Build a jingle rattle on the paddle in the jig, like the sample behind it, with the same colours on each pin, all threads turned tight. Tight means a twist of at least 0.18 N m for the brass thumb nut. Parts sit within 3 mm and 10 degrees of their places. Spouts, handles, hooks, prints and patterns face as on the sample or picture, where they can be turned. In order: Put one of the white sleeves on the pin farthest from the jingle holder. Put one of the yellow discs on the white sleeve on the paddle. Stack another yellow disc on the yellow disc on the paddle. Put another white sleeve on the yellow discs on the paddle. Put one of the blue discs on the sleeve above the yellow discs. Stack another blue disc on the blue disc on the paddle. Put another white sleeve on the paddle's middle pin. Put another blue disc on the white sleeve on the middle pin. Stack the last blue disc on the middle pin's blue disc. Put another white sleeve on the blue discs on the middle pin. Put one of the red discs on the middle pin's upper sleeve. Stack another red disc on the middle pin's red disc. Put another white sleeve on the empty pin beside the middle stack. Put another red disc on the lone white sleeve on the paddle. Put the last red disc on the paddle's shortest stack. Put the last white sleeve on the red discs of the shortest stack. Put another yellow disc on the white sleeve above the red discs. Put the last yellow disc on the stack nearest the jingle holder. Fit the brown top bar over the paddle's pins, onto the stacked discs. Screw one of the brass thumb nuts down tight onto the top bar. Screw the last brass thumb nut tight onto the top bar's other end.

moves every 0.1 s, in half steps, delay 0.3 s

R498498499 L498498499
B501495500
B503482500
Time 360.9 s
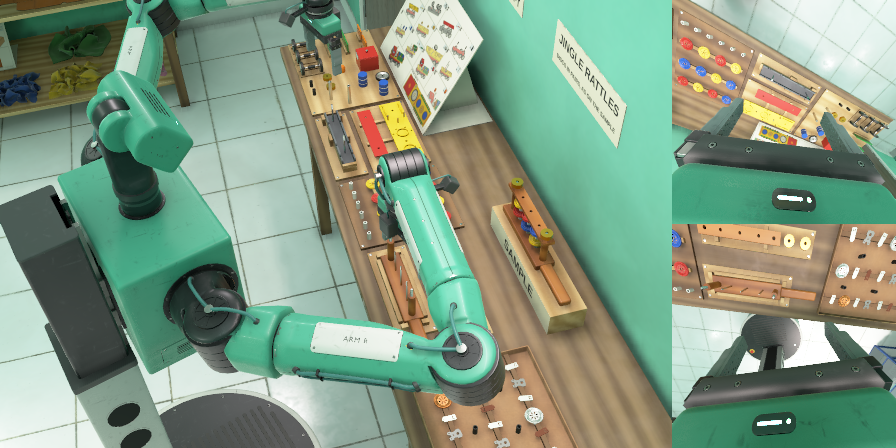C546 R511798512499600500552500414110e528755422 L472784655500600500449500586110e379742655

B506466500
B508453500
B509447499
B508449499
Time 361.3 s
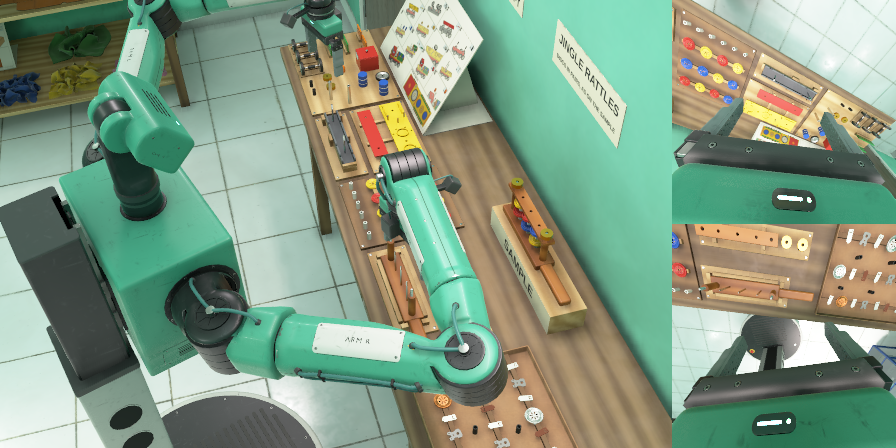C546 R513797510500600499552500414110e530755420 L473785653500600499449501586110e381742653

B507458499
B504473500
hold
hold
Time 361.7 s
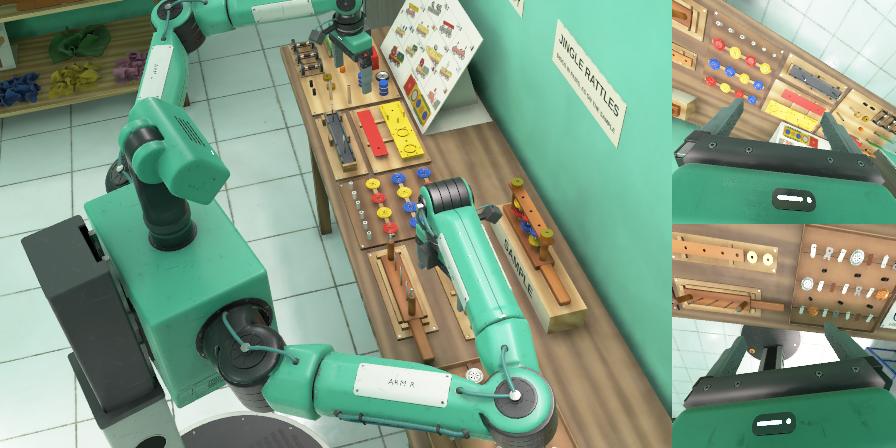C546 R528798491499600500551501414110e543755404 L489784634499600500449500586110e395742637

L493500505
hold
hold
hold
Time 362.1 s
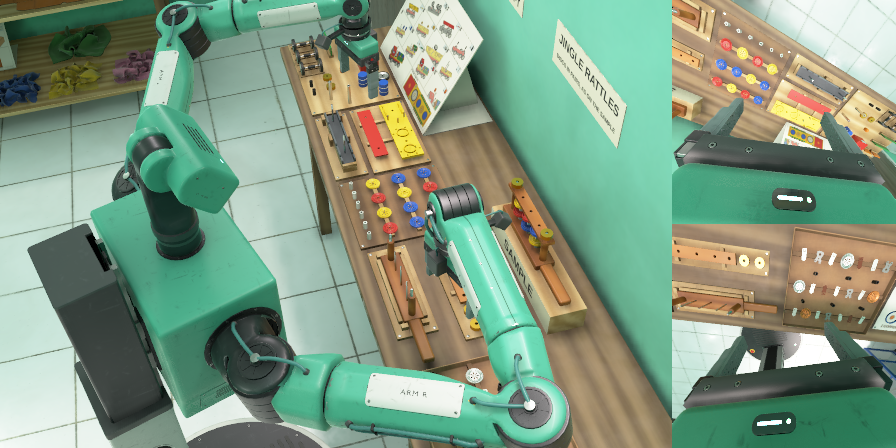C546 R530797489499600500552500414110e548755399 L491784632500600500449500586110e399742632

hold
hold
R499498497 L498500496500508500460
R502498492 L499502490500518500460
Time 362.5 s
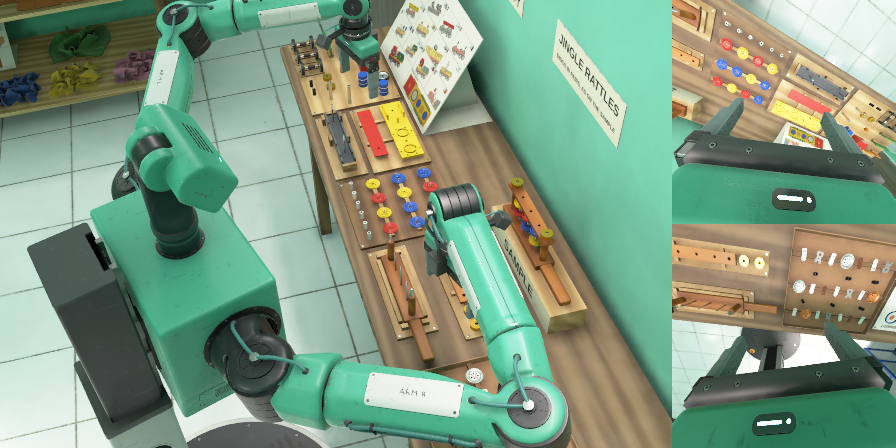C546 R530798489499600500552501414110e548755399 L492784631500600500449500586110e399742632

R505498487 L501510482500528500460
R507500483 L501520475500534500460
R510500478 L502530469500538500460
R513498473 L500538463500540500500
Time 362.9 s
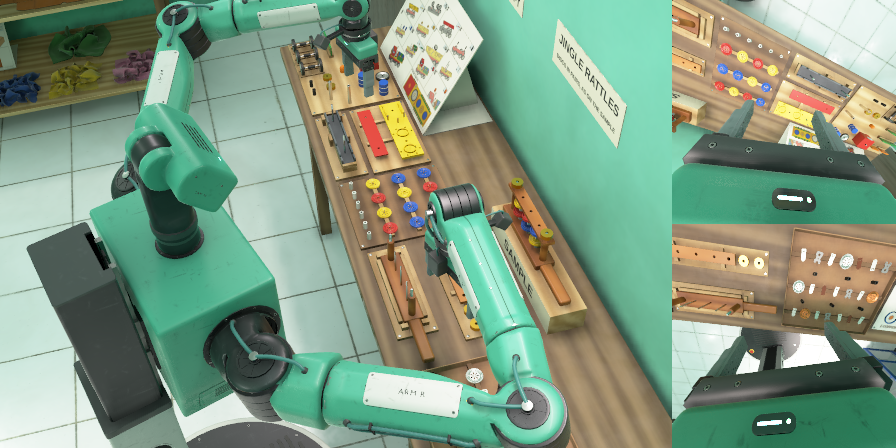C546 R531797488499600500552500414110e547755398 L491785630500600500457500590072e399743632

R516498468 L502544460500540500500
R517498466 L502548457500540500500e508512502
R521498464 L502548457501540498500
R522498462 L502548457500540500500
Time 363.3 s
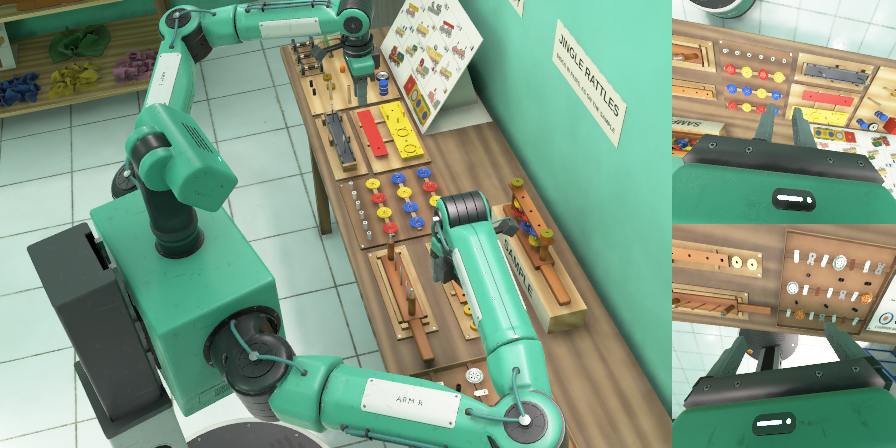C546 R533797484499600500552501414110e546756394 L492792624499600500483500599024e400745633

R524500458 L503550458500540500500
R522500457 L503550458500540500500
R523498456 L502548460500540500500
R523498456 L501550459498540499500
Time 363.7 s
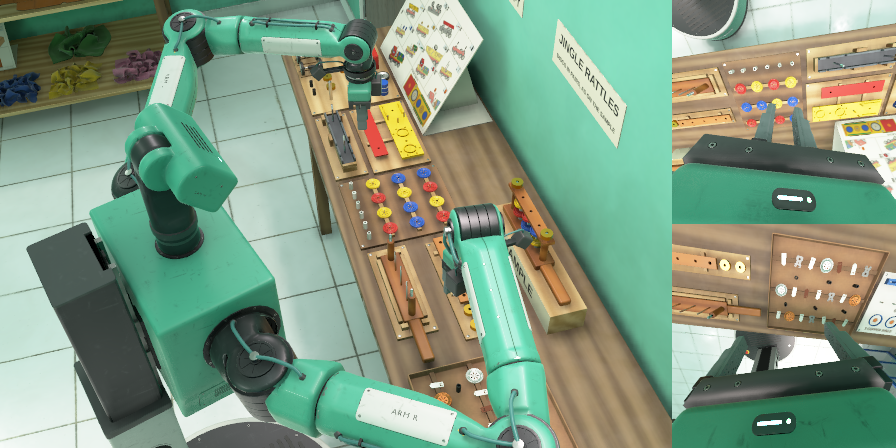C546 R539797475499600500552501414110e542759384 L493804614499600500516500599024e402750634

R526498455 L502550460498538499500e519514499
R525498457 L502550460500538500500
R523498456 L502550460500540500500
R522498457e479502472 L502550460500540500500
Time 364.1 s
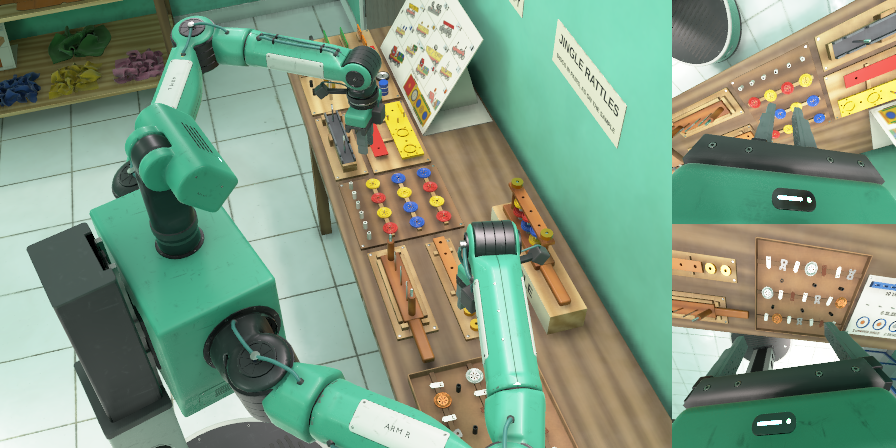C546 R543798467499600500552501414110e539760377 L493813607500600499540501592024e404753634

R521498459e479502472 L502550460501540498500
R522498462e482504476 L501550462501540498500
R519500463e482504478 L501550462500538500500
R517498466 L500548463500538500500
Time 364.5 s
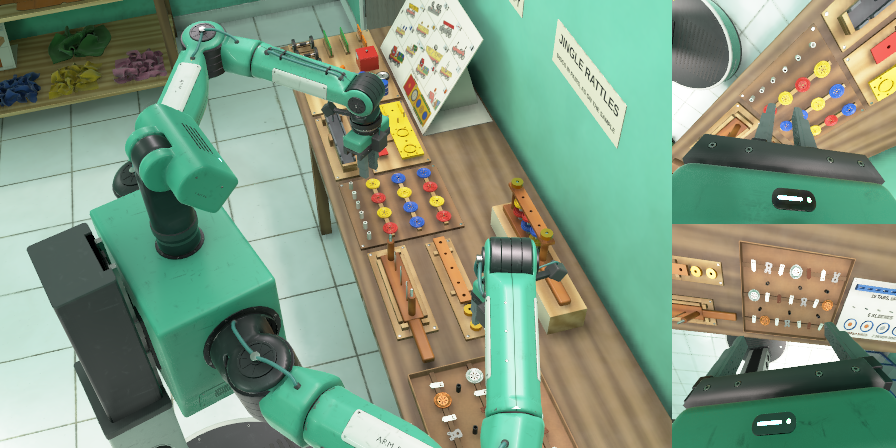C546 R549797458499600500552501414110e534762370 L494824598499600500564501577024e408756634

R515498470 L500546468500540500500
R515498474 L500538472498540499500
R510498478 L500530479498540499500
R508498482 L499524486500538500500e516508496
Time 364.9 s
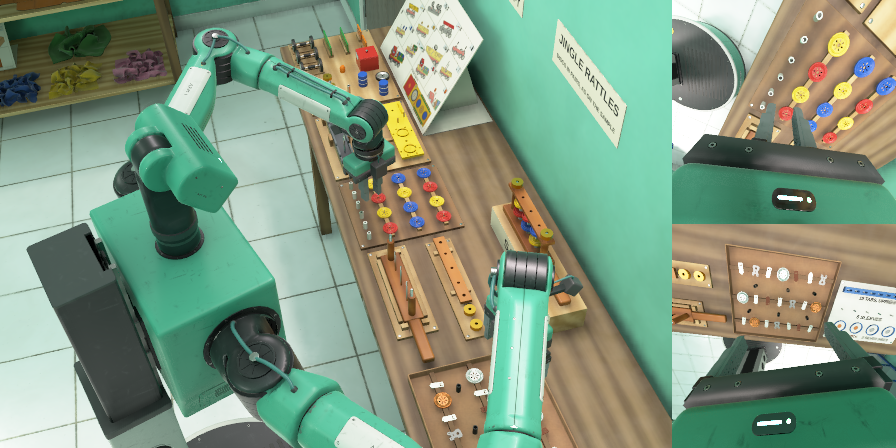C546 R553798451499600500552501414110e529763364 L495835591500600500583500555024e414760633

R504498489 L500518493500530500500e511500497
R502498492 L499510497500522500500e508502498
L497504501500512500500
L497500501
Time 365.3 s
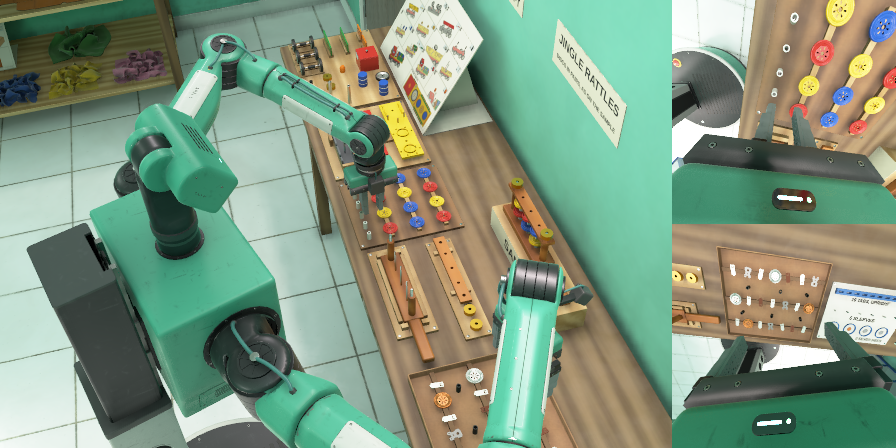C546 R556798446499600500552501414110e527764361 L495841587500600500595501530024e417764632

hold
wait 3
R496496500 L496496500
hold
hold
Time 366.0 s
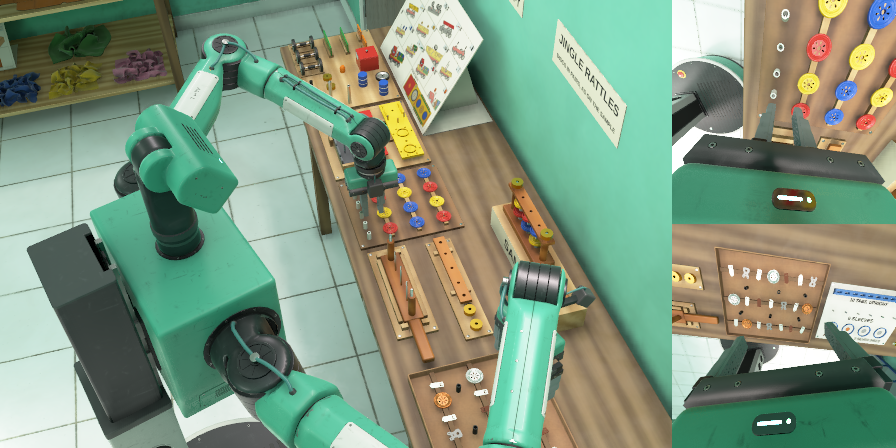C546 R556798446499600500552500414110e526764361 L495842587499600499597501523024e417764632

hold
L493506500
L487514502
L480526502
L476530502501500498500
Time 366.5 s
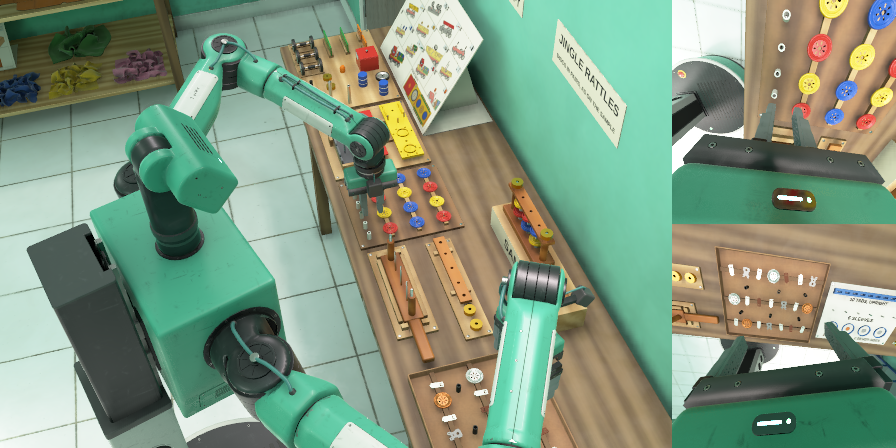C546 R556797446499600500552500414110e526764361 L495842586499600499597501523024e417764632

L481528501
L488520500
L495520501
L497520501
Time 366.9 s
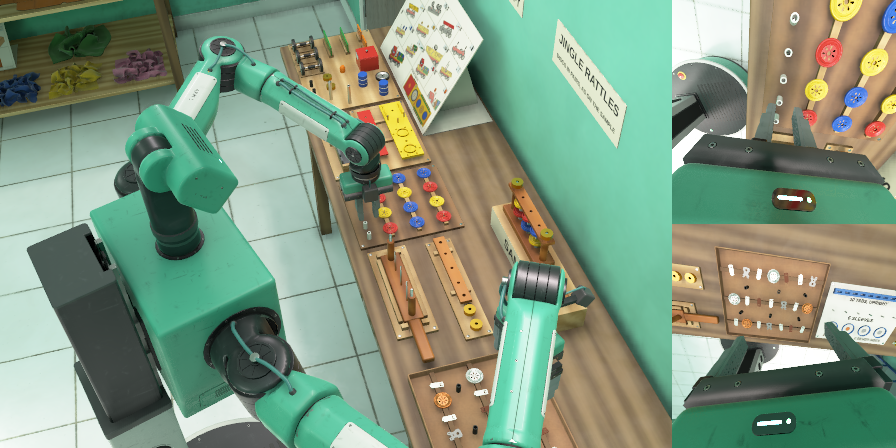C546 R556797446499600500552500414110e526764361 L492847587500600500597500523024e415766633

L498520499
L498516499
L498510499
L497504501
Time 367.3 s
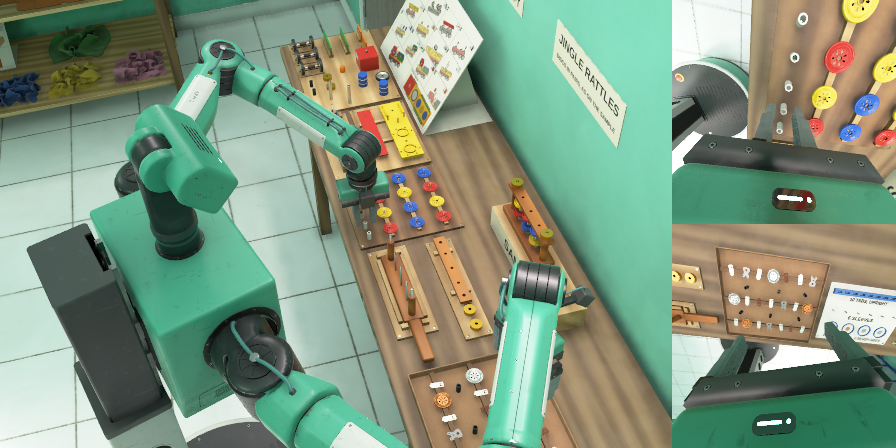C546 R556797446499600500552500414110e526764361 L490851587500600500597500523024e414768633

hold
L497498501500500500484
L498498499
hold
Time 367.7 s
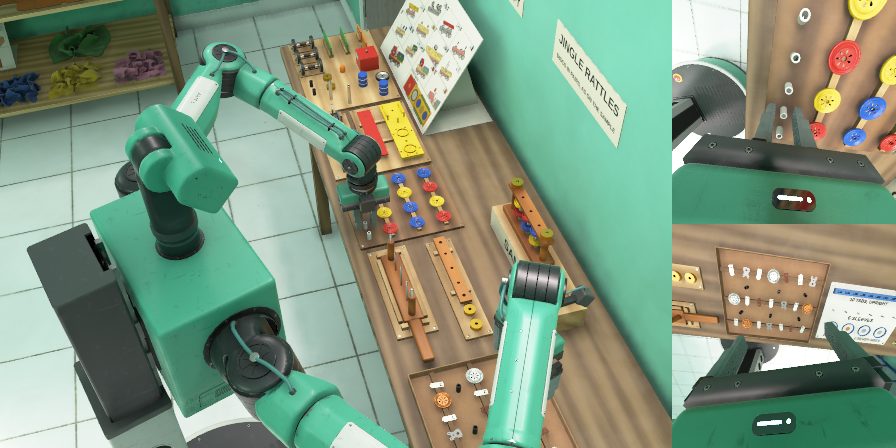C546 R556797446499600500552500414110e526764361 L490854587500600500597500523024e415770633

L498498499500500500497
hold
hold
hold
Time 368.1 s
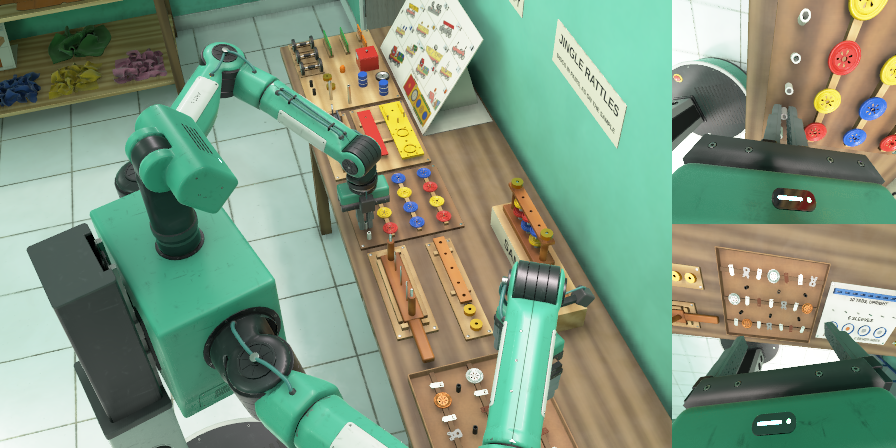C546 R556797446499600500552500414110e526764361 L490854587500600500597500523009e415770633

L497486501
L498470499
L502444489e500472500
L507426476e515464495
L515420453e531464490
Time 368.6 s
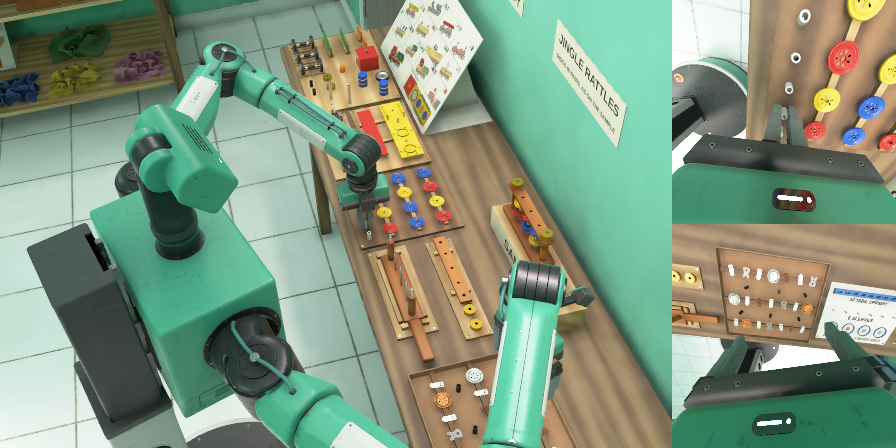C546 R556797446499600500552500414110e526764361 L490852587500600500597500523009e415769633

L521426431e548468484
L527442416e564472477
L531448410e576472468
L532458405e582476462
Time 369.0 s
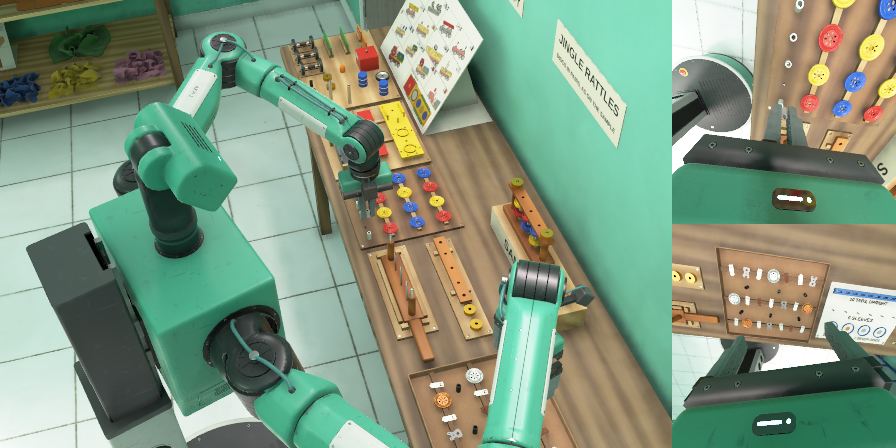C546 R556797446499600500552500414110e526763361 L493838580500600500597500523009e417763632

L533466403498500499500e583480456
L534476402
L533482399
L533492399
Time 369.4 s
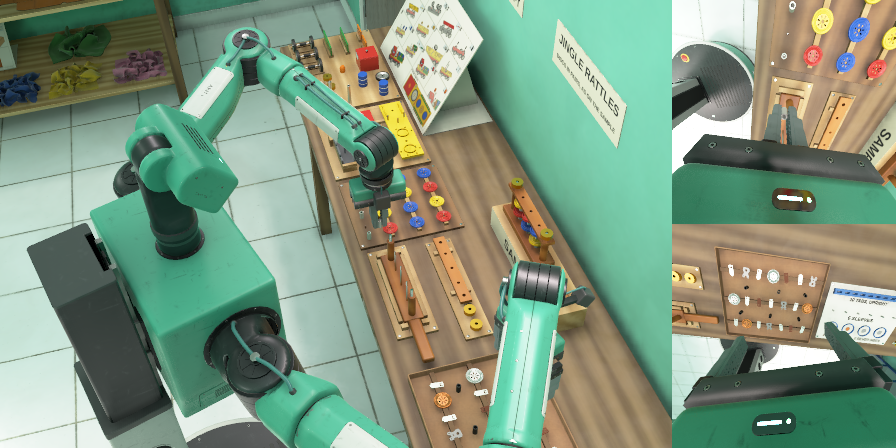C546 R556797446499600500552500414110e526764361 L500828561500600500597500523009e432757626

L532502401e580498437
L527516416
L522526434
L510530462
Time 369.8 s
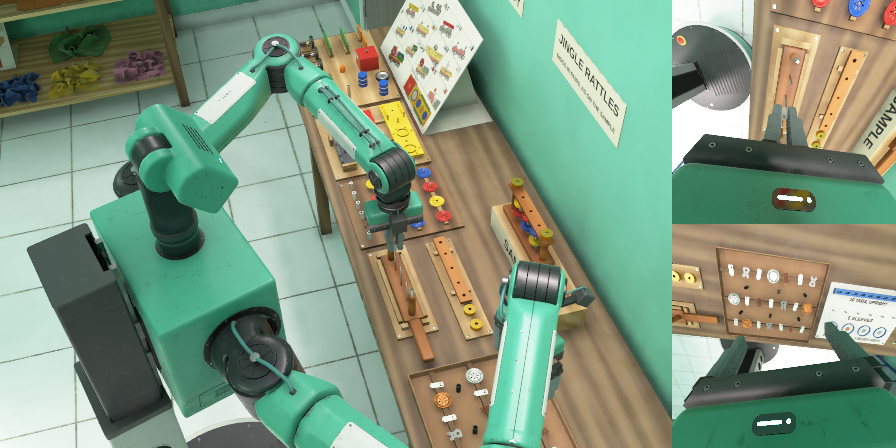C546 R556798446499600500552500414110e526764361 L507825541500600500597500523009e449755615

L502524485
L499514497
hold
hold
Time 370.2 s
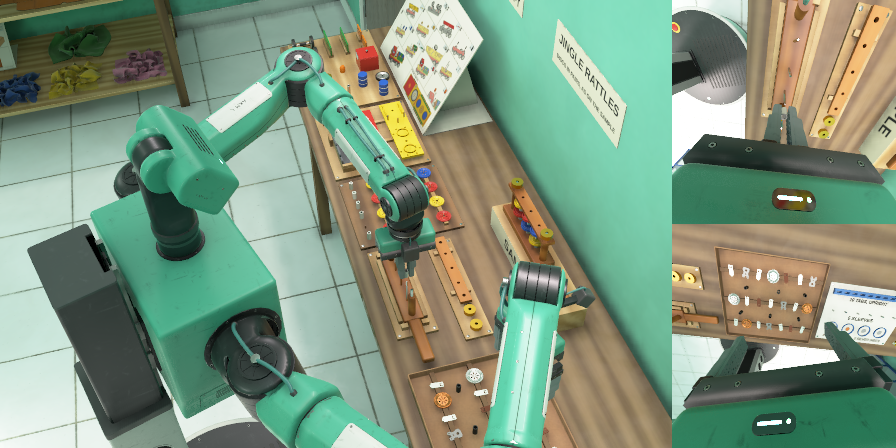C546 R556798446499600500552501414110e526764361 L511831529500600500597500523009e461757605

hold
L498504503
L499512506
L499520506
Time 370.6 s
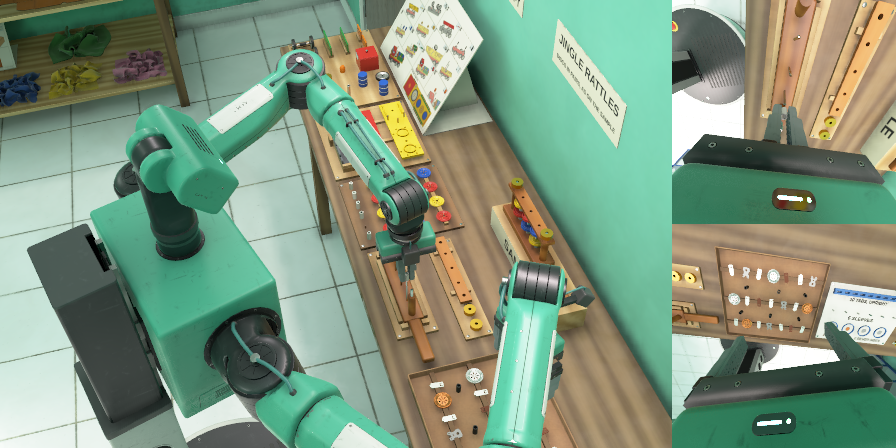C546 R556797446499600500552501414110e526764361 L511832528500600500597500523009e461758605

L498526503
L497538501
L498550499
L497554501e508528493
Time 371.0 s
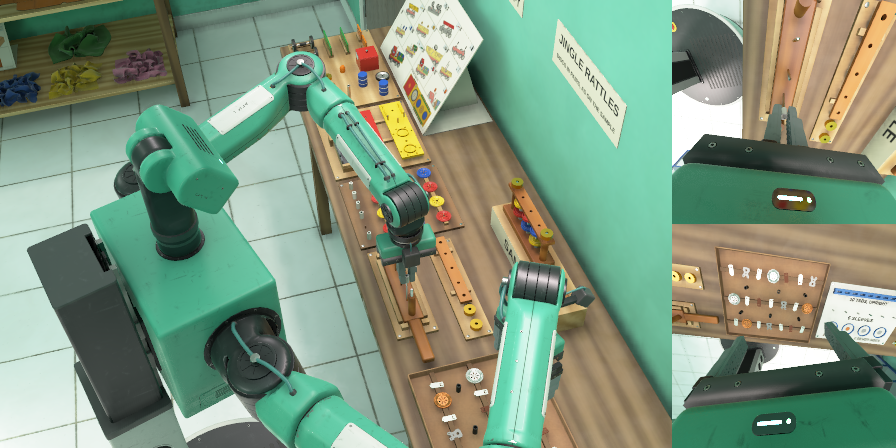C546 R556797446499600500552501414110e526764361 L512835529500600500597500523009e461760605

L497550501e509526492
Re502498504 L497536501e506518494
L498522499
L497510501
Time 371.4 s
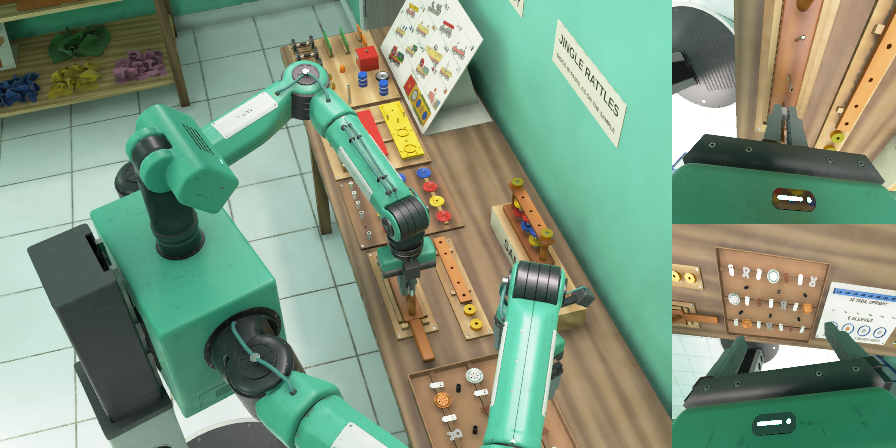C546 R556797446499600500552501414110e526764361 L512845529500600500597500523009e462765605

hold
hold
hold
L497498501500500500516
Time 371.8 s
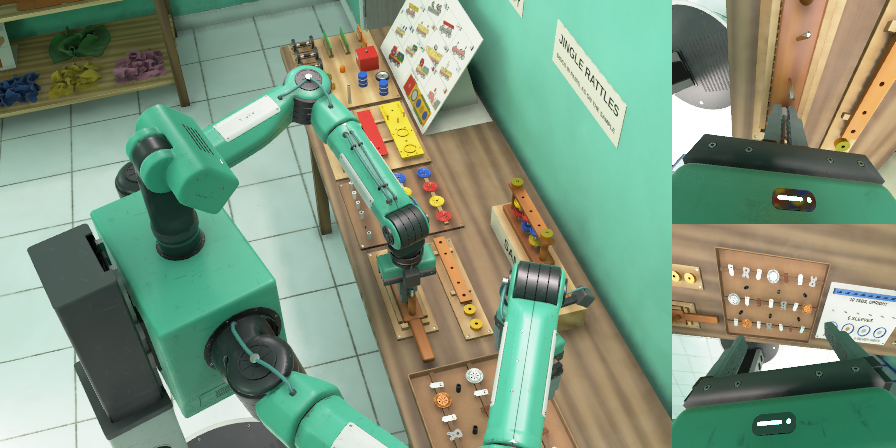C546 R556797446499600500552501414110e526764361 L512850529500600500597500523009e463768604

hold
hold
hold
L498496499
L498486499
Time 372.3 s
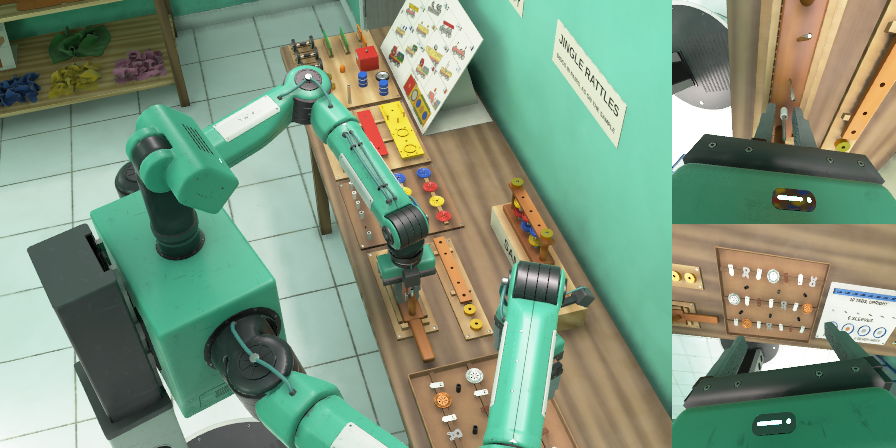C546 R556798446499600500552501414110e526763361 L511850529500600500597500523025e463768604

L497470501
L497442505
L495420513
L492414534
L488422558e456456537
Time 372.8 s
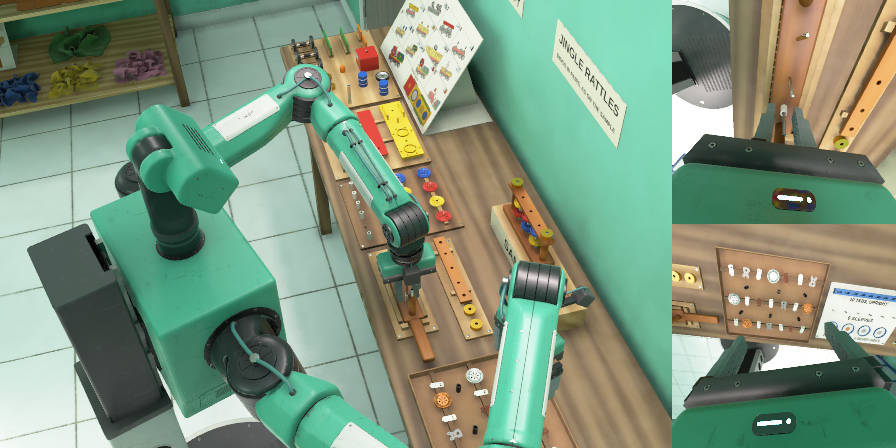C546 R556798446499600500552501414110e526763361 L511847529500600500597500523025e463766604

L485444582e444468546
L484468597500500500523e432484553
L483494606e431502552
L483510606e434514547
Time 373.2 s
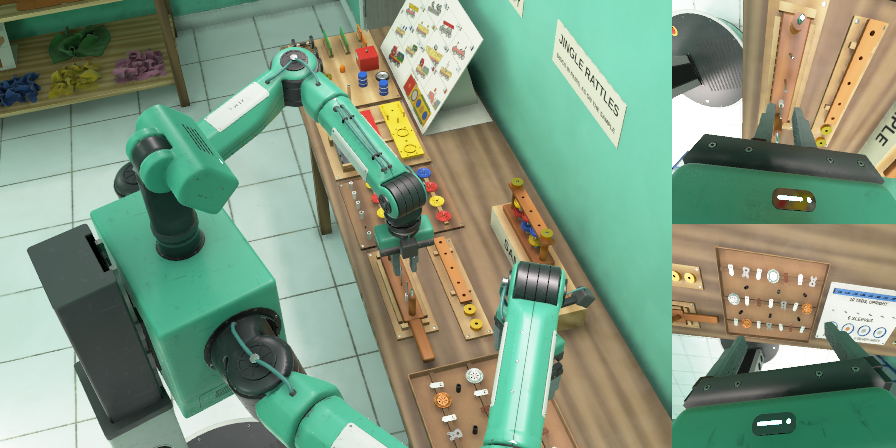C546 R556798446499600500552501414110e526763361 L510831536500600500597500523025e457758609

L483522606e437520542
L482532603e436522539
L483538601e443520532
L483542598
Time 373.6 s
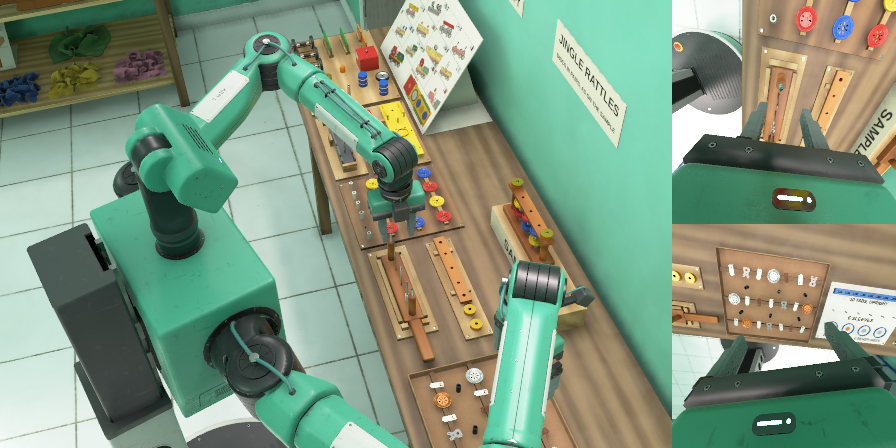C546 R556797446499600500552501414110e526763361 L508828556500600499597500523048e442757620

L485546595
L484550592
L486550580
L487546562502500501500
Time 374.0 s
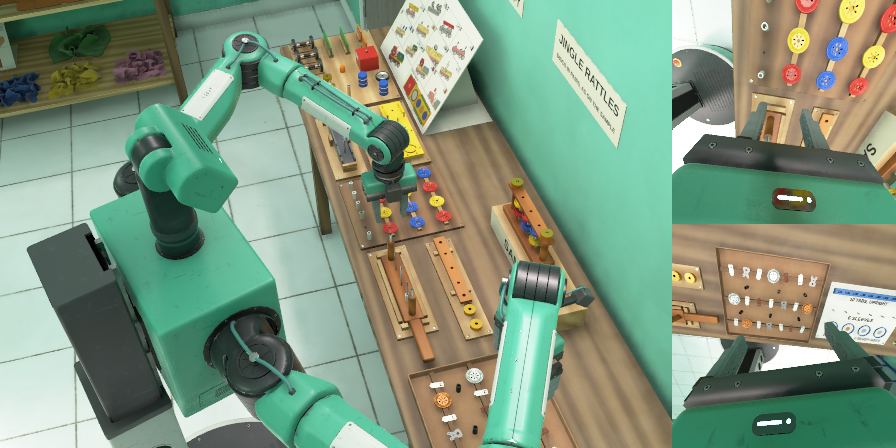C546 R556798446499600500552501414110e526763361 L504837580500600499597500523048e426762629

L491534539
L495522520e500506500
L498510508
hold
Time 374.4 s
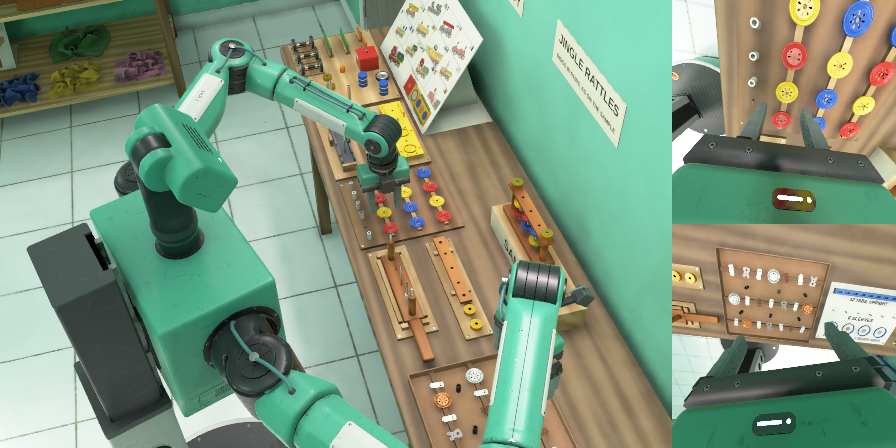C546 R556797446499600500552500414110e526763361 L502846594500600500597500523048e420767631

hold
hold
L497508501
L497516501
L497518501
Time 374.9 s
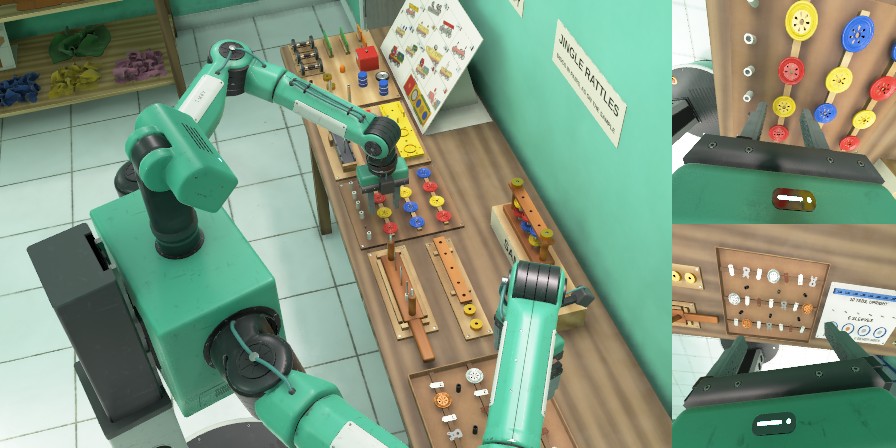C546 R556797446499600500552500414110e526763361 L502850596500600500597500523048e420768632

L500514500
L498510499
hold
L497500501
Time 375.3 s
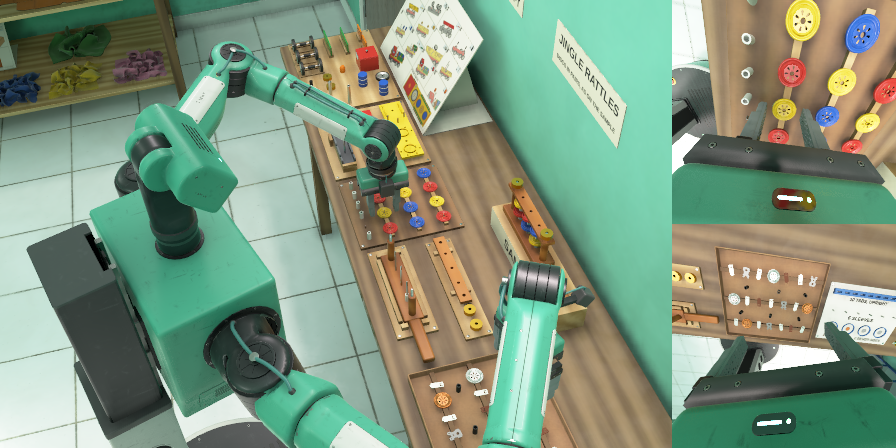C546 R556797446499600500552500414110e526763361 L501852597500600500597500523048e420769632

L497498501500500500483
hold
hold
hold
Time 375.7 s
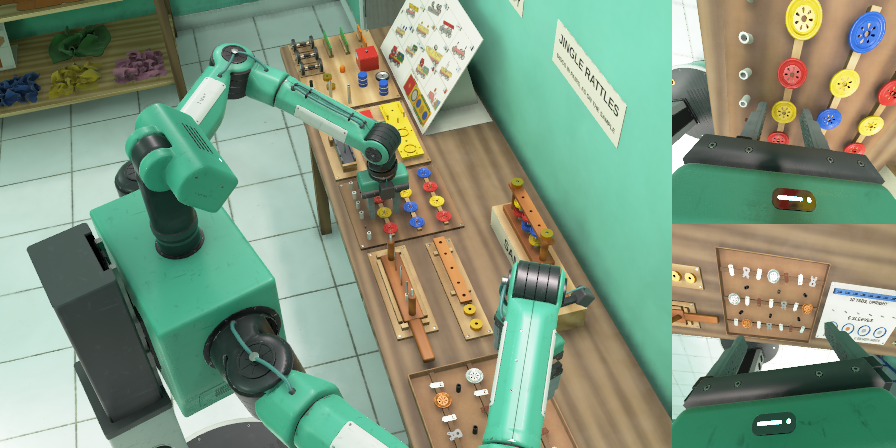C546 R556797446499600500552500414110e526763361 L502854596500600500597500523048e420770631

L498496499
L498484499498500499495
L499468497
L500444488
L503422471e506462497
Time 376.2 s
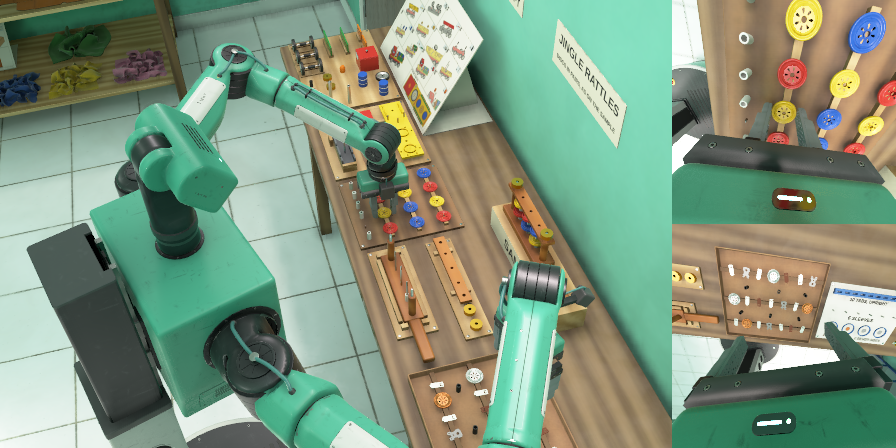C546 R556797446499600500552500414110e526763361 L501854596499600500597500523034e420770631

L506418446e525456489
L508428422
L511446405
L512458399
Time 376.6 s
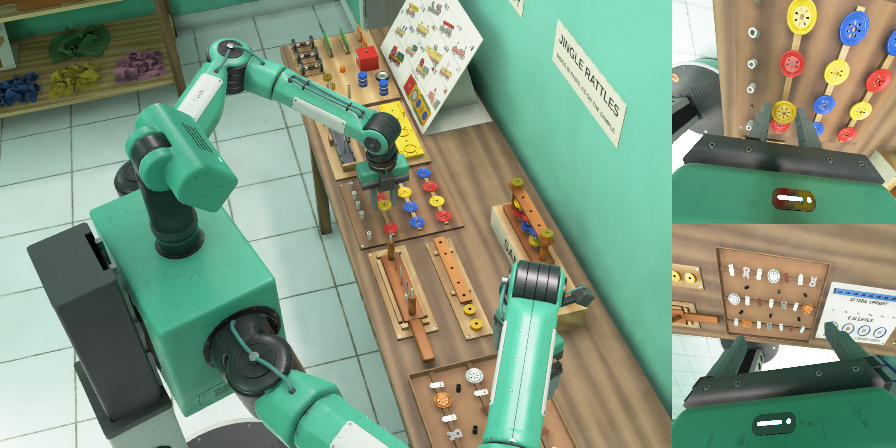C546 R556797446499600500552500414110e526763361 L502843594500600499597500523034e420765632

L514472395500500500500
L513480392e573486461
L513490390e576488456
L513496390e576492452
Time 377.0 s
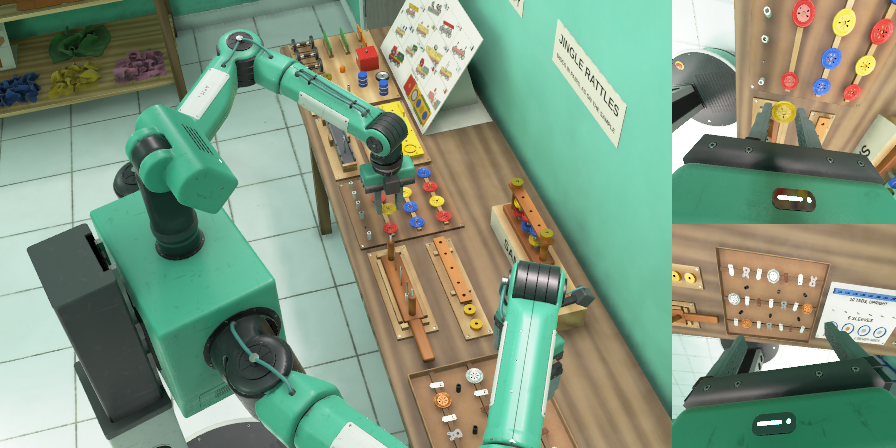C546 R556797446499600500552500414110e526764361 L505831576500600500597500523034e429759627

L514502391
L514508392
L512514403
L509516420
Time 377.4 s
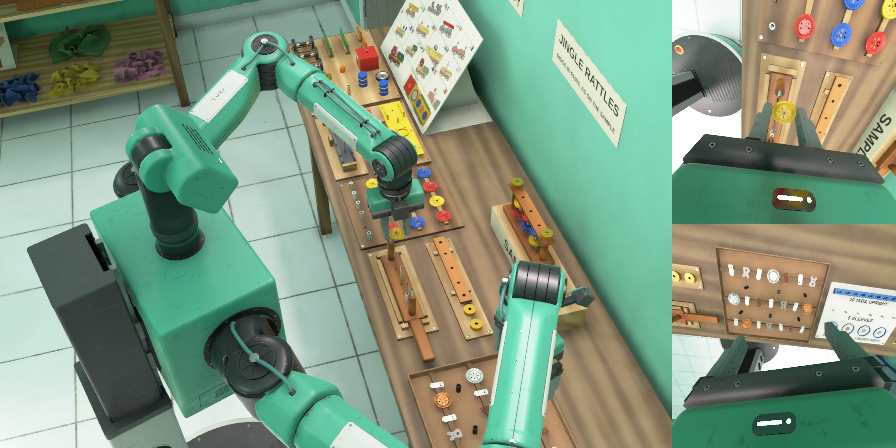C546 R556798446499600500552500414110e526764361 L508829553500600500597500523034e445756619

L505516447
L501516470e521504480
L499510490e511502488
hold
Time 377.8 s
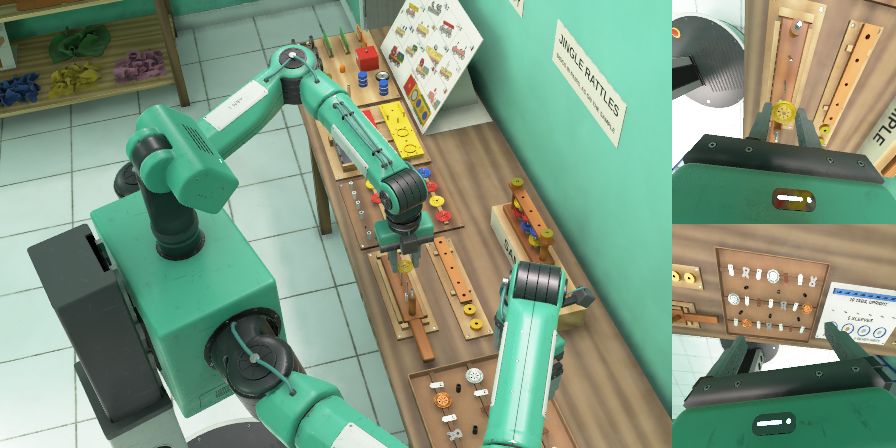C546 R556798446499600500552501414110e526764361 L511831533499600500597500523034e459758607

hold
hold
hold
hold
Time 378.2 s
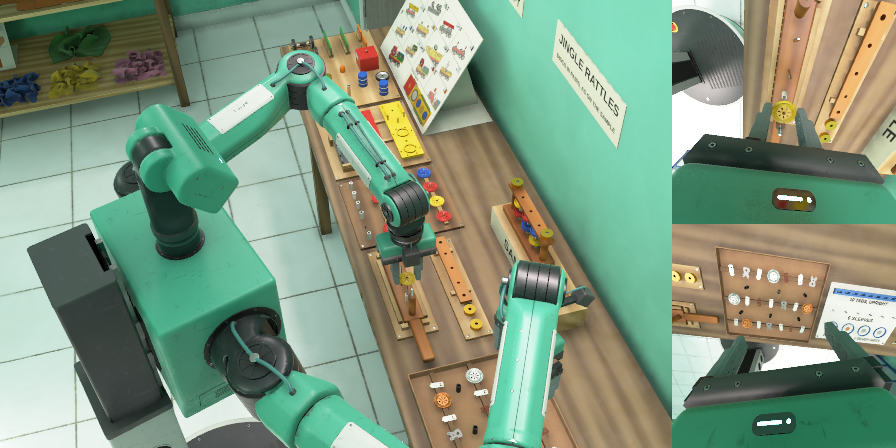C546 R556797446499600500552501414110e526763361 L511834529500600500597500523034e462759605

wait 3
L497504501
L497508501
L497514501
L499518502
L497528501
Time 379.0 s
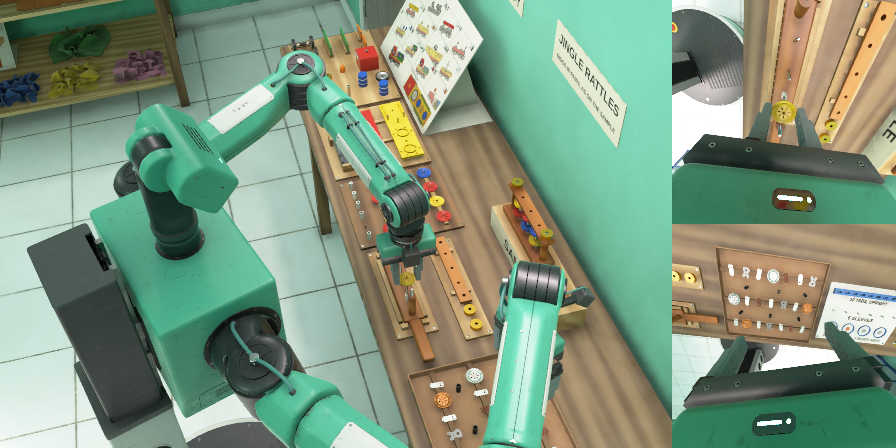C546 R556798446499600500552501414110e526763361 L511835529500600500597500523034e462759605

L497536501
L497540501
L497536501
L497526501
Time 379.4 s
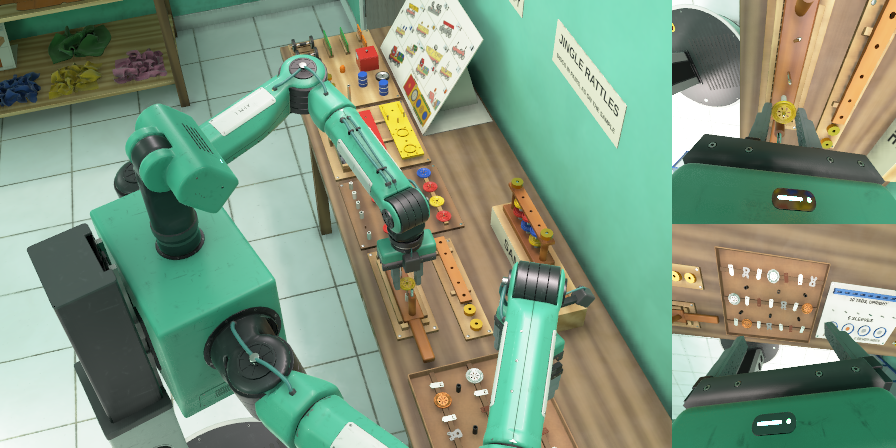C546 R556797446499600500552501414110e526763361 L511840529499600500597501523034e462762605

L498514499
L498504499
hold
hold
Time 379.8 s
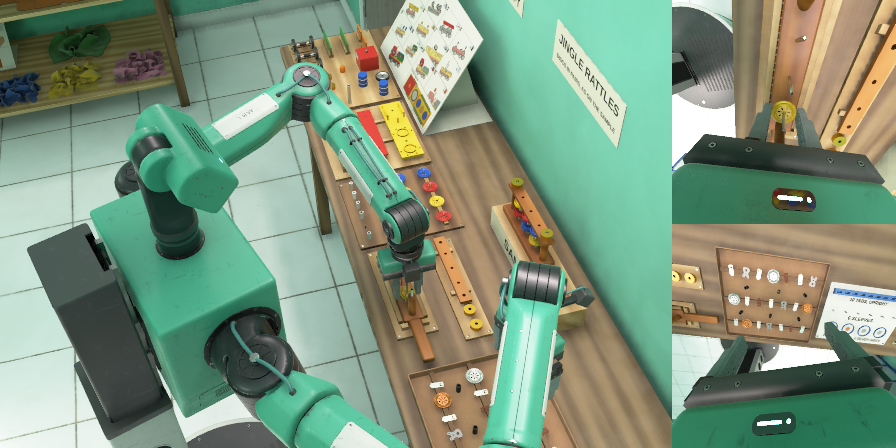C546 R556798446499600500552501414110e526763361 L511846529500600500597500523034e463766604

L497500501500500500513
hold
hold
hold
L497494501
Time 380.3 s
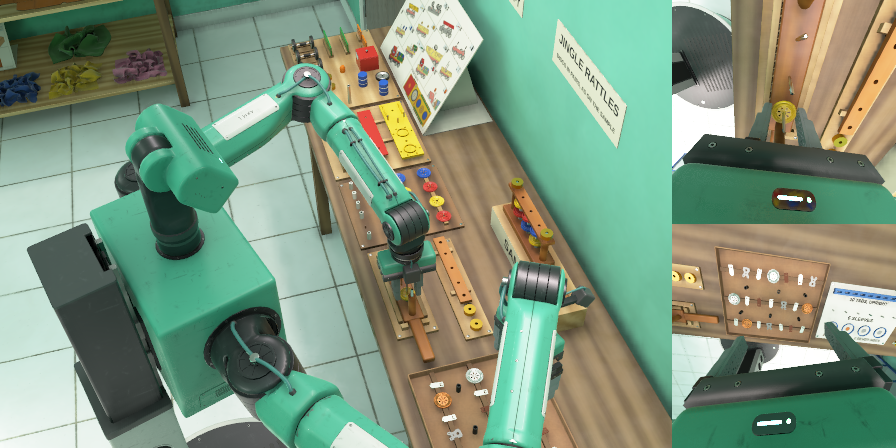C546 R556797446499600500552501414110e526763361 L511847529500600500597500523035e463767604

L497484501
L497468501
L499446506e492464507
L502430517
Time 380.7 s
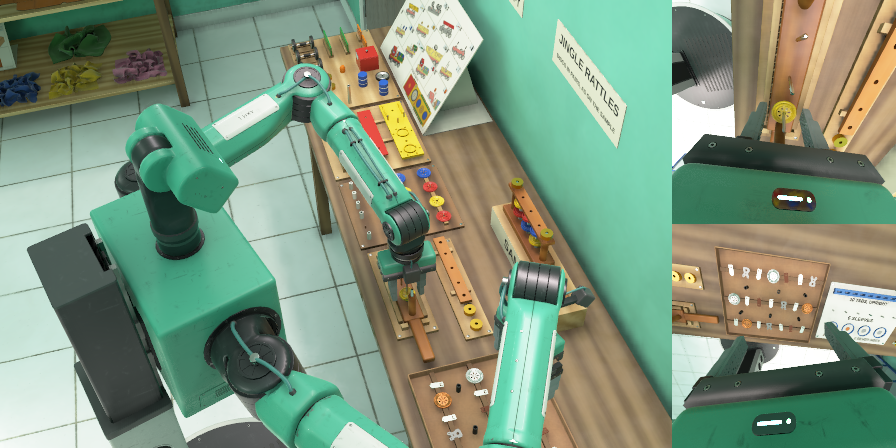C546 R556798446499600500552501414110e526763361 L511847529499600500597501523047e463767604

L511434545
L517456574
L525480597
L527498606
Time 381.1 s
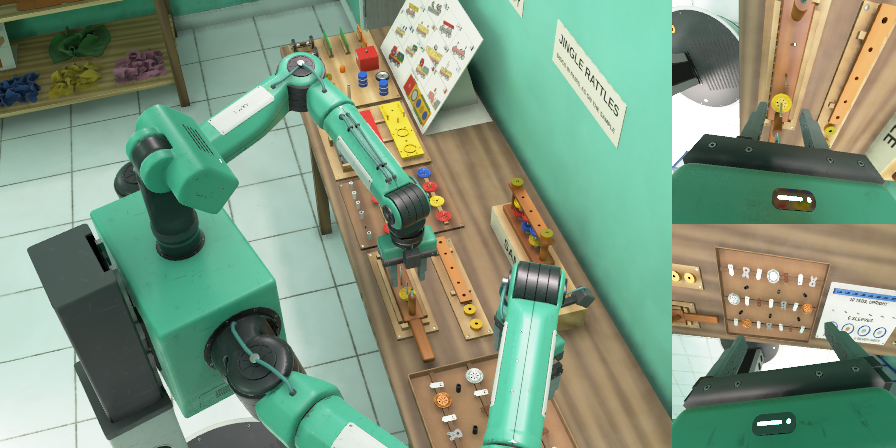C546 R556798446499600500552501414110e526764361 L512835531500600500597500523047e461760605

L529510607e463508532
L527516606e469512526
L529520607e470516524
L527526606e475520520
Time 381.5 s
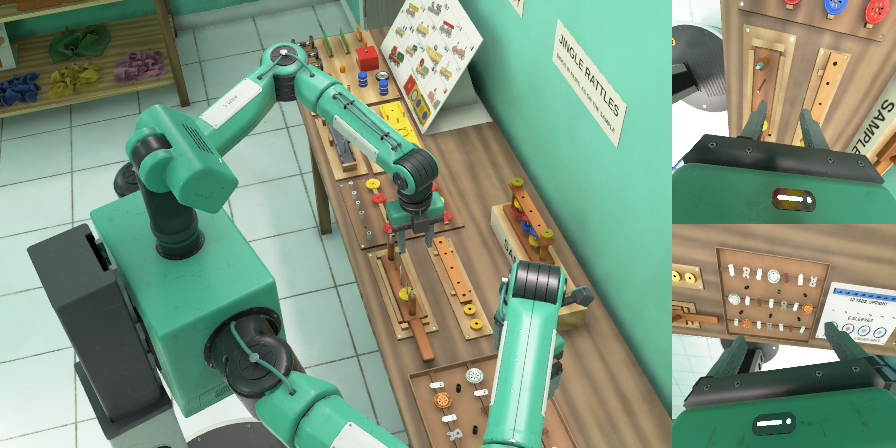C546 R556797446499600500552500414110e526763361 L518832551499600499597501523047e452759613

L528530604e479522516
L526532603e487526511
L526534603e492524507
L525536600
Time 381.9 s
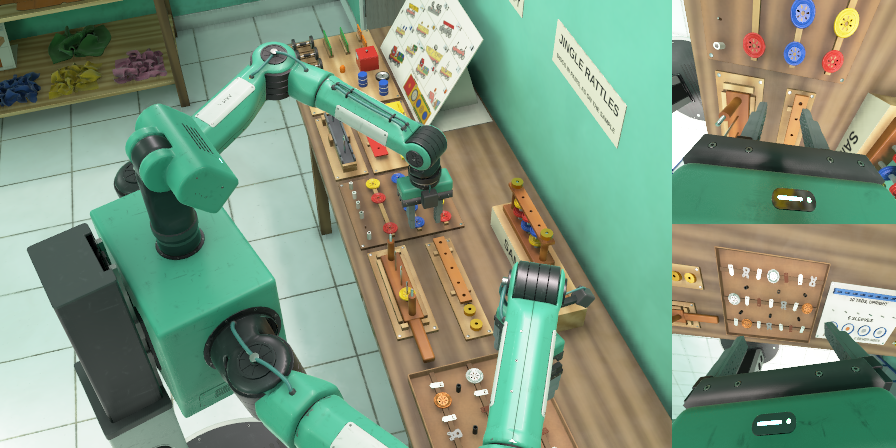C546 R556797446499600500552501414110e526763361 L524837573500600500597501523047e446762618

L524534590
L520530574
L512524551
L505516531
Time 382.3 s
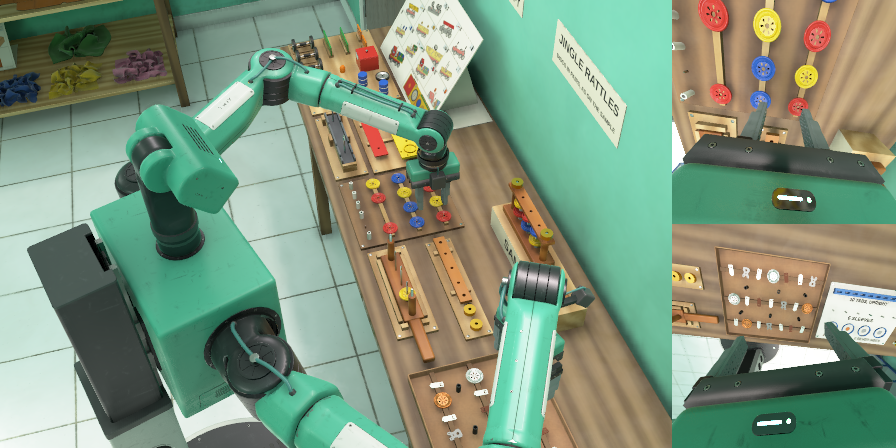C546 R556798446499600500552501414110e526764361 L530845594499600500597501523047e444767620

L502508513
hold
hold
hold
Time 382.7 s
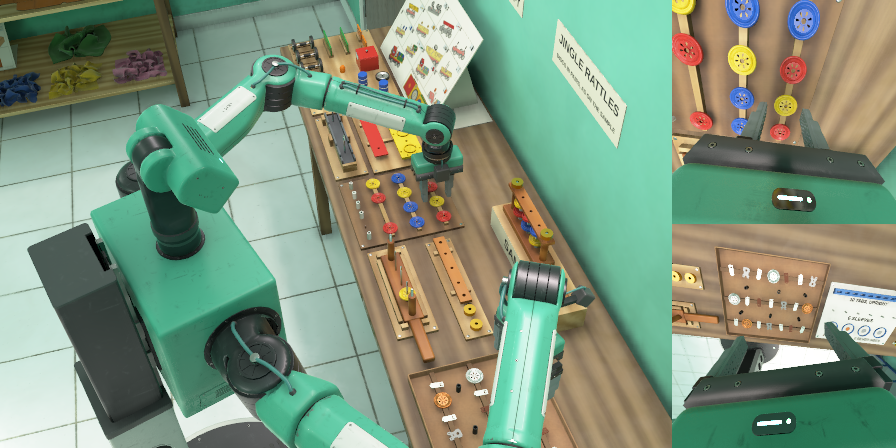C546 R556797446499600500552501414110e526764361 L533850604500600500597500523047e444771620

hold
L497506501500512500500
L499514502498526499500
L499518502498532499500e507510495
L497516501500532500500
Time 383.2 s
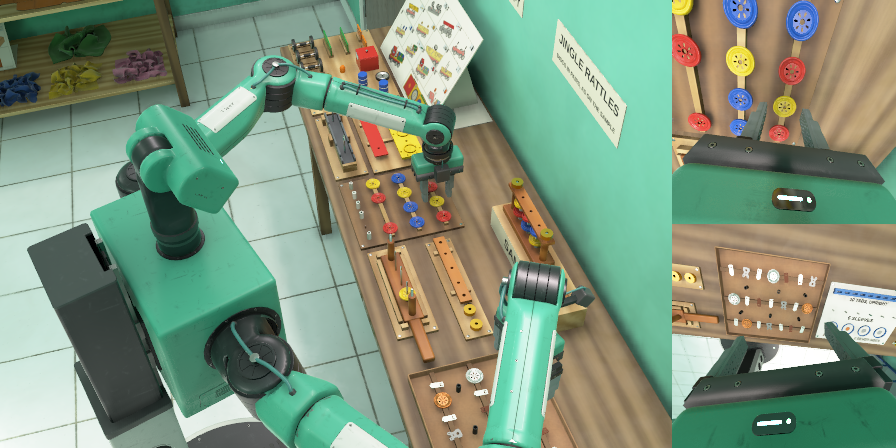C546 R556797446499600500552501414110e526764361 L533850604500600500598500522047e444771620

L497510501500530500500
L496506500500524500500
L497500501500514500500
hold
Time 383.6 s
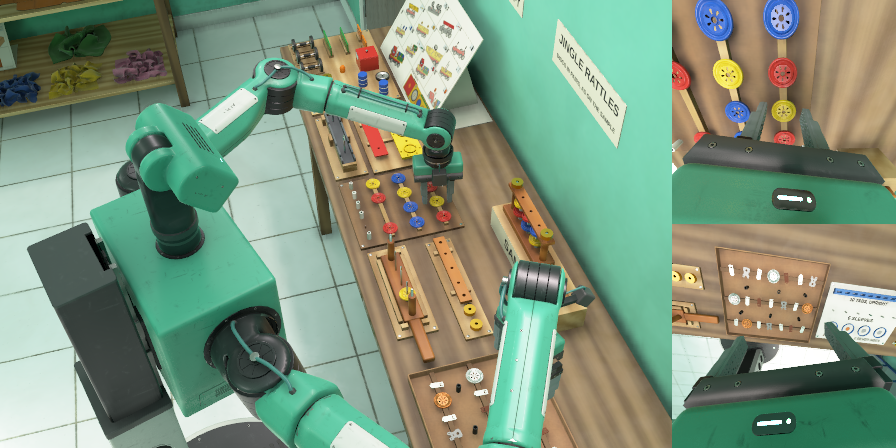C546 R556797446499600500552501414110e526763361 L533854604500600500600500500047e445773620

hold
hold
L497498501500500500483
hold
hold
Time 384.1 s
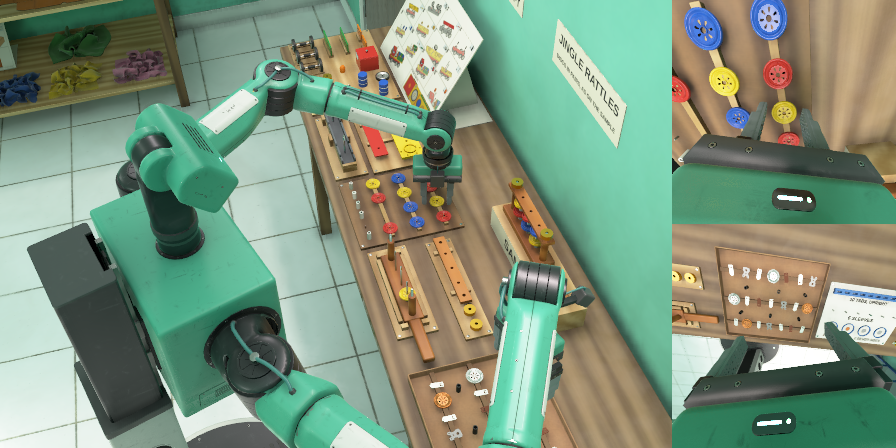C546 R556798446499600500552501414110e526763360 L533854604499600499600500491047e445774620

hold
L498490499500500500495
L498478496
L492468477501498498500
L482462448501496498500
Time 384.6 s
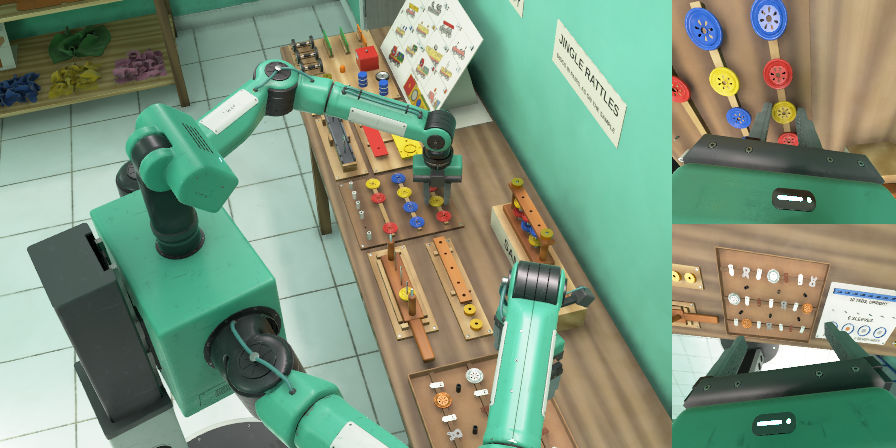C546 R556797446499600500552501414110e526763360 L533854604499600500600501491034e445774620

Re502498504 L474460421500494500500e499472502
L470460404500490500500e501470498
L467462398499488502500e508474493
L467464393499488502500
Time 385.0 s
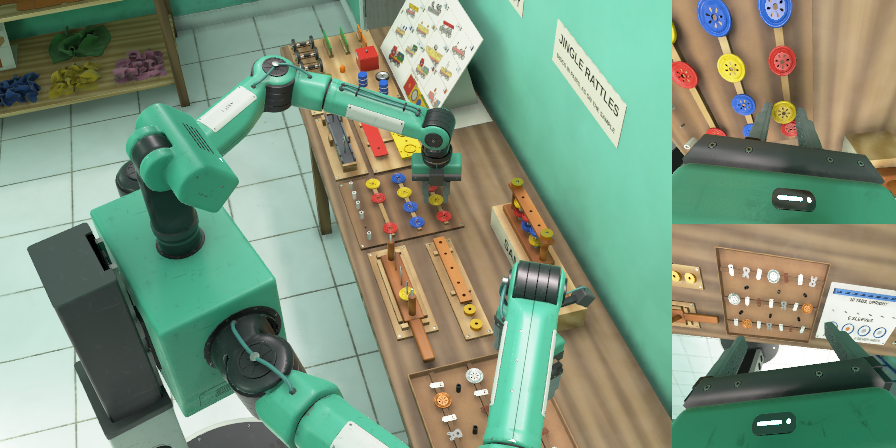C546 R556798446499600500552501414110e526763360 L532849599500600500600500492034e444771620

L467466393499488502500
L467468393498488499500
L467470393498488499500e529480478
L465472392500486500500
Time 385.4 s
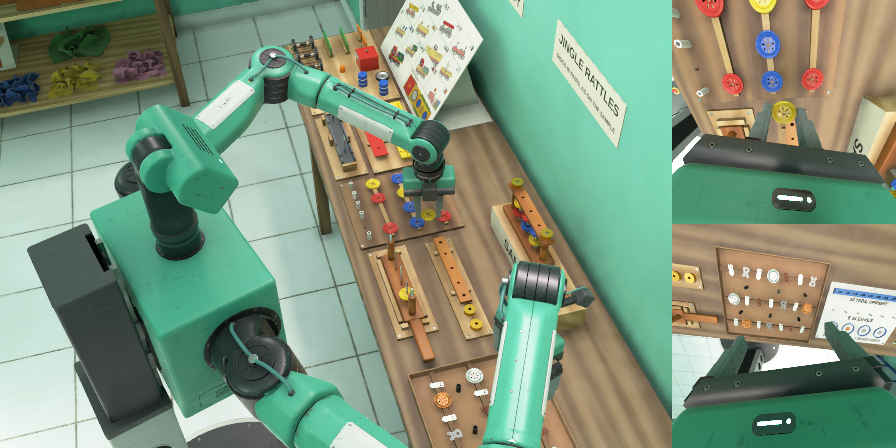C546 R556798446499600500552501414110e526763360 L526841579500600500600500500034e445765619

L465474392500486500500
L465478392499488502500
L468484399497488501500
L471492407498488499500e541492461
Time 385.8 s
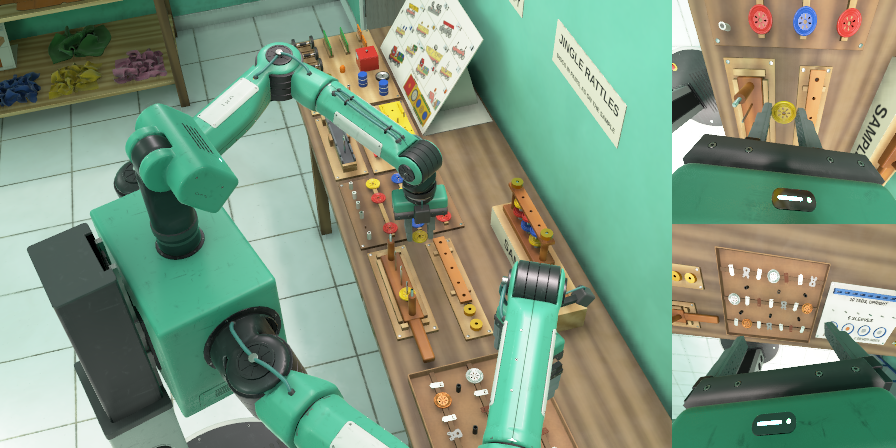C546 R556797446499600500552501414110e526763360 L519835556500600500600500509034e450760615

L476502429498490499500e532494468
L486510457500492500500
L492512482500494500500
L496506495
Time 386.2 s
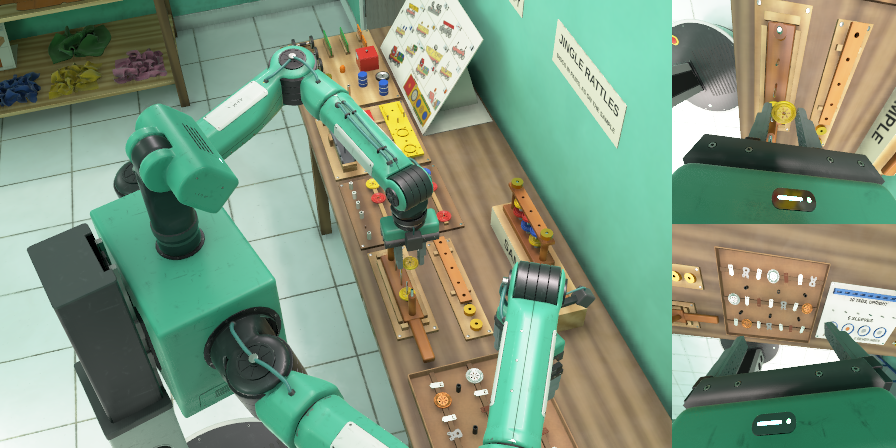C546 R556798446499600500552501414110e526763361 L513832535500600500598500518034e458758608

L497502501
hold
hold
hold
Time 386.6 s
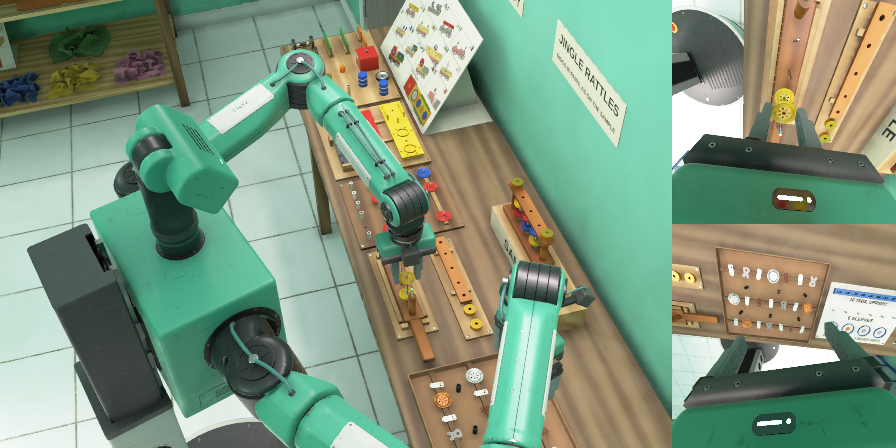C546 R556798446499600500552501414110e526763361 L511834529500600500597500523034e461758605

L499504502
L499512502
L497520501
L497526501
L498536499
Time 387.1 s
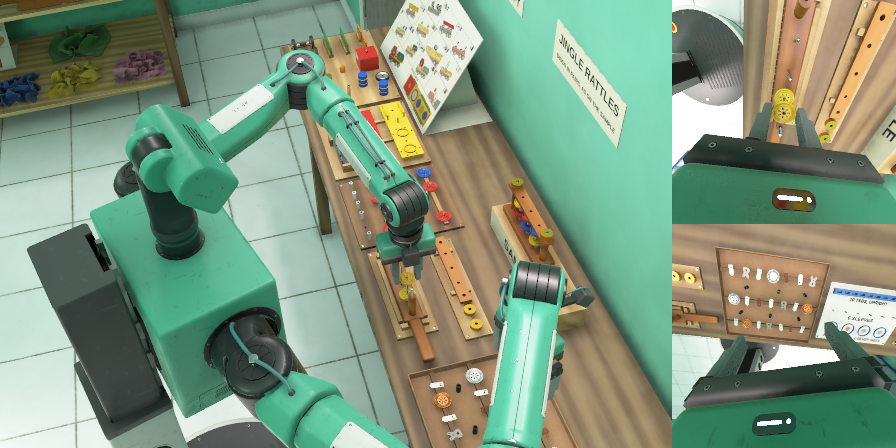C546 R556798446499600500552501414110e526763361 L511834529500600500597500523034e461759605

L498542499
L497534501
L497522501
hold
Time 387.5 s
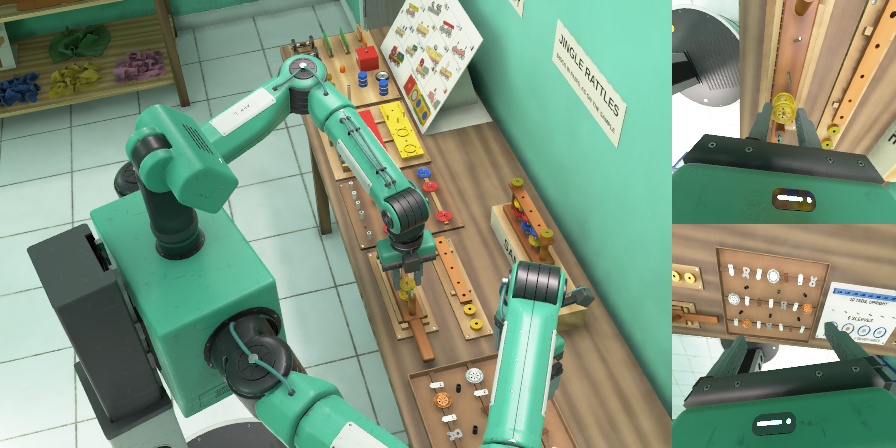C546 R556797446499600500552501414110e526763361 L512840529500600500597500523034e462762605

L497502501
hold
L497498501
L497498501500500500513
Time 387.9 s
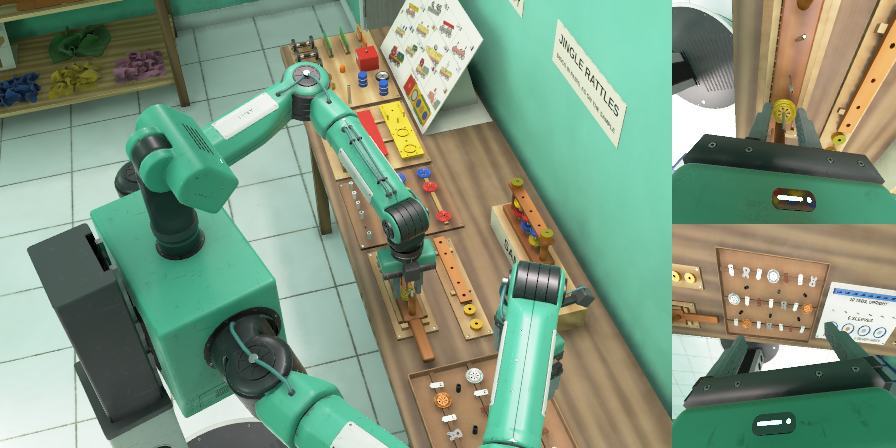C546 R556798446499600500552501414110e526763361 L511846529500600500597500523034e463766604

hold
hold
hold
hold
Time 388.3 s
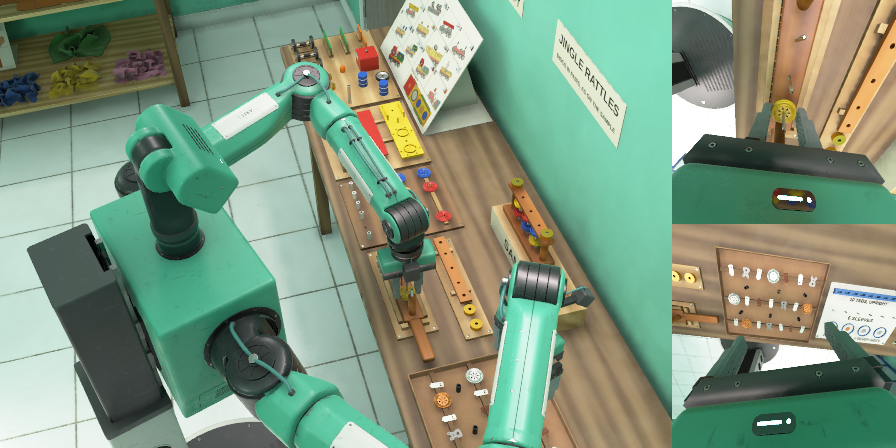C546 R556798446499600500552501414110e526763361 L511846529500600500597500523044e463766604

L497488501
L496474502
L489456524
L477444552500500500477e455462541
L468442579e436462555
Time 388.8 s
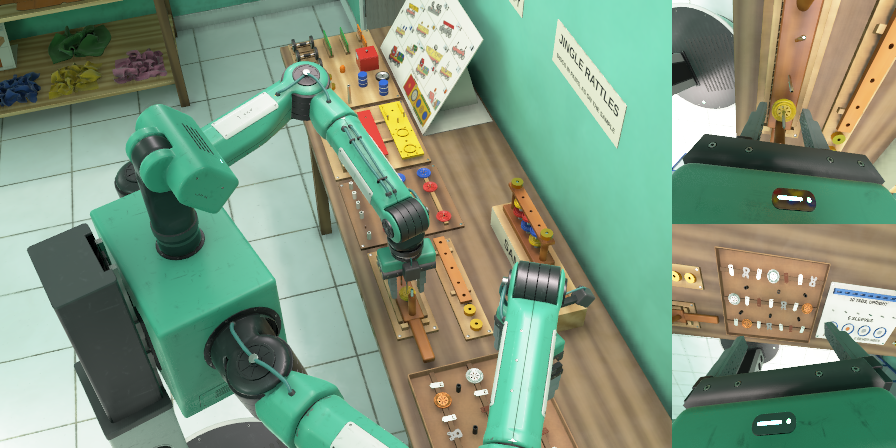C546 R556798446499600500552501414110e526763361 L511844529500600500597500523047e463766604

L462448594e424472560
L458460601e413482563
L458468605e409486558
L458482605e406494555
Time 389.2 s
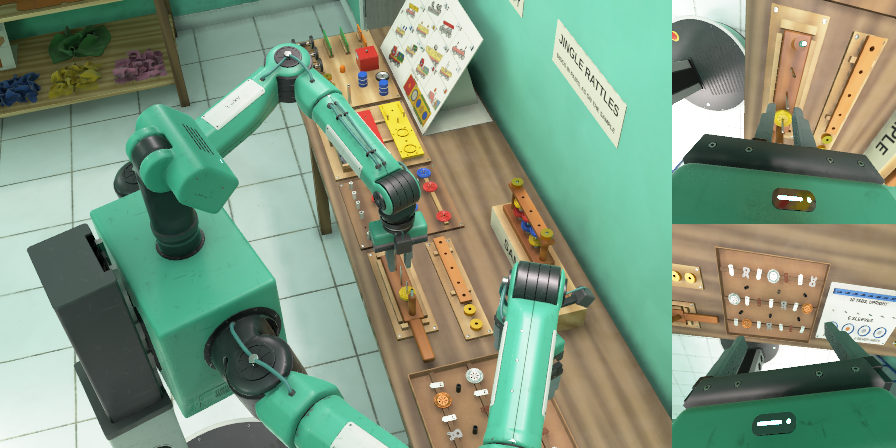C546 R556797446499600500552501414110e526763361 L507834541500600500597500523024e454759612

L457498607e408506548
L459524599e417518540
L464552587e432530530
L474572561e460538518
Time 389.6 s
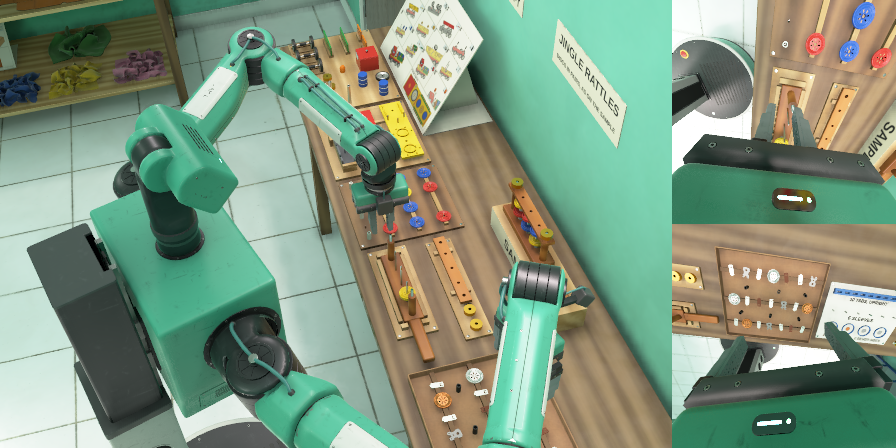C546 R556797446499600500552501414110e526763361 L499828562500600499597500522024e435756624

L485580535e483540509
L495568513
R498498499 L498544503
L498520499
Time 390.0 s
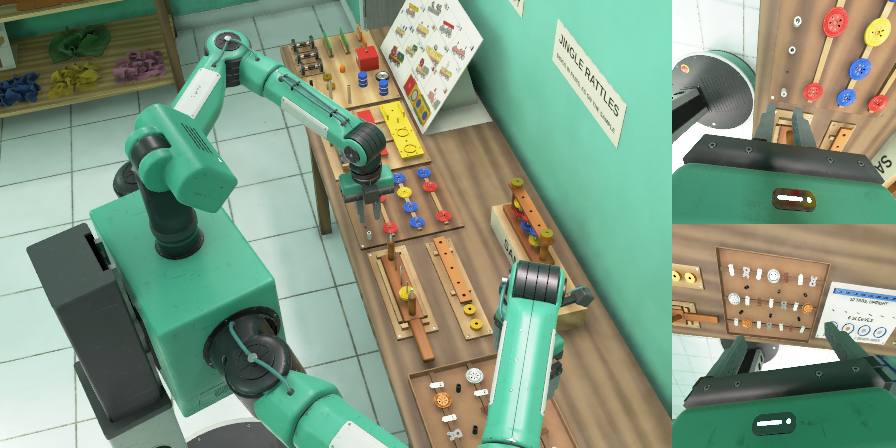C546 R556797446499600500552501414110e526763360 L493840578500600499597500522024e420761631

L498508499
L498500499
hold
hold
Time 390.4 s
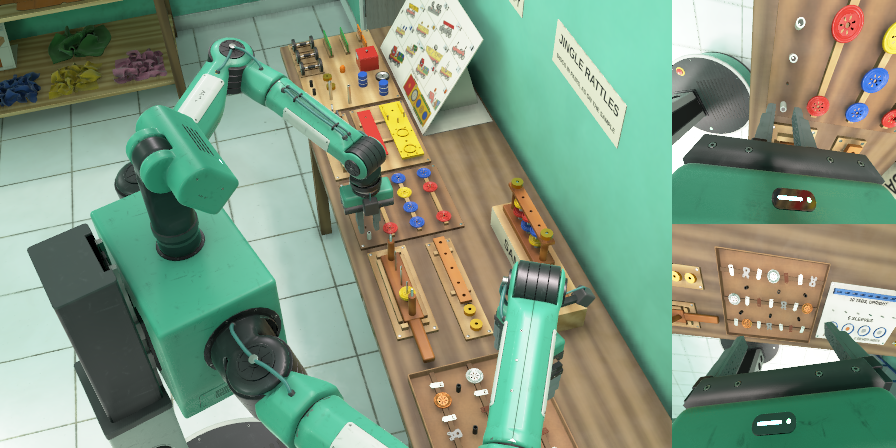C546 R556797446499600500552501414110e526763361 L492848579500600500597500523024e420766631

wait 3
L500498500
hold
L498500499
hold
L497502498
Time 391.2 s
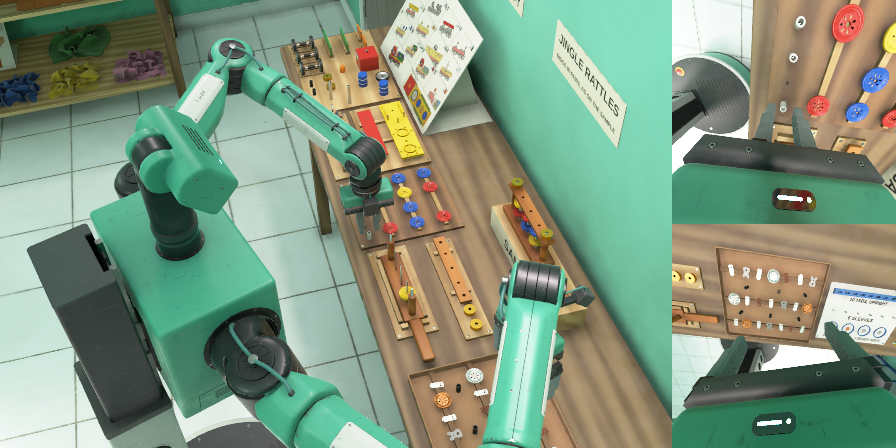C546 R556797446499600500552501414110e526763361 L492848579500600500597500523024e420766631

L497512498
L498522496
L497524498
L498518499
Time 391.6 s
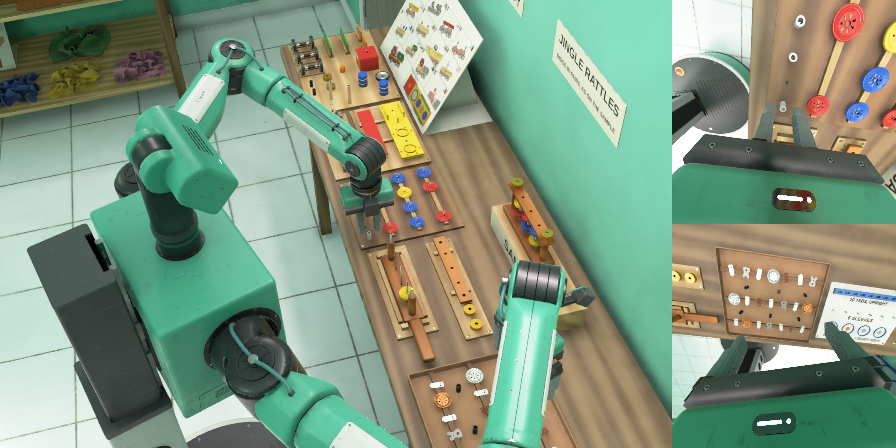C546 R556797446499600500552501414110e526763361 L492849579500600500597500523024e421766631

L497510501
L497506501
hold
hold
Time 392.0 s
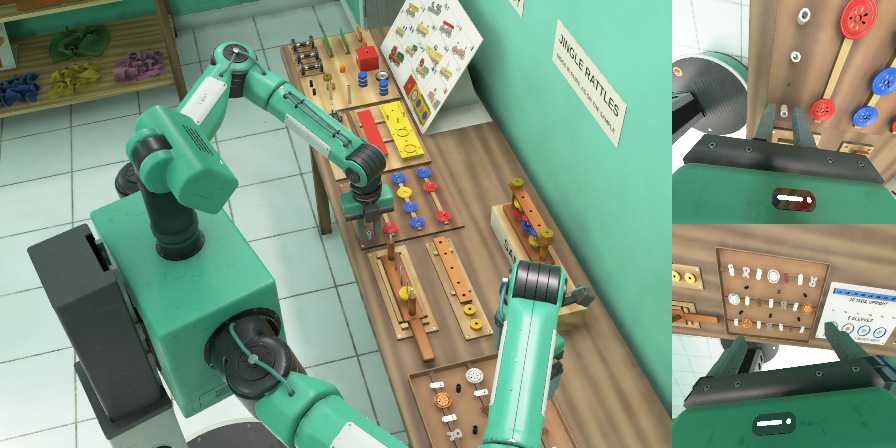C546 R556797446499600500552501414110e526763361 L492853578500600500597500522024e421769631

L498498499500498500484
hold
L498498499500500500500
L497498501500502500497
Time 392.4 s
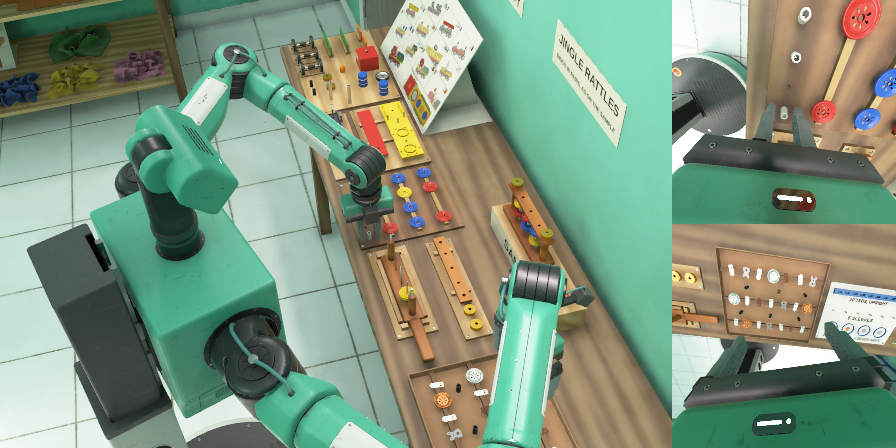C546 R556797446499600500552501414110e526763361 L492854578500600500597500522024e422769631

hold
L497488501
L498474499
L501448494e504472498
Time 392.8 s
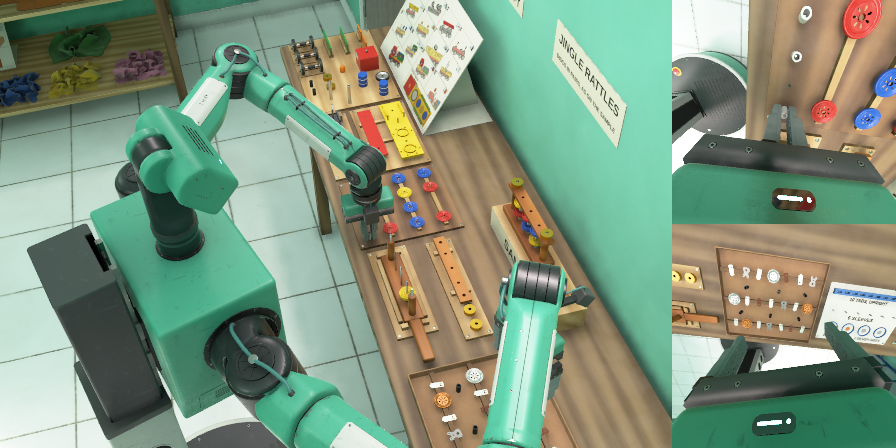C546 R556797446499600500552501414110e526763361 L492854578500600500597501523009e422769631

L504422486e504460498
L510410467e519456490
L518412445e538458483
L527426425e560464472
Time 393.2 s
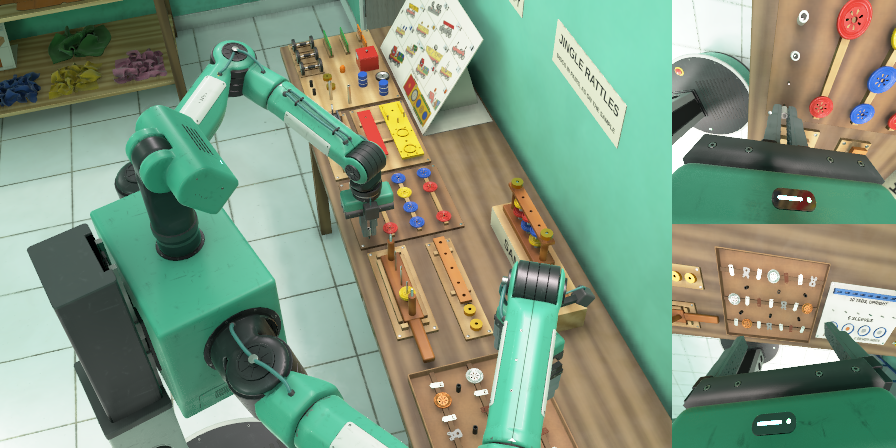C546 R556797446499600500552500414110e526763361 L492849578499600500597501523009e421767631

L533442411e578472462
L535460403e587478453
L536472398e587484449
L537486396e589490441
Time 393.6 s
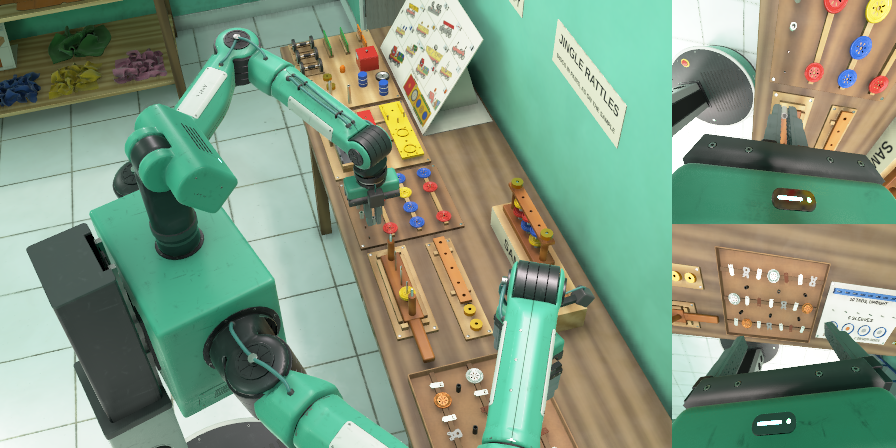C546 R556797446499600500552500414110e526763361 L496832568500600500597500523009e428758628

L537498396
L536512405
L530524420
L518526445
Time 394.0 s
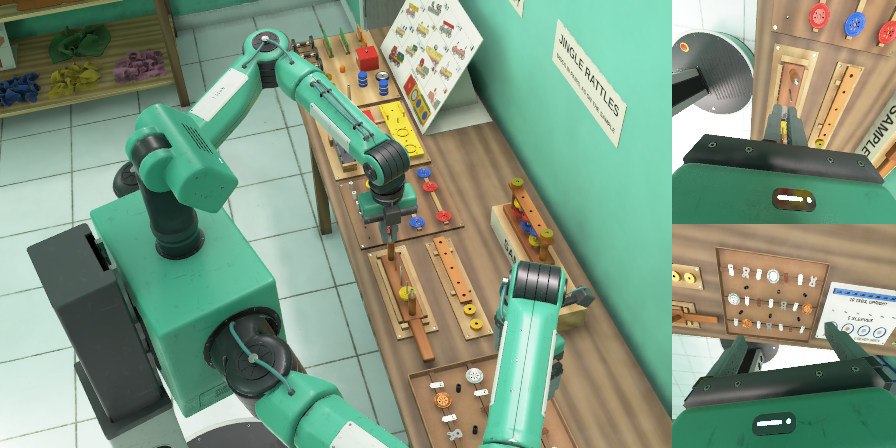C546 R556798446499600500552500414110e526763361 L504826547499600500597501523009e446754617

L507524472
L501516491
hold
hold
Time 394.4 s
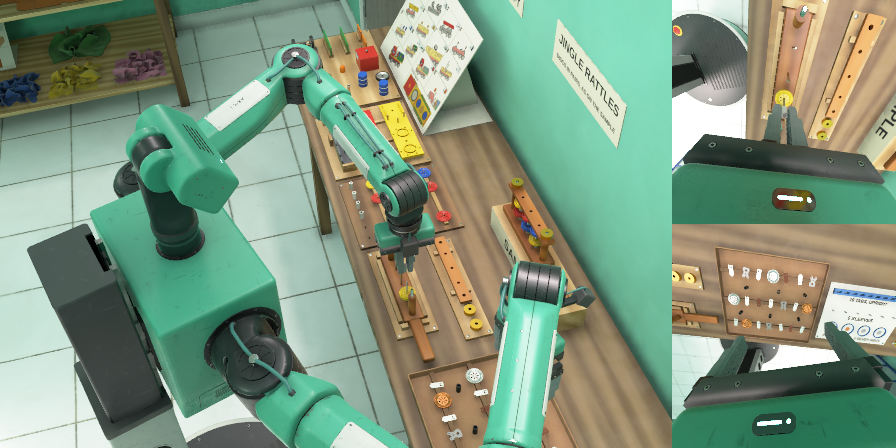C546 R556798446499600500552501414110e526763361 L511830530499600500597501523009e460756606

hold
L498504499
L500512500
L500520500e503508499
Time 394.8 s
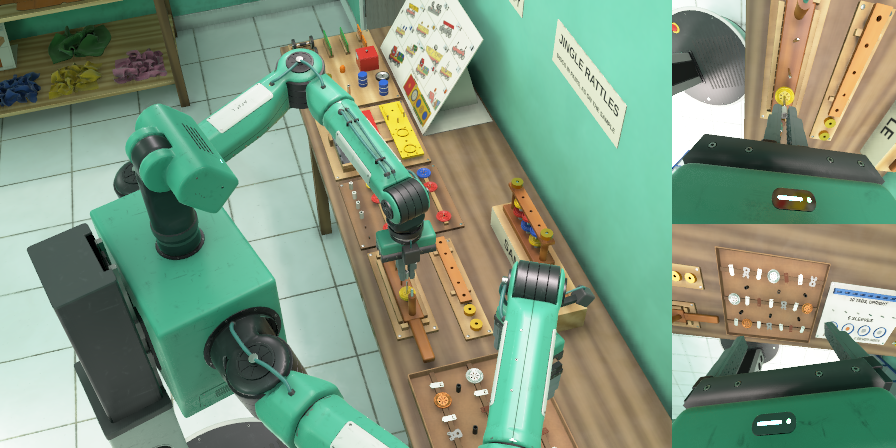C546 R556797446499600500552501414110e526763361 L511832529499600500597501523009e461758605

L498526499e503508499
L497534501
L497540501
L497534501
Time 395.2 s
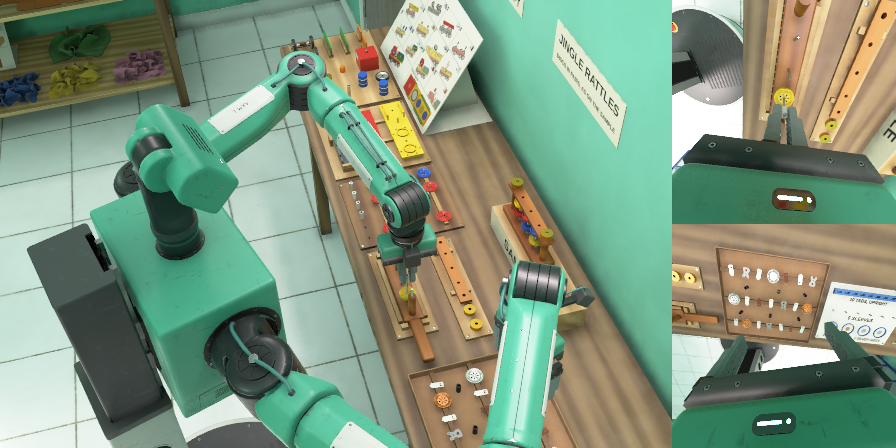C546 R556797446499600500552501414110e526763361 L512835529499600500597501523009e462759604

L497522501
L497508501
hold
hold
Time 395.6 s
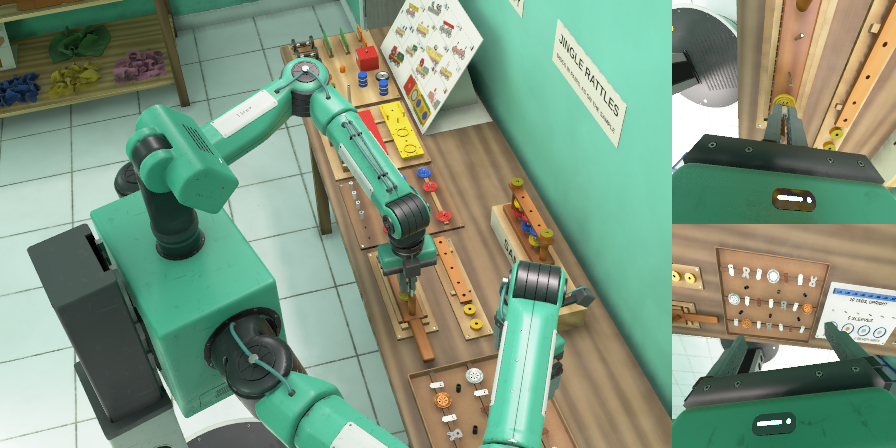C546 R556797446499600500552501414110e526763361 L512842529499600500597501523009e463763604

hold
L498498499498498499515
hold
L497498501500500500500
hold
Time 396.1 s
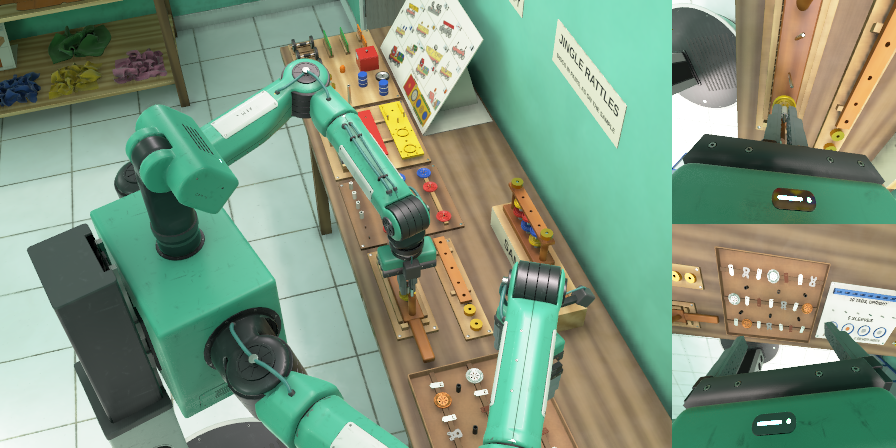C546 R556797446499600500552501414110e526763361 L512843529500600500597500523009e463764604

L497492501
L497480501
L498462503
L498446508
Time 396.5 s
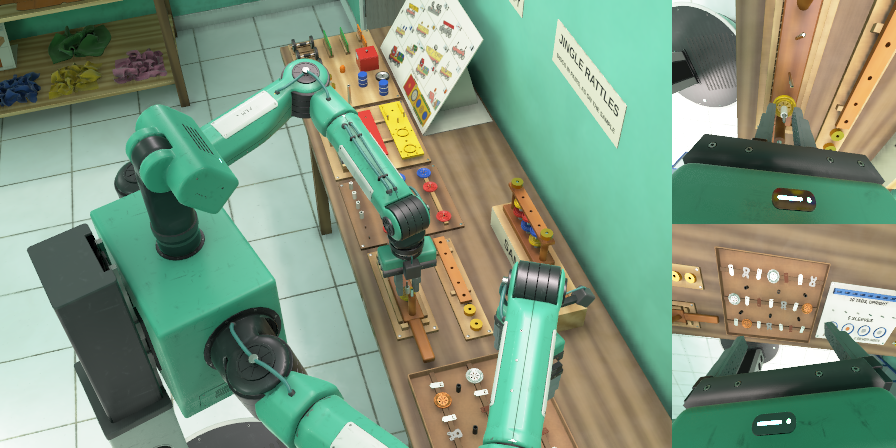C546 R556797446499600500552501414110e526763361 L512843529499600500597501523024e463764604

L502444529
L506458559e467476529
L510476587500500500523e456488540
L511492601e452502544
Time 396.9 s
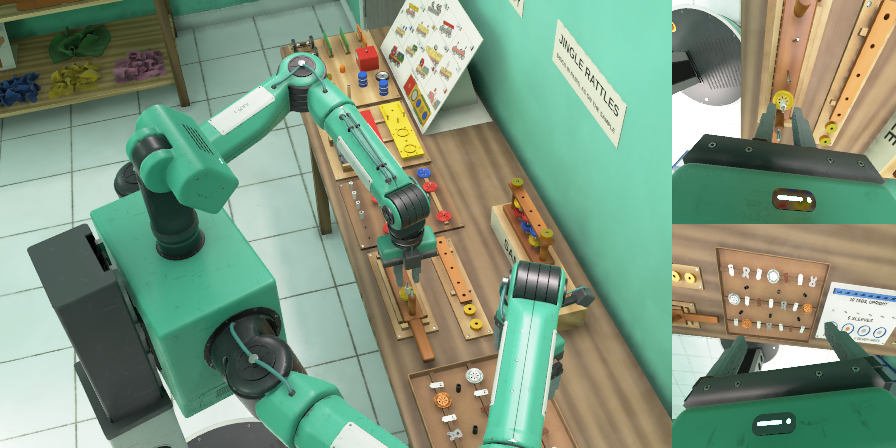C546 R556797446499600500552501414110e526763361 L512835530500600500597500523024e462760605

L513504606e450508543
L514514607e457512535
L514520605e459514532
L514526605
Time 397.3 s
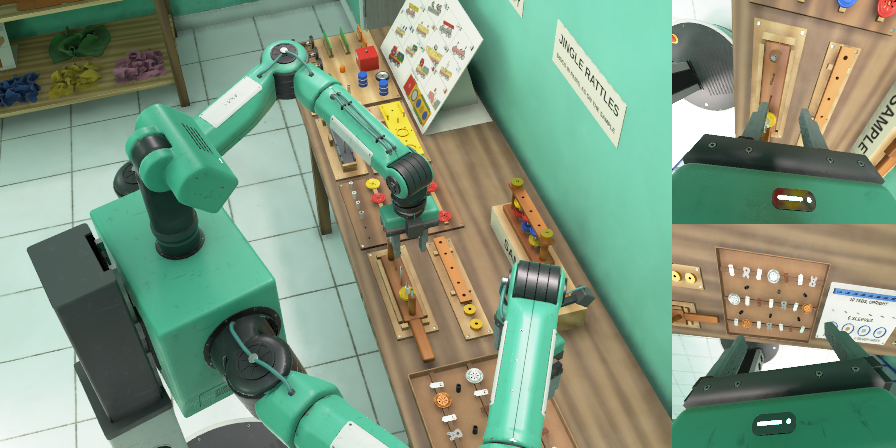C546 R556797446499600500552501414110e526763361 L514831548499600499597501523047e453757613

L513534602
L511540597
L509546584
L508552569
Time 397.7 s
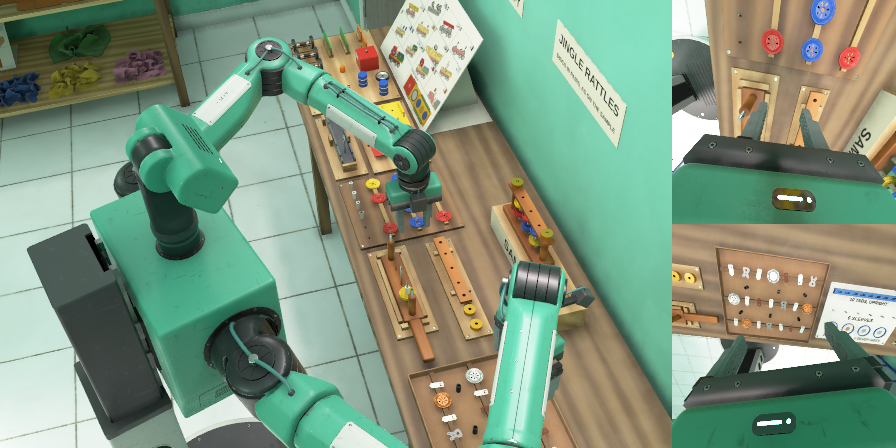C546 R556797446499600500552501414110e526763360 L518836569499600499597501523047e444760620

L505546547e499522502
L500534523
L499518506
L497508501
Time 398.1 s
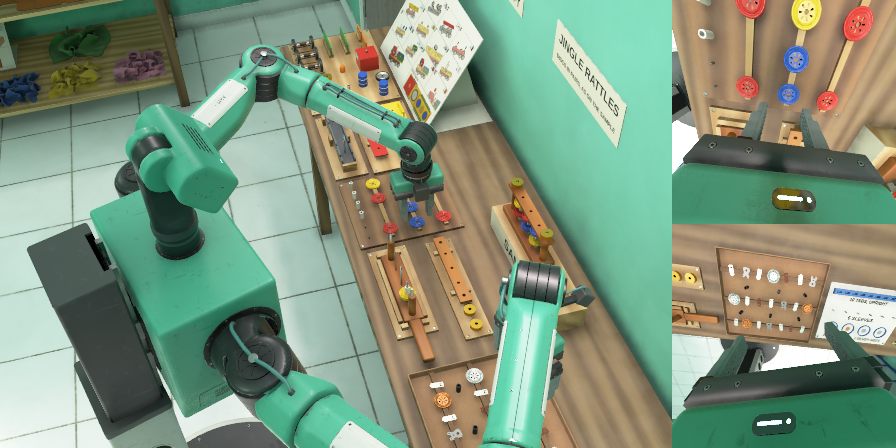C546 R556797446499600500552501414110e526763360 L520846586499600499597501523047e439766623

hold
hold
hold
L497506501500514500500
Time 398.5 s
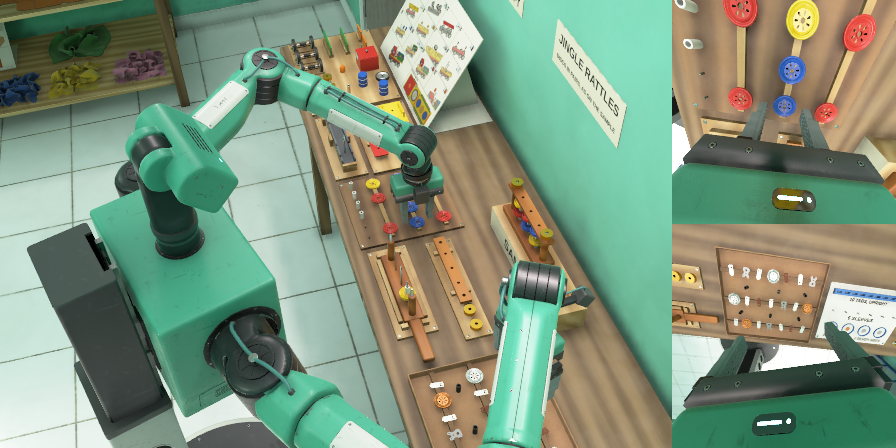C546 R556797446499600500552501414110e526763360 L520850587500600500597500523047e439768623

L499516502500528500500
L499518502500534500500
L497514501500534500500
L497508501498530499500
L497504501498526499500
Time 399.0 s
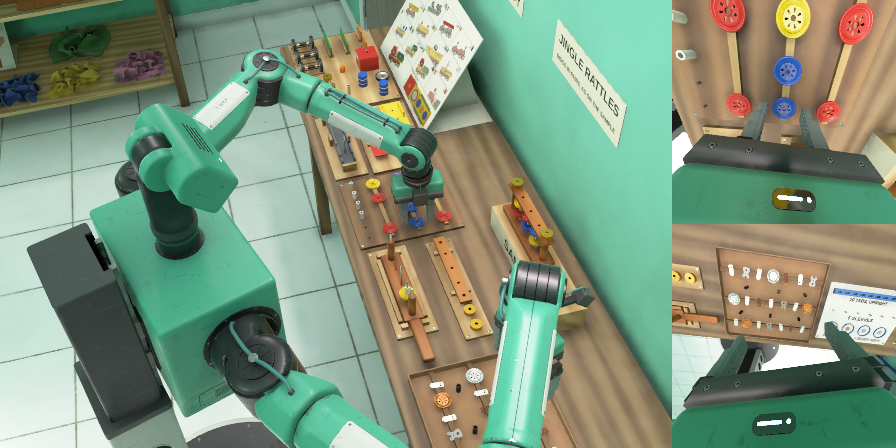C546 R556797446499600500552501414110e526763360 L521852588499600500599501510047e439769623

L497500501500516500500
hold
hold
L497498501500500500483
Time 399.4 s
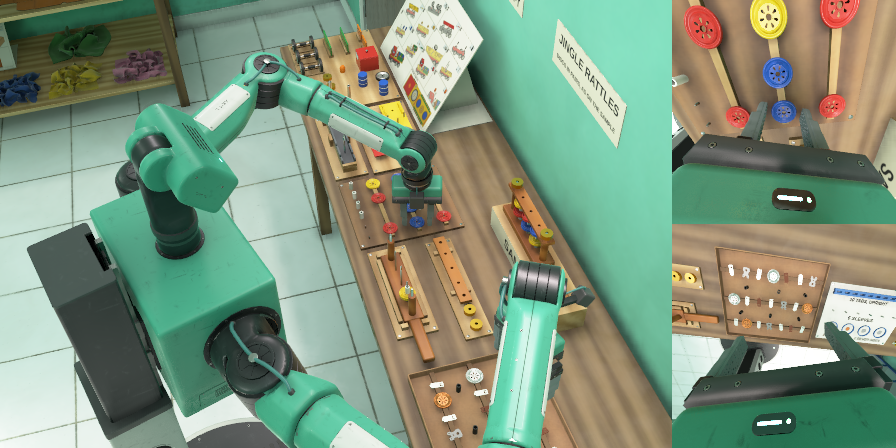C546 R556797446499600500552501414110e526763360 L520854588500600499599500490047e439771623

hold
hold
hold
hold
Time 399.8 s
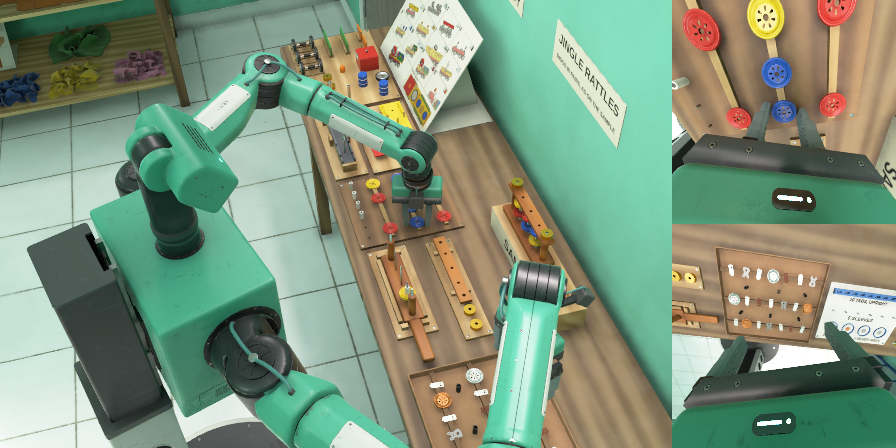C546 R556797446499600500552501414110e526763360 L520854588499600499599501488034e439771623

L498486499500500500495e503488499
L498470496
L494450474500496500500
L489438450500492500500
L486440425500488500500
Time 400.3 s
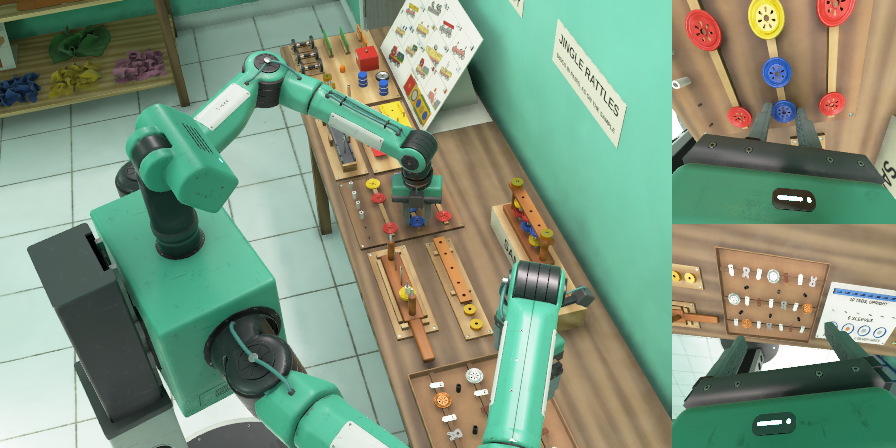C546 R556798446499600500552501414110e526763360 L521852588499600499599501488034e439771623

L483446409500486500500e526472483
L483456400500486500500e535470476
L484462399500484500500
L481468397498484499500
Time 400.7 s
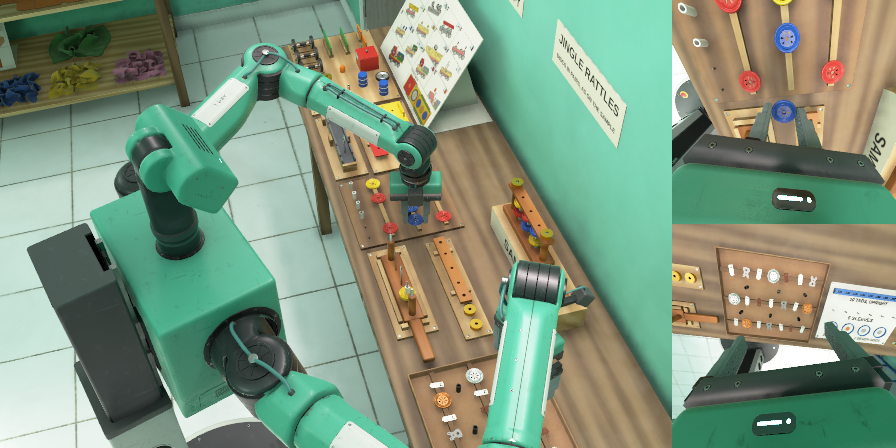C546 R556797446499600500552501414110e526763360 L519841576499600500600501495034e440765622

L479470396498484499500
L480476394500484500500
L482484395500484500500e551484456
L483496405500484500500
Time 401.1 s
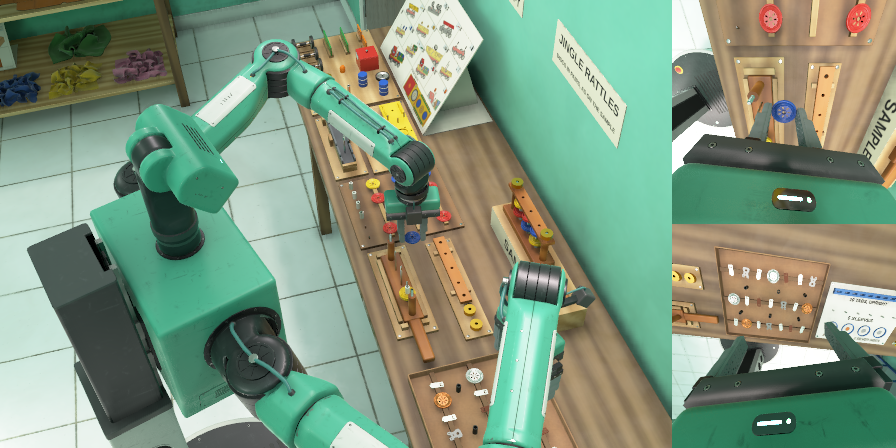C546 R556798446499600500552501414110e526763360 L516833555500600500600500506034e447759617

L487504423498486499500
L489512450497488501500
L493516475497492501500
L495512493500494500500
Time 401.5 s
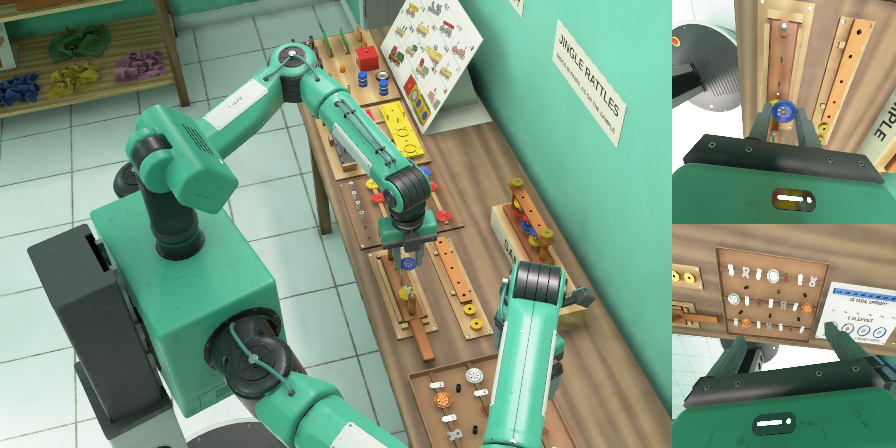C546 R556798445499600500552501414110e526763361 L512831534500600500598500518034e458756608

hold
L497498501
hold
hold
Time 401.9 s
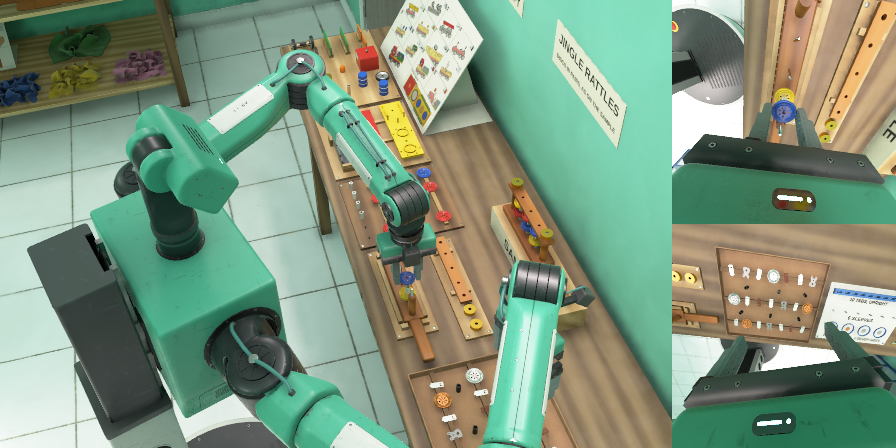C546 R556797446499600500552500414110e526763361 L511834529499600500597501523034e461758605

L498504499
L498512499
L498520499
L499524502
L499522502
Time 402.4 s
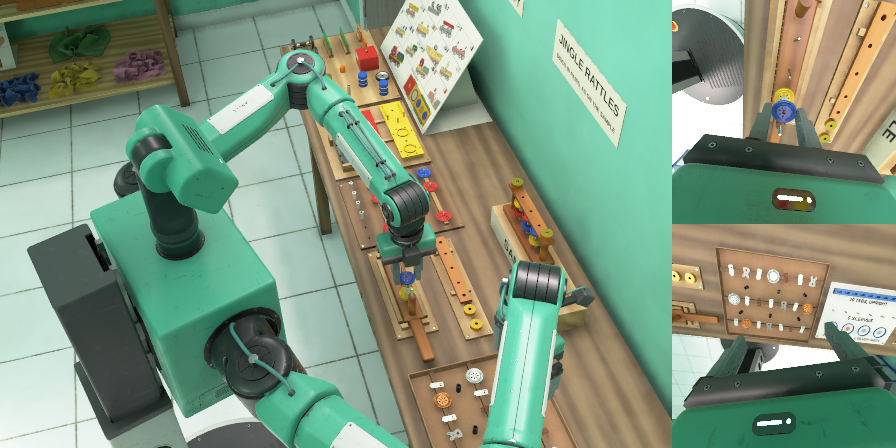C546 R556797446499600500552501414110e526763361 L512834529499600500597501523034e462758604

L497516501
L497508498
hold
hold
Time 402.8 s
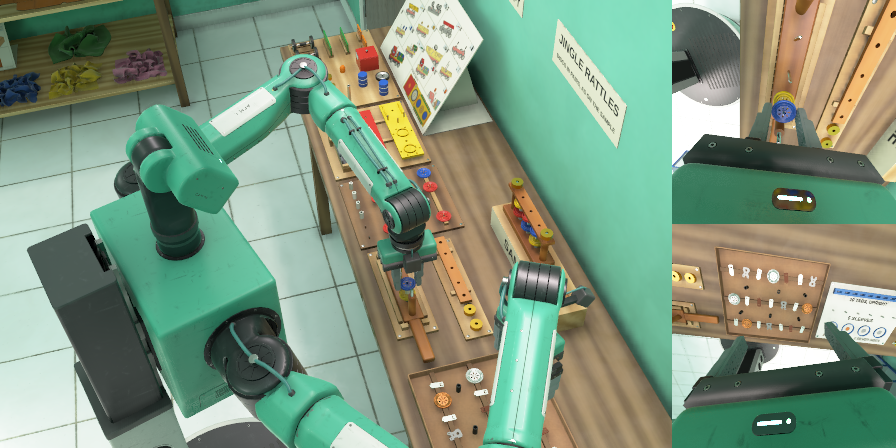C546 R556797446499600500552501414110e526763361 L512839529499600500597501523034e462761604

hold
L497498501500502500513
hold
hold
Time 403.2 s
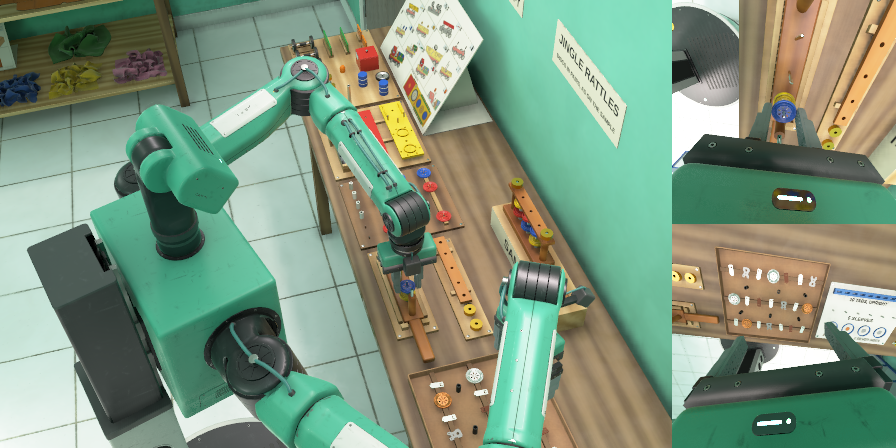C546 R556797446499600500552501414110e526763361 L512840528499600500597501523034e463762604

hold
L498492503
L498478503
L499464522e486478513
L501460554e466472531
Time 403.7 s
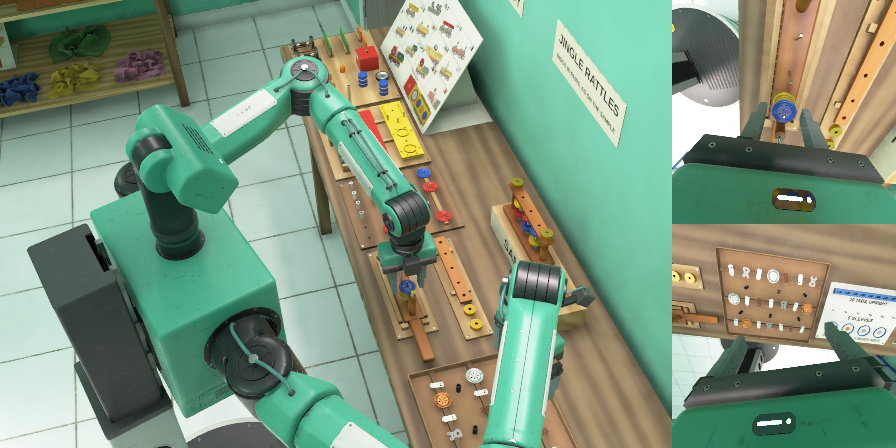C546 R556797446499600500552501414110e526763361 L512840528499600500597501522047e463762604

L503462587
L505468607
L508474615
L508482615
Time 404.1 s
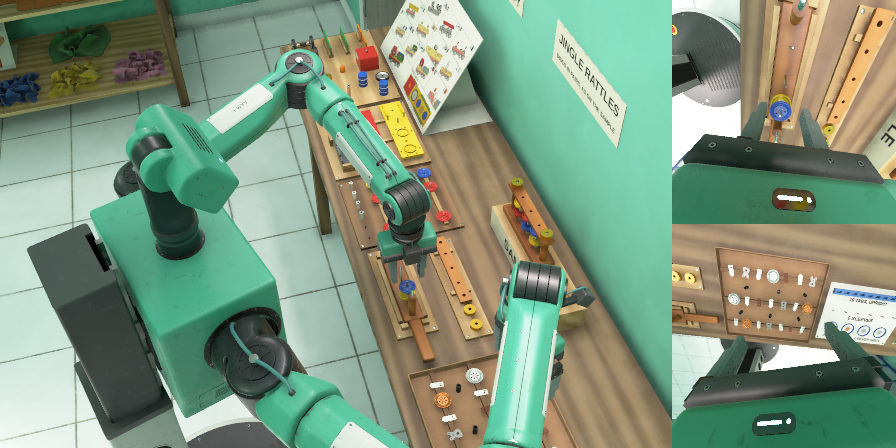C546 R556797445499600500552501414110e526763361 L512834533499600500597501522047e459758607

L508490615e446500538
L507498617e448502535
L506506619e454506529
L507516617
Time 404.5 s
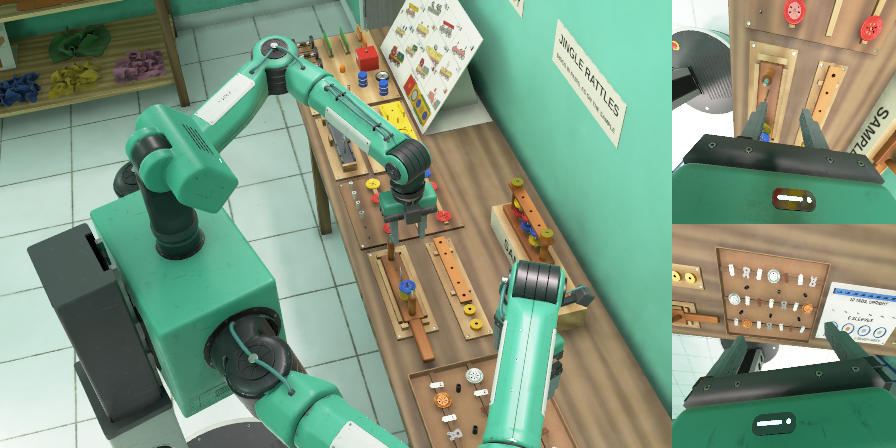C546 R556797446499600500552501414110e526763361 L514829556499600499597501522047e446757618

L508530611
L506546605
L504562585
L502572561e498534503
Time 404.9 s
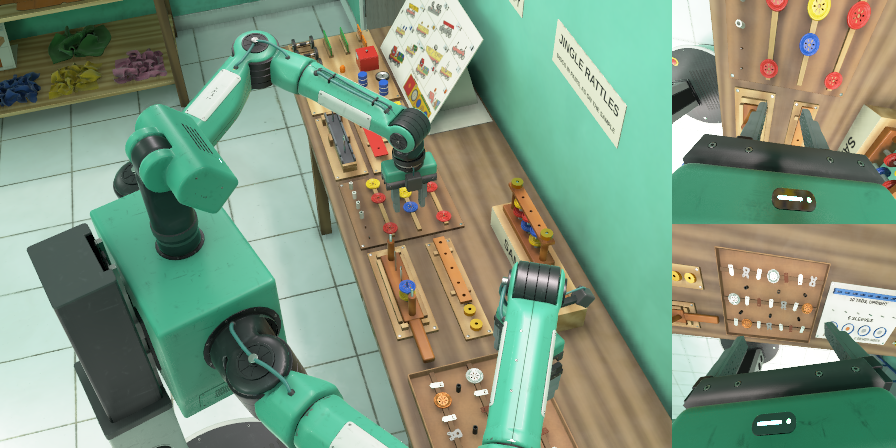C546 R556797446499600500552501414110e526763360 L516831583499600499597501522047e434760625

L501568535
L501546514
L498526503
hold
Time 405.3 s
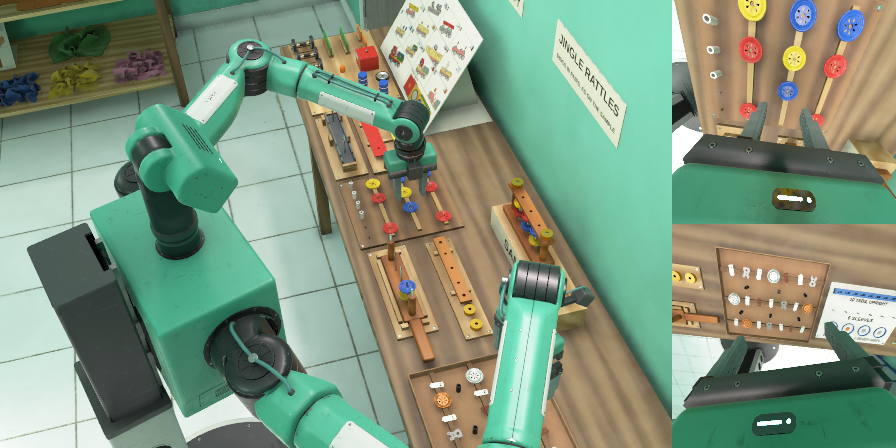C546 R556797446499600500552501414110e526763360 L517843599499600499597501522047e432765627

hold
hold
hold
L498508499
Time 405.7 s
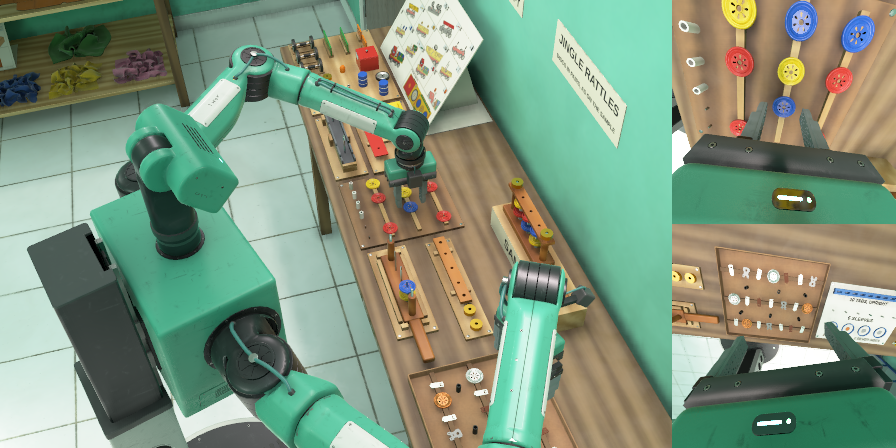C546 R556797446499600500552501414110e526763360 L517850600499600500597501522047e432769627

L498516499
L498518499
L500512500
L497508501
L497504501
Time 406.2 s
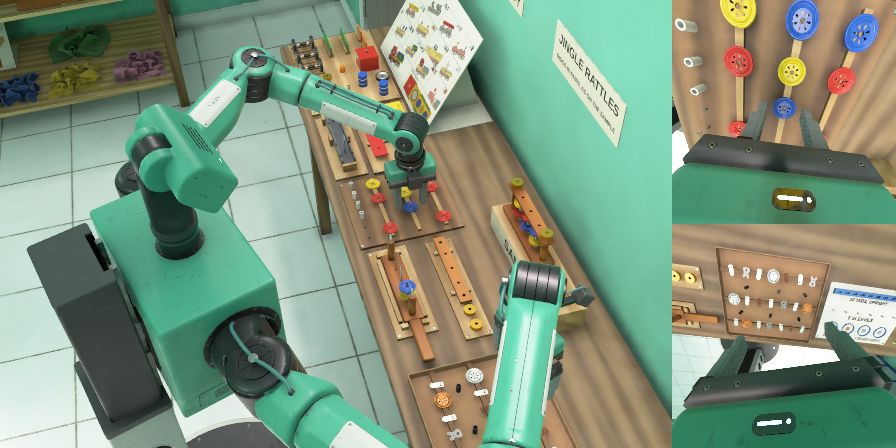C546 R556797446499600500552501414110e526763360 L517852600499600500597501522047e432770627

L497502501
hold
hold
L498498499500498500483
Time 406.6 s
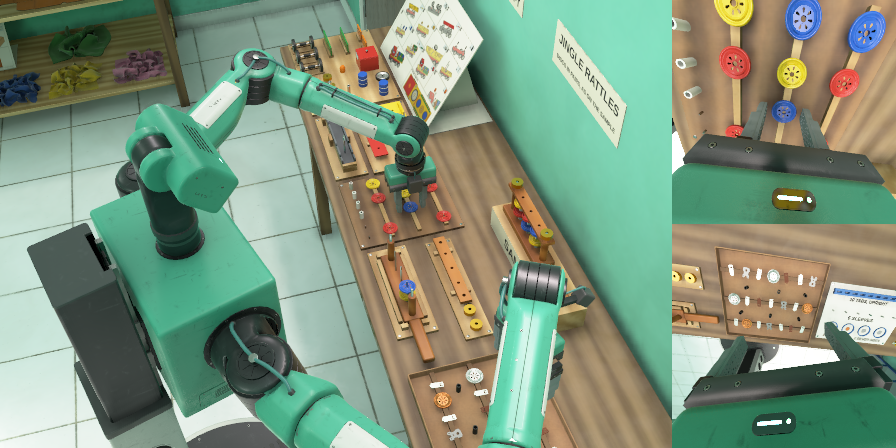C546 R556797446499600500552501414110e526763360 L517854600500600500597501522047e433771627

hold
hold
hold
L497490501
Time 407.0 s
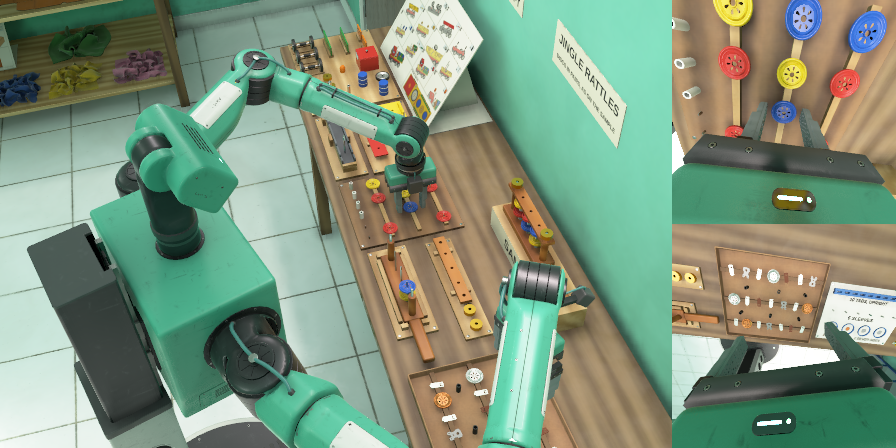C546 R556797446499600500552501414110e526763360 L518854600499600500597501523037e433771627

L497476498500500500495
L497460482
L493448452e510470494
L492442426
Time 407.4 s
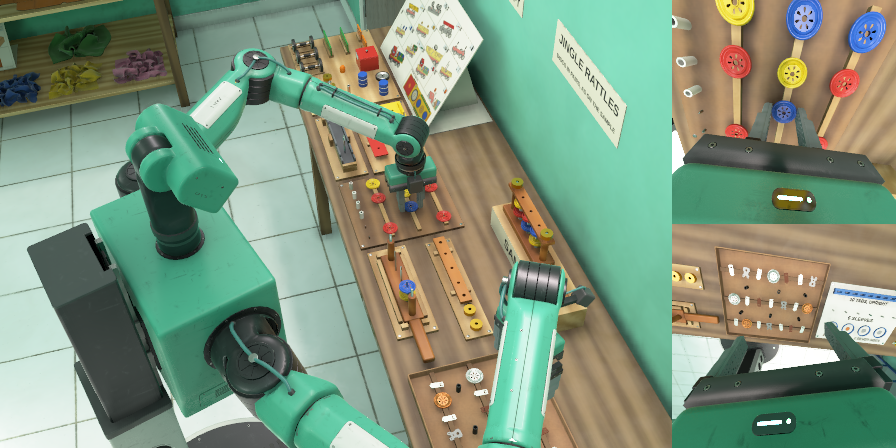C546 R556797446499600500552501414110e526763360 L518853600499600500597501523034e433771627

L491442407
L489446399
L489450399e532474481
L488454396e540472475
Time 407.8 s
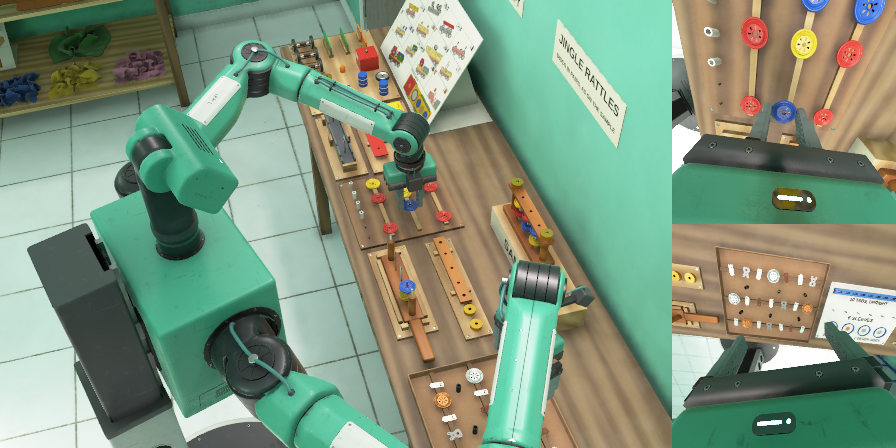C546 R556797446499600500552501414110e526763361 L516841586500600500597500523034e435764625

L489458395e545474470
L488462392e547478467
L489466390498502499500e549480463
L488474389
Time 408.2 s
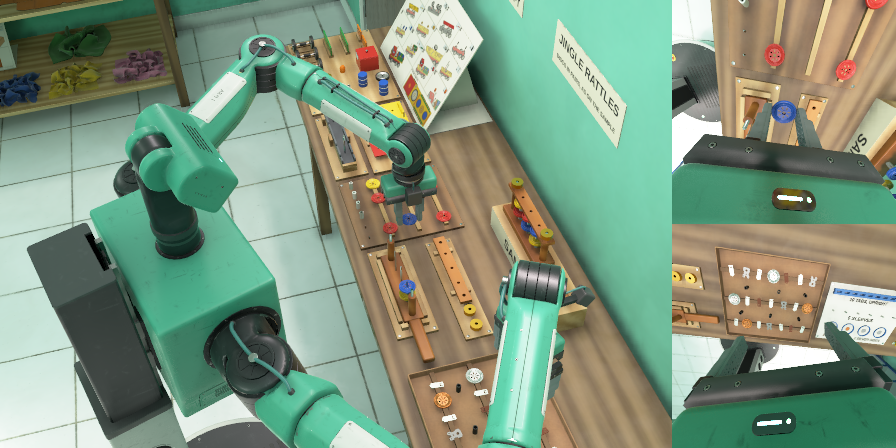C546 R556797446499600500552501414110e526763360 L515833568499600500597501524034e440759622

L488486389
L490502397
L491524416
L492536442
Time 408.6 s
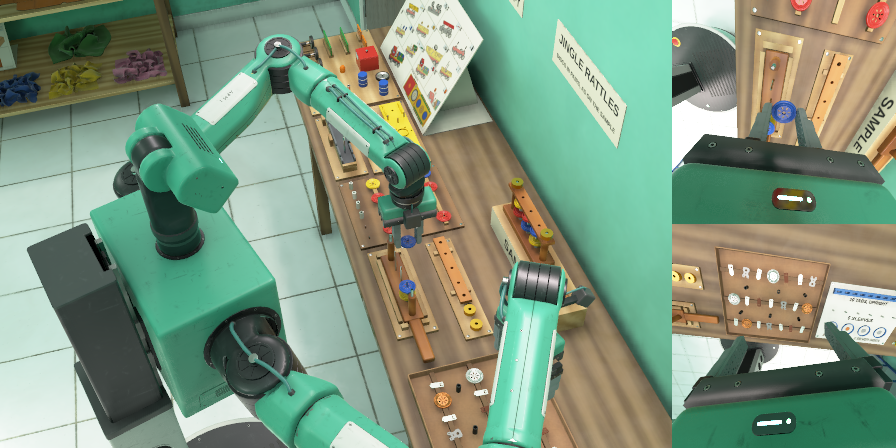C546 R556797446499600500552501414110e526763361 L513827545500600500597500523034e450755614

L494534471e519514483
L496522491
hold
hold
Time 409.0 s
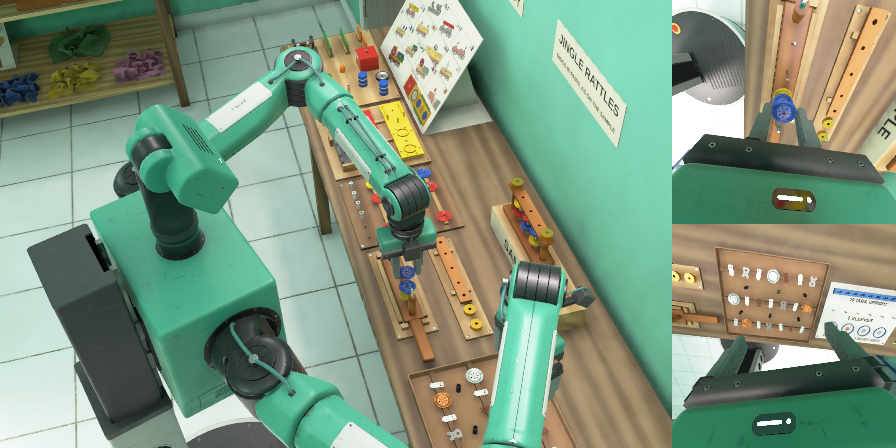C546 R556798446499600500552501414110e526763361 L512832529499600500597501523034e461757605

hold
L499504502
L499510502
L497516501
L497518501
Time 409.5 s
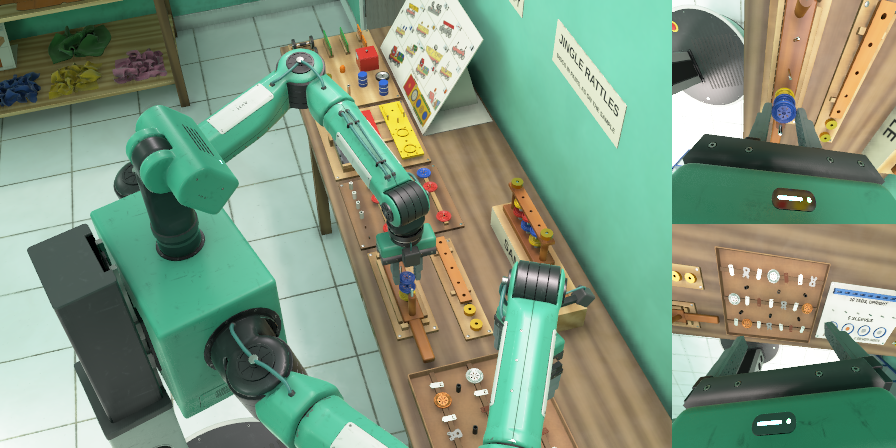C546 R556797446499600500552501414110e526763361 L511834529499600499597501523034e461758604

L498516499
L498512499
L497506501
hold
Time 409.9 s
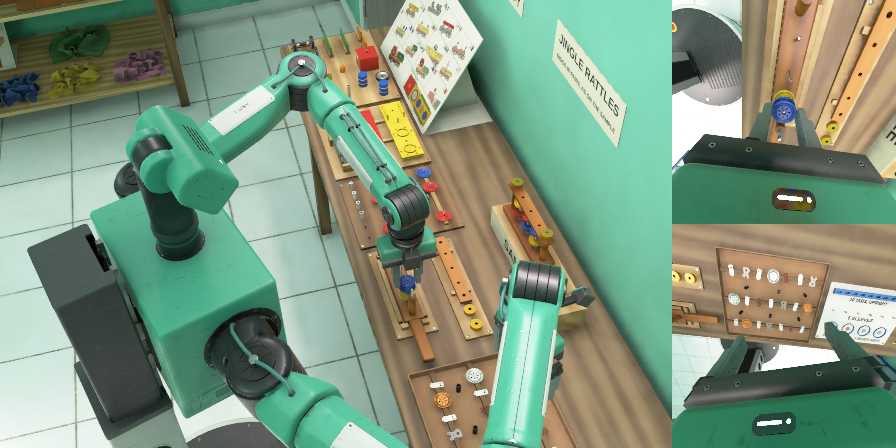C546 R556797446499600500552501414110e526763361 L512837529499600499597501523034e462760604

hold
hold
hold
L497498501500498500513
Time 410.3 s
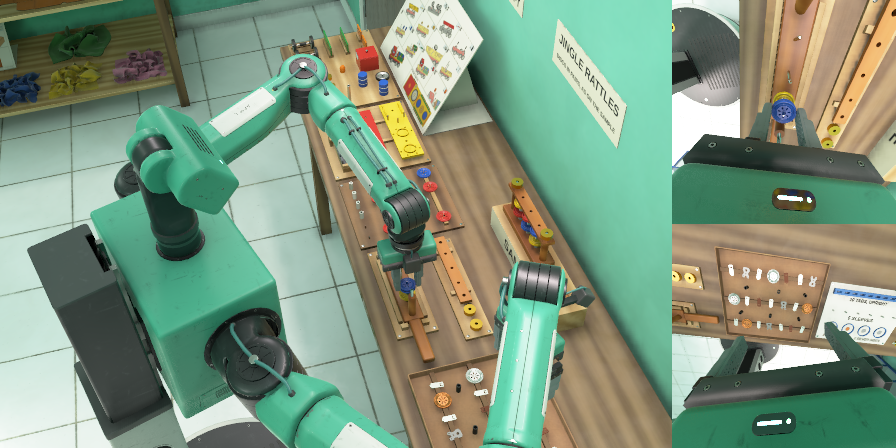C546 R556797446499600500552501414110e526763361 L512839529499600499597501523034e462761604

hold
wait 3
L496486502
L494474510
L485468538
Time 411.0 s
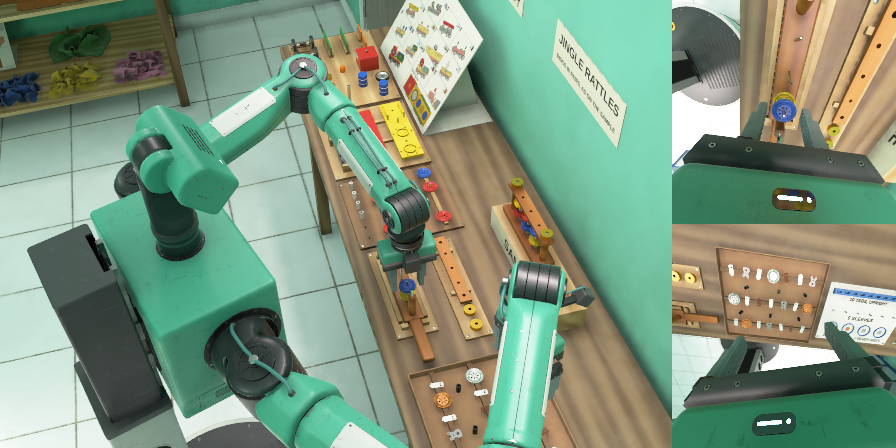C546 R556797446499600500552501414110e526763361 L512839529499600499597501523047e462761604

L475468567500500500477
L466472591e432484558
L461476604e416482565
L460480609e411488562
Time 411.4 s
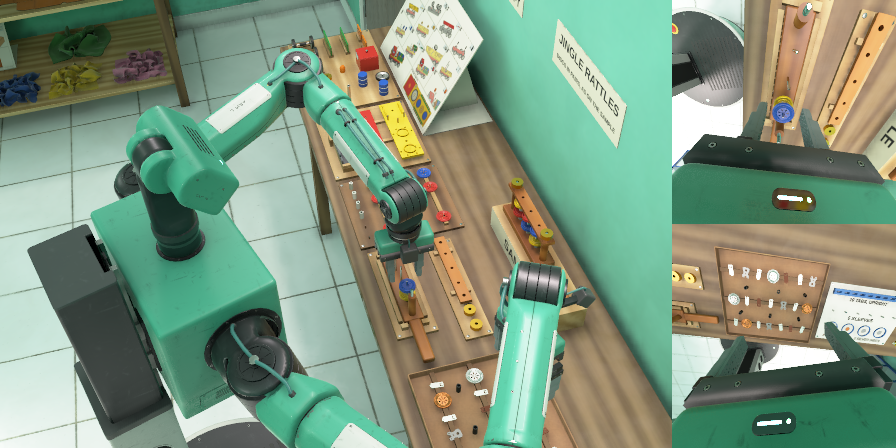C546 R556798445499600500552501414110e526763361 L510834534499600500597501524043e459759607

L461486607e410496557
L460492609e408502551
L460498609e407504546
L459508608
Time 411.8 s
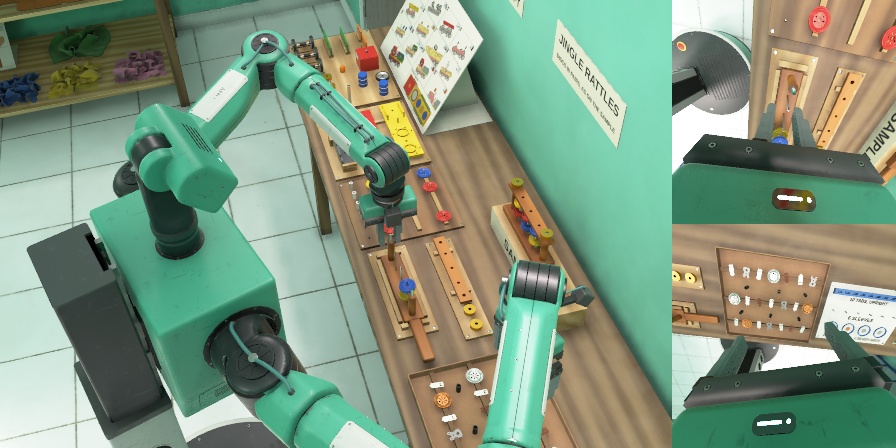C546 R556797446499600500552501414110e526763361 L503830555499600499597501523024e443756620

L460518606
L463534601
L468550592e435526520
L474566568e458528513
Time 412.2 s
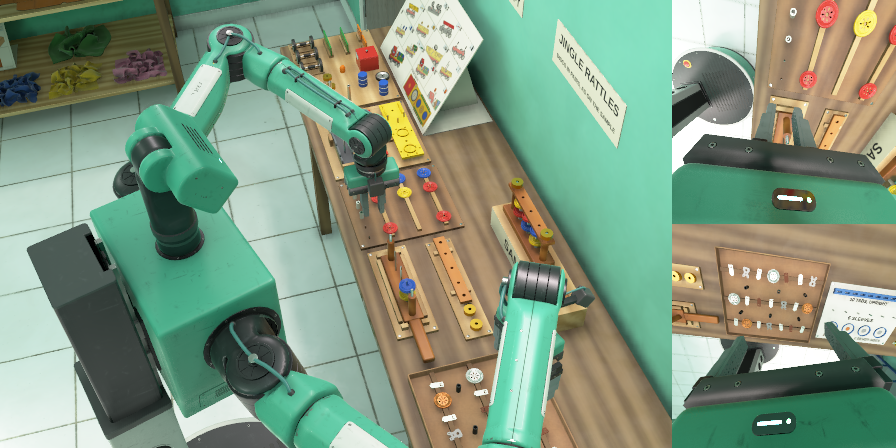C546 R556797446499600500552501414110e526763360 L495830577499600499597501523024e423756630

L484570544e480528507
L491556520
L498534508
L497516501
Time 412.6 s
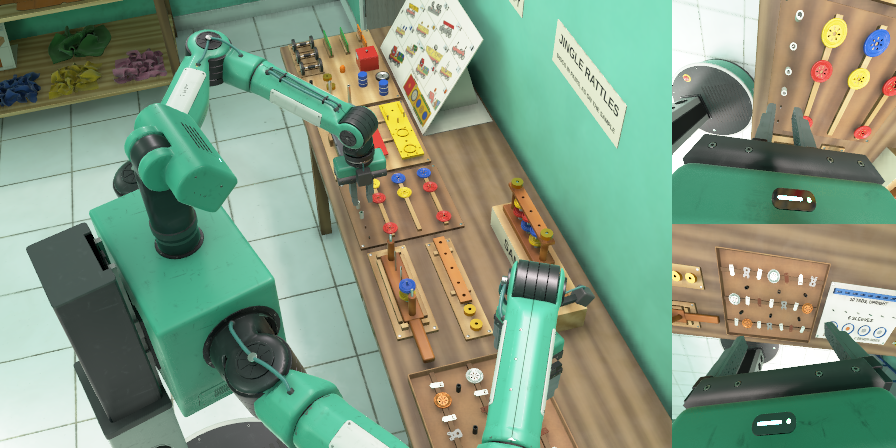C546 R556797446499600500552500414110e526763360 L489842594499600499597501523024e409762634

hold
hold
hold
L499510497
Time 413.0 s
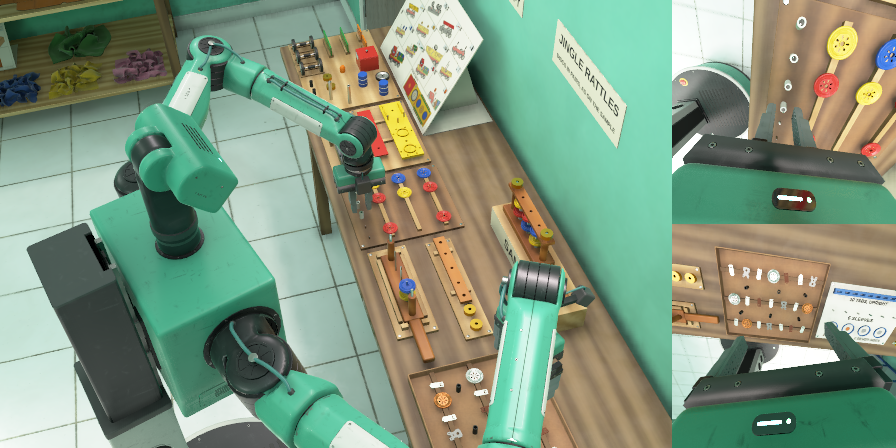C546 R556797446499600500552501414110e526763361 L488849596499600499597501523024e408766635

L500522496
L498524496
L498518499
L498512499
L498506499
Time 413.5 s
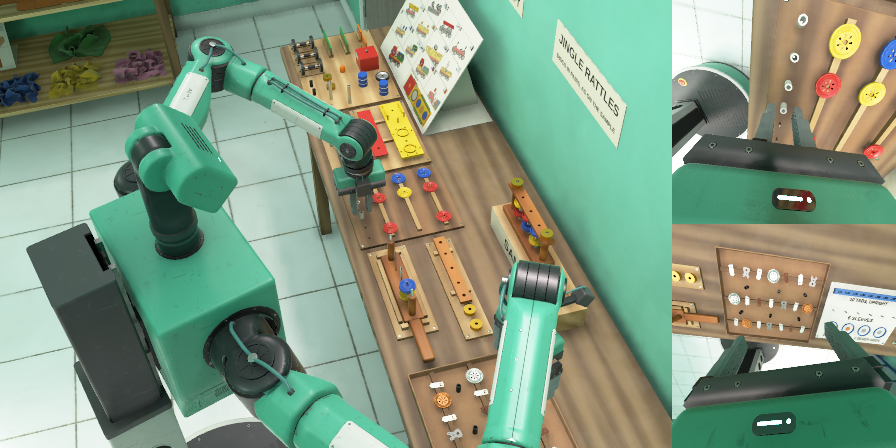C546 R556797446499600500552500414110e526763361 L488851595499600499597501523024e409767634

hold
hold
L498498499501500498484
hold
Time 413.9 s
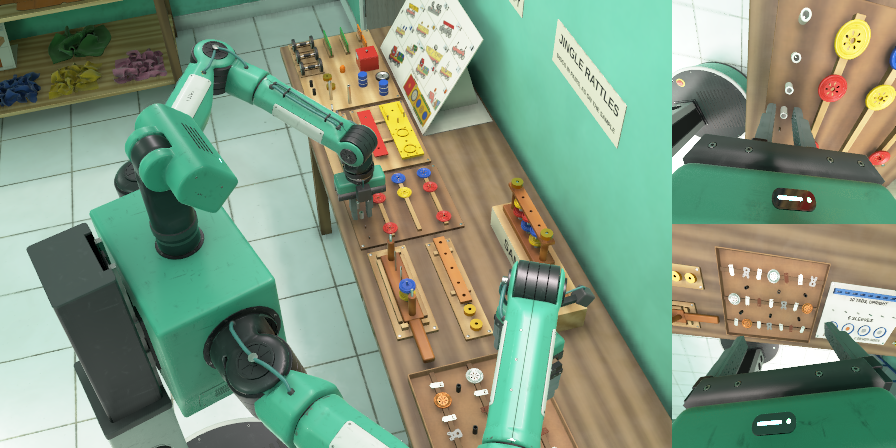C546 R556797446499600500552500414110e526763361 L488854595499600499597501523024e410768634

hold
hold
L497492501
L497478501500500500497
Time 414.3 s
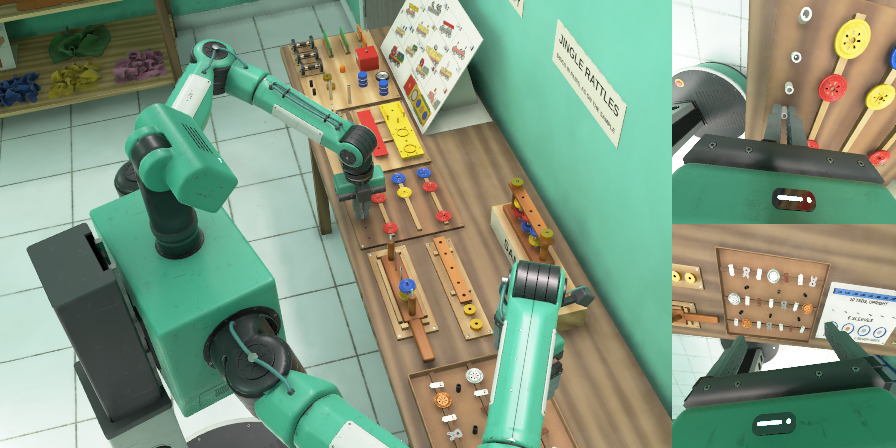C546 R556797446499600500552500414110e526763361 L488854595500600500597500523009e409768634

L502454489
L509430473e514466496
Re504506505 L517420450e533462491
L527422425e553462484
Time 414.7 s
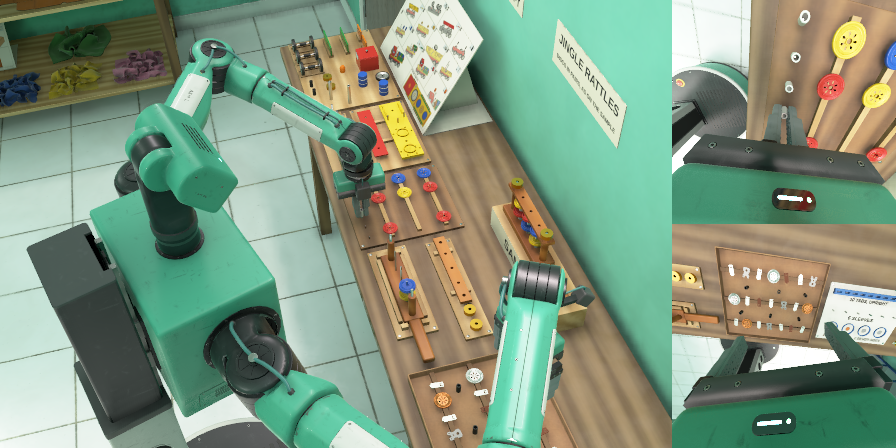C546 R556797446499600500552500414110e526763361 L488851595500600500597500523008e409768635

L531438410e571468476
L534446402
L534456397
L535464395
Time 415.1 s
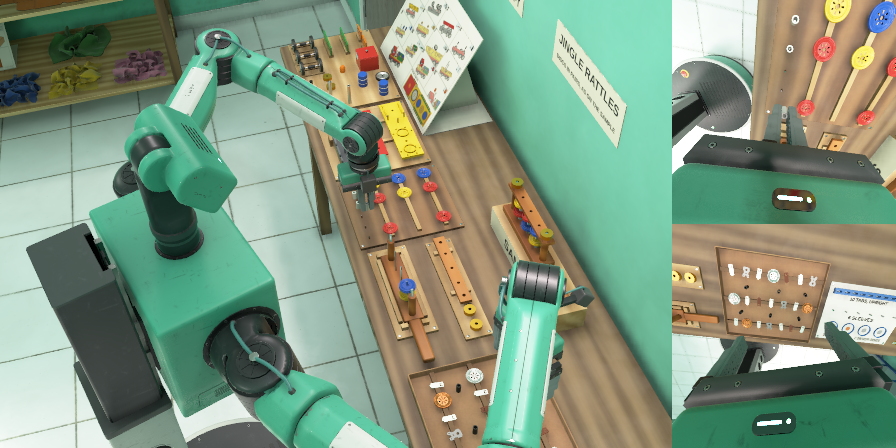C546 R556797446499600500552500414110e526764361 L493836583500600500597500523008e415761633

L538472395e592484452
L539482393e594486445
L535498400e589496442
L529516413e577508447
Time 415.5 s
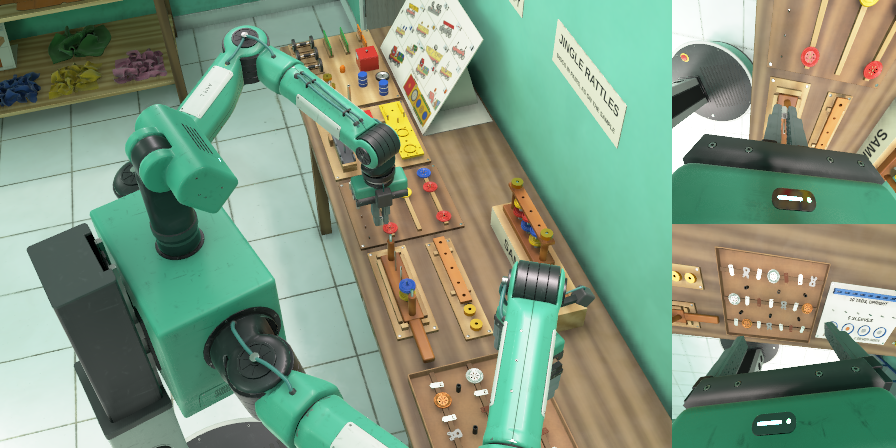C546 R556797446499600500552500414110e526764361 L501827562500600500597500523008e432756626

L520526438
L510526467
L502520489
hold
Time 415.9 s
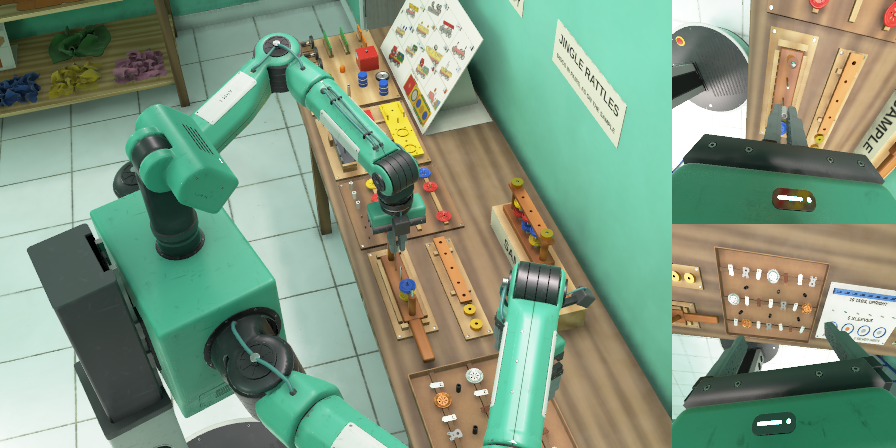C546 R556797445499600500552501414110e526764361 L508828542499600500597501523008e450754615

L497500501
hold
hold
L498506499500502500500
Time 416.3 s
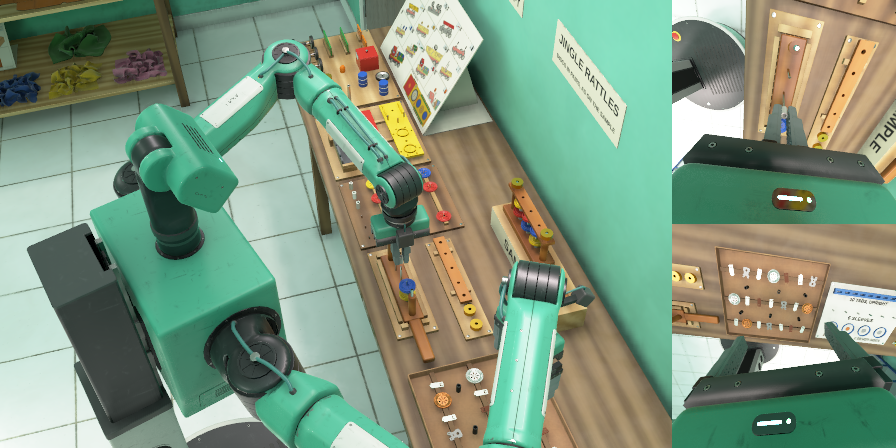C546 R556797446499600500552500414110e526763361 L509832540500600500597500523008e454756612

L498514499
L498520499
L497526501
L497540501
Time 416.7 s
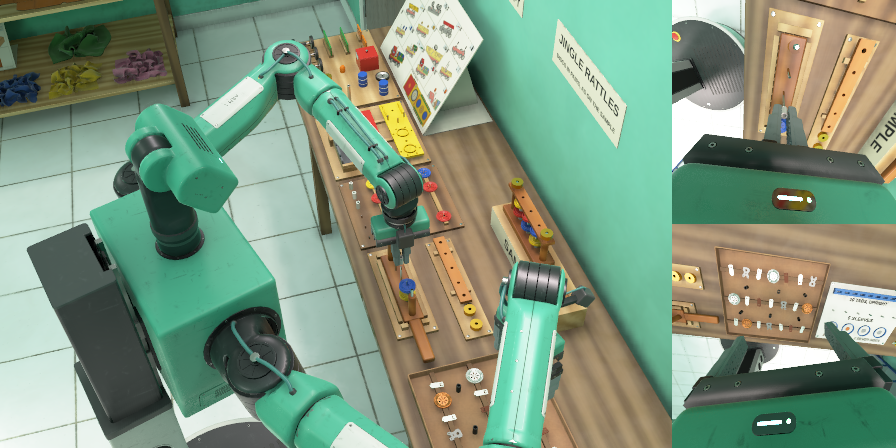C546 R556797446499600500552501414110e526763361 L509833539499600500597500523008e454757612

L497552501
L497554501e506526497
L498550499
L498534499
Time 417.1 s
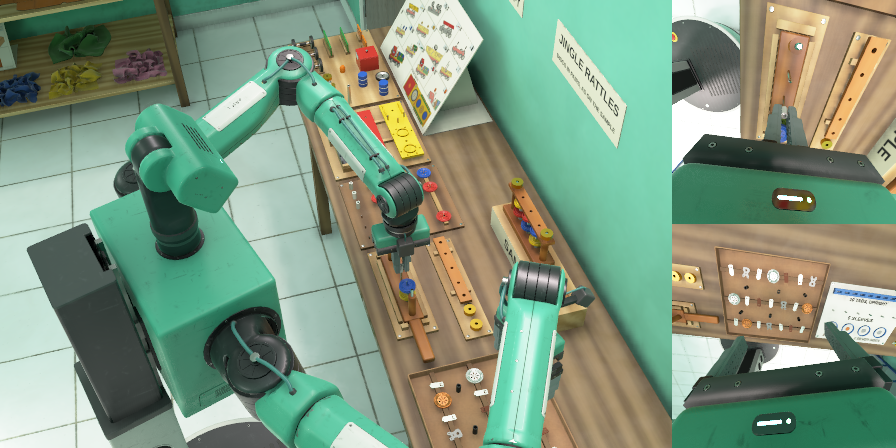C546 R556797446499600500552501414110e526764361 L509840539499600500597501523008e455760611

L498520499
L497510501
hold
hold
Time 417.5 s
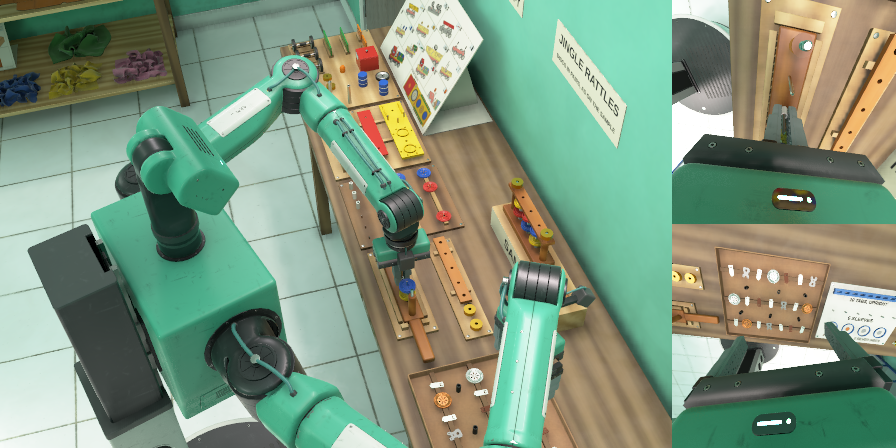C546 R556797446499600500552501414110e526764361 L509849539499600500597501523008e456766610

hold
L497498501500500500516
hold
hold
hold
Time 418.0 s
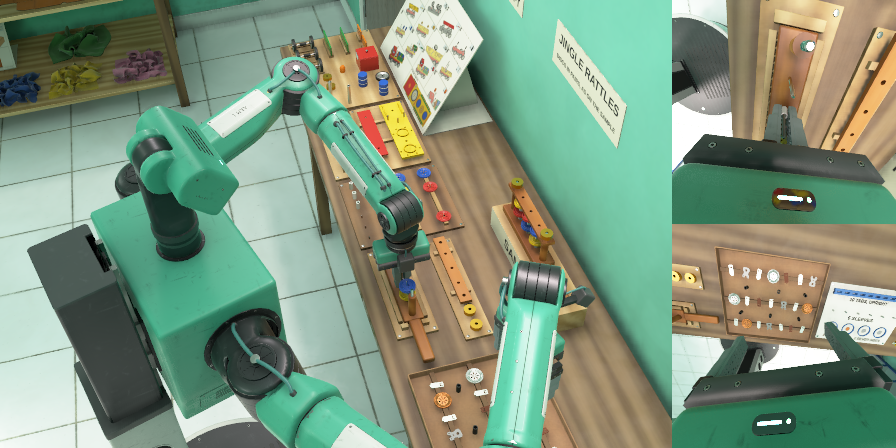C546 R556797446499600500552501414110e526764361 L509850539499600500597501523008e456767610

L499490502
L497478501
L498454503
L497428510
L497414529e472456521
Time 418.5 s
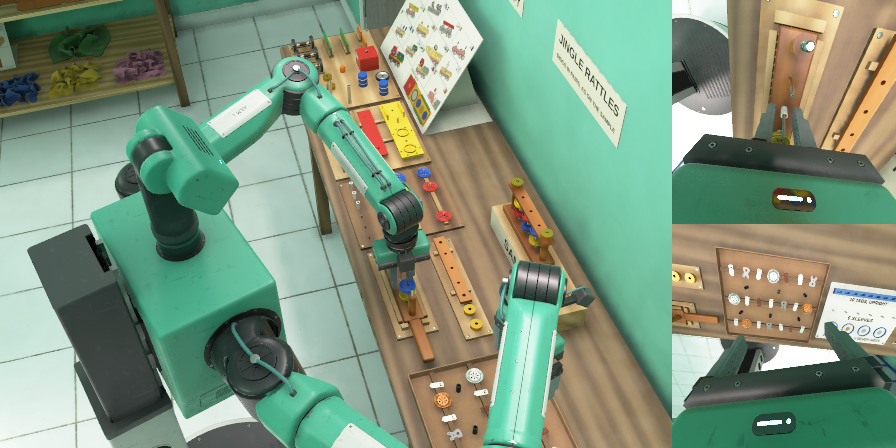C546 R556797446499600500552501414110e526764361 L509849539499600500597501522024e456766610

L498420556e457456531
L499438582e446468538
L499462601e439486541
L500486608500500500523e441498538
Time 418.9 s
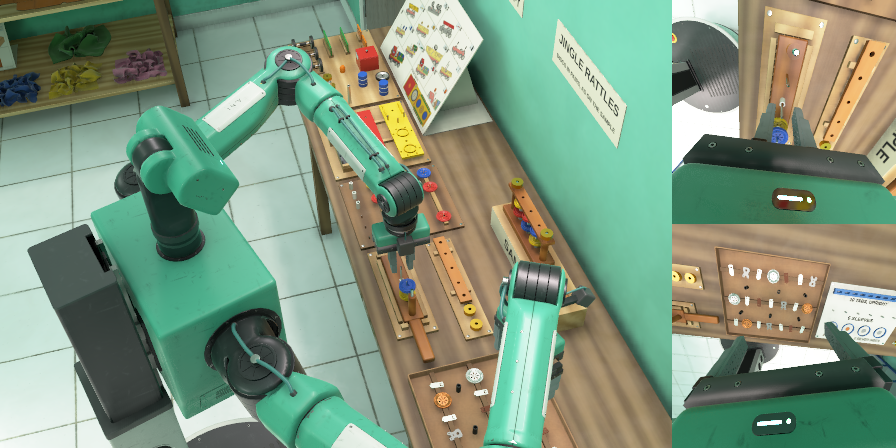C546 R556797446499600500552501414110e526764361 L509837542500600500597500523024e453760613

L501502611
L501512611
L500518608
L501526607
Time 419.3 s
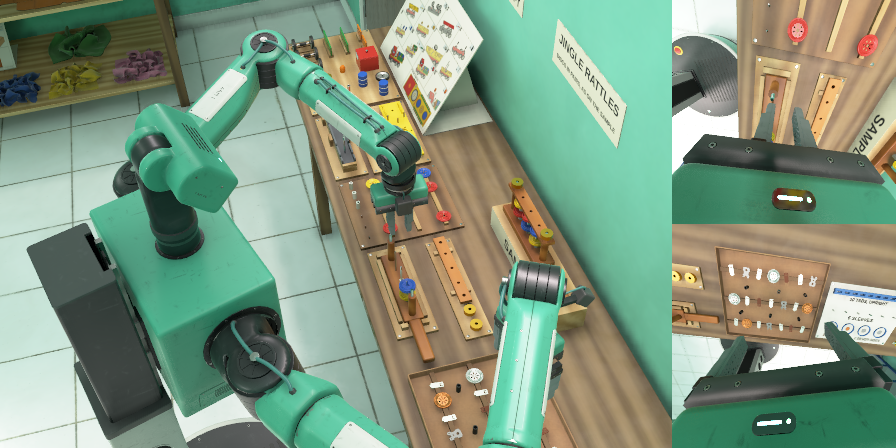C546 R556797446499600500552500414110e526763361 L510828561500600500597501523035e441755621

L501530607e464520518
L501534607e471516514
L500536604e475516511
L501538602
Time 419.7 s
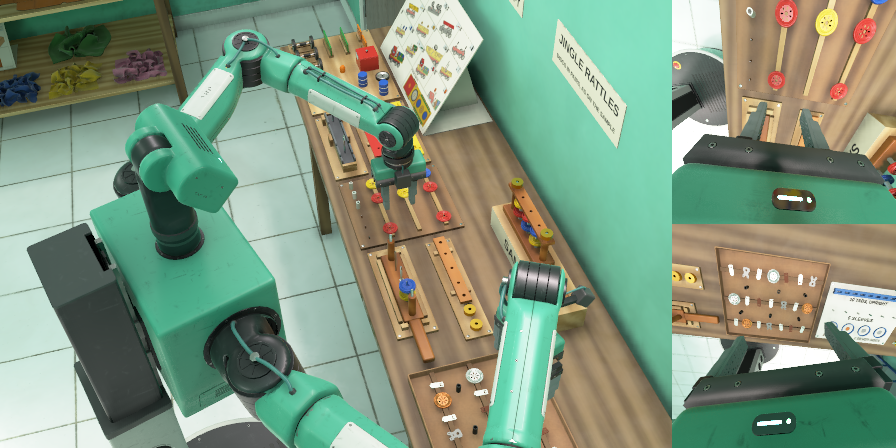C546 R556797446499600500552501414110e526764361 L510832584500600499597501522047e430759627

L501542602
L501542595
L499540582500500500500
L499530562
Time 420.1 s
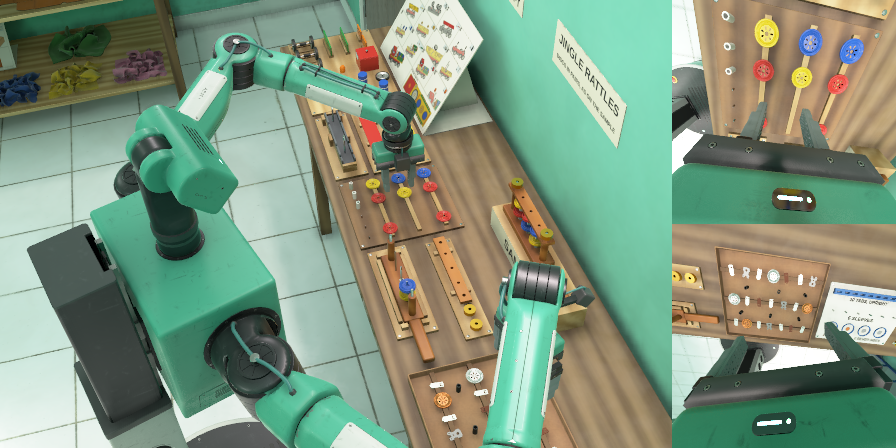C546 R556797446499600500552501414110e526764361 L511840605499600499597501522047e424763630

L499522538
L499512518
L498506508
hold
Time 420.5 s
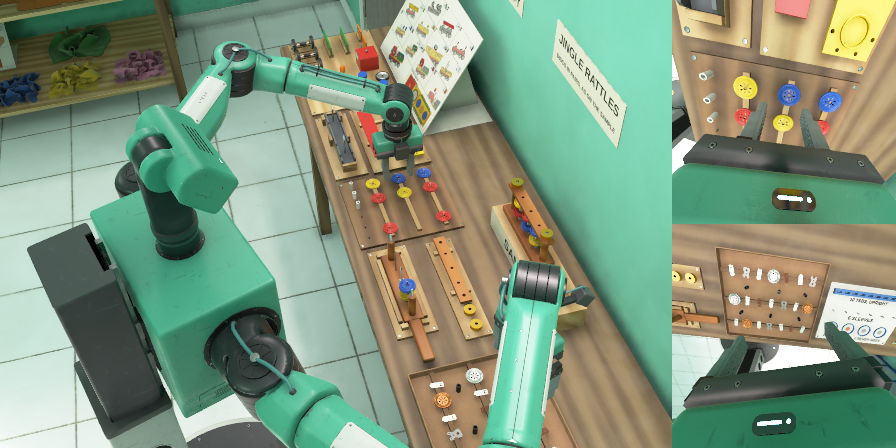C546 R556797446499600500552500414110e526764361 L511848623499600499597501522047e422769631

L498498499
hold
hold
L500506500500506500500e508498498
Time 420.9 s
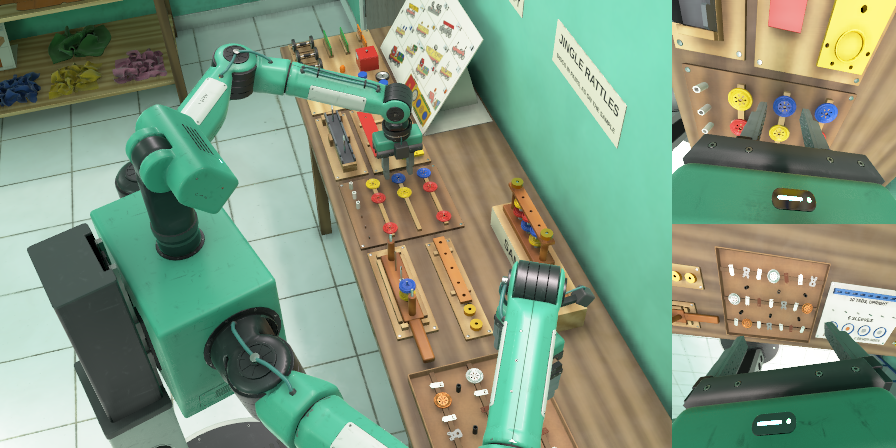C546 R556797446499600500552500414110e526764361 L511850625500600500597501522047e422770631

L499514502500512500500
L499518502500516500500
L497516501500518500500
L498508499500516500500
L498502499500512500500
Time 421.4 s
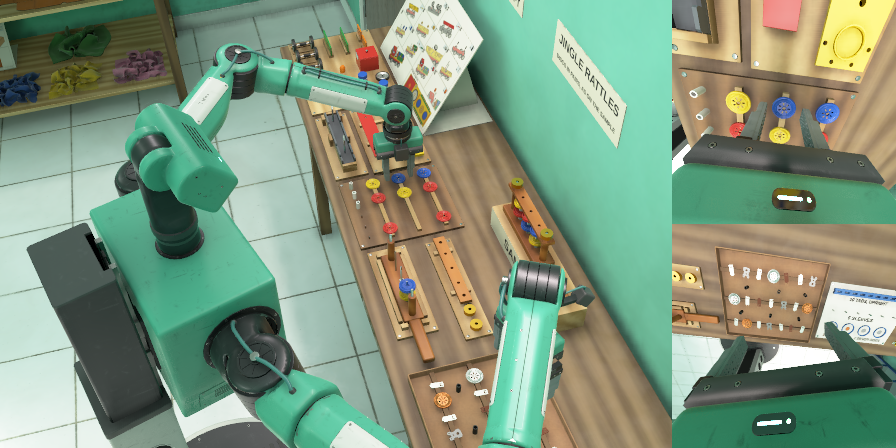C546 R556797446499600500552500414110e526763361 L512852626499600500599501517047e423769631

L497500501501508498500
hold
hold
hold
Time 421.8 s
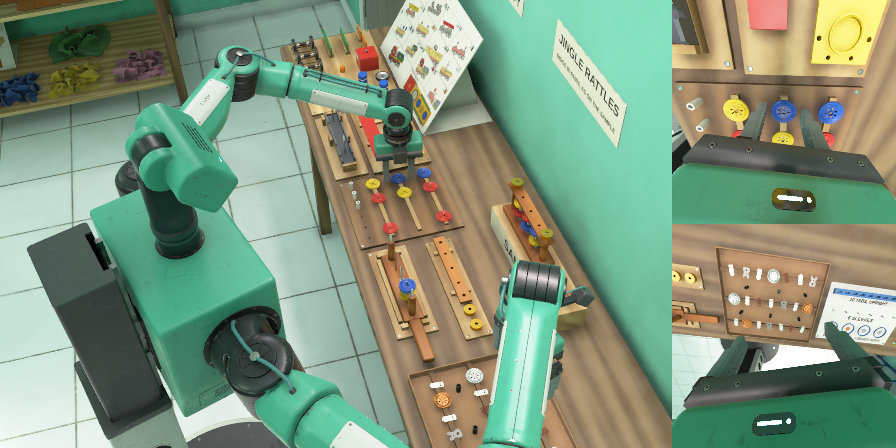C546 R556797446499600500552500414110e526764361 L512854626499600500600501507047e423771631

L498498499500500500483
hold
hold
hold
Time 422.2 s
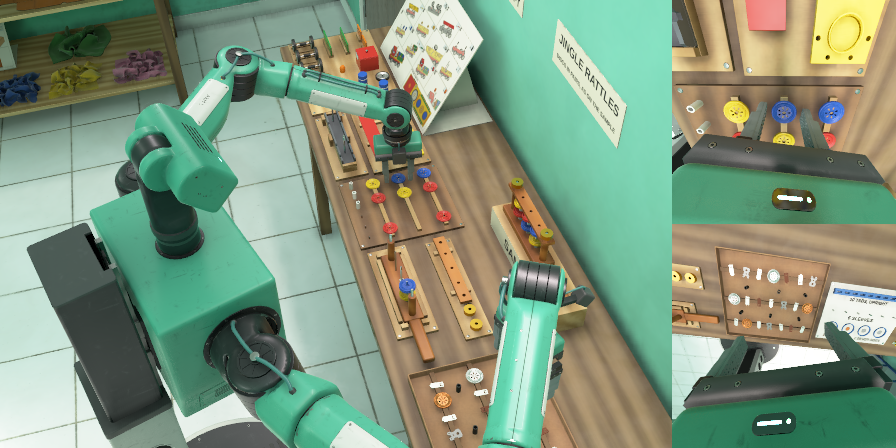C546 R556797446499600500552500414110e526764361 L511854626500600500600500506044e423771631

L498490499500500500495
L498476499
L498460483500498500500
L496448454
L495442425500498500500e506466497
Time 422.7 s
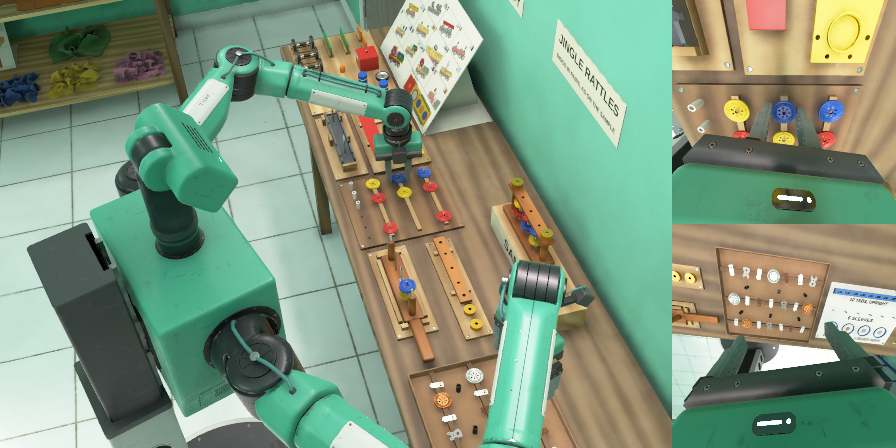C546 R556797446499600500552500414110e526764361 L512853625500600500600500505034e423771631

L496444407500496500500
L494454398499494502500
L495460393499494502500
L496466391498494499500
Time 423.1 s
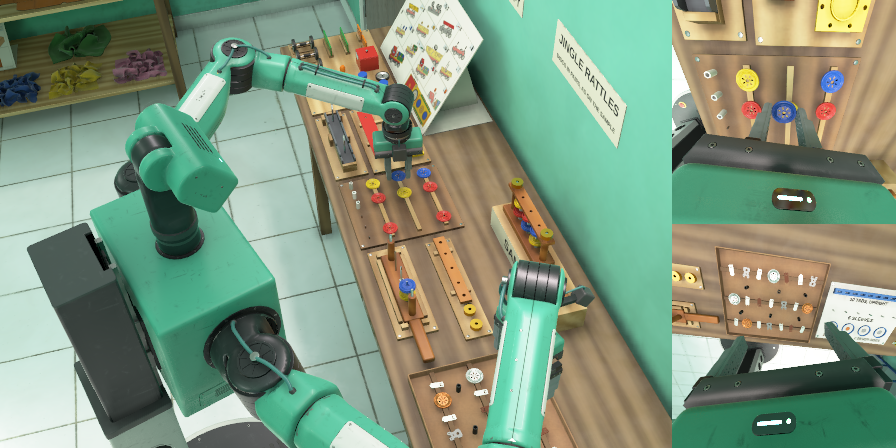C546 R556797446499600500552500414110e526764361 L511843615500600500600500507034e422766631

L495468389498494499500e538478483
L495470389500494500500
L495474389500494500500
L495478389498494499500
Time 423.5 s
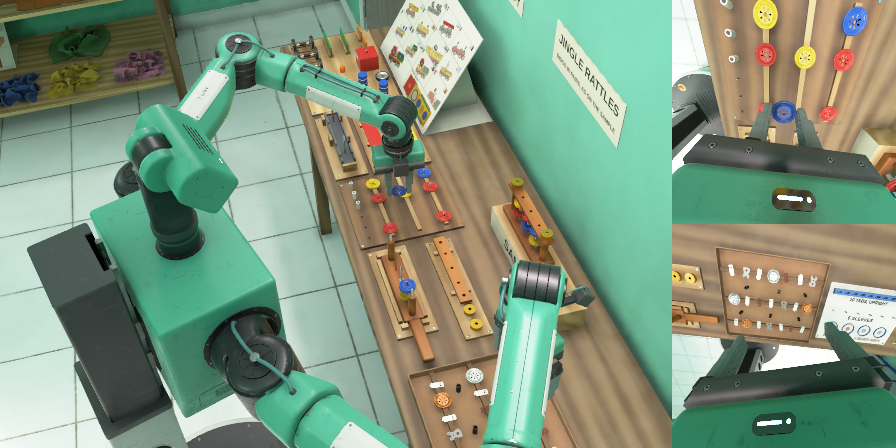C546 R556797446499600500552500414110e526764361 L511835593500600500599500512034e426761629

L493482388498494499500e556486467
L495486389500494500500e560486463
L495492389500494500500e562490460
L495502393e564502456
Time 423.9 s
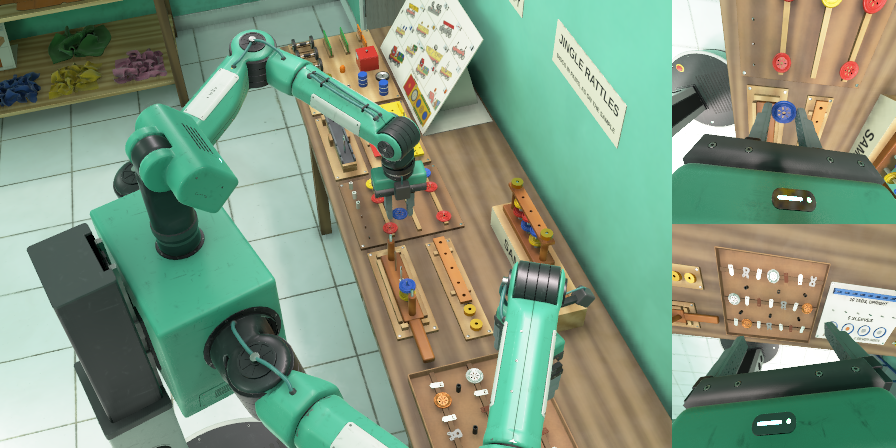C546 R556797446499600500552500414110e526764361 L510830569500600500599500516034e435758625

L495514409497494501500e555506460
L495522433
L495524465500496500500
L496518486
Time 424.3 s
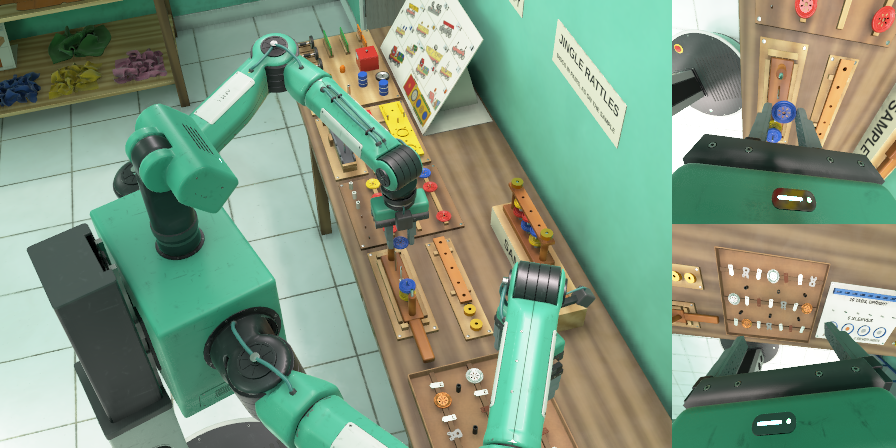C546 R556797445499600500552501414110e526764361 L509829547500600500598500520034e448755616

hold
hold
hold
hold
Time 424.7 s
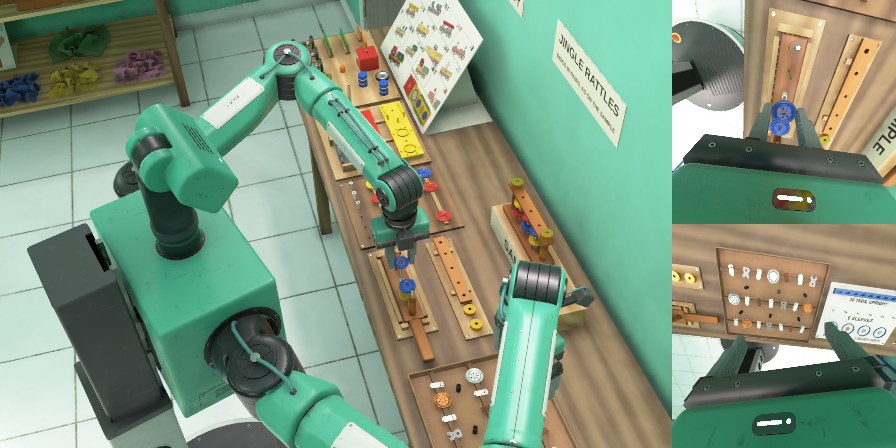C546 R556797446499600500552500414110e526764361 L509834539499600500597501523034e454757611

L500504500
L500510500498498499500
L497516501
L497518501
L497528501
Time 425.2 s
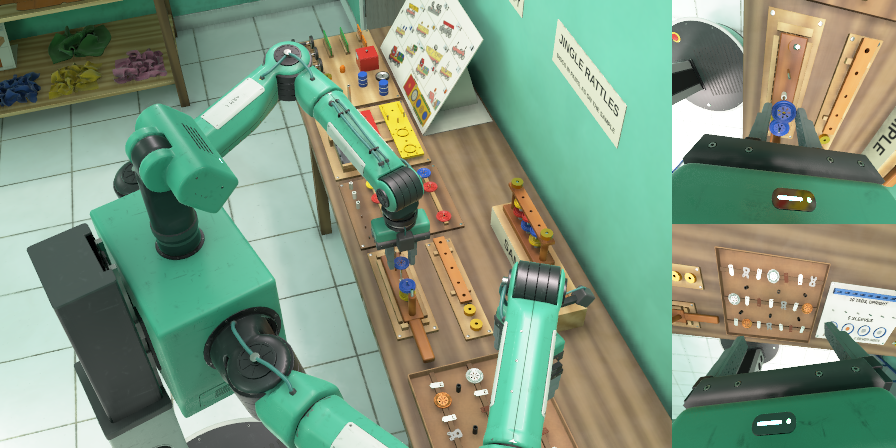C546 R556797446499600500552501414110e526764361 L509834539499600500597501523034e454757611

L497536501
L497538501
L497534501
L497526501
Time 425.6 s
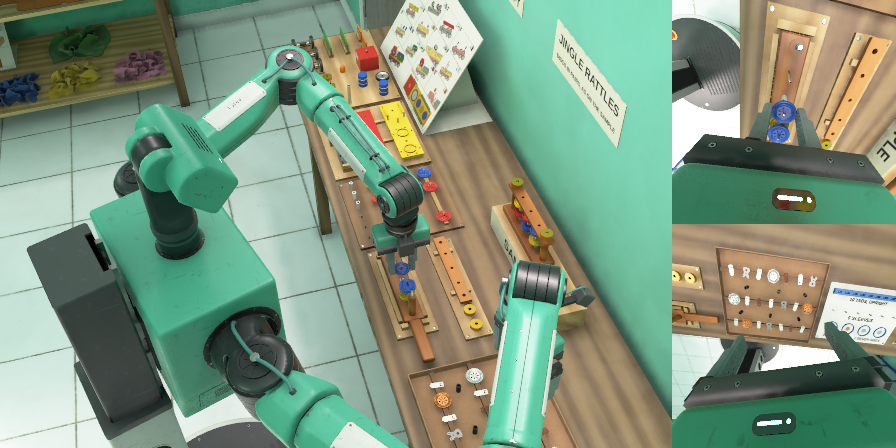C546 R556797446499600500552501414110e526764361 L509840539499600499597501523034e455760611

L497516501
L498506499
hold
hold
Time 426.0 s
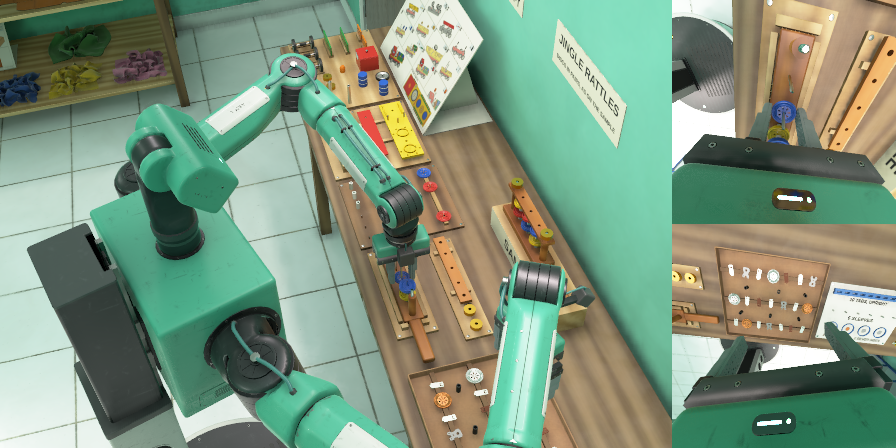C546 R556797446499600500552501414110e526764361 L509847539499600499597501523034e456765611

L497498501
L497498501500500500513
hold
hold
hold
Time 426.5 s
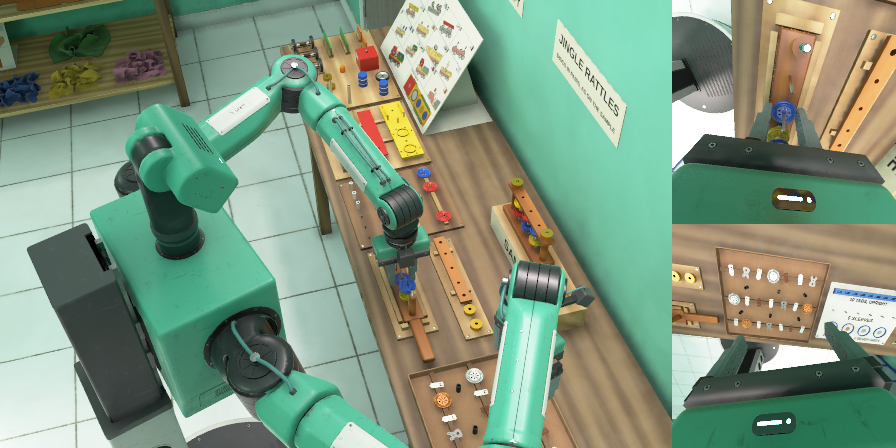C546 R556797446499600500552501414110e526764361 L509847539499600499597501523034e456765611

L497496501
L497484501
L498468503e497478501
L499442513e490464506
L502422529e479458513
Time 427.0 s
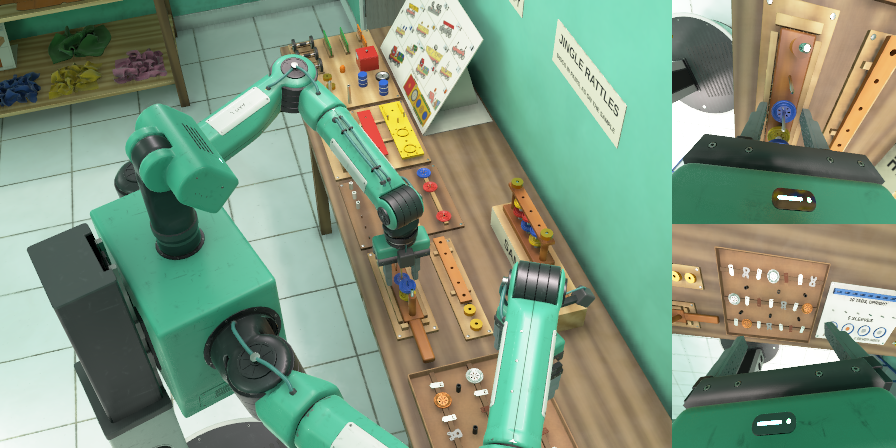C546 R556797446499600500552501414110e526764361 L509847539499600499597501523047e456765611

L508422558e463462525
L514440584
L519462603
L519484608
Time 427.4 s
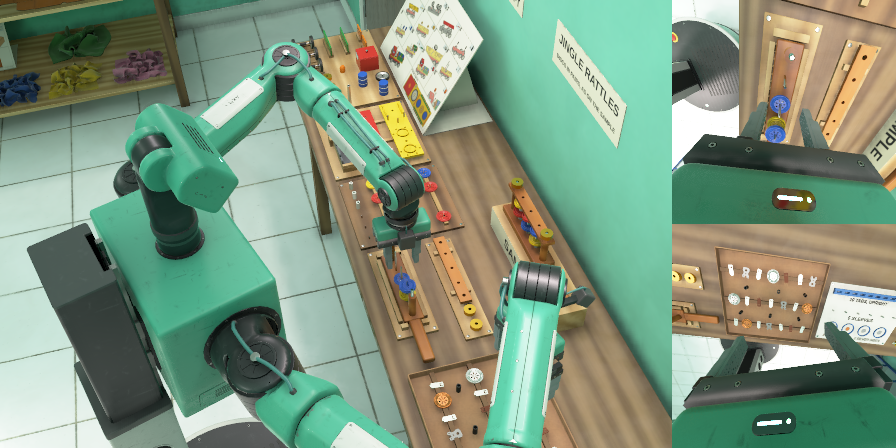C546 R556798446499600500552501414110e526763361 L510834543499600499597501523047e453759613

L519502610
L518510612e466510522
L518518609e471510518
L521522609
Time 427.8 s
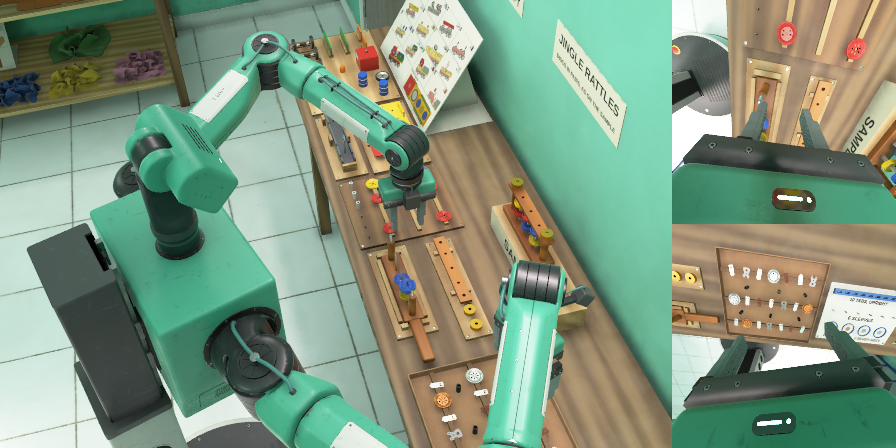C546 R556797446499600500552501414110e526764361 L514828564499600499597501523047e443756620

L520530609
L520530606
L518534605
L519536603e502522501
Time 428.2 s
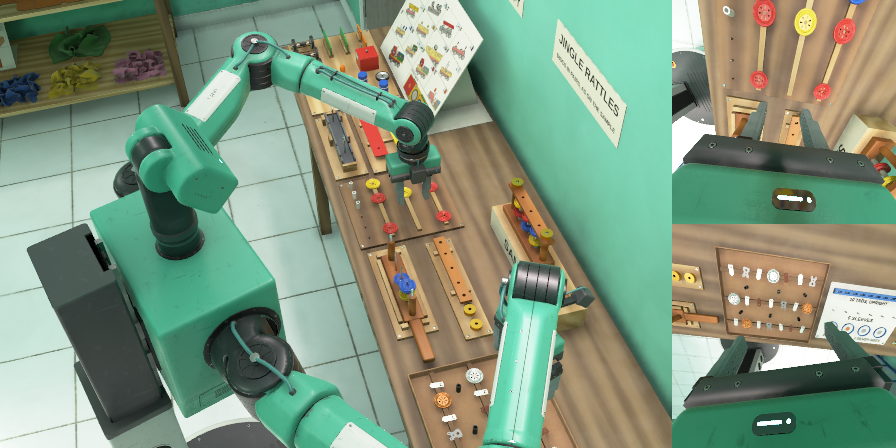C546 R556797446499600500552501414110e526764361 L519832587499600499597501523047e436759624

L517540602
L518542601
L516540588
L513536574
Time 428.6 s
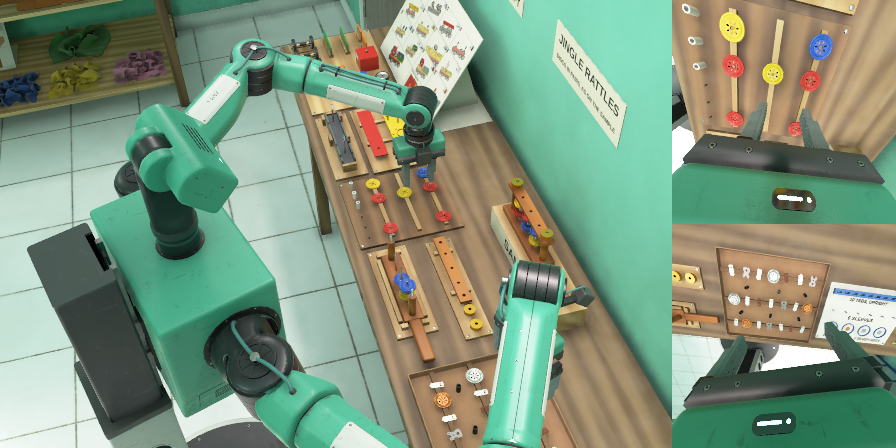C546 R556797446499600500552500414110e526764361 L523840609499600499597501523047e434764626

L510528552
L505518531
L500508512
L498500503
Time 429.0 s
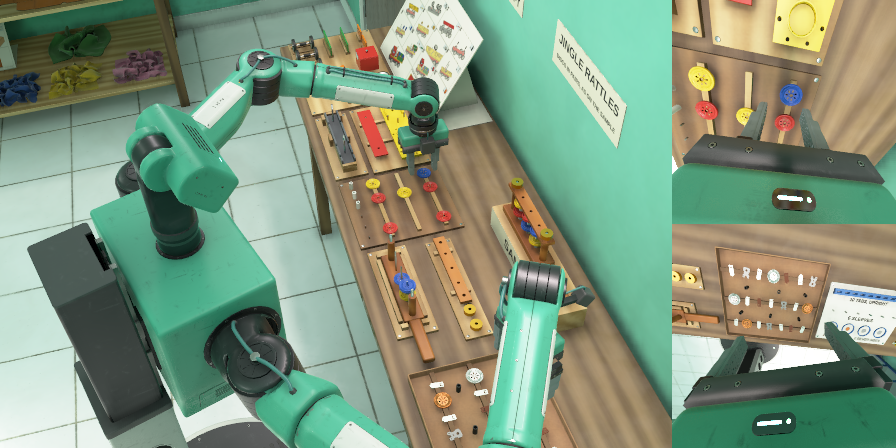C546 R556797446499600500552500414110e526764361 L527848627499600499597501523047e436770625

hold
hold
L497508501500494500500
L497516501500488500500
L497518501500484500500e510506494
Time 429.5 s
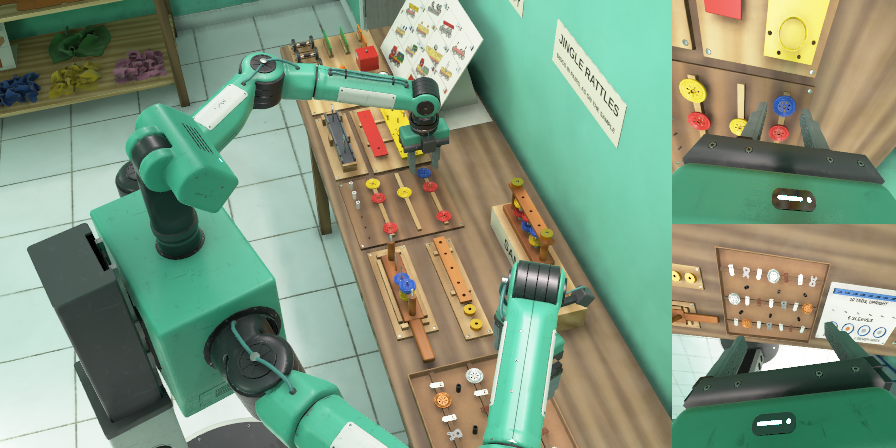C546 R556797446499600500552500414110e526764361 L527850629500600500597500523047e437772624

L499514502500484500500
L500508500500486500500
L498504499500488500500
hold
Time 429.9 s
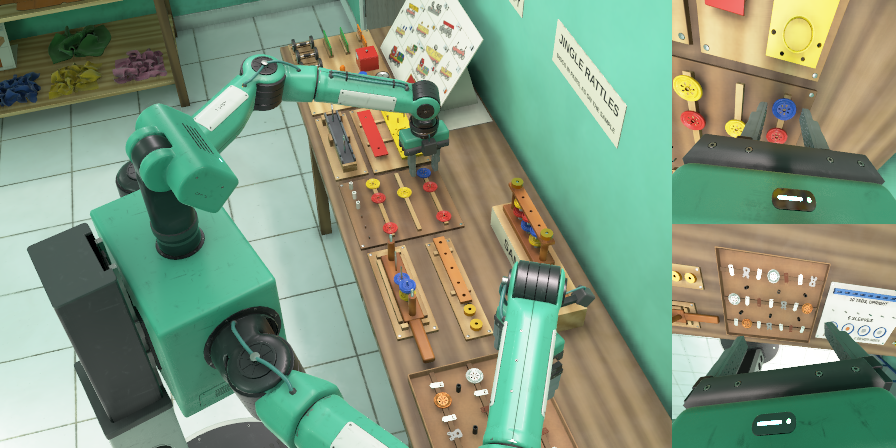C546 R556797446499600500552500414110e526764361 L527853630499600500595501530047e437773624

hold
hold
L498498499500500500483
hold
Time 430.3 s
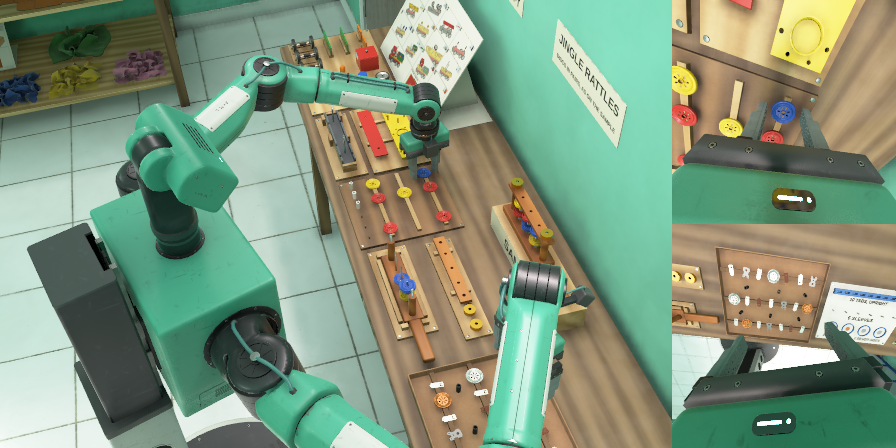C546 R556797446499600500552500414110e526763361 L528854630499600500593501538047e438773624

hold
hold
L496492500
L496480500500500500495
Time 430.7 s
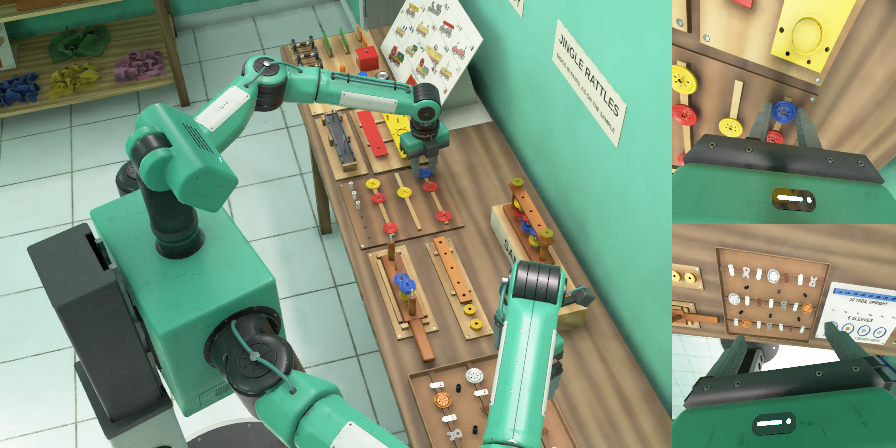C546 R556797446499600500552500414110e526763361 L528854630499600500593501538034e438773624

L495464485
L491450460
L484444435501502498500
L479448416500504500500e485464505
L477456404498506499500e496470502
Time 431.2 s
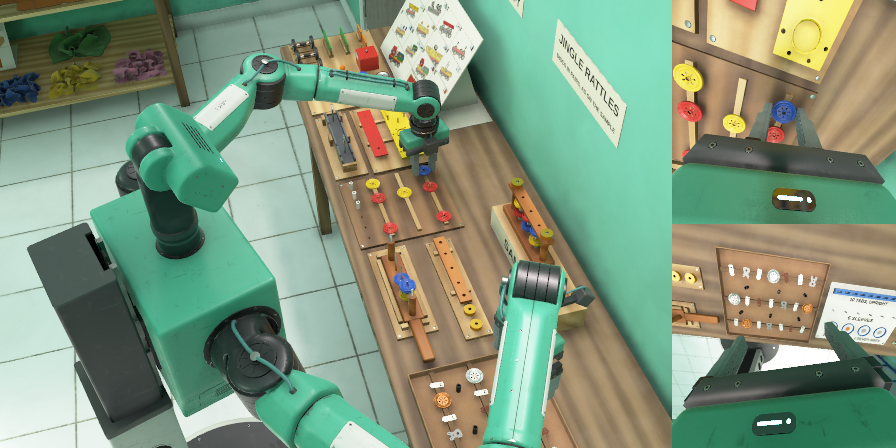C546 R556797446499600500552500414110e526763361 L527851629499600500593501538034e437772624

L479462400499506502500e501476498
L479466400e505478496
L476472398499504502500e508482493
L477470399498506499500e511484493
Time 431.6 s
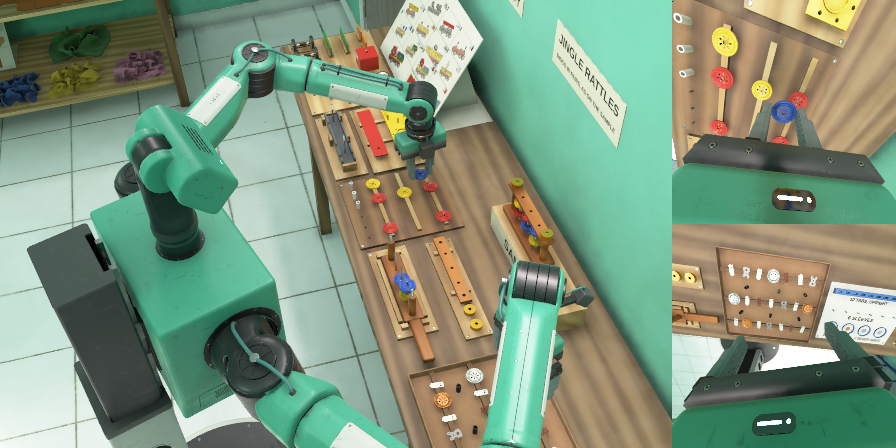C546 R556797446499600500552501414110e526764361 L524840612500600500593500536034e434765626

L477472396498506499500e518486489
L477476396500506500500e525484484
L476480394e533482480
L477484396499504502500
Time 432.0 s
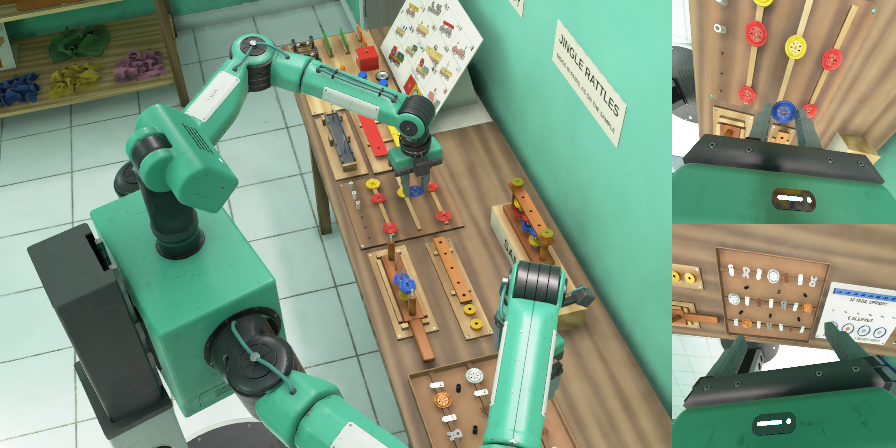C546 R556797446499600500552501414110e526764361 L520834591500600500595500532034e435760625

L478486395497506501500
L477492396498506499500
L476496394498504499500
L478504402500504500500e548496465
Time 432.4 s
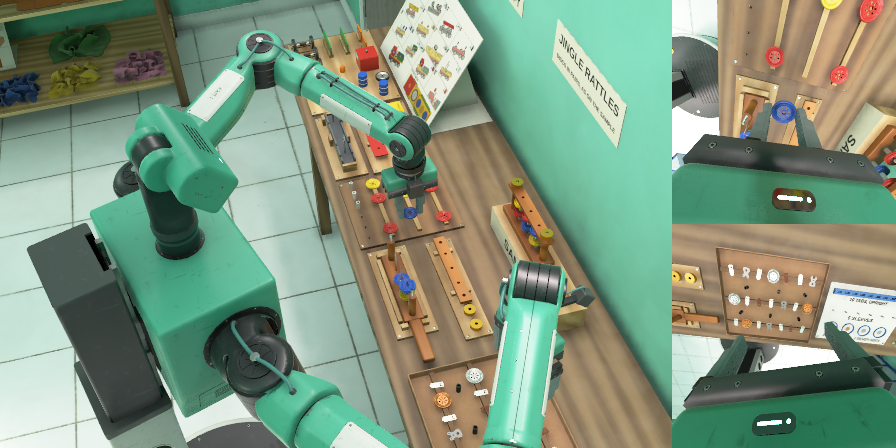C546 R556797446499600500552501414110e526764361 L515830569500600500596500529034e440756621

L481514417500506500500e546500464
L485520443
L488524468498504499500
L495518488
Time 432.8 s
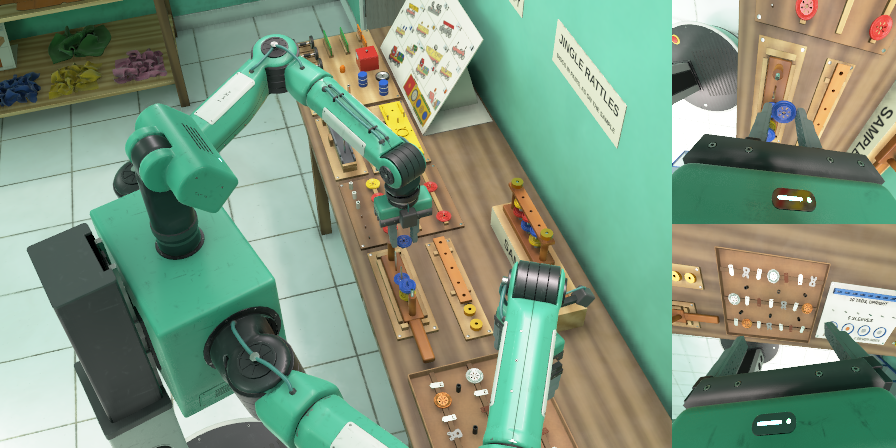C546 R556797446499600500552500414110e526764361 L511829548500600500597500526034e449755615

hold
L498500499500500500500
L497498501
hold
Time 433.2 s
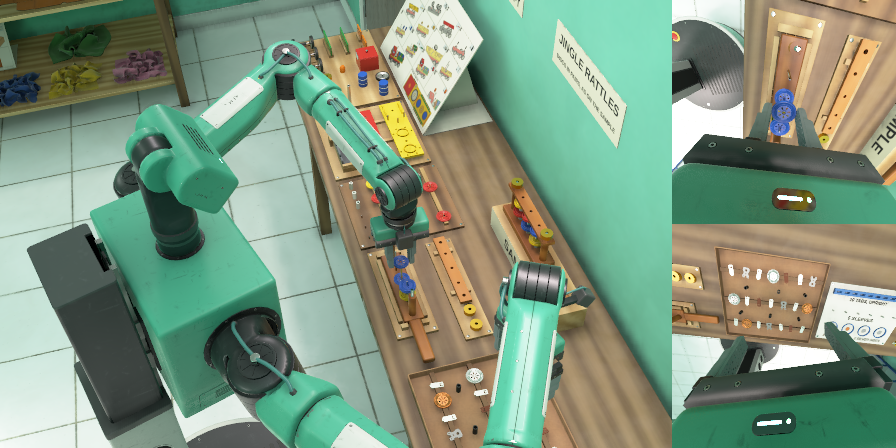C546 R556797446499600500552500414110e526764361 L509834540500600500597500523034e454757612

hold
hold
L498498503
hold
hold
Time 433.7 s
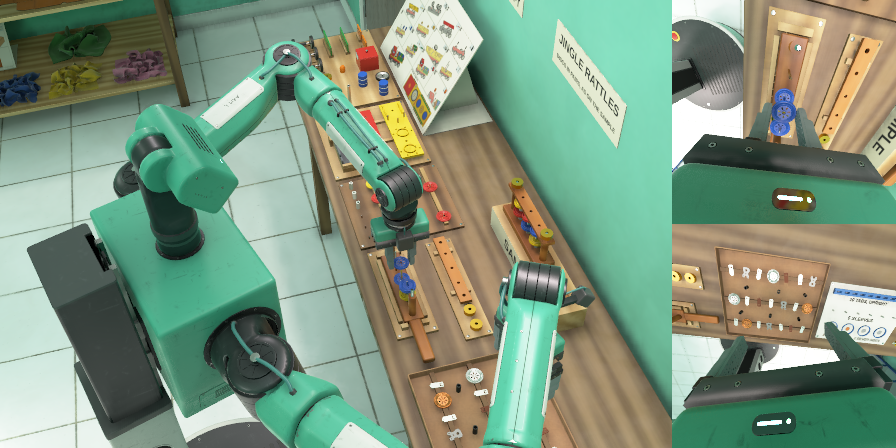C546 R556797446499600500552501414110e526764361 L509834540500600500597500523034e454757612

hold
L498506499
L498512499
L498520499
L497526501
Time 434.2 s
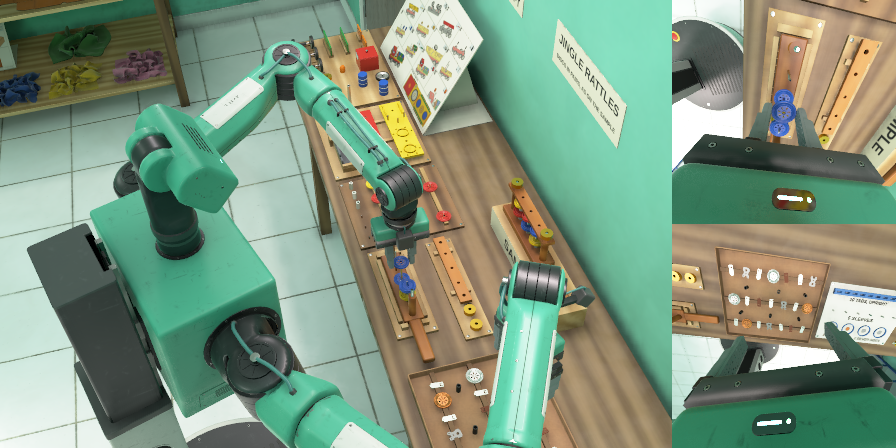C546 R556797446499600500552501414110e526764361 L509834540500600500597500523034e454757612

L497536501
L497542501
L497536501
L497522501e504506498
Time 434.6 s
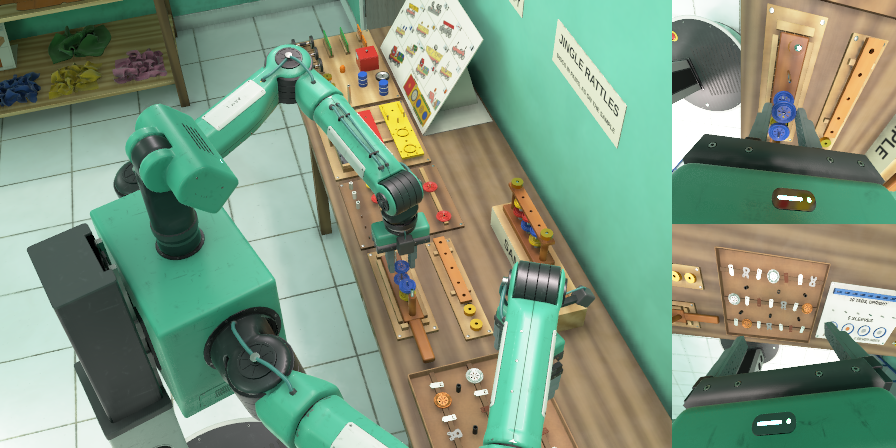C546 R556797446499600500552501414110e526764361 L509838540500600500597500523034e455760612

L497510501e506498494
Le505502496
hold
hold
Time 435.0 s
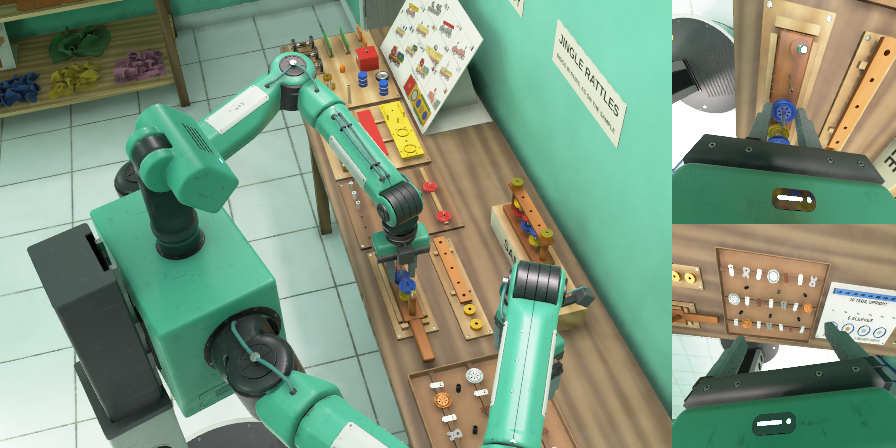C546 R556797446499600500552501414110e526764361 L509845540500600499597500523034e455764611

hold
hold
L497498501500500500513
hold
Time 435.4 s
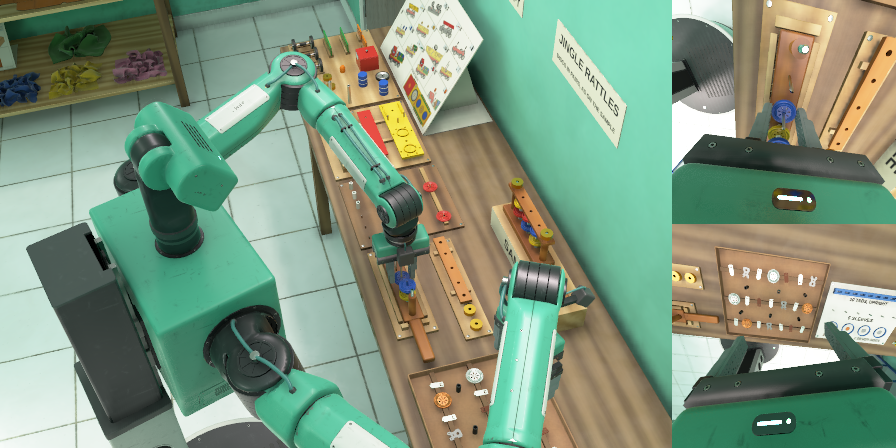C546 R556797446499600500552501414110e526763361 L509846540500600500597500523034e456764611

hold
hold
L497490501
L497478501
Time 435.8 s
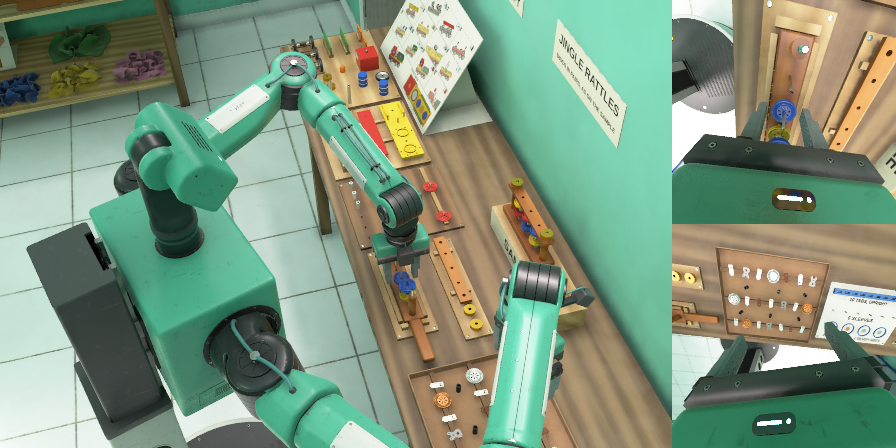C546 R556797446499600500552501414110e526763361 L509846540499600500597501523047e456764611

L494462510
L487446527
L479446553
L470458580
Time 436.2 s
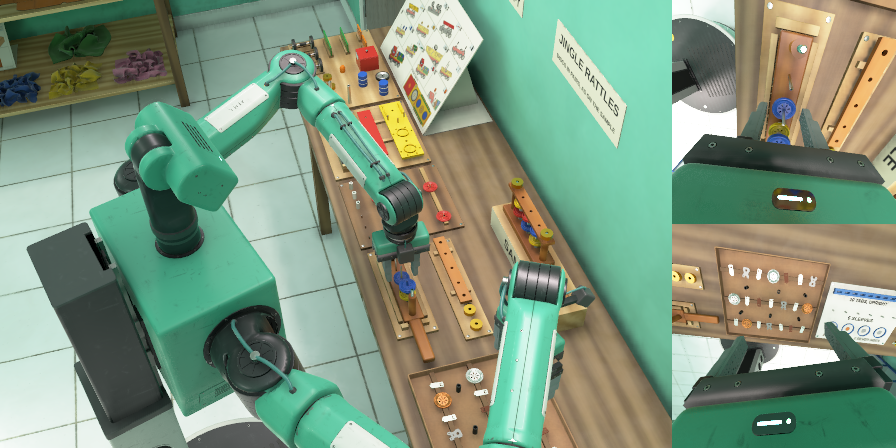C546 R556797446499600500552501414110e526763361 L509843540499600500597501523047e455763611

L464478599500500500477e420486551
L462496603e416494549
L463508601e416508546
L462512603e416512542
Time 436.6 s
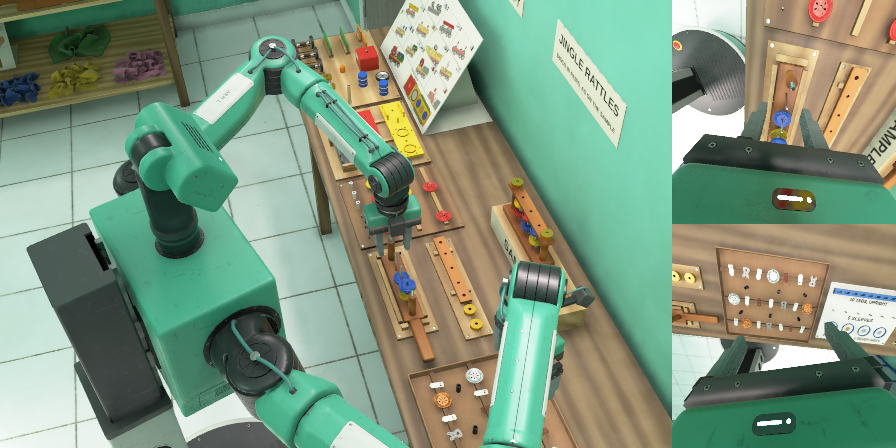C546 R556797446499600500552501414110e526763361 L505833552500600500597500523047e446758618

L462520603e420514535
L463524601e423514530
L464528599e426516524
L464532599
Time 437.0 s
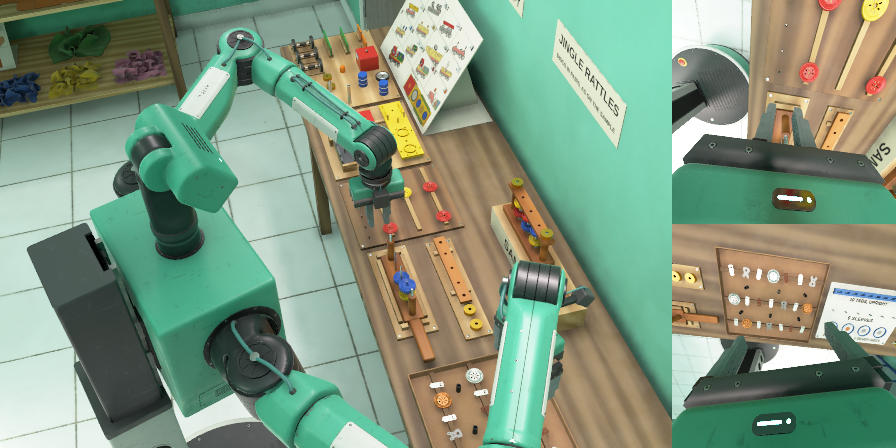C546 R556797446499600500552501414110e526764361 L497835573500600499597500523024e428758628

L466534591
L471536578
L479532557
L486524533
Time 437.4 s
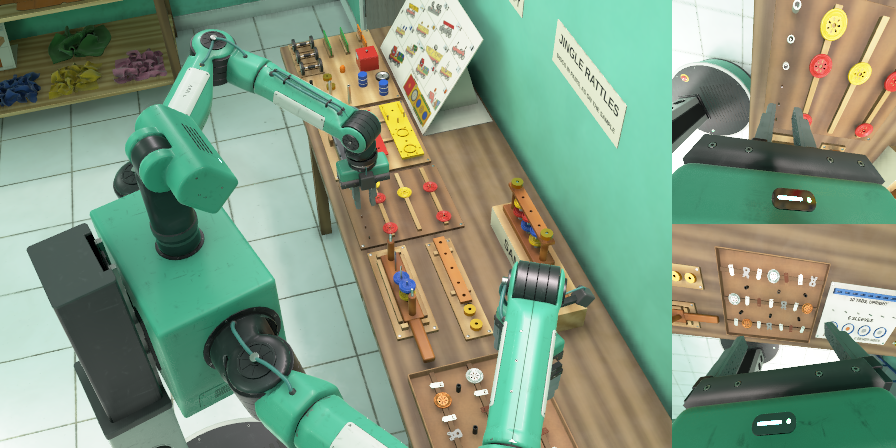C546 R556797446499600500552501414110e526764361 L490842594500600499597500523024e411761634

L494514515
L497506505
hold
L498498499
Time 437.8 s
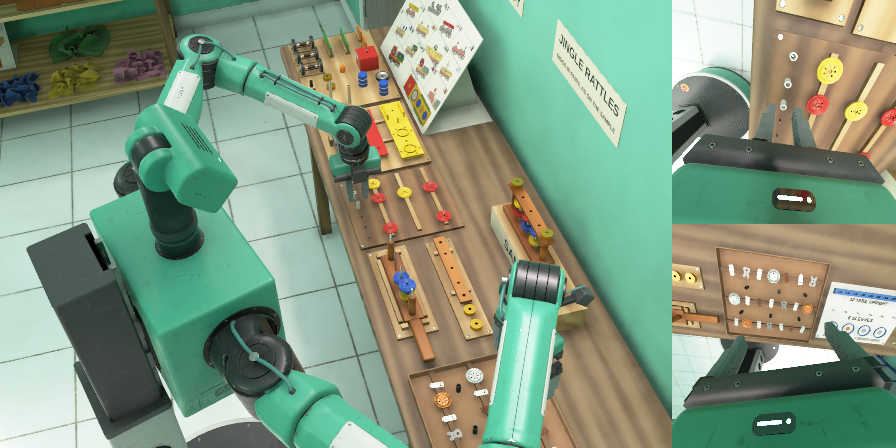C546 R556797446499600500552500414110e526764361 L486848604500600499597500523024e403765635

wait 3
L499498497
hold
L499498497
hold
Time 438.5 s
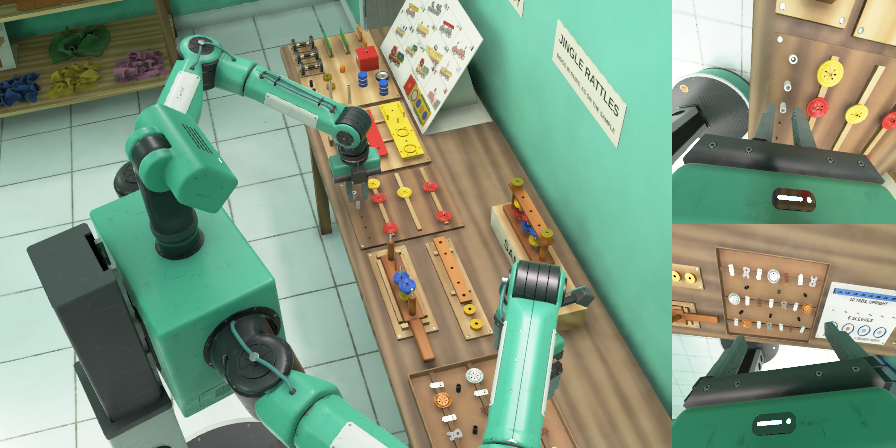C546 R556797446499600500552500414110e526764361 L486849605500600499597500523024e403766635

hold
L497510498
L498522496
L498526496e515504497
L499520497e513502498
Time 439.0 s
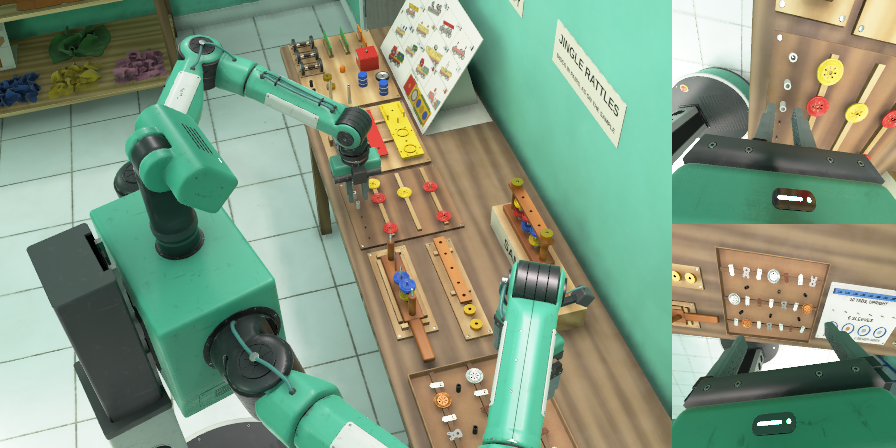C546 R556797446499600500552500414110e526764361 L486848604500600500597500523024e403766635

L498512499
hold
L497500501
L498500499500500500484
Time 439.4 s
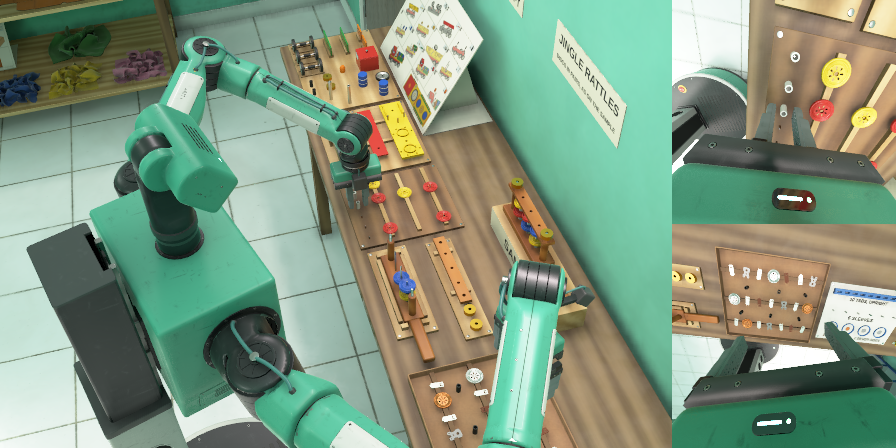C546 R556797446499600500552500414110e526764361 L486853604500600500597500523024e405767635

hold
hold
hold
L497496501
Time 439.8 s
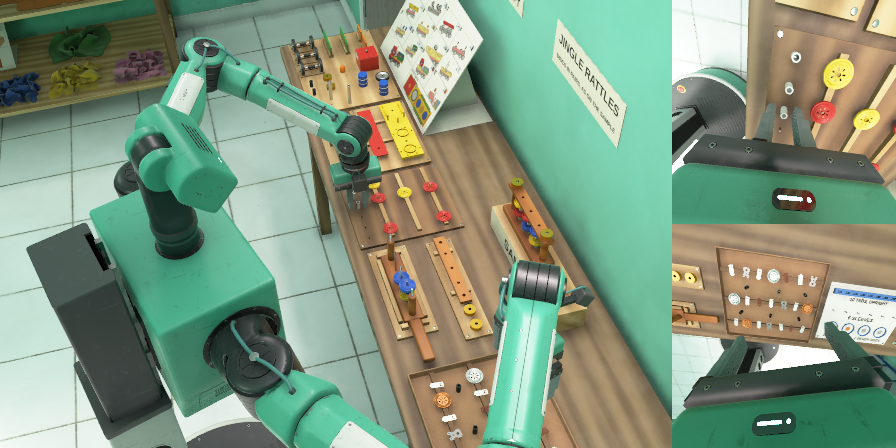C546 R556797446499600500552500414110e526764361 L486854604500600499597500523020e405767635

L497484501500500500497
L500470496
L507456476
L515450451
L523444428
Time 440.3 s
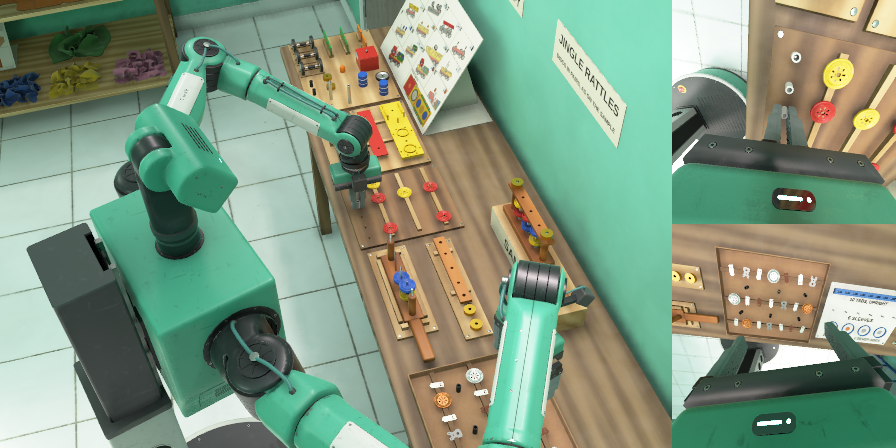C546 R556797446499600500552500414110e526764361 L486853604500600499597500523008e404767635

L529444413e562472485
L531446407e572470479
L533448403e577474475
L531452402e580478470
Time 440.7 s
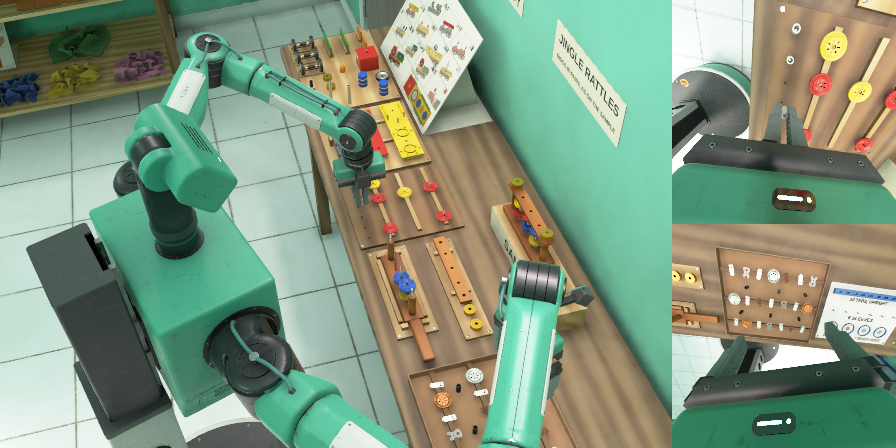C546 R556797446499600500552500414110e526764361 L489843595500600500597500523008e409763634

L531456402e580476465
L532460401e584476458
L534462397e583478456
L534472397e585486449
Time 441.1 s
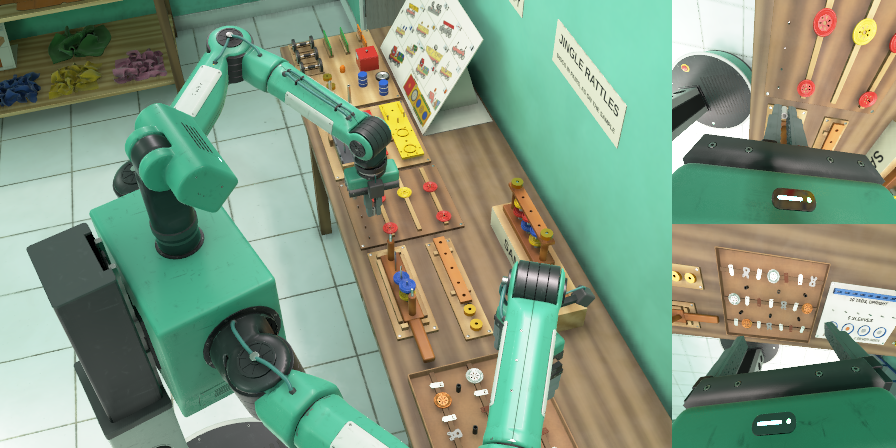C546 R556797446499600500552500414110e526764361 L497832573499600500597501523008e428756628

L533486399e586492443
L529508413
L522526434
L509534464
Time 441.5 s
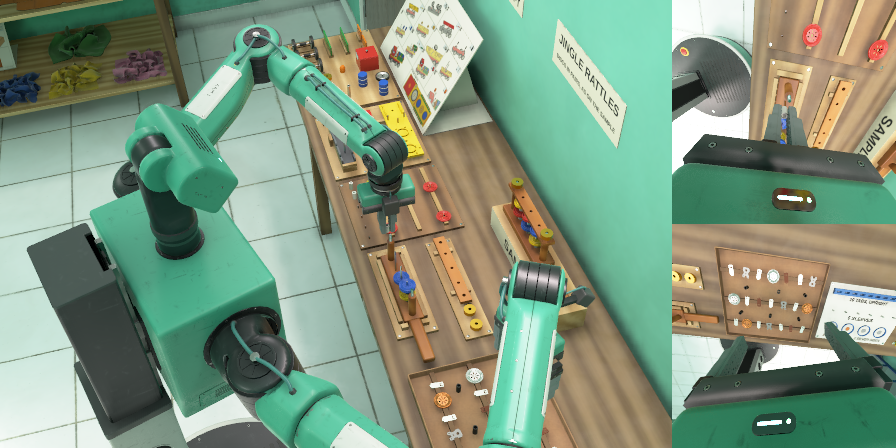C546 R556797446499600500552500414110e526764361 L504826554499600500597501523008e441752620

L502528485
L498516499
hold
hold
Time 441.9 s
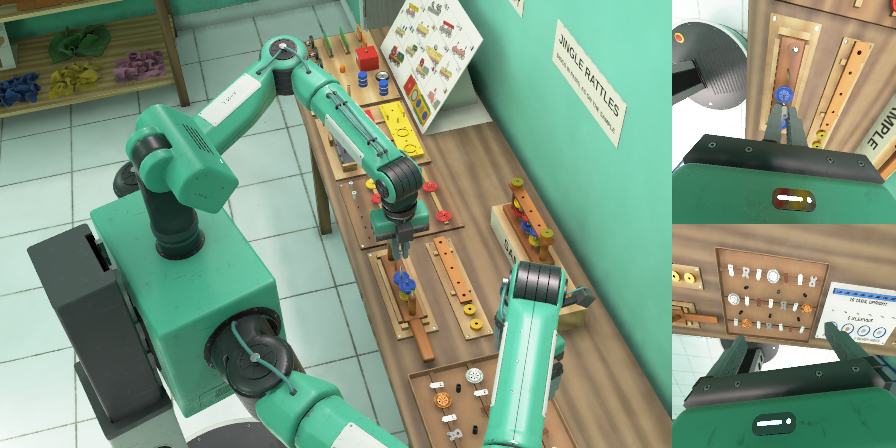C546 R556798446499600500552501414110e526764361 L509830540499600500597501523008e453755612

hold
hold
hold
L496498502
hold
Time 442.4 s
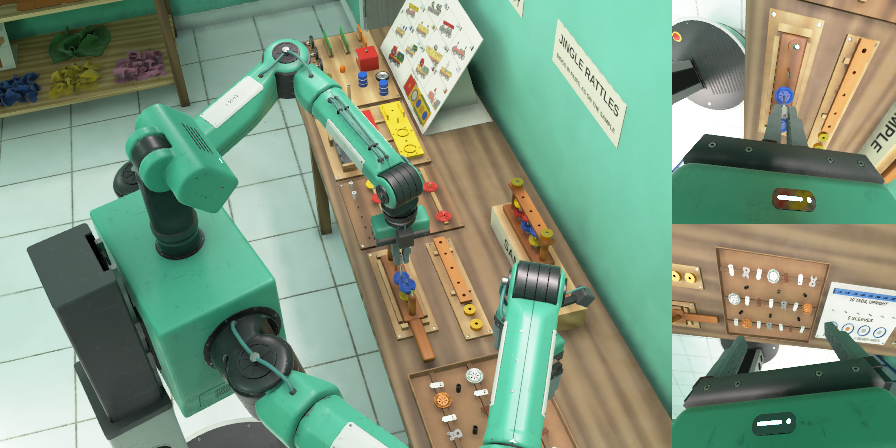C546 R556797446499600500552501414110e526764361 L509832540499600500597501523008e454756611

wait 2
L498504499
L498512499
L497520498
L497526501
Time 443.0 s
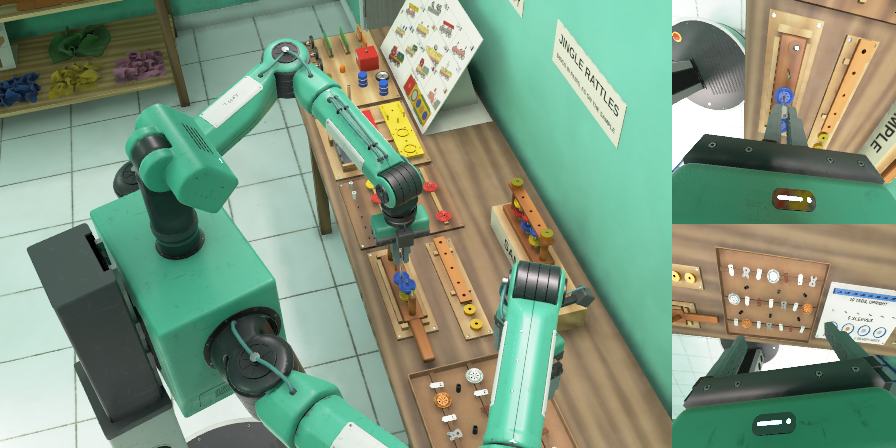C546 R556797446499600500552501414110e526764361 L509832540499600500597501523008e454756612

L497534501e506516497
L497540501e506516497
L497534501e507516495
L497522501e503514499
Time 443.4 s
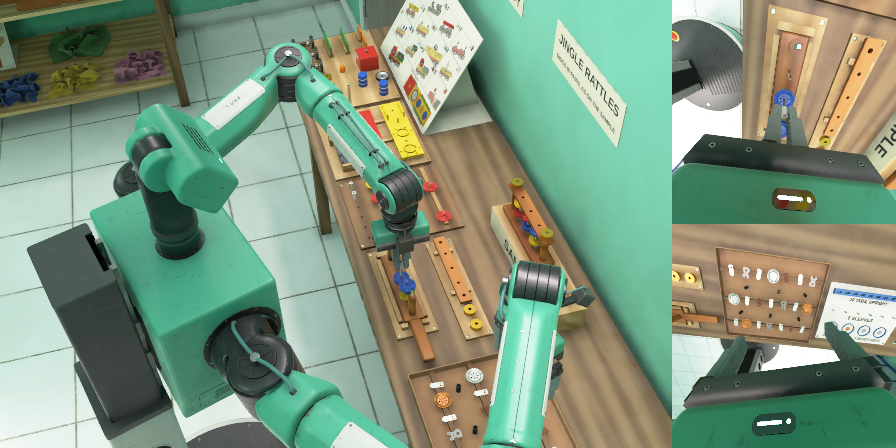C546 R556797446499600500552501414110e526764361 L509837539499600500597501523008e455758611

Le504512498
hold
L497498501
hold
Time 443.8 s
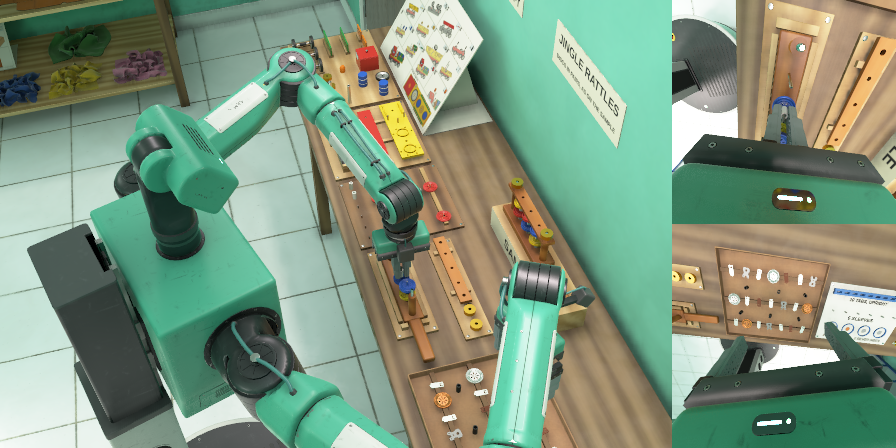C546 R556798446499600500552501414110e526764361 L509843540499600500597501523008e456761611

hold
hold
L497498501500500500516
hold
hold
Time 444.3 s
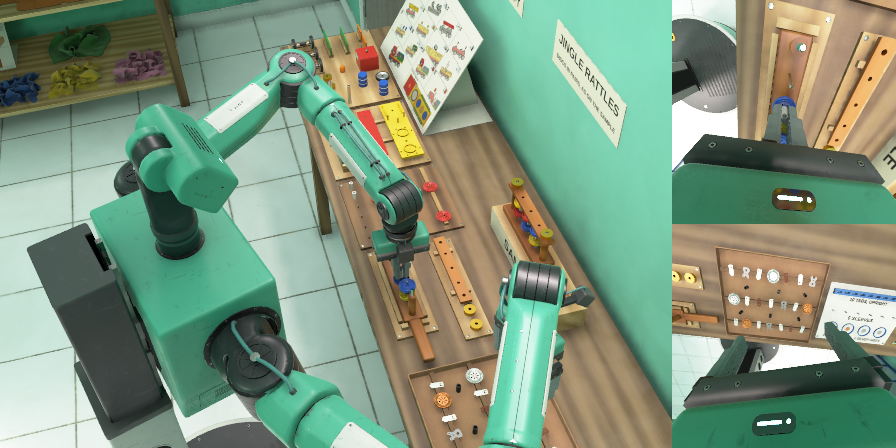C546 R556797446499600500552501414110e526764361 L509843540499600500597501523008e455762611

hold
L498492499
L498480499
L496460507
L493440519
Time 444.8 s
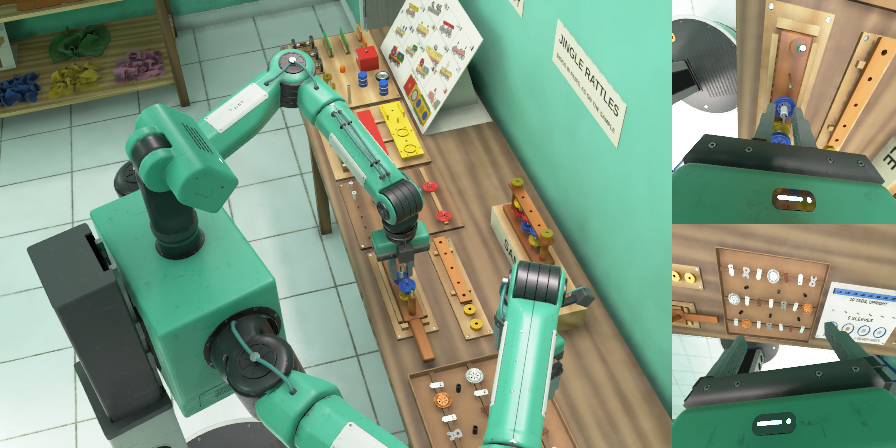C546 R556797446499600500552501414110e526764361 L509843540499600500597501523024e456762611

L494434543e466466522
L491444571e447468536
L489466591500500500523e439484541
L488488601e432500546
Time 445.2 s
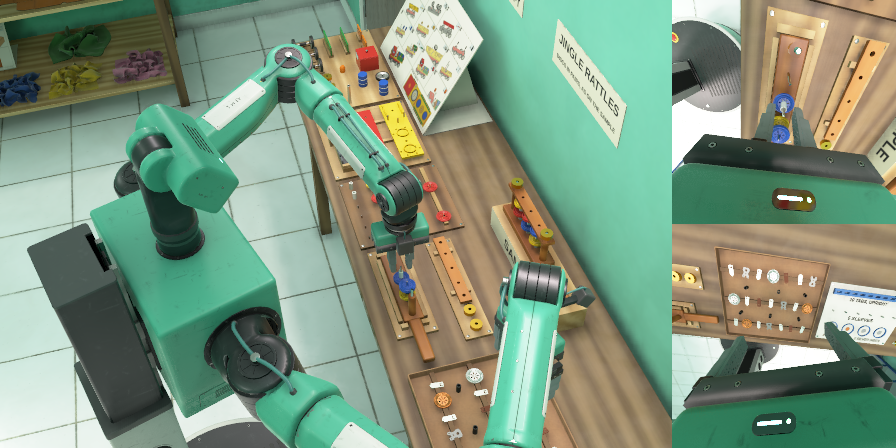C546 R556797446499600500552501414110e526764361 L509836541499600500597501523024e453758612

L488510601e438512540
L488526601e442522536
L488544592e451526529
L489558584
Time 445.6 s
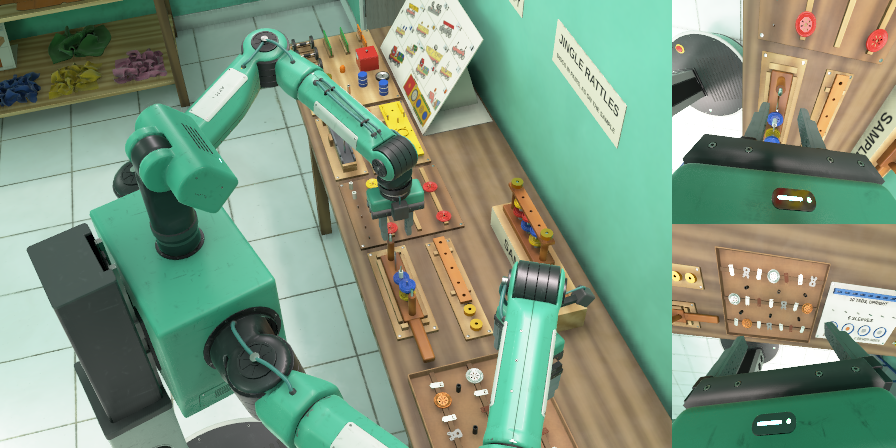C546 R556797446499600500552501414110e526764361 L507828558499600500597501523047e441754621

L492568567
L493566544
L495556525
L496540511
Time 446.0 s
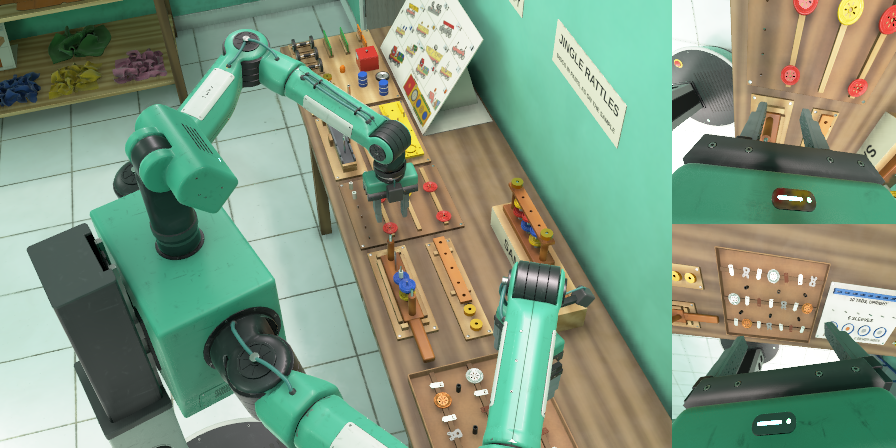C546 R556797446499600500552501414110e526764361 L505837577499600499597501523047e430759627

L498520503
hold
L498500499
hold
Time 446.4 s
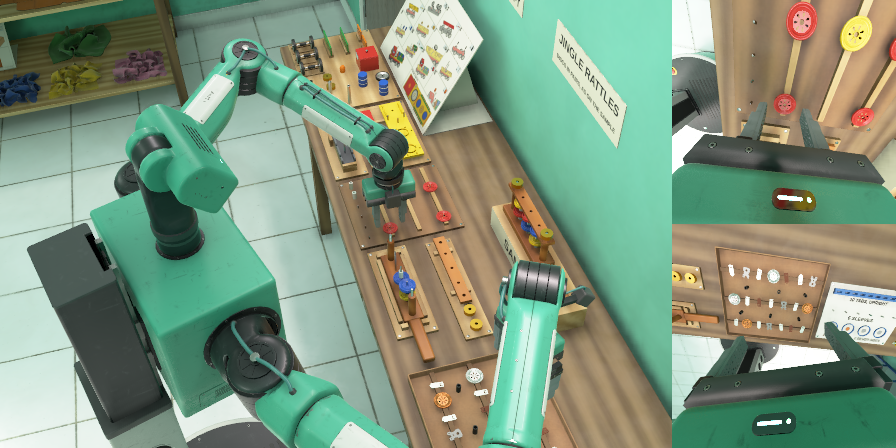C546 R556797446499600500552500414110e526764361 L504849584499600500597501523047e428766629

hold
hold
L497506501500508500500
L499514502500516500500
L499518502500520500500e509504496
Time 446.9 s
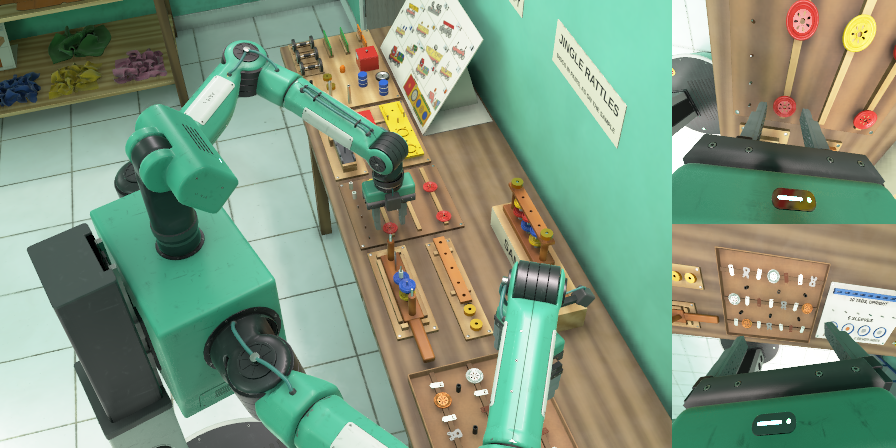C546 R556797446499600500552500414110e526764361 L504850584499600500597501523047e428766629

L499514502500520500500
L498508499500518500500
L497504498498516499500
hold
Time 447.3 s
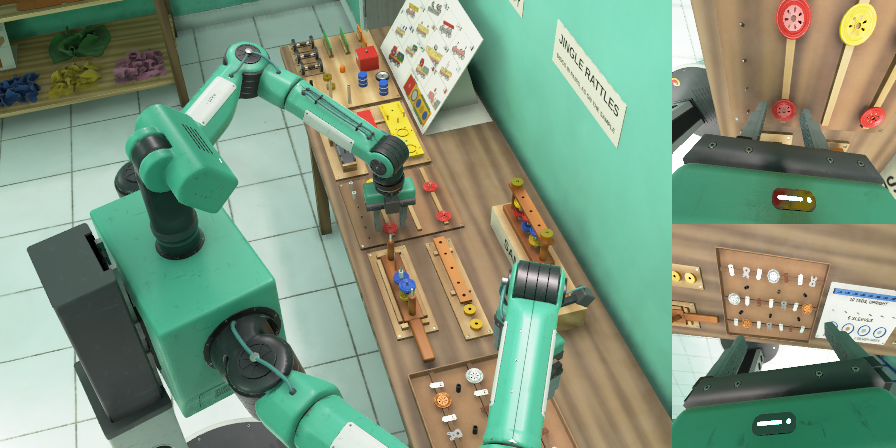C546 R556797446499600500552500414110e526764361 L505853584499600500599501510047e429767628

L497500501500504500500
hold
L497500501500500500483
L497498501
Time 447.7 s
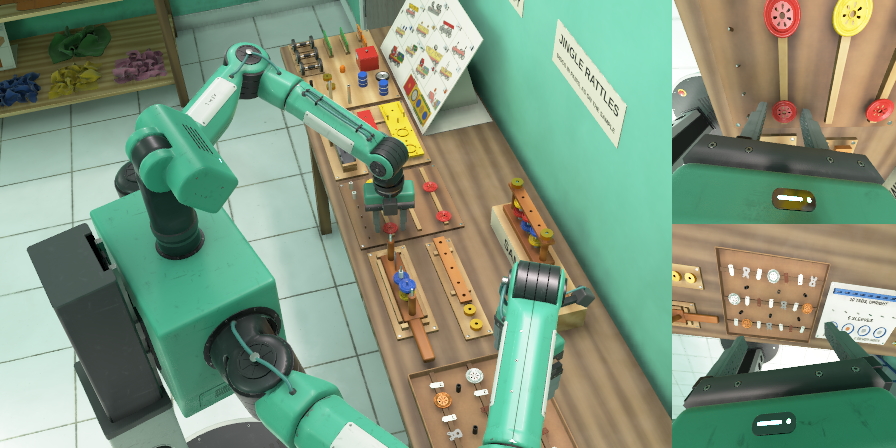C546 R556797446499600500552500414110e526764361 L504854584499600499600501503047e429768628

hold
hold
L498490499
L498476499501500498495
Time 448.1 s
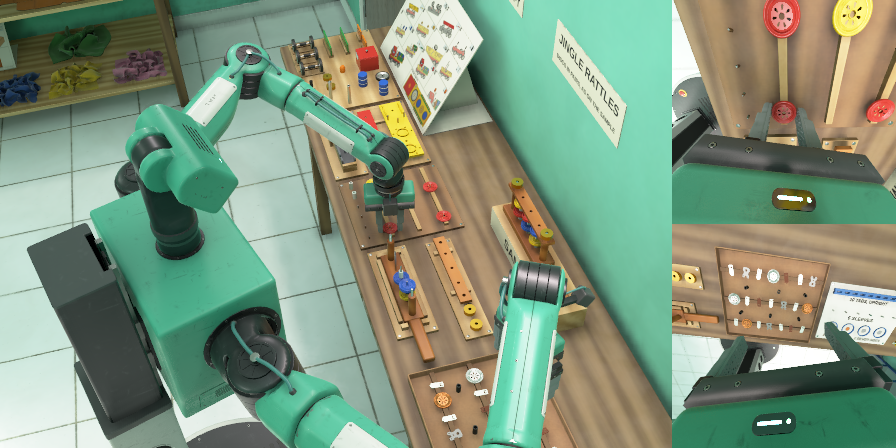C546 R556797446499600500552501414110e526764361 L504854584499600499600501503034e429768628

L498450496
L499420490500496500500
L500402472499492502500e506452494
L501402450500492500500e520448486
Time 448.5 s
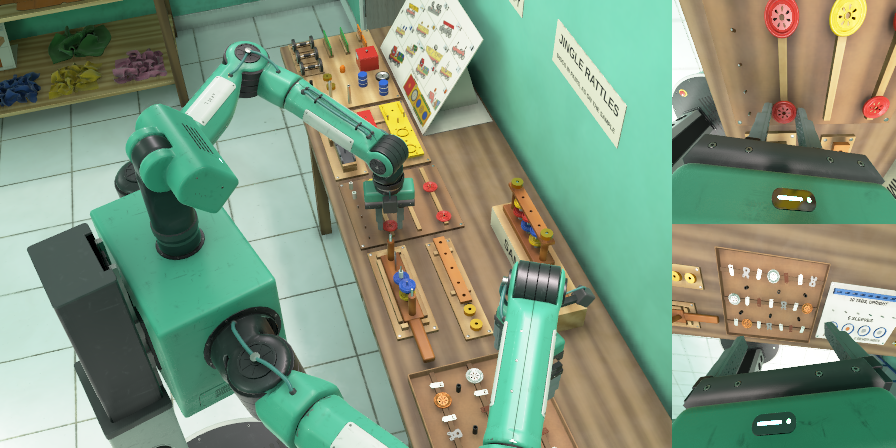C546 R556797446499600500552501414110e526764361 L504851584500600500600500503034e429767628

L504420424500490500500e539456476
L508446403500488500500e555470469
L510474390500488500500e572484459
L509498385500490500500e577496454
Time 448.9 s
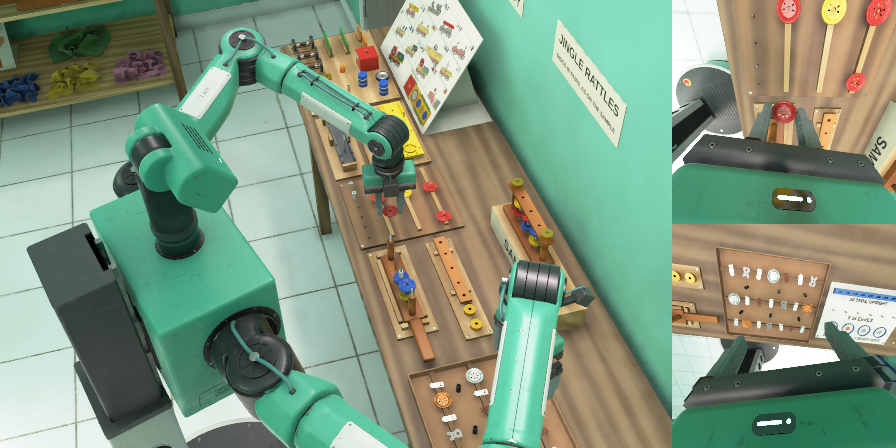C546 R556797446499600500552500414110e526764361 L505832576500600500600500508034e429758627

L509516392498490499500e573504454
L508526403498488499500
L505528427498490499500
L501522454498492499500
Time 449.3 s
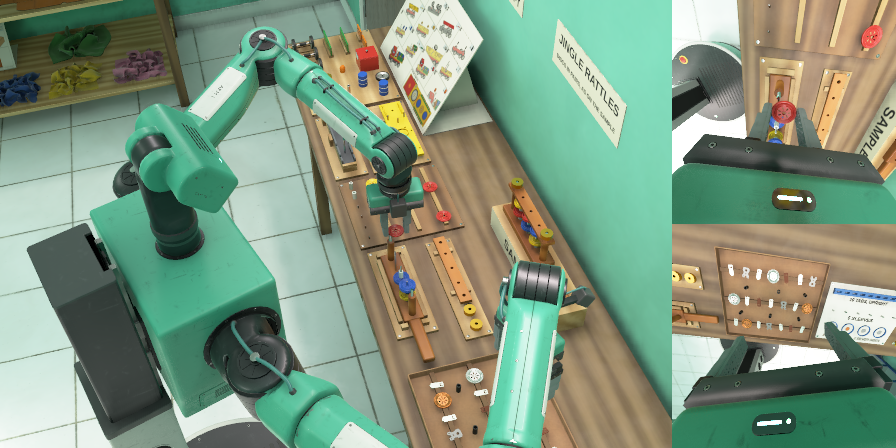C546 R556798446499600500552500414110e526764361 L507828554499600500599501516034e442753620

L499514478
L497506494500498500500
hold
hold
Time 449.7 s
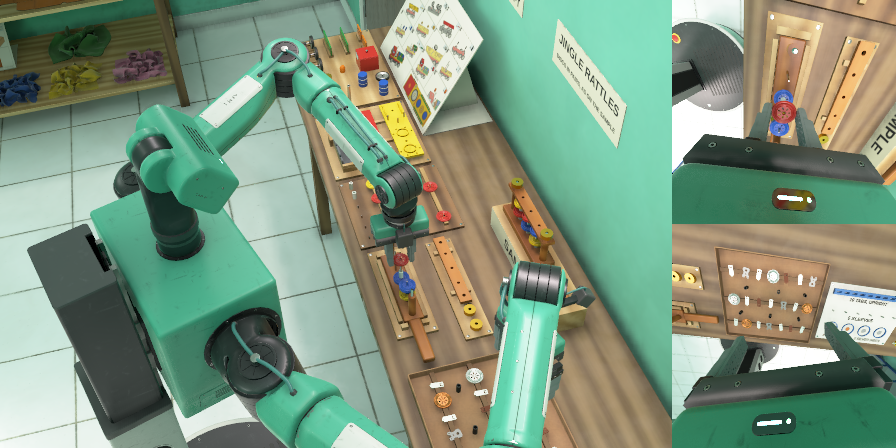C546 R556797446499600500552501414110e526764361 L509833540500600500597500523034e453756612

hold
L497504501
L500512500
L500520500
L497522501
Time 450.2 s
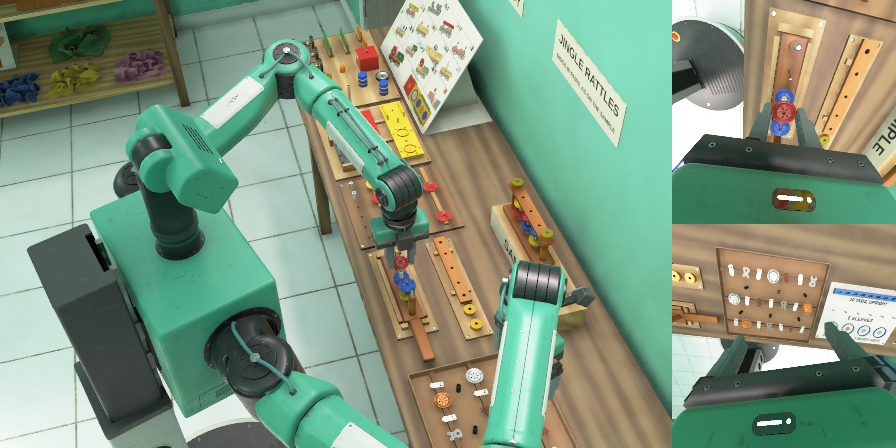C546 R556797446499600500552501414110e526764361 L509834540499600500597501523034e454756611

L497522501
L497518501
hold
L497502501
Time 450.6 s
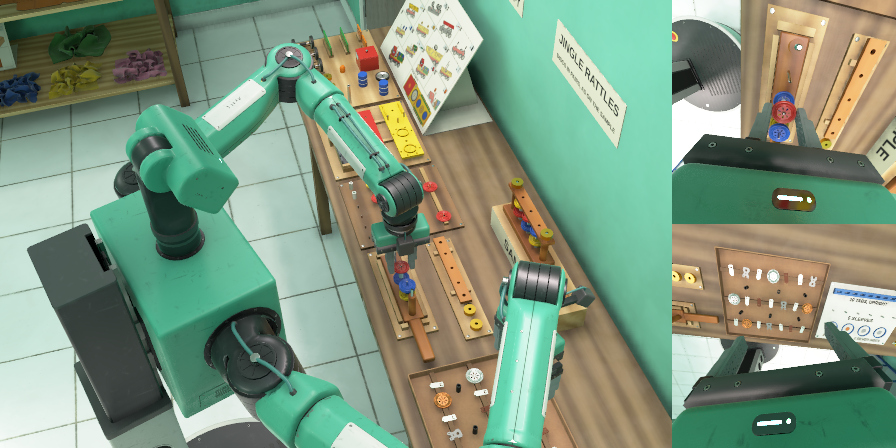C546 R556797446499600500552501414110e526764361 L509838540499600500597501523034e455758611

hold
hold
L497498501500500500513
hold
hold
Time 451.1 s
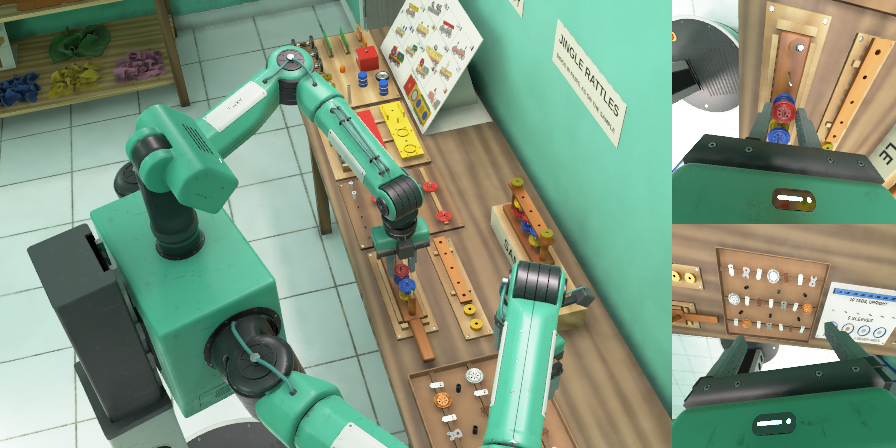C546 R556797446499600500552501414110e526764361 L509840540499600500597501523034e455760611

hold
L497490501
L497478501
L503464511e495478501
L513456530e486474508
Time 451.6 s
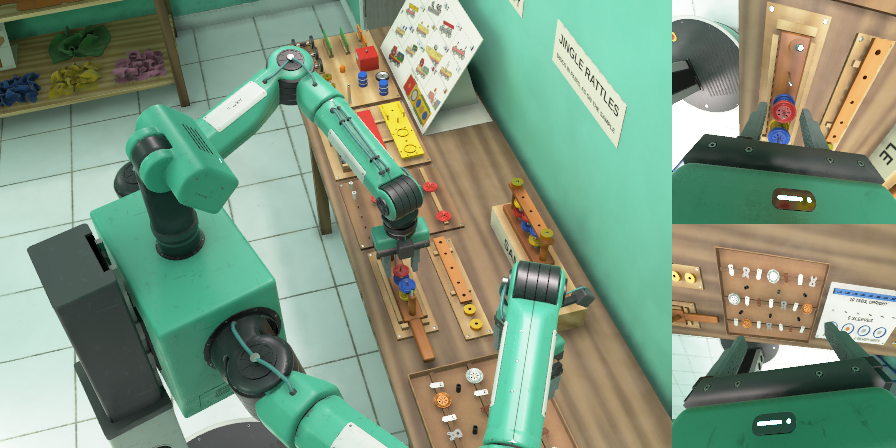C546 R556797446499600500552501414110e526764361 L509840540499600500597501523047e455760611

L525462556e477482517
L537482579
L546502593
L548516597
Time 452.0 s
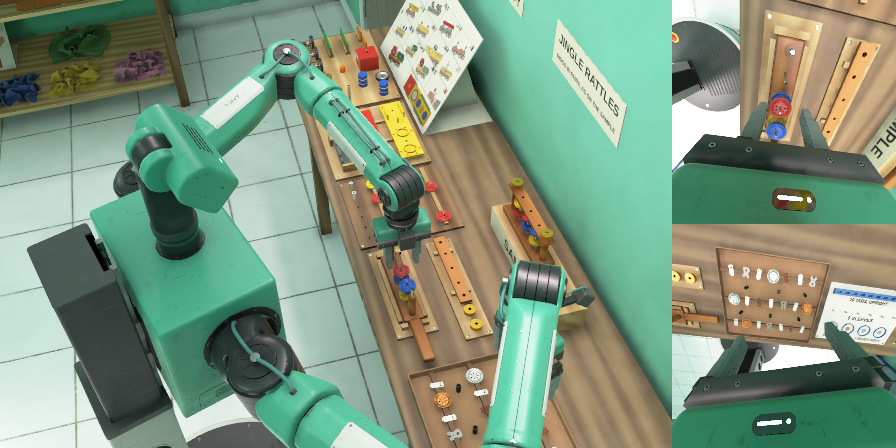C546 R556797446499600500552501414110e526763361 L510834542499600500597501523047e453756612

L549524595e489522512
L547530594e497522505
L546536593e504526500
L545540590e505530499
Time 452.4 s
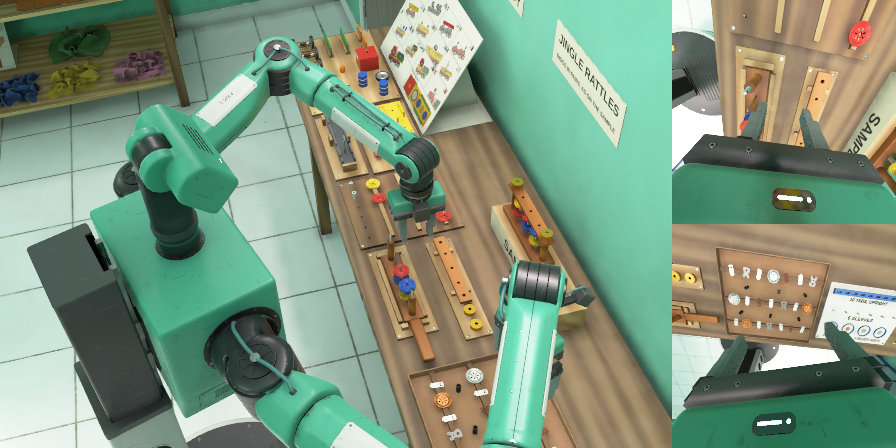C546 R556797446499600500552500414110e526764361 L520833560499600499597501523047e448758616

L542542584
L534542570
L526536552
L514528531
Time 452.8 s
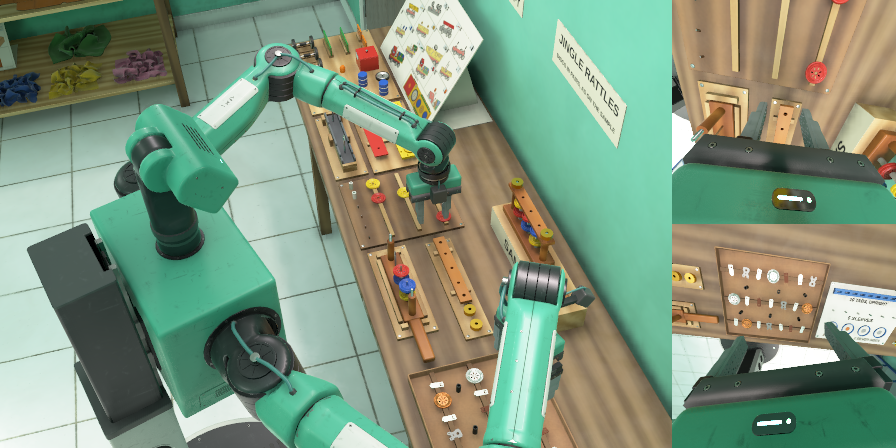C546 R556797446499600500552501414110e526764361 L530841579499600499597501523047e448763617

L505518515
L500508504500500500500
hold
hold
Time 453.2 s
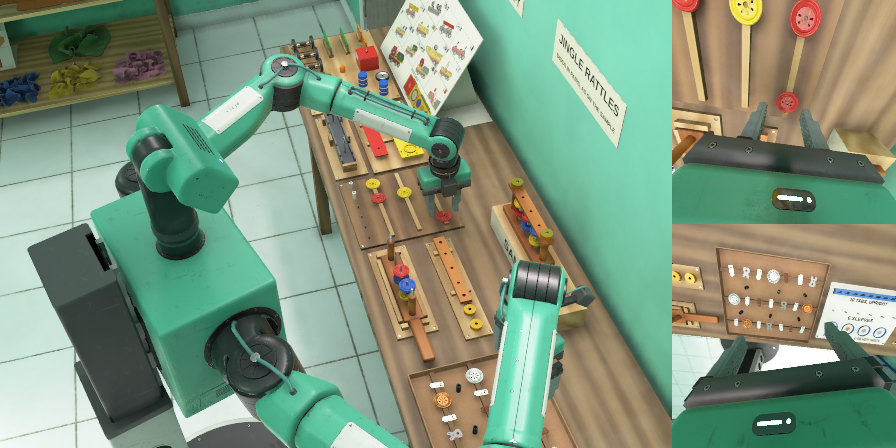C546 R556797446499600500552501414110e526764361 L536849591499600500597501523047e450769616

hold
L497506501500494500500
L499514502500490500500
L499518502500488500500
L499514502501488498500
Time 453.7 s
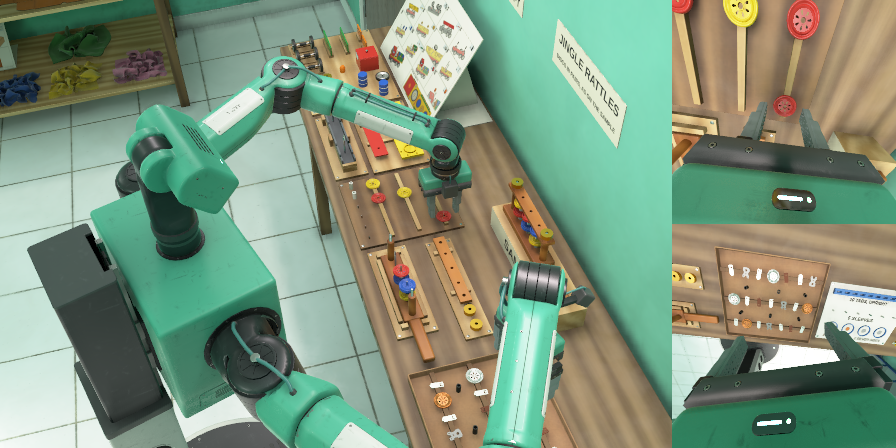C546 R556797446499600500552501414110e526764361 L536850591499600500597501523047e450770616

L497510501501488498500
L497504501500490500500
L497500501500494500500
hold
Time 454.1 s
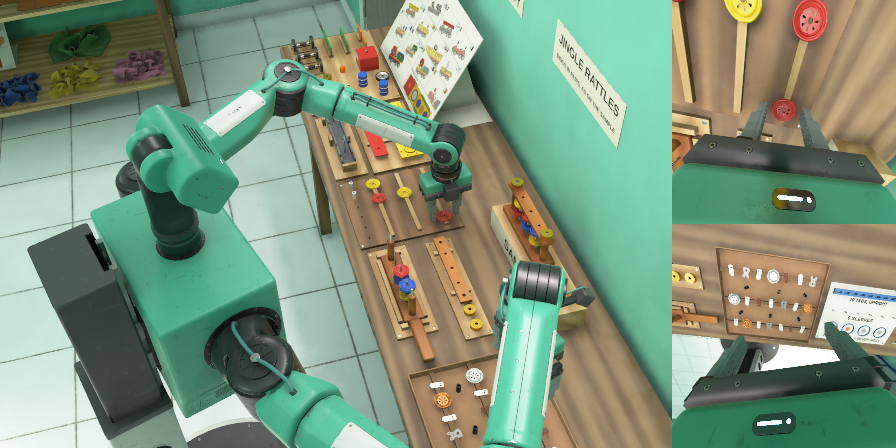C546 R556797446499600500552501414110e526764361 L537853592499600500595501530047e451771615

hold
hold
L497498501498500499483
hold
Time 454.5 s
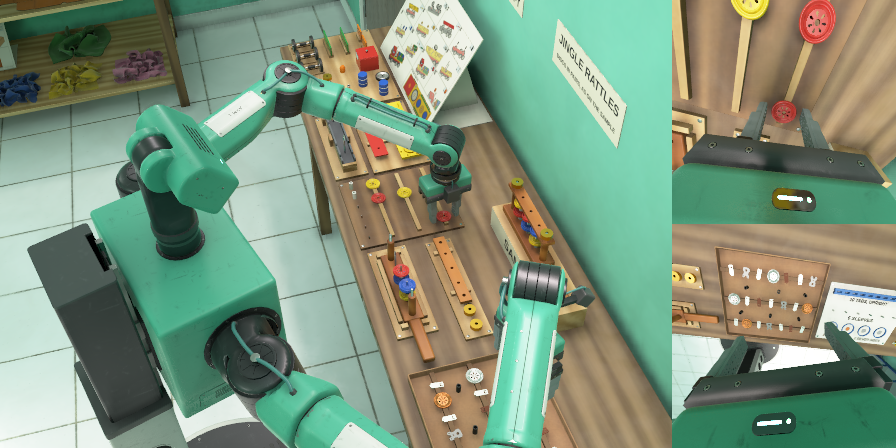C546 R556797446499600500552501414110e526764361 L536854592499600500594501535047e451772615

hold
hold
L496492500e504494498
L497480498500500500495e504486498
L490468485
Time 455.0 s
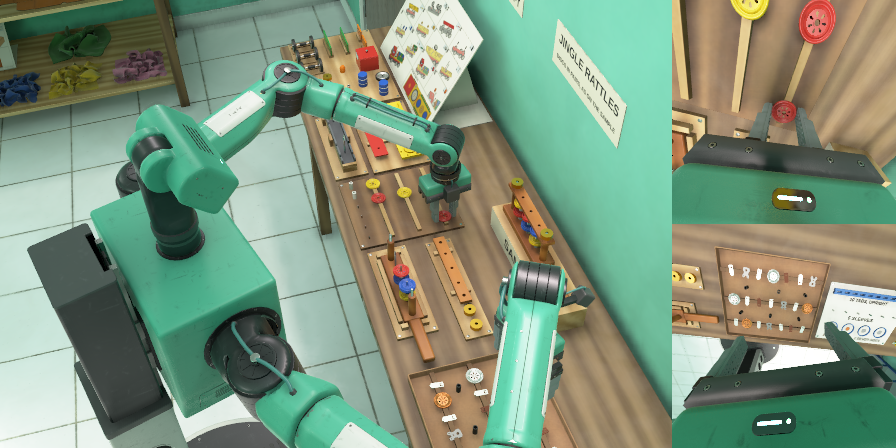C546 R556797446499600500552501414110e526764361 L536854592500600499594501535034e450772616

L476462461
L464456438500504500500
L456452424500506500500
L453456417500506500500e498466499
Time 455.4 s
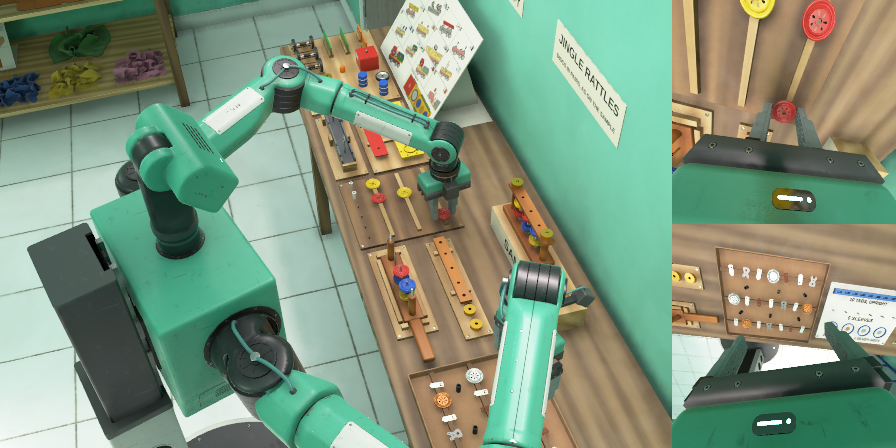C546 R556797446499600500552501414110e526763361 L535850589500600499594501535034e450769616

L451458412500506500500
L451462412499506502500
L450464411499506502500
L450466411500506500500
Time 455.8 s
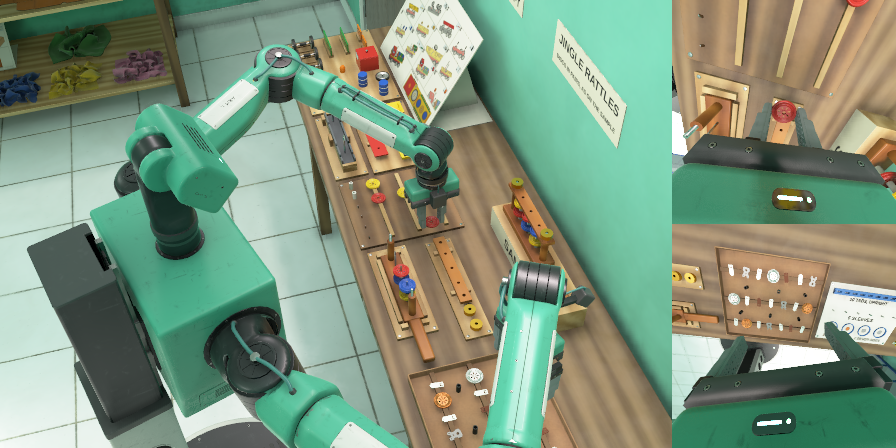C546 R556797446499600500552501414110e526764361 L527841573500600500595500532034e448763617

L449470408500506500500e520476481
L453478413500506500500
L458490425499506502500
L467502444497506501500
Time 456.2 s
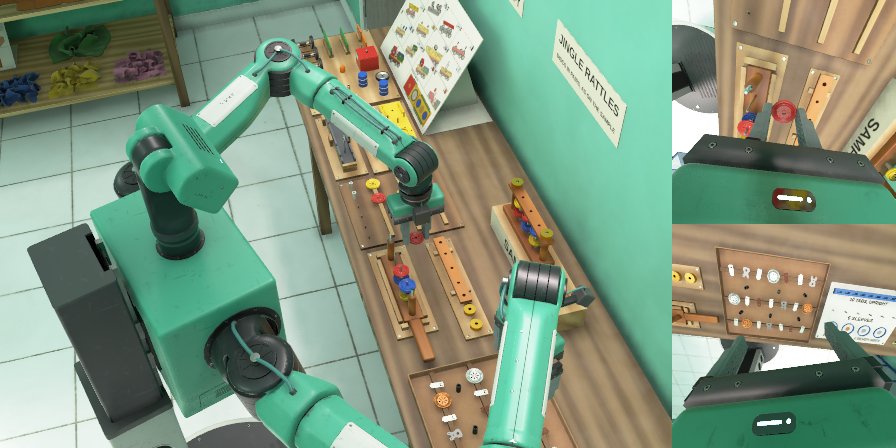C546 R556797446499600500552501414110e526764361 L517834555500600500596500528034e449758616

L481510468
L489512487500502500500
hold
hold
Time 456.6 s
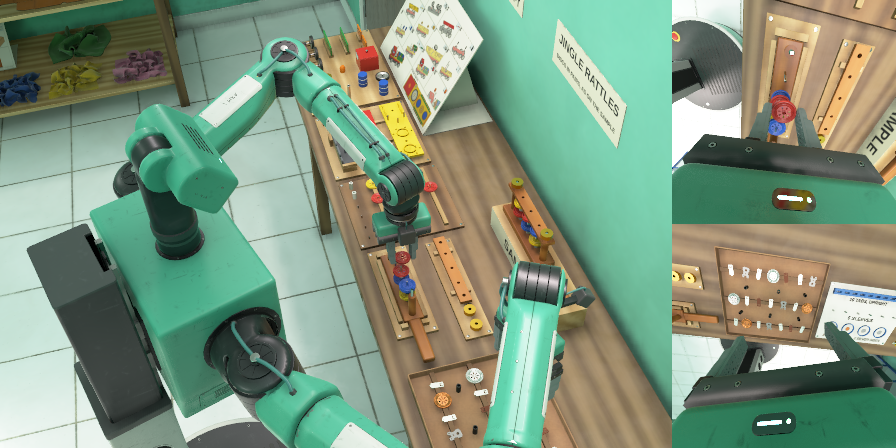C546 R556797445499600500552501414110e526764361 L509832541500600500597501524034e453755612

hold
L500504500
L500510500
L498516499
L497518501
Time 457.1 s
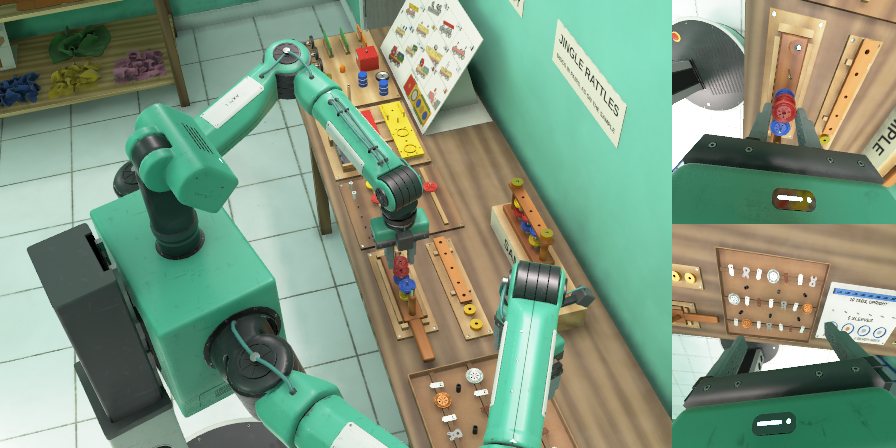C546 R556797446499600500552501414110e526763361 L509834540499600500597501523034e454756611

L497518501
L497514501
hold
hold
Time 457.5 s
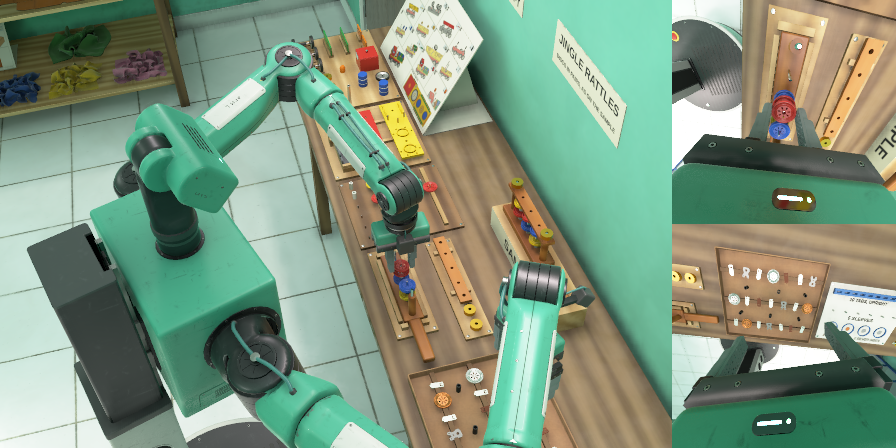C546 R556797446499600500552501414110e526763361 L509837539499600500597501523034e455758611

hold
L497498501498500499513
hold
hold
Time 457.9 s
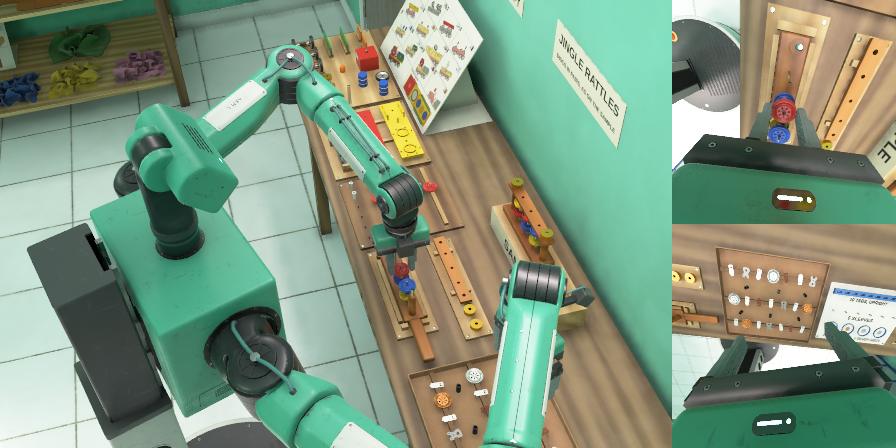C546 R556797446499600500552501414110e526763361 L509839540499600500597501523034e455759611

hold
L497492501e502490497
L499478502
L492468518
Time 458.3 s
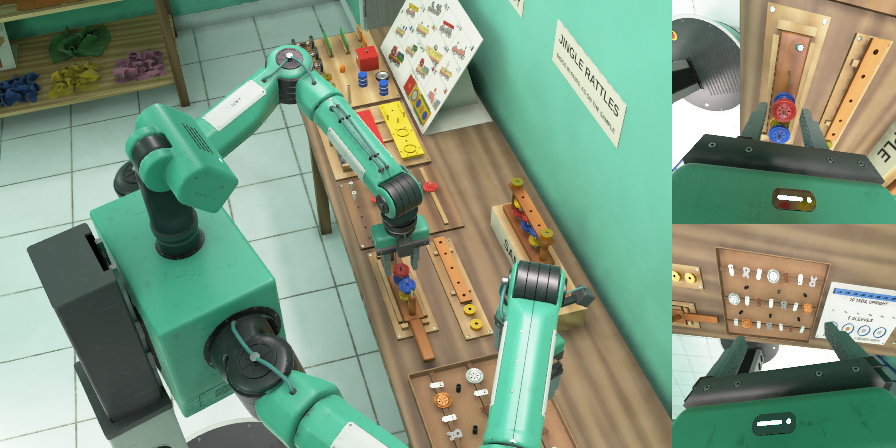C546 R556797446499600500552501414110e526763361 L509839540500600499597501523047e455760611

L481470545
L473478575
L466492596
L461506607502500501477e420504551
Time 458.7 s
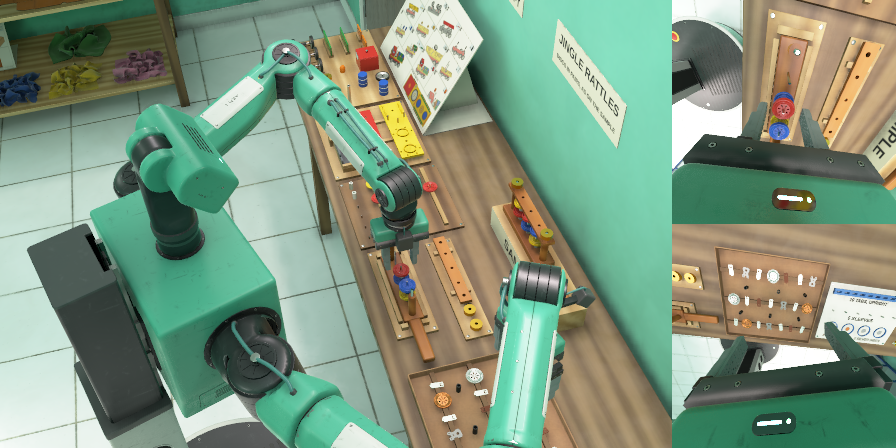C546 R556798445499600500552501414110e526763361 L508835542500600499597501523047e453757612

L460514609e414502550
L461518607e415506543
L463520608
L463524608
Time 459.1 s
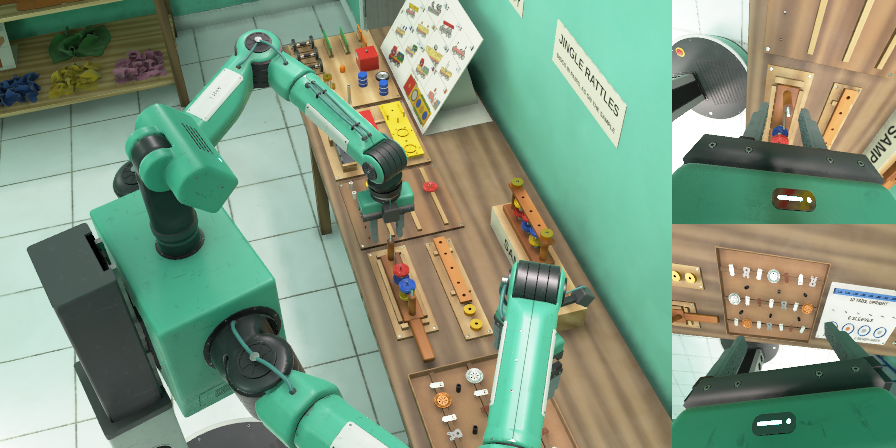C546 R556797446499600500552501414110e526764361 L502834562500600500597501523032e438756623

L462526605
L462528605e422516524
L462528605e430514517
L464528599e440514512
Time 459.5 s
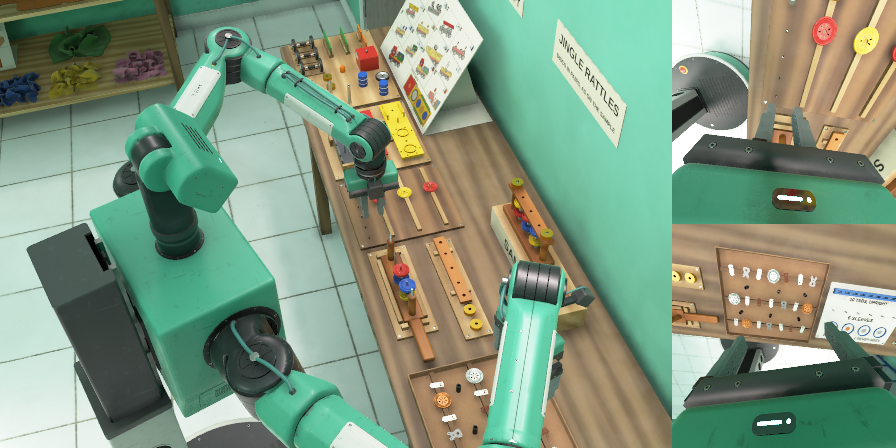C546 R556797446499600500552501414110e526764361 L493839586499600499597501523024e416760632

L468528588e448516510
L476524569e464516507
L484516544e480508502
Re502500504 L490512522
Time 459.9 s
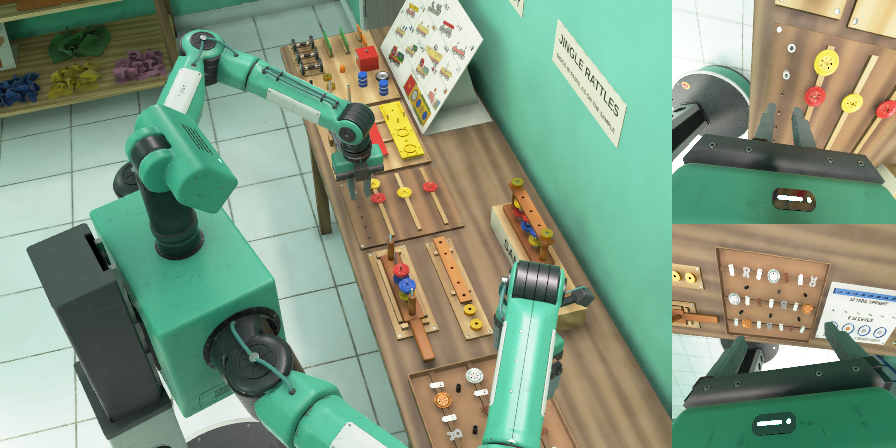C546 R556797446499600500552501414110e526764361 L487845605499600499597501523024e405762635

L496504507
hold
hold
hold
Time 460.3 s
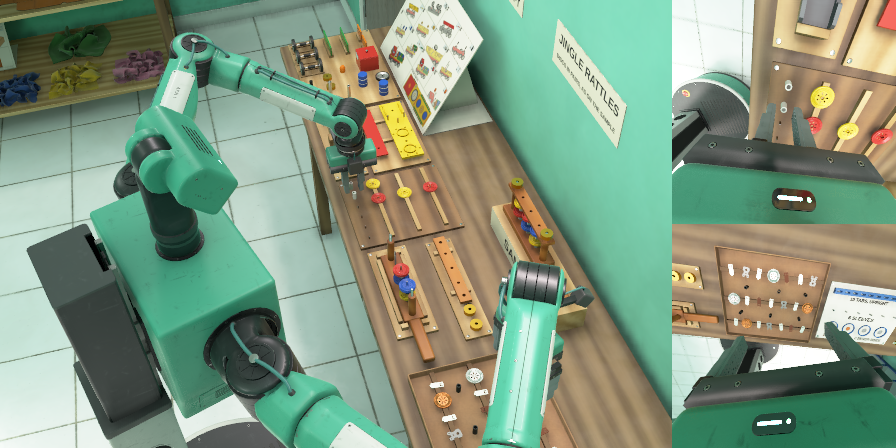C546 R556797446499600500552500414110e526764361 L484848613500600500597501523024e399764636

hold
hold
L499498497
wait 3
L499510497
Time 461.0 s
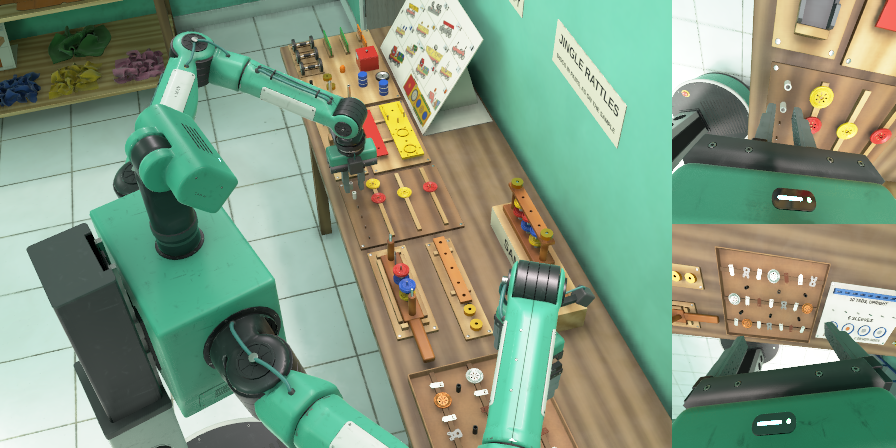C546 R556797446499600500552500414110e526763361 L484849613500600500597501523024e399764636

L498522496
L498526496
L497520498
L498510499
L498506499
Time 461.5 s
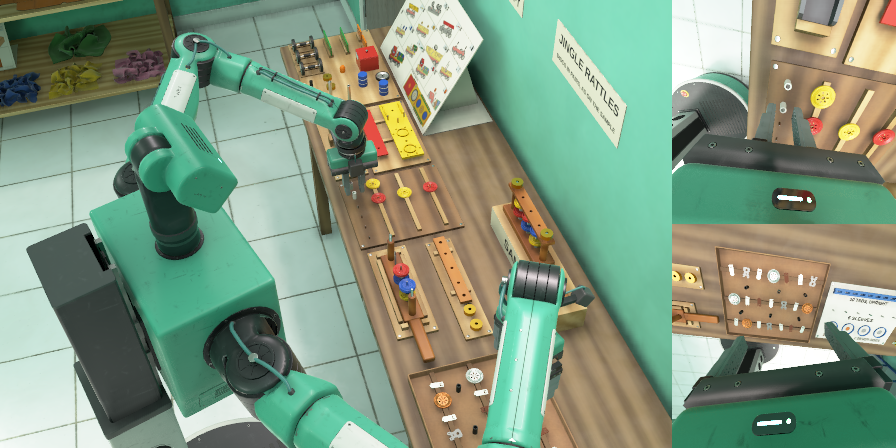C546 R556797446499600500552500414110e526763361 L484851612499600500597501523024e400765636

hold
hold
L498498499500500500484
hold
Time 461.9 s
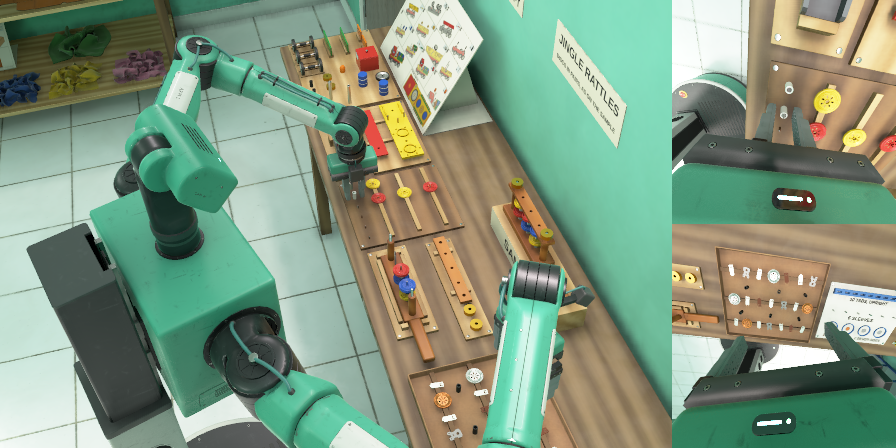C546 R556797446499600500552500414110e526763361 L484854612499600500597501523024e401766636

hold
hold
L497496501
L497484501500500500497
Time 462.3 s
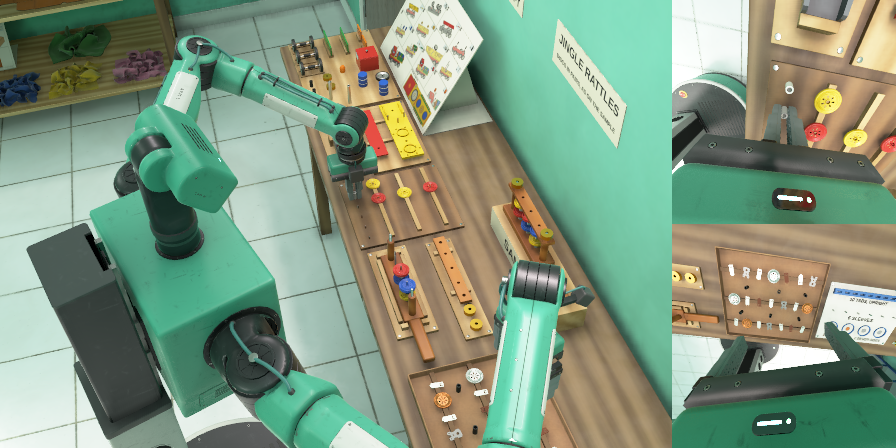C546 R556797446499600500552500414110e526763361 L484854612499600500597501523009e401766636

L500470496500500500505
L508458474
L515454451
L525450424
L531450410
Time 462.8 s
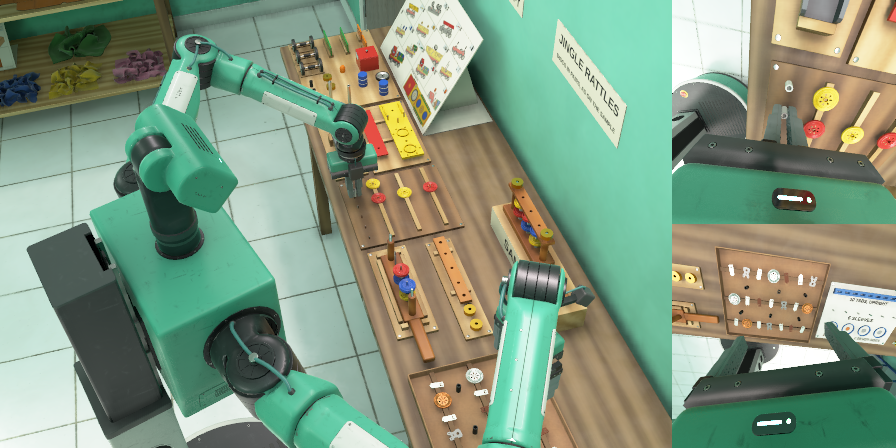C546 R556797446499600500552500414110e526763361 L484851612499600500597501523009e400765636

L534452402e569476484
L535452400e574474480
L533454399e573472477
L533458399e575478474
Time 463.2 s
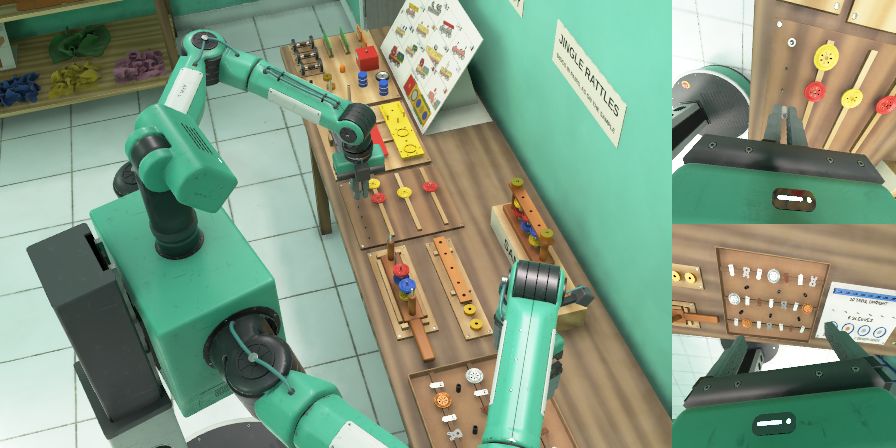C546 R556797446499600500552500414110e526763361 L489842598499600500597501523009e408762634

L533460399498502499500e579476467
L533466399e583476460
L535470400
L532478405
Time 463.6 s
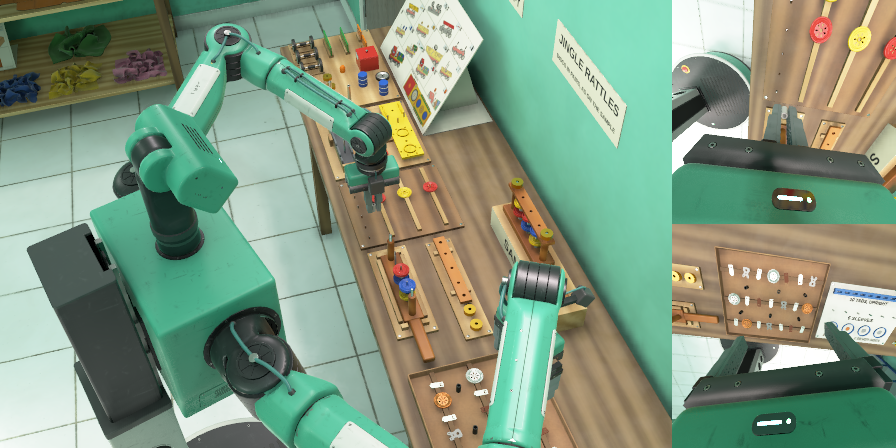C546 R556797446499600500552500414110e526763361 L497832578499600500597501523009e423756630

L524498426
L516518449
L507526476
L500526493
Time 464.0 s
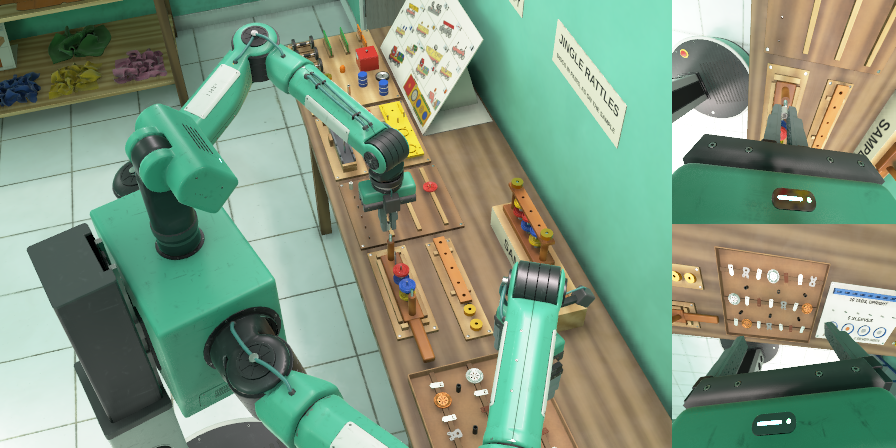C546 R556797446499600500552501414110e526763361 L505826555499600500597501523009e443752619

L497516501
hold
hold
hold
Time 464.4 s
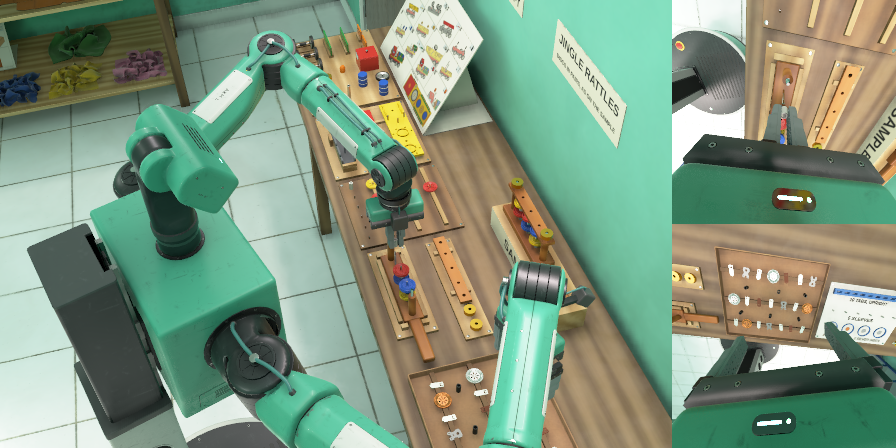C546 R556797446499600500552501414110e526763361 L507831550499600500597501523009e446755617

hold
hold
L496498502
L495498504
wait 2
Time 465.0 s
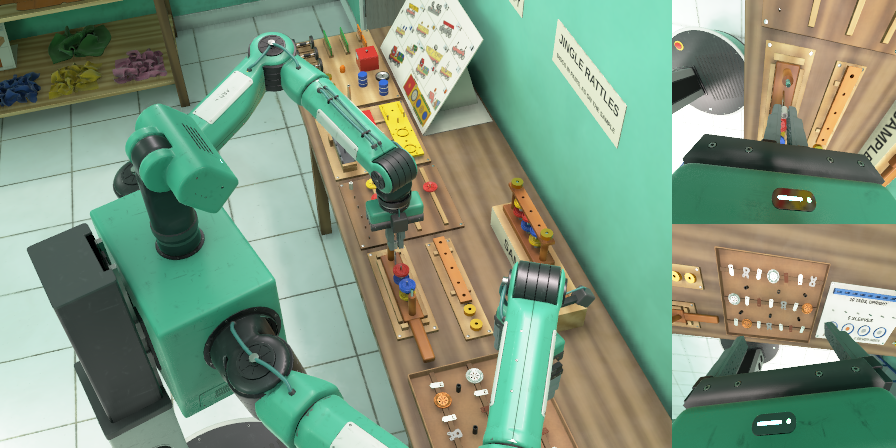C546 R556797446499600500552501414110e526763361 L507832550499600499597501523009e446755617

hold
L497506498
L497512498
L497520498e506506497
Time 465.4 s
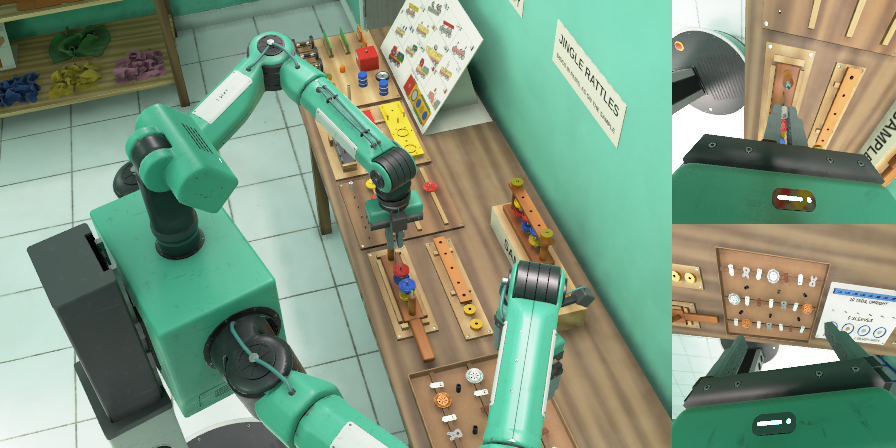C546 R556797446499600500552501414110e526763361 L506832551499600499597501523009e446755618

L497526501
L497540501
L497552501
L499556502
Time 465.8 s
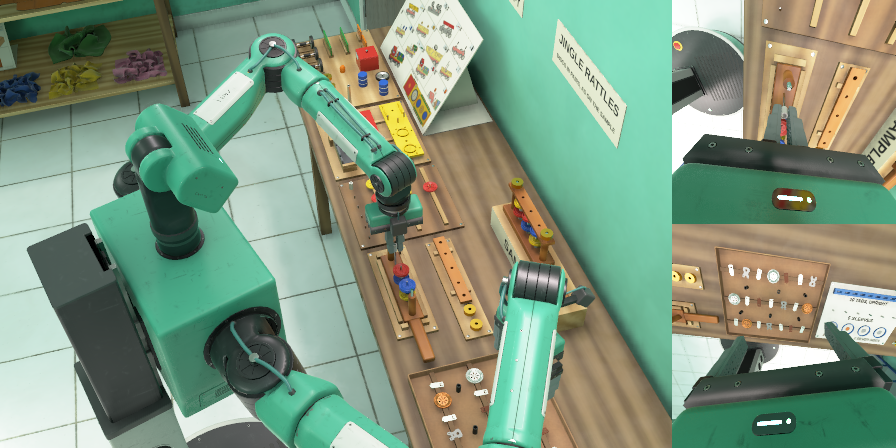C546 R556797446499600500552501414110e526763361 L506835550499600500597501522009e446756617

L499550502
L497536501
L498520499
L498508499
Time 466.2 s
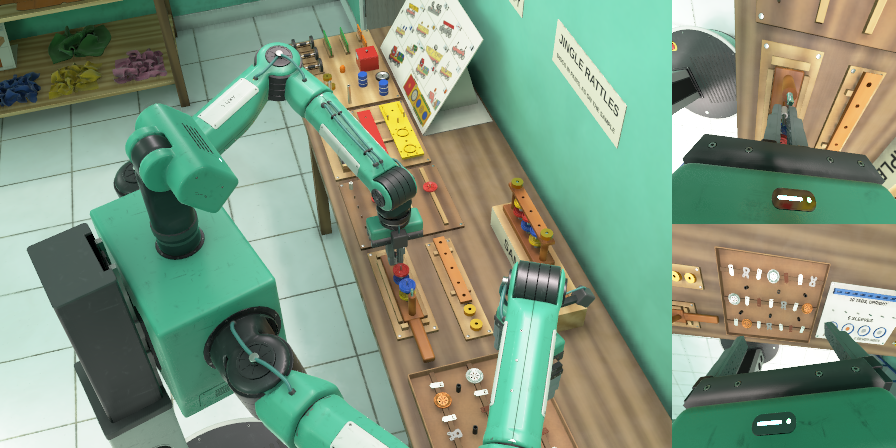C546 R556797446499600500552501414110e526763361 L506846550499600499597501522009e448761617

hold
hold
hold
L497498501501498498515
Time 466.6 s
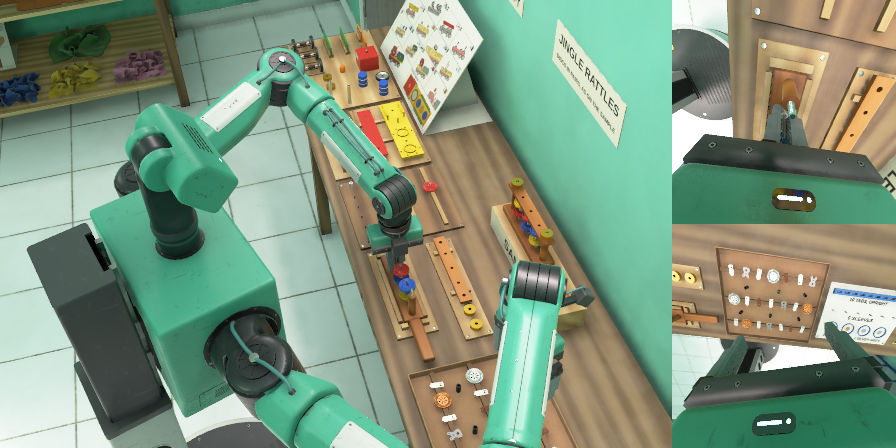C546 R556797446499600500552501414110e526763361 L506850550499600499597501522009e449765617

hold
L497498501500500500500
hold
L497492501
L497478501e501484498
Re504504505 L497454501e495468501
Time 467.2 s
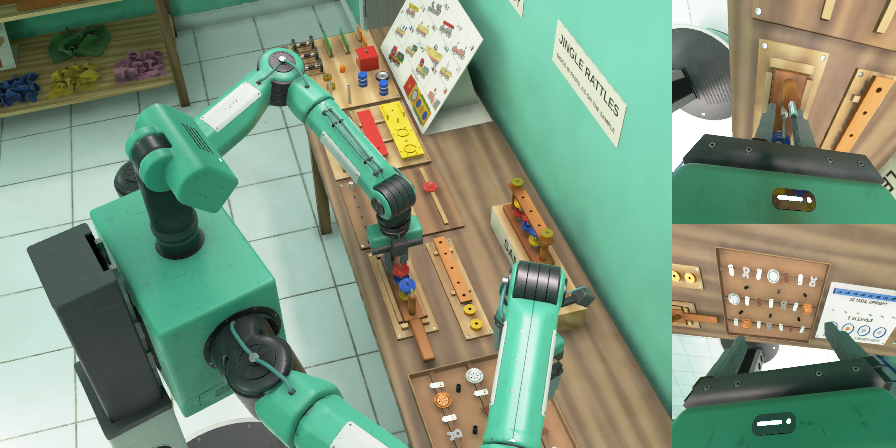C546 R556797446499600500552501414110e526763361 L506850550500600500597500523024e449765617

L497428501
L497414501
L496412502
L494432518
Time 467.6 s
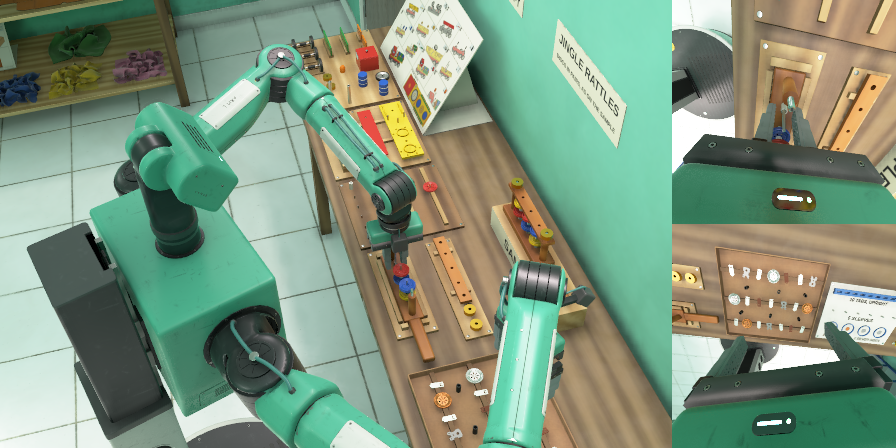C546 R556797446499600500552501414110e526763361 L506845550500600500597501523024e448761617

L491460543
L489490572500500500523e454498529
L485512595e440508537
L484526604e438514536
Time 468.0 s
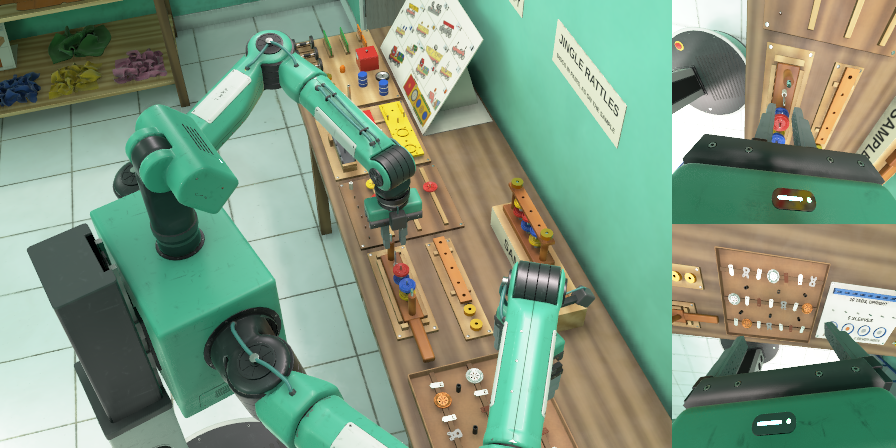C546 R556797446499600500552501414110e526764361 L506829551500600500597500523024e445753618

L484534604
L485540602
L483542601
L483544601e451522520
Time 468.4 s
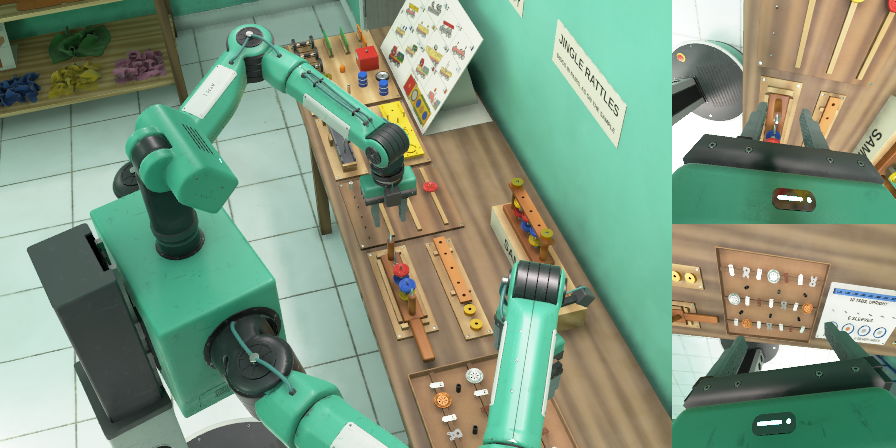C546 R556797446499600500552501414110e526763361 L504830569500600500597500523047e433754625

L484546599
L487546591
L486542580
L491534560500500500500
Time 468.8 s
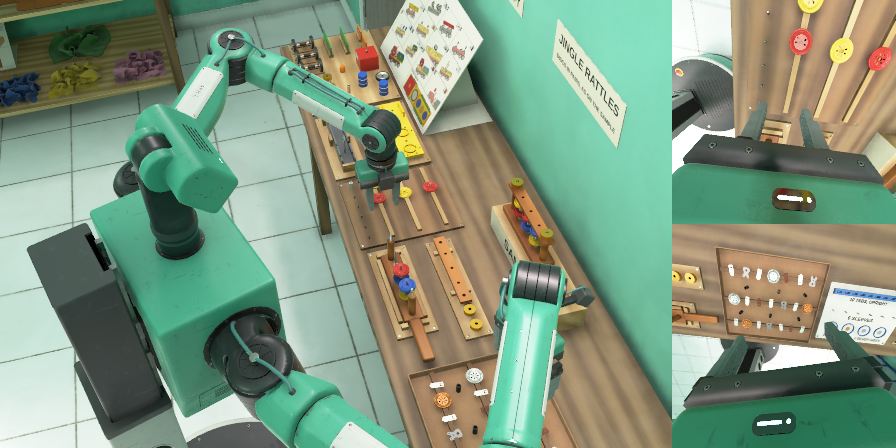C546 R556797446499600500552501414110e526763361 L501839590500600499597501523047e421760631

L494524538
L496514519
hold
hold
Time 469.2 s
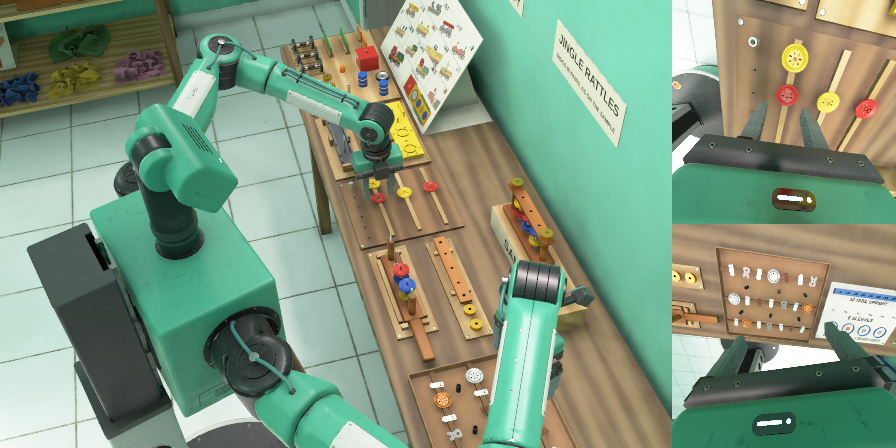C546 R556797446499600500552500414110e526763361 L499848607500600499597501523047e414765633

hold
hold
hold
L499498497
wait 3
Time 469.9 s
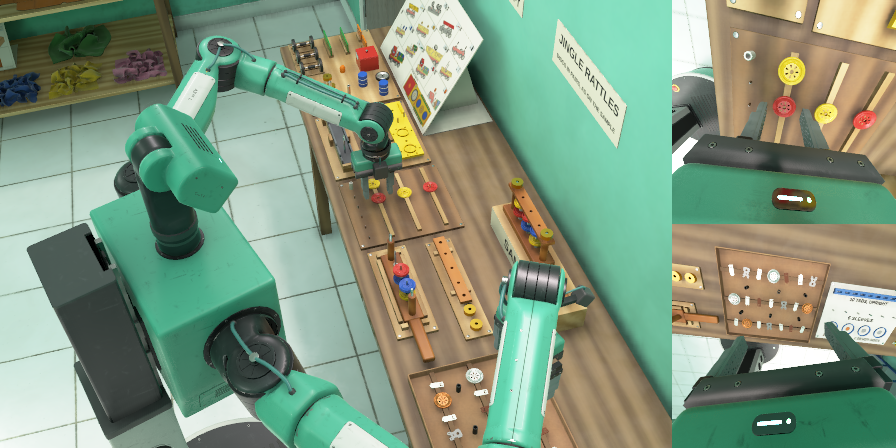C546 R556797446499600500552500414110e526763361 L499850609500600500597500523047e413766633

L497508501500488500500
L497516501500476500500
L498518499500470500500e511502497
L500514500500470500500
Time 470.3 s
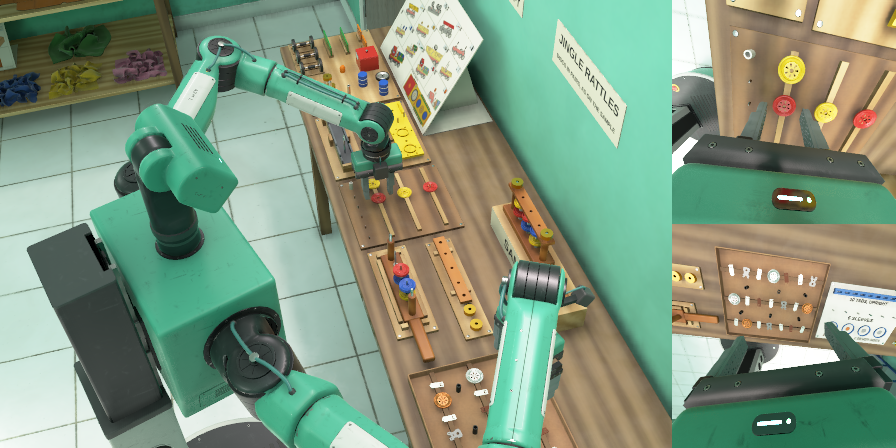C546 R556797446499600500552500414110e526763361 L499850609500600500597500523047e414766633

L500508500500472500500
L498504499500476500500
L497500498500486500500
hold
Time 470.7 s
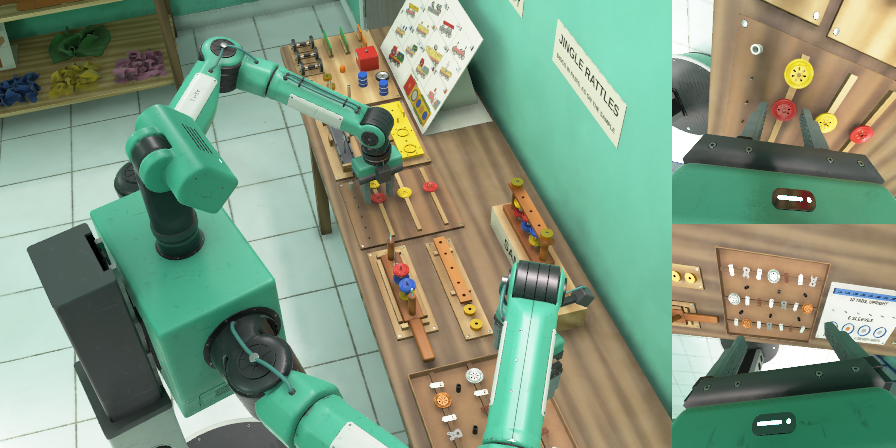C546 R556797446499600500552500414110e526764361 L499853609499600500591501541047e415766633

hold
L497500501501500498483
hold
L497498501500500500500
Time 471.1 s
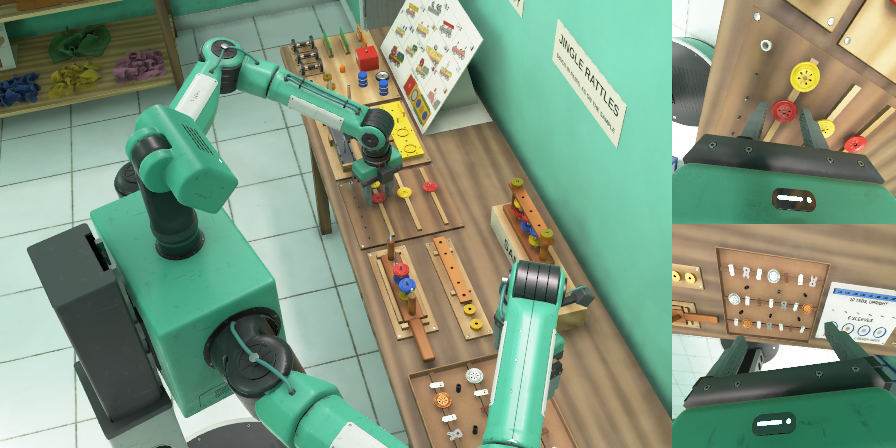C546 R556797446499600500552500414110e526764361 L499854609499600500586501551047e415767633

hold
L500496500500500500495
L499486497
L500472493
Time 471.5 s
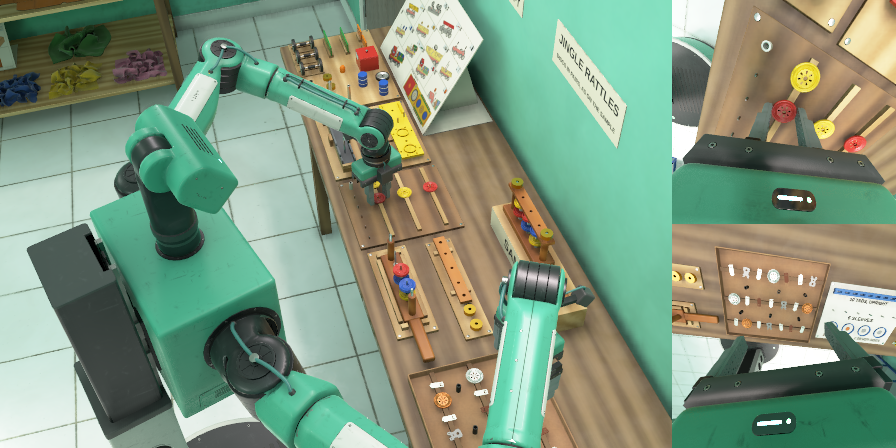C546 R556797446499600500552500414110e526764361 L499854609500600500586500551034e415767633

L502456469500502500500
L505444443500506500500
L507438423500508500500e532470488
L509438415500510500500e535470488
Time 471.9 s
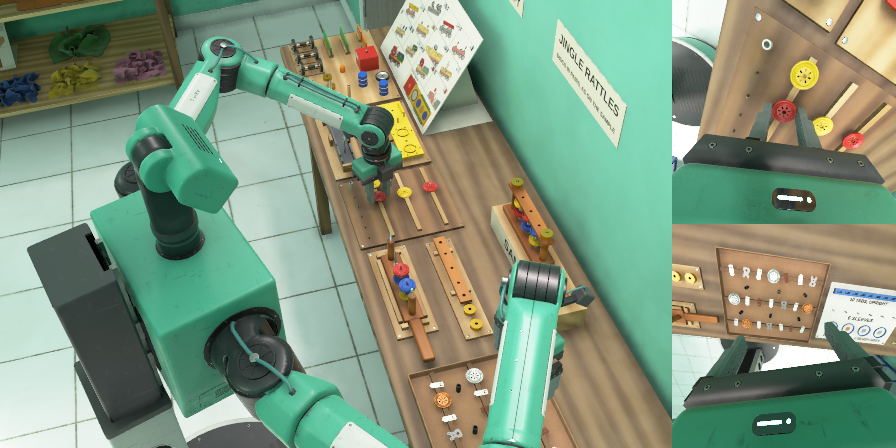C546 R556797446499600500552500414110e526764361 L499852608500600500586500551034e414766633

L511440409500512500500e541472485
L510444407500512500500e549472480
L510448407500512500500e553472475
L509450404497512501500e555470472
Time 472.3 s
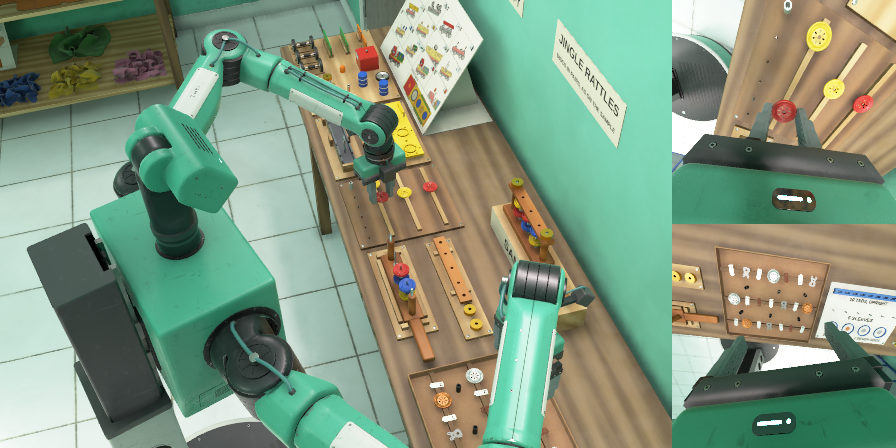C546 R556797446499600500552500414110e526763361 L501840594500600500589500546034e419760631

L510456399497512501500e559476469
L511462398498512499500e565482463
L510482402500512500500e565490463
L509502413500512500500e563500462
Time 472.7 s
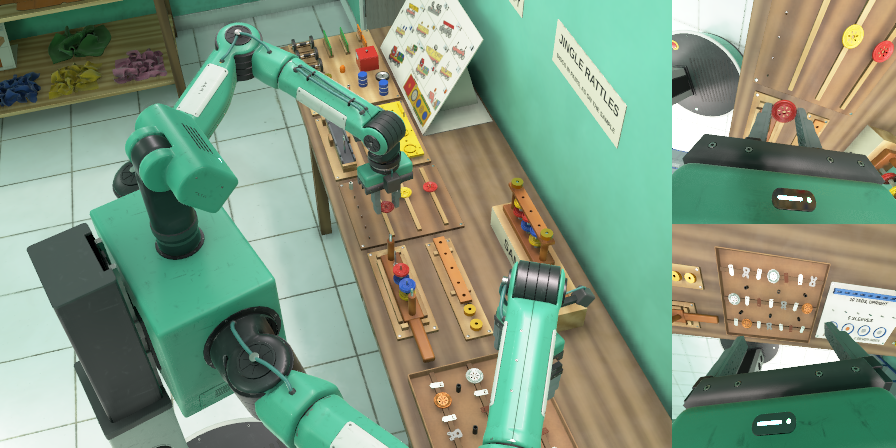C546 R556797446499600500552500414110e526763361 L504828572499600500593501538034e432752625

L506528441498512499500e544514475
L503546467498512499500
L499546490498510499500
L498532496500506500500
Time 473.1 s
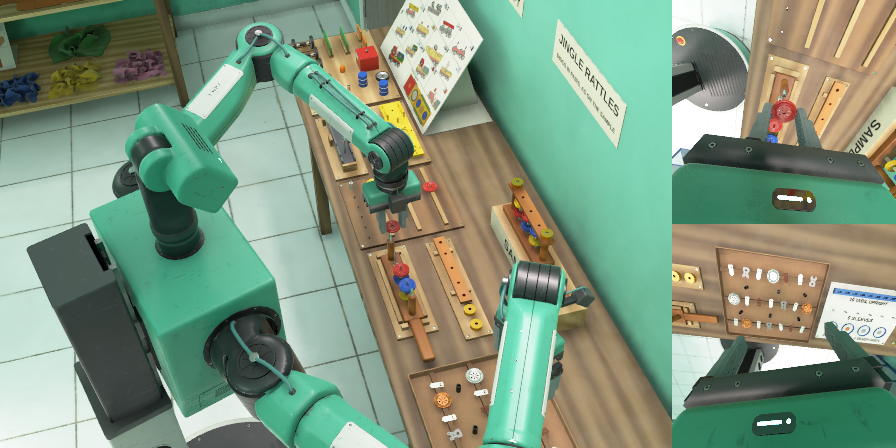C546 R556797446499600500552501414110e526763361 L506825555499600500595501530034e442751619

L497514501
L497504501501502498500
hold
hold
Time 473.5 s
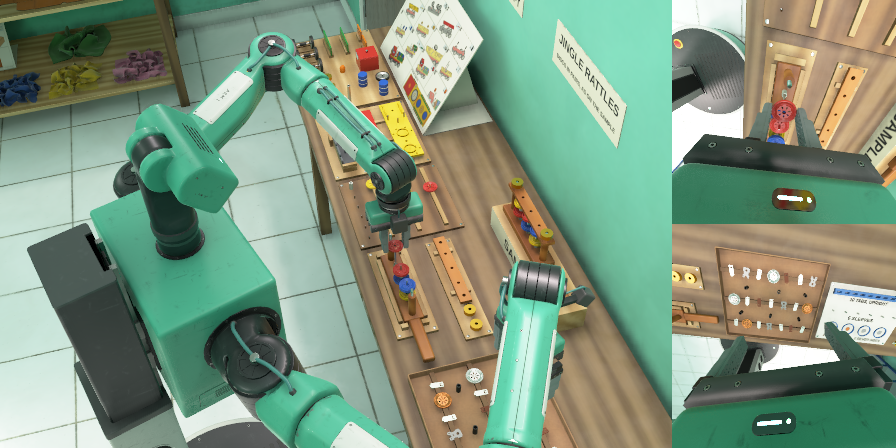C546 R556797446499600500552500414110e526763361 L506833550499600499597501524034e446755617

hold
hold
hold
L496498502
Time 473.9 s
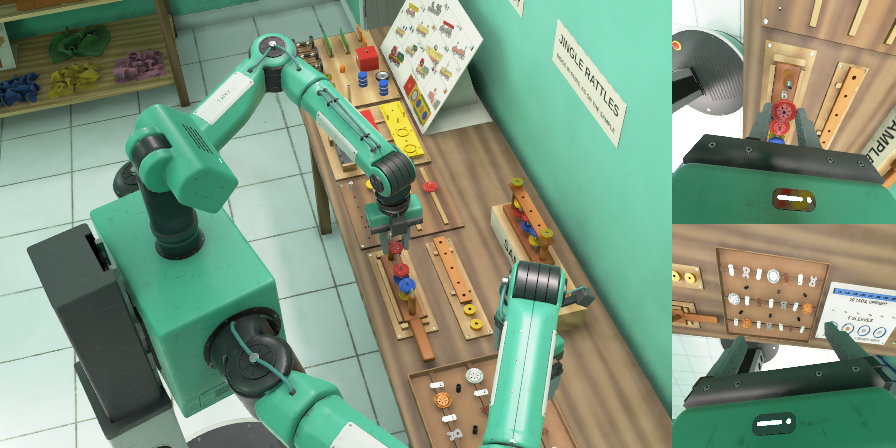C546 R556797446499600500552501414110e526763361 L506834550500600500597500523034e446756617

hold
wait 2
L498504499
L498510499
L498516499
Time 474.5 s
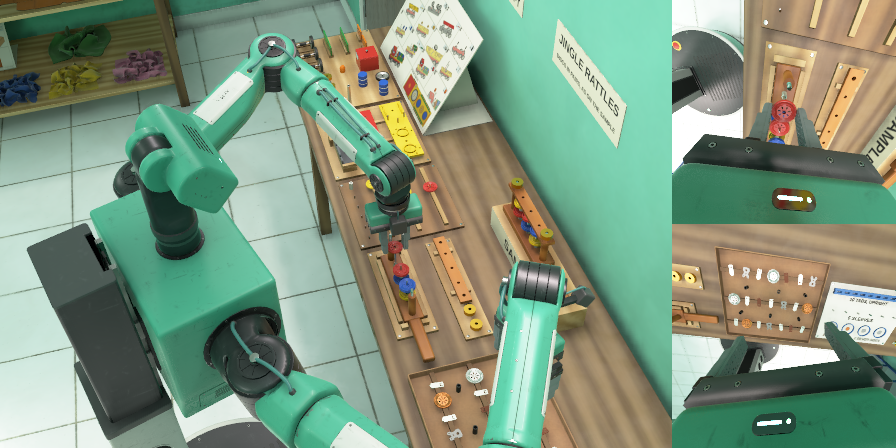C546 R556797446499600500552501414110e526763361 L506834550500600500597500523034e446756618

L500518500
L499526502
L497536501
L497540501
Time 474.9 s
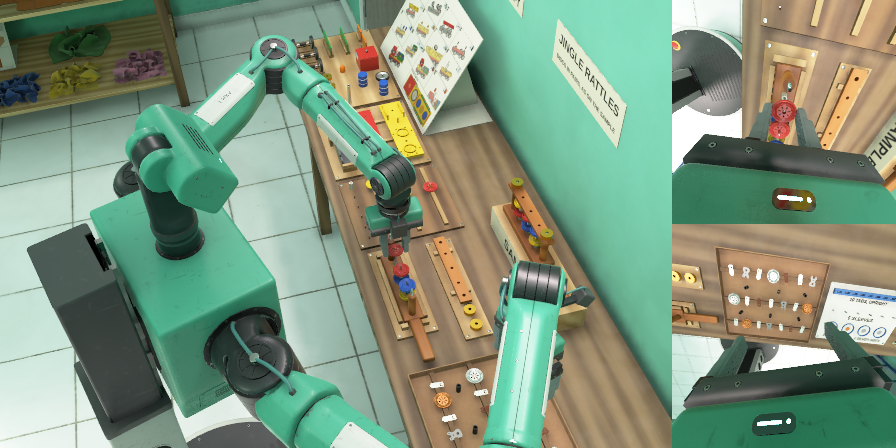C546 R556797446499600500552501414110e526763361 L506836550500600500597500523034e447757617

L497536501e510520494
L497524501e507512495
L497516501e504506498
hold
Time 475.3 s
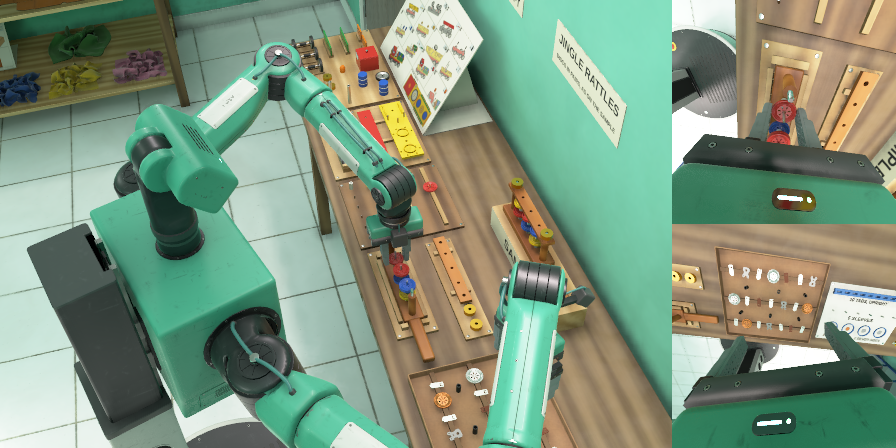C546 R556797446499600500552501414110e526763361 L507844550500600500597500523034e448761617

hold
hold
L498498499499500502513
hold
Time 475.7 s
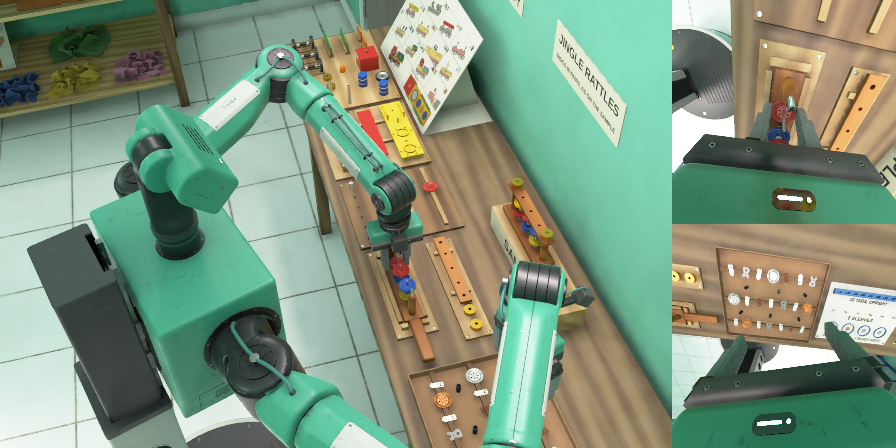C546 R556797446499600500552501414110e526764361 L506847550500600500597500523034e448763617

L497498501500500500500
hold
L497496501
L497486501
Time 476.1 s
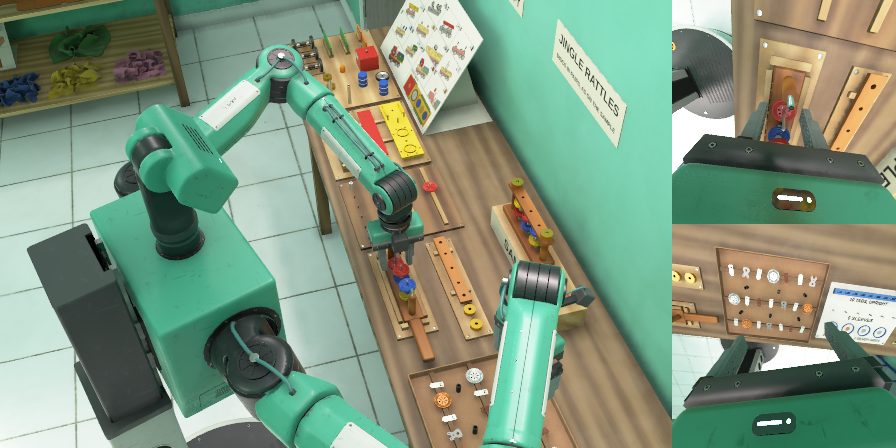C546 R556797446499600500552501414110e526764361 L507847550499600499597501523047e449763617

L497470501
L500442504
L502420513
L510416536
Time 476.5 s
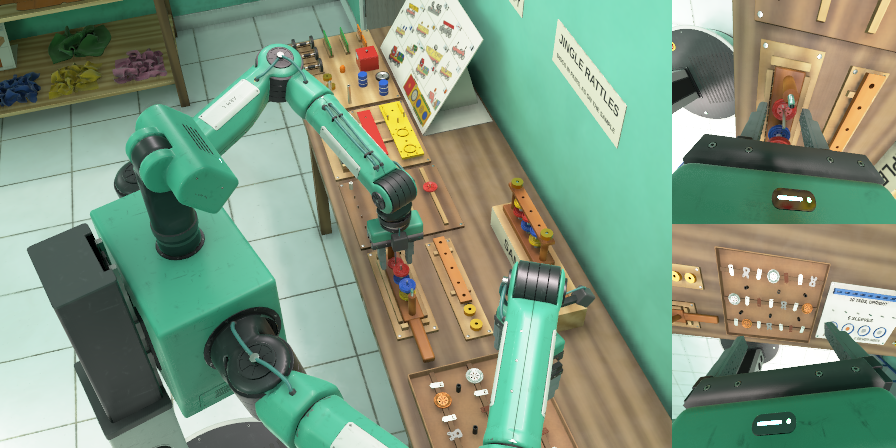C546 R556797446499600500552501414110e526764361 L506844550499600500597501523047e448761617

L516428560e468466516
L526452584e467480518
L532480597e468494519
L533506600
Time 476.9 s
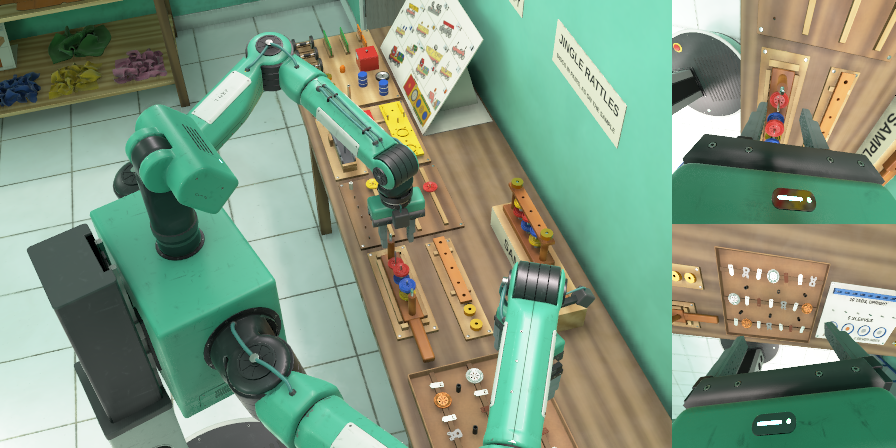C546 R556797445499600500552501414110e526764361 L508830555499600500597501523047e445756618

L533518600
L533530600
L532536597
L531542594e501526503
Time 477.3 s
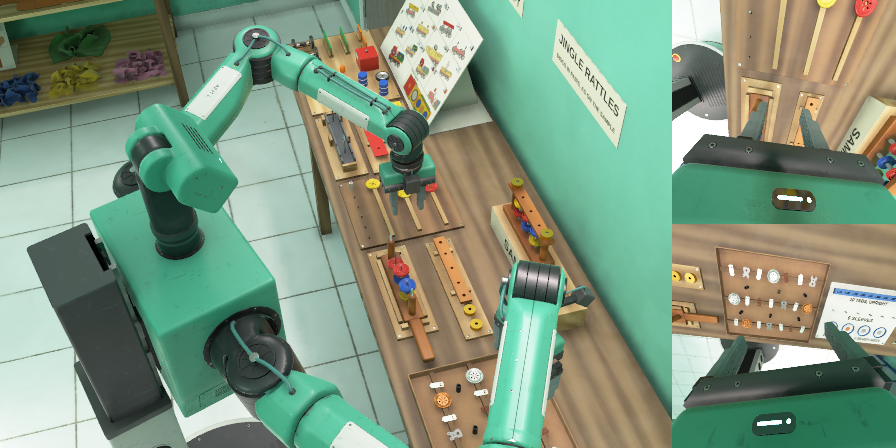C546 R556797446499600500552501414110e526763361 L515827574499600499597501523047e438754622

L531546594
L530550591
L528552588
L525548577
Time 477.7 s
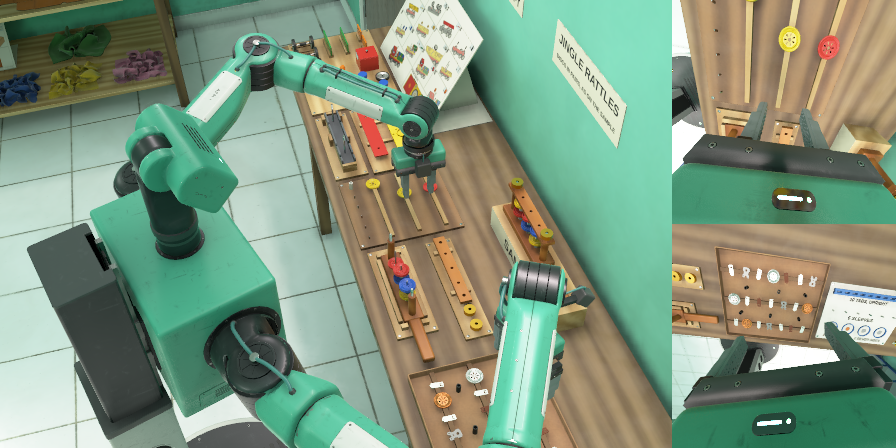C546 R556797446499600500552500414110e526763361 L522835595499600499597501523047e436759624

L521544563
L513532542
L507520525
L503508511
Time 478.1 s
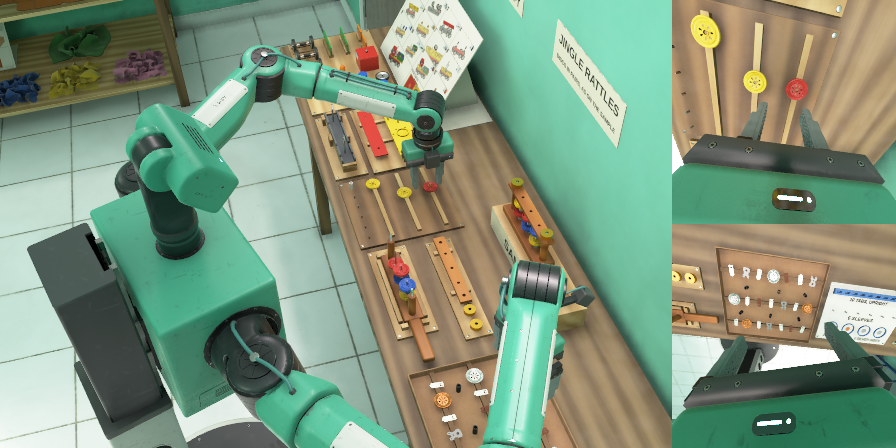C546 R556797446499600500552500414110e526763361 L528846612499600499597501523047e439767623

L499502502
hold
hold
L497508501e509498496
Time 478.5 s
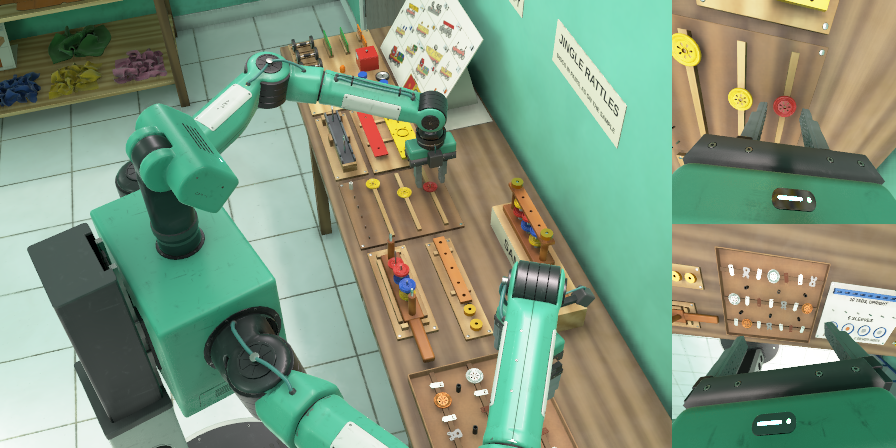C546 R556797446499600500552500414110e526763361 L530850617499600500597501523047e440770622

L499516502e508504493
L499516502
L500514500
L498510499
L498504499498500499500
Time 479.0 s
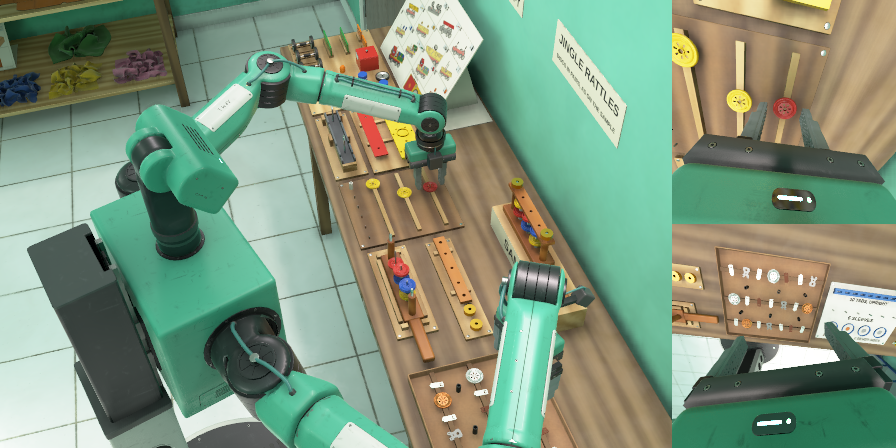C546 R556797446499600500552501414110e526763361 L530852617499600500597500523047e441770622

hold
hold
hold
L497498501500500500483
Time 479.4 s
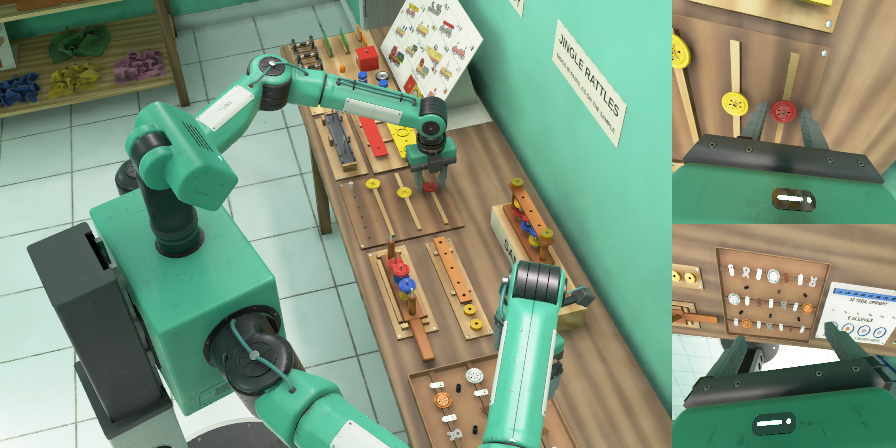C546 R556797446499600500552501414110e526763360 L531854617500600500597500523047e441772622

hold
hold
hold
L497492501500500500495
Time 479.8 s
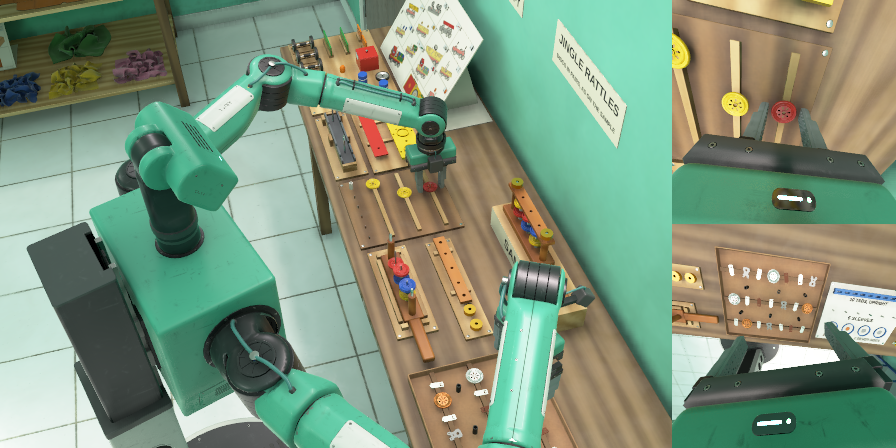C546 R556797446499600500552501414110e526763360 L530854617500600499597500523034e441772622

L496480500
L493464492
L490452478
L483446458
L474448432e491464504
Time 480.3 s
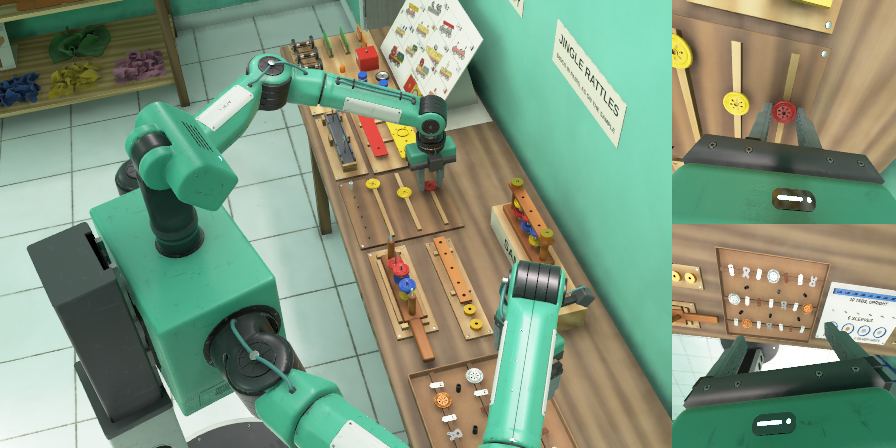C546 R556797446499600500552501414110e526763360 L530853617500600499597501523034e441771622

L467452414
L464458406
L464460406
L463464405
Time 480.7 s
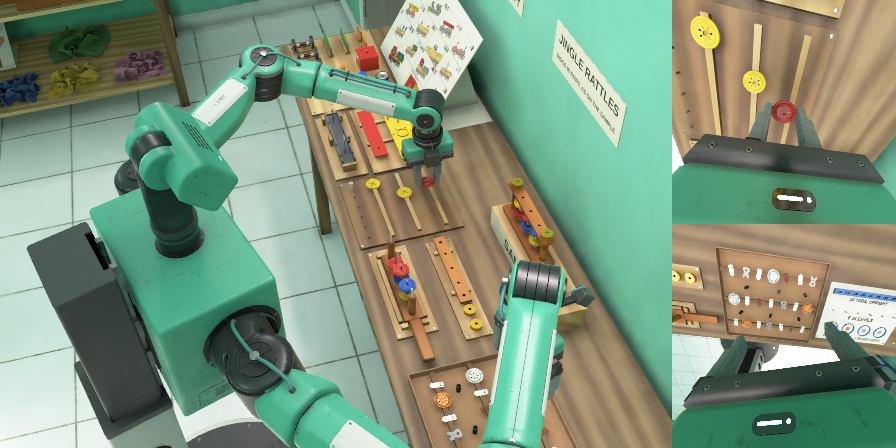C546 R556797446499600500552500414110e526763360 L527843608500600499597500523034e438765624

L461466404e508476493
L463470405e512476491
L462472402500500500500e520478486
L463478400e523484483
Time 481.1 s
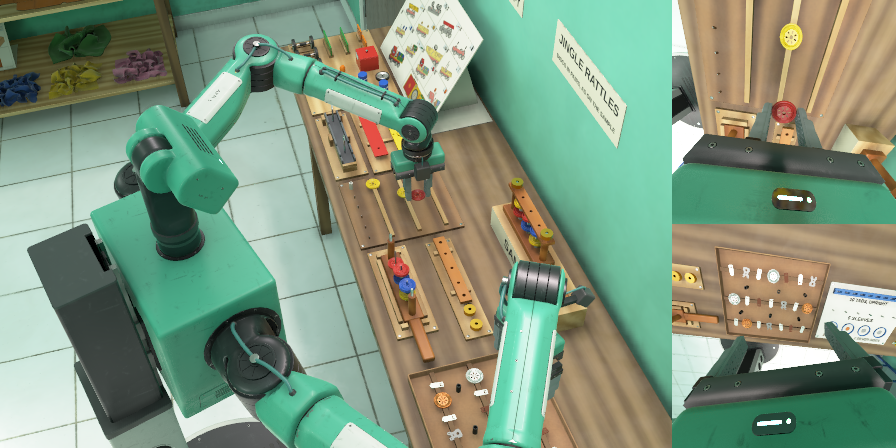C546 R556797446499600500552501414110e526764361 L520835589500600500597500523034e436760624

L463482400
L464488406
L469502422
L476518445
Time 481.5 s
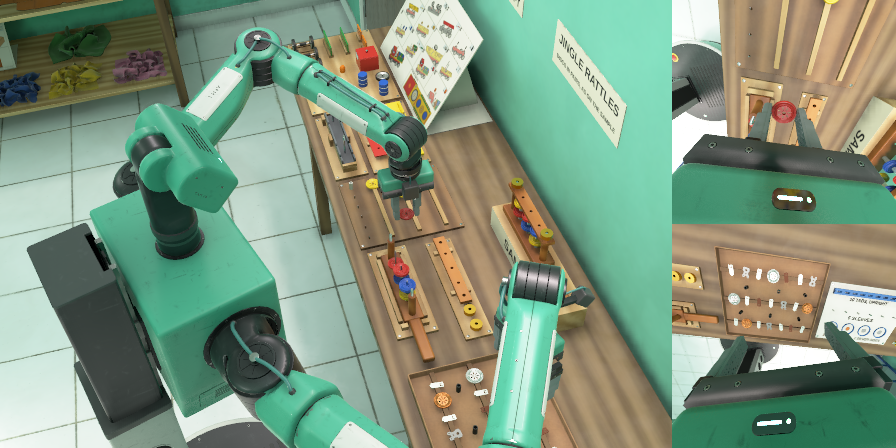C546 R556797446499600500552501414110e526763361 L513829568500600500597500523034e439754622

L486528469
L493528489
L497520498
hold
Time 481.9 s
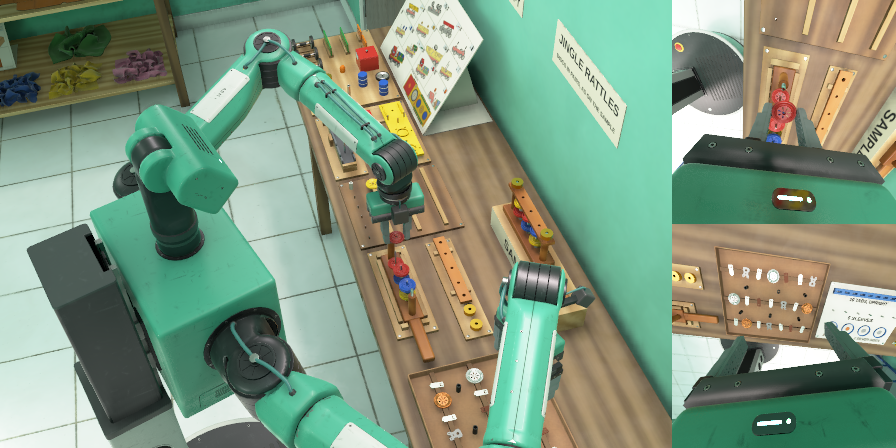C546 R556797445499600500552501414110e526764361 L507829552500600500597500523034e445754618

hold
hold
L499506502e504498498
L499514502
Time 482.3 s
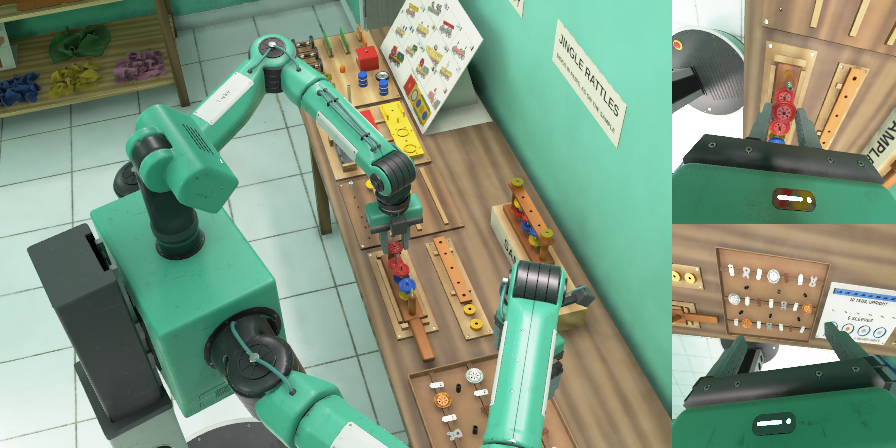C546 R556797446499600500552500414110e526764361 L506834550499600499597501523034e446757618

L499520502
L497526501
L497534501
L497540501
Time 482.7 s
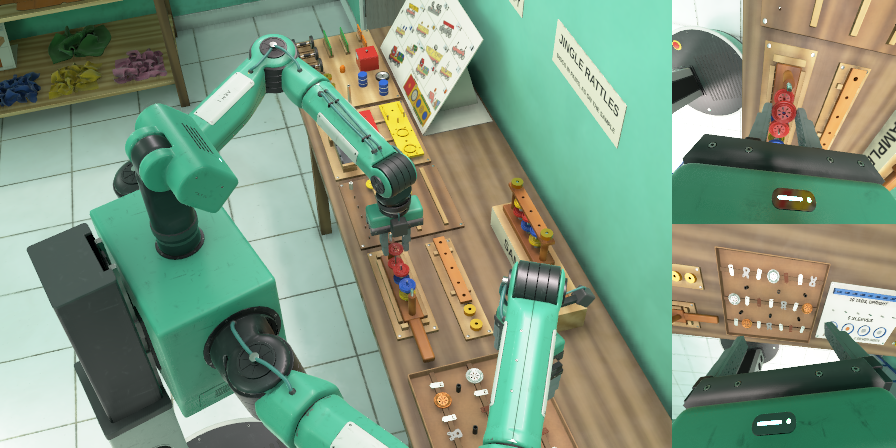C546 R556797446499600500552501414110e526763361 L506836550499600499597501523034e446756617

L497536501
L499522502
L497510501
hold
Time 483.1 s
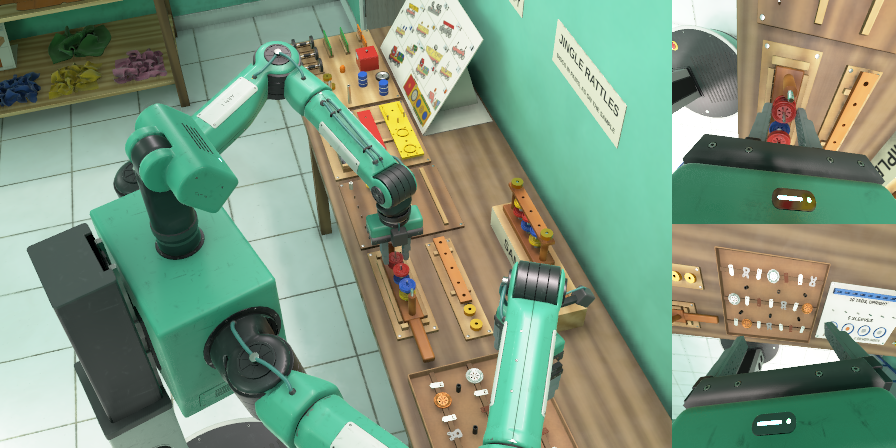C546 R556797446499600500552501414110e526763361 L506843550499600499597501523034e448761617

hold
hold
L499498502500500500513
hold
hold
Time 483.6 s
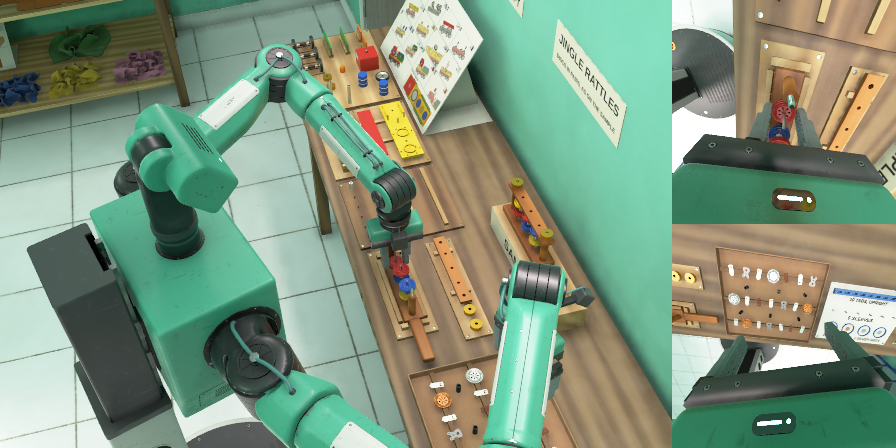C546 R556797446499600500552501414110e526763361 L506846550499600499597501523034e448763617

hold
L497492501
L496482502
L490478517
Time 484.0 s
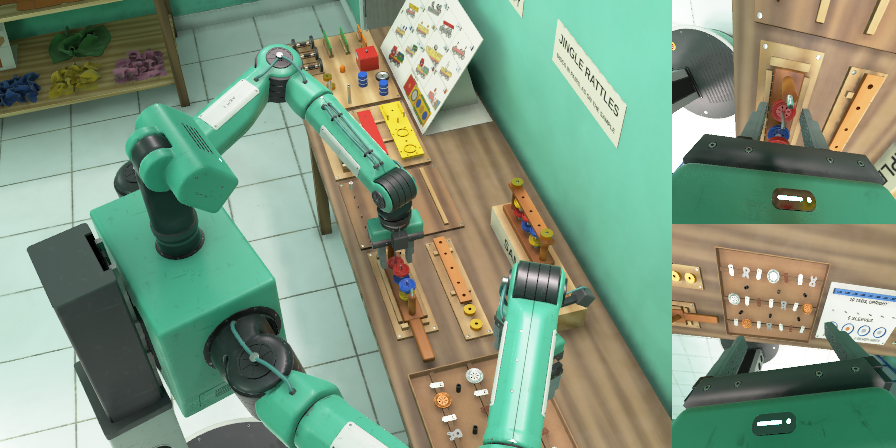C546 R556797446499600500552501414110e526763361 L507846550499600499597501523047e448763617

L481484545e464486523
L472492572
L466498591
L463502604500500500477
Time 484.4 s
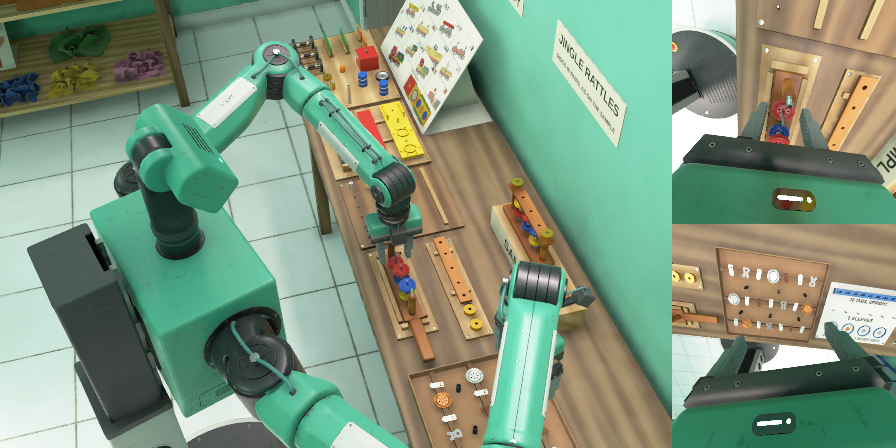C546 R556798445499600500552501414110e526763361 L506843553499600500597501523047e446761618

L463504604e421504537
L463504604e422498531
L463506604
L462508603
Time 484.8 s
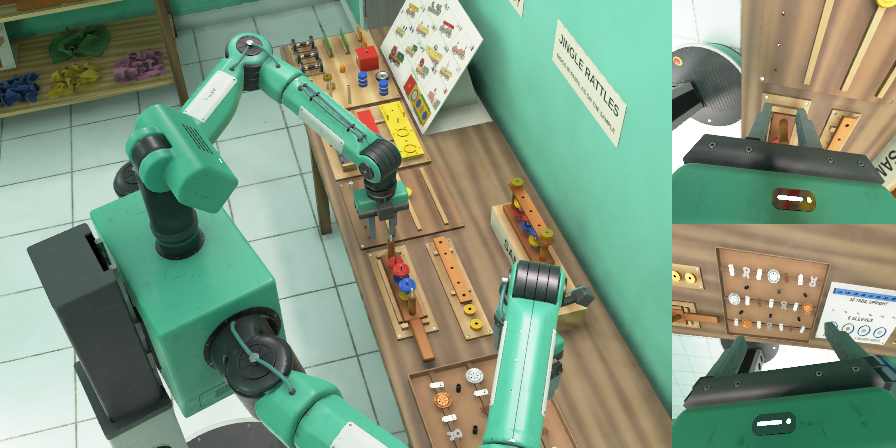C546 R556797446499600500552501414110e526763361 L499843572499600499597501523025e432761627

L462508603
L462510603e431506516
L463510604e438502511
L466510596
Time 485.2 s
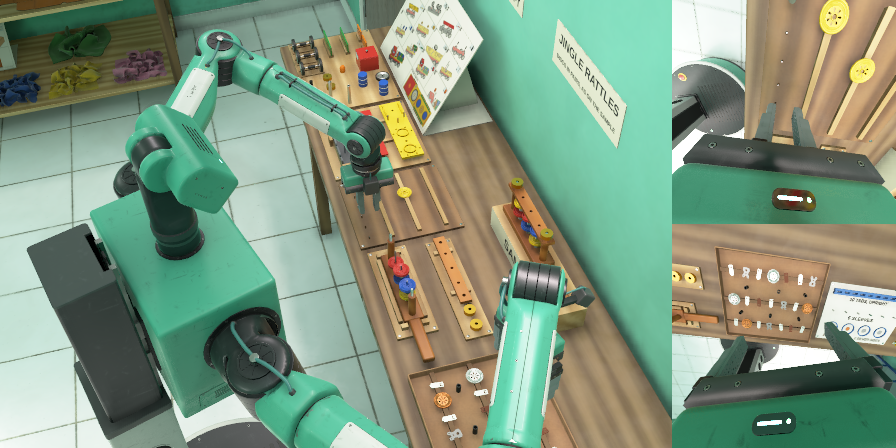C546 R556797446499600500552501414110e526764361 L492844593500600499597501523024e414761633

L471510583
L476510562
L483510541
L490506522
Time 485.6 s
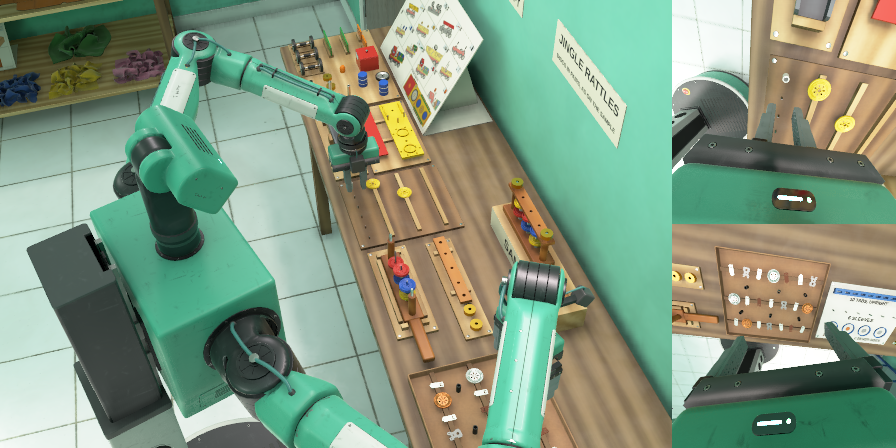C546 R556797446499600500552500414110e526764361 L485847614500600499597501523024e400763636

L496502507
hold
hold
hold
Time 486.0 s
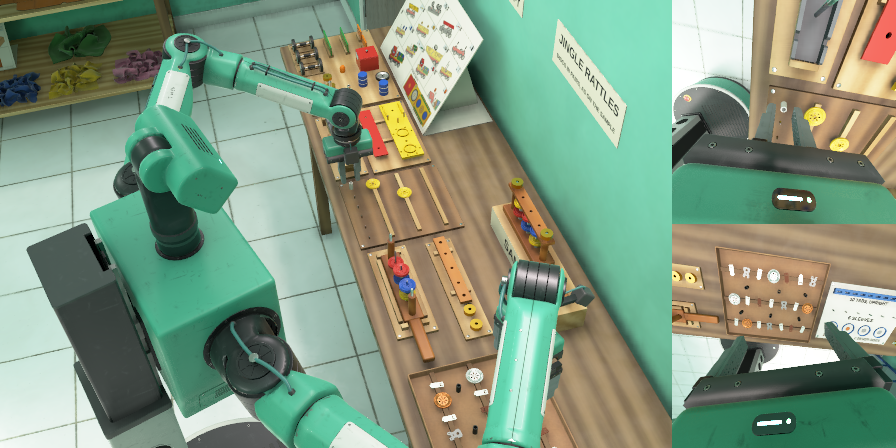C546 R556797446499600500552500414110e526764361 L482849621500600499597501523024e395765636

hold
L499498497
hold
L499498497
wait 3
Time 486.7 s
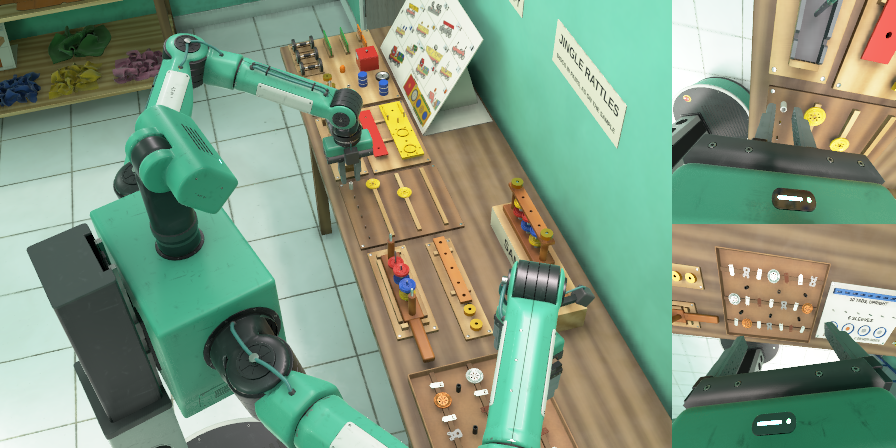C546 R556797446499600500552500414110e526764361 L482849621500600499597501523024e395765636

L499510497
L498522496
L498524496
L498518499
L498512499
L498506499
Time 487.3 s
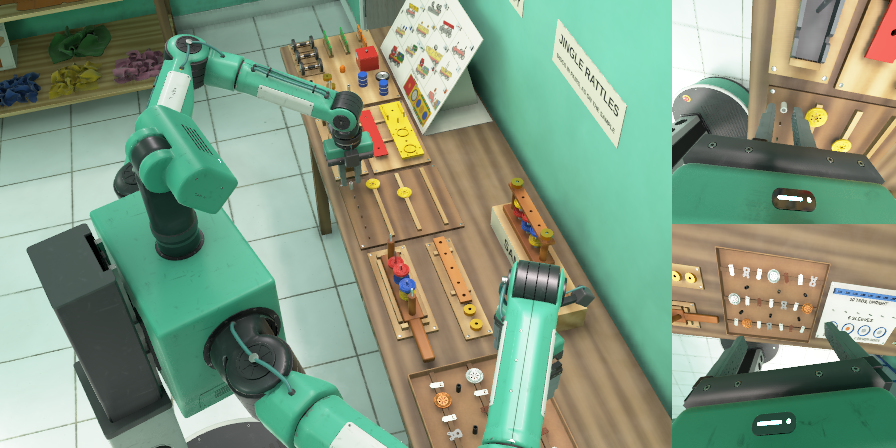C546 R556797446499600500552500414110e526764361 L482851621499600499597501523024e396766636

hold
hold
L498498499500500500484
hold
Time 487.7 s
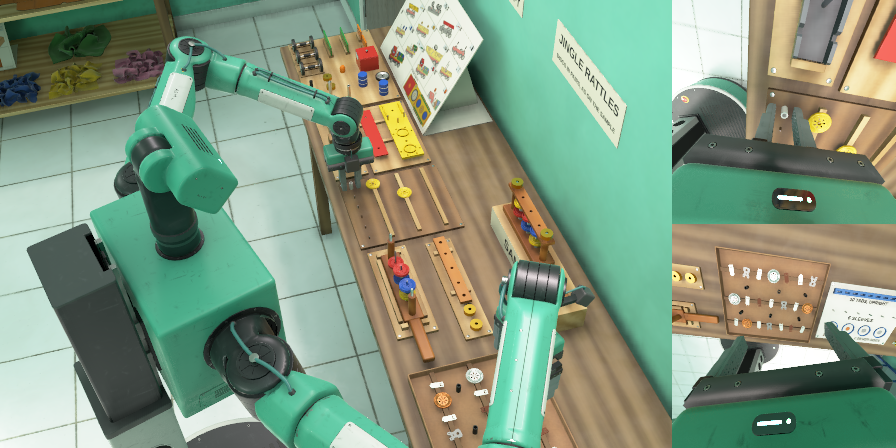C546 R556797446499600500552500414110e526764361 L482854620499600499597501523024e396767636

hold
hold
L498492499
L498478499500500500497e503486499
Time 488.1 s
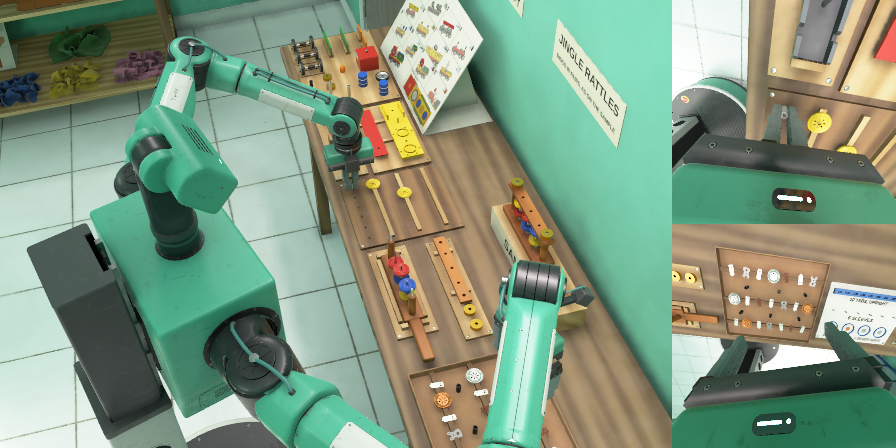C546 R556797446499600500552500414110e526764361 L482854620499600499597501523009e396767636

L503466488
L509460468
L518456441
L526454418
L532454405e559478490
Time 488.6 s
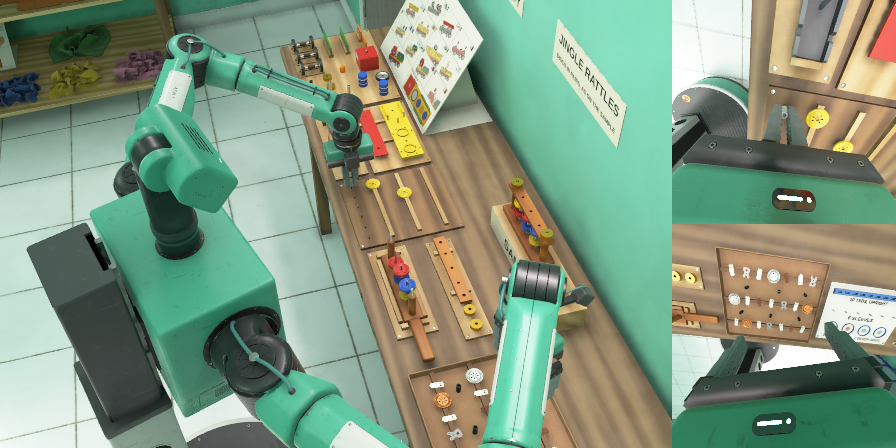C546 R556797446499600500552500414110e526764361 L483850619499600499597501523009e397764636

L533458403e562476489
L531460402e566474485
L530460400
L531462398
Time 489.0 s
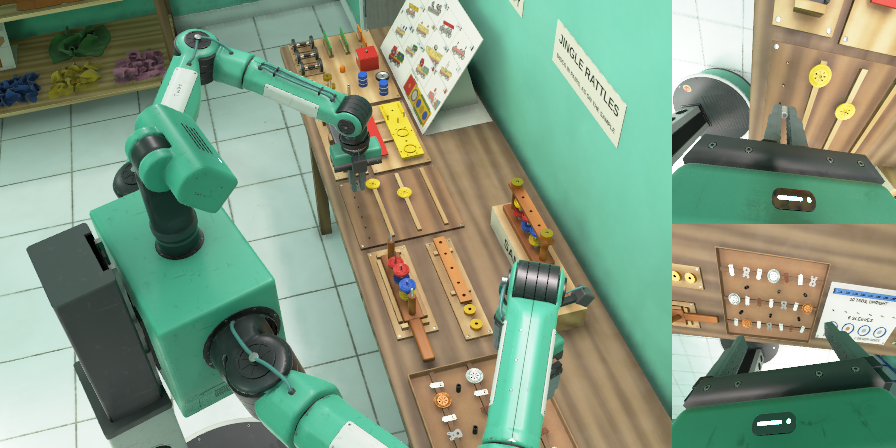C546 R556797446499600500552500414110e526764361 L488842605499600499597501523009e404761635

L533464399
L532466401e581482468
L533468399e581478464
L532474401e582480457
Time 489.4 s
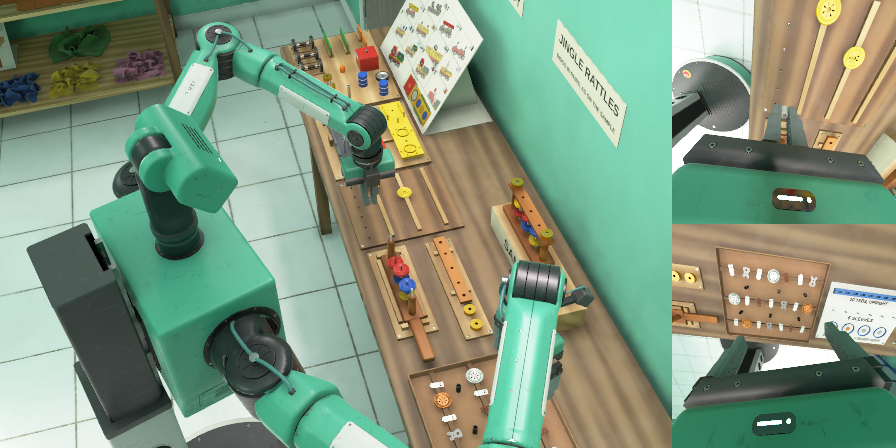C546 R556797446499600500552500414110e526763361 L495834584499600500597501523009e418756631

L531480402e579486455
L526494418e571496458
L518512441
L507524467
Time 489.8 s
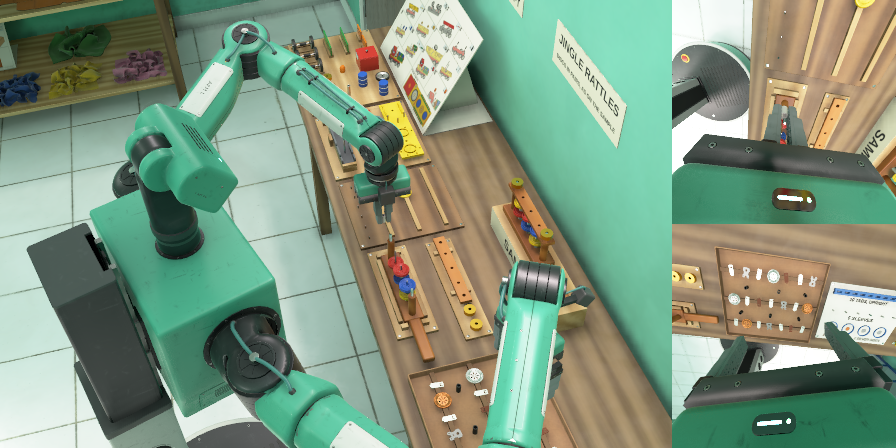C546 R556797446499600500552500414110e526763361 L502827564499600500597501523009e434752624

L501526487
L498518499
L497510501
L497502501
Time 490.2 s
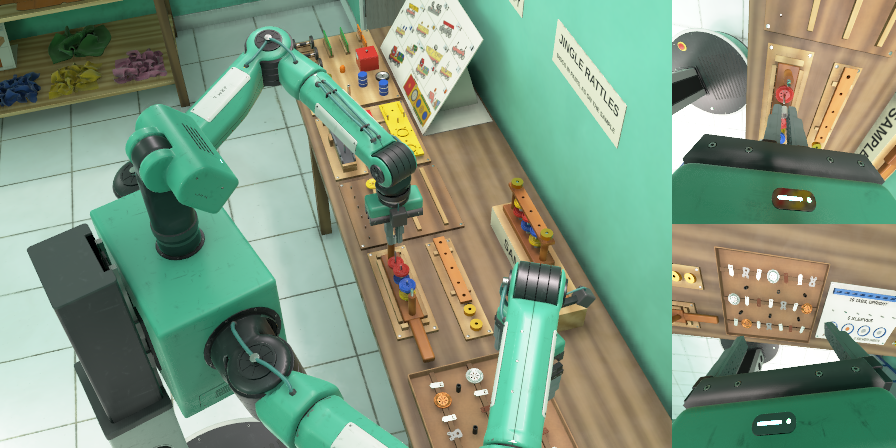C546 R556797446499600500552501414110e526763361 L506829550499600500597501523009e446752617

hold
hold
hold
hold
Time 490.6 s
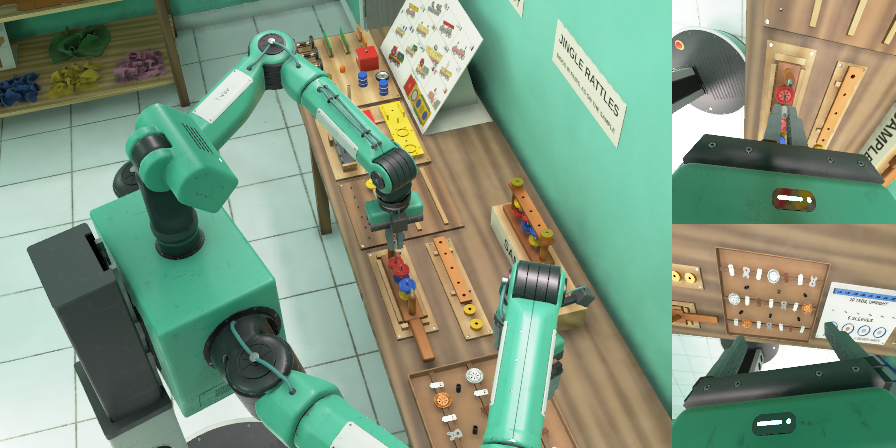C546 R556797446499600500552501414110e526763361 L506832550499600499597501523009e446754617

L496498502
L495498504
hold
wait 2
L498506499
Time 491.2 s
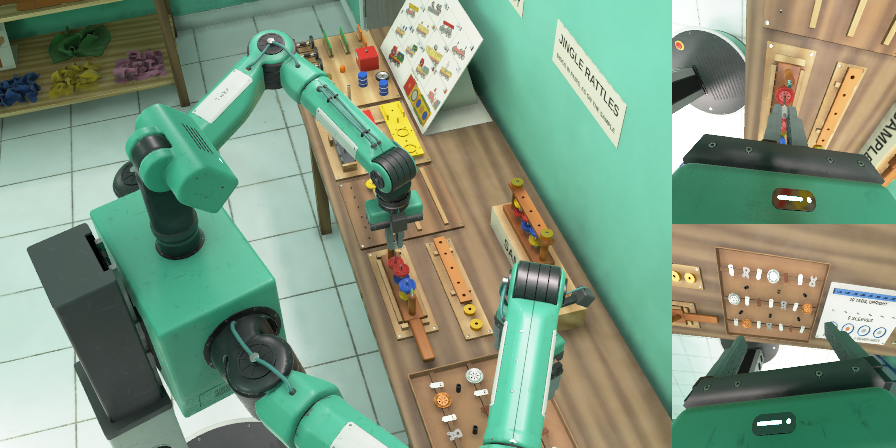C546 R556797446499600500552501414110e526763361 L506832550499600499597501523009e446754617

L500512500501500498500
L500520500
L498526499
L497534501
L497540501
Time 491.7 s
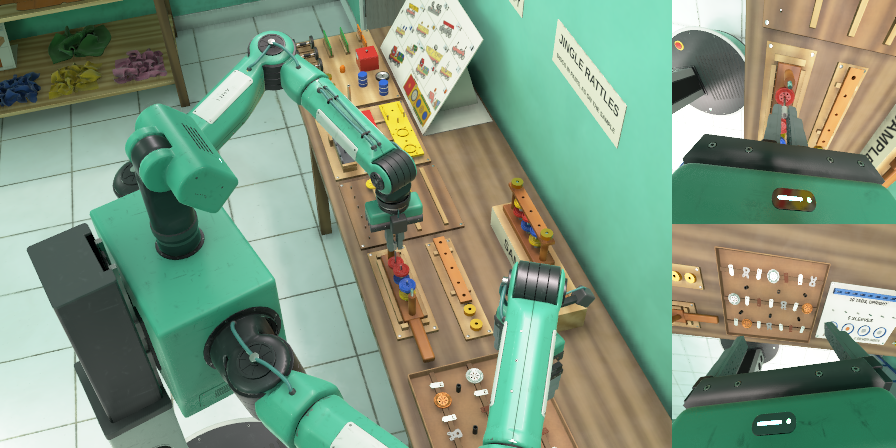C546 R556797446499600500552501414110e526763361 L506833550499600500597501523009e446755617

L497534501e505514499
L497522501
hold
L498502499
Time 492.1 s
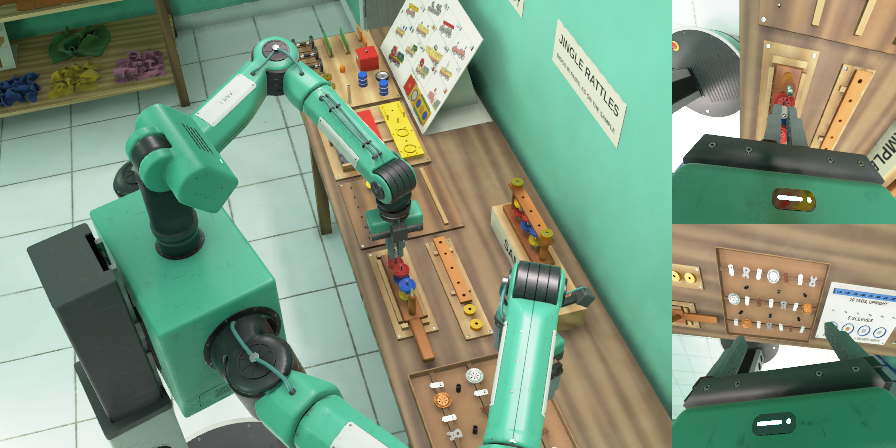C546 R556797446499600500552501414110e526763361 L506840550500600500597500523009e447759617

hold
L497498501
L497498501500500500515
L497498501
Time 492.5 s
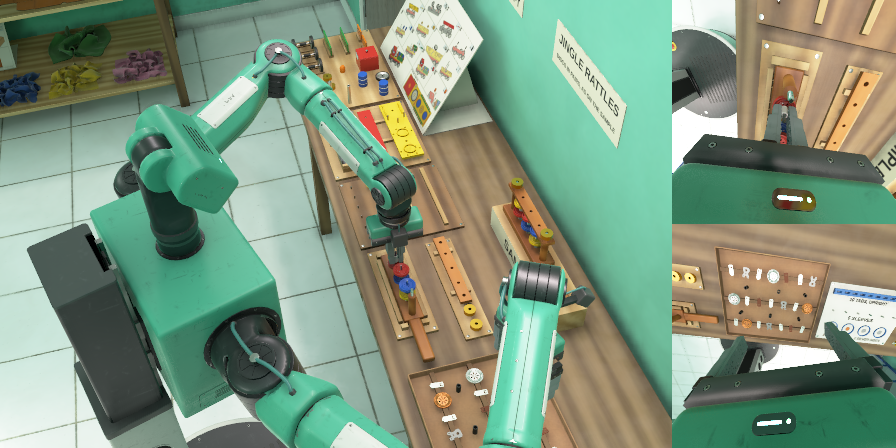C546 R556797446499600500552501414110e526763361 L506843550500600500597500523009e448759617

hold
hold
L497496501
L497484501
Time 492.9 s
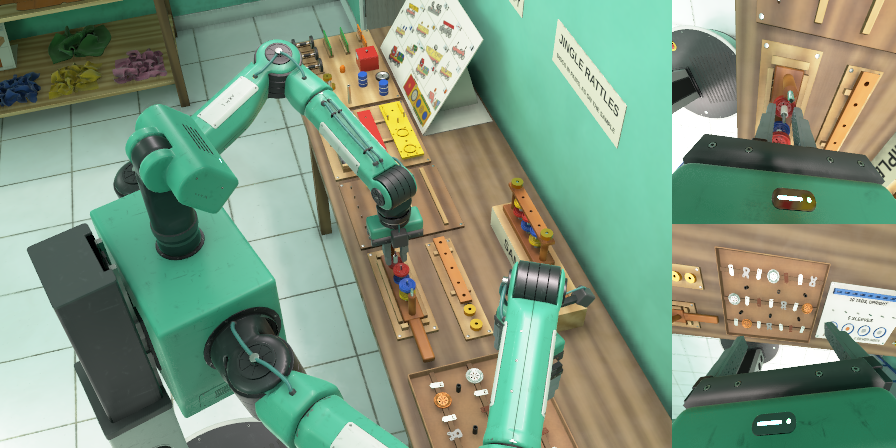C546 R556797446499600500552501414110e526763361 L506843550500600500597501523024e448759617

L497466501
L497440501
L499424506
L501434531
L503458559500500500523e462480522
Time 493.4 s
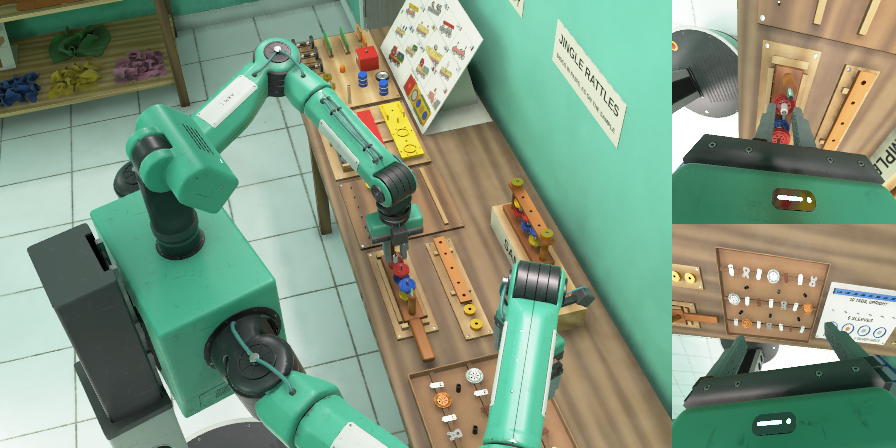C546 R556797446499600500552501414110e526763361 L506840550500600500597500523024e448758617

L507488587e457496526
L511510605e456512528
L512528611e455524530
L511534610e464524523
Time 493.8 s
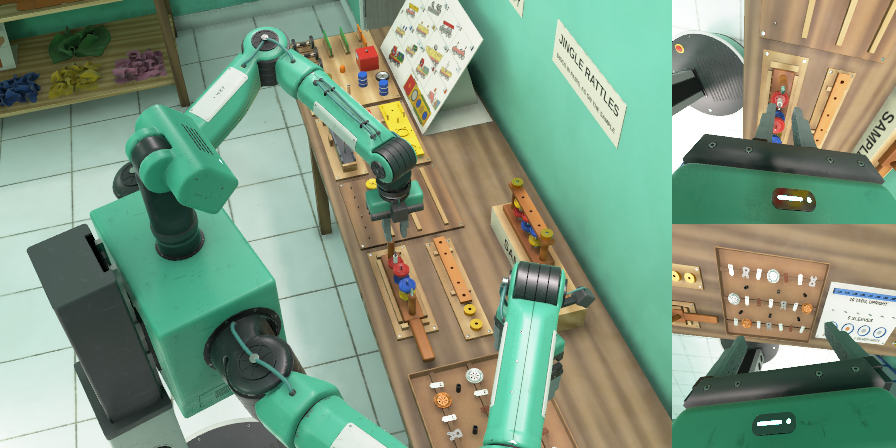C546 R556797445499600500552501414110e526763361 L507828556500600500597500523032e442752620

L510540607
L511542605500500500500
L511548605
L510550603
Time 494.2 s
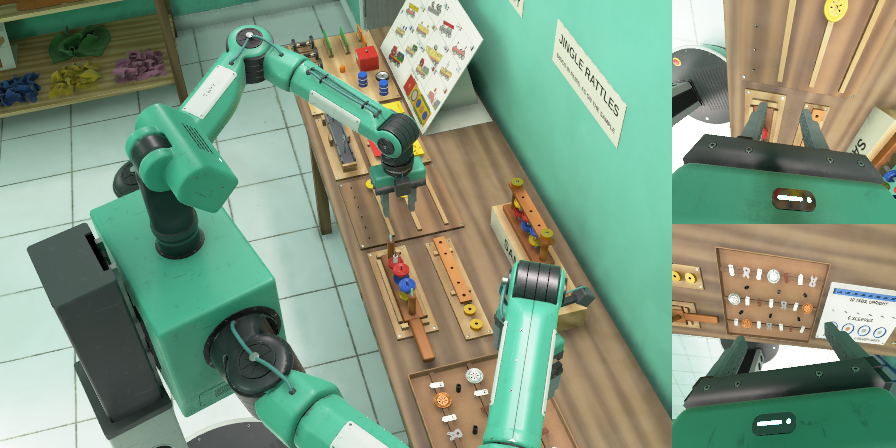C546 R556797446499600500552501414110e526763361 L510833581500600500597501523047e431757626

L510546591
L508542578e499522502
L504532553
L503520532
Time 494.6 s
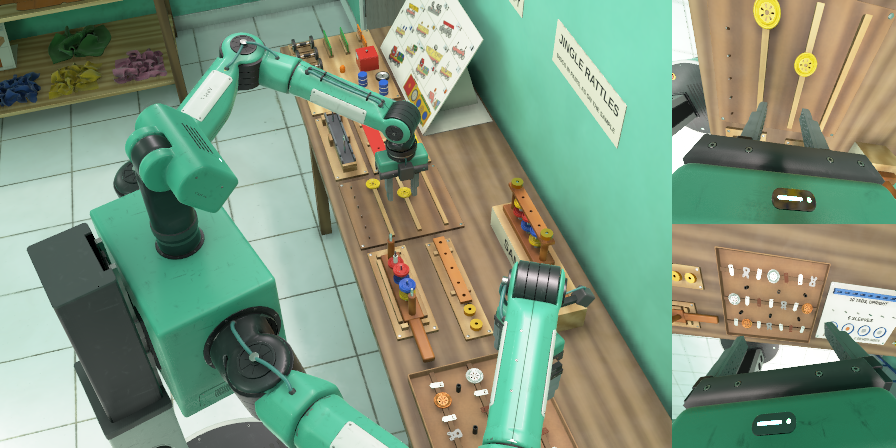C546 R556797446499600500552501414110e526763361 L513842600499600499597501523047e428762629

hold
L498502503
L498498499
hold
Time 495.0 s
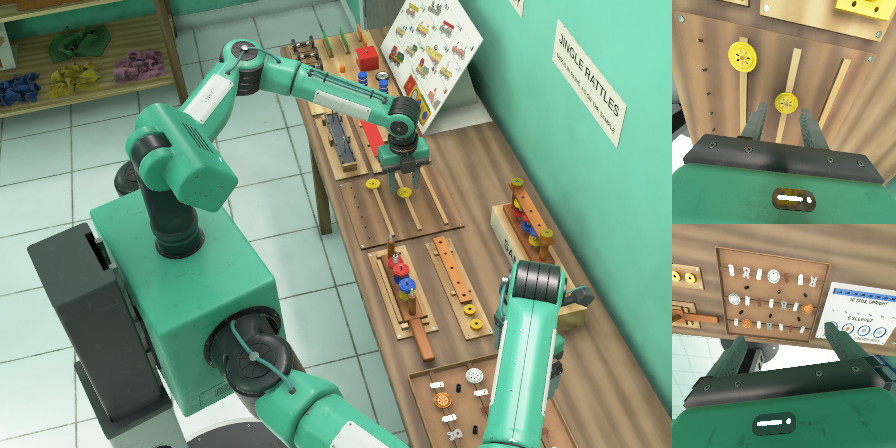C546 R556797446499600500552500414110e526763361 L514850612499600499597501523047e427766629

hold
hold
L498498499
L499498497
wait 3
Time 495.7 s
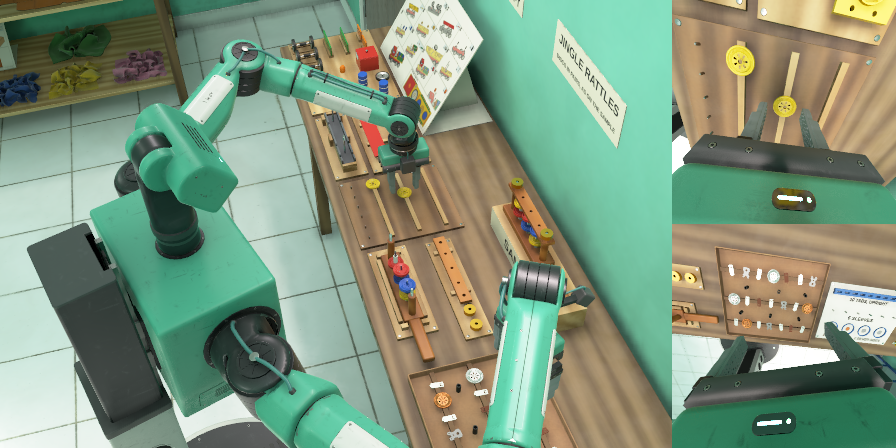C546 R556797446499600500552500414110e526763361 L514850613500600500597501523047e427766629

L497508501500488500500
L499516502500478500500
L499518502500472500500
L499514502500474500500
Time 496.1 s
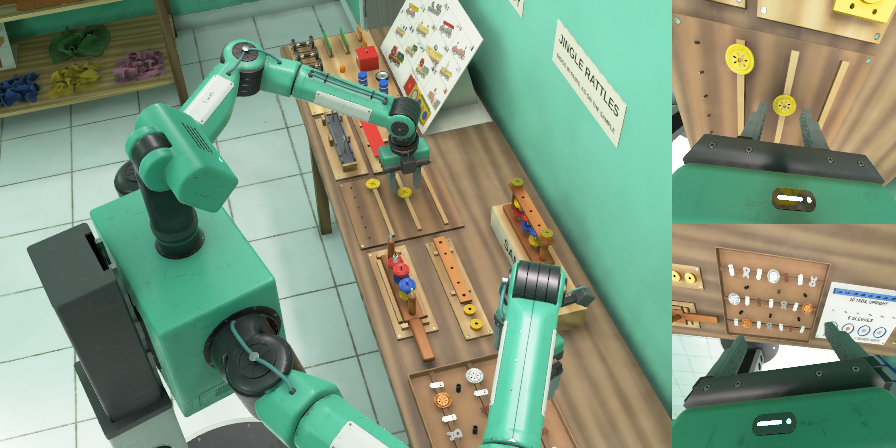C546 R556797446499600500552500414110e526763361 L515850612500600500597501523047e427766629

L497508501500476500500
L497504501500478500500
hold
hold
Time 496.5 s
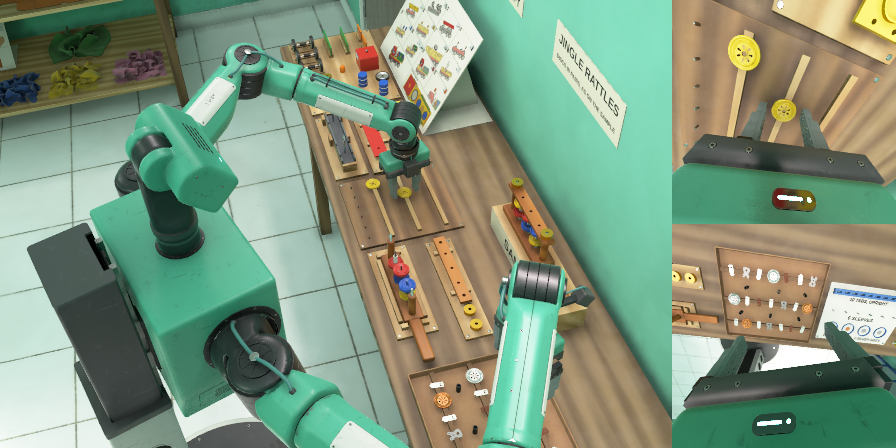C546 R556797446499600500552500414110e526763361 L515854613499600500591501541047e428768629

hold
L498498499501500498483
hold
L497498501
hold
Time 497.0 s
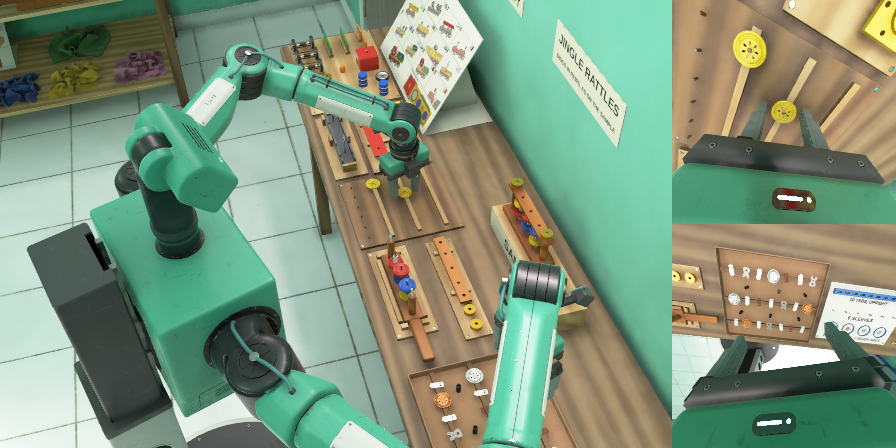C546 R556797446499600500552500414110e526763361 L515854613499600500588501548047e428769629

Re502498504 L497492501e505492499
L498478499500500500495
L496458484
L492440461500502500500
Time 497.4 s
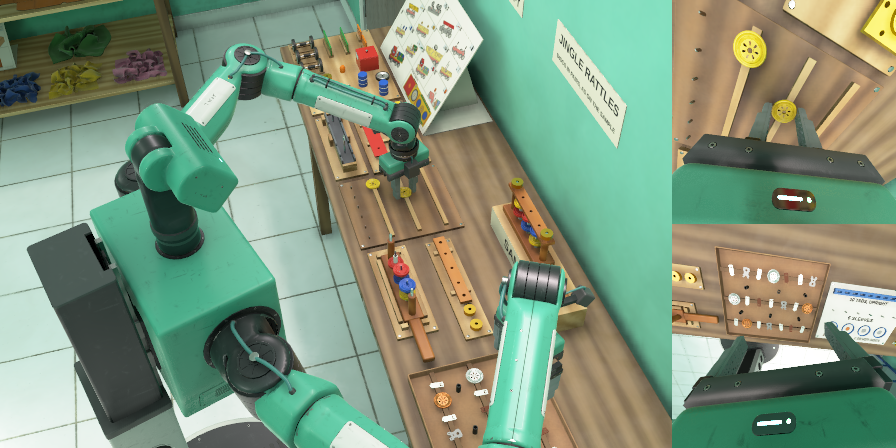C546 R556797446499600500552500414110e526763361 L515854613500600500588500548034e428769629

L489432438500506500500
L487436419499510502500e511466493
L487442407499510502500e518466489
L485448401500510500500e521468487
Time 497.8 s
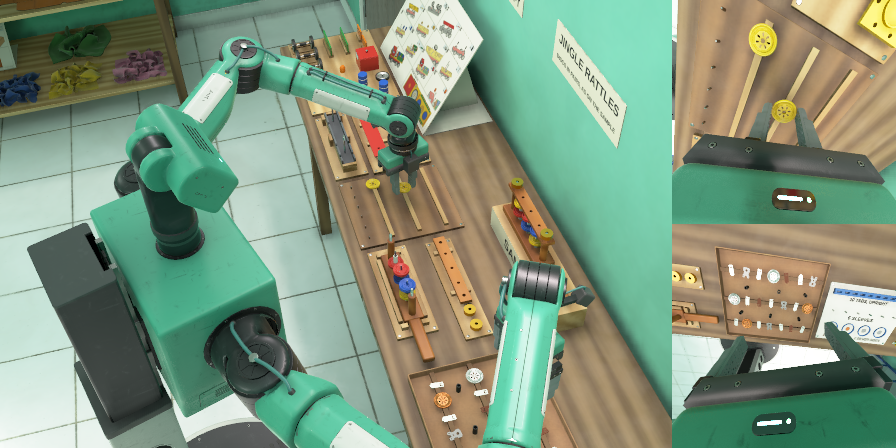C546 R556797446499600500552500414110e526763361 L514845608500600500588500547034e427764629

L484452399498510499500
L483458398498512499500
L484464396500512500500
L485470394499510502500e545480473
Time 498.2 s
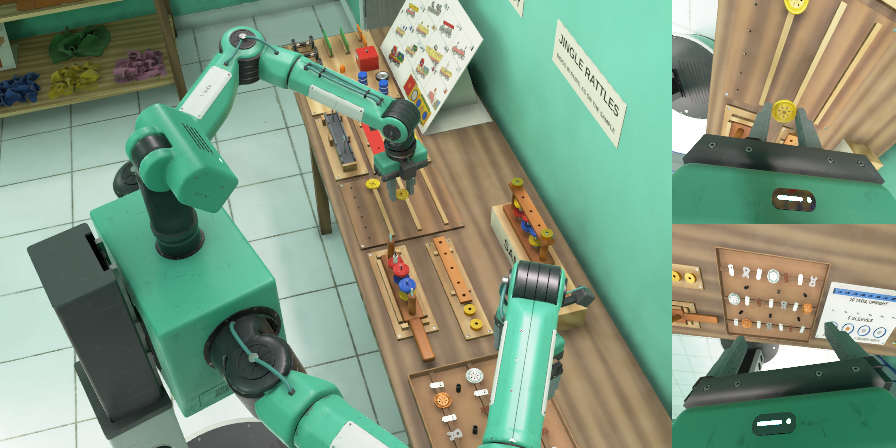C546 R556798446499600500552501414110e526763361 L511832586500600500592500540034e430756627

L485478394499510502500e546478471
L485488397498512499500
L485510413498512499500
L489530438500510500500
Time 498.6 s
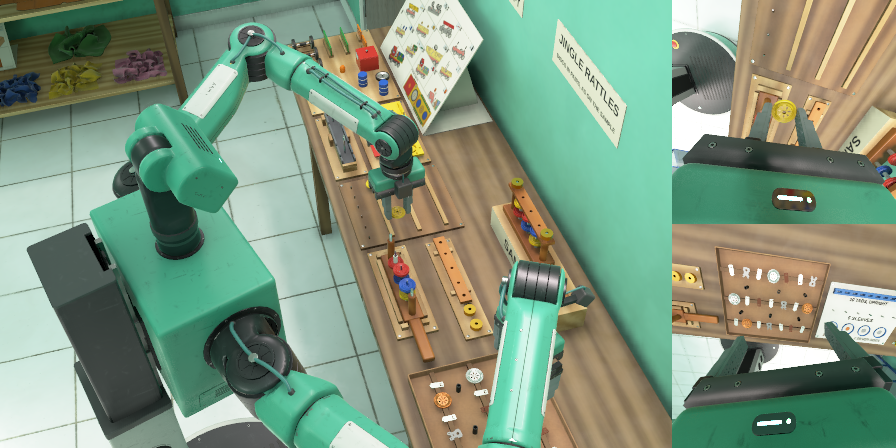C546 R556797446499600500552500414110e526763361 L509826567499600500594501534034e436753623

L493540468500510500500
L497534489498508499500
L497522498
hold
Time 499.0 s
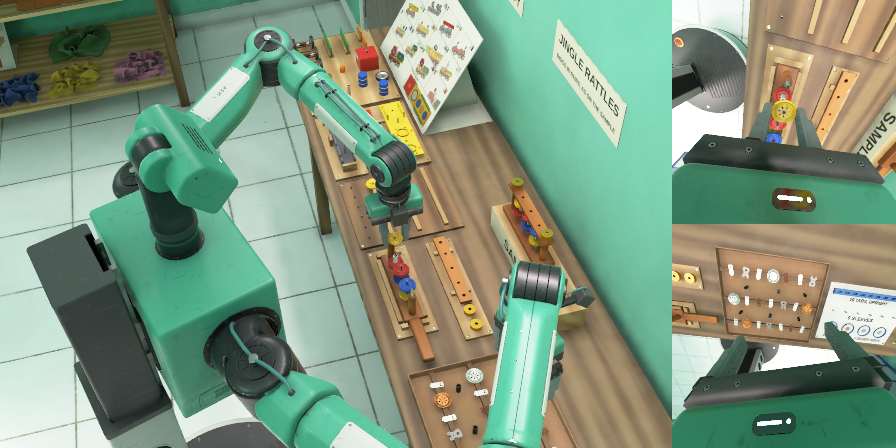C546 R556797446499600500552501414110e526763361 L506830551499600500597501526034e445752618

hold
hold
L500504500
L500508500500502500500
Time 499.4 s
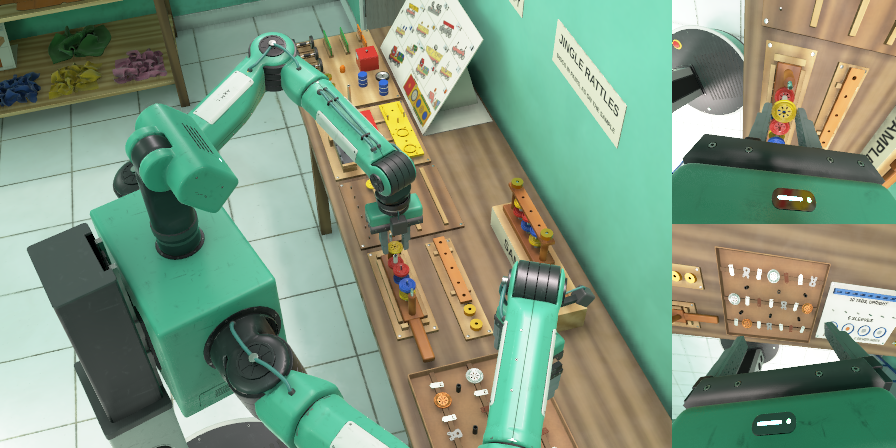C546 R556797446499600500552501414110e526763361 L506834550500600499597500523034e446755617

L498512499
L497514501
L497520501
L497522501e507506495
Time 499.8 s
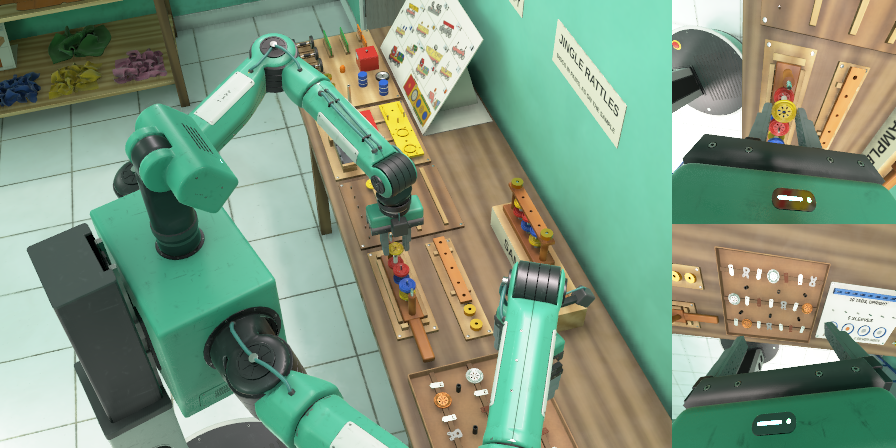C546 R556797446499600500552501414110e526763361 L507835550500600500597501523034e447756617

L497516501e504504498
L497510501
L497504501
hold
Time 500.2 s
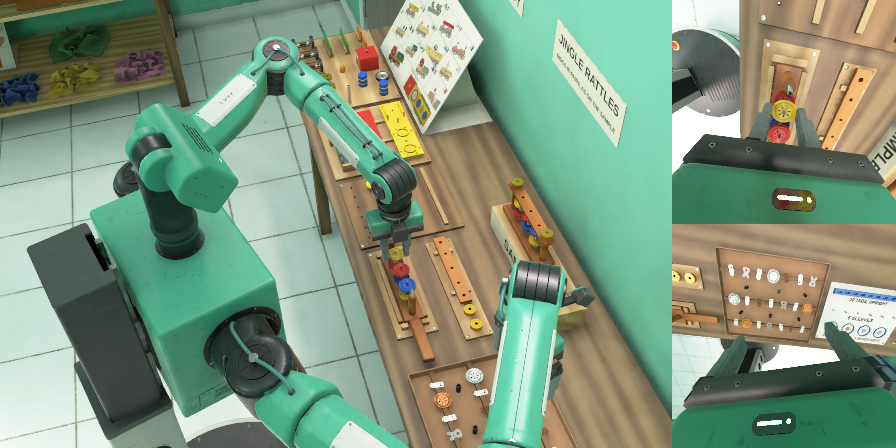C546 R556797446499600500552501414110e526763361 L507839550499600500597501523034e448758617

hold
L497498501500500500513
hold
hold
hold
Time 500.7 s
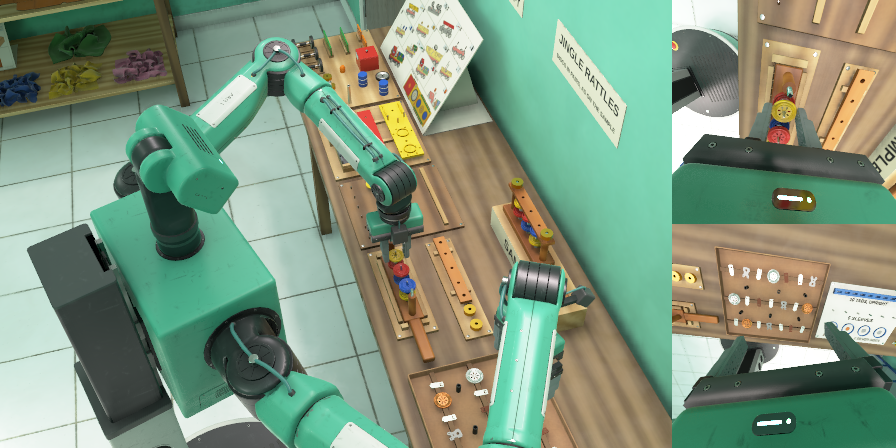C546 R556797446499600500552501414110e526763361 L507840550500600499597501523034e448758617

hold
L497488501
L496478507
L494482531
L489492559
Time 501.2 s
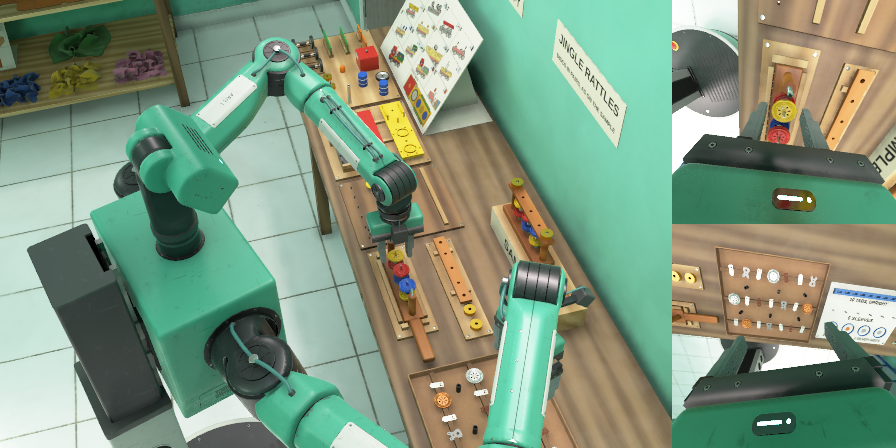C546 R556797446499600500552501414110e526763361 L507840550499600500597501523047e448758617

L483504585
L482510600e437504538
L481514605
L483512606
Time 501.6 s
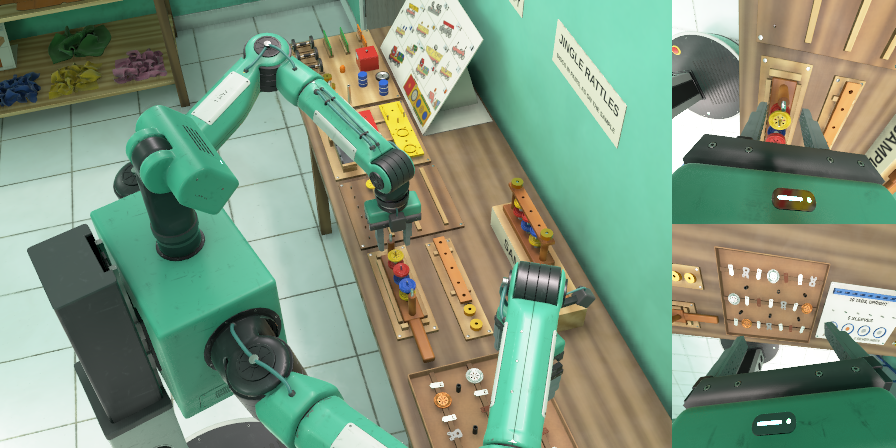C546 R556797446499600500552501414110e526763361 L506837558500600499597501522047e443757620

L480516606
L480516606e443508523
L481518605
L484516604
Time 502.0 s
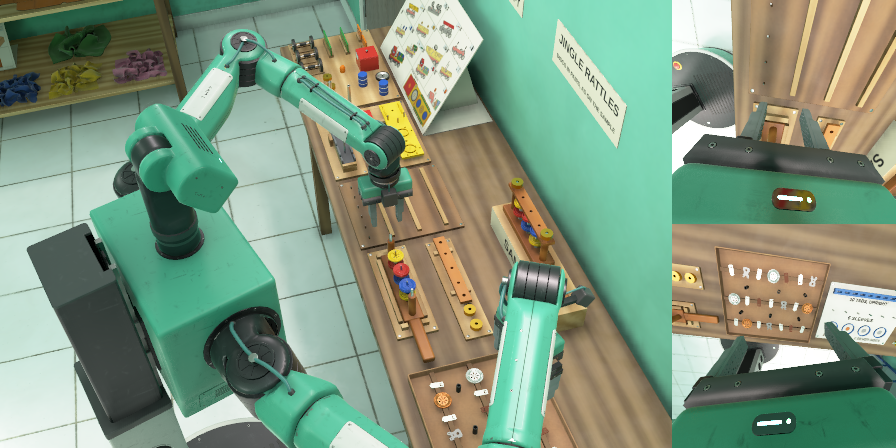C546 R556797446499600500552501414110e526763360 L502841582500600499597501522047e425760629

L481520605
L483520601
L483520589e473510507
L487516575
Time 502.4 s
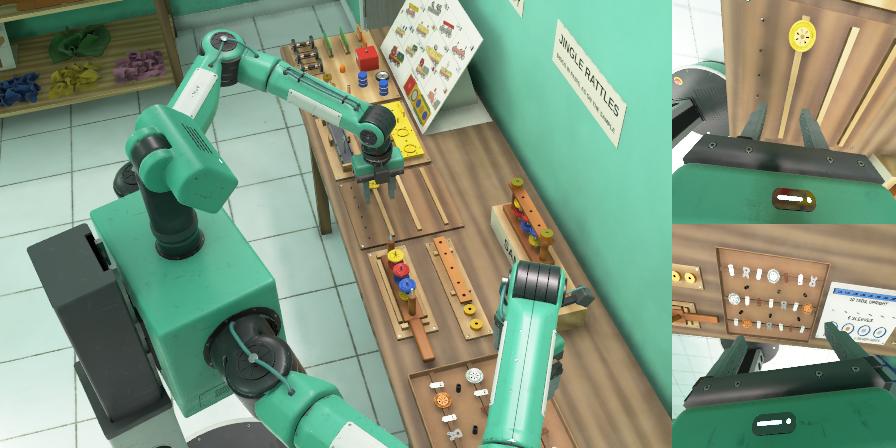C546 R556797446499600500552501414110e526763361 L499844602500600499597501522047e417761632

L491512552
L494510531
L497506512
hold
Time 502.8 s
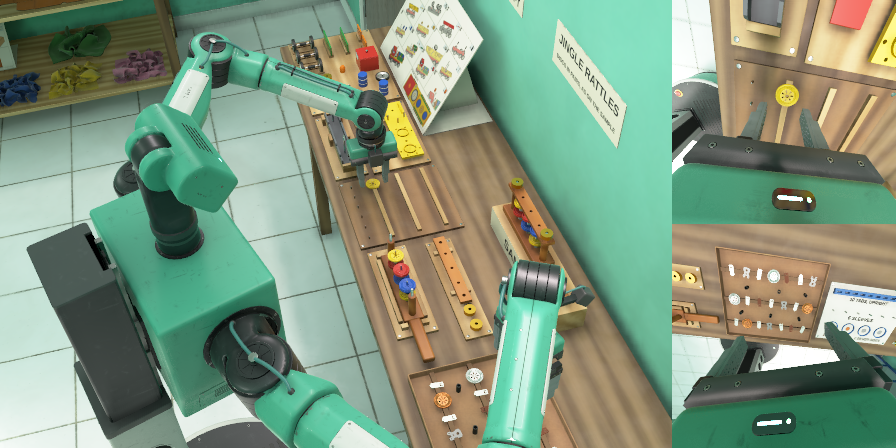C546 R556797446499600500552500414110e526763361 L496849619500600499597501522047e409764634

hold
hold
L498506499500502500500
L499514497500504500500
L498518496500506500500
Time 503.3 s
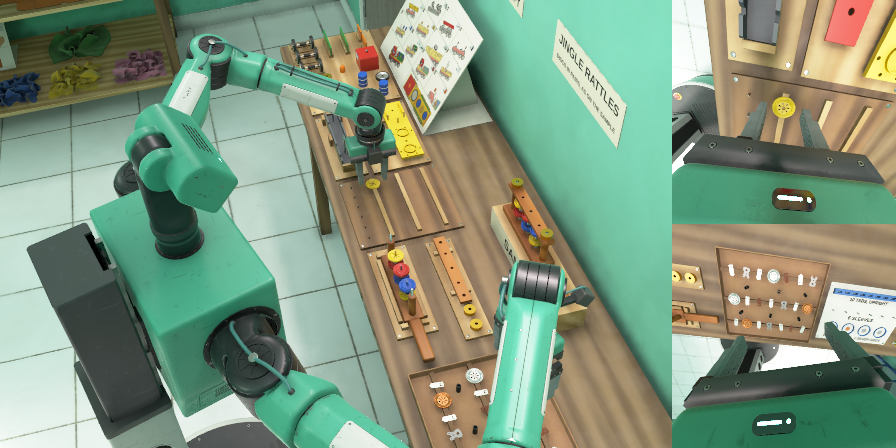C546 R556797446499600500552500414110e526763361 L496850622500600499597500522047e408765635

L498514499500506500500
L498508499500504500500
L498504499500504500500
hold
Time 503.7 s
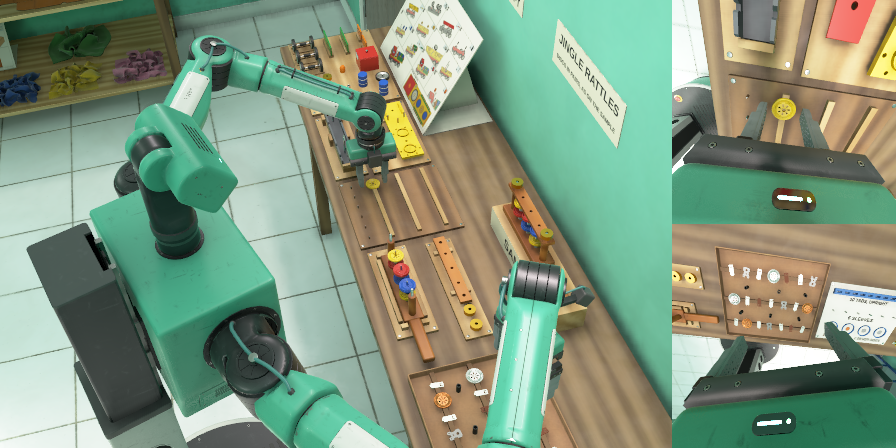C546 R556797446499600500552500414110e526763361 L496853622500600499598501520047e409766634

hold
hold
L498498499500500500483
hold
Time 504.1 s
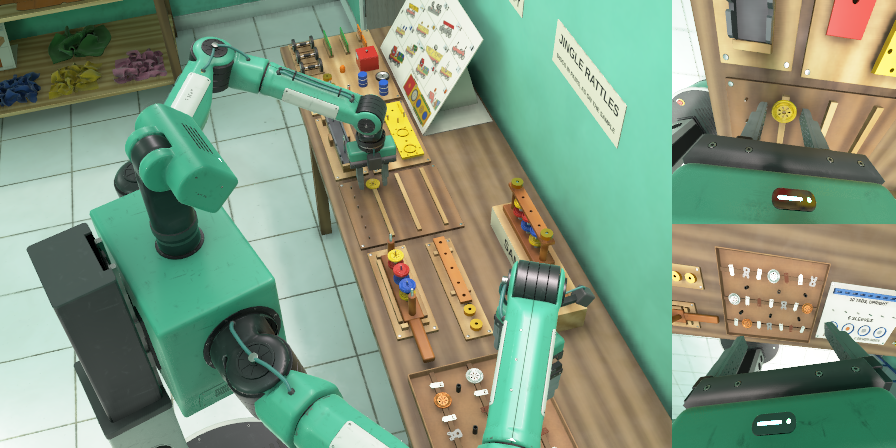C546 R556797446499600500552500414110e526763361 L496854621499600499599501517047e409767634

hold
hold
L498492499
L498480499500500500495
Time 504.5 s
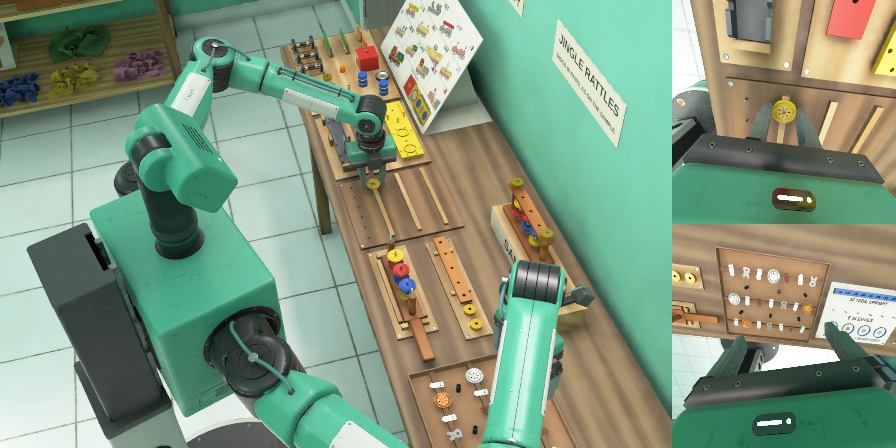C546 R556797446499600500552500414110e526763361 L496854621499600499599501517034e409767634

L501466482
L504454454e514478496
Re504506505 L509446429e522472494
L510444414500498500500e528468491
L512446408
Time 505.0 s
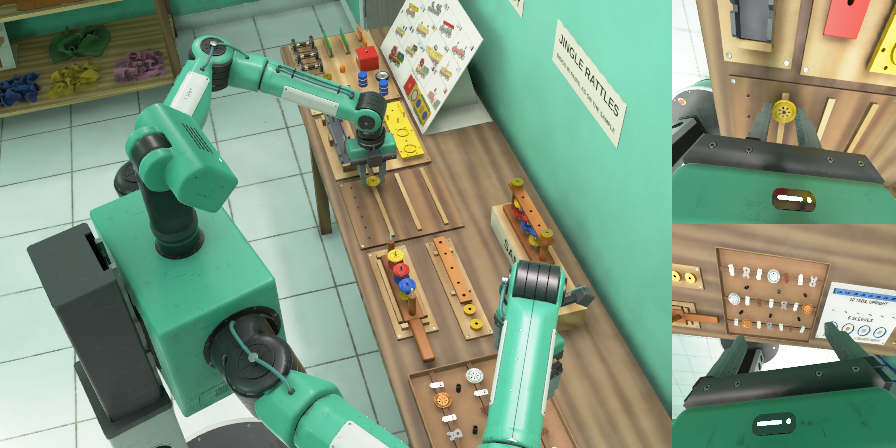C546 R556797446499600500552500414110e526763361 L496851620499600499599501517034e409766634

L514448404500498500500
L512452403500498500500
L513452401
L511456400500498500500e555470476
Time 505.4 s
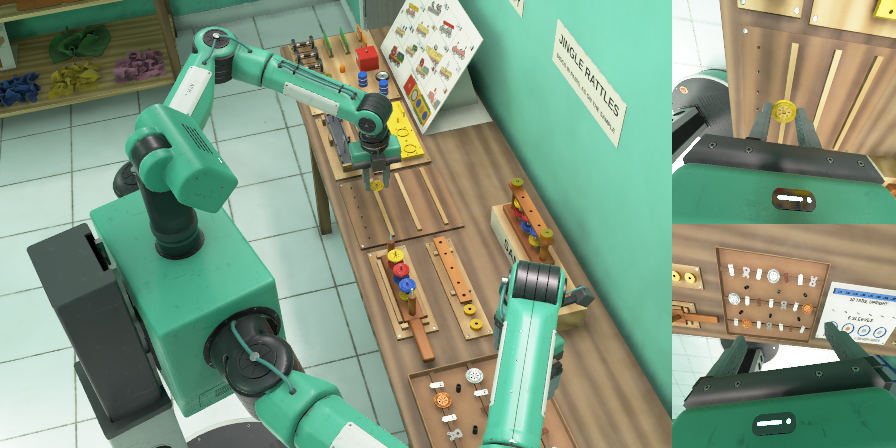C546 R556797446499600500552501414110e526764361 L498840604499600500598501518034e414759633

L512458399
L512462399498498499500
L513468397498498499500
L514482400e569484461
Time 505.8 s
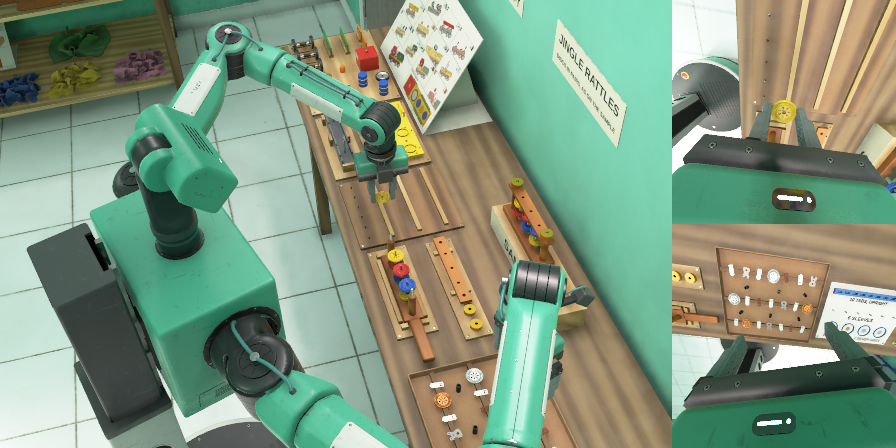C546 R556797446499600500552500414110e526764361 L501830584499600500598501519034e423754629

L513498401500498500500e570488459
L508518422e559504465
L506540450498498499500e543520477
L501548478498498499500
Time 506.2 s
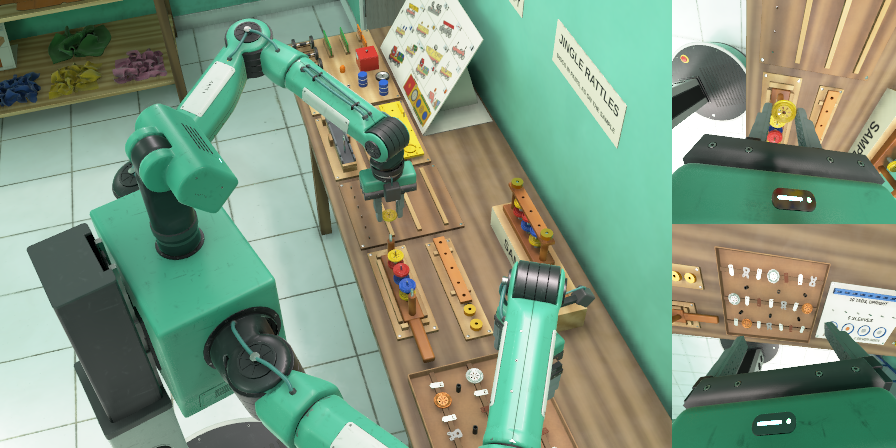C546 R556797446499600500552500414110e526764361 L505824562500600500598500521034e437749622

L499540495
L498522499500498500500
L497508501
hold
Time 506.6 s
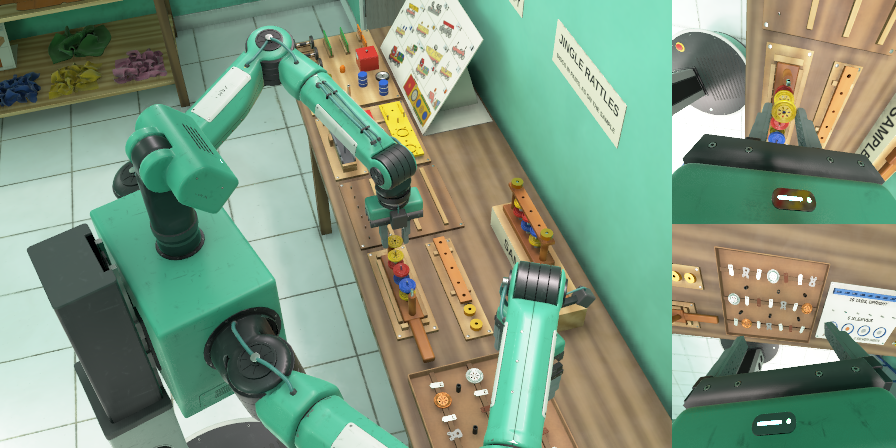C546 R556797446499600500552501414110e526764361 L506831550499600500597501522034e446752617

hold
L497498501
hold
hold
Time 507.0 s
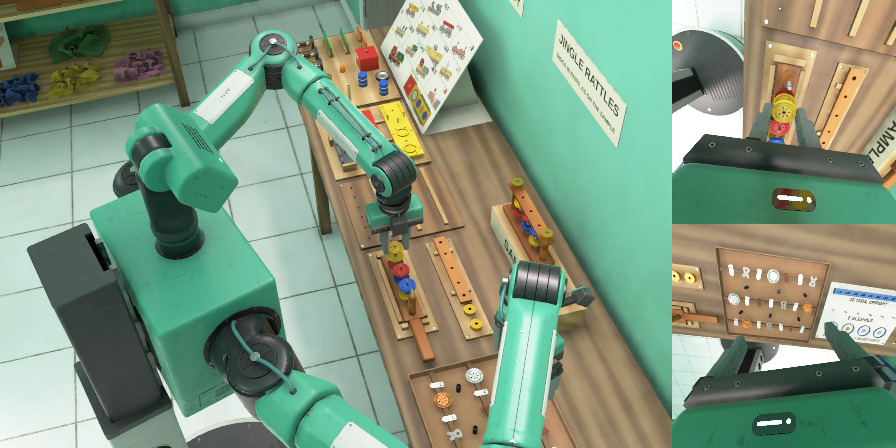C546 R556797446499600500552501414110e526764361 L506834550499600500597501523034e447753617

L497498501
hold
L496498502
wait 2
L498504499
L499510497
L498516499
L497518501
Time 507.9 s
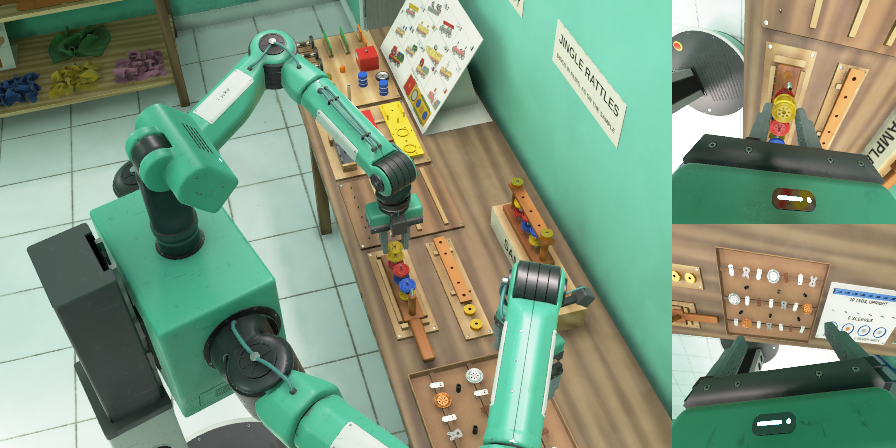C546 R556797446499600500552501414110e526764361 L506834550499600500597501523034e447753617

L497516501
L497514501
hold
L498502499
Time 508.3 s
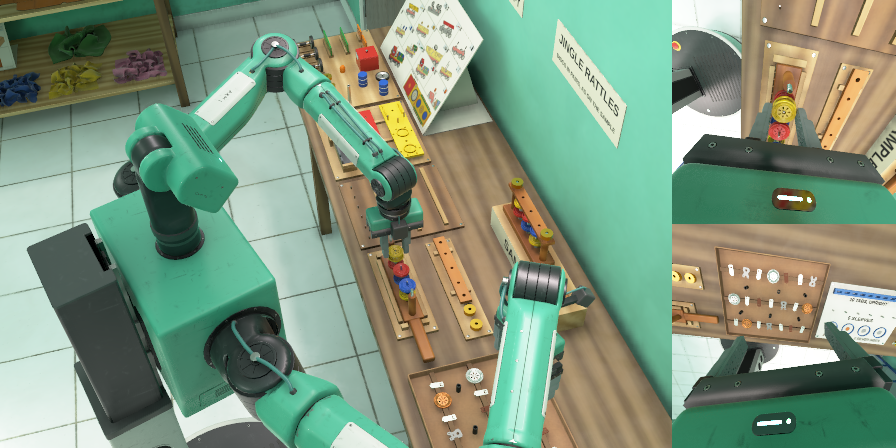C546 R556797446499600500552501414110e526764361 L506837550499600500597501523034e447755617

hold
hold
L497498501498500499513
hold
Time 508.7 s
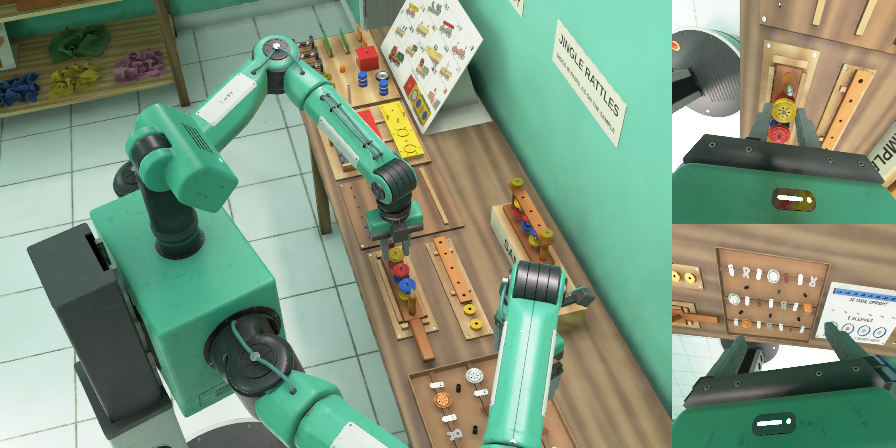C546 R556797446499600500552501414110e526764361 L506839550499600500597501523034e448757617

hold
hold
L497496501
L497486501
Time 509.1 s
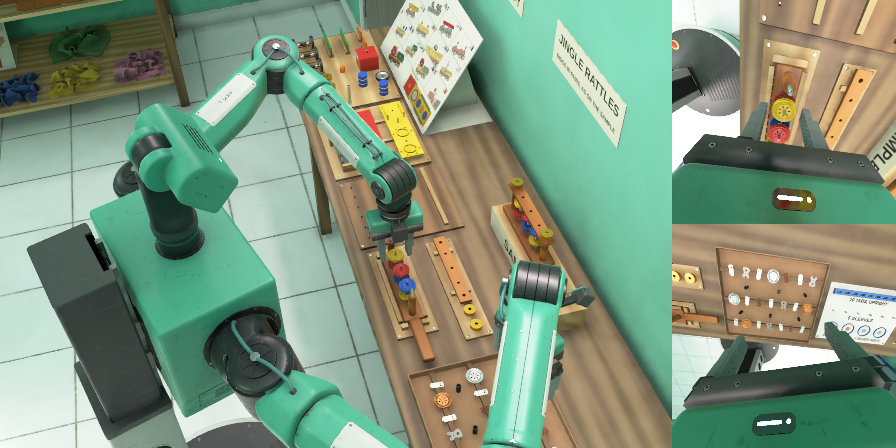C546 R556797446499600500552501414110e526764361 L506839550499600499597501523047e447757617

L502472501
L513458501
L532456500500500500494e512476486
L560478500
L581510500
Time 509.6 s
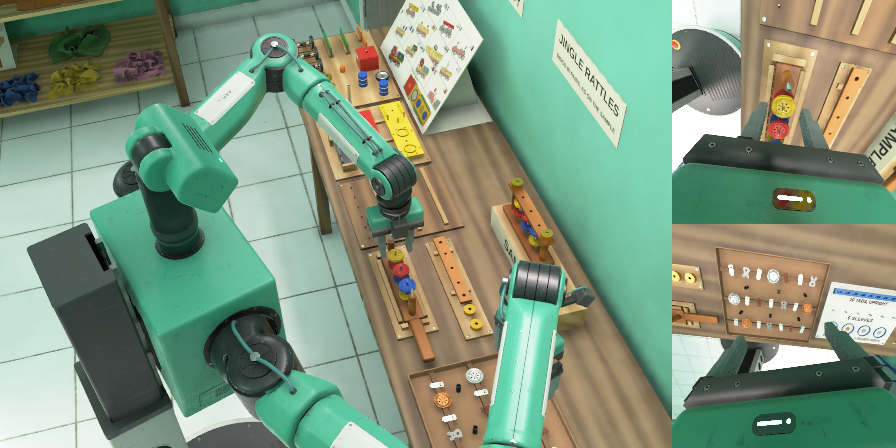C546 R556797446499600500552501414110e526764361 L507835550500600499597501523047e447756617

L590540501
L590556501
L573562501e550544457
L557558501e540540463
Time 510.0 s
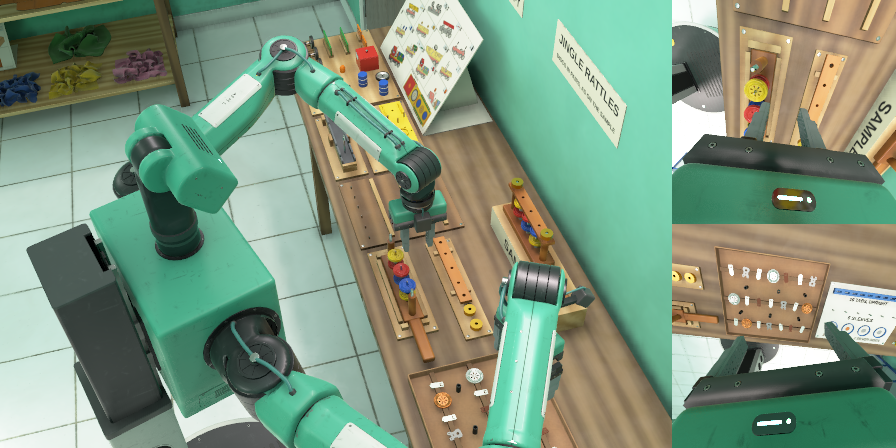C546 R556797445499600500552501414110e526764361 L521833550499600499597501523041e453754612

L534544501e526534476
L516530500e516522484
L503516502
hold
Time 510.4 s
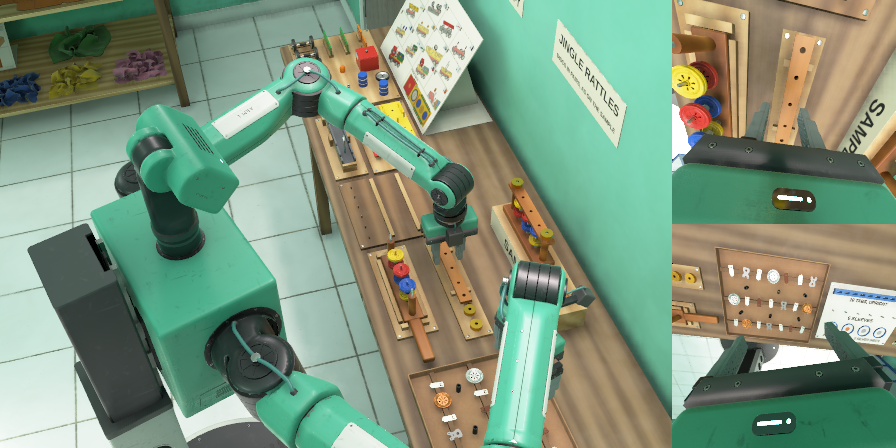C546 R556797446499600500552500414110e526764361 L536846550499600499597501523041e463763604

L497498501
hold
L497500501
L497510501
L499520502
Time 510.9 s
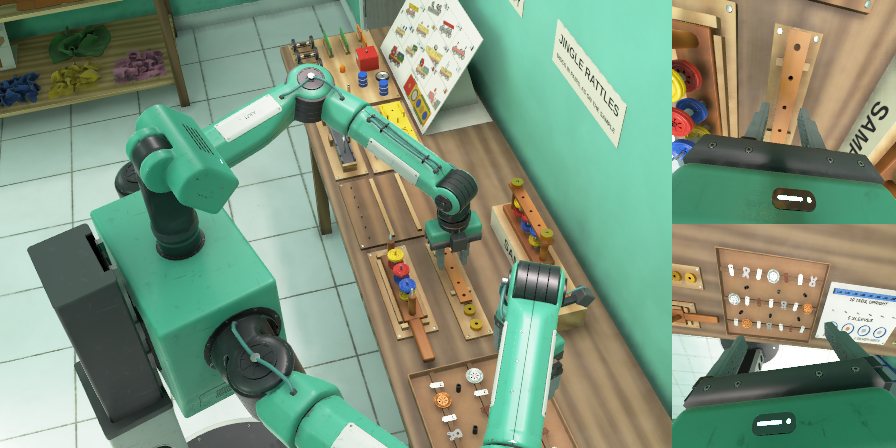C546 R556797446499600500552501414110e526764361 L537849550500600500597500523041e465765602

L499522502
L497518501
L497510501
L497504501
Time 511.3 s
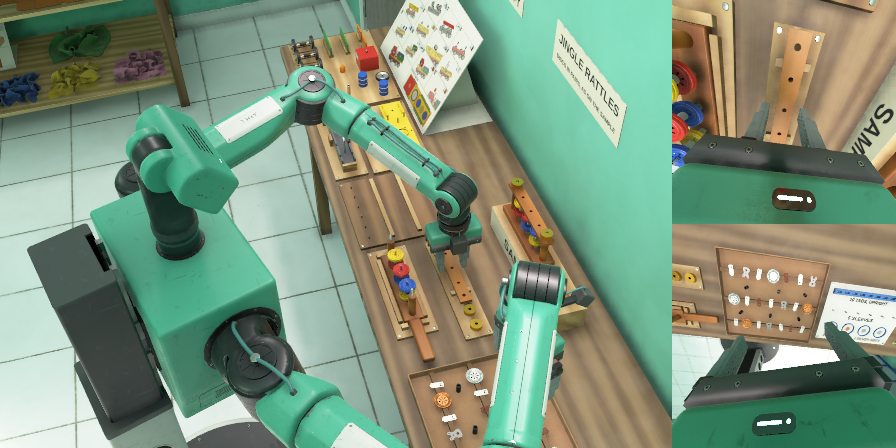C546 R556797446499600500552501414110e526764361 L537851550500600500597501523041e465767602

hold
L498500499500500500477
hold
hold
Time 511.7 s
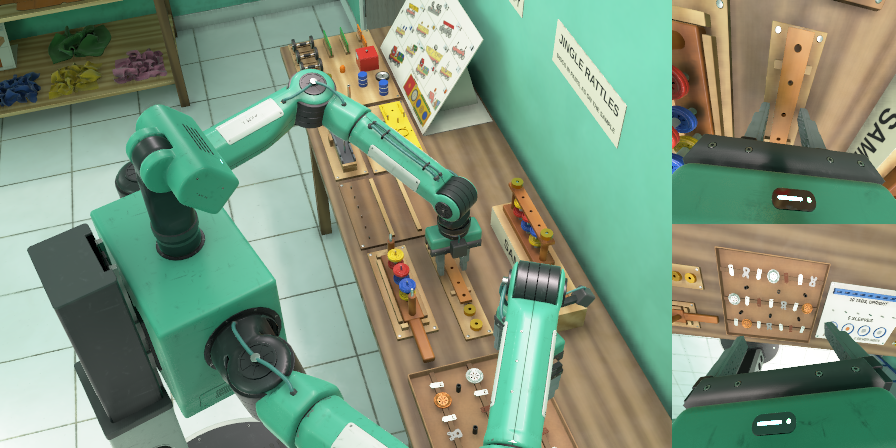C546 R556797446499600500552501414110e526764361 L537854550500600500597500523041e465769602

hold
L497496501
L497486501
L494472499500500500490
L478454494
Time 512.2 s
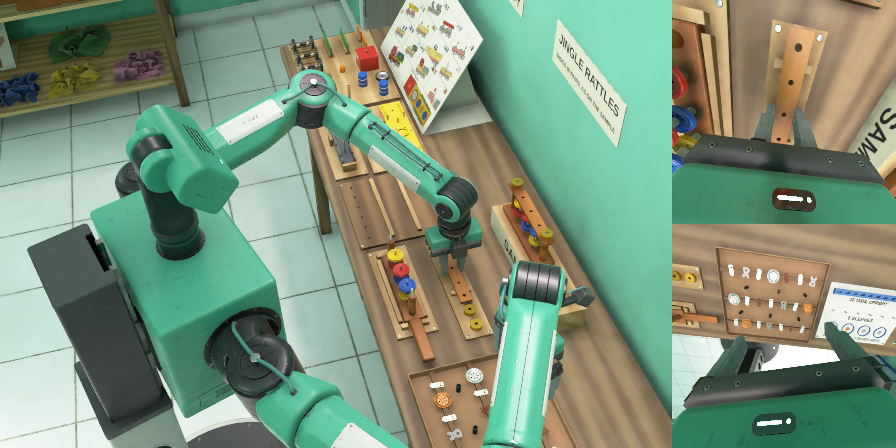C546 R556797446499600500552501414110e526764361 L537854550499600500597501523026e465769601

L461440487e485460514
L442430480e476452521
L429432475e474454522
L421438473e471460522
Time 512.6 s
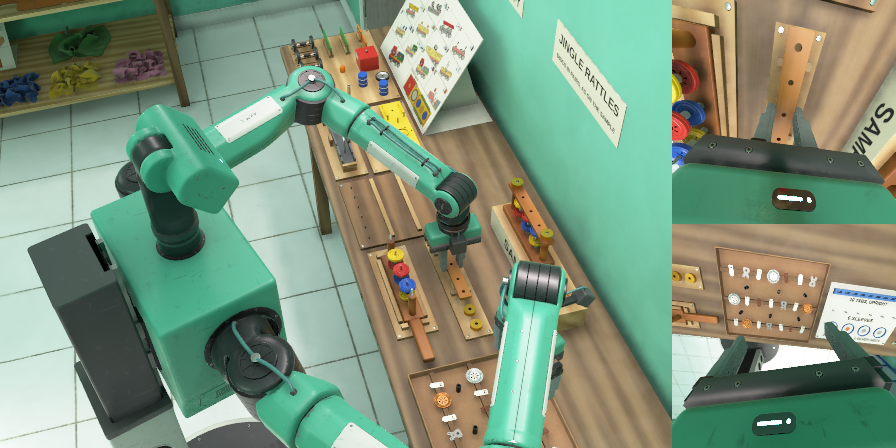C546 R556797446499600500552501414110e526764361 L536849550499600500597501523025e464766603

L419444472e473462519
L425458473
L437472477
L456490484
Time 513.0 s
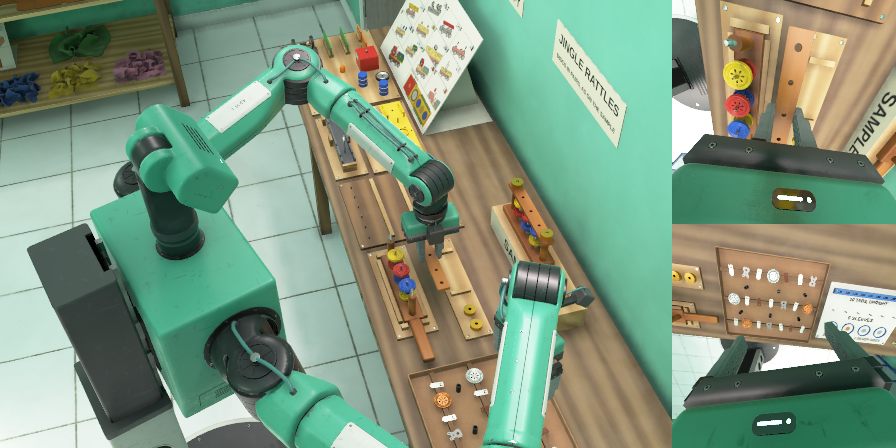C546 R556797446499600500552501414110e526764361 L523835545500600500597500523025e458756608

L473502491
hold
L496502500
hold
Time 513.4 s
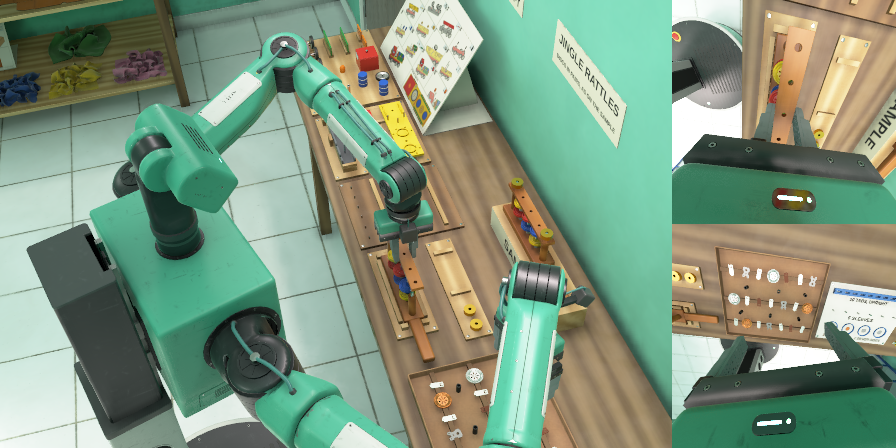C546 R556797446499600500552501414110e526764361 L510829540500600500597501523025e454751611

hold
L497502501
L499508502
L499514502
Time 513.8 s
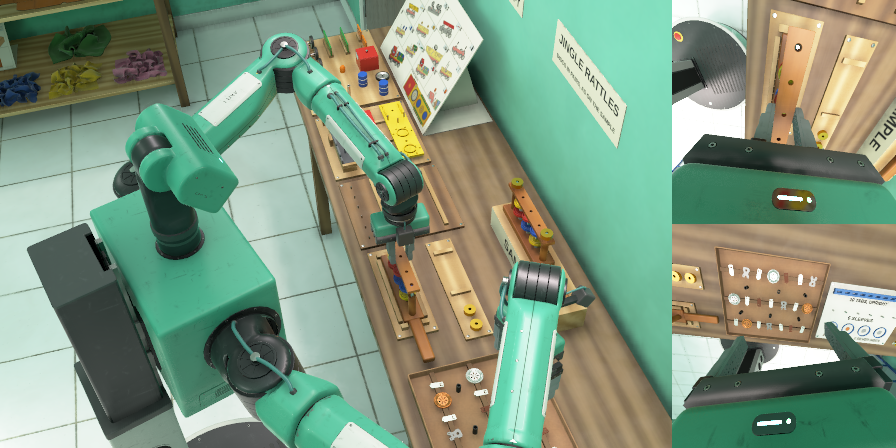C546 R556797446499600500552501414110e526764361 L509830540499600500597501523025e454752611

L499518502
L497522501
L497522501
L497518501
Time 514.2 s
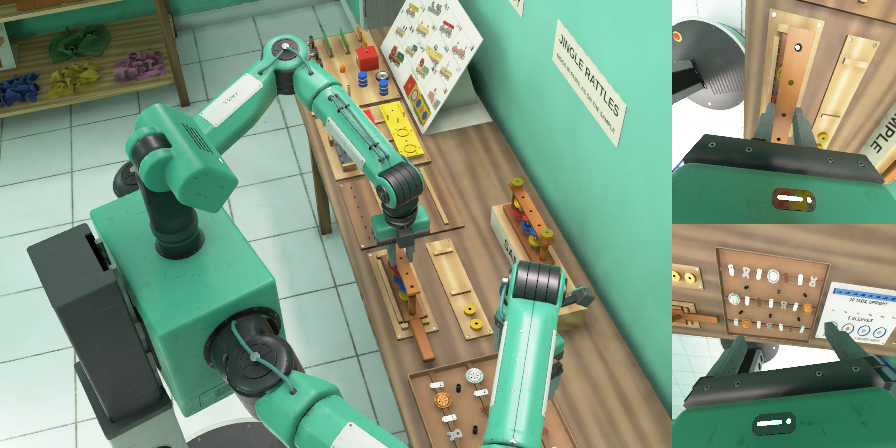C546 R556797446499600500552501414110e526764361 L509833540499600500597501523025e454753611

L497512501e505502496
hold
hold
hold
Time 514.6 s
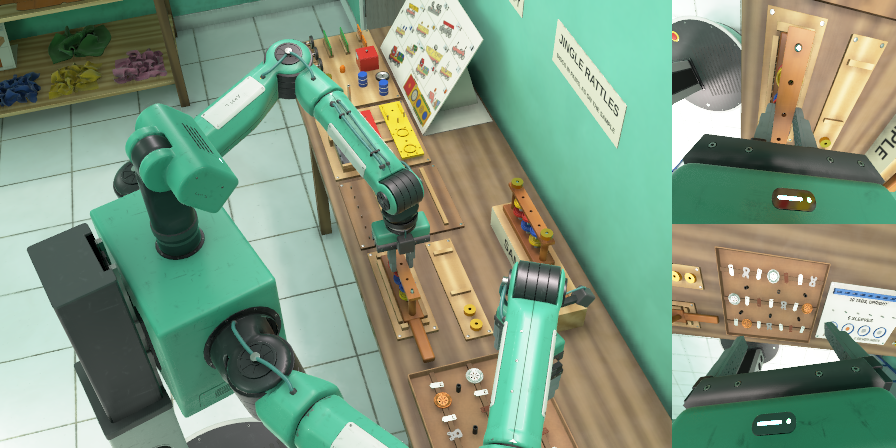C546 R556797446499600500552501414110e526764361 L509837540499600500597501523025e455756611

L497500501500500500515
hold
hold
hold
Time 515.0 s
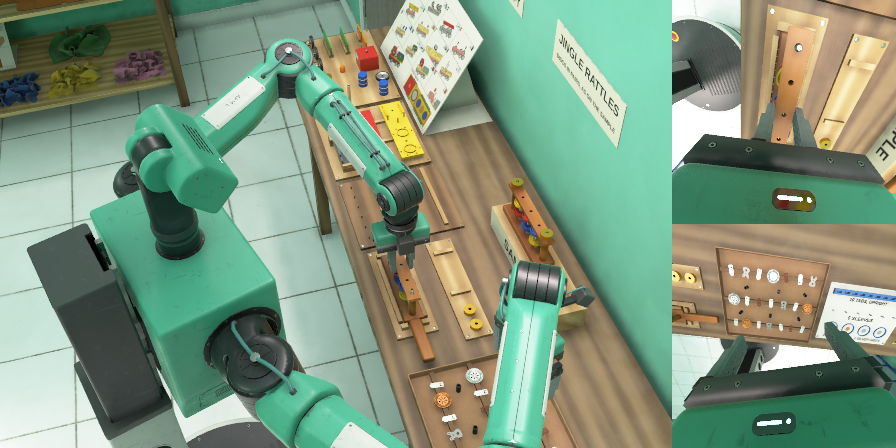C546 R556797446499600500552501414110e526764361 L509837540499600500597501523029e455755610

L498492499501498498500
L498480499501490498500
L505466496500482500500
L517454491498474499500
L537464480498470499500
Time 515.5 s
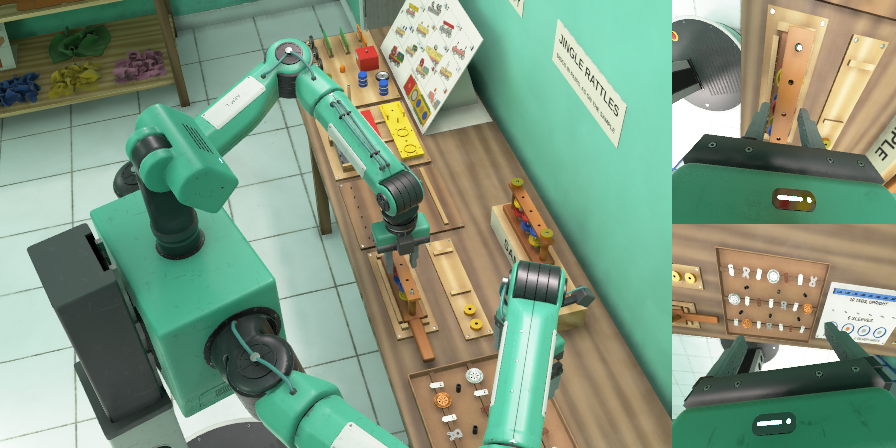C546 R556797446499600500552501414110e526764361 L509837540500600500597500524040e455755610

L561488466500468500500
L578514457500468500500e561510438
L583532456500468500500
L581542459500468500500
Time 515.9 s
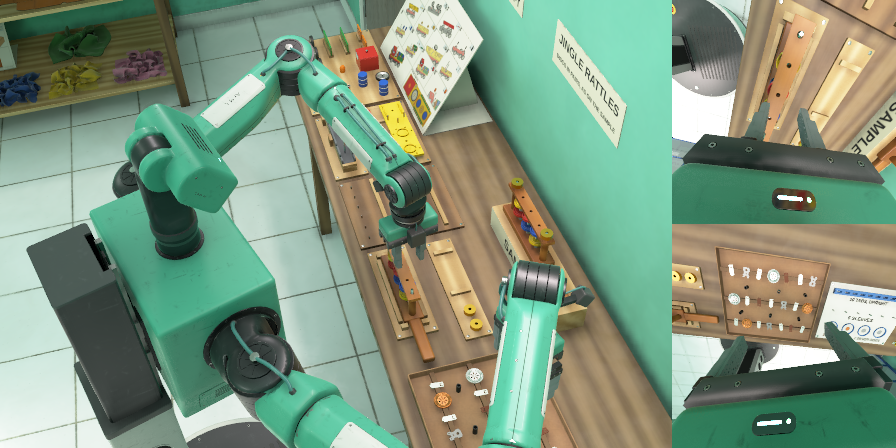C546 R556797446500600500552500414110e526764361 L517830536500600500589501545040e460752605

L576552461500468500500
L567556464501468498500
L556554470501468498500
L540544479499470497500
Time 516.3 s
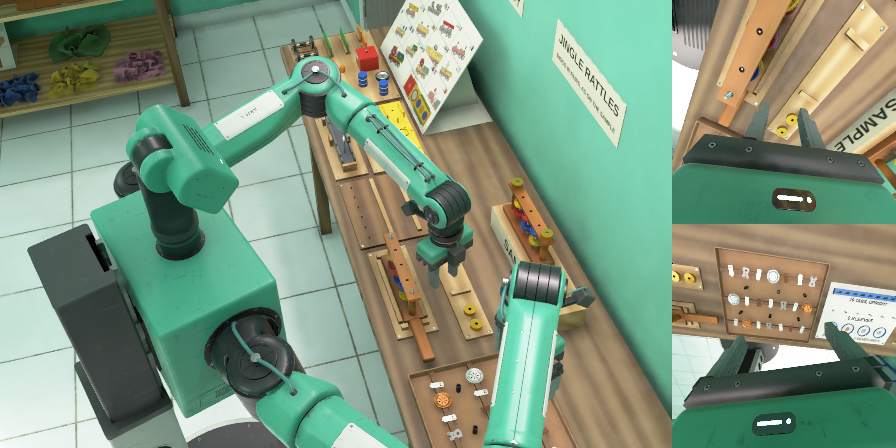C546 R556797446499600500552501414110e526764361 L532837528499600500579501562040e469756595

L522532490499478497500e516518472
L508520498499486497500e509508484
Le503506495
L497500501500498500500
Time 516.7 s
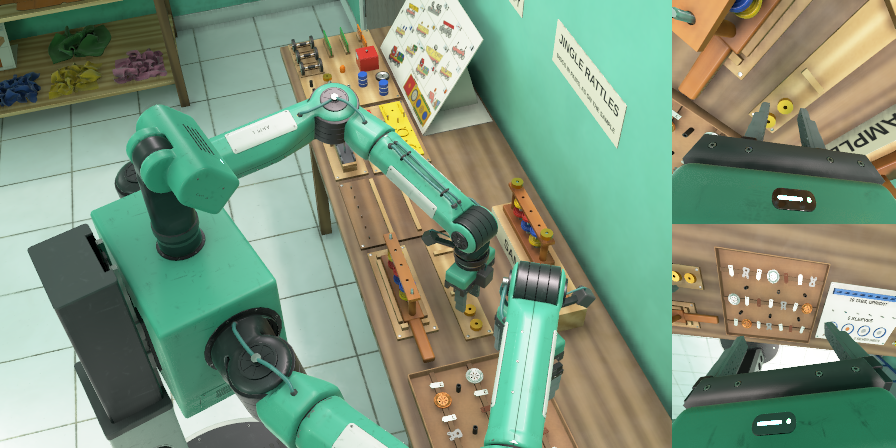C546 R556797446499600500552501414110e526764361 L543847522499600500563501577040e477765583

hold
hold
L496510502
L498522503
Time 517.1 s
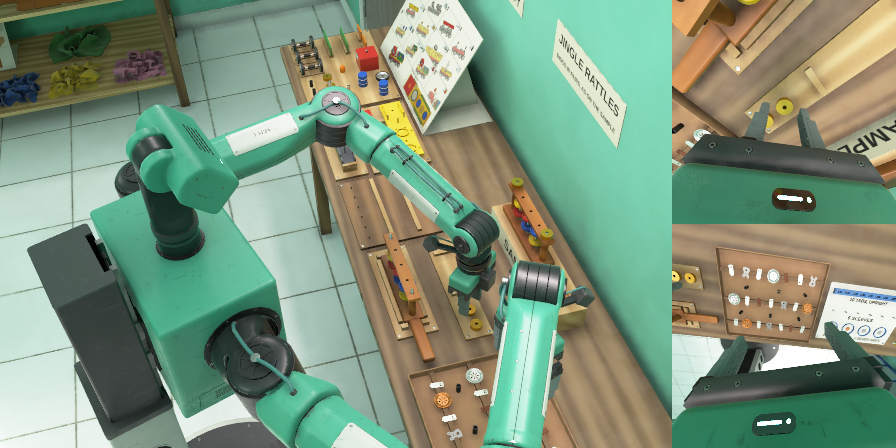C546 R556797446499600500552500414110e526764361 L544849522499600500560501580040e478766582

L498526503
L497520501
L498512499
L498504499
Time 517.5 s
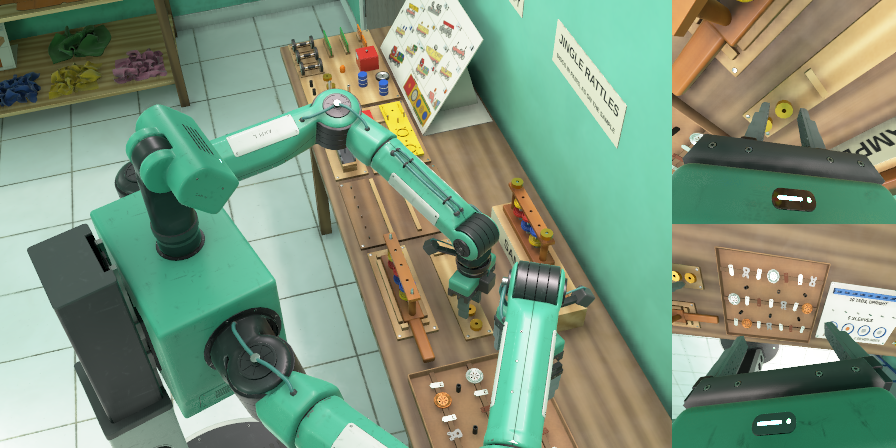C546 R556797446499600500552501414110e526764361 L544852522499600500560501580040e478767582

hold
L497498501500500500480
hold
L497498501
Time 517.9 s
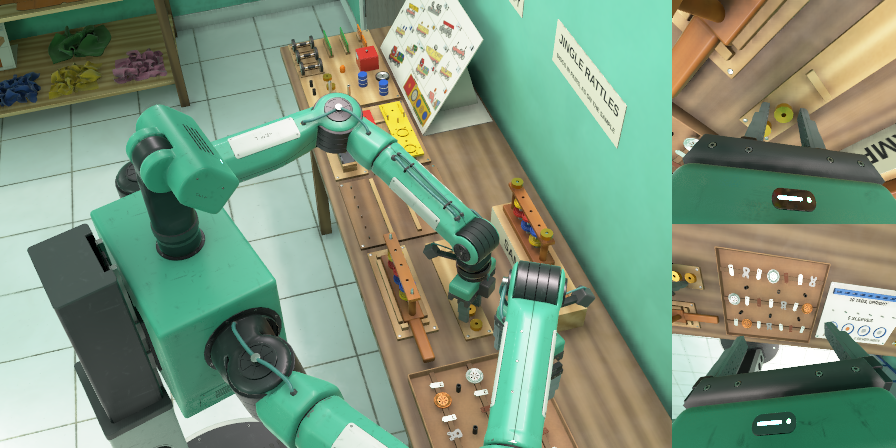C546 R556797446499600500552501414110e526764361 L544855522499600500560501580040e479769581

hold
L497496501
L497486501501500498495
L493470500
L473450498
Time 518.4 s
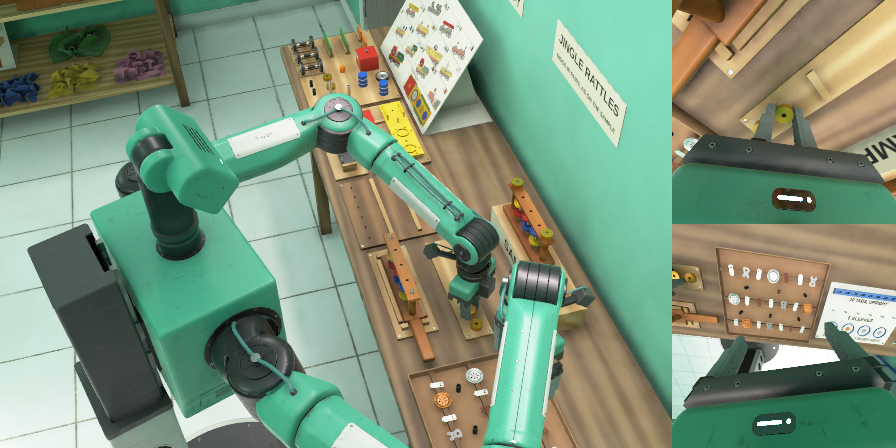C546 R556797446499600500552501414110e526764361 L544855522499600500560501580025e479769581

L451436497e481452528
L432428498e475442536
L423426497e472446537
L419426497e469452538
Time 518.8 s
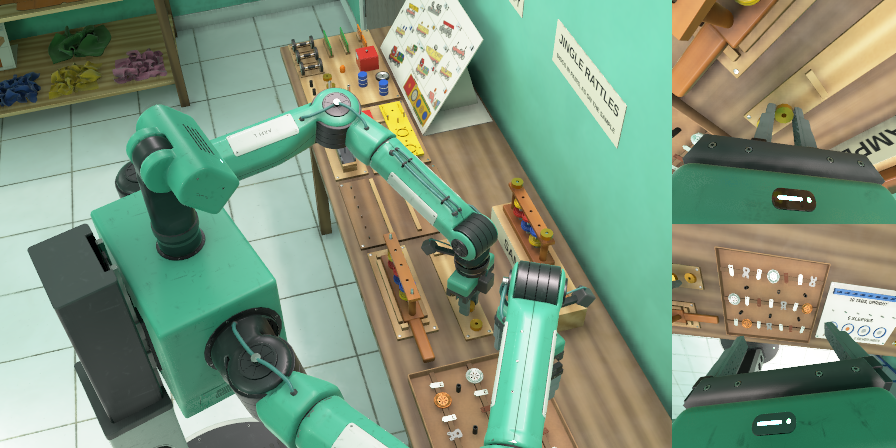C546 R556797446499600500552501414110e526764361 L542850522500600500560500580025e478766583

L421430496e470454531
L428438498e471456527
L435448497e474462522
L453468498
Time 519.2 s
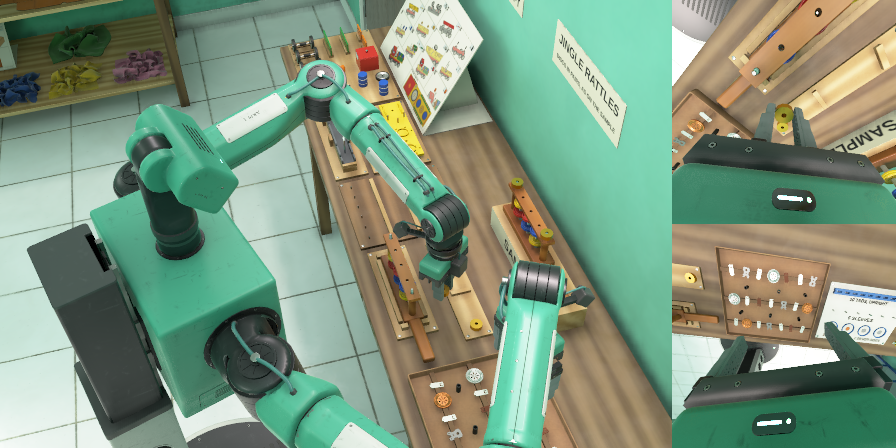C546 R556797446499600500552501414110e526764361 L526833521500600500560500580025e470751593

L470482499
L485494498
hold
hold
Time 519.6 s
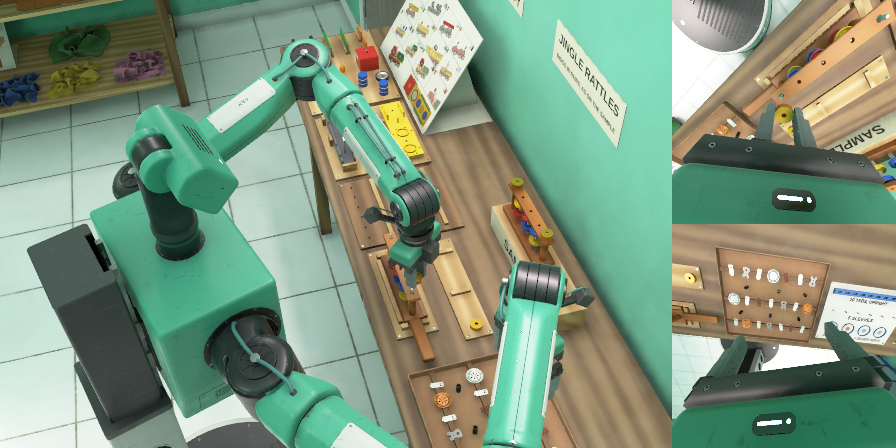C546 R556797446499600500552501414110e526764361 L515824520500600500560500580025e466746596

L497498501
hold
L499504502
L498514503
L498524503
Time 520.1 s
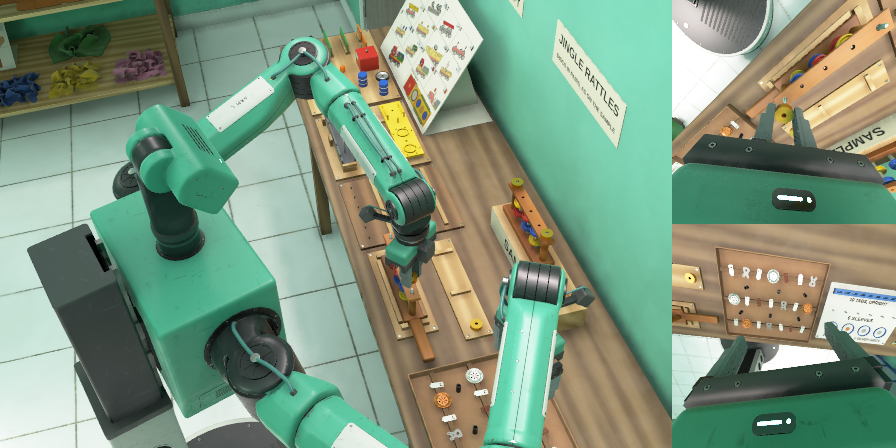C546 R556797446499600500552501414110e526764361 L513824520499600500560500580025e466745596

L497528501
L497526501
L497522501
L497518501
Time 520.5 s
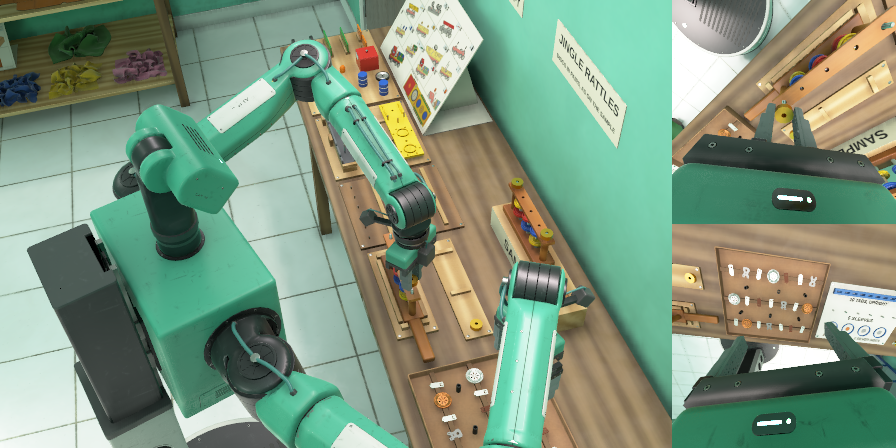C546 R556797446499600500552501414110e526764361 L514827521499600500560501580025e466747597

L497514501
L497508501
L497504501
L498502499
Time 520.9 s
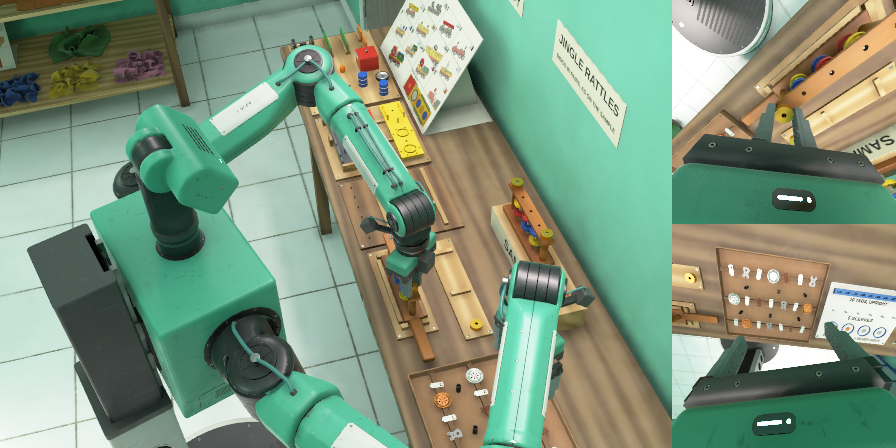C546 R556797446499600500552501414110e526764361 L514832521499600500560500580025e467750596

hold
hold
L497500501498542499500e500502500
L497500501498584499500
L497500501500602500500
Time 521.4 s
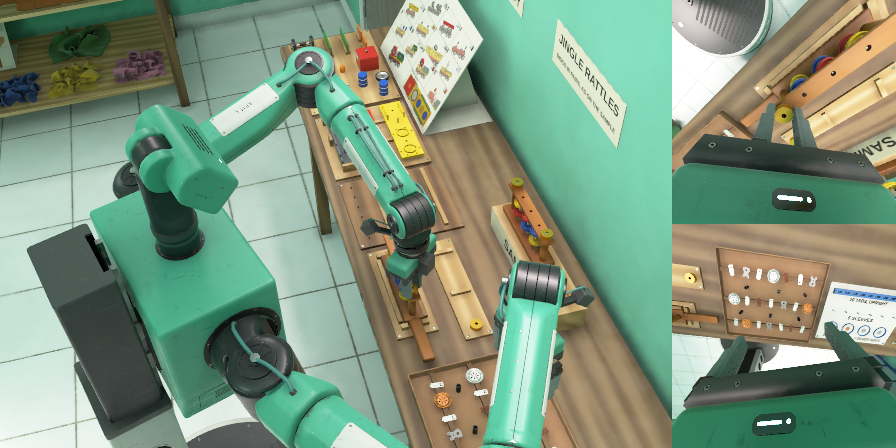C546 R556797446499600500552500414110e526764361 L514833521499600500560500580025e467751596

L497500501500604500500e503518502
L497500501500604500500
L497500501500604500500e502512501
L497500501500604500500
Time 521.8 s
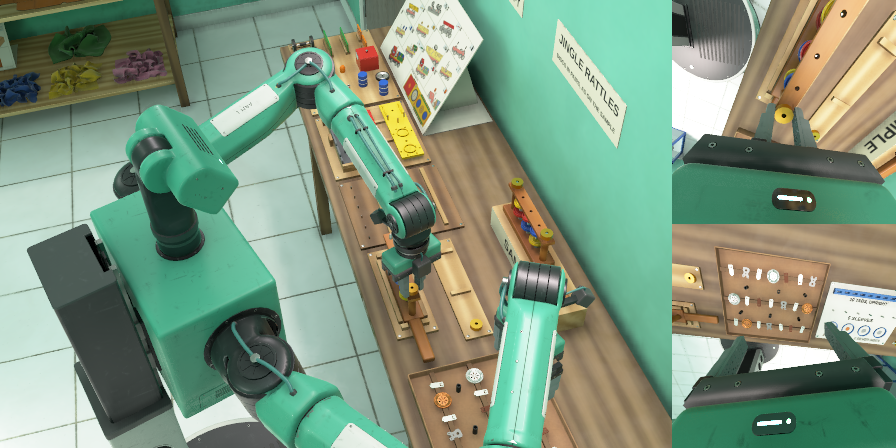C546 R556797446499600500552501414110e526764361 L514833521499600500590501544025e467753597

L497500501500604500500e503514499
L496500500500604500500
L496500500500606500500e503512499
L497500501499606502500
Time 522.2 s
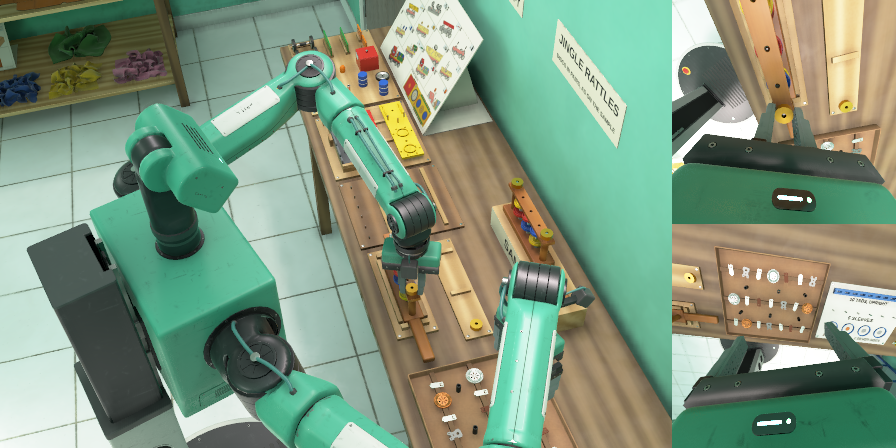C546 R556797446499600500552501414110e526763361 L514833521499600500593500463025e467755598

L497500501499604502500e499508502
L496500502500604500500
L496500502500604500500
L496500502500606500500e503512499
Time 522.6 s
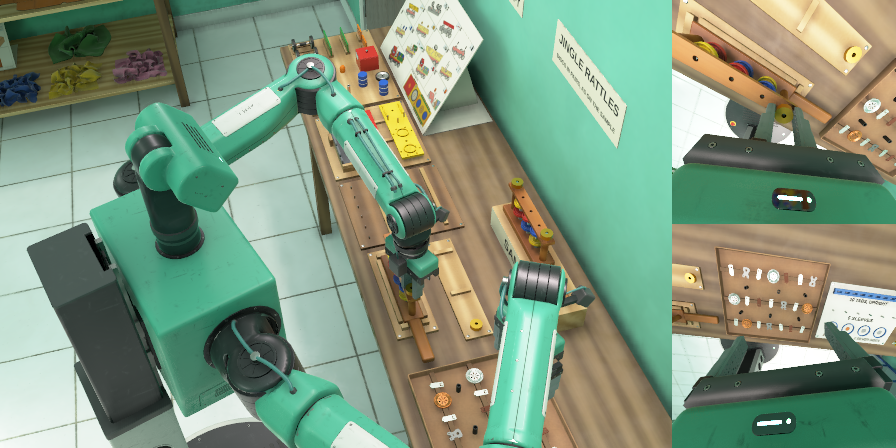C546 R556797446499600500552501414110e526763361 L514833520499600500550500414025e467757598

L496500502500606500500
L497500501500604500500e504508498
L496500502500598500500
L496500502500562500500
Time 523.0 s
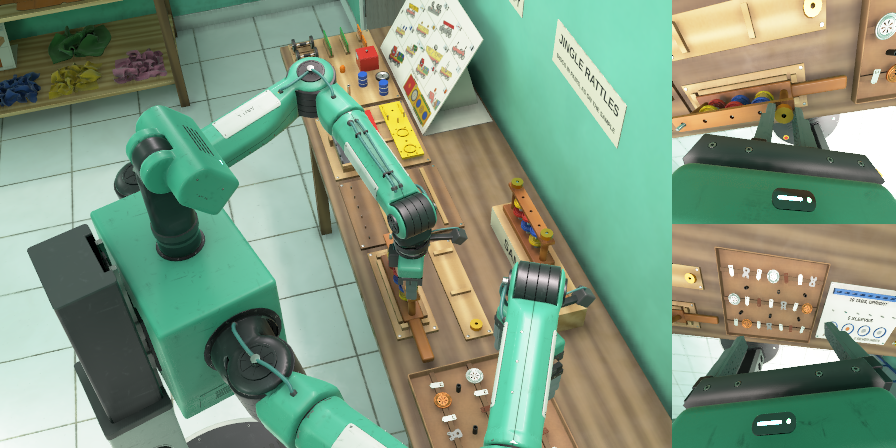C546 R556797446499600500552501414110e526764361 L514833520499600500478500402025e467759598

L496500502500524500500
hold
hold
L497498501500500500500
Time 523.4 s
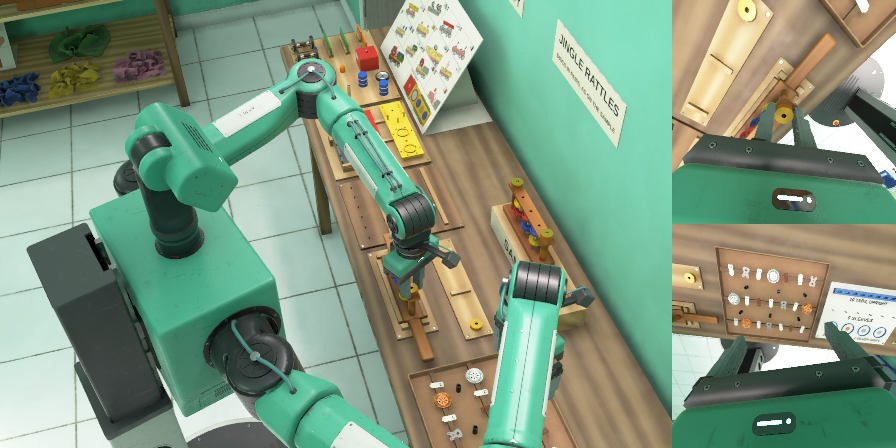C546 R556797446499600500552501414110e526763361 L514833520499600500424500435025e467760599

hold
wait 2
L497500501500452500510
L498500503500406500508e501498498
L499500502500384500500
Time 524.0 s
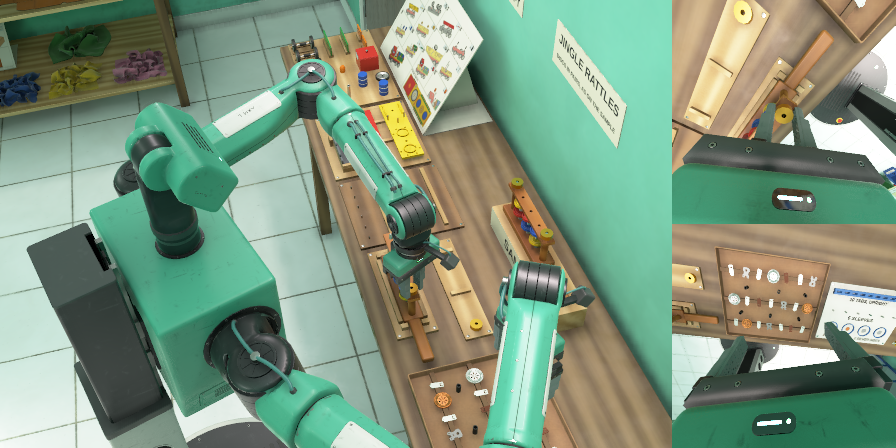C546 R556797446499600500552501414110e526763361 L514833520499600500423499437025e467760599

L497498501500384500500
L497498498500384500500e502494497
L497498501500384500500
L497498501500384500500
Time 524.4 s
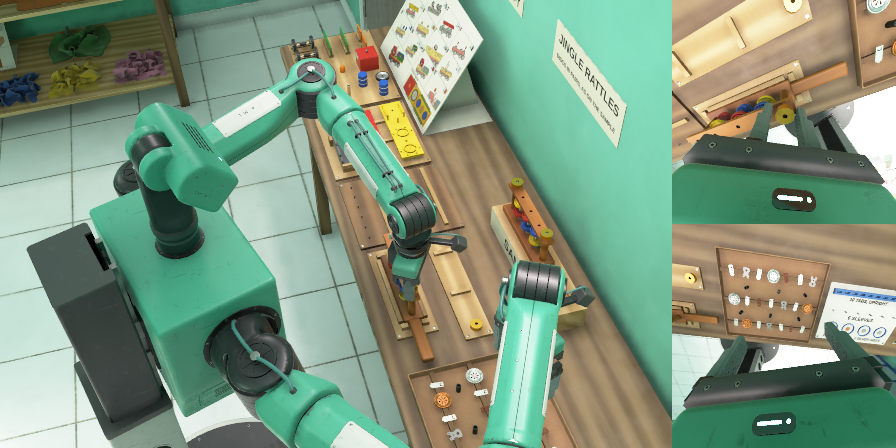C546 R556797446499600500552500414110e526763361 L514834521499600500475500403033e467760599

L497498501500384500500e501494498
L497498501500384500500
L497498501501384498500e504490493
L497498501500382500500
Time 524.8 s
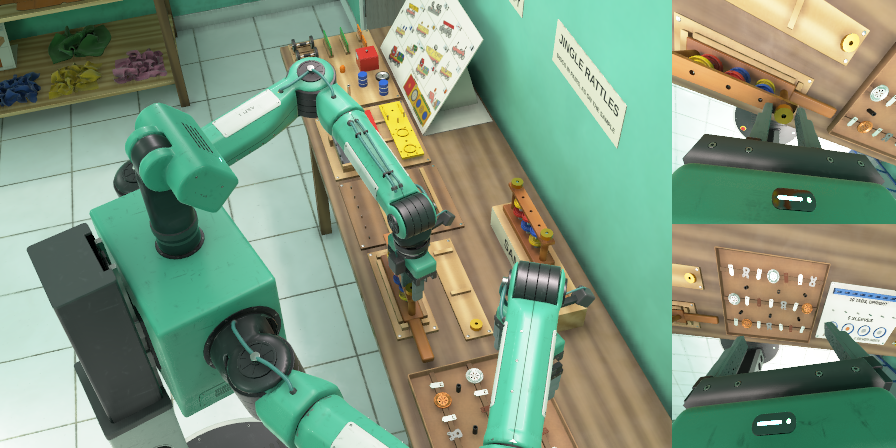C546 R556797446499600500552501414110e526763361 L514834520499600499555500416033e467759599

L498498499500382500500e504492493
L497500501500384500500
L497498501500384500500e501486494
L497498501500386500500
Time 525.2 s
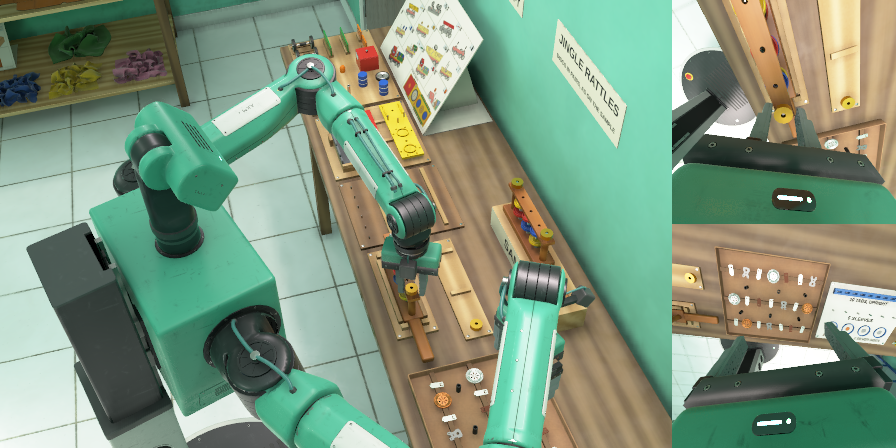C546 R556797446499600500552501414110e526763361 L514833520499600499599501484033e467757598

L497496501500384500500
L497498501500384500500e503492495
L497498501500384500500
L497498501500384500500
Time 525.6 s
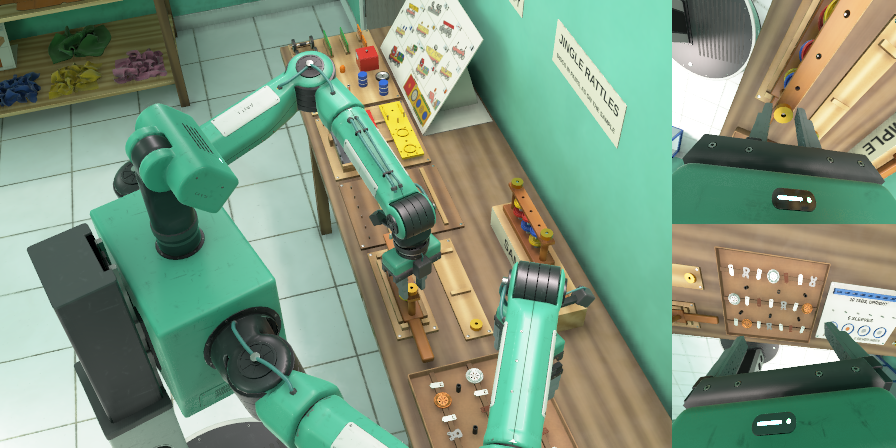C546 R556797446499600500552501414110e526764361 L514834520500600500578501562033e467755597

L497498501500384500500e504492493
L497498501500384500500
L497498501500384500500e502484492
L497500501500384500500
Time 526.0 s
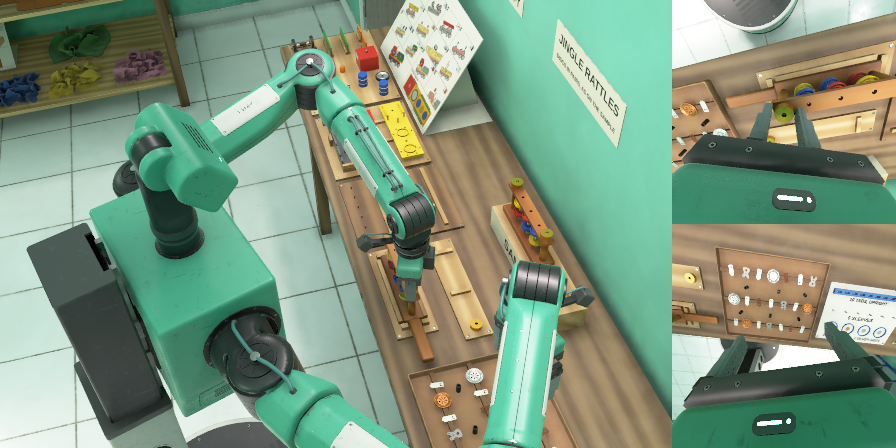C546 R556797446499600500552501414110e526763361 L514834520499600500506500600033e467753597

L497498501501384498500
L498498499501386498500e502486492
L497498501500384500500
L497498501500384500500e502486492
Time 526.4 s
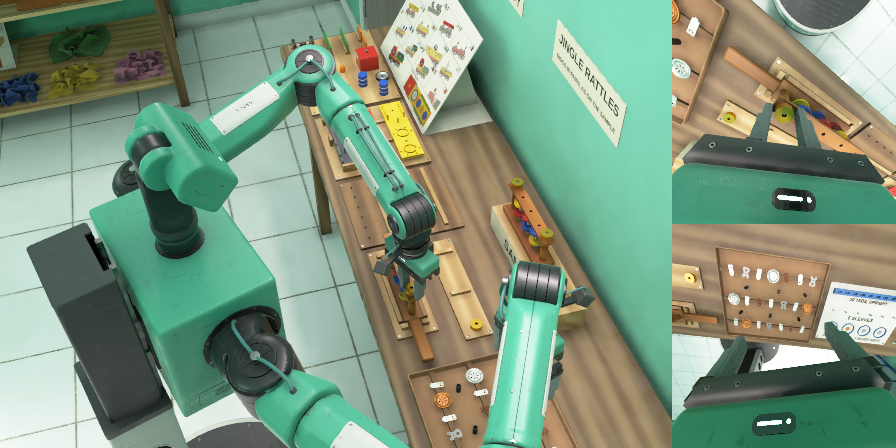C546 R556797446499600500552501414110e526763361 L514834521499600500430499572033e467750596

L497498501500392500500
L497498501500430500500
L497498501500472500500
L497498501
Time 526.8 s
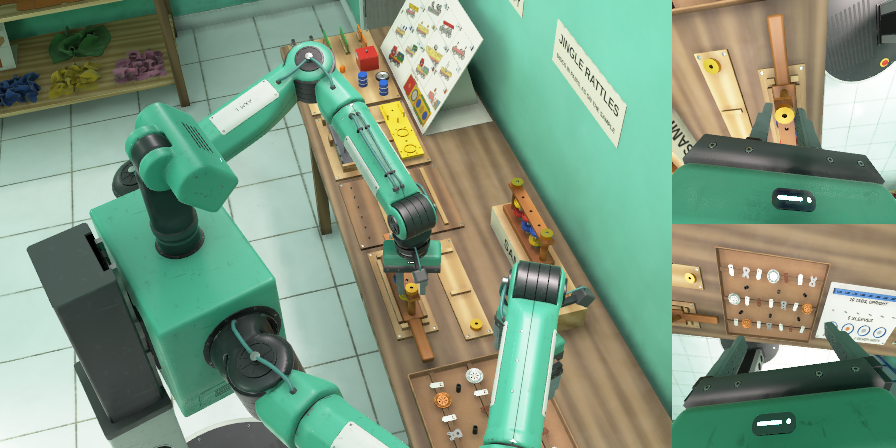C546 R556797446499600500552501414110e526763361 L514834521499600500400499497033e468747595

hold
L497498501500508500488e502498497
L497498501500546500500e500502500
L497498501498588499500
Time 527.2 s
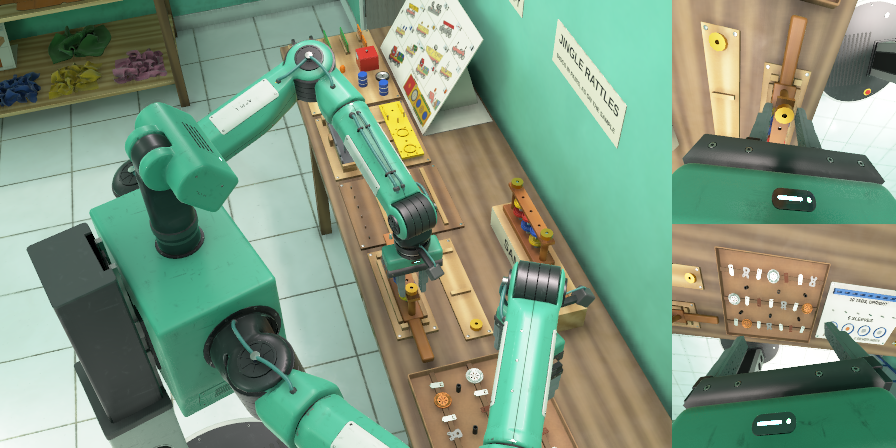C546 R556797446499600500552501414110e526763361 L514833521498600500403499476033e468746594

L497500501498612499500
L497498501500616500500e501518505
L497498501500614500500
L497498501500616500500e501512503
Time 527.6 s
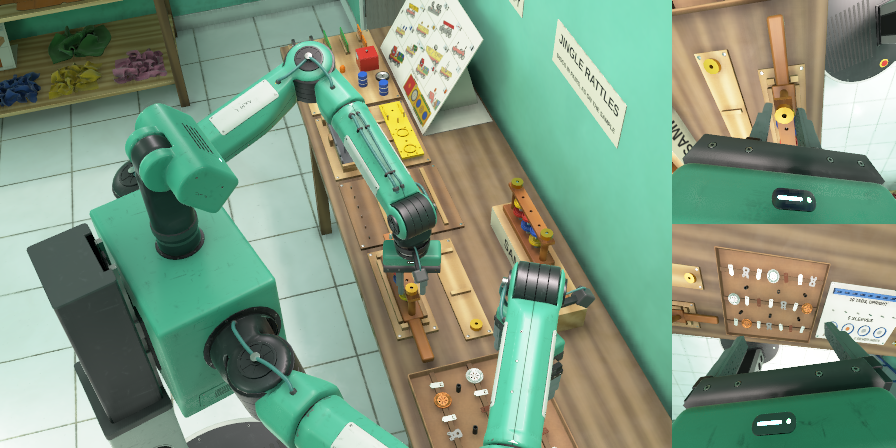C546 R556797445499600500552501414110e526763361 L514833520499600500402499518032e468746594

L497498501500616500495
L497498501500616500500
L497498501500616500500e502518504
L497498501500616500500
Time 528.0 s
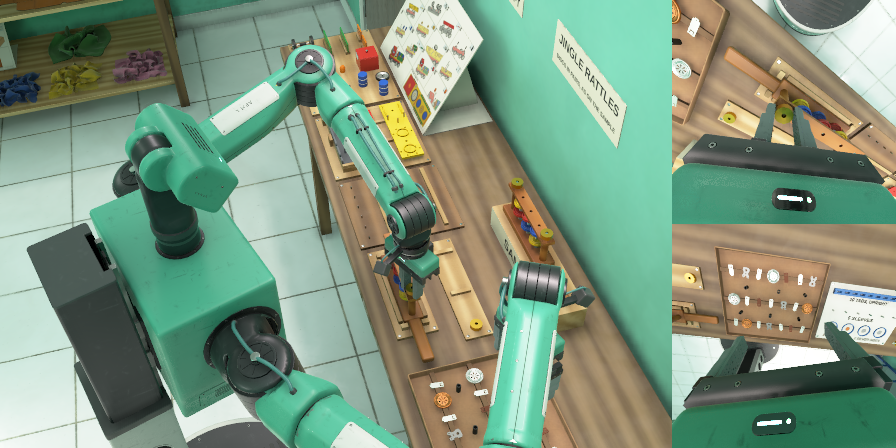C546 R556797446499600500552501414110e526763361 L514834521499600500446500584025e467750596

L497498501500616500500e503512499
L497498501500616500500
L497498501500616500500e500506500
L497498501500614500500
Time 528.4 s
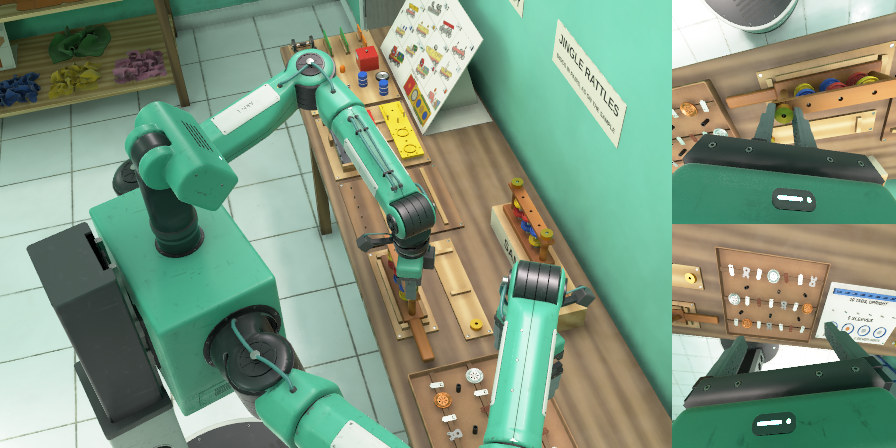C546 R556797446499600500552501414110e526763361 L514834520499600500526501597025e467753597

L497498501500616500500
L497498501500616500500e502512501
L497498501500616500500
L497498501501616498500e504510498
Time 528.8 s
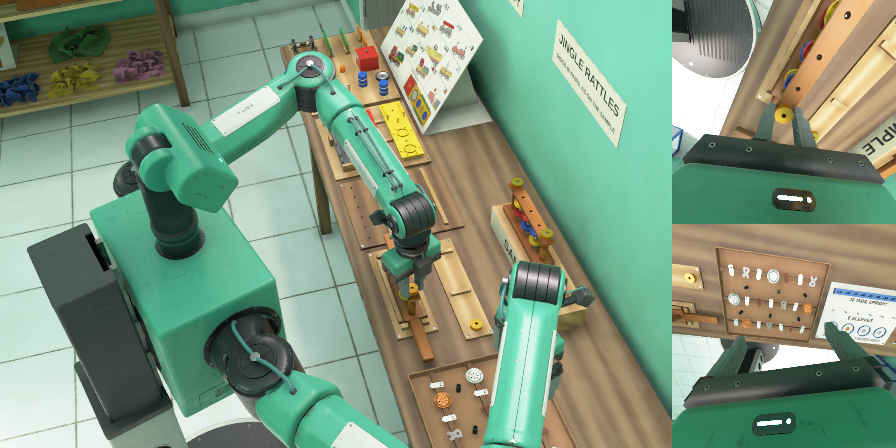C546 R556797446499600500552501414110e526763361 L514834520499600499589501546025e467755598

L497498501501616498500
L497498501500616500500e501506498
L497498501500616500500
L497498501500616500500e501504498
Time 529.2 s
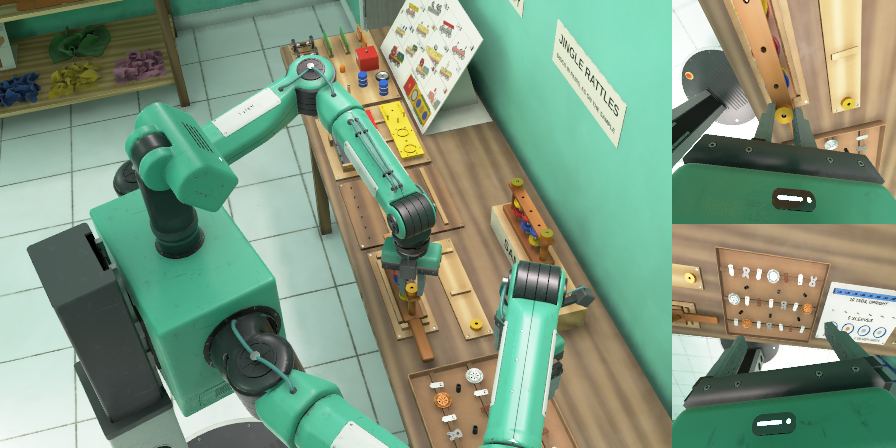C546 R556797446499600500552501414110e526763361 L514834520499600500594500465025e467757598

L497498501500616500500
L497498501500616500500
L497498501500616500500e503510499
L497498501500616500500
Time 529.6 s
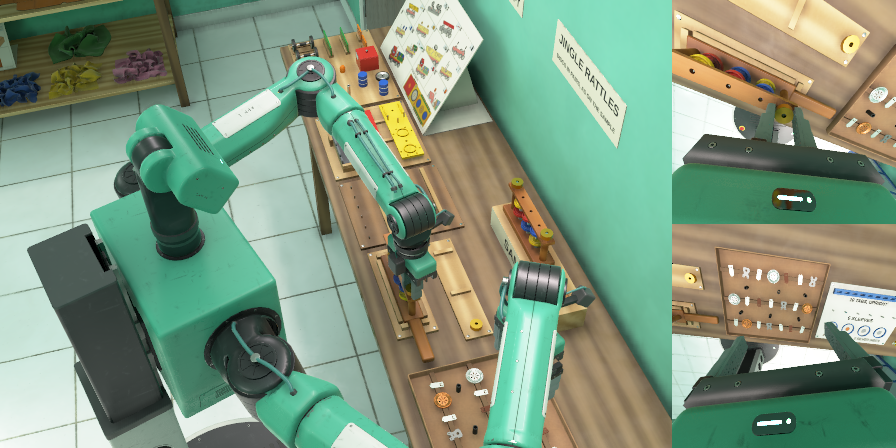C546 R556797446499600500552501414110e526764361 L514834520499600500538500407025e467759598

L497498501500616500500e503506499
L497500501500610500500
L497498501500572500500
L497498501500528500500
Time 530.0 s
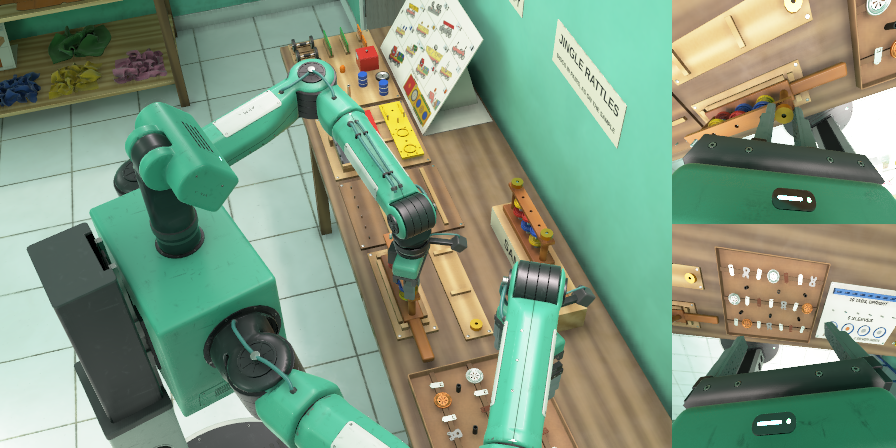C546 R556797446499600500552501414110e526763361 L514834520499600500458499409025e467760599

hold
hold
L497498501500454500510
L497498501500408500508
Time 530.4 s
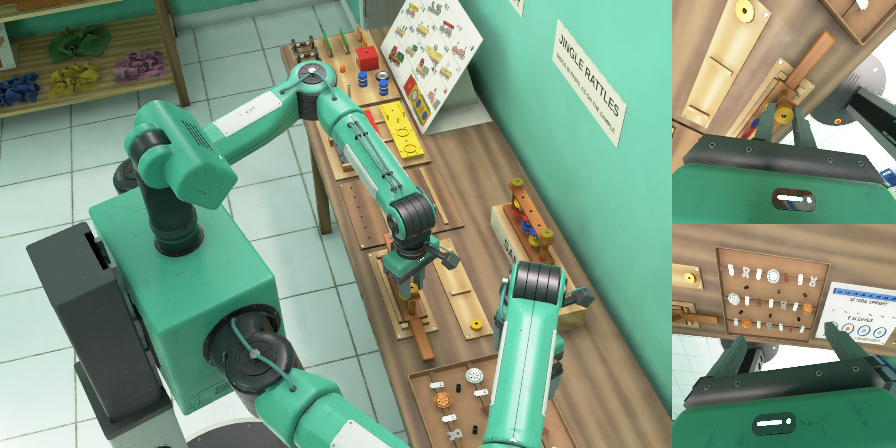C546 R556798446499600500552501414110e526762360 L514834520499600500424499435025e467761599

L497498501500386500500e501496498
L497498501500384500500
L497498501500382500500
L497500501500384500500e501496498
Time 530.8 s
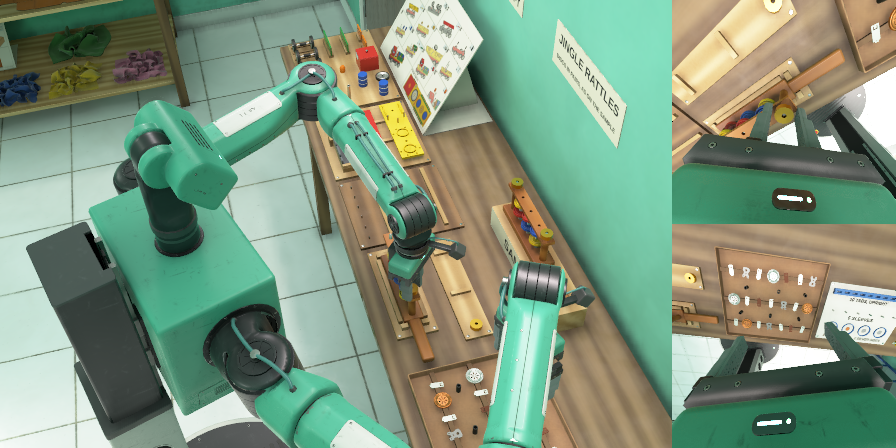C546 R556797446499600500552501414110e526762360 L514834520499600500457499410033e467762599

L497498501500384500500
L497498501501384498500
L497498501502384501500e501494498
L497498501500386500500
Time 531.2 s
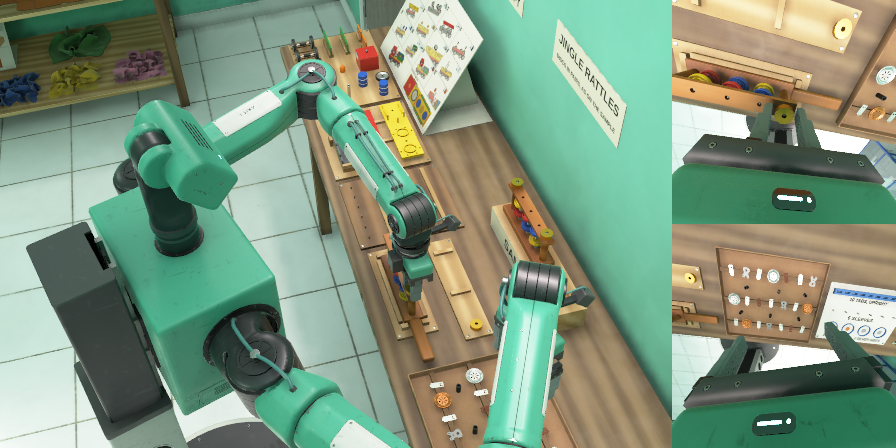C546 R556797446499600500552501414110e526762360 L514834521499600499538500407033e467761599

L498498499500384500500
L497498501500384500500e501494498
L497498501500384500500
L497498501501384498500
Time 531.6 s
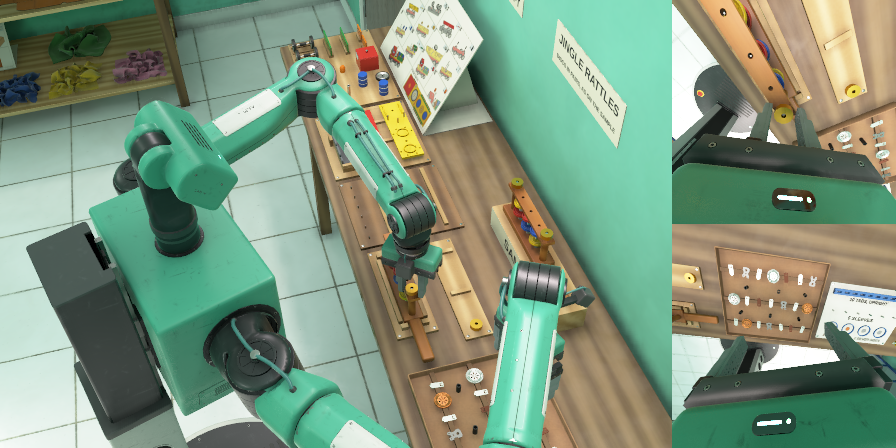C546 R556797446499600500552501414110e526762360 L514834520499600499594500465033e467759599

L497500501500384500500e502496497
L497498501500384500500
L497498501500382500500
L497498501500384500500e502494497
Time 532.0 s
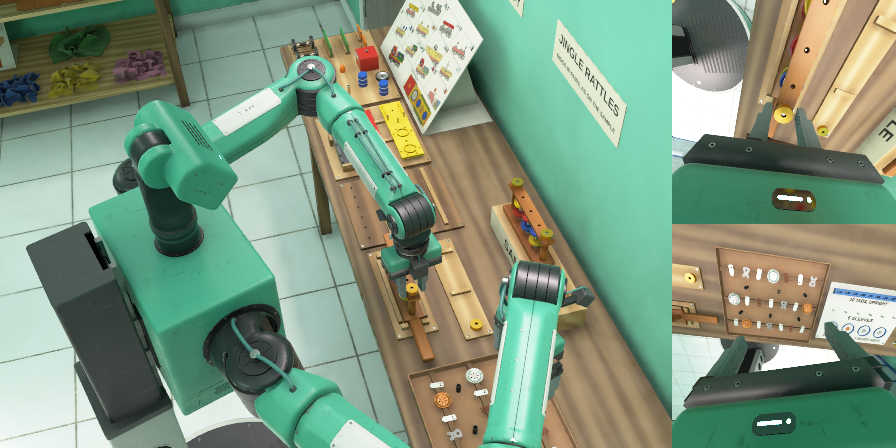C546 R556797446499600500552501414110e526762360 L514834520500600500589500546033e467758599

L497498501500384500500
L497498501500384500500
L497498501500384500500e502496497
L497498501500384500500
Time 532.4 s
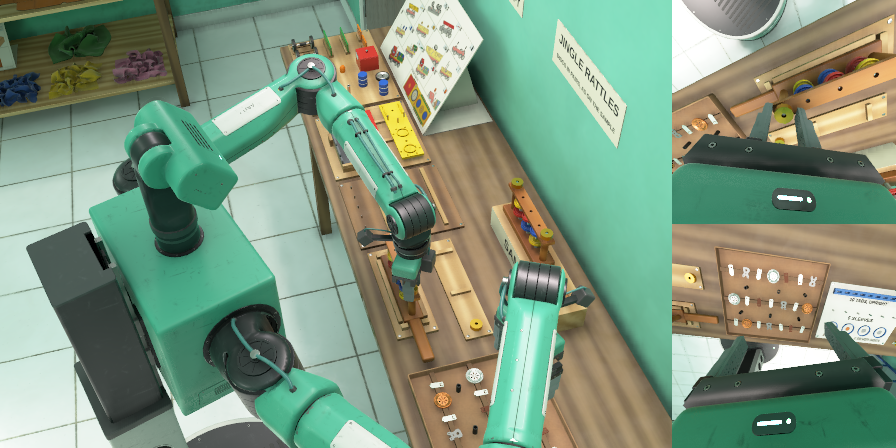C546 R556797446499600500552501414110e526762360 L514834521500600500525500597033e467757598

L497498501500384500500e504492493
L497498501500384500500
L497498501501384498500
L497500501501384498500e503492495
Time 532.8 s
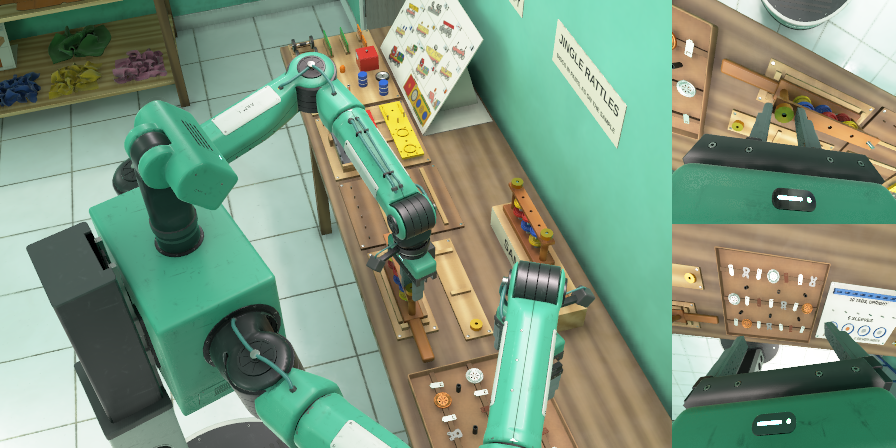C546 R556797446499600500552501414110e526762360 L514834520499600500437499578033e468755597

L497498501500384500500
L497498501500392500500e500486496
L497498501500430500500
L498498499500472500500
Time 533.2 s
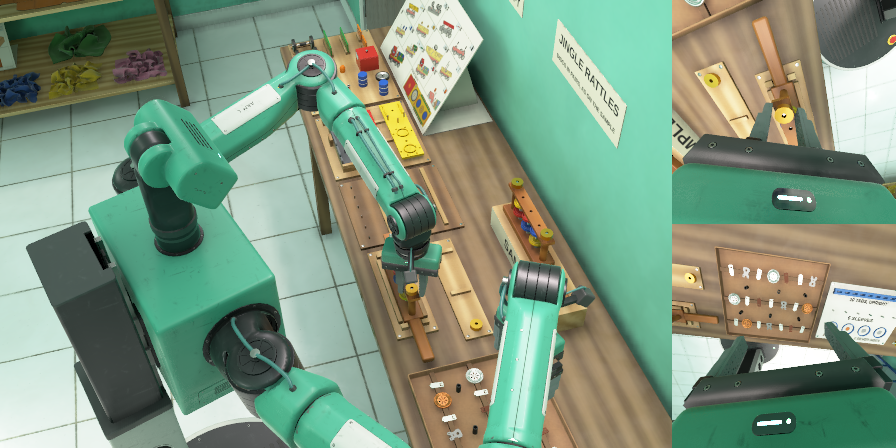C546 R556797446499600500552501414110e526762360 L514834521499600501401499516033e468754597

hold
hold
L497498501501546498488
L497498501498592499500
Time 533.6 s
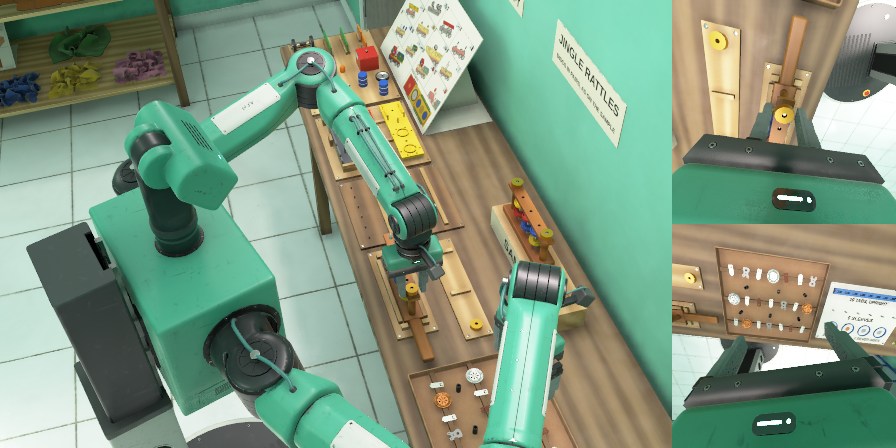C546 R556797446499600500552501414110e526762360 L514834520498600500403498475033e468752596

L497498501500616500500e500514504
L497498501500616500500
L497498501500616500500e503510499
L497498501500616500494
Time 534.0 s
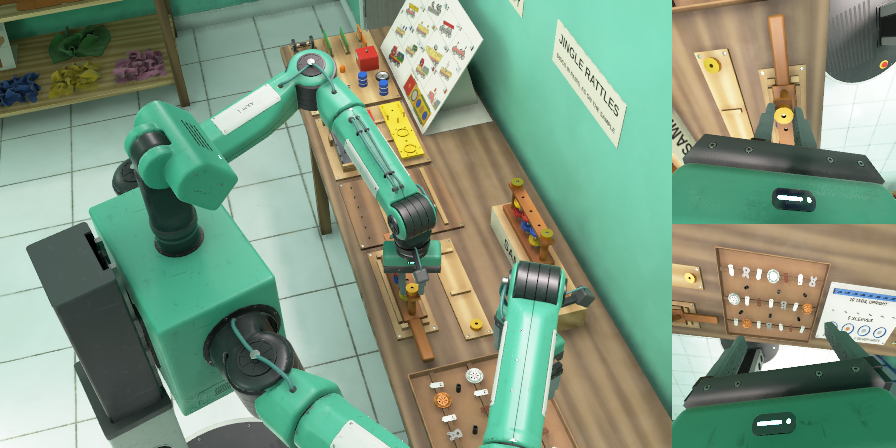C546 R556797446499600500552501414110e526762361 L514834520499600500401499516025e468753597

L497498501500616500500e500506500
L497498501500616500500
L497498501500616500500
L497498501500616500500e503510499
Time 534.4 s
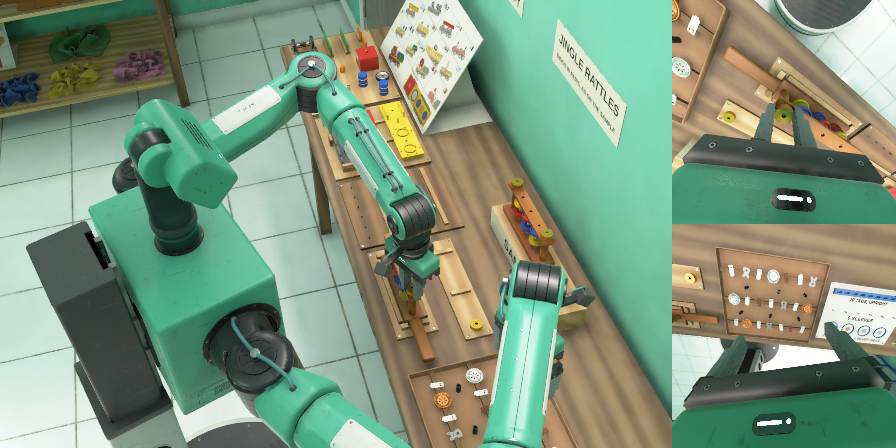C546 R556797446499600500552501414110e526762360 L514834520500600500445500584025e468755597

L497498501500618500500
L497498501500616500500e500502500
L497498501502616501500
L497498501502618501500
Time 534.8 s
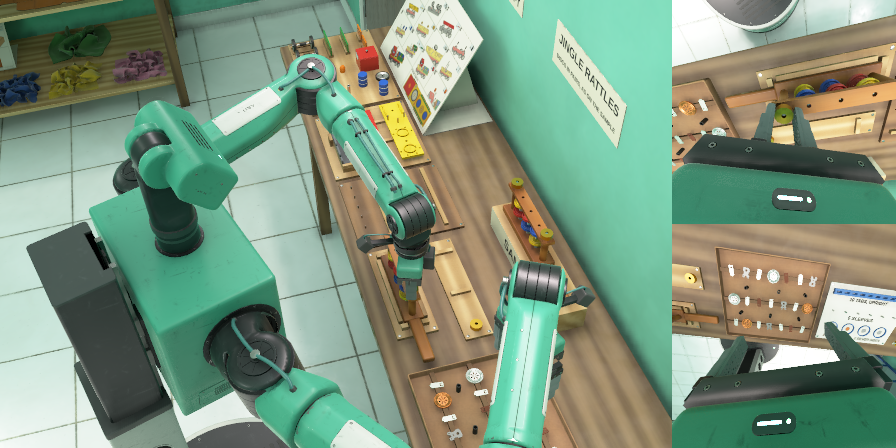C546 R556797446499600500552501414110e526762361 L514834520500600500525501597025e467757598

L497498501500616500500e502510501
L497498501498616499500
L497498501498616499500e499502502
L497500501500616500500
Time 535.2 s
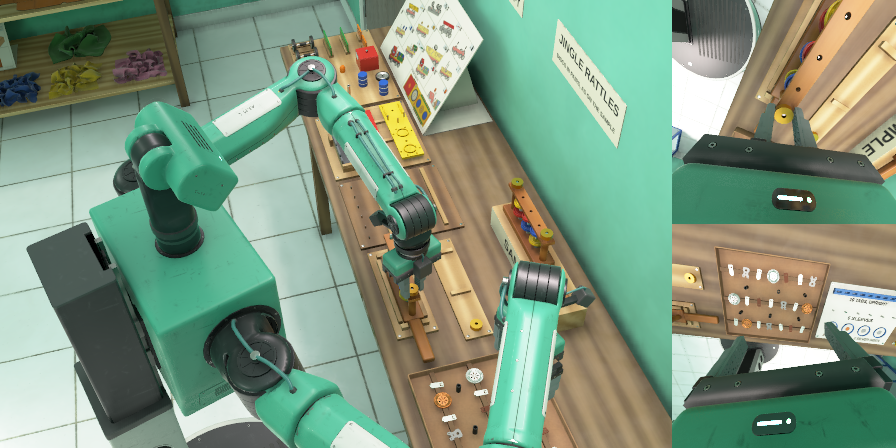C546 R556797446499600500552501414110e526763361 L514834520499600500589501546025e467758598

L497498501500618500500
L497498501500616500500e501504498
L497498501500616500500
L497498501500616500500
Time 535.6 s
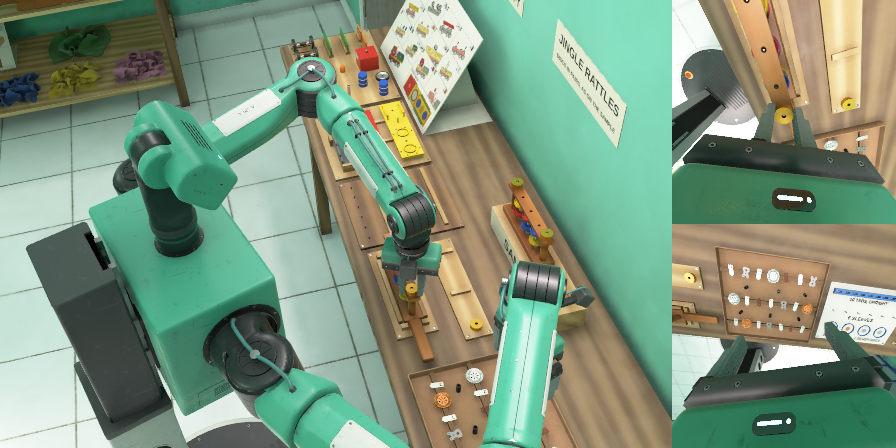C546 R556797446499600500552501414110e526762360 L514834520499600499594501466025e467759599

L497498501500616500500e503508499
L497498501500616500500
L497498501500616500500e500500500
L497500501500616500500
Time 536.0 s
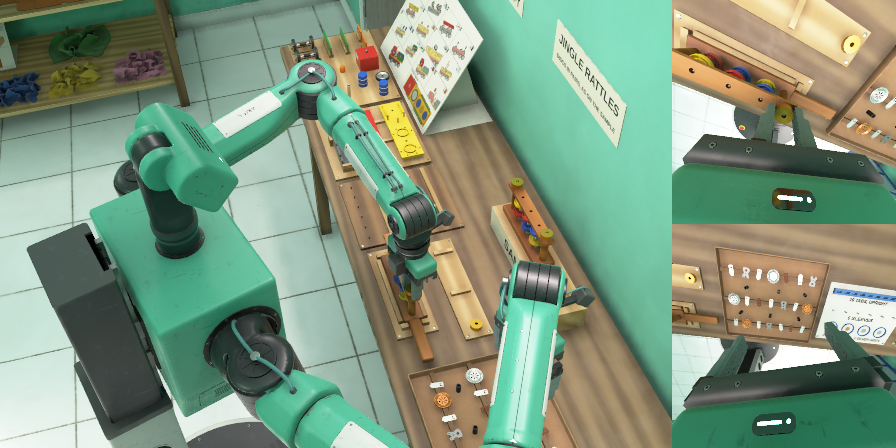C546 R556797446499600500552501414110e526763361 L514834520499600500538500407025e467761599

L497498501500616500500e499502502
L497498501500608500500
L497498501500570500500
hold
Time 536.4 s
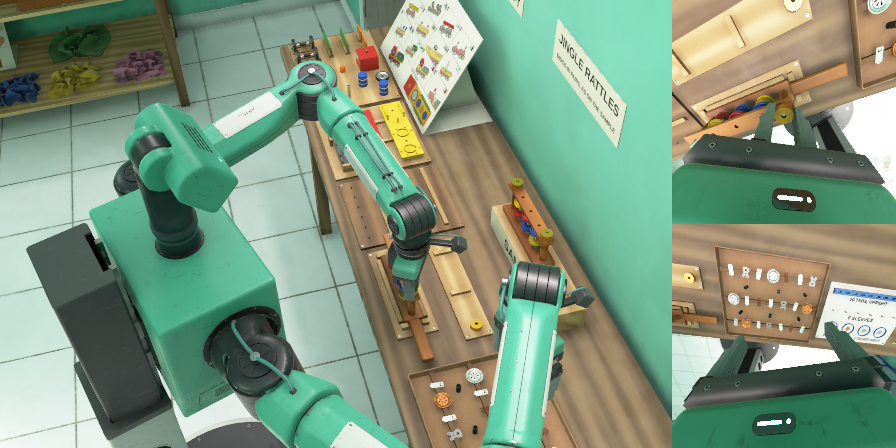C546 R556797445499600500552501414110e526763361 L514834520499600500457500410025e467761599

hold
hold
L497498501500454500510
L497498501500408500508e499496502
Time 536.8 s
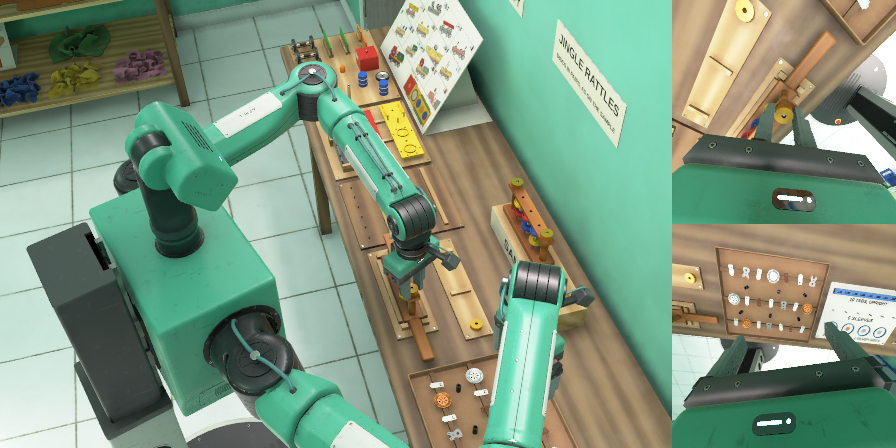C546 R556797446499600500552501414110e526763361 L514834520499600500424500435025e467762599

L497498501498386499500
L497498501500384500500
L497498501500384500500e500494500
L497498501500384500500
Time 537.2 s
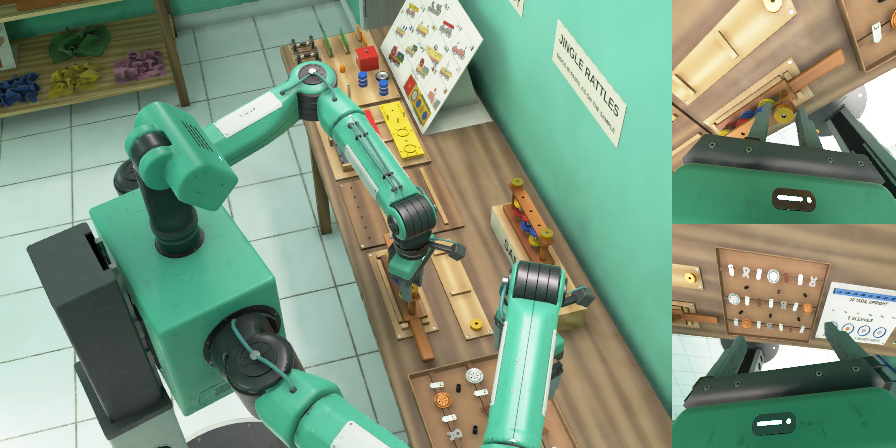C546 R556797446499600500552501414110e526763361 L514834520499600500457500410033e467762599

L497498501501384498500
L497500501500384500500e500496500
L497498501500384500500
L497498501500384500500
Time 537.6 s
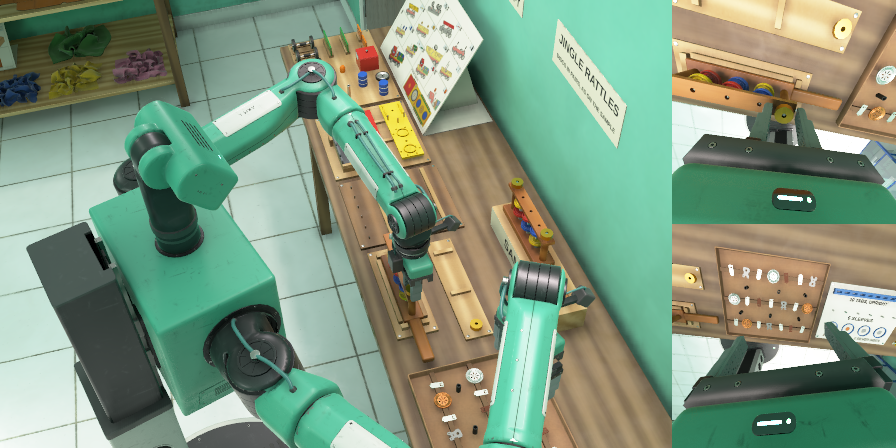C546 R556797446499600500552501414110e526762361 L514834520499600499538500407033e467760599

L497498501500384500500
L497498501500384500500e502494497
L497498501502384501500
L498498499502384501500
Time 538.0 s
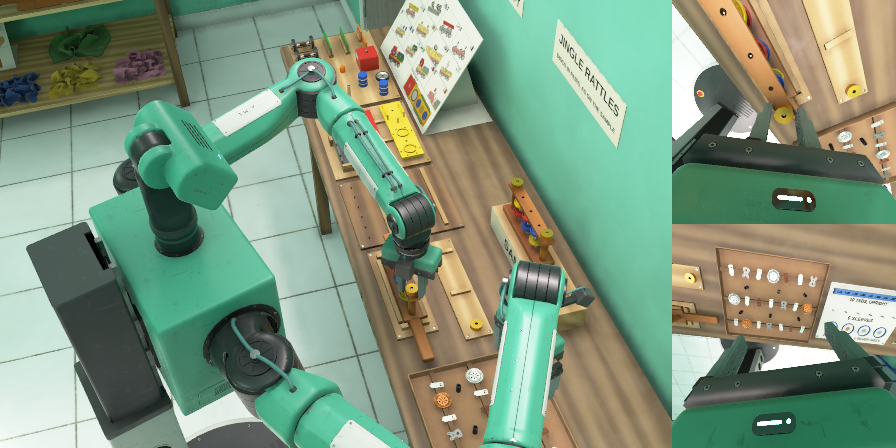C546 R556797446499600500552501414110e526762360 L514834520499600499594500466033e467760599

L498500499500384500500e501494498
L497498501501384498500
L497498501501384498500
L497498501500384500500
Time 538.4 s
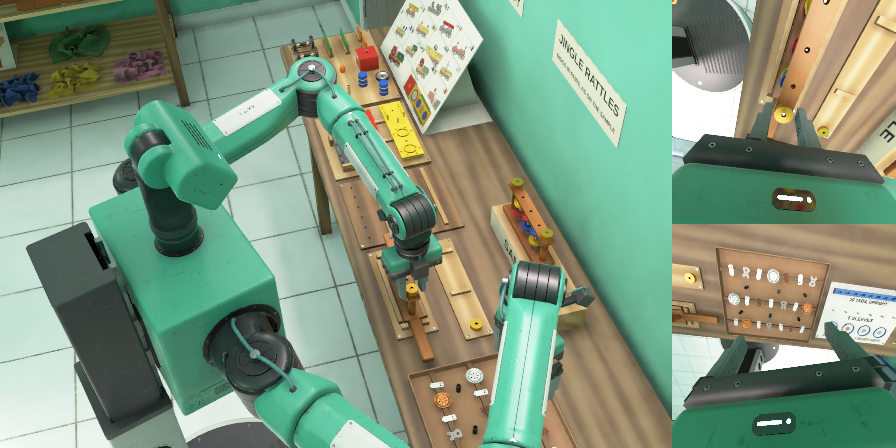C546 R556797446499600500552501414110e526762360 L514834520499600500588501547033e467759598

L497498501500384500500e501494498
L497498501500386500500
L497498501500386500500e502492497
L497498501500384500500
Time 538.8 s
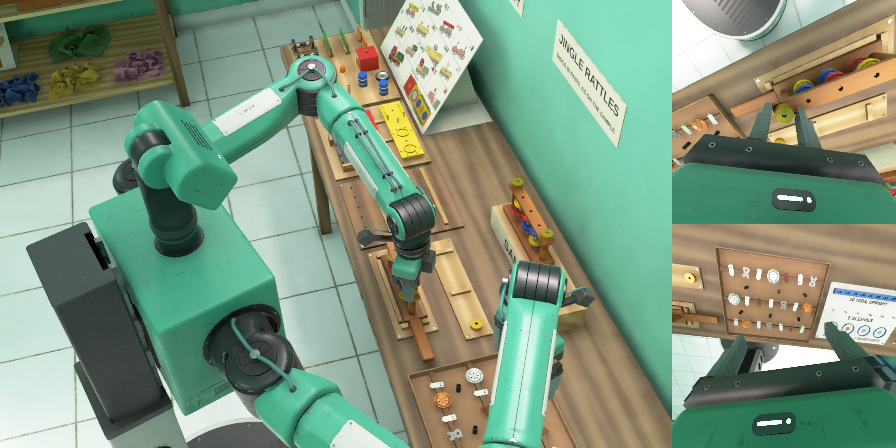C546 R556797446499600500552501414110e526762360 L514834520499600500525500597033e467758598

L497498501501384498500e502494497
L497500501501382498500
L497498501500384500500e502492497
L497498501500386500500
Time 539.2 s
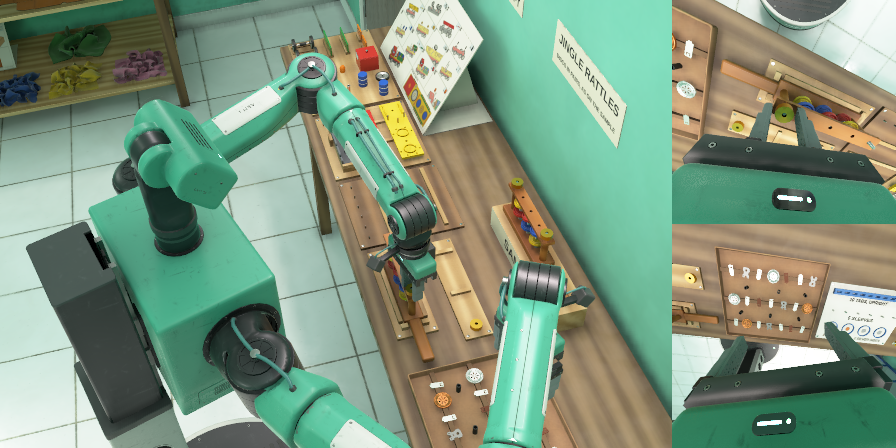C546 R556797446499600500552501414110e526762360 L514834520499600500446499584033e468756598

L497498501501384498500e500486496
L497500501501390498500
L497498501500428500500
hold
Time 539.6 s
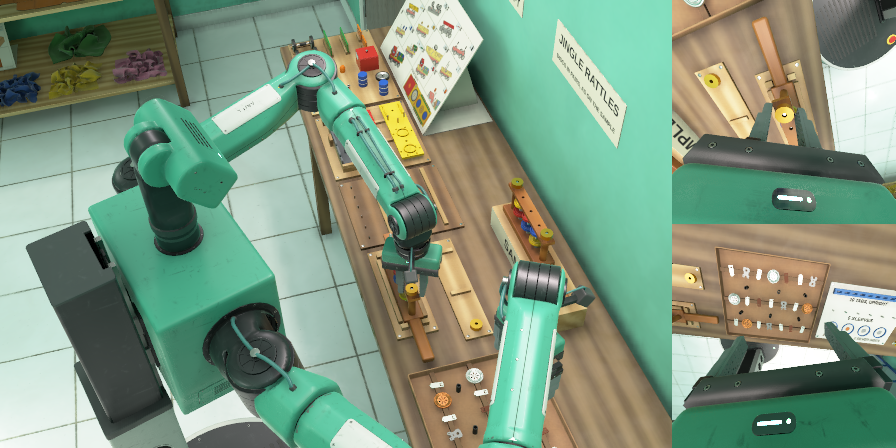C546 R556797446499600500552501414110e526762360 L514834521499600500401499517033e468754597

L497498501
hold
L498498499500508500488
L497498501498546499500
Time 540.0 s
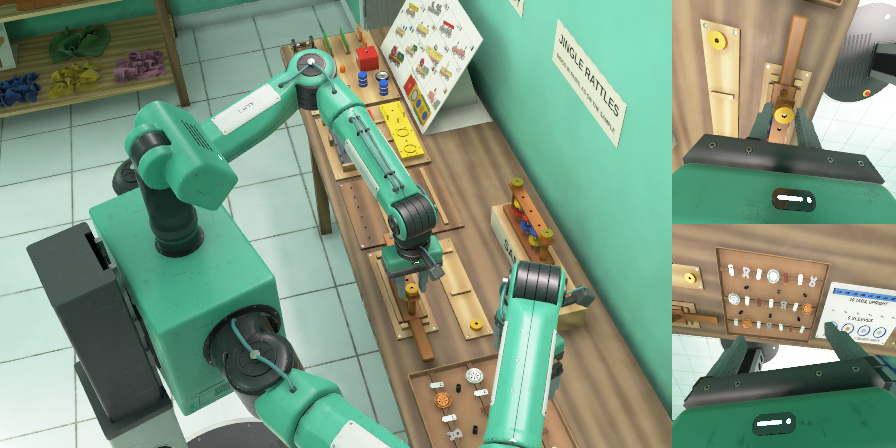C546 R556797446499600500552501414110e526762361 L514834521498600500403499475033e468753597

L497498501498588499500e499504502
L497498501500612500500
L497498501500616500494
L497498501500616500500e501512503
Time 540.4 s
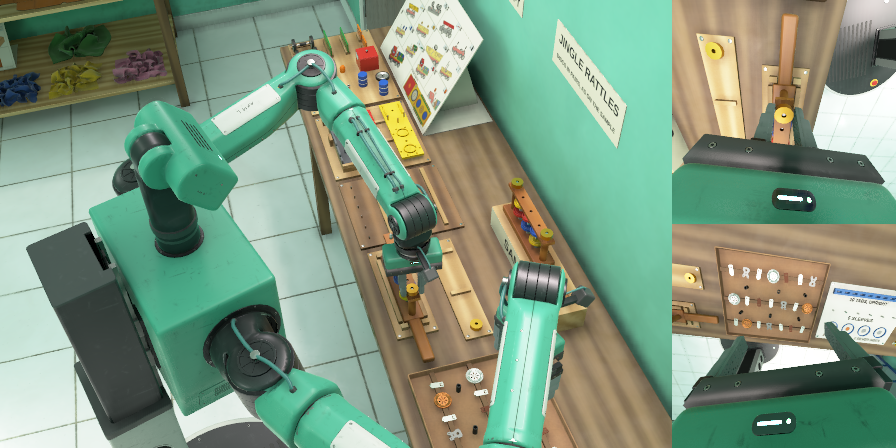C546 R556797446499600500552501414110e526762361 L514834520499600500400499496025e468753597

L497498501500616500500
L497498501500616500500
L497498501500616500500e500506500
L497498501500616500500
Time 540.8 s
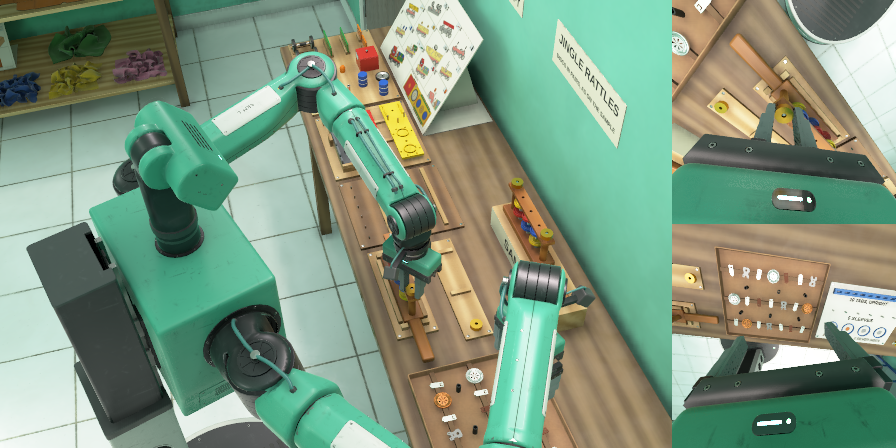C546 R556797446499600500552501414110e526762361 L514834521499600500429499571025e468755597

L497498501500616500500
L497498501500616500500e503512499
L497498501500616500500
L497498501500616500500e500502500
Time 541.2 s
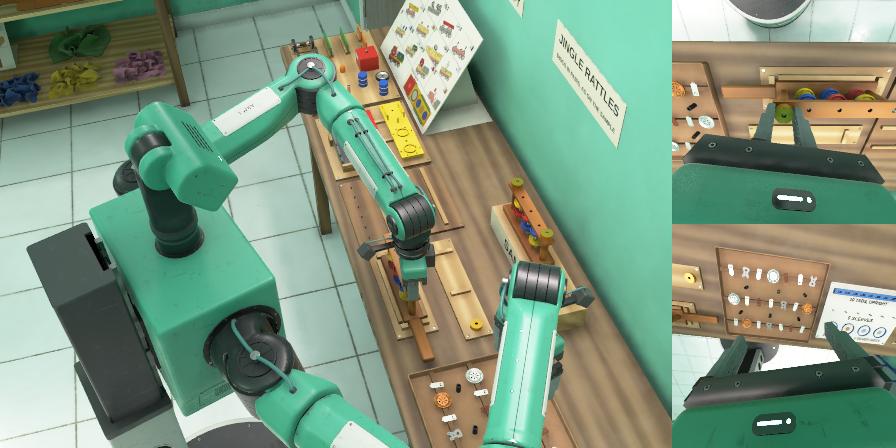C546 R556797446499600500552501414110e526763361 L514834520500600500505500600025e467756598

L497498501500616500500
L497498501500616500500
L497498501500618500500e504510498
L497498501500616500500
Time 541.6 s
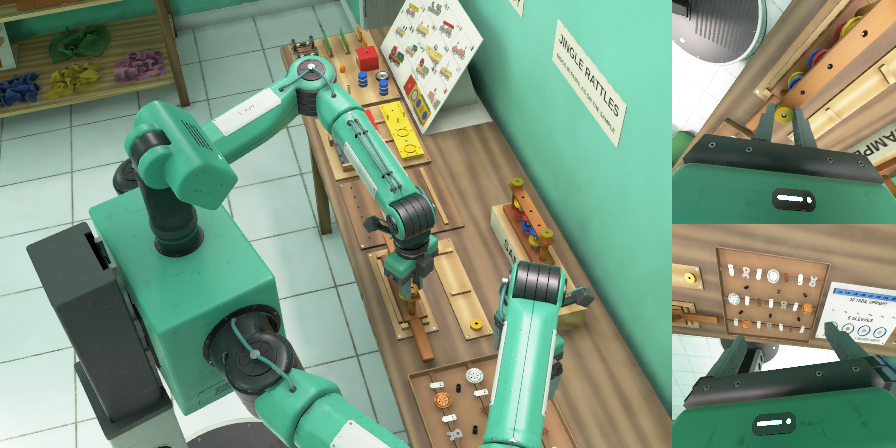C546 R556798446499600500552500414110e526762360 L514834520500600500577500564025e467758598

L497498501500616500500e500500500
L497498501500616500500
L497498501500618500500
L497498501500616500500e503506499
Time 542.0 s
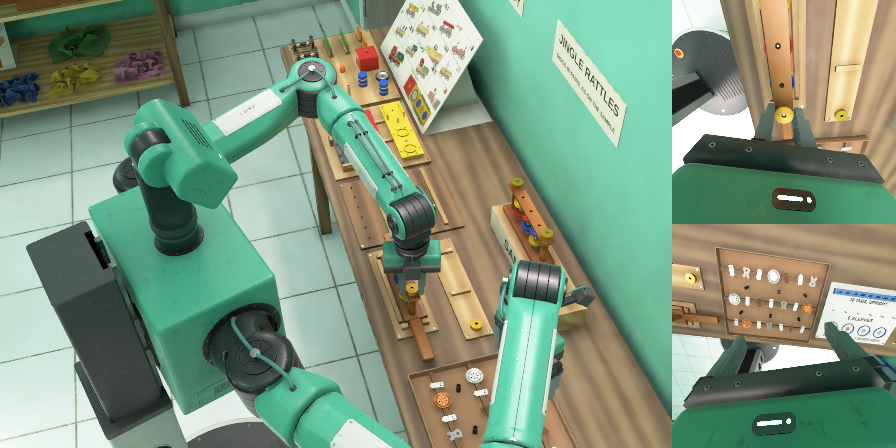C546 R556797446499600500552501414110e526762360 L514834520499600499599501486025e467760599

L497498501500616500500
L497498501500616500500
L497500501500616500500e500504500
L497498501498618499500
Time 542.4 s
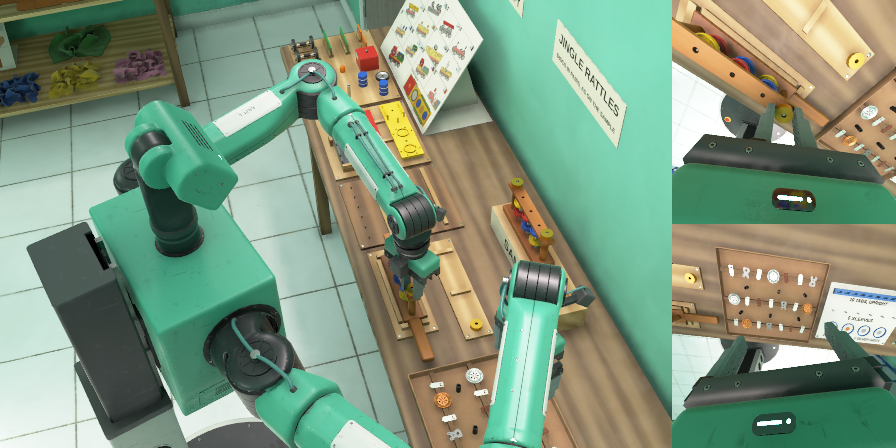C546 R556797446499600500552501414110e526761360 L514834520499600500547500412025e467760599

L497498501500616500500
L497498501500616500500e500502500
L497498501500608500500
L497498501500570500500
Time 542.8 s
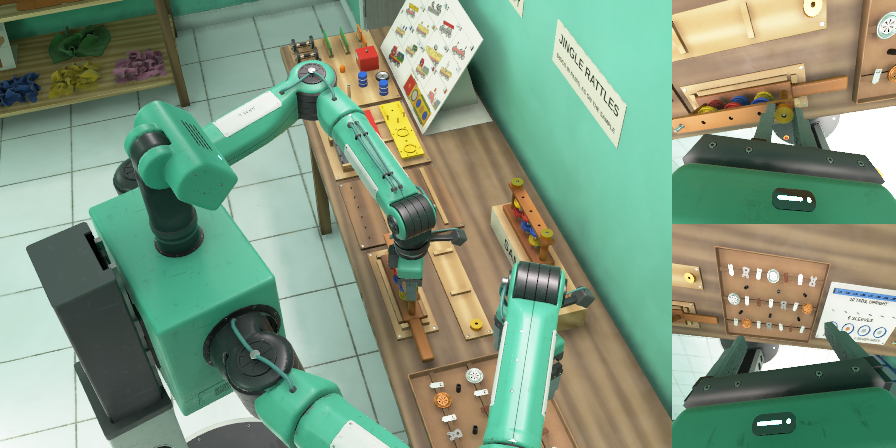C546 R556798446499600500552501414110e526762360 L514834520499600500476499403025e467761599

L497498501500528500500
hold
hold
L497498501500454500510
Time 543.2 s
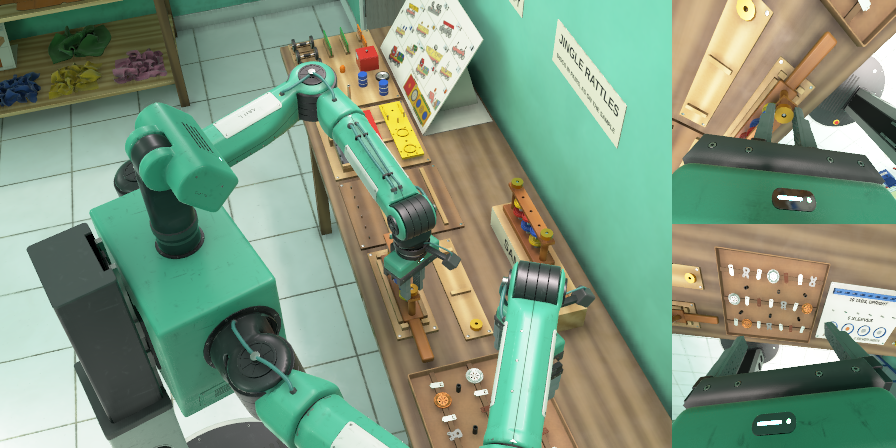C546 R556797446499600500552501414110e526763361 L514834520499600500424499434025e467762599

L497498501500406500508
L497498501500384500500e501496498
L497500501500384500500
L497498501500384500500
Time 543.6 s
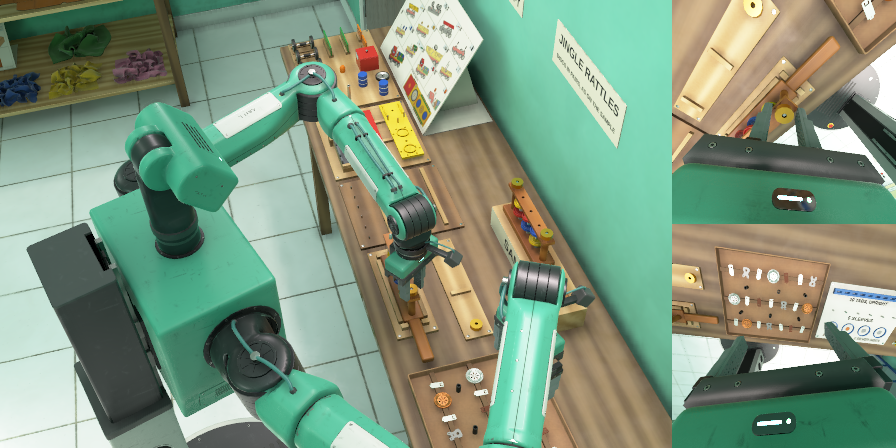C546 R556797446499600500552501414110e526763361 L514834520499600500439499421035e467762599

L497498501501384498500e501496498
L497498501501384498500
L498498499500384500500e502492497
L498498499500384500500
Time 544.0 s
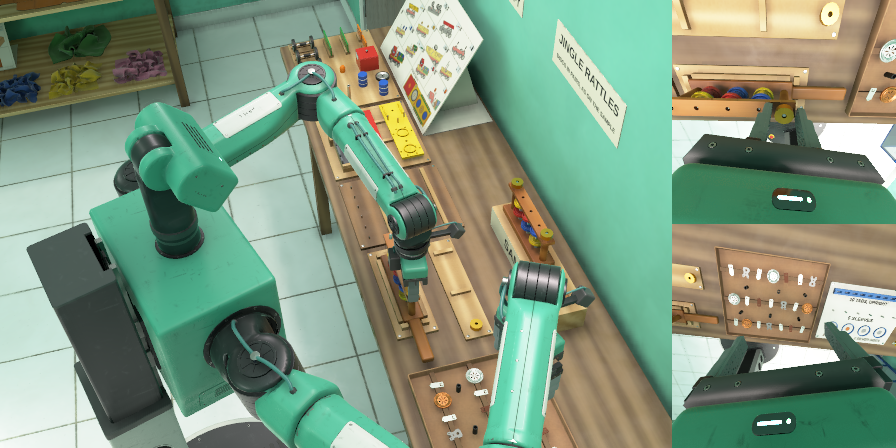C546 R556797446499600500552501414110e526763361 L514834520499600499518500402033e467762599

L497498501500384500500
L497500501500384500500e502496497
L497498501500384500500
L497498501500384500500
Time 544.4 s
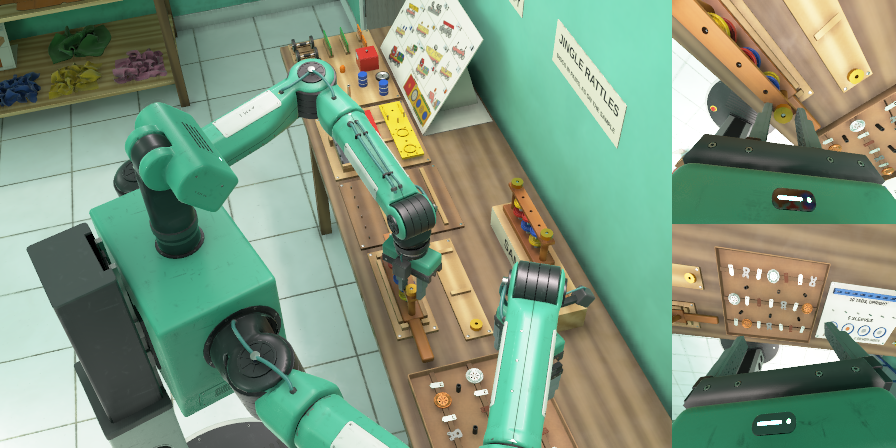C546 R556797446499600500552501414110e526763361 L514834520499600500585500447033e467760599

L497498501500382500500e502494497
L499498502500382500500
L497498501500384500500
L497498501500384500500e504494493
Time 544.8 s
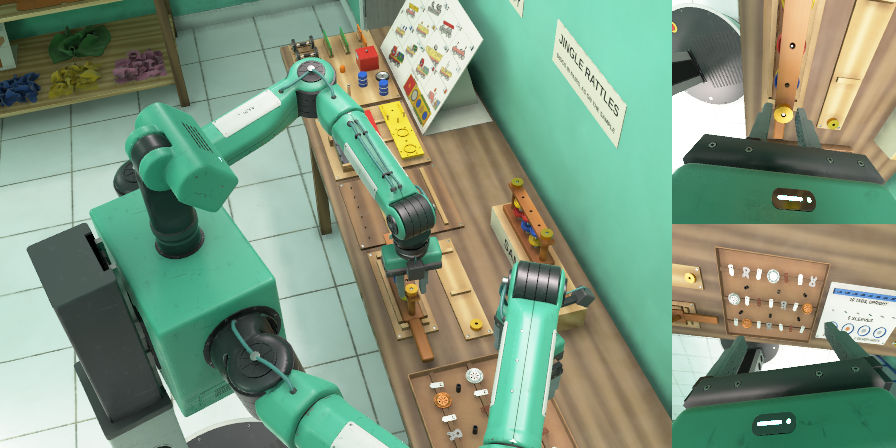C546 R556797446499600500552501414110e526763361 L514834520499600499596501527033e467759599

L497498501500384500500
L497498501500384500500e504490493
L497500501500384500500
L497498501500384500500
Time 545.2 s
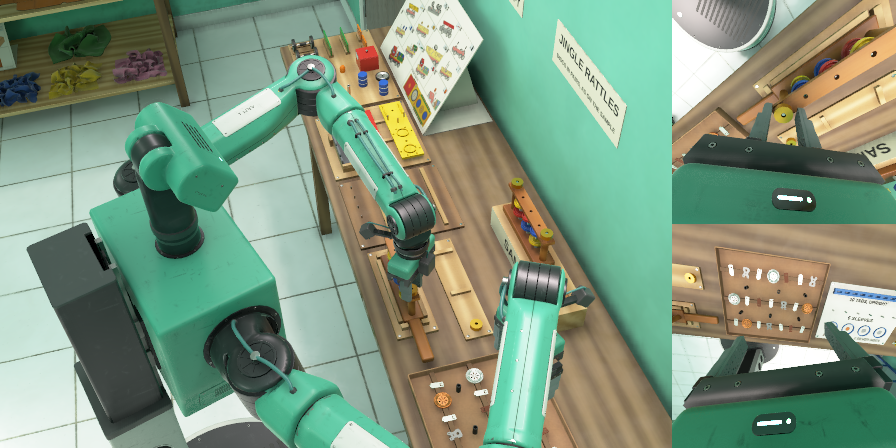C546 R556797446499600500552501414110e526763361 L514834520500600500545500589033e467758598

L497498501500384500500e504494493
L497498501500384500500
L497498501501384498500e501486494
L497498501501384498500
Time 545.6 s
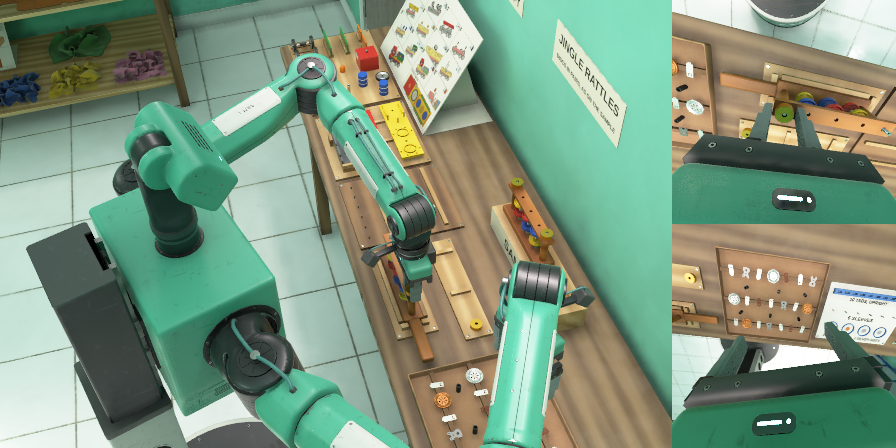C546 R556797446499600500552501414110e526763361 L514834520499600500454500589033e467756597

L497498501500386500500
L497498501500384500500e503492495
L497498501500392500500
L498498499500430500500
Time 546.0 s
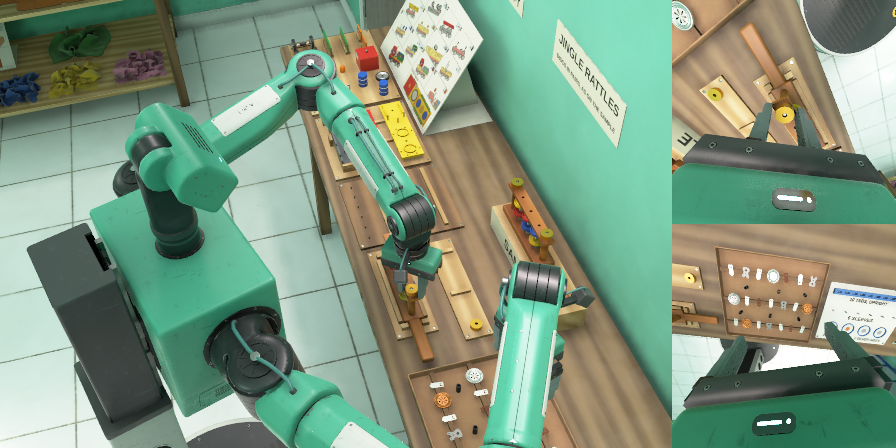C546 R556797446499600500552501414110e526763361 L514834521499600501407499536033e468753597

L497500501500472500500
L497498501
hold
hold
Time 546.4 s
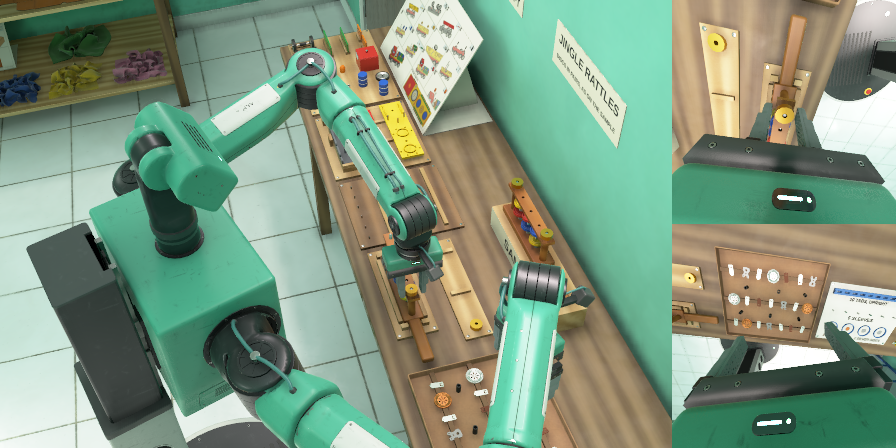C546 R556797446499600500552501414110e526763361 L514834520498600500403498475033e468752596

hold
L497498501500546500484e501502498
L497498501498592499500
L497500501498612499500e501514503
L497500501500614500500
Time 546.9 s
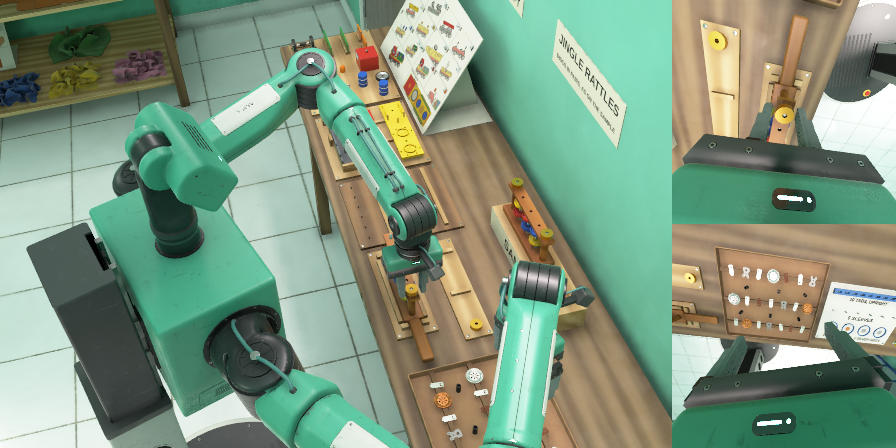C546 R556797446499600500552501414110e526763361 L514834521498600500401499486025e468752596

L497498501500616500500
L497498501500616500490e502514501
L497498501500616500500
L497498501500616500500e500504500
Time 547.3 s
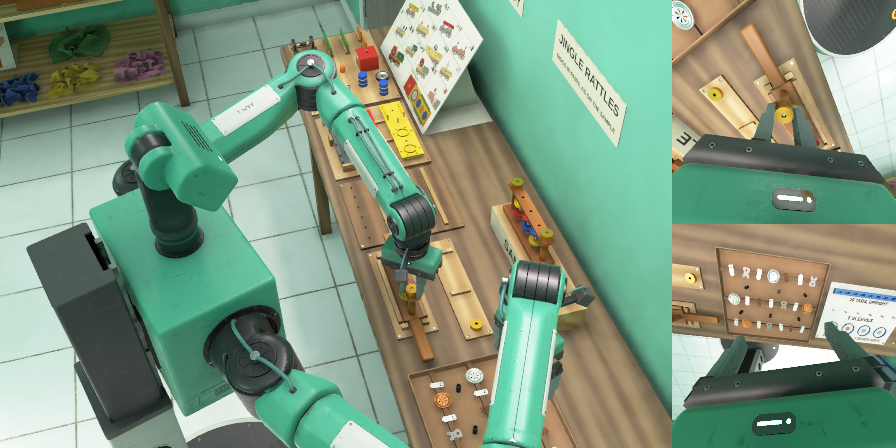C546 R556797446499600500552501414110e526763361 L514834520499600500416499554025e468754597

L497498501500616500500
L497498501500614500500
L497498501500614500500e504512498
L497498501502616501500
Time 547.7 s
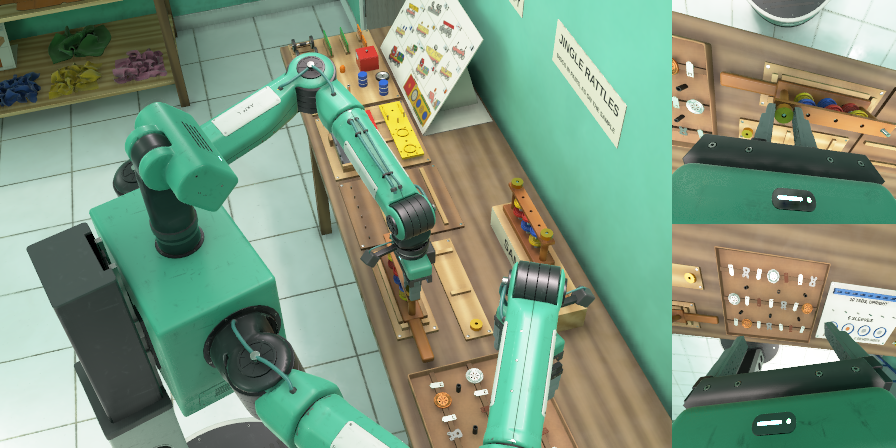C546 R556798446499600500552500414110e526763361 L514834520500600500483500599025e467756598

L497498501502616501500e505508496
L497498501500616500500
L497498501500616500500e499504502
L497498501498616499500
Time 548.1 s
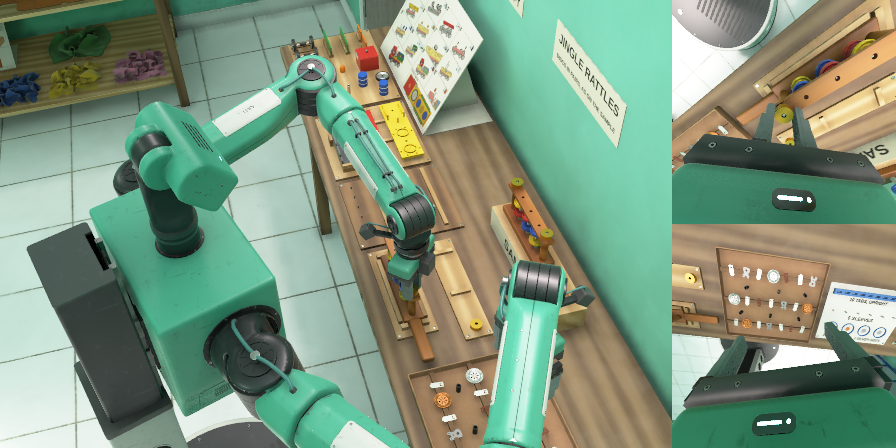C546 R556797446499600500552501414110e526763361 L514834520499600500561501579025e467758598

L497498501500614500500
L497498501500616500500e501504498
L497498501500616500500
L497498501500616500500
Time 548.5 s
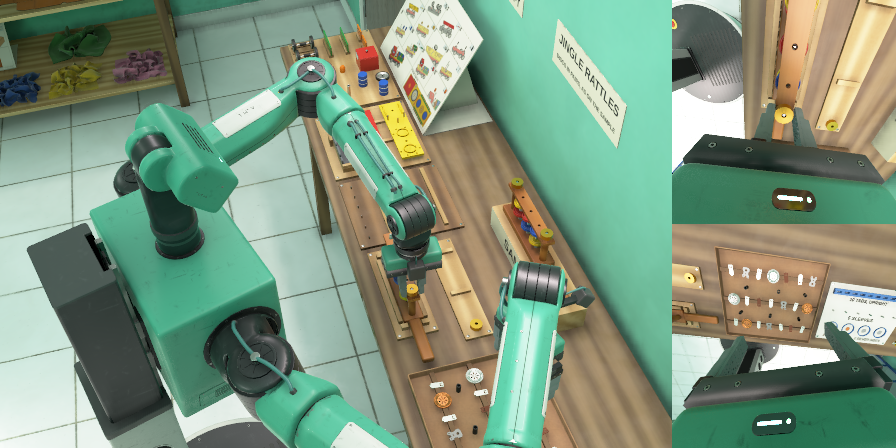C546 R556797446499600500552501414110e526763361 L514834520499600499600501509025e467759598

L497498501500616500500e503510499
L497498501500612500500
L497498501500592500500e500498500
L497498501500572500500
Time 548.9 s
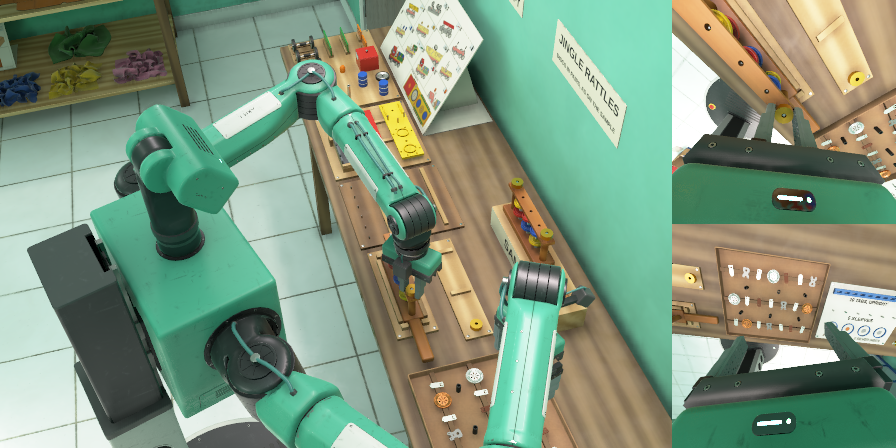C546 R556797446499600500552501414110e526764361 L514834520499600500574501433025e467761599

L497498501500562500500
L497498501500560500500
L497498501500560500500
L497498501500560500500e500498500
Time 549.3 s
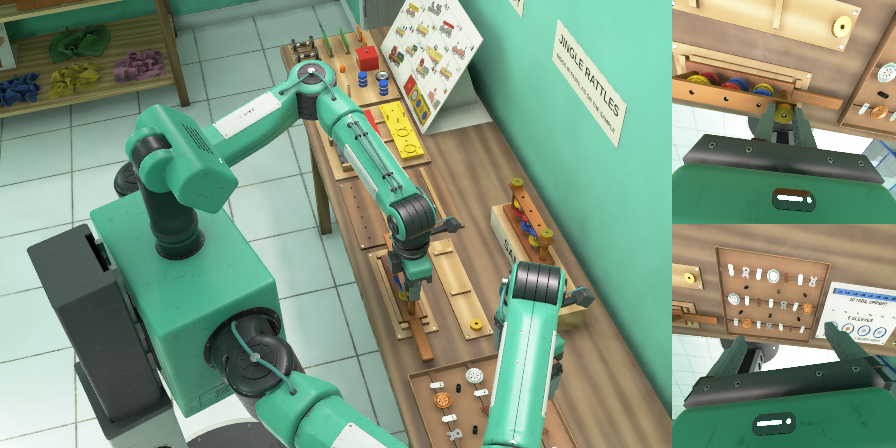C546 R556797446499600500552501414110e526764361 L514834520499600500521500402025e467761599

L497498501500560500500
L497498501500560500500
L497498501500560500500
L499498502500556500500
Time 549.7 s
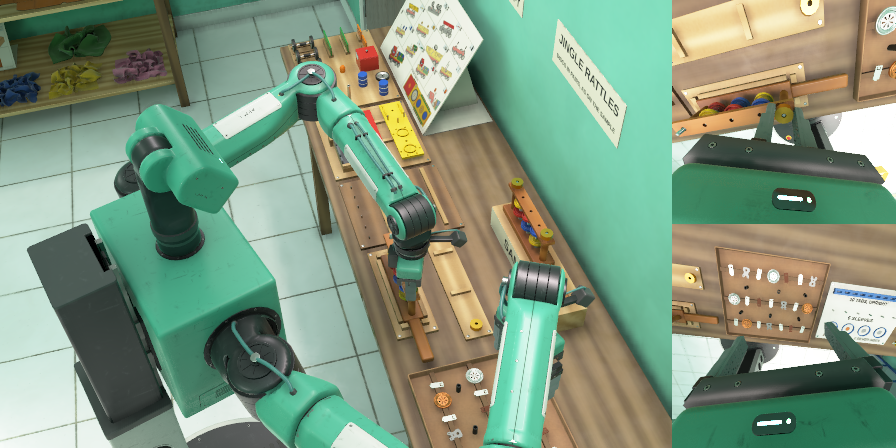C546 R556797446499600500552501414110e526764361 L514834520499600500478499402025e467762599

L499498502500544500500
L497498501500530500500e500496500
L497498501500494500500
hold
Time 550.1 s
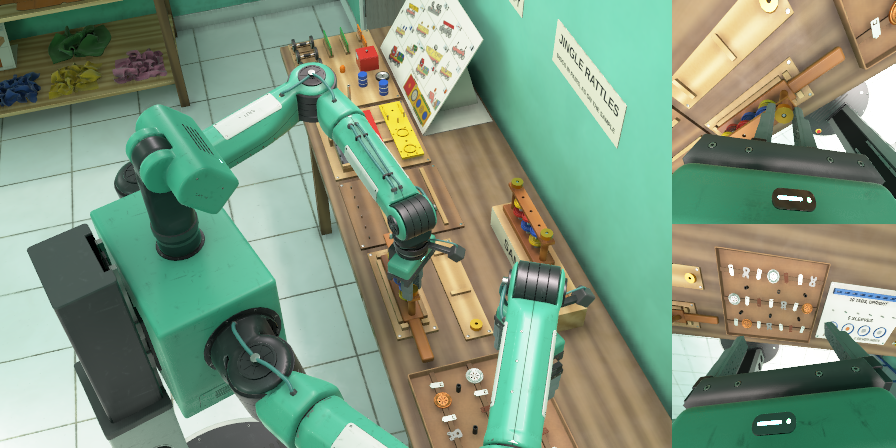C546 R556797446499600500552501414110e526764361 L514834520499600500441499419025e467763599

L497498501500492500500
hold
hold
L497498501500518500500
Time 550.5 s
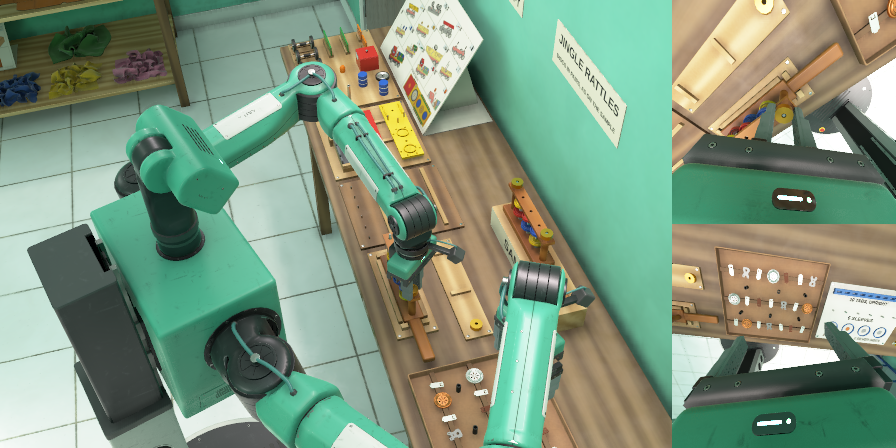C546 R556797446499600500552501414110e526764361 L514834520499600500441499420024e467762599

L497498501500534500500
L497498501500530500500
hold
hold
hold
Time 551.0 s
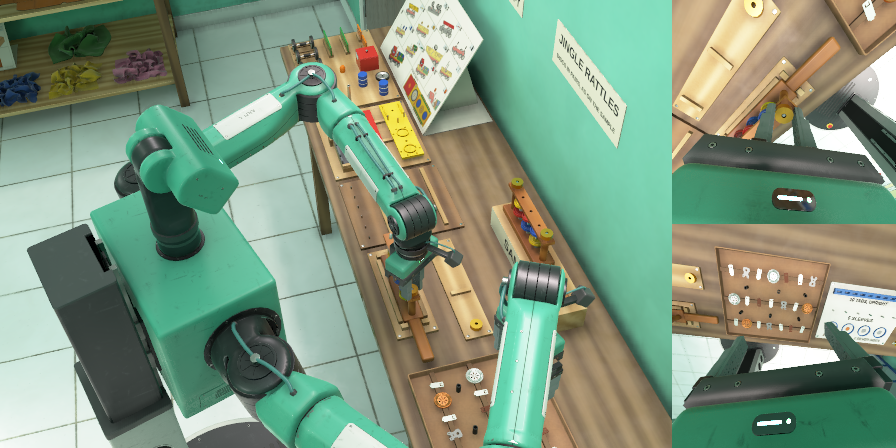C546 R556797446499600500552501414110e526764361 L514834520499600500430499429024e467762599

L497498501500502500515
hold
hold
hold
L497498501500478500500
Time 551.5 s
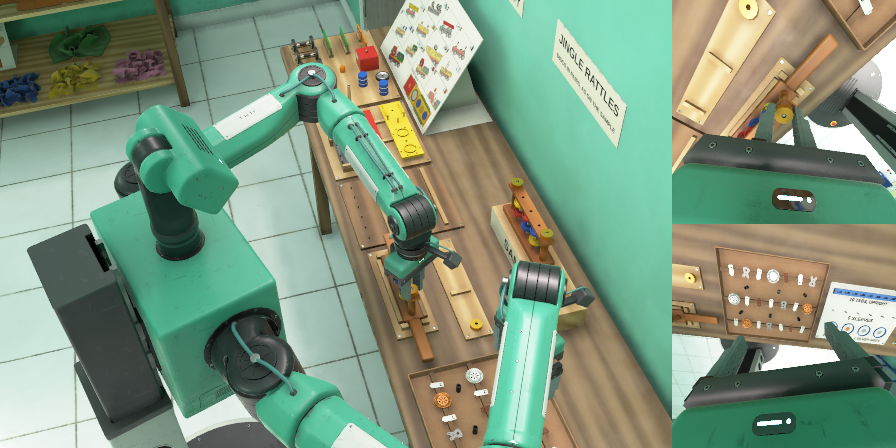C546 R556797446499600500552501414110e526764361 L514834520499600500428499431030e467763599

L497498501500436500500
L497498501501406498500
L497500501501396498500e500498500
L497500501500396500500
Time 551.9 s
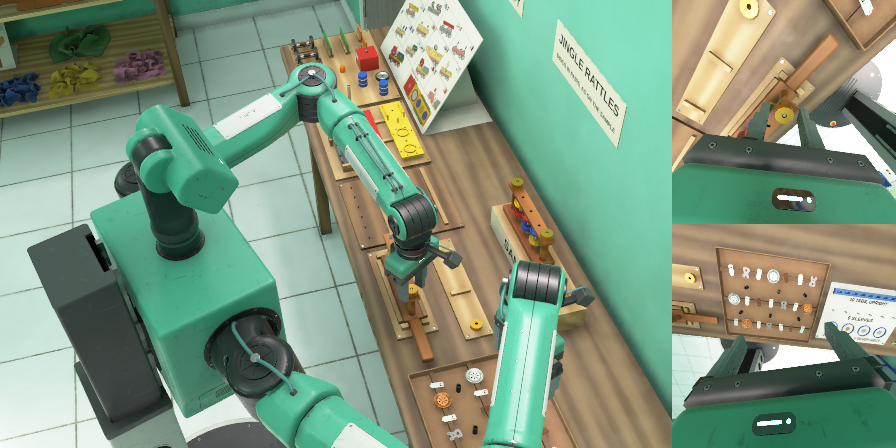C546 R556797446499600500552501414110e526764361 L514834520498600500431499427039e467763599

L497498501500394500500
L497498501500394500500e501494498
L497498501501396498500
L498498499501394498500
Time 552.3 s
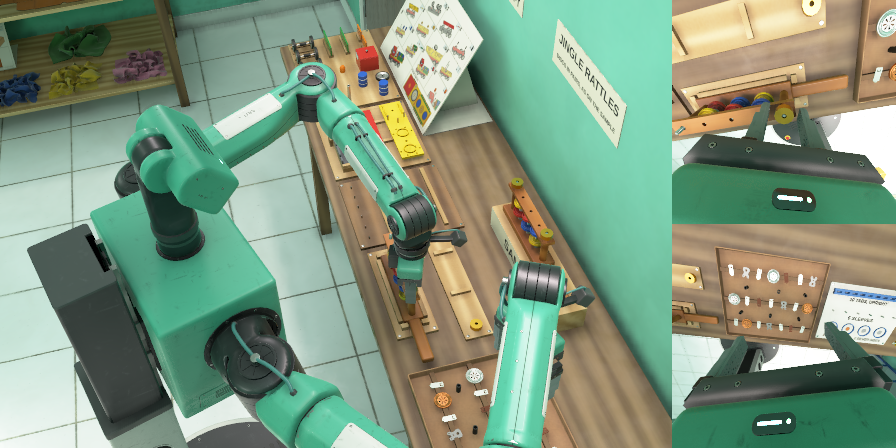C546 R556797446499600500552501414110e526764361 L514834520499600500494500400039e467763599

L498498499500394500500e502496497
L497498501500394500500
L497498501500396500500
L497496501500414500500e501494498
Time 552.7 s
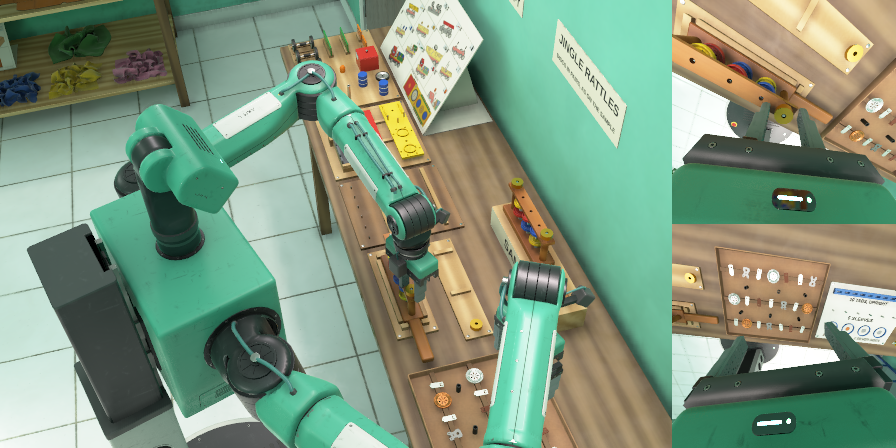C546 R556797446499600500552501414110e526764361 L514834520499600500564500424039e467762599

L497488501500446500500
L500478500500468500500
L503470499500470500500
L515470497500466500500
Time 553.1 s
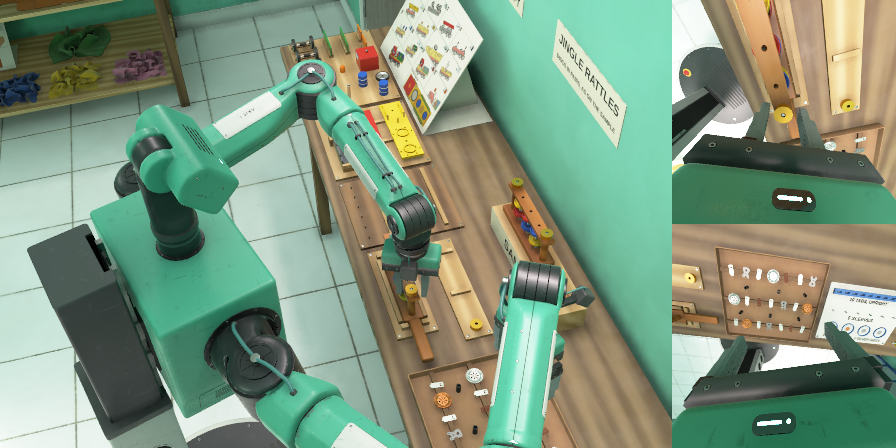C546 R556797446499600500552501414110e526764361 L514834520499600499599501484039e467760599

L530478492500464500500
L546494487500464500500
L559510486500464500500
L565524484500464500500
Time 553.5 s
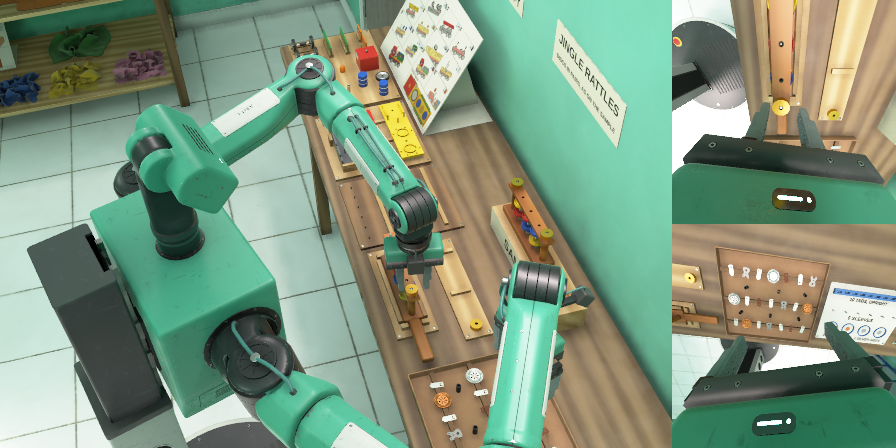C546 R556797446499600500552500414110e526764361 L515829520499600500600501509039e467757598

L563530483501466498500e531516453
L560536484501466498500
L559540486501464498500
L554544487500464500500
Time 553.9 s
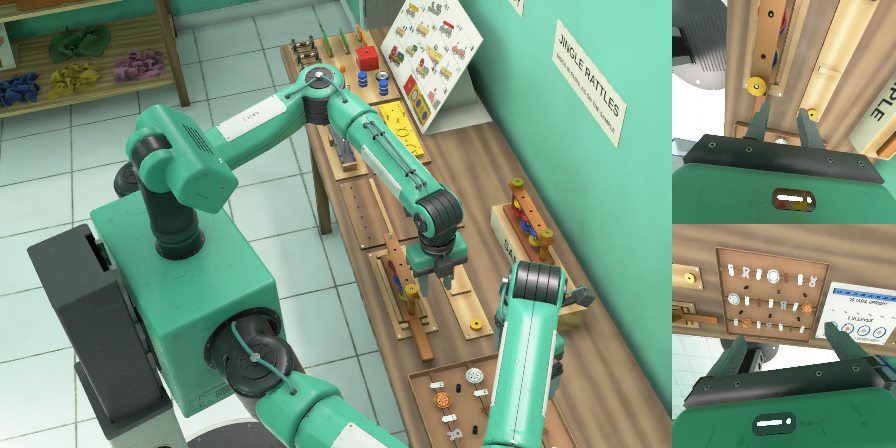C546 R556797446499600500552500414110e526764361 L527831517499600500594501534039e473759591

L545544489499464497500
L535544492499464497500
L524538495501464498500
L514528496500468500500
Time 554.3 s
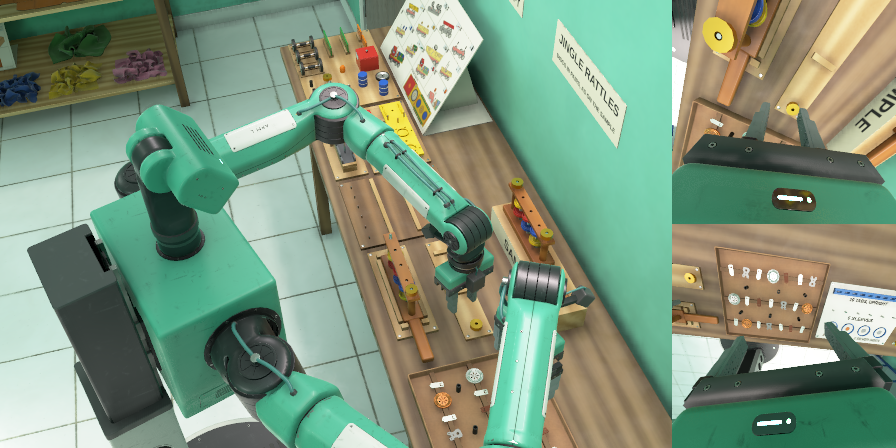C546 R556797446499600500552500414110e526764361 L540839514499600500582501557039e479764581

L505518499500474500500
L498510499500484500500e506500494
Le500498496
hold
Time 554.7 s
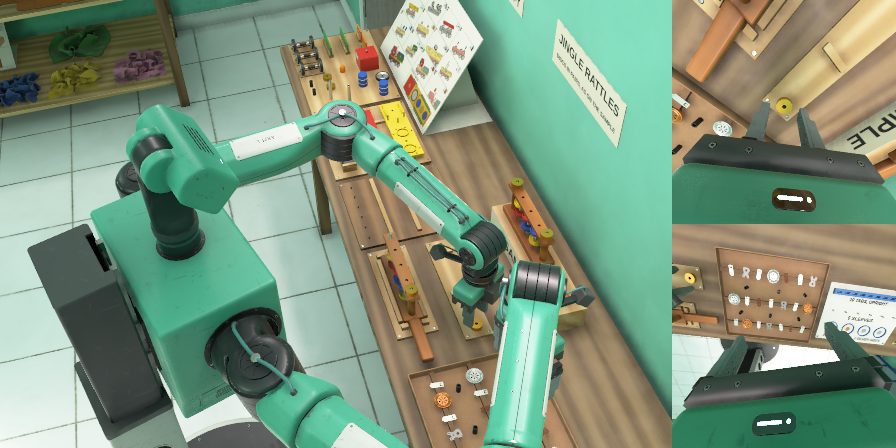C546 R556797446499600500552500414110e526764361 L546848513499600500565500576039e481770575

hold
hold
hold
L499510502
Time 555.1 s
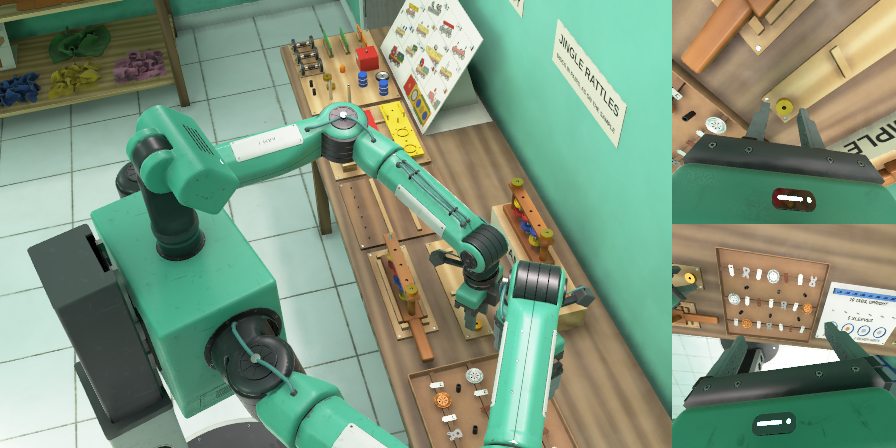C546 R556797446499600500552501414110e526764361 L546849512499600500560501580039e482770575

L499522502499500497500
L497524501
L497518501
L498512499
L498506499
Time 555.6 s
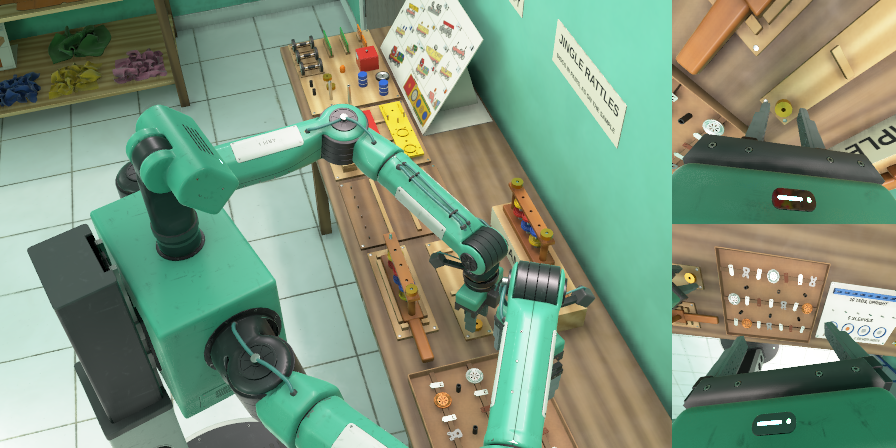C546 R556797446499600500552501414110e526764361 L546852512499600500560500580039e482772575

hold
hold
L497498501500500500481
hold
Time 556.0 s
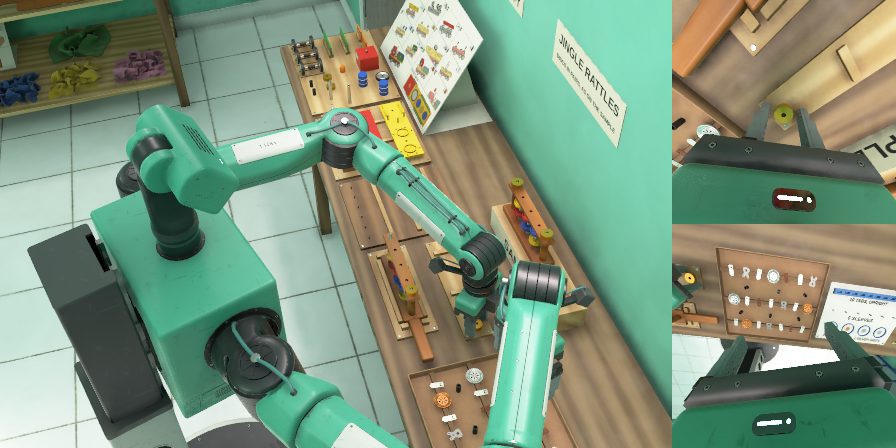C546 R556797446499600500552501414110e526764361 L546855512500600500560500580039e482774575

hold
hold
L496490502
L495478504500500500495
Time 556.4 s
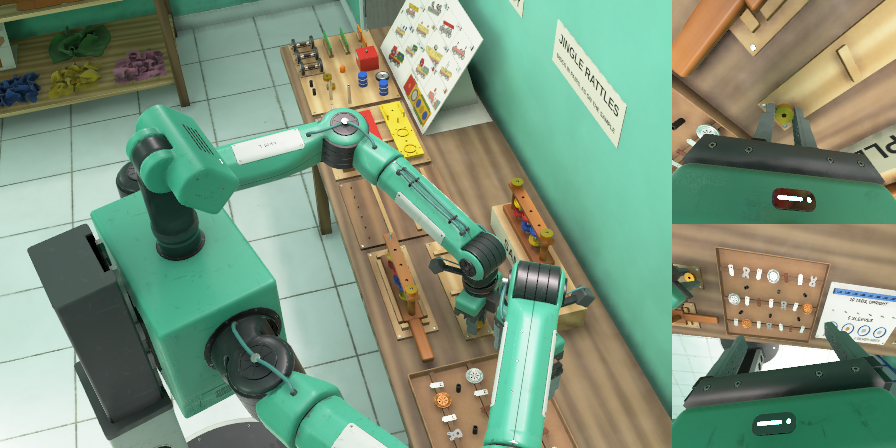C546 R556797446499600500552501414110e526764361 L547855512500600500560500580025e482774575

L484464516
L465456537e479468548
L447450560e465456570
L435448573
L430448577
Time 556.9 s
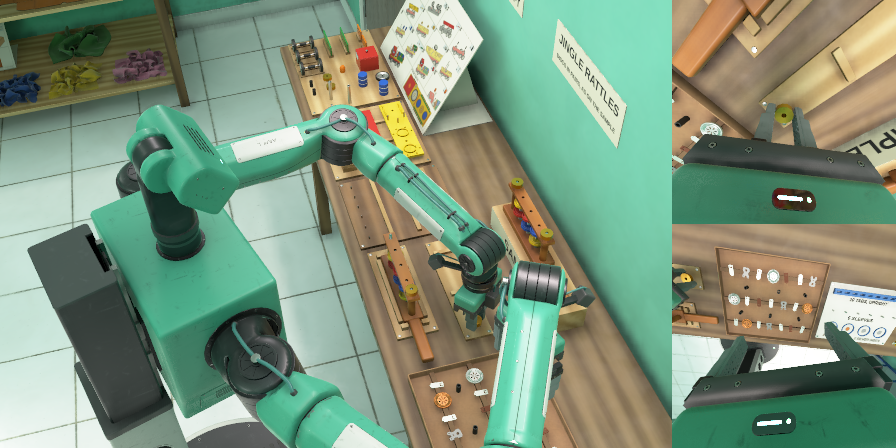C546 R556797446499600500552501414110e526764361 L545851513500600500560500580025e481772577

L430448577
L427450578e435464578
L427452578e430464573
L426454580e424470572
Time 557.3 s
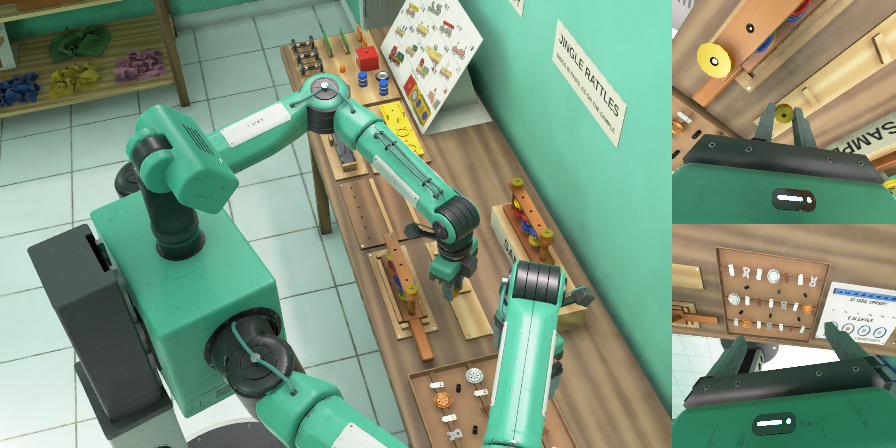C546 R556797446499600500552501414110e526764361 L534841527500600500560500580025e471763593

L427456578500500500500e420472567
L431458576
L438464568
L451474553
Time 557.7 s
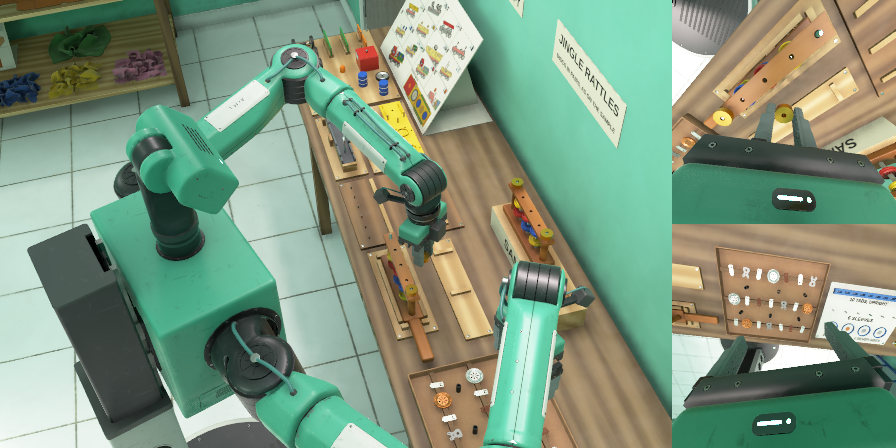C546 R556797446499600500552501414110e526764361 L519831543500600500560500580025e456756609

L467486537
L482494520
L491498508
hold
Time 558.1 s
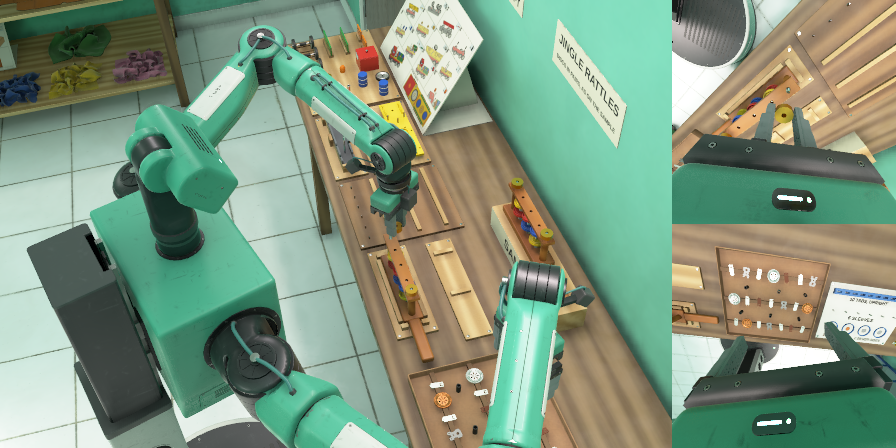C546 R556797446499600500552501414110e526764361 L507824557501600499560500580025e440752621

L497498501
hold
L497502501
L497510501
L497518501
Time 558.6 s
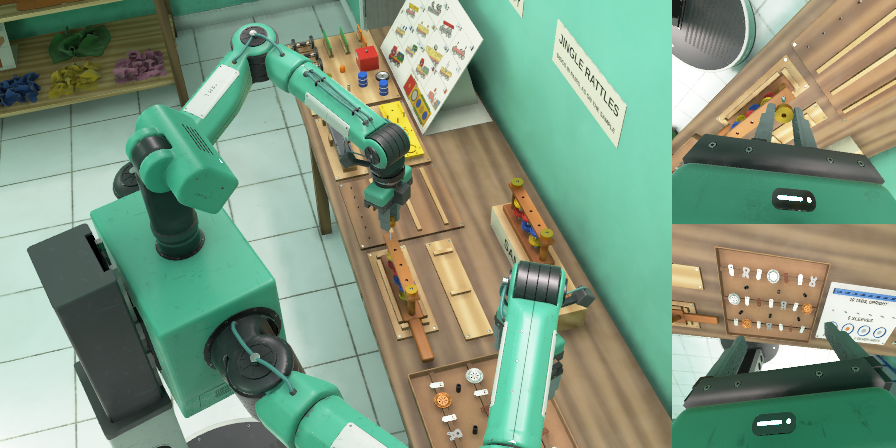C546 R556797446499600500552501414110e526764361 L504824559500600500560500580025e438752622

L497526501
L497528501
L498526499500500500500
L497520501e510508494
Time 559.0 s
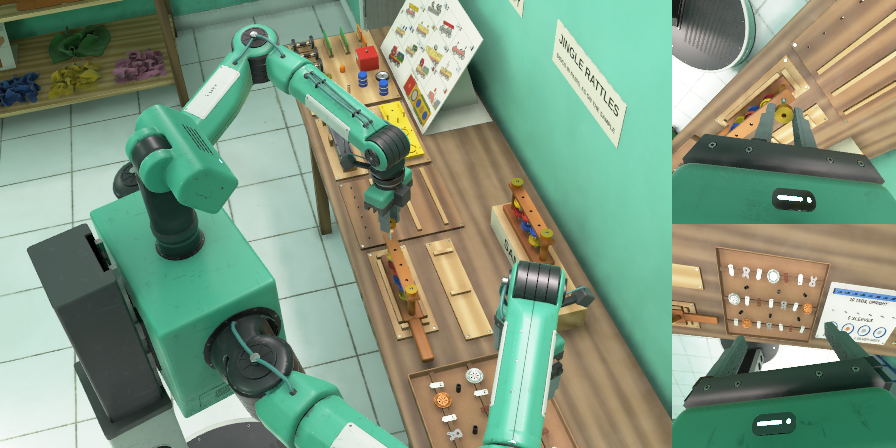C546 R556797446499600500552501414110e526764361 L504826559500600500560500580025e438753622

L497516501e506504497
L497512501
L497508501
L497504501
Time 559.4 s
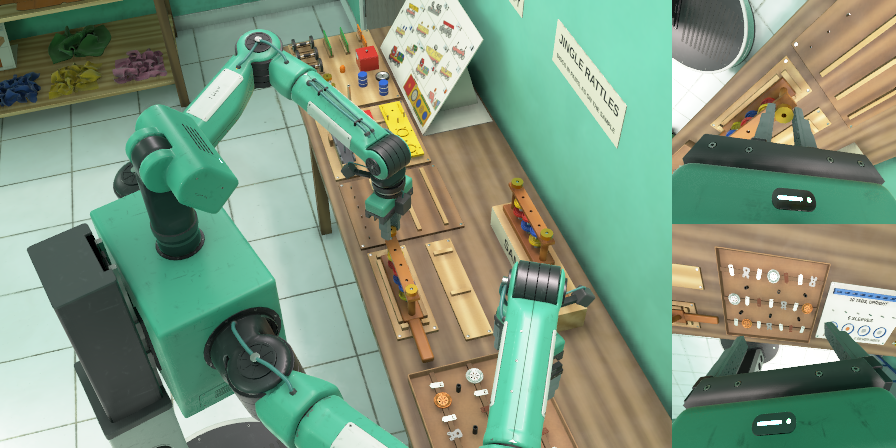C546 R556797446499600500552501414110e526764361 L504831559500600500560500580025e439756622

hold
hold
L499500502500544500500
L499500502500586500500
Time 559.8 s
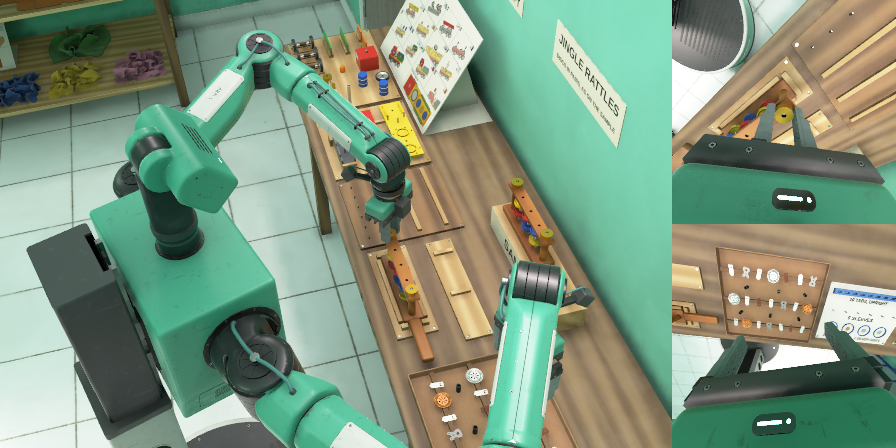C546 R556797446499600500552501414110e526764361 L504833559500600500560500580025e439757622

L497502501500606500500e504504498
L497502501500608500500
L497500501500610500500
L497500501500612500500e503510499
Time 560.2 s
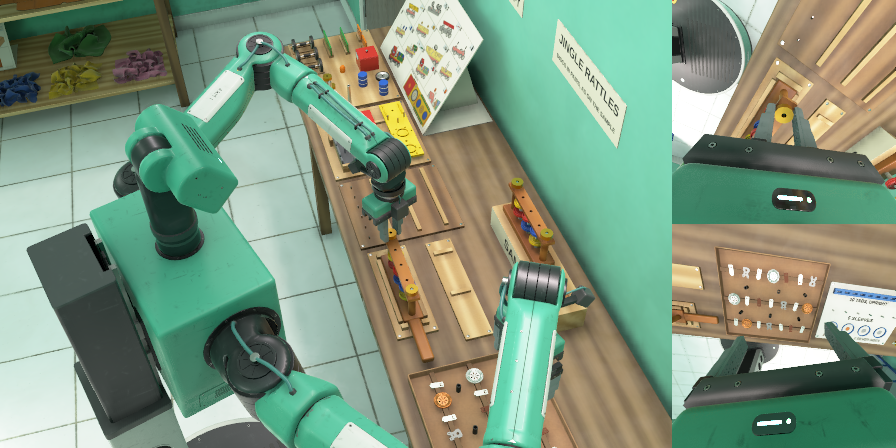C546 R556797446499600500552501414110e526764361 L504833559500600499585501552025e439758622

L497500501500610500500
L497500501500610500500e503506499
L497500501500608500500
L497500501500610500500e504502498
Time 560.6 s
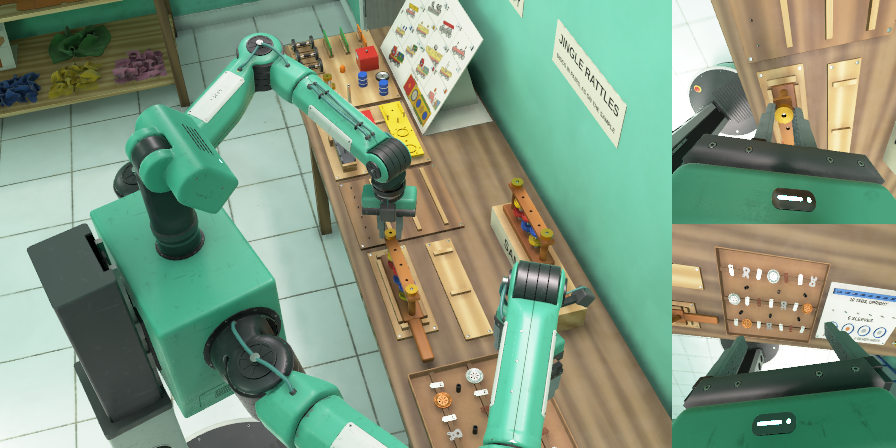C546 R556797446499600500552501414110e526764361 L504833559499600499597500476025e439758622

L497500501500608500500
L497500501500610500500
L497500501499608502500e503504499
L497500501499610502500
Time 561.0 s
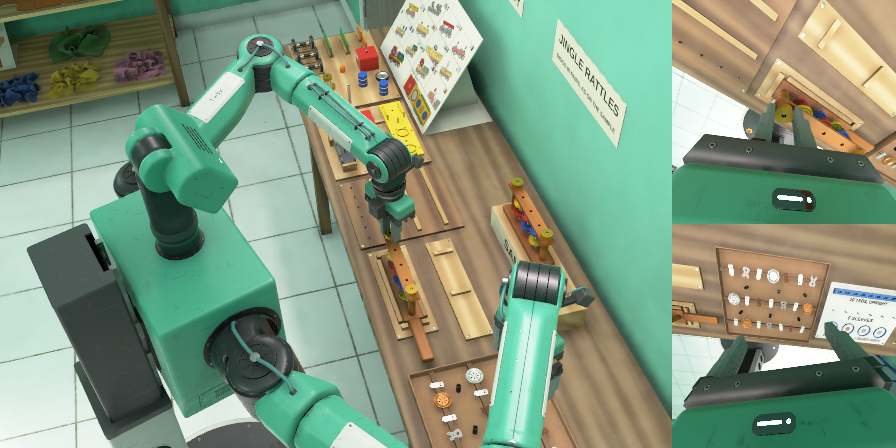C546 R556797446499600500552501414110e526764361 L504833559499600499552500415025e439759623

L496500502500610500500
L496500502500602500500e499504502
L496500502500566500500
hold
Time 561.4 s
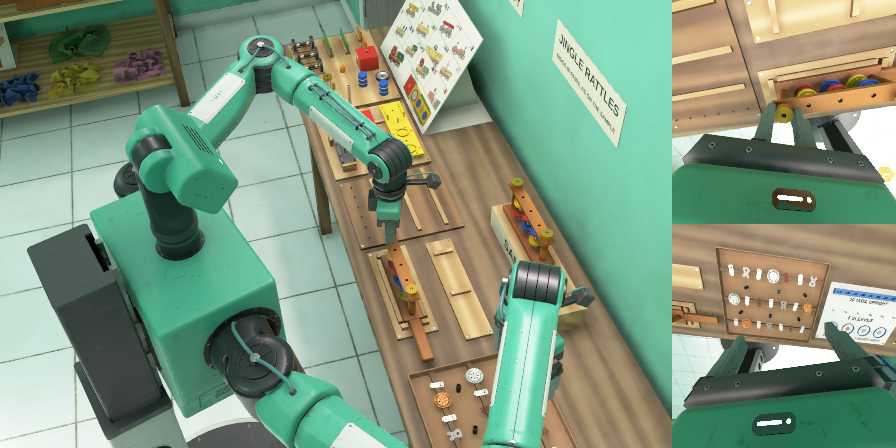C546 R556797446499600500552501414110e526764361 L504833559498600500477499403025e439760622

hold
hold
L497500501500454500510
L497500501500408500508e504500498
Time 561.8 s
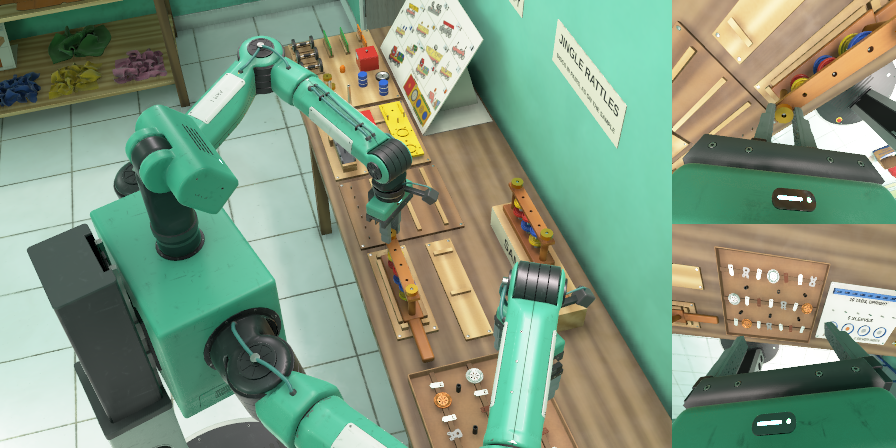C546 R556797446499600500552501414110e526764361 L504833559499600500442499419025e439760623

L497500501500384500500
L497498501500384500500e500496500
L497498501500382500500
L497498501501384498500e501494498
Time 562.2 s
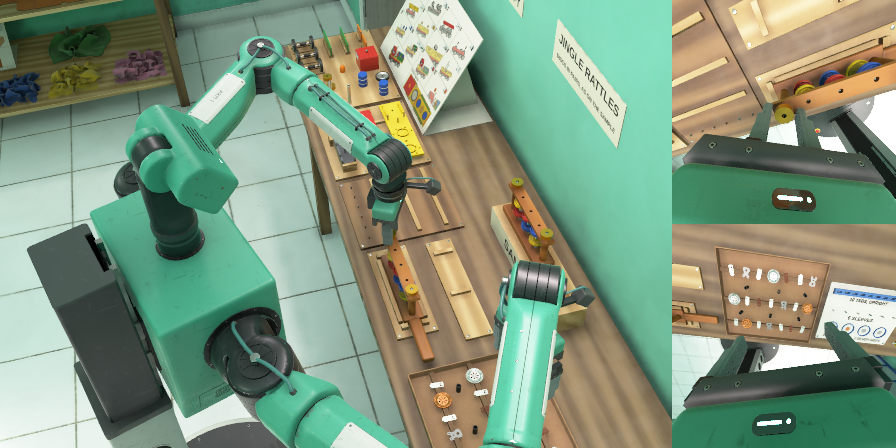C546 R556797446499600500552500414110e526764361 L504834559498600500479499402033e439761623

L497498501501384498500
L498498499500384500500e500494500
L498498499500382500500
L497498501500384500500
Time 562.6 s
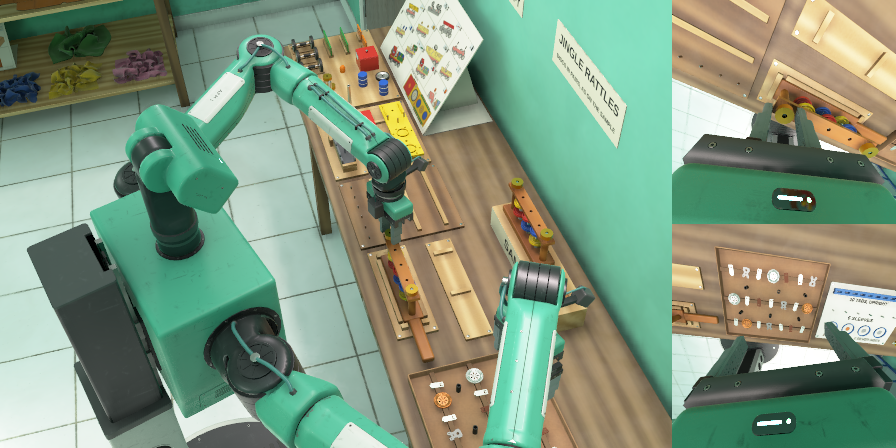C546 R556797446499600500552501414110e526764361 L504834559499600499558500419033e439760623

L497498501500384500500e500494500
L499500502500384500500
L497498501503384499500
L497500501500384500500e505496496
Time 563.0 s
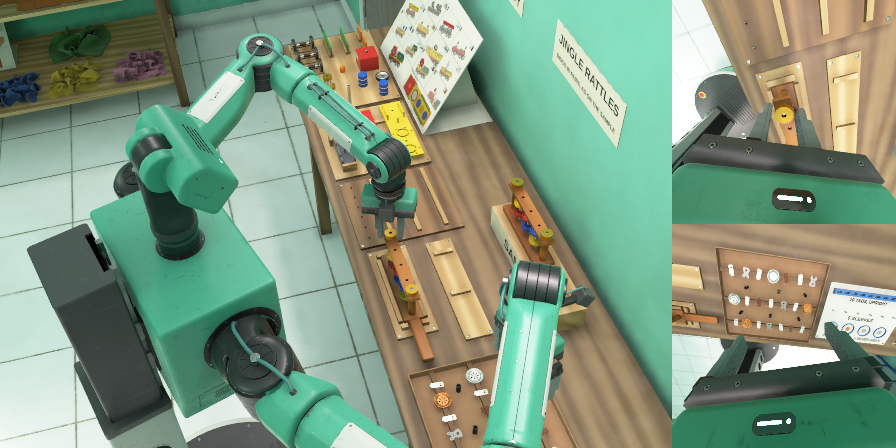C546 R556797446499600500552501414110e526764361 L504834559499600499599500489033e439759623

L497498501500384500500
L499498502500382500500
L497498501501384498500e505496496
L497498501501384498500
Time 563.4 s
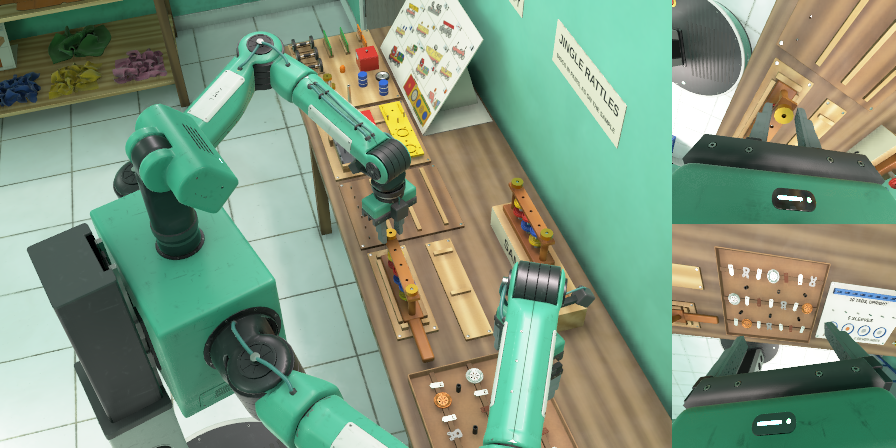C546 R556797446499600500552501414110e526764361 L504834559500600500575501566033e439758622

L497498501500384500500e506488494
L497498501500384500500
L497498501500384500500
L497498498500384500500e504498498
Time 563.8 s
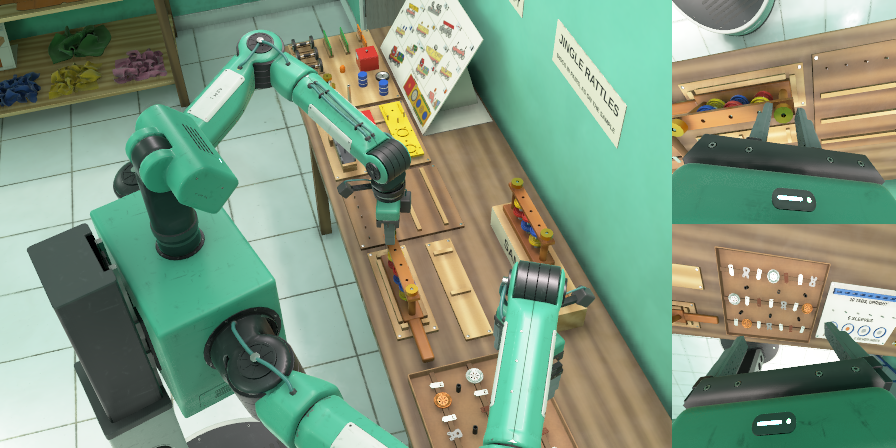C546 R556797446499600500552501414110e526764361 L504834559500600500501500600033e439756622

L497498501501384498500
L497498501501384498500e501492498
L497500501500384500500
L497498501500384500500e501490498
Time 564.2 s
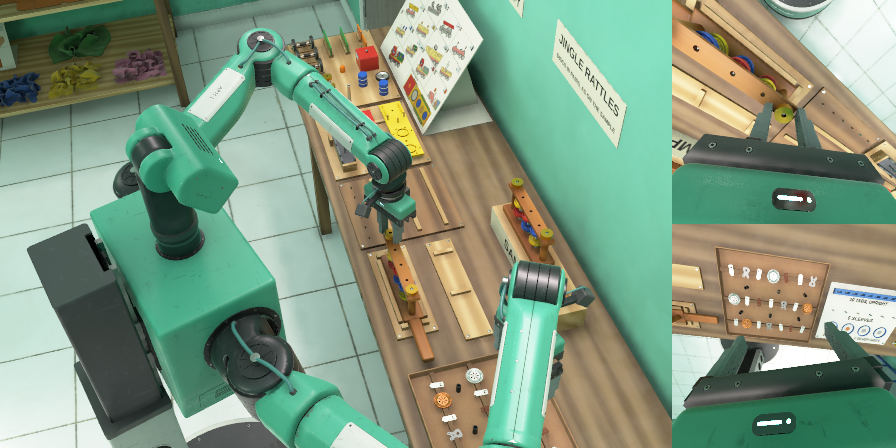C546 R556797446499600500552501414110e526764361 L504833559499600500427499568033e440755621

L497498501501384498500
L497498498501392498500
L497498498500430500500
L497498501500472500500
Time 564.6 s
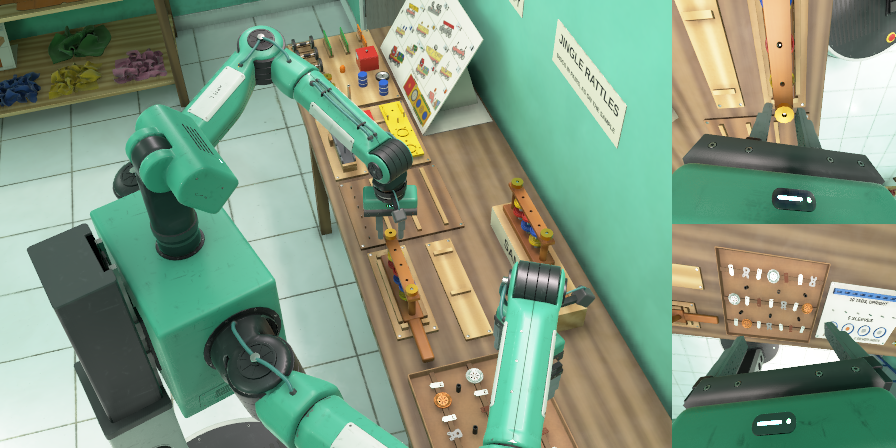C546 R556797446499600500552501414110e526764361 L504833560498600500400498492033e440753621

hold
hold
L497498501498548499488e500500500
L497498501498594499500
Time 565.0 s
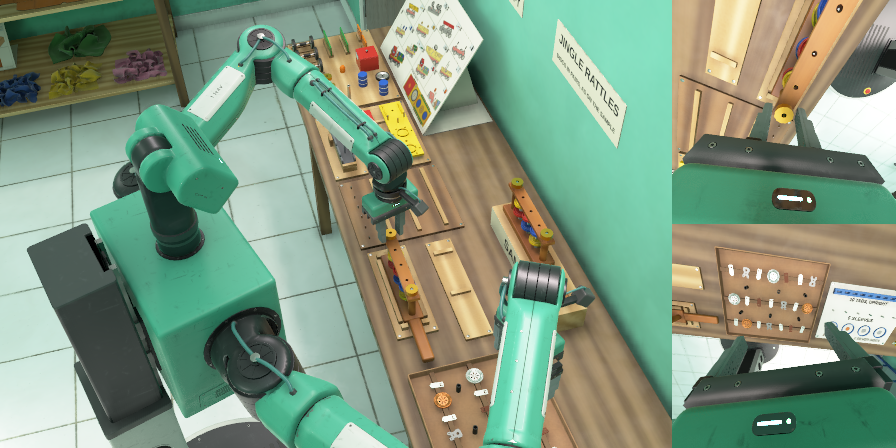C546 R556797446499600500552501414110e526764361 L504833559498600500412499452033e440752621

L497500501500616500500
L497500501500614500500e503506499
L497500501500616500494
L497500501500616500500
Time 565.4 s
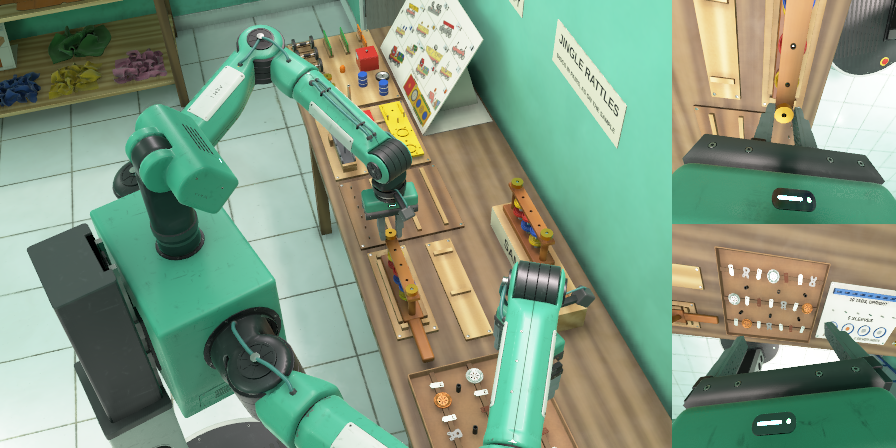C546 R556797446499600500552501414110e526764361 L504833559499600500400499492025e440753621

L497500501499616502500e502512501
L497500501499616502500
L497500501500618500500e499504502
L497500501500616500500
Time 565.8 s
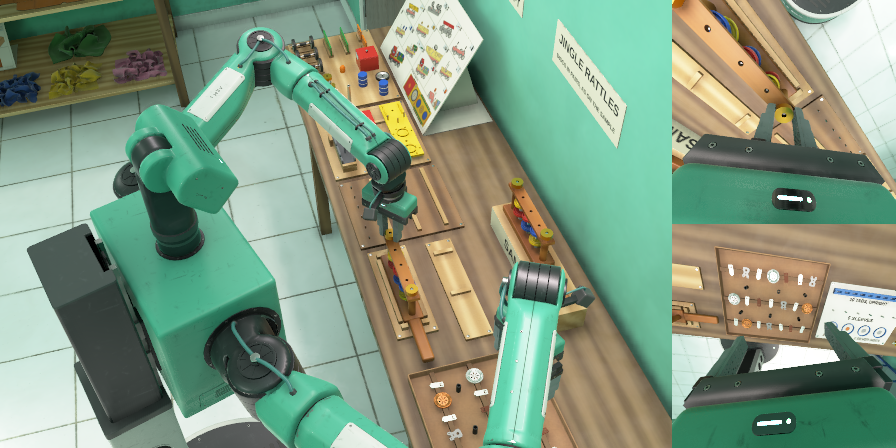C546 R556797446499600500552501414110e526764361 L504833559499600500427499568025e440754621

L497500501500616500500
L497500501500616500500e498510503
L497500501500616500500
L497500501500616500500e499504502
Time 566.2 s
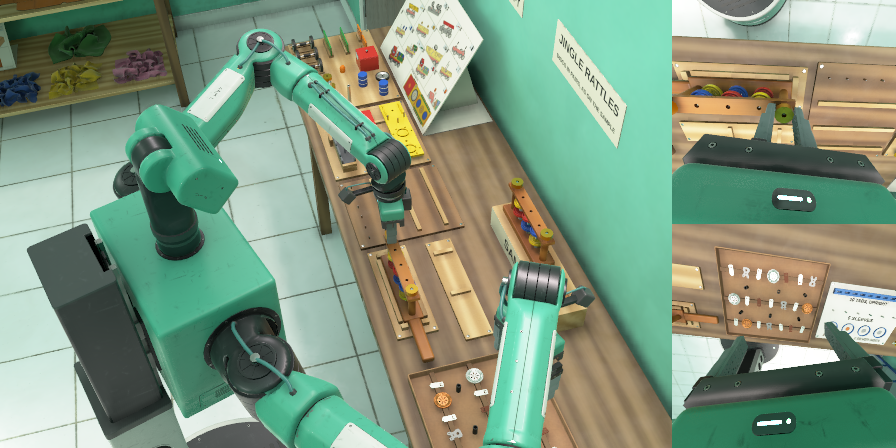C546 R556797446499600500552501414110e526764361 L504834559500600500501500600025e440755622

L497500501499616502500
L497500501499616502500
L497500501500616500500e499504502
L497500501500616500500
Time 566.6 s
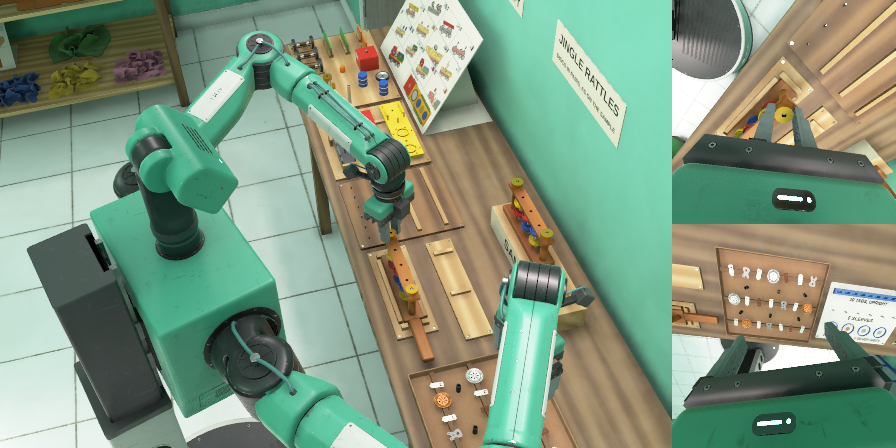C546 R556797446499600500552501414110e526764361 L504834559500600500575500566025e439757622

L497500501500616500500
L497500501500616500500e503508499
L497498501500618500500
L497498501500616500500
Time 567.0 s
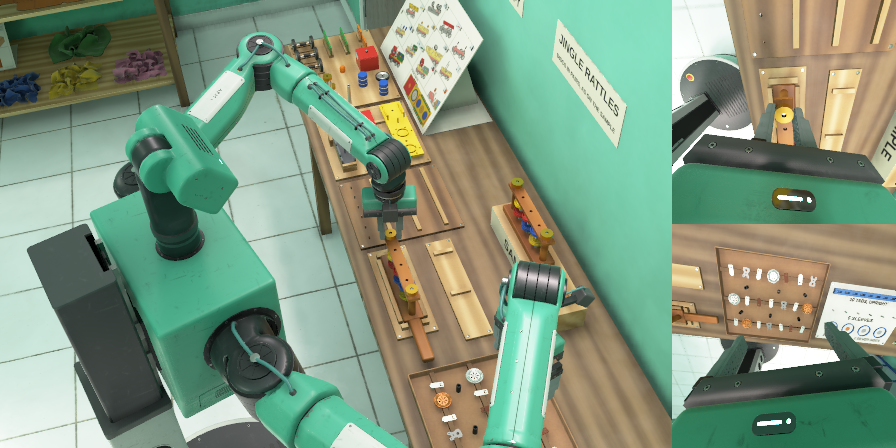C546 R556797446499600500552501414110e526764361 L504834559499600500599501490025e439758622

L497498501499616502500e503506499
L497500501499616502500
L497500501500616500500e503504499
L497500501498616499500
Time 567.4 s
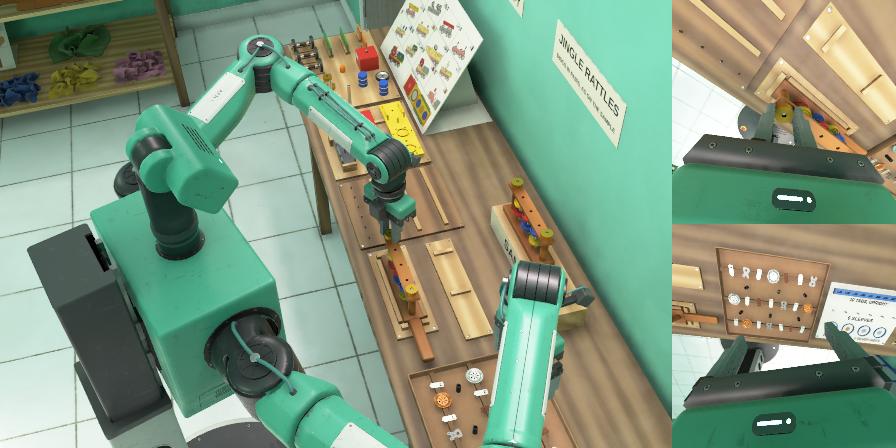C546 R556797446499600500552501414110e526764361 L504834559499600500559500419025e439760623

L497500501498616499500e500502500
L497498501500610500500
L497498501500570500500
L497498501500526500500
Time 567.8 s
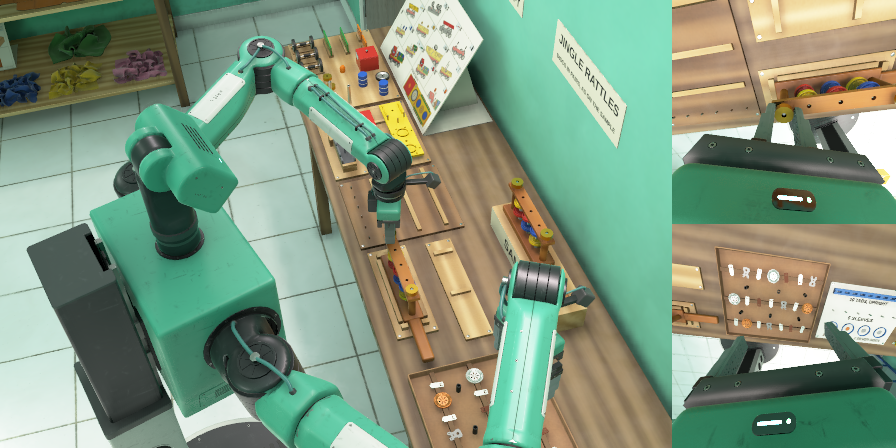C546 R556797446499600500552501414110e526764361 L504834559499600500480499402025e439760623

hold
hold
L497498501500454500510
L497498501500408500508e500494500
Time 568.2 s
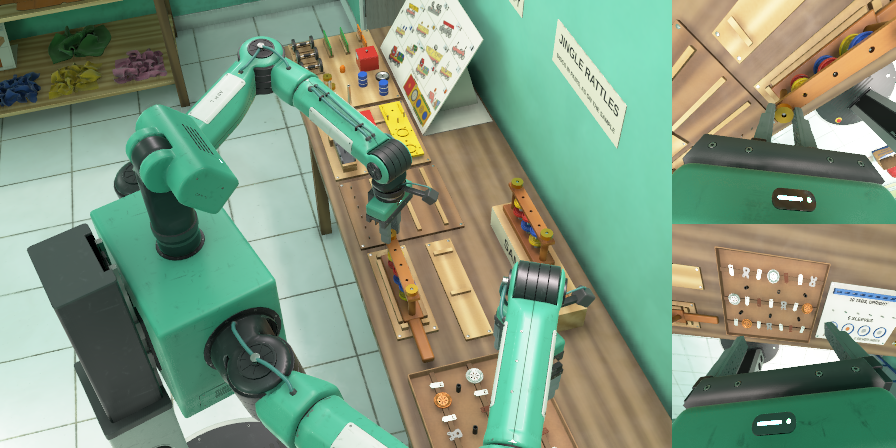C546 R556797446499600500552501414110e526764361 L504834559499600500442499418025e439761623

L497498501500386500500
L497498501500384500500
L497500501500384500500e500498500
L499500502501384498500
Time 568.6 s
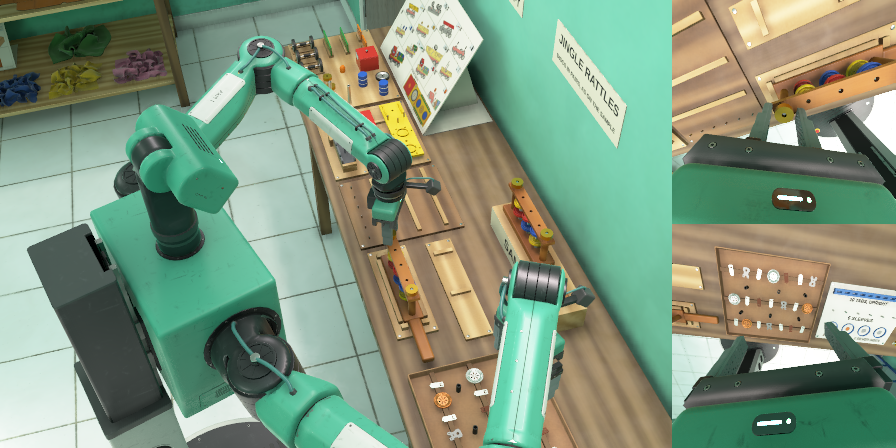C546 R556797446499600500552501414110e526764361 L504834559498600500480499402033e439760623

L500498500501384498500
L498498499500384500500e500496500
L497498501500384500500
L497498501500384500500
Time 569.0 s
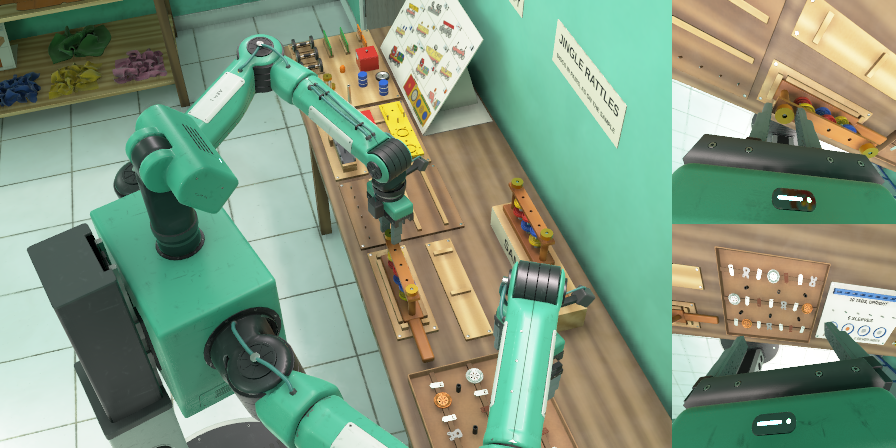C546 R556797446499600500552501414110e526764361 L504834559499600499559500419033e439759623

L497498501500384500500e505494496
L497500501500384500500
L497498501501384498500
L497500501500384500500e505494496
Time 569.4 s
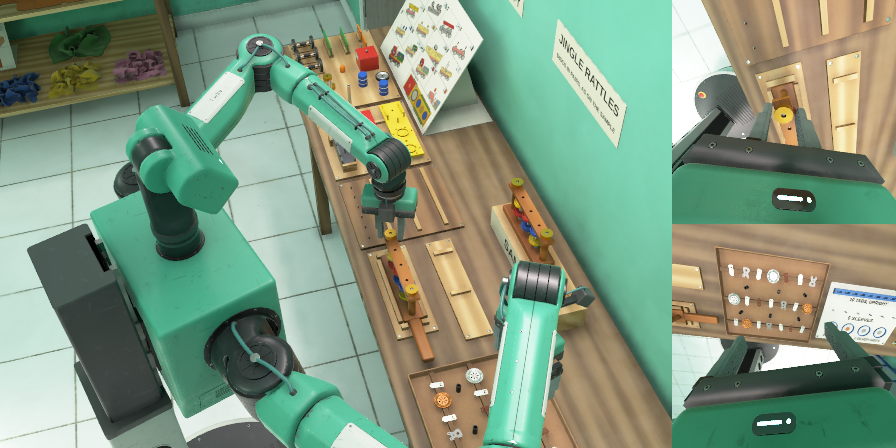C546 R556797446499600500552501414110e526764361 L504834559499600499599500490033e439759623

L497498501500384500500
L497498501500384500500
L497498501500382500500e504498498
L497498501500384500500
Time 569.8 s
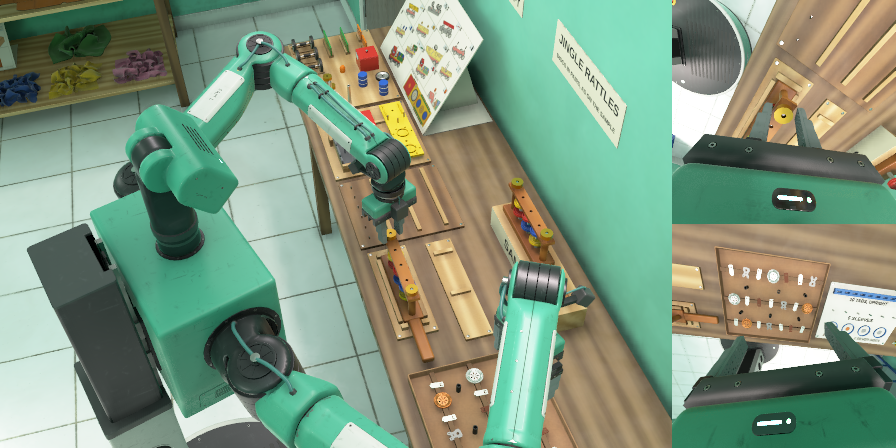C546 R556797446499600500552500414110e526764361 L504834559500600499575501566033e439757622

L497498501500384500500e505492496
L497500501500384500500
L497498501500384500500
L497498501500384500500e505496496
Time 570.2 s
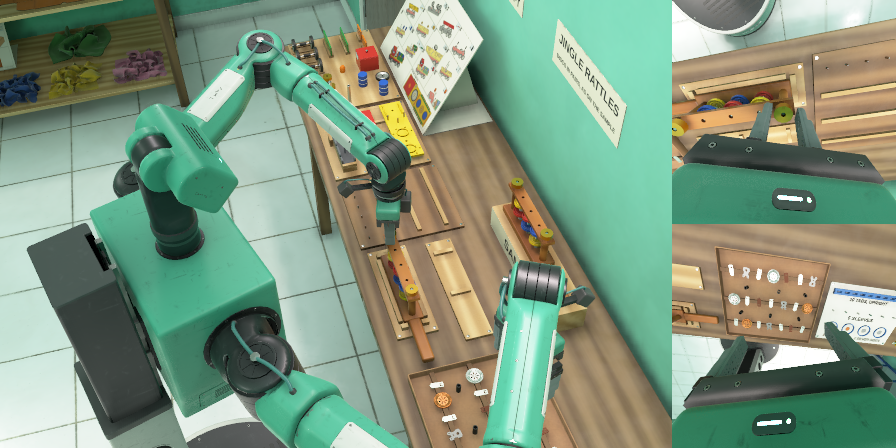C546 R556797446499600500552501414110e526764361 L504834559500600500502500600033e439756622

L497498501500384500500
L498498499501384498500e506490494
L497498498501384498500
L496498500500384500500
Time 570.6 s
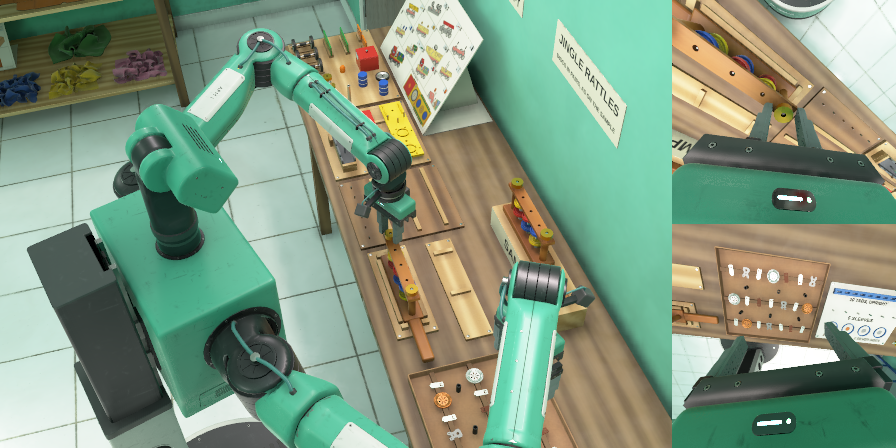C546 R556797446499600500552500414110e526764361 L504834560499600500427499568033e440755622

L497500501500384500500e505494496
L499500502500390500500
L497498501501430498500
L497498501500472500500
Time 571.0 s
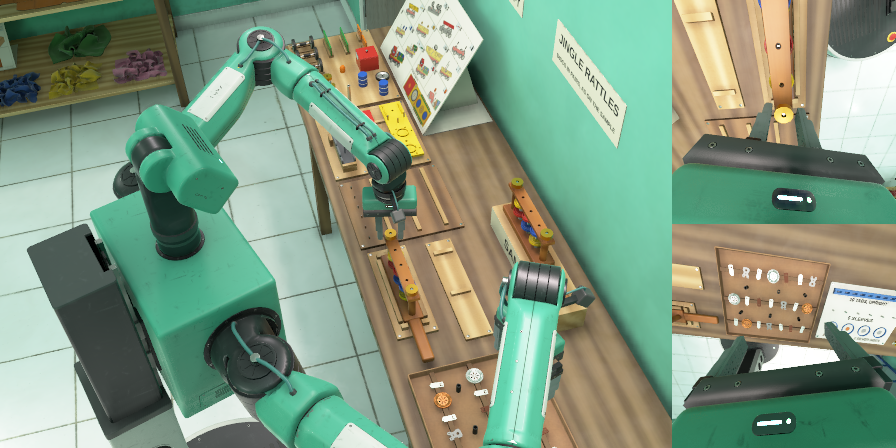C546 R556797446499600500552501414110e526764361 L504834559498600500400498492033e440754621

hold
L497498501
hold
hold
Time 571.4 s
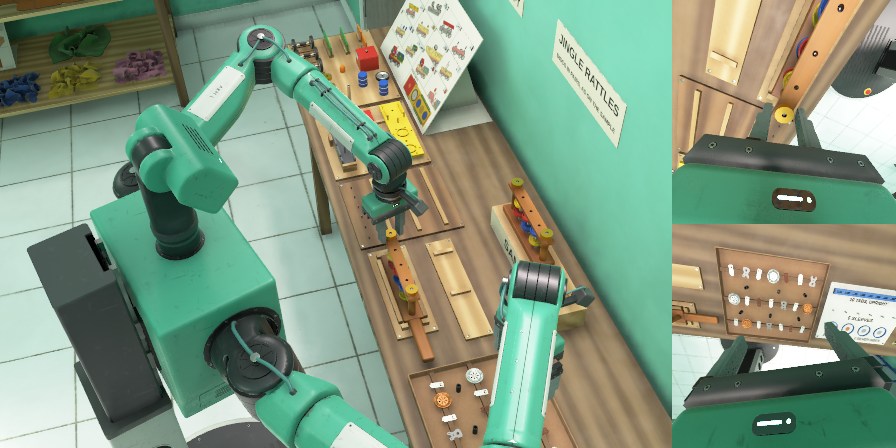C546 R556797446499600500552501414110e526764361 L504834559498600500412498452033e440753621

hold
L496498500
hold
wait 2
L497498501500546500488
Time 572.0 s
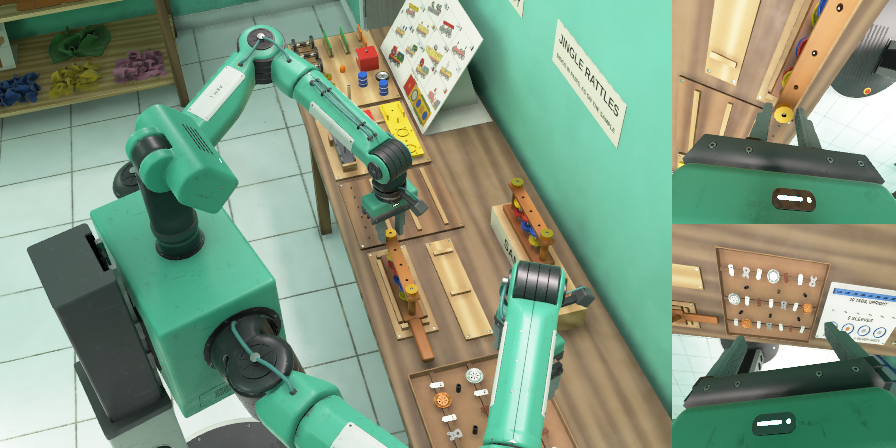C546 R556797446499600500552501414110e526764361 L504834559498600500412498452033e440753621

L497500501500592500500e503506499
L497500501500614500500
L499498502498614499500e499506502
L499498502498616499500
L497500501500616500500
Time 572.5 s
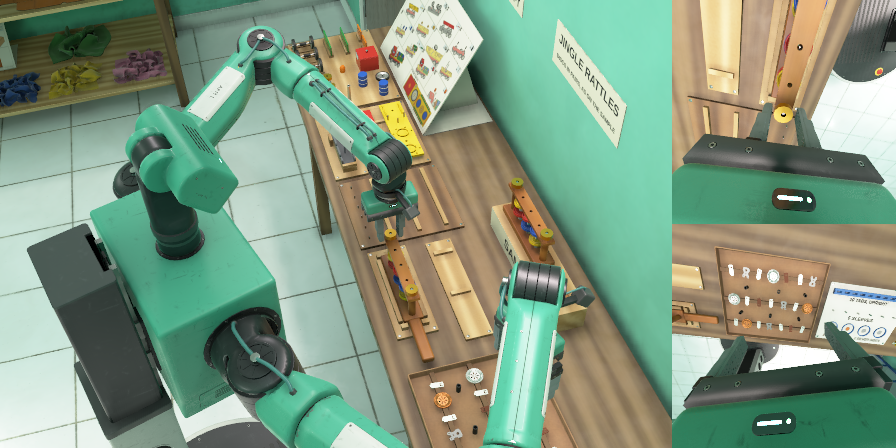C546 R556797446499600500552501414110e526764361 L504834559498600500402498482033e440753621

L496500500500616500500e503510499
L497500501500616500500
L497500501500616500495e499506502
L497500501499616502500
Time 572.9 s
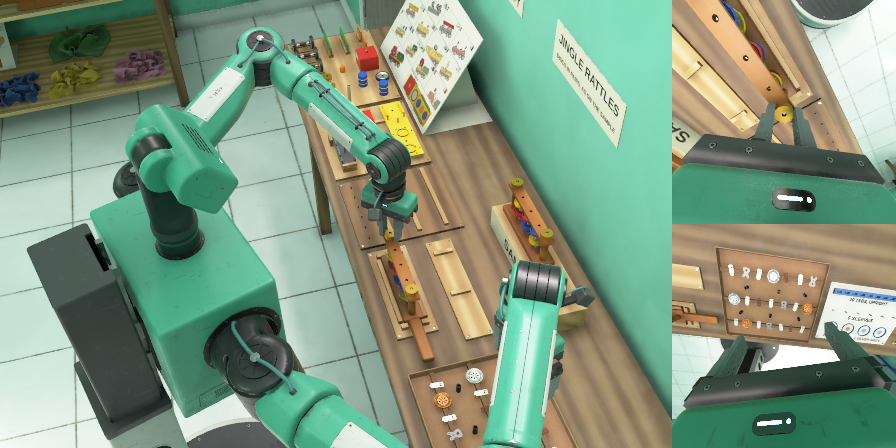C546 R556797446499600500552501414110e526764361 L504833559499600500420499560025e440755622

L496500502499616502500e503508499
L496500502500616500500
L496500502500616500500e499504502
L496500502500616500500
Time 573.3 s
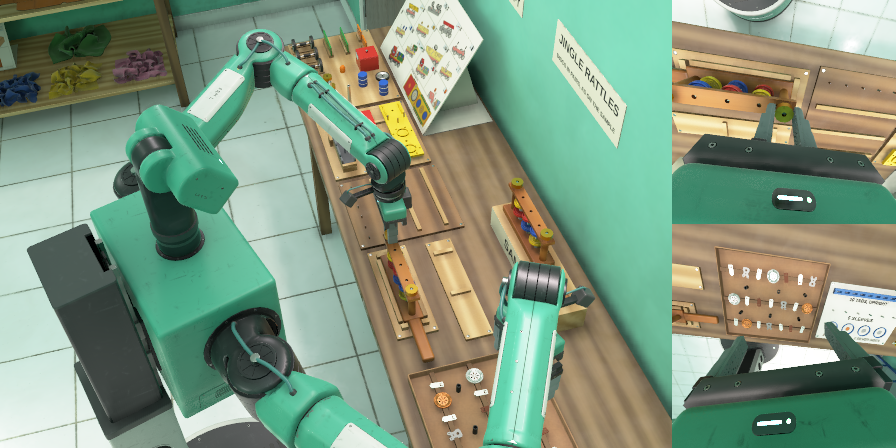C546 R556797446499600500552501414110e526764361 L504834559500600500490500600025e439756622

L496500502500616500500
L496500502500616500500e499506502
L496500502500616500500
L496500502500616500500
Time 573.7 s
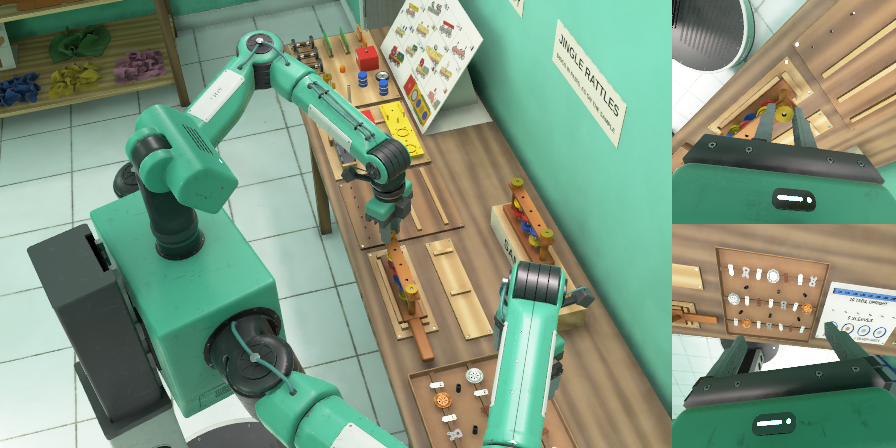C546 R556797445499600500552501414110e526764361 L504834559500600500567500574025e439757622

L498500503500616500500e503508499
L498500503500614500500
L498500503500616500500e504500498
L498500503500616500500
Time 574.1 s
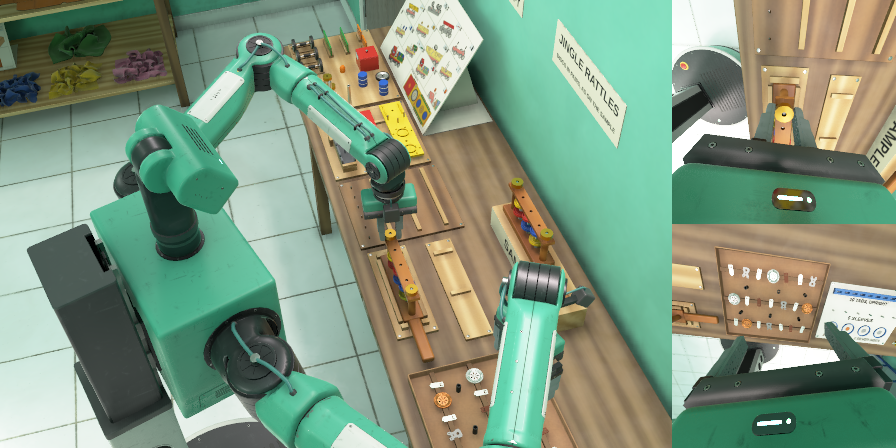C546 R556797446499600500552501414110e526764361 L504834559500600499599500490025e439759623

L498500503500616500500
L498500503500616500500e503506499
L498500503501616498500
L498500503501616498500
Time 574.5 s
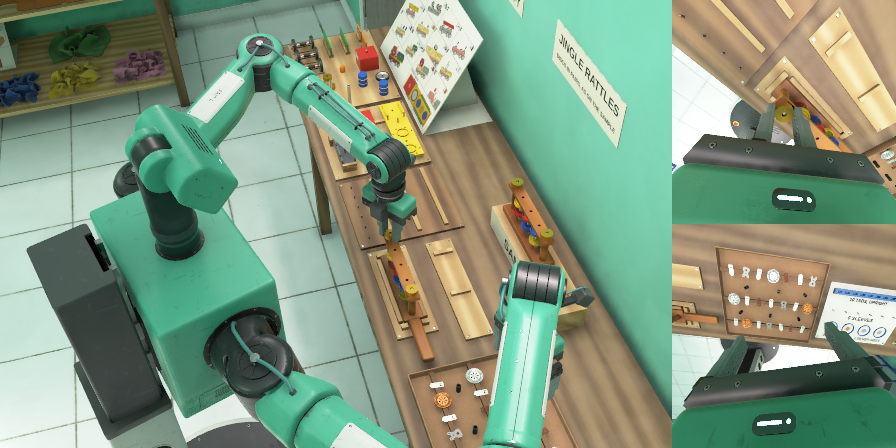C546 R556797446499600500552501414110e526764361 L504834559499600499568500426025e439759623

L498500503500616500500e504502498
L499500502500608500500
L497500501500570500500
hold
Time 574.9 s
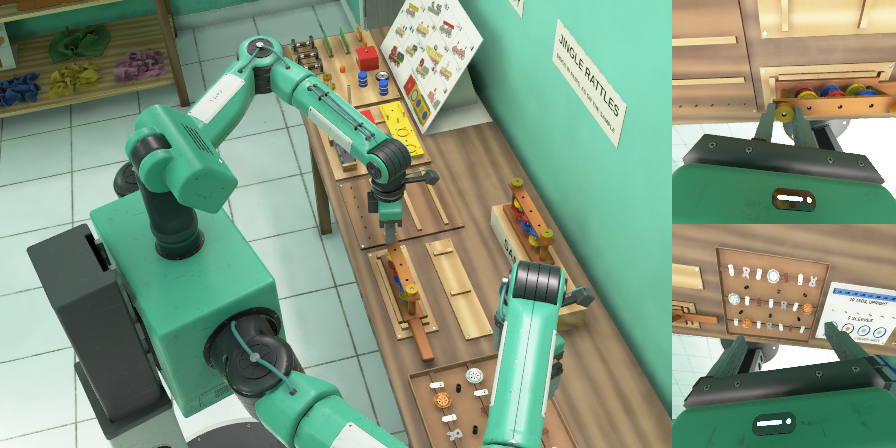C546 R556797446499600500552501414110e526764361 L504834559499600499481499402025e439761623

L497500501
L497500501500500500500
L497500501500494500510
L497500501500454500508
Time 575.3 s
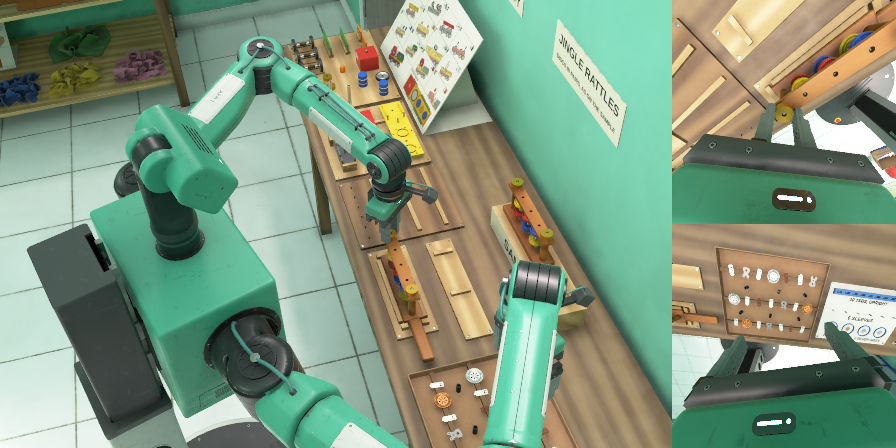C546 R556797446499600500552501414110e526764361 L504834559499600500443499418025e439761623

L497500501500412500500e500496500
L497498501500390500500
L498498499500384500500e505492496
L498498499500382500500
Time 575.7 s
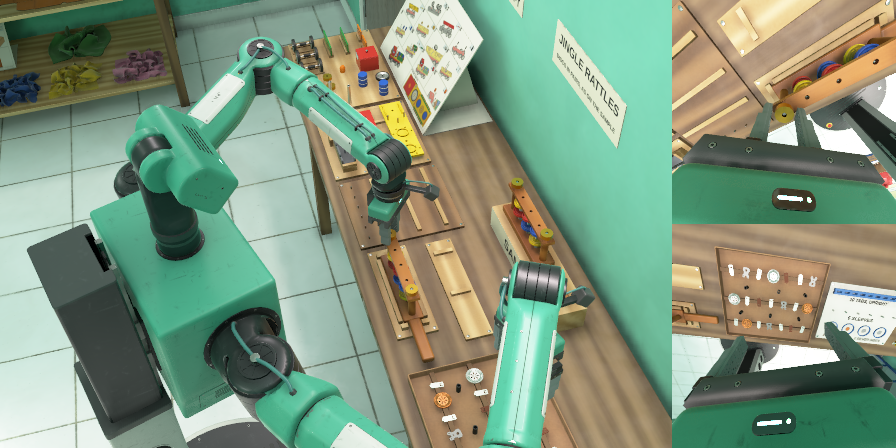C546 R556797446499600500552501414110e526764361 L504834559498600499461499408033e439761623

L497498501501384498500
L497500501503384499500e504498498
L497498501500384500500
L497498501500384500500e500494500
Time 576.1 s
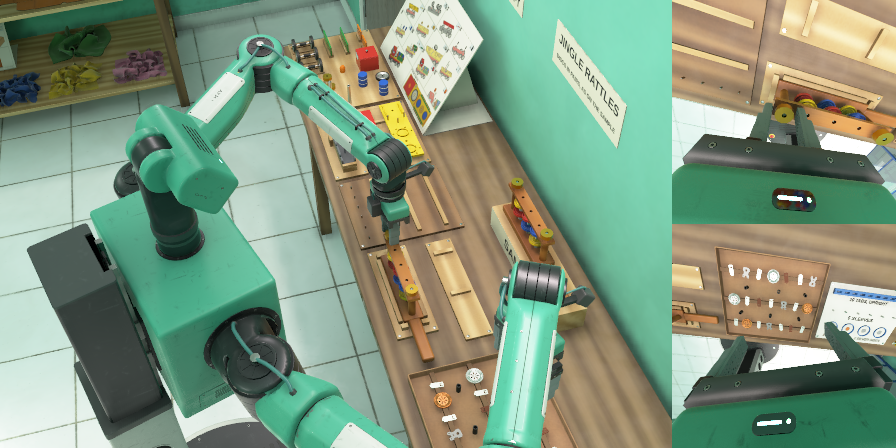C546 R556797446499600500552501414110e526764361 L504834559499600499542499409033e439760623

L497498501500384500500
L497498501500384500500
L499500502500384500500e505494496
L499500502500384500500
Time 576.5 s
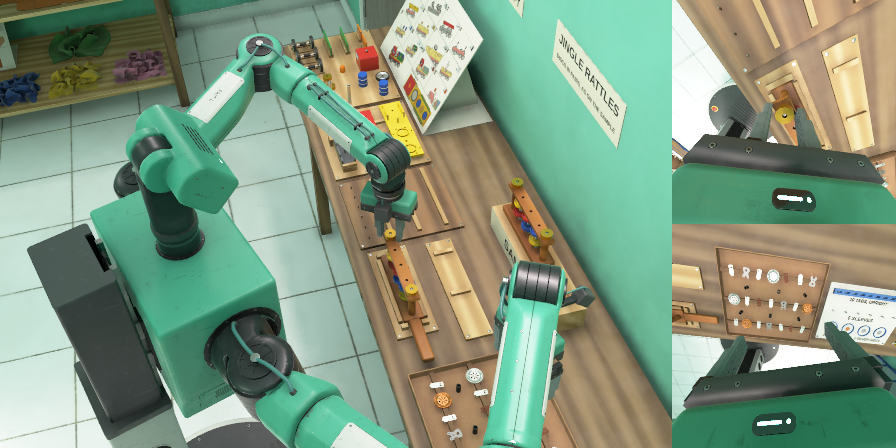C546 R556797446499600500552501414110e526764361 L504834559499600499595500470033e439759623

L498498499501384498500
L496498500501384498500e505498496
L497498501500384500500
L497498501500384500500e505492496
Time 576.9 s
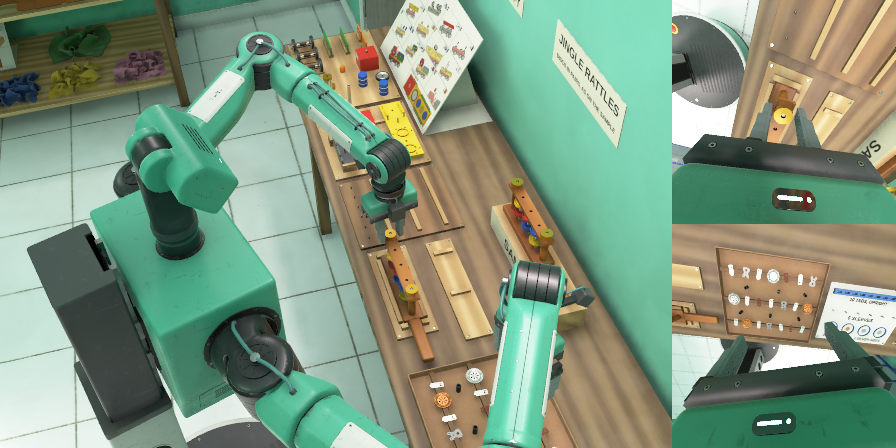C546 R556797446499600500552501414110e526764361 L504834559500600499587501550033e439758622

L497498501500384500500
L497498501500384500500
L497498501500384500500e504496498
L497500501500382500500
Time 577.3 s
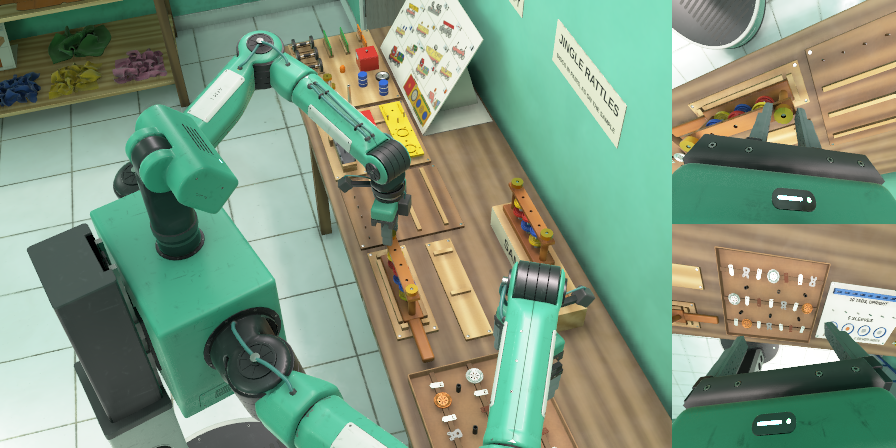C546 R556797446499600500552501414110e526764361 L504834559500600500521500598033e439757622

L497498501501382498500e505494496
L497498501501384498500
L497498501500384500500e501490498
L497498501500384500500
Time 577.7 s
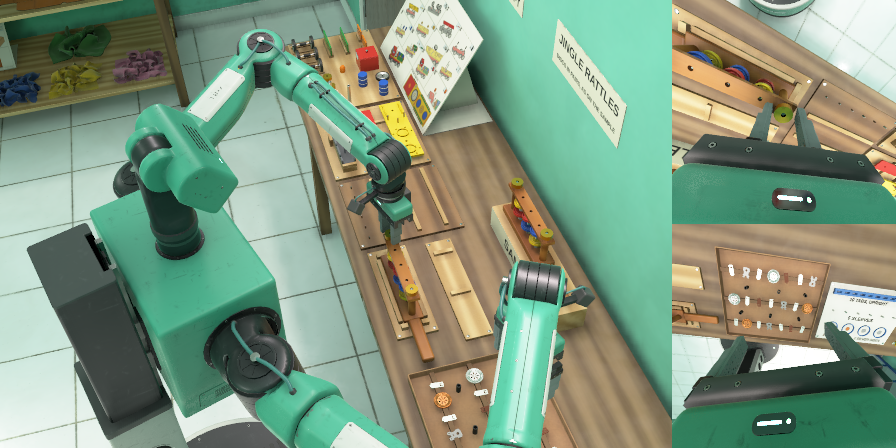C546 R556797446499600500552501414110e526764361 L504834559499600500442499581033e440756622

L498498499501386498500
L497500498501384498500e505494496
L497500501500390500500
L497498501500430500500
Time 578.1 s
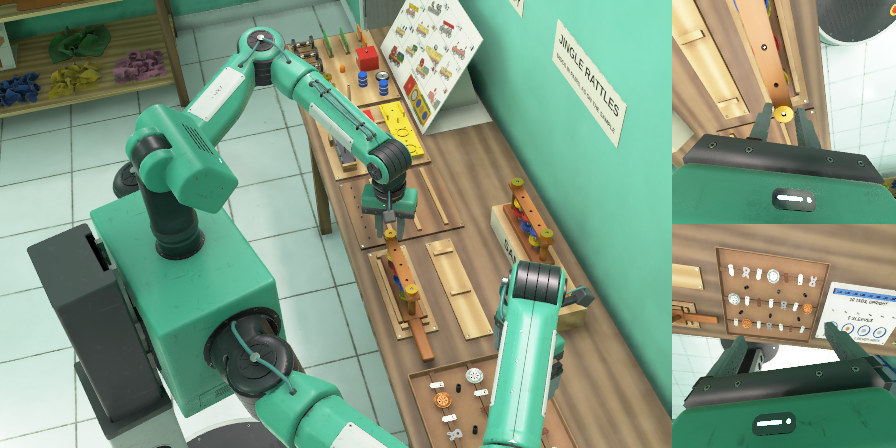C546 R556797446499600500552501414110e526764361 L504834560498600501401498512033e440754621

hold
L497498501499496497500
hold
L497498501500500500500
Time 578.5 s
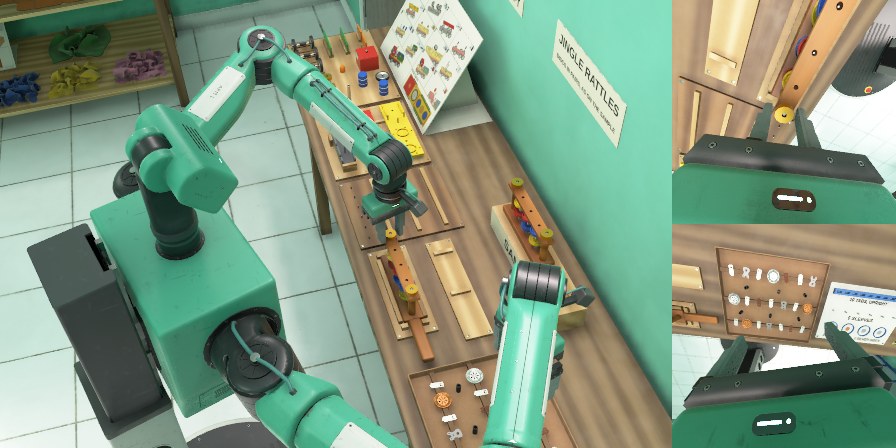C546 R556797446499600500552501414110e526764361 L504834559498600500412498452033e440753621

hold
hold
L497498501500546500488e500498500
L497498501500592500500
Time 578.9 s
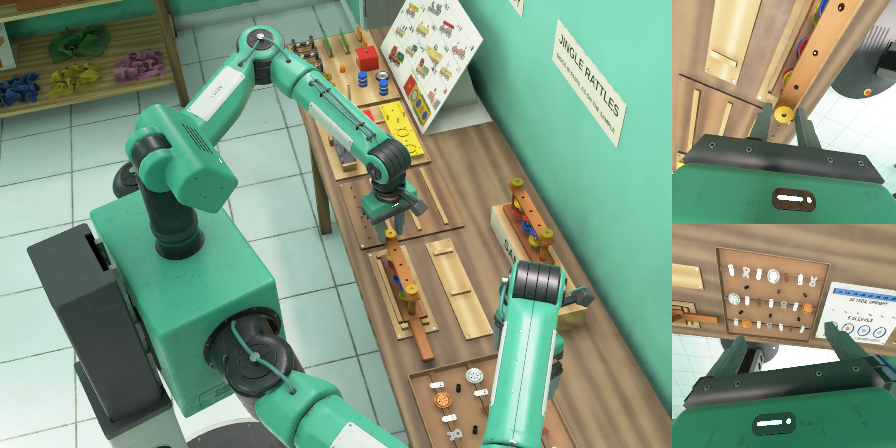C546 R556797446499600500552500414110e526764361 L504834559498600500413499451033e440753621

L497498501500616500500
L497498501500616500500e498508503
L497500501500616500495
L497498501499616502500
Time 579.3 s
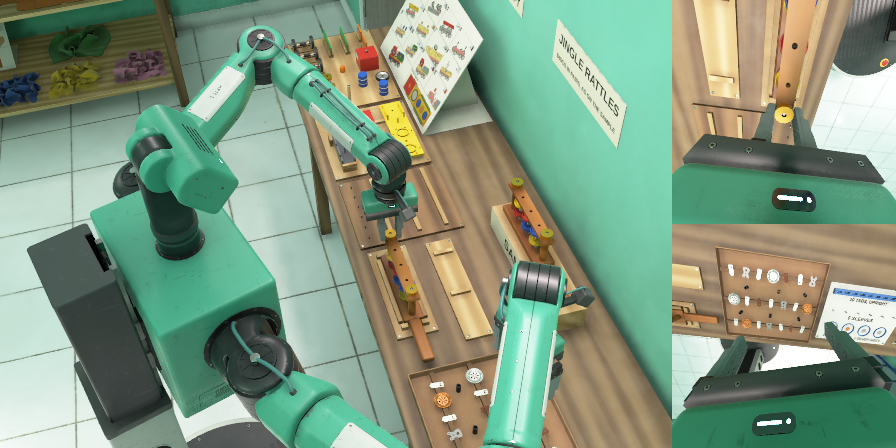C546 R556797446499600500552501414110e526764361 L504834559499600501400499491025e440753621

L497498501499616502500e503506499
L497498501499616502500
L497498501500616500500
L497498501500616500500e499506502
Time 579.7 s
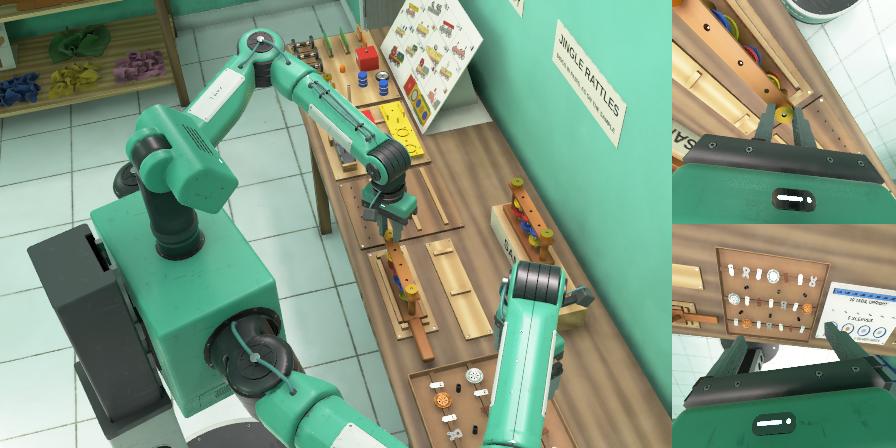C546 R556797446499600500552501414110e526764361 L504834559499600500427499568025e440755622

L496498502500616500500
L496498502500616500500
L496498502500616500500e499508502
L496498502500616500500
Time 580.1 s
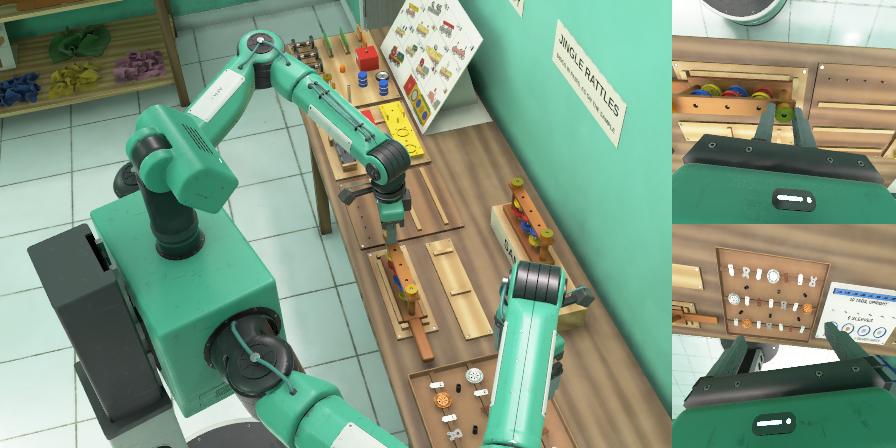C546 R556797446499600500552501414110e526764361 L504834559500600500500500600025e439756622

L496498502500616500500e504506498
L498498503499616502500
L498498503499616502500e504500498
L496498502500616500500
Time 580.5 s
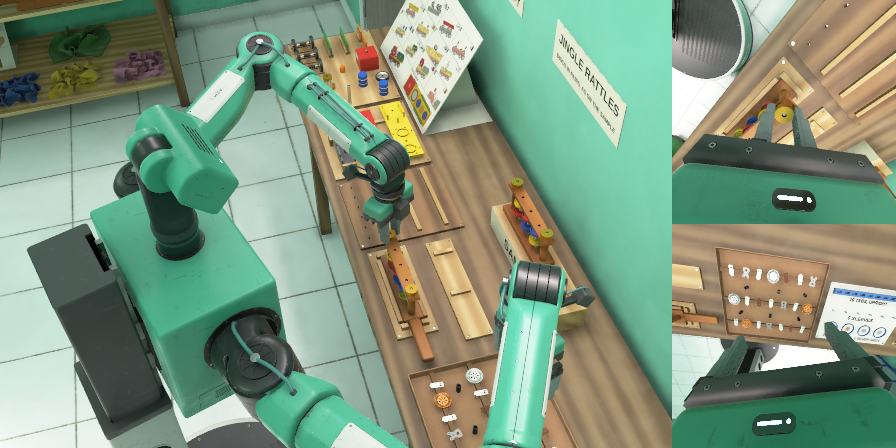C546 R556797446499600500552501414110e526764361 L504834559500600500574500567025e439758622

L496500502501616498500
L496500502500616500500e503508499
L498498503500616500500
L498498503500616500500
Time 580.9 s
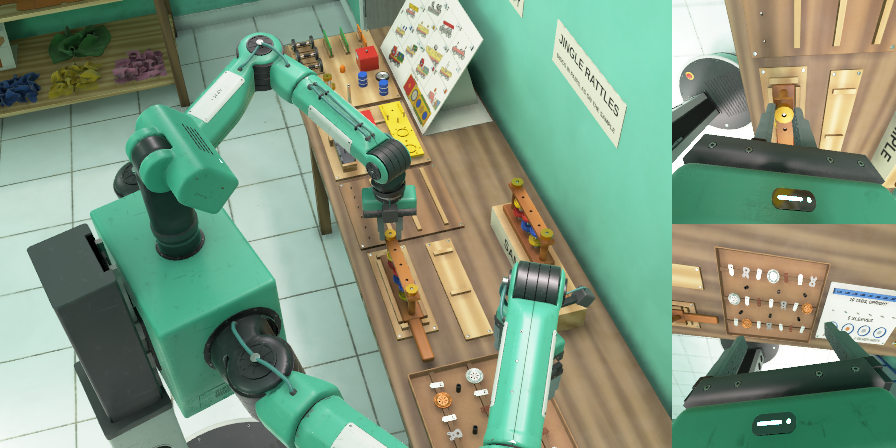C546 R556797446499600500552501414110e526764361 L504834559500600499600500490025e439758622

L498498503500618500500e504502498
L498498503500616500500
L498500503501616498500
L496500502501616498500e504502498
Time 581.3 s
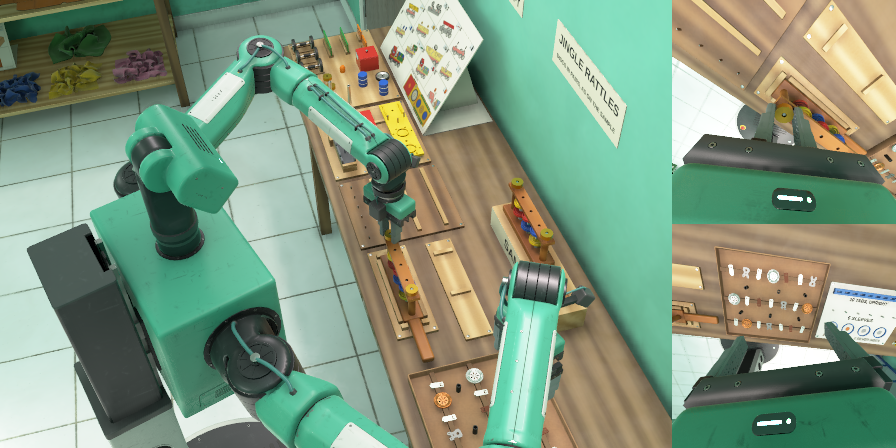C546 R556797446499600500552501414110e526764361 L504834559499600499560500420025e439760623

L496500502500616500500
L498498503500610500500
L499498502500570500500
L497498501500528500500
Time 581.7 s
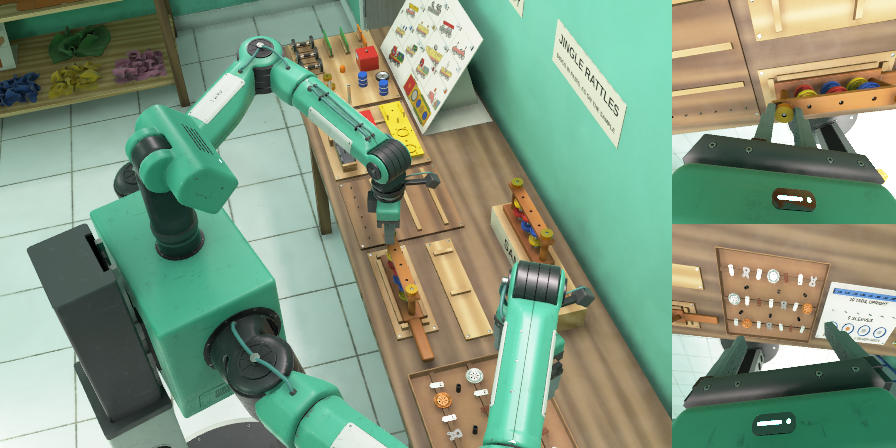C546 R556797446499600500552501414110e526764361 L504834559499600499481499402025e439761623

hold
hold
L497498501500454500510e500494500
L497498501500406500508
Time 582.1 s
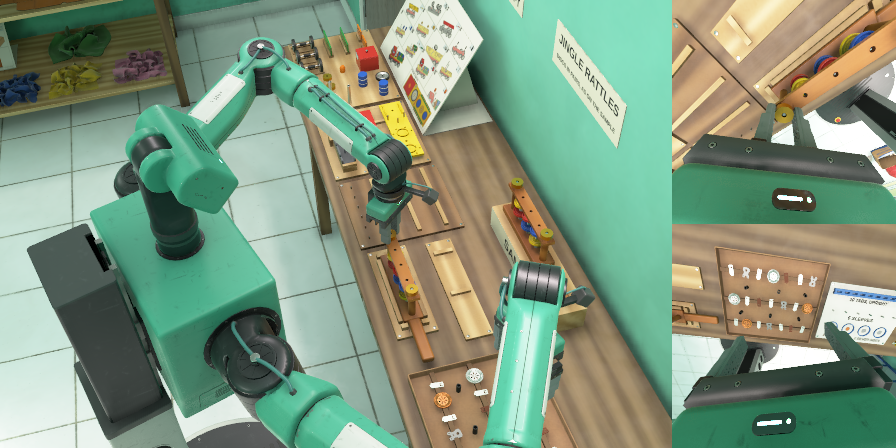C546 R556797446499600500552501414110e526764361 L504834559498600500442499418025e439761623

L497498501501384498500
L497500501501386498500e500496500
L497500501500384500500
L498498499500384500500e505492496
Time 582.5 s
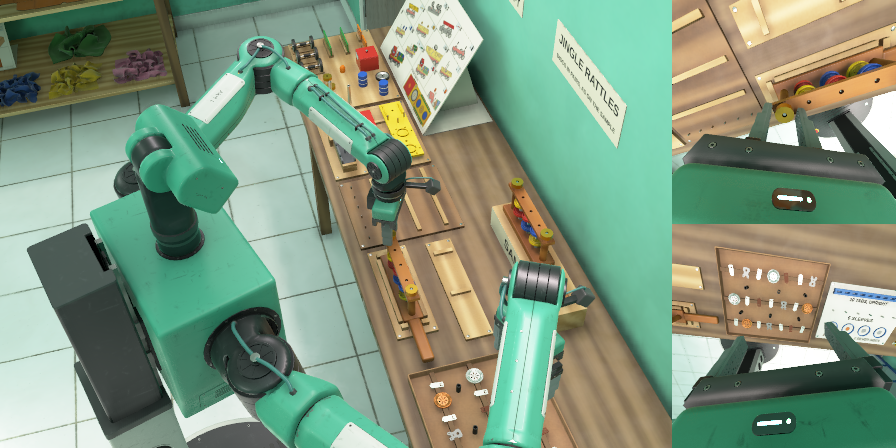C546 R556797446499600500552501414110e526764361 L504834559498600499481499402033e439761623

L498498499500384500500
L497498501500384500500
L496498502500384500500e500498500
L497498501500384500500
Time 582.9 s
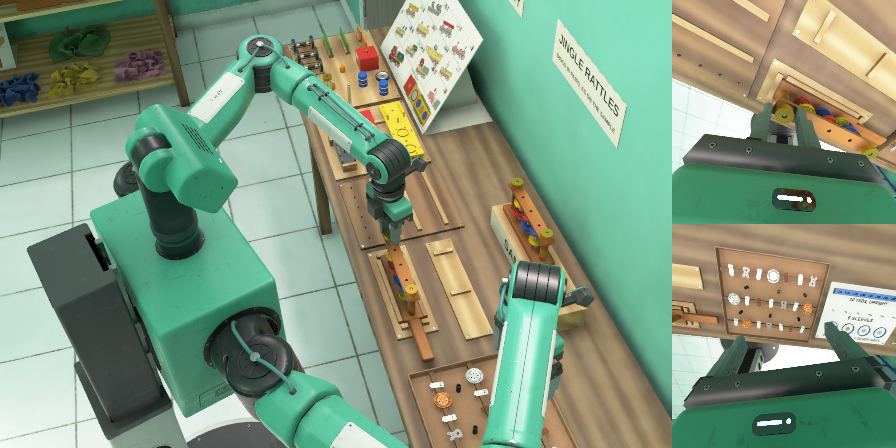C546 R556798446499600500552500414110e526764361 L504834559499600499560500420033e439760623

L498498499500384500500e505492496
L497500501500384500500
L499498502502384501500
L499498502500384500500e504496498
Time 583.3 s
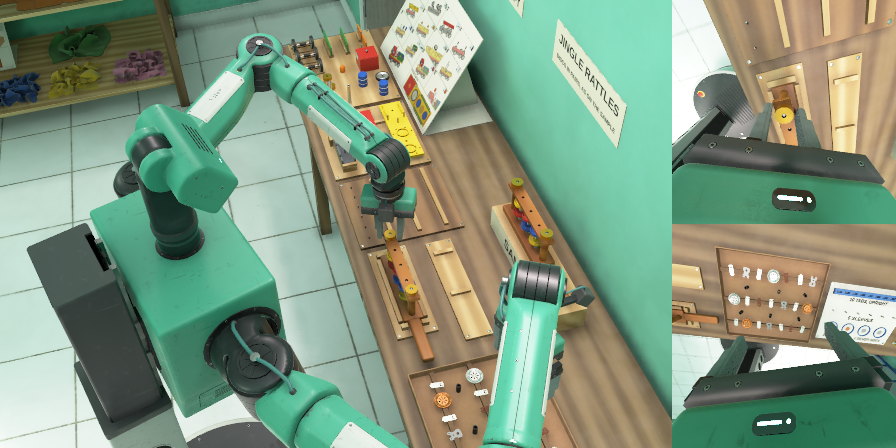C546 R556797446499600500552500414110e526764361 L504834559500600499600500490033e439759623

L497498501501384498500
L497498501501384498500
L497500501500386500500e505494496
L497500501500384500500
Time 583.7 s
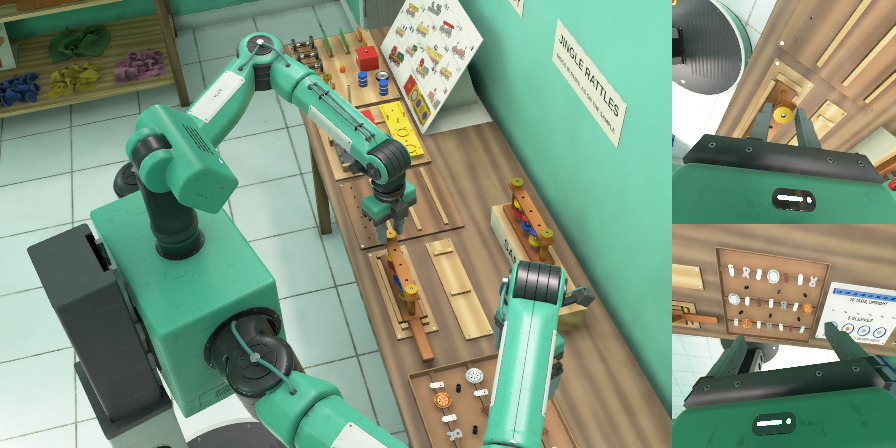C546 R556797446499600500552501414110e526764361 L504834559500600499574501567033e439758622

L497498501500384500500
L497498501500384500500e504496498
L497498501500384500500
L497498501501382498500
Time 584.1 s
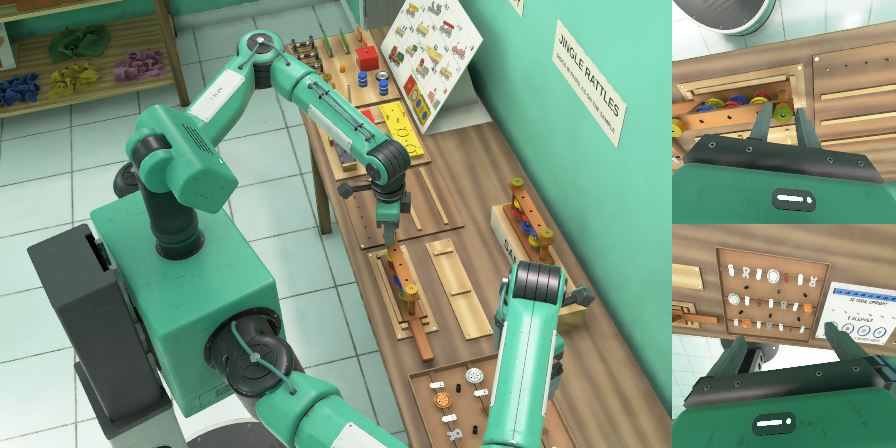C546 R556797446499600500552501414110e526764361 L504834559500600500500500600033e439756622

L496498500501384498500e501494498
L497498501500384500500
L498498499500384500500e505492496
L498500499500384500500
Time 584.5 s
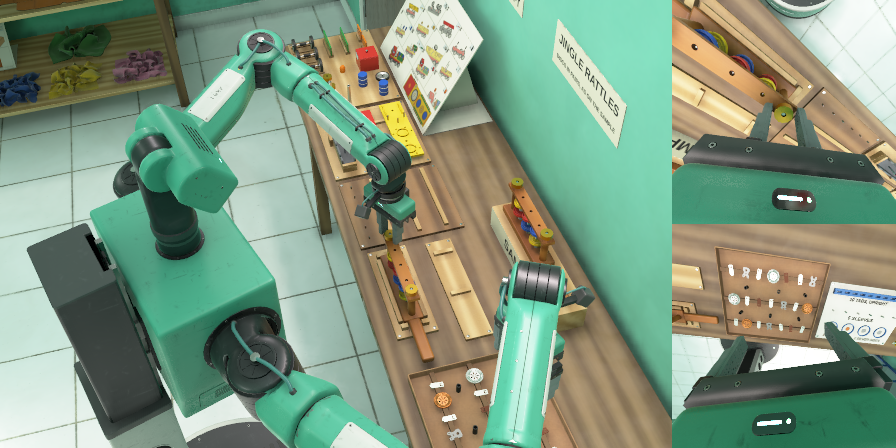C546 R556797446499600500552501414110e526764361 L504834559499600501426499567033e440756622

L497498501501386498500e501492498
L497498501501392498500
L497498501501430498500
L497498501500474500500
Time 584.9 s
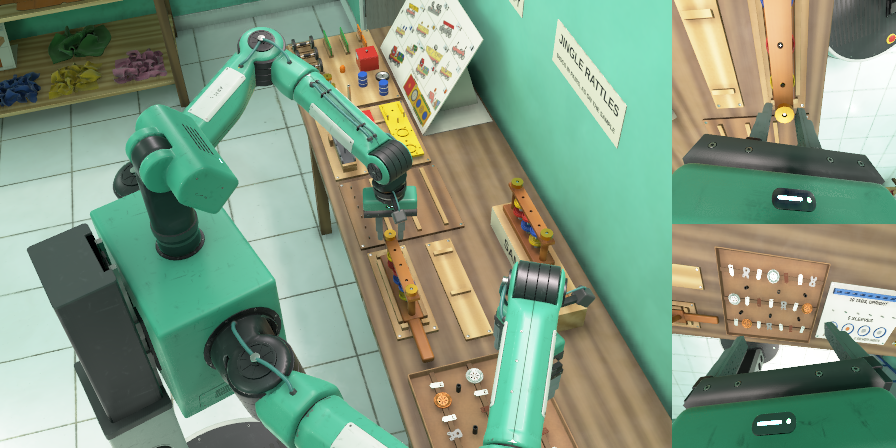C546 R556797446499600500552501414110e526764361 L504834559498600500400498491033e440754621

hold
hold
L497500501498544499485e500502500
L497500501498588499500
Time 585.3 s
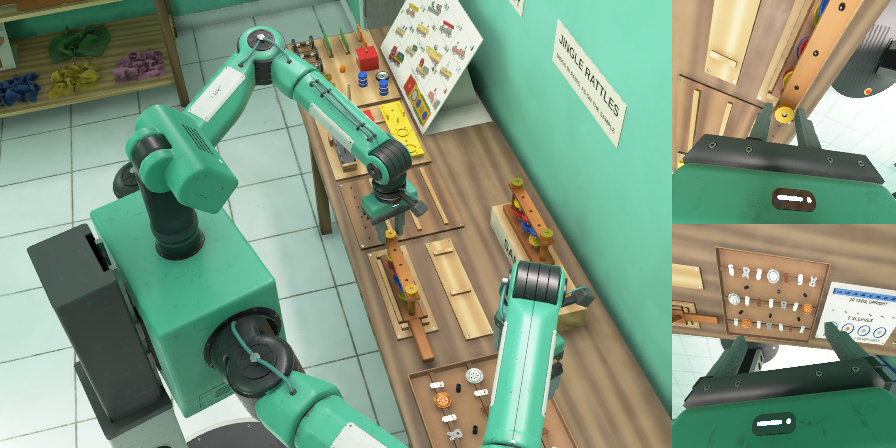C546 R556797446499600500552501414110e526764361 L504834559498600500413499452033e440753621

L497498501500610500500
L497498501500610500500e503506499
L497498501500612500500
L497498501500612500490
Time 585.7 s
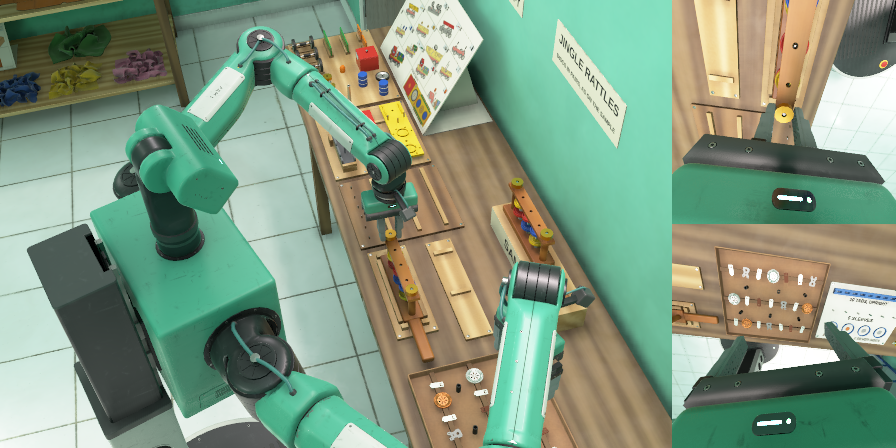C546 R556797446499600500552501414110e526764361 L504834559499600500400499499025e440754621

L497498501500612500500e503508499
L497498501499610502500
L497498501499610502500
L497498501500612500500e499504502
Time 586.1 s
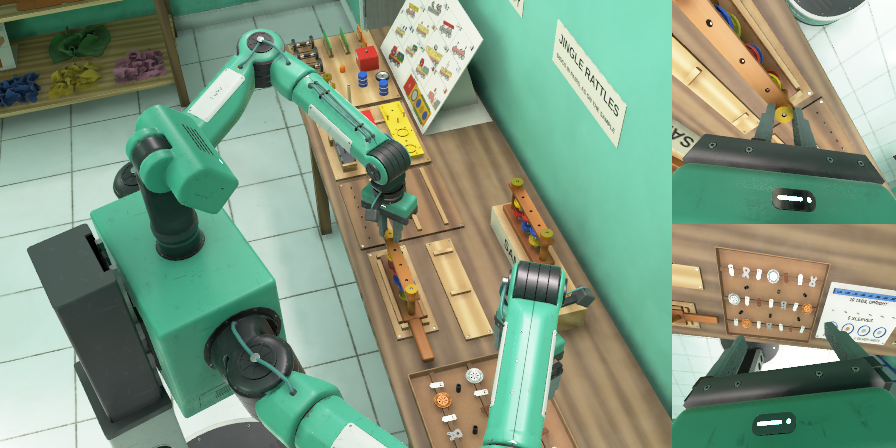C546 R556797446499600500552501414110e526764361 L504834559500600500423500564025e440755622

L496498502500614500500
L496498502500612500500
L496498502500612500500e499506502
L496498502500610500500
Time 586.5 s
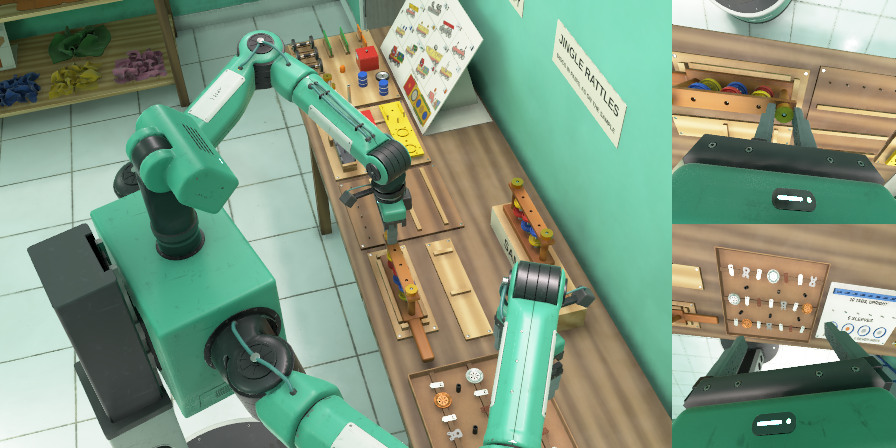C546 R556797446499600500552501414110e526764361 L504834559500600500492500600025e439757622

L496498502500610500500e504504498
L496498502500610500500
L498498503500612500500e504504498
L498498503500612500500
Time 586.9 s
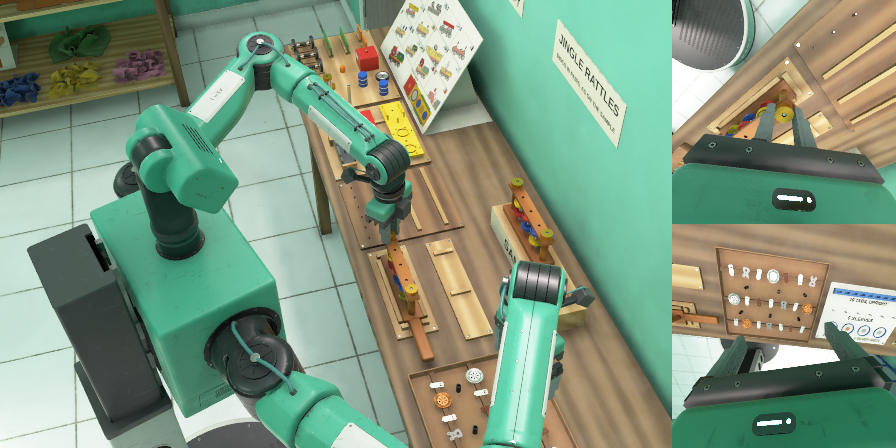C546 R556797446499600500552501414110e526764361 L504834559500600499566501575025e439758622

L498498503500610500500
L498498503500612500500e504504498
L498498503500612500500
L496498502501612498500e500500500
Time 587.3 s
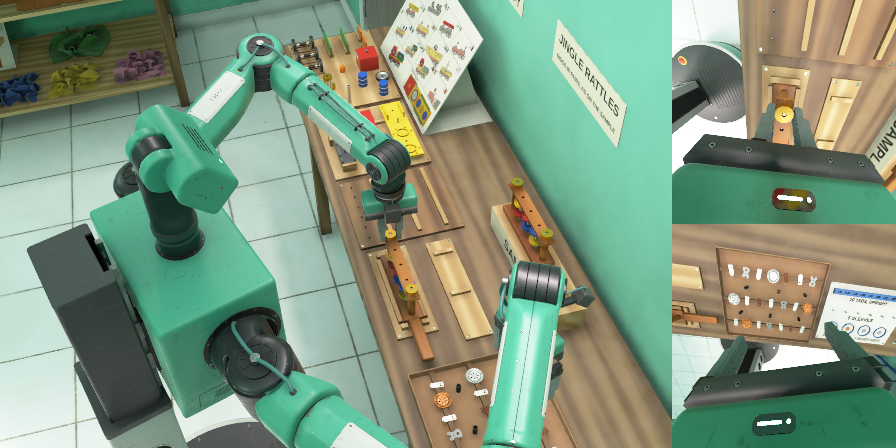C546 R556797446499600500552501414110e526764361 L504834559499600499600501505025e439759622

L496498502501612498500
L498498503500608500500
L498498503500590500500e504502498
L498498503500570500500
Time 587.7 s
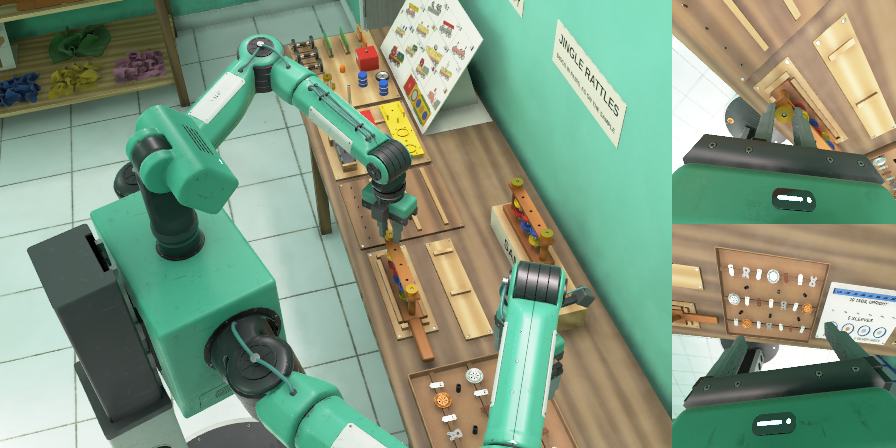C546 R556797446499600500552501414110e526764361 L504834559499600499573500432025e439759623

L496498502500560500500
L496498502500558500500
L496498502500558500500
L497498501500556500500e504496498
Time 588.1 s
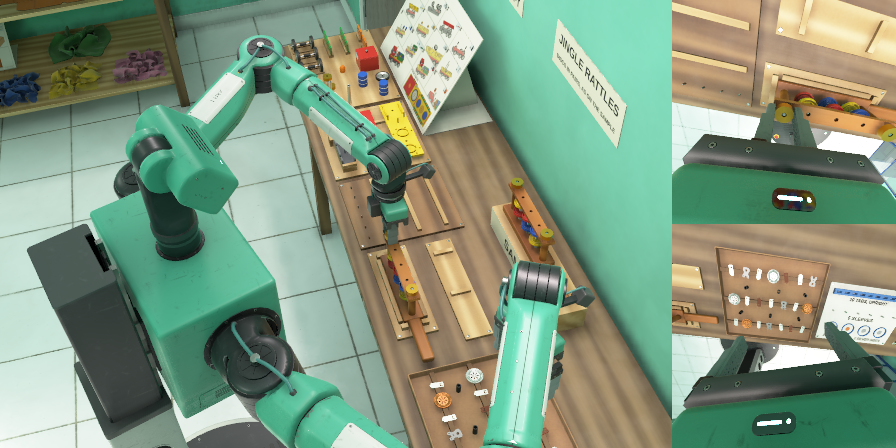C546 R556797446499600500552501414110e526764361 L504834559498600499522499402025e439760623

L497498501500558500500
L497498501500558500500
L499498502500558500500
L499498502500552500500
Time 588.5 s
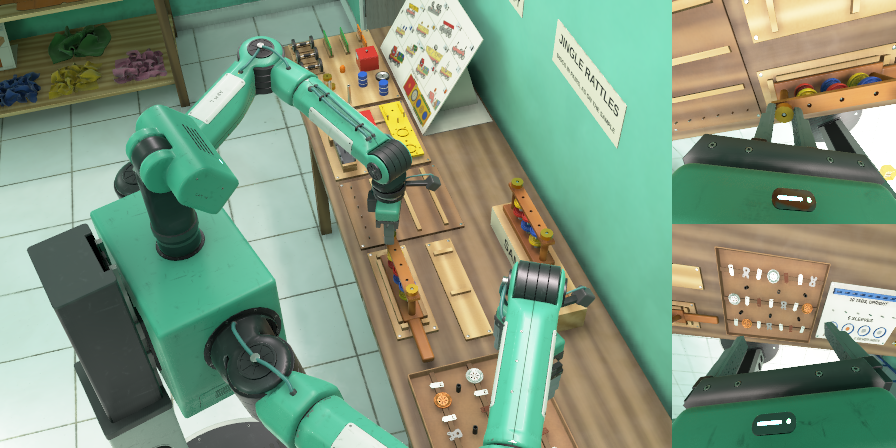C546 R556797446499600500552501414110e526764361 L504834559498600499481499402025e439761623

L497498501501534498500
L497498501501514498500
hold
L497498501
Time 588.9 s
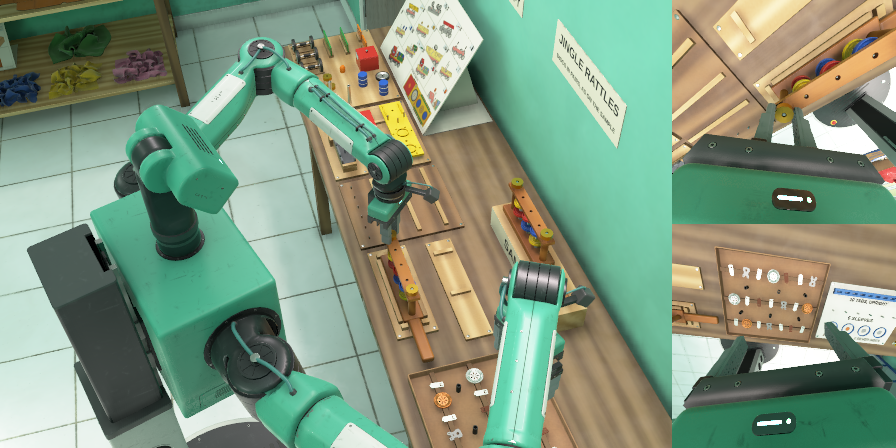C546 R556797446499600500552501414110e526764361 L504834559498600500445499416025e439761623

L497498501500494500510
L497498501500464500509e500492500
L497498501500432500500
L497498501500414500500
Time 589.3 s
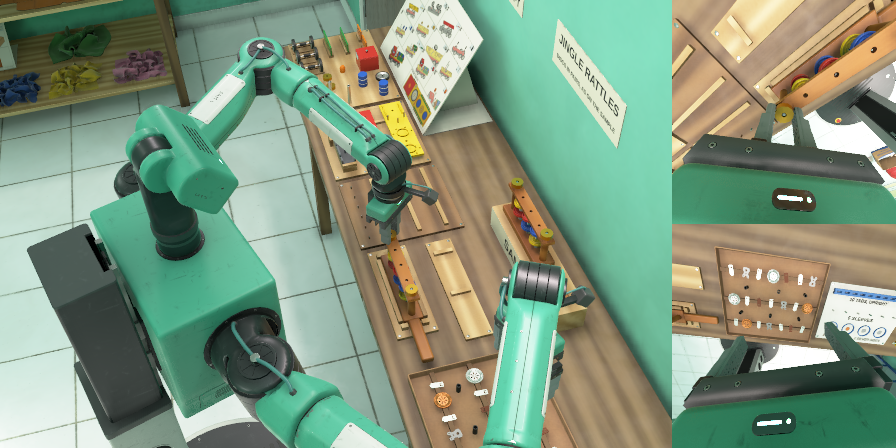C546 R556797446499600500552501414110e526764361 L504834559499600500443499418025e439761623

L497498501500408500500
L497498501500410500500e500496500
L497500501500410500500
L497498501501410498500
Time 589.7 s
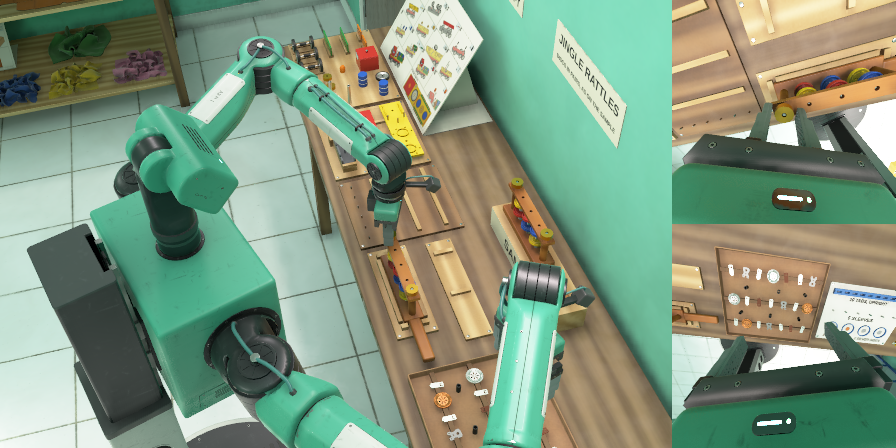C546 R556797446499600500552501414110e526764361 L504834559499600499488499401034e439761623

L497498501503414499500e504498498
L497498501500446500500
L498498499500478500500
hold
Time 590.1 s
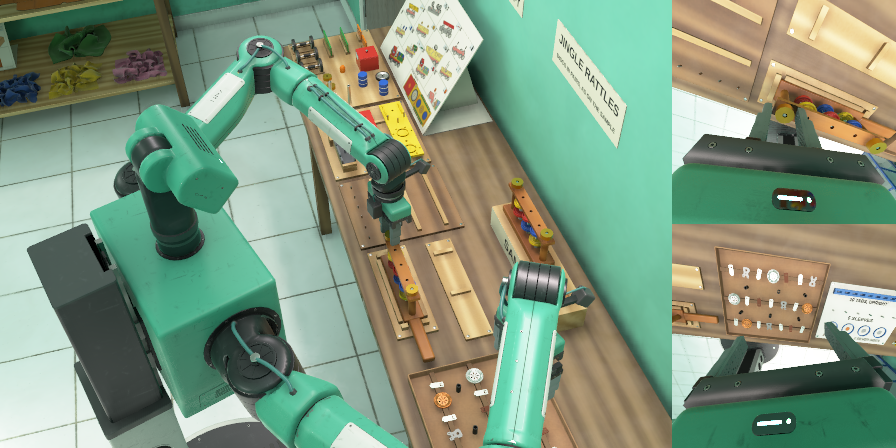C546 R556797446499600500552501414110e526764361 L504834559499600499550500413034e439760623

hold
L497500501500524500484
L497500501500548500500
L496500502500560500500e500498500
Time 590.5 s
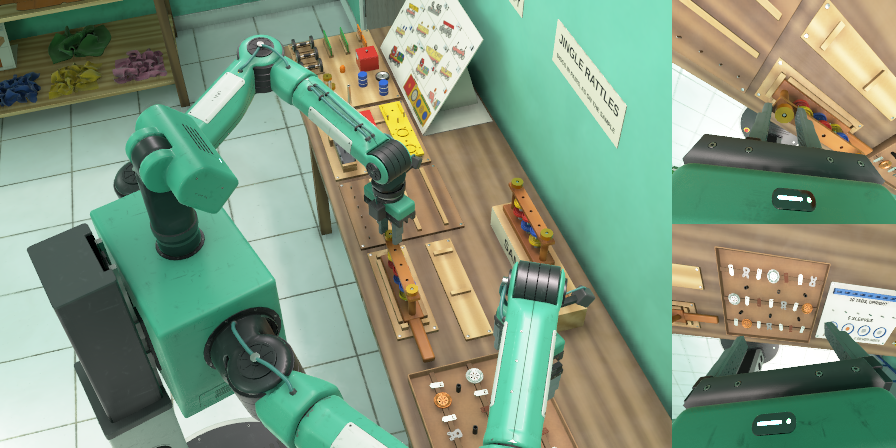C546 R556797446499600500552501414110e526764361 L504834559499600499564500423034e439760623

L496500502500562500500
L496500502500562500500
L496500502499560502490
L497498501500498500500
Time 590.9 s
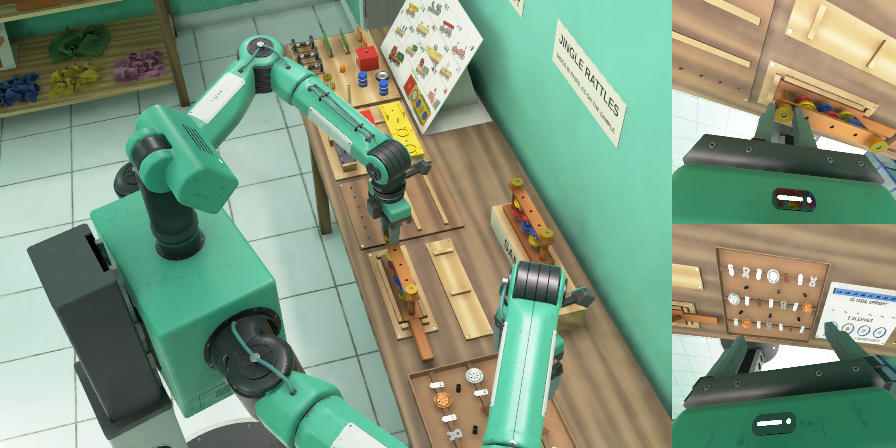C546 R556797446499600500552501414110e526764361 L504834559499600499536500407025e439760623

hold
hold
hold
hold
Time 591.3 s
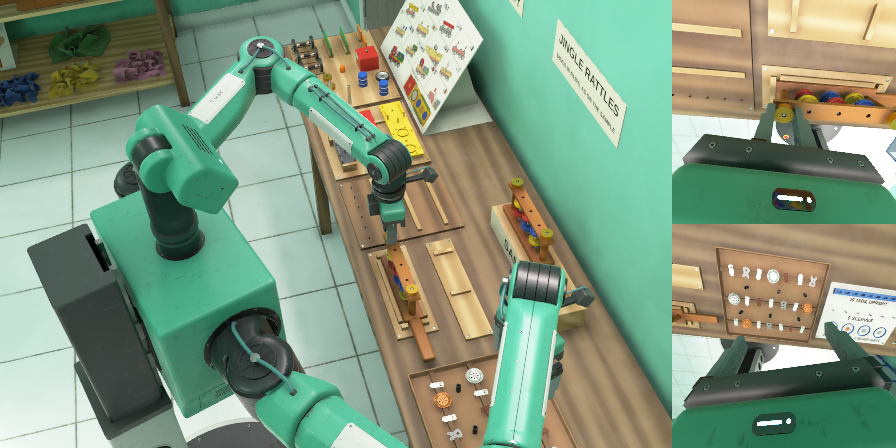C546 R556797446499600500552501414110e526764361 L504834559499600499519500402025e439761623

L497498501500518500500
L497498501500534500500e500494500
L497498501500530500500
hold
hold
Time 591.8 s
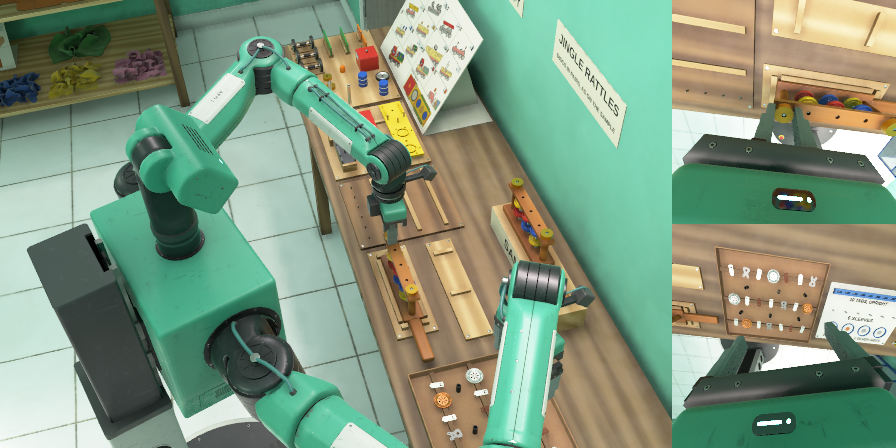C546 R556797446499600500552501414110e526764361 L504834559499600499517500401025e439761623

hold
L497498501501524498500
L497498501500548500500
L497498501500560500500
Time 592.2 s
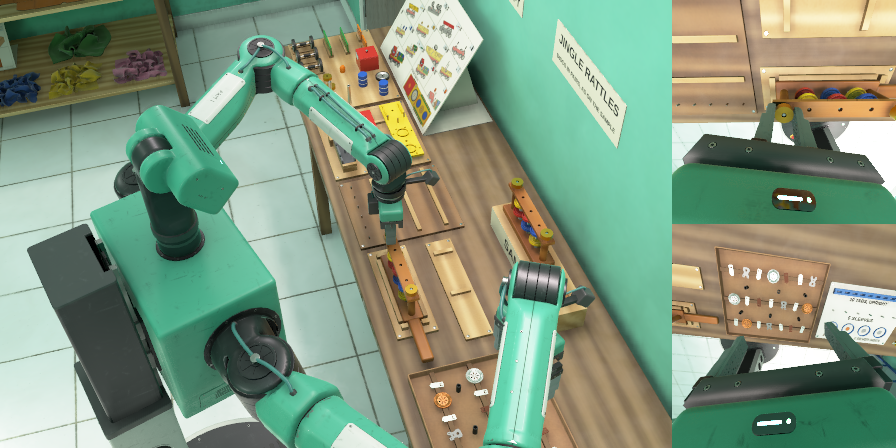C546 R556797446499600500552501414110e526764361 L504834559499600499504500400025e439760622

L497498501500558500500
L497498501500488500500
hold
hold
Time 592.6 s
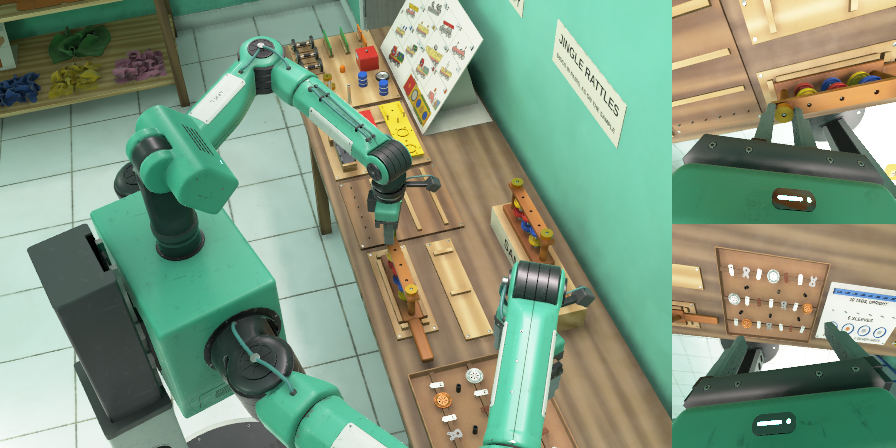C546 R556797446499600500552501414110e526764361 L504834559499600500477500403025e439761623

hold
hold
L497498501500518500500e500492500
L497498501500534500500
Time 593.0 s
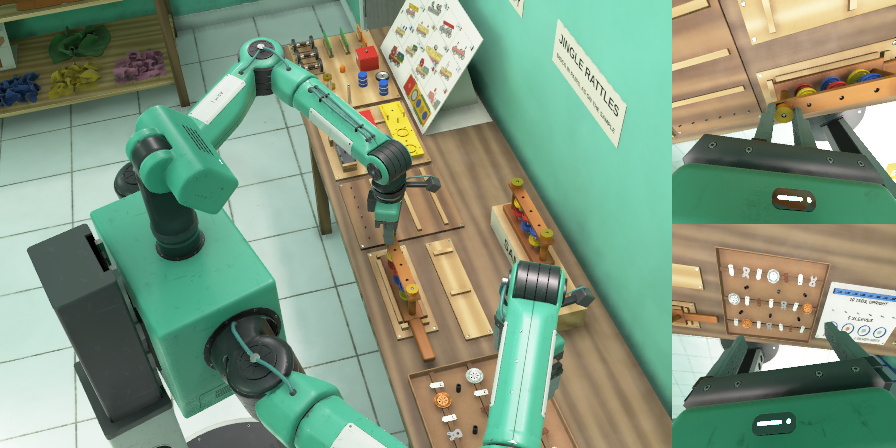C546 R556797446499600500552501414110e526764361 L504834559498600500482499402024e439762623

L497498501500528500500
hold
hold
L497498501500504500515
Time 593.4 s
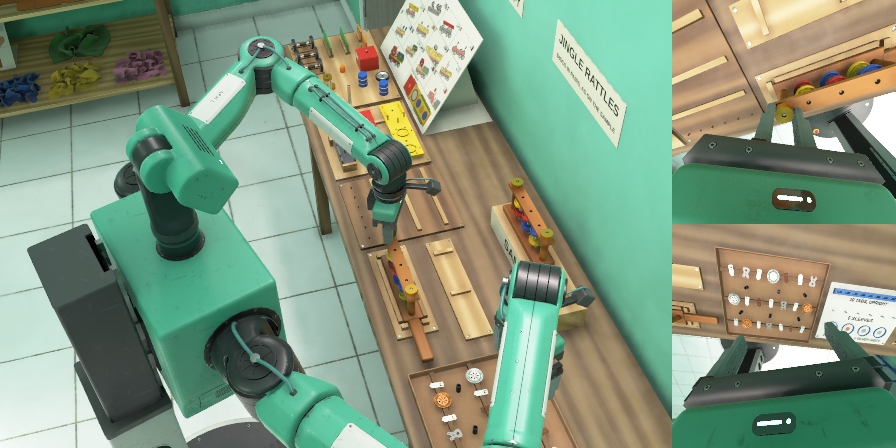C546 R556797446499600500552501414110e526764361 L504834559498600500469499405025e439761622

hold
hold
hold
L497498501
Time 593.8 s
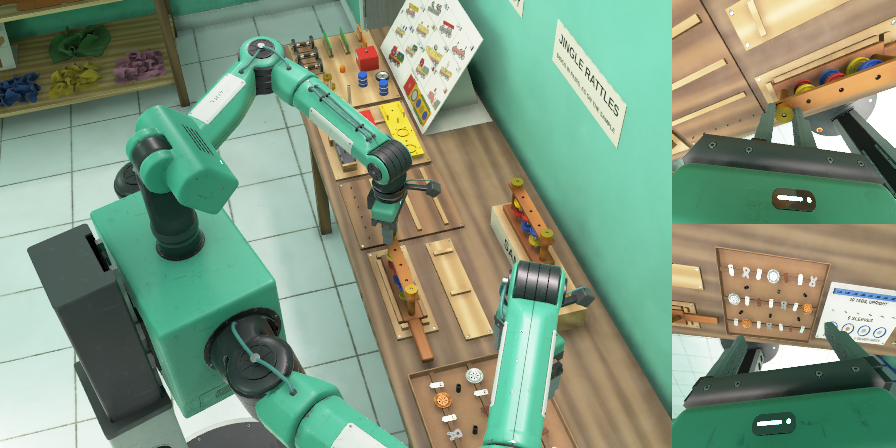C546 R556797446499600500552501414110e526764361 L504834559498600500466499406035e439761622

L497486501
L495470501
L488446509
L476430521
L460424537
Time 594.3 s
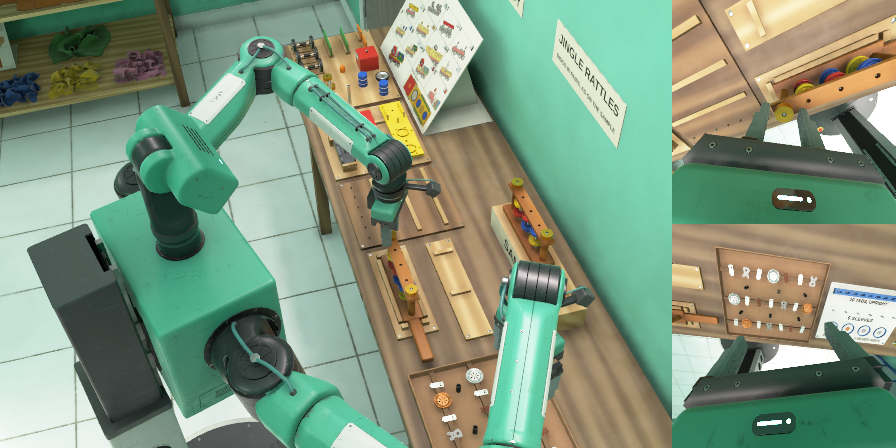C546 R556797446499600500552501414110e526764361 L504833559498600500466499406040e439760623

L445428551e425470531
L436432563e413470531
L433438565e411478527
L439450557e418486522
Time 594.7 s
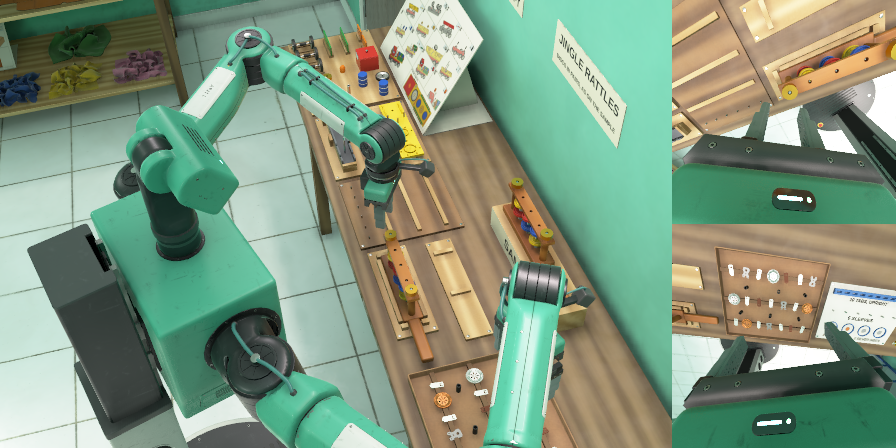C546 R556797446499600500552501414110e526764361 L499819565499600500466499406040e428753627

L449462549
L464474535
L475482523
L488492509
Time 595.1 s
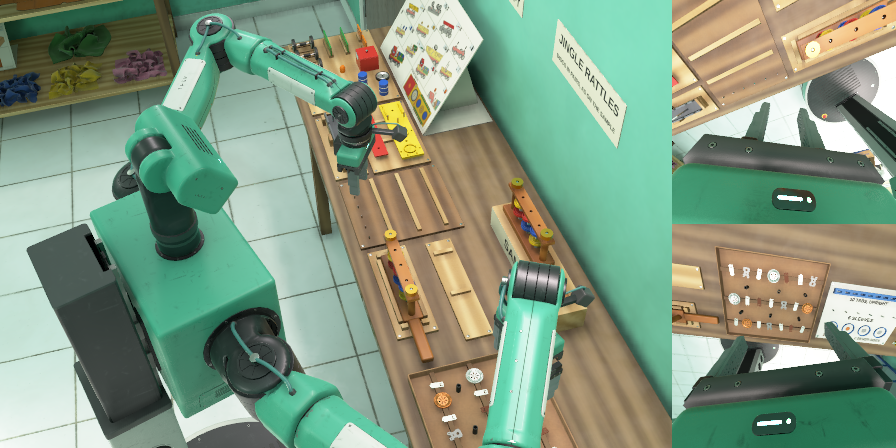C546 R556797446499600500552501414110e526764361 L487808576499600500466499406040e414750631

hold
hold
hold
L497498501
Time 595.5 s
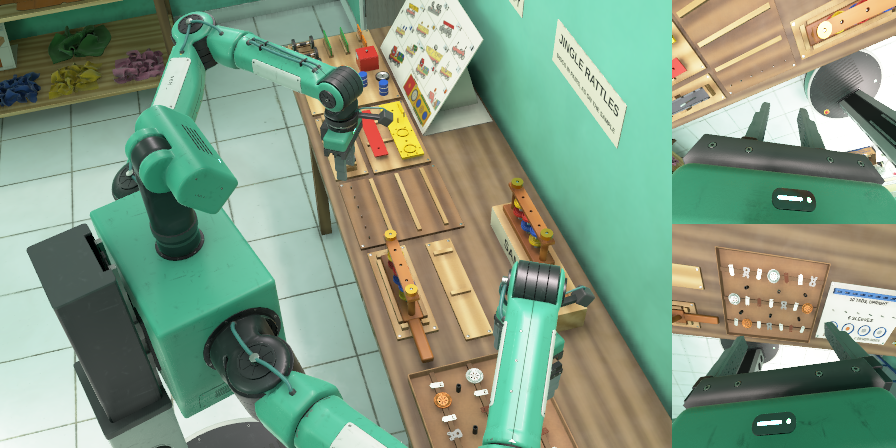C546 R556797446499600500552500414110e526764361 L482804581499600500466499406040e406750633

hold
hold
hold
hold
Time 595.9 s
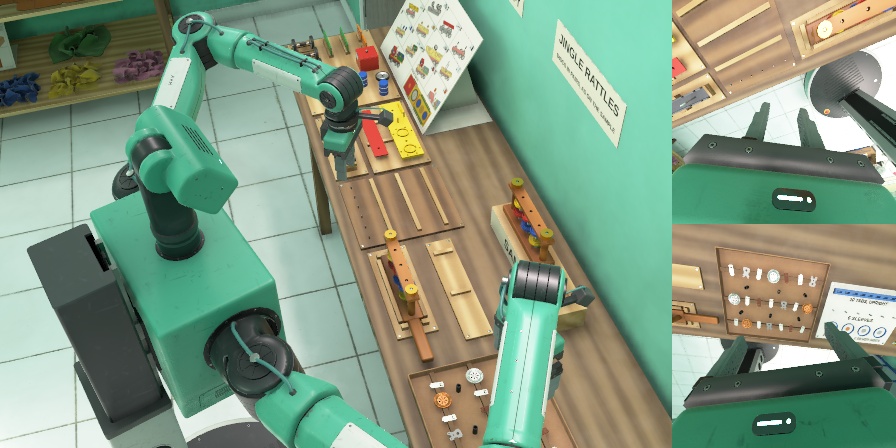C546 R556797446499600500552500414110e526764361 L482804581498600500466499406040e406750633

hold
hold
hold
hold
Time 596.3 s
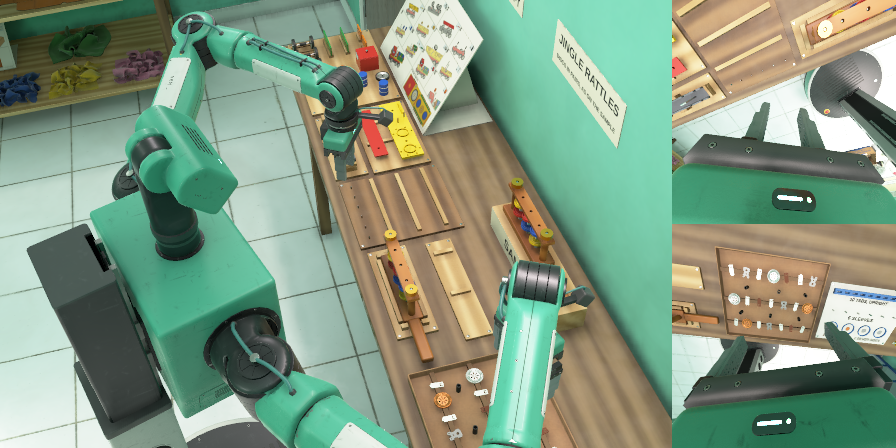C546 R556797446499600500552500414110e526764361 L482804581498600500466499406040e406750633

done
